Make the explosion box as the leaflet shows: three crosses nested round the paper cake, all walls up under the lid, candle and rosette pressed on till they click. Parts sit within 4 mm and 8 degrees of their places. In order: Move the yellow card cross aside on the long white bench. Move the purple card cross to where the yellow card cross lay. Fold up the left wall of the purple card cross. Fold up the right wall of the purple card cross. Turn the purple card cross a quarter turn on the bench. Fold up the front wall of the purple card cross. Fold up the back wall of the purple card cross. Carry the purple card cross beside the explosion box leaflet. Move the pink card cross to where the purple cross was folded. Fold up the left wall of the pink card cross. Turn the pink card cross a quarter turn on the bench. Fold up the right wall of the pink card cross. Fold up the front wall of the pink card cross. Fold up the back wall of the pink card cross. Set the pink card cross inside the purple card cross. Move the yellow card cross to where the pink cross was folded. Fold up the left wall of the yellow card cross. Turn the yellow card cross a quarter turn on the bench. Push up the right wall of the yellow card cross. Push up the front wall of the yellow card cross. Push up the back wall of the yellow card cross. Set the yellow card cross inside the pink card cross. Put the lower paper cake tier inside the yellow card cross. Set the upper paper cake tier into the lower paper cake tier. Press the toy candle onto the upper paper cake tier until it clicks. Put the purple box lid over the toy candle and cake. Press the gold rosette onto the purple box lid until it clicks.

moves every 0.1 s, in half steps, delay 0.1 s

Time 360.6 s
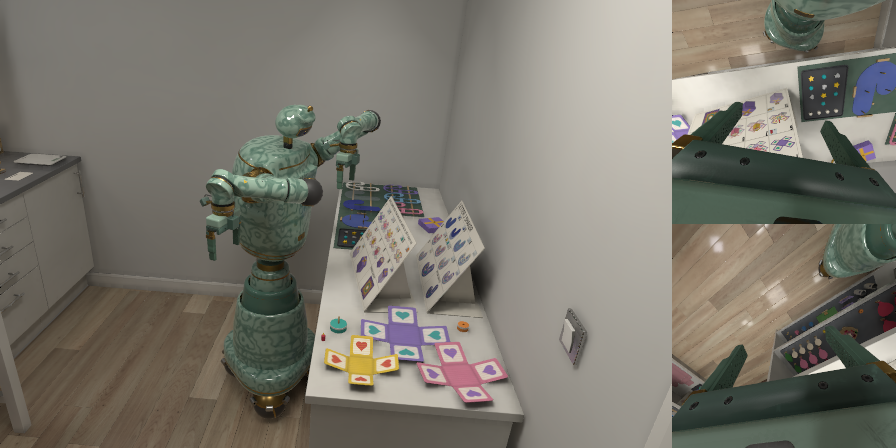C524 R421677587500600499541501591110e484638622 L515658701500600500541500591110e539609769

hold
B500499500
B500496501
B500492502
R499500498 L499500498 B501487503
B501483503
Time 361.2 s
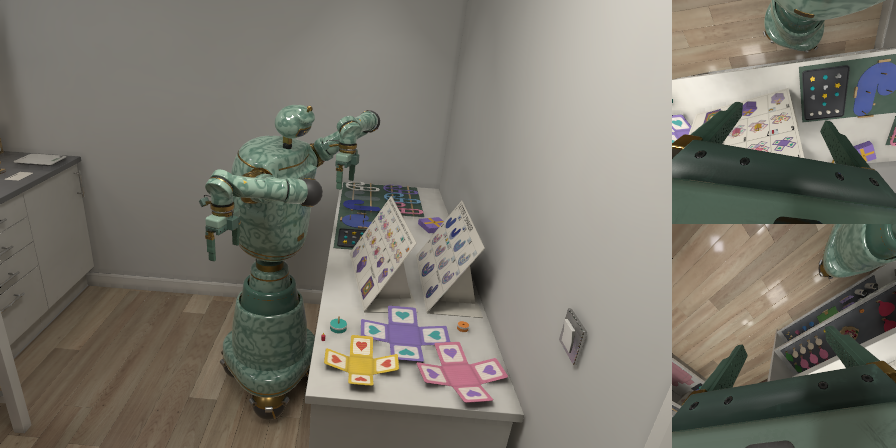C524 R421677584500600499540501591110e483638619 L514658699500600500540500591110e538609766

B501479504
B501475505
B501472506
B502468507
B502464508
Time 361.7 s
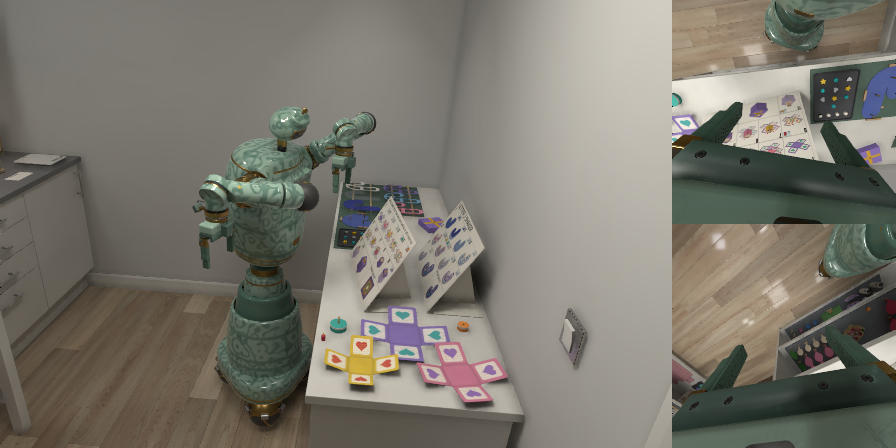C524 R419677570500600499539501592110e480638607 L510658687500600500539500592110e532609755

B502461509
B502457509
L497498499 B502455509
B502452510
B503449511
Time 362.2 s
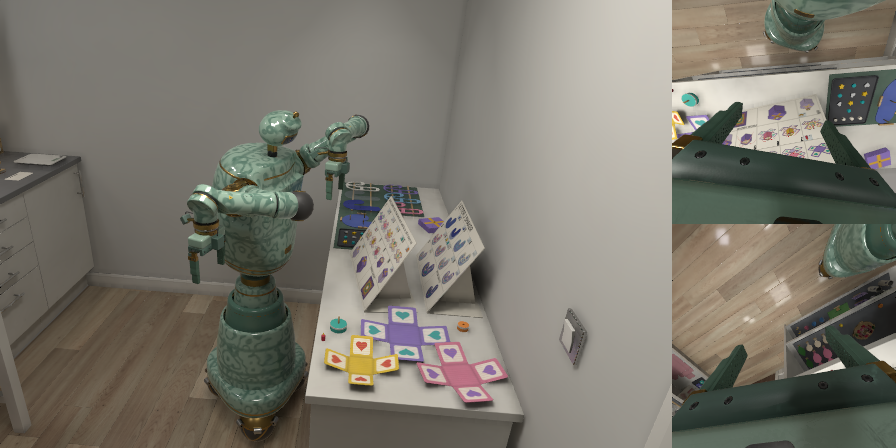C524 R417677548500600499535501594110e477638586 L504658668500600500535500594110e523609737

B503448511
B503446511
B503444512
B503443512
B503442512
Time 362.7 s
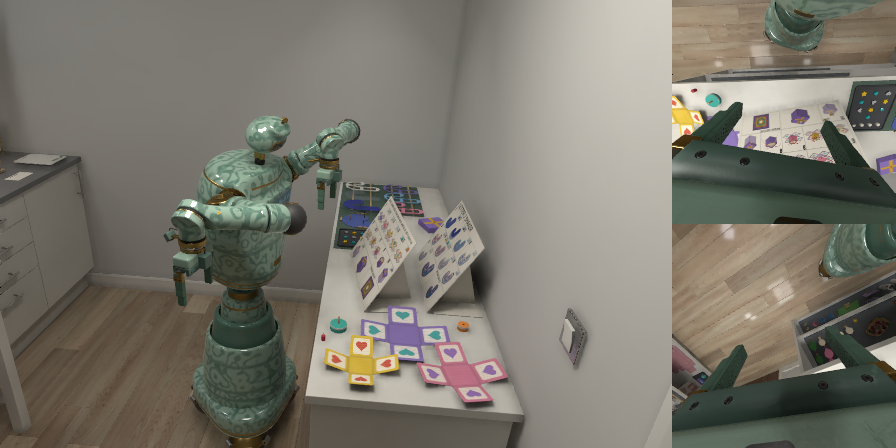C524 R415677520500600499531501595110e473638561 L497658643500600500531500595110e513609713

B503441513
B503441513
B503441513
B503440512
B503442512
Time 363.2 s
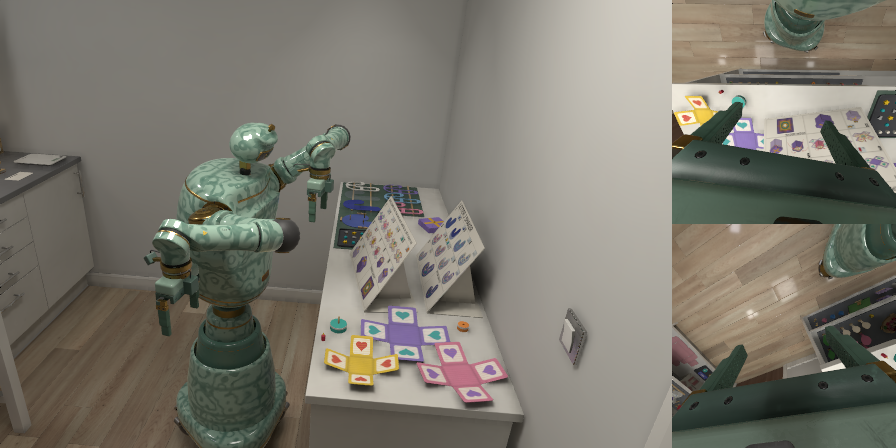C524 R414677489500600499527501596110e471638533 L490658616500600500527500596110e503609687

B503443512
B503444512
B503445512
B503447511
B502449511
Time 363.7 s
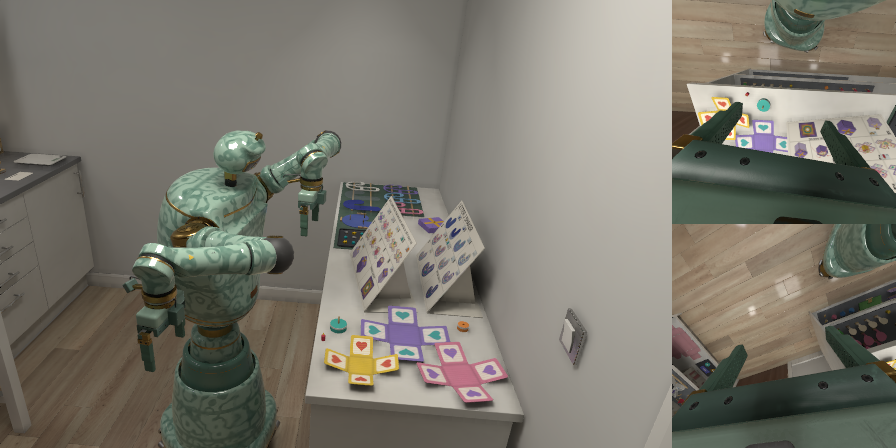C524 R415677460500600499522501597110e469638507 L485658591500600500523500597110e495609662

B502452510
B502455510
B502457509
B502460508
B502463508
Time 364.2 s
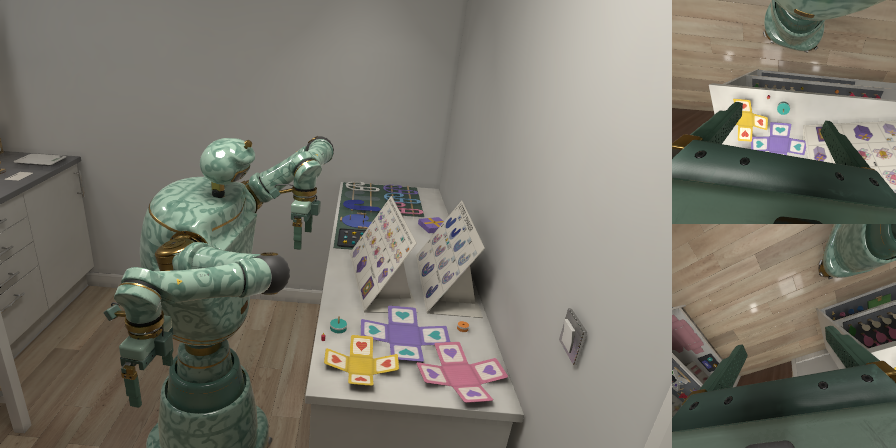C524 R416677437500600499519501598110e469638485 L482658570500600500519500598110e490609641

B502467507
B502471506
B501475505
B501478505
B501482504
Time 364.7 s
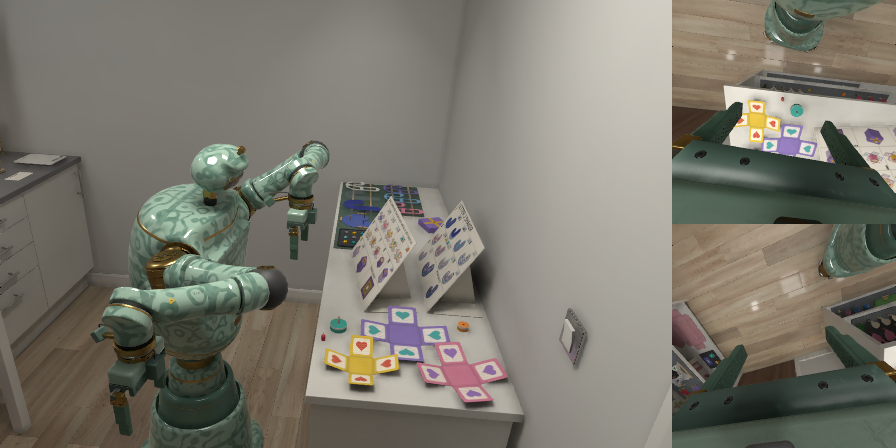C524 R418677423500600499517501599110e470638472 L480658557500600500517500599110e487609628

B500487503
B500491502
B500495501
hold
hold
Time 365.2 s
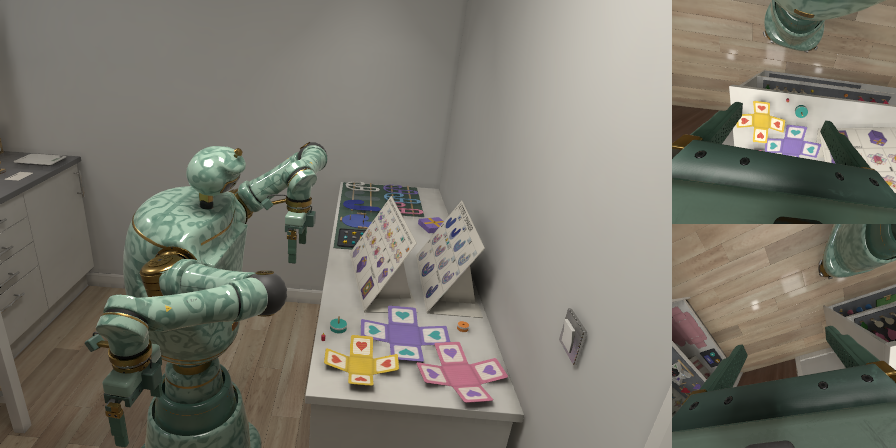C524 R418677418500600499516501599110e470638468 L480658553500600500516500599110e486609625

hold
hold
R496500499501500502500
R489498499500502506500
R483496499502504512500
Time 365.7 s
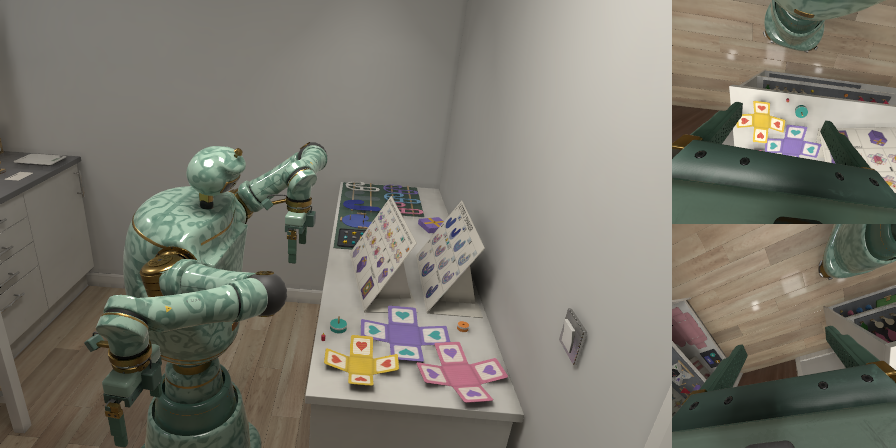C524 R417677419498600499517501599110e470639468 L480658553500600500516500599110e486609625

R477494499501504516500
R472492498500506521500
R466488498502508525500
R460484498501510531500
R455480497501510535500
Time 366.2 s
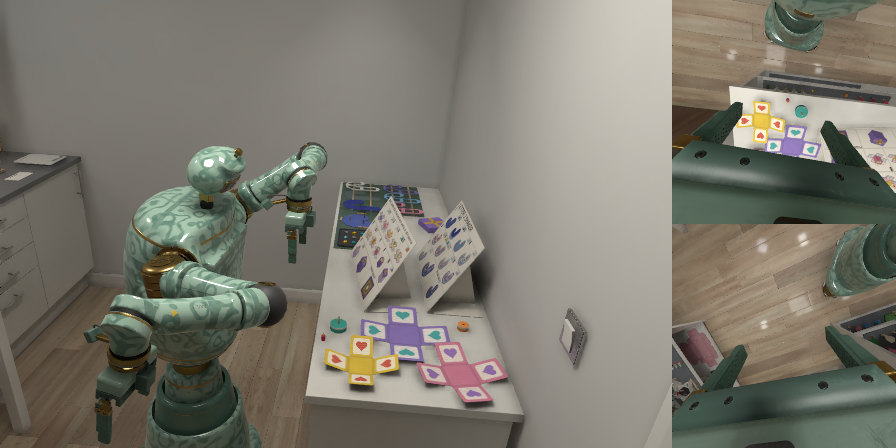C524 R409674418477597502523504597110e470646466 L480658553500600500516500599110e486609625

R453474498500510540500
R451464499500512546500e493562483
R453454498499514551500e490568482
R455446497497514556500e486570483
R460438500496516560500e479574481
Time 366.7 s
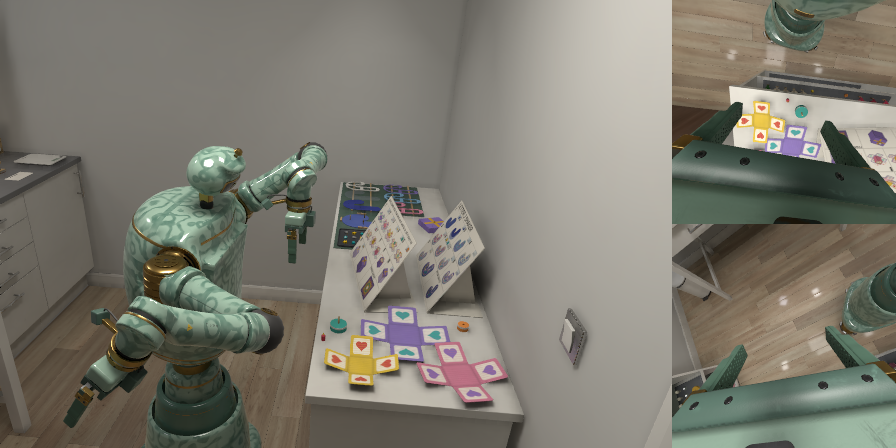C524 R397664418438578506530516594110e468662462 L480658553500600500516500599110e486609625

R469426501495516564500
R482416502493516569500
R497410503490514574500
R516406505489514579500
R538404507487514584500
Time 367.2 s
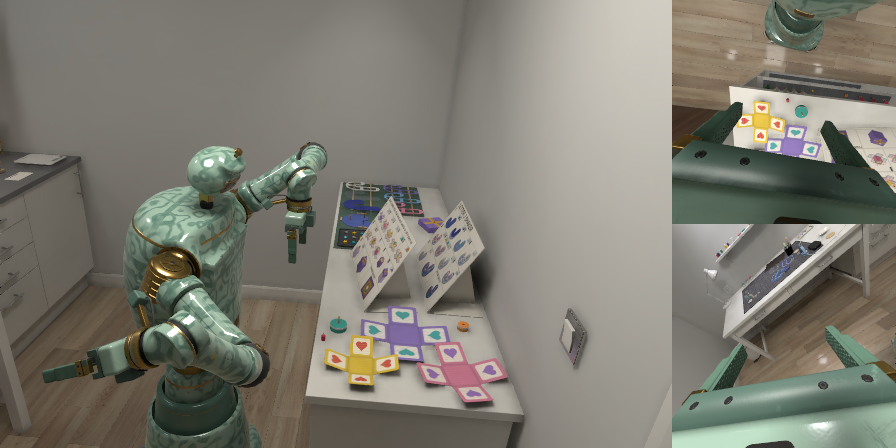C524 R395642418404526513524542588110e460682458 L480658553500600500516500599110e486609625

R561406506484512589500
R586414506483508591500e428576483
R612428509482506596500
R634450512483504600500
R658476515481502605500
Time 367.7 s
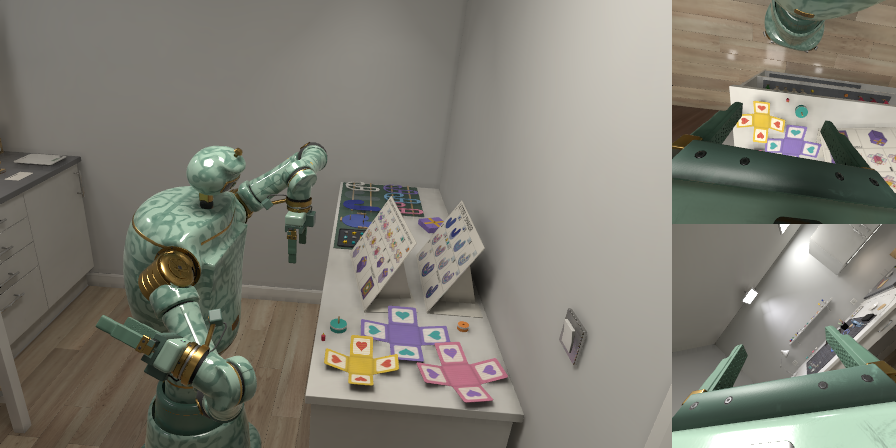C524 R421622421418448523484560578110e441701454 L480658553500600500516500599110e486609625

R693504533477504612500
R737534574471514620500e404524474
R770574606467524628500e399504465
R749604598473518626500e403486459
R698608568489500617500e413470458
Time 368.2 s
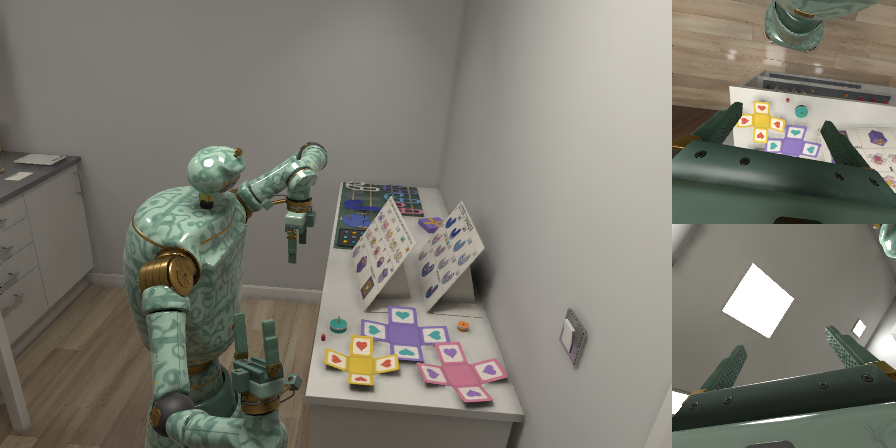C524 R483635439508411545437531571110e417706448 L480658553500600500516500599110e486609625

R650590549503492602500e432454457
R622564554495500585500e451436452
R602538564478512570500e467420450
R586532567465520561500e474410452
R571544557461524556500e476406457
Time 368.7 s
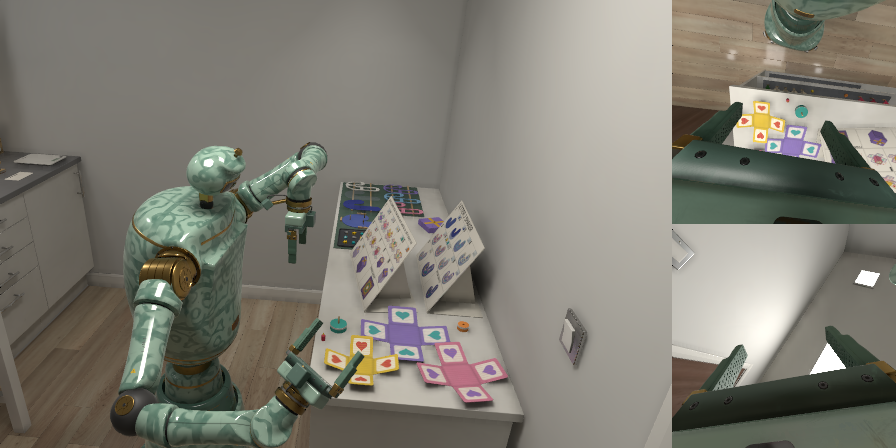C524 R514652454567445550435489575110e406689436 L480658553500600500516500599110e486609625

R556556537460530552500e478404465
R543554511458538547500e479410473
R533542485457542537500e483418480
R521536468456544533500
R510536459453544532500
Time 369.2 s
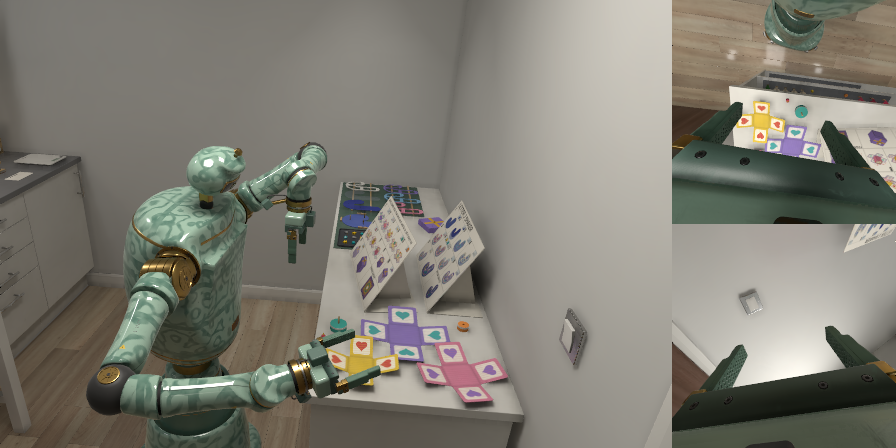C524 R525666455594494532468502595110e402668430 L480658553500600500516500599110e486609625

R498536453453542532500
R485536446454540533500
R473536433456540535500
R465540421468542537500e488452502 Le500500500
R463540417485540538500e492476502
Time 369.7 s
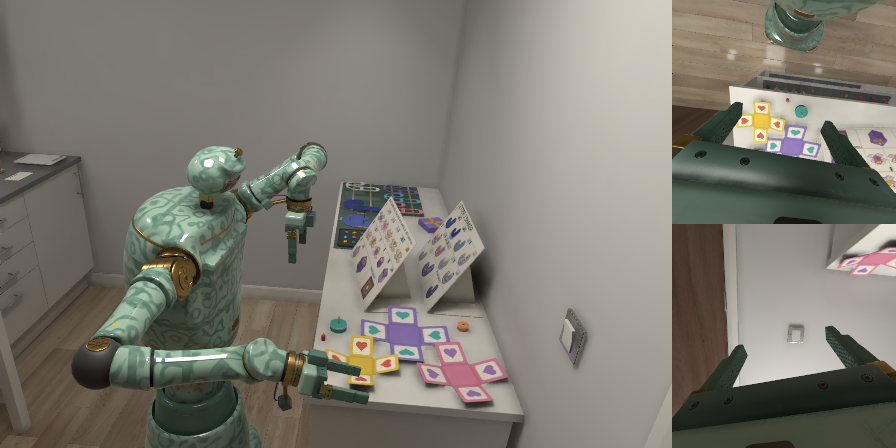C524 R521676438595529491499534594110e398653429 L480658553500600500516500599110e486609625

R464542425497532539500e496488501
R459546437502526539500e496490501
R453544452504522541500e498494501
R450544468506516540500e500502500
R449540478508510539500
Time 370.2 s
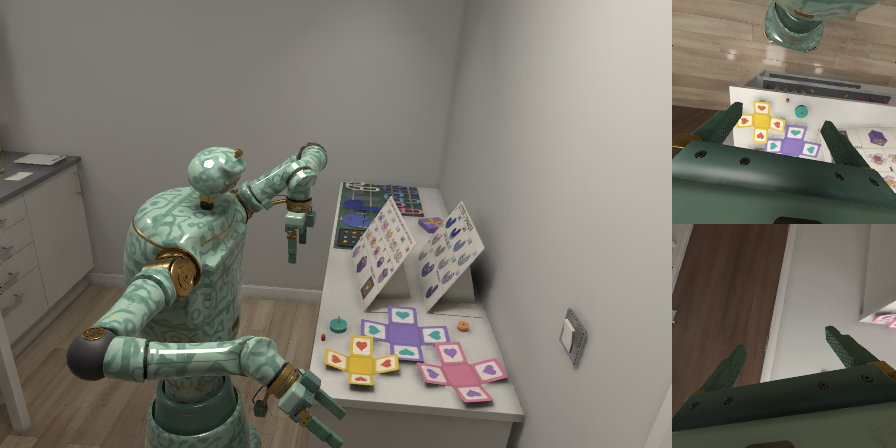C524 R509688422575560471508535593110e397650429 L480658553500600500516500599110e485609625

R450538488510506537500
R451534497510502537500
R453528502513500534500e500504500
R457522509515502529500e502510499
R465520515520506523500e506518498
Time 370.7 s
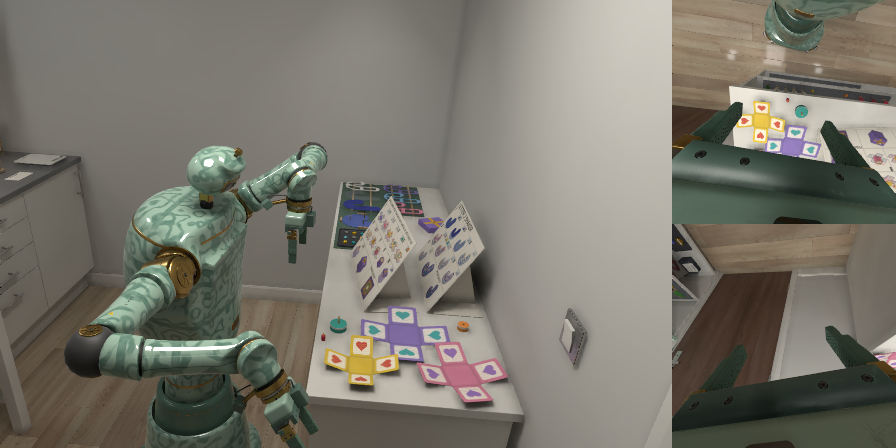C524 R496697421551583477501527596110e396649430 L480658553500600500516500599110e486609625

R476518518525512519500e510530497
R485514519525516513500e515534495
R490512520523516512500
R493508519519514509500
R495506516515510508500
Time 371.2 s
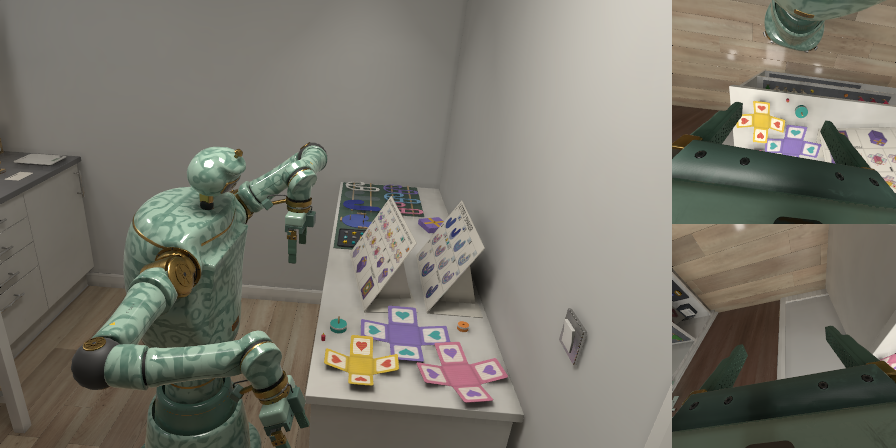C524 R492701426538592489511507599110e399656429 L480658553500600500516500599110e485610625

R496504514513508507500
R497502511510506505500
R499502509506504505500
R499500504503502501500
R499500503
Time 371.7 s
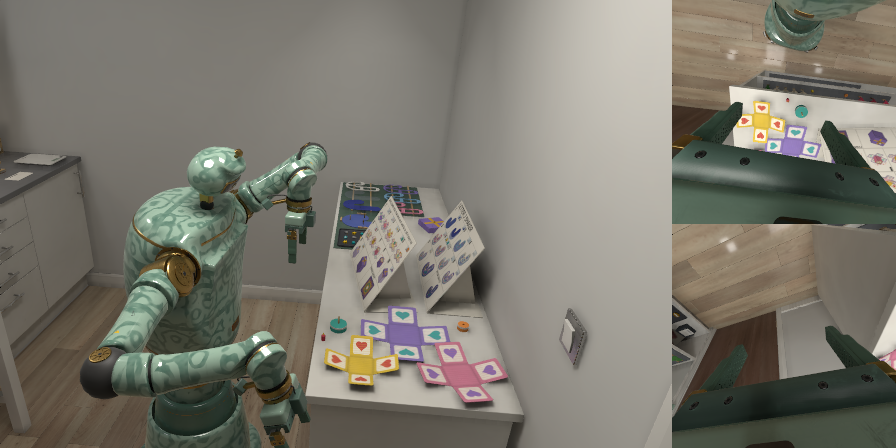C524 R492701429534594495515500599110e402661429 L480658553500600500516500599110e485610625

hold
hold
hold
L510524491499498496478
L521554481499498492500
L532584469498496486500
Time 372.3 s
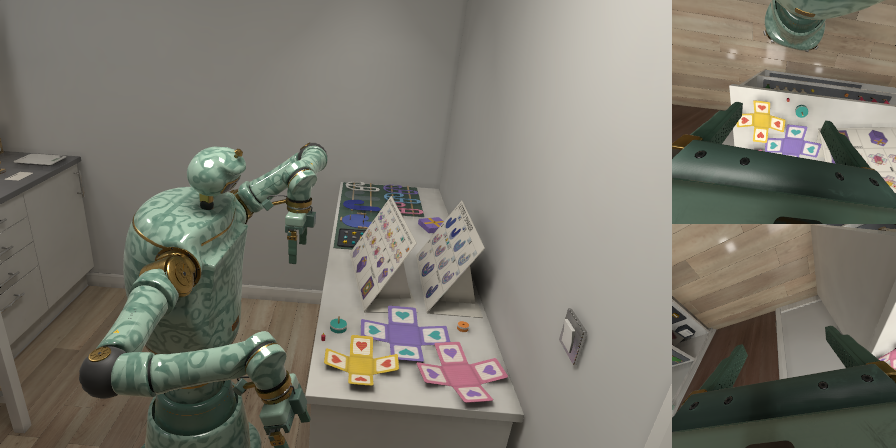C524 R492701429534594495515500599110e401660429 L481661552502600500515500599096e487612623

L540602462496494482500
L544614459498494480500e533566458
L545618456498494480500
L545618456496494480500
L546616458495494478500
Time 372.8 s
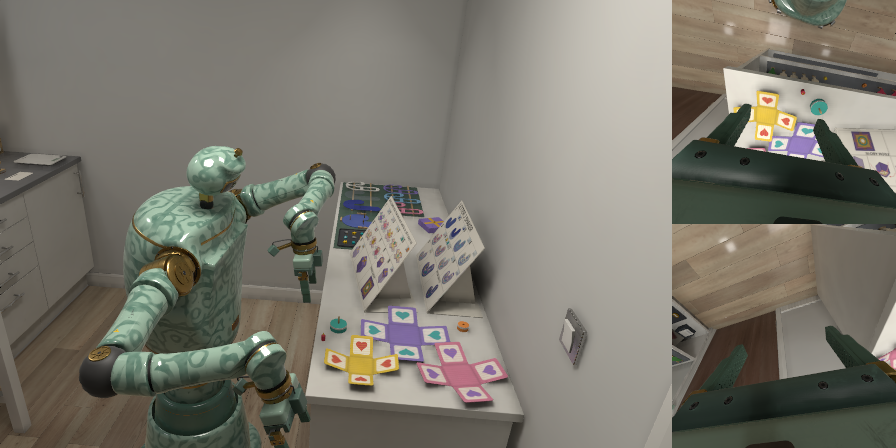C524 R492701429534594495515500599110e401660429 L493690542517599500511498599088e495629611

L544612459495494478500
L540604462496496480500
L532584469495496485500e504566467
L524562478496498489500
L515532489498498492500
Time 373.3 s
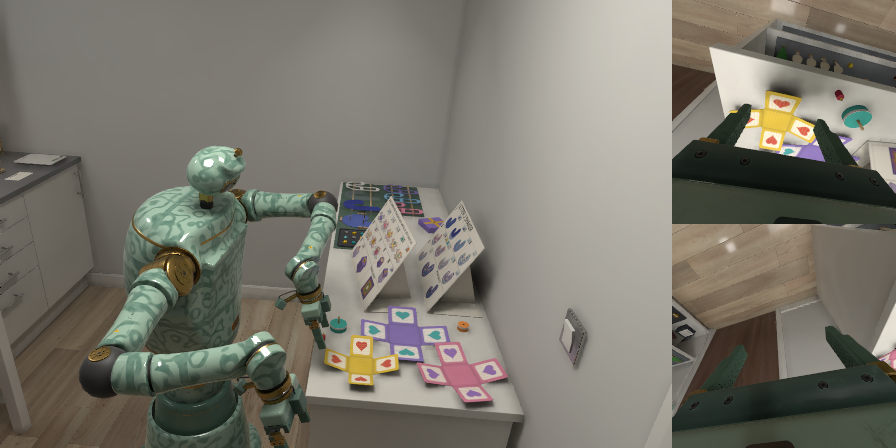C524 R492702429534594495515500599110e401660429 L503717532532595499506499600088e496646601

L505510496
hold
hold
L506520506500502500500
L511542509
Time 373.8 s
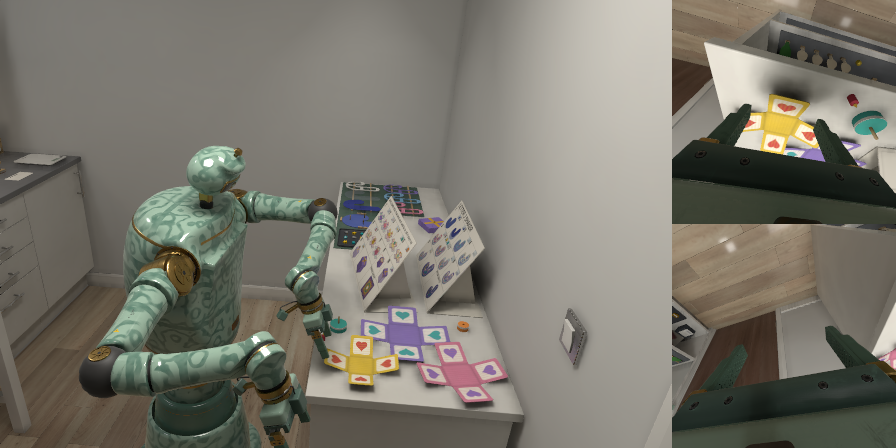C524 R492702429534594495515500599110e401660429 L504720531534594498506500600088e496648600

L515552508
L516548505
L513540502
L511532501498502501476
L506518500
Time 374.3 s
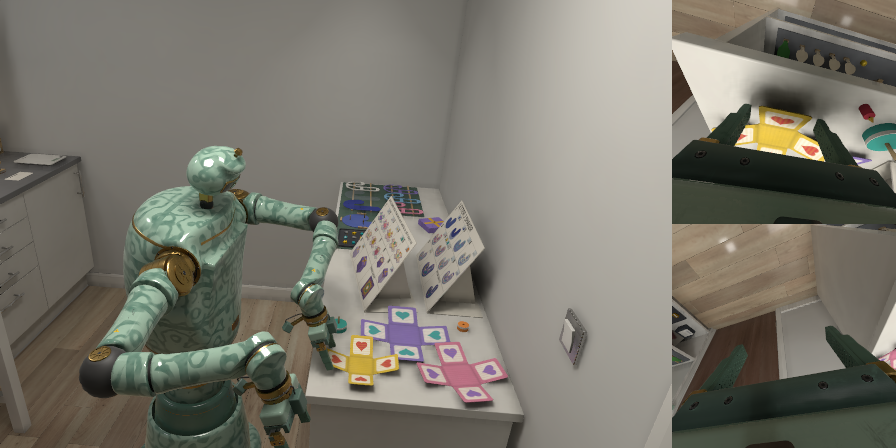C524 R492702429534594495515500599110e401660429 L508732532534594498507500600088e497656601

L501506502500500500500
hold
R501500504 L500496500
R506502525 L500478500500500500496
R513506555e521528502 L499456504
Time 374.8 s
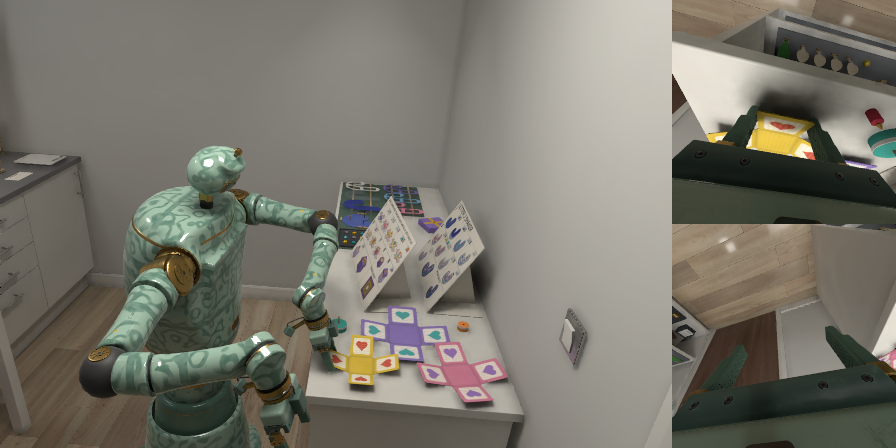C524 R492702429534594495515500599110e402661429 L509733532534594498507500600067e497656601

R523510585500498500500e544544505 L496438526500506500500
R529512606 L496432554501514502500
R532514622500498500500 L495442585501524502500
R533514626 L494454609501530504500
R533514626500498500500 L493462618503532503500
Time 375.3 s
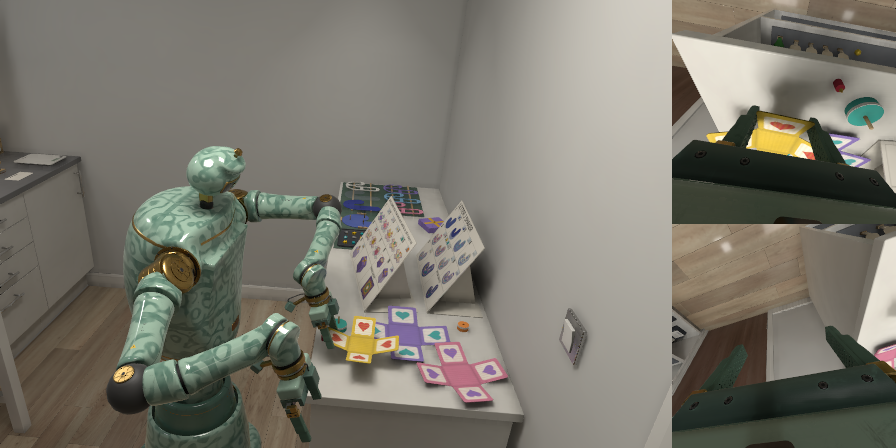C524 R499705455534594495514500599110e419675432 L508718546533594493520501598067e500645622

R533514626 L492462620503534503500
R533514626500496500500e597540549 L492462620503534503500
R533514626e595536556 L492464620504532505500
R533516626502498499500e593526563 L492470622504532505500
R533516624502498499500e589520568 L491474624503534503500
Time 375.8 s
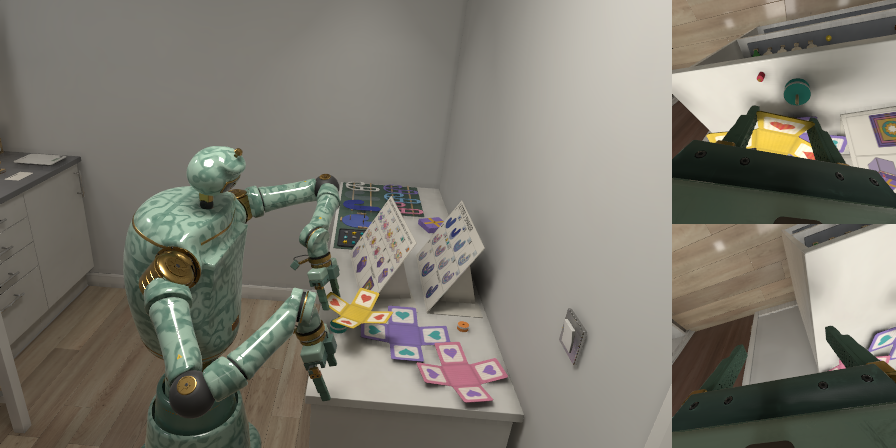C524 R509710489534594495512501599110e444684446 L506708577526595484549501587067e492644660

R531514624e585516576 L489488625503534501500
R532514626502496499500e582514585 L490500627502534499500
R531514624e573510590 L491512624500534500500
R532516622e564510597 L491518624499534498500
R533516624502498499500e558508603 L490520627499534498500
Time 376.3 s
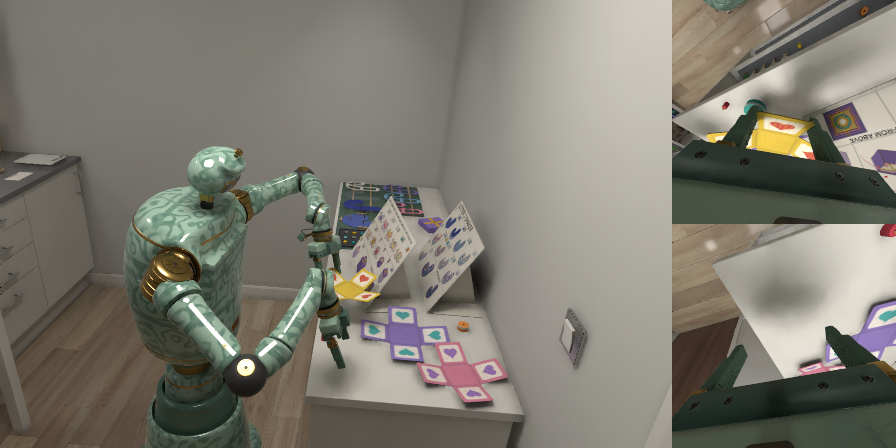C524 R518714522534594496510500599110e465687469 L503707609520595476574501567067e465653693

R531516624503496501500e549508608 L489522623499534498500
R533516624e540506613 L490522621500532500500
R532516622e530504616 L490520614500530500500
R531516618502498499500 L491516597499528498500
R528514609 L492512576499522498500
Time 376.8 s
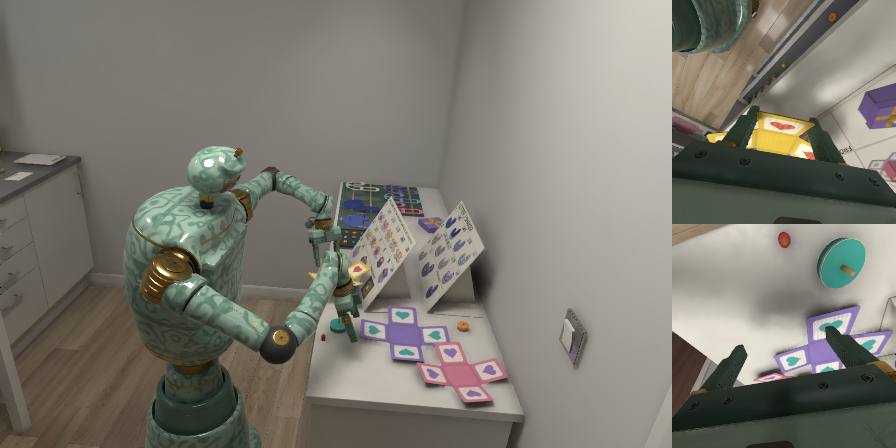C524 R527719555533594497509501600110e475688499 L501712640514594469590501543067e436658704

R523512587501496497500 L494506542
R517508562 L498502513
R508504533
R503502510
hold
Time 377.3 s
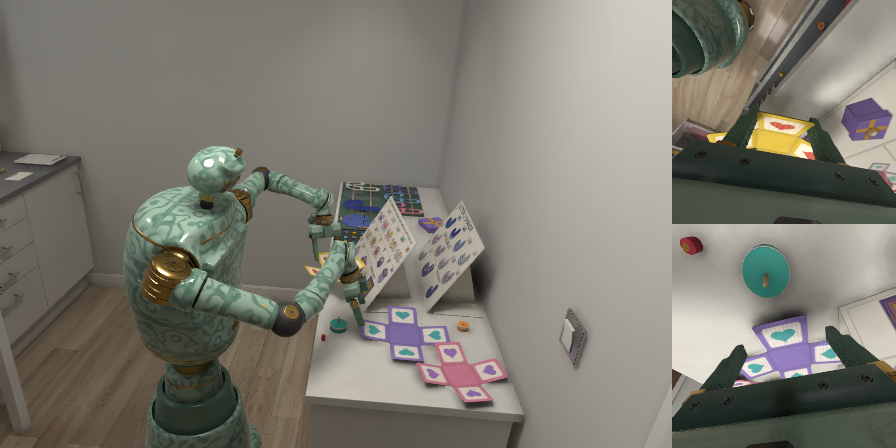C524 R532721572534594497507501600110e476686514 L500714648512594468593500536067e433658704

hold
hold
L500498500500502500500
hold
R499500498 L500498500500500500500
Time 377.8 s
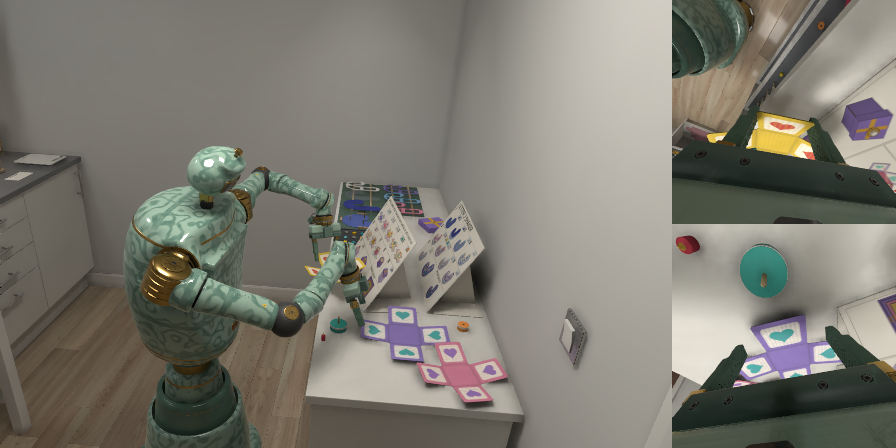C524 R532721572534594498507500600110e476686513 L500714648512594468593500536067e433658704

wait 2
L497500499
hold
R503510495
R511530488
R517544488
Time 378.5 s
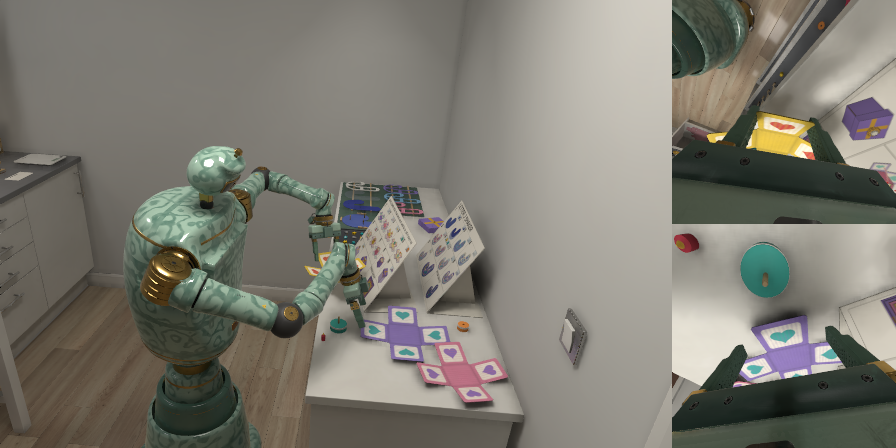C524 R533724571534594498507500600110e476687513 L500714648512594468593500536067e433658704

R518548492
R516544497
R512536498500500500500
R508524499
R504512499
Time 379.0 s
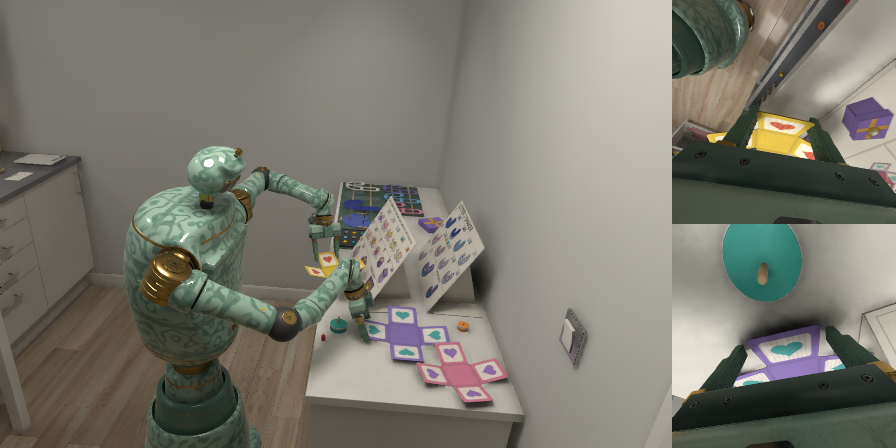C524 R537735569534594498507500600110e474690514 L500714648512594468593500536067e433658704

hold
hold
R500500500500500500482
hold
hold
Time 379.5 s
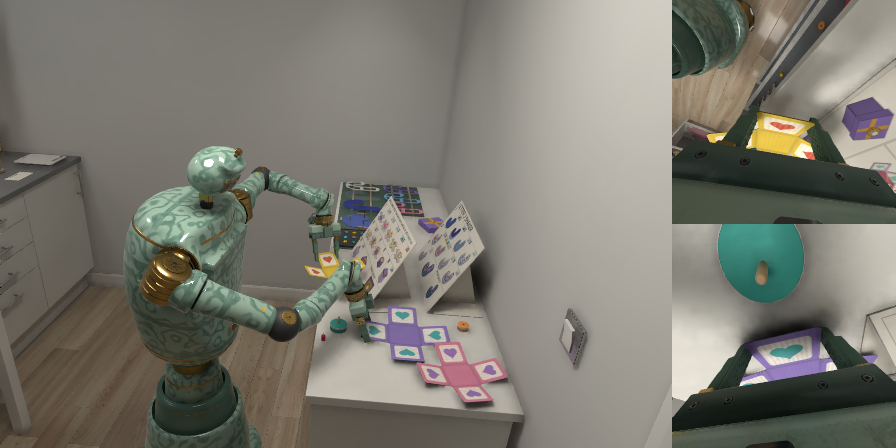C524 R537735569534594497507501600095e474690515 L500714648512594468593500536067e433658704

hold
R501498504500500500496
R504494511
R504480513
R502462508
R500446500
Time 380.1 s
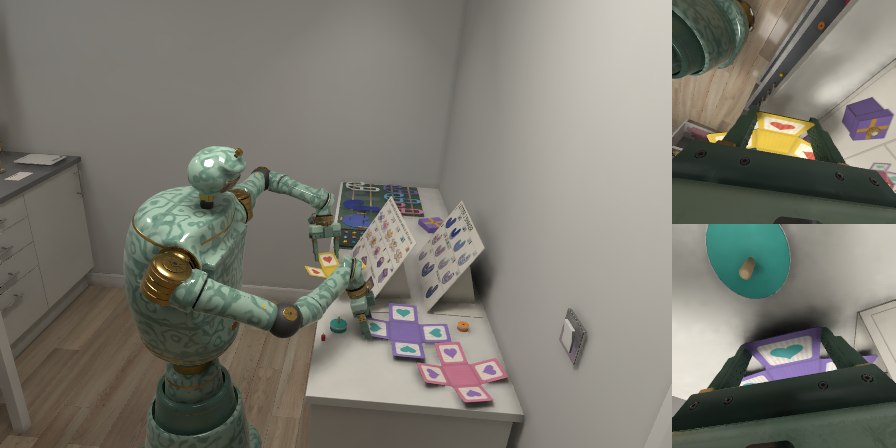C524 R538731572534594497507501600095e475688517 L500714648512594468593500536067e433658704

R498436501
R498448501
R498474501
hold
hold
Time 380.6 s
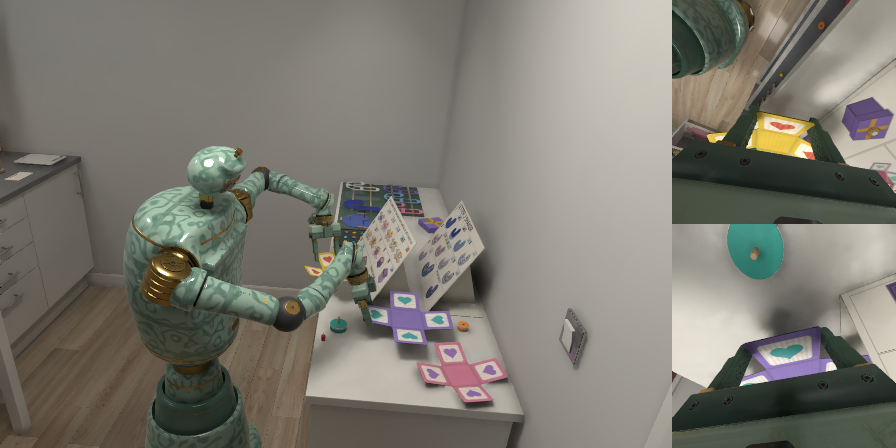C524 R538721572534594497507501600095e477684517 L500714648512594468593500536067e433658704

hold
R483502480502506499500
R465504455502514499500 L501498496
R444510428500522500500 L502494474500494500500
R429514413500528500500 L505492450500488500500
R419518404500532500500 L509488422500480500500
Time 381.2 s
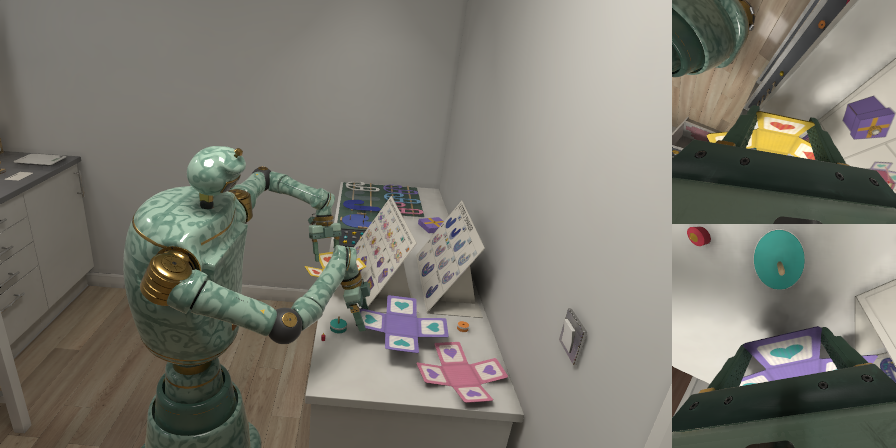C524 R529723561534594495518499598095e474691502 L501713644513594468592501539067e436657704

R416518399498534501500 L512484398499476498500
R416516399499534503500 L513482383499472498500
R415516403499532503500e480470395 L512480379497472499500
R414512414499522503500e479458400 L513480376497470499500e619476439
R421508430e472472419 L513482381497470499500
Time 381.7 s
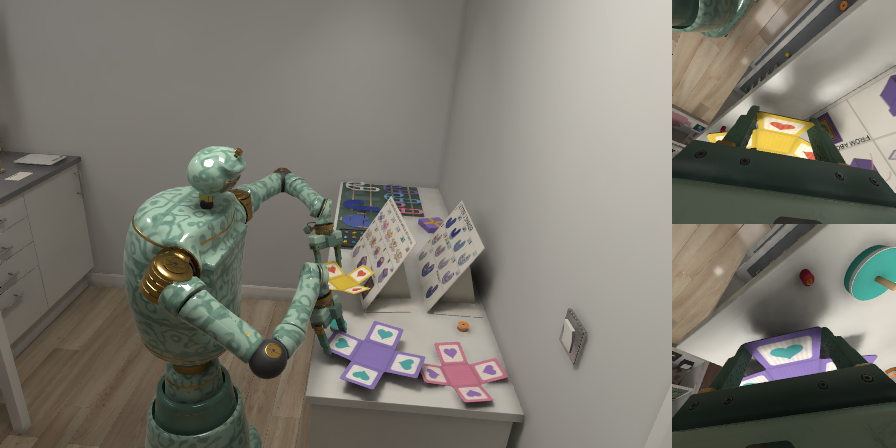C524 R507727536533593485546498589095e467689474 L504709616520594472581500559067e463654694

R441516452 L512480379497470499500
R461530470 L512480379498472501500
R481536487 L513482381498472501500
R494536495 L513482381497470499500
R498522501 L525488385497466499500
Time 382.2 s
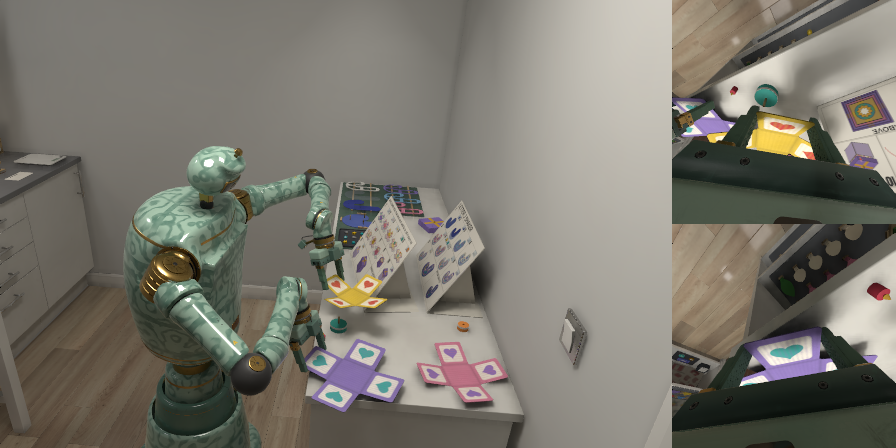C524 R496733527531594484547499588095e461693467 L508705584527594479562500579067e491645664

L541498397497464499500
L565520433499460498500
R500500500 L587540470499456498500
L598550498497458499500
L601552514497462499500
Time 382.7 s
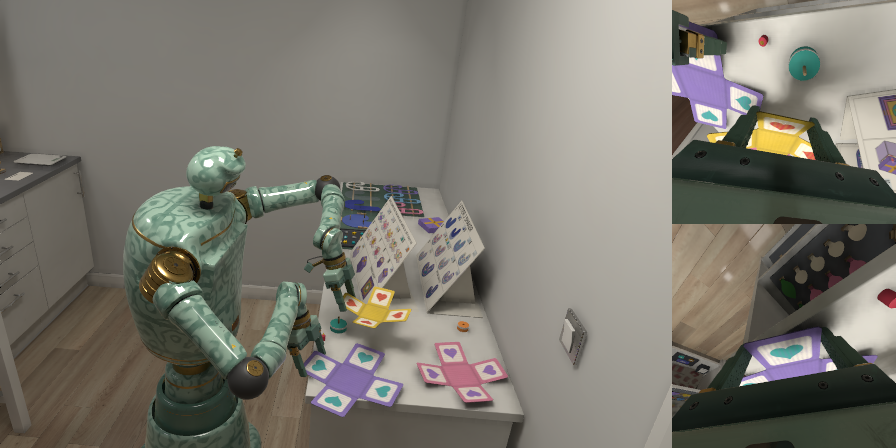C524 R495735527531594484547499588095e460693467 L523710566533594490530500595067e499645641

L596552520499464498500
L588550520499468498500
L567548519499474498500
L547546515499482498500
L524546509
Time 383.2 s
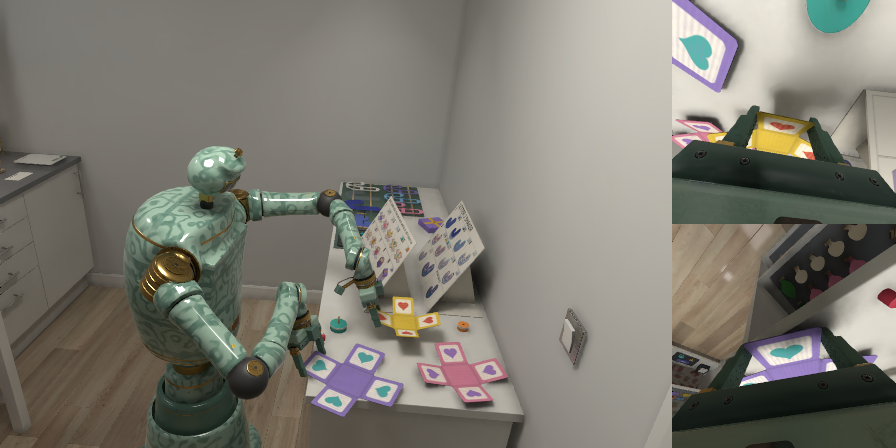C524 R495735527531594484547499588095e460693467 L545723569535594499502501600067e501655634

L511544507500498500500
L504542505
L501536504
L499522503
hold
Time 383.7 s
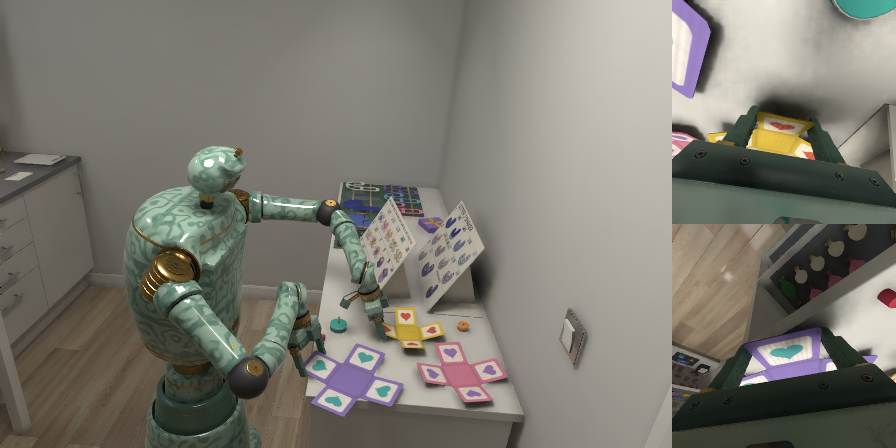C524 R495735527531594484547499588095e460693467 L548734570535594499500501600067e501661633

hold
hold
hold
R499498503
hold
hold
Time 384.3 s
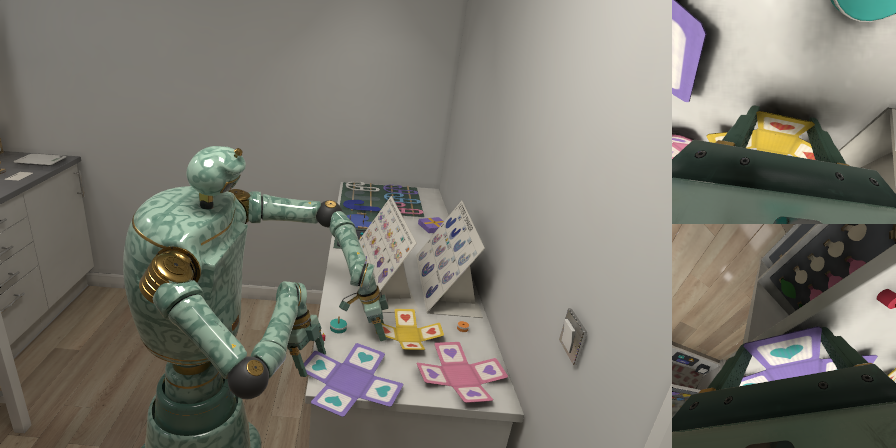C524 R495735527531594484547499588095e460693467 L547734570536593499500501600067e501661633

L501500502
hold
L501500502500498500521
hold
hold
hold
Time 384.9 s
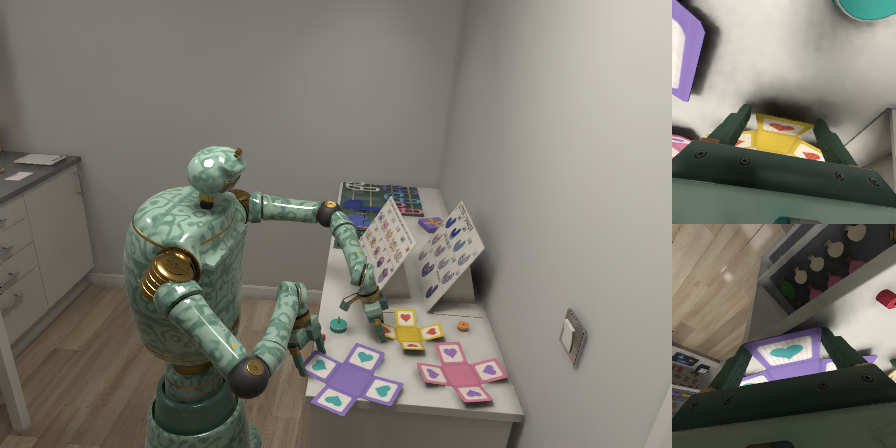C524 R495735527531594484547499588095e460693467 L548734570535594500499501600088e501661633

L498494501
L489474499
L482454497501504502500
L482458489502526506500
L488474481504550507500
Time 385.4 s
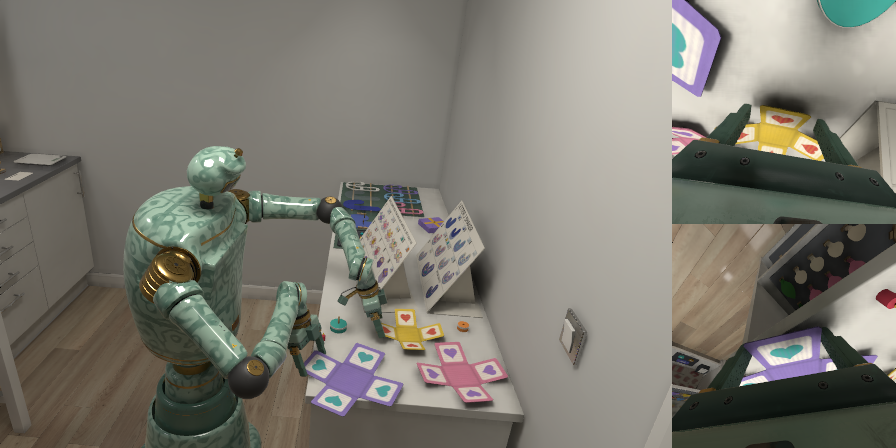C524 R495735527531594484547499588095e460693467 L545727569534594498507500600088e501657635

R500500500 L490488476505566509500
L492494475504572511460
L493494473504576513460
L493496473504578513460
L492496473503578510460
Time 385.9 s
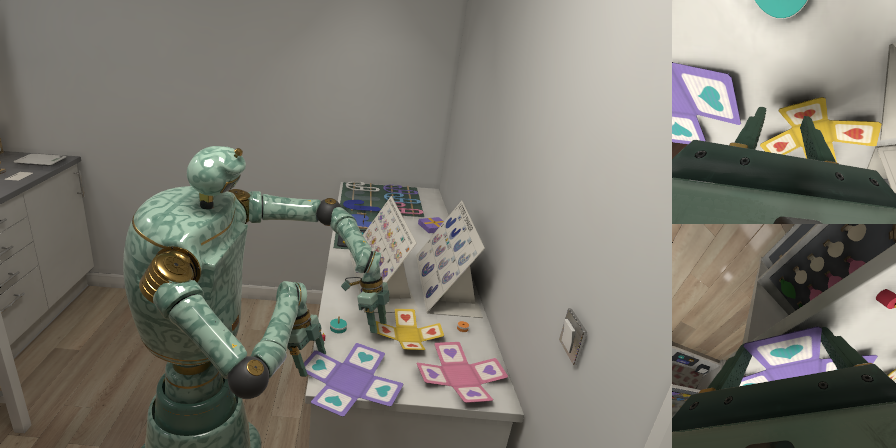C524 R495735527531594484547499588095e460693467 L543725562517597484567501574041e501661634

L492496473501578508460
L493496473495578504500
L493496471487576500500
L493494471484576497500
L493494473484576495500e498518480
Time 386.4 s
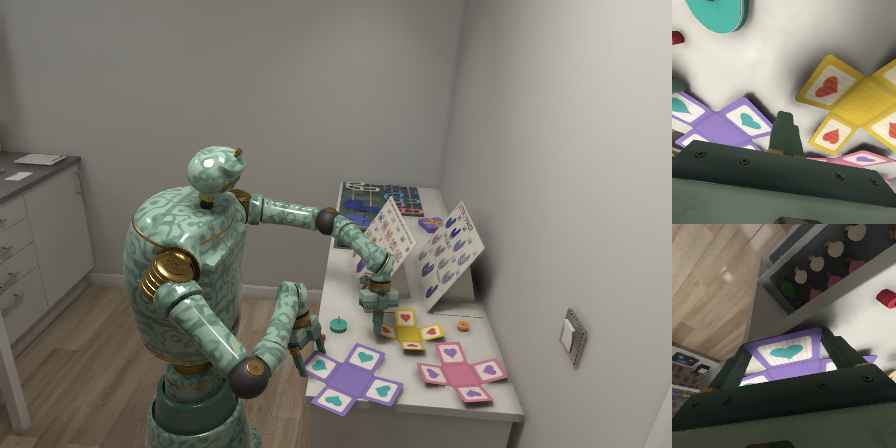C524 R495735527531594484547499588095e460693467 L541724554499596471599505512000e500668629

L492496473482574497500
L493494477485570498500
L492496482487560498500
L493496485489544497500
L495498491493524498500
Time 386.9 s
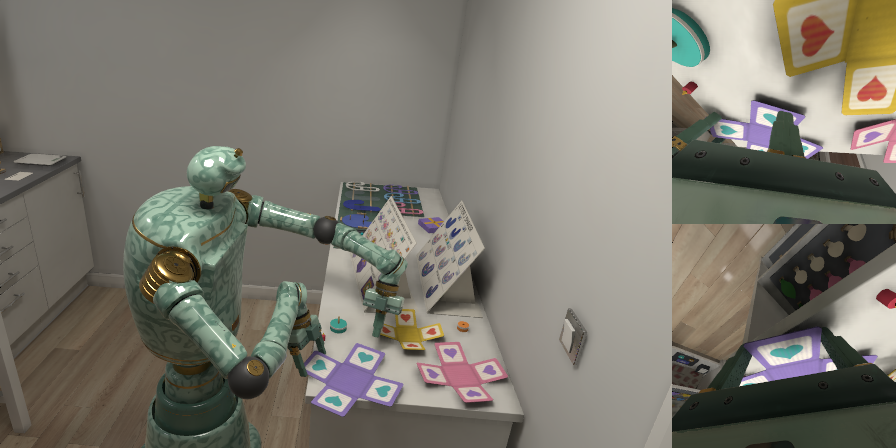C524 R495735527531594484547499588095e460693467 L540722549482592464589501455000e500671620

hold
hold
hold
R498496501507502496500 L501522502499498503500
R497494499512502492500 L501546502495498504500
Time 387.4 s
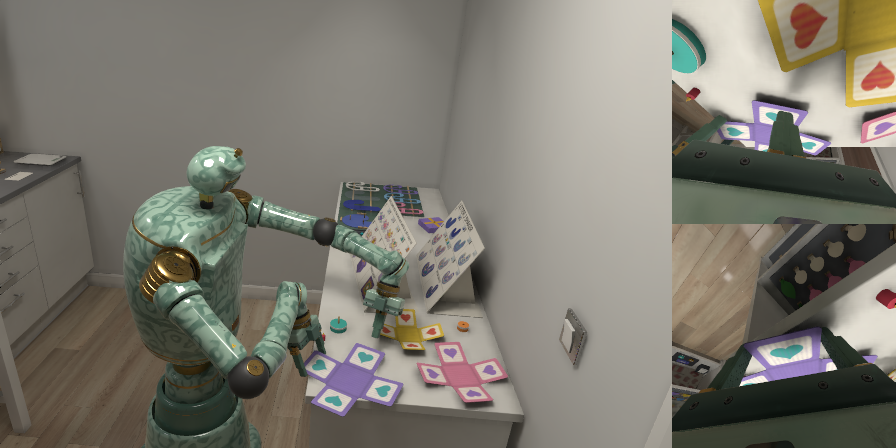C524 R495735527532594486548497588095e459694466 L540724548480591463588500453000e499672619

R499494498509500495500 L498554501493498504500
L497544499493498504500
L494526494494498502500
R498500501 L491506486
R498500501498500501500 L491484484
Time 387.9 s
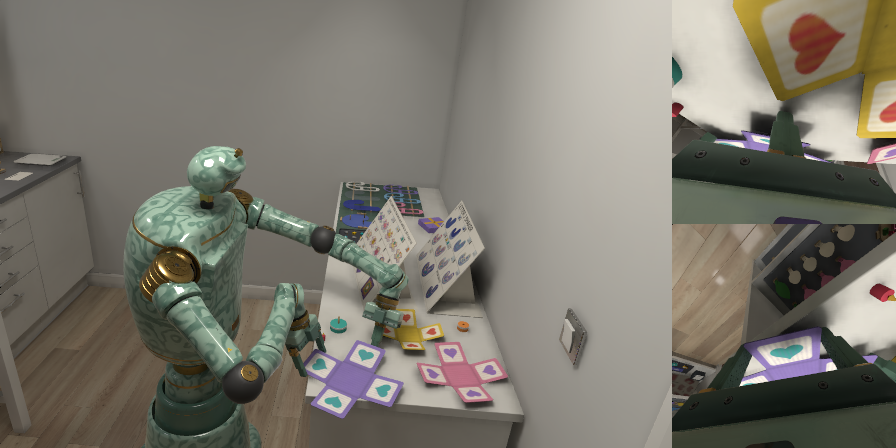C524 R495734527534593490548492588095e457695464 L539733547478588459589500454000e498679618

R498502501496500501500 L493468485502500499500
R500502500494500502500 L493456483511500494500
R498502501495500504500 L486452477522500489500
R498500501495498504500 L480452464529500485500e504444459
R500500500496498501500 L475456453531500484500
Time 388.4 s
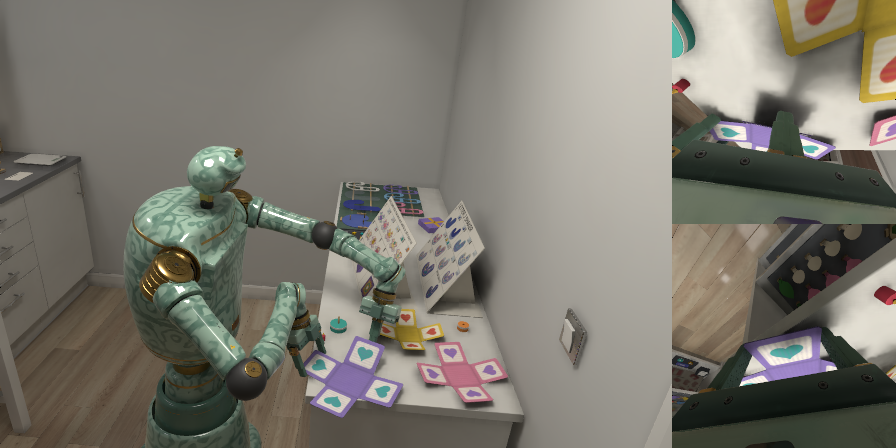C524 R495735527532594485548498588095e460694466 L536723541485595471589500454000e499670613

R501500502498498501500 L470464446524500488500
L469476443513500494500
L469494441493500504500
L469512441475500512500
L472534452466500517500
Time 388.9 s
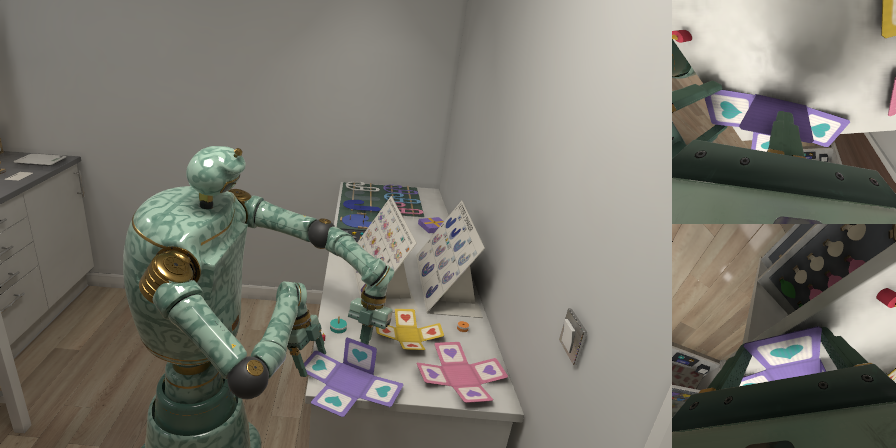C524 R495735527531594485547499588095e460693467 L528719526486595474589501454000e496667600

L478550463464500518500
L485552473464500518500
L490544480466500517500
L491532486476500512500
L493520490487500506500
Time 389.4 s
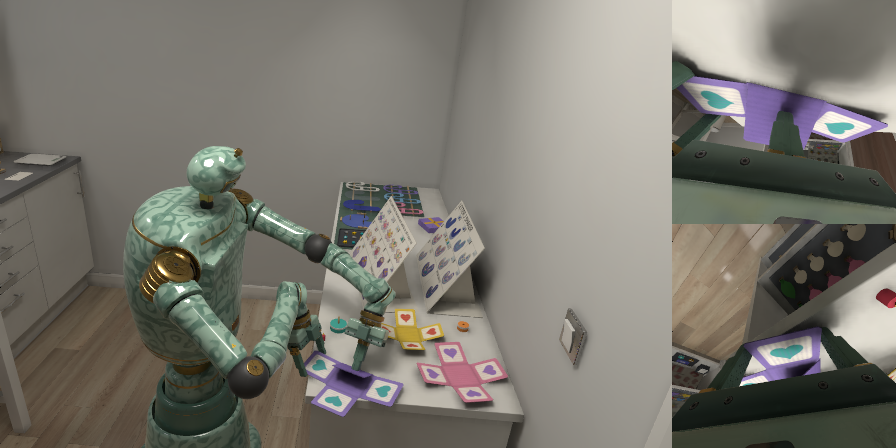C524 R496735527531594484547499588095e460693467 L524731518472581448589501453000e493680602

L496512493
L497510497
L497510499
L497510499500500500500
hold
hold
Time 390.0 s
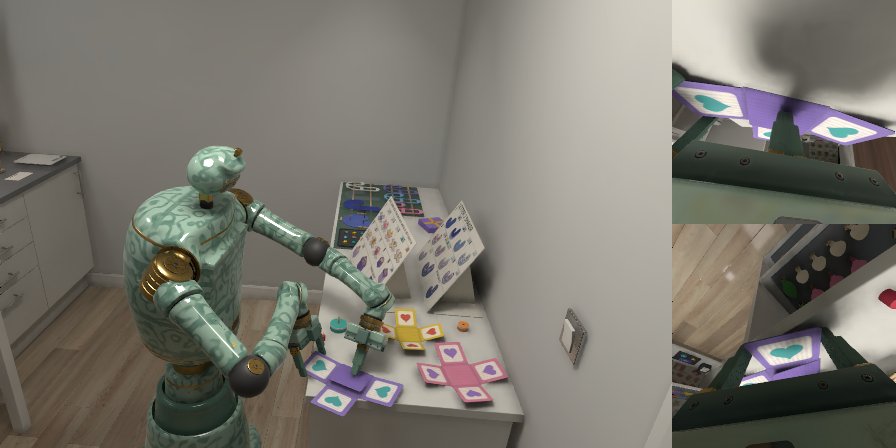C524 R495735527531594483548500588095e461693467 L524732517471579446589500454000e493682602

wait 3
L498506501
L501490502
L502472508
L511466522505500496500
L518472536511500494500
L519478540513500494500e516472524
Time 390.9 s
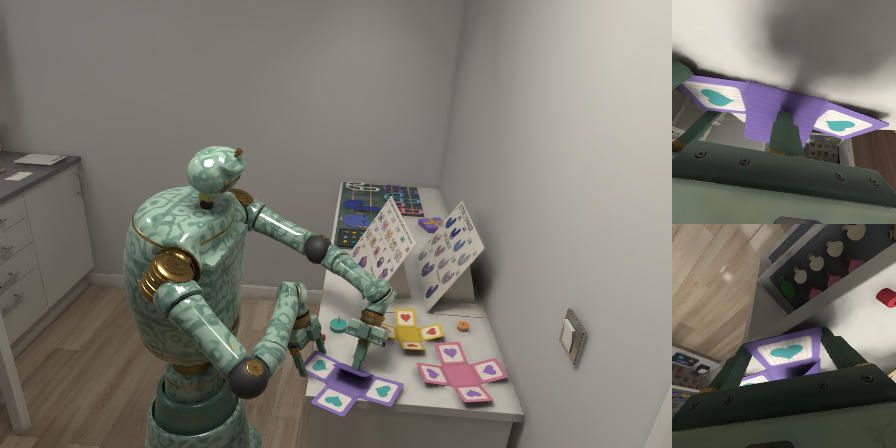C524 R495735527531594485547499588095e460693467 L526727521473581448589500454000e495679606

L521480540511500494500
L522486543511500494500
L520490544509500495500
L513494529
L506498511502500499500
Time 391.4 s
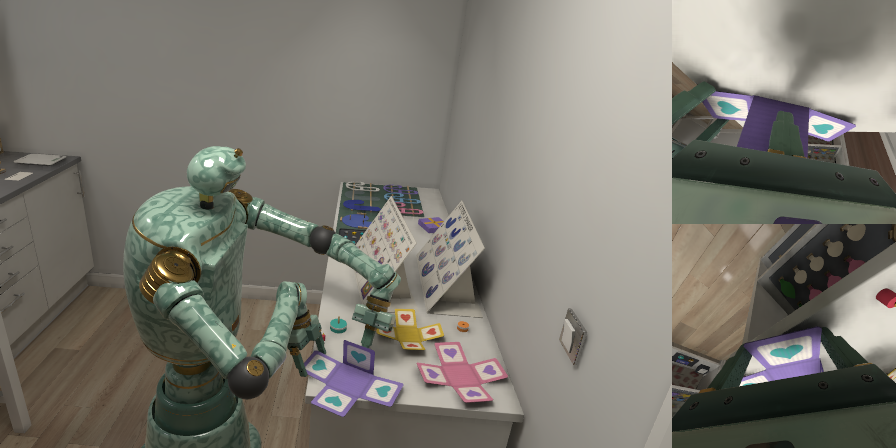C524 R496735527531594485547499588095e460693467 L531723532477587456589500454000e498674612

hold
hold
hold
R498500501500500500515
hold
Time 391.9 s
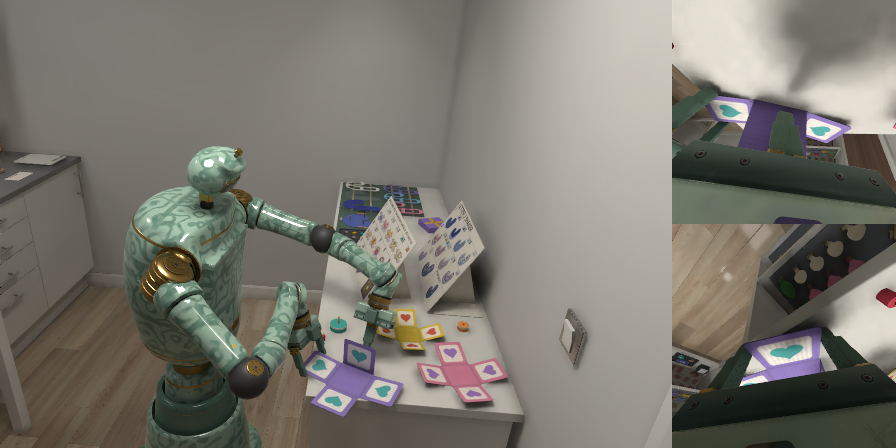C524 R496735527531594485547499588095e460693467 L531723532477587456589500454000e498674612

hold
hold
R498494501 L498494501500498500540
R492474501500498500500e508486498 L501474502504492501540
R489458493500490500500e502478487 L498452501507482502540
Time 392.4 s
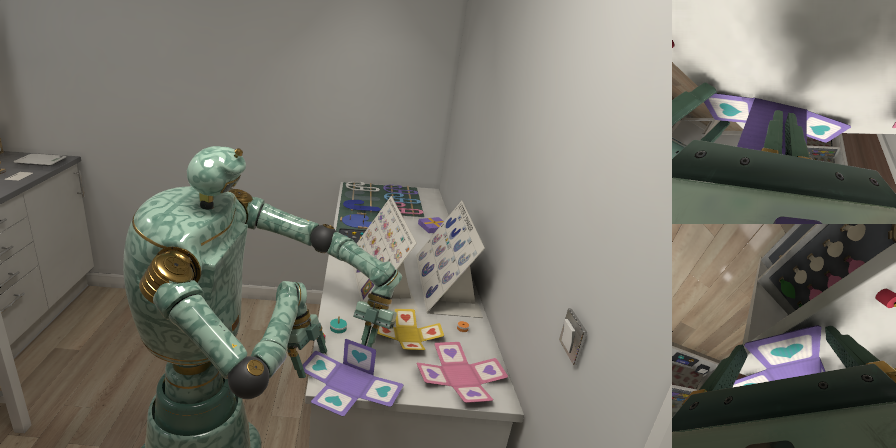C524 R495733527531594485547499588110e461692466 L532721532478587457590501456037e498673612

R499462465499464498500e463500457 L487434498511468501540
R511478436499438496500 L474432496513454502540
R516488417501426496500 L451454490511442503535
R519488414498424494460 L432480490509434501500
R519488414498422494460 L422494491509430501500
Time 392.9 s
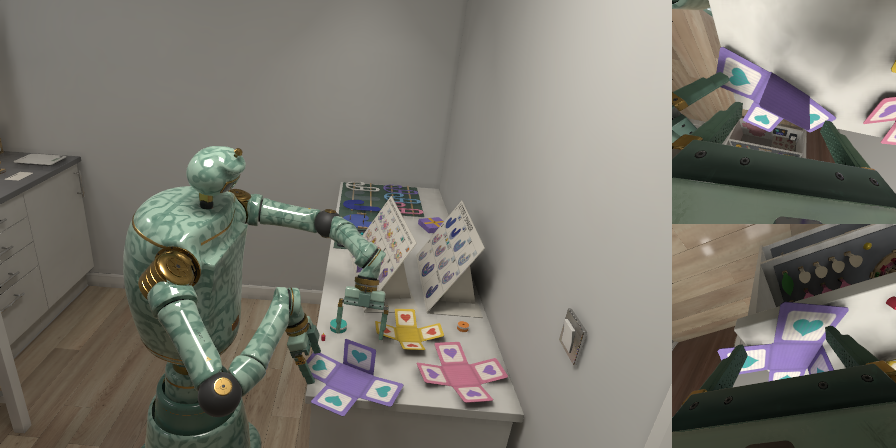C524 R497727511536593504496497600110e442693449 L522709531496591459600505500110e501662621

R517488415498420494460 L420498492509430501500
R517488413500420494460 L415498489509430501500
R515488415500422494460 L415500491509430501500e492428454
R514488418498424494460 L420504494509430501500
R511488423499428496470 L429514495507432502500
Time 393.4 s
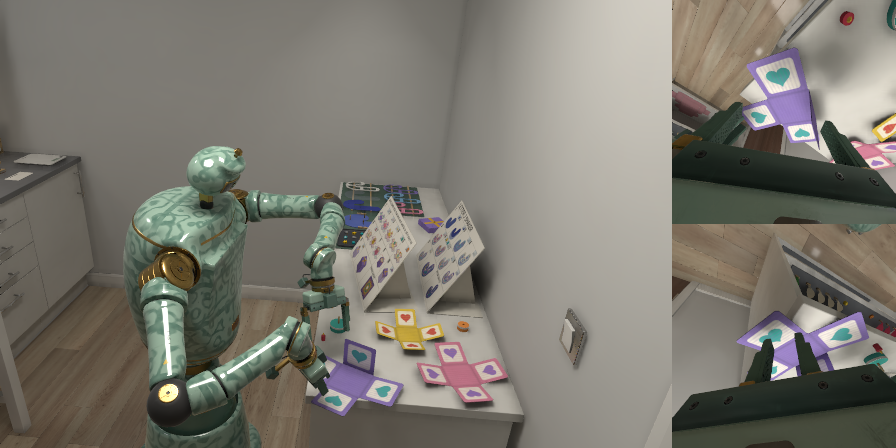C524 R502724489528592529431498572018e425685437 L500709529519594472579502561110e500645614

R509490436499440496500 L446540496504440501500
R506492452499456496500 L466564498501450497500
R502496474499476498500 L484568501499462496500
L494556502497476499500
R501500502 L499532503498488501500
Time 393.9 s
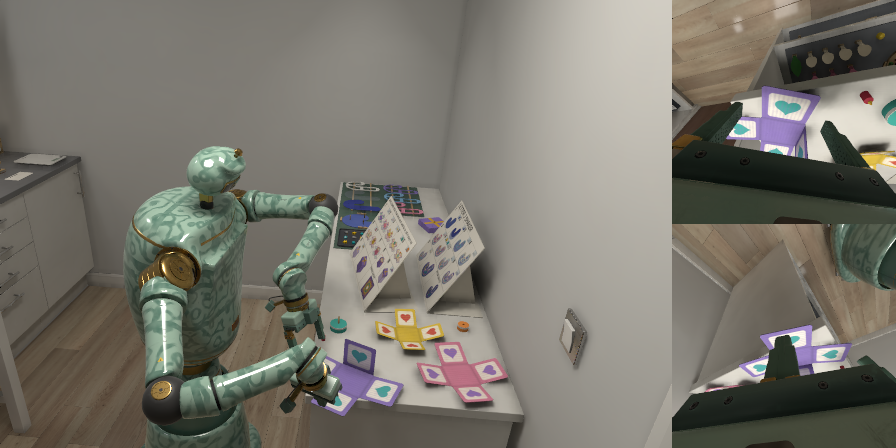C524 R503722478518591537411499545000e425683436 L492724528530594484547500588110e496645601

L498510501500496500500
hold
hold
hold
R500504500 L501502502
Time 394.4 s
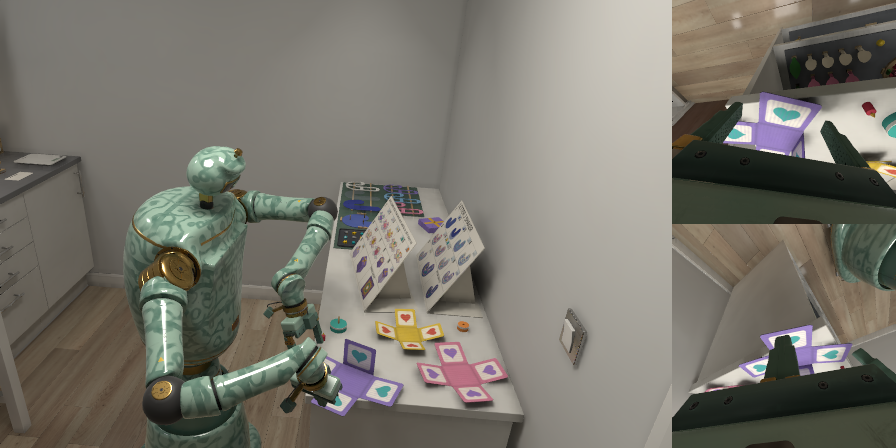C524 R503722478518591537411500546000e425683436 L492725528530594485546500589110e496645600

R503526503502500499500 L506520506
R508550506505500496500 L511538509499502498500
R509560508507500496500 L514544506
R508552506507502496500 L513538500
R503528503 L505522496
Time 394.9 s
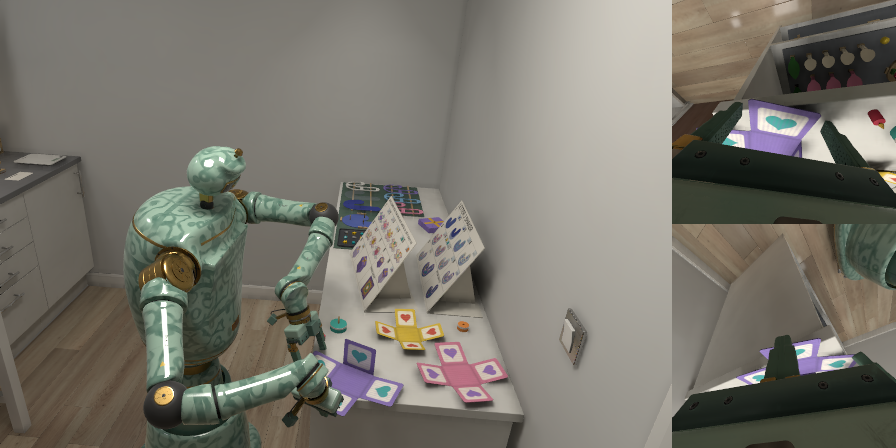C524 R505734479521589541411500546000e424689439 L495734529530594484547500588110e497652601

hold
R498500501
R500500500 L500500500498500501482
hold
hold
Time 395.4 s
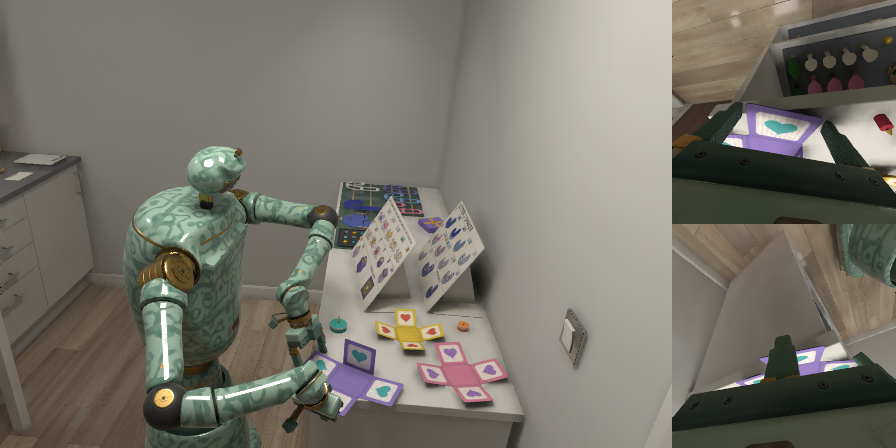C524 R505735479521589541411500546000e424690439 L496734529531594484546500589095e497653601

hold
L497500499
L498498501493500504496
L498494501487500506500
R503498510 L501496502
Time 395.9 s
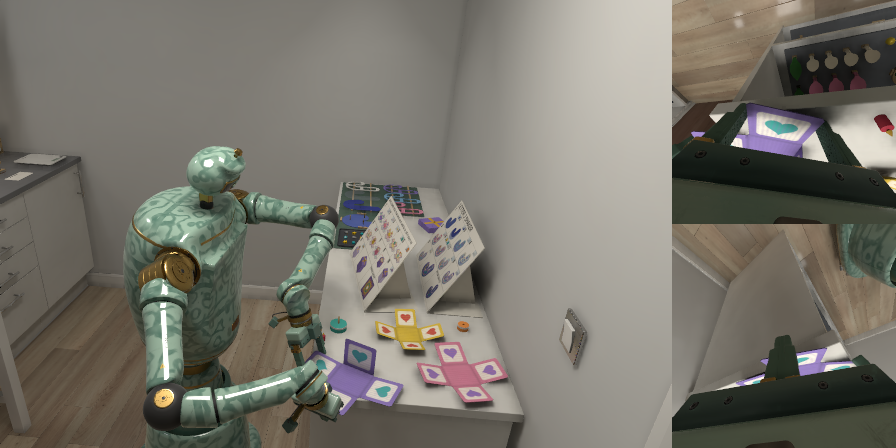C524 R505735479521589541411500546000e424690439 L495734529529594480547505588095e498653604

R507496517
R507484515
R506468513498500501500 L500502500502500499500
R508458518489500506500 L500502500506500498500
R512454525478498511500 L500504500505500496500
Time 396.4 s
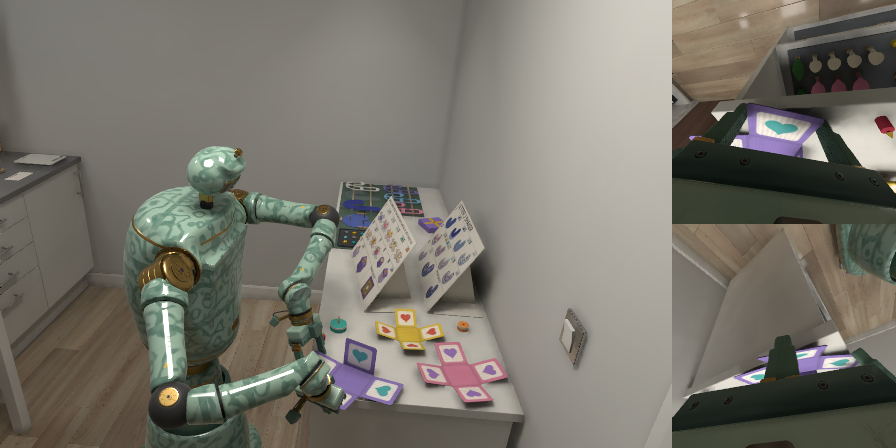C524 R507729483520590538411500546000e428688440 L495734529529594481546504589095e498653603

R518454538473498515500 L498502501505502496500
R524458549471500515500e589480537 L498502501504502499500
R528464554476500512500
R529474558487500506500
R529492560507500496500
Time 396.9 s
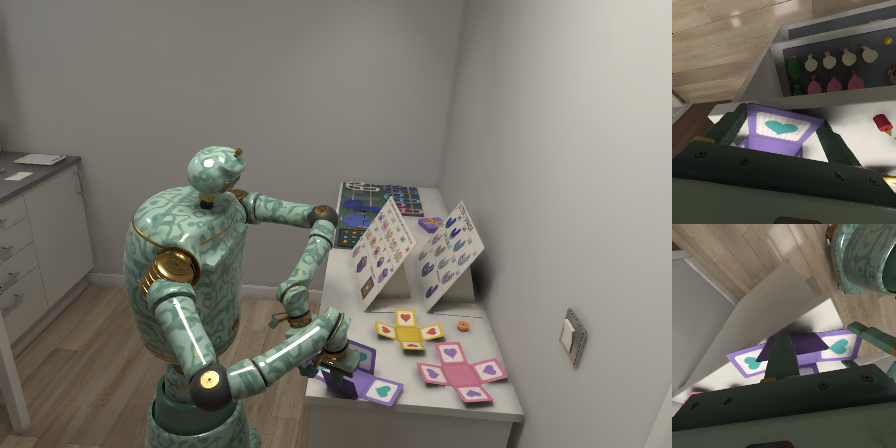C524 R514720495510598519411500546000e449683448 L495734529530594484546500589095e497652601

R529512560525500488500
R524534549533500483500
R521550540536500480500
R513552529538500480500
R510544520534502481500
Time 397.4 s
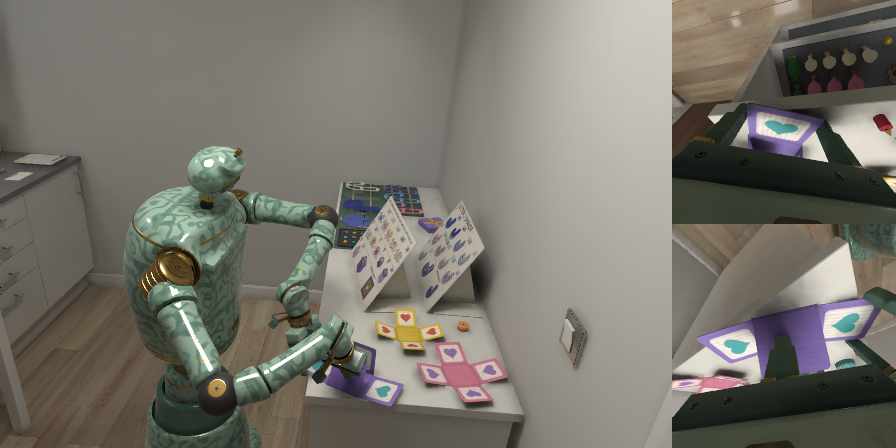C524 R520729508522587544411499545000e444696453 L495734529530594484546500589095e497652601

R508530512525502486500
R506518511514500491500
R502514508
R501512504
R500510500
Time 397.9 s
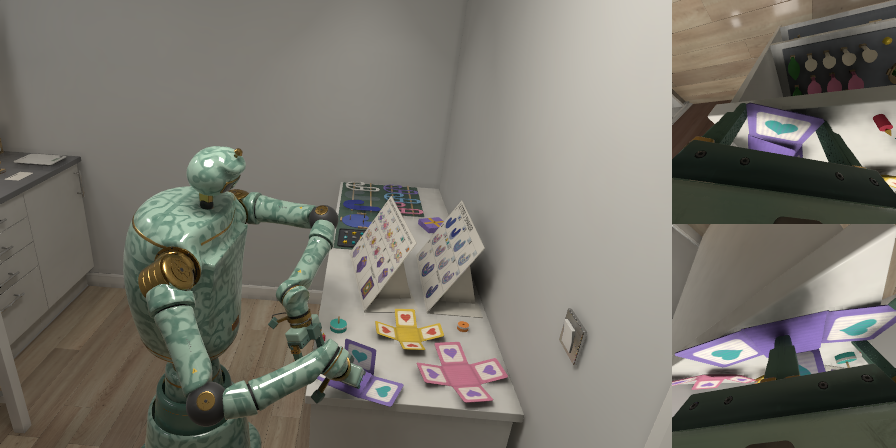C524 R521733510528579554411500546000e440702454 L495734529530594484546500589095e497653601

hold
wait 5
R500506500
R499490498
R496472493
R487466479494500502500e497482484
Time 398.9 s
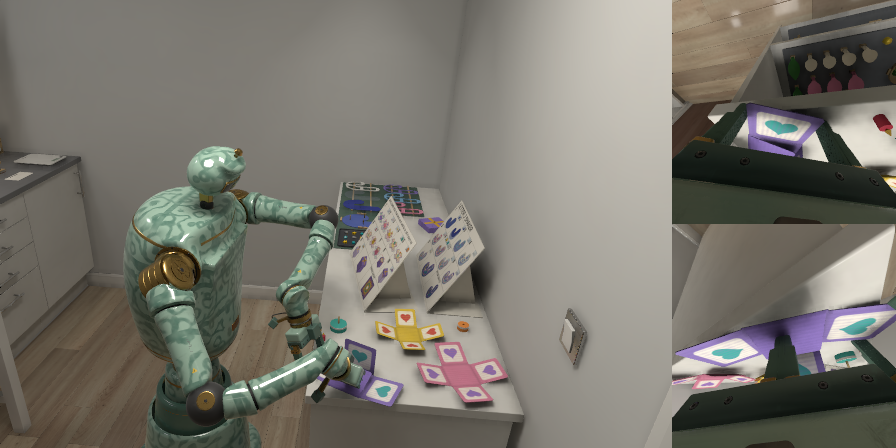C524 R521731510528579554411500546000e440701453 L495734529530594484546500589095e497652601

R480474464489500506500
R479480459487500506500
R479482459487500506500
R478484457489500506500
R476492457491500505500
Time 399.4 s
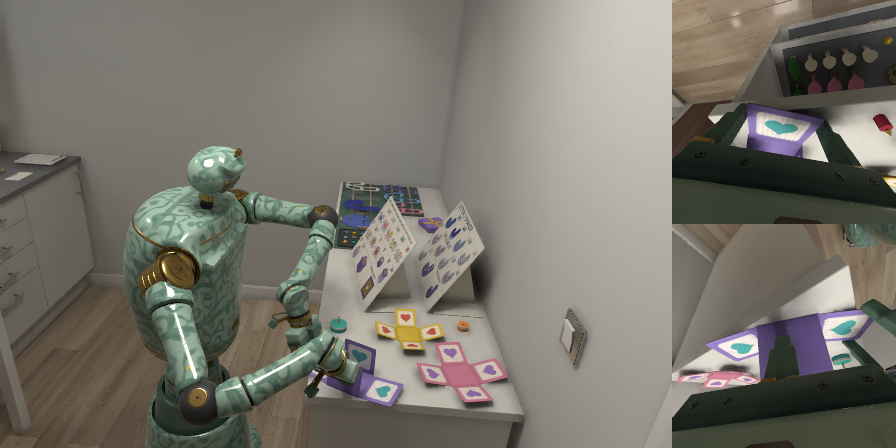C524 R516725499524586546411501546000e437694447 L495734529530594484546500589095e497653601

R485496471
hold
L500500500
hold
R498500501
R498494501
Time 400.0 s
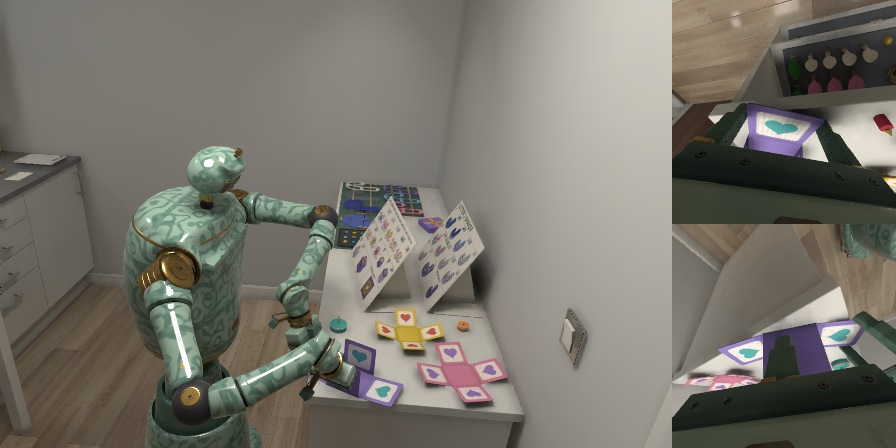C524 R514725495523587544411500546000e436693445 L495734529530594484546500589095e497653601

R498476501
R501456502 L501500504500504500500
R507436502499500503500 L509498514500516500500
R521430506495500506529 L521496527500532500500
R543450511484498516500 L534494540500550500500
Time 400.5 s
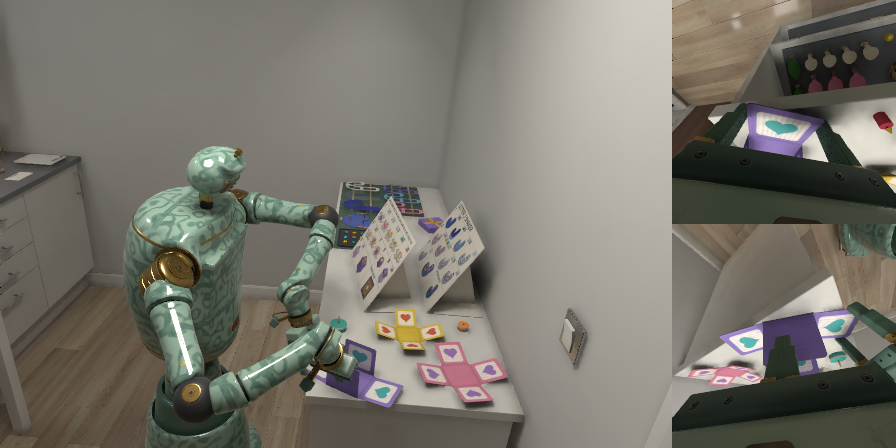C524 R515714495522587543411500546003e441686445 L497734531529594482554500584095e499653606

R559472515476498522500 L544496547500562500500
R557486515477500520500 L555498548500568500500
R543492510481500514500 L561500541500574500500
R520496504490500507500 L565500532502576499500
L568500523501574497500
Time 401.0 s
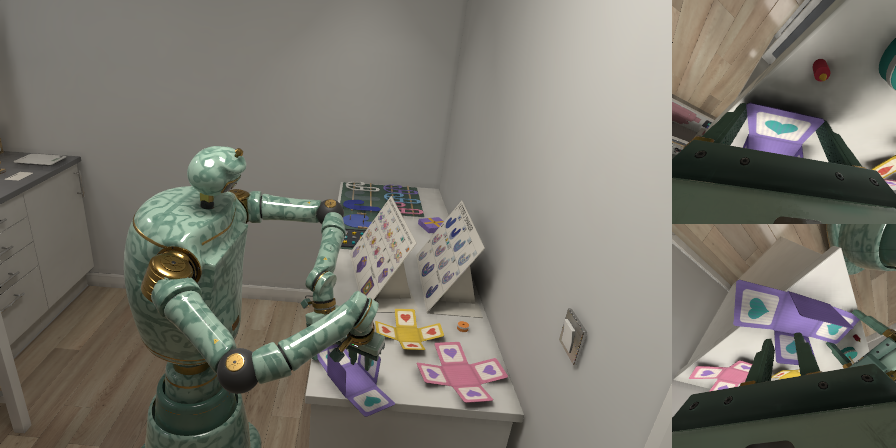C524 R528708498508596528411494546029e460676456 L510734542512594468592501538095e501658628

L569500514499572498500
R500500500 L571500505499572498500
R500500500 L565502494500568500500
L557504488502560499500
L544504486501550497500
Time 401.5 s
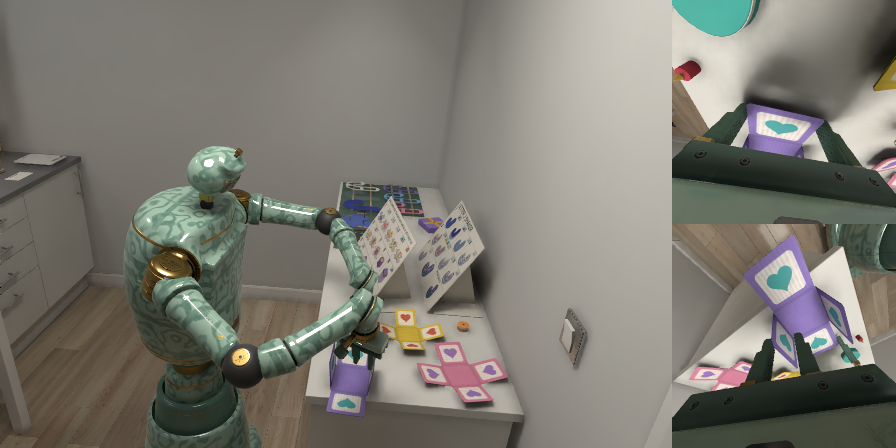C524 R528709498507596527411494546029e460676456 L529734543490594466597501475095e500668622

L530506488501538497500
L515504493501520497500
L500498500498500501500
hold
hold
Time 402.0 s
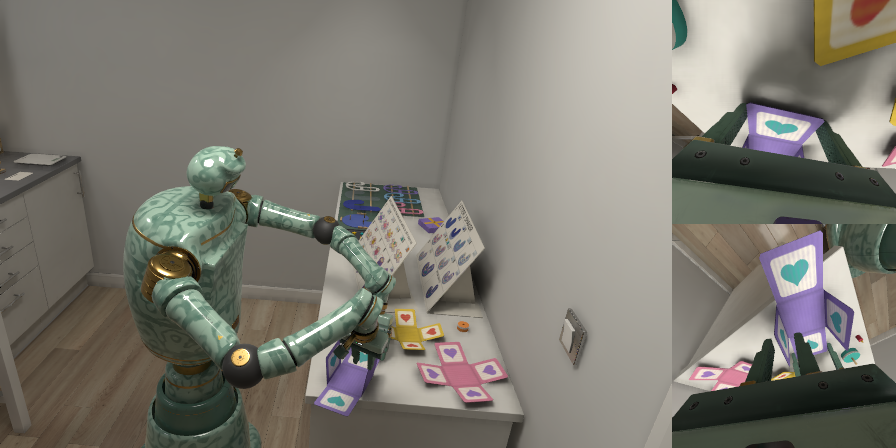C524 R528709498507596527411494546029e460676456 L533734542485593467592501460095e500670618

hold
hold
L500500500500502500515
hold
hold
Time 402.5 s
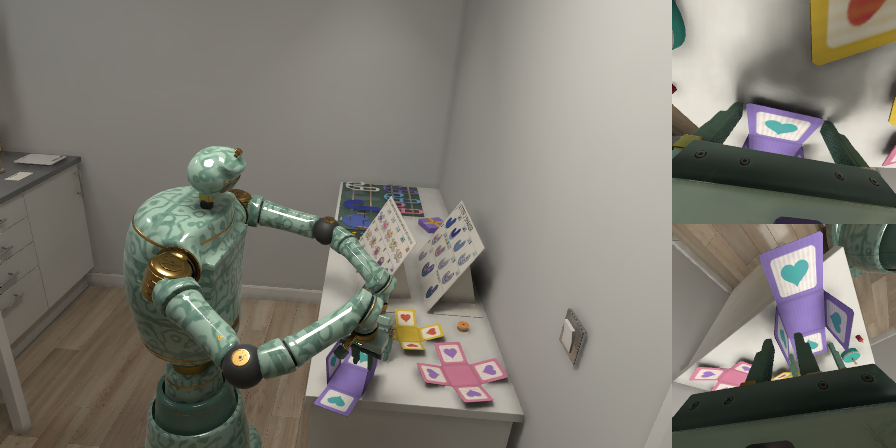C524 R528709498507596527411494546029e460676456 L533734542485593468591501460110e500670618

hold
L499494503
L500478506
L505464515
L514454531498500501500
L517454541494500502460
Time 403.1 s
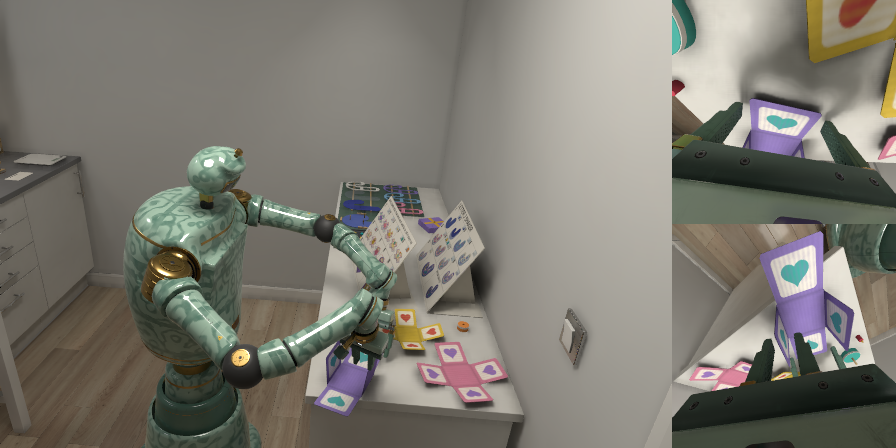C524 R528709498507596527411494546029e460676456 L534729544485593468592500460110e500667621

L515460541492502502460
L513472534492502502460
L508484518497500503460
L501496504501500502460
L497500499500500500470
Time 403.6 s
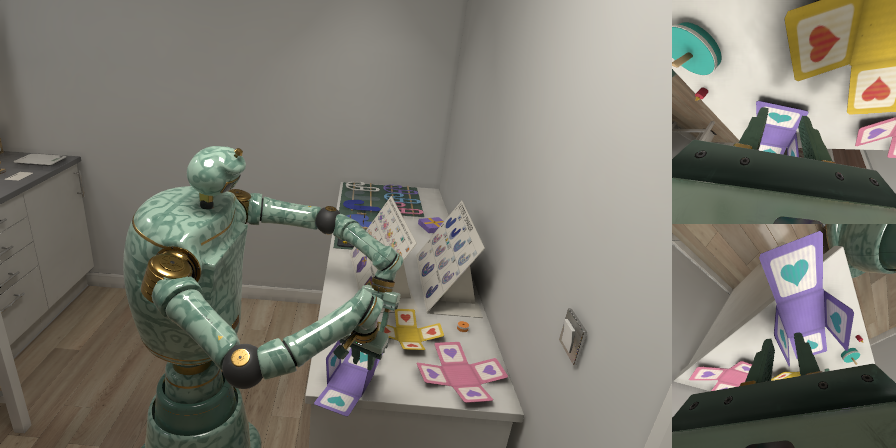C524 R528709498507596527411494546029e460676456 L538721552483591463591500459019e501665628

hold
L499498503
hold
hold
R506504498497492499506 L496526495496500501500
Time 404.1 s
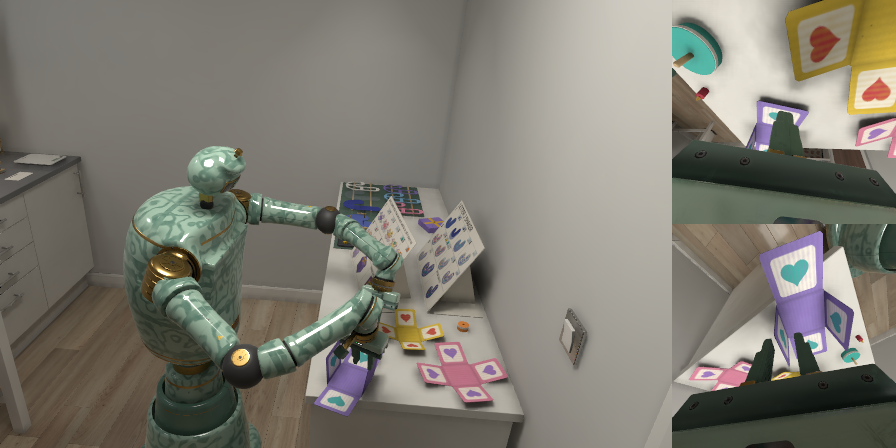C524 R528709498507596527411494546029e460676456 L537721552484591463591500459000e501665628

R512510498496486499500 L495552491493500504500
R512526505496490499500 L495560491491500505500
R507538508 L496550493492500502500
R501538510 L494528495
R501530510
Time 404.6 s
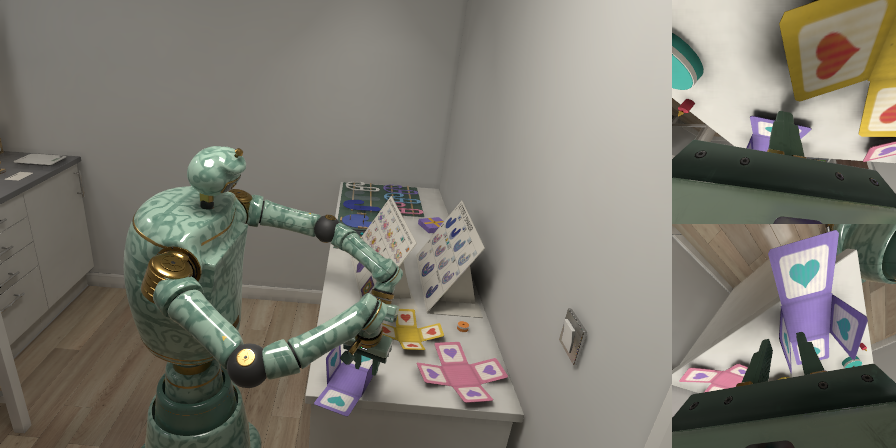C524 R530715499506597525409495540035e462680459 L536733550481589458591500459000e499674627

R500518506 L500500500
hold
hold
R497498499500500500465
hold
hold
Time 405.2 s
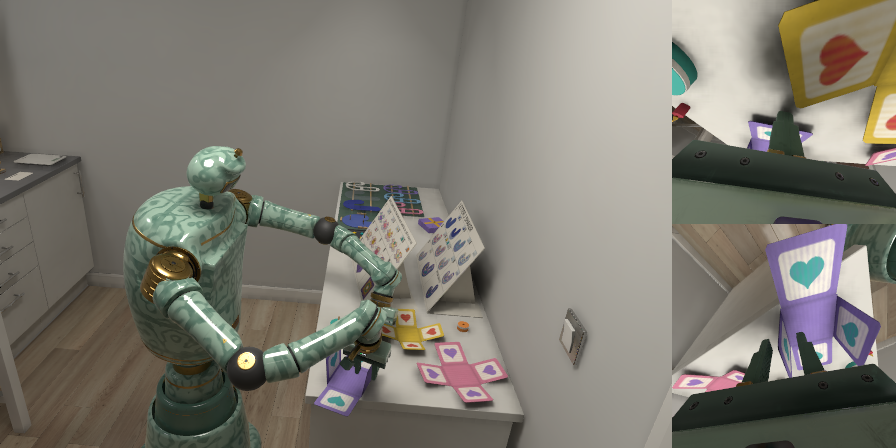C524 R530718500506597525409495540035e462681460 L537734550481589458591500459000e499674627

hold
hold
hold
hold
hold
R500500500502500499500
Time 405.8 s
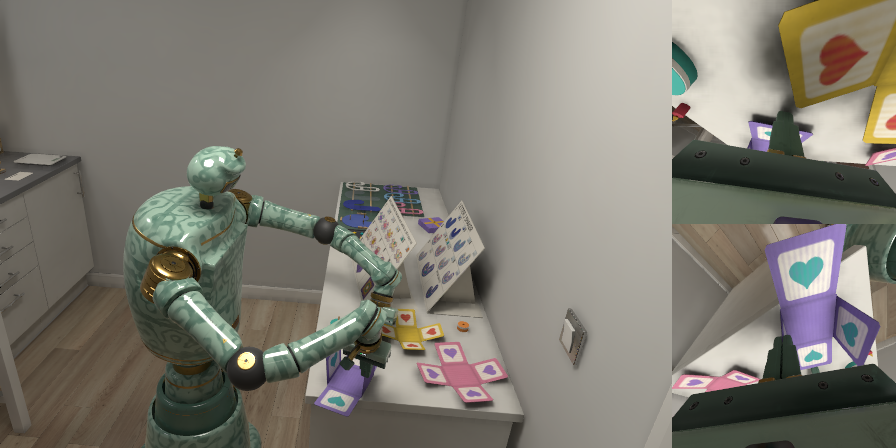C524 R530718500506597525409495540000e462681460 L537734550481589458591500459000e499674627

R496498495507500496500
R495498491513500494500 L497498499
R496498493511500494500 L495498491e501494496
L493496483e501492491
R501500502498500501500 L493482485e502488493
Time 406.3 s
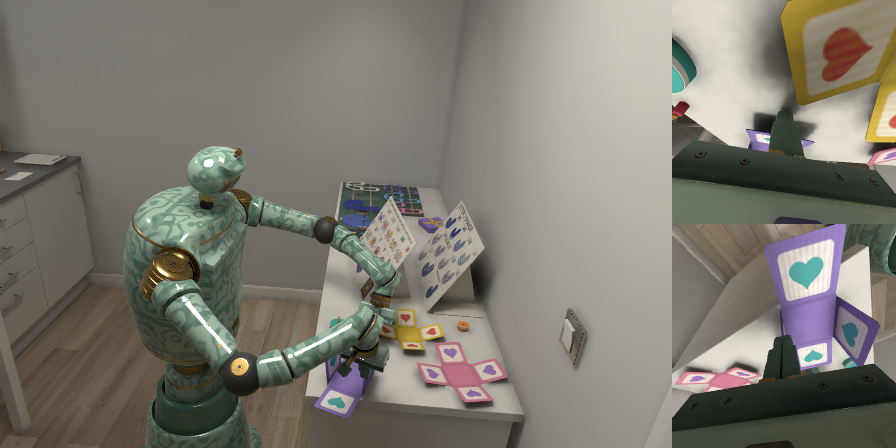C524 R530718499509594532408496540000e459683457 L536733548481589458591500459000e500673626

R501500504495500504500 L492466488e503480497
R500500506494500502500 L491456484511500494500
R500500506494500502500 L488454475522500491500
R499500504494500502500 L483454459529500487500
R501500504497500503500 L479458452529500487500
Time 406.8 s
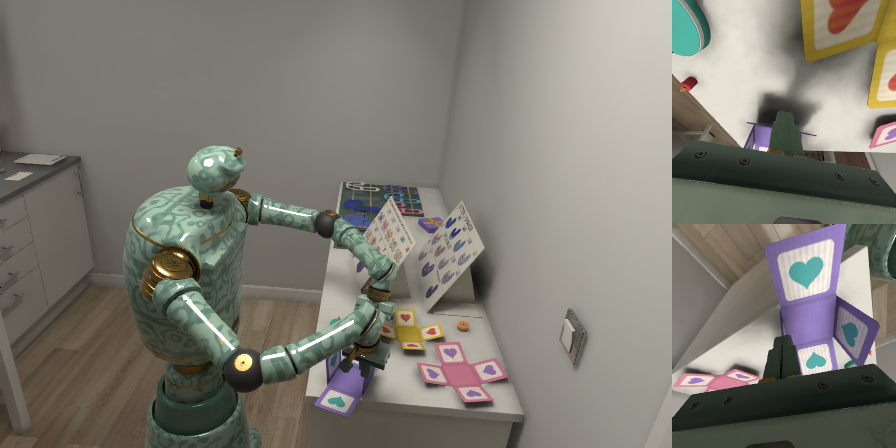C524 R530718500507596527409496540000e461681459 L533723543487594470591500459000e501663619

R501500504498500501500 L474466445524500490500
L471476440513500494500
L470494438492500502500
L472512439475500512500
L478534450465500515500
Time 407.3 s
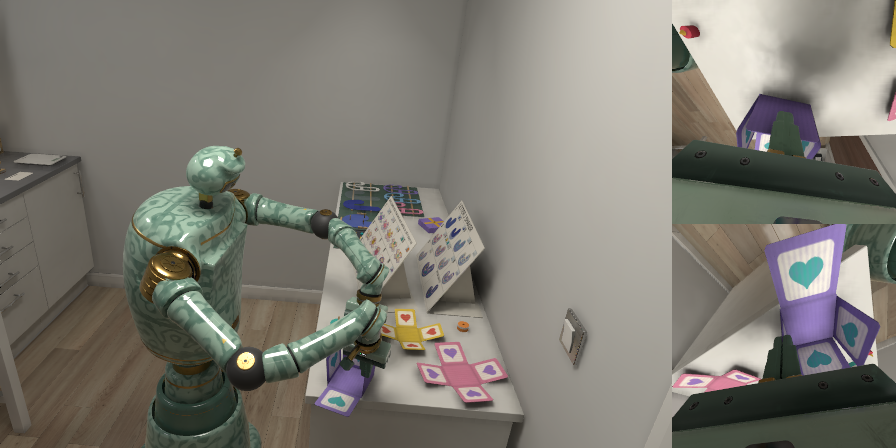C524 R530718500507596526408496540000e461681460 L526719527487595473591501459000e498661605

L481548460463500516500
L485552471463500516500e496564522
L492546482465500515500
L494532487476500510500
L494518487485498505500
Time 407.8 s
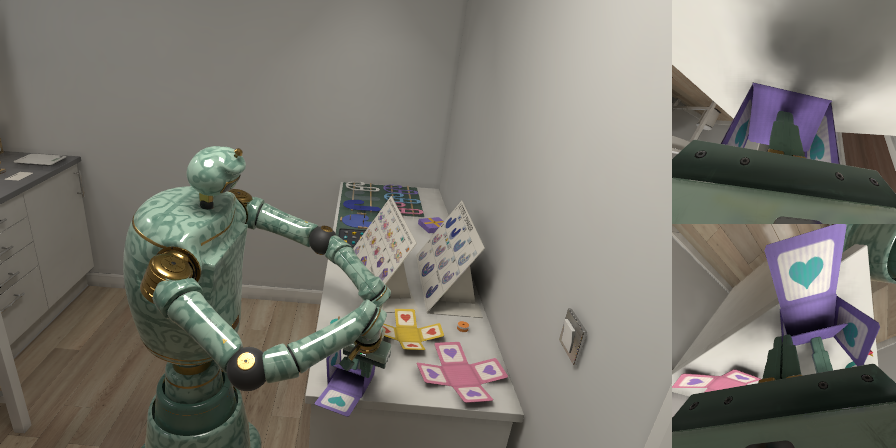C524 R530718500507596525409496540000e462681460 L523731519475581447591501459000e497676608

L495512491
L497512497498500501500
L498510501
hold
hold
hold
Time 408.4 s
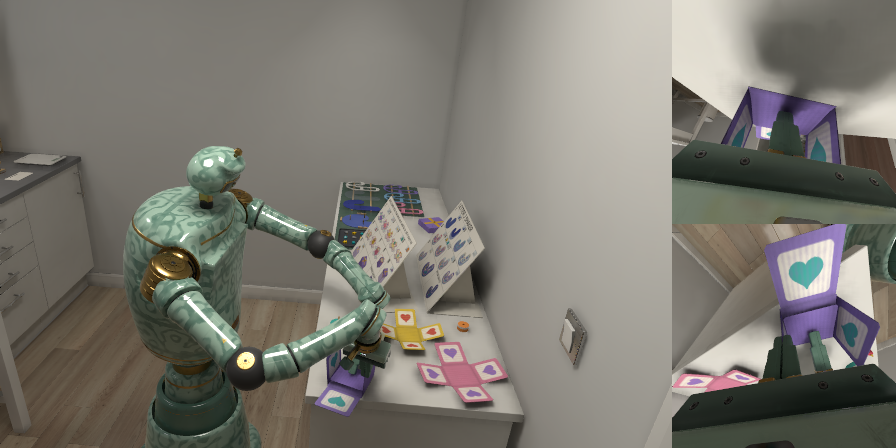C524 R530718500507597525408496540000e462681460 L522732518475579443591500459000e496678608

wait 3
L498506501
L499490504
L502472508
L509466522506500498500
L516472537511500494500
L518478543513500494500
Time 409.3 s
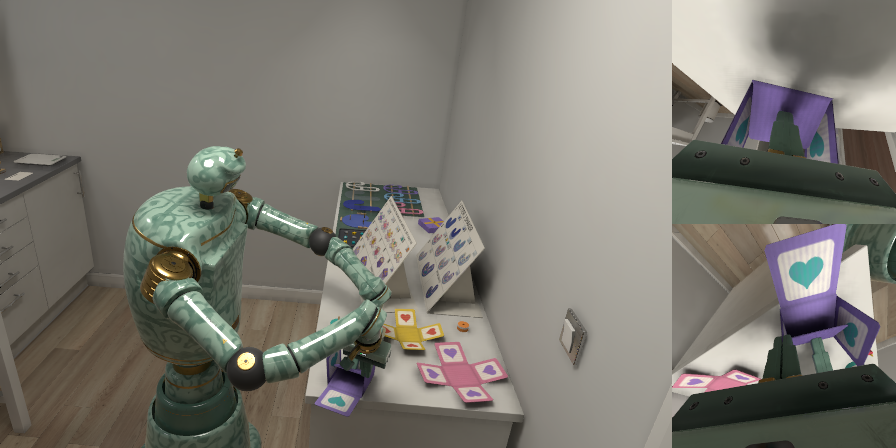C524 R530718500507596526409496540000e462681460 L524727521476581446591500459000e498674612

L518480543513500494500
L518486545511500496500
L521490546510500497500
L512496532
L504498511502502499500
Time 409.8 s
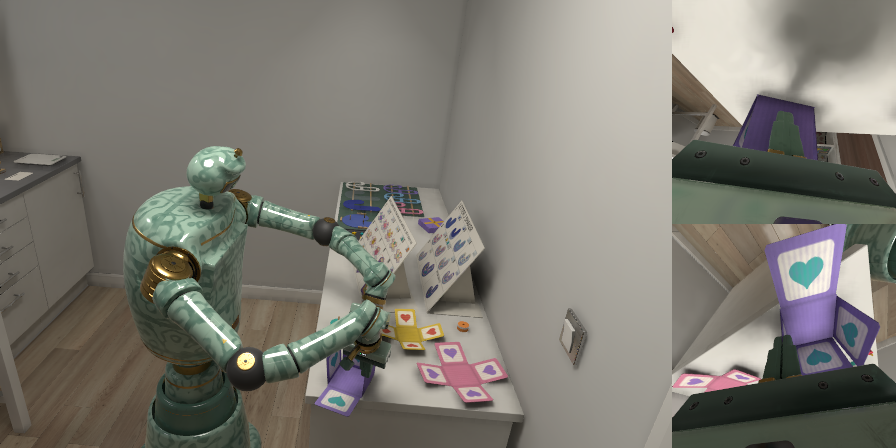C524 R530718500507596526409496540000e461681460 L529723533480586454592500460000e500670618

Le501492497
hold
hold
R497500499500500500523 L498500501
hold
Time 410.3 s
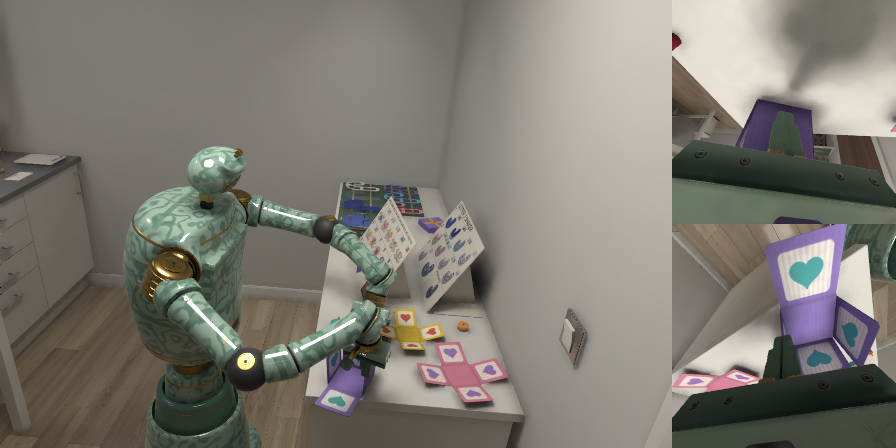C524 R530718500507596526409496540005e461681460 L529723534479587454591500459000e500669618

hold
hold
R500494500 L498496501
R495476491 L498480501
R483462478 L498460501
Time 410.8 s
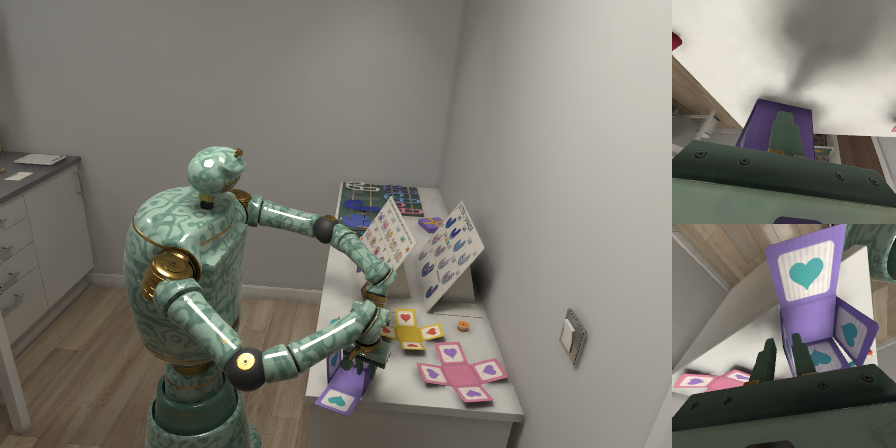C524 R530716499507596526409496540023e461680459 L529722534479587455591500459000e500668618

R455480456505500496500 L489438497503500497500
R429516434512500492500 L474430491506500494531
R415534422513500489500 L453448483515498489500
R415534424512500490477 L435472481524498484500
R428528439510500491500 L438488484524500484500
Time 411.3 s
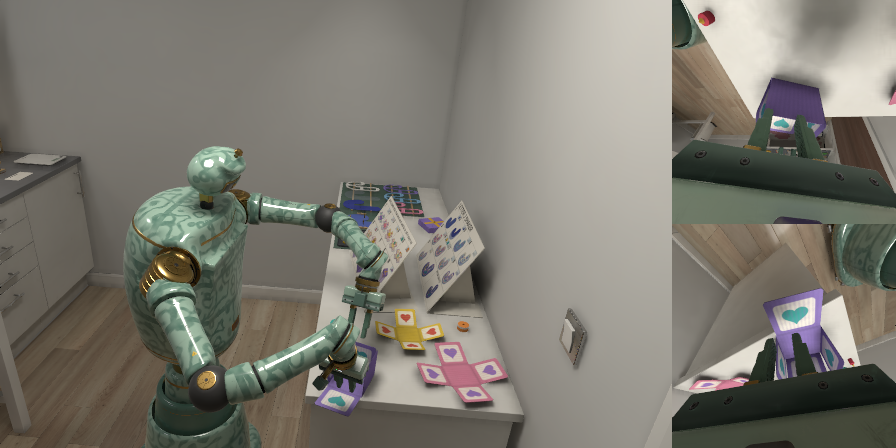C524 R513719483514593533408499540009e439683442 L520709531487592464592497460031e501656618

R446522454508500493500 L452494488517500488500e494458475
R471514476 L473498494509500495500
R489504491 L491498499504500499500
hold
hold
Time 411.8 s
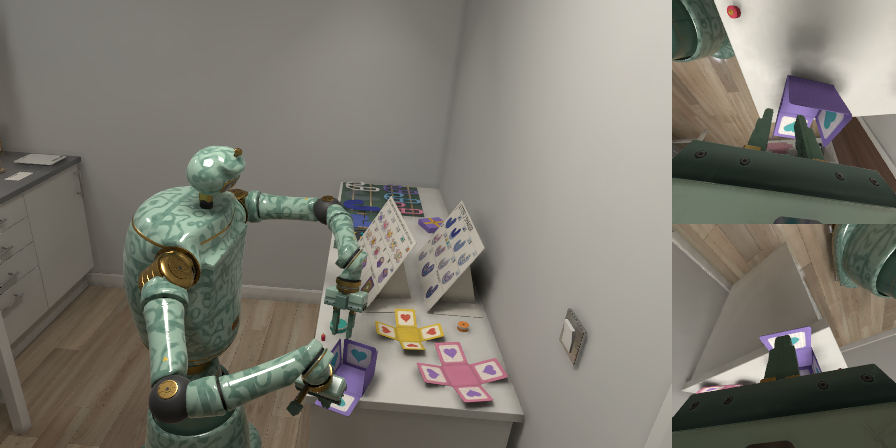C524 R505722477516592537408500540000e428683437 L514709529492596472591496460031e500650614

L498498501
hold
R501514504504500499500 L496502501
R505540509508500498500 L492508502501500497500
R506556513510500497500 L492518501503500497500
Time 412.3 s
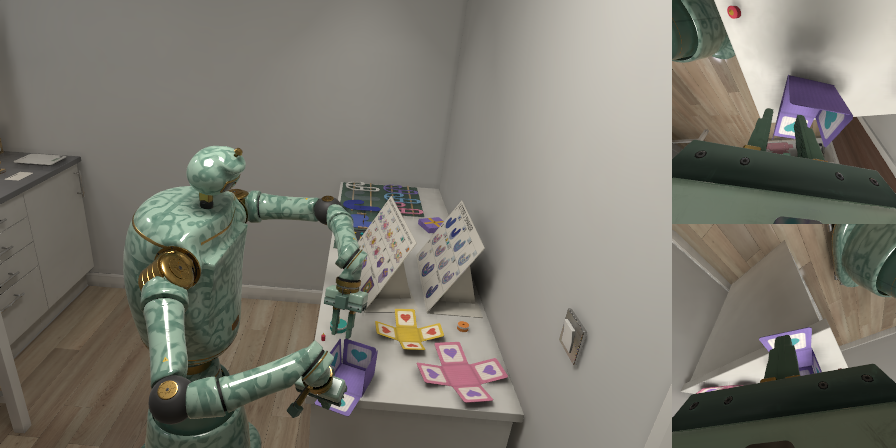C524 R506726478517590539408500540000e427685438 L513709529493596473591495460031e500650614

R506558513507500496500e494540514 L494530495
R504542507505500496500 L498538492
R501518504 L498534494
L499522496
L497510499
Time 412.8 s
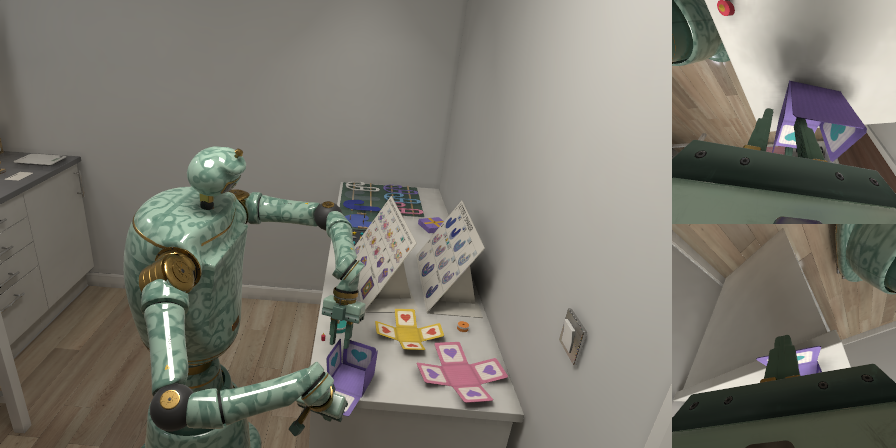C524 R507735479519588543408500540000e426691440 L512717528493596474591495460031e500655612

hold
hold
L500498500500500500469
hold
L498498501
hold
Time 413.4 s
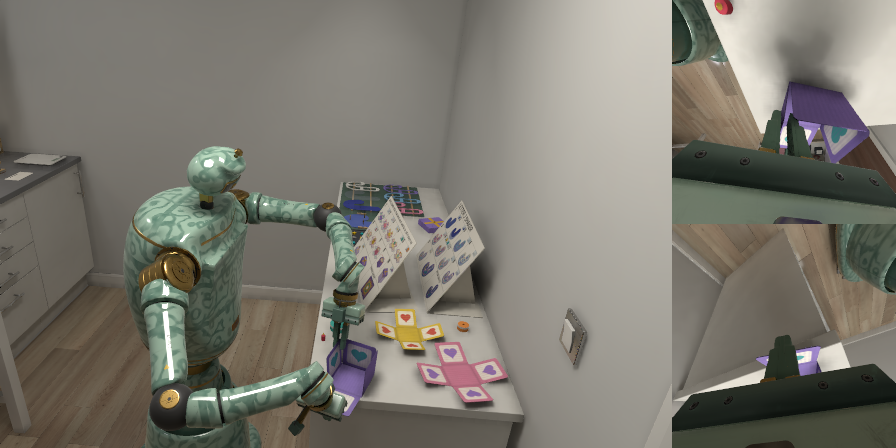C524 R507735479519588543408500540000e426691440 L512718528493596474591495460001e500655612

hold
L502498506494500502500
R501500502 L503498510489498504500
R503498510 L502498508490498503500
R507496517
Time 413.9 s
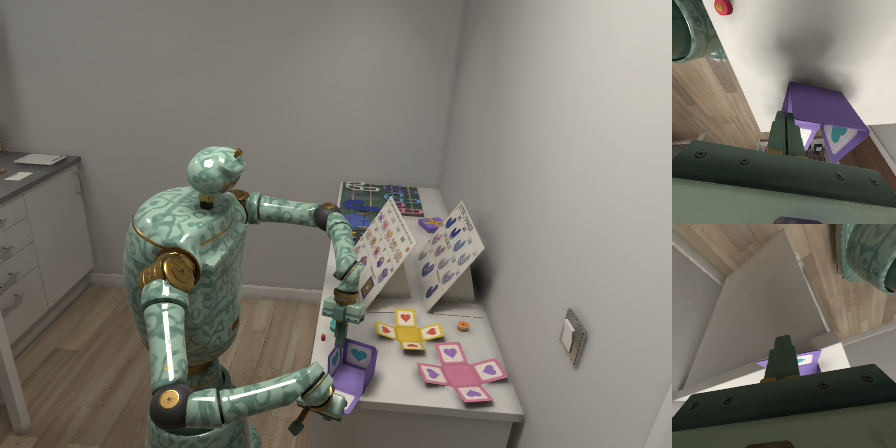C524 R507735480519588543408500540000e427691440 L513717529492595469592495461000e501657616

R505484515 L499500498502500499500
R504470513498500501500 L497500497504500499500
R507458517489500506500 L497500497506500498500
R511454528478500509500 L497500497506502498500
R515454539473500513500 L497500497504502499500
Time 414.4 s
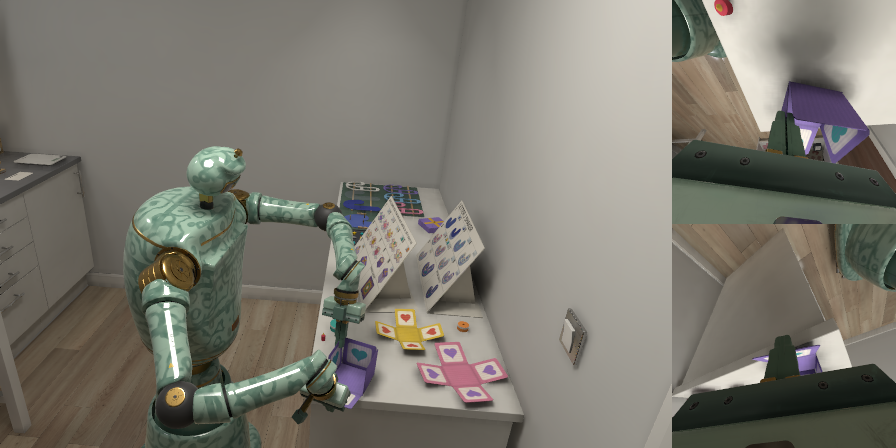C524 R509728484516591538408500540000e434688442 L512718529493596472592495461000e500656614

R520456550471500513500 L497500497504500499500
R524464555476500510500
R525474559485500505500
R526492563506500498500
R526512561526500490500
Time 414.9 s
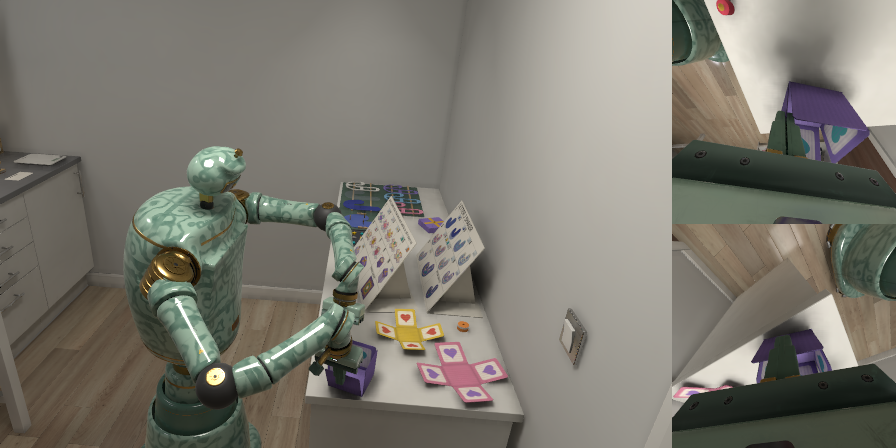C524 R515719498509598520408500540000e451683450 L512718528494596474592495460000e500655612

R521534552537500484500
R516548539538500482500
R511550528536500482500e454572513
R508544518534502483500
R507530515525502488500
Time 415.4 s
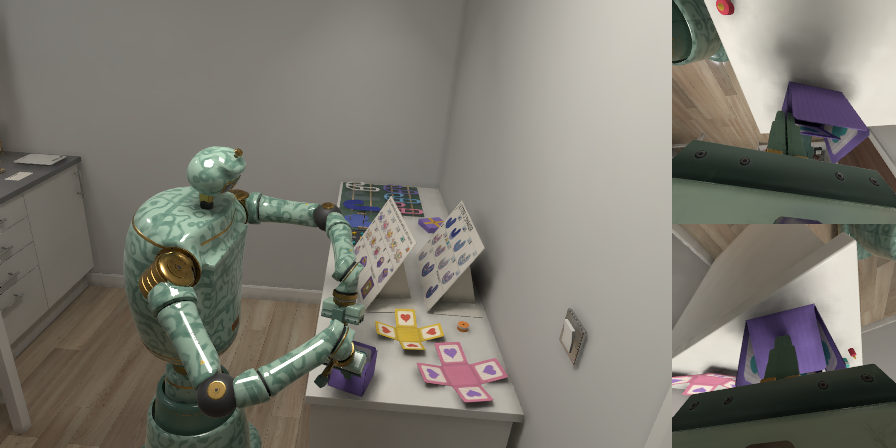C524 R520729509521585549408499540000e443699454 L512718528494596474592495460000e500655612

R506520511515500493500
R502514508 L502500499501500502500
R501512504 L502500499502500506500
R501508502
hold
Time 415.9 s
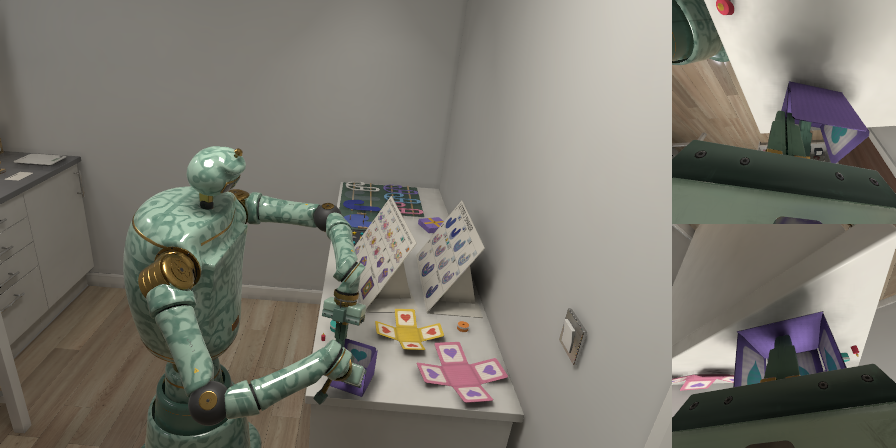C524 R521733511524579557408500540000e441703455 L512718528491596475592498460000e500656611

hold
hold
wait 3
R500504500
R497488499
R496470493
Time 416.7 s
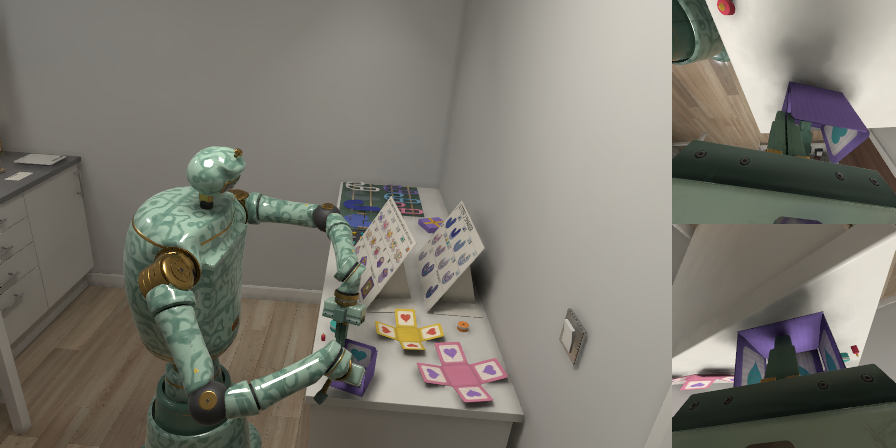C524 R521733511524579557408499540000e441702455 L512718528491596474592498460000e500656611

R489466478494500502500
R482474464489500504500
R482478457487500506500
R482482457487500506500
R480486456489500506500 L500500500
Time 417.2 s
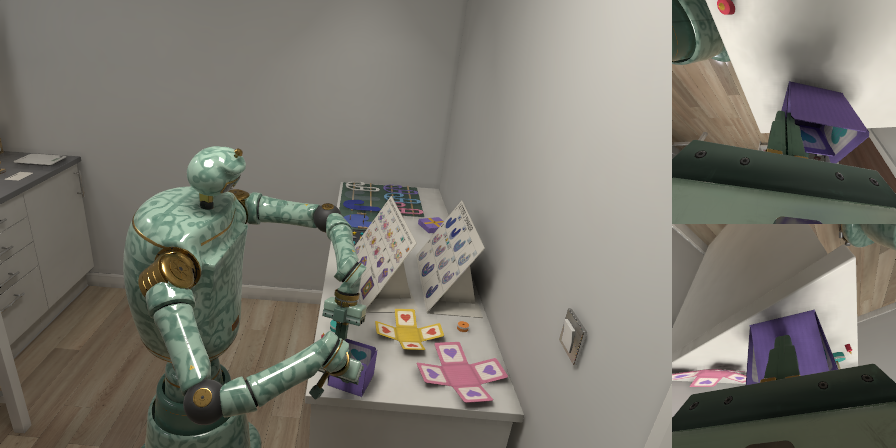C524 R517726502522584549409500540000e440695449 L512718528491596474592498460000e500656611

R478492457491500505500
R487496471
R494498489
hold
hold
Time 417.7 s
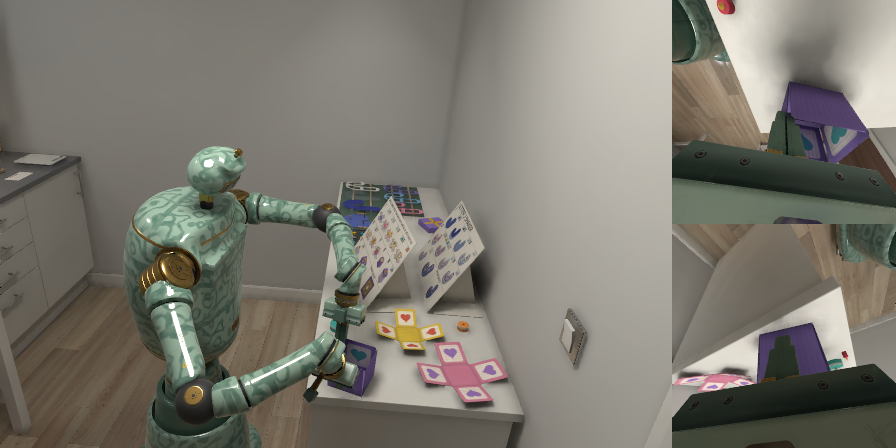C524 R514725496520586546409499540000e437692446 L513718528491596474592498460000e500656611

hold
R500480500
R500458500
R504434501
R516424503500498500526
R542440506
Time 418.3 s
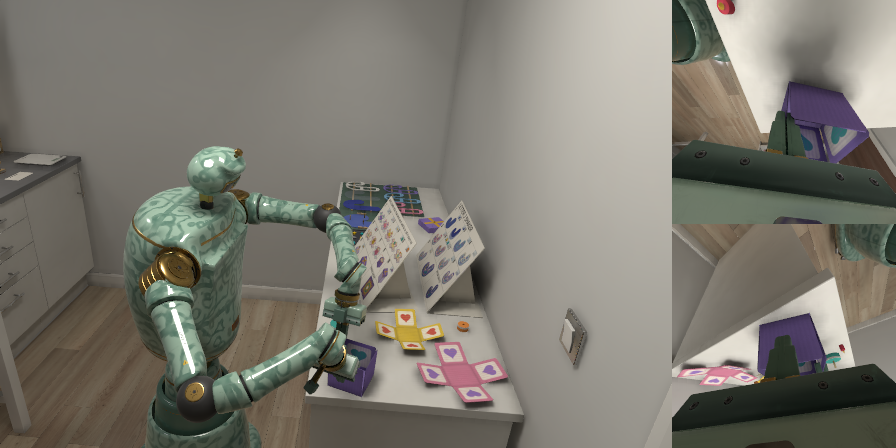C524 R515714496520586546409500541000e441686445 L512718528491596474592498460000e500656611

R561466508
R561484508
R548494506500500500500
R526498504
R509500501
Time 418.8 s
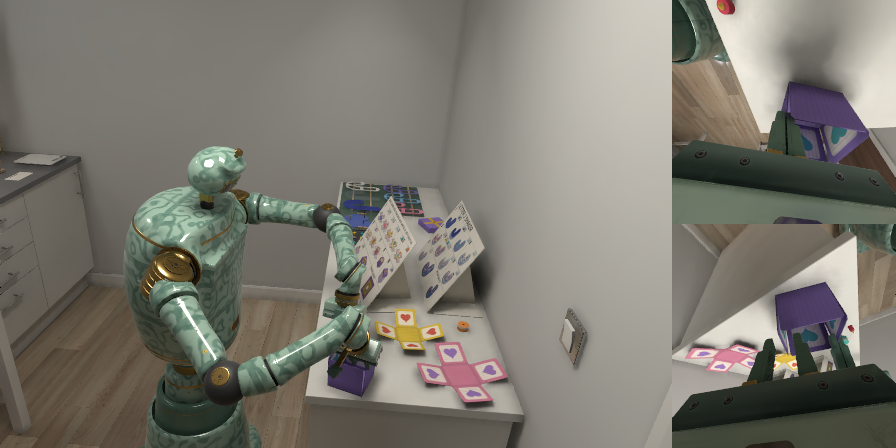C524 R529708498519586547408499540026e453683452 L513718528491596474592498460000e500656611

hold
hold
R499500509503500501500
R498506520503502501500
R502524527e505522517
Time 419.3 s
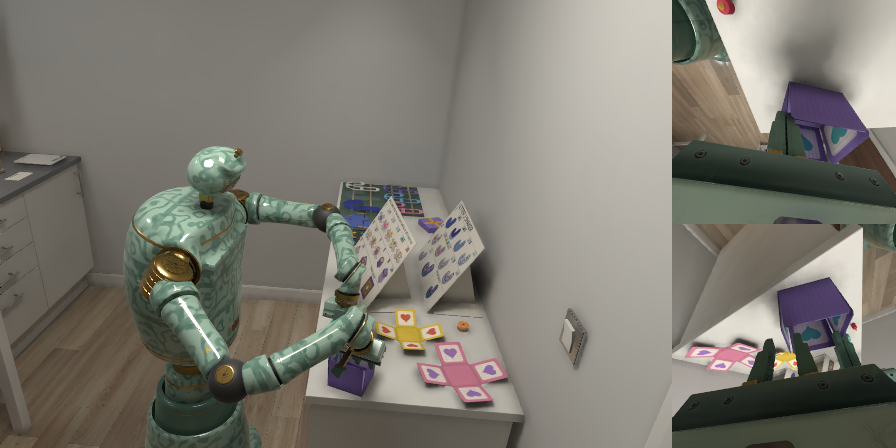C524 R529708499519586547408498540026e453683452 L513718528491596474592498460000e500656611

R507542529
R508546527
R506538519
R503520510
hold
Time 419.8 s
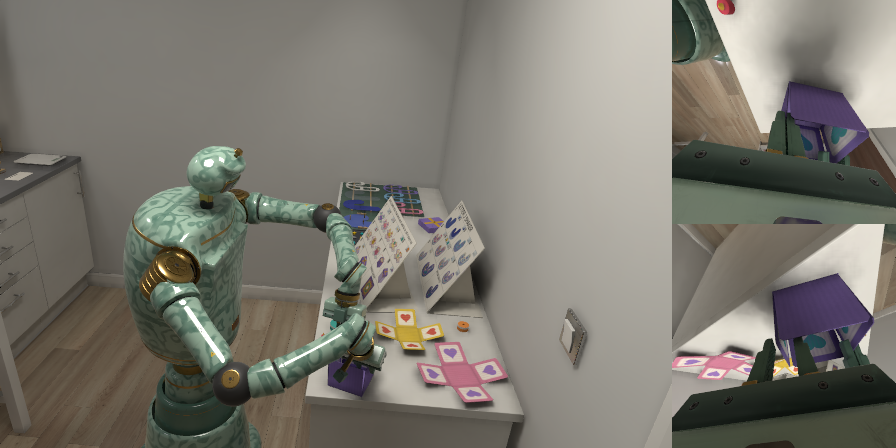C524 R531718505519586547409498540026e454690457 L513718528491596474592498460000e500656611

R500500500
R500500500500500500474
hold
hold
R498498501
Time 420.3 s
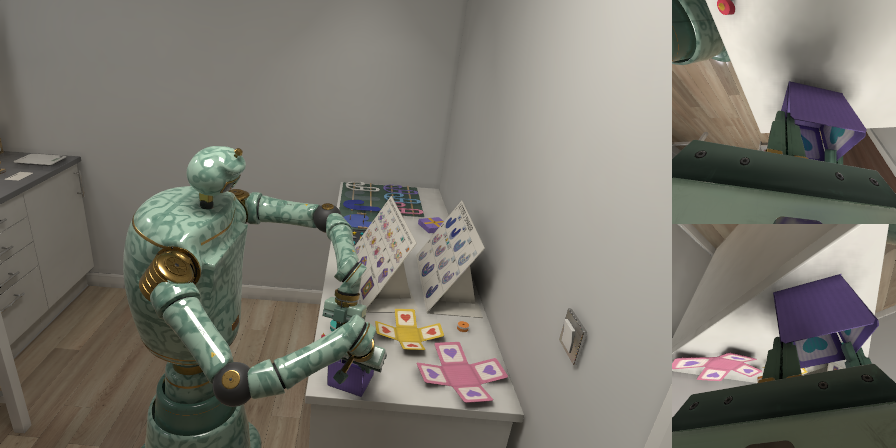C524 R531718505519586547408498540001e454690457 L512718528491596475592498460000e500656611

R498494501 L500496500
R498480501 L500480500
R498458501 L500458500
R497430503 L501430502
R495416512500498500500 L499416509
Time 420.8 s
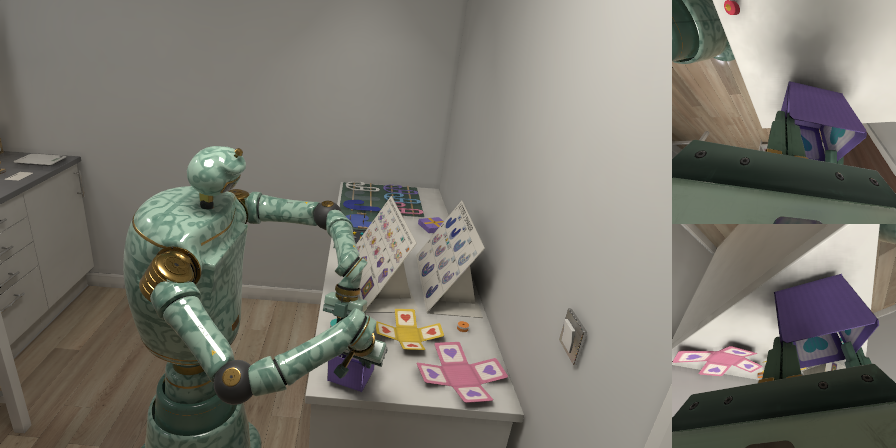C524 R531709505520586547409499540001e456685456 L512709528491596475592498460000e500651612

R495430545500494500500 L494428540499494498500e501446544
R495458583501488502500 L489454573499488498500
R496480608501484502500 L488480596500484500500
R494494615501484502500 L488494602500484500500
R493500618501484502500 L486500603500484500500
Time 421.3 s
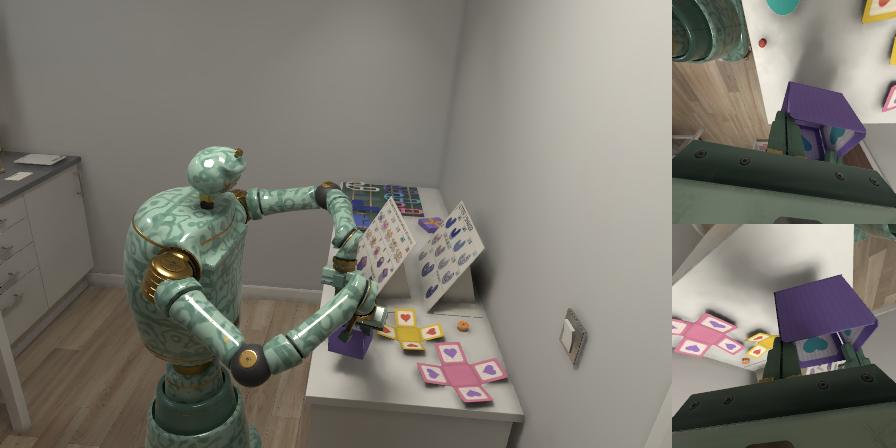C524 R531699526515586548405499531001e466680464 L510699547493596474595498470000e500642632

R493500618503482501500e542504573 L486500603501484497500
R493500618503482503500e539504578 L486500603501484497500
R491502618501484504500e536500581 L486500603499484498500
R491502618501484502500 L488500602500484500500
R492500620503482501500 L489500604502482499500
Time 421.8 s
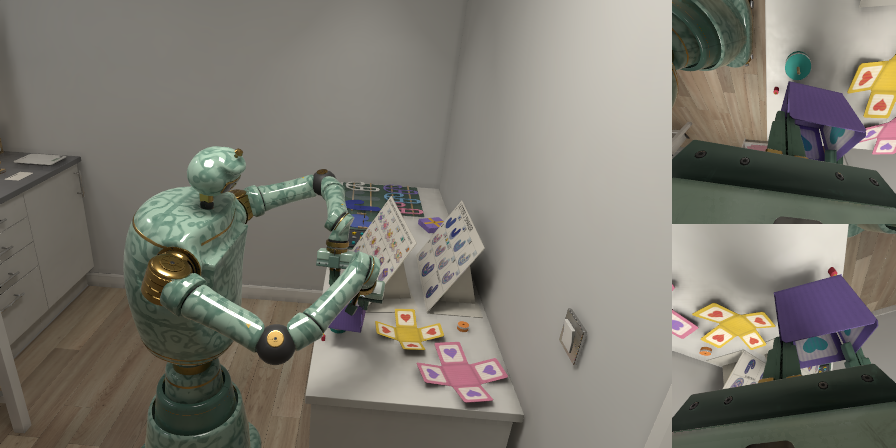C524 R530699556508586550401499517001e476679484 L506699574497596473599499484000e492641659

R491500618503482501500 L487502605501482497500
R491502616501484502500 L488502602501484497500
R490502614501484502500 L490500600501484497500e434504584
R489502606503484501500 L490500593501484497500
R489500585503488503500 L492500574501488497500
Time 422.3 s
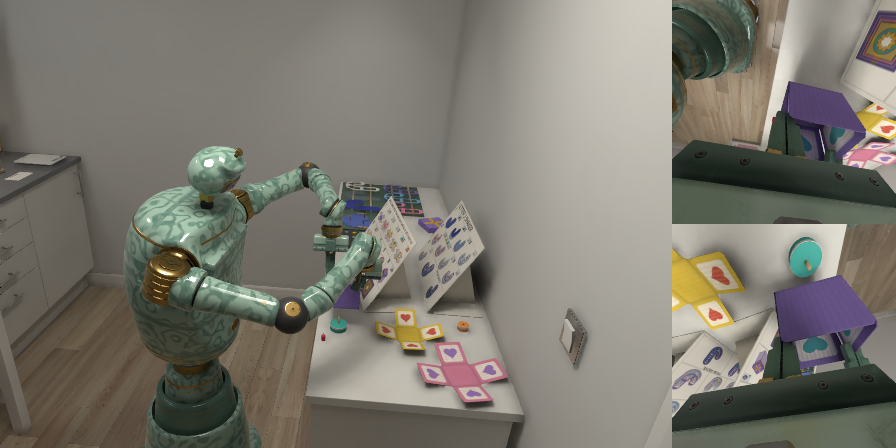C524 R529700586500586551400499502001e480675509 L502700600500596473600499498000e476643682

R492500561501492504500 L495502552501492497500
R496500533 L500500527501494497500
R495502512501498502500
hold
hold
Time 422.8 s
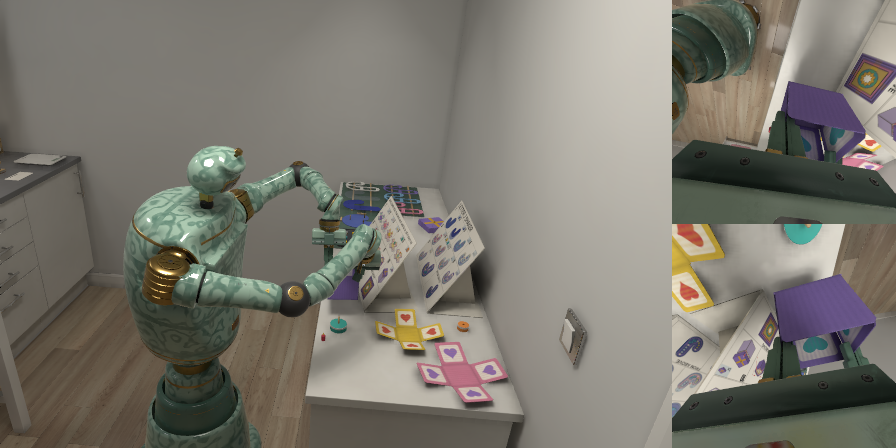C524 R528700594499586551400499498001e480673517 L501700607501596473600500502000e471645687

R496522501 L503520501
R496544501 L503542501
R498556501 L502556499
R498558501 L502558499
R496552501 L500550500
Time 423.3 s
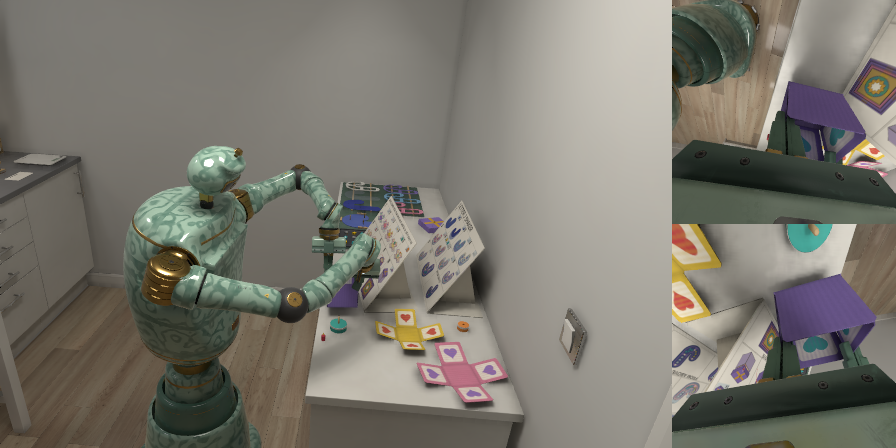C524 R528710594498586551400499498001e479679517 L501711607501596473600500502000e472650687

R496544501 L500540500501500496500
R496534501 L502530499
R496526501 L502522499
R496514501 L502512499
R496506501
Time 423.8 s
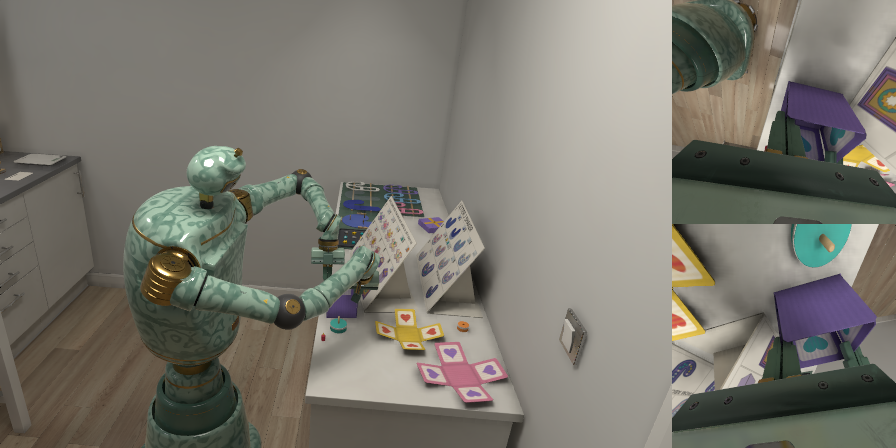C524 R528718594498586551400499498001e477683517 L501718607502596473600499502000e472653687

L502504499
hold
R496502501501500504515 L502504499501500497516
hold
hold
hold
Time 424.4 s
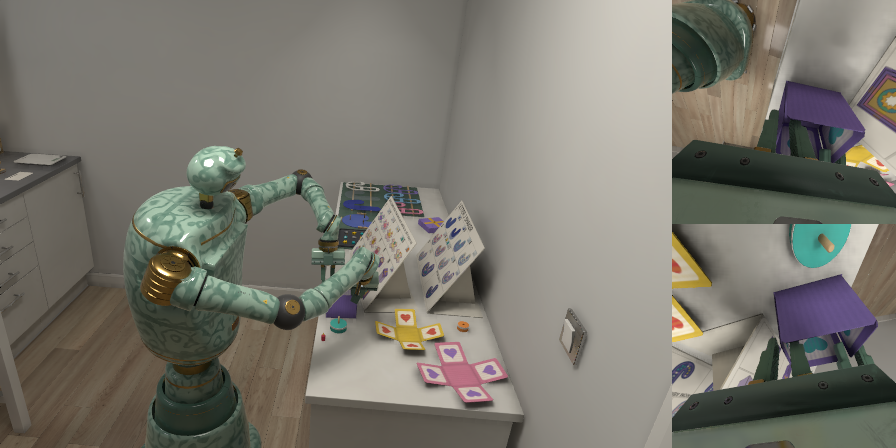C524 R528719594497586551400498498016e477683518 L502718607502596473600498502016e473653687

R497494499 L498494501
R499470498 L498472501
R497442499 L498446501
R486422502 L498428501
R474424504 L498426501
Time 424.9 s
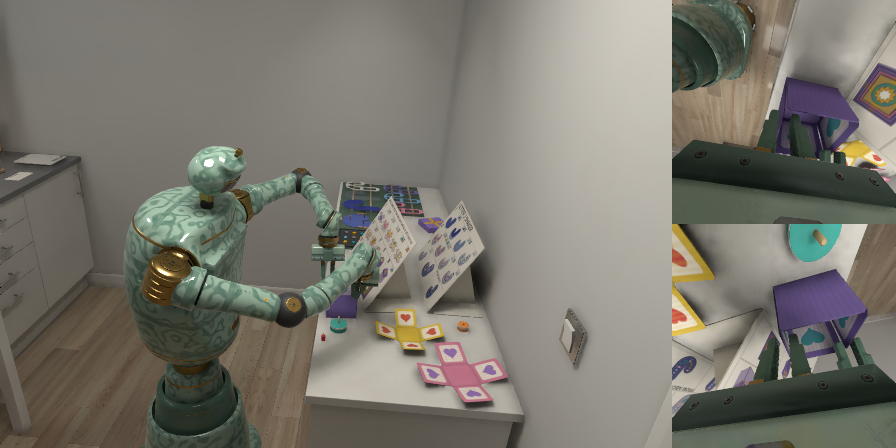C524 R527710594497586551400498498016e479678517 L502711607503596473600498502016e471649688

R480450502 L500450500
hold
hold
hold
R510504480500510500540 L497498499
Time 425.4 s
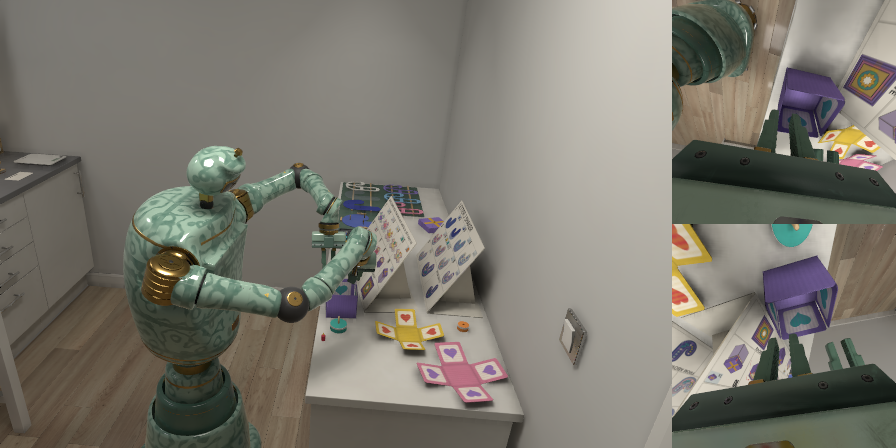C524 R525702594497586551400498498016e480676515 L502703607503596473600498502016e471647688

R527510458499524498540 L497498499
R545518431499538498540
R556522413500548500540
R562526403502554499533
R562528399502556499500
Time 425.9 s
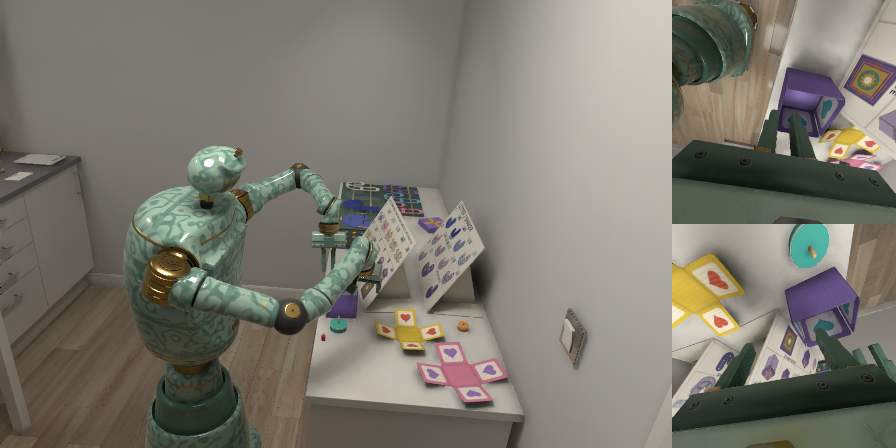C524 R535706579513586549404499529103e478680501 L502703607503596473600498502016e471647688

R564526398499558498500
R566526395499558498500
R564526396500558500500
R563528394500558500500
R563528394499558498500
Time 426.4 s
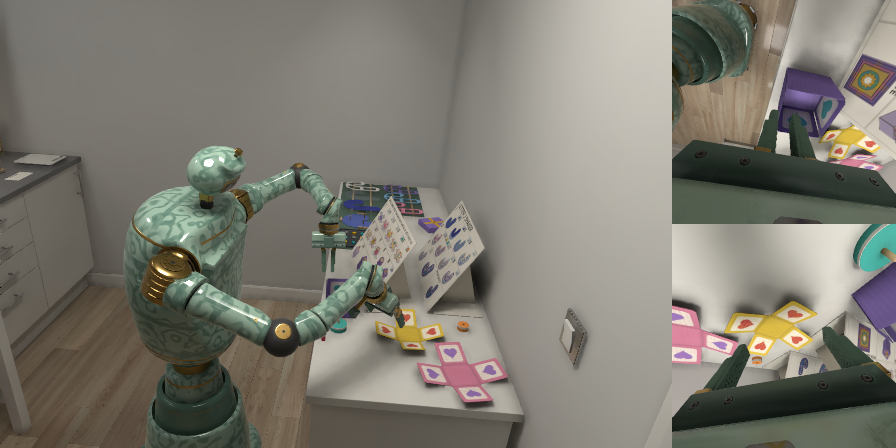C524 R552714551537586535432499574102e475683488 L502703607503596473600498502016e471647688

R561528395499556498500
R557526400499554498500
R551524408499550498500
R540518427499540498500
R527512447499528498500
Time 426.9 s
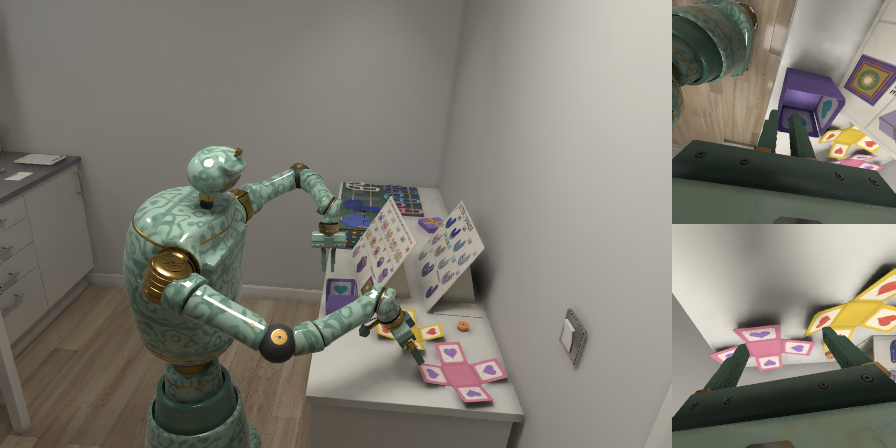C524 R567721524551585513475500597102e475683486 L502703607503596473600498502016e471647688

R514506472499516498500
hold
hold
hold
hold
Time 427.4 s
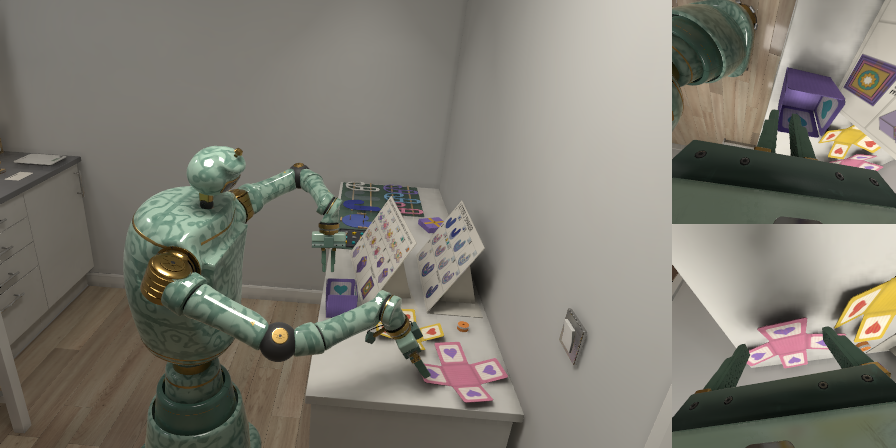C524 R570722519553585508484500599102e475683486 L502703607503596473600498502016e471647688

R509518501
R520538502501502502500
R525546505
R525544505
R520536504
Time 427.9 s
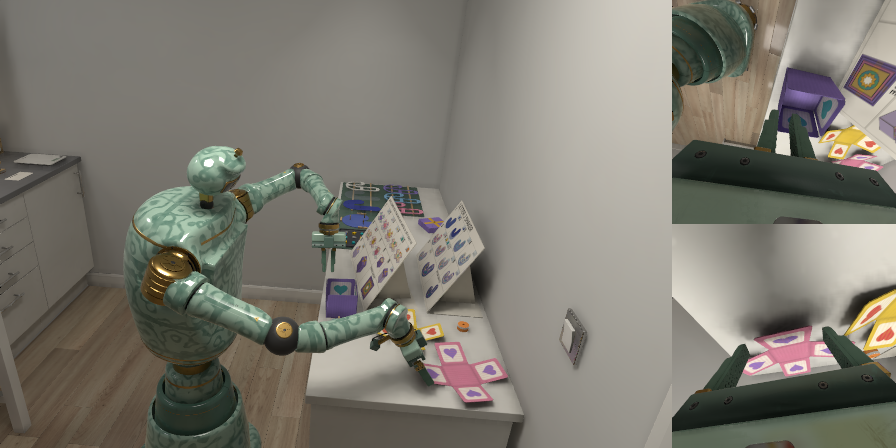C524 R575731519552585508485500599102e477682494 L502703607503596473600498502016e471647688

R516528503
R509514503
R503504501
hold
R500502500500500500476
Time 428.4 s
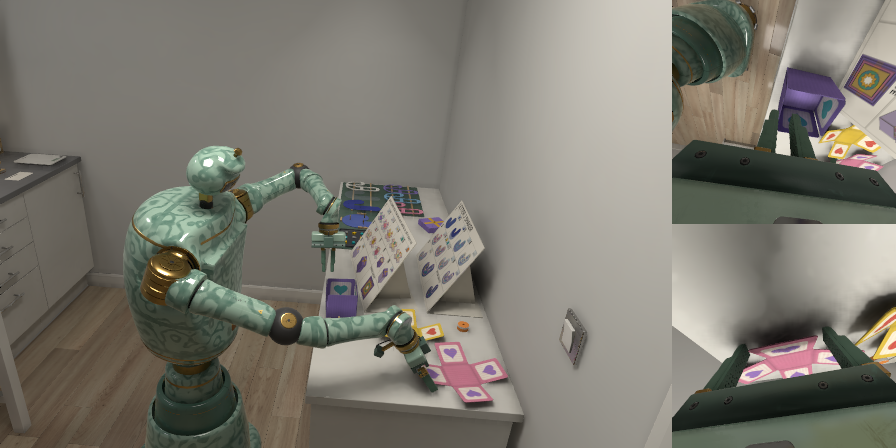C524 R577734520552585507486500599102e478681500 L501702607503596473600498502016e471647688

hold
R499502504
hold
R499500504502498499496
R499488504
R495474504
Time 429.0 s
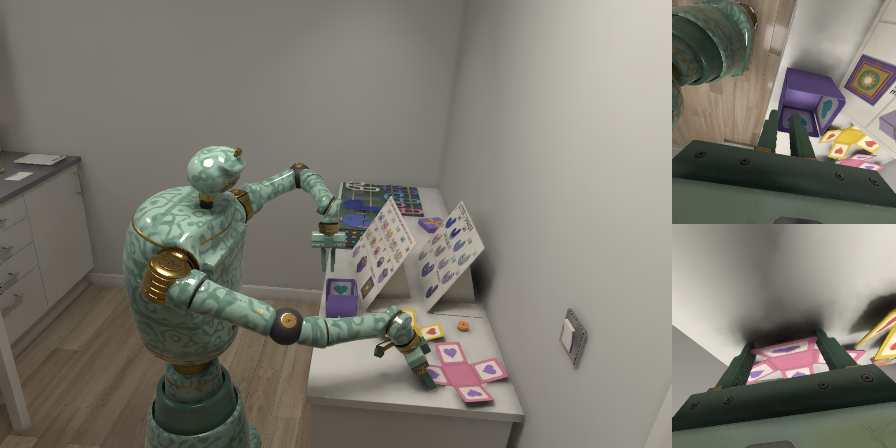C524 R577734520552585507485501599081e478681499 L502703607503596473600498502016e471647688

R481460506
R468454510
R462456514
R466460513
R480476509
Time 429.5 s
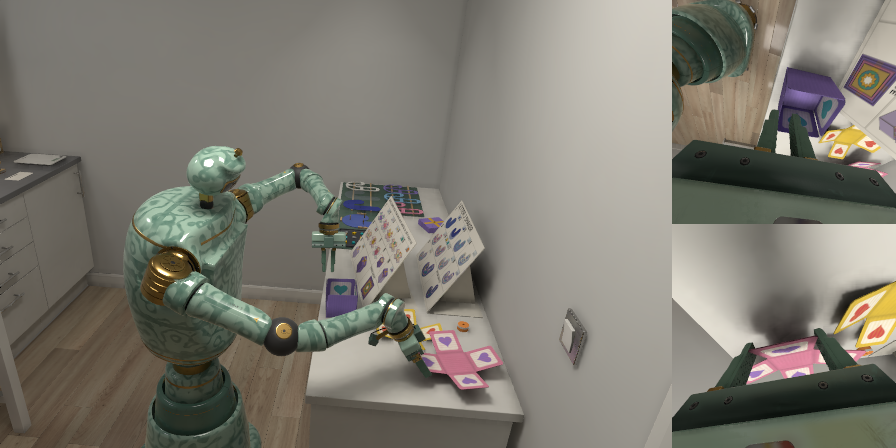C524 R571724523553585508485500599081e475684489 L502702607503596473600498502016e471647688

hold
hold
hold
R475498500500508500500
R448500500500514500500 L501500496500500500484
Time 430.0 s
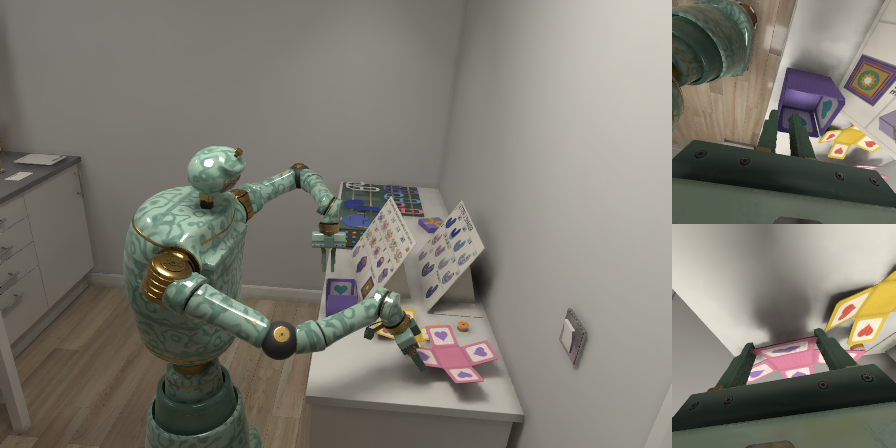C524 R569722524552585508486500599081e474685488 L502703607503596473600498502016e471647688

R418504499500522500500 L510506478498504501500
R396508497500528500500e462538445 L523514455498510501500e541494464
R384510497500530500500 L540522429496516501500e561494441
R380510498501532502500 L551526410494522502500
R379508501501534502500 L556530398492524502500
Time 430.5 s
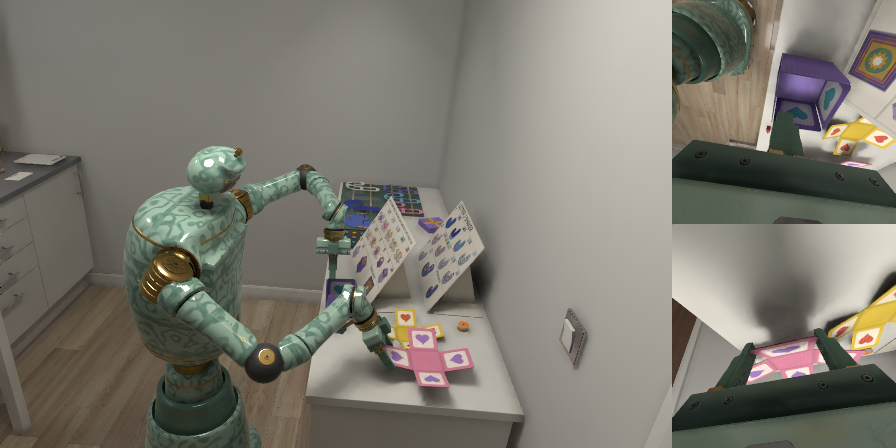C524 R544724524554584496508500600081e464694475 L508706596499596471600499493000e483647675

R377510501501534502500 L557532396492524502500
R378510499501534502500 L557532394492524501500
R379508501498532501500e481526491 L559532393492524501500
R391508501498530501500e491510492 L559532393492524501500
R408510502500524500500e510478484 L557532396492524501500
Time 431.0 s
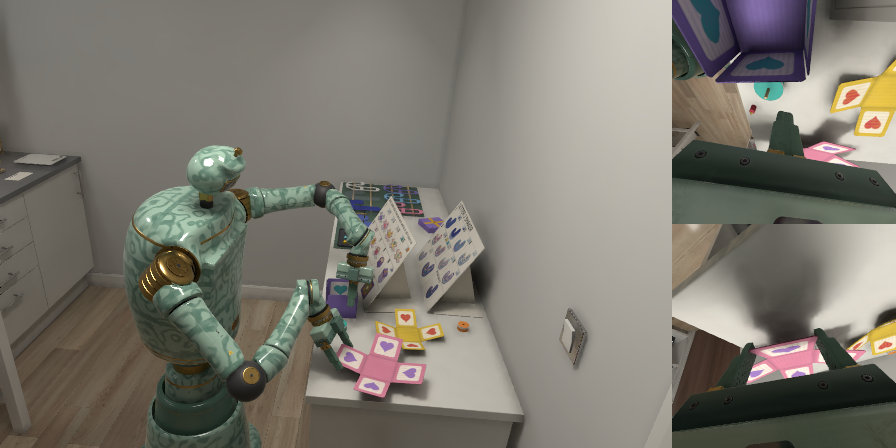C524 R511726524551584481537499593081e457702471 L524715568489594467596501470000e499656647

R435520502501518502500e515466483 L553528403492522501500
R460532498499512503500e507480489 L547528416494520500500
R481536500e495502497 L538520435496514499500
R492534501 L525514454496510499500
R496522501 L514506477
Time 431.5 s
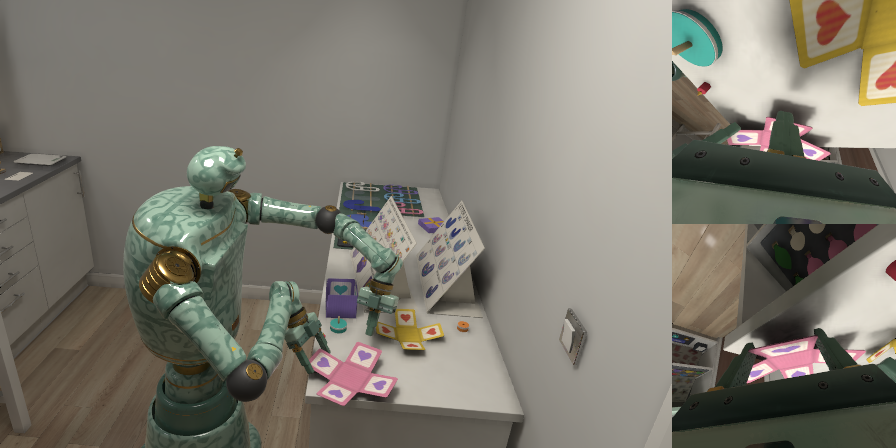C524 R499733524548584474548499588081e458699469 L536722546480592465589501454000e501664619

L504502492
hold
hold
R498500501506500498500 L501522497496500501500
R498498501508500498500 L501546496493500504500
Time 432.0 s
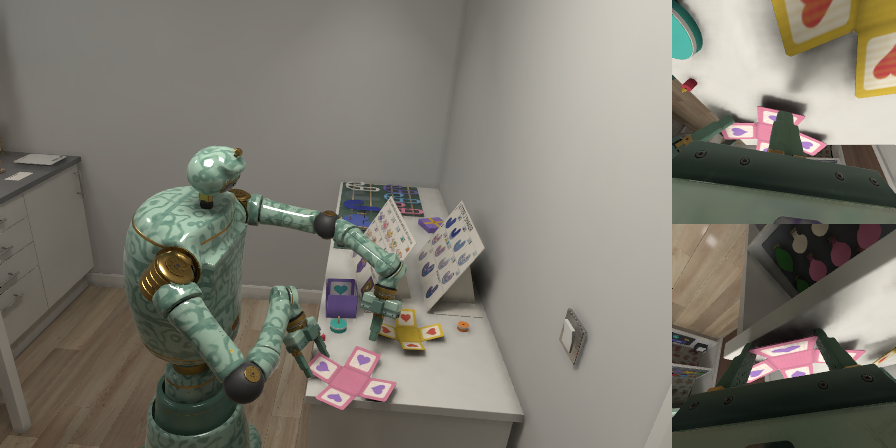C524 R499734524548584474548499588081e457700468 L538723544481591464588500453000e500666617

L501554496491500505500
R500500500502500499500 L501544496492498502500
L497524490494498502500
L493504483498500501500
R500502500500500500500 L493484483
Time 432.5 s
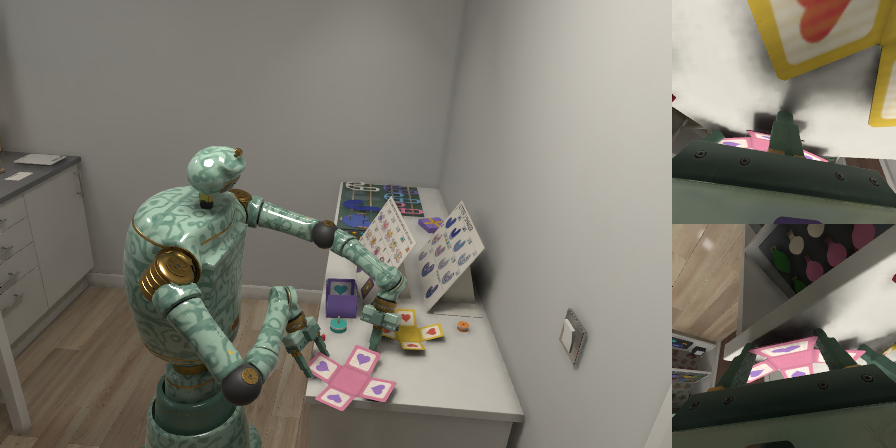C524 R499734524549584477548496588081e456700468 L537733542478588458588500453000e499673614

L492470488501500497500
R500502500498500501500 L492464488510500493500
L490464482522500489500e502452474
R500502500498500501500 L484462469529500487500
L479460459529500485500
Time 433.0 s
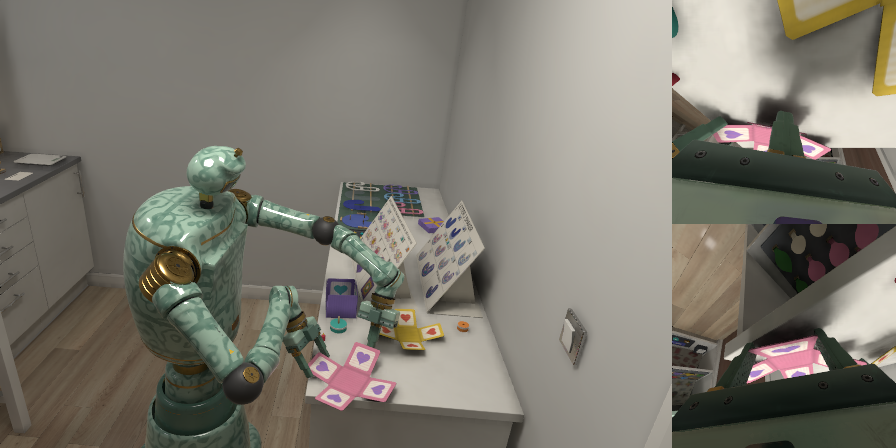C524 R499734524548584475549498587081e457700469 L535726538483593468588500453000e499663609

R501502502500498500500 L472466450523500486500
L471478448513500494500
L472496446493500504500
L473512448475500514500
L477534459467500517500
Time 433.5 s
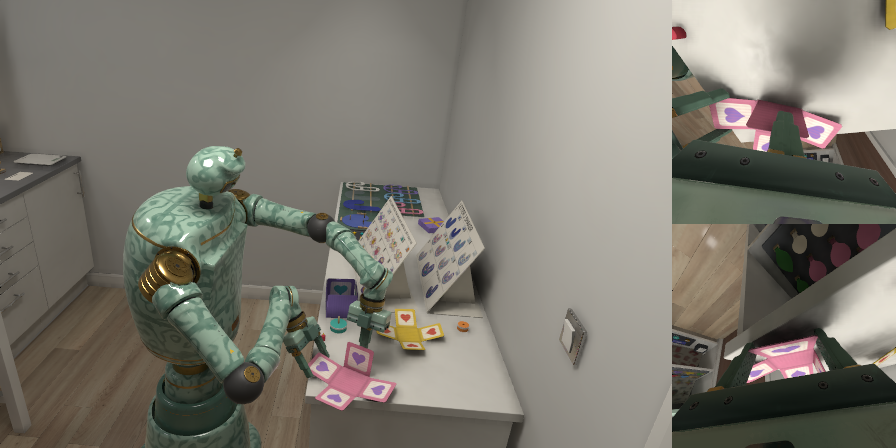C524 R499734524548584474548499588081e457699469 L528720524487596476588500453000e496661598

L482546468464500518500
L485544471464500518500
L488532475466500517500
L489522478476500512500
L491516486487500506500
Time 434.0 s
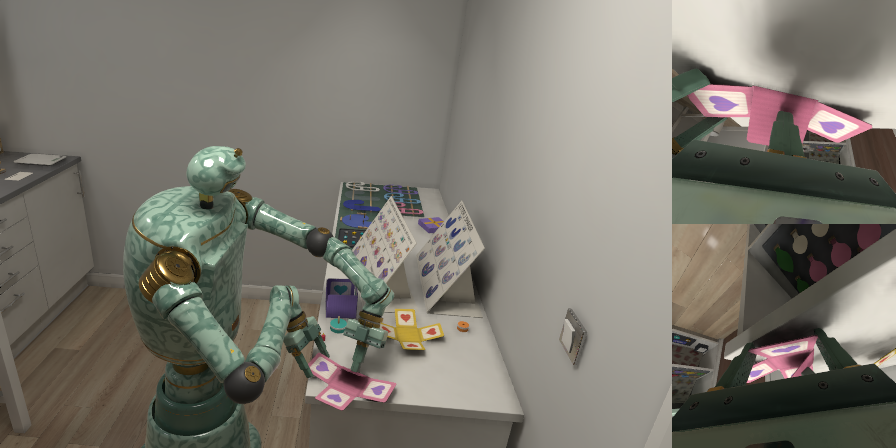C524 R499735524548584474548500588081e457699469 L523730516473581449588500453000e494675600

L493512492495500504500
L497512497
L500508500
L500508500
hold
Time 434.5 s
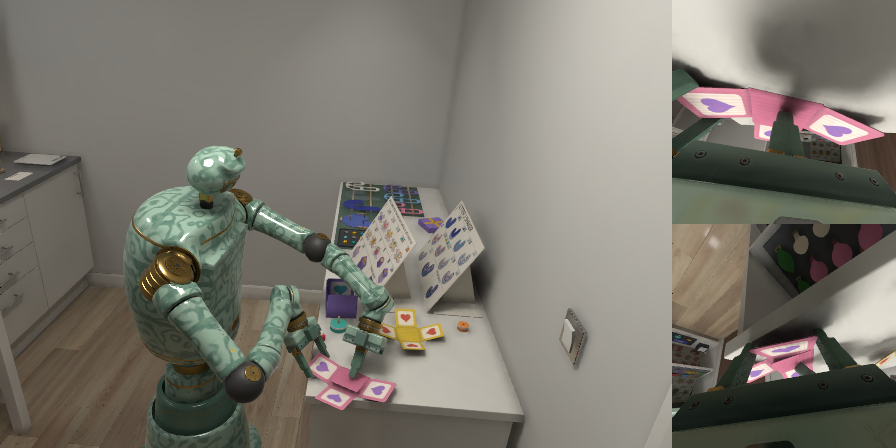C524 R499735524547584473548501588081e458699469 L523732515471579446588500453000e493677599

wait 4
L500504500
L501488502e507486510
L504470507e512476517
L514466523505500496500
L520472536509500495500
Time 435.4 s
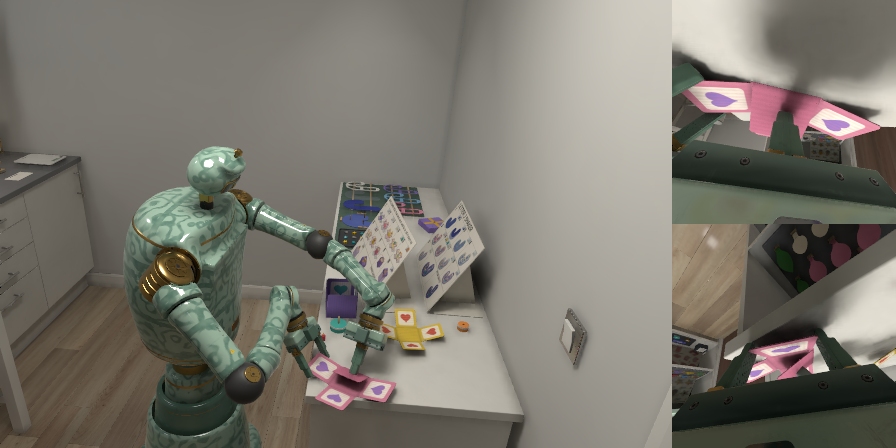C524 R499734524548584474548499588081e457700469 L524727516472580447588500453000e496673603

L521480541513500494500
L521482541513500494500
L522486543511500494500
L524492543509500495500
L515496529
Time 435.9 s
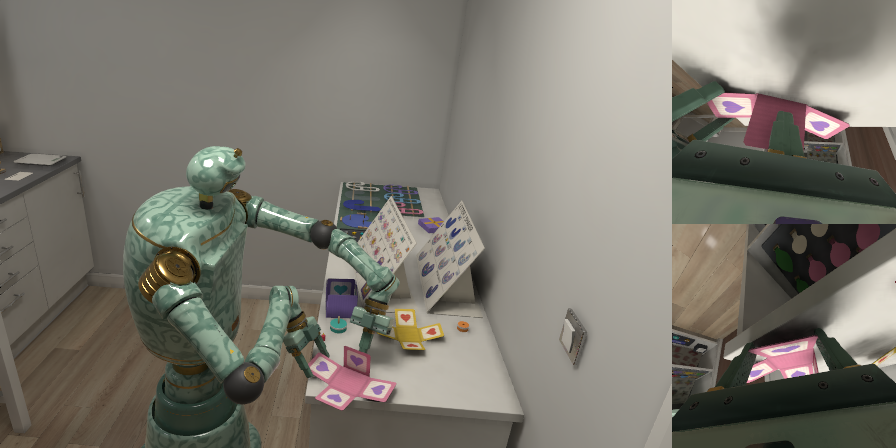C524 R499734524548584474548499588081e457700469 L530723528477586455588499453000e498668609

L506498511
hold
hold
R500500500500500500500
hold
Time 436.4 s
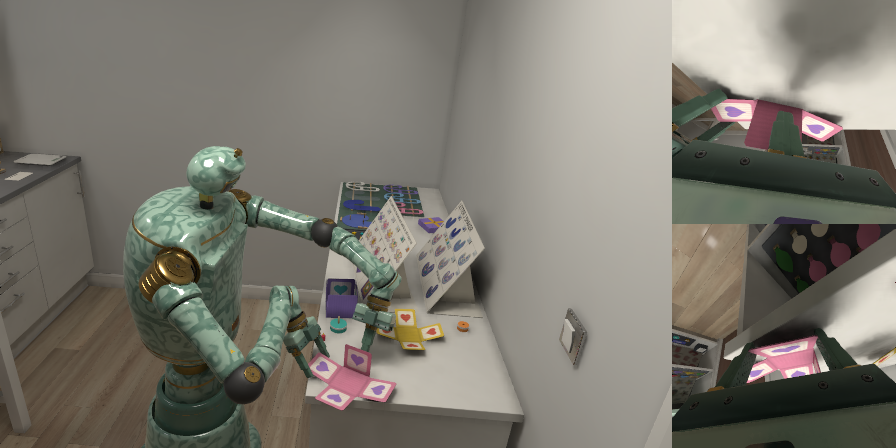C524 R499735524548584474548500588081e457699469 L530723529477586456588500453000e499668610

hold
hold
hold
hold
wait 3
R500500500500500500521
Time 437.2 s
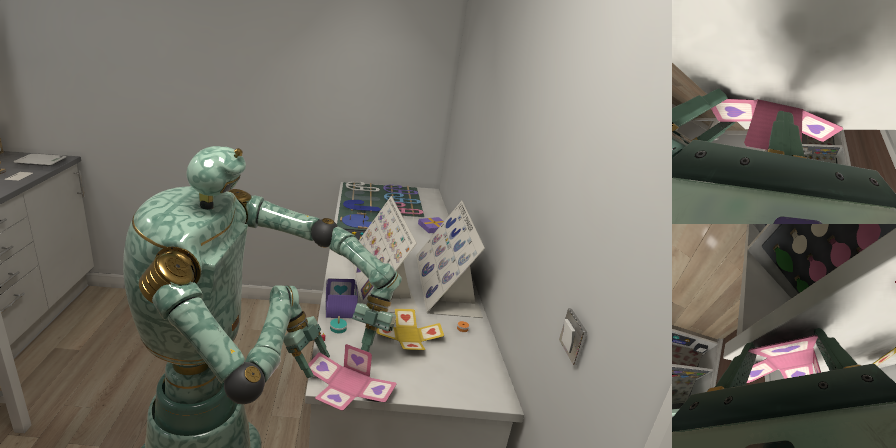C524 R499735524548584474548500588081e457700469 L530723529477586456588500453000e499668610

hold
hold
R498498501
R494492502 L496496499502496499540
R487476504500496500500 L487484498506484500540
R482464497500488500500e507474481 L476470497509468501540
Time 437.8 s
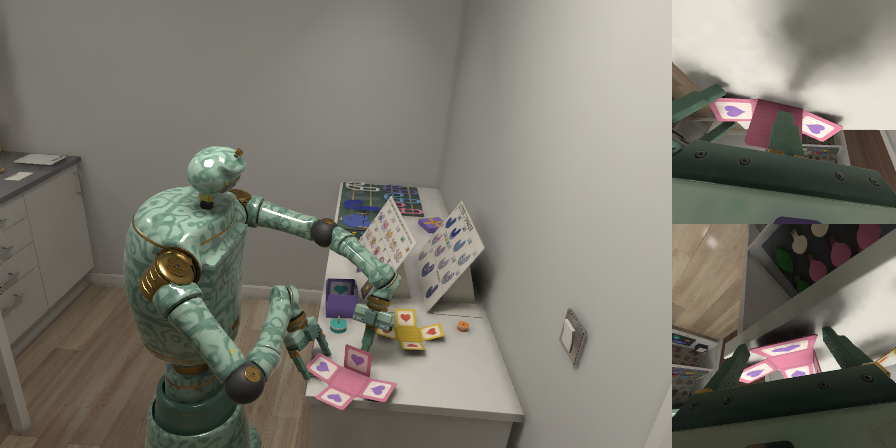C524 R499734524548584474548500588102e458698469 L530723529478587456589500455019e499667611

R492470473499466504500e469486447 L465454496513454502540
R505482448498444507500 L454448494516444503540
R512488431498430507500 L447450492518438505530
R514486424495424506460 L443458493518432505500
R516486424495422506460 L442474495516430503500e485408480
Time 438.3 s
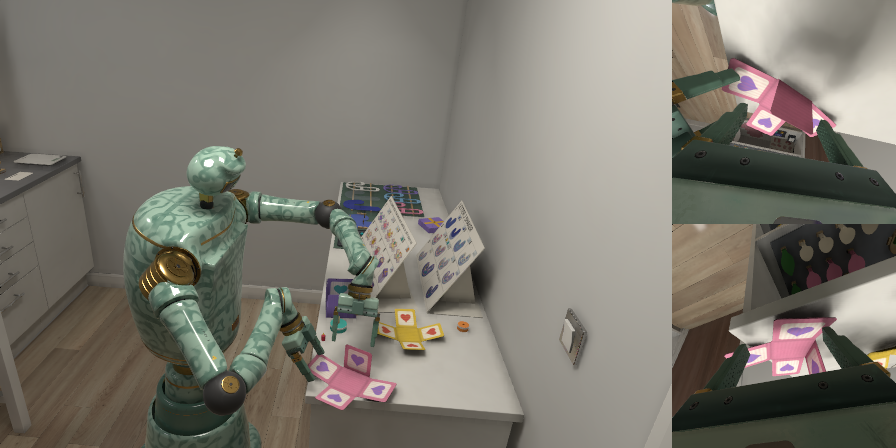C524 R498728513549587496506502600102e441692448 L519711528496592462600506503102e500647616

R514486424495420506460 L442494495511428501500e478414465
R512486425497420505500 L443520493506428498500e472430452
R511486423498422507500 L443538493503428497500e467442437
R509486424498426507500 L446550494501432496500e461454424
R509488428495430506460 L451556497501436496500e463476424
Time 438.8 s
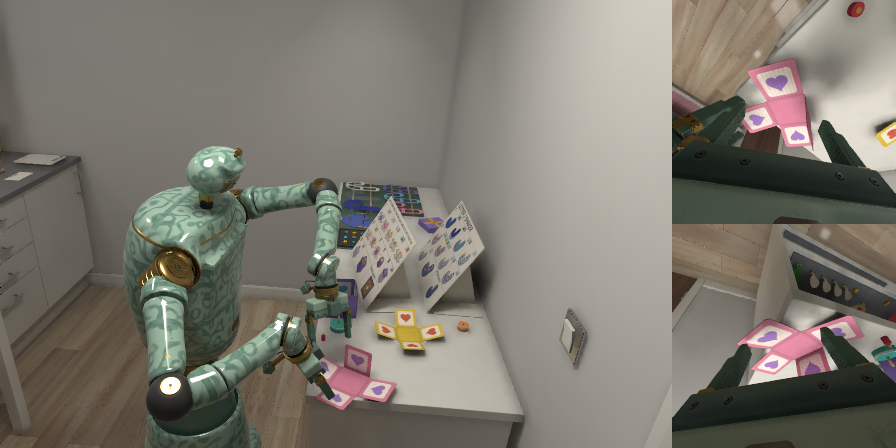C524 R502724493535590526438502579066e425678435 L504715526519595474577502564102e492629602

R505490442497442503460 L458548499501446496500e480508443
R505492456497454503460 L468536498499458496500e495528466
R501496477499474503476 L481520500499476498500e501524483
R500498494
hold
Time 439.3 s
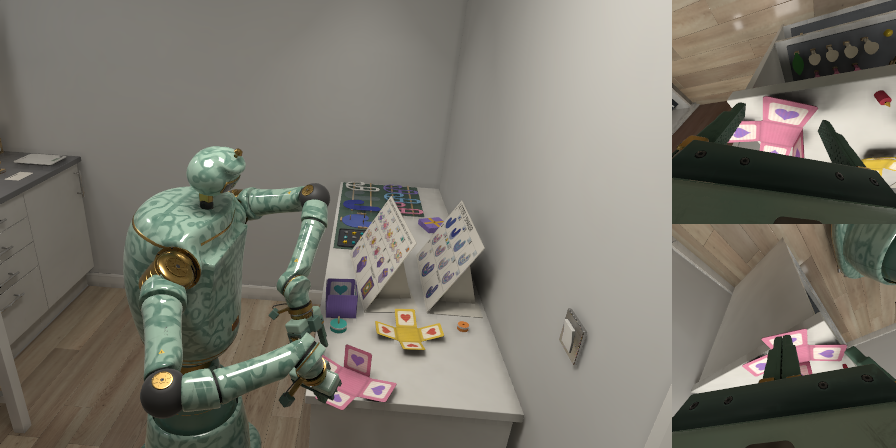C524 R503722481520591536412500548000e425676434 L496725526530594484548500588102e490632593

hold
hold
hold
R505528503502500499500e500498500 L508520504e513526507
R512554505505500496500e501526508 L514540506498498501500e521552512
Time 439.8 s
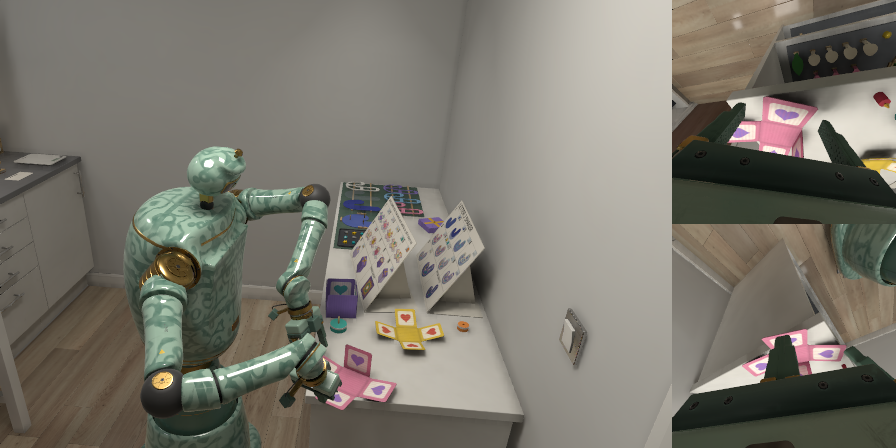C524 R503724481520591537412500548000e426676434 L496727526530594484548500588102e491634594

R516562503507500496500 L516546503e523564514
R512554505507500496500 L514538498e515554508
R507530502 L505522496499500498500e508534504
R501508502501500497500 Le503514501
L500502500
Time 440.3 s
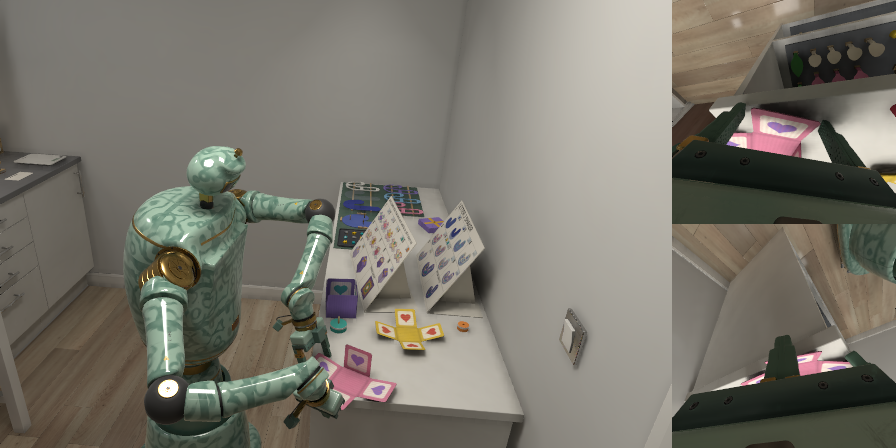C524 R506735482522589541412500548000e426683437 L499734526530594484547500588102e494645595

L500502500500500500476
hold
hold
hold
L500500500498500501500
L500500500495500504496
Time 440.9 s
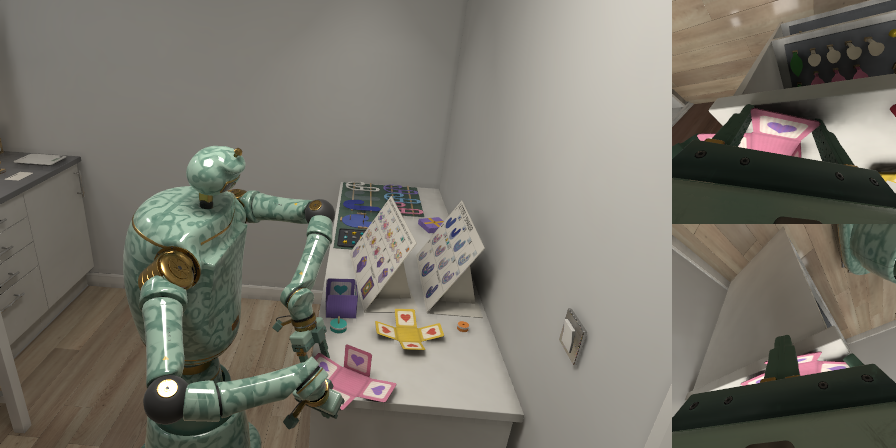C524 R506735482522589541412500548000e425683437 L499735526531594484547500588081e494646595

R501500502 L500498500493500504500
R505500509
R509496516
R507484515 L500502500500500500500
R504472513498498501500
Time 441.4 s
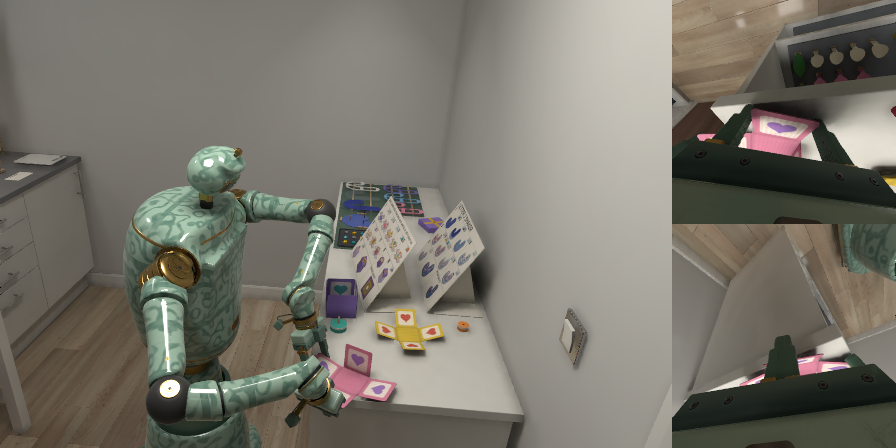C524 R507735484522589541412500548000e427683437 L499734526529594482547503588081e495646597

R507466515490498507500 L500502500502500499500
R510464520479500513500
R516462531473500515500 L500502500502500499500
R520462542471500515500
R524466549476500512500 L497502499500502500500
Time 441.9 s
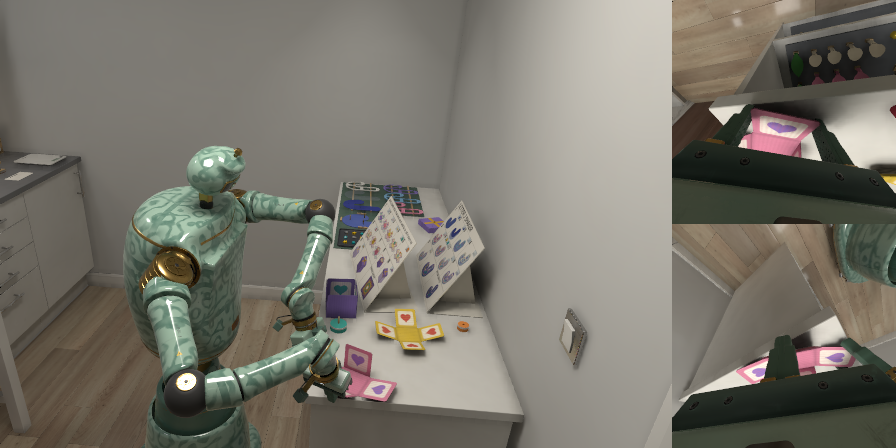C524 R510725489514595527412500547000e442679442 L499735526530594484546500589081e494646595

R527476552485500507500
R530494554505500496500
R529512552525500486500
R521532541534500483500
R517544533536500480500
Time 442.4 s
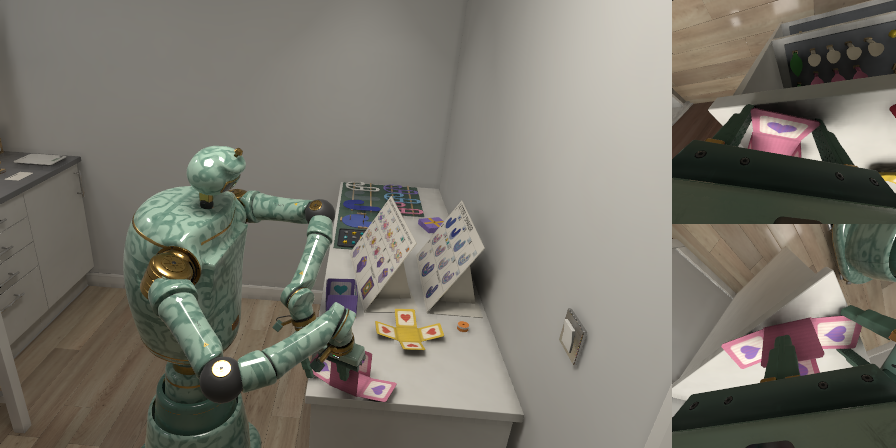C524 R518724503516594529412500547000e448683448 L499735526531594484547500588081e494645595

R515544529536500480500
R514534525534502481500
R512522519524502484500
R508514512514500491500 L500500500
R504512507507500496500
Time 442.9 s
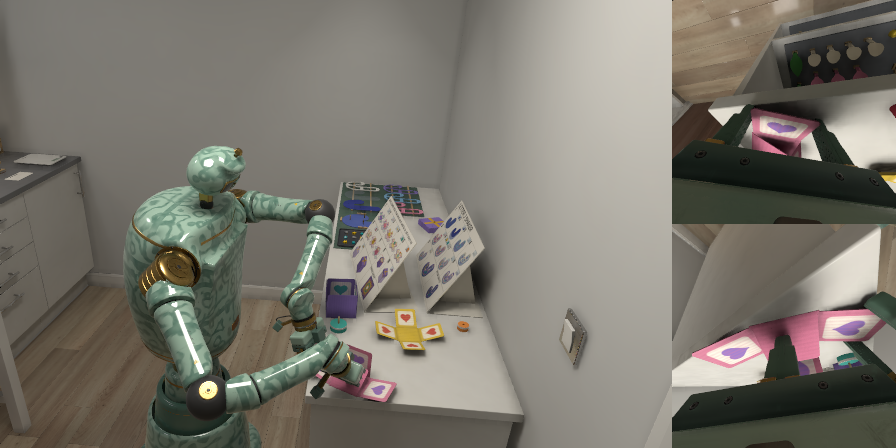C524 R521733510529580552412500548000e441694449 L499735526531594484547500588081e494646595

R501512504
R498510501
hold
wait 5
R498506501
R497490499
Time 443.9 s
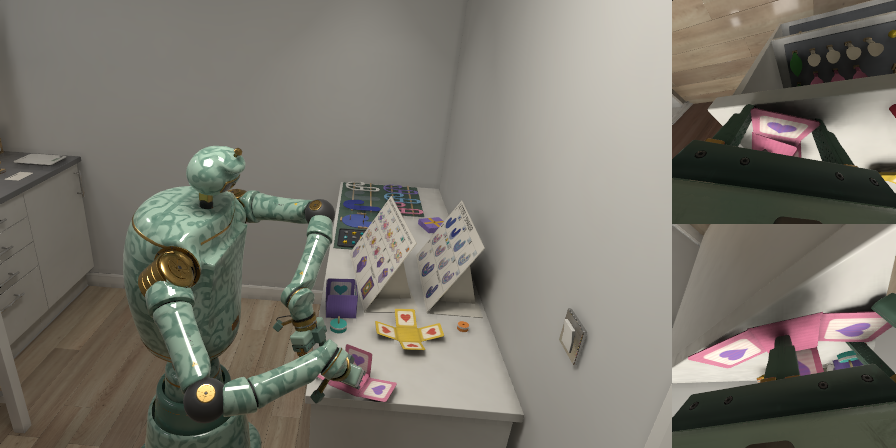C524 R522733510530579554412500548000e441694449 L499735526530594484547500588081e494646595

R494474494
R487468479494500502500
R480474464489500506500
R477478459488500508500
R479480460487500506500
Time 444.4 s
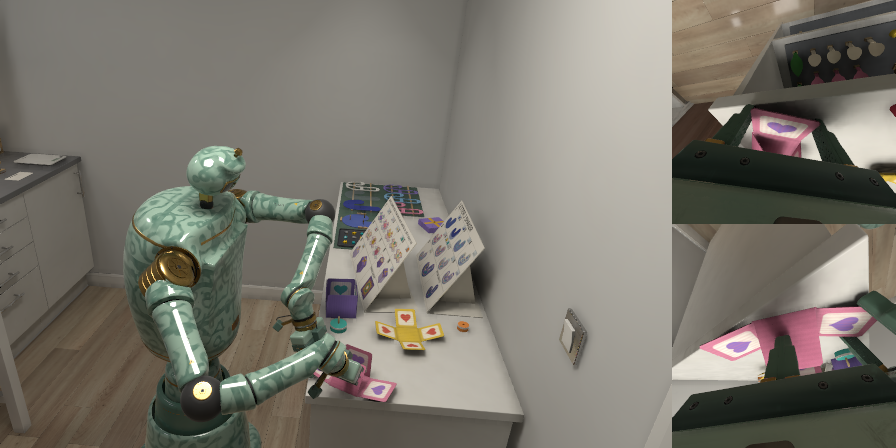C524 R519728505528582550412500548000e439689445 L499734526530594484547500588081e494646595

R476488457487498506500
R476494457491498505500
R483496472495500504500
hold
hold
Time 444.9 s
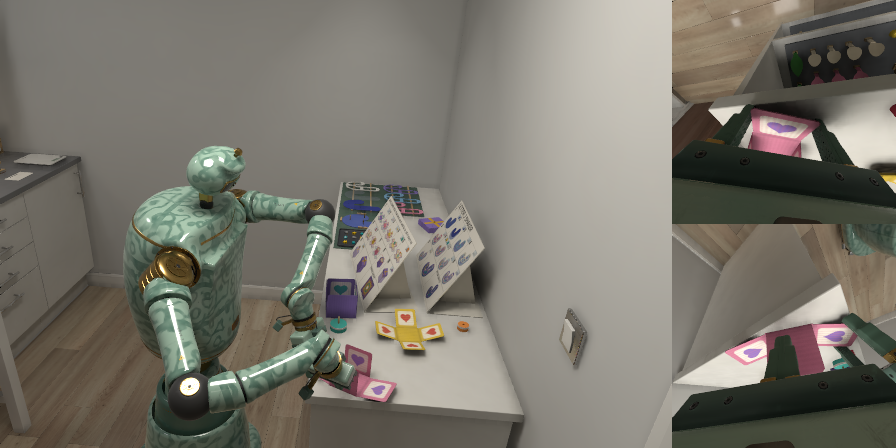C524 R514725496524587543412501548000e436684441 L499735526530594484547500588081e494646595

hold
hold
R500472500
R504446501499500503527 L501500502500502500500
R525432507490498509500 L507498510500514500500
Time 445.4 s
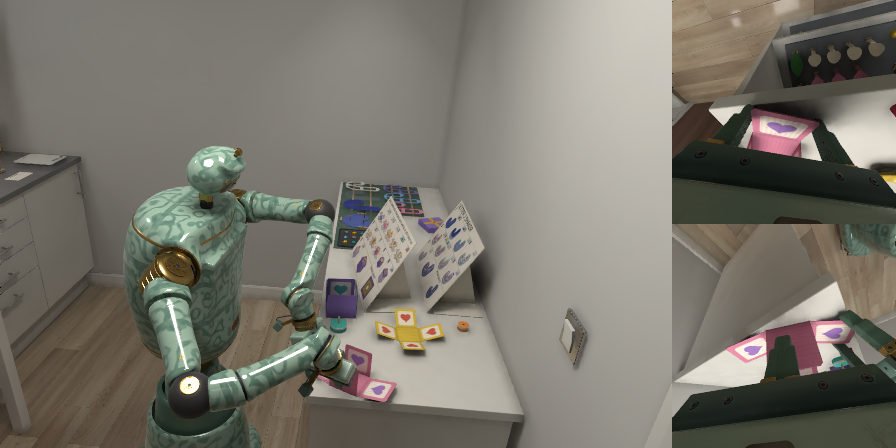C524 R514720496523587543412500548000e437682441 L499735526530594484548500588081e494646596

R547434515482498516500 L515494520500530500500
R559452521478498522500 L527490531500548500500
R554476519477498520500 L535490539500560500500
R533490511485498511500 L544494539500568500500
R512496505493500504500 L549498535500572500500
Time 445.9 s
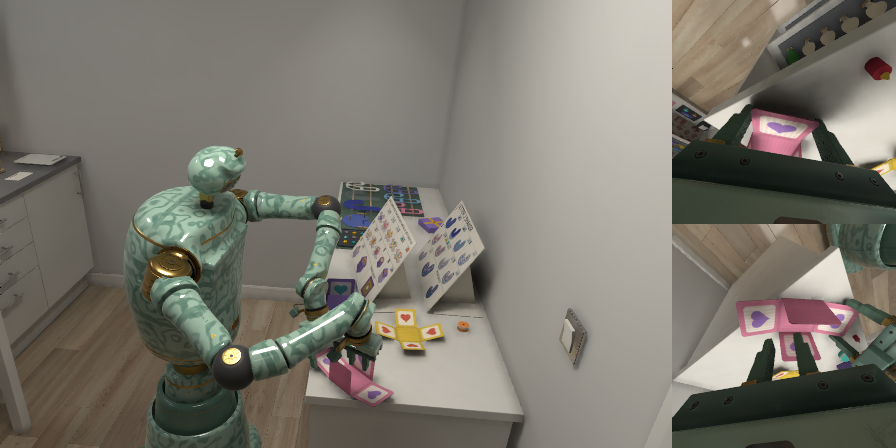C524 R526709499509596528412494547027e458672453 L507733534519594472581501558081e500648613

L555498529502574499500
L559500521502574499500
L561500512500574500500
L560500504500572500500
L556502497499570498500
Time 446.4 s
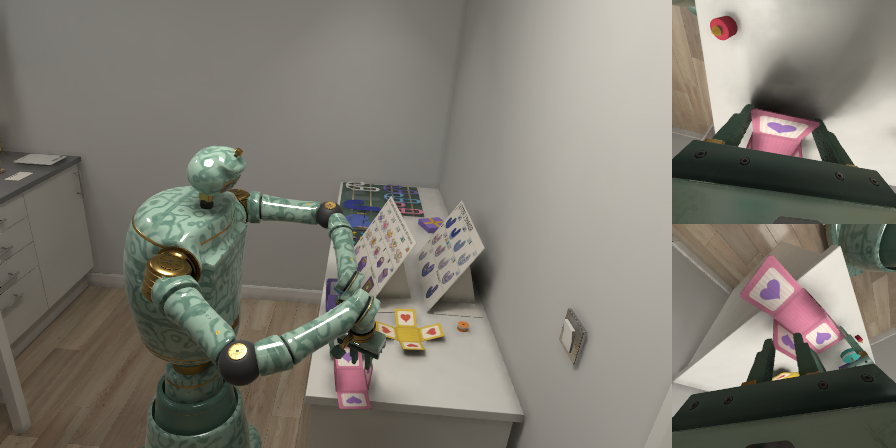C524 R527709499508596527412494547027e459672453 L522732538497594466600501494081e501661622

L549504491499564498500
L539506490499552498500
L528506489501540497500
L515502493501522497500
L505500496501508497521
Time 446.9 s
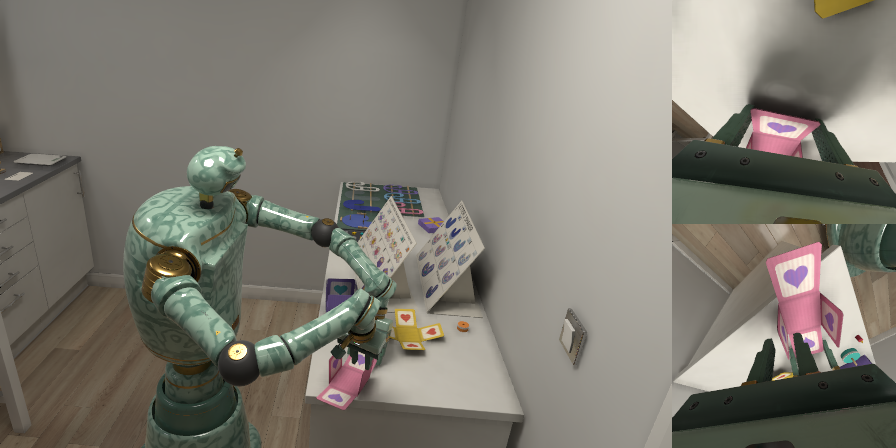C524 R527709499508596528412494547027e459672453 L532734536483594470588501453081e498669609

R498498501 L500498500
hold
hold
L501496502
L502482506
L506468513498500501500
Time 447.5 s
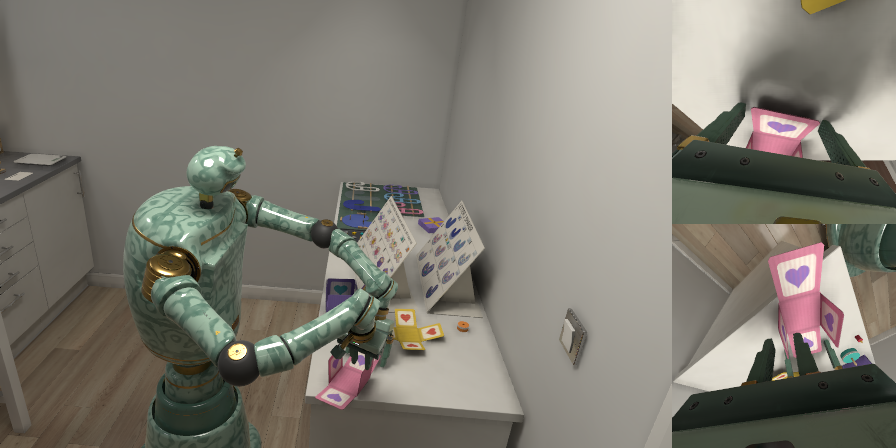C524 R527709499508596528412494547027e459672453 L532733536484594470588500453102e499668610

L513458527494500502500
L521458540493500504460
L522464543493500504460
L518474536493500504460
L509484522495500504460
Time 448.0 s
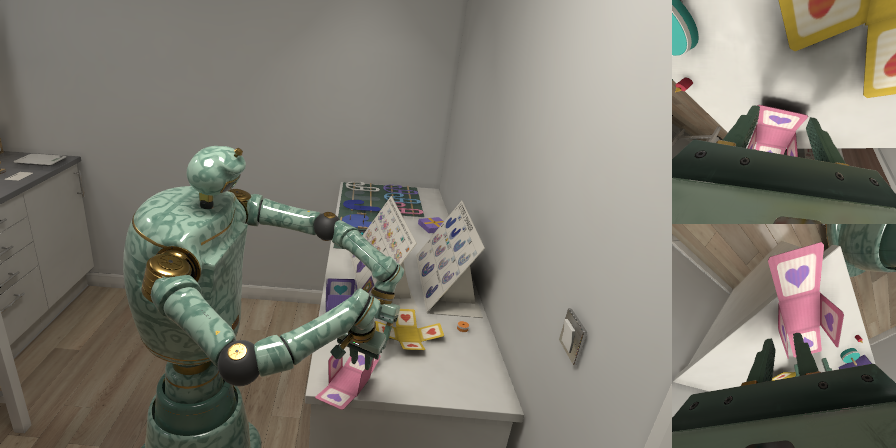C524 R527709499508596528412494547027e459672453 L537723545482592466588500453062e500665619

L502494508498500501460
L498500501500500500477
hold
hold
hold
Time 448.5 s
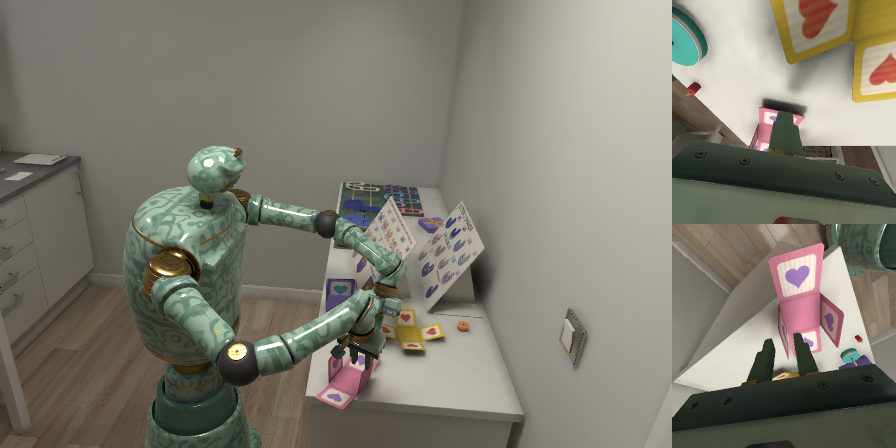C524 R527709499508596528412494547027e459672453 L538722547480591464588500453000e501665620

R499504496498500501503 L496524495496500501500e501510496
R500512494496500501500 L493546490493500504500
R503528501496500501500 L493554490493500504500
R503538510 L495544491492500502500
R501538510 L497526497
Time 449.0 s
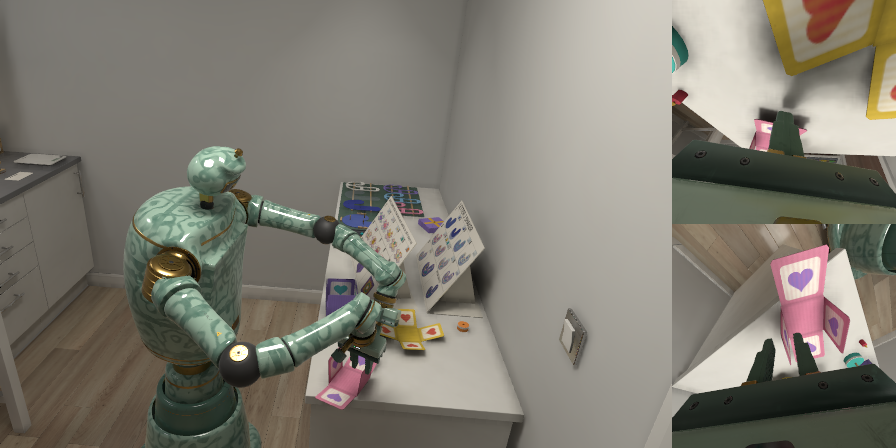C524 R527715499507596526412494547030e459674454 L537732544478589460588500453000e499671618

R502530508 L497508499
R501518504
R499506503
hold
hold
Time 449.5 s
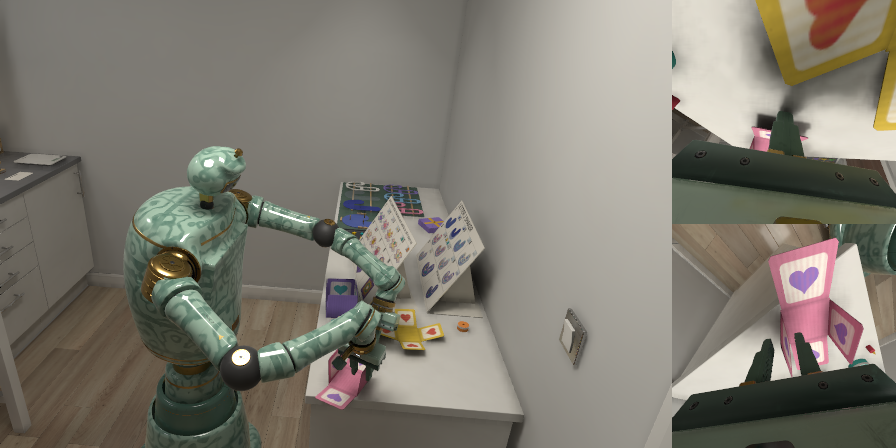C524 R527719500508596525412495547030e459677455 L536734544478588459588500453000e499672618

R500498500500500500470
hold
hold
hold
hold
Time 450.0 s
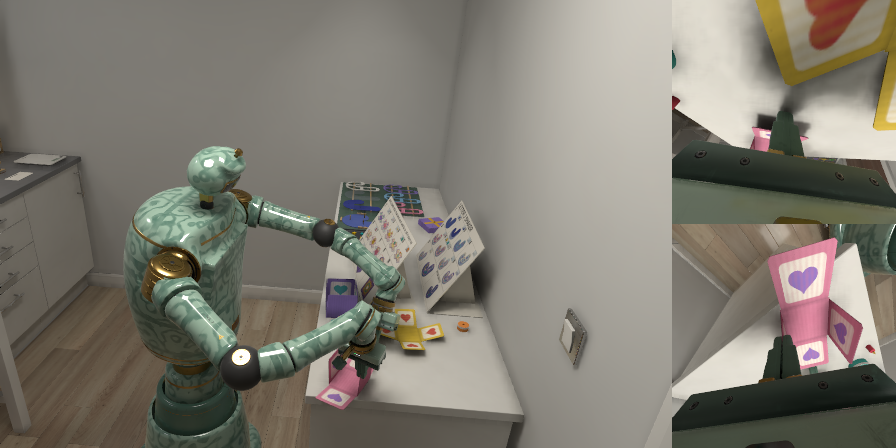C524 R528719500508596525412494547000e459677455 L536734544478588459588500453000e499672618

R497498499503500497500
R497498497505500496500
L493498492
L491496484
L491484486
L492470488502500499500
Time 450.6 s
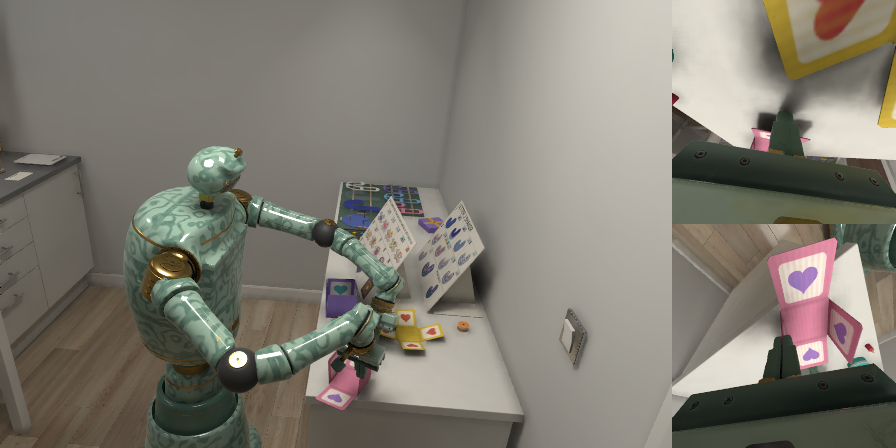C524 R527719500509596528412495547000e458677454 L535733542478588459588500453000e499671617

R499500503498500501500 L492464488511500494500
R499500503496500501500 L488464481522500489500
L482460468527500485500
R501500502499500503500 L477460459529502485500
L472466450523502486500e485456433
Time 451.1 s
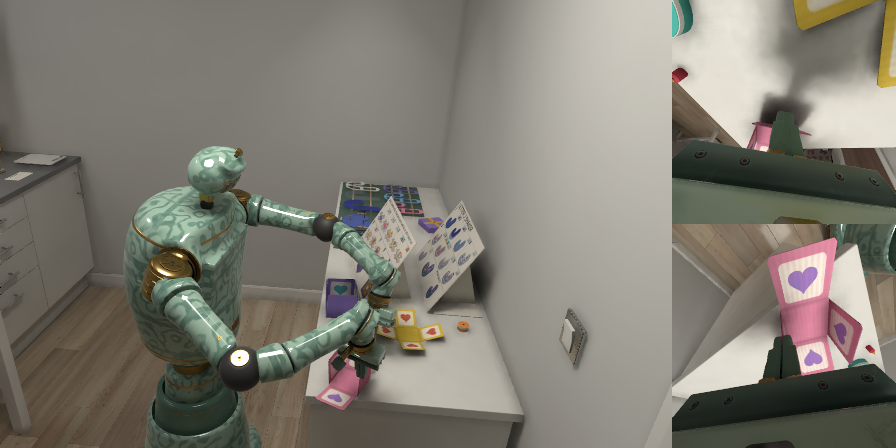C524 R527719500508596526412495547000e459677455 L532724537486595473588500453000e499661608

L470476446513500494500e483470438
L471494448493500504500
L472514450475500514500
L476534457466500517500
L481546466464500518500
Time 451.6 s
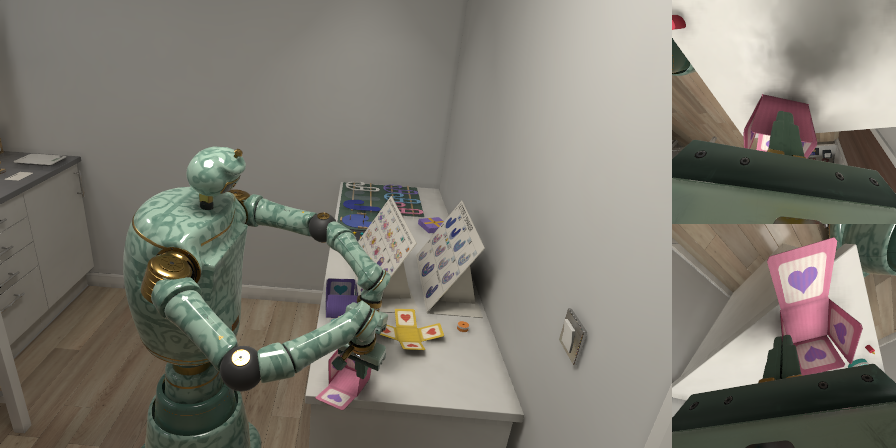C524 R527719500507596526412494547000e459677455 L525722523484594471588501452000e497663601

L483542472464500520500
L486532475468498518500
L490522480476498512500
L491516486487500506500
L493512492494500502500
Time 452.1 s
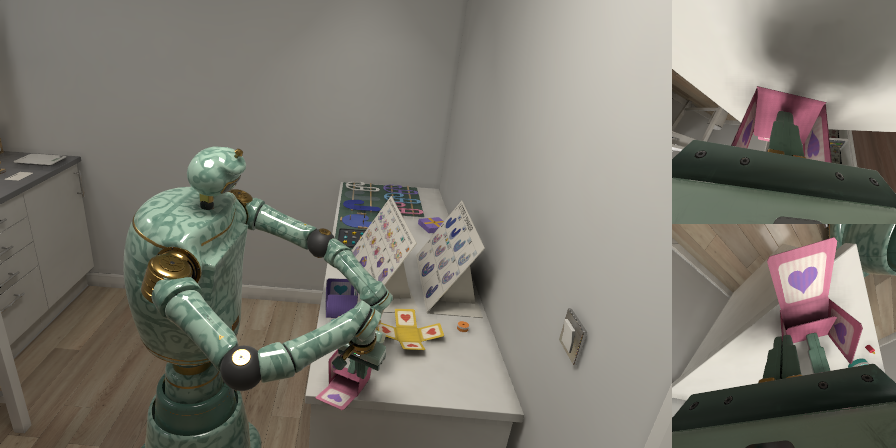C524 R528719500507596526412494547000e459677455 L522731516471580447588500453000e495676603

L497512497
L500508500
L500508500500500500500
hold
hold
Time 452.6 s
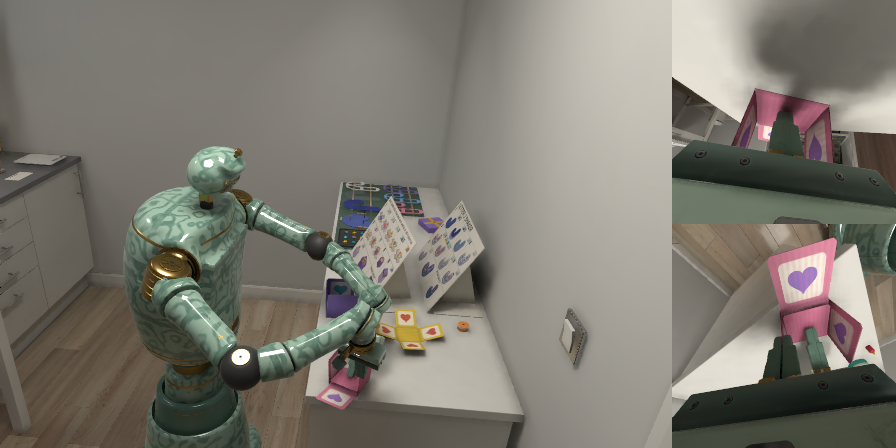C524 R527719500508596525412495547000e459677455 L521732515471579446588500453000e495677603

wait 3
L501504502
L501488504
L504470507
L511466522505500496500
L518474536511500494500e513468521
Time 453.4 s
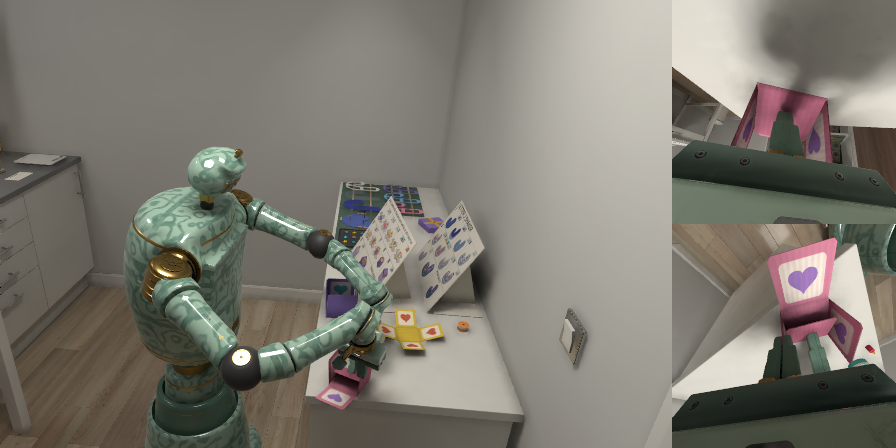C524 R528719500507596526412494547000e459677455 L522728518472580447588500453000e496674605

L521478541513500494500e510466520
L521480541513500494500
R498498501 L522486543511500494500
L523492545509500495500
L513494529
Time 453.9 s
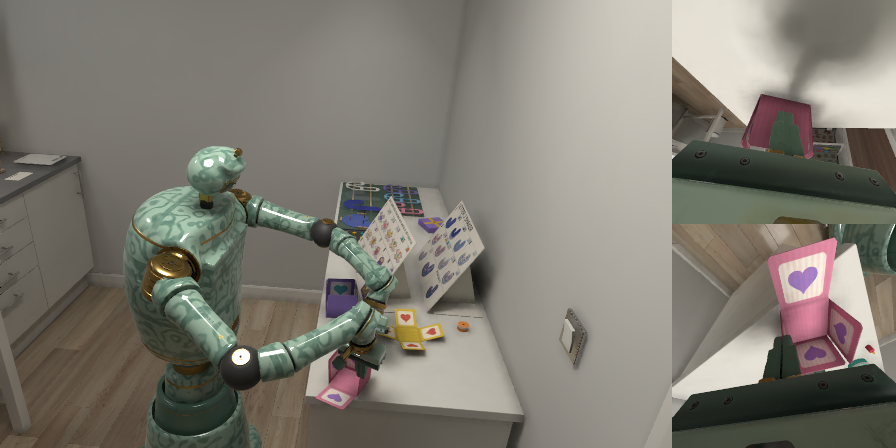C524 R527719500507596526412494547000e459676455 L528724529476586455588500453000e499668612

hold
hold
hold
L500500500
hold
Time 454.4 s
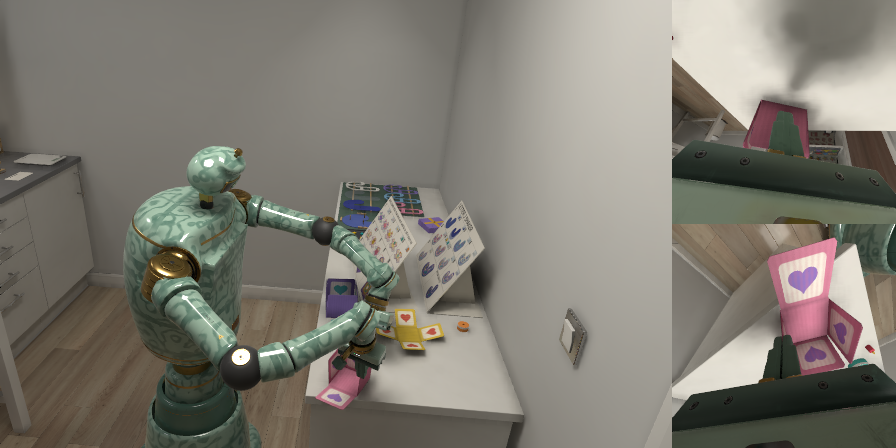C524 R527719500507596526412494547000e459676455 L529723530476587456588500453000e499668612

R498500501500500500523
hold
hold
hold
R496488495 L498484501
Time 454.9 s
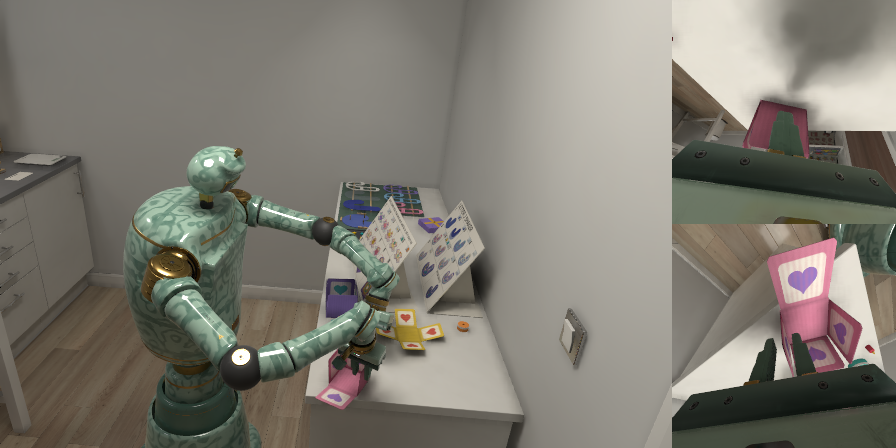C524 R527719500507596526412494547023e459677455 L529723530476587456588500453000e499668612

R489472487499500498500 L498460501
R469474470503500495500 L484442495507500496527
R443500451508502491500 L456438487519500486500
R424522438511502488500 L438450482524500482500e502426493
R416528434513500488500 L436468483524500482500
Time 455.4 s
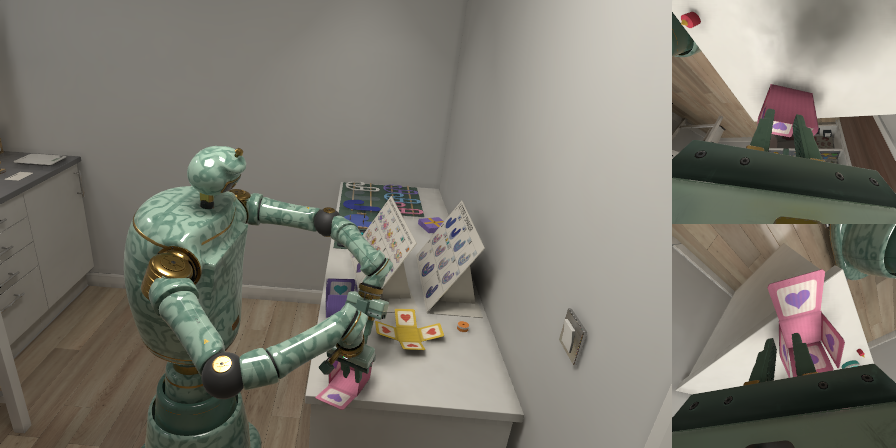C524 R517718491514595530412498548023e445677444 L521711528484592465588498453027e500655612

R425526442512500490477 L453486490519500486500
R442520455508500493500 L478494496
R461514470505498496500 L494498500
R483506486
R495500497500500500500
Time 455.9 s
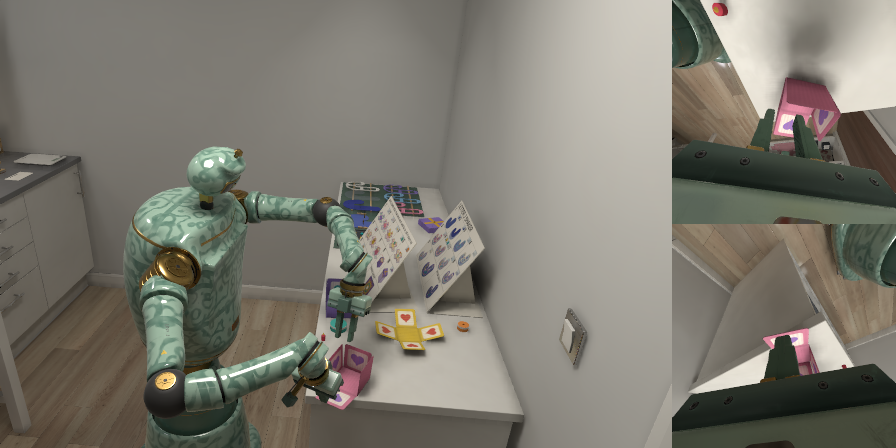C524 R504722481519591536412500547000e426677435 L515709527490596473588496453027e499650610

hold
hold
R500500500
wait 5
L498498501
hold
hold
hold
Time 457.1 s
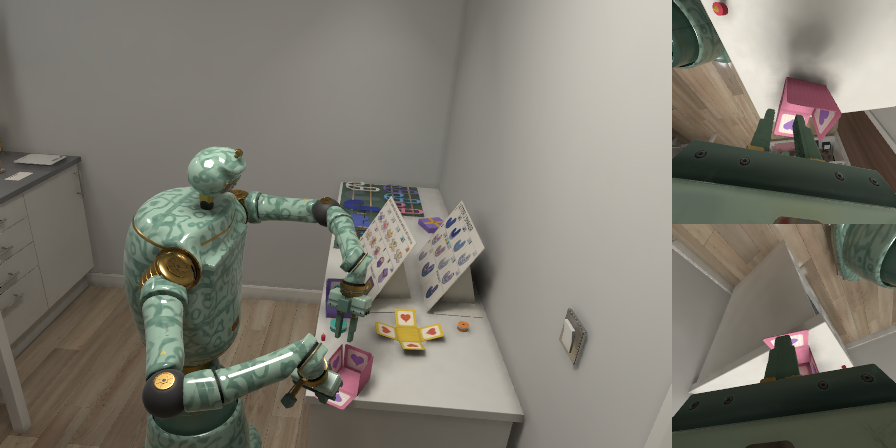C524 R504722480519591536412500547000e426677435 L515709526489596473588496453027e499650610

R502526506506500498500 L494504502502500499500
R506550511509500495500 L489512504503498497500
R506558511509500495500 L489526499
R505548509507500496500 L496534495
R502528506 L498534492
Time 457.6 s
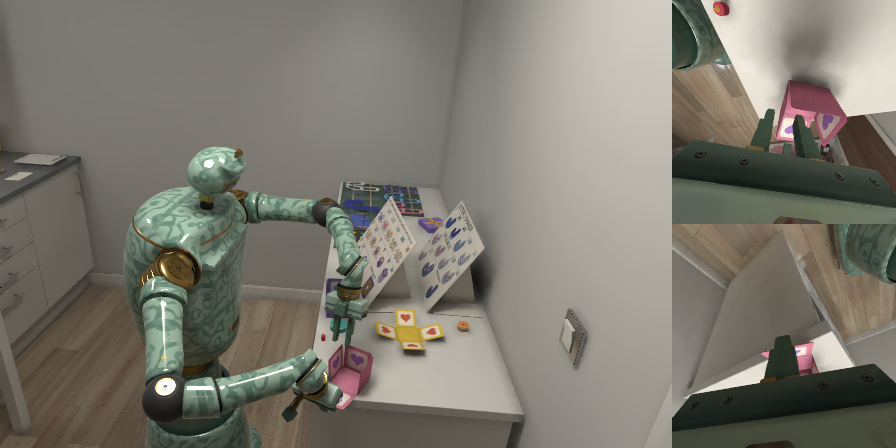C524 R505733483521589541412500547000e425682436 L513714526491596474588496453027e499652609

R501508502 L498528494
L497516499
hold
hold
hold
L500498500500500500473
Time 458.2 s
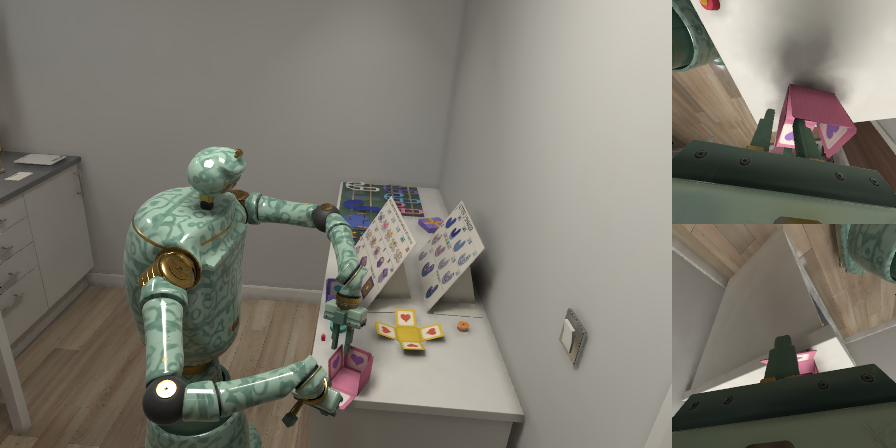C524 R505734483522588541412500547000e425683436 L513718525491596474588496453027e499654608

hold
hold
hold
hold
L501498504496500501500
R502500506 L501498504494500502500
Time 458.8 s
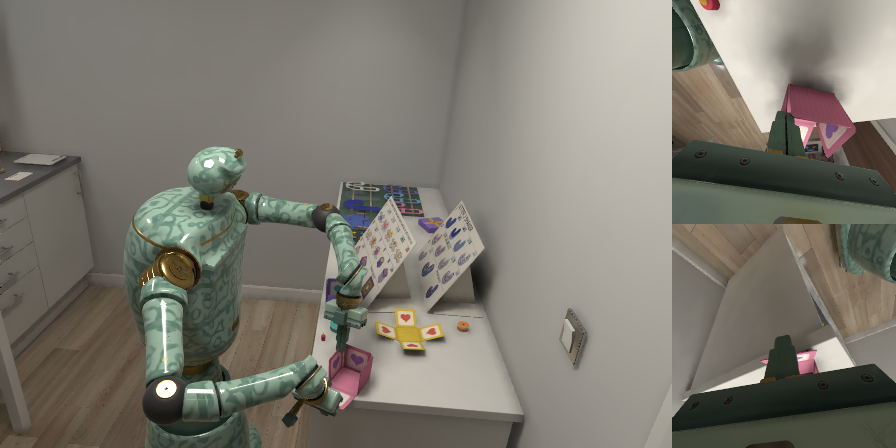C524 R505734483522588541412500547000e425683436 L513718526491596473588496453000e499655609

R506500513
R507490517 L498500501
R506476513 L497500499502500499500
R504466513494500502500
R505466517483500507500 L497500499502500499500
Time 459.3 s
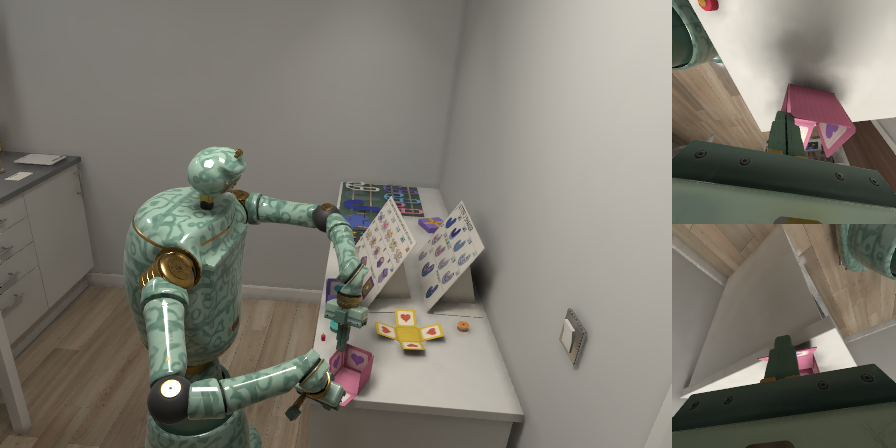C524 R507730486522589540412500547000e428682437 L513718526490596473588496453000e500655609

R512464525475500514500 L498500501502500499500
R518462536472500517500 L498500501502500499500
R523462545473500515500
R526470550480500509500
R528484554496500501500
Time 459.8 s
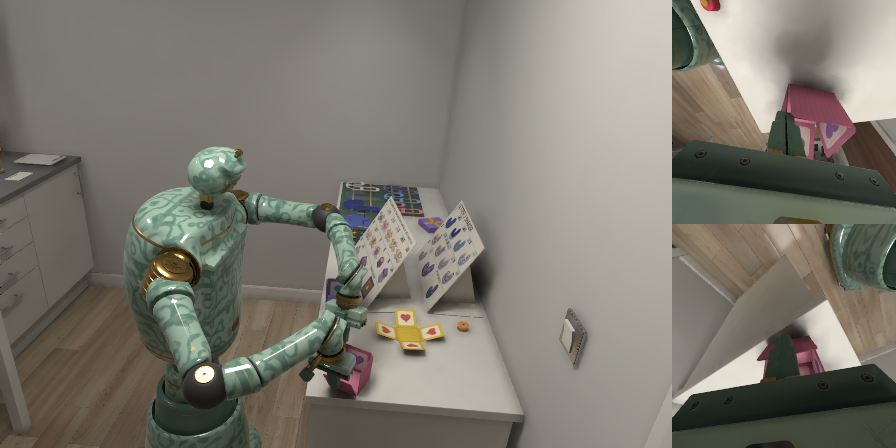C524 R512721496511597520412500547000e447678445 L513718526491596474588496453000e499654609

R528502554516500491500
R524522549531500484500 L499500498
R518540538534500481500
R515544529536500480500
R514538525536500480500
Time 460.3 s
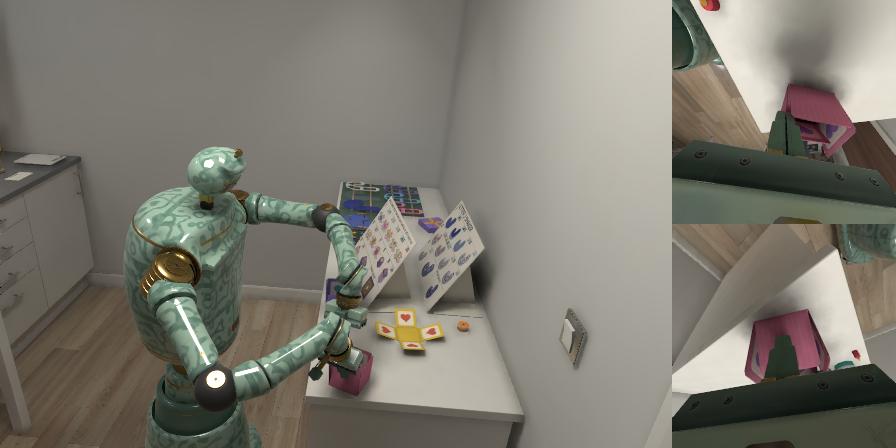C524 R518728508522588542412500547000e445688448 L513718526491596474588496453000e499654608

R513528521530500482500
R510518518519500488500
R506512511509500495500
R502512506 L500500500503502503500
R501510502
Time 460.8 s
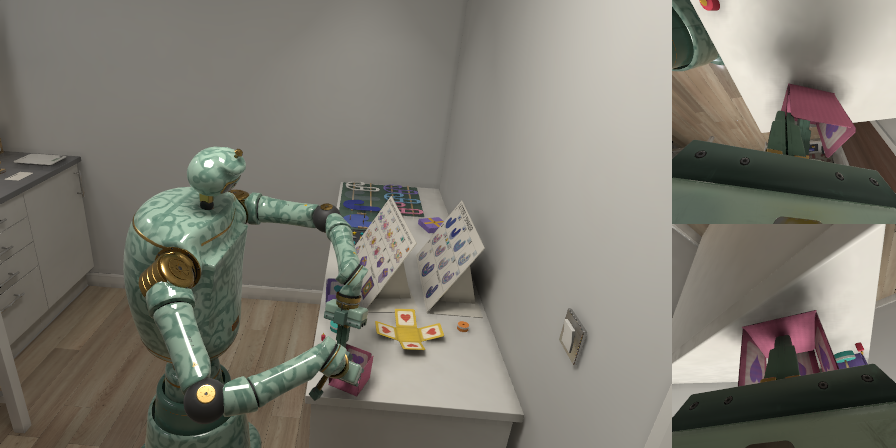C524 R520733512529579554412500547000e441695449 L513718526490596475588497453000e499655608

L499500498501500502500
hold
R498504501500500500500
hold
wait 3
R497494499
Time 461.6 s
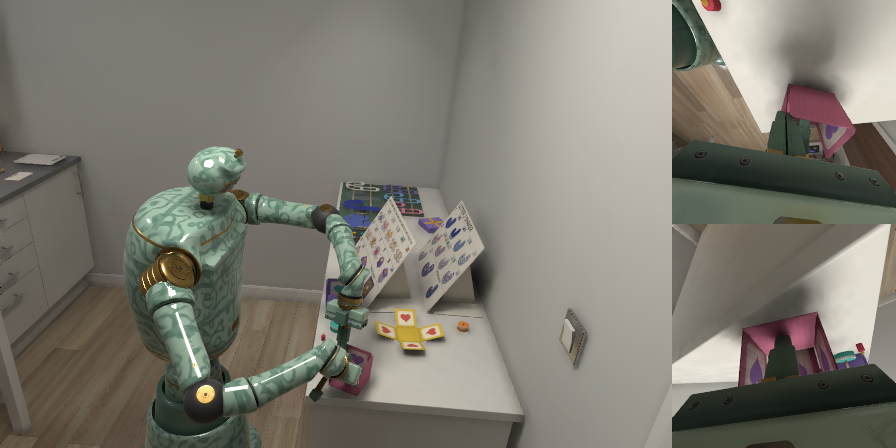C524 R520733512529579555412500547000e440695449 L514718525489596475588498453000e499655607

R497476497
R491466486496500501500
R484470469493500504500
R477476461489500506500
R479480460487500506500
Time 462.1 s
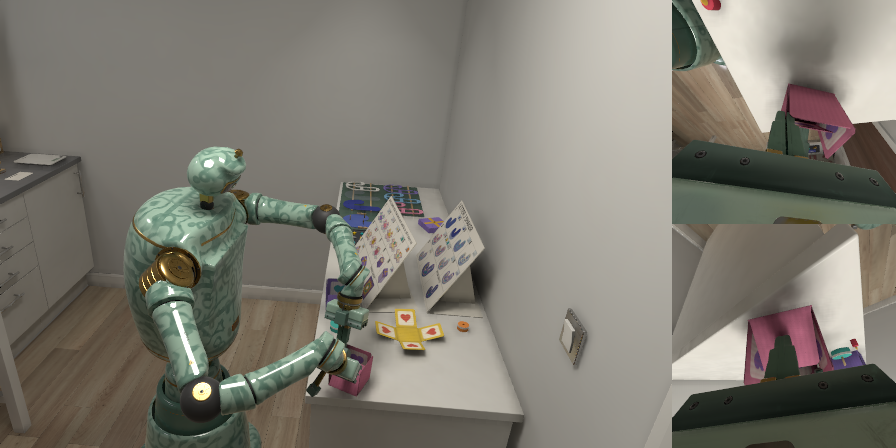C524 R517727506527582551412500547000e439690445 L514718525489596475588498453000e499655607

R477484461487500506500
R475490455489500506500
R480494462493500504500
R490498482
R497500497
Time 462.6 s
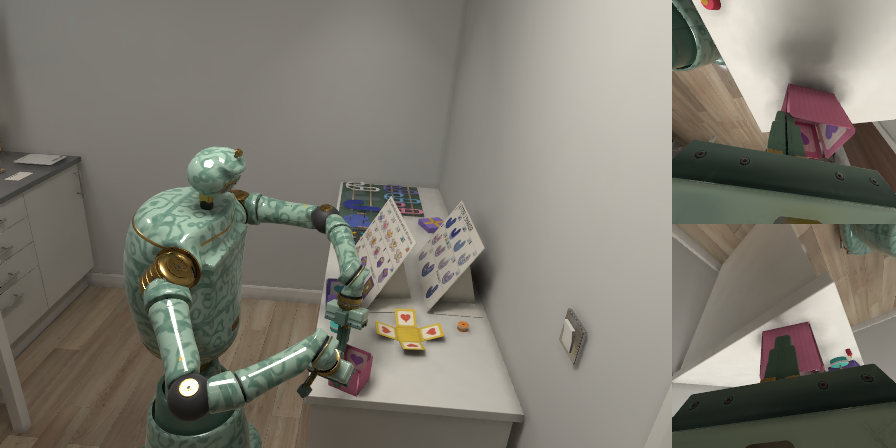C524 R512724497524586544412500547000e435685441 L513718525489596475588498453000e499655607

hold
hold
R498494501
R498472501
R504446501500500500525
R526430502
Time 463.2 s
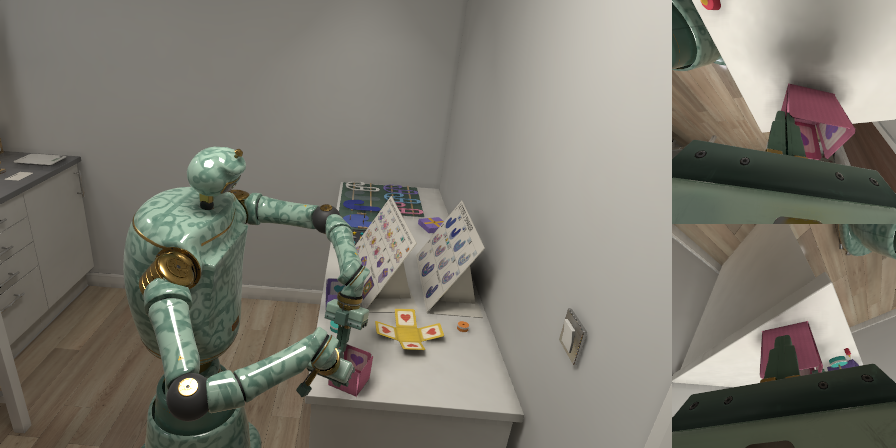C524 R512721497524587544412500547000e436682440 L514718525489596475588498453000e499655607

R549430503501498502500
R560452504503498503500
R556476505503500503500
R535490504
hold
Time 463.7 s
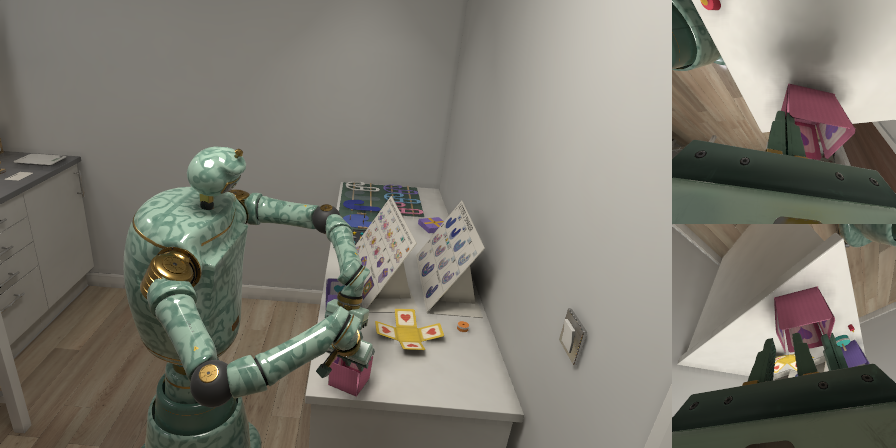C524 R525708498522586546412497547025e449678446 L514718525489596475588498453000e499655607

hold
hold
R499500511500500500503
R500506521
R505524528
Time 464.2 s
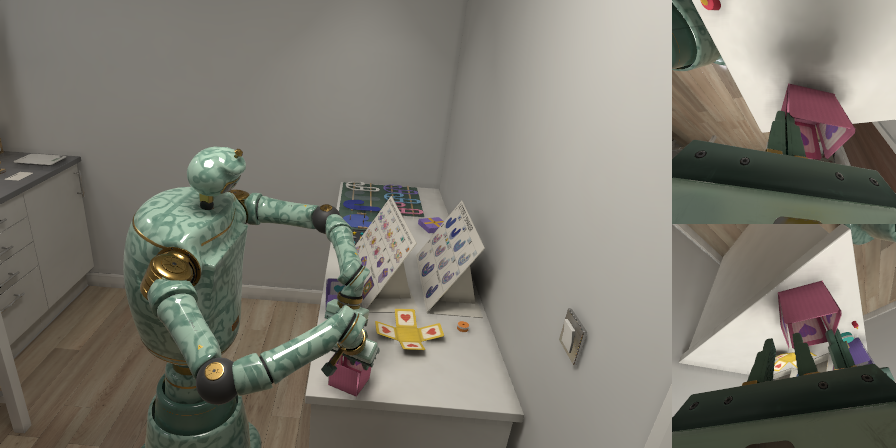C524 R526708499522586546412497547028e450679447 L514718525489596475588498453000e499655607

R509542529
R509546522
R507538517499500498500
R503522510
hold
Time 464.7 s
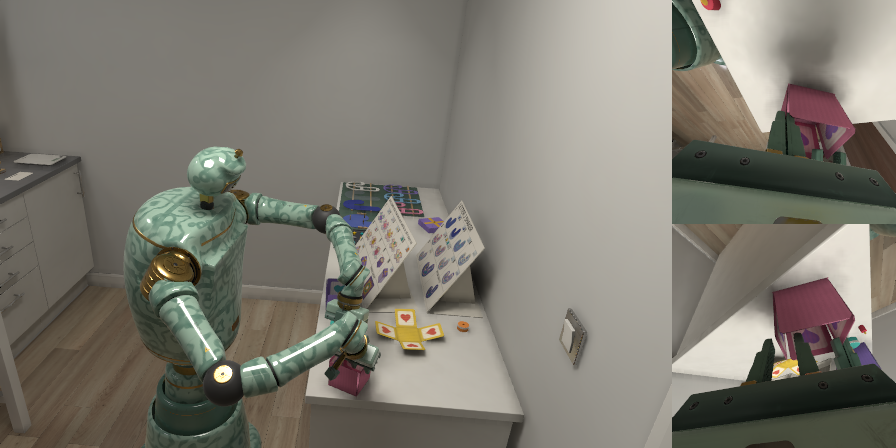C524 R528718505522586546411498546028e451684451 L514718525489596475588498453000e499655607

hold
R500498500500500500472
hold
hold
hold
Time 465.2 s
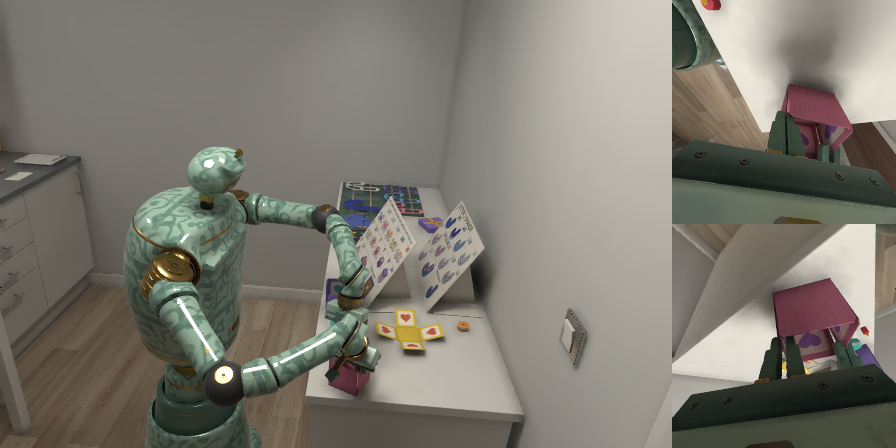C524 R528718505522586545412498547001e451684451 L513718525489596475588498453000e499655607

R496496501500500500500 L500496500
R495480504496500495500 L504480499504500505500
R491460505494500489500 L508460498506500511500
R489432506494500487500 L507432496508500512500
R489412506494500487500 L507412496508500512500
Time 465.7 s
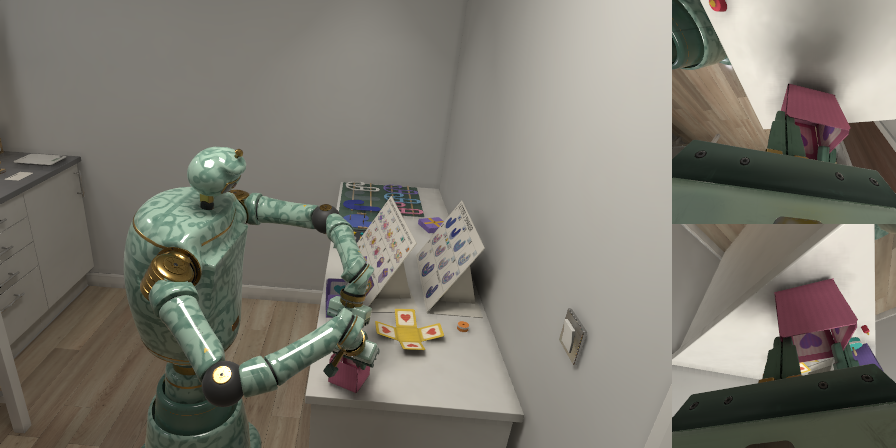C524 R527713506528586543412505547000e450681448 L514713525483596478588505453000e498652603

R488406516492498488500 L506404506506498513500
R489414533493494490500 L505412522506496513500e494478495
R491440566496488493500e535480525 L501440556504490507500e514488550
R494472594499484498500 L494474586503484501500
R497494610501482502500 L490490602500482500500
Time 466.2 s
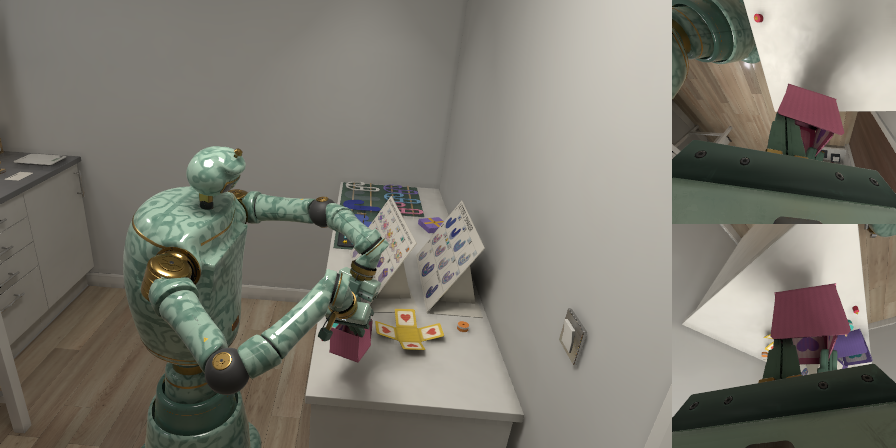C524 R525693515535585539411517542000e457673452 L515693532475595482589516458000e499645611

R496496613501480502500 L489494604500480500500
R493496611503480501500 L486494603500480500500
R493496609503480501500 L486496603500482500500
R493496611503480501500 L488496602500482500500
R494498613503480501500 L489496604499482498500
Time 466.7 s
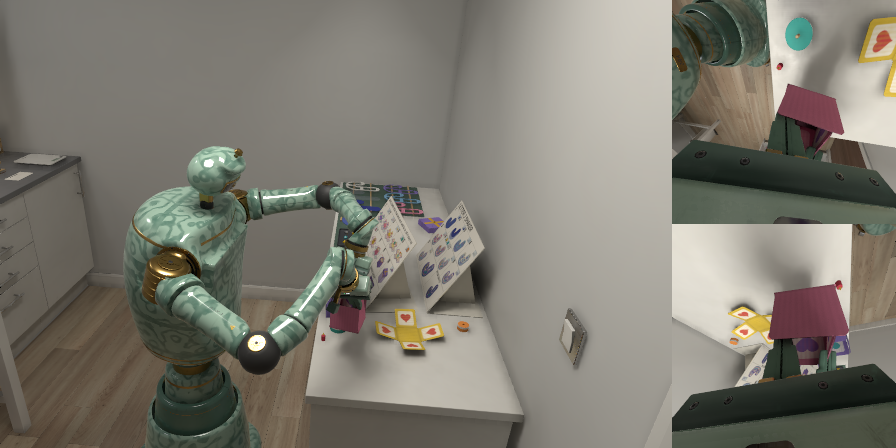C524 R525692544527586544405517526000e471672469 L512691559478595478595516474000e499644642

R493496611503482501500 L489496604499482498500
R491496612503482501500e534500588 L488496602500482500500
R491496612503480501500e529502592 L490496602500480500500
R493496609503480501500 L490496600499480498500
R492496607503482501500 L491496597501482497500
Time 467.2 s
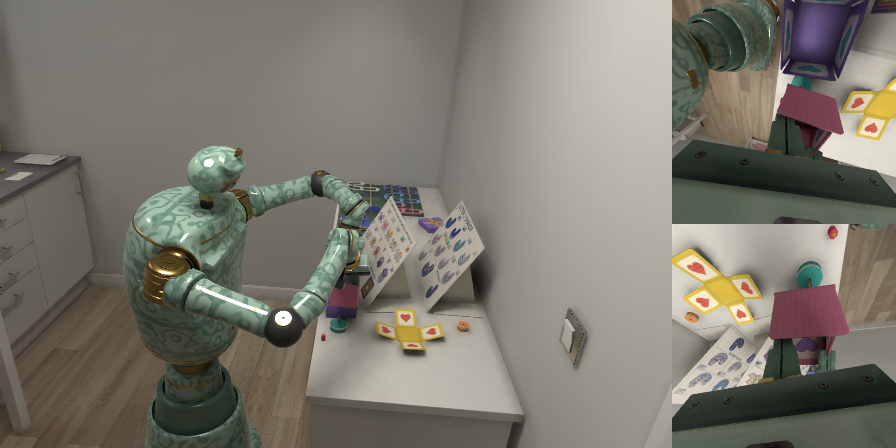C524 R524691574519586548402517509000e480670492 L508691586482595475598516491000e488645668

R493496597503484503500 L490496589501484497500
R493500578503486503500 L493498569501488497500
R495498556503490501500 L495498552499490498500
R495498531 L498498528
hold
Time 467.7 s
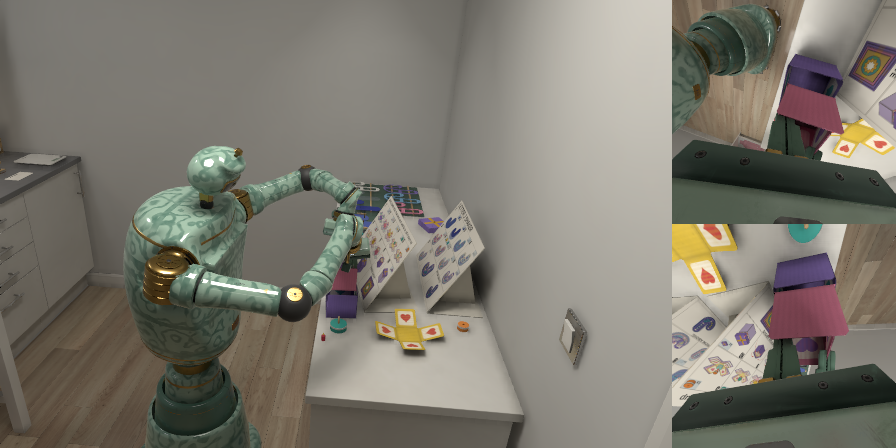C524 R523690594513586550401517498000e482668508 L506690605485595473599517502000e478646681

hold
hold
R495514506 L500514506
R495528510 L499528509
R496544508 L500542506
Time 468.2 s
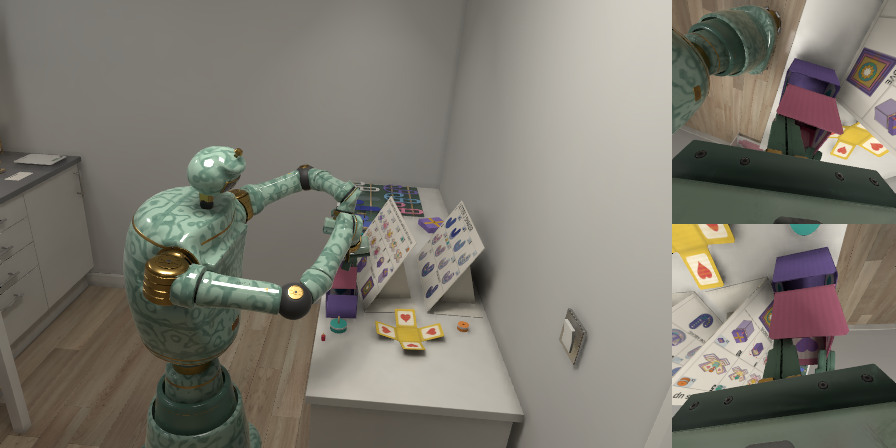C524 R523692595514585550401517498000e481670509 L506692606484595473599517502000e477648682

R497552503 L501552502e499516503
R498556501 L502556499
R498558501 L500556500
R496558501 L500556500
R496556501 L500554500
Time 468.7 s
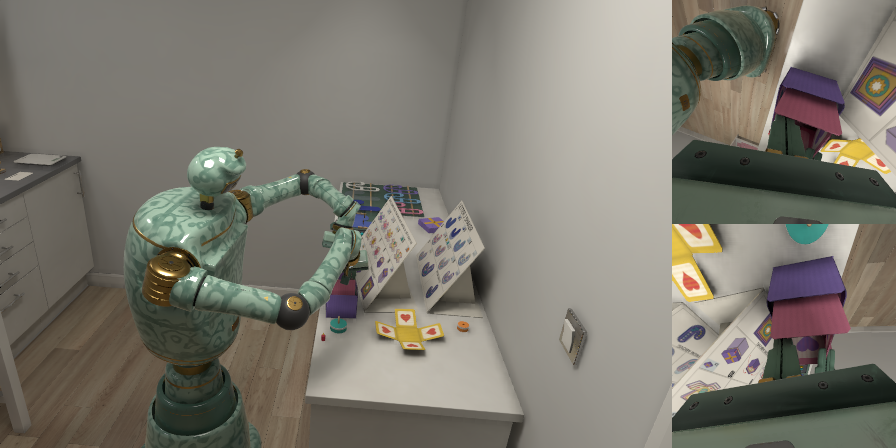C524 R523706596513585550401517497000e479679509 L506706606485595473599517502000e477653683

R497548499 L502546499
R497540499 L502536499
R497530499 L500526500501500497500
R498522501 L500518500
R498514501 L500510500
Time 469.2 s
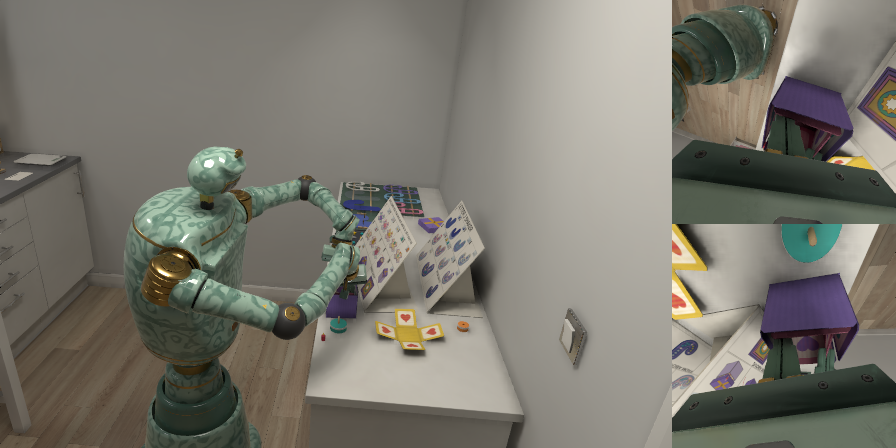C524 R523717596513585551401517497000e477685509 L506717606484595473599517502000e478658683

hold
hold
hold
R497502499501500502510 L499498498499500498510
R497500499501500502508 L499498498499500498508
hold
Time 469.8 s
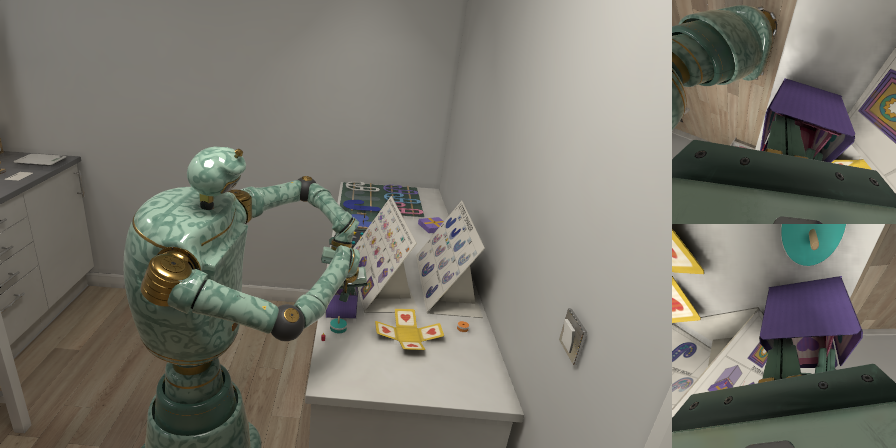C524 R523718596513585551401517497010e477685509 L506718606485595473599516502010e478658683

R499500498 L500498500
R499492498 L500490500
R499474498 L500474500
R497456499 L498460501
R498446501 L498452501
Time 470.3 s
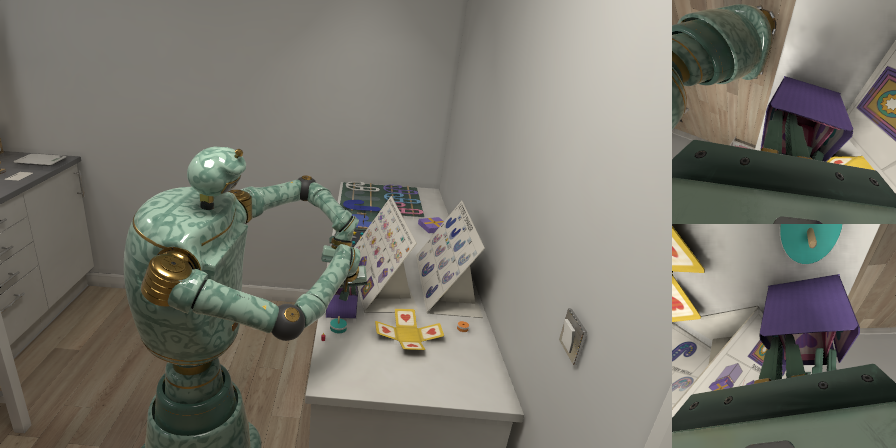C524 R523714596513585551401516498007e478682508 L506714606486595473599516502007e477656683

R498456501 L498458501
R500478500
hold
L499500498
L499498498
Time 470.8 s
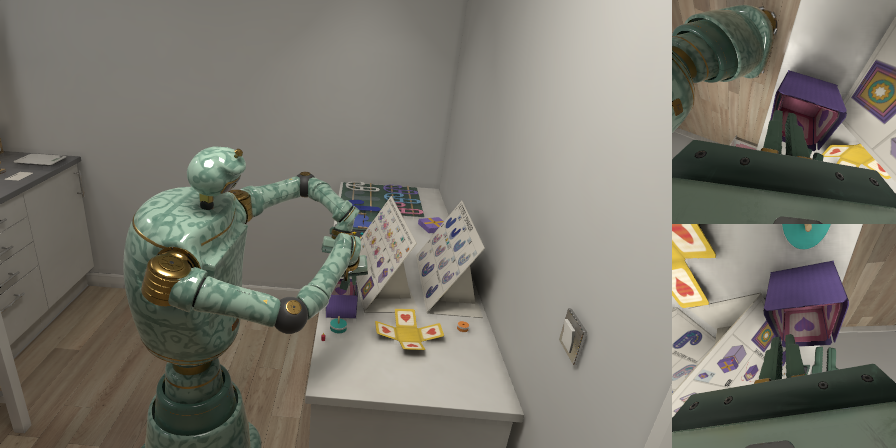C524 R523707596513585551401516498007e479679508 L506708607486595473599516502007e477654683

R503498495499508503540
R512498484497522505540
R524500471499540509540
R534502460497556511540
R537500453496566514527
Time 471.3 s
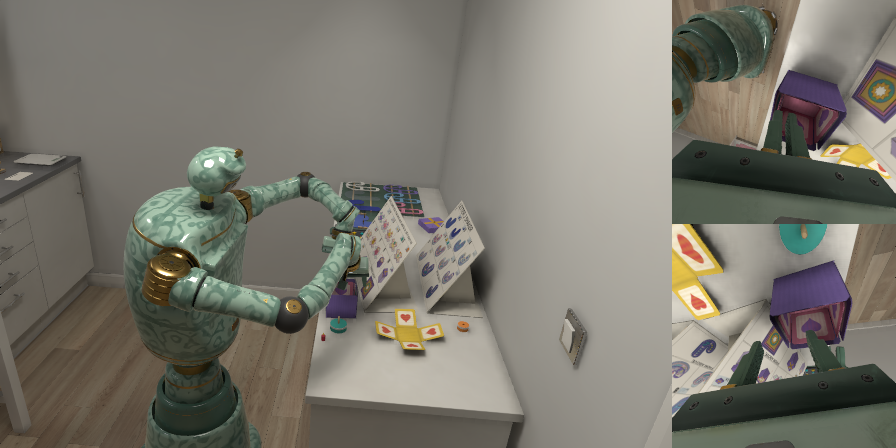C524 R527707591519586546402511519076e480677506 L506708606485595473599516502007e477654683

R540500448497572516500
R540500448497574516500
R538502448495574516500
R538502448495574516500
R534504449497574516500
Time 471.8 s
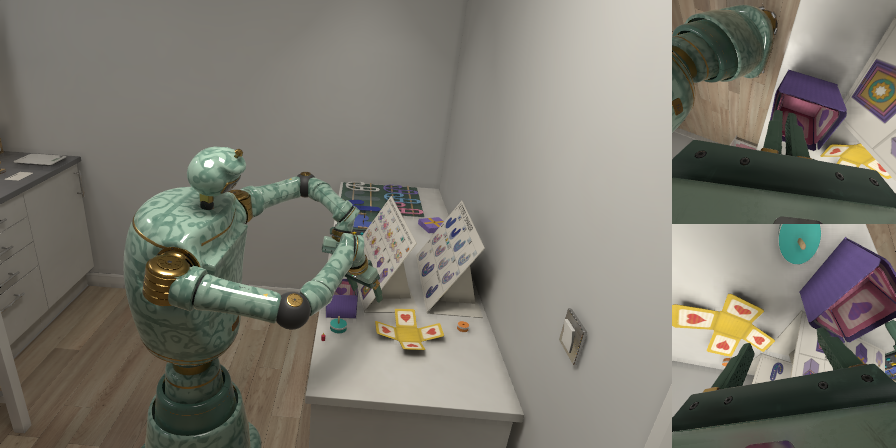C524 R537708577531592525435501576088e481670505 L506708606485595473599516502007e477654683

R530516455497572511500
R524538463496568508500
R516552476499558503500
R505556490500542500500
R501542496499528498500
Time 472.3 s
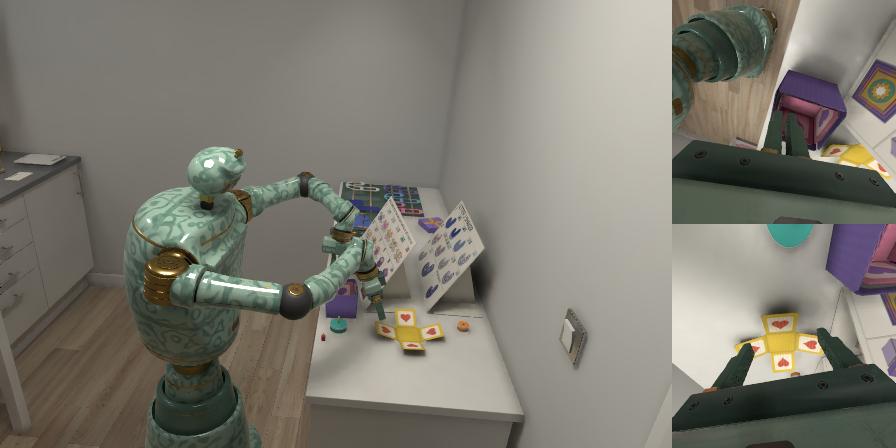C524 R544717568533594504489500599088e481670509 L506708606485595473599516502007e477654683

R499520498
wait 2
R498498501
hold
R500502500
R507520502500502500500
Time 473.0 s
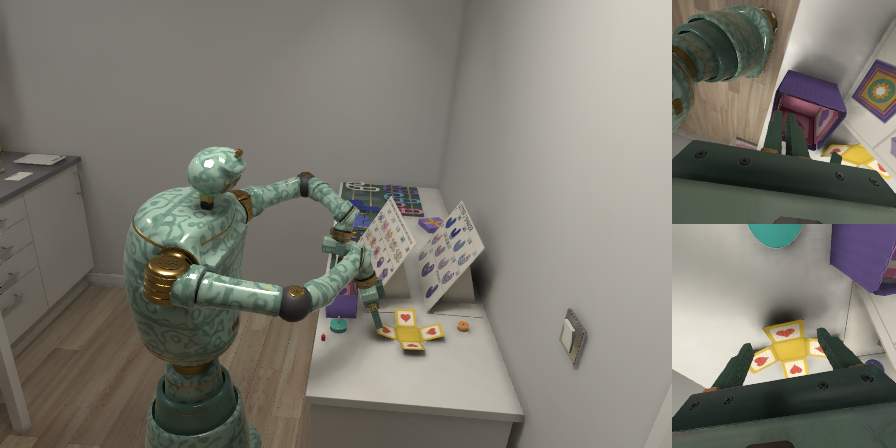C524 R544721567534594501498500600088e481671510 L506708606485595473599516502007e477654683

R513538502
R515546502500502500500
R515546502
R515540500
R511530501502500499500
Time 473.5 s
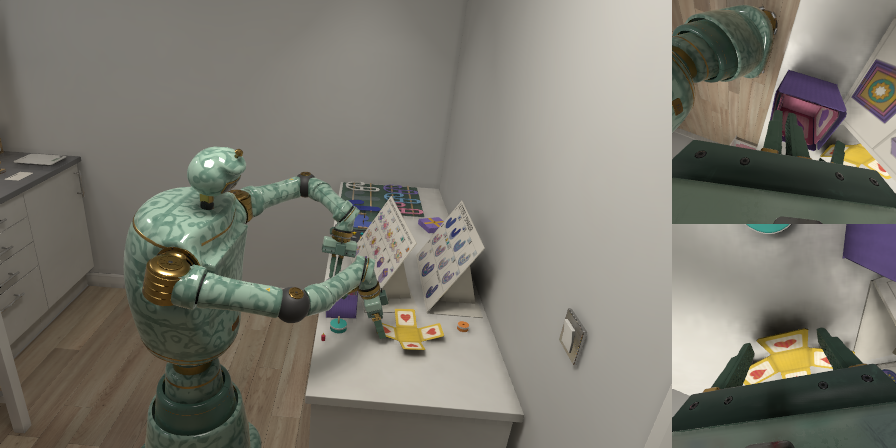C524 R548732568534594500499500600088e480676516 L506708606485595473599516502007e477654683

R506516500
hold
hold
R498498501500500500476
hold
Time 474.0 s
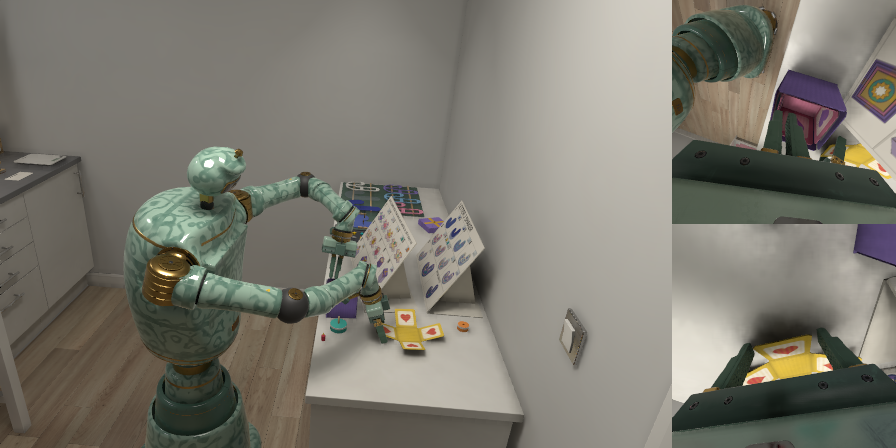C524 R549734568534594501499499600087e479677517 L506708606485595473599516502007e477654683

hold
hold
R500496500
R500480500500500500496
R497460499
R497442499
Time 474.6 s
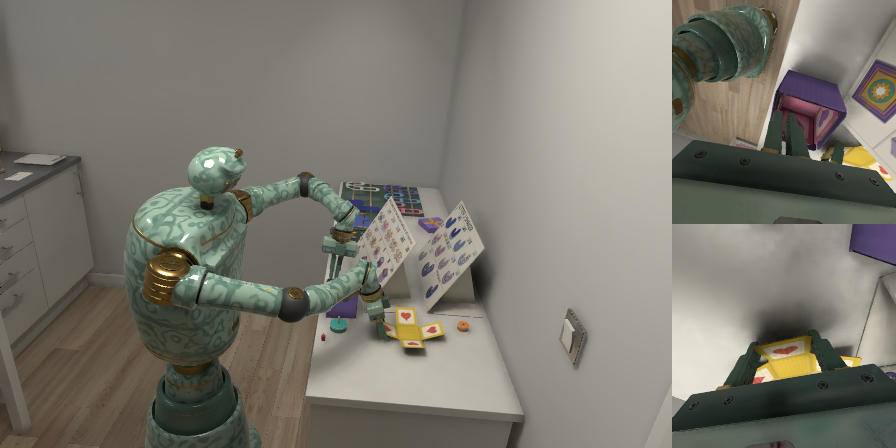C524 R549730568534594501499499600067e480675516 L506708606485595473599516502007e477654683

R499438498
R500460500
hold
R498498501
hold
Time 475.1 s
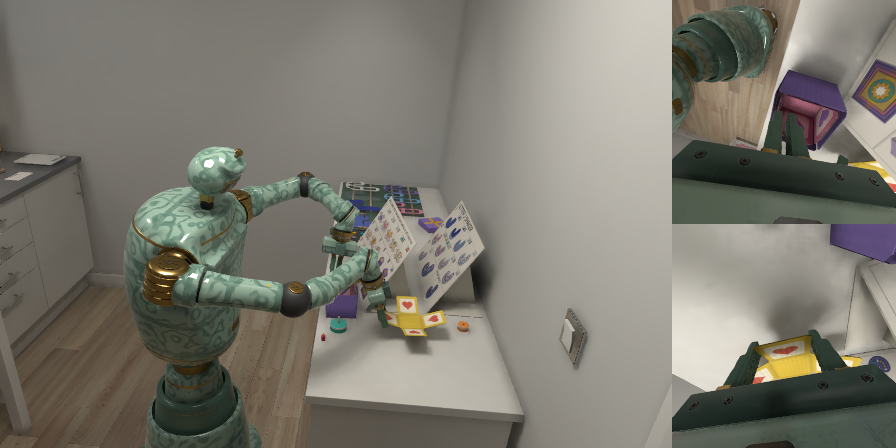C524 R549722568534594501499499600067e481671515 L506708606485595473599516502007e477654683

R494498495 L501498496500500500493
R479500481499506498500 L509492476497504499500
R460504460499514498500 L522484451495510497500
R437506434500522500500 L534474420495518497500
R418506415501526502500 L543470398492522496500
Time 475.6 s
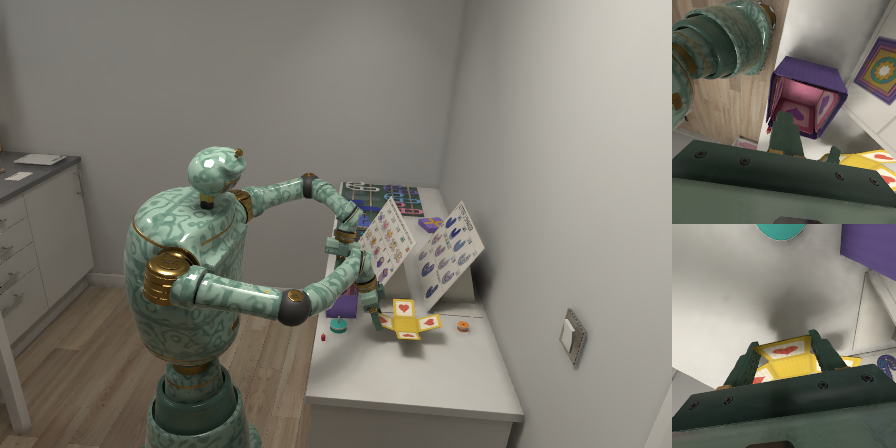C524 R541722560535594498508499600067e481674502 L511705597484595472599515494000e484653675

R409508405499528503500 L548472386492524494500
R405510404499530503500 L551482381489526493500
R405510404499532503500 L551506383489526493500
R405510404499530503500 L550530386489524493500e538524389
R411508411499528503500 L548552393491522492500
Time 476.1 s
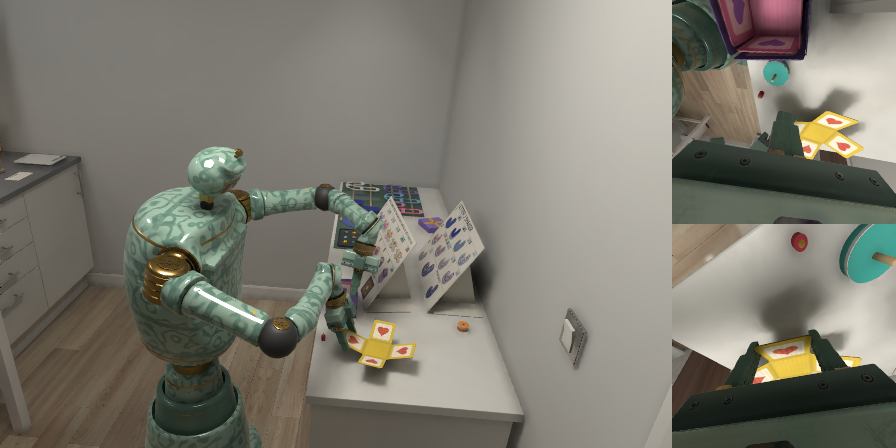C524 R516725535534593489534499594067e473674474 L525704566481593468595509471000e499655646

R421510422499526503500 L544564400491520492500
R442520443499520503500 L540568408491520492500
R464530465499512503500 L535562420491518492500
R482538483498506501500 L528548437492512494500
R494536494 L520534456494508495500
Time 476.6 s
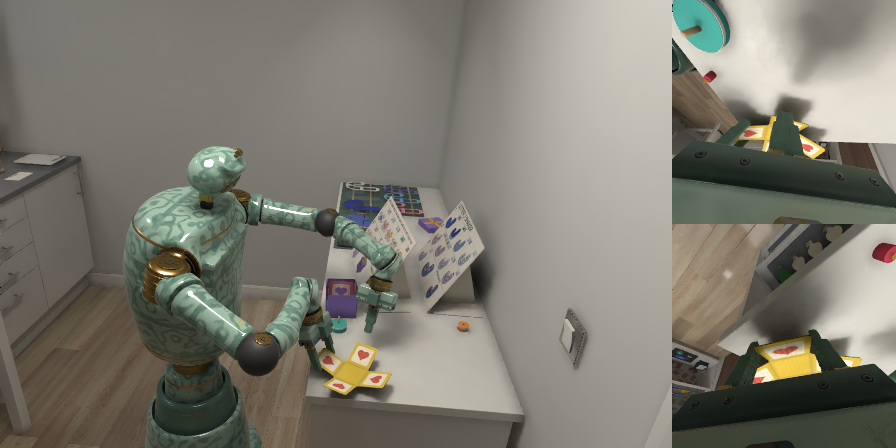C524 R503731522531594484548500588067e466674463 L535719543480591465589502454000e500666619

R497522499 L512518477
R498506501
L500500500499500498500
hold
L500504500
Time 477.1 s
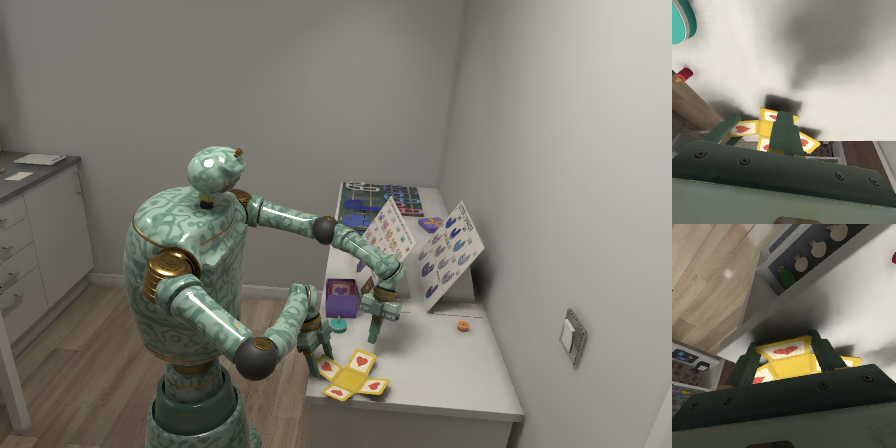C524 R503734522531594483548500588067e465676463 L536722540480591464588500452000e500668614

L500524500496500501500
L497546499492500502500
L497552499492500502500
L499544496494500502500
L494526489496500501500
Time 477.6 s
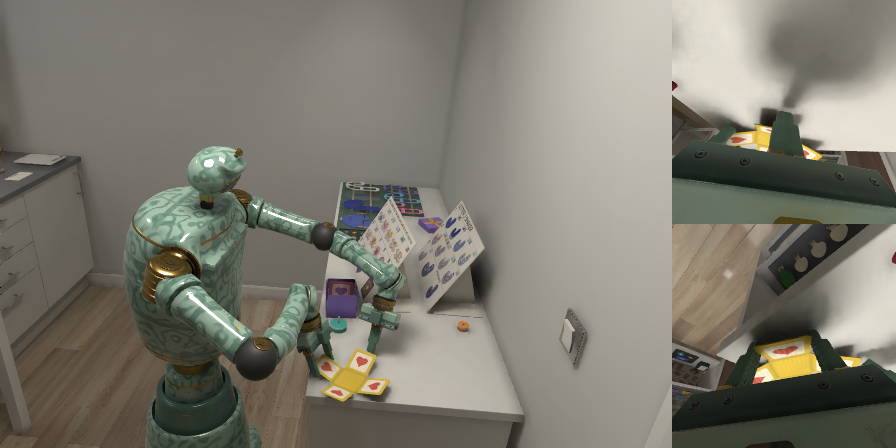C524 R503734522531594483548500588067e465676463 L536732540478589460588500452000e498675613

L491506484
L491484484503500497500
L492470488511500494500
L491464486516500491500
L490464480521500487500
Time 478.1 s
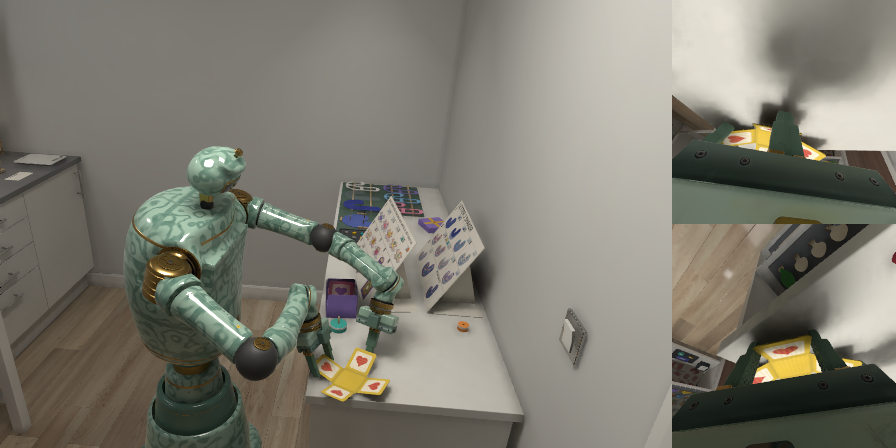C524 R503734522531594483548500588067e465676463 L534728536481592465588499452000e498671610

L486468475523500486500e498456461
L482472470522500489500e493458452
L478476463518500490500
L474482456511500494500
L472496452493500504500
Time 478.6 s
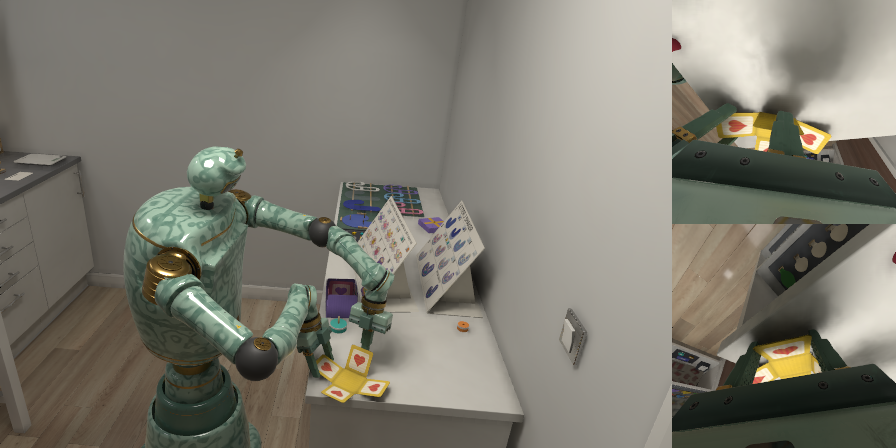C524 R503734522531594483548500588067e466676463 L529722527490598481588499452000e496663598

L473512454475500514500
R501500502 L478532465466500519500
L486542475466500517500
L483536472466500517500
L482522468466500517500
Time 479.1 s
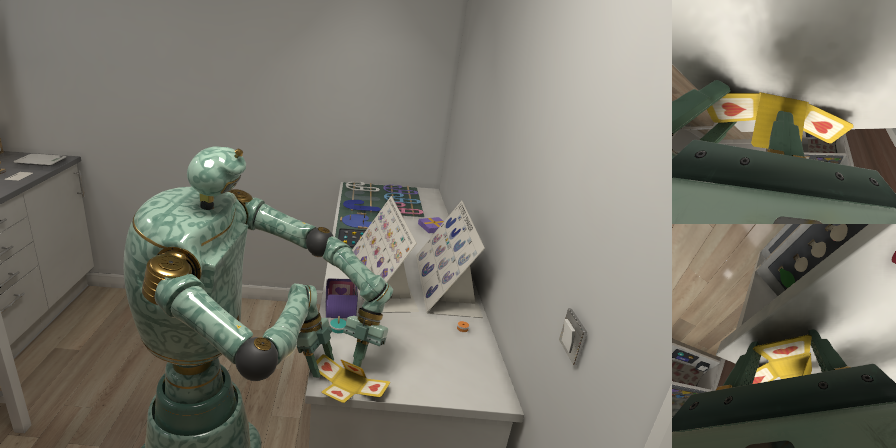C524 R503734522531594483548500588067e466676463 L524729517476587456588500452000e495674599

L485512473475500514500
L491510484485500507500
L493512492494500502500
L495512497
L497508499
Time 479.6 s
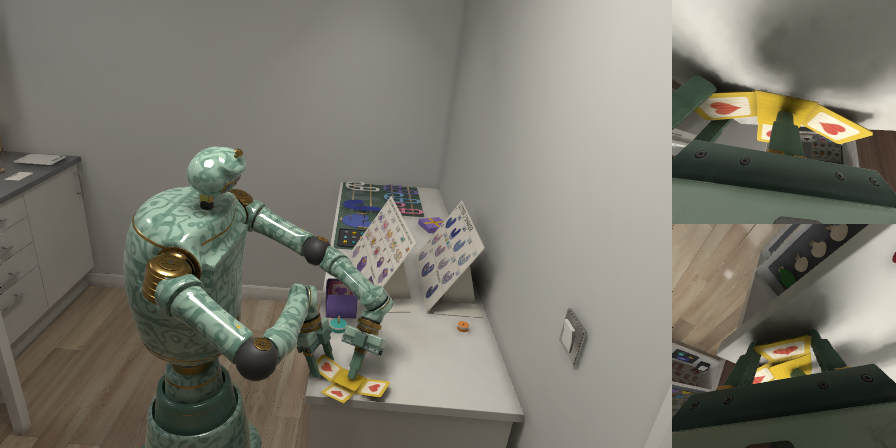C524 R503734522531594483548500588067e466677463 L522732513471579446588499452000e493679599

hold
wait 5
L498504501
L501488502
L502470508502500499500
L511464522505500496500
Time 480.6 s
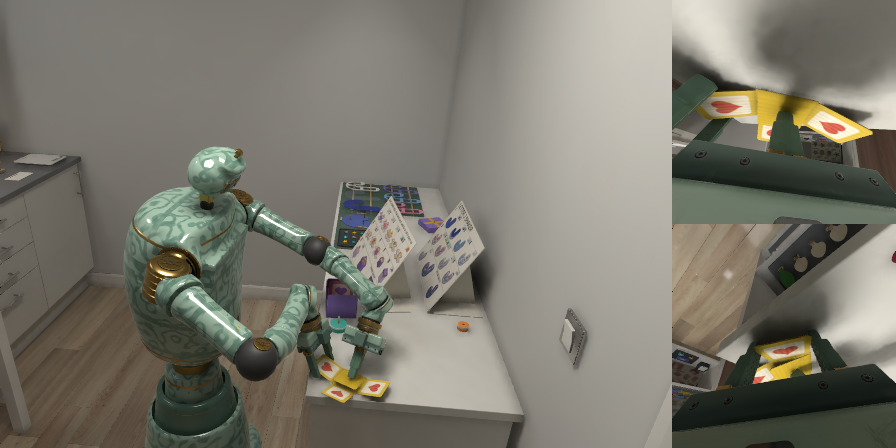C524 R503734522531594483548500588067e466676463 L522729514471579446588499452000e494678600

L518474536511500494500
L521480540513500494500e513470521
L521480540513500494500
L524484543511500494500
L523490545509500495500
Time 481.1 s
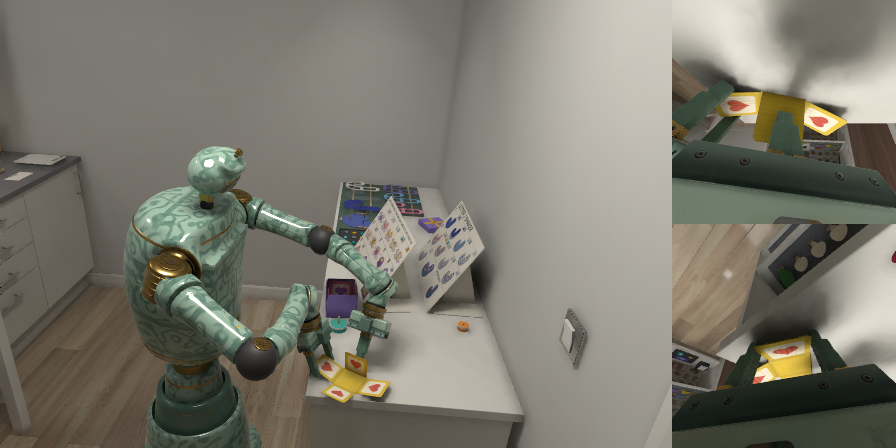C524 R503734522531594483548500588067e466676463 L528723524476586454588499452000e497672606

L516496531
hold
hold
hold
hold
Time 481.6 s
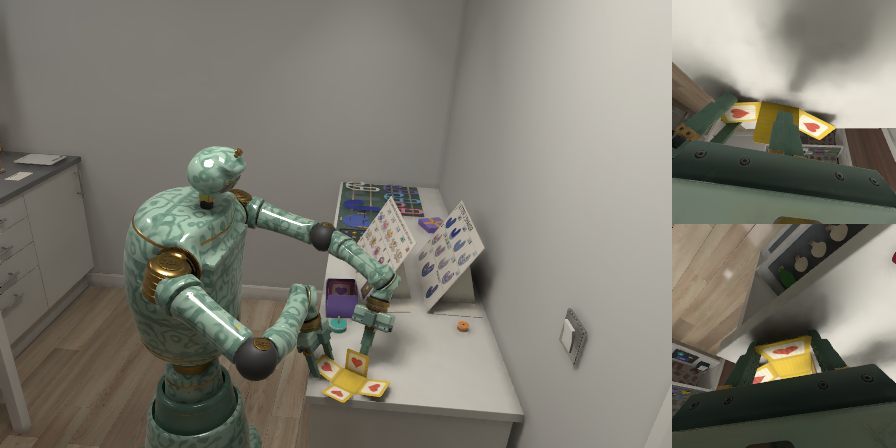C524 R503734522531594483548500588067e466676463 L530723528477587456588499452000e498671608

R498500501500500500521
hold
hold
hold
R498494501
R492474501500498500500
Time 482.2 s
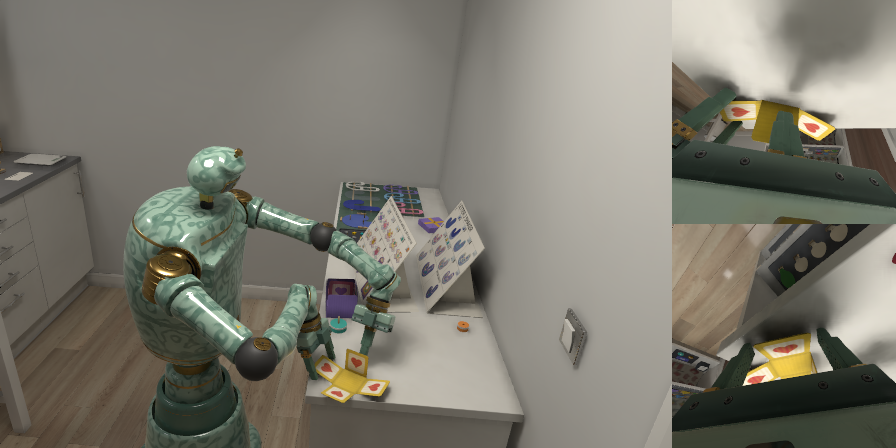C524 R503734522531594483548500588088e466676463 L530723528477587456588499452000e498671608

R488458495500490500500 L496496499500498500540
R496462474499464498500 L489484497504486501540
R506478452501440496500 L480470496509470501540
R509486436501428496500 L468454493513452502540
R511488434499424496460 L458446494518438503533
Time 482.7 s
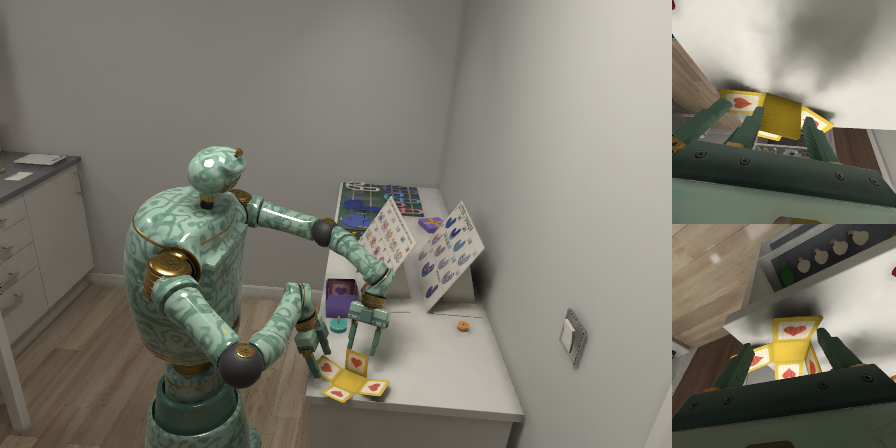C524 R503726513536593497512498599088e454675449 L526718527485589457596503472080e500666614

R509488434499422496460 L452448494520432504500e506416513
R507488435501422496460 L450458495518432505500
R508488432500422494460 L451476492516430503500
R508488432498422494464 L450496493511428501500
R505488437499424496500 L451520492506428498500
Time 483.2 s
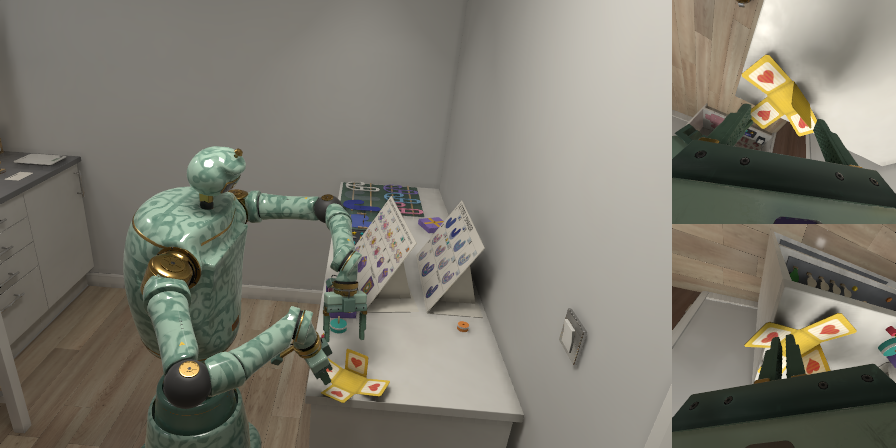C524 R505723496532592523444499583000e433672436 L513710525507595469593505536088e499646613

R504488440499428496500 L452538494501426496500
R503492451501442496500 L454550494500430494500
R501494464501456496500 L455552495501436496500
R500496481499476498500 L463544495499448496500
L472534498499460496500
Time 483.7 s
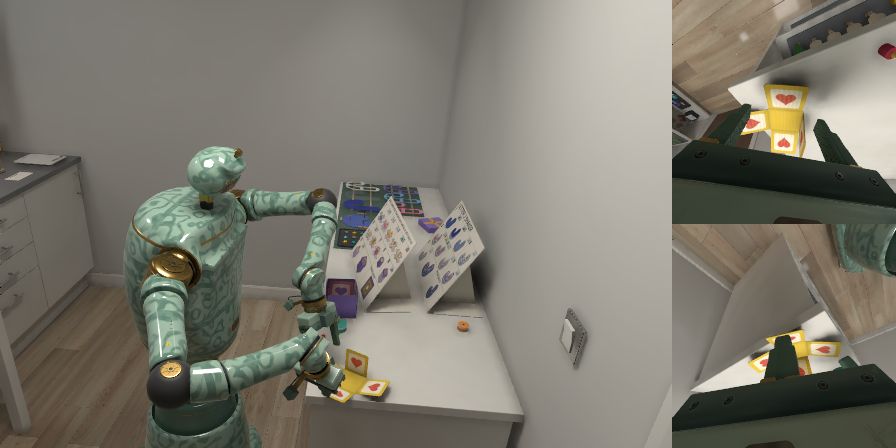C524 R505722484520591536412500548000e429670434 L501722524527594481556500583088e494639599

L484518501499478498500
hold
hold
R500504500 L503502501
R503528503504500499500 L506520505
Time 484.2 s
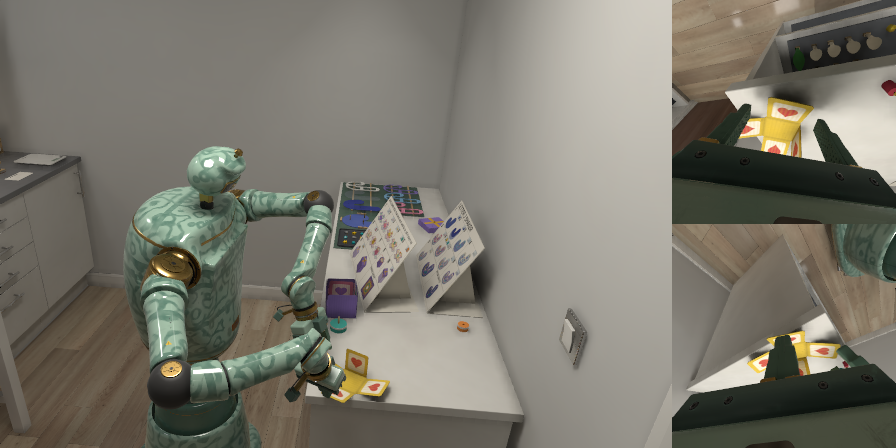C524 R506722484520591536412500548000e429670434 L500725524530594483548500588088e493639596

R508552506505500496500 L511540507
R511562507507500496500 L514546504
R510554505507500496500 L514540498
R505530503 L508522498
R500508500
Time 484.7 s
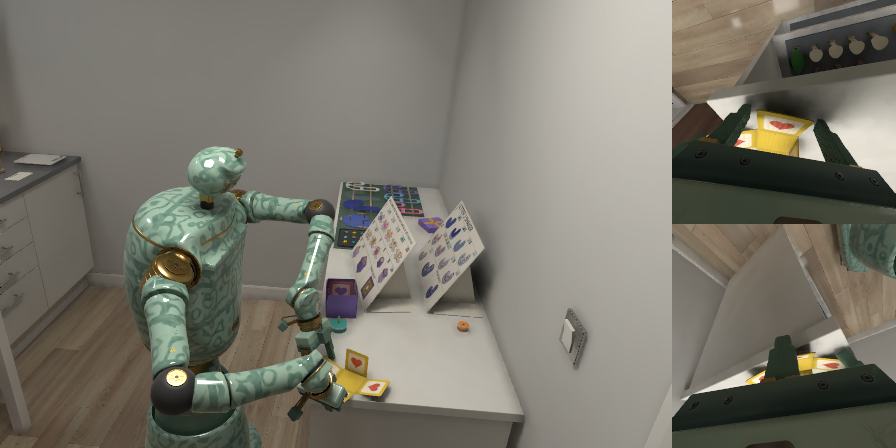C524 R508735485522589541412500548000e430677436 L503734524530594484548500588088e494646595

L498500501500498500500
L498500501500498500476
hold
hold
hold
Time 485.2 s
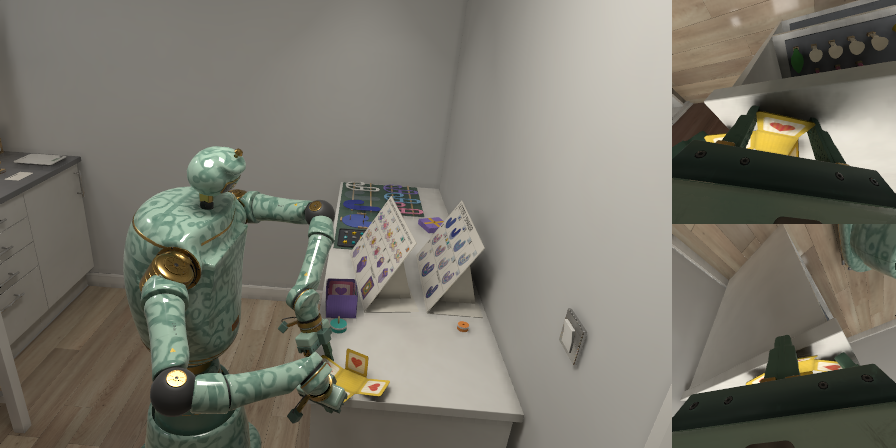C524 R508735485522589541412500548000e430677436 L503735524530594484547500588067e494646595

R501500502
R505500509 L500498500500500500496
R507496517
R507482517495500504500
R506470513489500506500
R507466515484500509500
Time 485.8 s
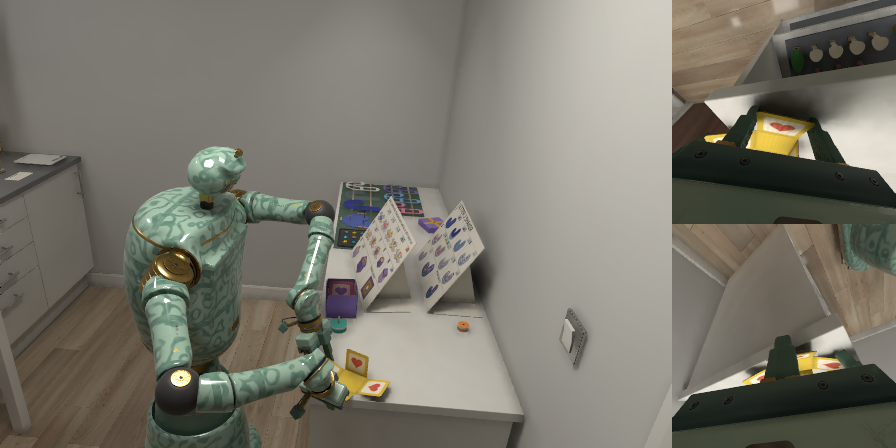C524 R509733488521590539412500548000e434676437 L503734524530594484547500588067e494646595

R509468520478500511500 L498500501
R512470525476500512500
R516472531476500512500
R520474538482500510500
R523482545490500507500
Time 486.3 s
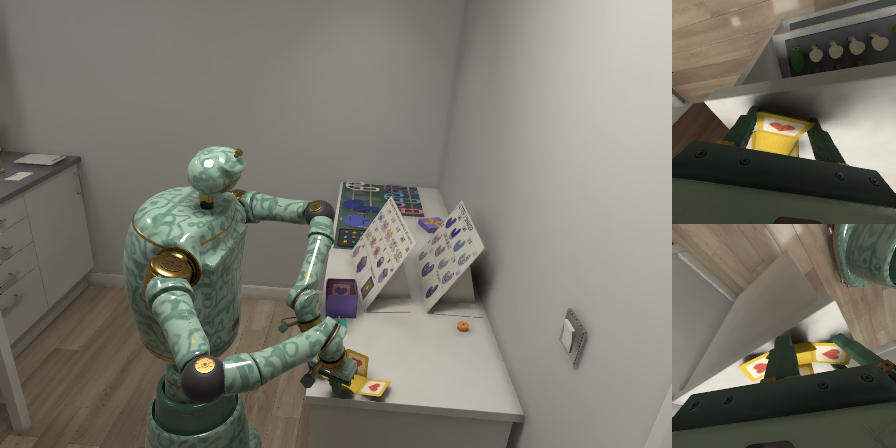C524 R513725494512597521412500548000e448671444 L503735524530594484547500588067e494646595

R523496547508500498500
R523512547525500486500
R518530536534500481500
R515540529536500480500e465544490
R518532532536500480500
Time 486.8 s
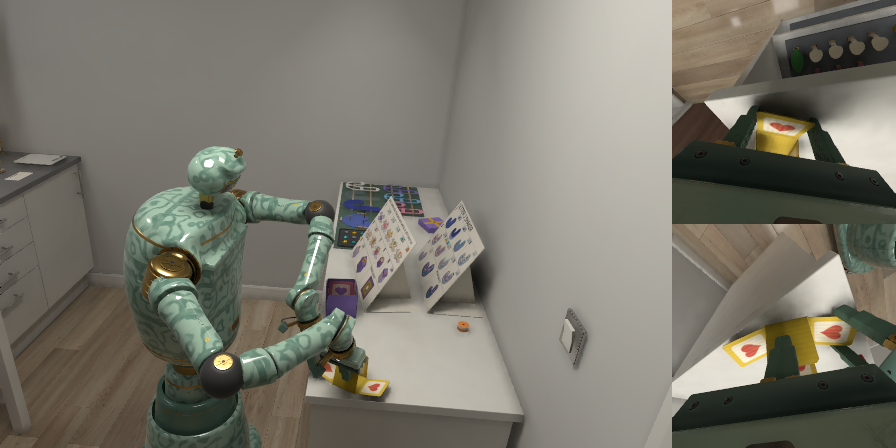C524 R519728506518592535412499548000e448678446 L503735524530594484547500588067e494646595

R520516536533500479500
R516508531524500484500
R510506520514502491500
R506504511
hold
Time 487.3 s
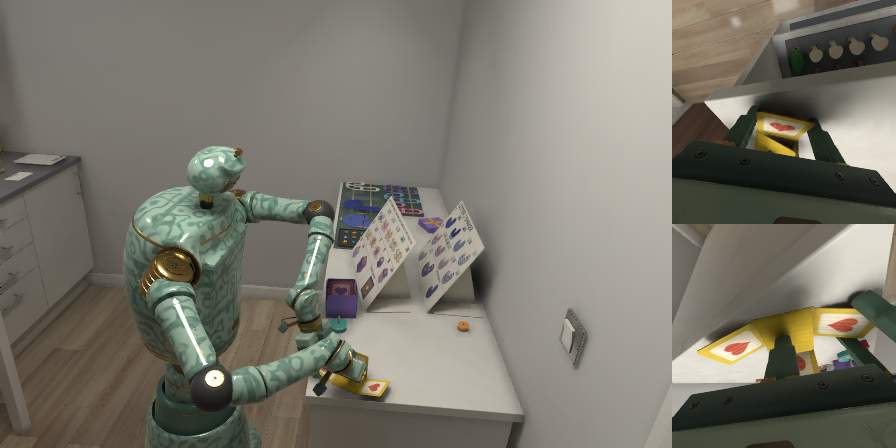C524 R523732513529580553412500548000e445685447 L503735524530594484547500588067e494646595

hold
hold
hold
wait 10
R498498501
R496490495
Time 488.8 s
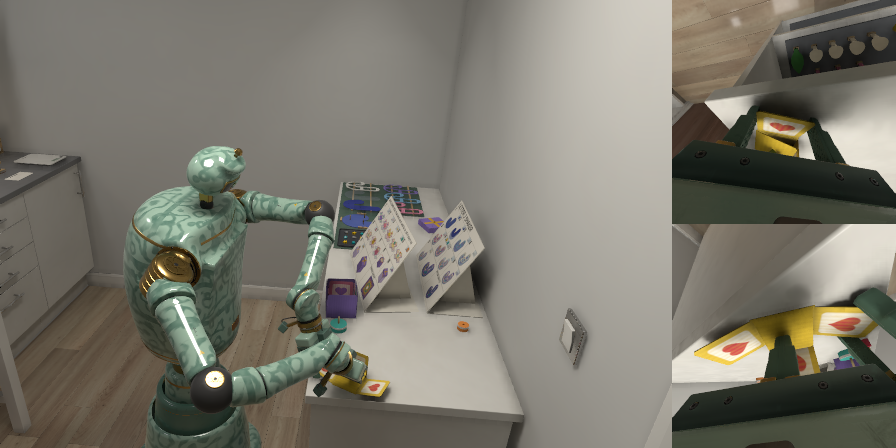C524 R523732513529579553413500549000e445685447 L503735524530594484547500588067e494646595

R491480486
R483478472496498501500
R478480463491498505500
R477480461487500506500
R479480460487500506500
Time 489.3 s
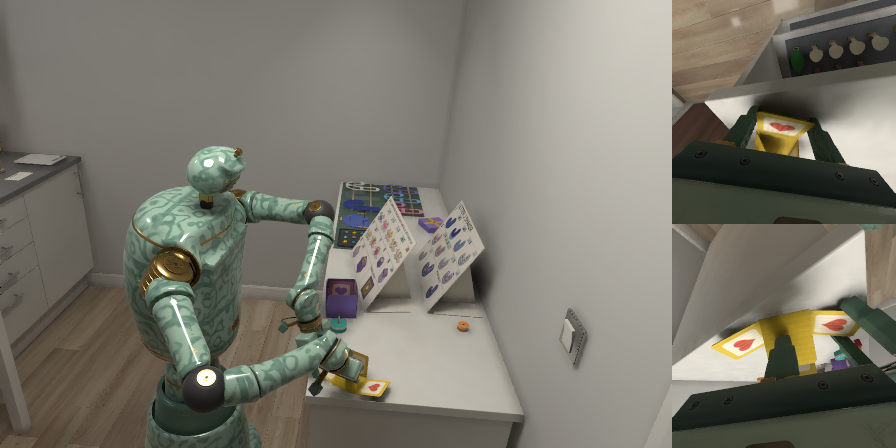C524 R519727505527583549412501548000e442680443 L503735524530594484547500588067e494646595

R477486459490500507500
R476492457492500507500
R483496472
hold
R500498500498500501500
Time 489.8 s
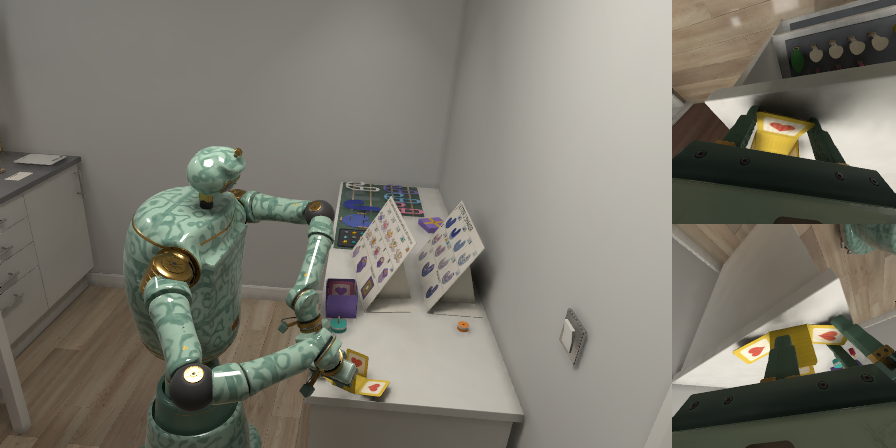C524 R514725497524587544412500548000e438676439 L503735524530594484547500588067e494646595

hold
hold
R498476501
R503452501498500501526 L501498502500504500500
R521440508490498509500 L505494509500516500500
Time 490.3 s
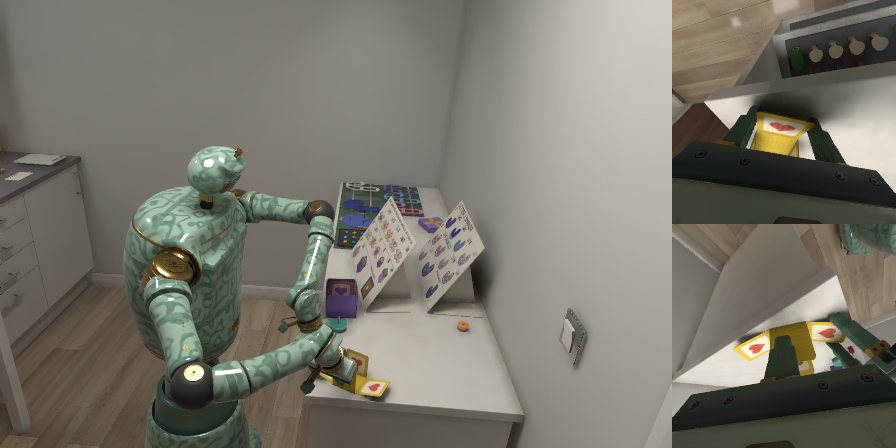C524 R515720497524587543412500548003e439674439 L503734524530594484548500587067e494646595

R539442517481498519500 L512492517500528500500
R549456522476498522500 L524490528500544500500e521502554
R546474521477498520500 L531490532500560500500e524510570
R529488512 L537492532500568500500e523522581
R509494503495500504500 L541498529500572500500e518536572
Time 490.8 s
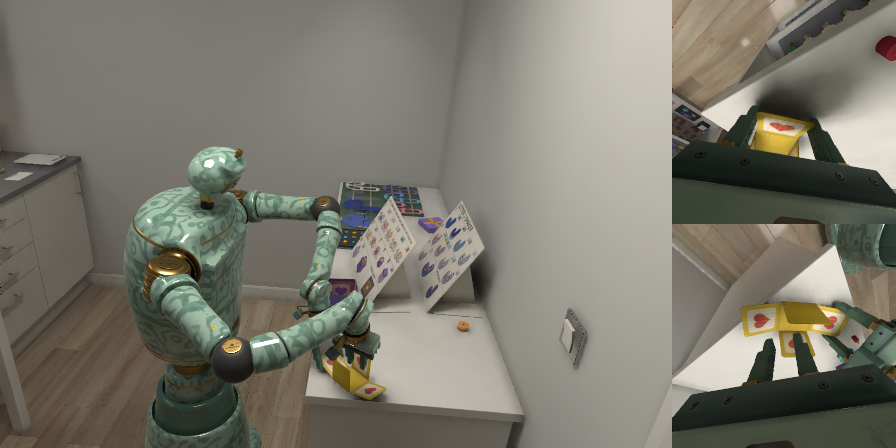C524 R525710501509596528412494547026e458666451 L509732531520594472582500558067e499648610

L545500523500574500500e513544561
L550500518500576500500
L552500511500576500500
L550502505500574500500
L545502496499570498500
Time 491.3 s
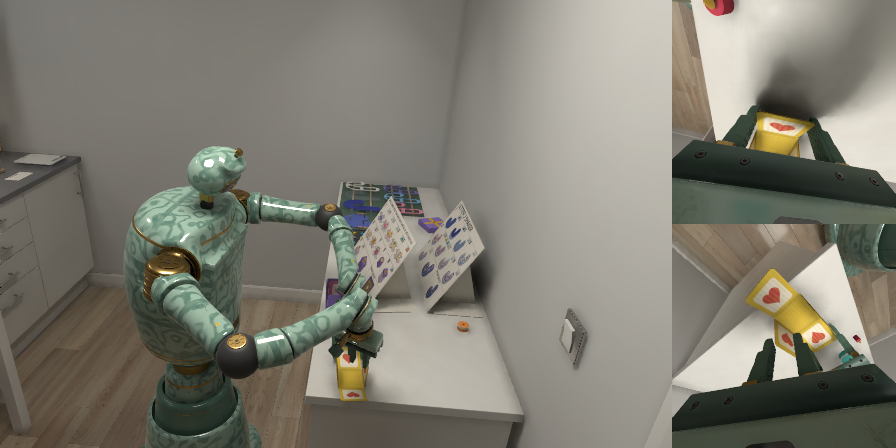C524 R525710501508596527412494547026e458666451 L522732535496594466600501493067e501661619

L541504491499562498500
L532504490501552497500
L525504492501540497500
L513502496499522498500
L504500499499506498521
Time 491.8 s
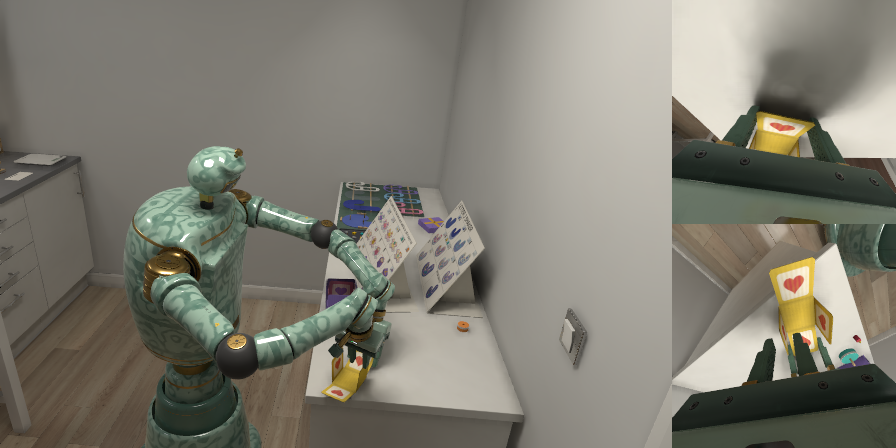C524 R525710501508596528412494547026e458666451 L531733533483594470588501453067e498669607

R499498503
hold
hold
L500496500
L502482506
L506468513
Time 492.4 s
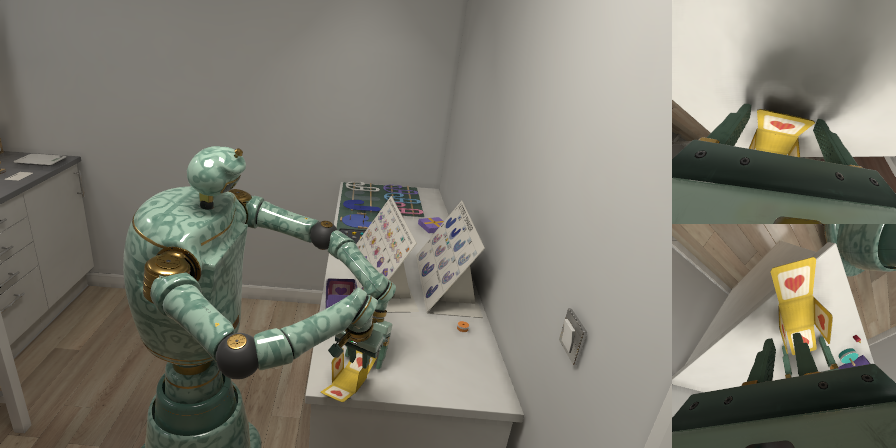C524 R525710501508596528412494547026e458666451 L531733533484594470588500453088e498668607

L513458529496500501500
L521458540493502504460
L522464543491502505460
L518474536493500504460e506488532
L511486522497500503460
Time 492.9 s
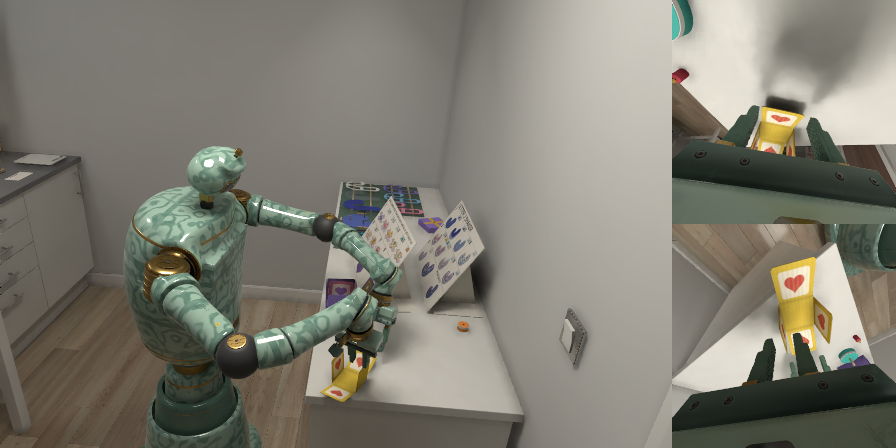C524 R525710501508596528412494547026e458665451 L535723541482592465588500452048e500664617

L502494508499500503460
L498500501500500500486
hold
L500498500
hold
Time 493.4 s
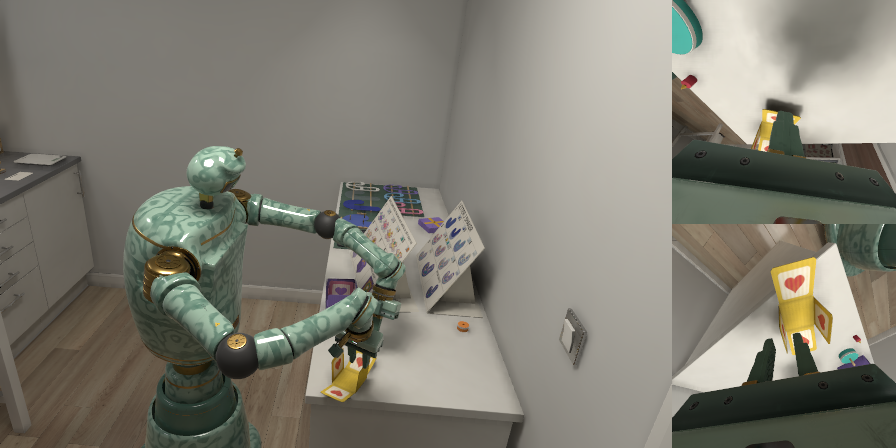C524 R525710501508596528412494547026e458665451 L536722543481592465588500452000e500664617

hold
hold
R501506496498502501513 L494524495495500504500
R502514493496502499500 L491548492491500505500
R504528501496502501500 L493556490491502505500
R503538510 L493546492493502504500
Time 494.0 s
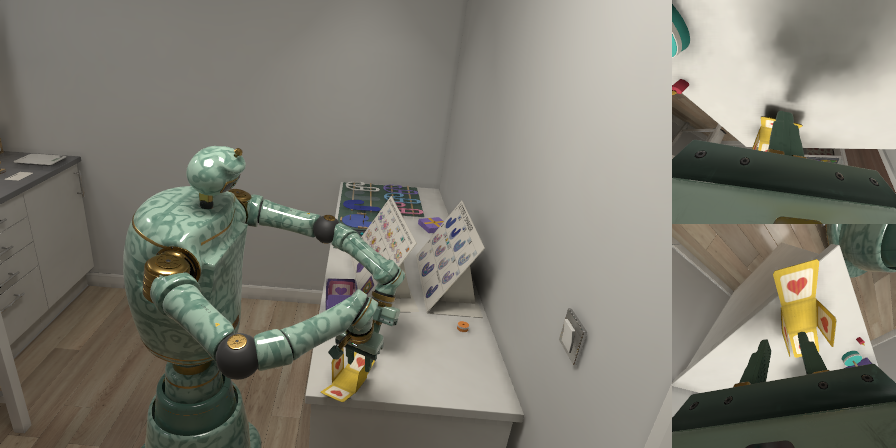C524 R526713501508596526413495549039e459667452 L535730541478589460587500452000e499670616

R501540510 L494528495
R501532508
R500518506
hold
hold
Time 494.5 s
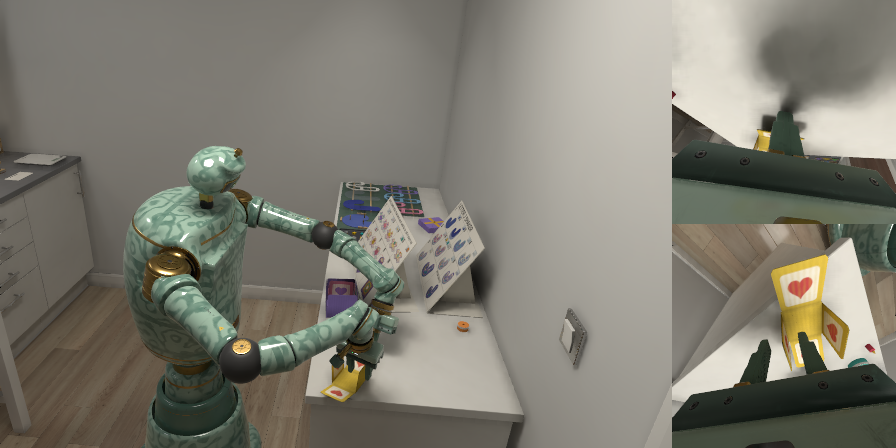C524 R526720503508596525413494549039e459670453 L535734541477588459587501451000e499673615

R500498500499500498461
hold
hold
hold
hold
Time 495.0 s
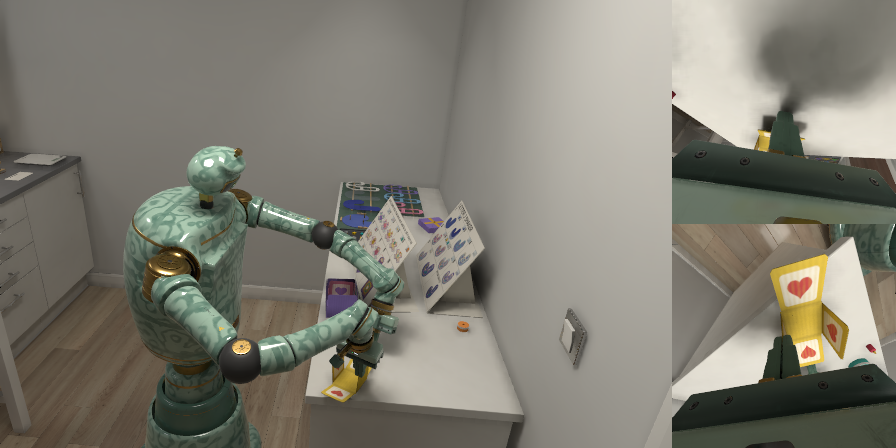C524 R527720503509596525413495549000e459670453 L535734541477588459587501451000e499673615

R497498499502500499500
R497498499504500499500
L495498491
L491496484
L491484484501500497500
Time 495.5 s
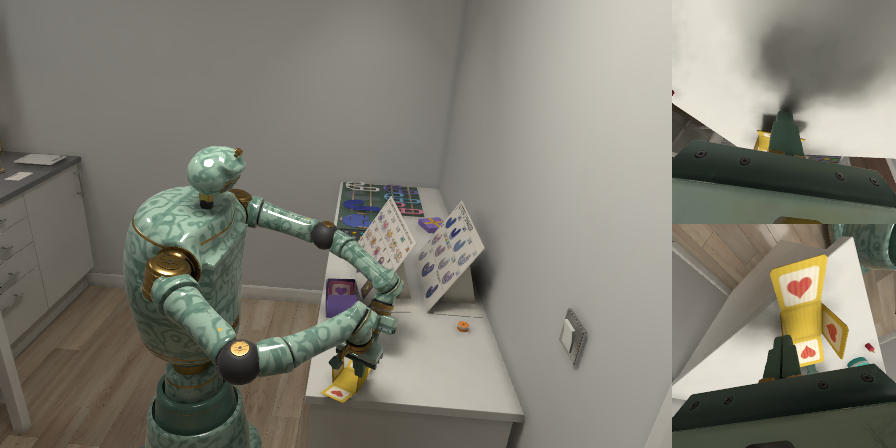C524 R526720502509596527413495549000e459671453 L534733539477588459587501451000e499673614

R498500501498500501500 L493472490505500496500
L493466490514500491500
R500500500498500501500 L490468482521500487500
L485468473525500486500e497450457
L479468467525500486500
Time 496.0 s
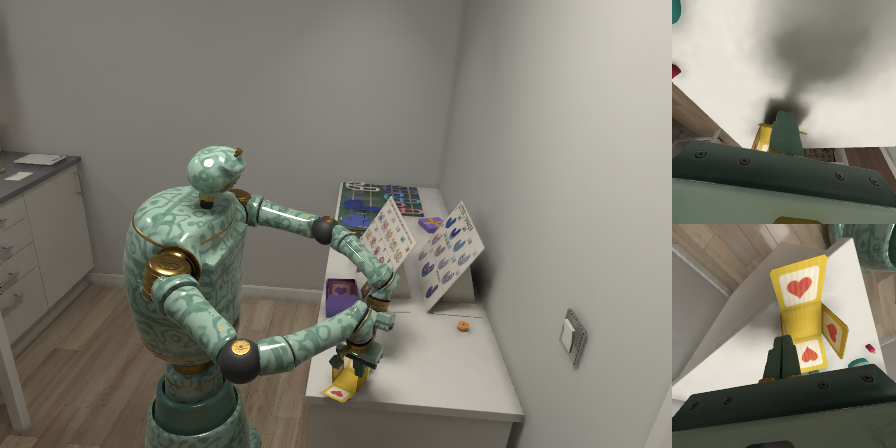C524 R526720502508596525413495549000e459670453 L532726535485595472587500451000e499664609

R499500503 L475472460520500490500
L473480454511500494500
L475496453493500504500
L473514456475500514500
L479532467466500519500
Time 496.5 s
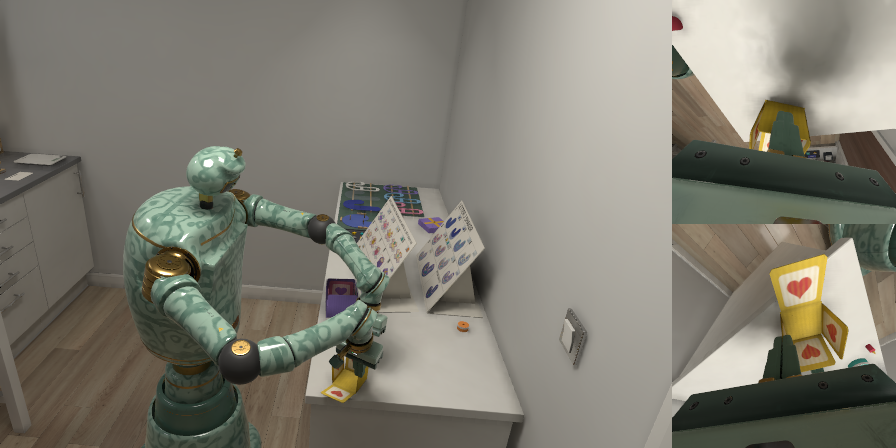C524 R526720502509596525413495549000e459670453 L525723523485595473587500451000e496662599

L485542473466500519500
L485536471466500519500
L482522468466500517500
L483514474475498512500
L489512485487498506500
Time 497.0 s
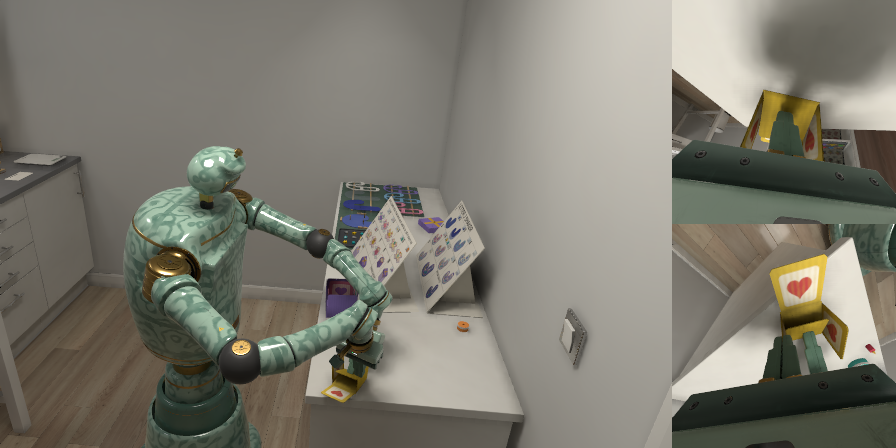C524 R526720503508596525413495548000e459670453 L521731515471580448587500452000e495676602

L493512492494500502500
L497510497
L498508501
hold
hold
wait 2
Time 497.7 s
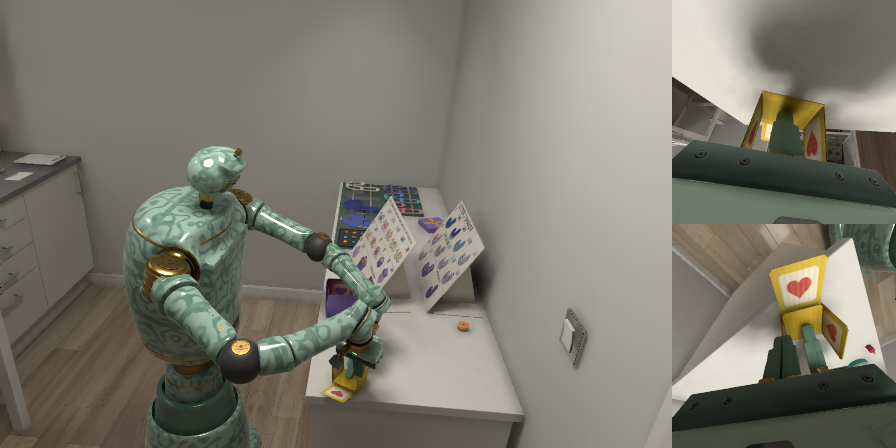C524 R526720502509596525413495549000e459670453 L520732514470578445588500452000e494677602

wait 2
L500506500
L501490502
L502472508
L511466522506500498500e514468519
L520472536511500494500
L523478541513500494500
L521480540513500494500
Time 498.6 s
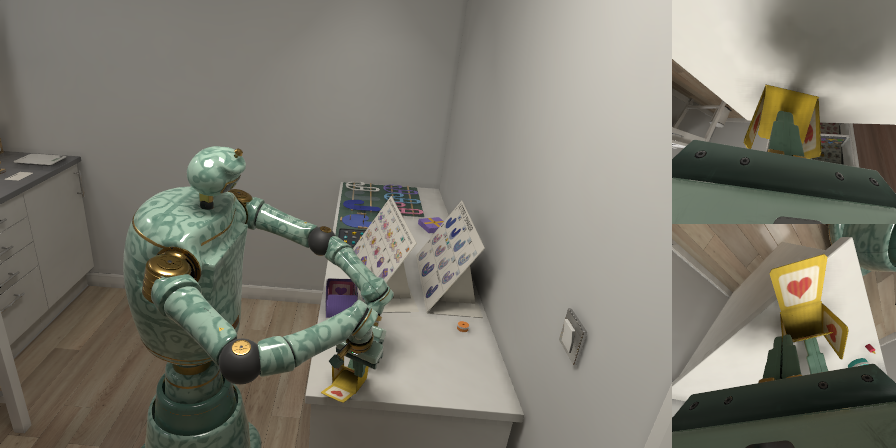C524 R526720503508596525413495549000e459671453 L523726520472582450588500452000e497671606

L522484543511500494500
L522492543509502495500
L515496529
L503498510502500499500
hold
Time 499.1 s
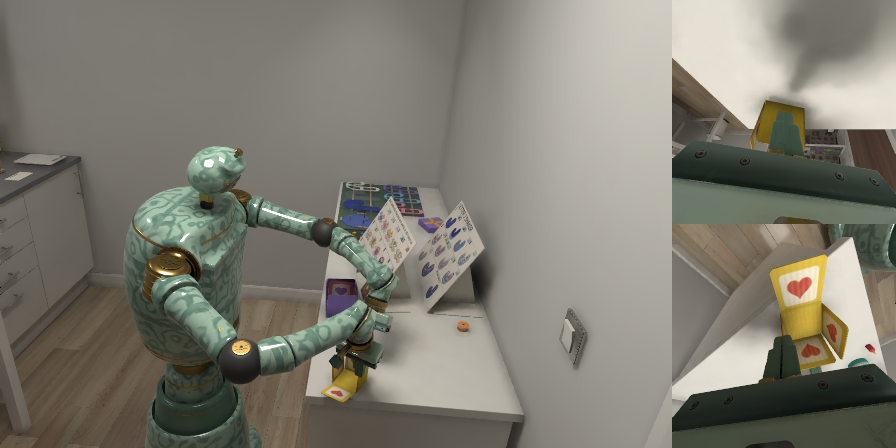C524 R526720503508596525413495549000e459671453 L528723529475586456587500451000e499668611

L500500500
hold
hold
R500498500498500501524
hold
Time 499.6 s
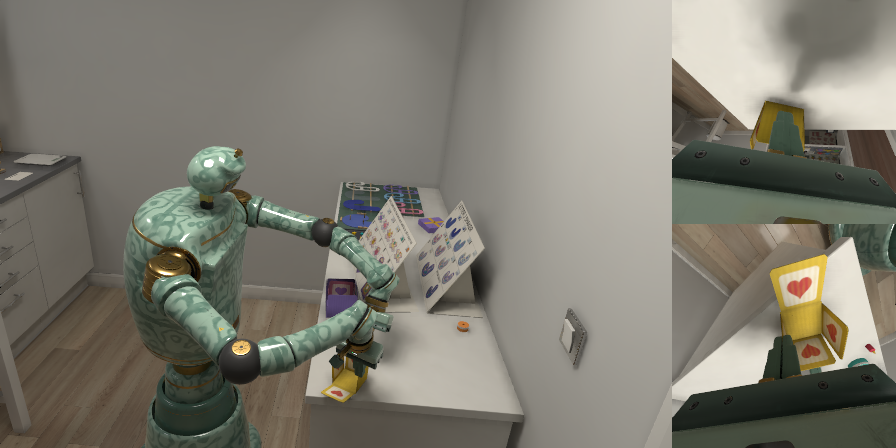C524 R526720503508596525413495549001e459670453 L528724529475586456588500452000e499668611

R498500501500500500500
R498500501
R497496499 L498494501
R493482492 L498476501
R484474482501500497500 L496454499501500497529
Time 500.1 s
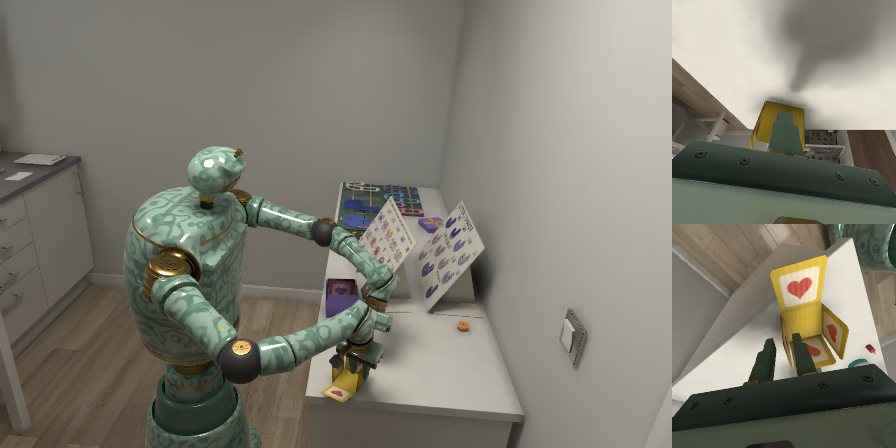C524 R526720502508596525413495549024e459670453 L528723529475586456588500452000e499667611

R459486465506500492500 L474444489512500490500
R438508448509500489500 L450446480522500483500
R428520439511500488500 L440460477525500480500e498434480
R429520443512500490476 L448476483522500483500e494442475
R442516455510500493500 L470490493513500489500
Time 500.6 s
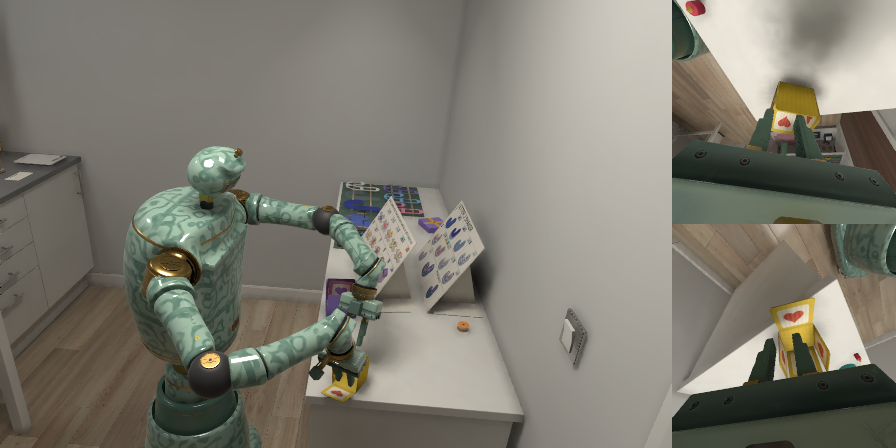C524 R513720490516594531413499549024e438671438 L518711525487594469587496452029e499653608

R458512467506500494500 L489496499
R478508482
R490502495
hold
hold
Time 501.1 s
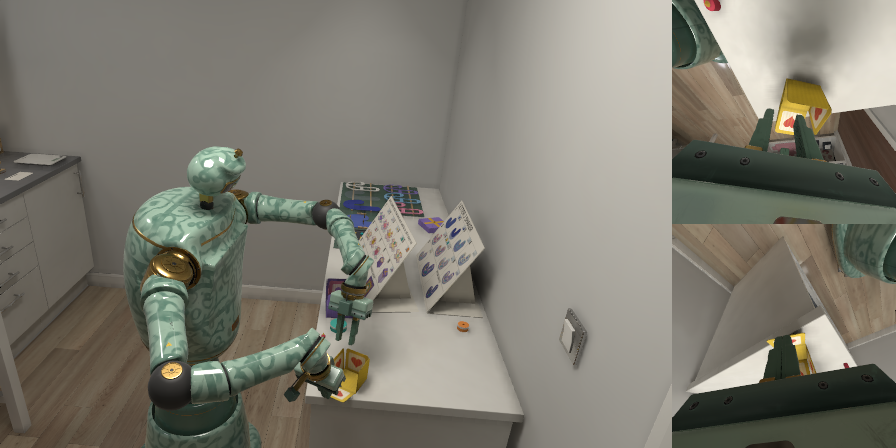C524 R505722485520592535413500549000e429671434 L516710525490596473587496452029e499651608

R500500500
hold
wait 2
R502524506505500496500 L496504501502500499500
R505550509509500495500 L492512502
R507558508509500495500 L493526498502500499500
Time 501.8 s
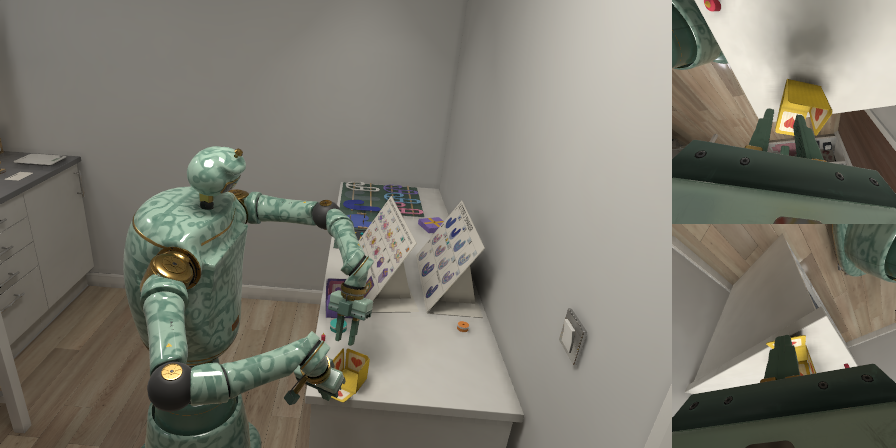C524 R506728485521590538413500549000e429674435 L515711525490596474587496451029e499652608

R504548507509500495500 L496534495
R501528504 L496534493
L497528497
L497516499
hold
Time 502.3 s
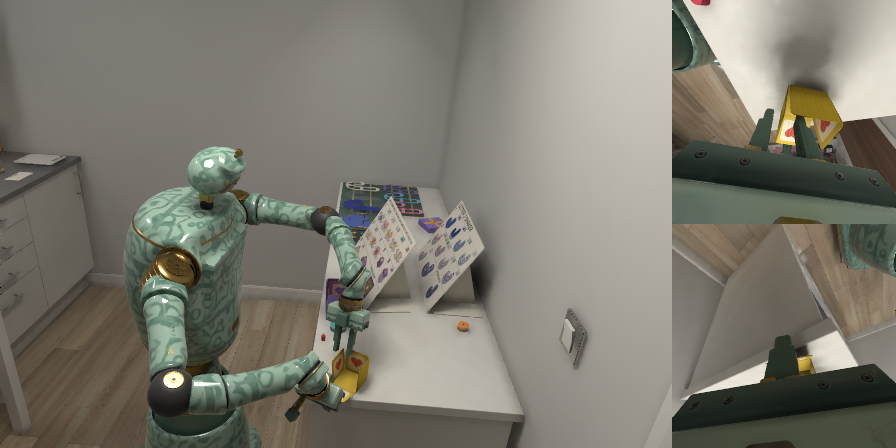C524 R506734486523588541413500548000e428677435 L515719524490596474587496451029e499656606

hold
L500498500500500500471
hold
hold
hold
R501500502
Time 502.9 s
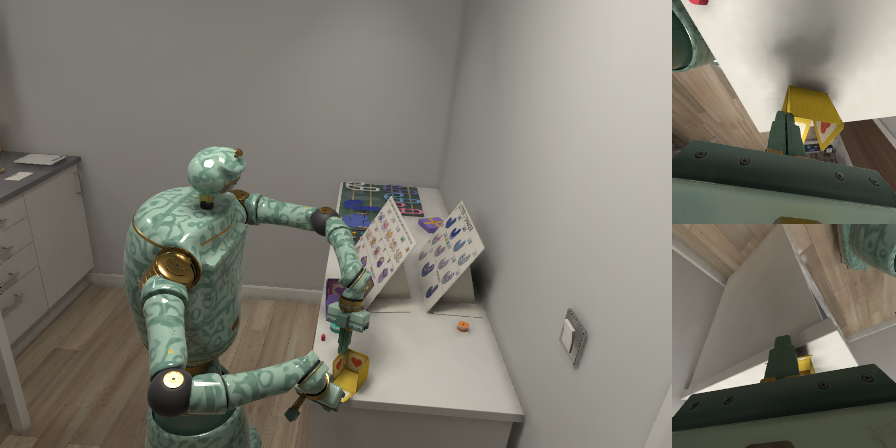C524 R506734486523588541413500548000e428677435 L515719523490596474587496451000e499656606

R505500509
R507496517
R507484517494500502500
R506470513489500506500
R507464515484500509500e539478511
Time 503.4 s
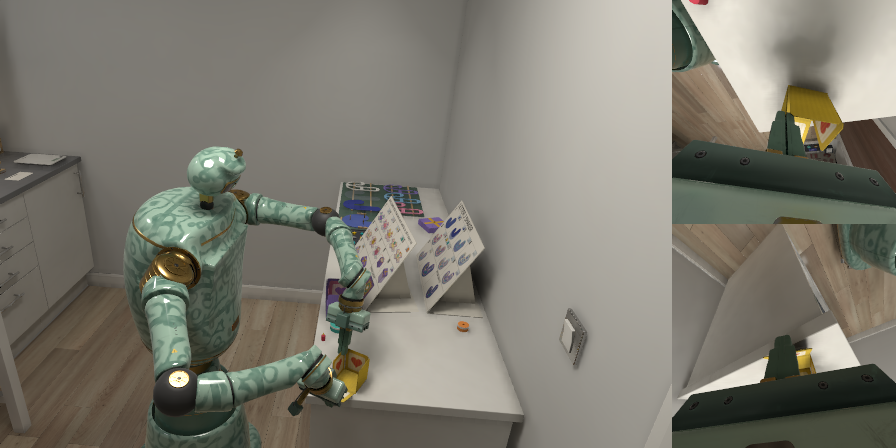C524 R508731489521590538413500548000e432676437 L515719523490596474587496452000e499656606

R509468520481500512500
R513470527477500514500 L498500501
R516474531476500512500
R520476538482500508500
R523482545489500506500
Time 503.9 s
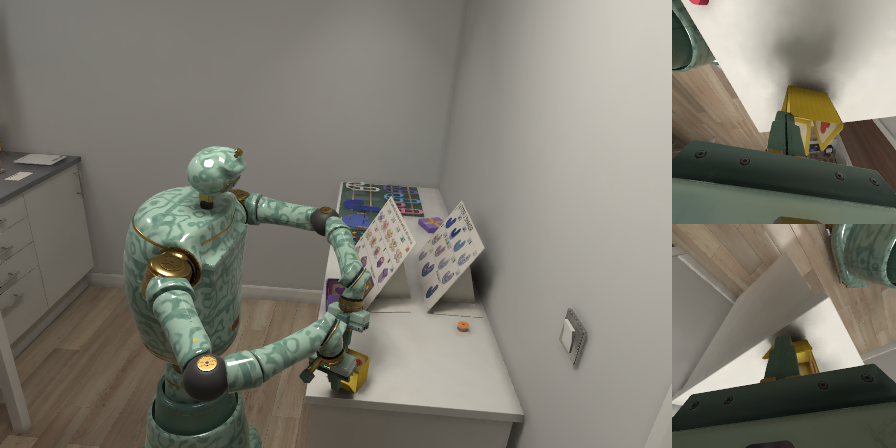C524 R512724496512597521413500549000e447671443 L515719524490596474587496452000e499656606

R524496549508500498500
R523512547525500486500
R519530534534500481500
R515540527536500480500
R518532530536500480500
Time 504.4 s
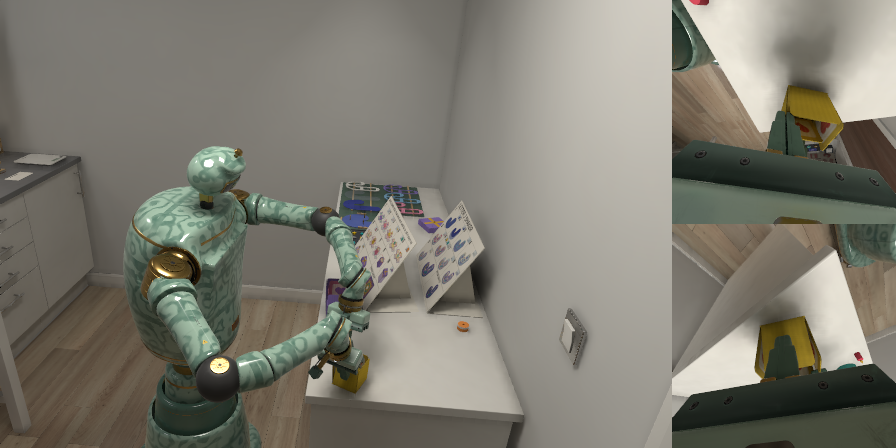C524 R518728507521590538413500548000e447679446 L515719523490596474587496452000e499656606

R520516538534500481500
R517508533524502484500 L500500500501500502500
R511506522514502491500 L502500499503500503500
R506504511507500496500
hold
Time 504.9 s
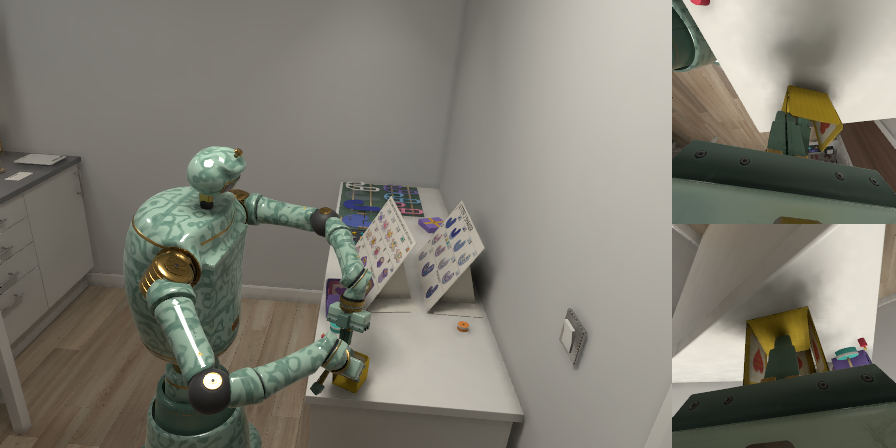C524 R522732514530579554413500549000e444686447 L515719523488596476587498452000e498656604

hold
hold
hold
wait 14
R496490493
R491480484498500501500
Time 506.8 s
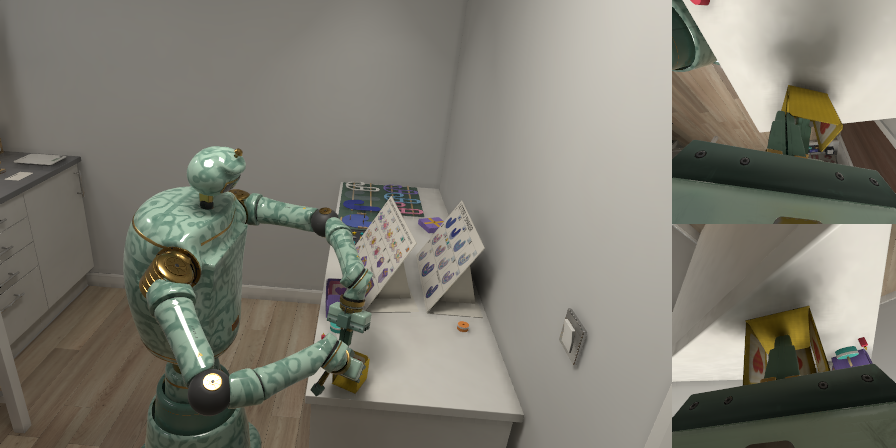C524 R522732514530578554413500549000e444686446 L515719523488596475587498452000e498656604

R483478472494500502500
R478480463491500505500
R477480461488500508500
R478480463488500508500
R477486459489498506500
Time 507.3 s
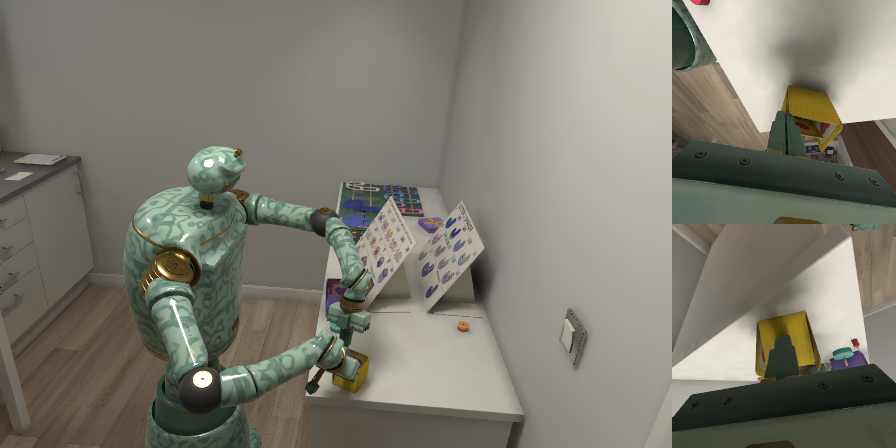C524 R517726505527583548413500549000e440680441 L515719523488596475587498452000e498656605

R476492457491498505500
R485496471
hold
hold
hold
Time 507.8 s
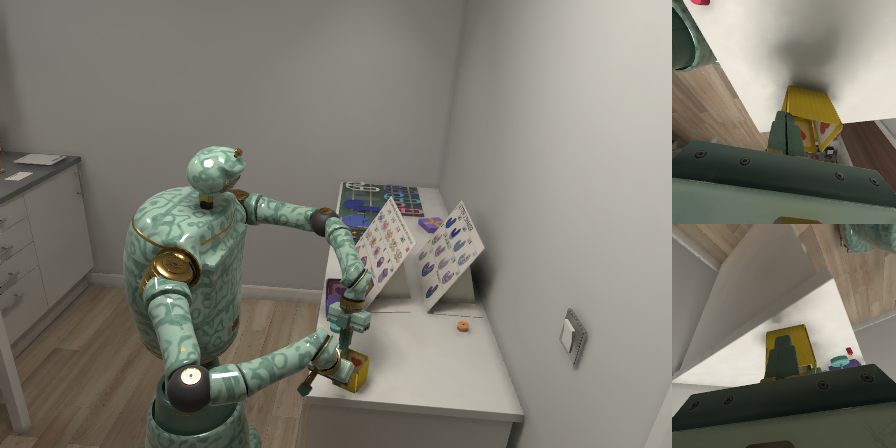C524 R513725498525586544412500548000e437677439 L515719523488596475587498452000e498656605

R498474501
R502450499500500500525
R521436502501500502500
R543436503501500504500
R554452506501500504500
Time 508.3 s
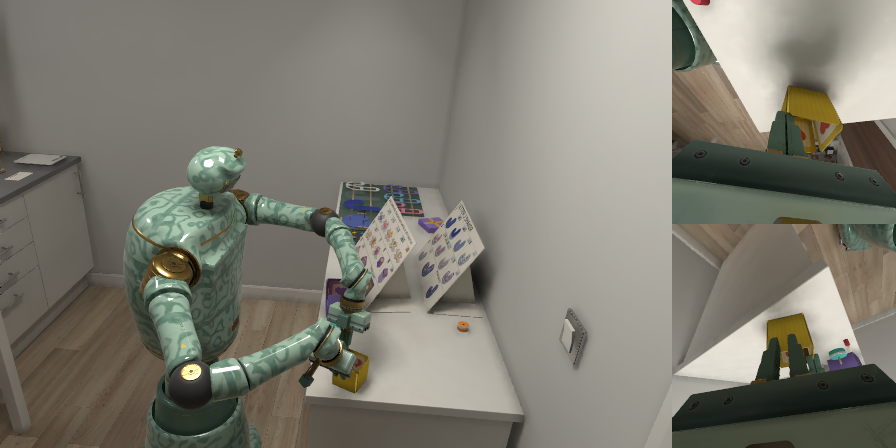C524 R516714498524586545412499548025e442673440 L515719523488596475587498452000e498656604

R548472506501500504500
R528488504
hold
hold
hold
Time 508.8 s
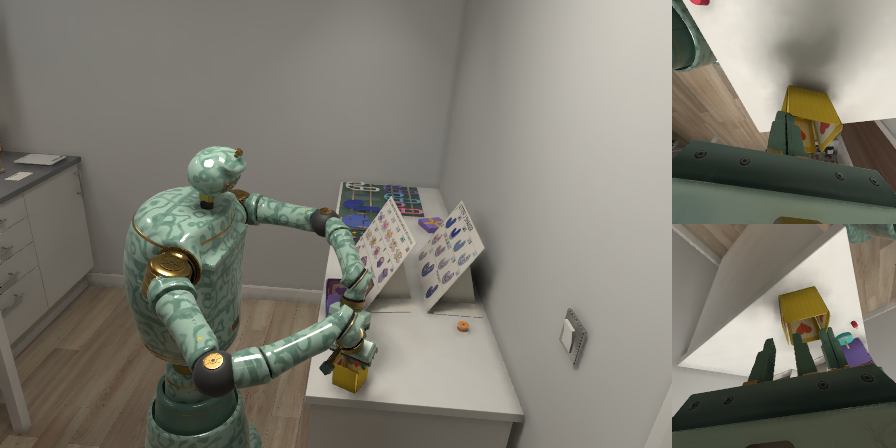C524 R525709499522586545413497548025e448672444 L515719523488596475587498451000e498656604

R499500511
R501504523
R507524529
R511542528499502498500
R510546524
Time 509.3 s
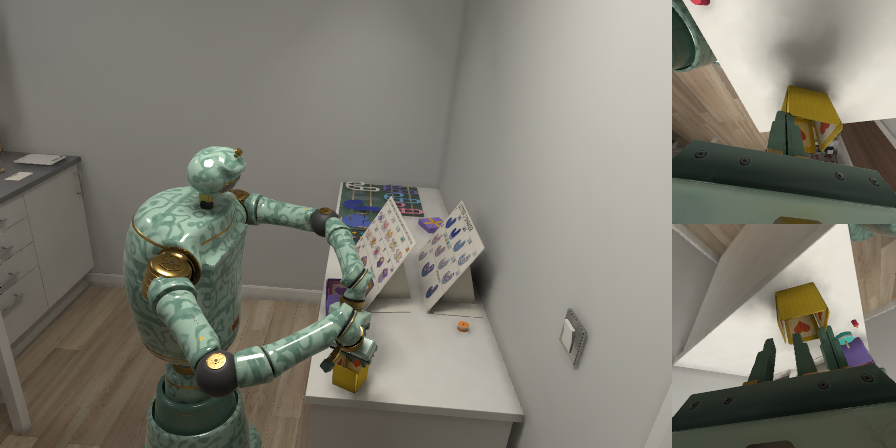C524 R526713504522586545413497548025e450674446 L515719523488596475587498452000e498656604

R507538517
R503522510
hold
R498500501
R498500501500500500475
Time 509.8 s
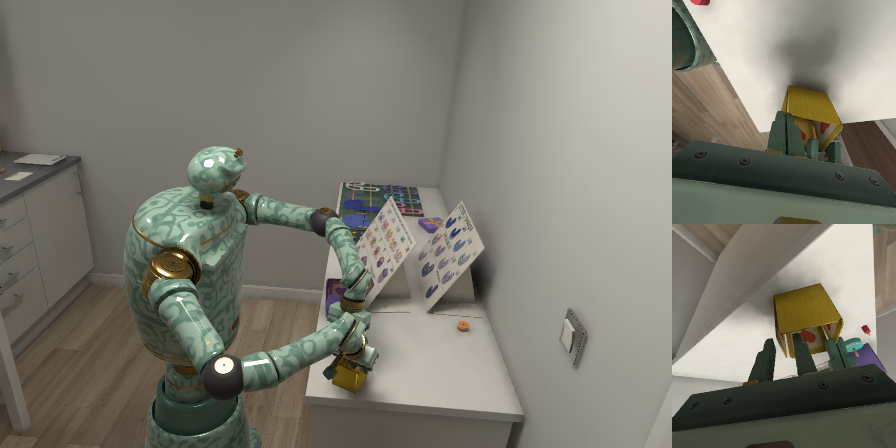C524 R527719507523586545413498549025e451677448 L515719523488596475587498451000e498656604

hold
hold
hold
R498496501 L500496500500500500500
R494480502498500494500 L504482499504500505500
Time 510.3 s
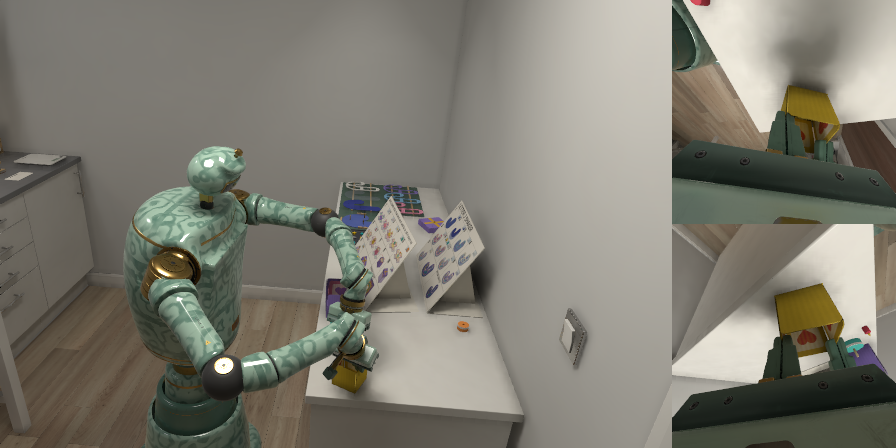C524 R527719507523586545413498549000e451677448 L515719523488596476587499451000e498656604

R493460504494500489500 L505460496506500511500
R490432503494500487500 L507432496506500513500
R489412506494500487500 L505412496506500513500
R488404516493498485500 L506404506509498514500e484472469
R489410533494494487500 L505412522507494515500e494486489
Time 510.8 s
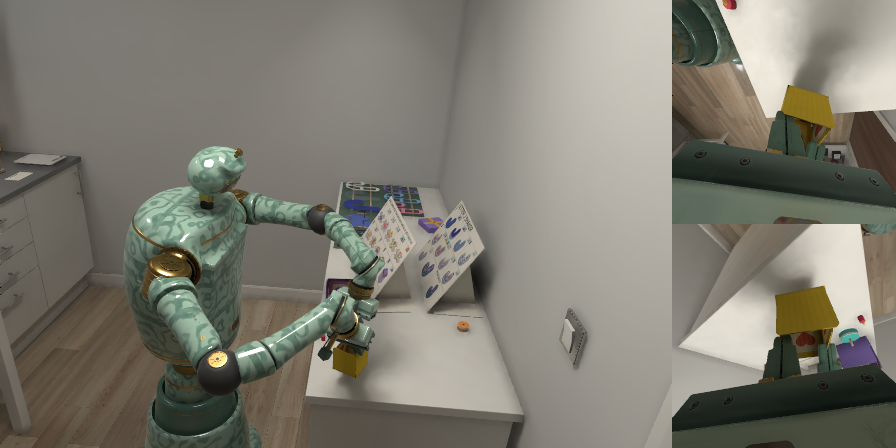C524 R525701509534586539413512549000e450669445 L517701523476596482587512452000e495650596

R493442563496488493500 L500444554502488508500e521496552
R494474594499482498500 L495474585501484502500e534500613
R495492611503480501500 L491490604500480500500
R493496611503480501500 L489494604500480500500
R493496609503480501500 L488494602500482500500
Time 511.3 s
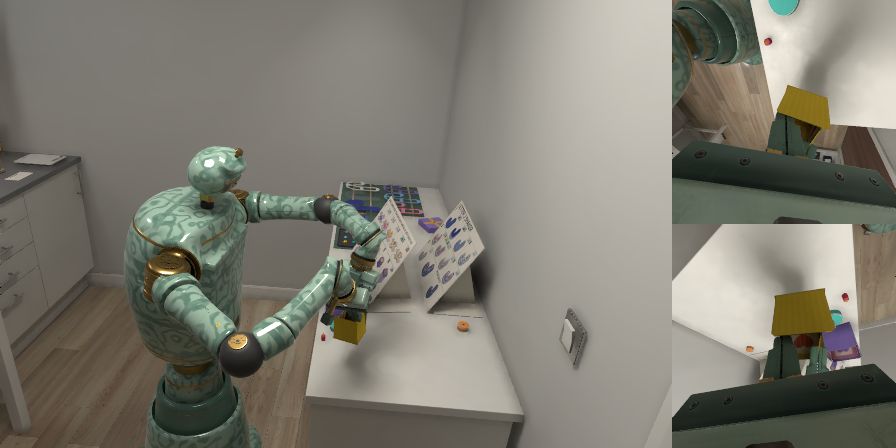C524 R524693532531585542408516535000e463666456 L515693544476595480592516465000e501649621

R493496609503480501500 L488496602500482500500
R493496609503480501500 L488496602498480501500
R493496611503480501500 L489496604498480501500
R491496612503480501500 L489496604500480500500
R491496612503480501500 L488496602500480500500
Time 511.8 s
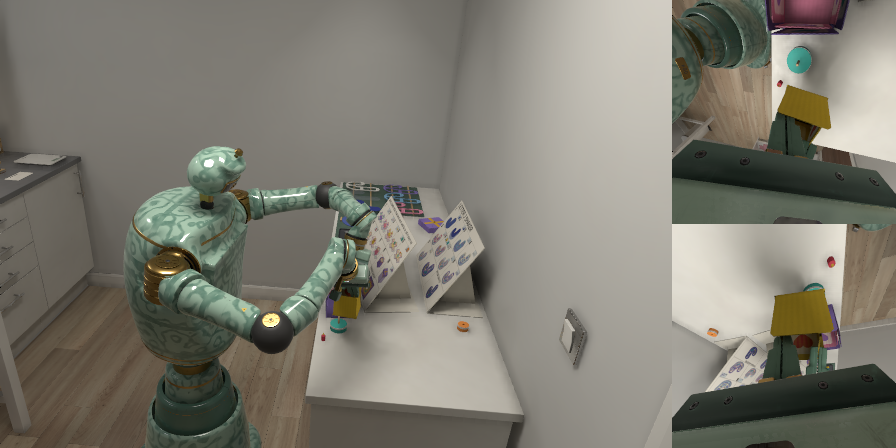C524 R524692560523586546403516519000e475664475 L512692571479595476597517482000e497649651

R491496610503480501500 L488498602500480500500
R491498610503480501500 L490498602499482498500
R491498605503482501500 L491496597499482498500
R491498597503484501500 L490496589500482500500
R493496578503486501500 L491498572500486500500
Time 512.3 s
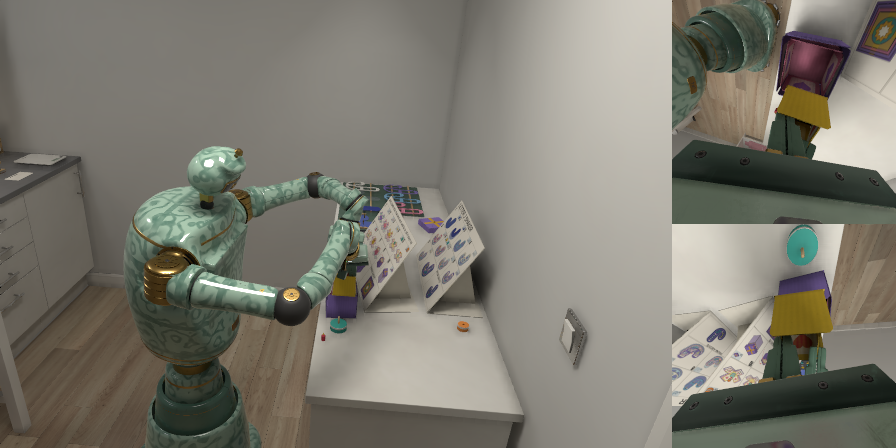C524 R522692588515586549401516502000e482663499 L509692597483595473599517498000e485650674

R495498556503490501500 L493498552501490497500
R495498531503494501500 L498498526
hold
L500500500
hold
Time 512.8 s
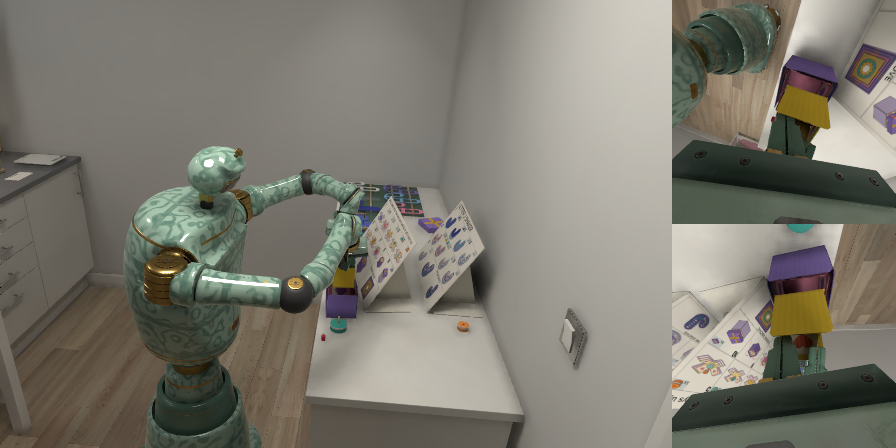C524 R522691596513585550401517498000e482662506 L509691604484595473599517502000e480650680

R496502501 L498502501
R494514506 L497512503
R492528509 L496526508
R494540506 L495540506499500498500
R495550504 L497550503
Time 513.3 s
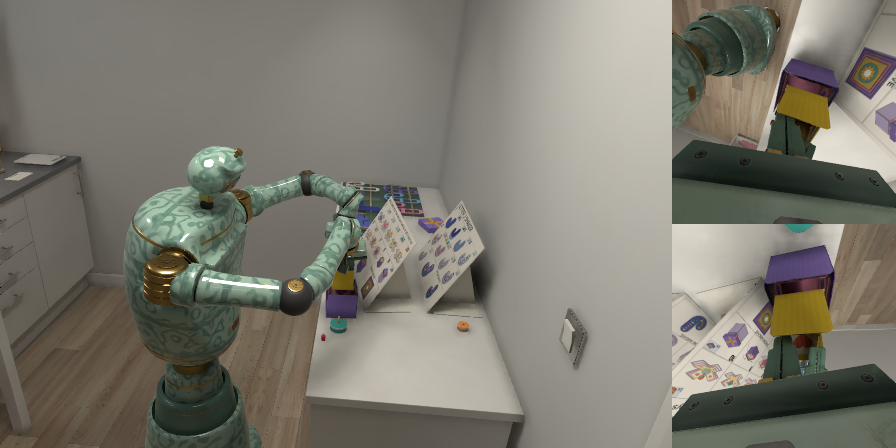C524 R521697597513585550401517498000e482666507 L508697605484595473599517502000e479653681

R498554501 L500554500
R498556501 L500556500
R498556501 L500554500
R496554501 L500552500
R497546499503502501500 L500542500
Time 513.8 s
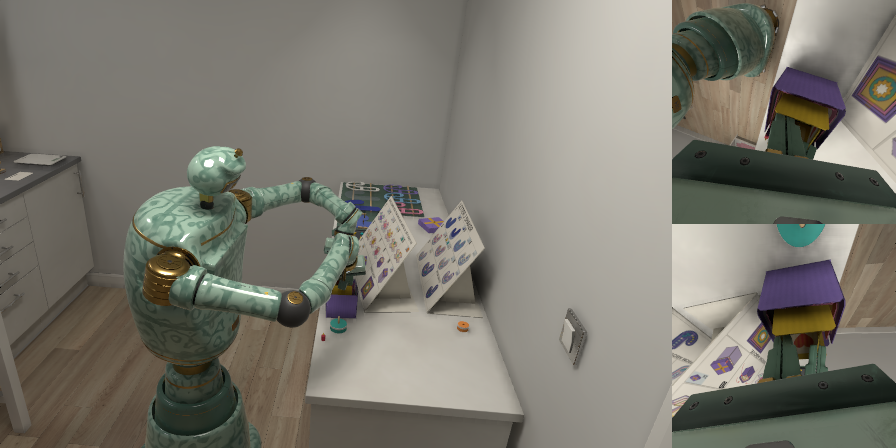C524 R521711597513585550401516497000e480674507 L508711605484595473598517502000e479660682

R497536499 L499532498
R497526499 L499524498
R496520501 L500520500
R498512501
hold
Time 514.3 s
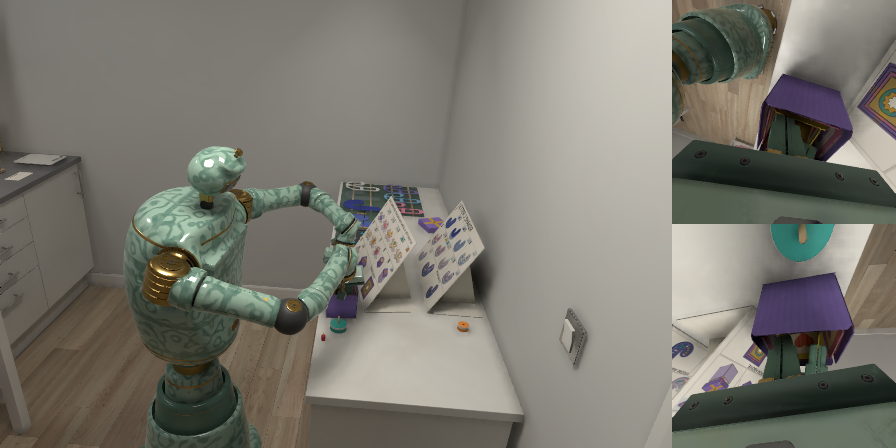C524 R521718597513585551401517498000e479679506 L508718605484595473599517502000e478663681

hold
hold
R498500501501500502510 L500500500499500498510
R498500501501500502508 L500500500499500498508
hold
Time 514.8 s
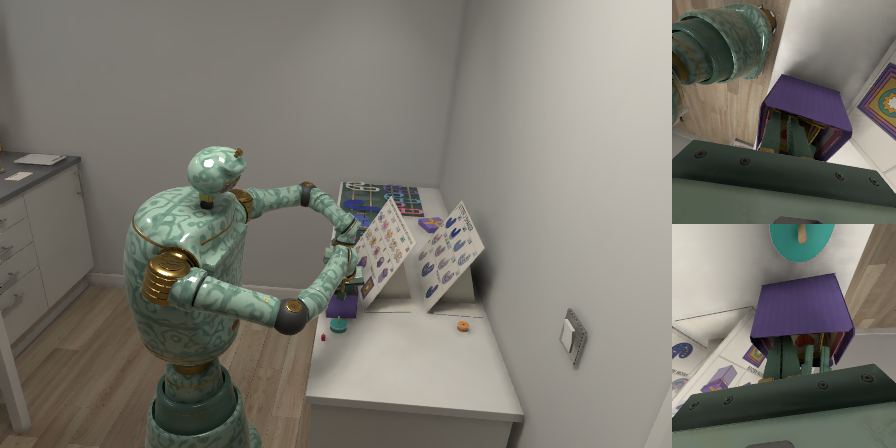C524 R521718597513585551401516498007e479679507 L508718605485595473599516502009e478663681

hold
R499490498 L499490498
R497474499 L499474498e501482502
R497456499 L497458499
R500446500 L498450501
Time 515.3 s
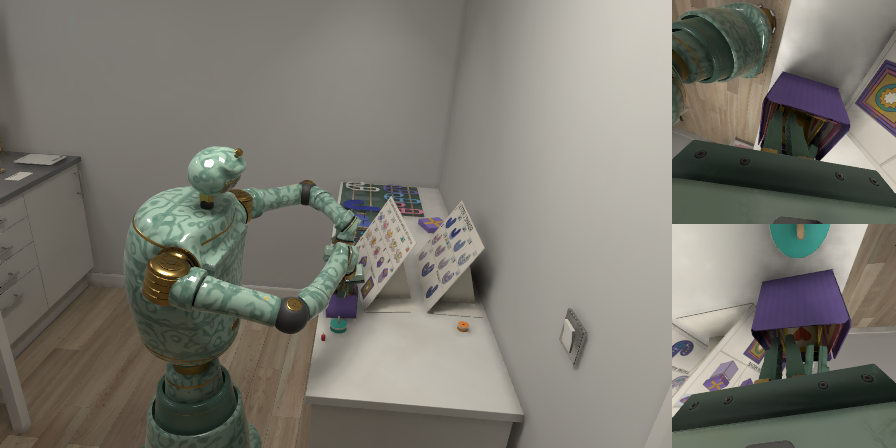C524 R521713597513585551401516498007e480676506 L508713605485595473599516502007e478660682

R498456501 L498458501
R498478501
hold
R500498500
L500498500
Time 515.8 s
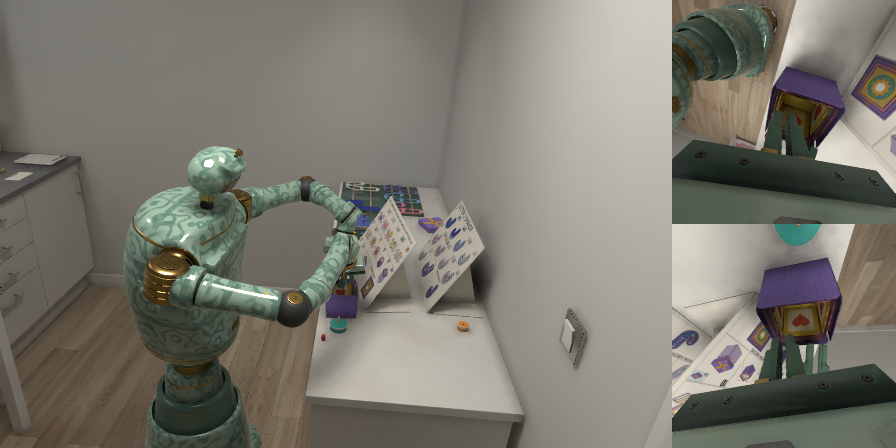C524 R521707597513585551401516498007e481672506 L508708605485595473599516502007e479657682

hold
R499500496498498501523
R493502479489498504500
R484502457477498505500
R473504429461496508500
R468506412449494510500
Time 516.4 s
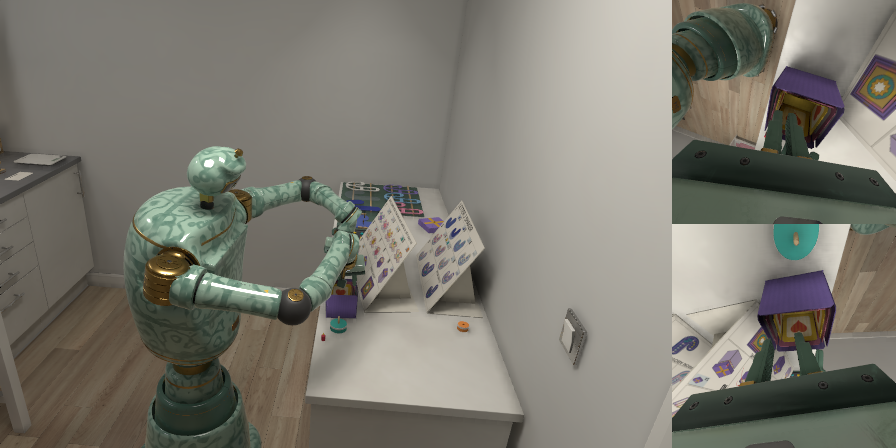C524 R519708591510591541401513495030e482667504 L508708605485595473599516502007e479657682

R470514411445494511500
R474522424451496511500
R483532453465496509500
R493538479478498505500
R496526495489498504500
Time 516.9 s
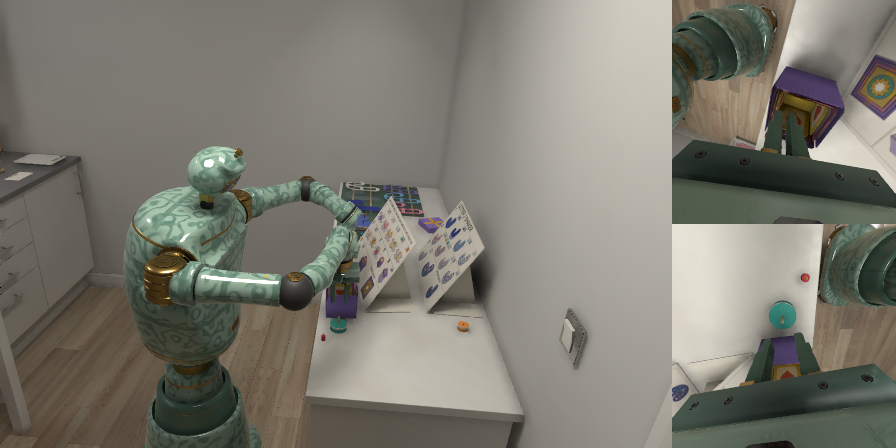C524 R513713573500600503401501489030e482659506 L508708605485595473599516502007e479657682

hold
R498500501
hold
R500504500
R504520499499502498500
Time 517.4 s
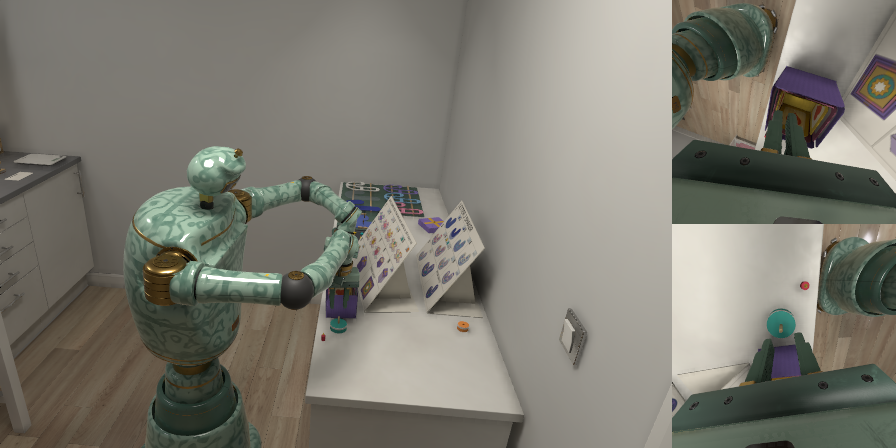C524 R513716572499600500401499488030e482660507 L508708605485595473599516502007e479657682

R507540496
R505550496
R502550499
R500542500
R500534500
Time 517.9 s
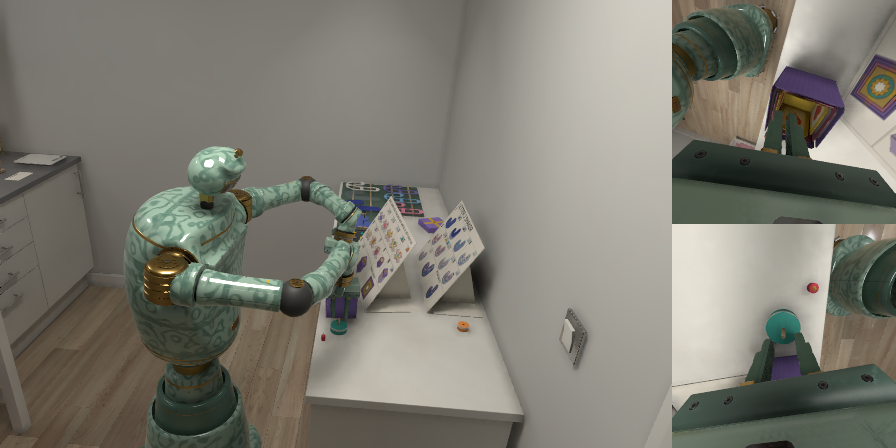C524 R514727572500600500401500489030e482668508 L508708605485595473599516502007e479657682

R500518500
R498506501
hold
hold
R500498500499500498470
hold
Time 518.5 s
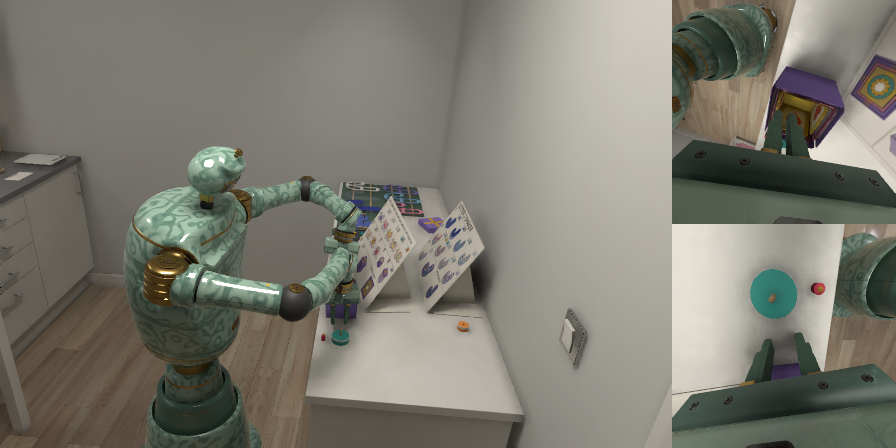C524 R514730572500600500401500489030e481669508 L508708605485595473599516502007e479657682

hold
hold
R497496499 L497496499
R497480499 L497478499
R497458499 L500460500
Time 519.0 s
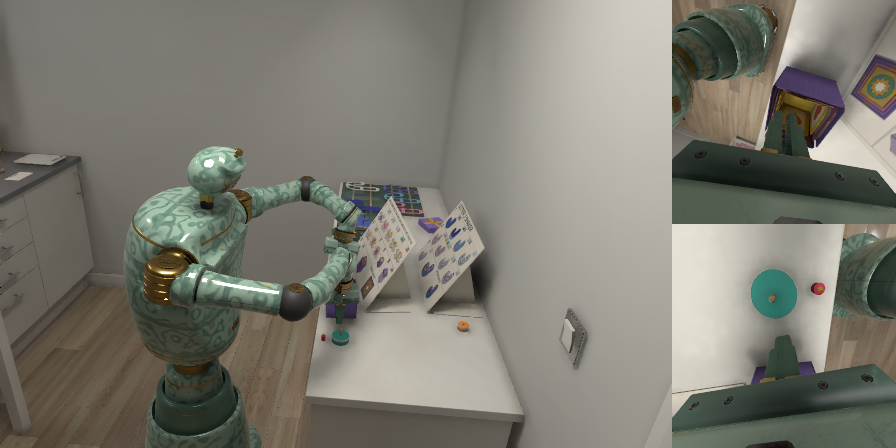C524 R514729572501600499401501489000e482668508 L508706605485595473599516502007e479657682

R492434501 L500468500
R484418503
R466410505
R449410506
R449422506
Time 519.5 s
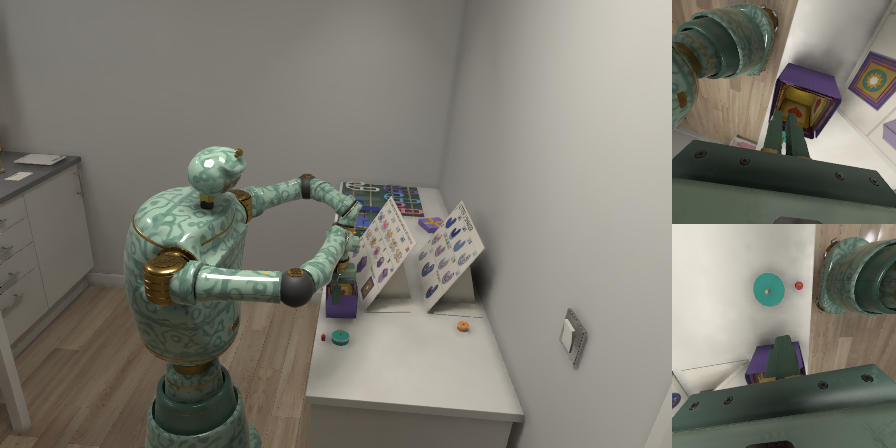C524 R508708573501600500401501489000e482654505 L508702605485595473599516502007e479655682

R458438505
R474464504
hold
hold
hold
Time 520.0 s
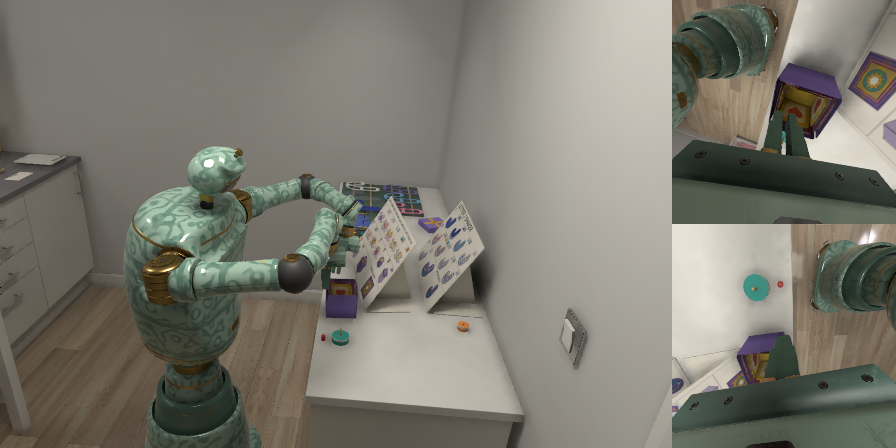C524 R502699574501600500401501489000e482647505 L508703605485595473599516502007e479655682

R506508492500484500530
R514518483500468500500
R523528472500450500500
R527534464500436500500
R529540459500428500500
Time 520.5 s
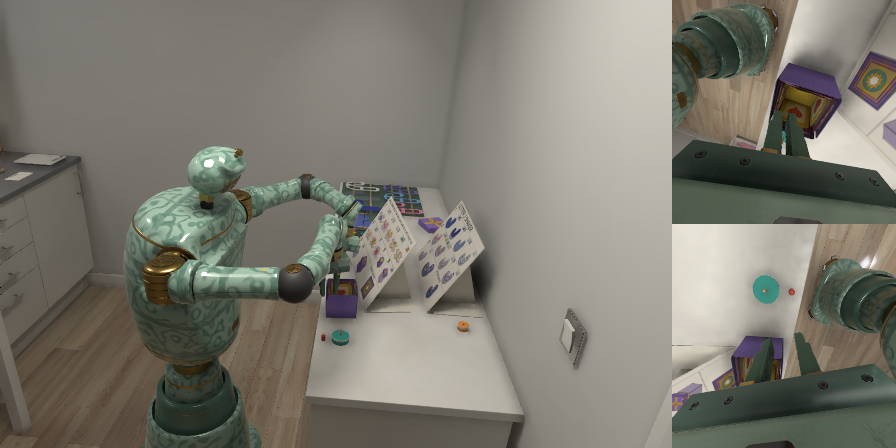C524 R506705568500600500410500456030e482655501 L508702605485595473599516502007e479655682

R531540459500428500500
R530538461499430498500
R527536464499434498500
R521528472499448498500
R517520480499462498500
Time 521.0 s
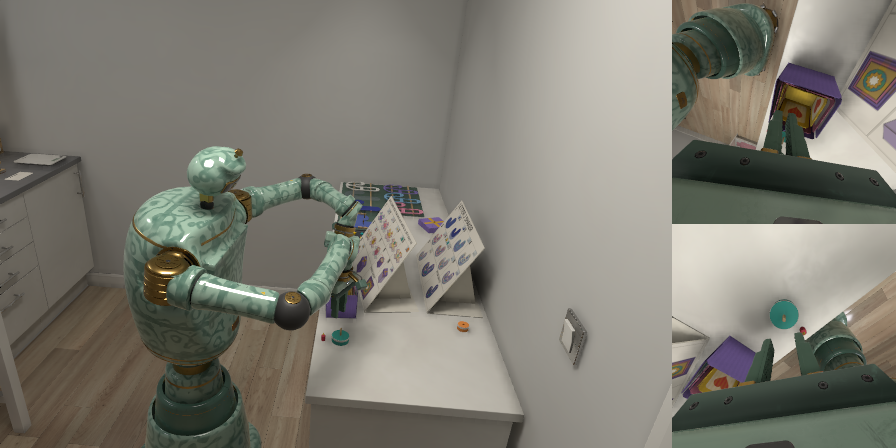C524 R513715559500600500452500412030e481669495 L508702605485595473599516502007e479655682

R509510489499480498500
R501504497500494500500
hold
R498498501500500500500
R500502500
R501520497
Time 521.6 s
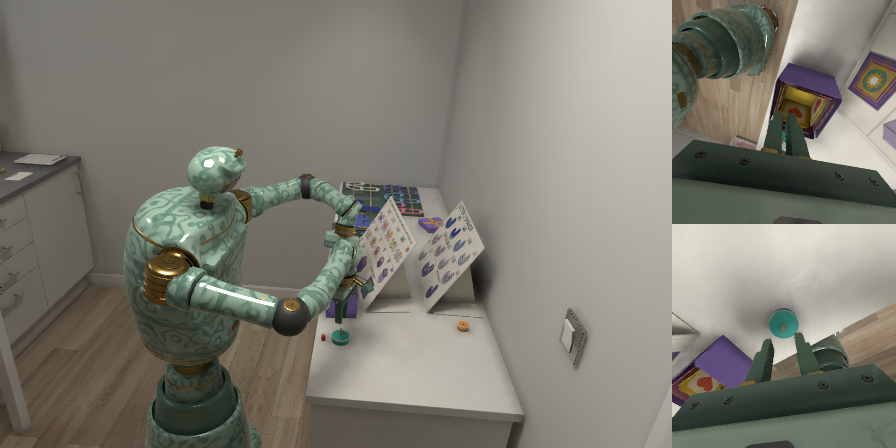C524 R515717557500600500460500408030e480671495 L508702605485595473599516502007e479655682

R501538497
R502546499
R500544500
R498538501
R500532500
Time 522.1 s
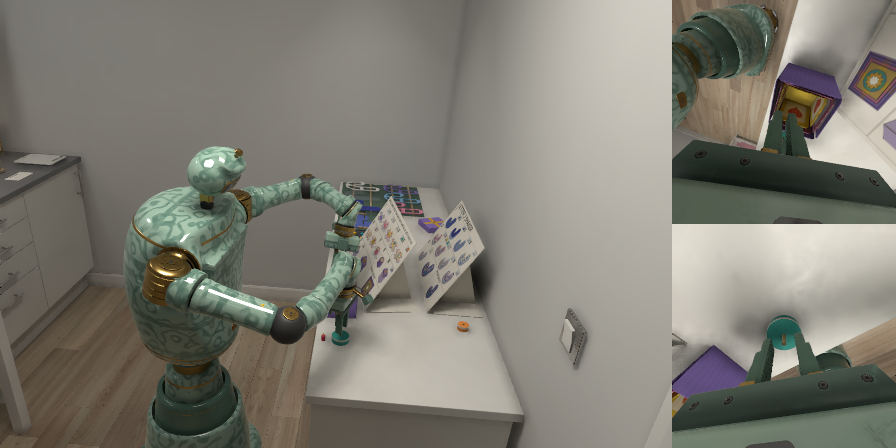C524 R515728557500600500460499408030e478679496 L508702605485595473599516502007e479655682

R500518500
R498506501502500499500
hold
hold
hold
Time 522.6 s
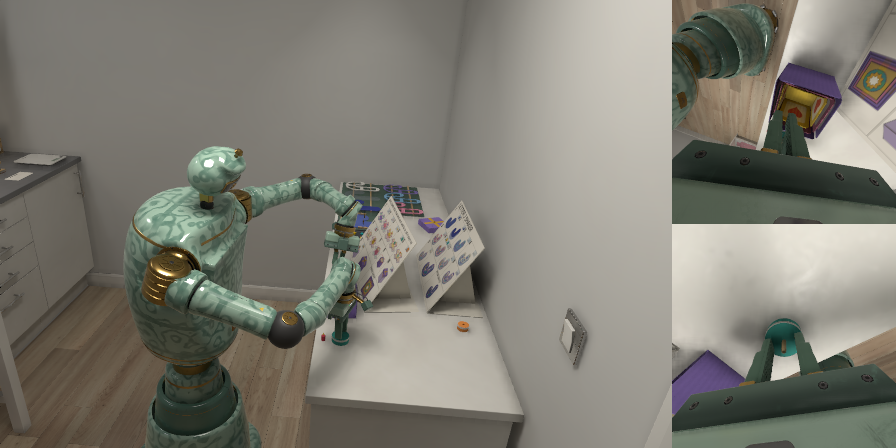C524 R515730557500600500460500408030e478680496 L508702605485595473599516502007e479655682

R500498500500500500470
hold
hold
hold
R501490497
R505474496
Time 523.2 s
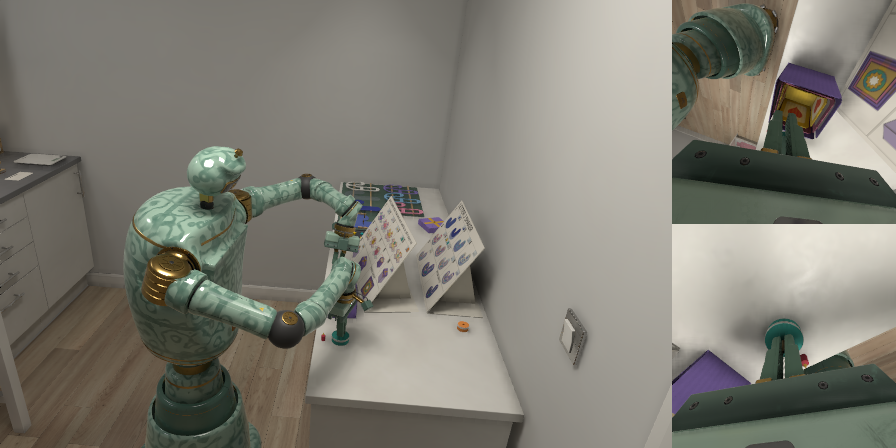C524 R515730557500600500460500408005e478680495 L508702605485595473599516502007e479655682

R516456491e507476502
R529442485e509466503
R513430488e511456494
R472426496
R437426505
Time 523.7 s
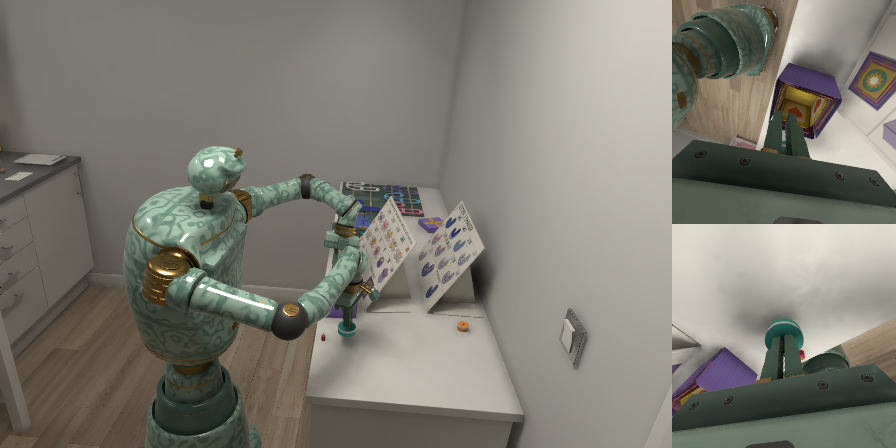C524 R518716555500600501460501408005e480670493 L508703605485595473599516502007e479655682

R419432509498500501500
R421442510
R433452508
R454466506
R476484503
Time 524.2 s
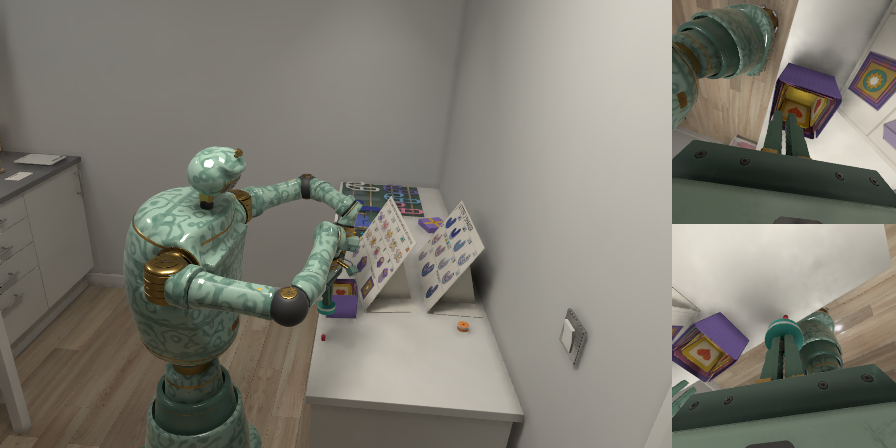C524 R501700557501600500460501408005e480657489 L508702605485595473599516502007e479655682

R492496501
hold
hold
B502503505
B506510518
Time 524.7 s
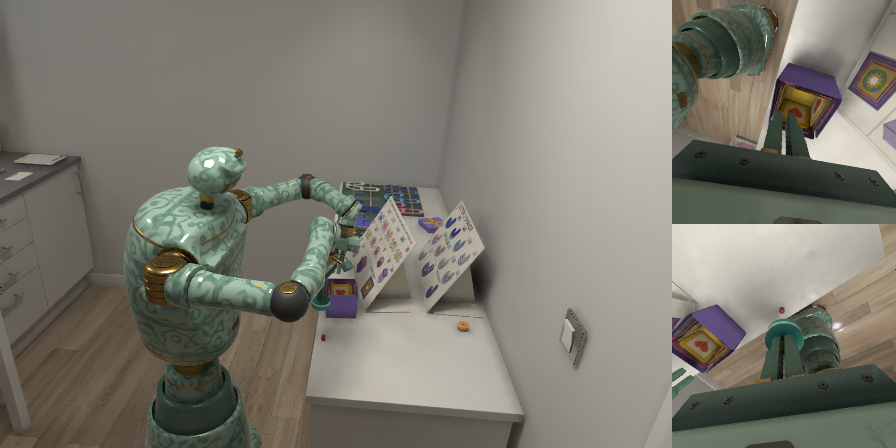C524 R499699557500600500460500408005e481656490 L508702605485595473599516502007e479655682

B510518533
B513522542
B512521540
B508514526
hold
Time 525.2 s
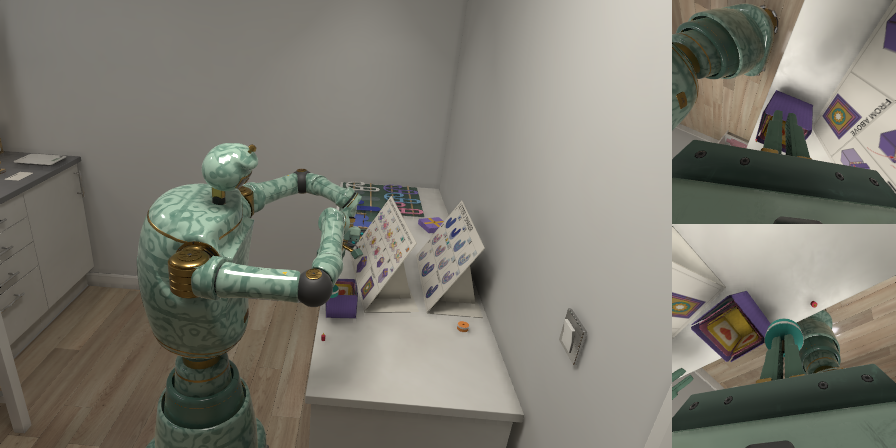C524 R507699580500600500471500404005e497656510 L510703628488595471598516514007e471655700

hold
hold
hold
hold
hold
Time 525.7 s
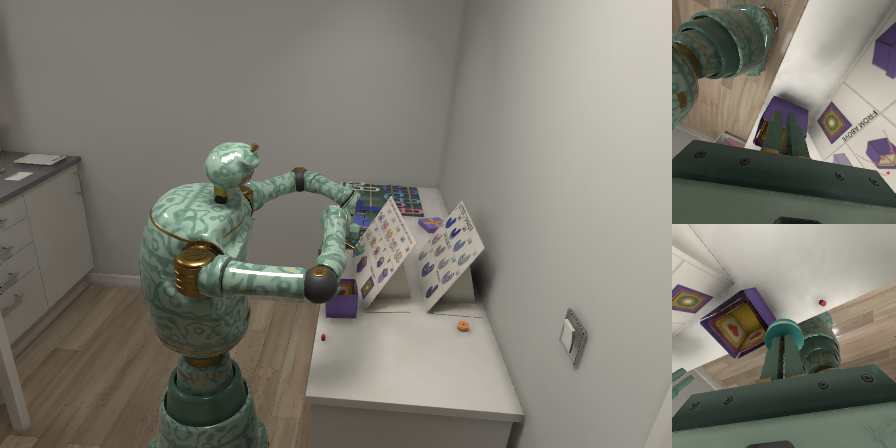C524 R507699580500600500472500404005e497656510 L509703629489595471598516515007e470655701

hold
R508502523500516500500 L489500518
R517504552500534502500 L478500538
R523506575500546502500 L471500554
R525508583502552500500 L471498552
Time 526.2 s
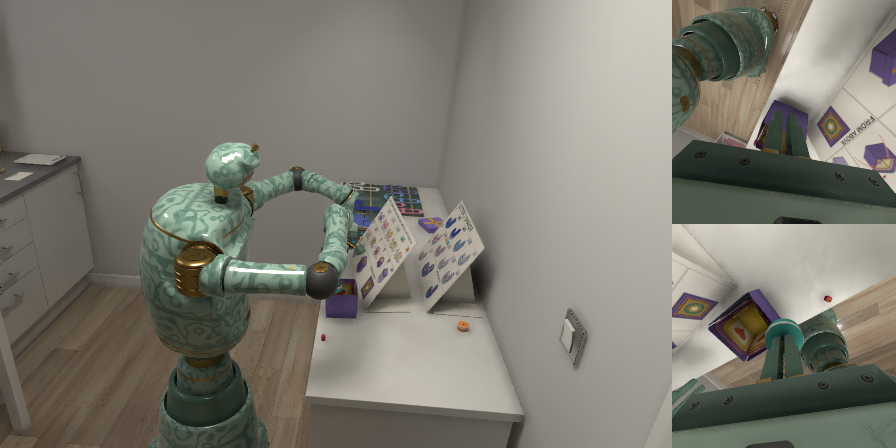C524 R510700587499600500457499410005e498654519 L507703634489595471598516515007e464655705

R523508571502548500500 L481498532
R517506552502536500500 L492498512
R509502527502520500500
R502500510
hold
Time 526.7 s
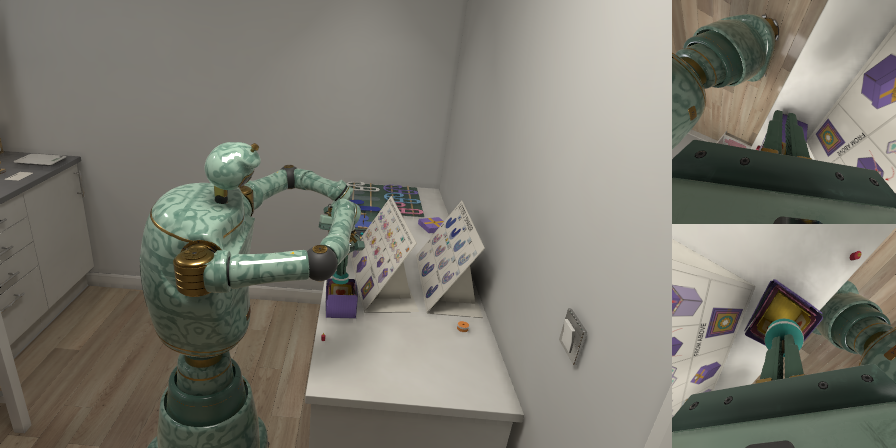C524 R514701601499600501431500428005e496653531 L503702640489595471598516515007e460656708

hold
hold
hold
R505516491
R510536486500498500500
R508560488
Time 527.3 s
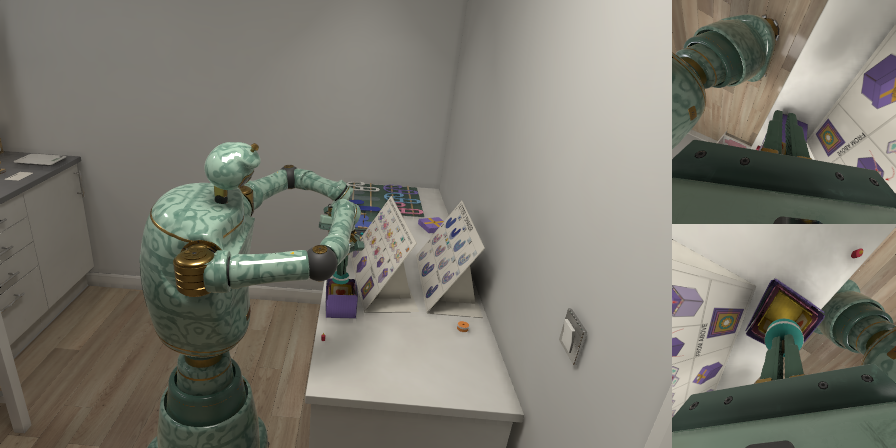C524 R515704600499600501431500428005e497656530 L503702640489595471598516515007e460655708

R503576495
R500578500
R500568500
R500550500
R498534500
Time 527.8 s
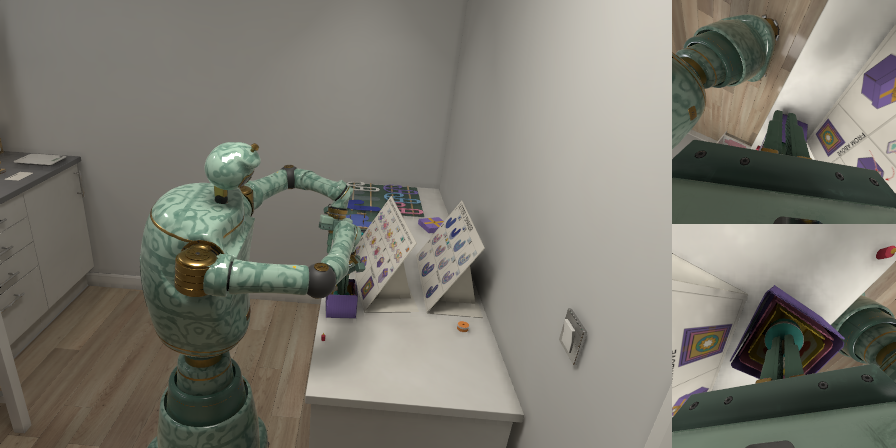C524 R516723599499600500432499427005e496668530 L503702640489595471598516515007e460656708

R498516500
hold
hold
hold
R500502500
R500508500
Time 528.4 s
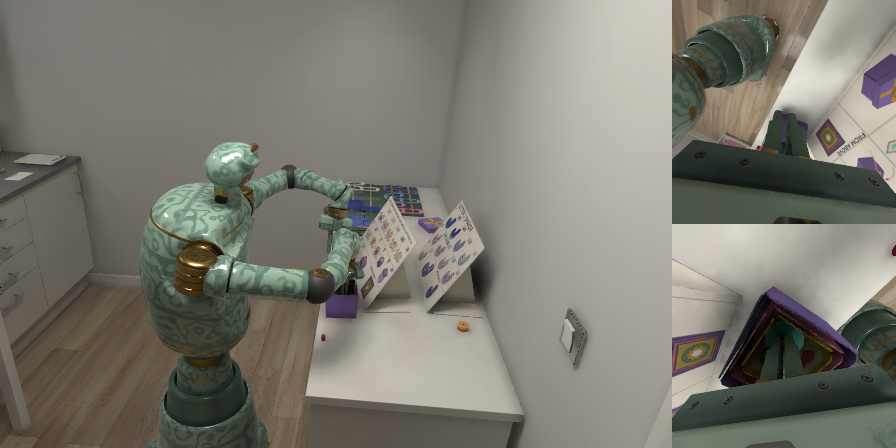C524 R516726599499600501432500427005e496670530 L503702640489595471598516515007e460655708

R500512500
R500510500
hold
R500500500502500500510
hold
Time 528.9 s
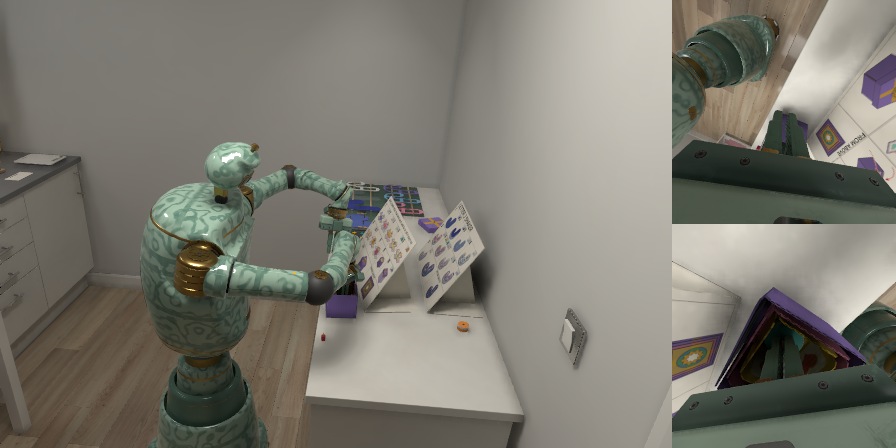C524 R516728599499600501432500427005e495671530 L503702640489595471598516515007e460655708

hold
R498500500
R498496500
R498472500
R500444498
R500420498
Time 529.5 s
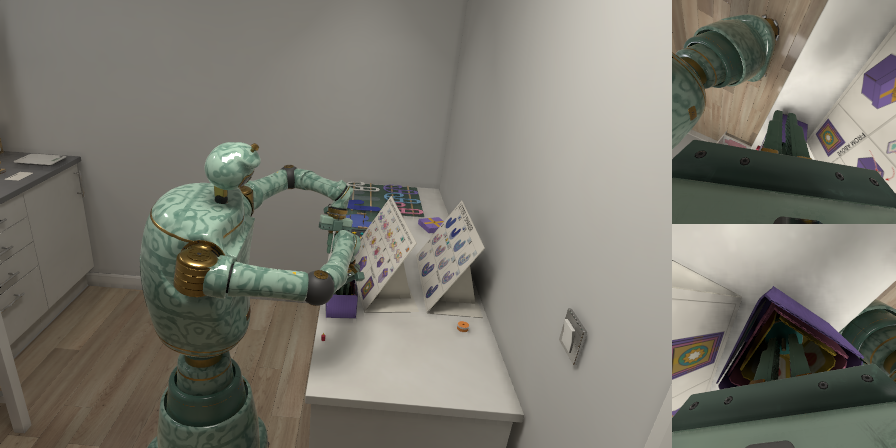C524 R516725599499600502432501427015e496668529 L503702640489595471598516515007e460656708

R497410492498504500500
R492424457498520500500e507446458
R487446417498540500500e505456416
R484462387500556500500
R482470375498562500500 L500500498
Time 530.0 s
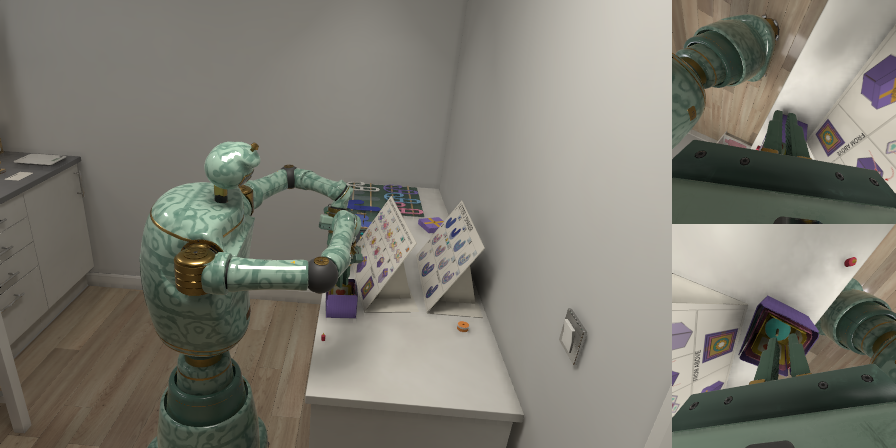C524 R515706587500600501418501442015e497654513 L503702640489595471598516515007e460655708

R479474372498564502500
R479474372498564502500
R479474372498564502500
R479474372498564502500
R481474371498564502500
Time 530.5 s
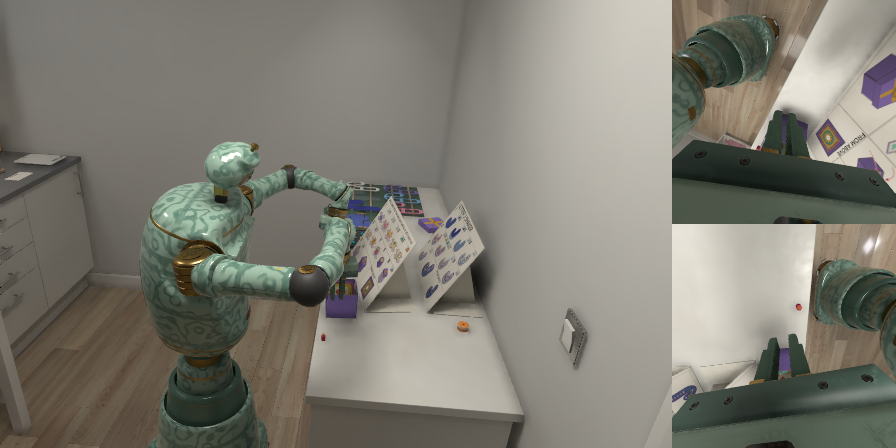C524 R509699554501600501400501497015e487643481 L503703640489595471598516515007e460655708

R480474376496562503500
R483478393498556502500
R487484415498544502500
R491492451498524502500
R497496480
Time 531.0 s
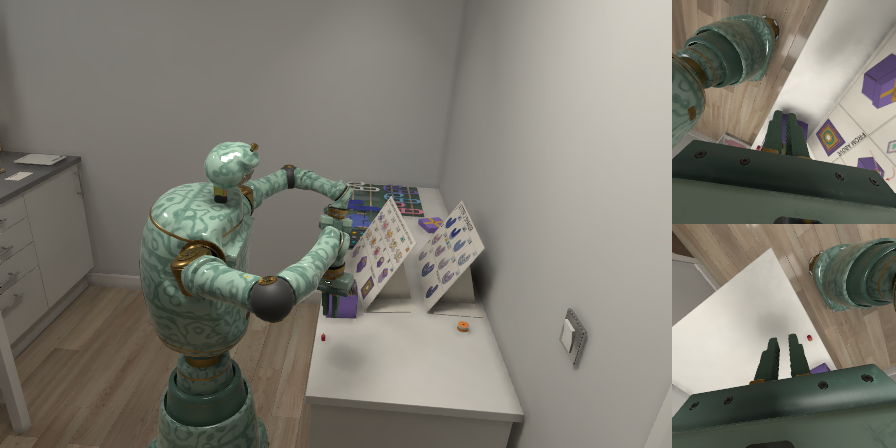C524 R505693527501600501410501544015e471639462 L503702640489595471598516515007e460655708

R500500498498502500500
hold
R498500500
B500500501
B502501506
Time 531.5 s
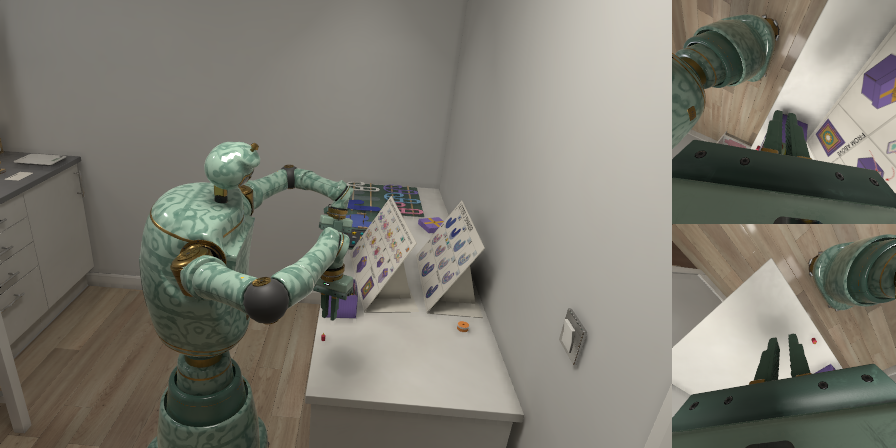C524 R505693526501600500411501545015e471638462 L503702640489595471598516515007e460655708

B504503516
B507505528
B510506539
B513508549
B515509559
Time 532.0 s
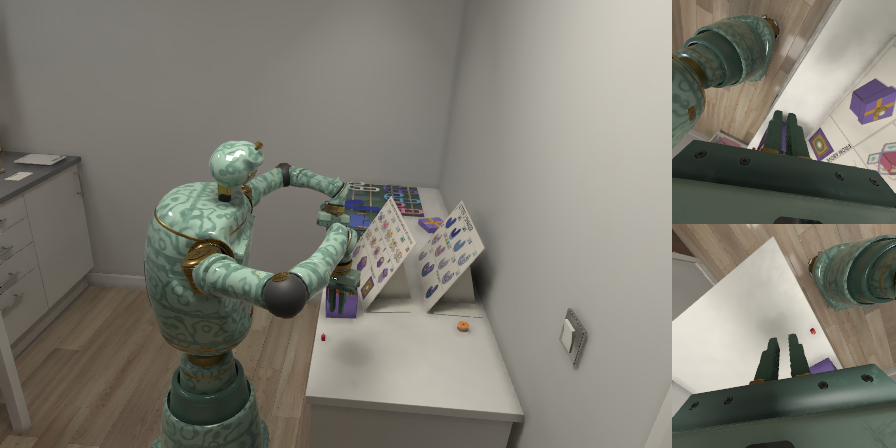C524 R513693538501600500407501536015e489638474 L501702651492595470596516524007e449655716

B517511567
B518512573
B519513577
B520513578
B521513579
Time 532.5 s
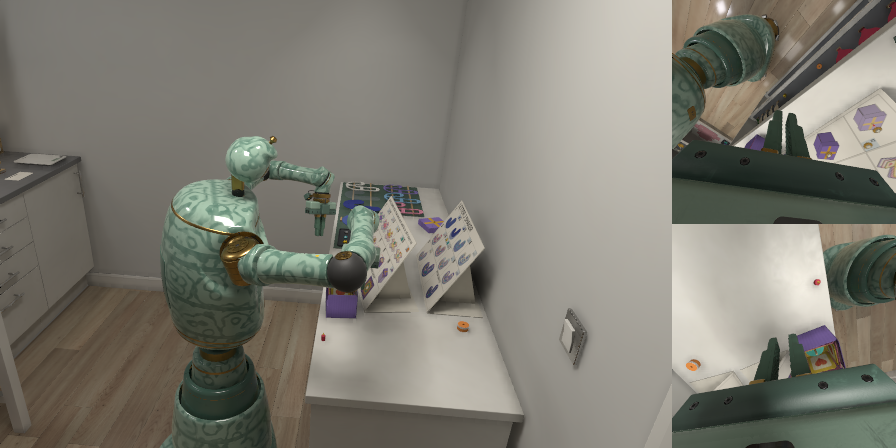C524 R529693575501600500401501511015e523638508 L488702681500595469586516548007e420655731

B520513578
B519513575
B518512570
B516511564
B514509556
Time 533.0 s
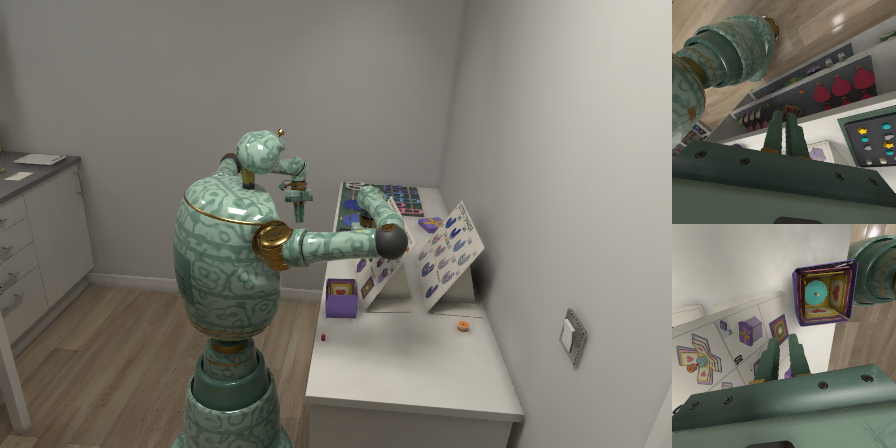C524 R535693617501600500401501483015e547638550 L466703708508595470570516570007e388655737

B512507546
B509506535
B506504523
B503502512
hold
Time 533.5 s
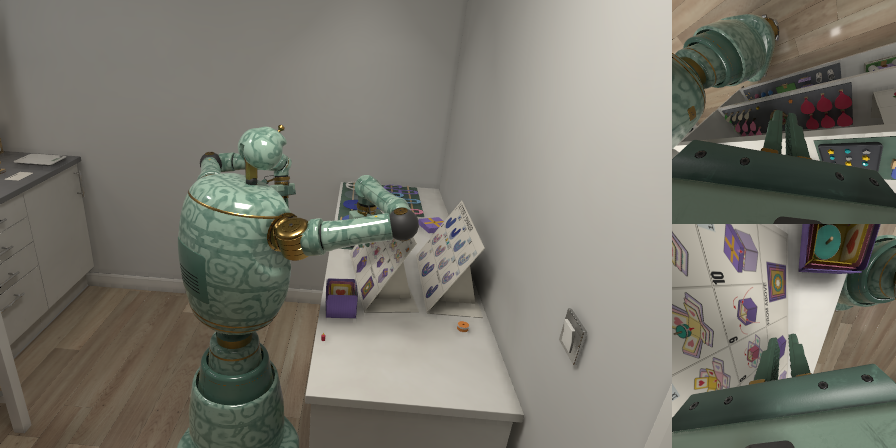C524 R533693638501600500405501470015e554638569 L453703719512595471560516579007e374655737

hold
hold
hold
E496501
E476504
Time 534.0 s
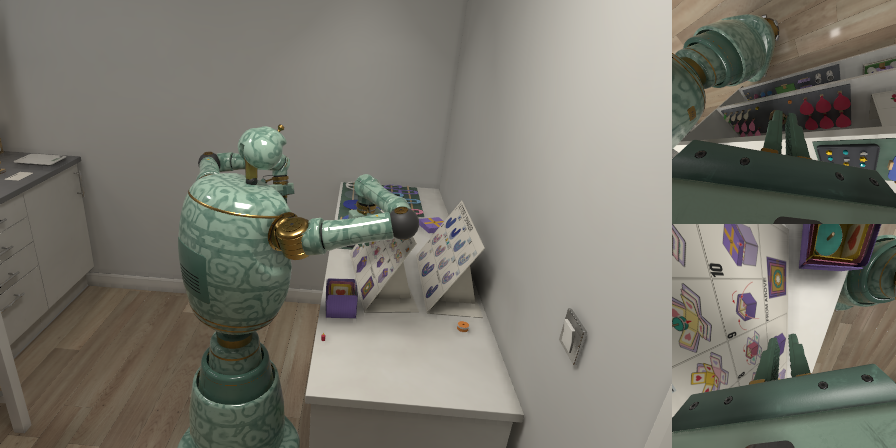C524 R533693639501600500405501470015e554638569 L453703719512595471559516579007e374655737

E446510
E417515
E404517
E413515
E441510
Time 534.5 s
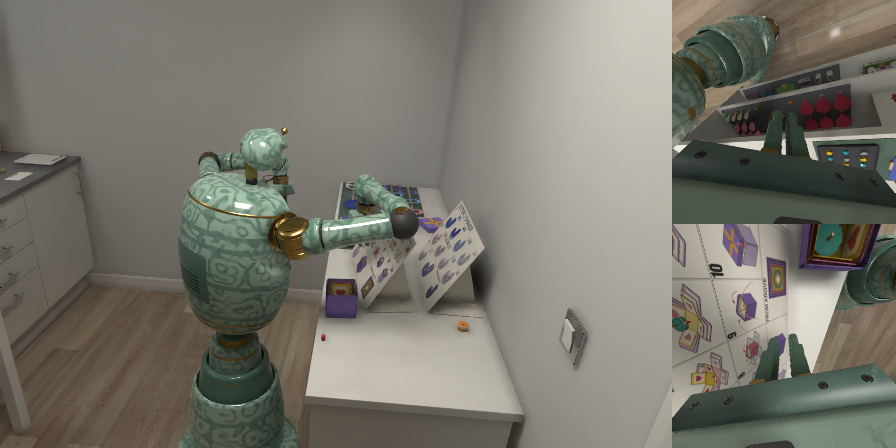C524 R533693638500600500405501470015e554638569 L453702719512595471559516579007e374655737

hold
hold
hold
hold
hold
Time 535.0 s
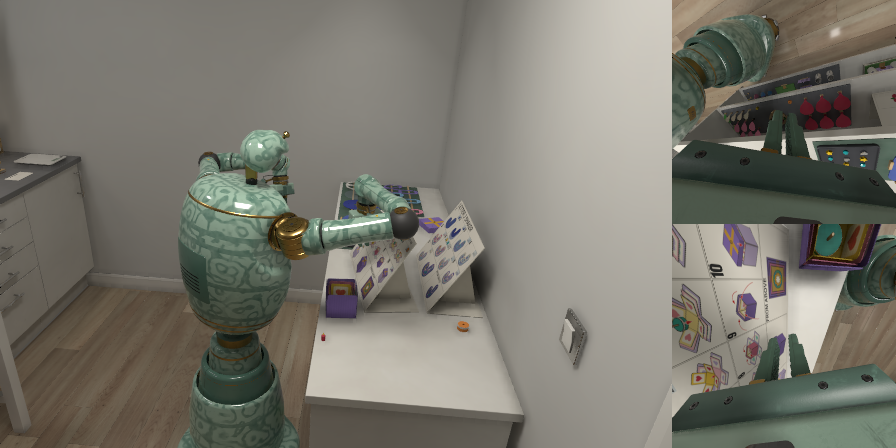C524 R533693638500600500405501470015e554638569 L453702719512595471559516579007e374655737

hold
R502486478500506498540
R509472453500514496540
R514456425501522494527
R518448403499528492500
R524452390499530490500
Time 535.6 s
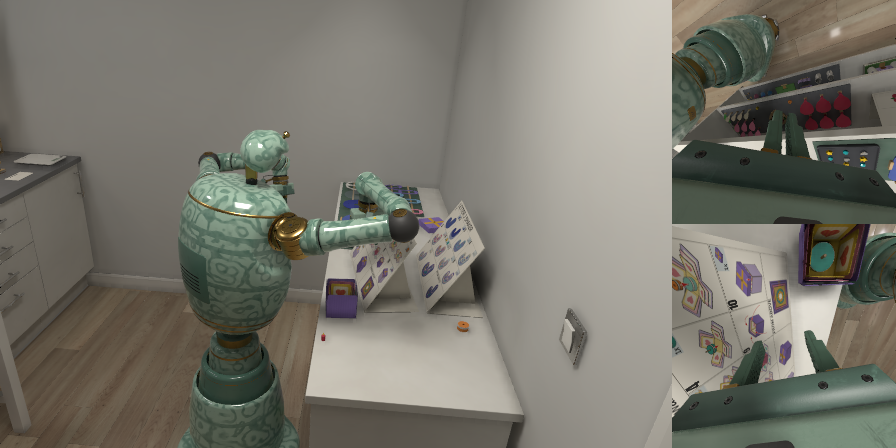C524 R536685624505600501401505484056e551635554 L453702719512595471559516579007e374655737

R530462385499532490500
R539486381499530492500
R547508382499526494500
R552522385500524496500
R556528389500522496500
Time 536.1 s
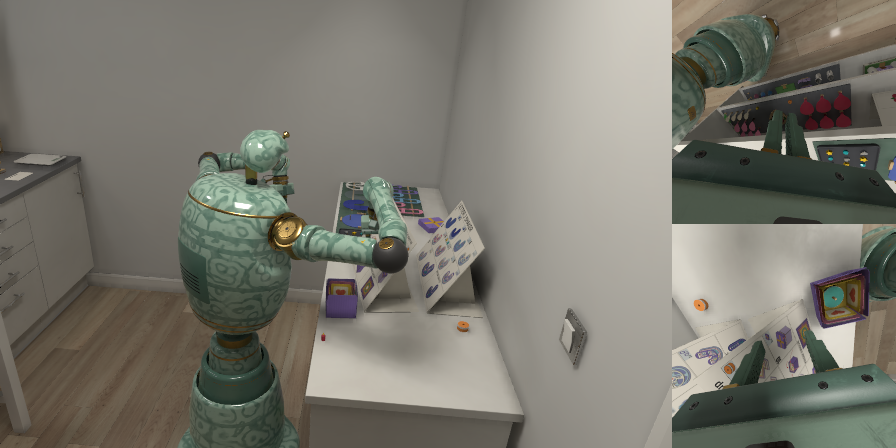C524 R547682594511599501401511509056e539649524 L453702719512595471559516579007e374655737

R563534400498522496500
R576540414498524498500
R589546443500520502500
R598550470499516506500
R604550491499514508500
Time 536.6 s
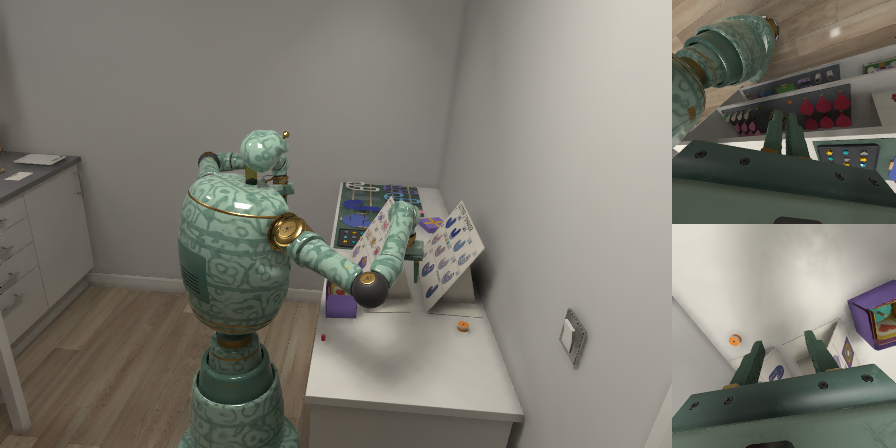C524 R567694575509600500404508527056e530661515 L453702719512595471559516579007e374655737

R605550499501514508500
R606552501501512508500
R602552503501512508500
R594550506502510504500
R586550509502506502500
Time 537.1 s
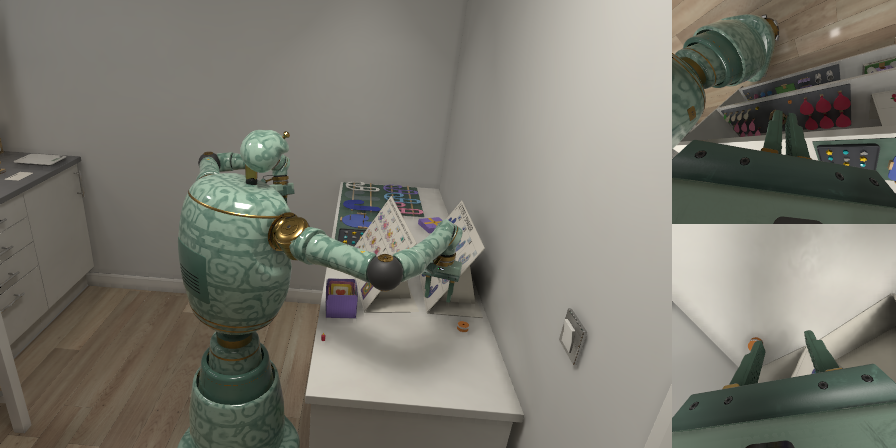C524 R594708575499600500408499538056e541652527 L453702719512595471559516579007e374655737

R577550510
R571552512
R561546511
R549536509
R528520505
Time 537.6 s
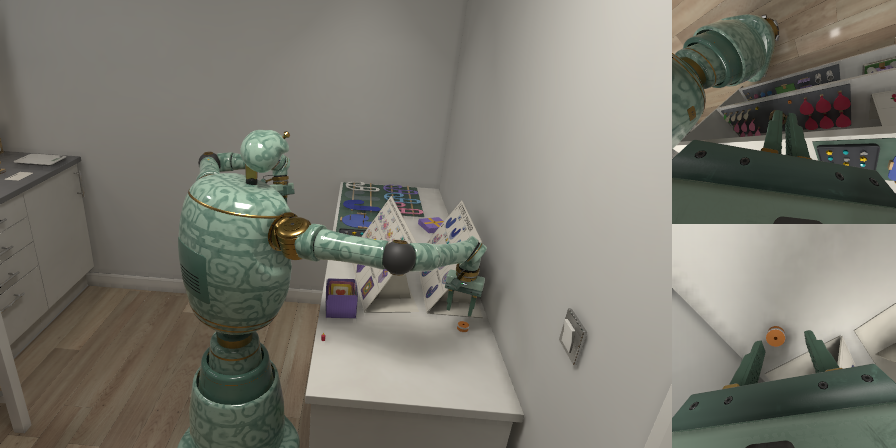C524 R611720578499600500408499539056e550651543 L453702719512595471559516579007e374655737

hold
R502500500
hold
R502504500
R508520503
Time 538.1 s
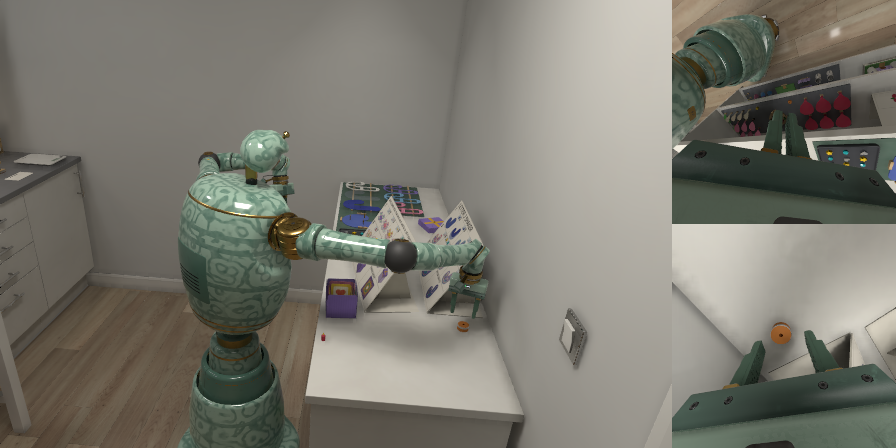C524 R613721578500600500408500539056e551652544 L453702719512595471559516579007e374655737

R513538507
R513548507
R508548505
R502542500
R500534500
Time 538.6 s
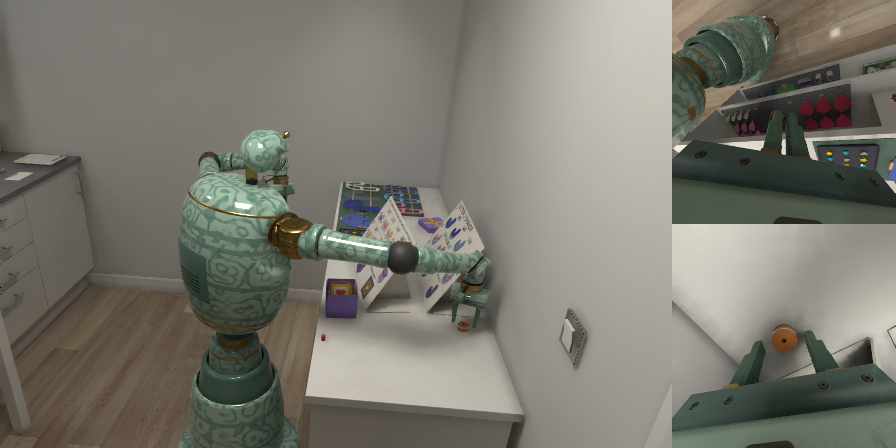C524 R615732579500600500408500539056e553656550 L453702719512595471559516579007e374655737

R500518500
hold
hold
hold
R498500500500500500473
hold
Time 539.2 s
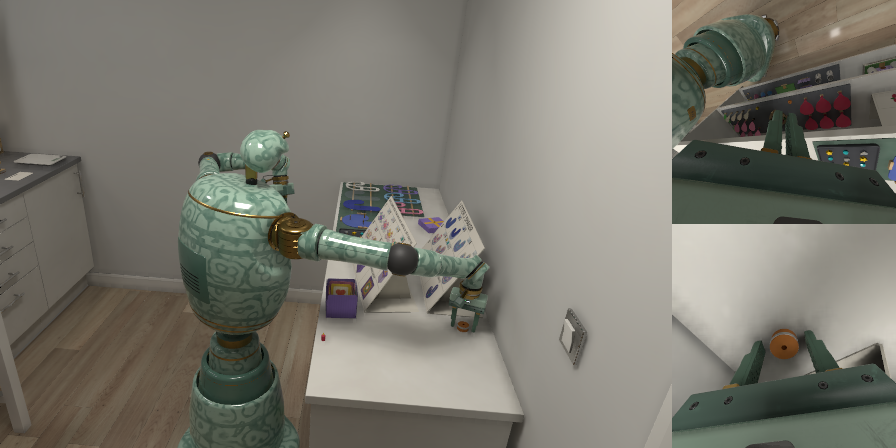C524 R615735579500600500408500539055e553658551 L453702719512595471559516579007e374655737

hold
R500500498
R498496498
R492480495500500500495
R483462492
R459444486
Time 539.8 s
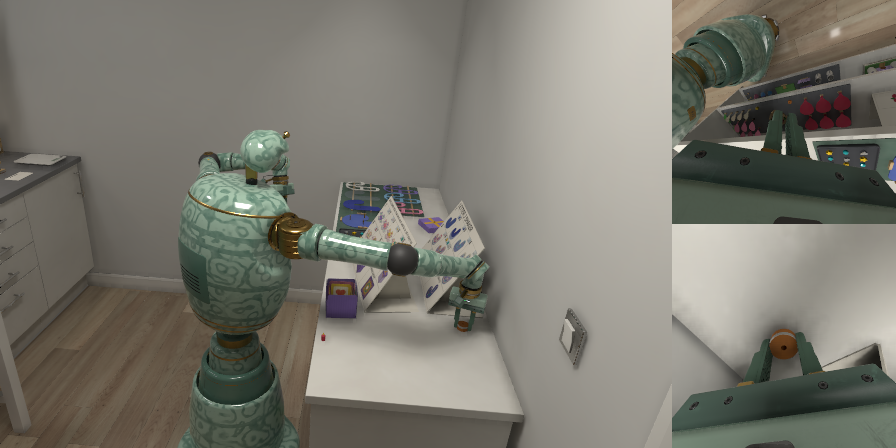C524 R614732579500600500408500539033e552656547 L453703719512595471559516579007e374655737

R438432479
R428424480500500500500
R427422488
R434426495
R446440496
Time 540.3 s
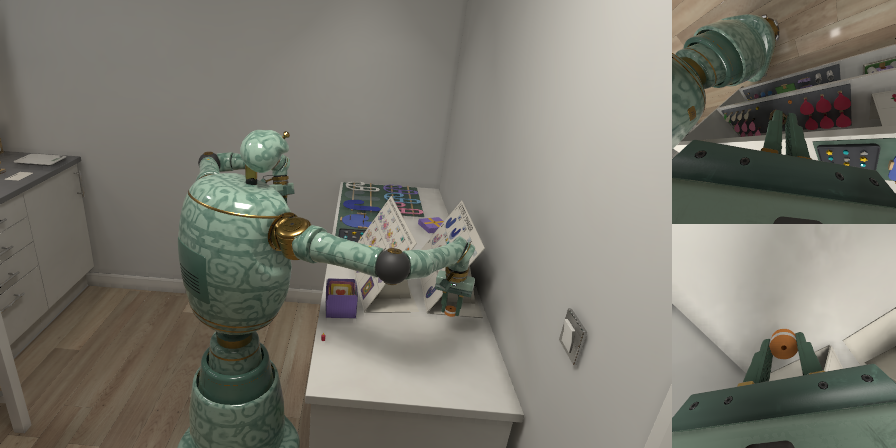C524 R598714576502600500408501539033e542653528 L453702719512595471559516579007e374655737

R468464497
hold
R498498500
hold
hold
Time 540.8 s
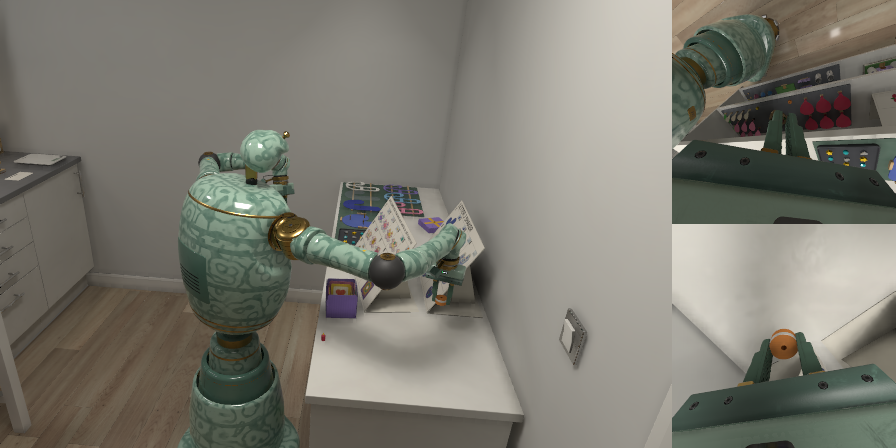C524 R592708575500600500408500539033e540654526 L453703719512595471559516579007e374655737

B495500492
B487499478
R496498496500500498500 B479498463
B471497450
B465497439
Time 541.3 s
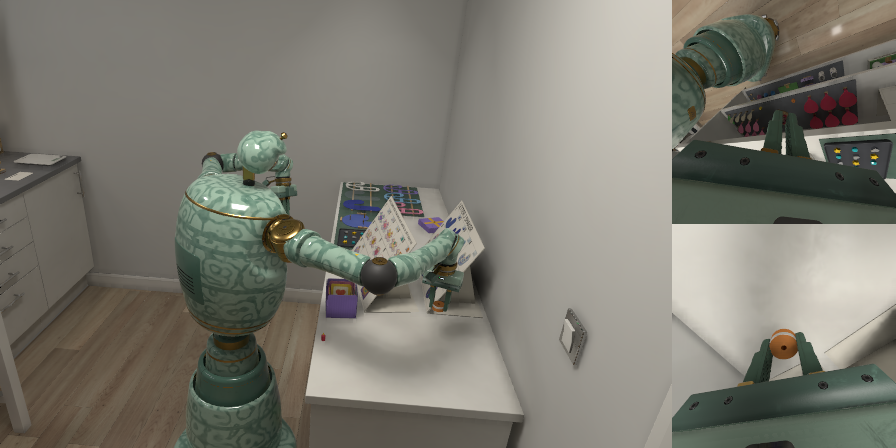C524 R585708557501600500411501546033e526654508 L458703711510595470566516574007e382655735

B461497432
B458498429
B458498429
B461497433
B465497440
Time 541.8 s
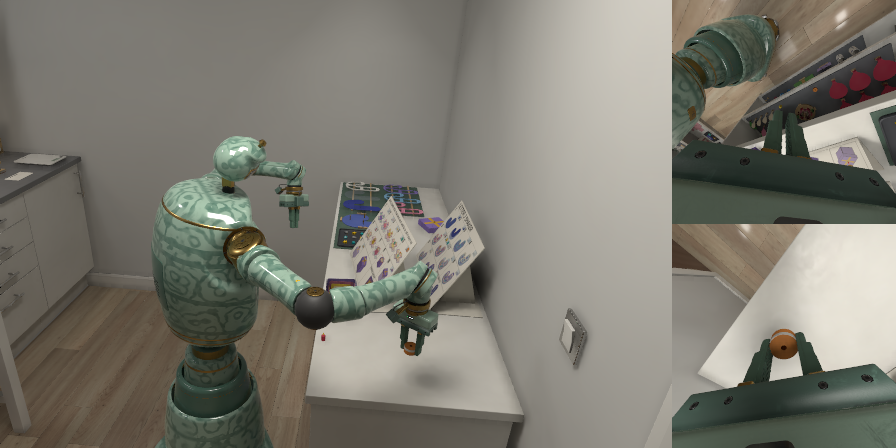C524 R552708504501600500426501567033e482654470 L467702684502595469582516555007e401655727

B471498451
B480498465
B489499481
hold
hold
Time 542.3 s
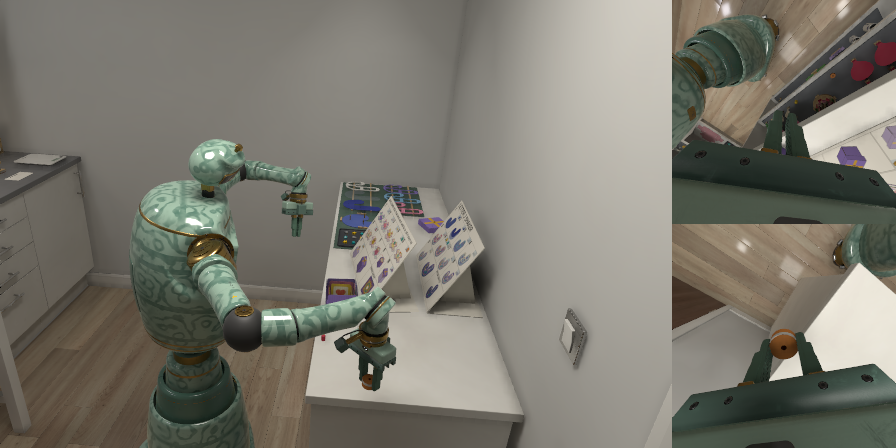C524 R529708479501600500435501576033e460654458 L470702670498595469589516544007e408655722

hold
hold
R495498526
R492498559500498500500
R489498590
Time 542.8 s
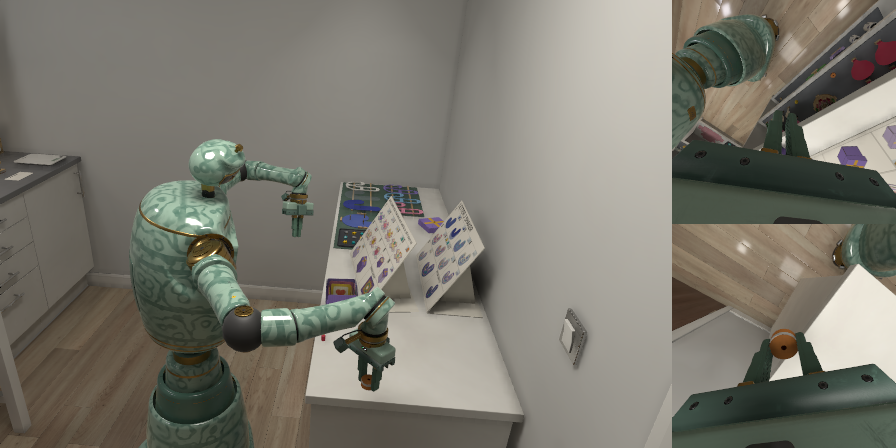C524 R529708483501600499435501576033e462653459 L470702670498595469589516544007e408655722

R484498611500496500500
R483498624
R482498629503496501500
R480498629503496501500e559472542
R480498629503496501500e560466552
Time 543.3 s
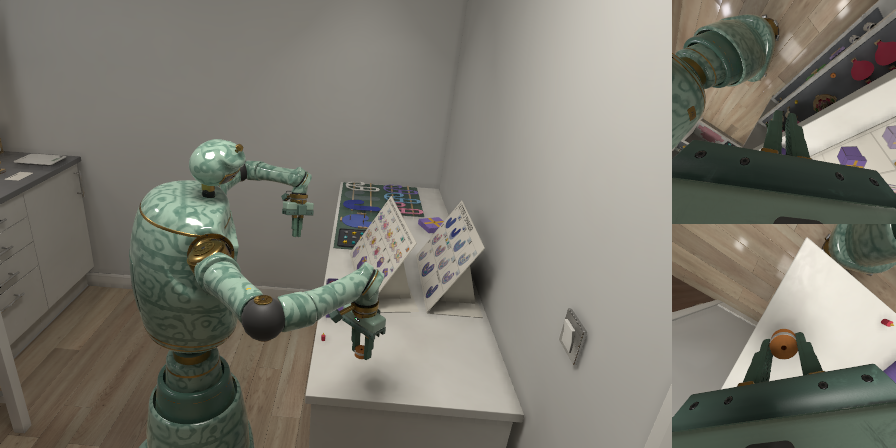C524 R526707514501600499433501574033e474648467 L470702670498595469588516544007e408655722

R480498629503496501500
R481498631503496501500
R481498631503496501500
R483498630503496501500
R482498629
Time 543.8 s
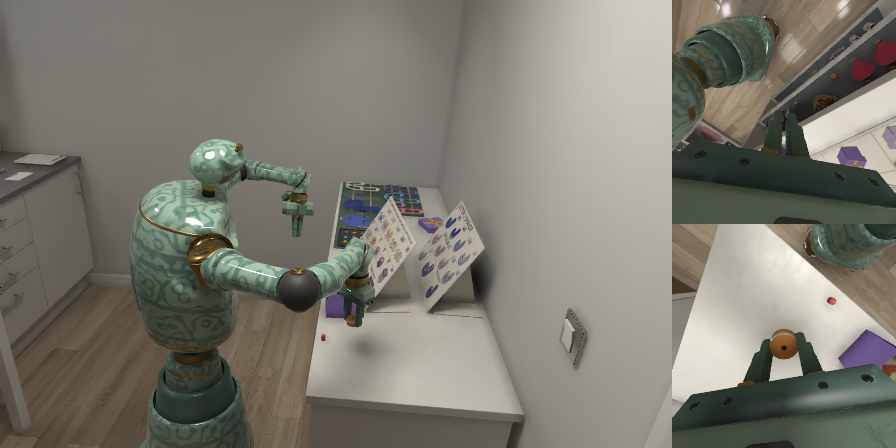C524 R521707548500600499430501572033e491641487 L470703670498595469589516544007e408655722

R481498631502496499500
R481496631502496499500
R482496629502496499500
R484498622
R485498608503496501500
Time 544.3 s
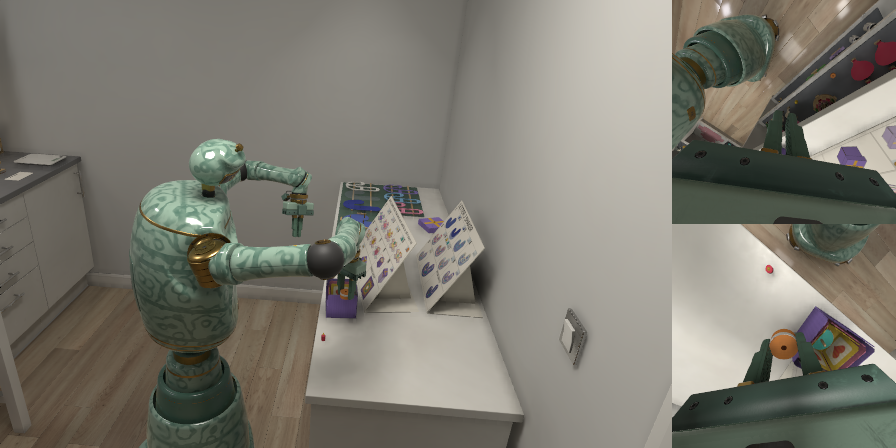C524 R517707582500600499428501569033e502637517 L470703670498595469589516544007e408655722

R487496584
R492498559
R497498531
hold
hold
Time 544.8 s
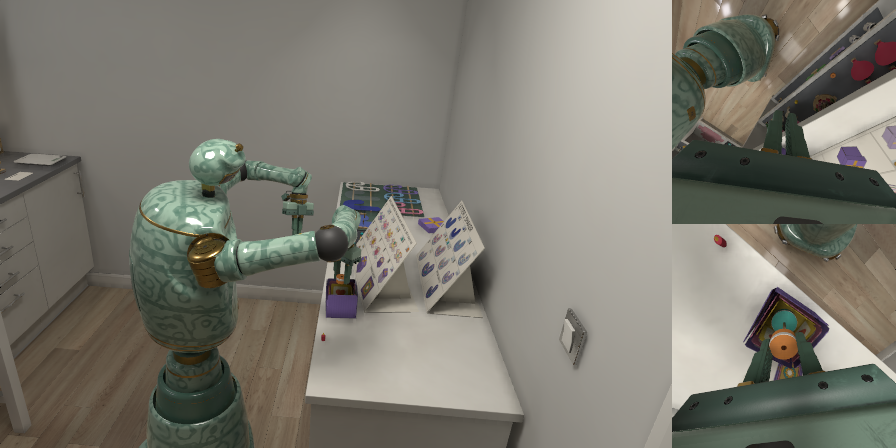C524 R515706599500600500427500568033e503637529 L470703670498595469589516544007e408655722

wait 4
R499498498
hold
hold
hold
R503522501e501506504
R506544504501502497500
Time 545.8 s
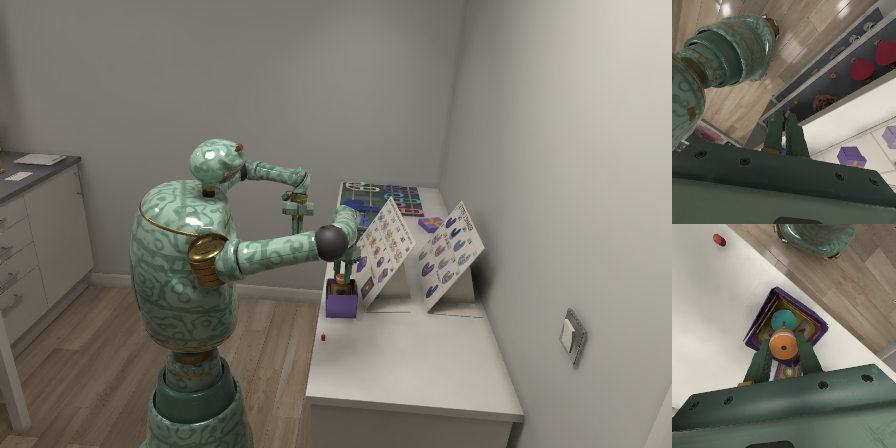C524 R515707599500600500427500568033e503638530 L470702670498595469588516544007e408655722

R504558505
R501558502
R498546501
R499532498
R499522498
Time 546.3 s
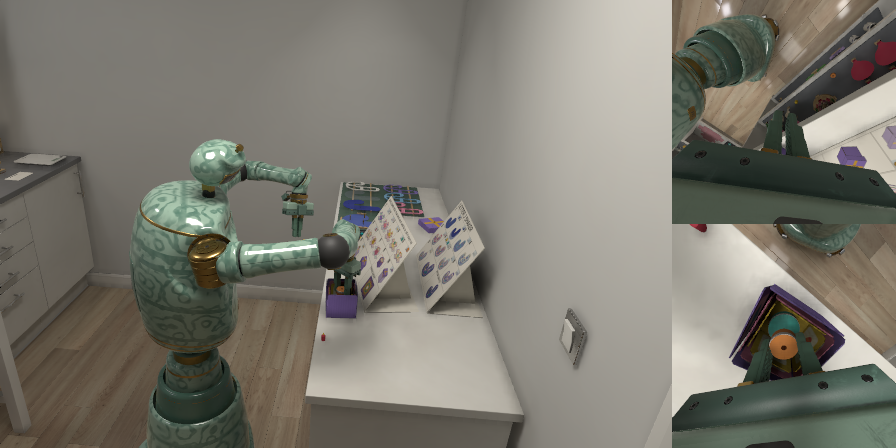C524 R516720599501600500428500569033e504645531 L470702670498595469588516544007e408655722

R499518498
hold
R498502501
hold
hold
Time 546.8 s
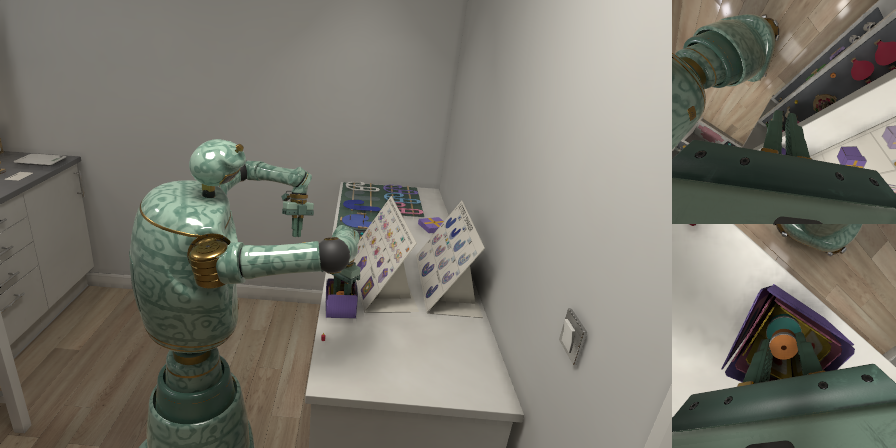C524 R516724599501600500428501569033e504647531 L470702670498595469588516544007e408655722

R500510500
R498522501
R497526499
R499520498
R499512498
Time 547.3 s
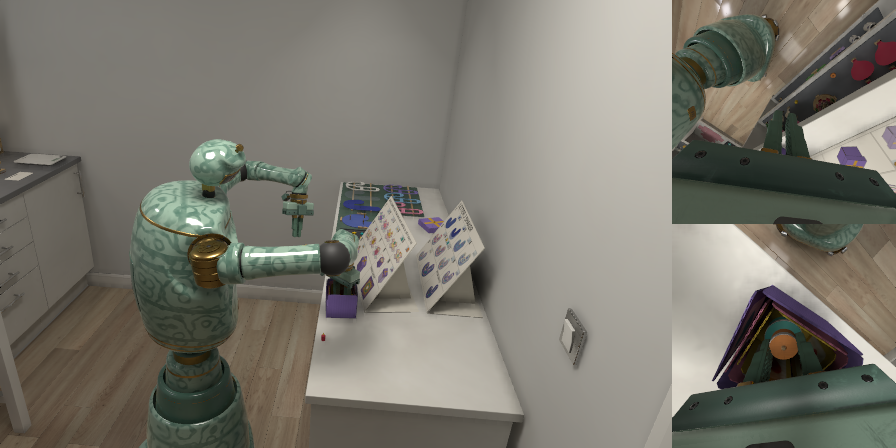C524 R516728599501600500428501569033e505650532 L470703670498595469588516544007e408655722

R498504501500500500510
R498500501500500500508
hold
hold
R500494500
R500474500
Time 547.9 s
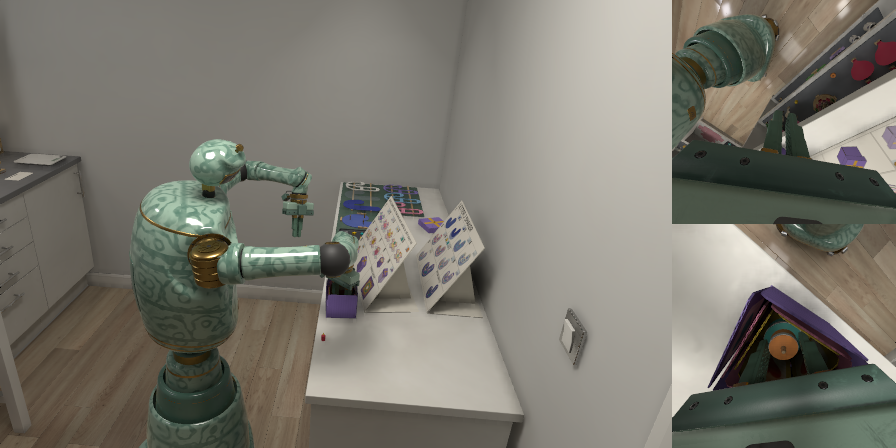C524 R516729599501600500428500569041e505650532 L470702670498595469589516544007e408655722

R500450500
R499426498
R497412493
R487418466500502500500
R479432438498506501500
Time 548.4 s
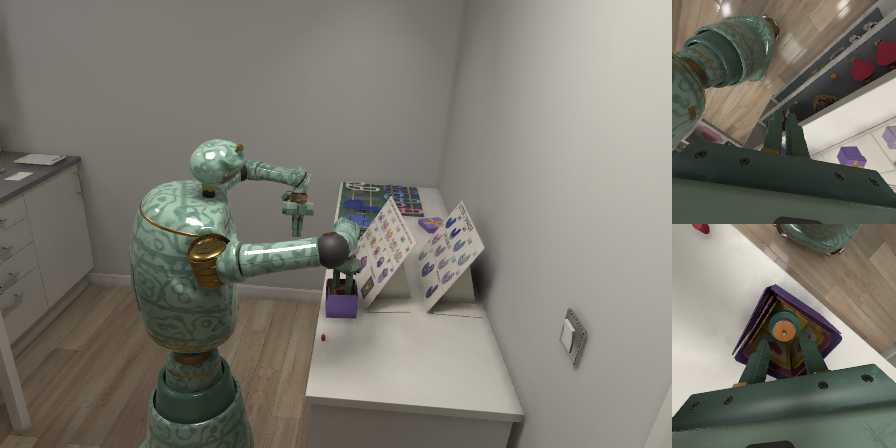C524 R516712598501600501428500569041e503639527 L470703670498595469589516544007e408655722

R472450410498510501500
R466470393498512501493
R463506390498512501500
R465540396499512503500
R471562411499512503500
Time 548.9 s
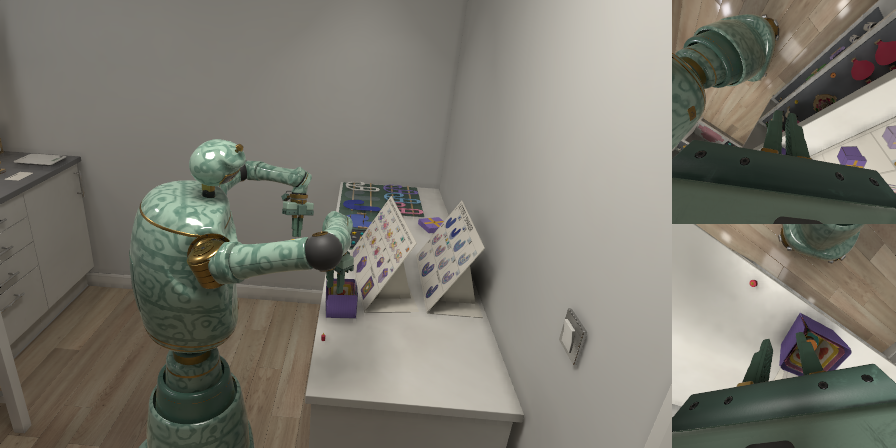C524 R507706574501600501434500575034e497635501 L470702670498595469589516544007e408655722

R475568422498510501500
R477558440498506501500
R484540457500504500500
R492520478
hold
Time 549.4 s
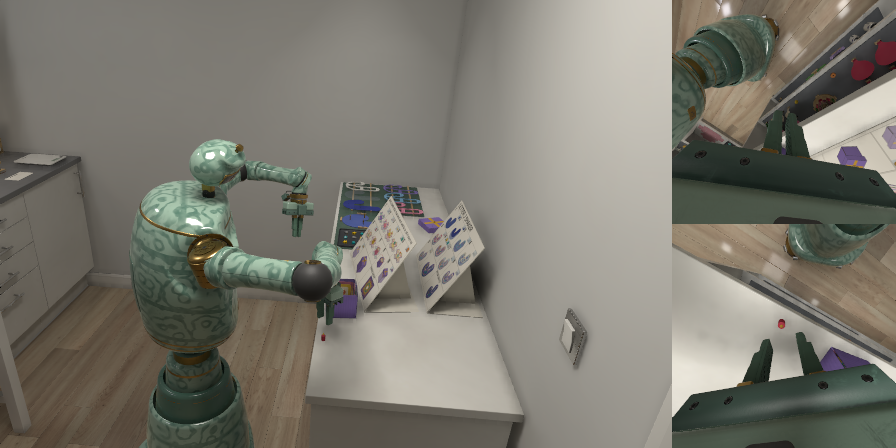C524 R502720557501600501440500580034e493643488 L470702670498595469588516544007e408655722

hold
R500500500
R500504500
R500522500499502503500
R501540502
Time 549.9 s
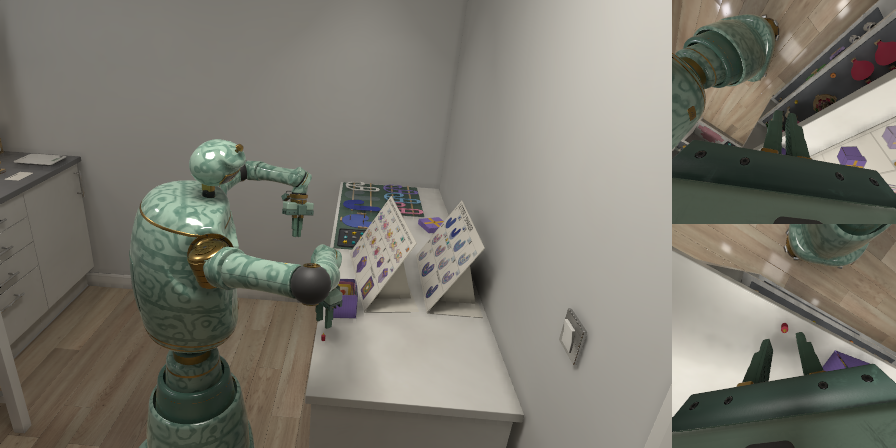C524 R502721557501600500440500580034e493644489 L470702670498595469589516544007e408655722

R501548504
R501548502
R500540500
R498532501
R498518501
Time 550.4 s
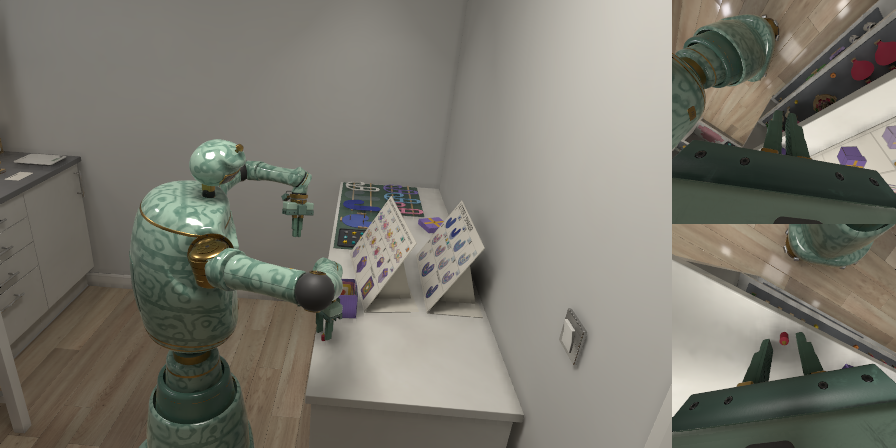C524 R502733557500600499440500580034e495651491 L470702670498595469589516544007e408655722

hold
R500500500
R500500500500500500474
hold
hold
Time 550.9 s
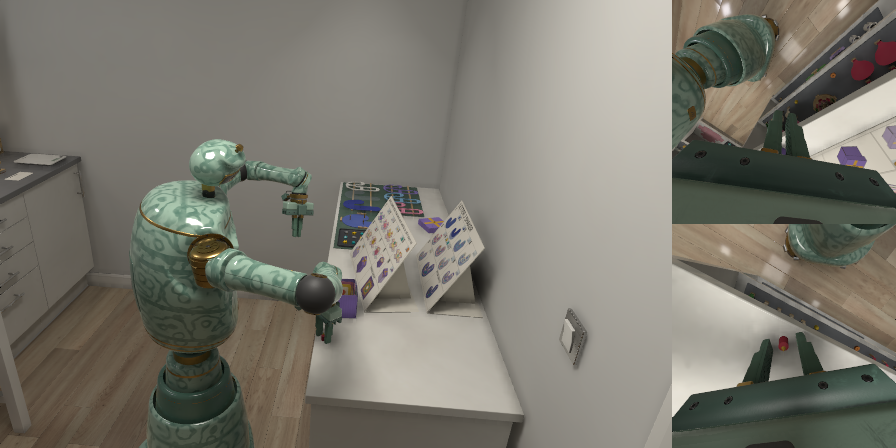C524 R502735557500600500440500580016e496652492 L470702670498595469589516544007e408655722

hold
R499494498
R499474498500500500495
R499452498
R497434499
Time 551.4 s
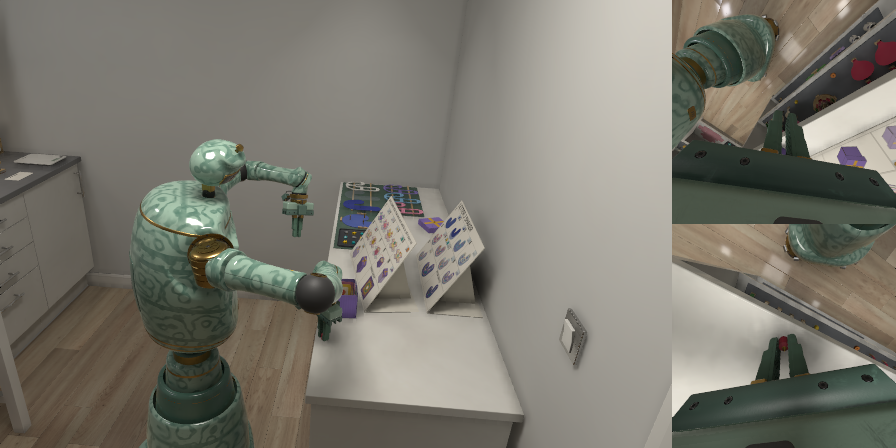C524 R502731557500600500440500580012e495649490 L470703670498595469588516544007e408655722

R498428501
R498452501
hold
R500498500
hold
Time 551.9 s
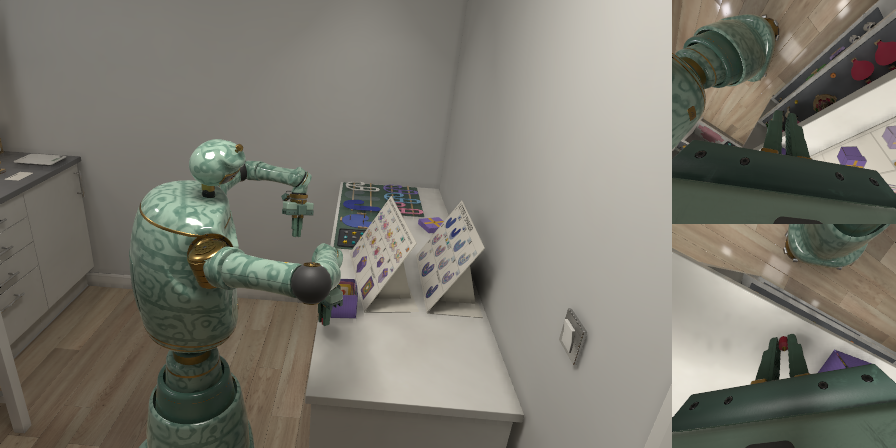C524 R502720557499600500440500580012e493643489 L470703670498595469588516544007e408655722

R501496502
R504478518500498500500
R512458538500496500500
R519434561500492500500
R524420581500490500500
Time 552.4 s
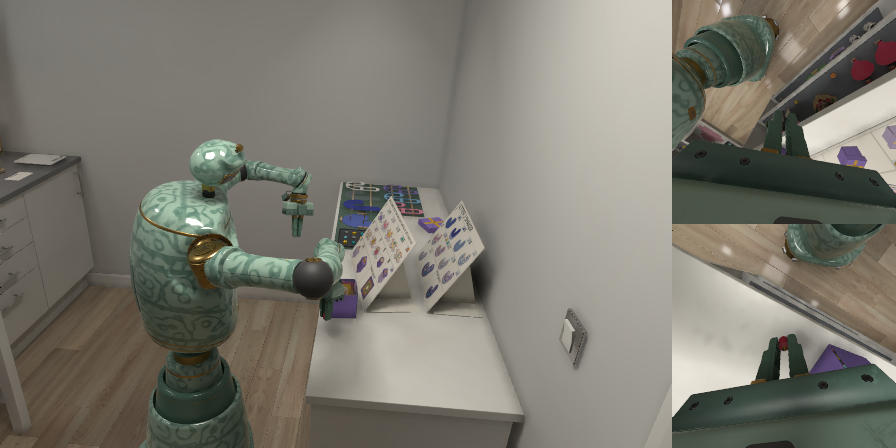C524 R504714563499600500439500579012e495638496 L470702670498595469588516544007e408655722

R530430598500488500500
R533454610500486500500
R533492610502486499500
R532524601502488499500
R525532578502492499500
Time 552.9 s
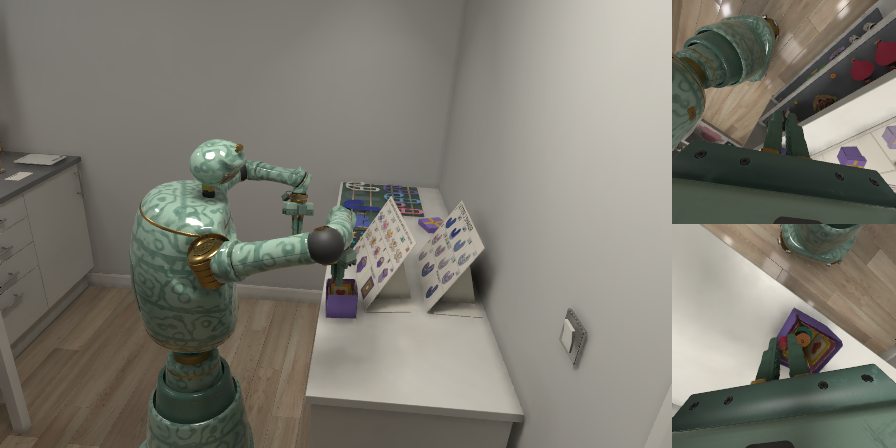C524 R512702589499600499430500571012e502634523 L470703670498595469588516544007e408655722

R518526553504494499500
R508514527
R502506506
hold
hold
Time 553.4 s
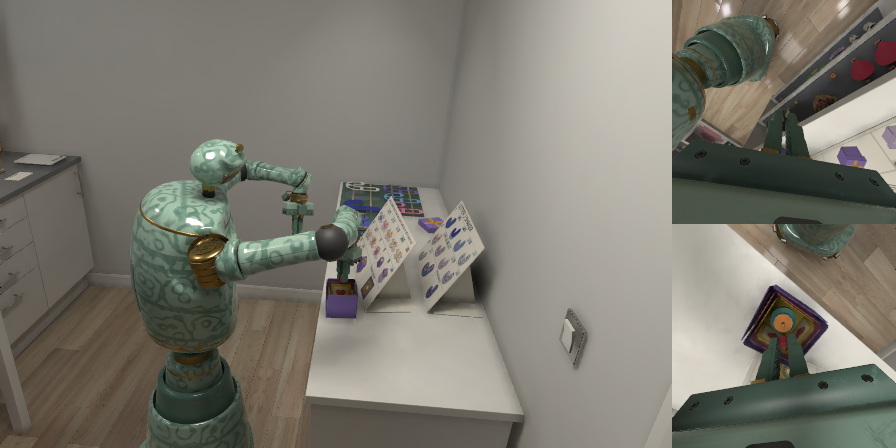C524 R516707599499600500427499569012e503638530 L470702670498595469589516544007e408655722

hold
hold
R500520500497500499500
R500542500
R500554500
R502552499500502500500
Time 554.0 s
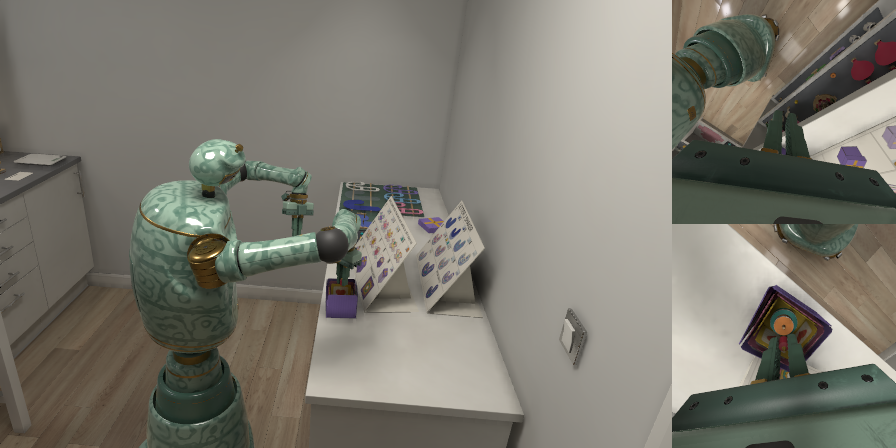C524 R516713599500600499427501569012e504642531 L470703670498595469588516544007e408655722

R500542500
R498528501
R497520499
R499514498
R499508498
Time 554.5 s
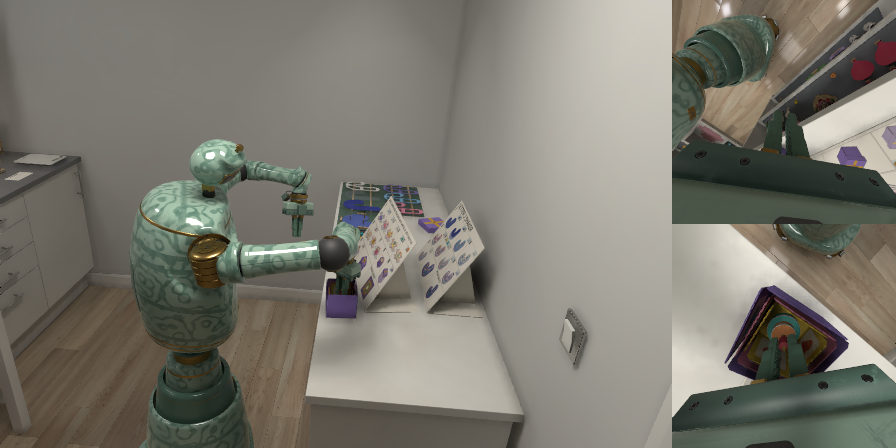C524 R516722599500600499428501569012e504647532 L470702670498595469589516544007e408655722

hold
hold
hold
R500502500
R500506500
R498508501
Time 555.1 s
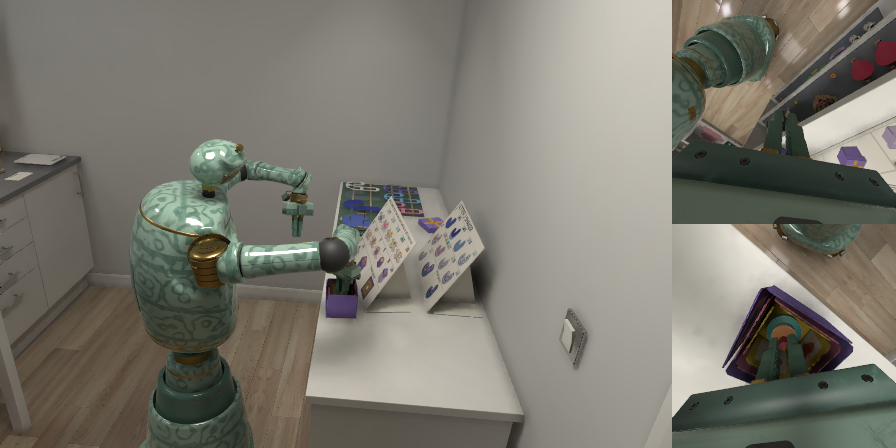C524 R516724599500600499428500569012e504647532 L470702670498595469588516544007e408655722

R498508501
R499510498
R499510498
hold
hold
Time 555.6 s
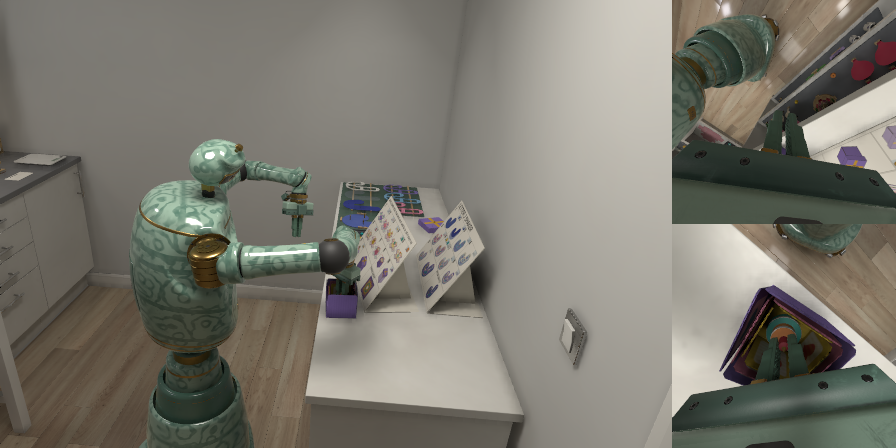C524 R516724599500600499428500569012e504648532 L470702670498595469589516544007e408655722

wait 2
R499504498
R499498498
hold
R499498498500500500510
R498498501500500500509
hold
R500500500
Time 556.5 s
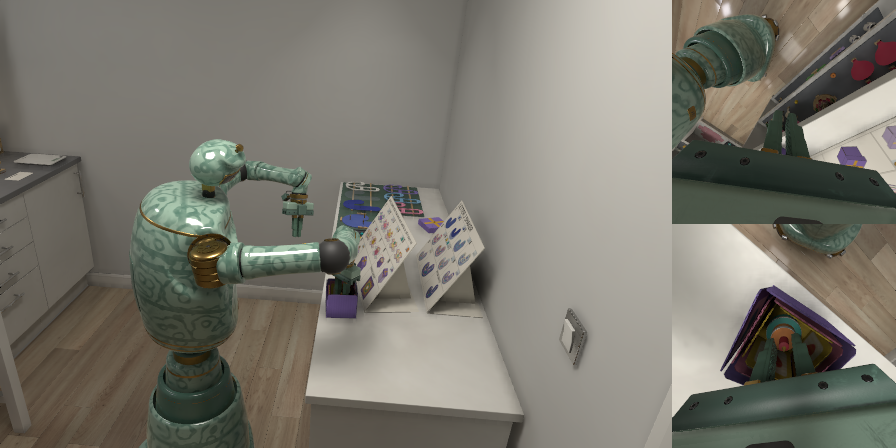C524 R516724599500600499428500569021e504648532 L470702670498595469589516544007e408655722

R499496498
R499472498
R499446498500498500500
R496426489500494500500
R492418473500488500500
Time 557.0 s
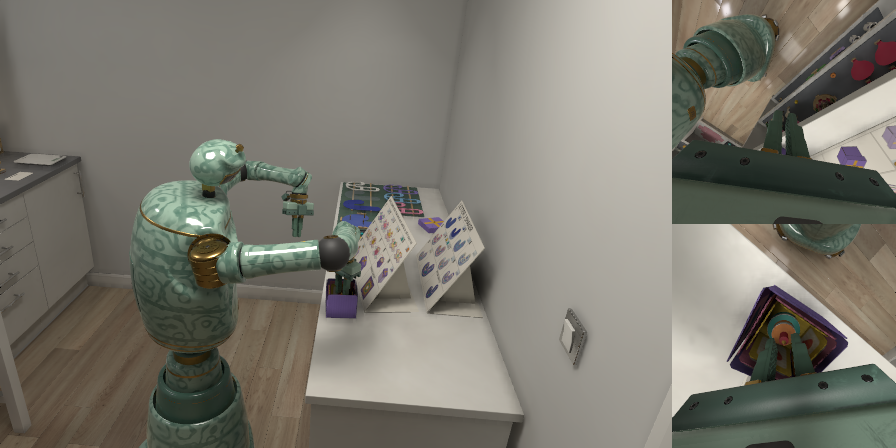C524 R516717599500600499427500569021e504642530 L470702670498595469588516544007e408655722

R484434435500470500500
R477456400500452500500
R472468380500444500500
R472470380498442501500
R474474397498448501500
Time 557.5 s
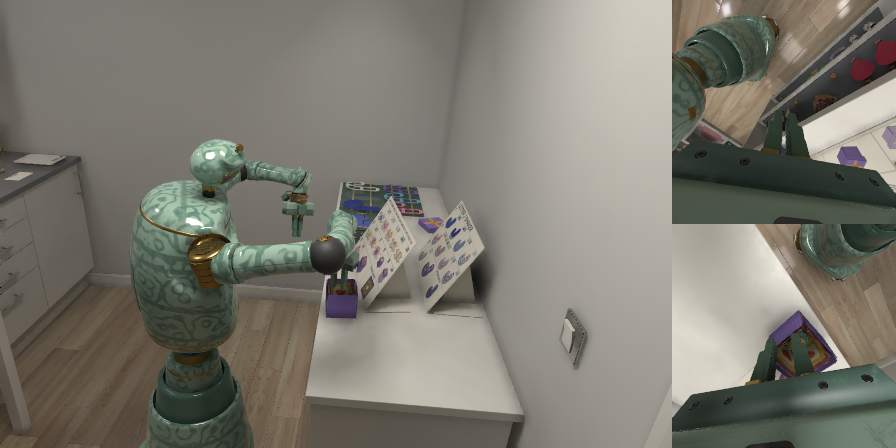C524 R511703577500600500408500538021e499638503 L470702670498595469589516544007e408655722

R478480419498460501500
R488488451498478501500
R496496482498492501500
hold
hold
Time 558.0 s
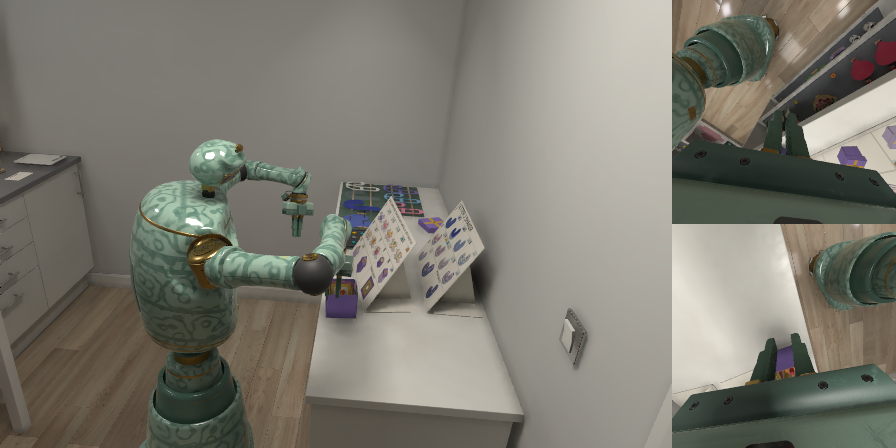C524 R507699563500600500401500515021e494639492 L470702670498595469588516544007e408655722

B500500499
B500502498
B499506495
B499510491
B499515487
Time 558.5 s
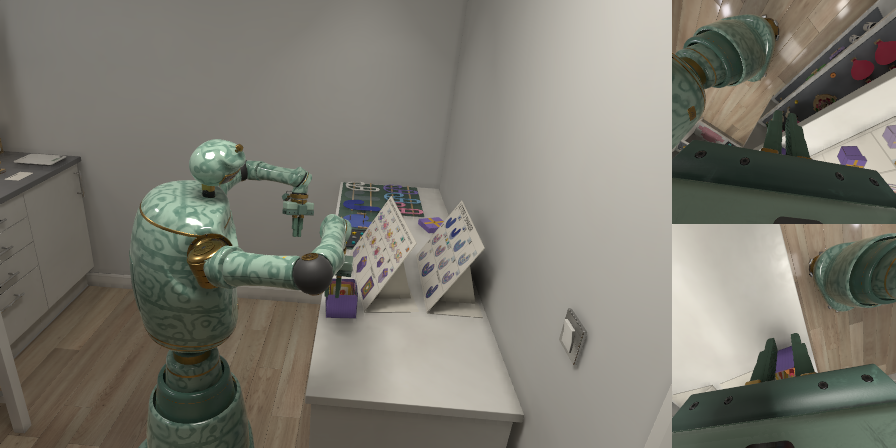C524 R506699563500600500401500516021e492639493 L470702670498595469589516543007e409655723

B500519484
B500523480
B499528476
B499532473
B499535470
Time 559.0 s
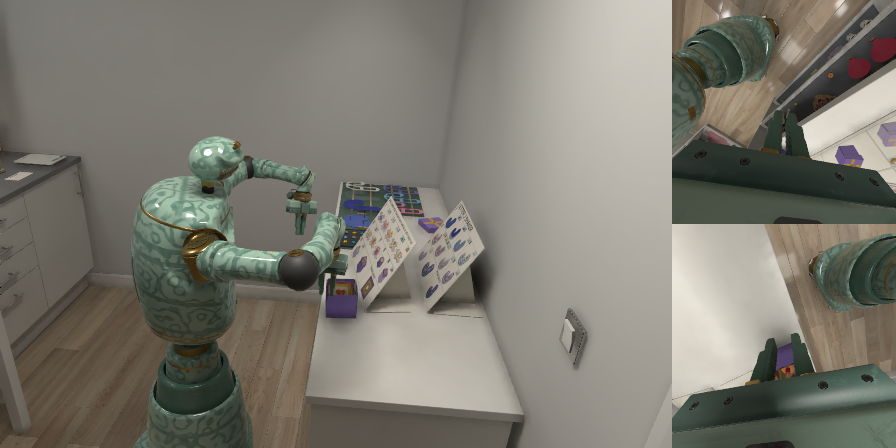C524 R501699566500600500403500523021e481639498 L473702676495595469592516536007e417655734

B499539467
B499542464
B499545461
B499549458
B499551456
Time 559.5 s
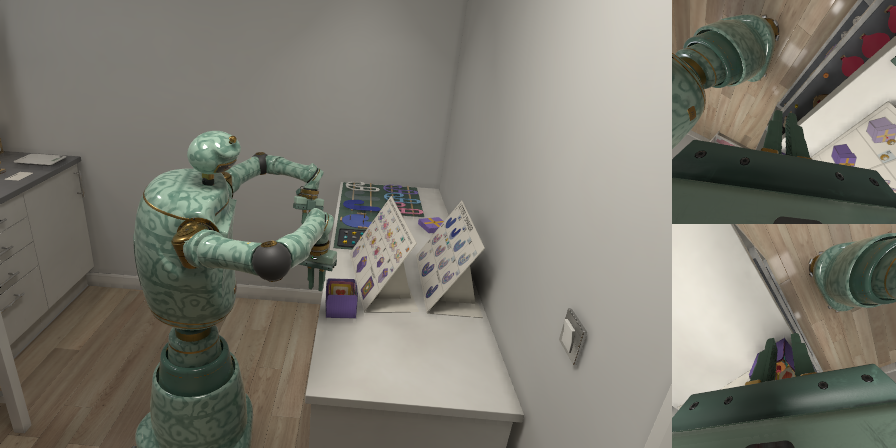C524 R492699574500600500407500536021e462639509 L479702686491595470596516524007e431655752

B500553454
B500555452
B499558450
B499559449
B500560448
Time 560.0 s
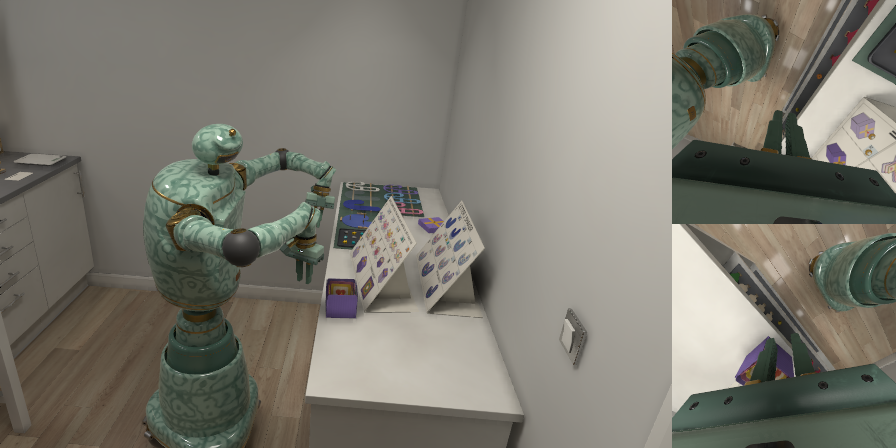C524 R482699585500600500414500552021e441639527 L489702697486595472598516506007e454655771

B500561448
B500563447
B500562447
B499562446
B499562446
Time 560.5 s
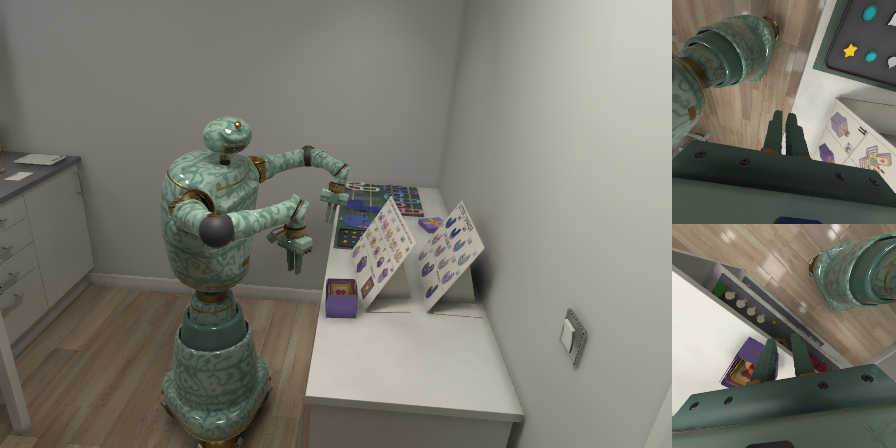C524 R473699599500600500426500568021e421639550 L502702708481595475598516487007e483655787

B500562447
B500561448
B500559449
B500558450
R498500499 B499556452
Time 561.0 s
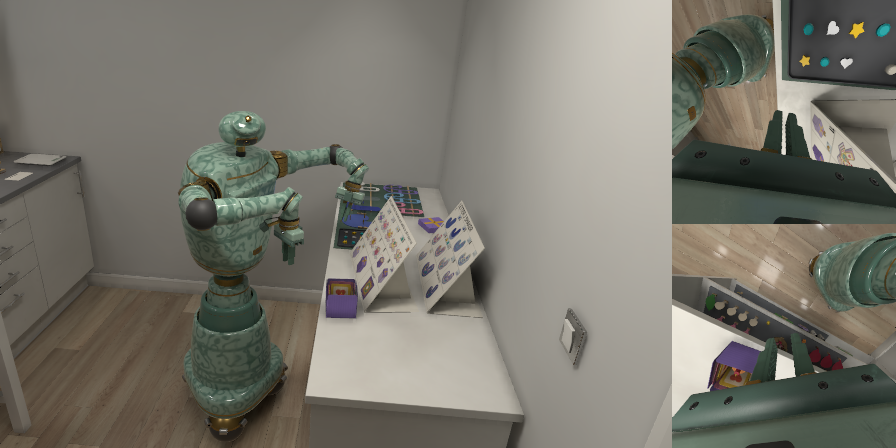C524 R468699614500600500441500581021e407639576 L517702716476595479593516468007e513655797

B499553454
B499551456
B499549458
B499546461
B499543464
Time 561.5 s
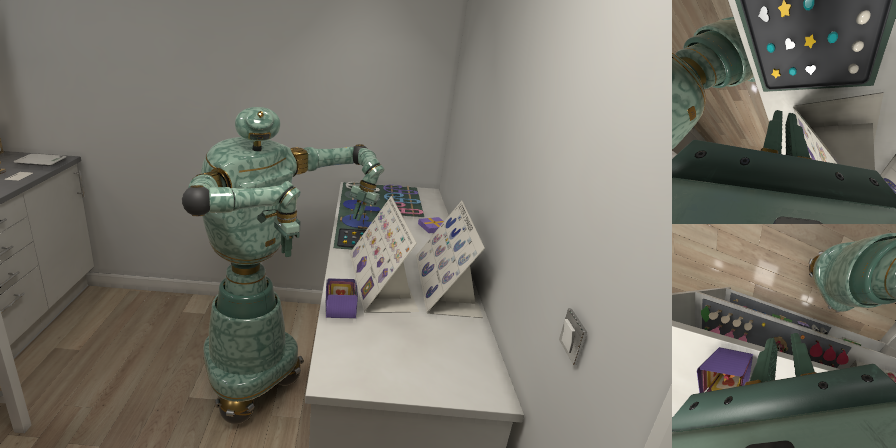C524 R465699628500600500455500589021e400639600 L531703720473595484587516453007e540655801

B499540466
B500536469
B500532473
B499528476
B499524479
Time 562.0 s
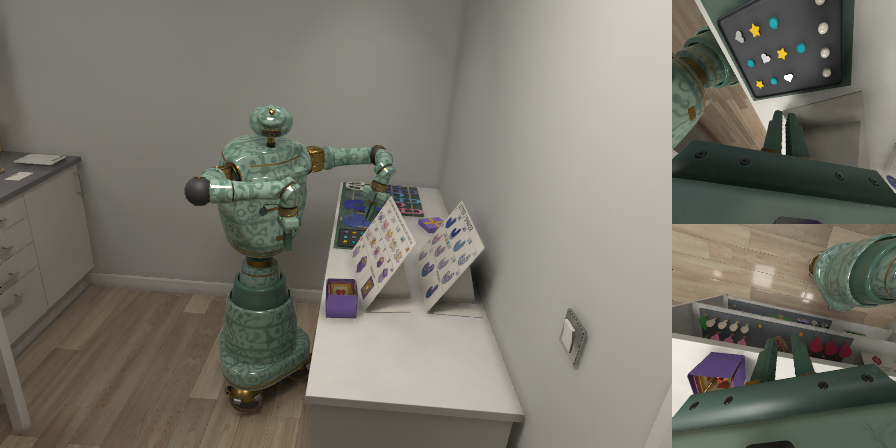C524 R465699638500600500466500594021e397639617 L541703722472595487581516443007e558655801

B499520483
B499515486
B500511490
B500507494
hold
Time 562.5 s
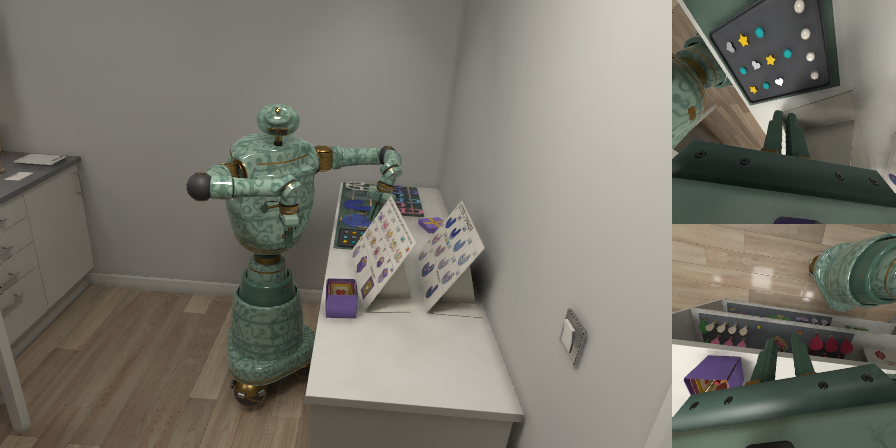C524 R465699642500600500471500596021e396639624 L546702722471595488578516439007e566655800

hold
hold
hold
hold
E502500
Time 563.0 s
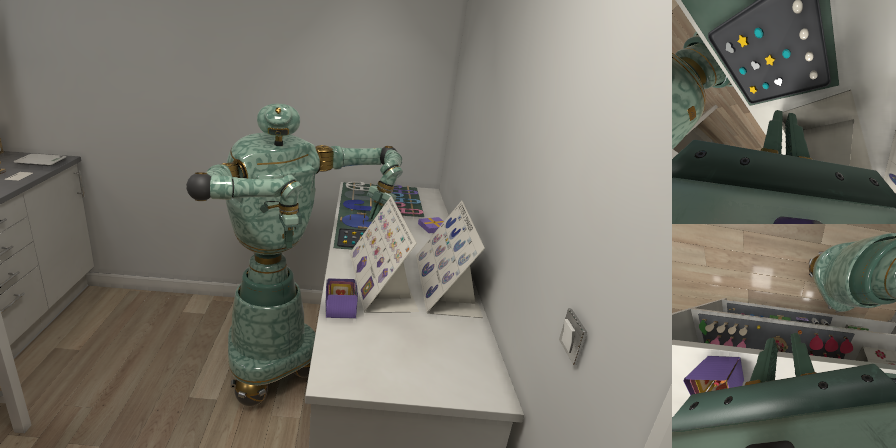C524 R465699643500600500471500596021e396639624 L546703722471595488577516439007e566655800

E516500
E542500
E574500
E606500
E631500
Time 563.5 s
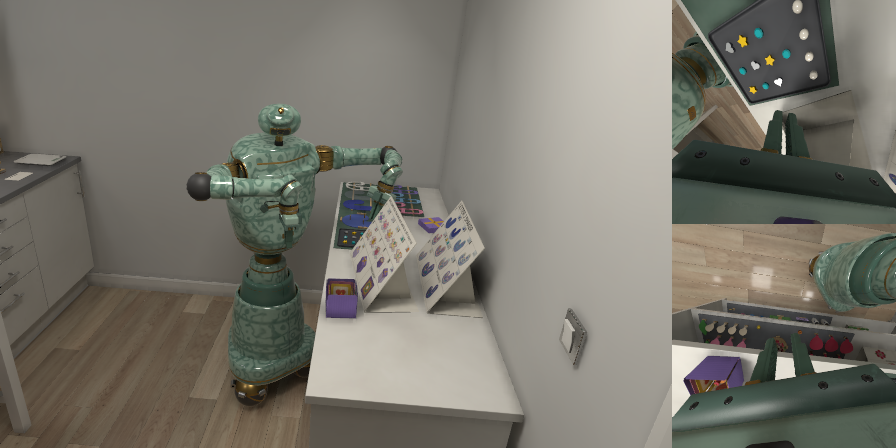C524 R465699643500600500471500596021e396639624 L546702722471595488577516439007e566655800

E648500
E656500
E655500
E643500
E621500
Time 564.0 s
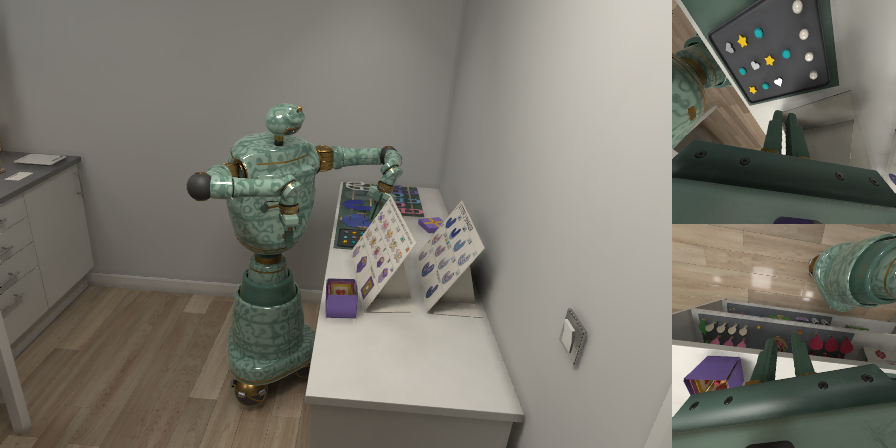C524 R465699643500600500471500596021e396639624 L546702722471595488577516439007e566655800

E592500
E557500
hold
hold
hold
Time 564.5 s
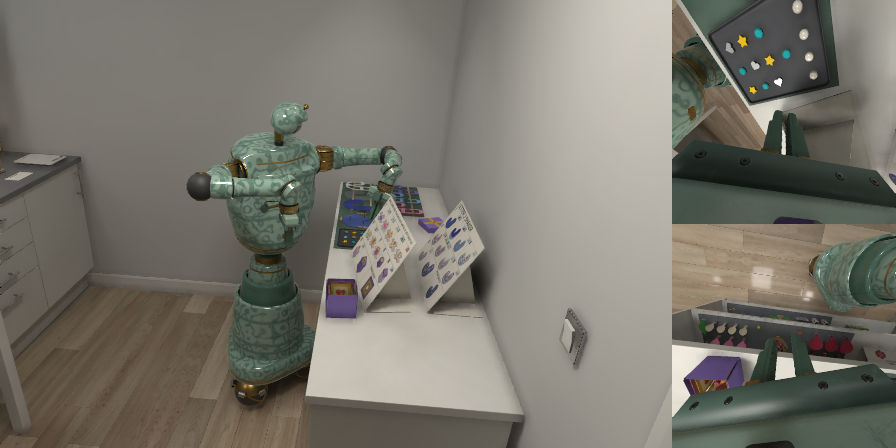C524 R465699643500600500471500596021e396639624 L546702722471595488577516439007e566655800

hold
hold
hold
L517502514502492498523
L541506530504482498500
L565508548506470497500
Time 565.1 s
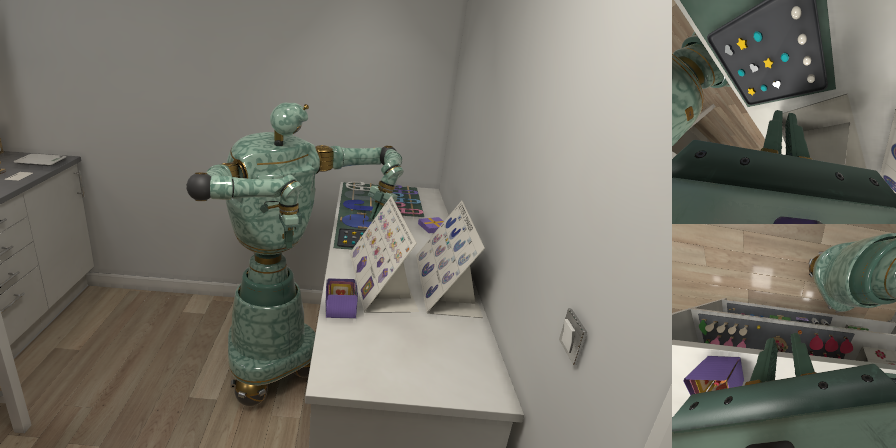C524 R465699643500600500471500596021e396639624 L550703725473595488581516444030e565656803

L582512562510462495500
L593514569511458493500
L595514571511456493500
L597514573511456493500
L597514573509456493500
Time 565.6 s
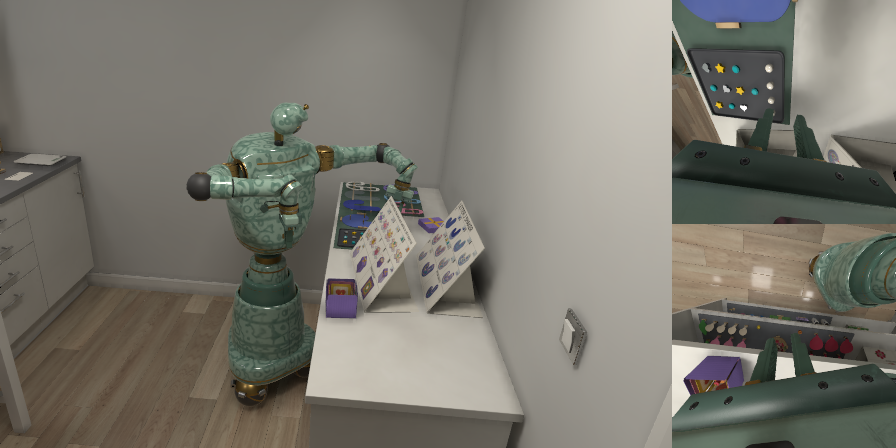C524 R465699643500600500471500596021e396639624 L574707742482598488597515480030e559656817

L597514573509456493500
L597514573511454493500
L597514571511454491500
L597514573511456491500
L595514573511456493500
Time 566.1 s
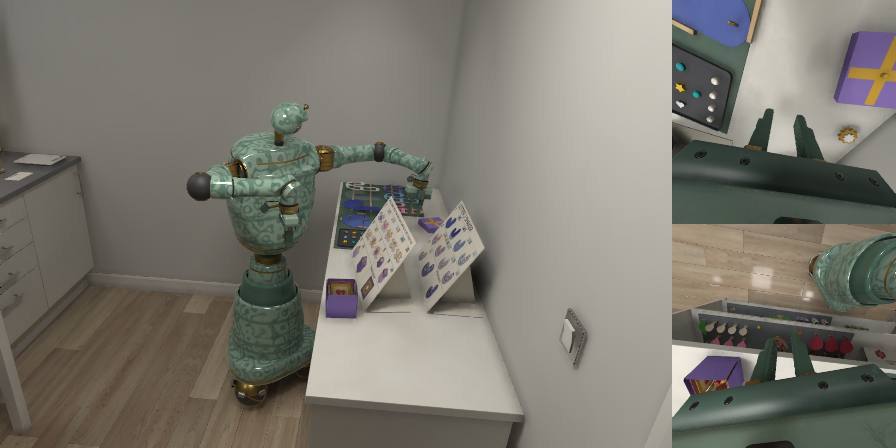C524 R465699643500600500471500596021e396639624 L600711761492599492597510522030e557657820

L595514571511456493500
L591512566509460493500
L582510560509464491500
L565508550509470493500e512494475
L548506536506476495500
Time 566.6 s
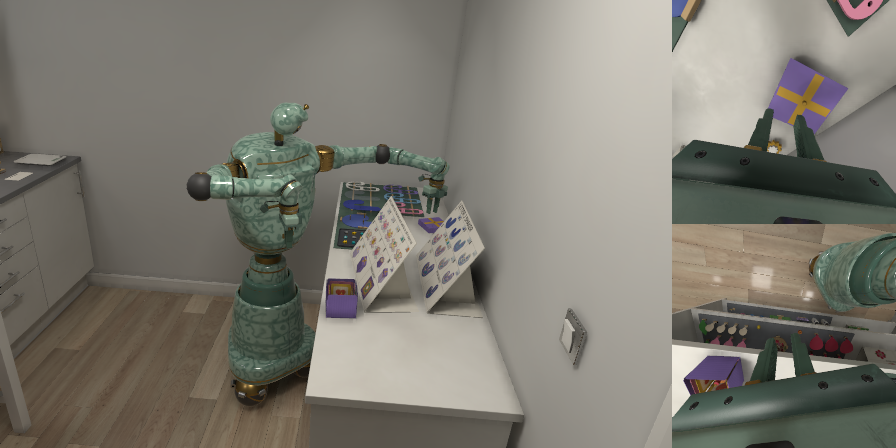C524 R465699643500600500471500596021e396639624 L623714778498600499584502555030e560657814

L526500518504488496500
hold
hold
hold
hold
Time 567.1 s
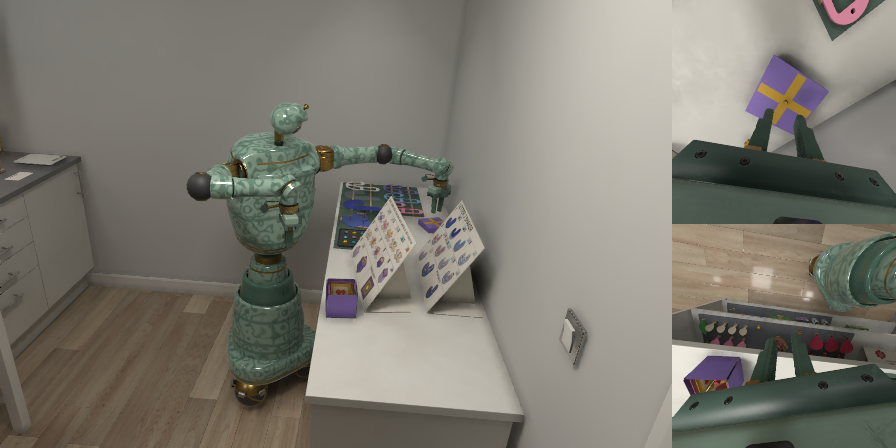C524 R465699643500600500471500596021e396639624 L626715781500600500581500559030e561657813

L500500500
L500510502
L499530506500498500500
L497544506
L499548506
L498544502
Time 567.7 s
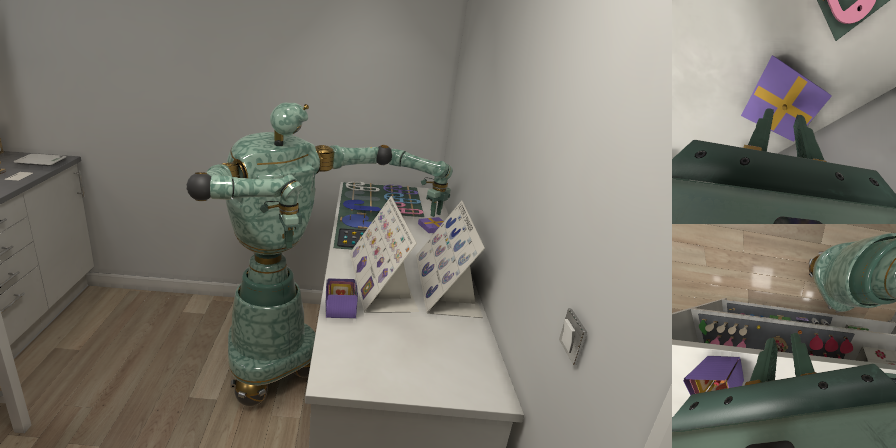C524 R465699643500600500471500596021e396639624 L626722782500600500580500560030e561659813

L498538500
L500524500
L500510500
L498502500498500498470
hold
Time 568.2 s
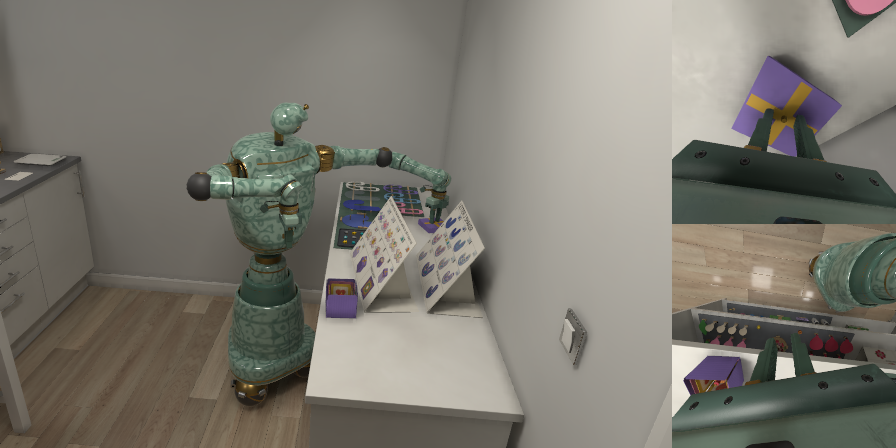C524 R465699643500600500471500596021e396639624 L626728782500600500580500560030e561660812

L500502502500500500500
hold
L498490500
L496470500
L486448499
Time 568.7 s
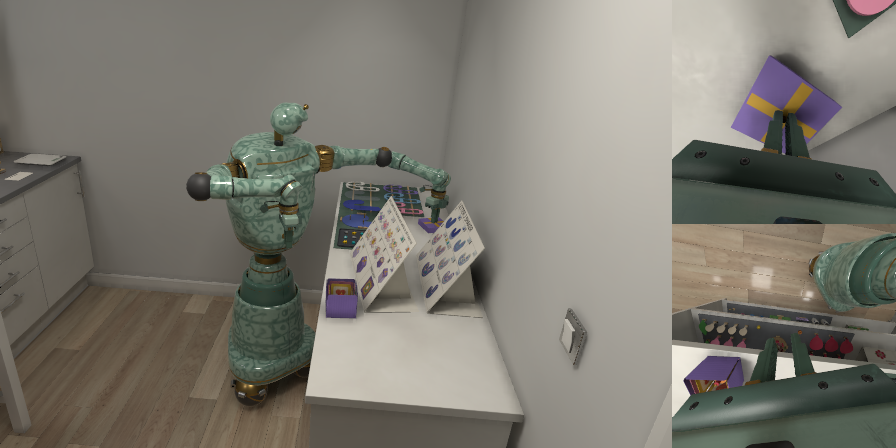C524 R465699643500600500471500596021e396639624 L625727782500600500580500560006e561660813

L469432495500502500500
L448434479500510500500
L426452457500522502500
L410468440500530502500
L405474433500532502500
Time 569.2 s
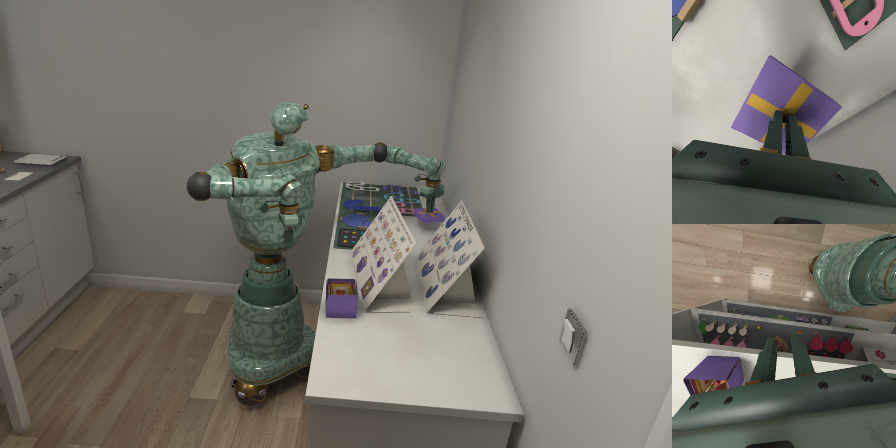C524 R465699643500600500471500596021e396639624 L613713775501600500586499551007e556657822

L403476431500534502500
L403476431500534502500
L403476431500532502500
L401476431500532502500
L401478431500534502500
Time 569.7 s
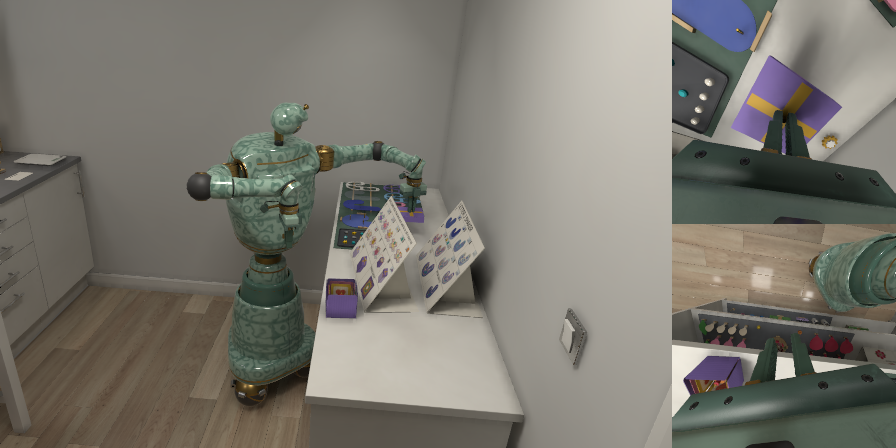C524 R465699643500600500471500596021e396639624 L587707757502600500597499523007e556656822

L401478429498534504500
L405478433498532504500e524488458
L408478436500530502500e525484449
L418480443500526500500
L435484454500522502500
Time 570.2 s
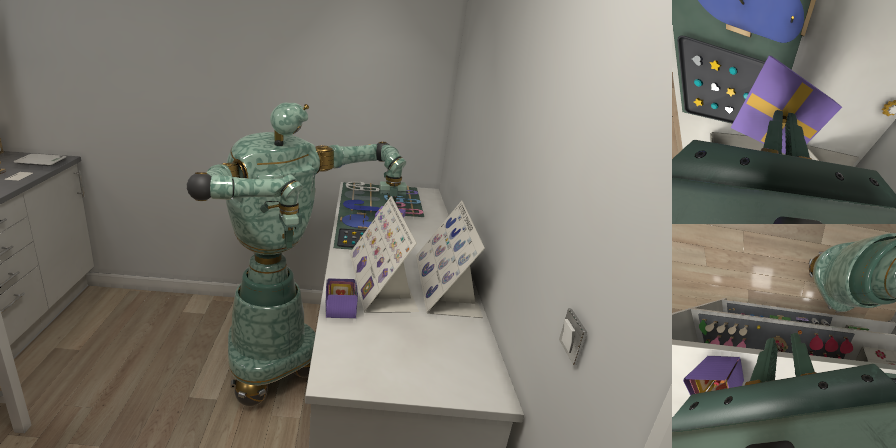C524 R465699643500600500471500596021e396639624 L562701740501600500600499494007e562654811

L457490470500516502500
L479494486
hold
hold
hold
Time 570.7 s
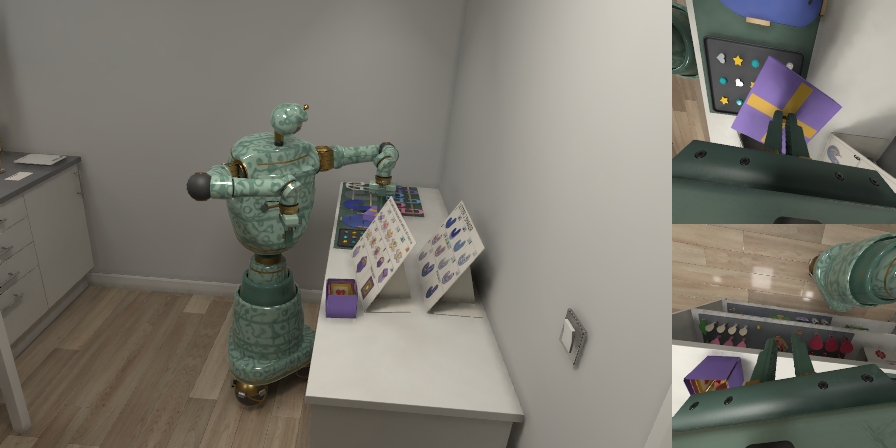C524 R465699643500600500471500596021e396639624 L555699735500600500599500485007e564653806

B500500502
B498500509
B496501520
B494501531
B492501541
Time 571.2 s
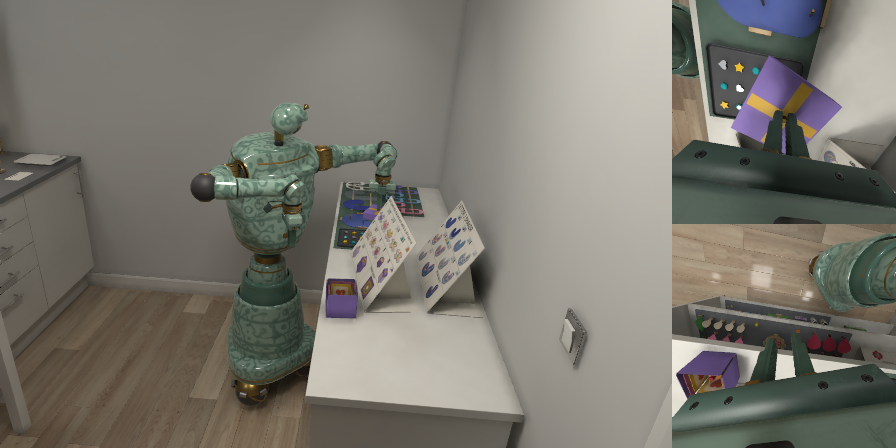C524 R470699646500600500466500594021e402639623 L555699743500600500600500491007e560653814

B490501550
B489501558
B487501565
L500500502 B486501571
B485501576
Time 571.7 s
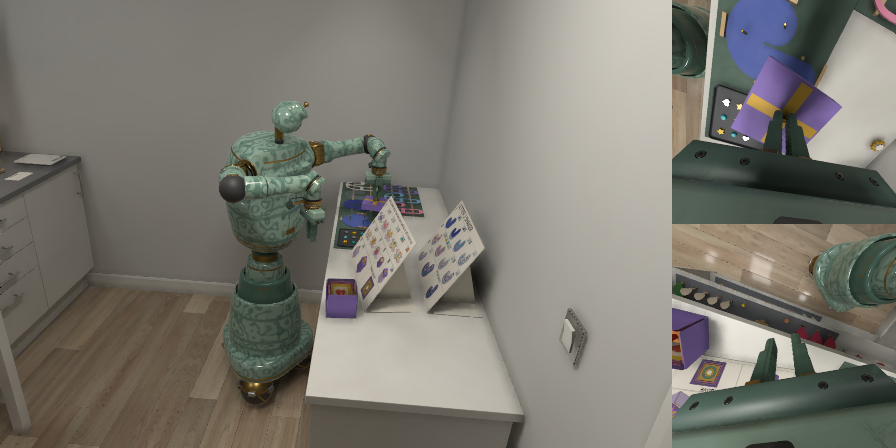C524 R489699662500600500446500584021e428639625 L551699775500600500599500513007e540653846

B484501580
B484502581
B484502582
B485501580
B485501577
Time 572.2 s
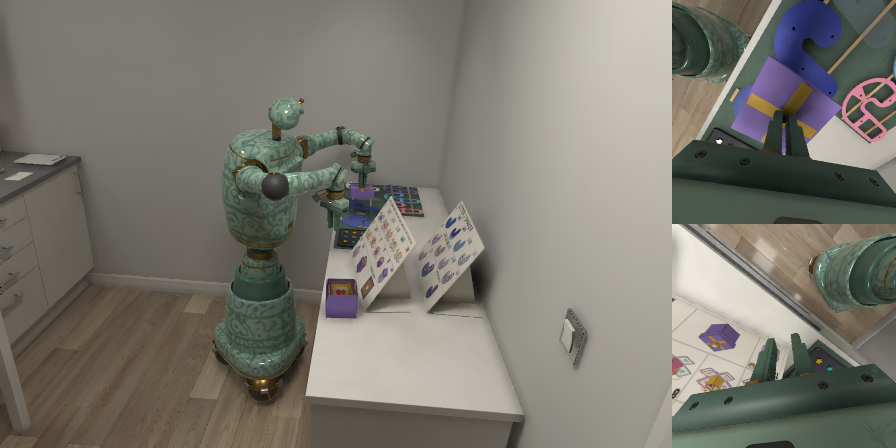C524 R509699689500600500424500564021e461639636 L534699816500600500591500542007e502653880

B486501572
B487501567
B488501560
B490501552
B492501543
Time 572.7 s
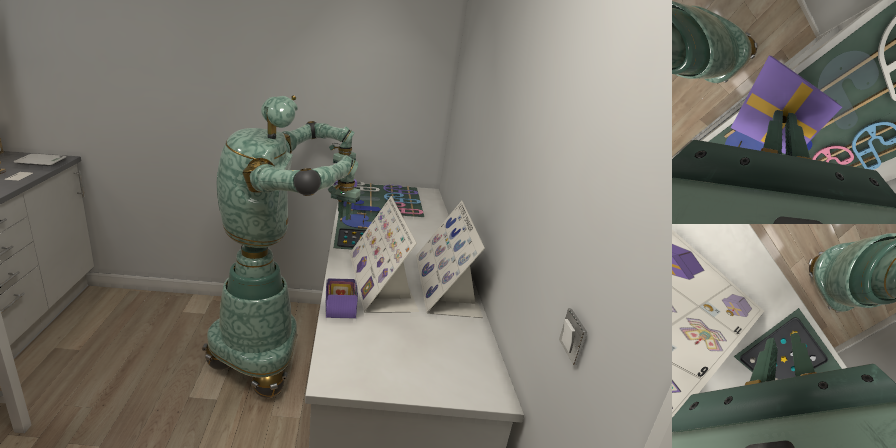C524 R517699714500600500410500545021e484639651 L512699843500600500578500562007e466653898

B493501533
B495501522
B498500511
B500500506
B502500511
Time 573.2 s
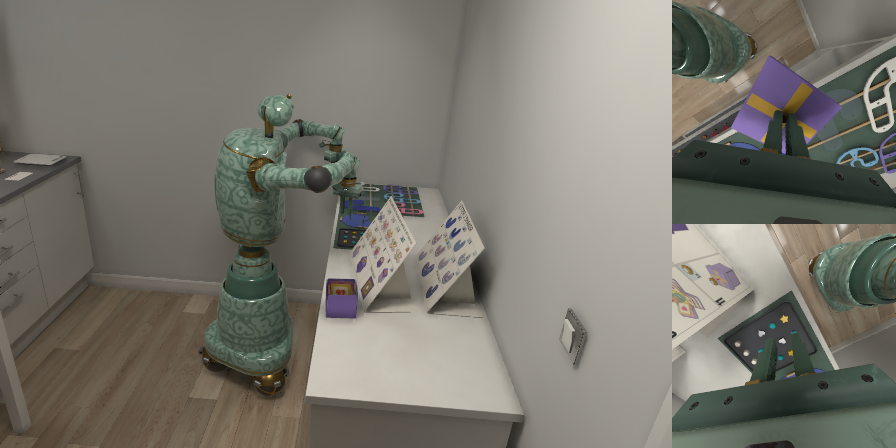C524 R519699722500600500407500538021e490639657 L504699850500600500573500568007e454653902

B504501521
B507501532
B509501541
B510502551
B511502559
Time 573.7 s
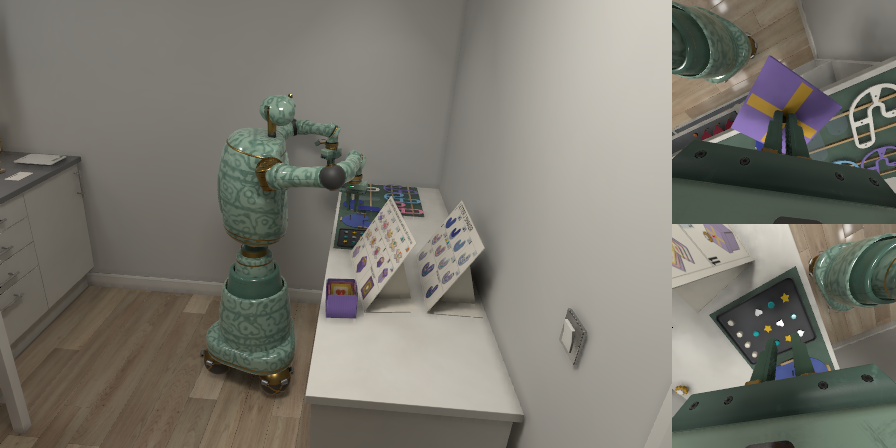C524 R528699737500600500403500525021e508639669 L496699862500600500564500577007e440653907

B513502566
B515503573
B515503577
B515503580
B516503581
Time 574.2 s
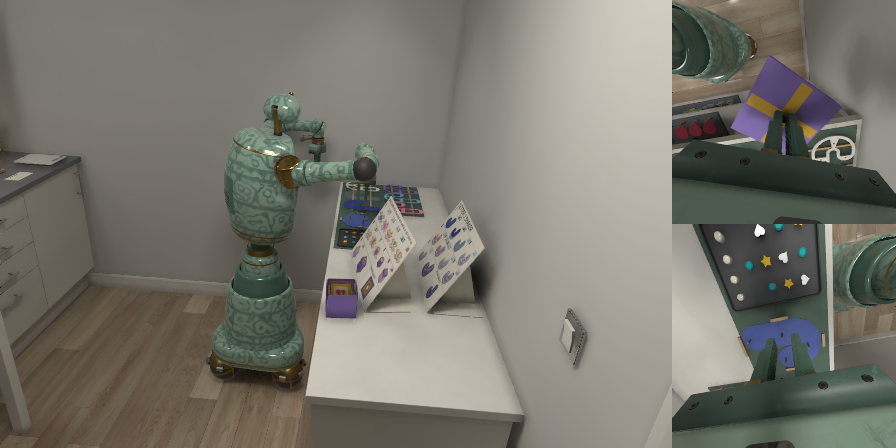C524 R539699772500600500400500498021e538639701 L475699884500600500541500591007e409653912

B516503581
B516503579
B515503575
B514503570
B513503565
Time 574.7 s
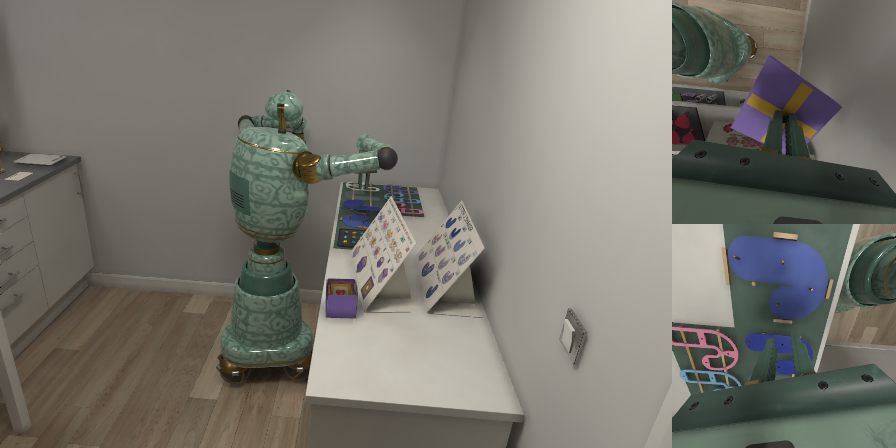C524 R540699811500600500405500470021e559639742 L447699900500600500514500599007e376653908

B511502558
B509501549
B508501539
B506501529
B504501519
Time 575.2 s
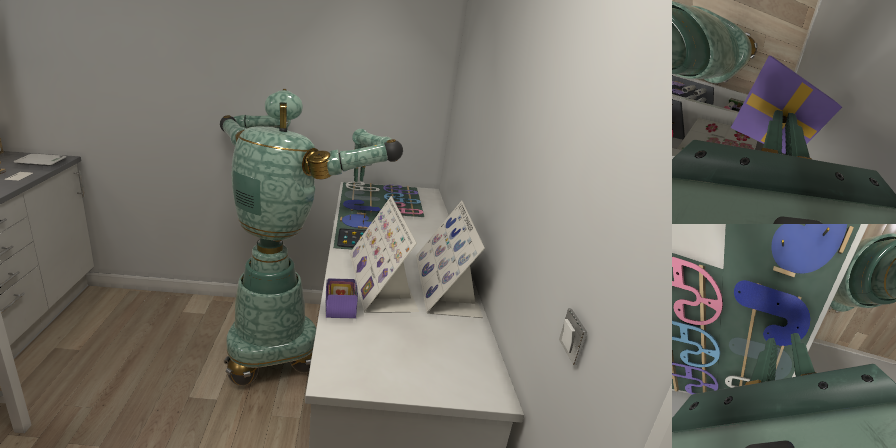C524 R536699833500600500411500455021e566639768 L429699905500600500497500600007e357653901

hold
hold
hold
B500500500 E494500
E476500
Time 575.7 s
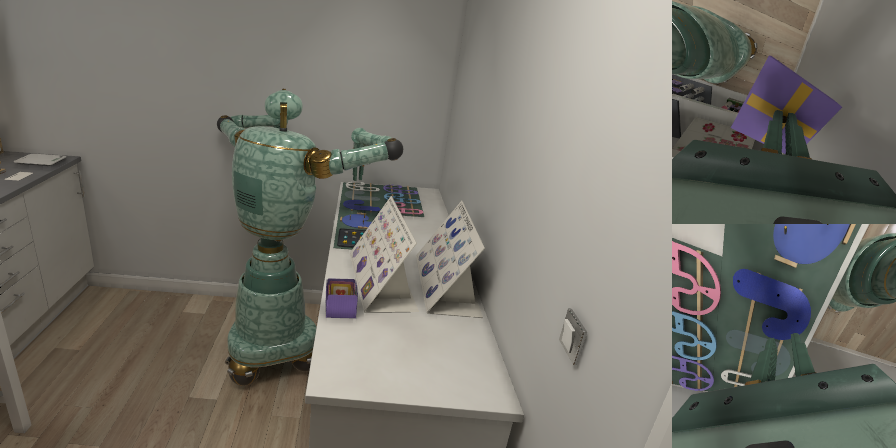C524 R535699835500600500412500453021e567639770 L427699905500600500495500600007e356653901

E448500
E417500
E388500
E364500
E346500
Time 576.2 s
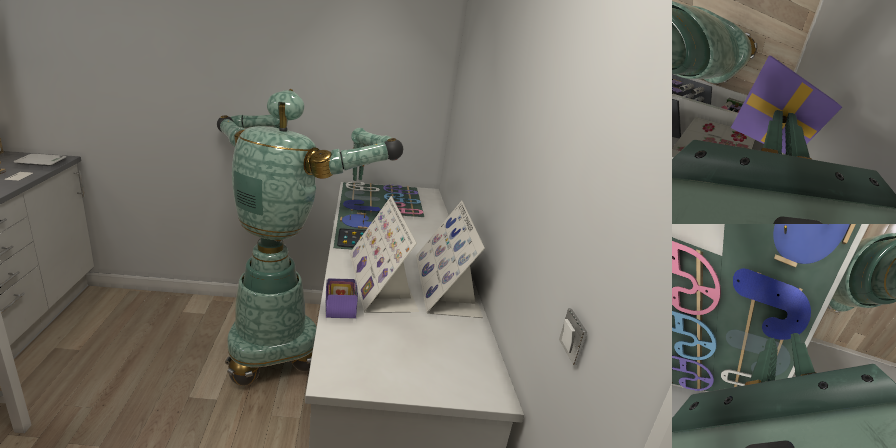C524 R535699835500600500412500453021e567639770 L427699906500600500495500600007e356653901

E337500
E337500
E346500
E364500
E388500
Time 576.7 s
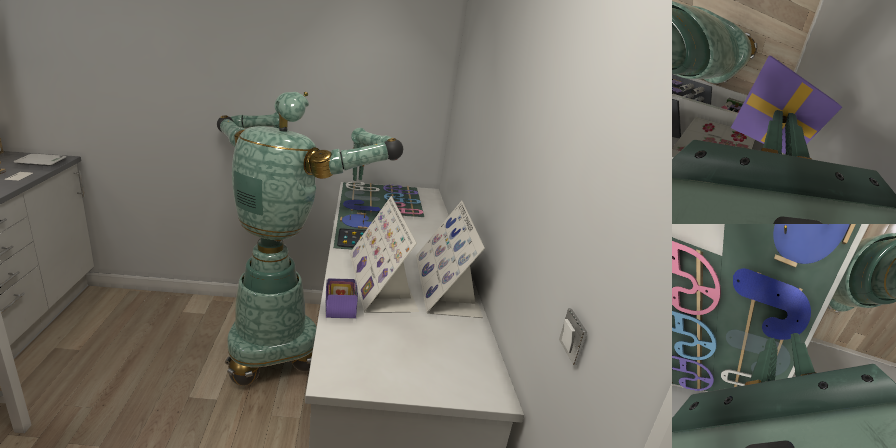C524 R535699835500600500412500453021e566639770 L427699905500600500495500600007e356653901

E418500
E451500
hold
hold
hold
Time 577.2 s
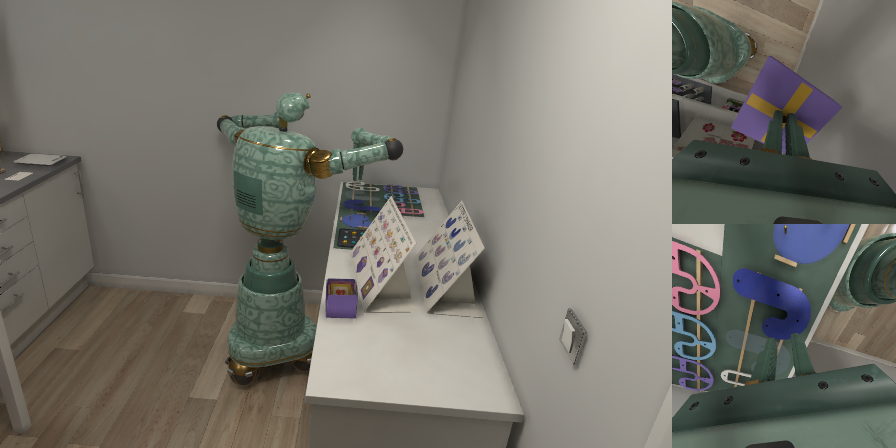C524 R535699835500600500412500453021e566639770 L427699905500600500495500600007e356653901

hold
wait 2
R523504486500512500511
R551510472500528498500
R580514457502542498500
R599518447502552498500
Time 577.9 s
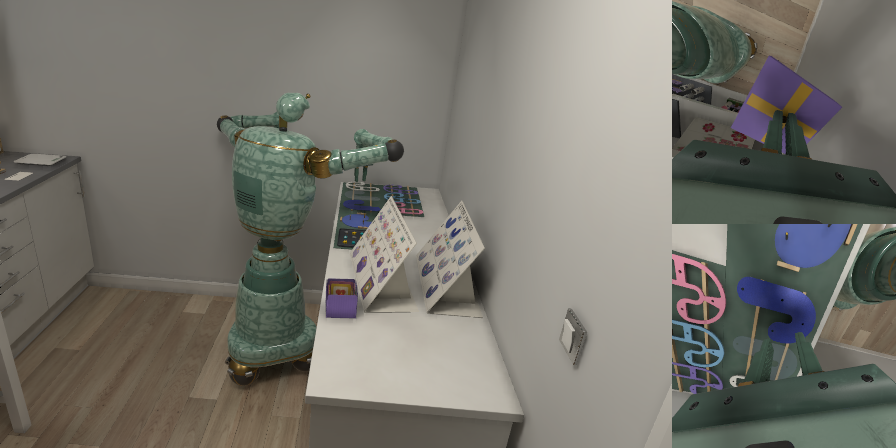C524 R542701831501600500406501466032e568641761 L427699906500600500495500600007e356653901

R612520442502560496500
R616522440500562496500
R616522438500562496500
R614522438500562496500
R614520436502562496500
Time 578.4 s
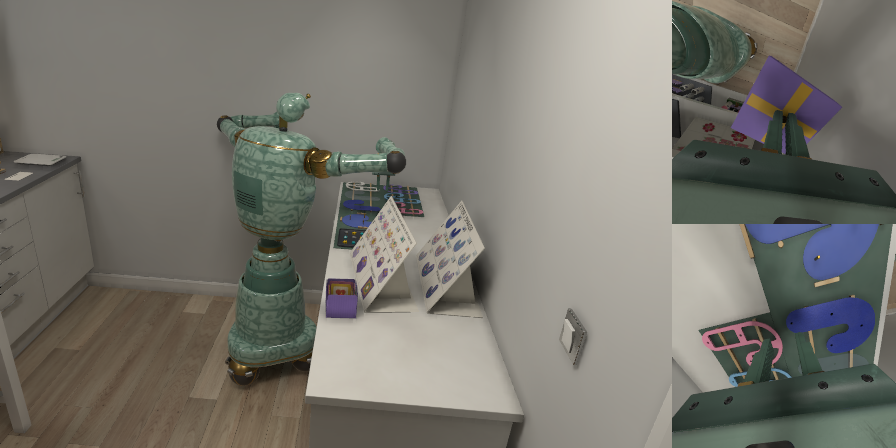C524 R572707815503600500402503520032e567648742 L427699905500600500495500600007e356653901

R614520434502562496500
R610518433502558496500
R604518433502556496500
R602516433503554494500
R601516431503554494500
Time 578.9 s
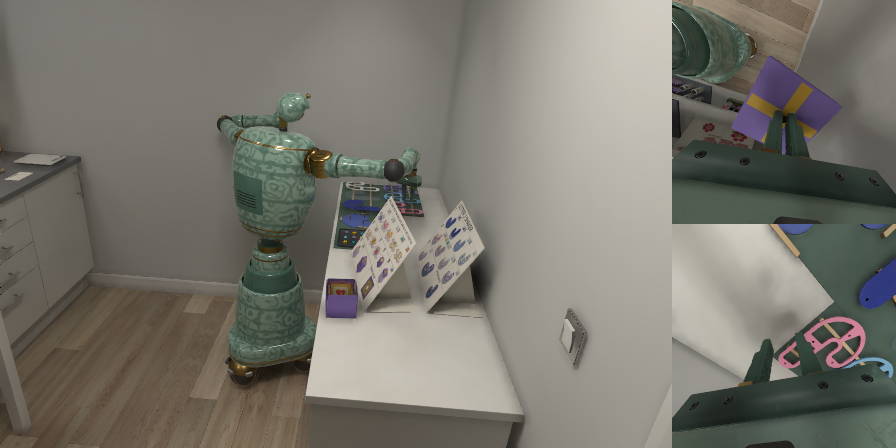C524 R601712797505600500427504568032e565653733 L427699905500600500495500600007e356653901

R599516428504554496500e499500494
R595516426504552496500
R581512423502548496500
R565510419502544496500
R548506416503538494500
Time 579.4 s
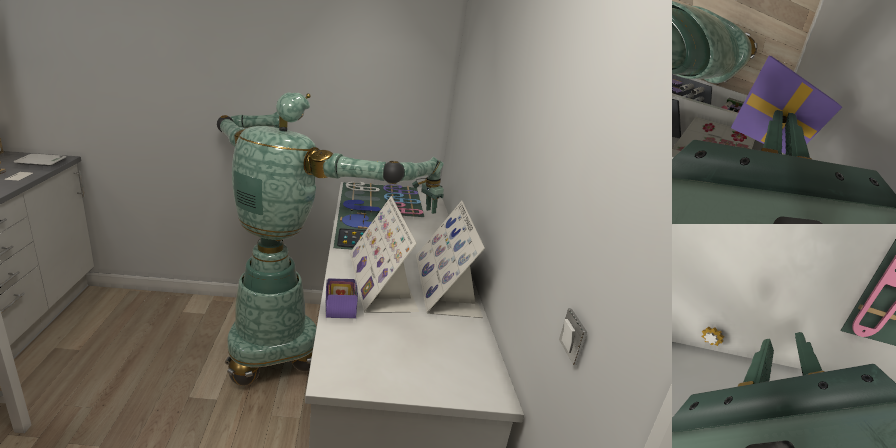C524 R624716777507600500466503594032e564654732 L427699905500600500495500600007e356653901

R536504411502536496500
R528504412504534496500
R524504414504532496500
R519504425502526498500
R513502443500520498500
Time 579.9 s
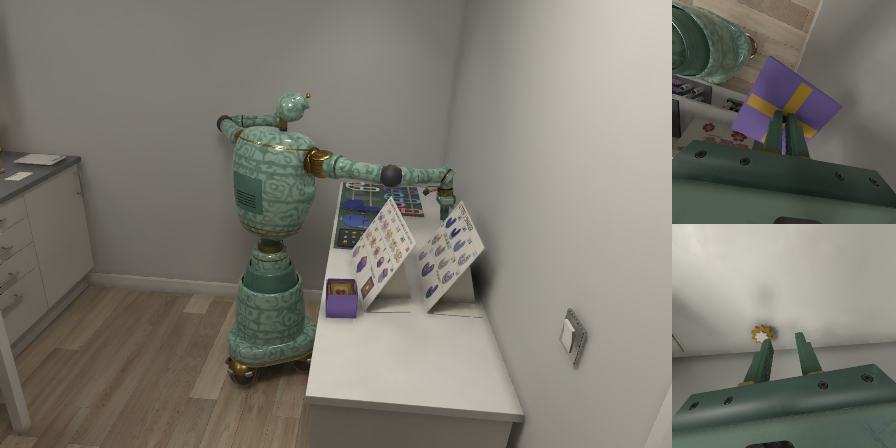C524 R632718754510599500497500600032e561656725 L427699905500600500495500600007e356652901

R507500468500512498500
hold
hold
hold
hold
hold
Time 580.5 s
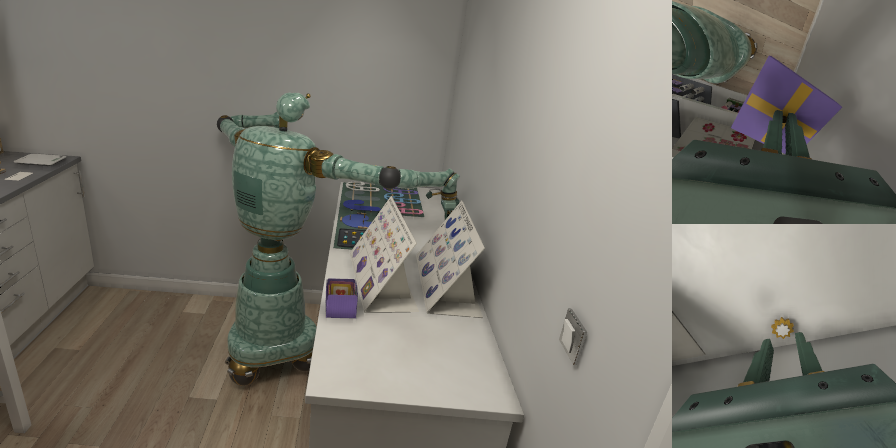C524 R634718748511599499504500600032e561656723 L427699905500600500495500600007e356652901

R500500502
hold
hold
hold
R506518497500504504500
R511538493501506508500
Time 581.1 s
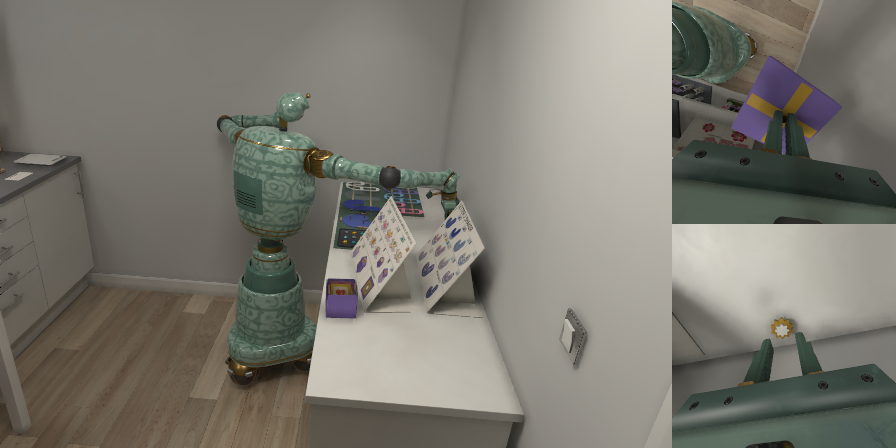C524 R634720748510600499505500600032e561656725 L427699905500600500495500600007e356652901

R510550495
R506548497500502502500
R502542498
R502532498
R502518498
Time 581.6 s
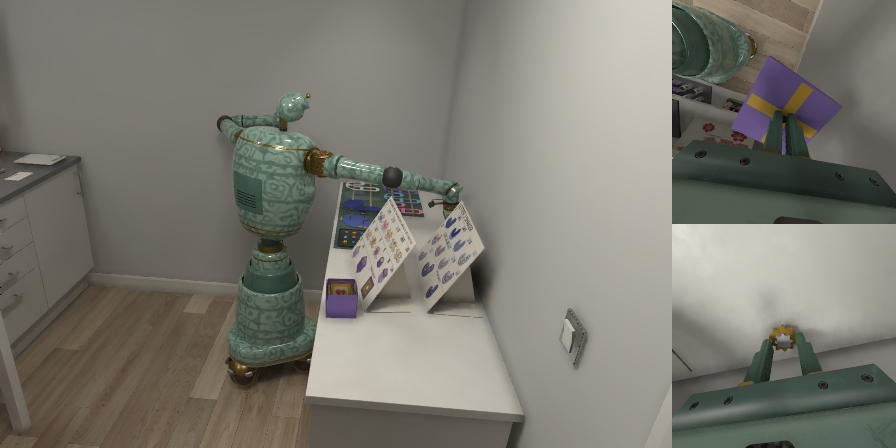C524 R636731747507600499507500600032e564659732 L427699905500600500495500600007e356652901

hold
R498504500500500500488
hold
hold
hold
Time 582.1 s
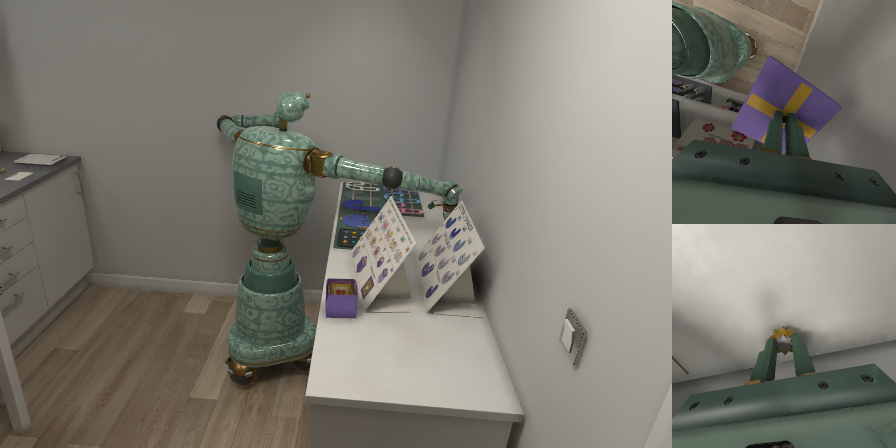C524 R636731747507600499507500600022e564659732 L427699905500600500495500600007e356652901

R498496500
R496484502
R491466507
R486454519
R486454525
R486458527
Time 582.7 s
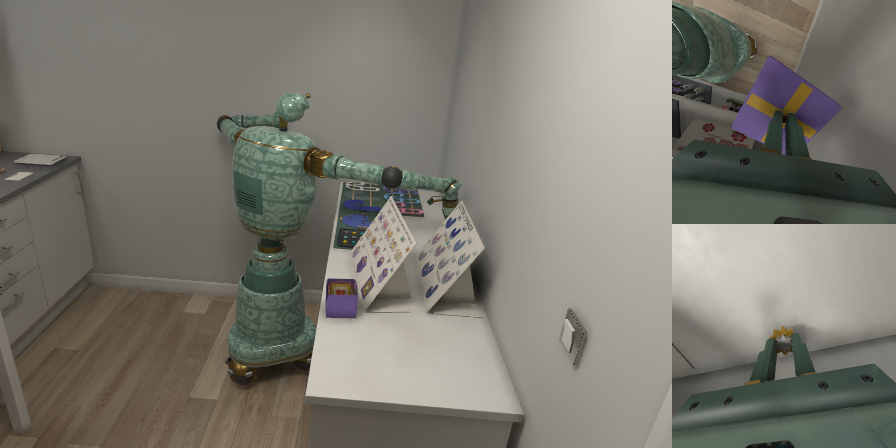C524 R634724750507600499507500600022e563657728 L427699905500600500495500600007e356652901

R490468519
R493486507
R498496502
hold
hold
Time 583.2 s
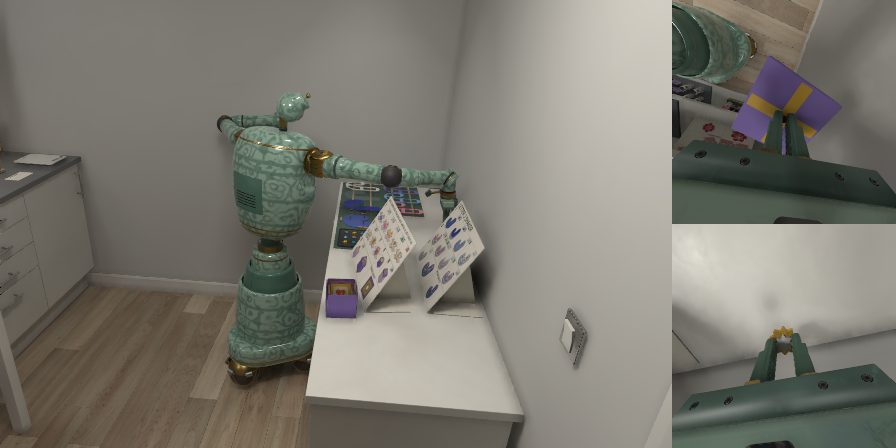C524 R633719753507600499507500600022e562656727 L427699905500600500495500600007e356652901

R492496523500490500500
R484490549498480500500
R475484576498470502500
R468482590498464502500
R456480594498458502500
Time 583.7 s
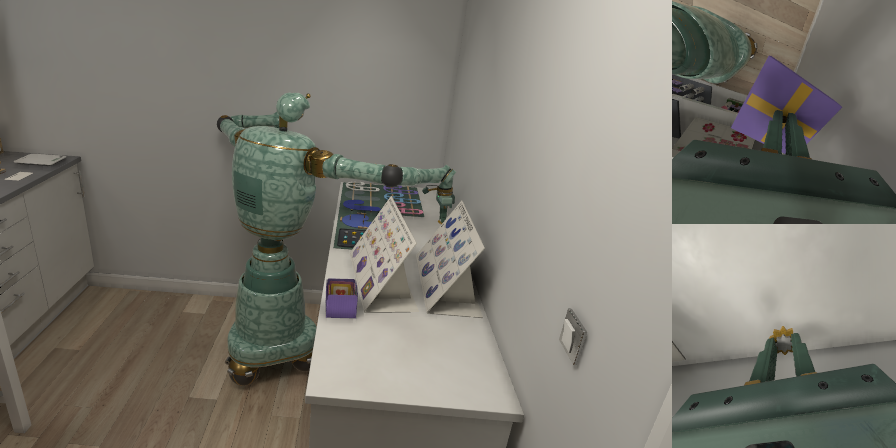C524 R629717765506600499491501600022e564655730 L427699905500600500495500600007e356652901

R446478592498456502500
R430474582498452502500
R417474575498450502500
R409472570498450504500
R406474566498450504500
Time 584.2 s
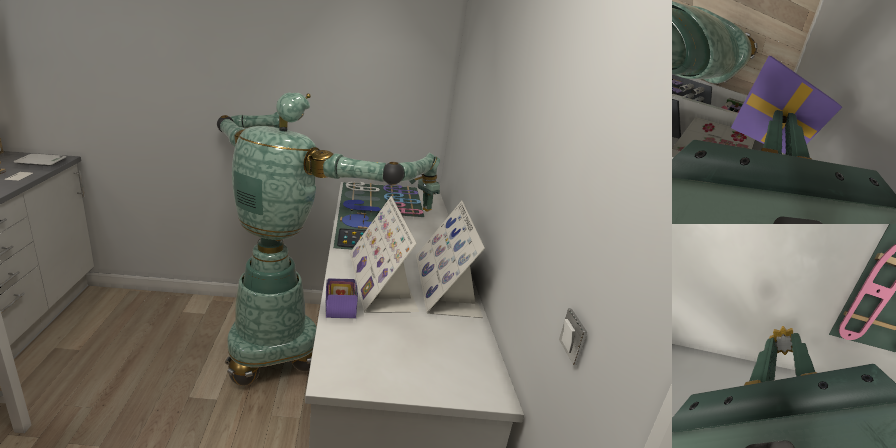C524 R611711788506600499449503586022e564654732 L427699905500600500495500600007e356652901

R404474564498450504500e503486508
R402476560498448504500e505480514
R401476557498446504500e506486523
R397476553498444504500e508488525
R393478549500442504500
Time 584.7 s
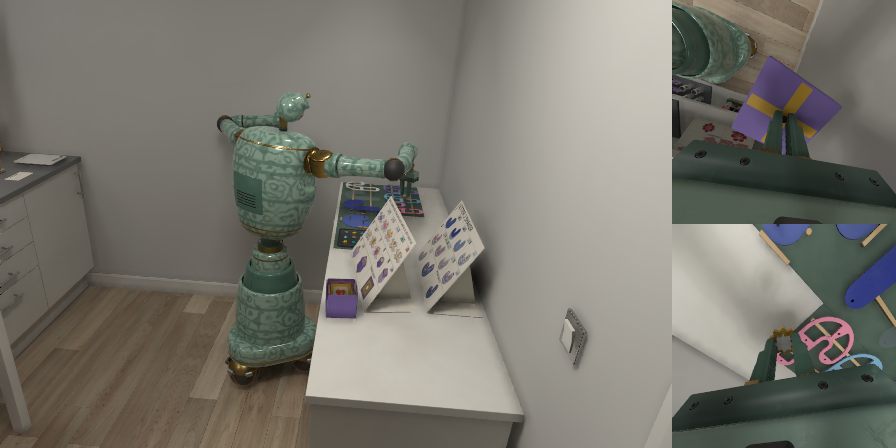C524 R586705805504600499415504553022e566650737 L427699905500600500495500600007e356653901

R391478547500440504500
R392476545500440504500
R394478543498442504500
R396478543498444504500
R404480540500448504500
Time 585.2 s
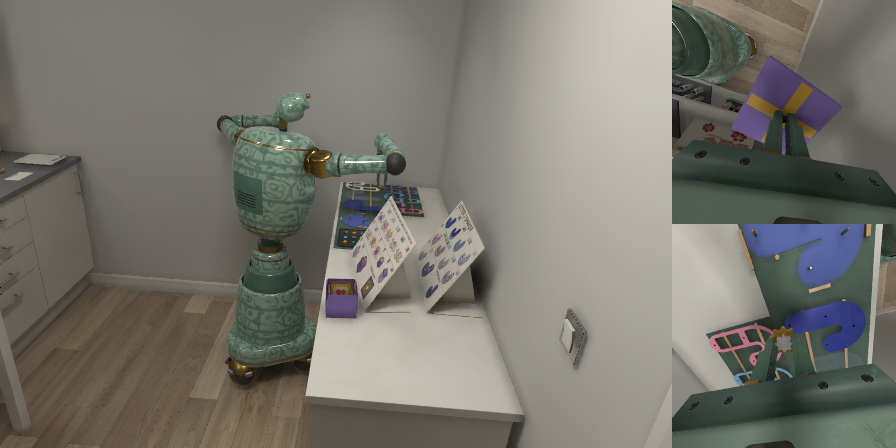C524 R558699818502600500400502502022e568646748 L427699905500600500495500600007e356653901

R419484531500458504500
R440488523500468504500
R467494513500482502500
R490498503
hold
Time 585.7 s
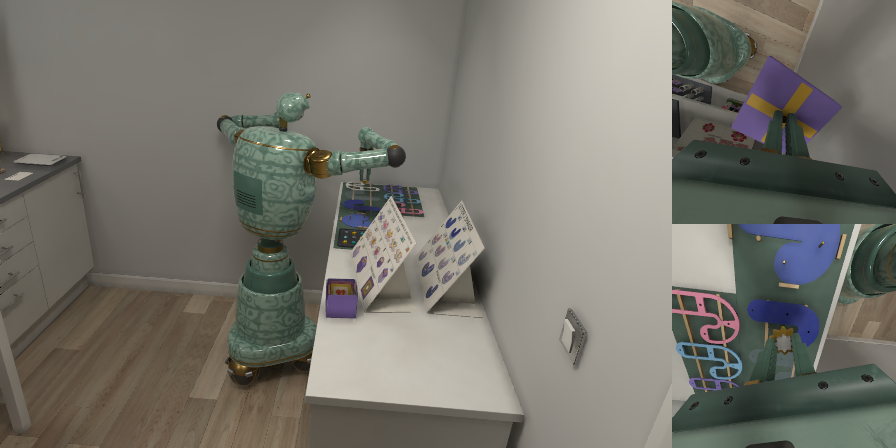C524 R542696824501600500404501472022e568643757 L427699906500600500495500600007e356653901

hold
hold
B496498496
B488494488
B480489478
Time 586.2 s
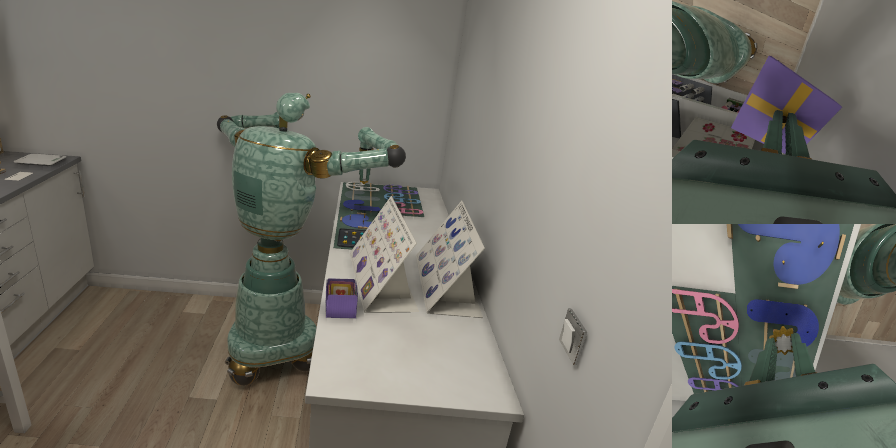C524 R543696822500600499404500474022e567643753 L428700905500600500496500600007e357653899

B472486470
B465482463
B459479456
B453477450
B449476446
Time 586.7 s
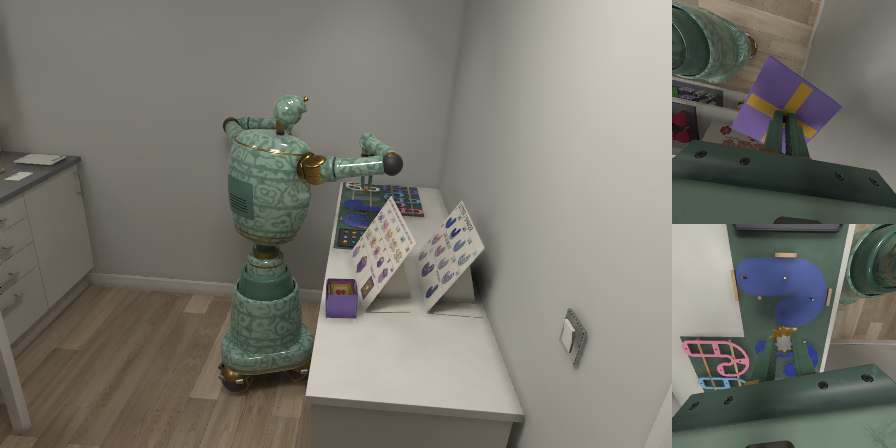C524 R543696787500600499401500487022e557643711 L440700884500600500510500600007e370653887

B447475444
B445474442
B445474442
B447474444
B451475448
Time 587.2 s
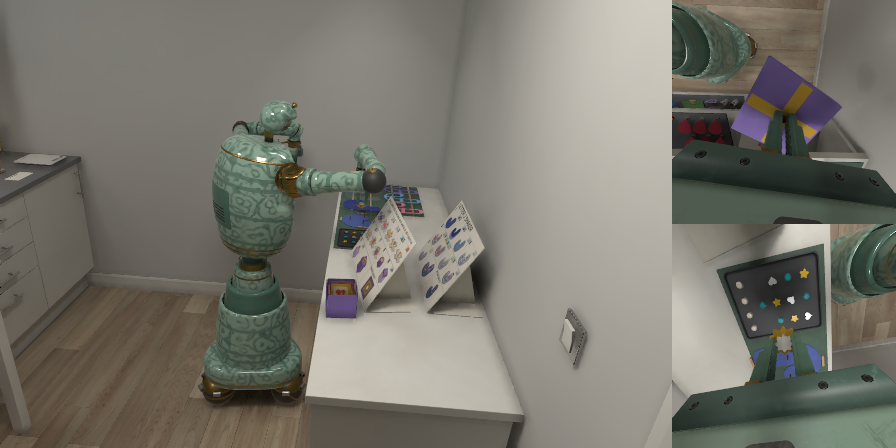C524 R533696732500600500400500508022e531643656 L453699849500600500530500595007e386653867

B455478452
B460481458
B466483464
B474486472
B483491481
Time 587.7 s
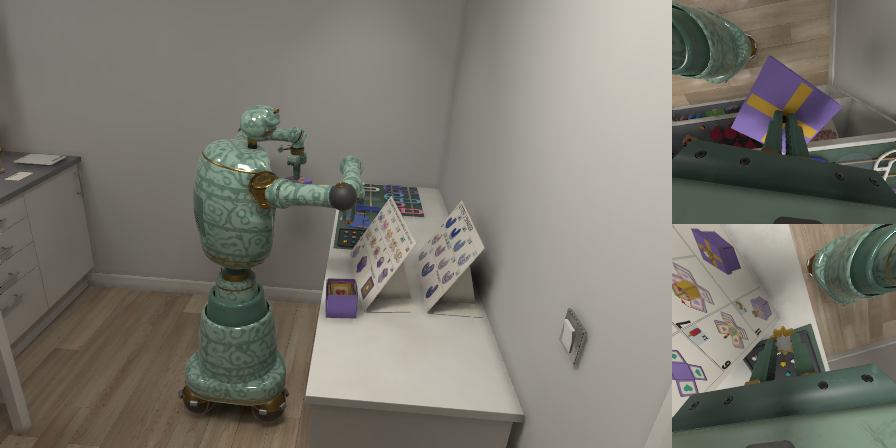C524 R518695693500600500403500524022e506643621 L458699821500600500545500589007e394653851

B491495491
B497496495
B500492492
B500484485
B499475478
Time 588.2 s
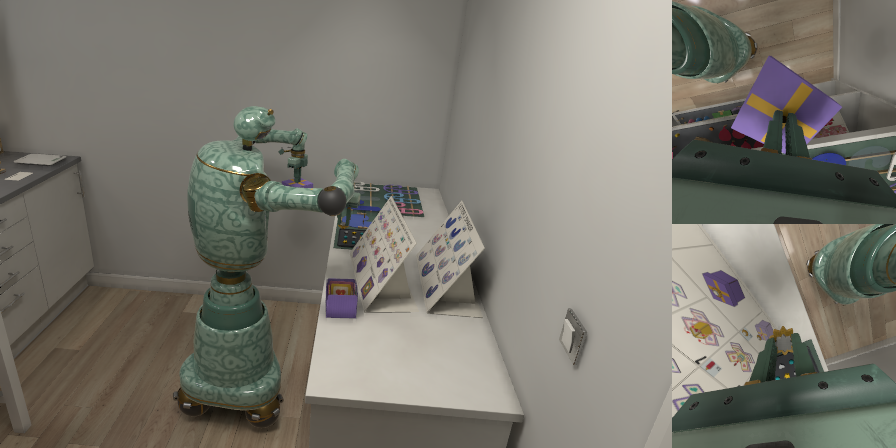C524 R516695684500600499404500528022e502643612 L461700814500600500549500587007e399653846

B498467470
B497460463
B497454458
B497449453
B496446450
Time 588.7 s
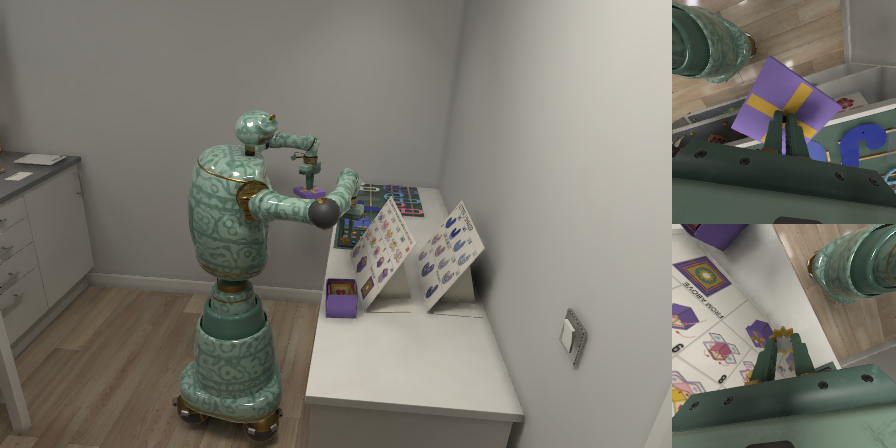C524 R518695649500600499408500540022e494643577 L480699785500600500560500580007e425653823

B495443447
B495441446
B495442446
B495443447
B496446450
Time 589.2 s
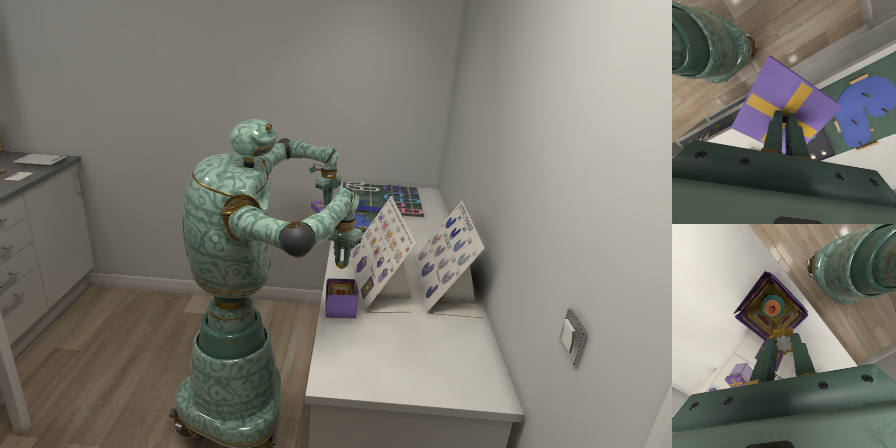C524 R511696597500600500418500557022e473643530 L501699737500600500574500567007e454653786

B496450454
B496455459
B497461465
B498468471
B499476478
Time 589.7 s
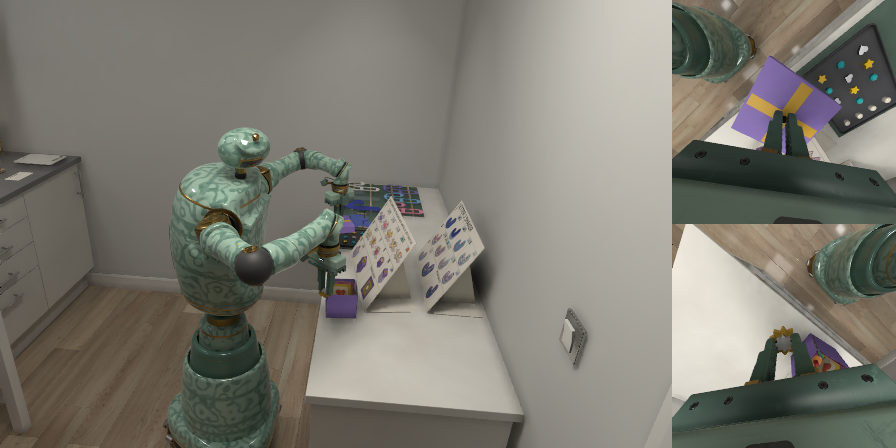C524 R499696557500600500428500569022e453643500 L510699698500600500584500555007e471653755

B500485486
B500493493
hold
hold
hold
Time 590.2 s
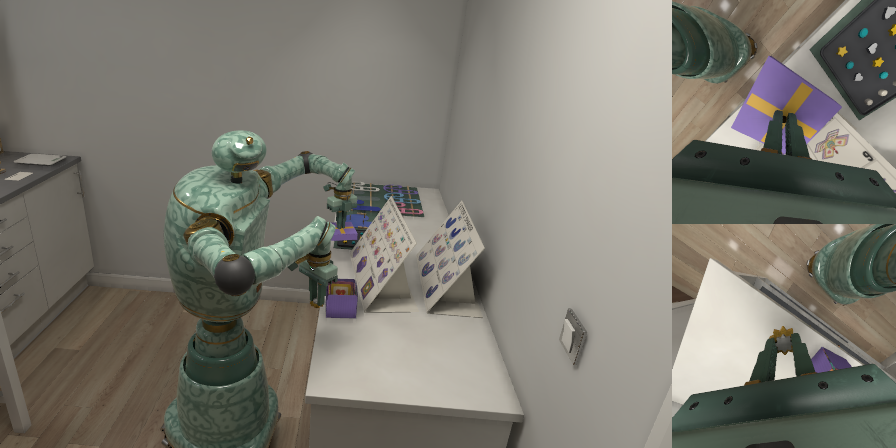C524 R495695549500600500430500572022e449643494 L512699689500600500586500552007e474653749

hold
hold
hold
E502500
E516500
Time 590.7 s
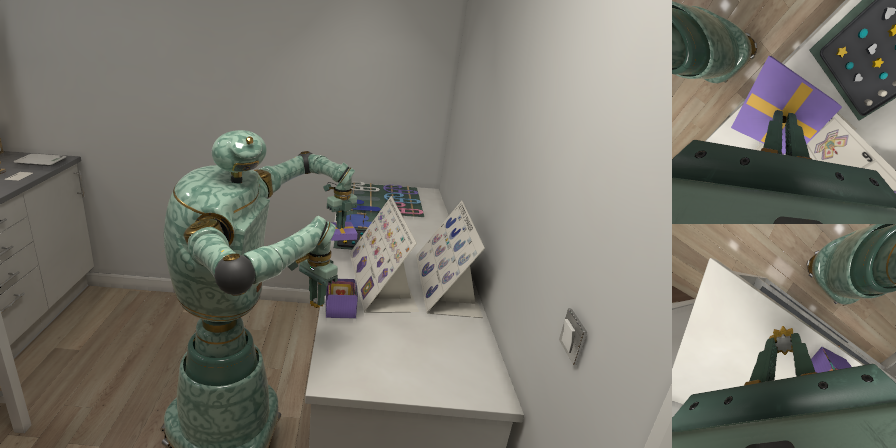C524 R495695549500600500430500572022e449643494 L512699689500600500586500552007e474653749

E544500
E578500
E608500
E625500
E626500
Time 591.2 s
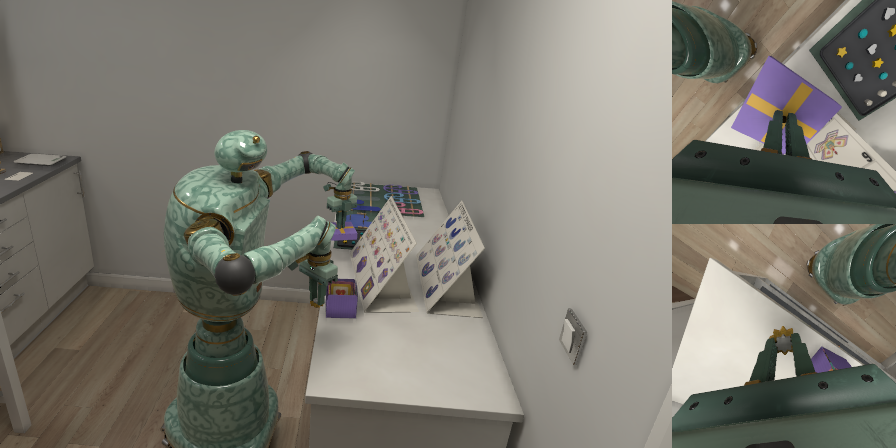C524 R495695549500600500430500572022e449643494 L512699689500600500586500552007e474653749

E611500
E580500
hold
hold
hold
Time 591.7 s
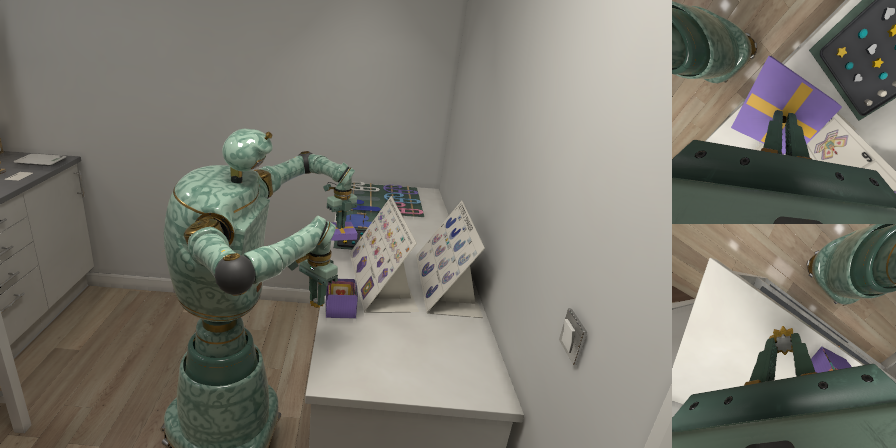C524 R495695549500600500430500572022e449643494 L512699689500600500586500552007e474653749

hold
hold
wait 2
L495498483500514500500
L494498462500530500500
L491498441500546500500
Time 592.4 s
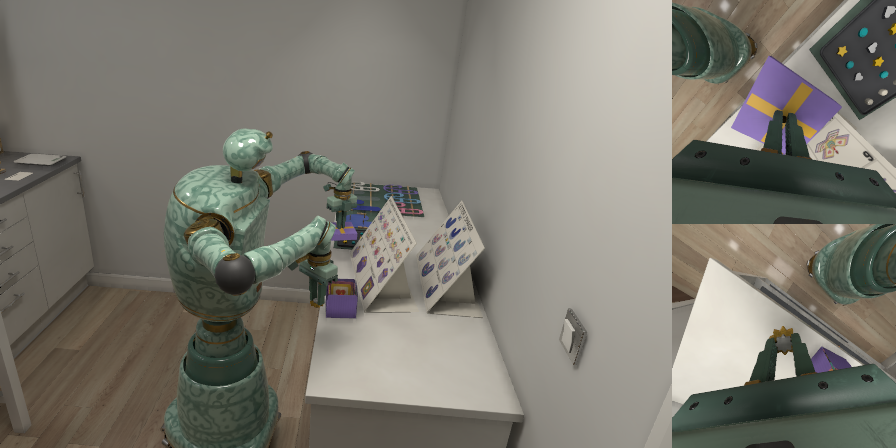C524 R495695549500600500430500572022e449643494 L511699687500600500589500545007e476652748

L488498425498558500500
L486498415498568500500
L486498411498570500500
L486496411498570500500
L486496411498570500500
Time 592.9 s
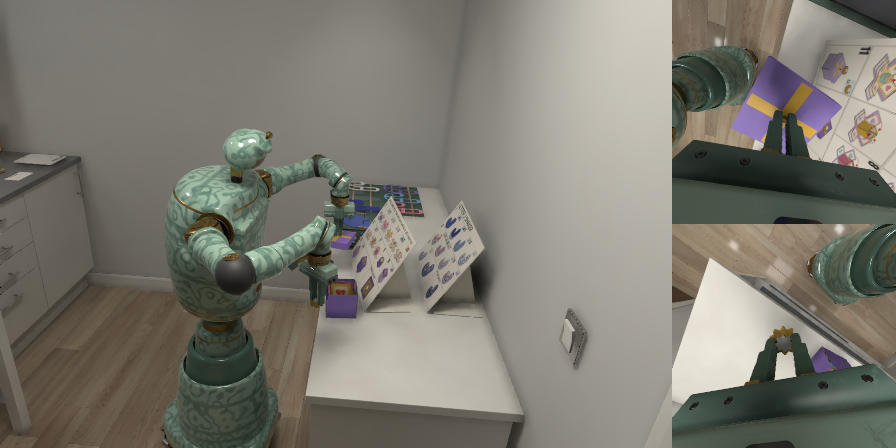C524 R495695549500600499430500572022e449643494 L508699666500600500599500490007e492652733

L484498411498572500500
L484498411498572500500
L486496411498570500500
L486498413498568498500
L485498421498562498500
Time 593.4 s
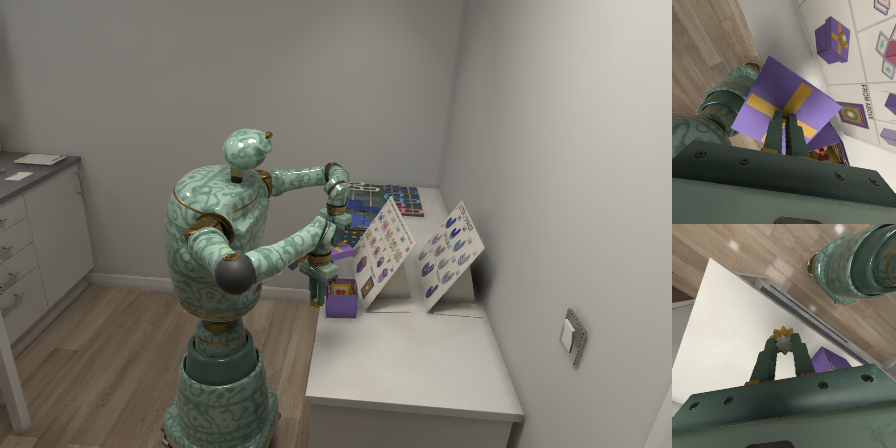C524 R495695549500600499430500572022e449643494 L505698642498600500572501430007e506655711

L487498433498554500500e523520429
L492498449498542500500e515520445
L494498462498530500500
L497498482500516498500
L497498494
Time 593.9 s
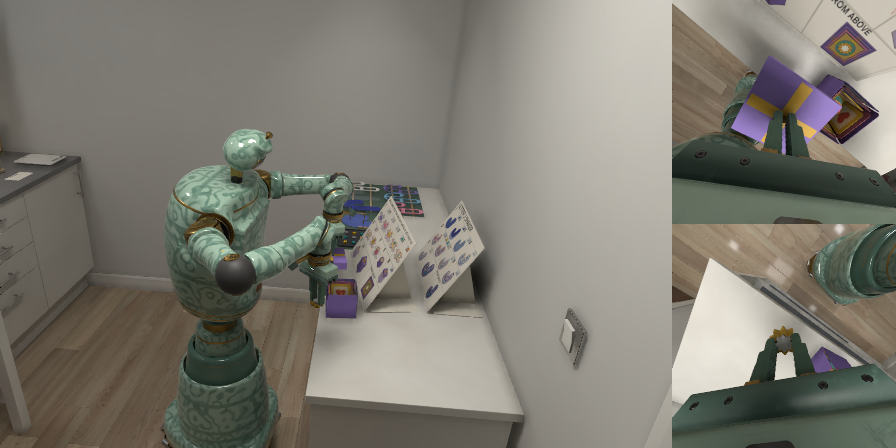C524 R495696549500600500430500572022e449643494 L502698628498600499538500408007e510658698

hold
hold
L507502481498500498500
L516504459495500497500
L524506437493500493500
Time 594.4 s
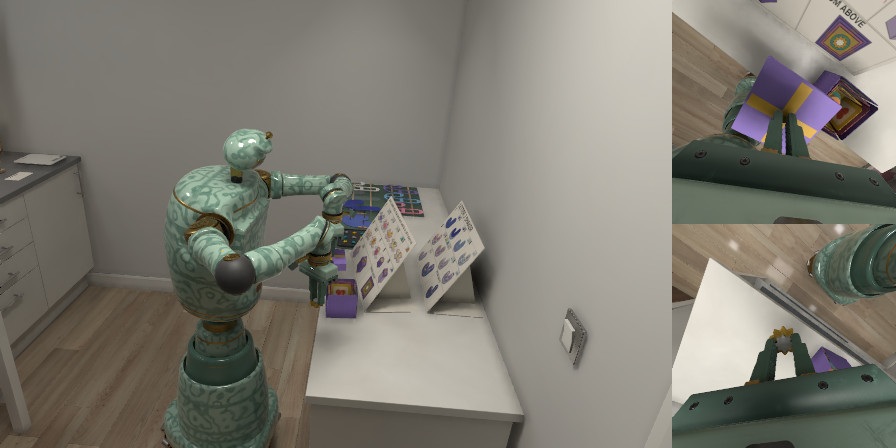C524 R495695549500600500430500572022e449643494 L503698625499600498537499407007e510659694

L529508427490500489500
L529508427490500489500e503530441
L526508433491502491500
L518510448493502493500
L513512466495500495500
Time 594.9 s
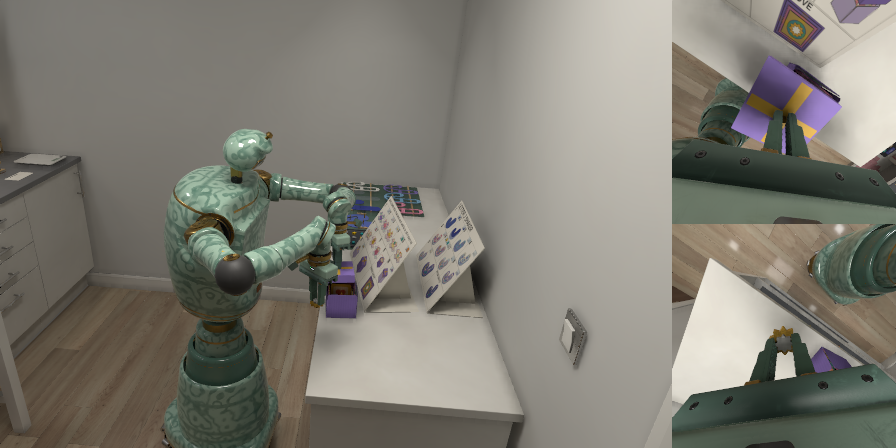C524 R495696549500600500430500572022e449643494 L511701607506599492536490407007e511665680

L507518483
L505520493498500498500
L505514495
L507504493
L507500491
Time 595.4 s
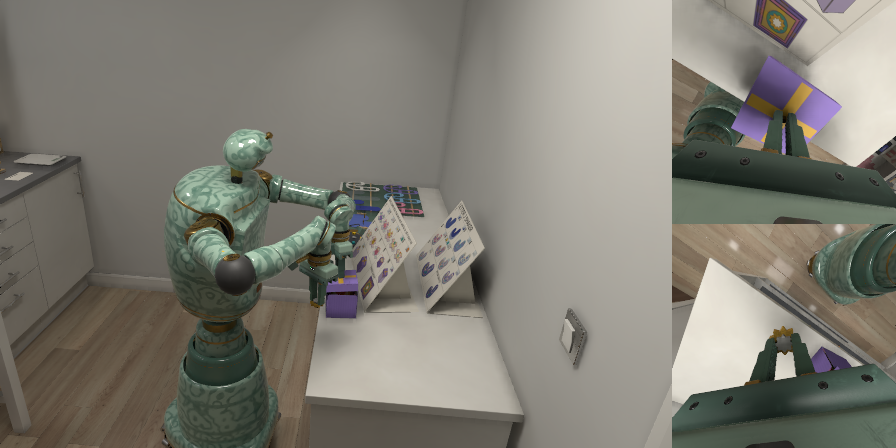C524 R495696549500600500430500572022e449643494 L513705603508599489536487407007e510669678

L507500491
L507504495505500505500
L506510497510500511500
L503512495512500512500
L501512496512500512500
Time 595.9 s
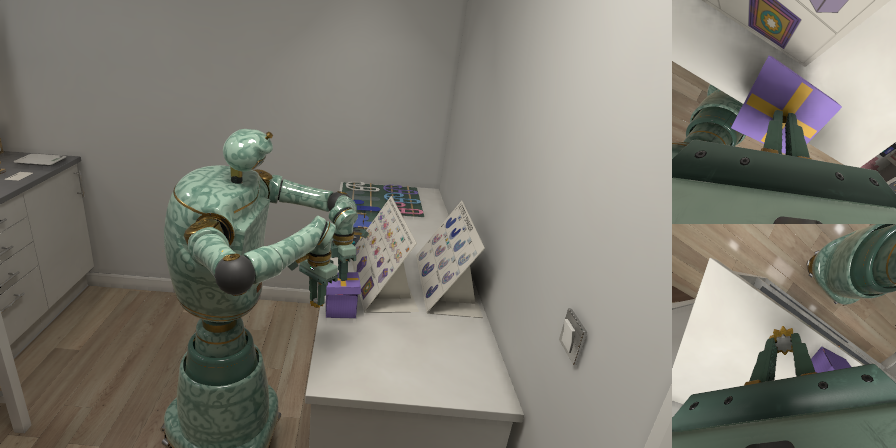C524 R495696549500600500430500572022e449643494 L515706601503600494536494407007e510668673

L498514500
L495518505
L493520507500500500500
L495516505
L496510503
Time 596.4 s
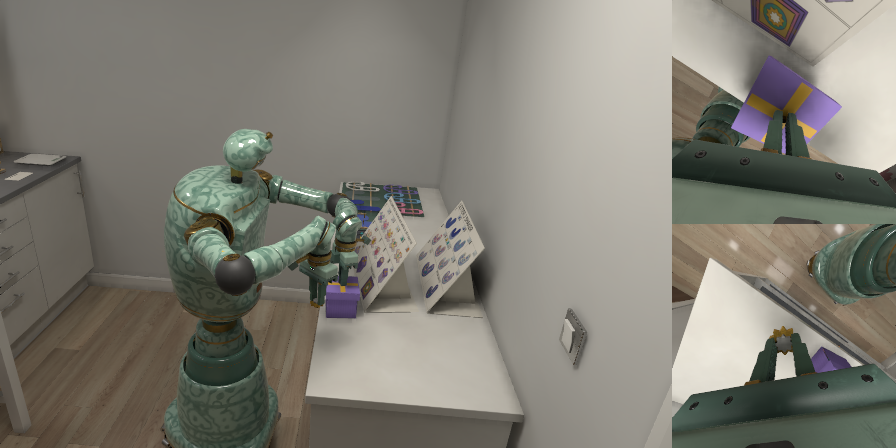C524 R495695549500600500430500572022e449643494 L514711601498600499536499407007e510670673

hold
hold
hold
L500500498
L499498496
hold
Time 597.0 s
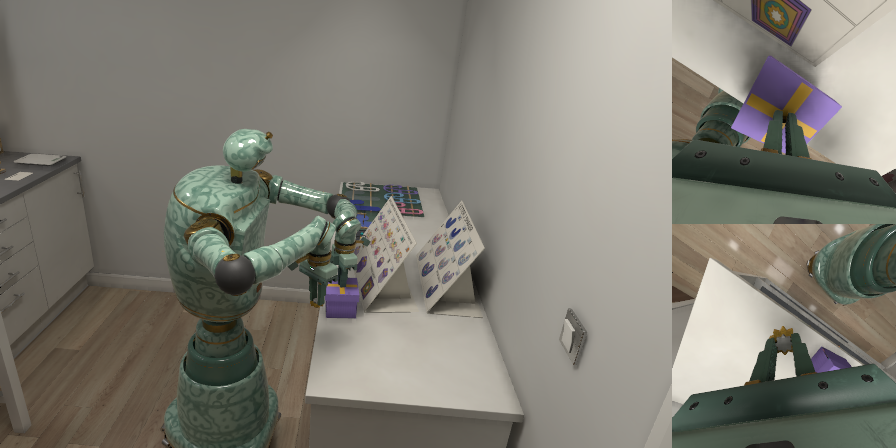C524 R495696549500600500430500572022e449643494 L514712601499600499536500407007e510670672

R501500504500498500500 L500500498500500500511
R505500521500488500500 L500500500
R513500544500476500500 L500496502
R524500571500462500500 L501474506
R531498594502452500500 L503454516
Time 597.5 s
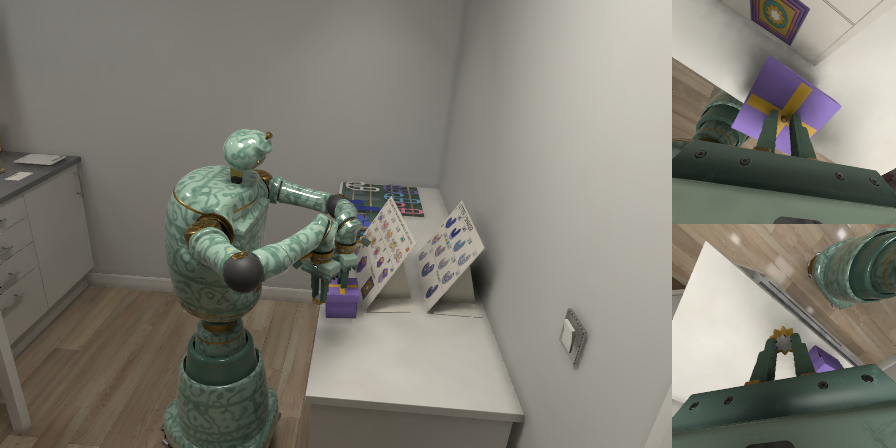C524 R499696557500600499419500559022e457642499 L514710601498600499536500407018e510668672

R533498604502446500500 L509462555e506480552
R536500610502442498500 L516482599e503500595
R536502614502442498500 L520496622
R536500612502444500500 L519500629
R530500599504448499500 L518500627
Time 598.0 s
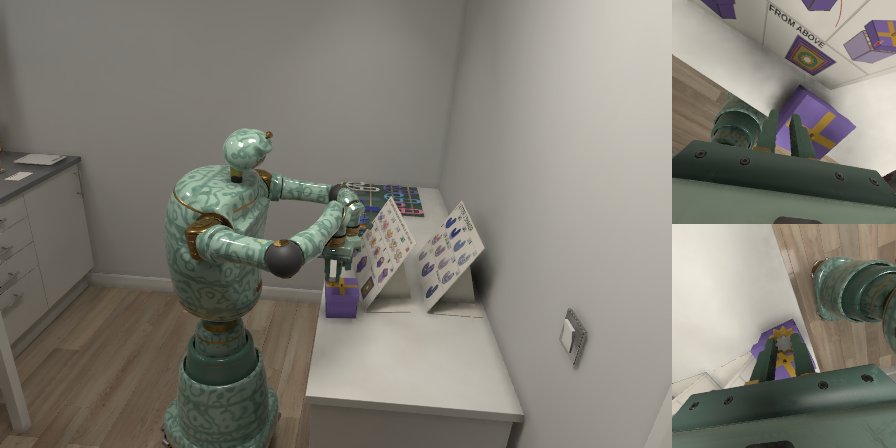C524 R509696586499600500401499511022e478643521 L518705625499600498537499407018e510666696

R526500585504454497500 L518500625
R521498566502464498500 L515500607e468508590
R515498546502474498500 L512498585e471508570
R508500523 L506500550
R501500506502496500500 L503500518
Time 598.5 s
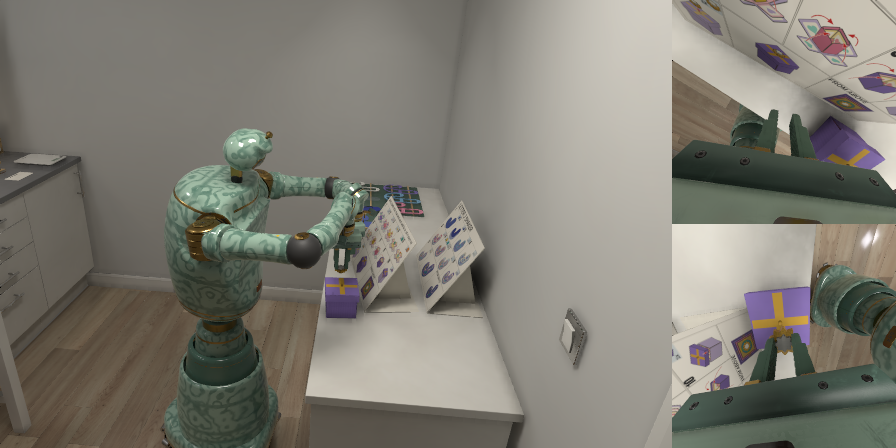C524 R514696601500600501402500482022e486646534 L522705650499600498536499407018e502667717

hold
hold
hold
hold
hold
R498498498
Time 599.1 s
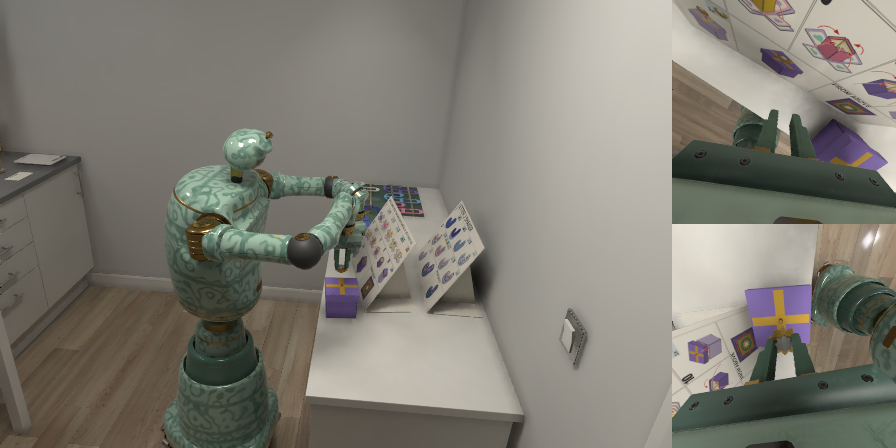C524 R514696601500600502402500482022e486647534 L522705650498600499536500407018e502667718

hold
hold
hold
R505512491498500498500
R510526484
R508536487
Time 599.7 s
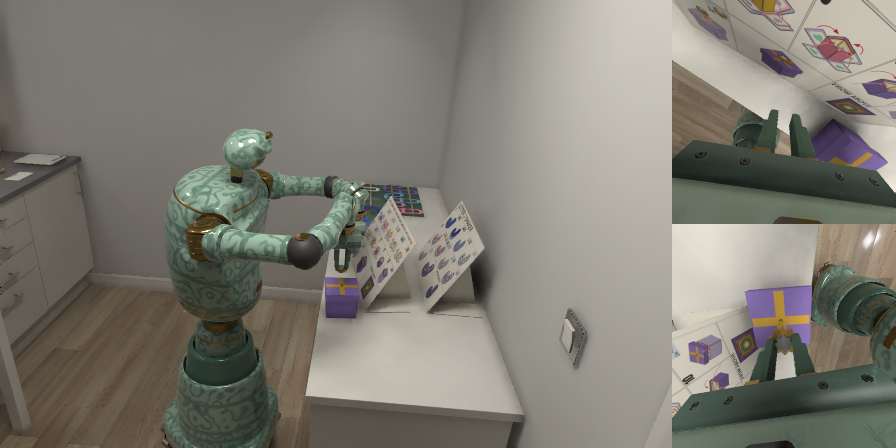C524 R514698600500600501402500482022e486648533 L522705650498600499536500407018e502667717

R503536495
R500530500
R498520500
R498514500
R498512500
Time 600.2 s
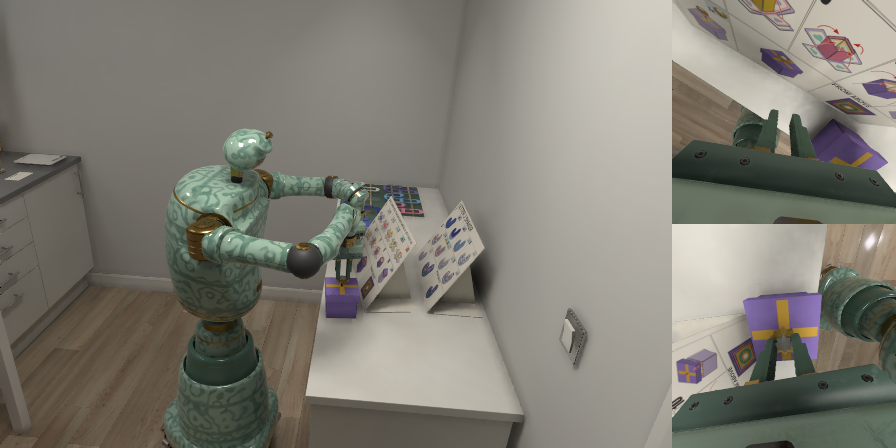C524 R515706599500600501402500482022e486653533 L522705650498600499536500407018e502667717

R498508500
hold
hold
hold
R500502500
R500508500
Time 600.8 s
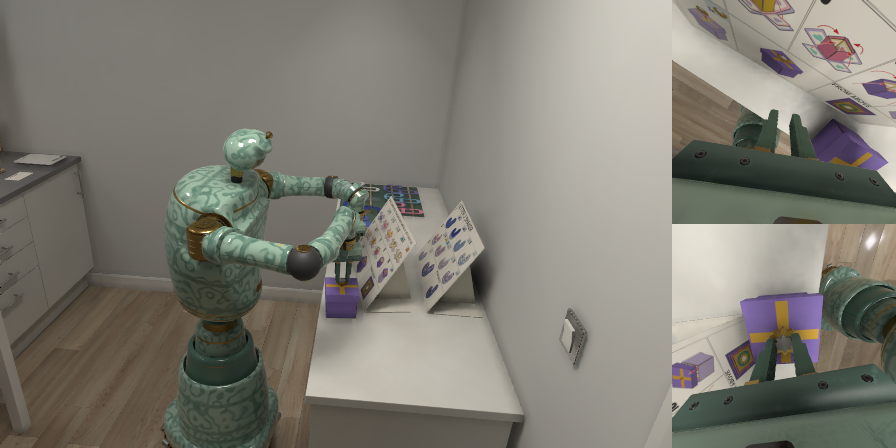C524 R515708599500600501402500482022e486654533 L522705650498600499536500407018e502667717

R498512500
R498512500
R498516500
hold
R500516500
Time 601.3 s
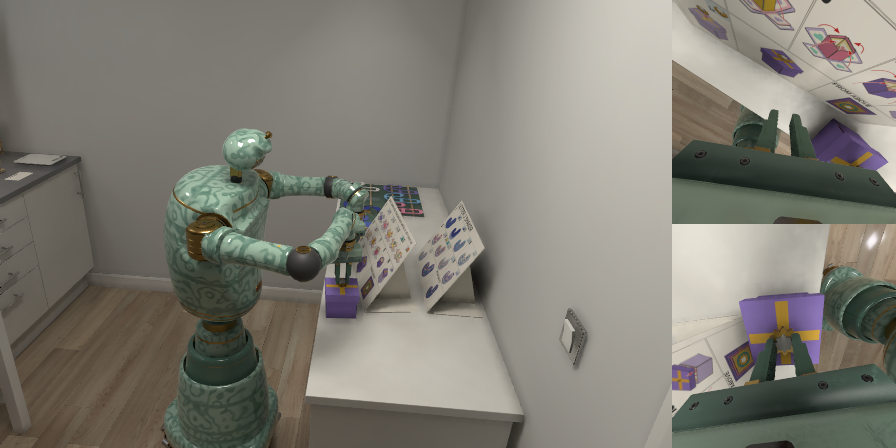C524 R515709599501600501402501481022e486655533 L522704650498600499536500407018e502667717

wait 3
R500506498
R498498498
hold
R498498500500500500509
hold
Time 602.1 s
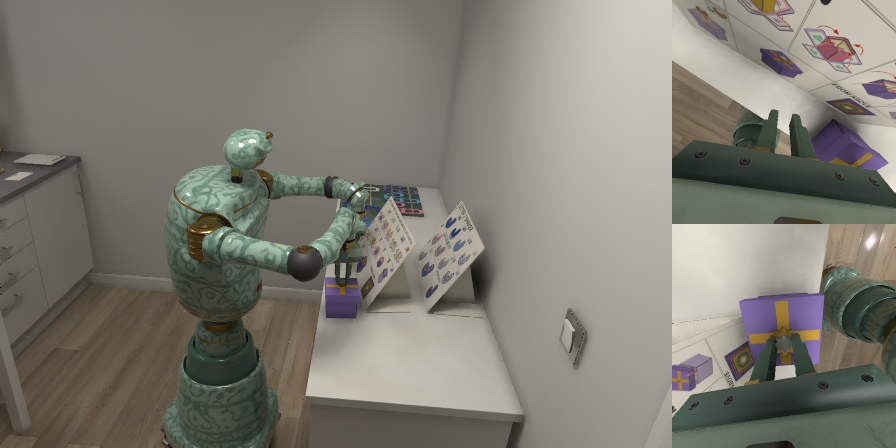C524 R515708599500600501402500481031e486655533 L522705650498600499536500407018e502667717

R500498500
hold
R500496500
R498480500
R494462499
R474456490
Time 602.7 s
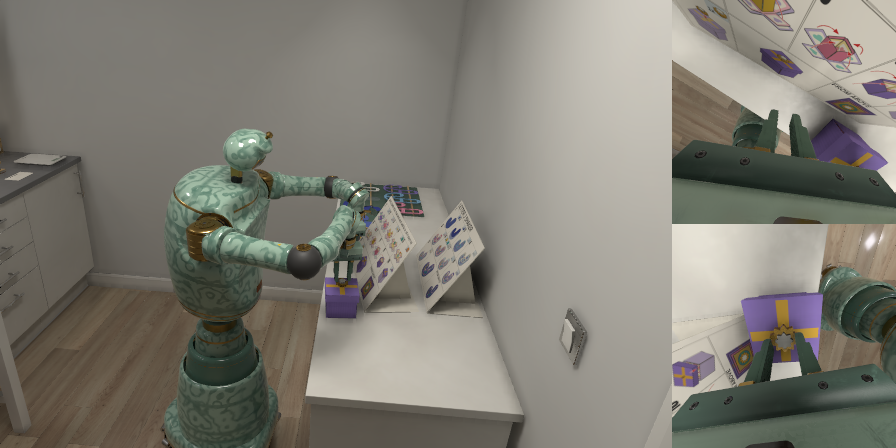C524 R515704599500600501402500481031e486652532 L522705650498600499536500407018e502667717

R452456481
R435460474
R429464471
R427466471
R427466471
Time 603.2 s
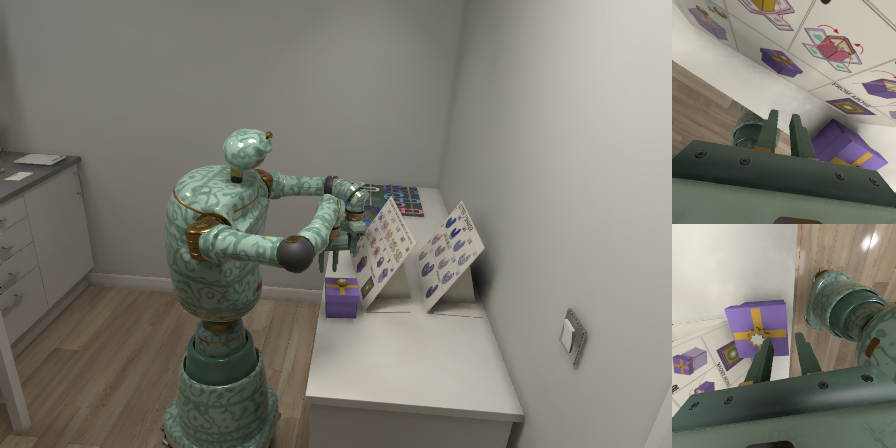C524 R499694592501600501402501482031e479642523 L522705650498600499536500407018e502667717

R431470473
R440476477
R464486488
R487494496
hold
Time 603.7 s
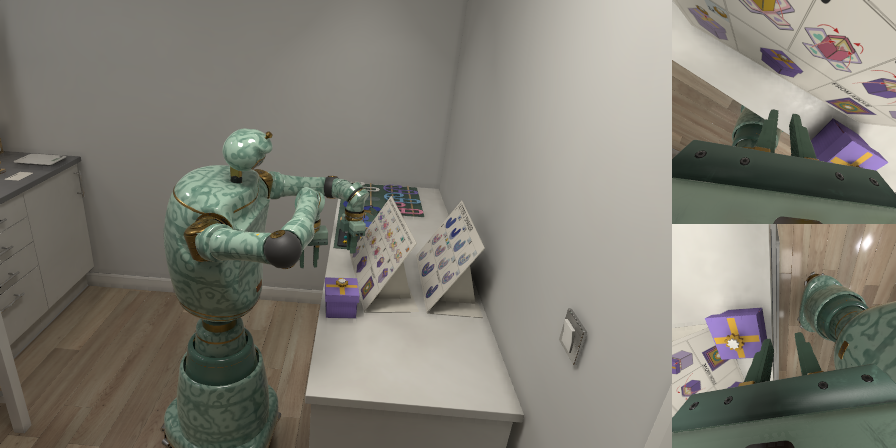C524 R487689588500600501402501482031e474637517 L522705650498600499536500407018e502667717

R500500500498500500500
hold
hold
hold
hold
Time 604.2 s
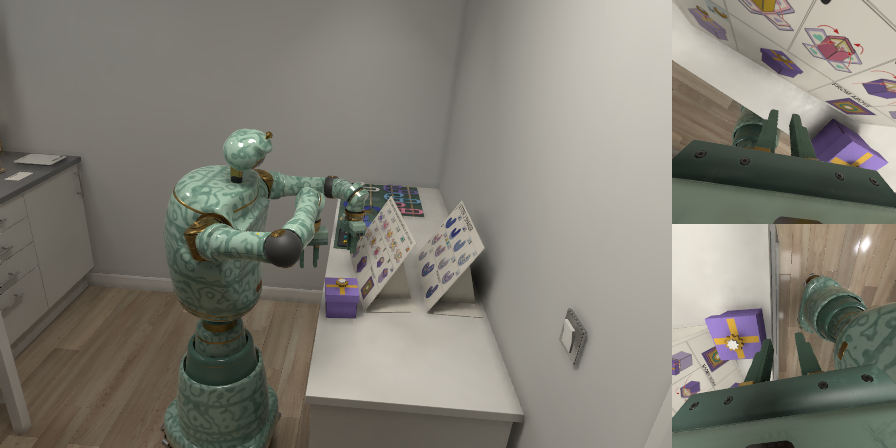C524 R487689588500600500402500482031e474636517 L522705650498600499536500407018e502667717

hold
hold
hold
hold
hold
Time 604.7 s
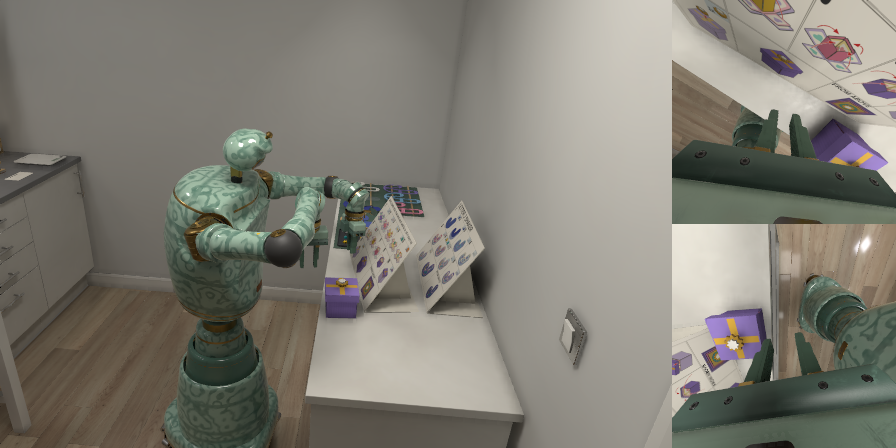C524 R487689588500600500402500482031e474636517 L522705650498600499536500407018e502667717

done
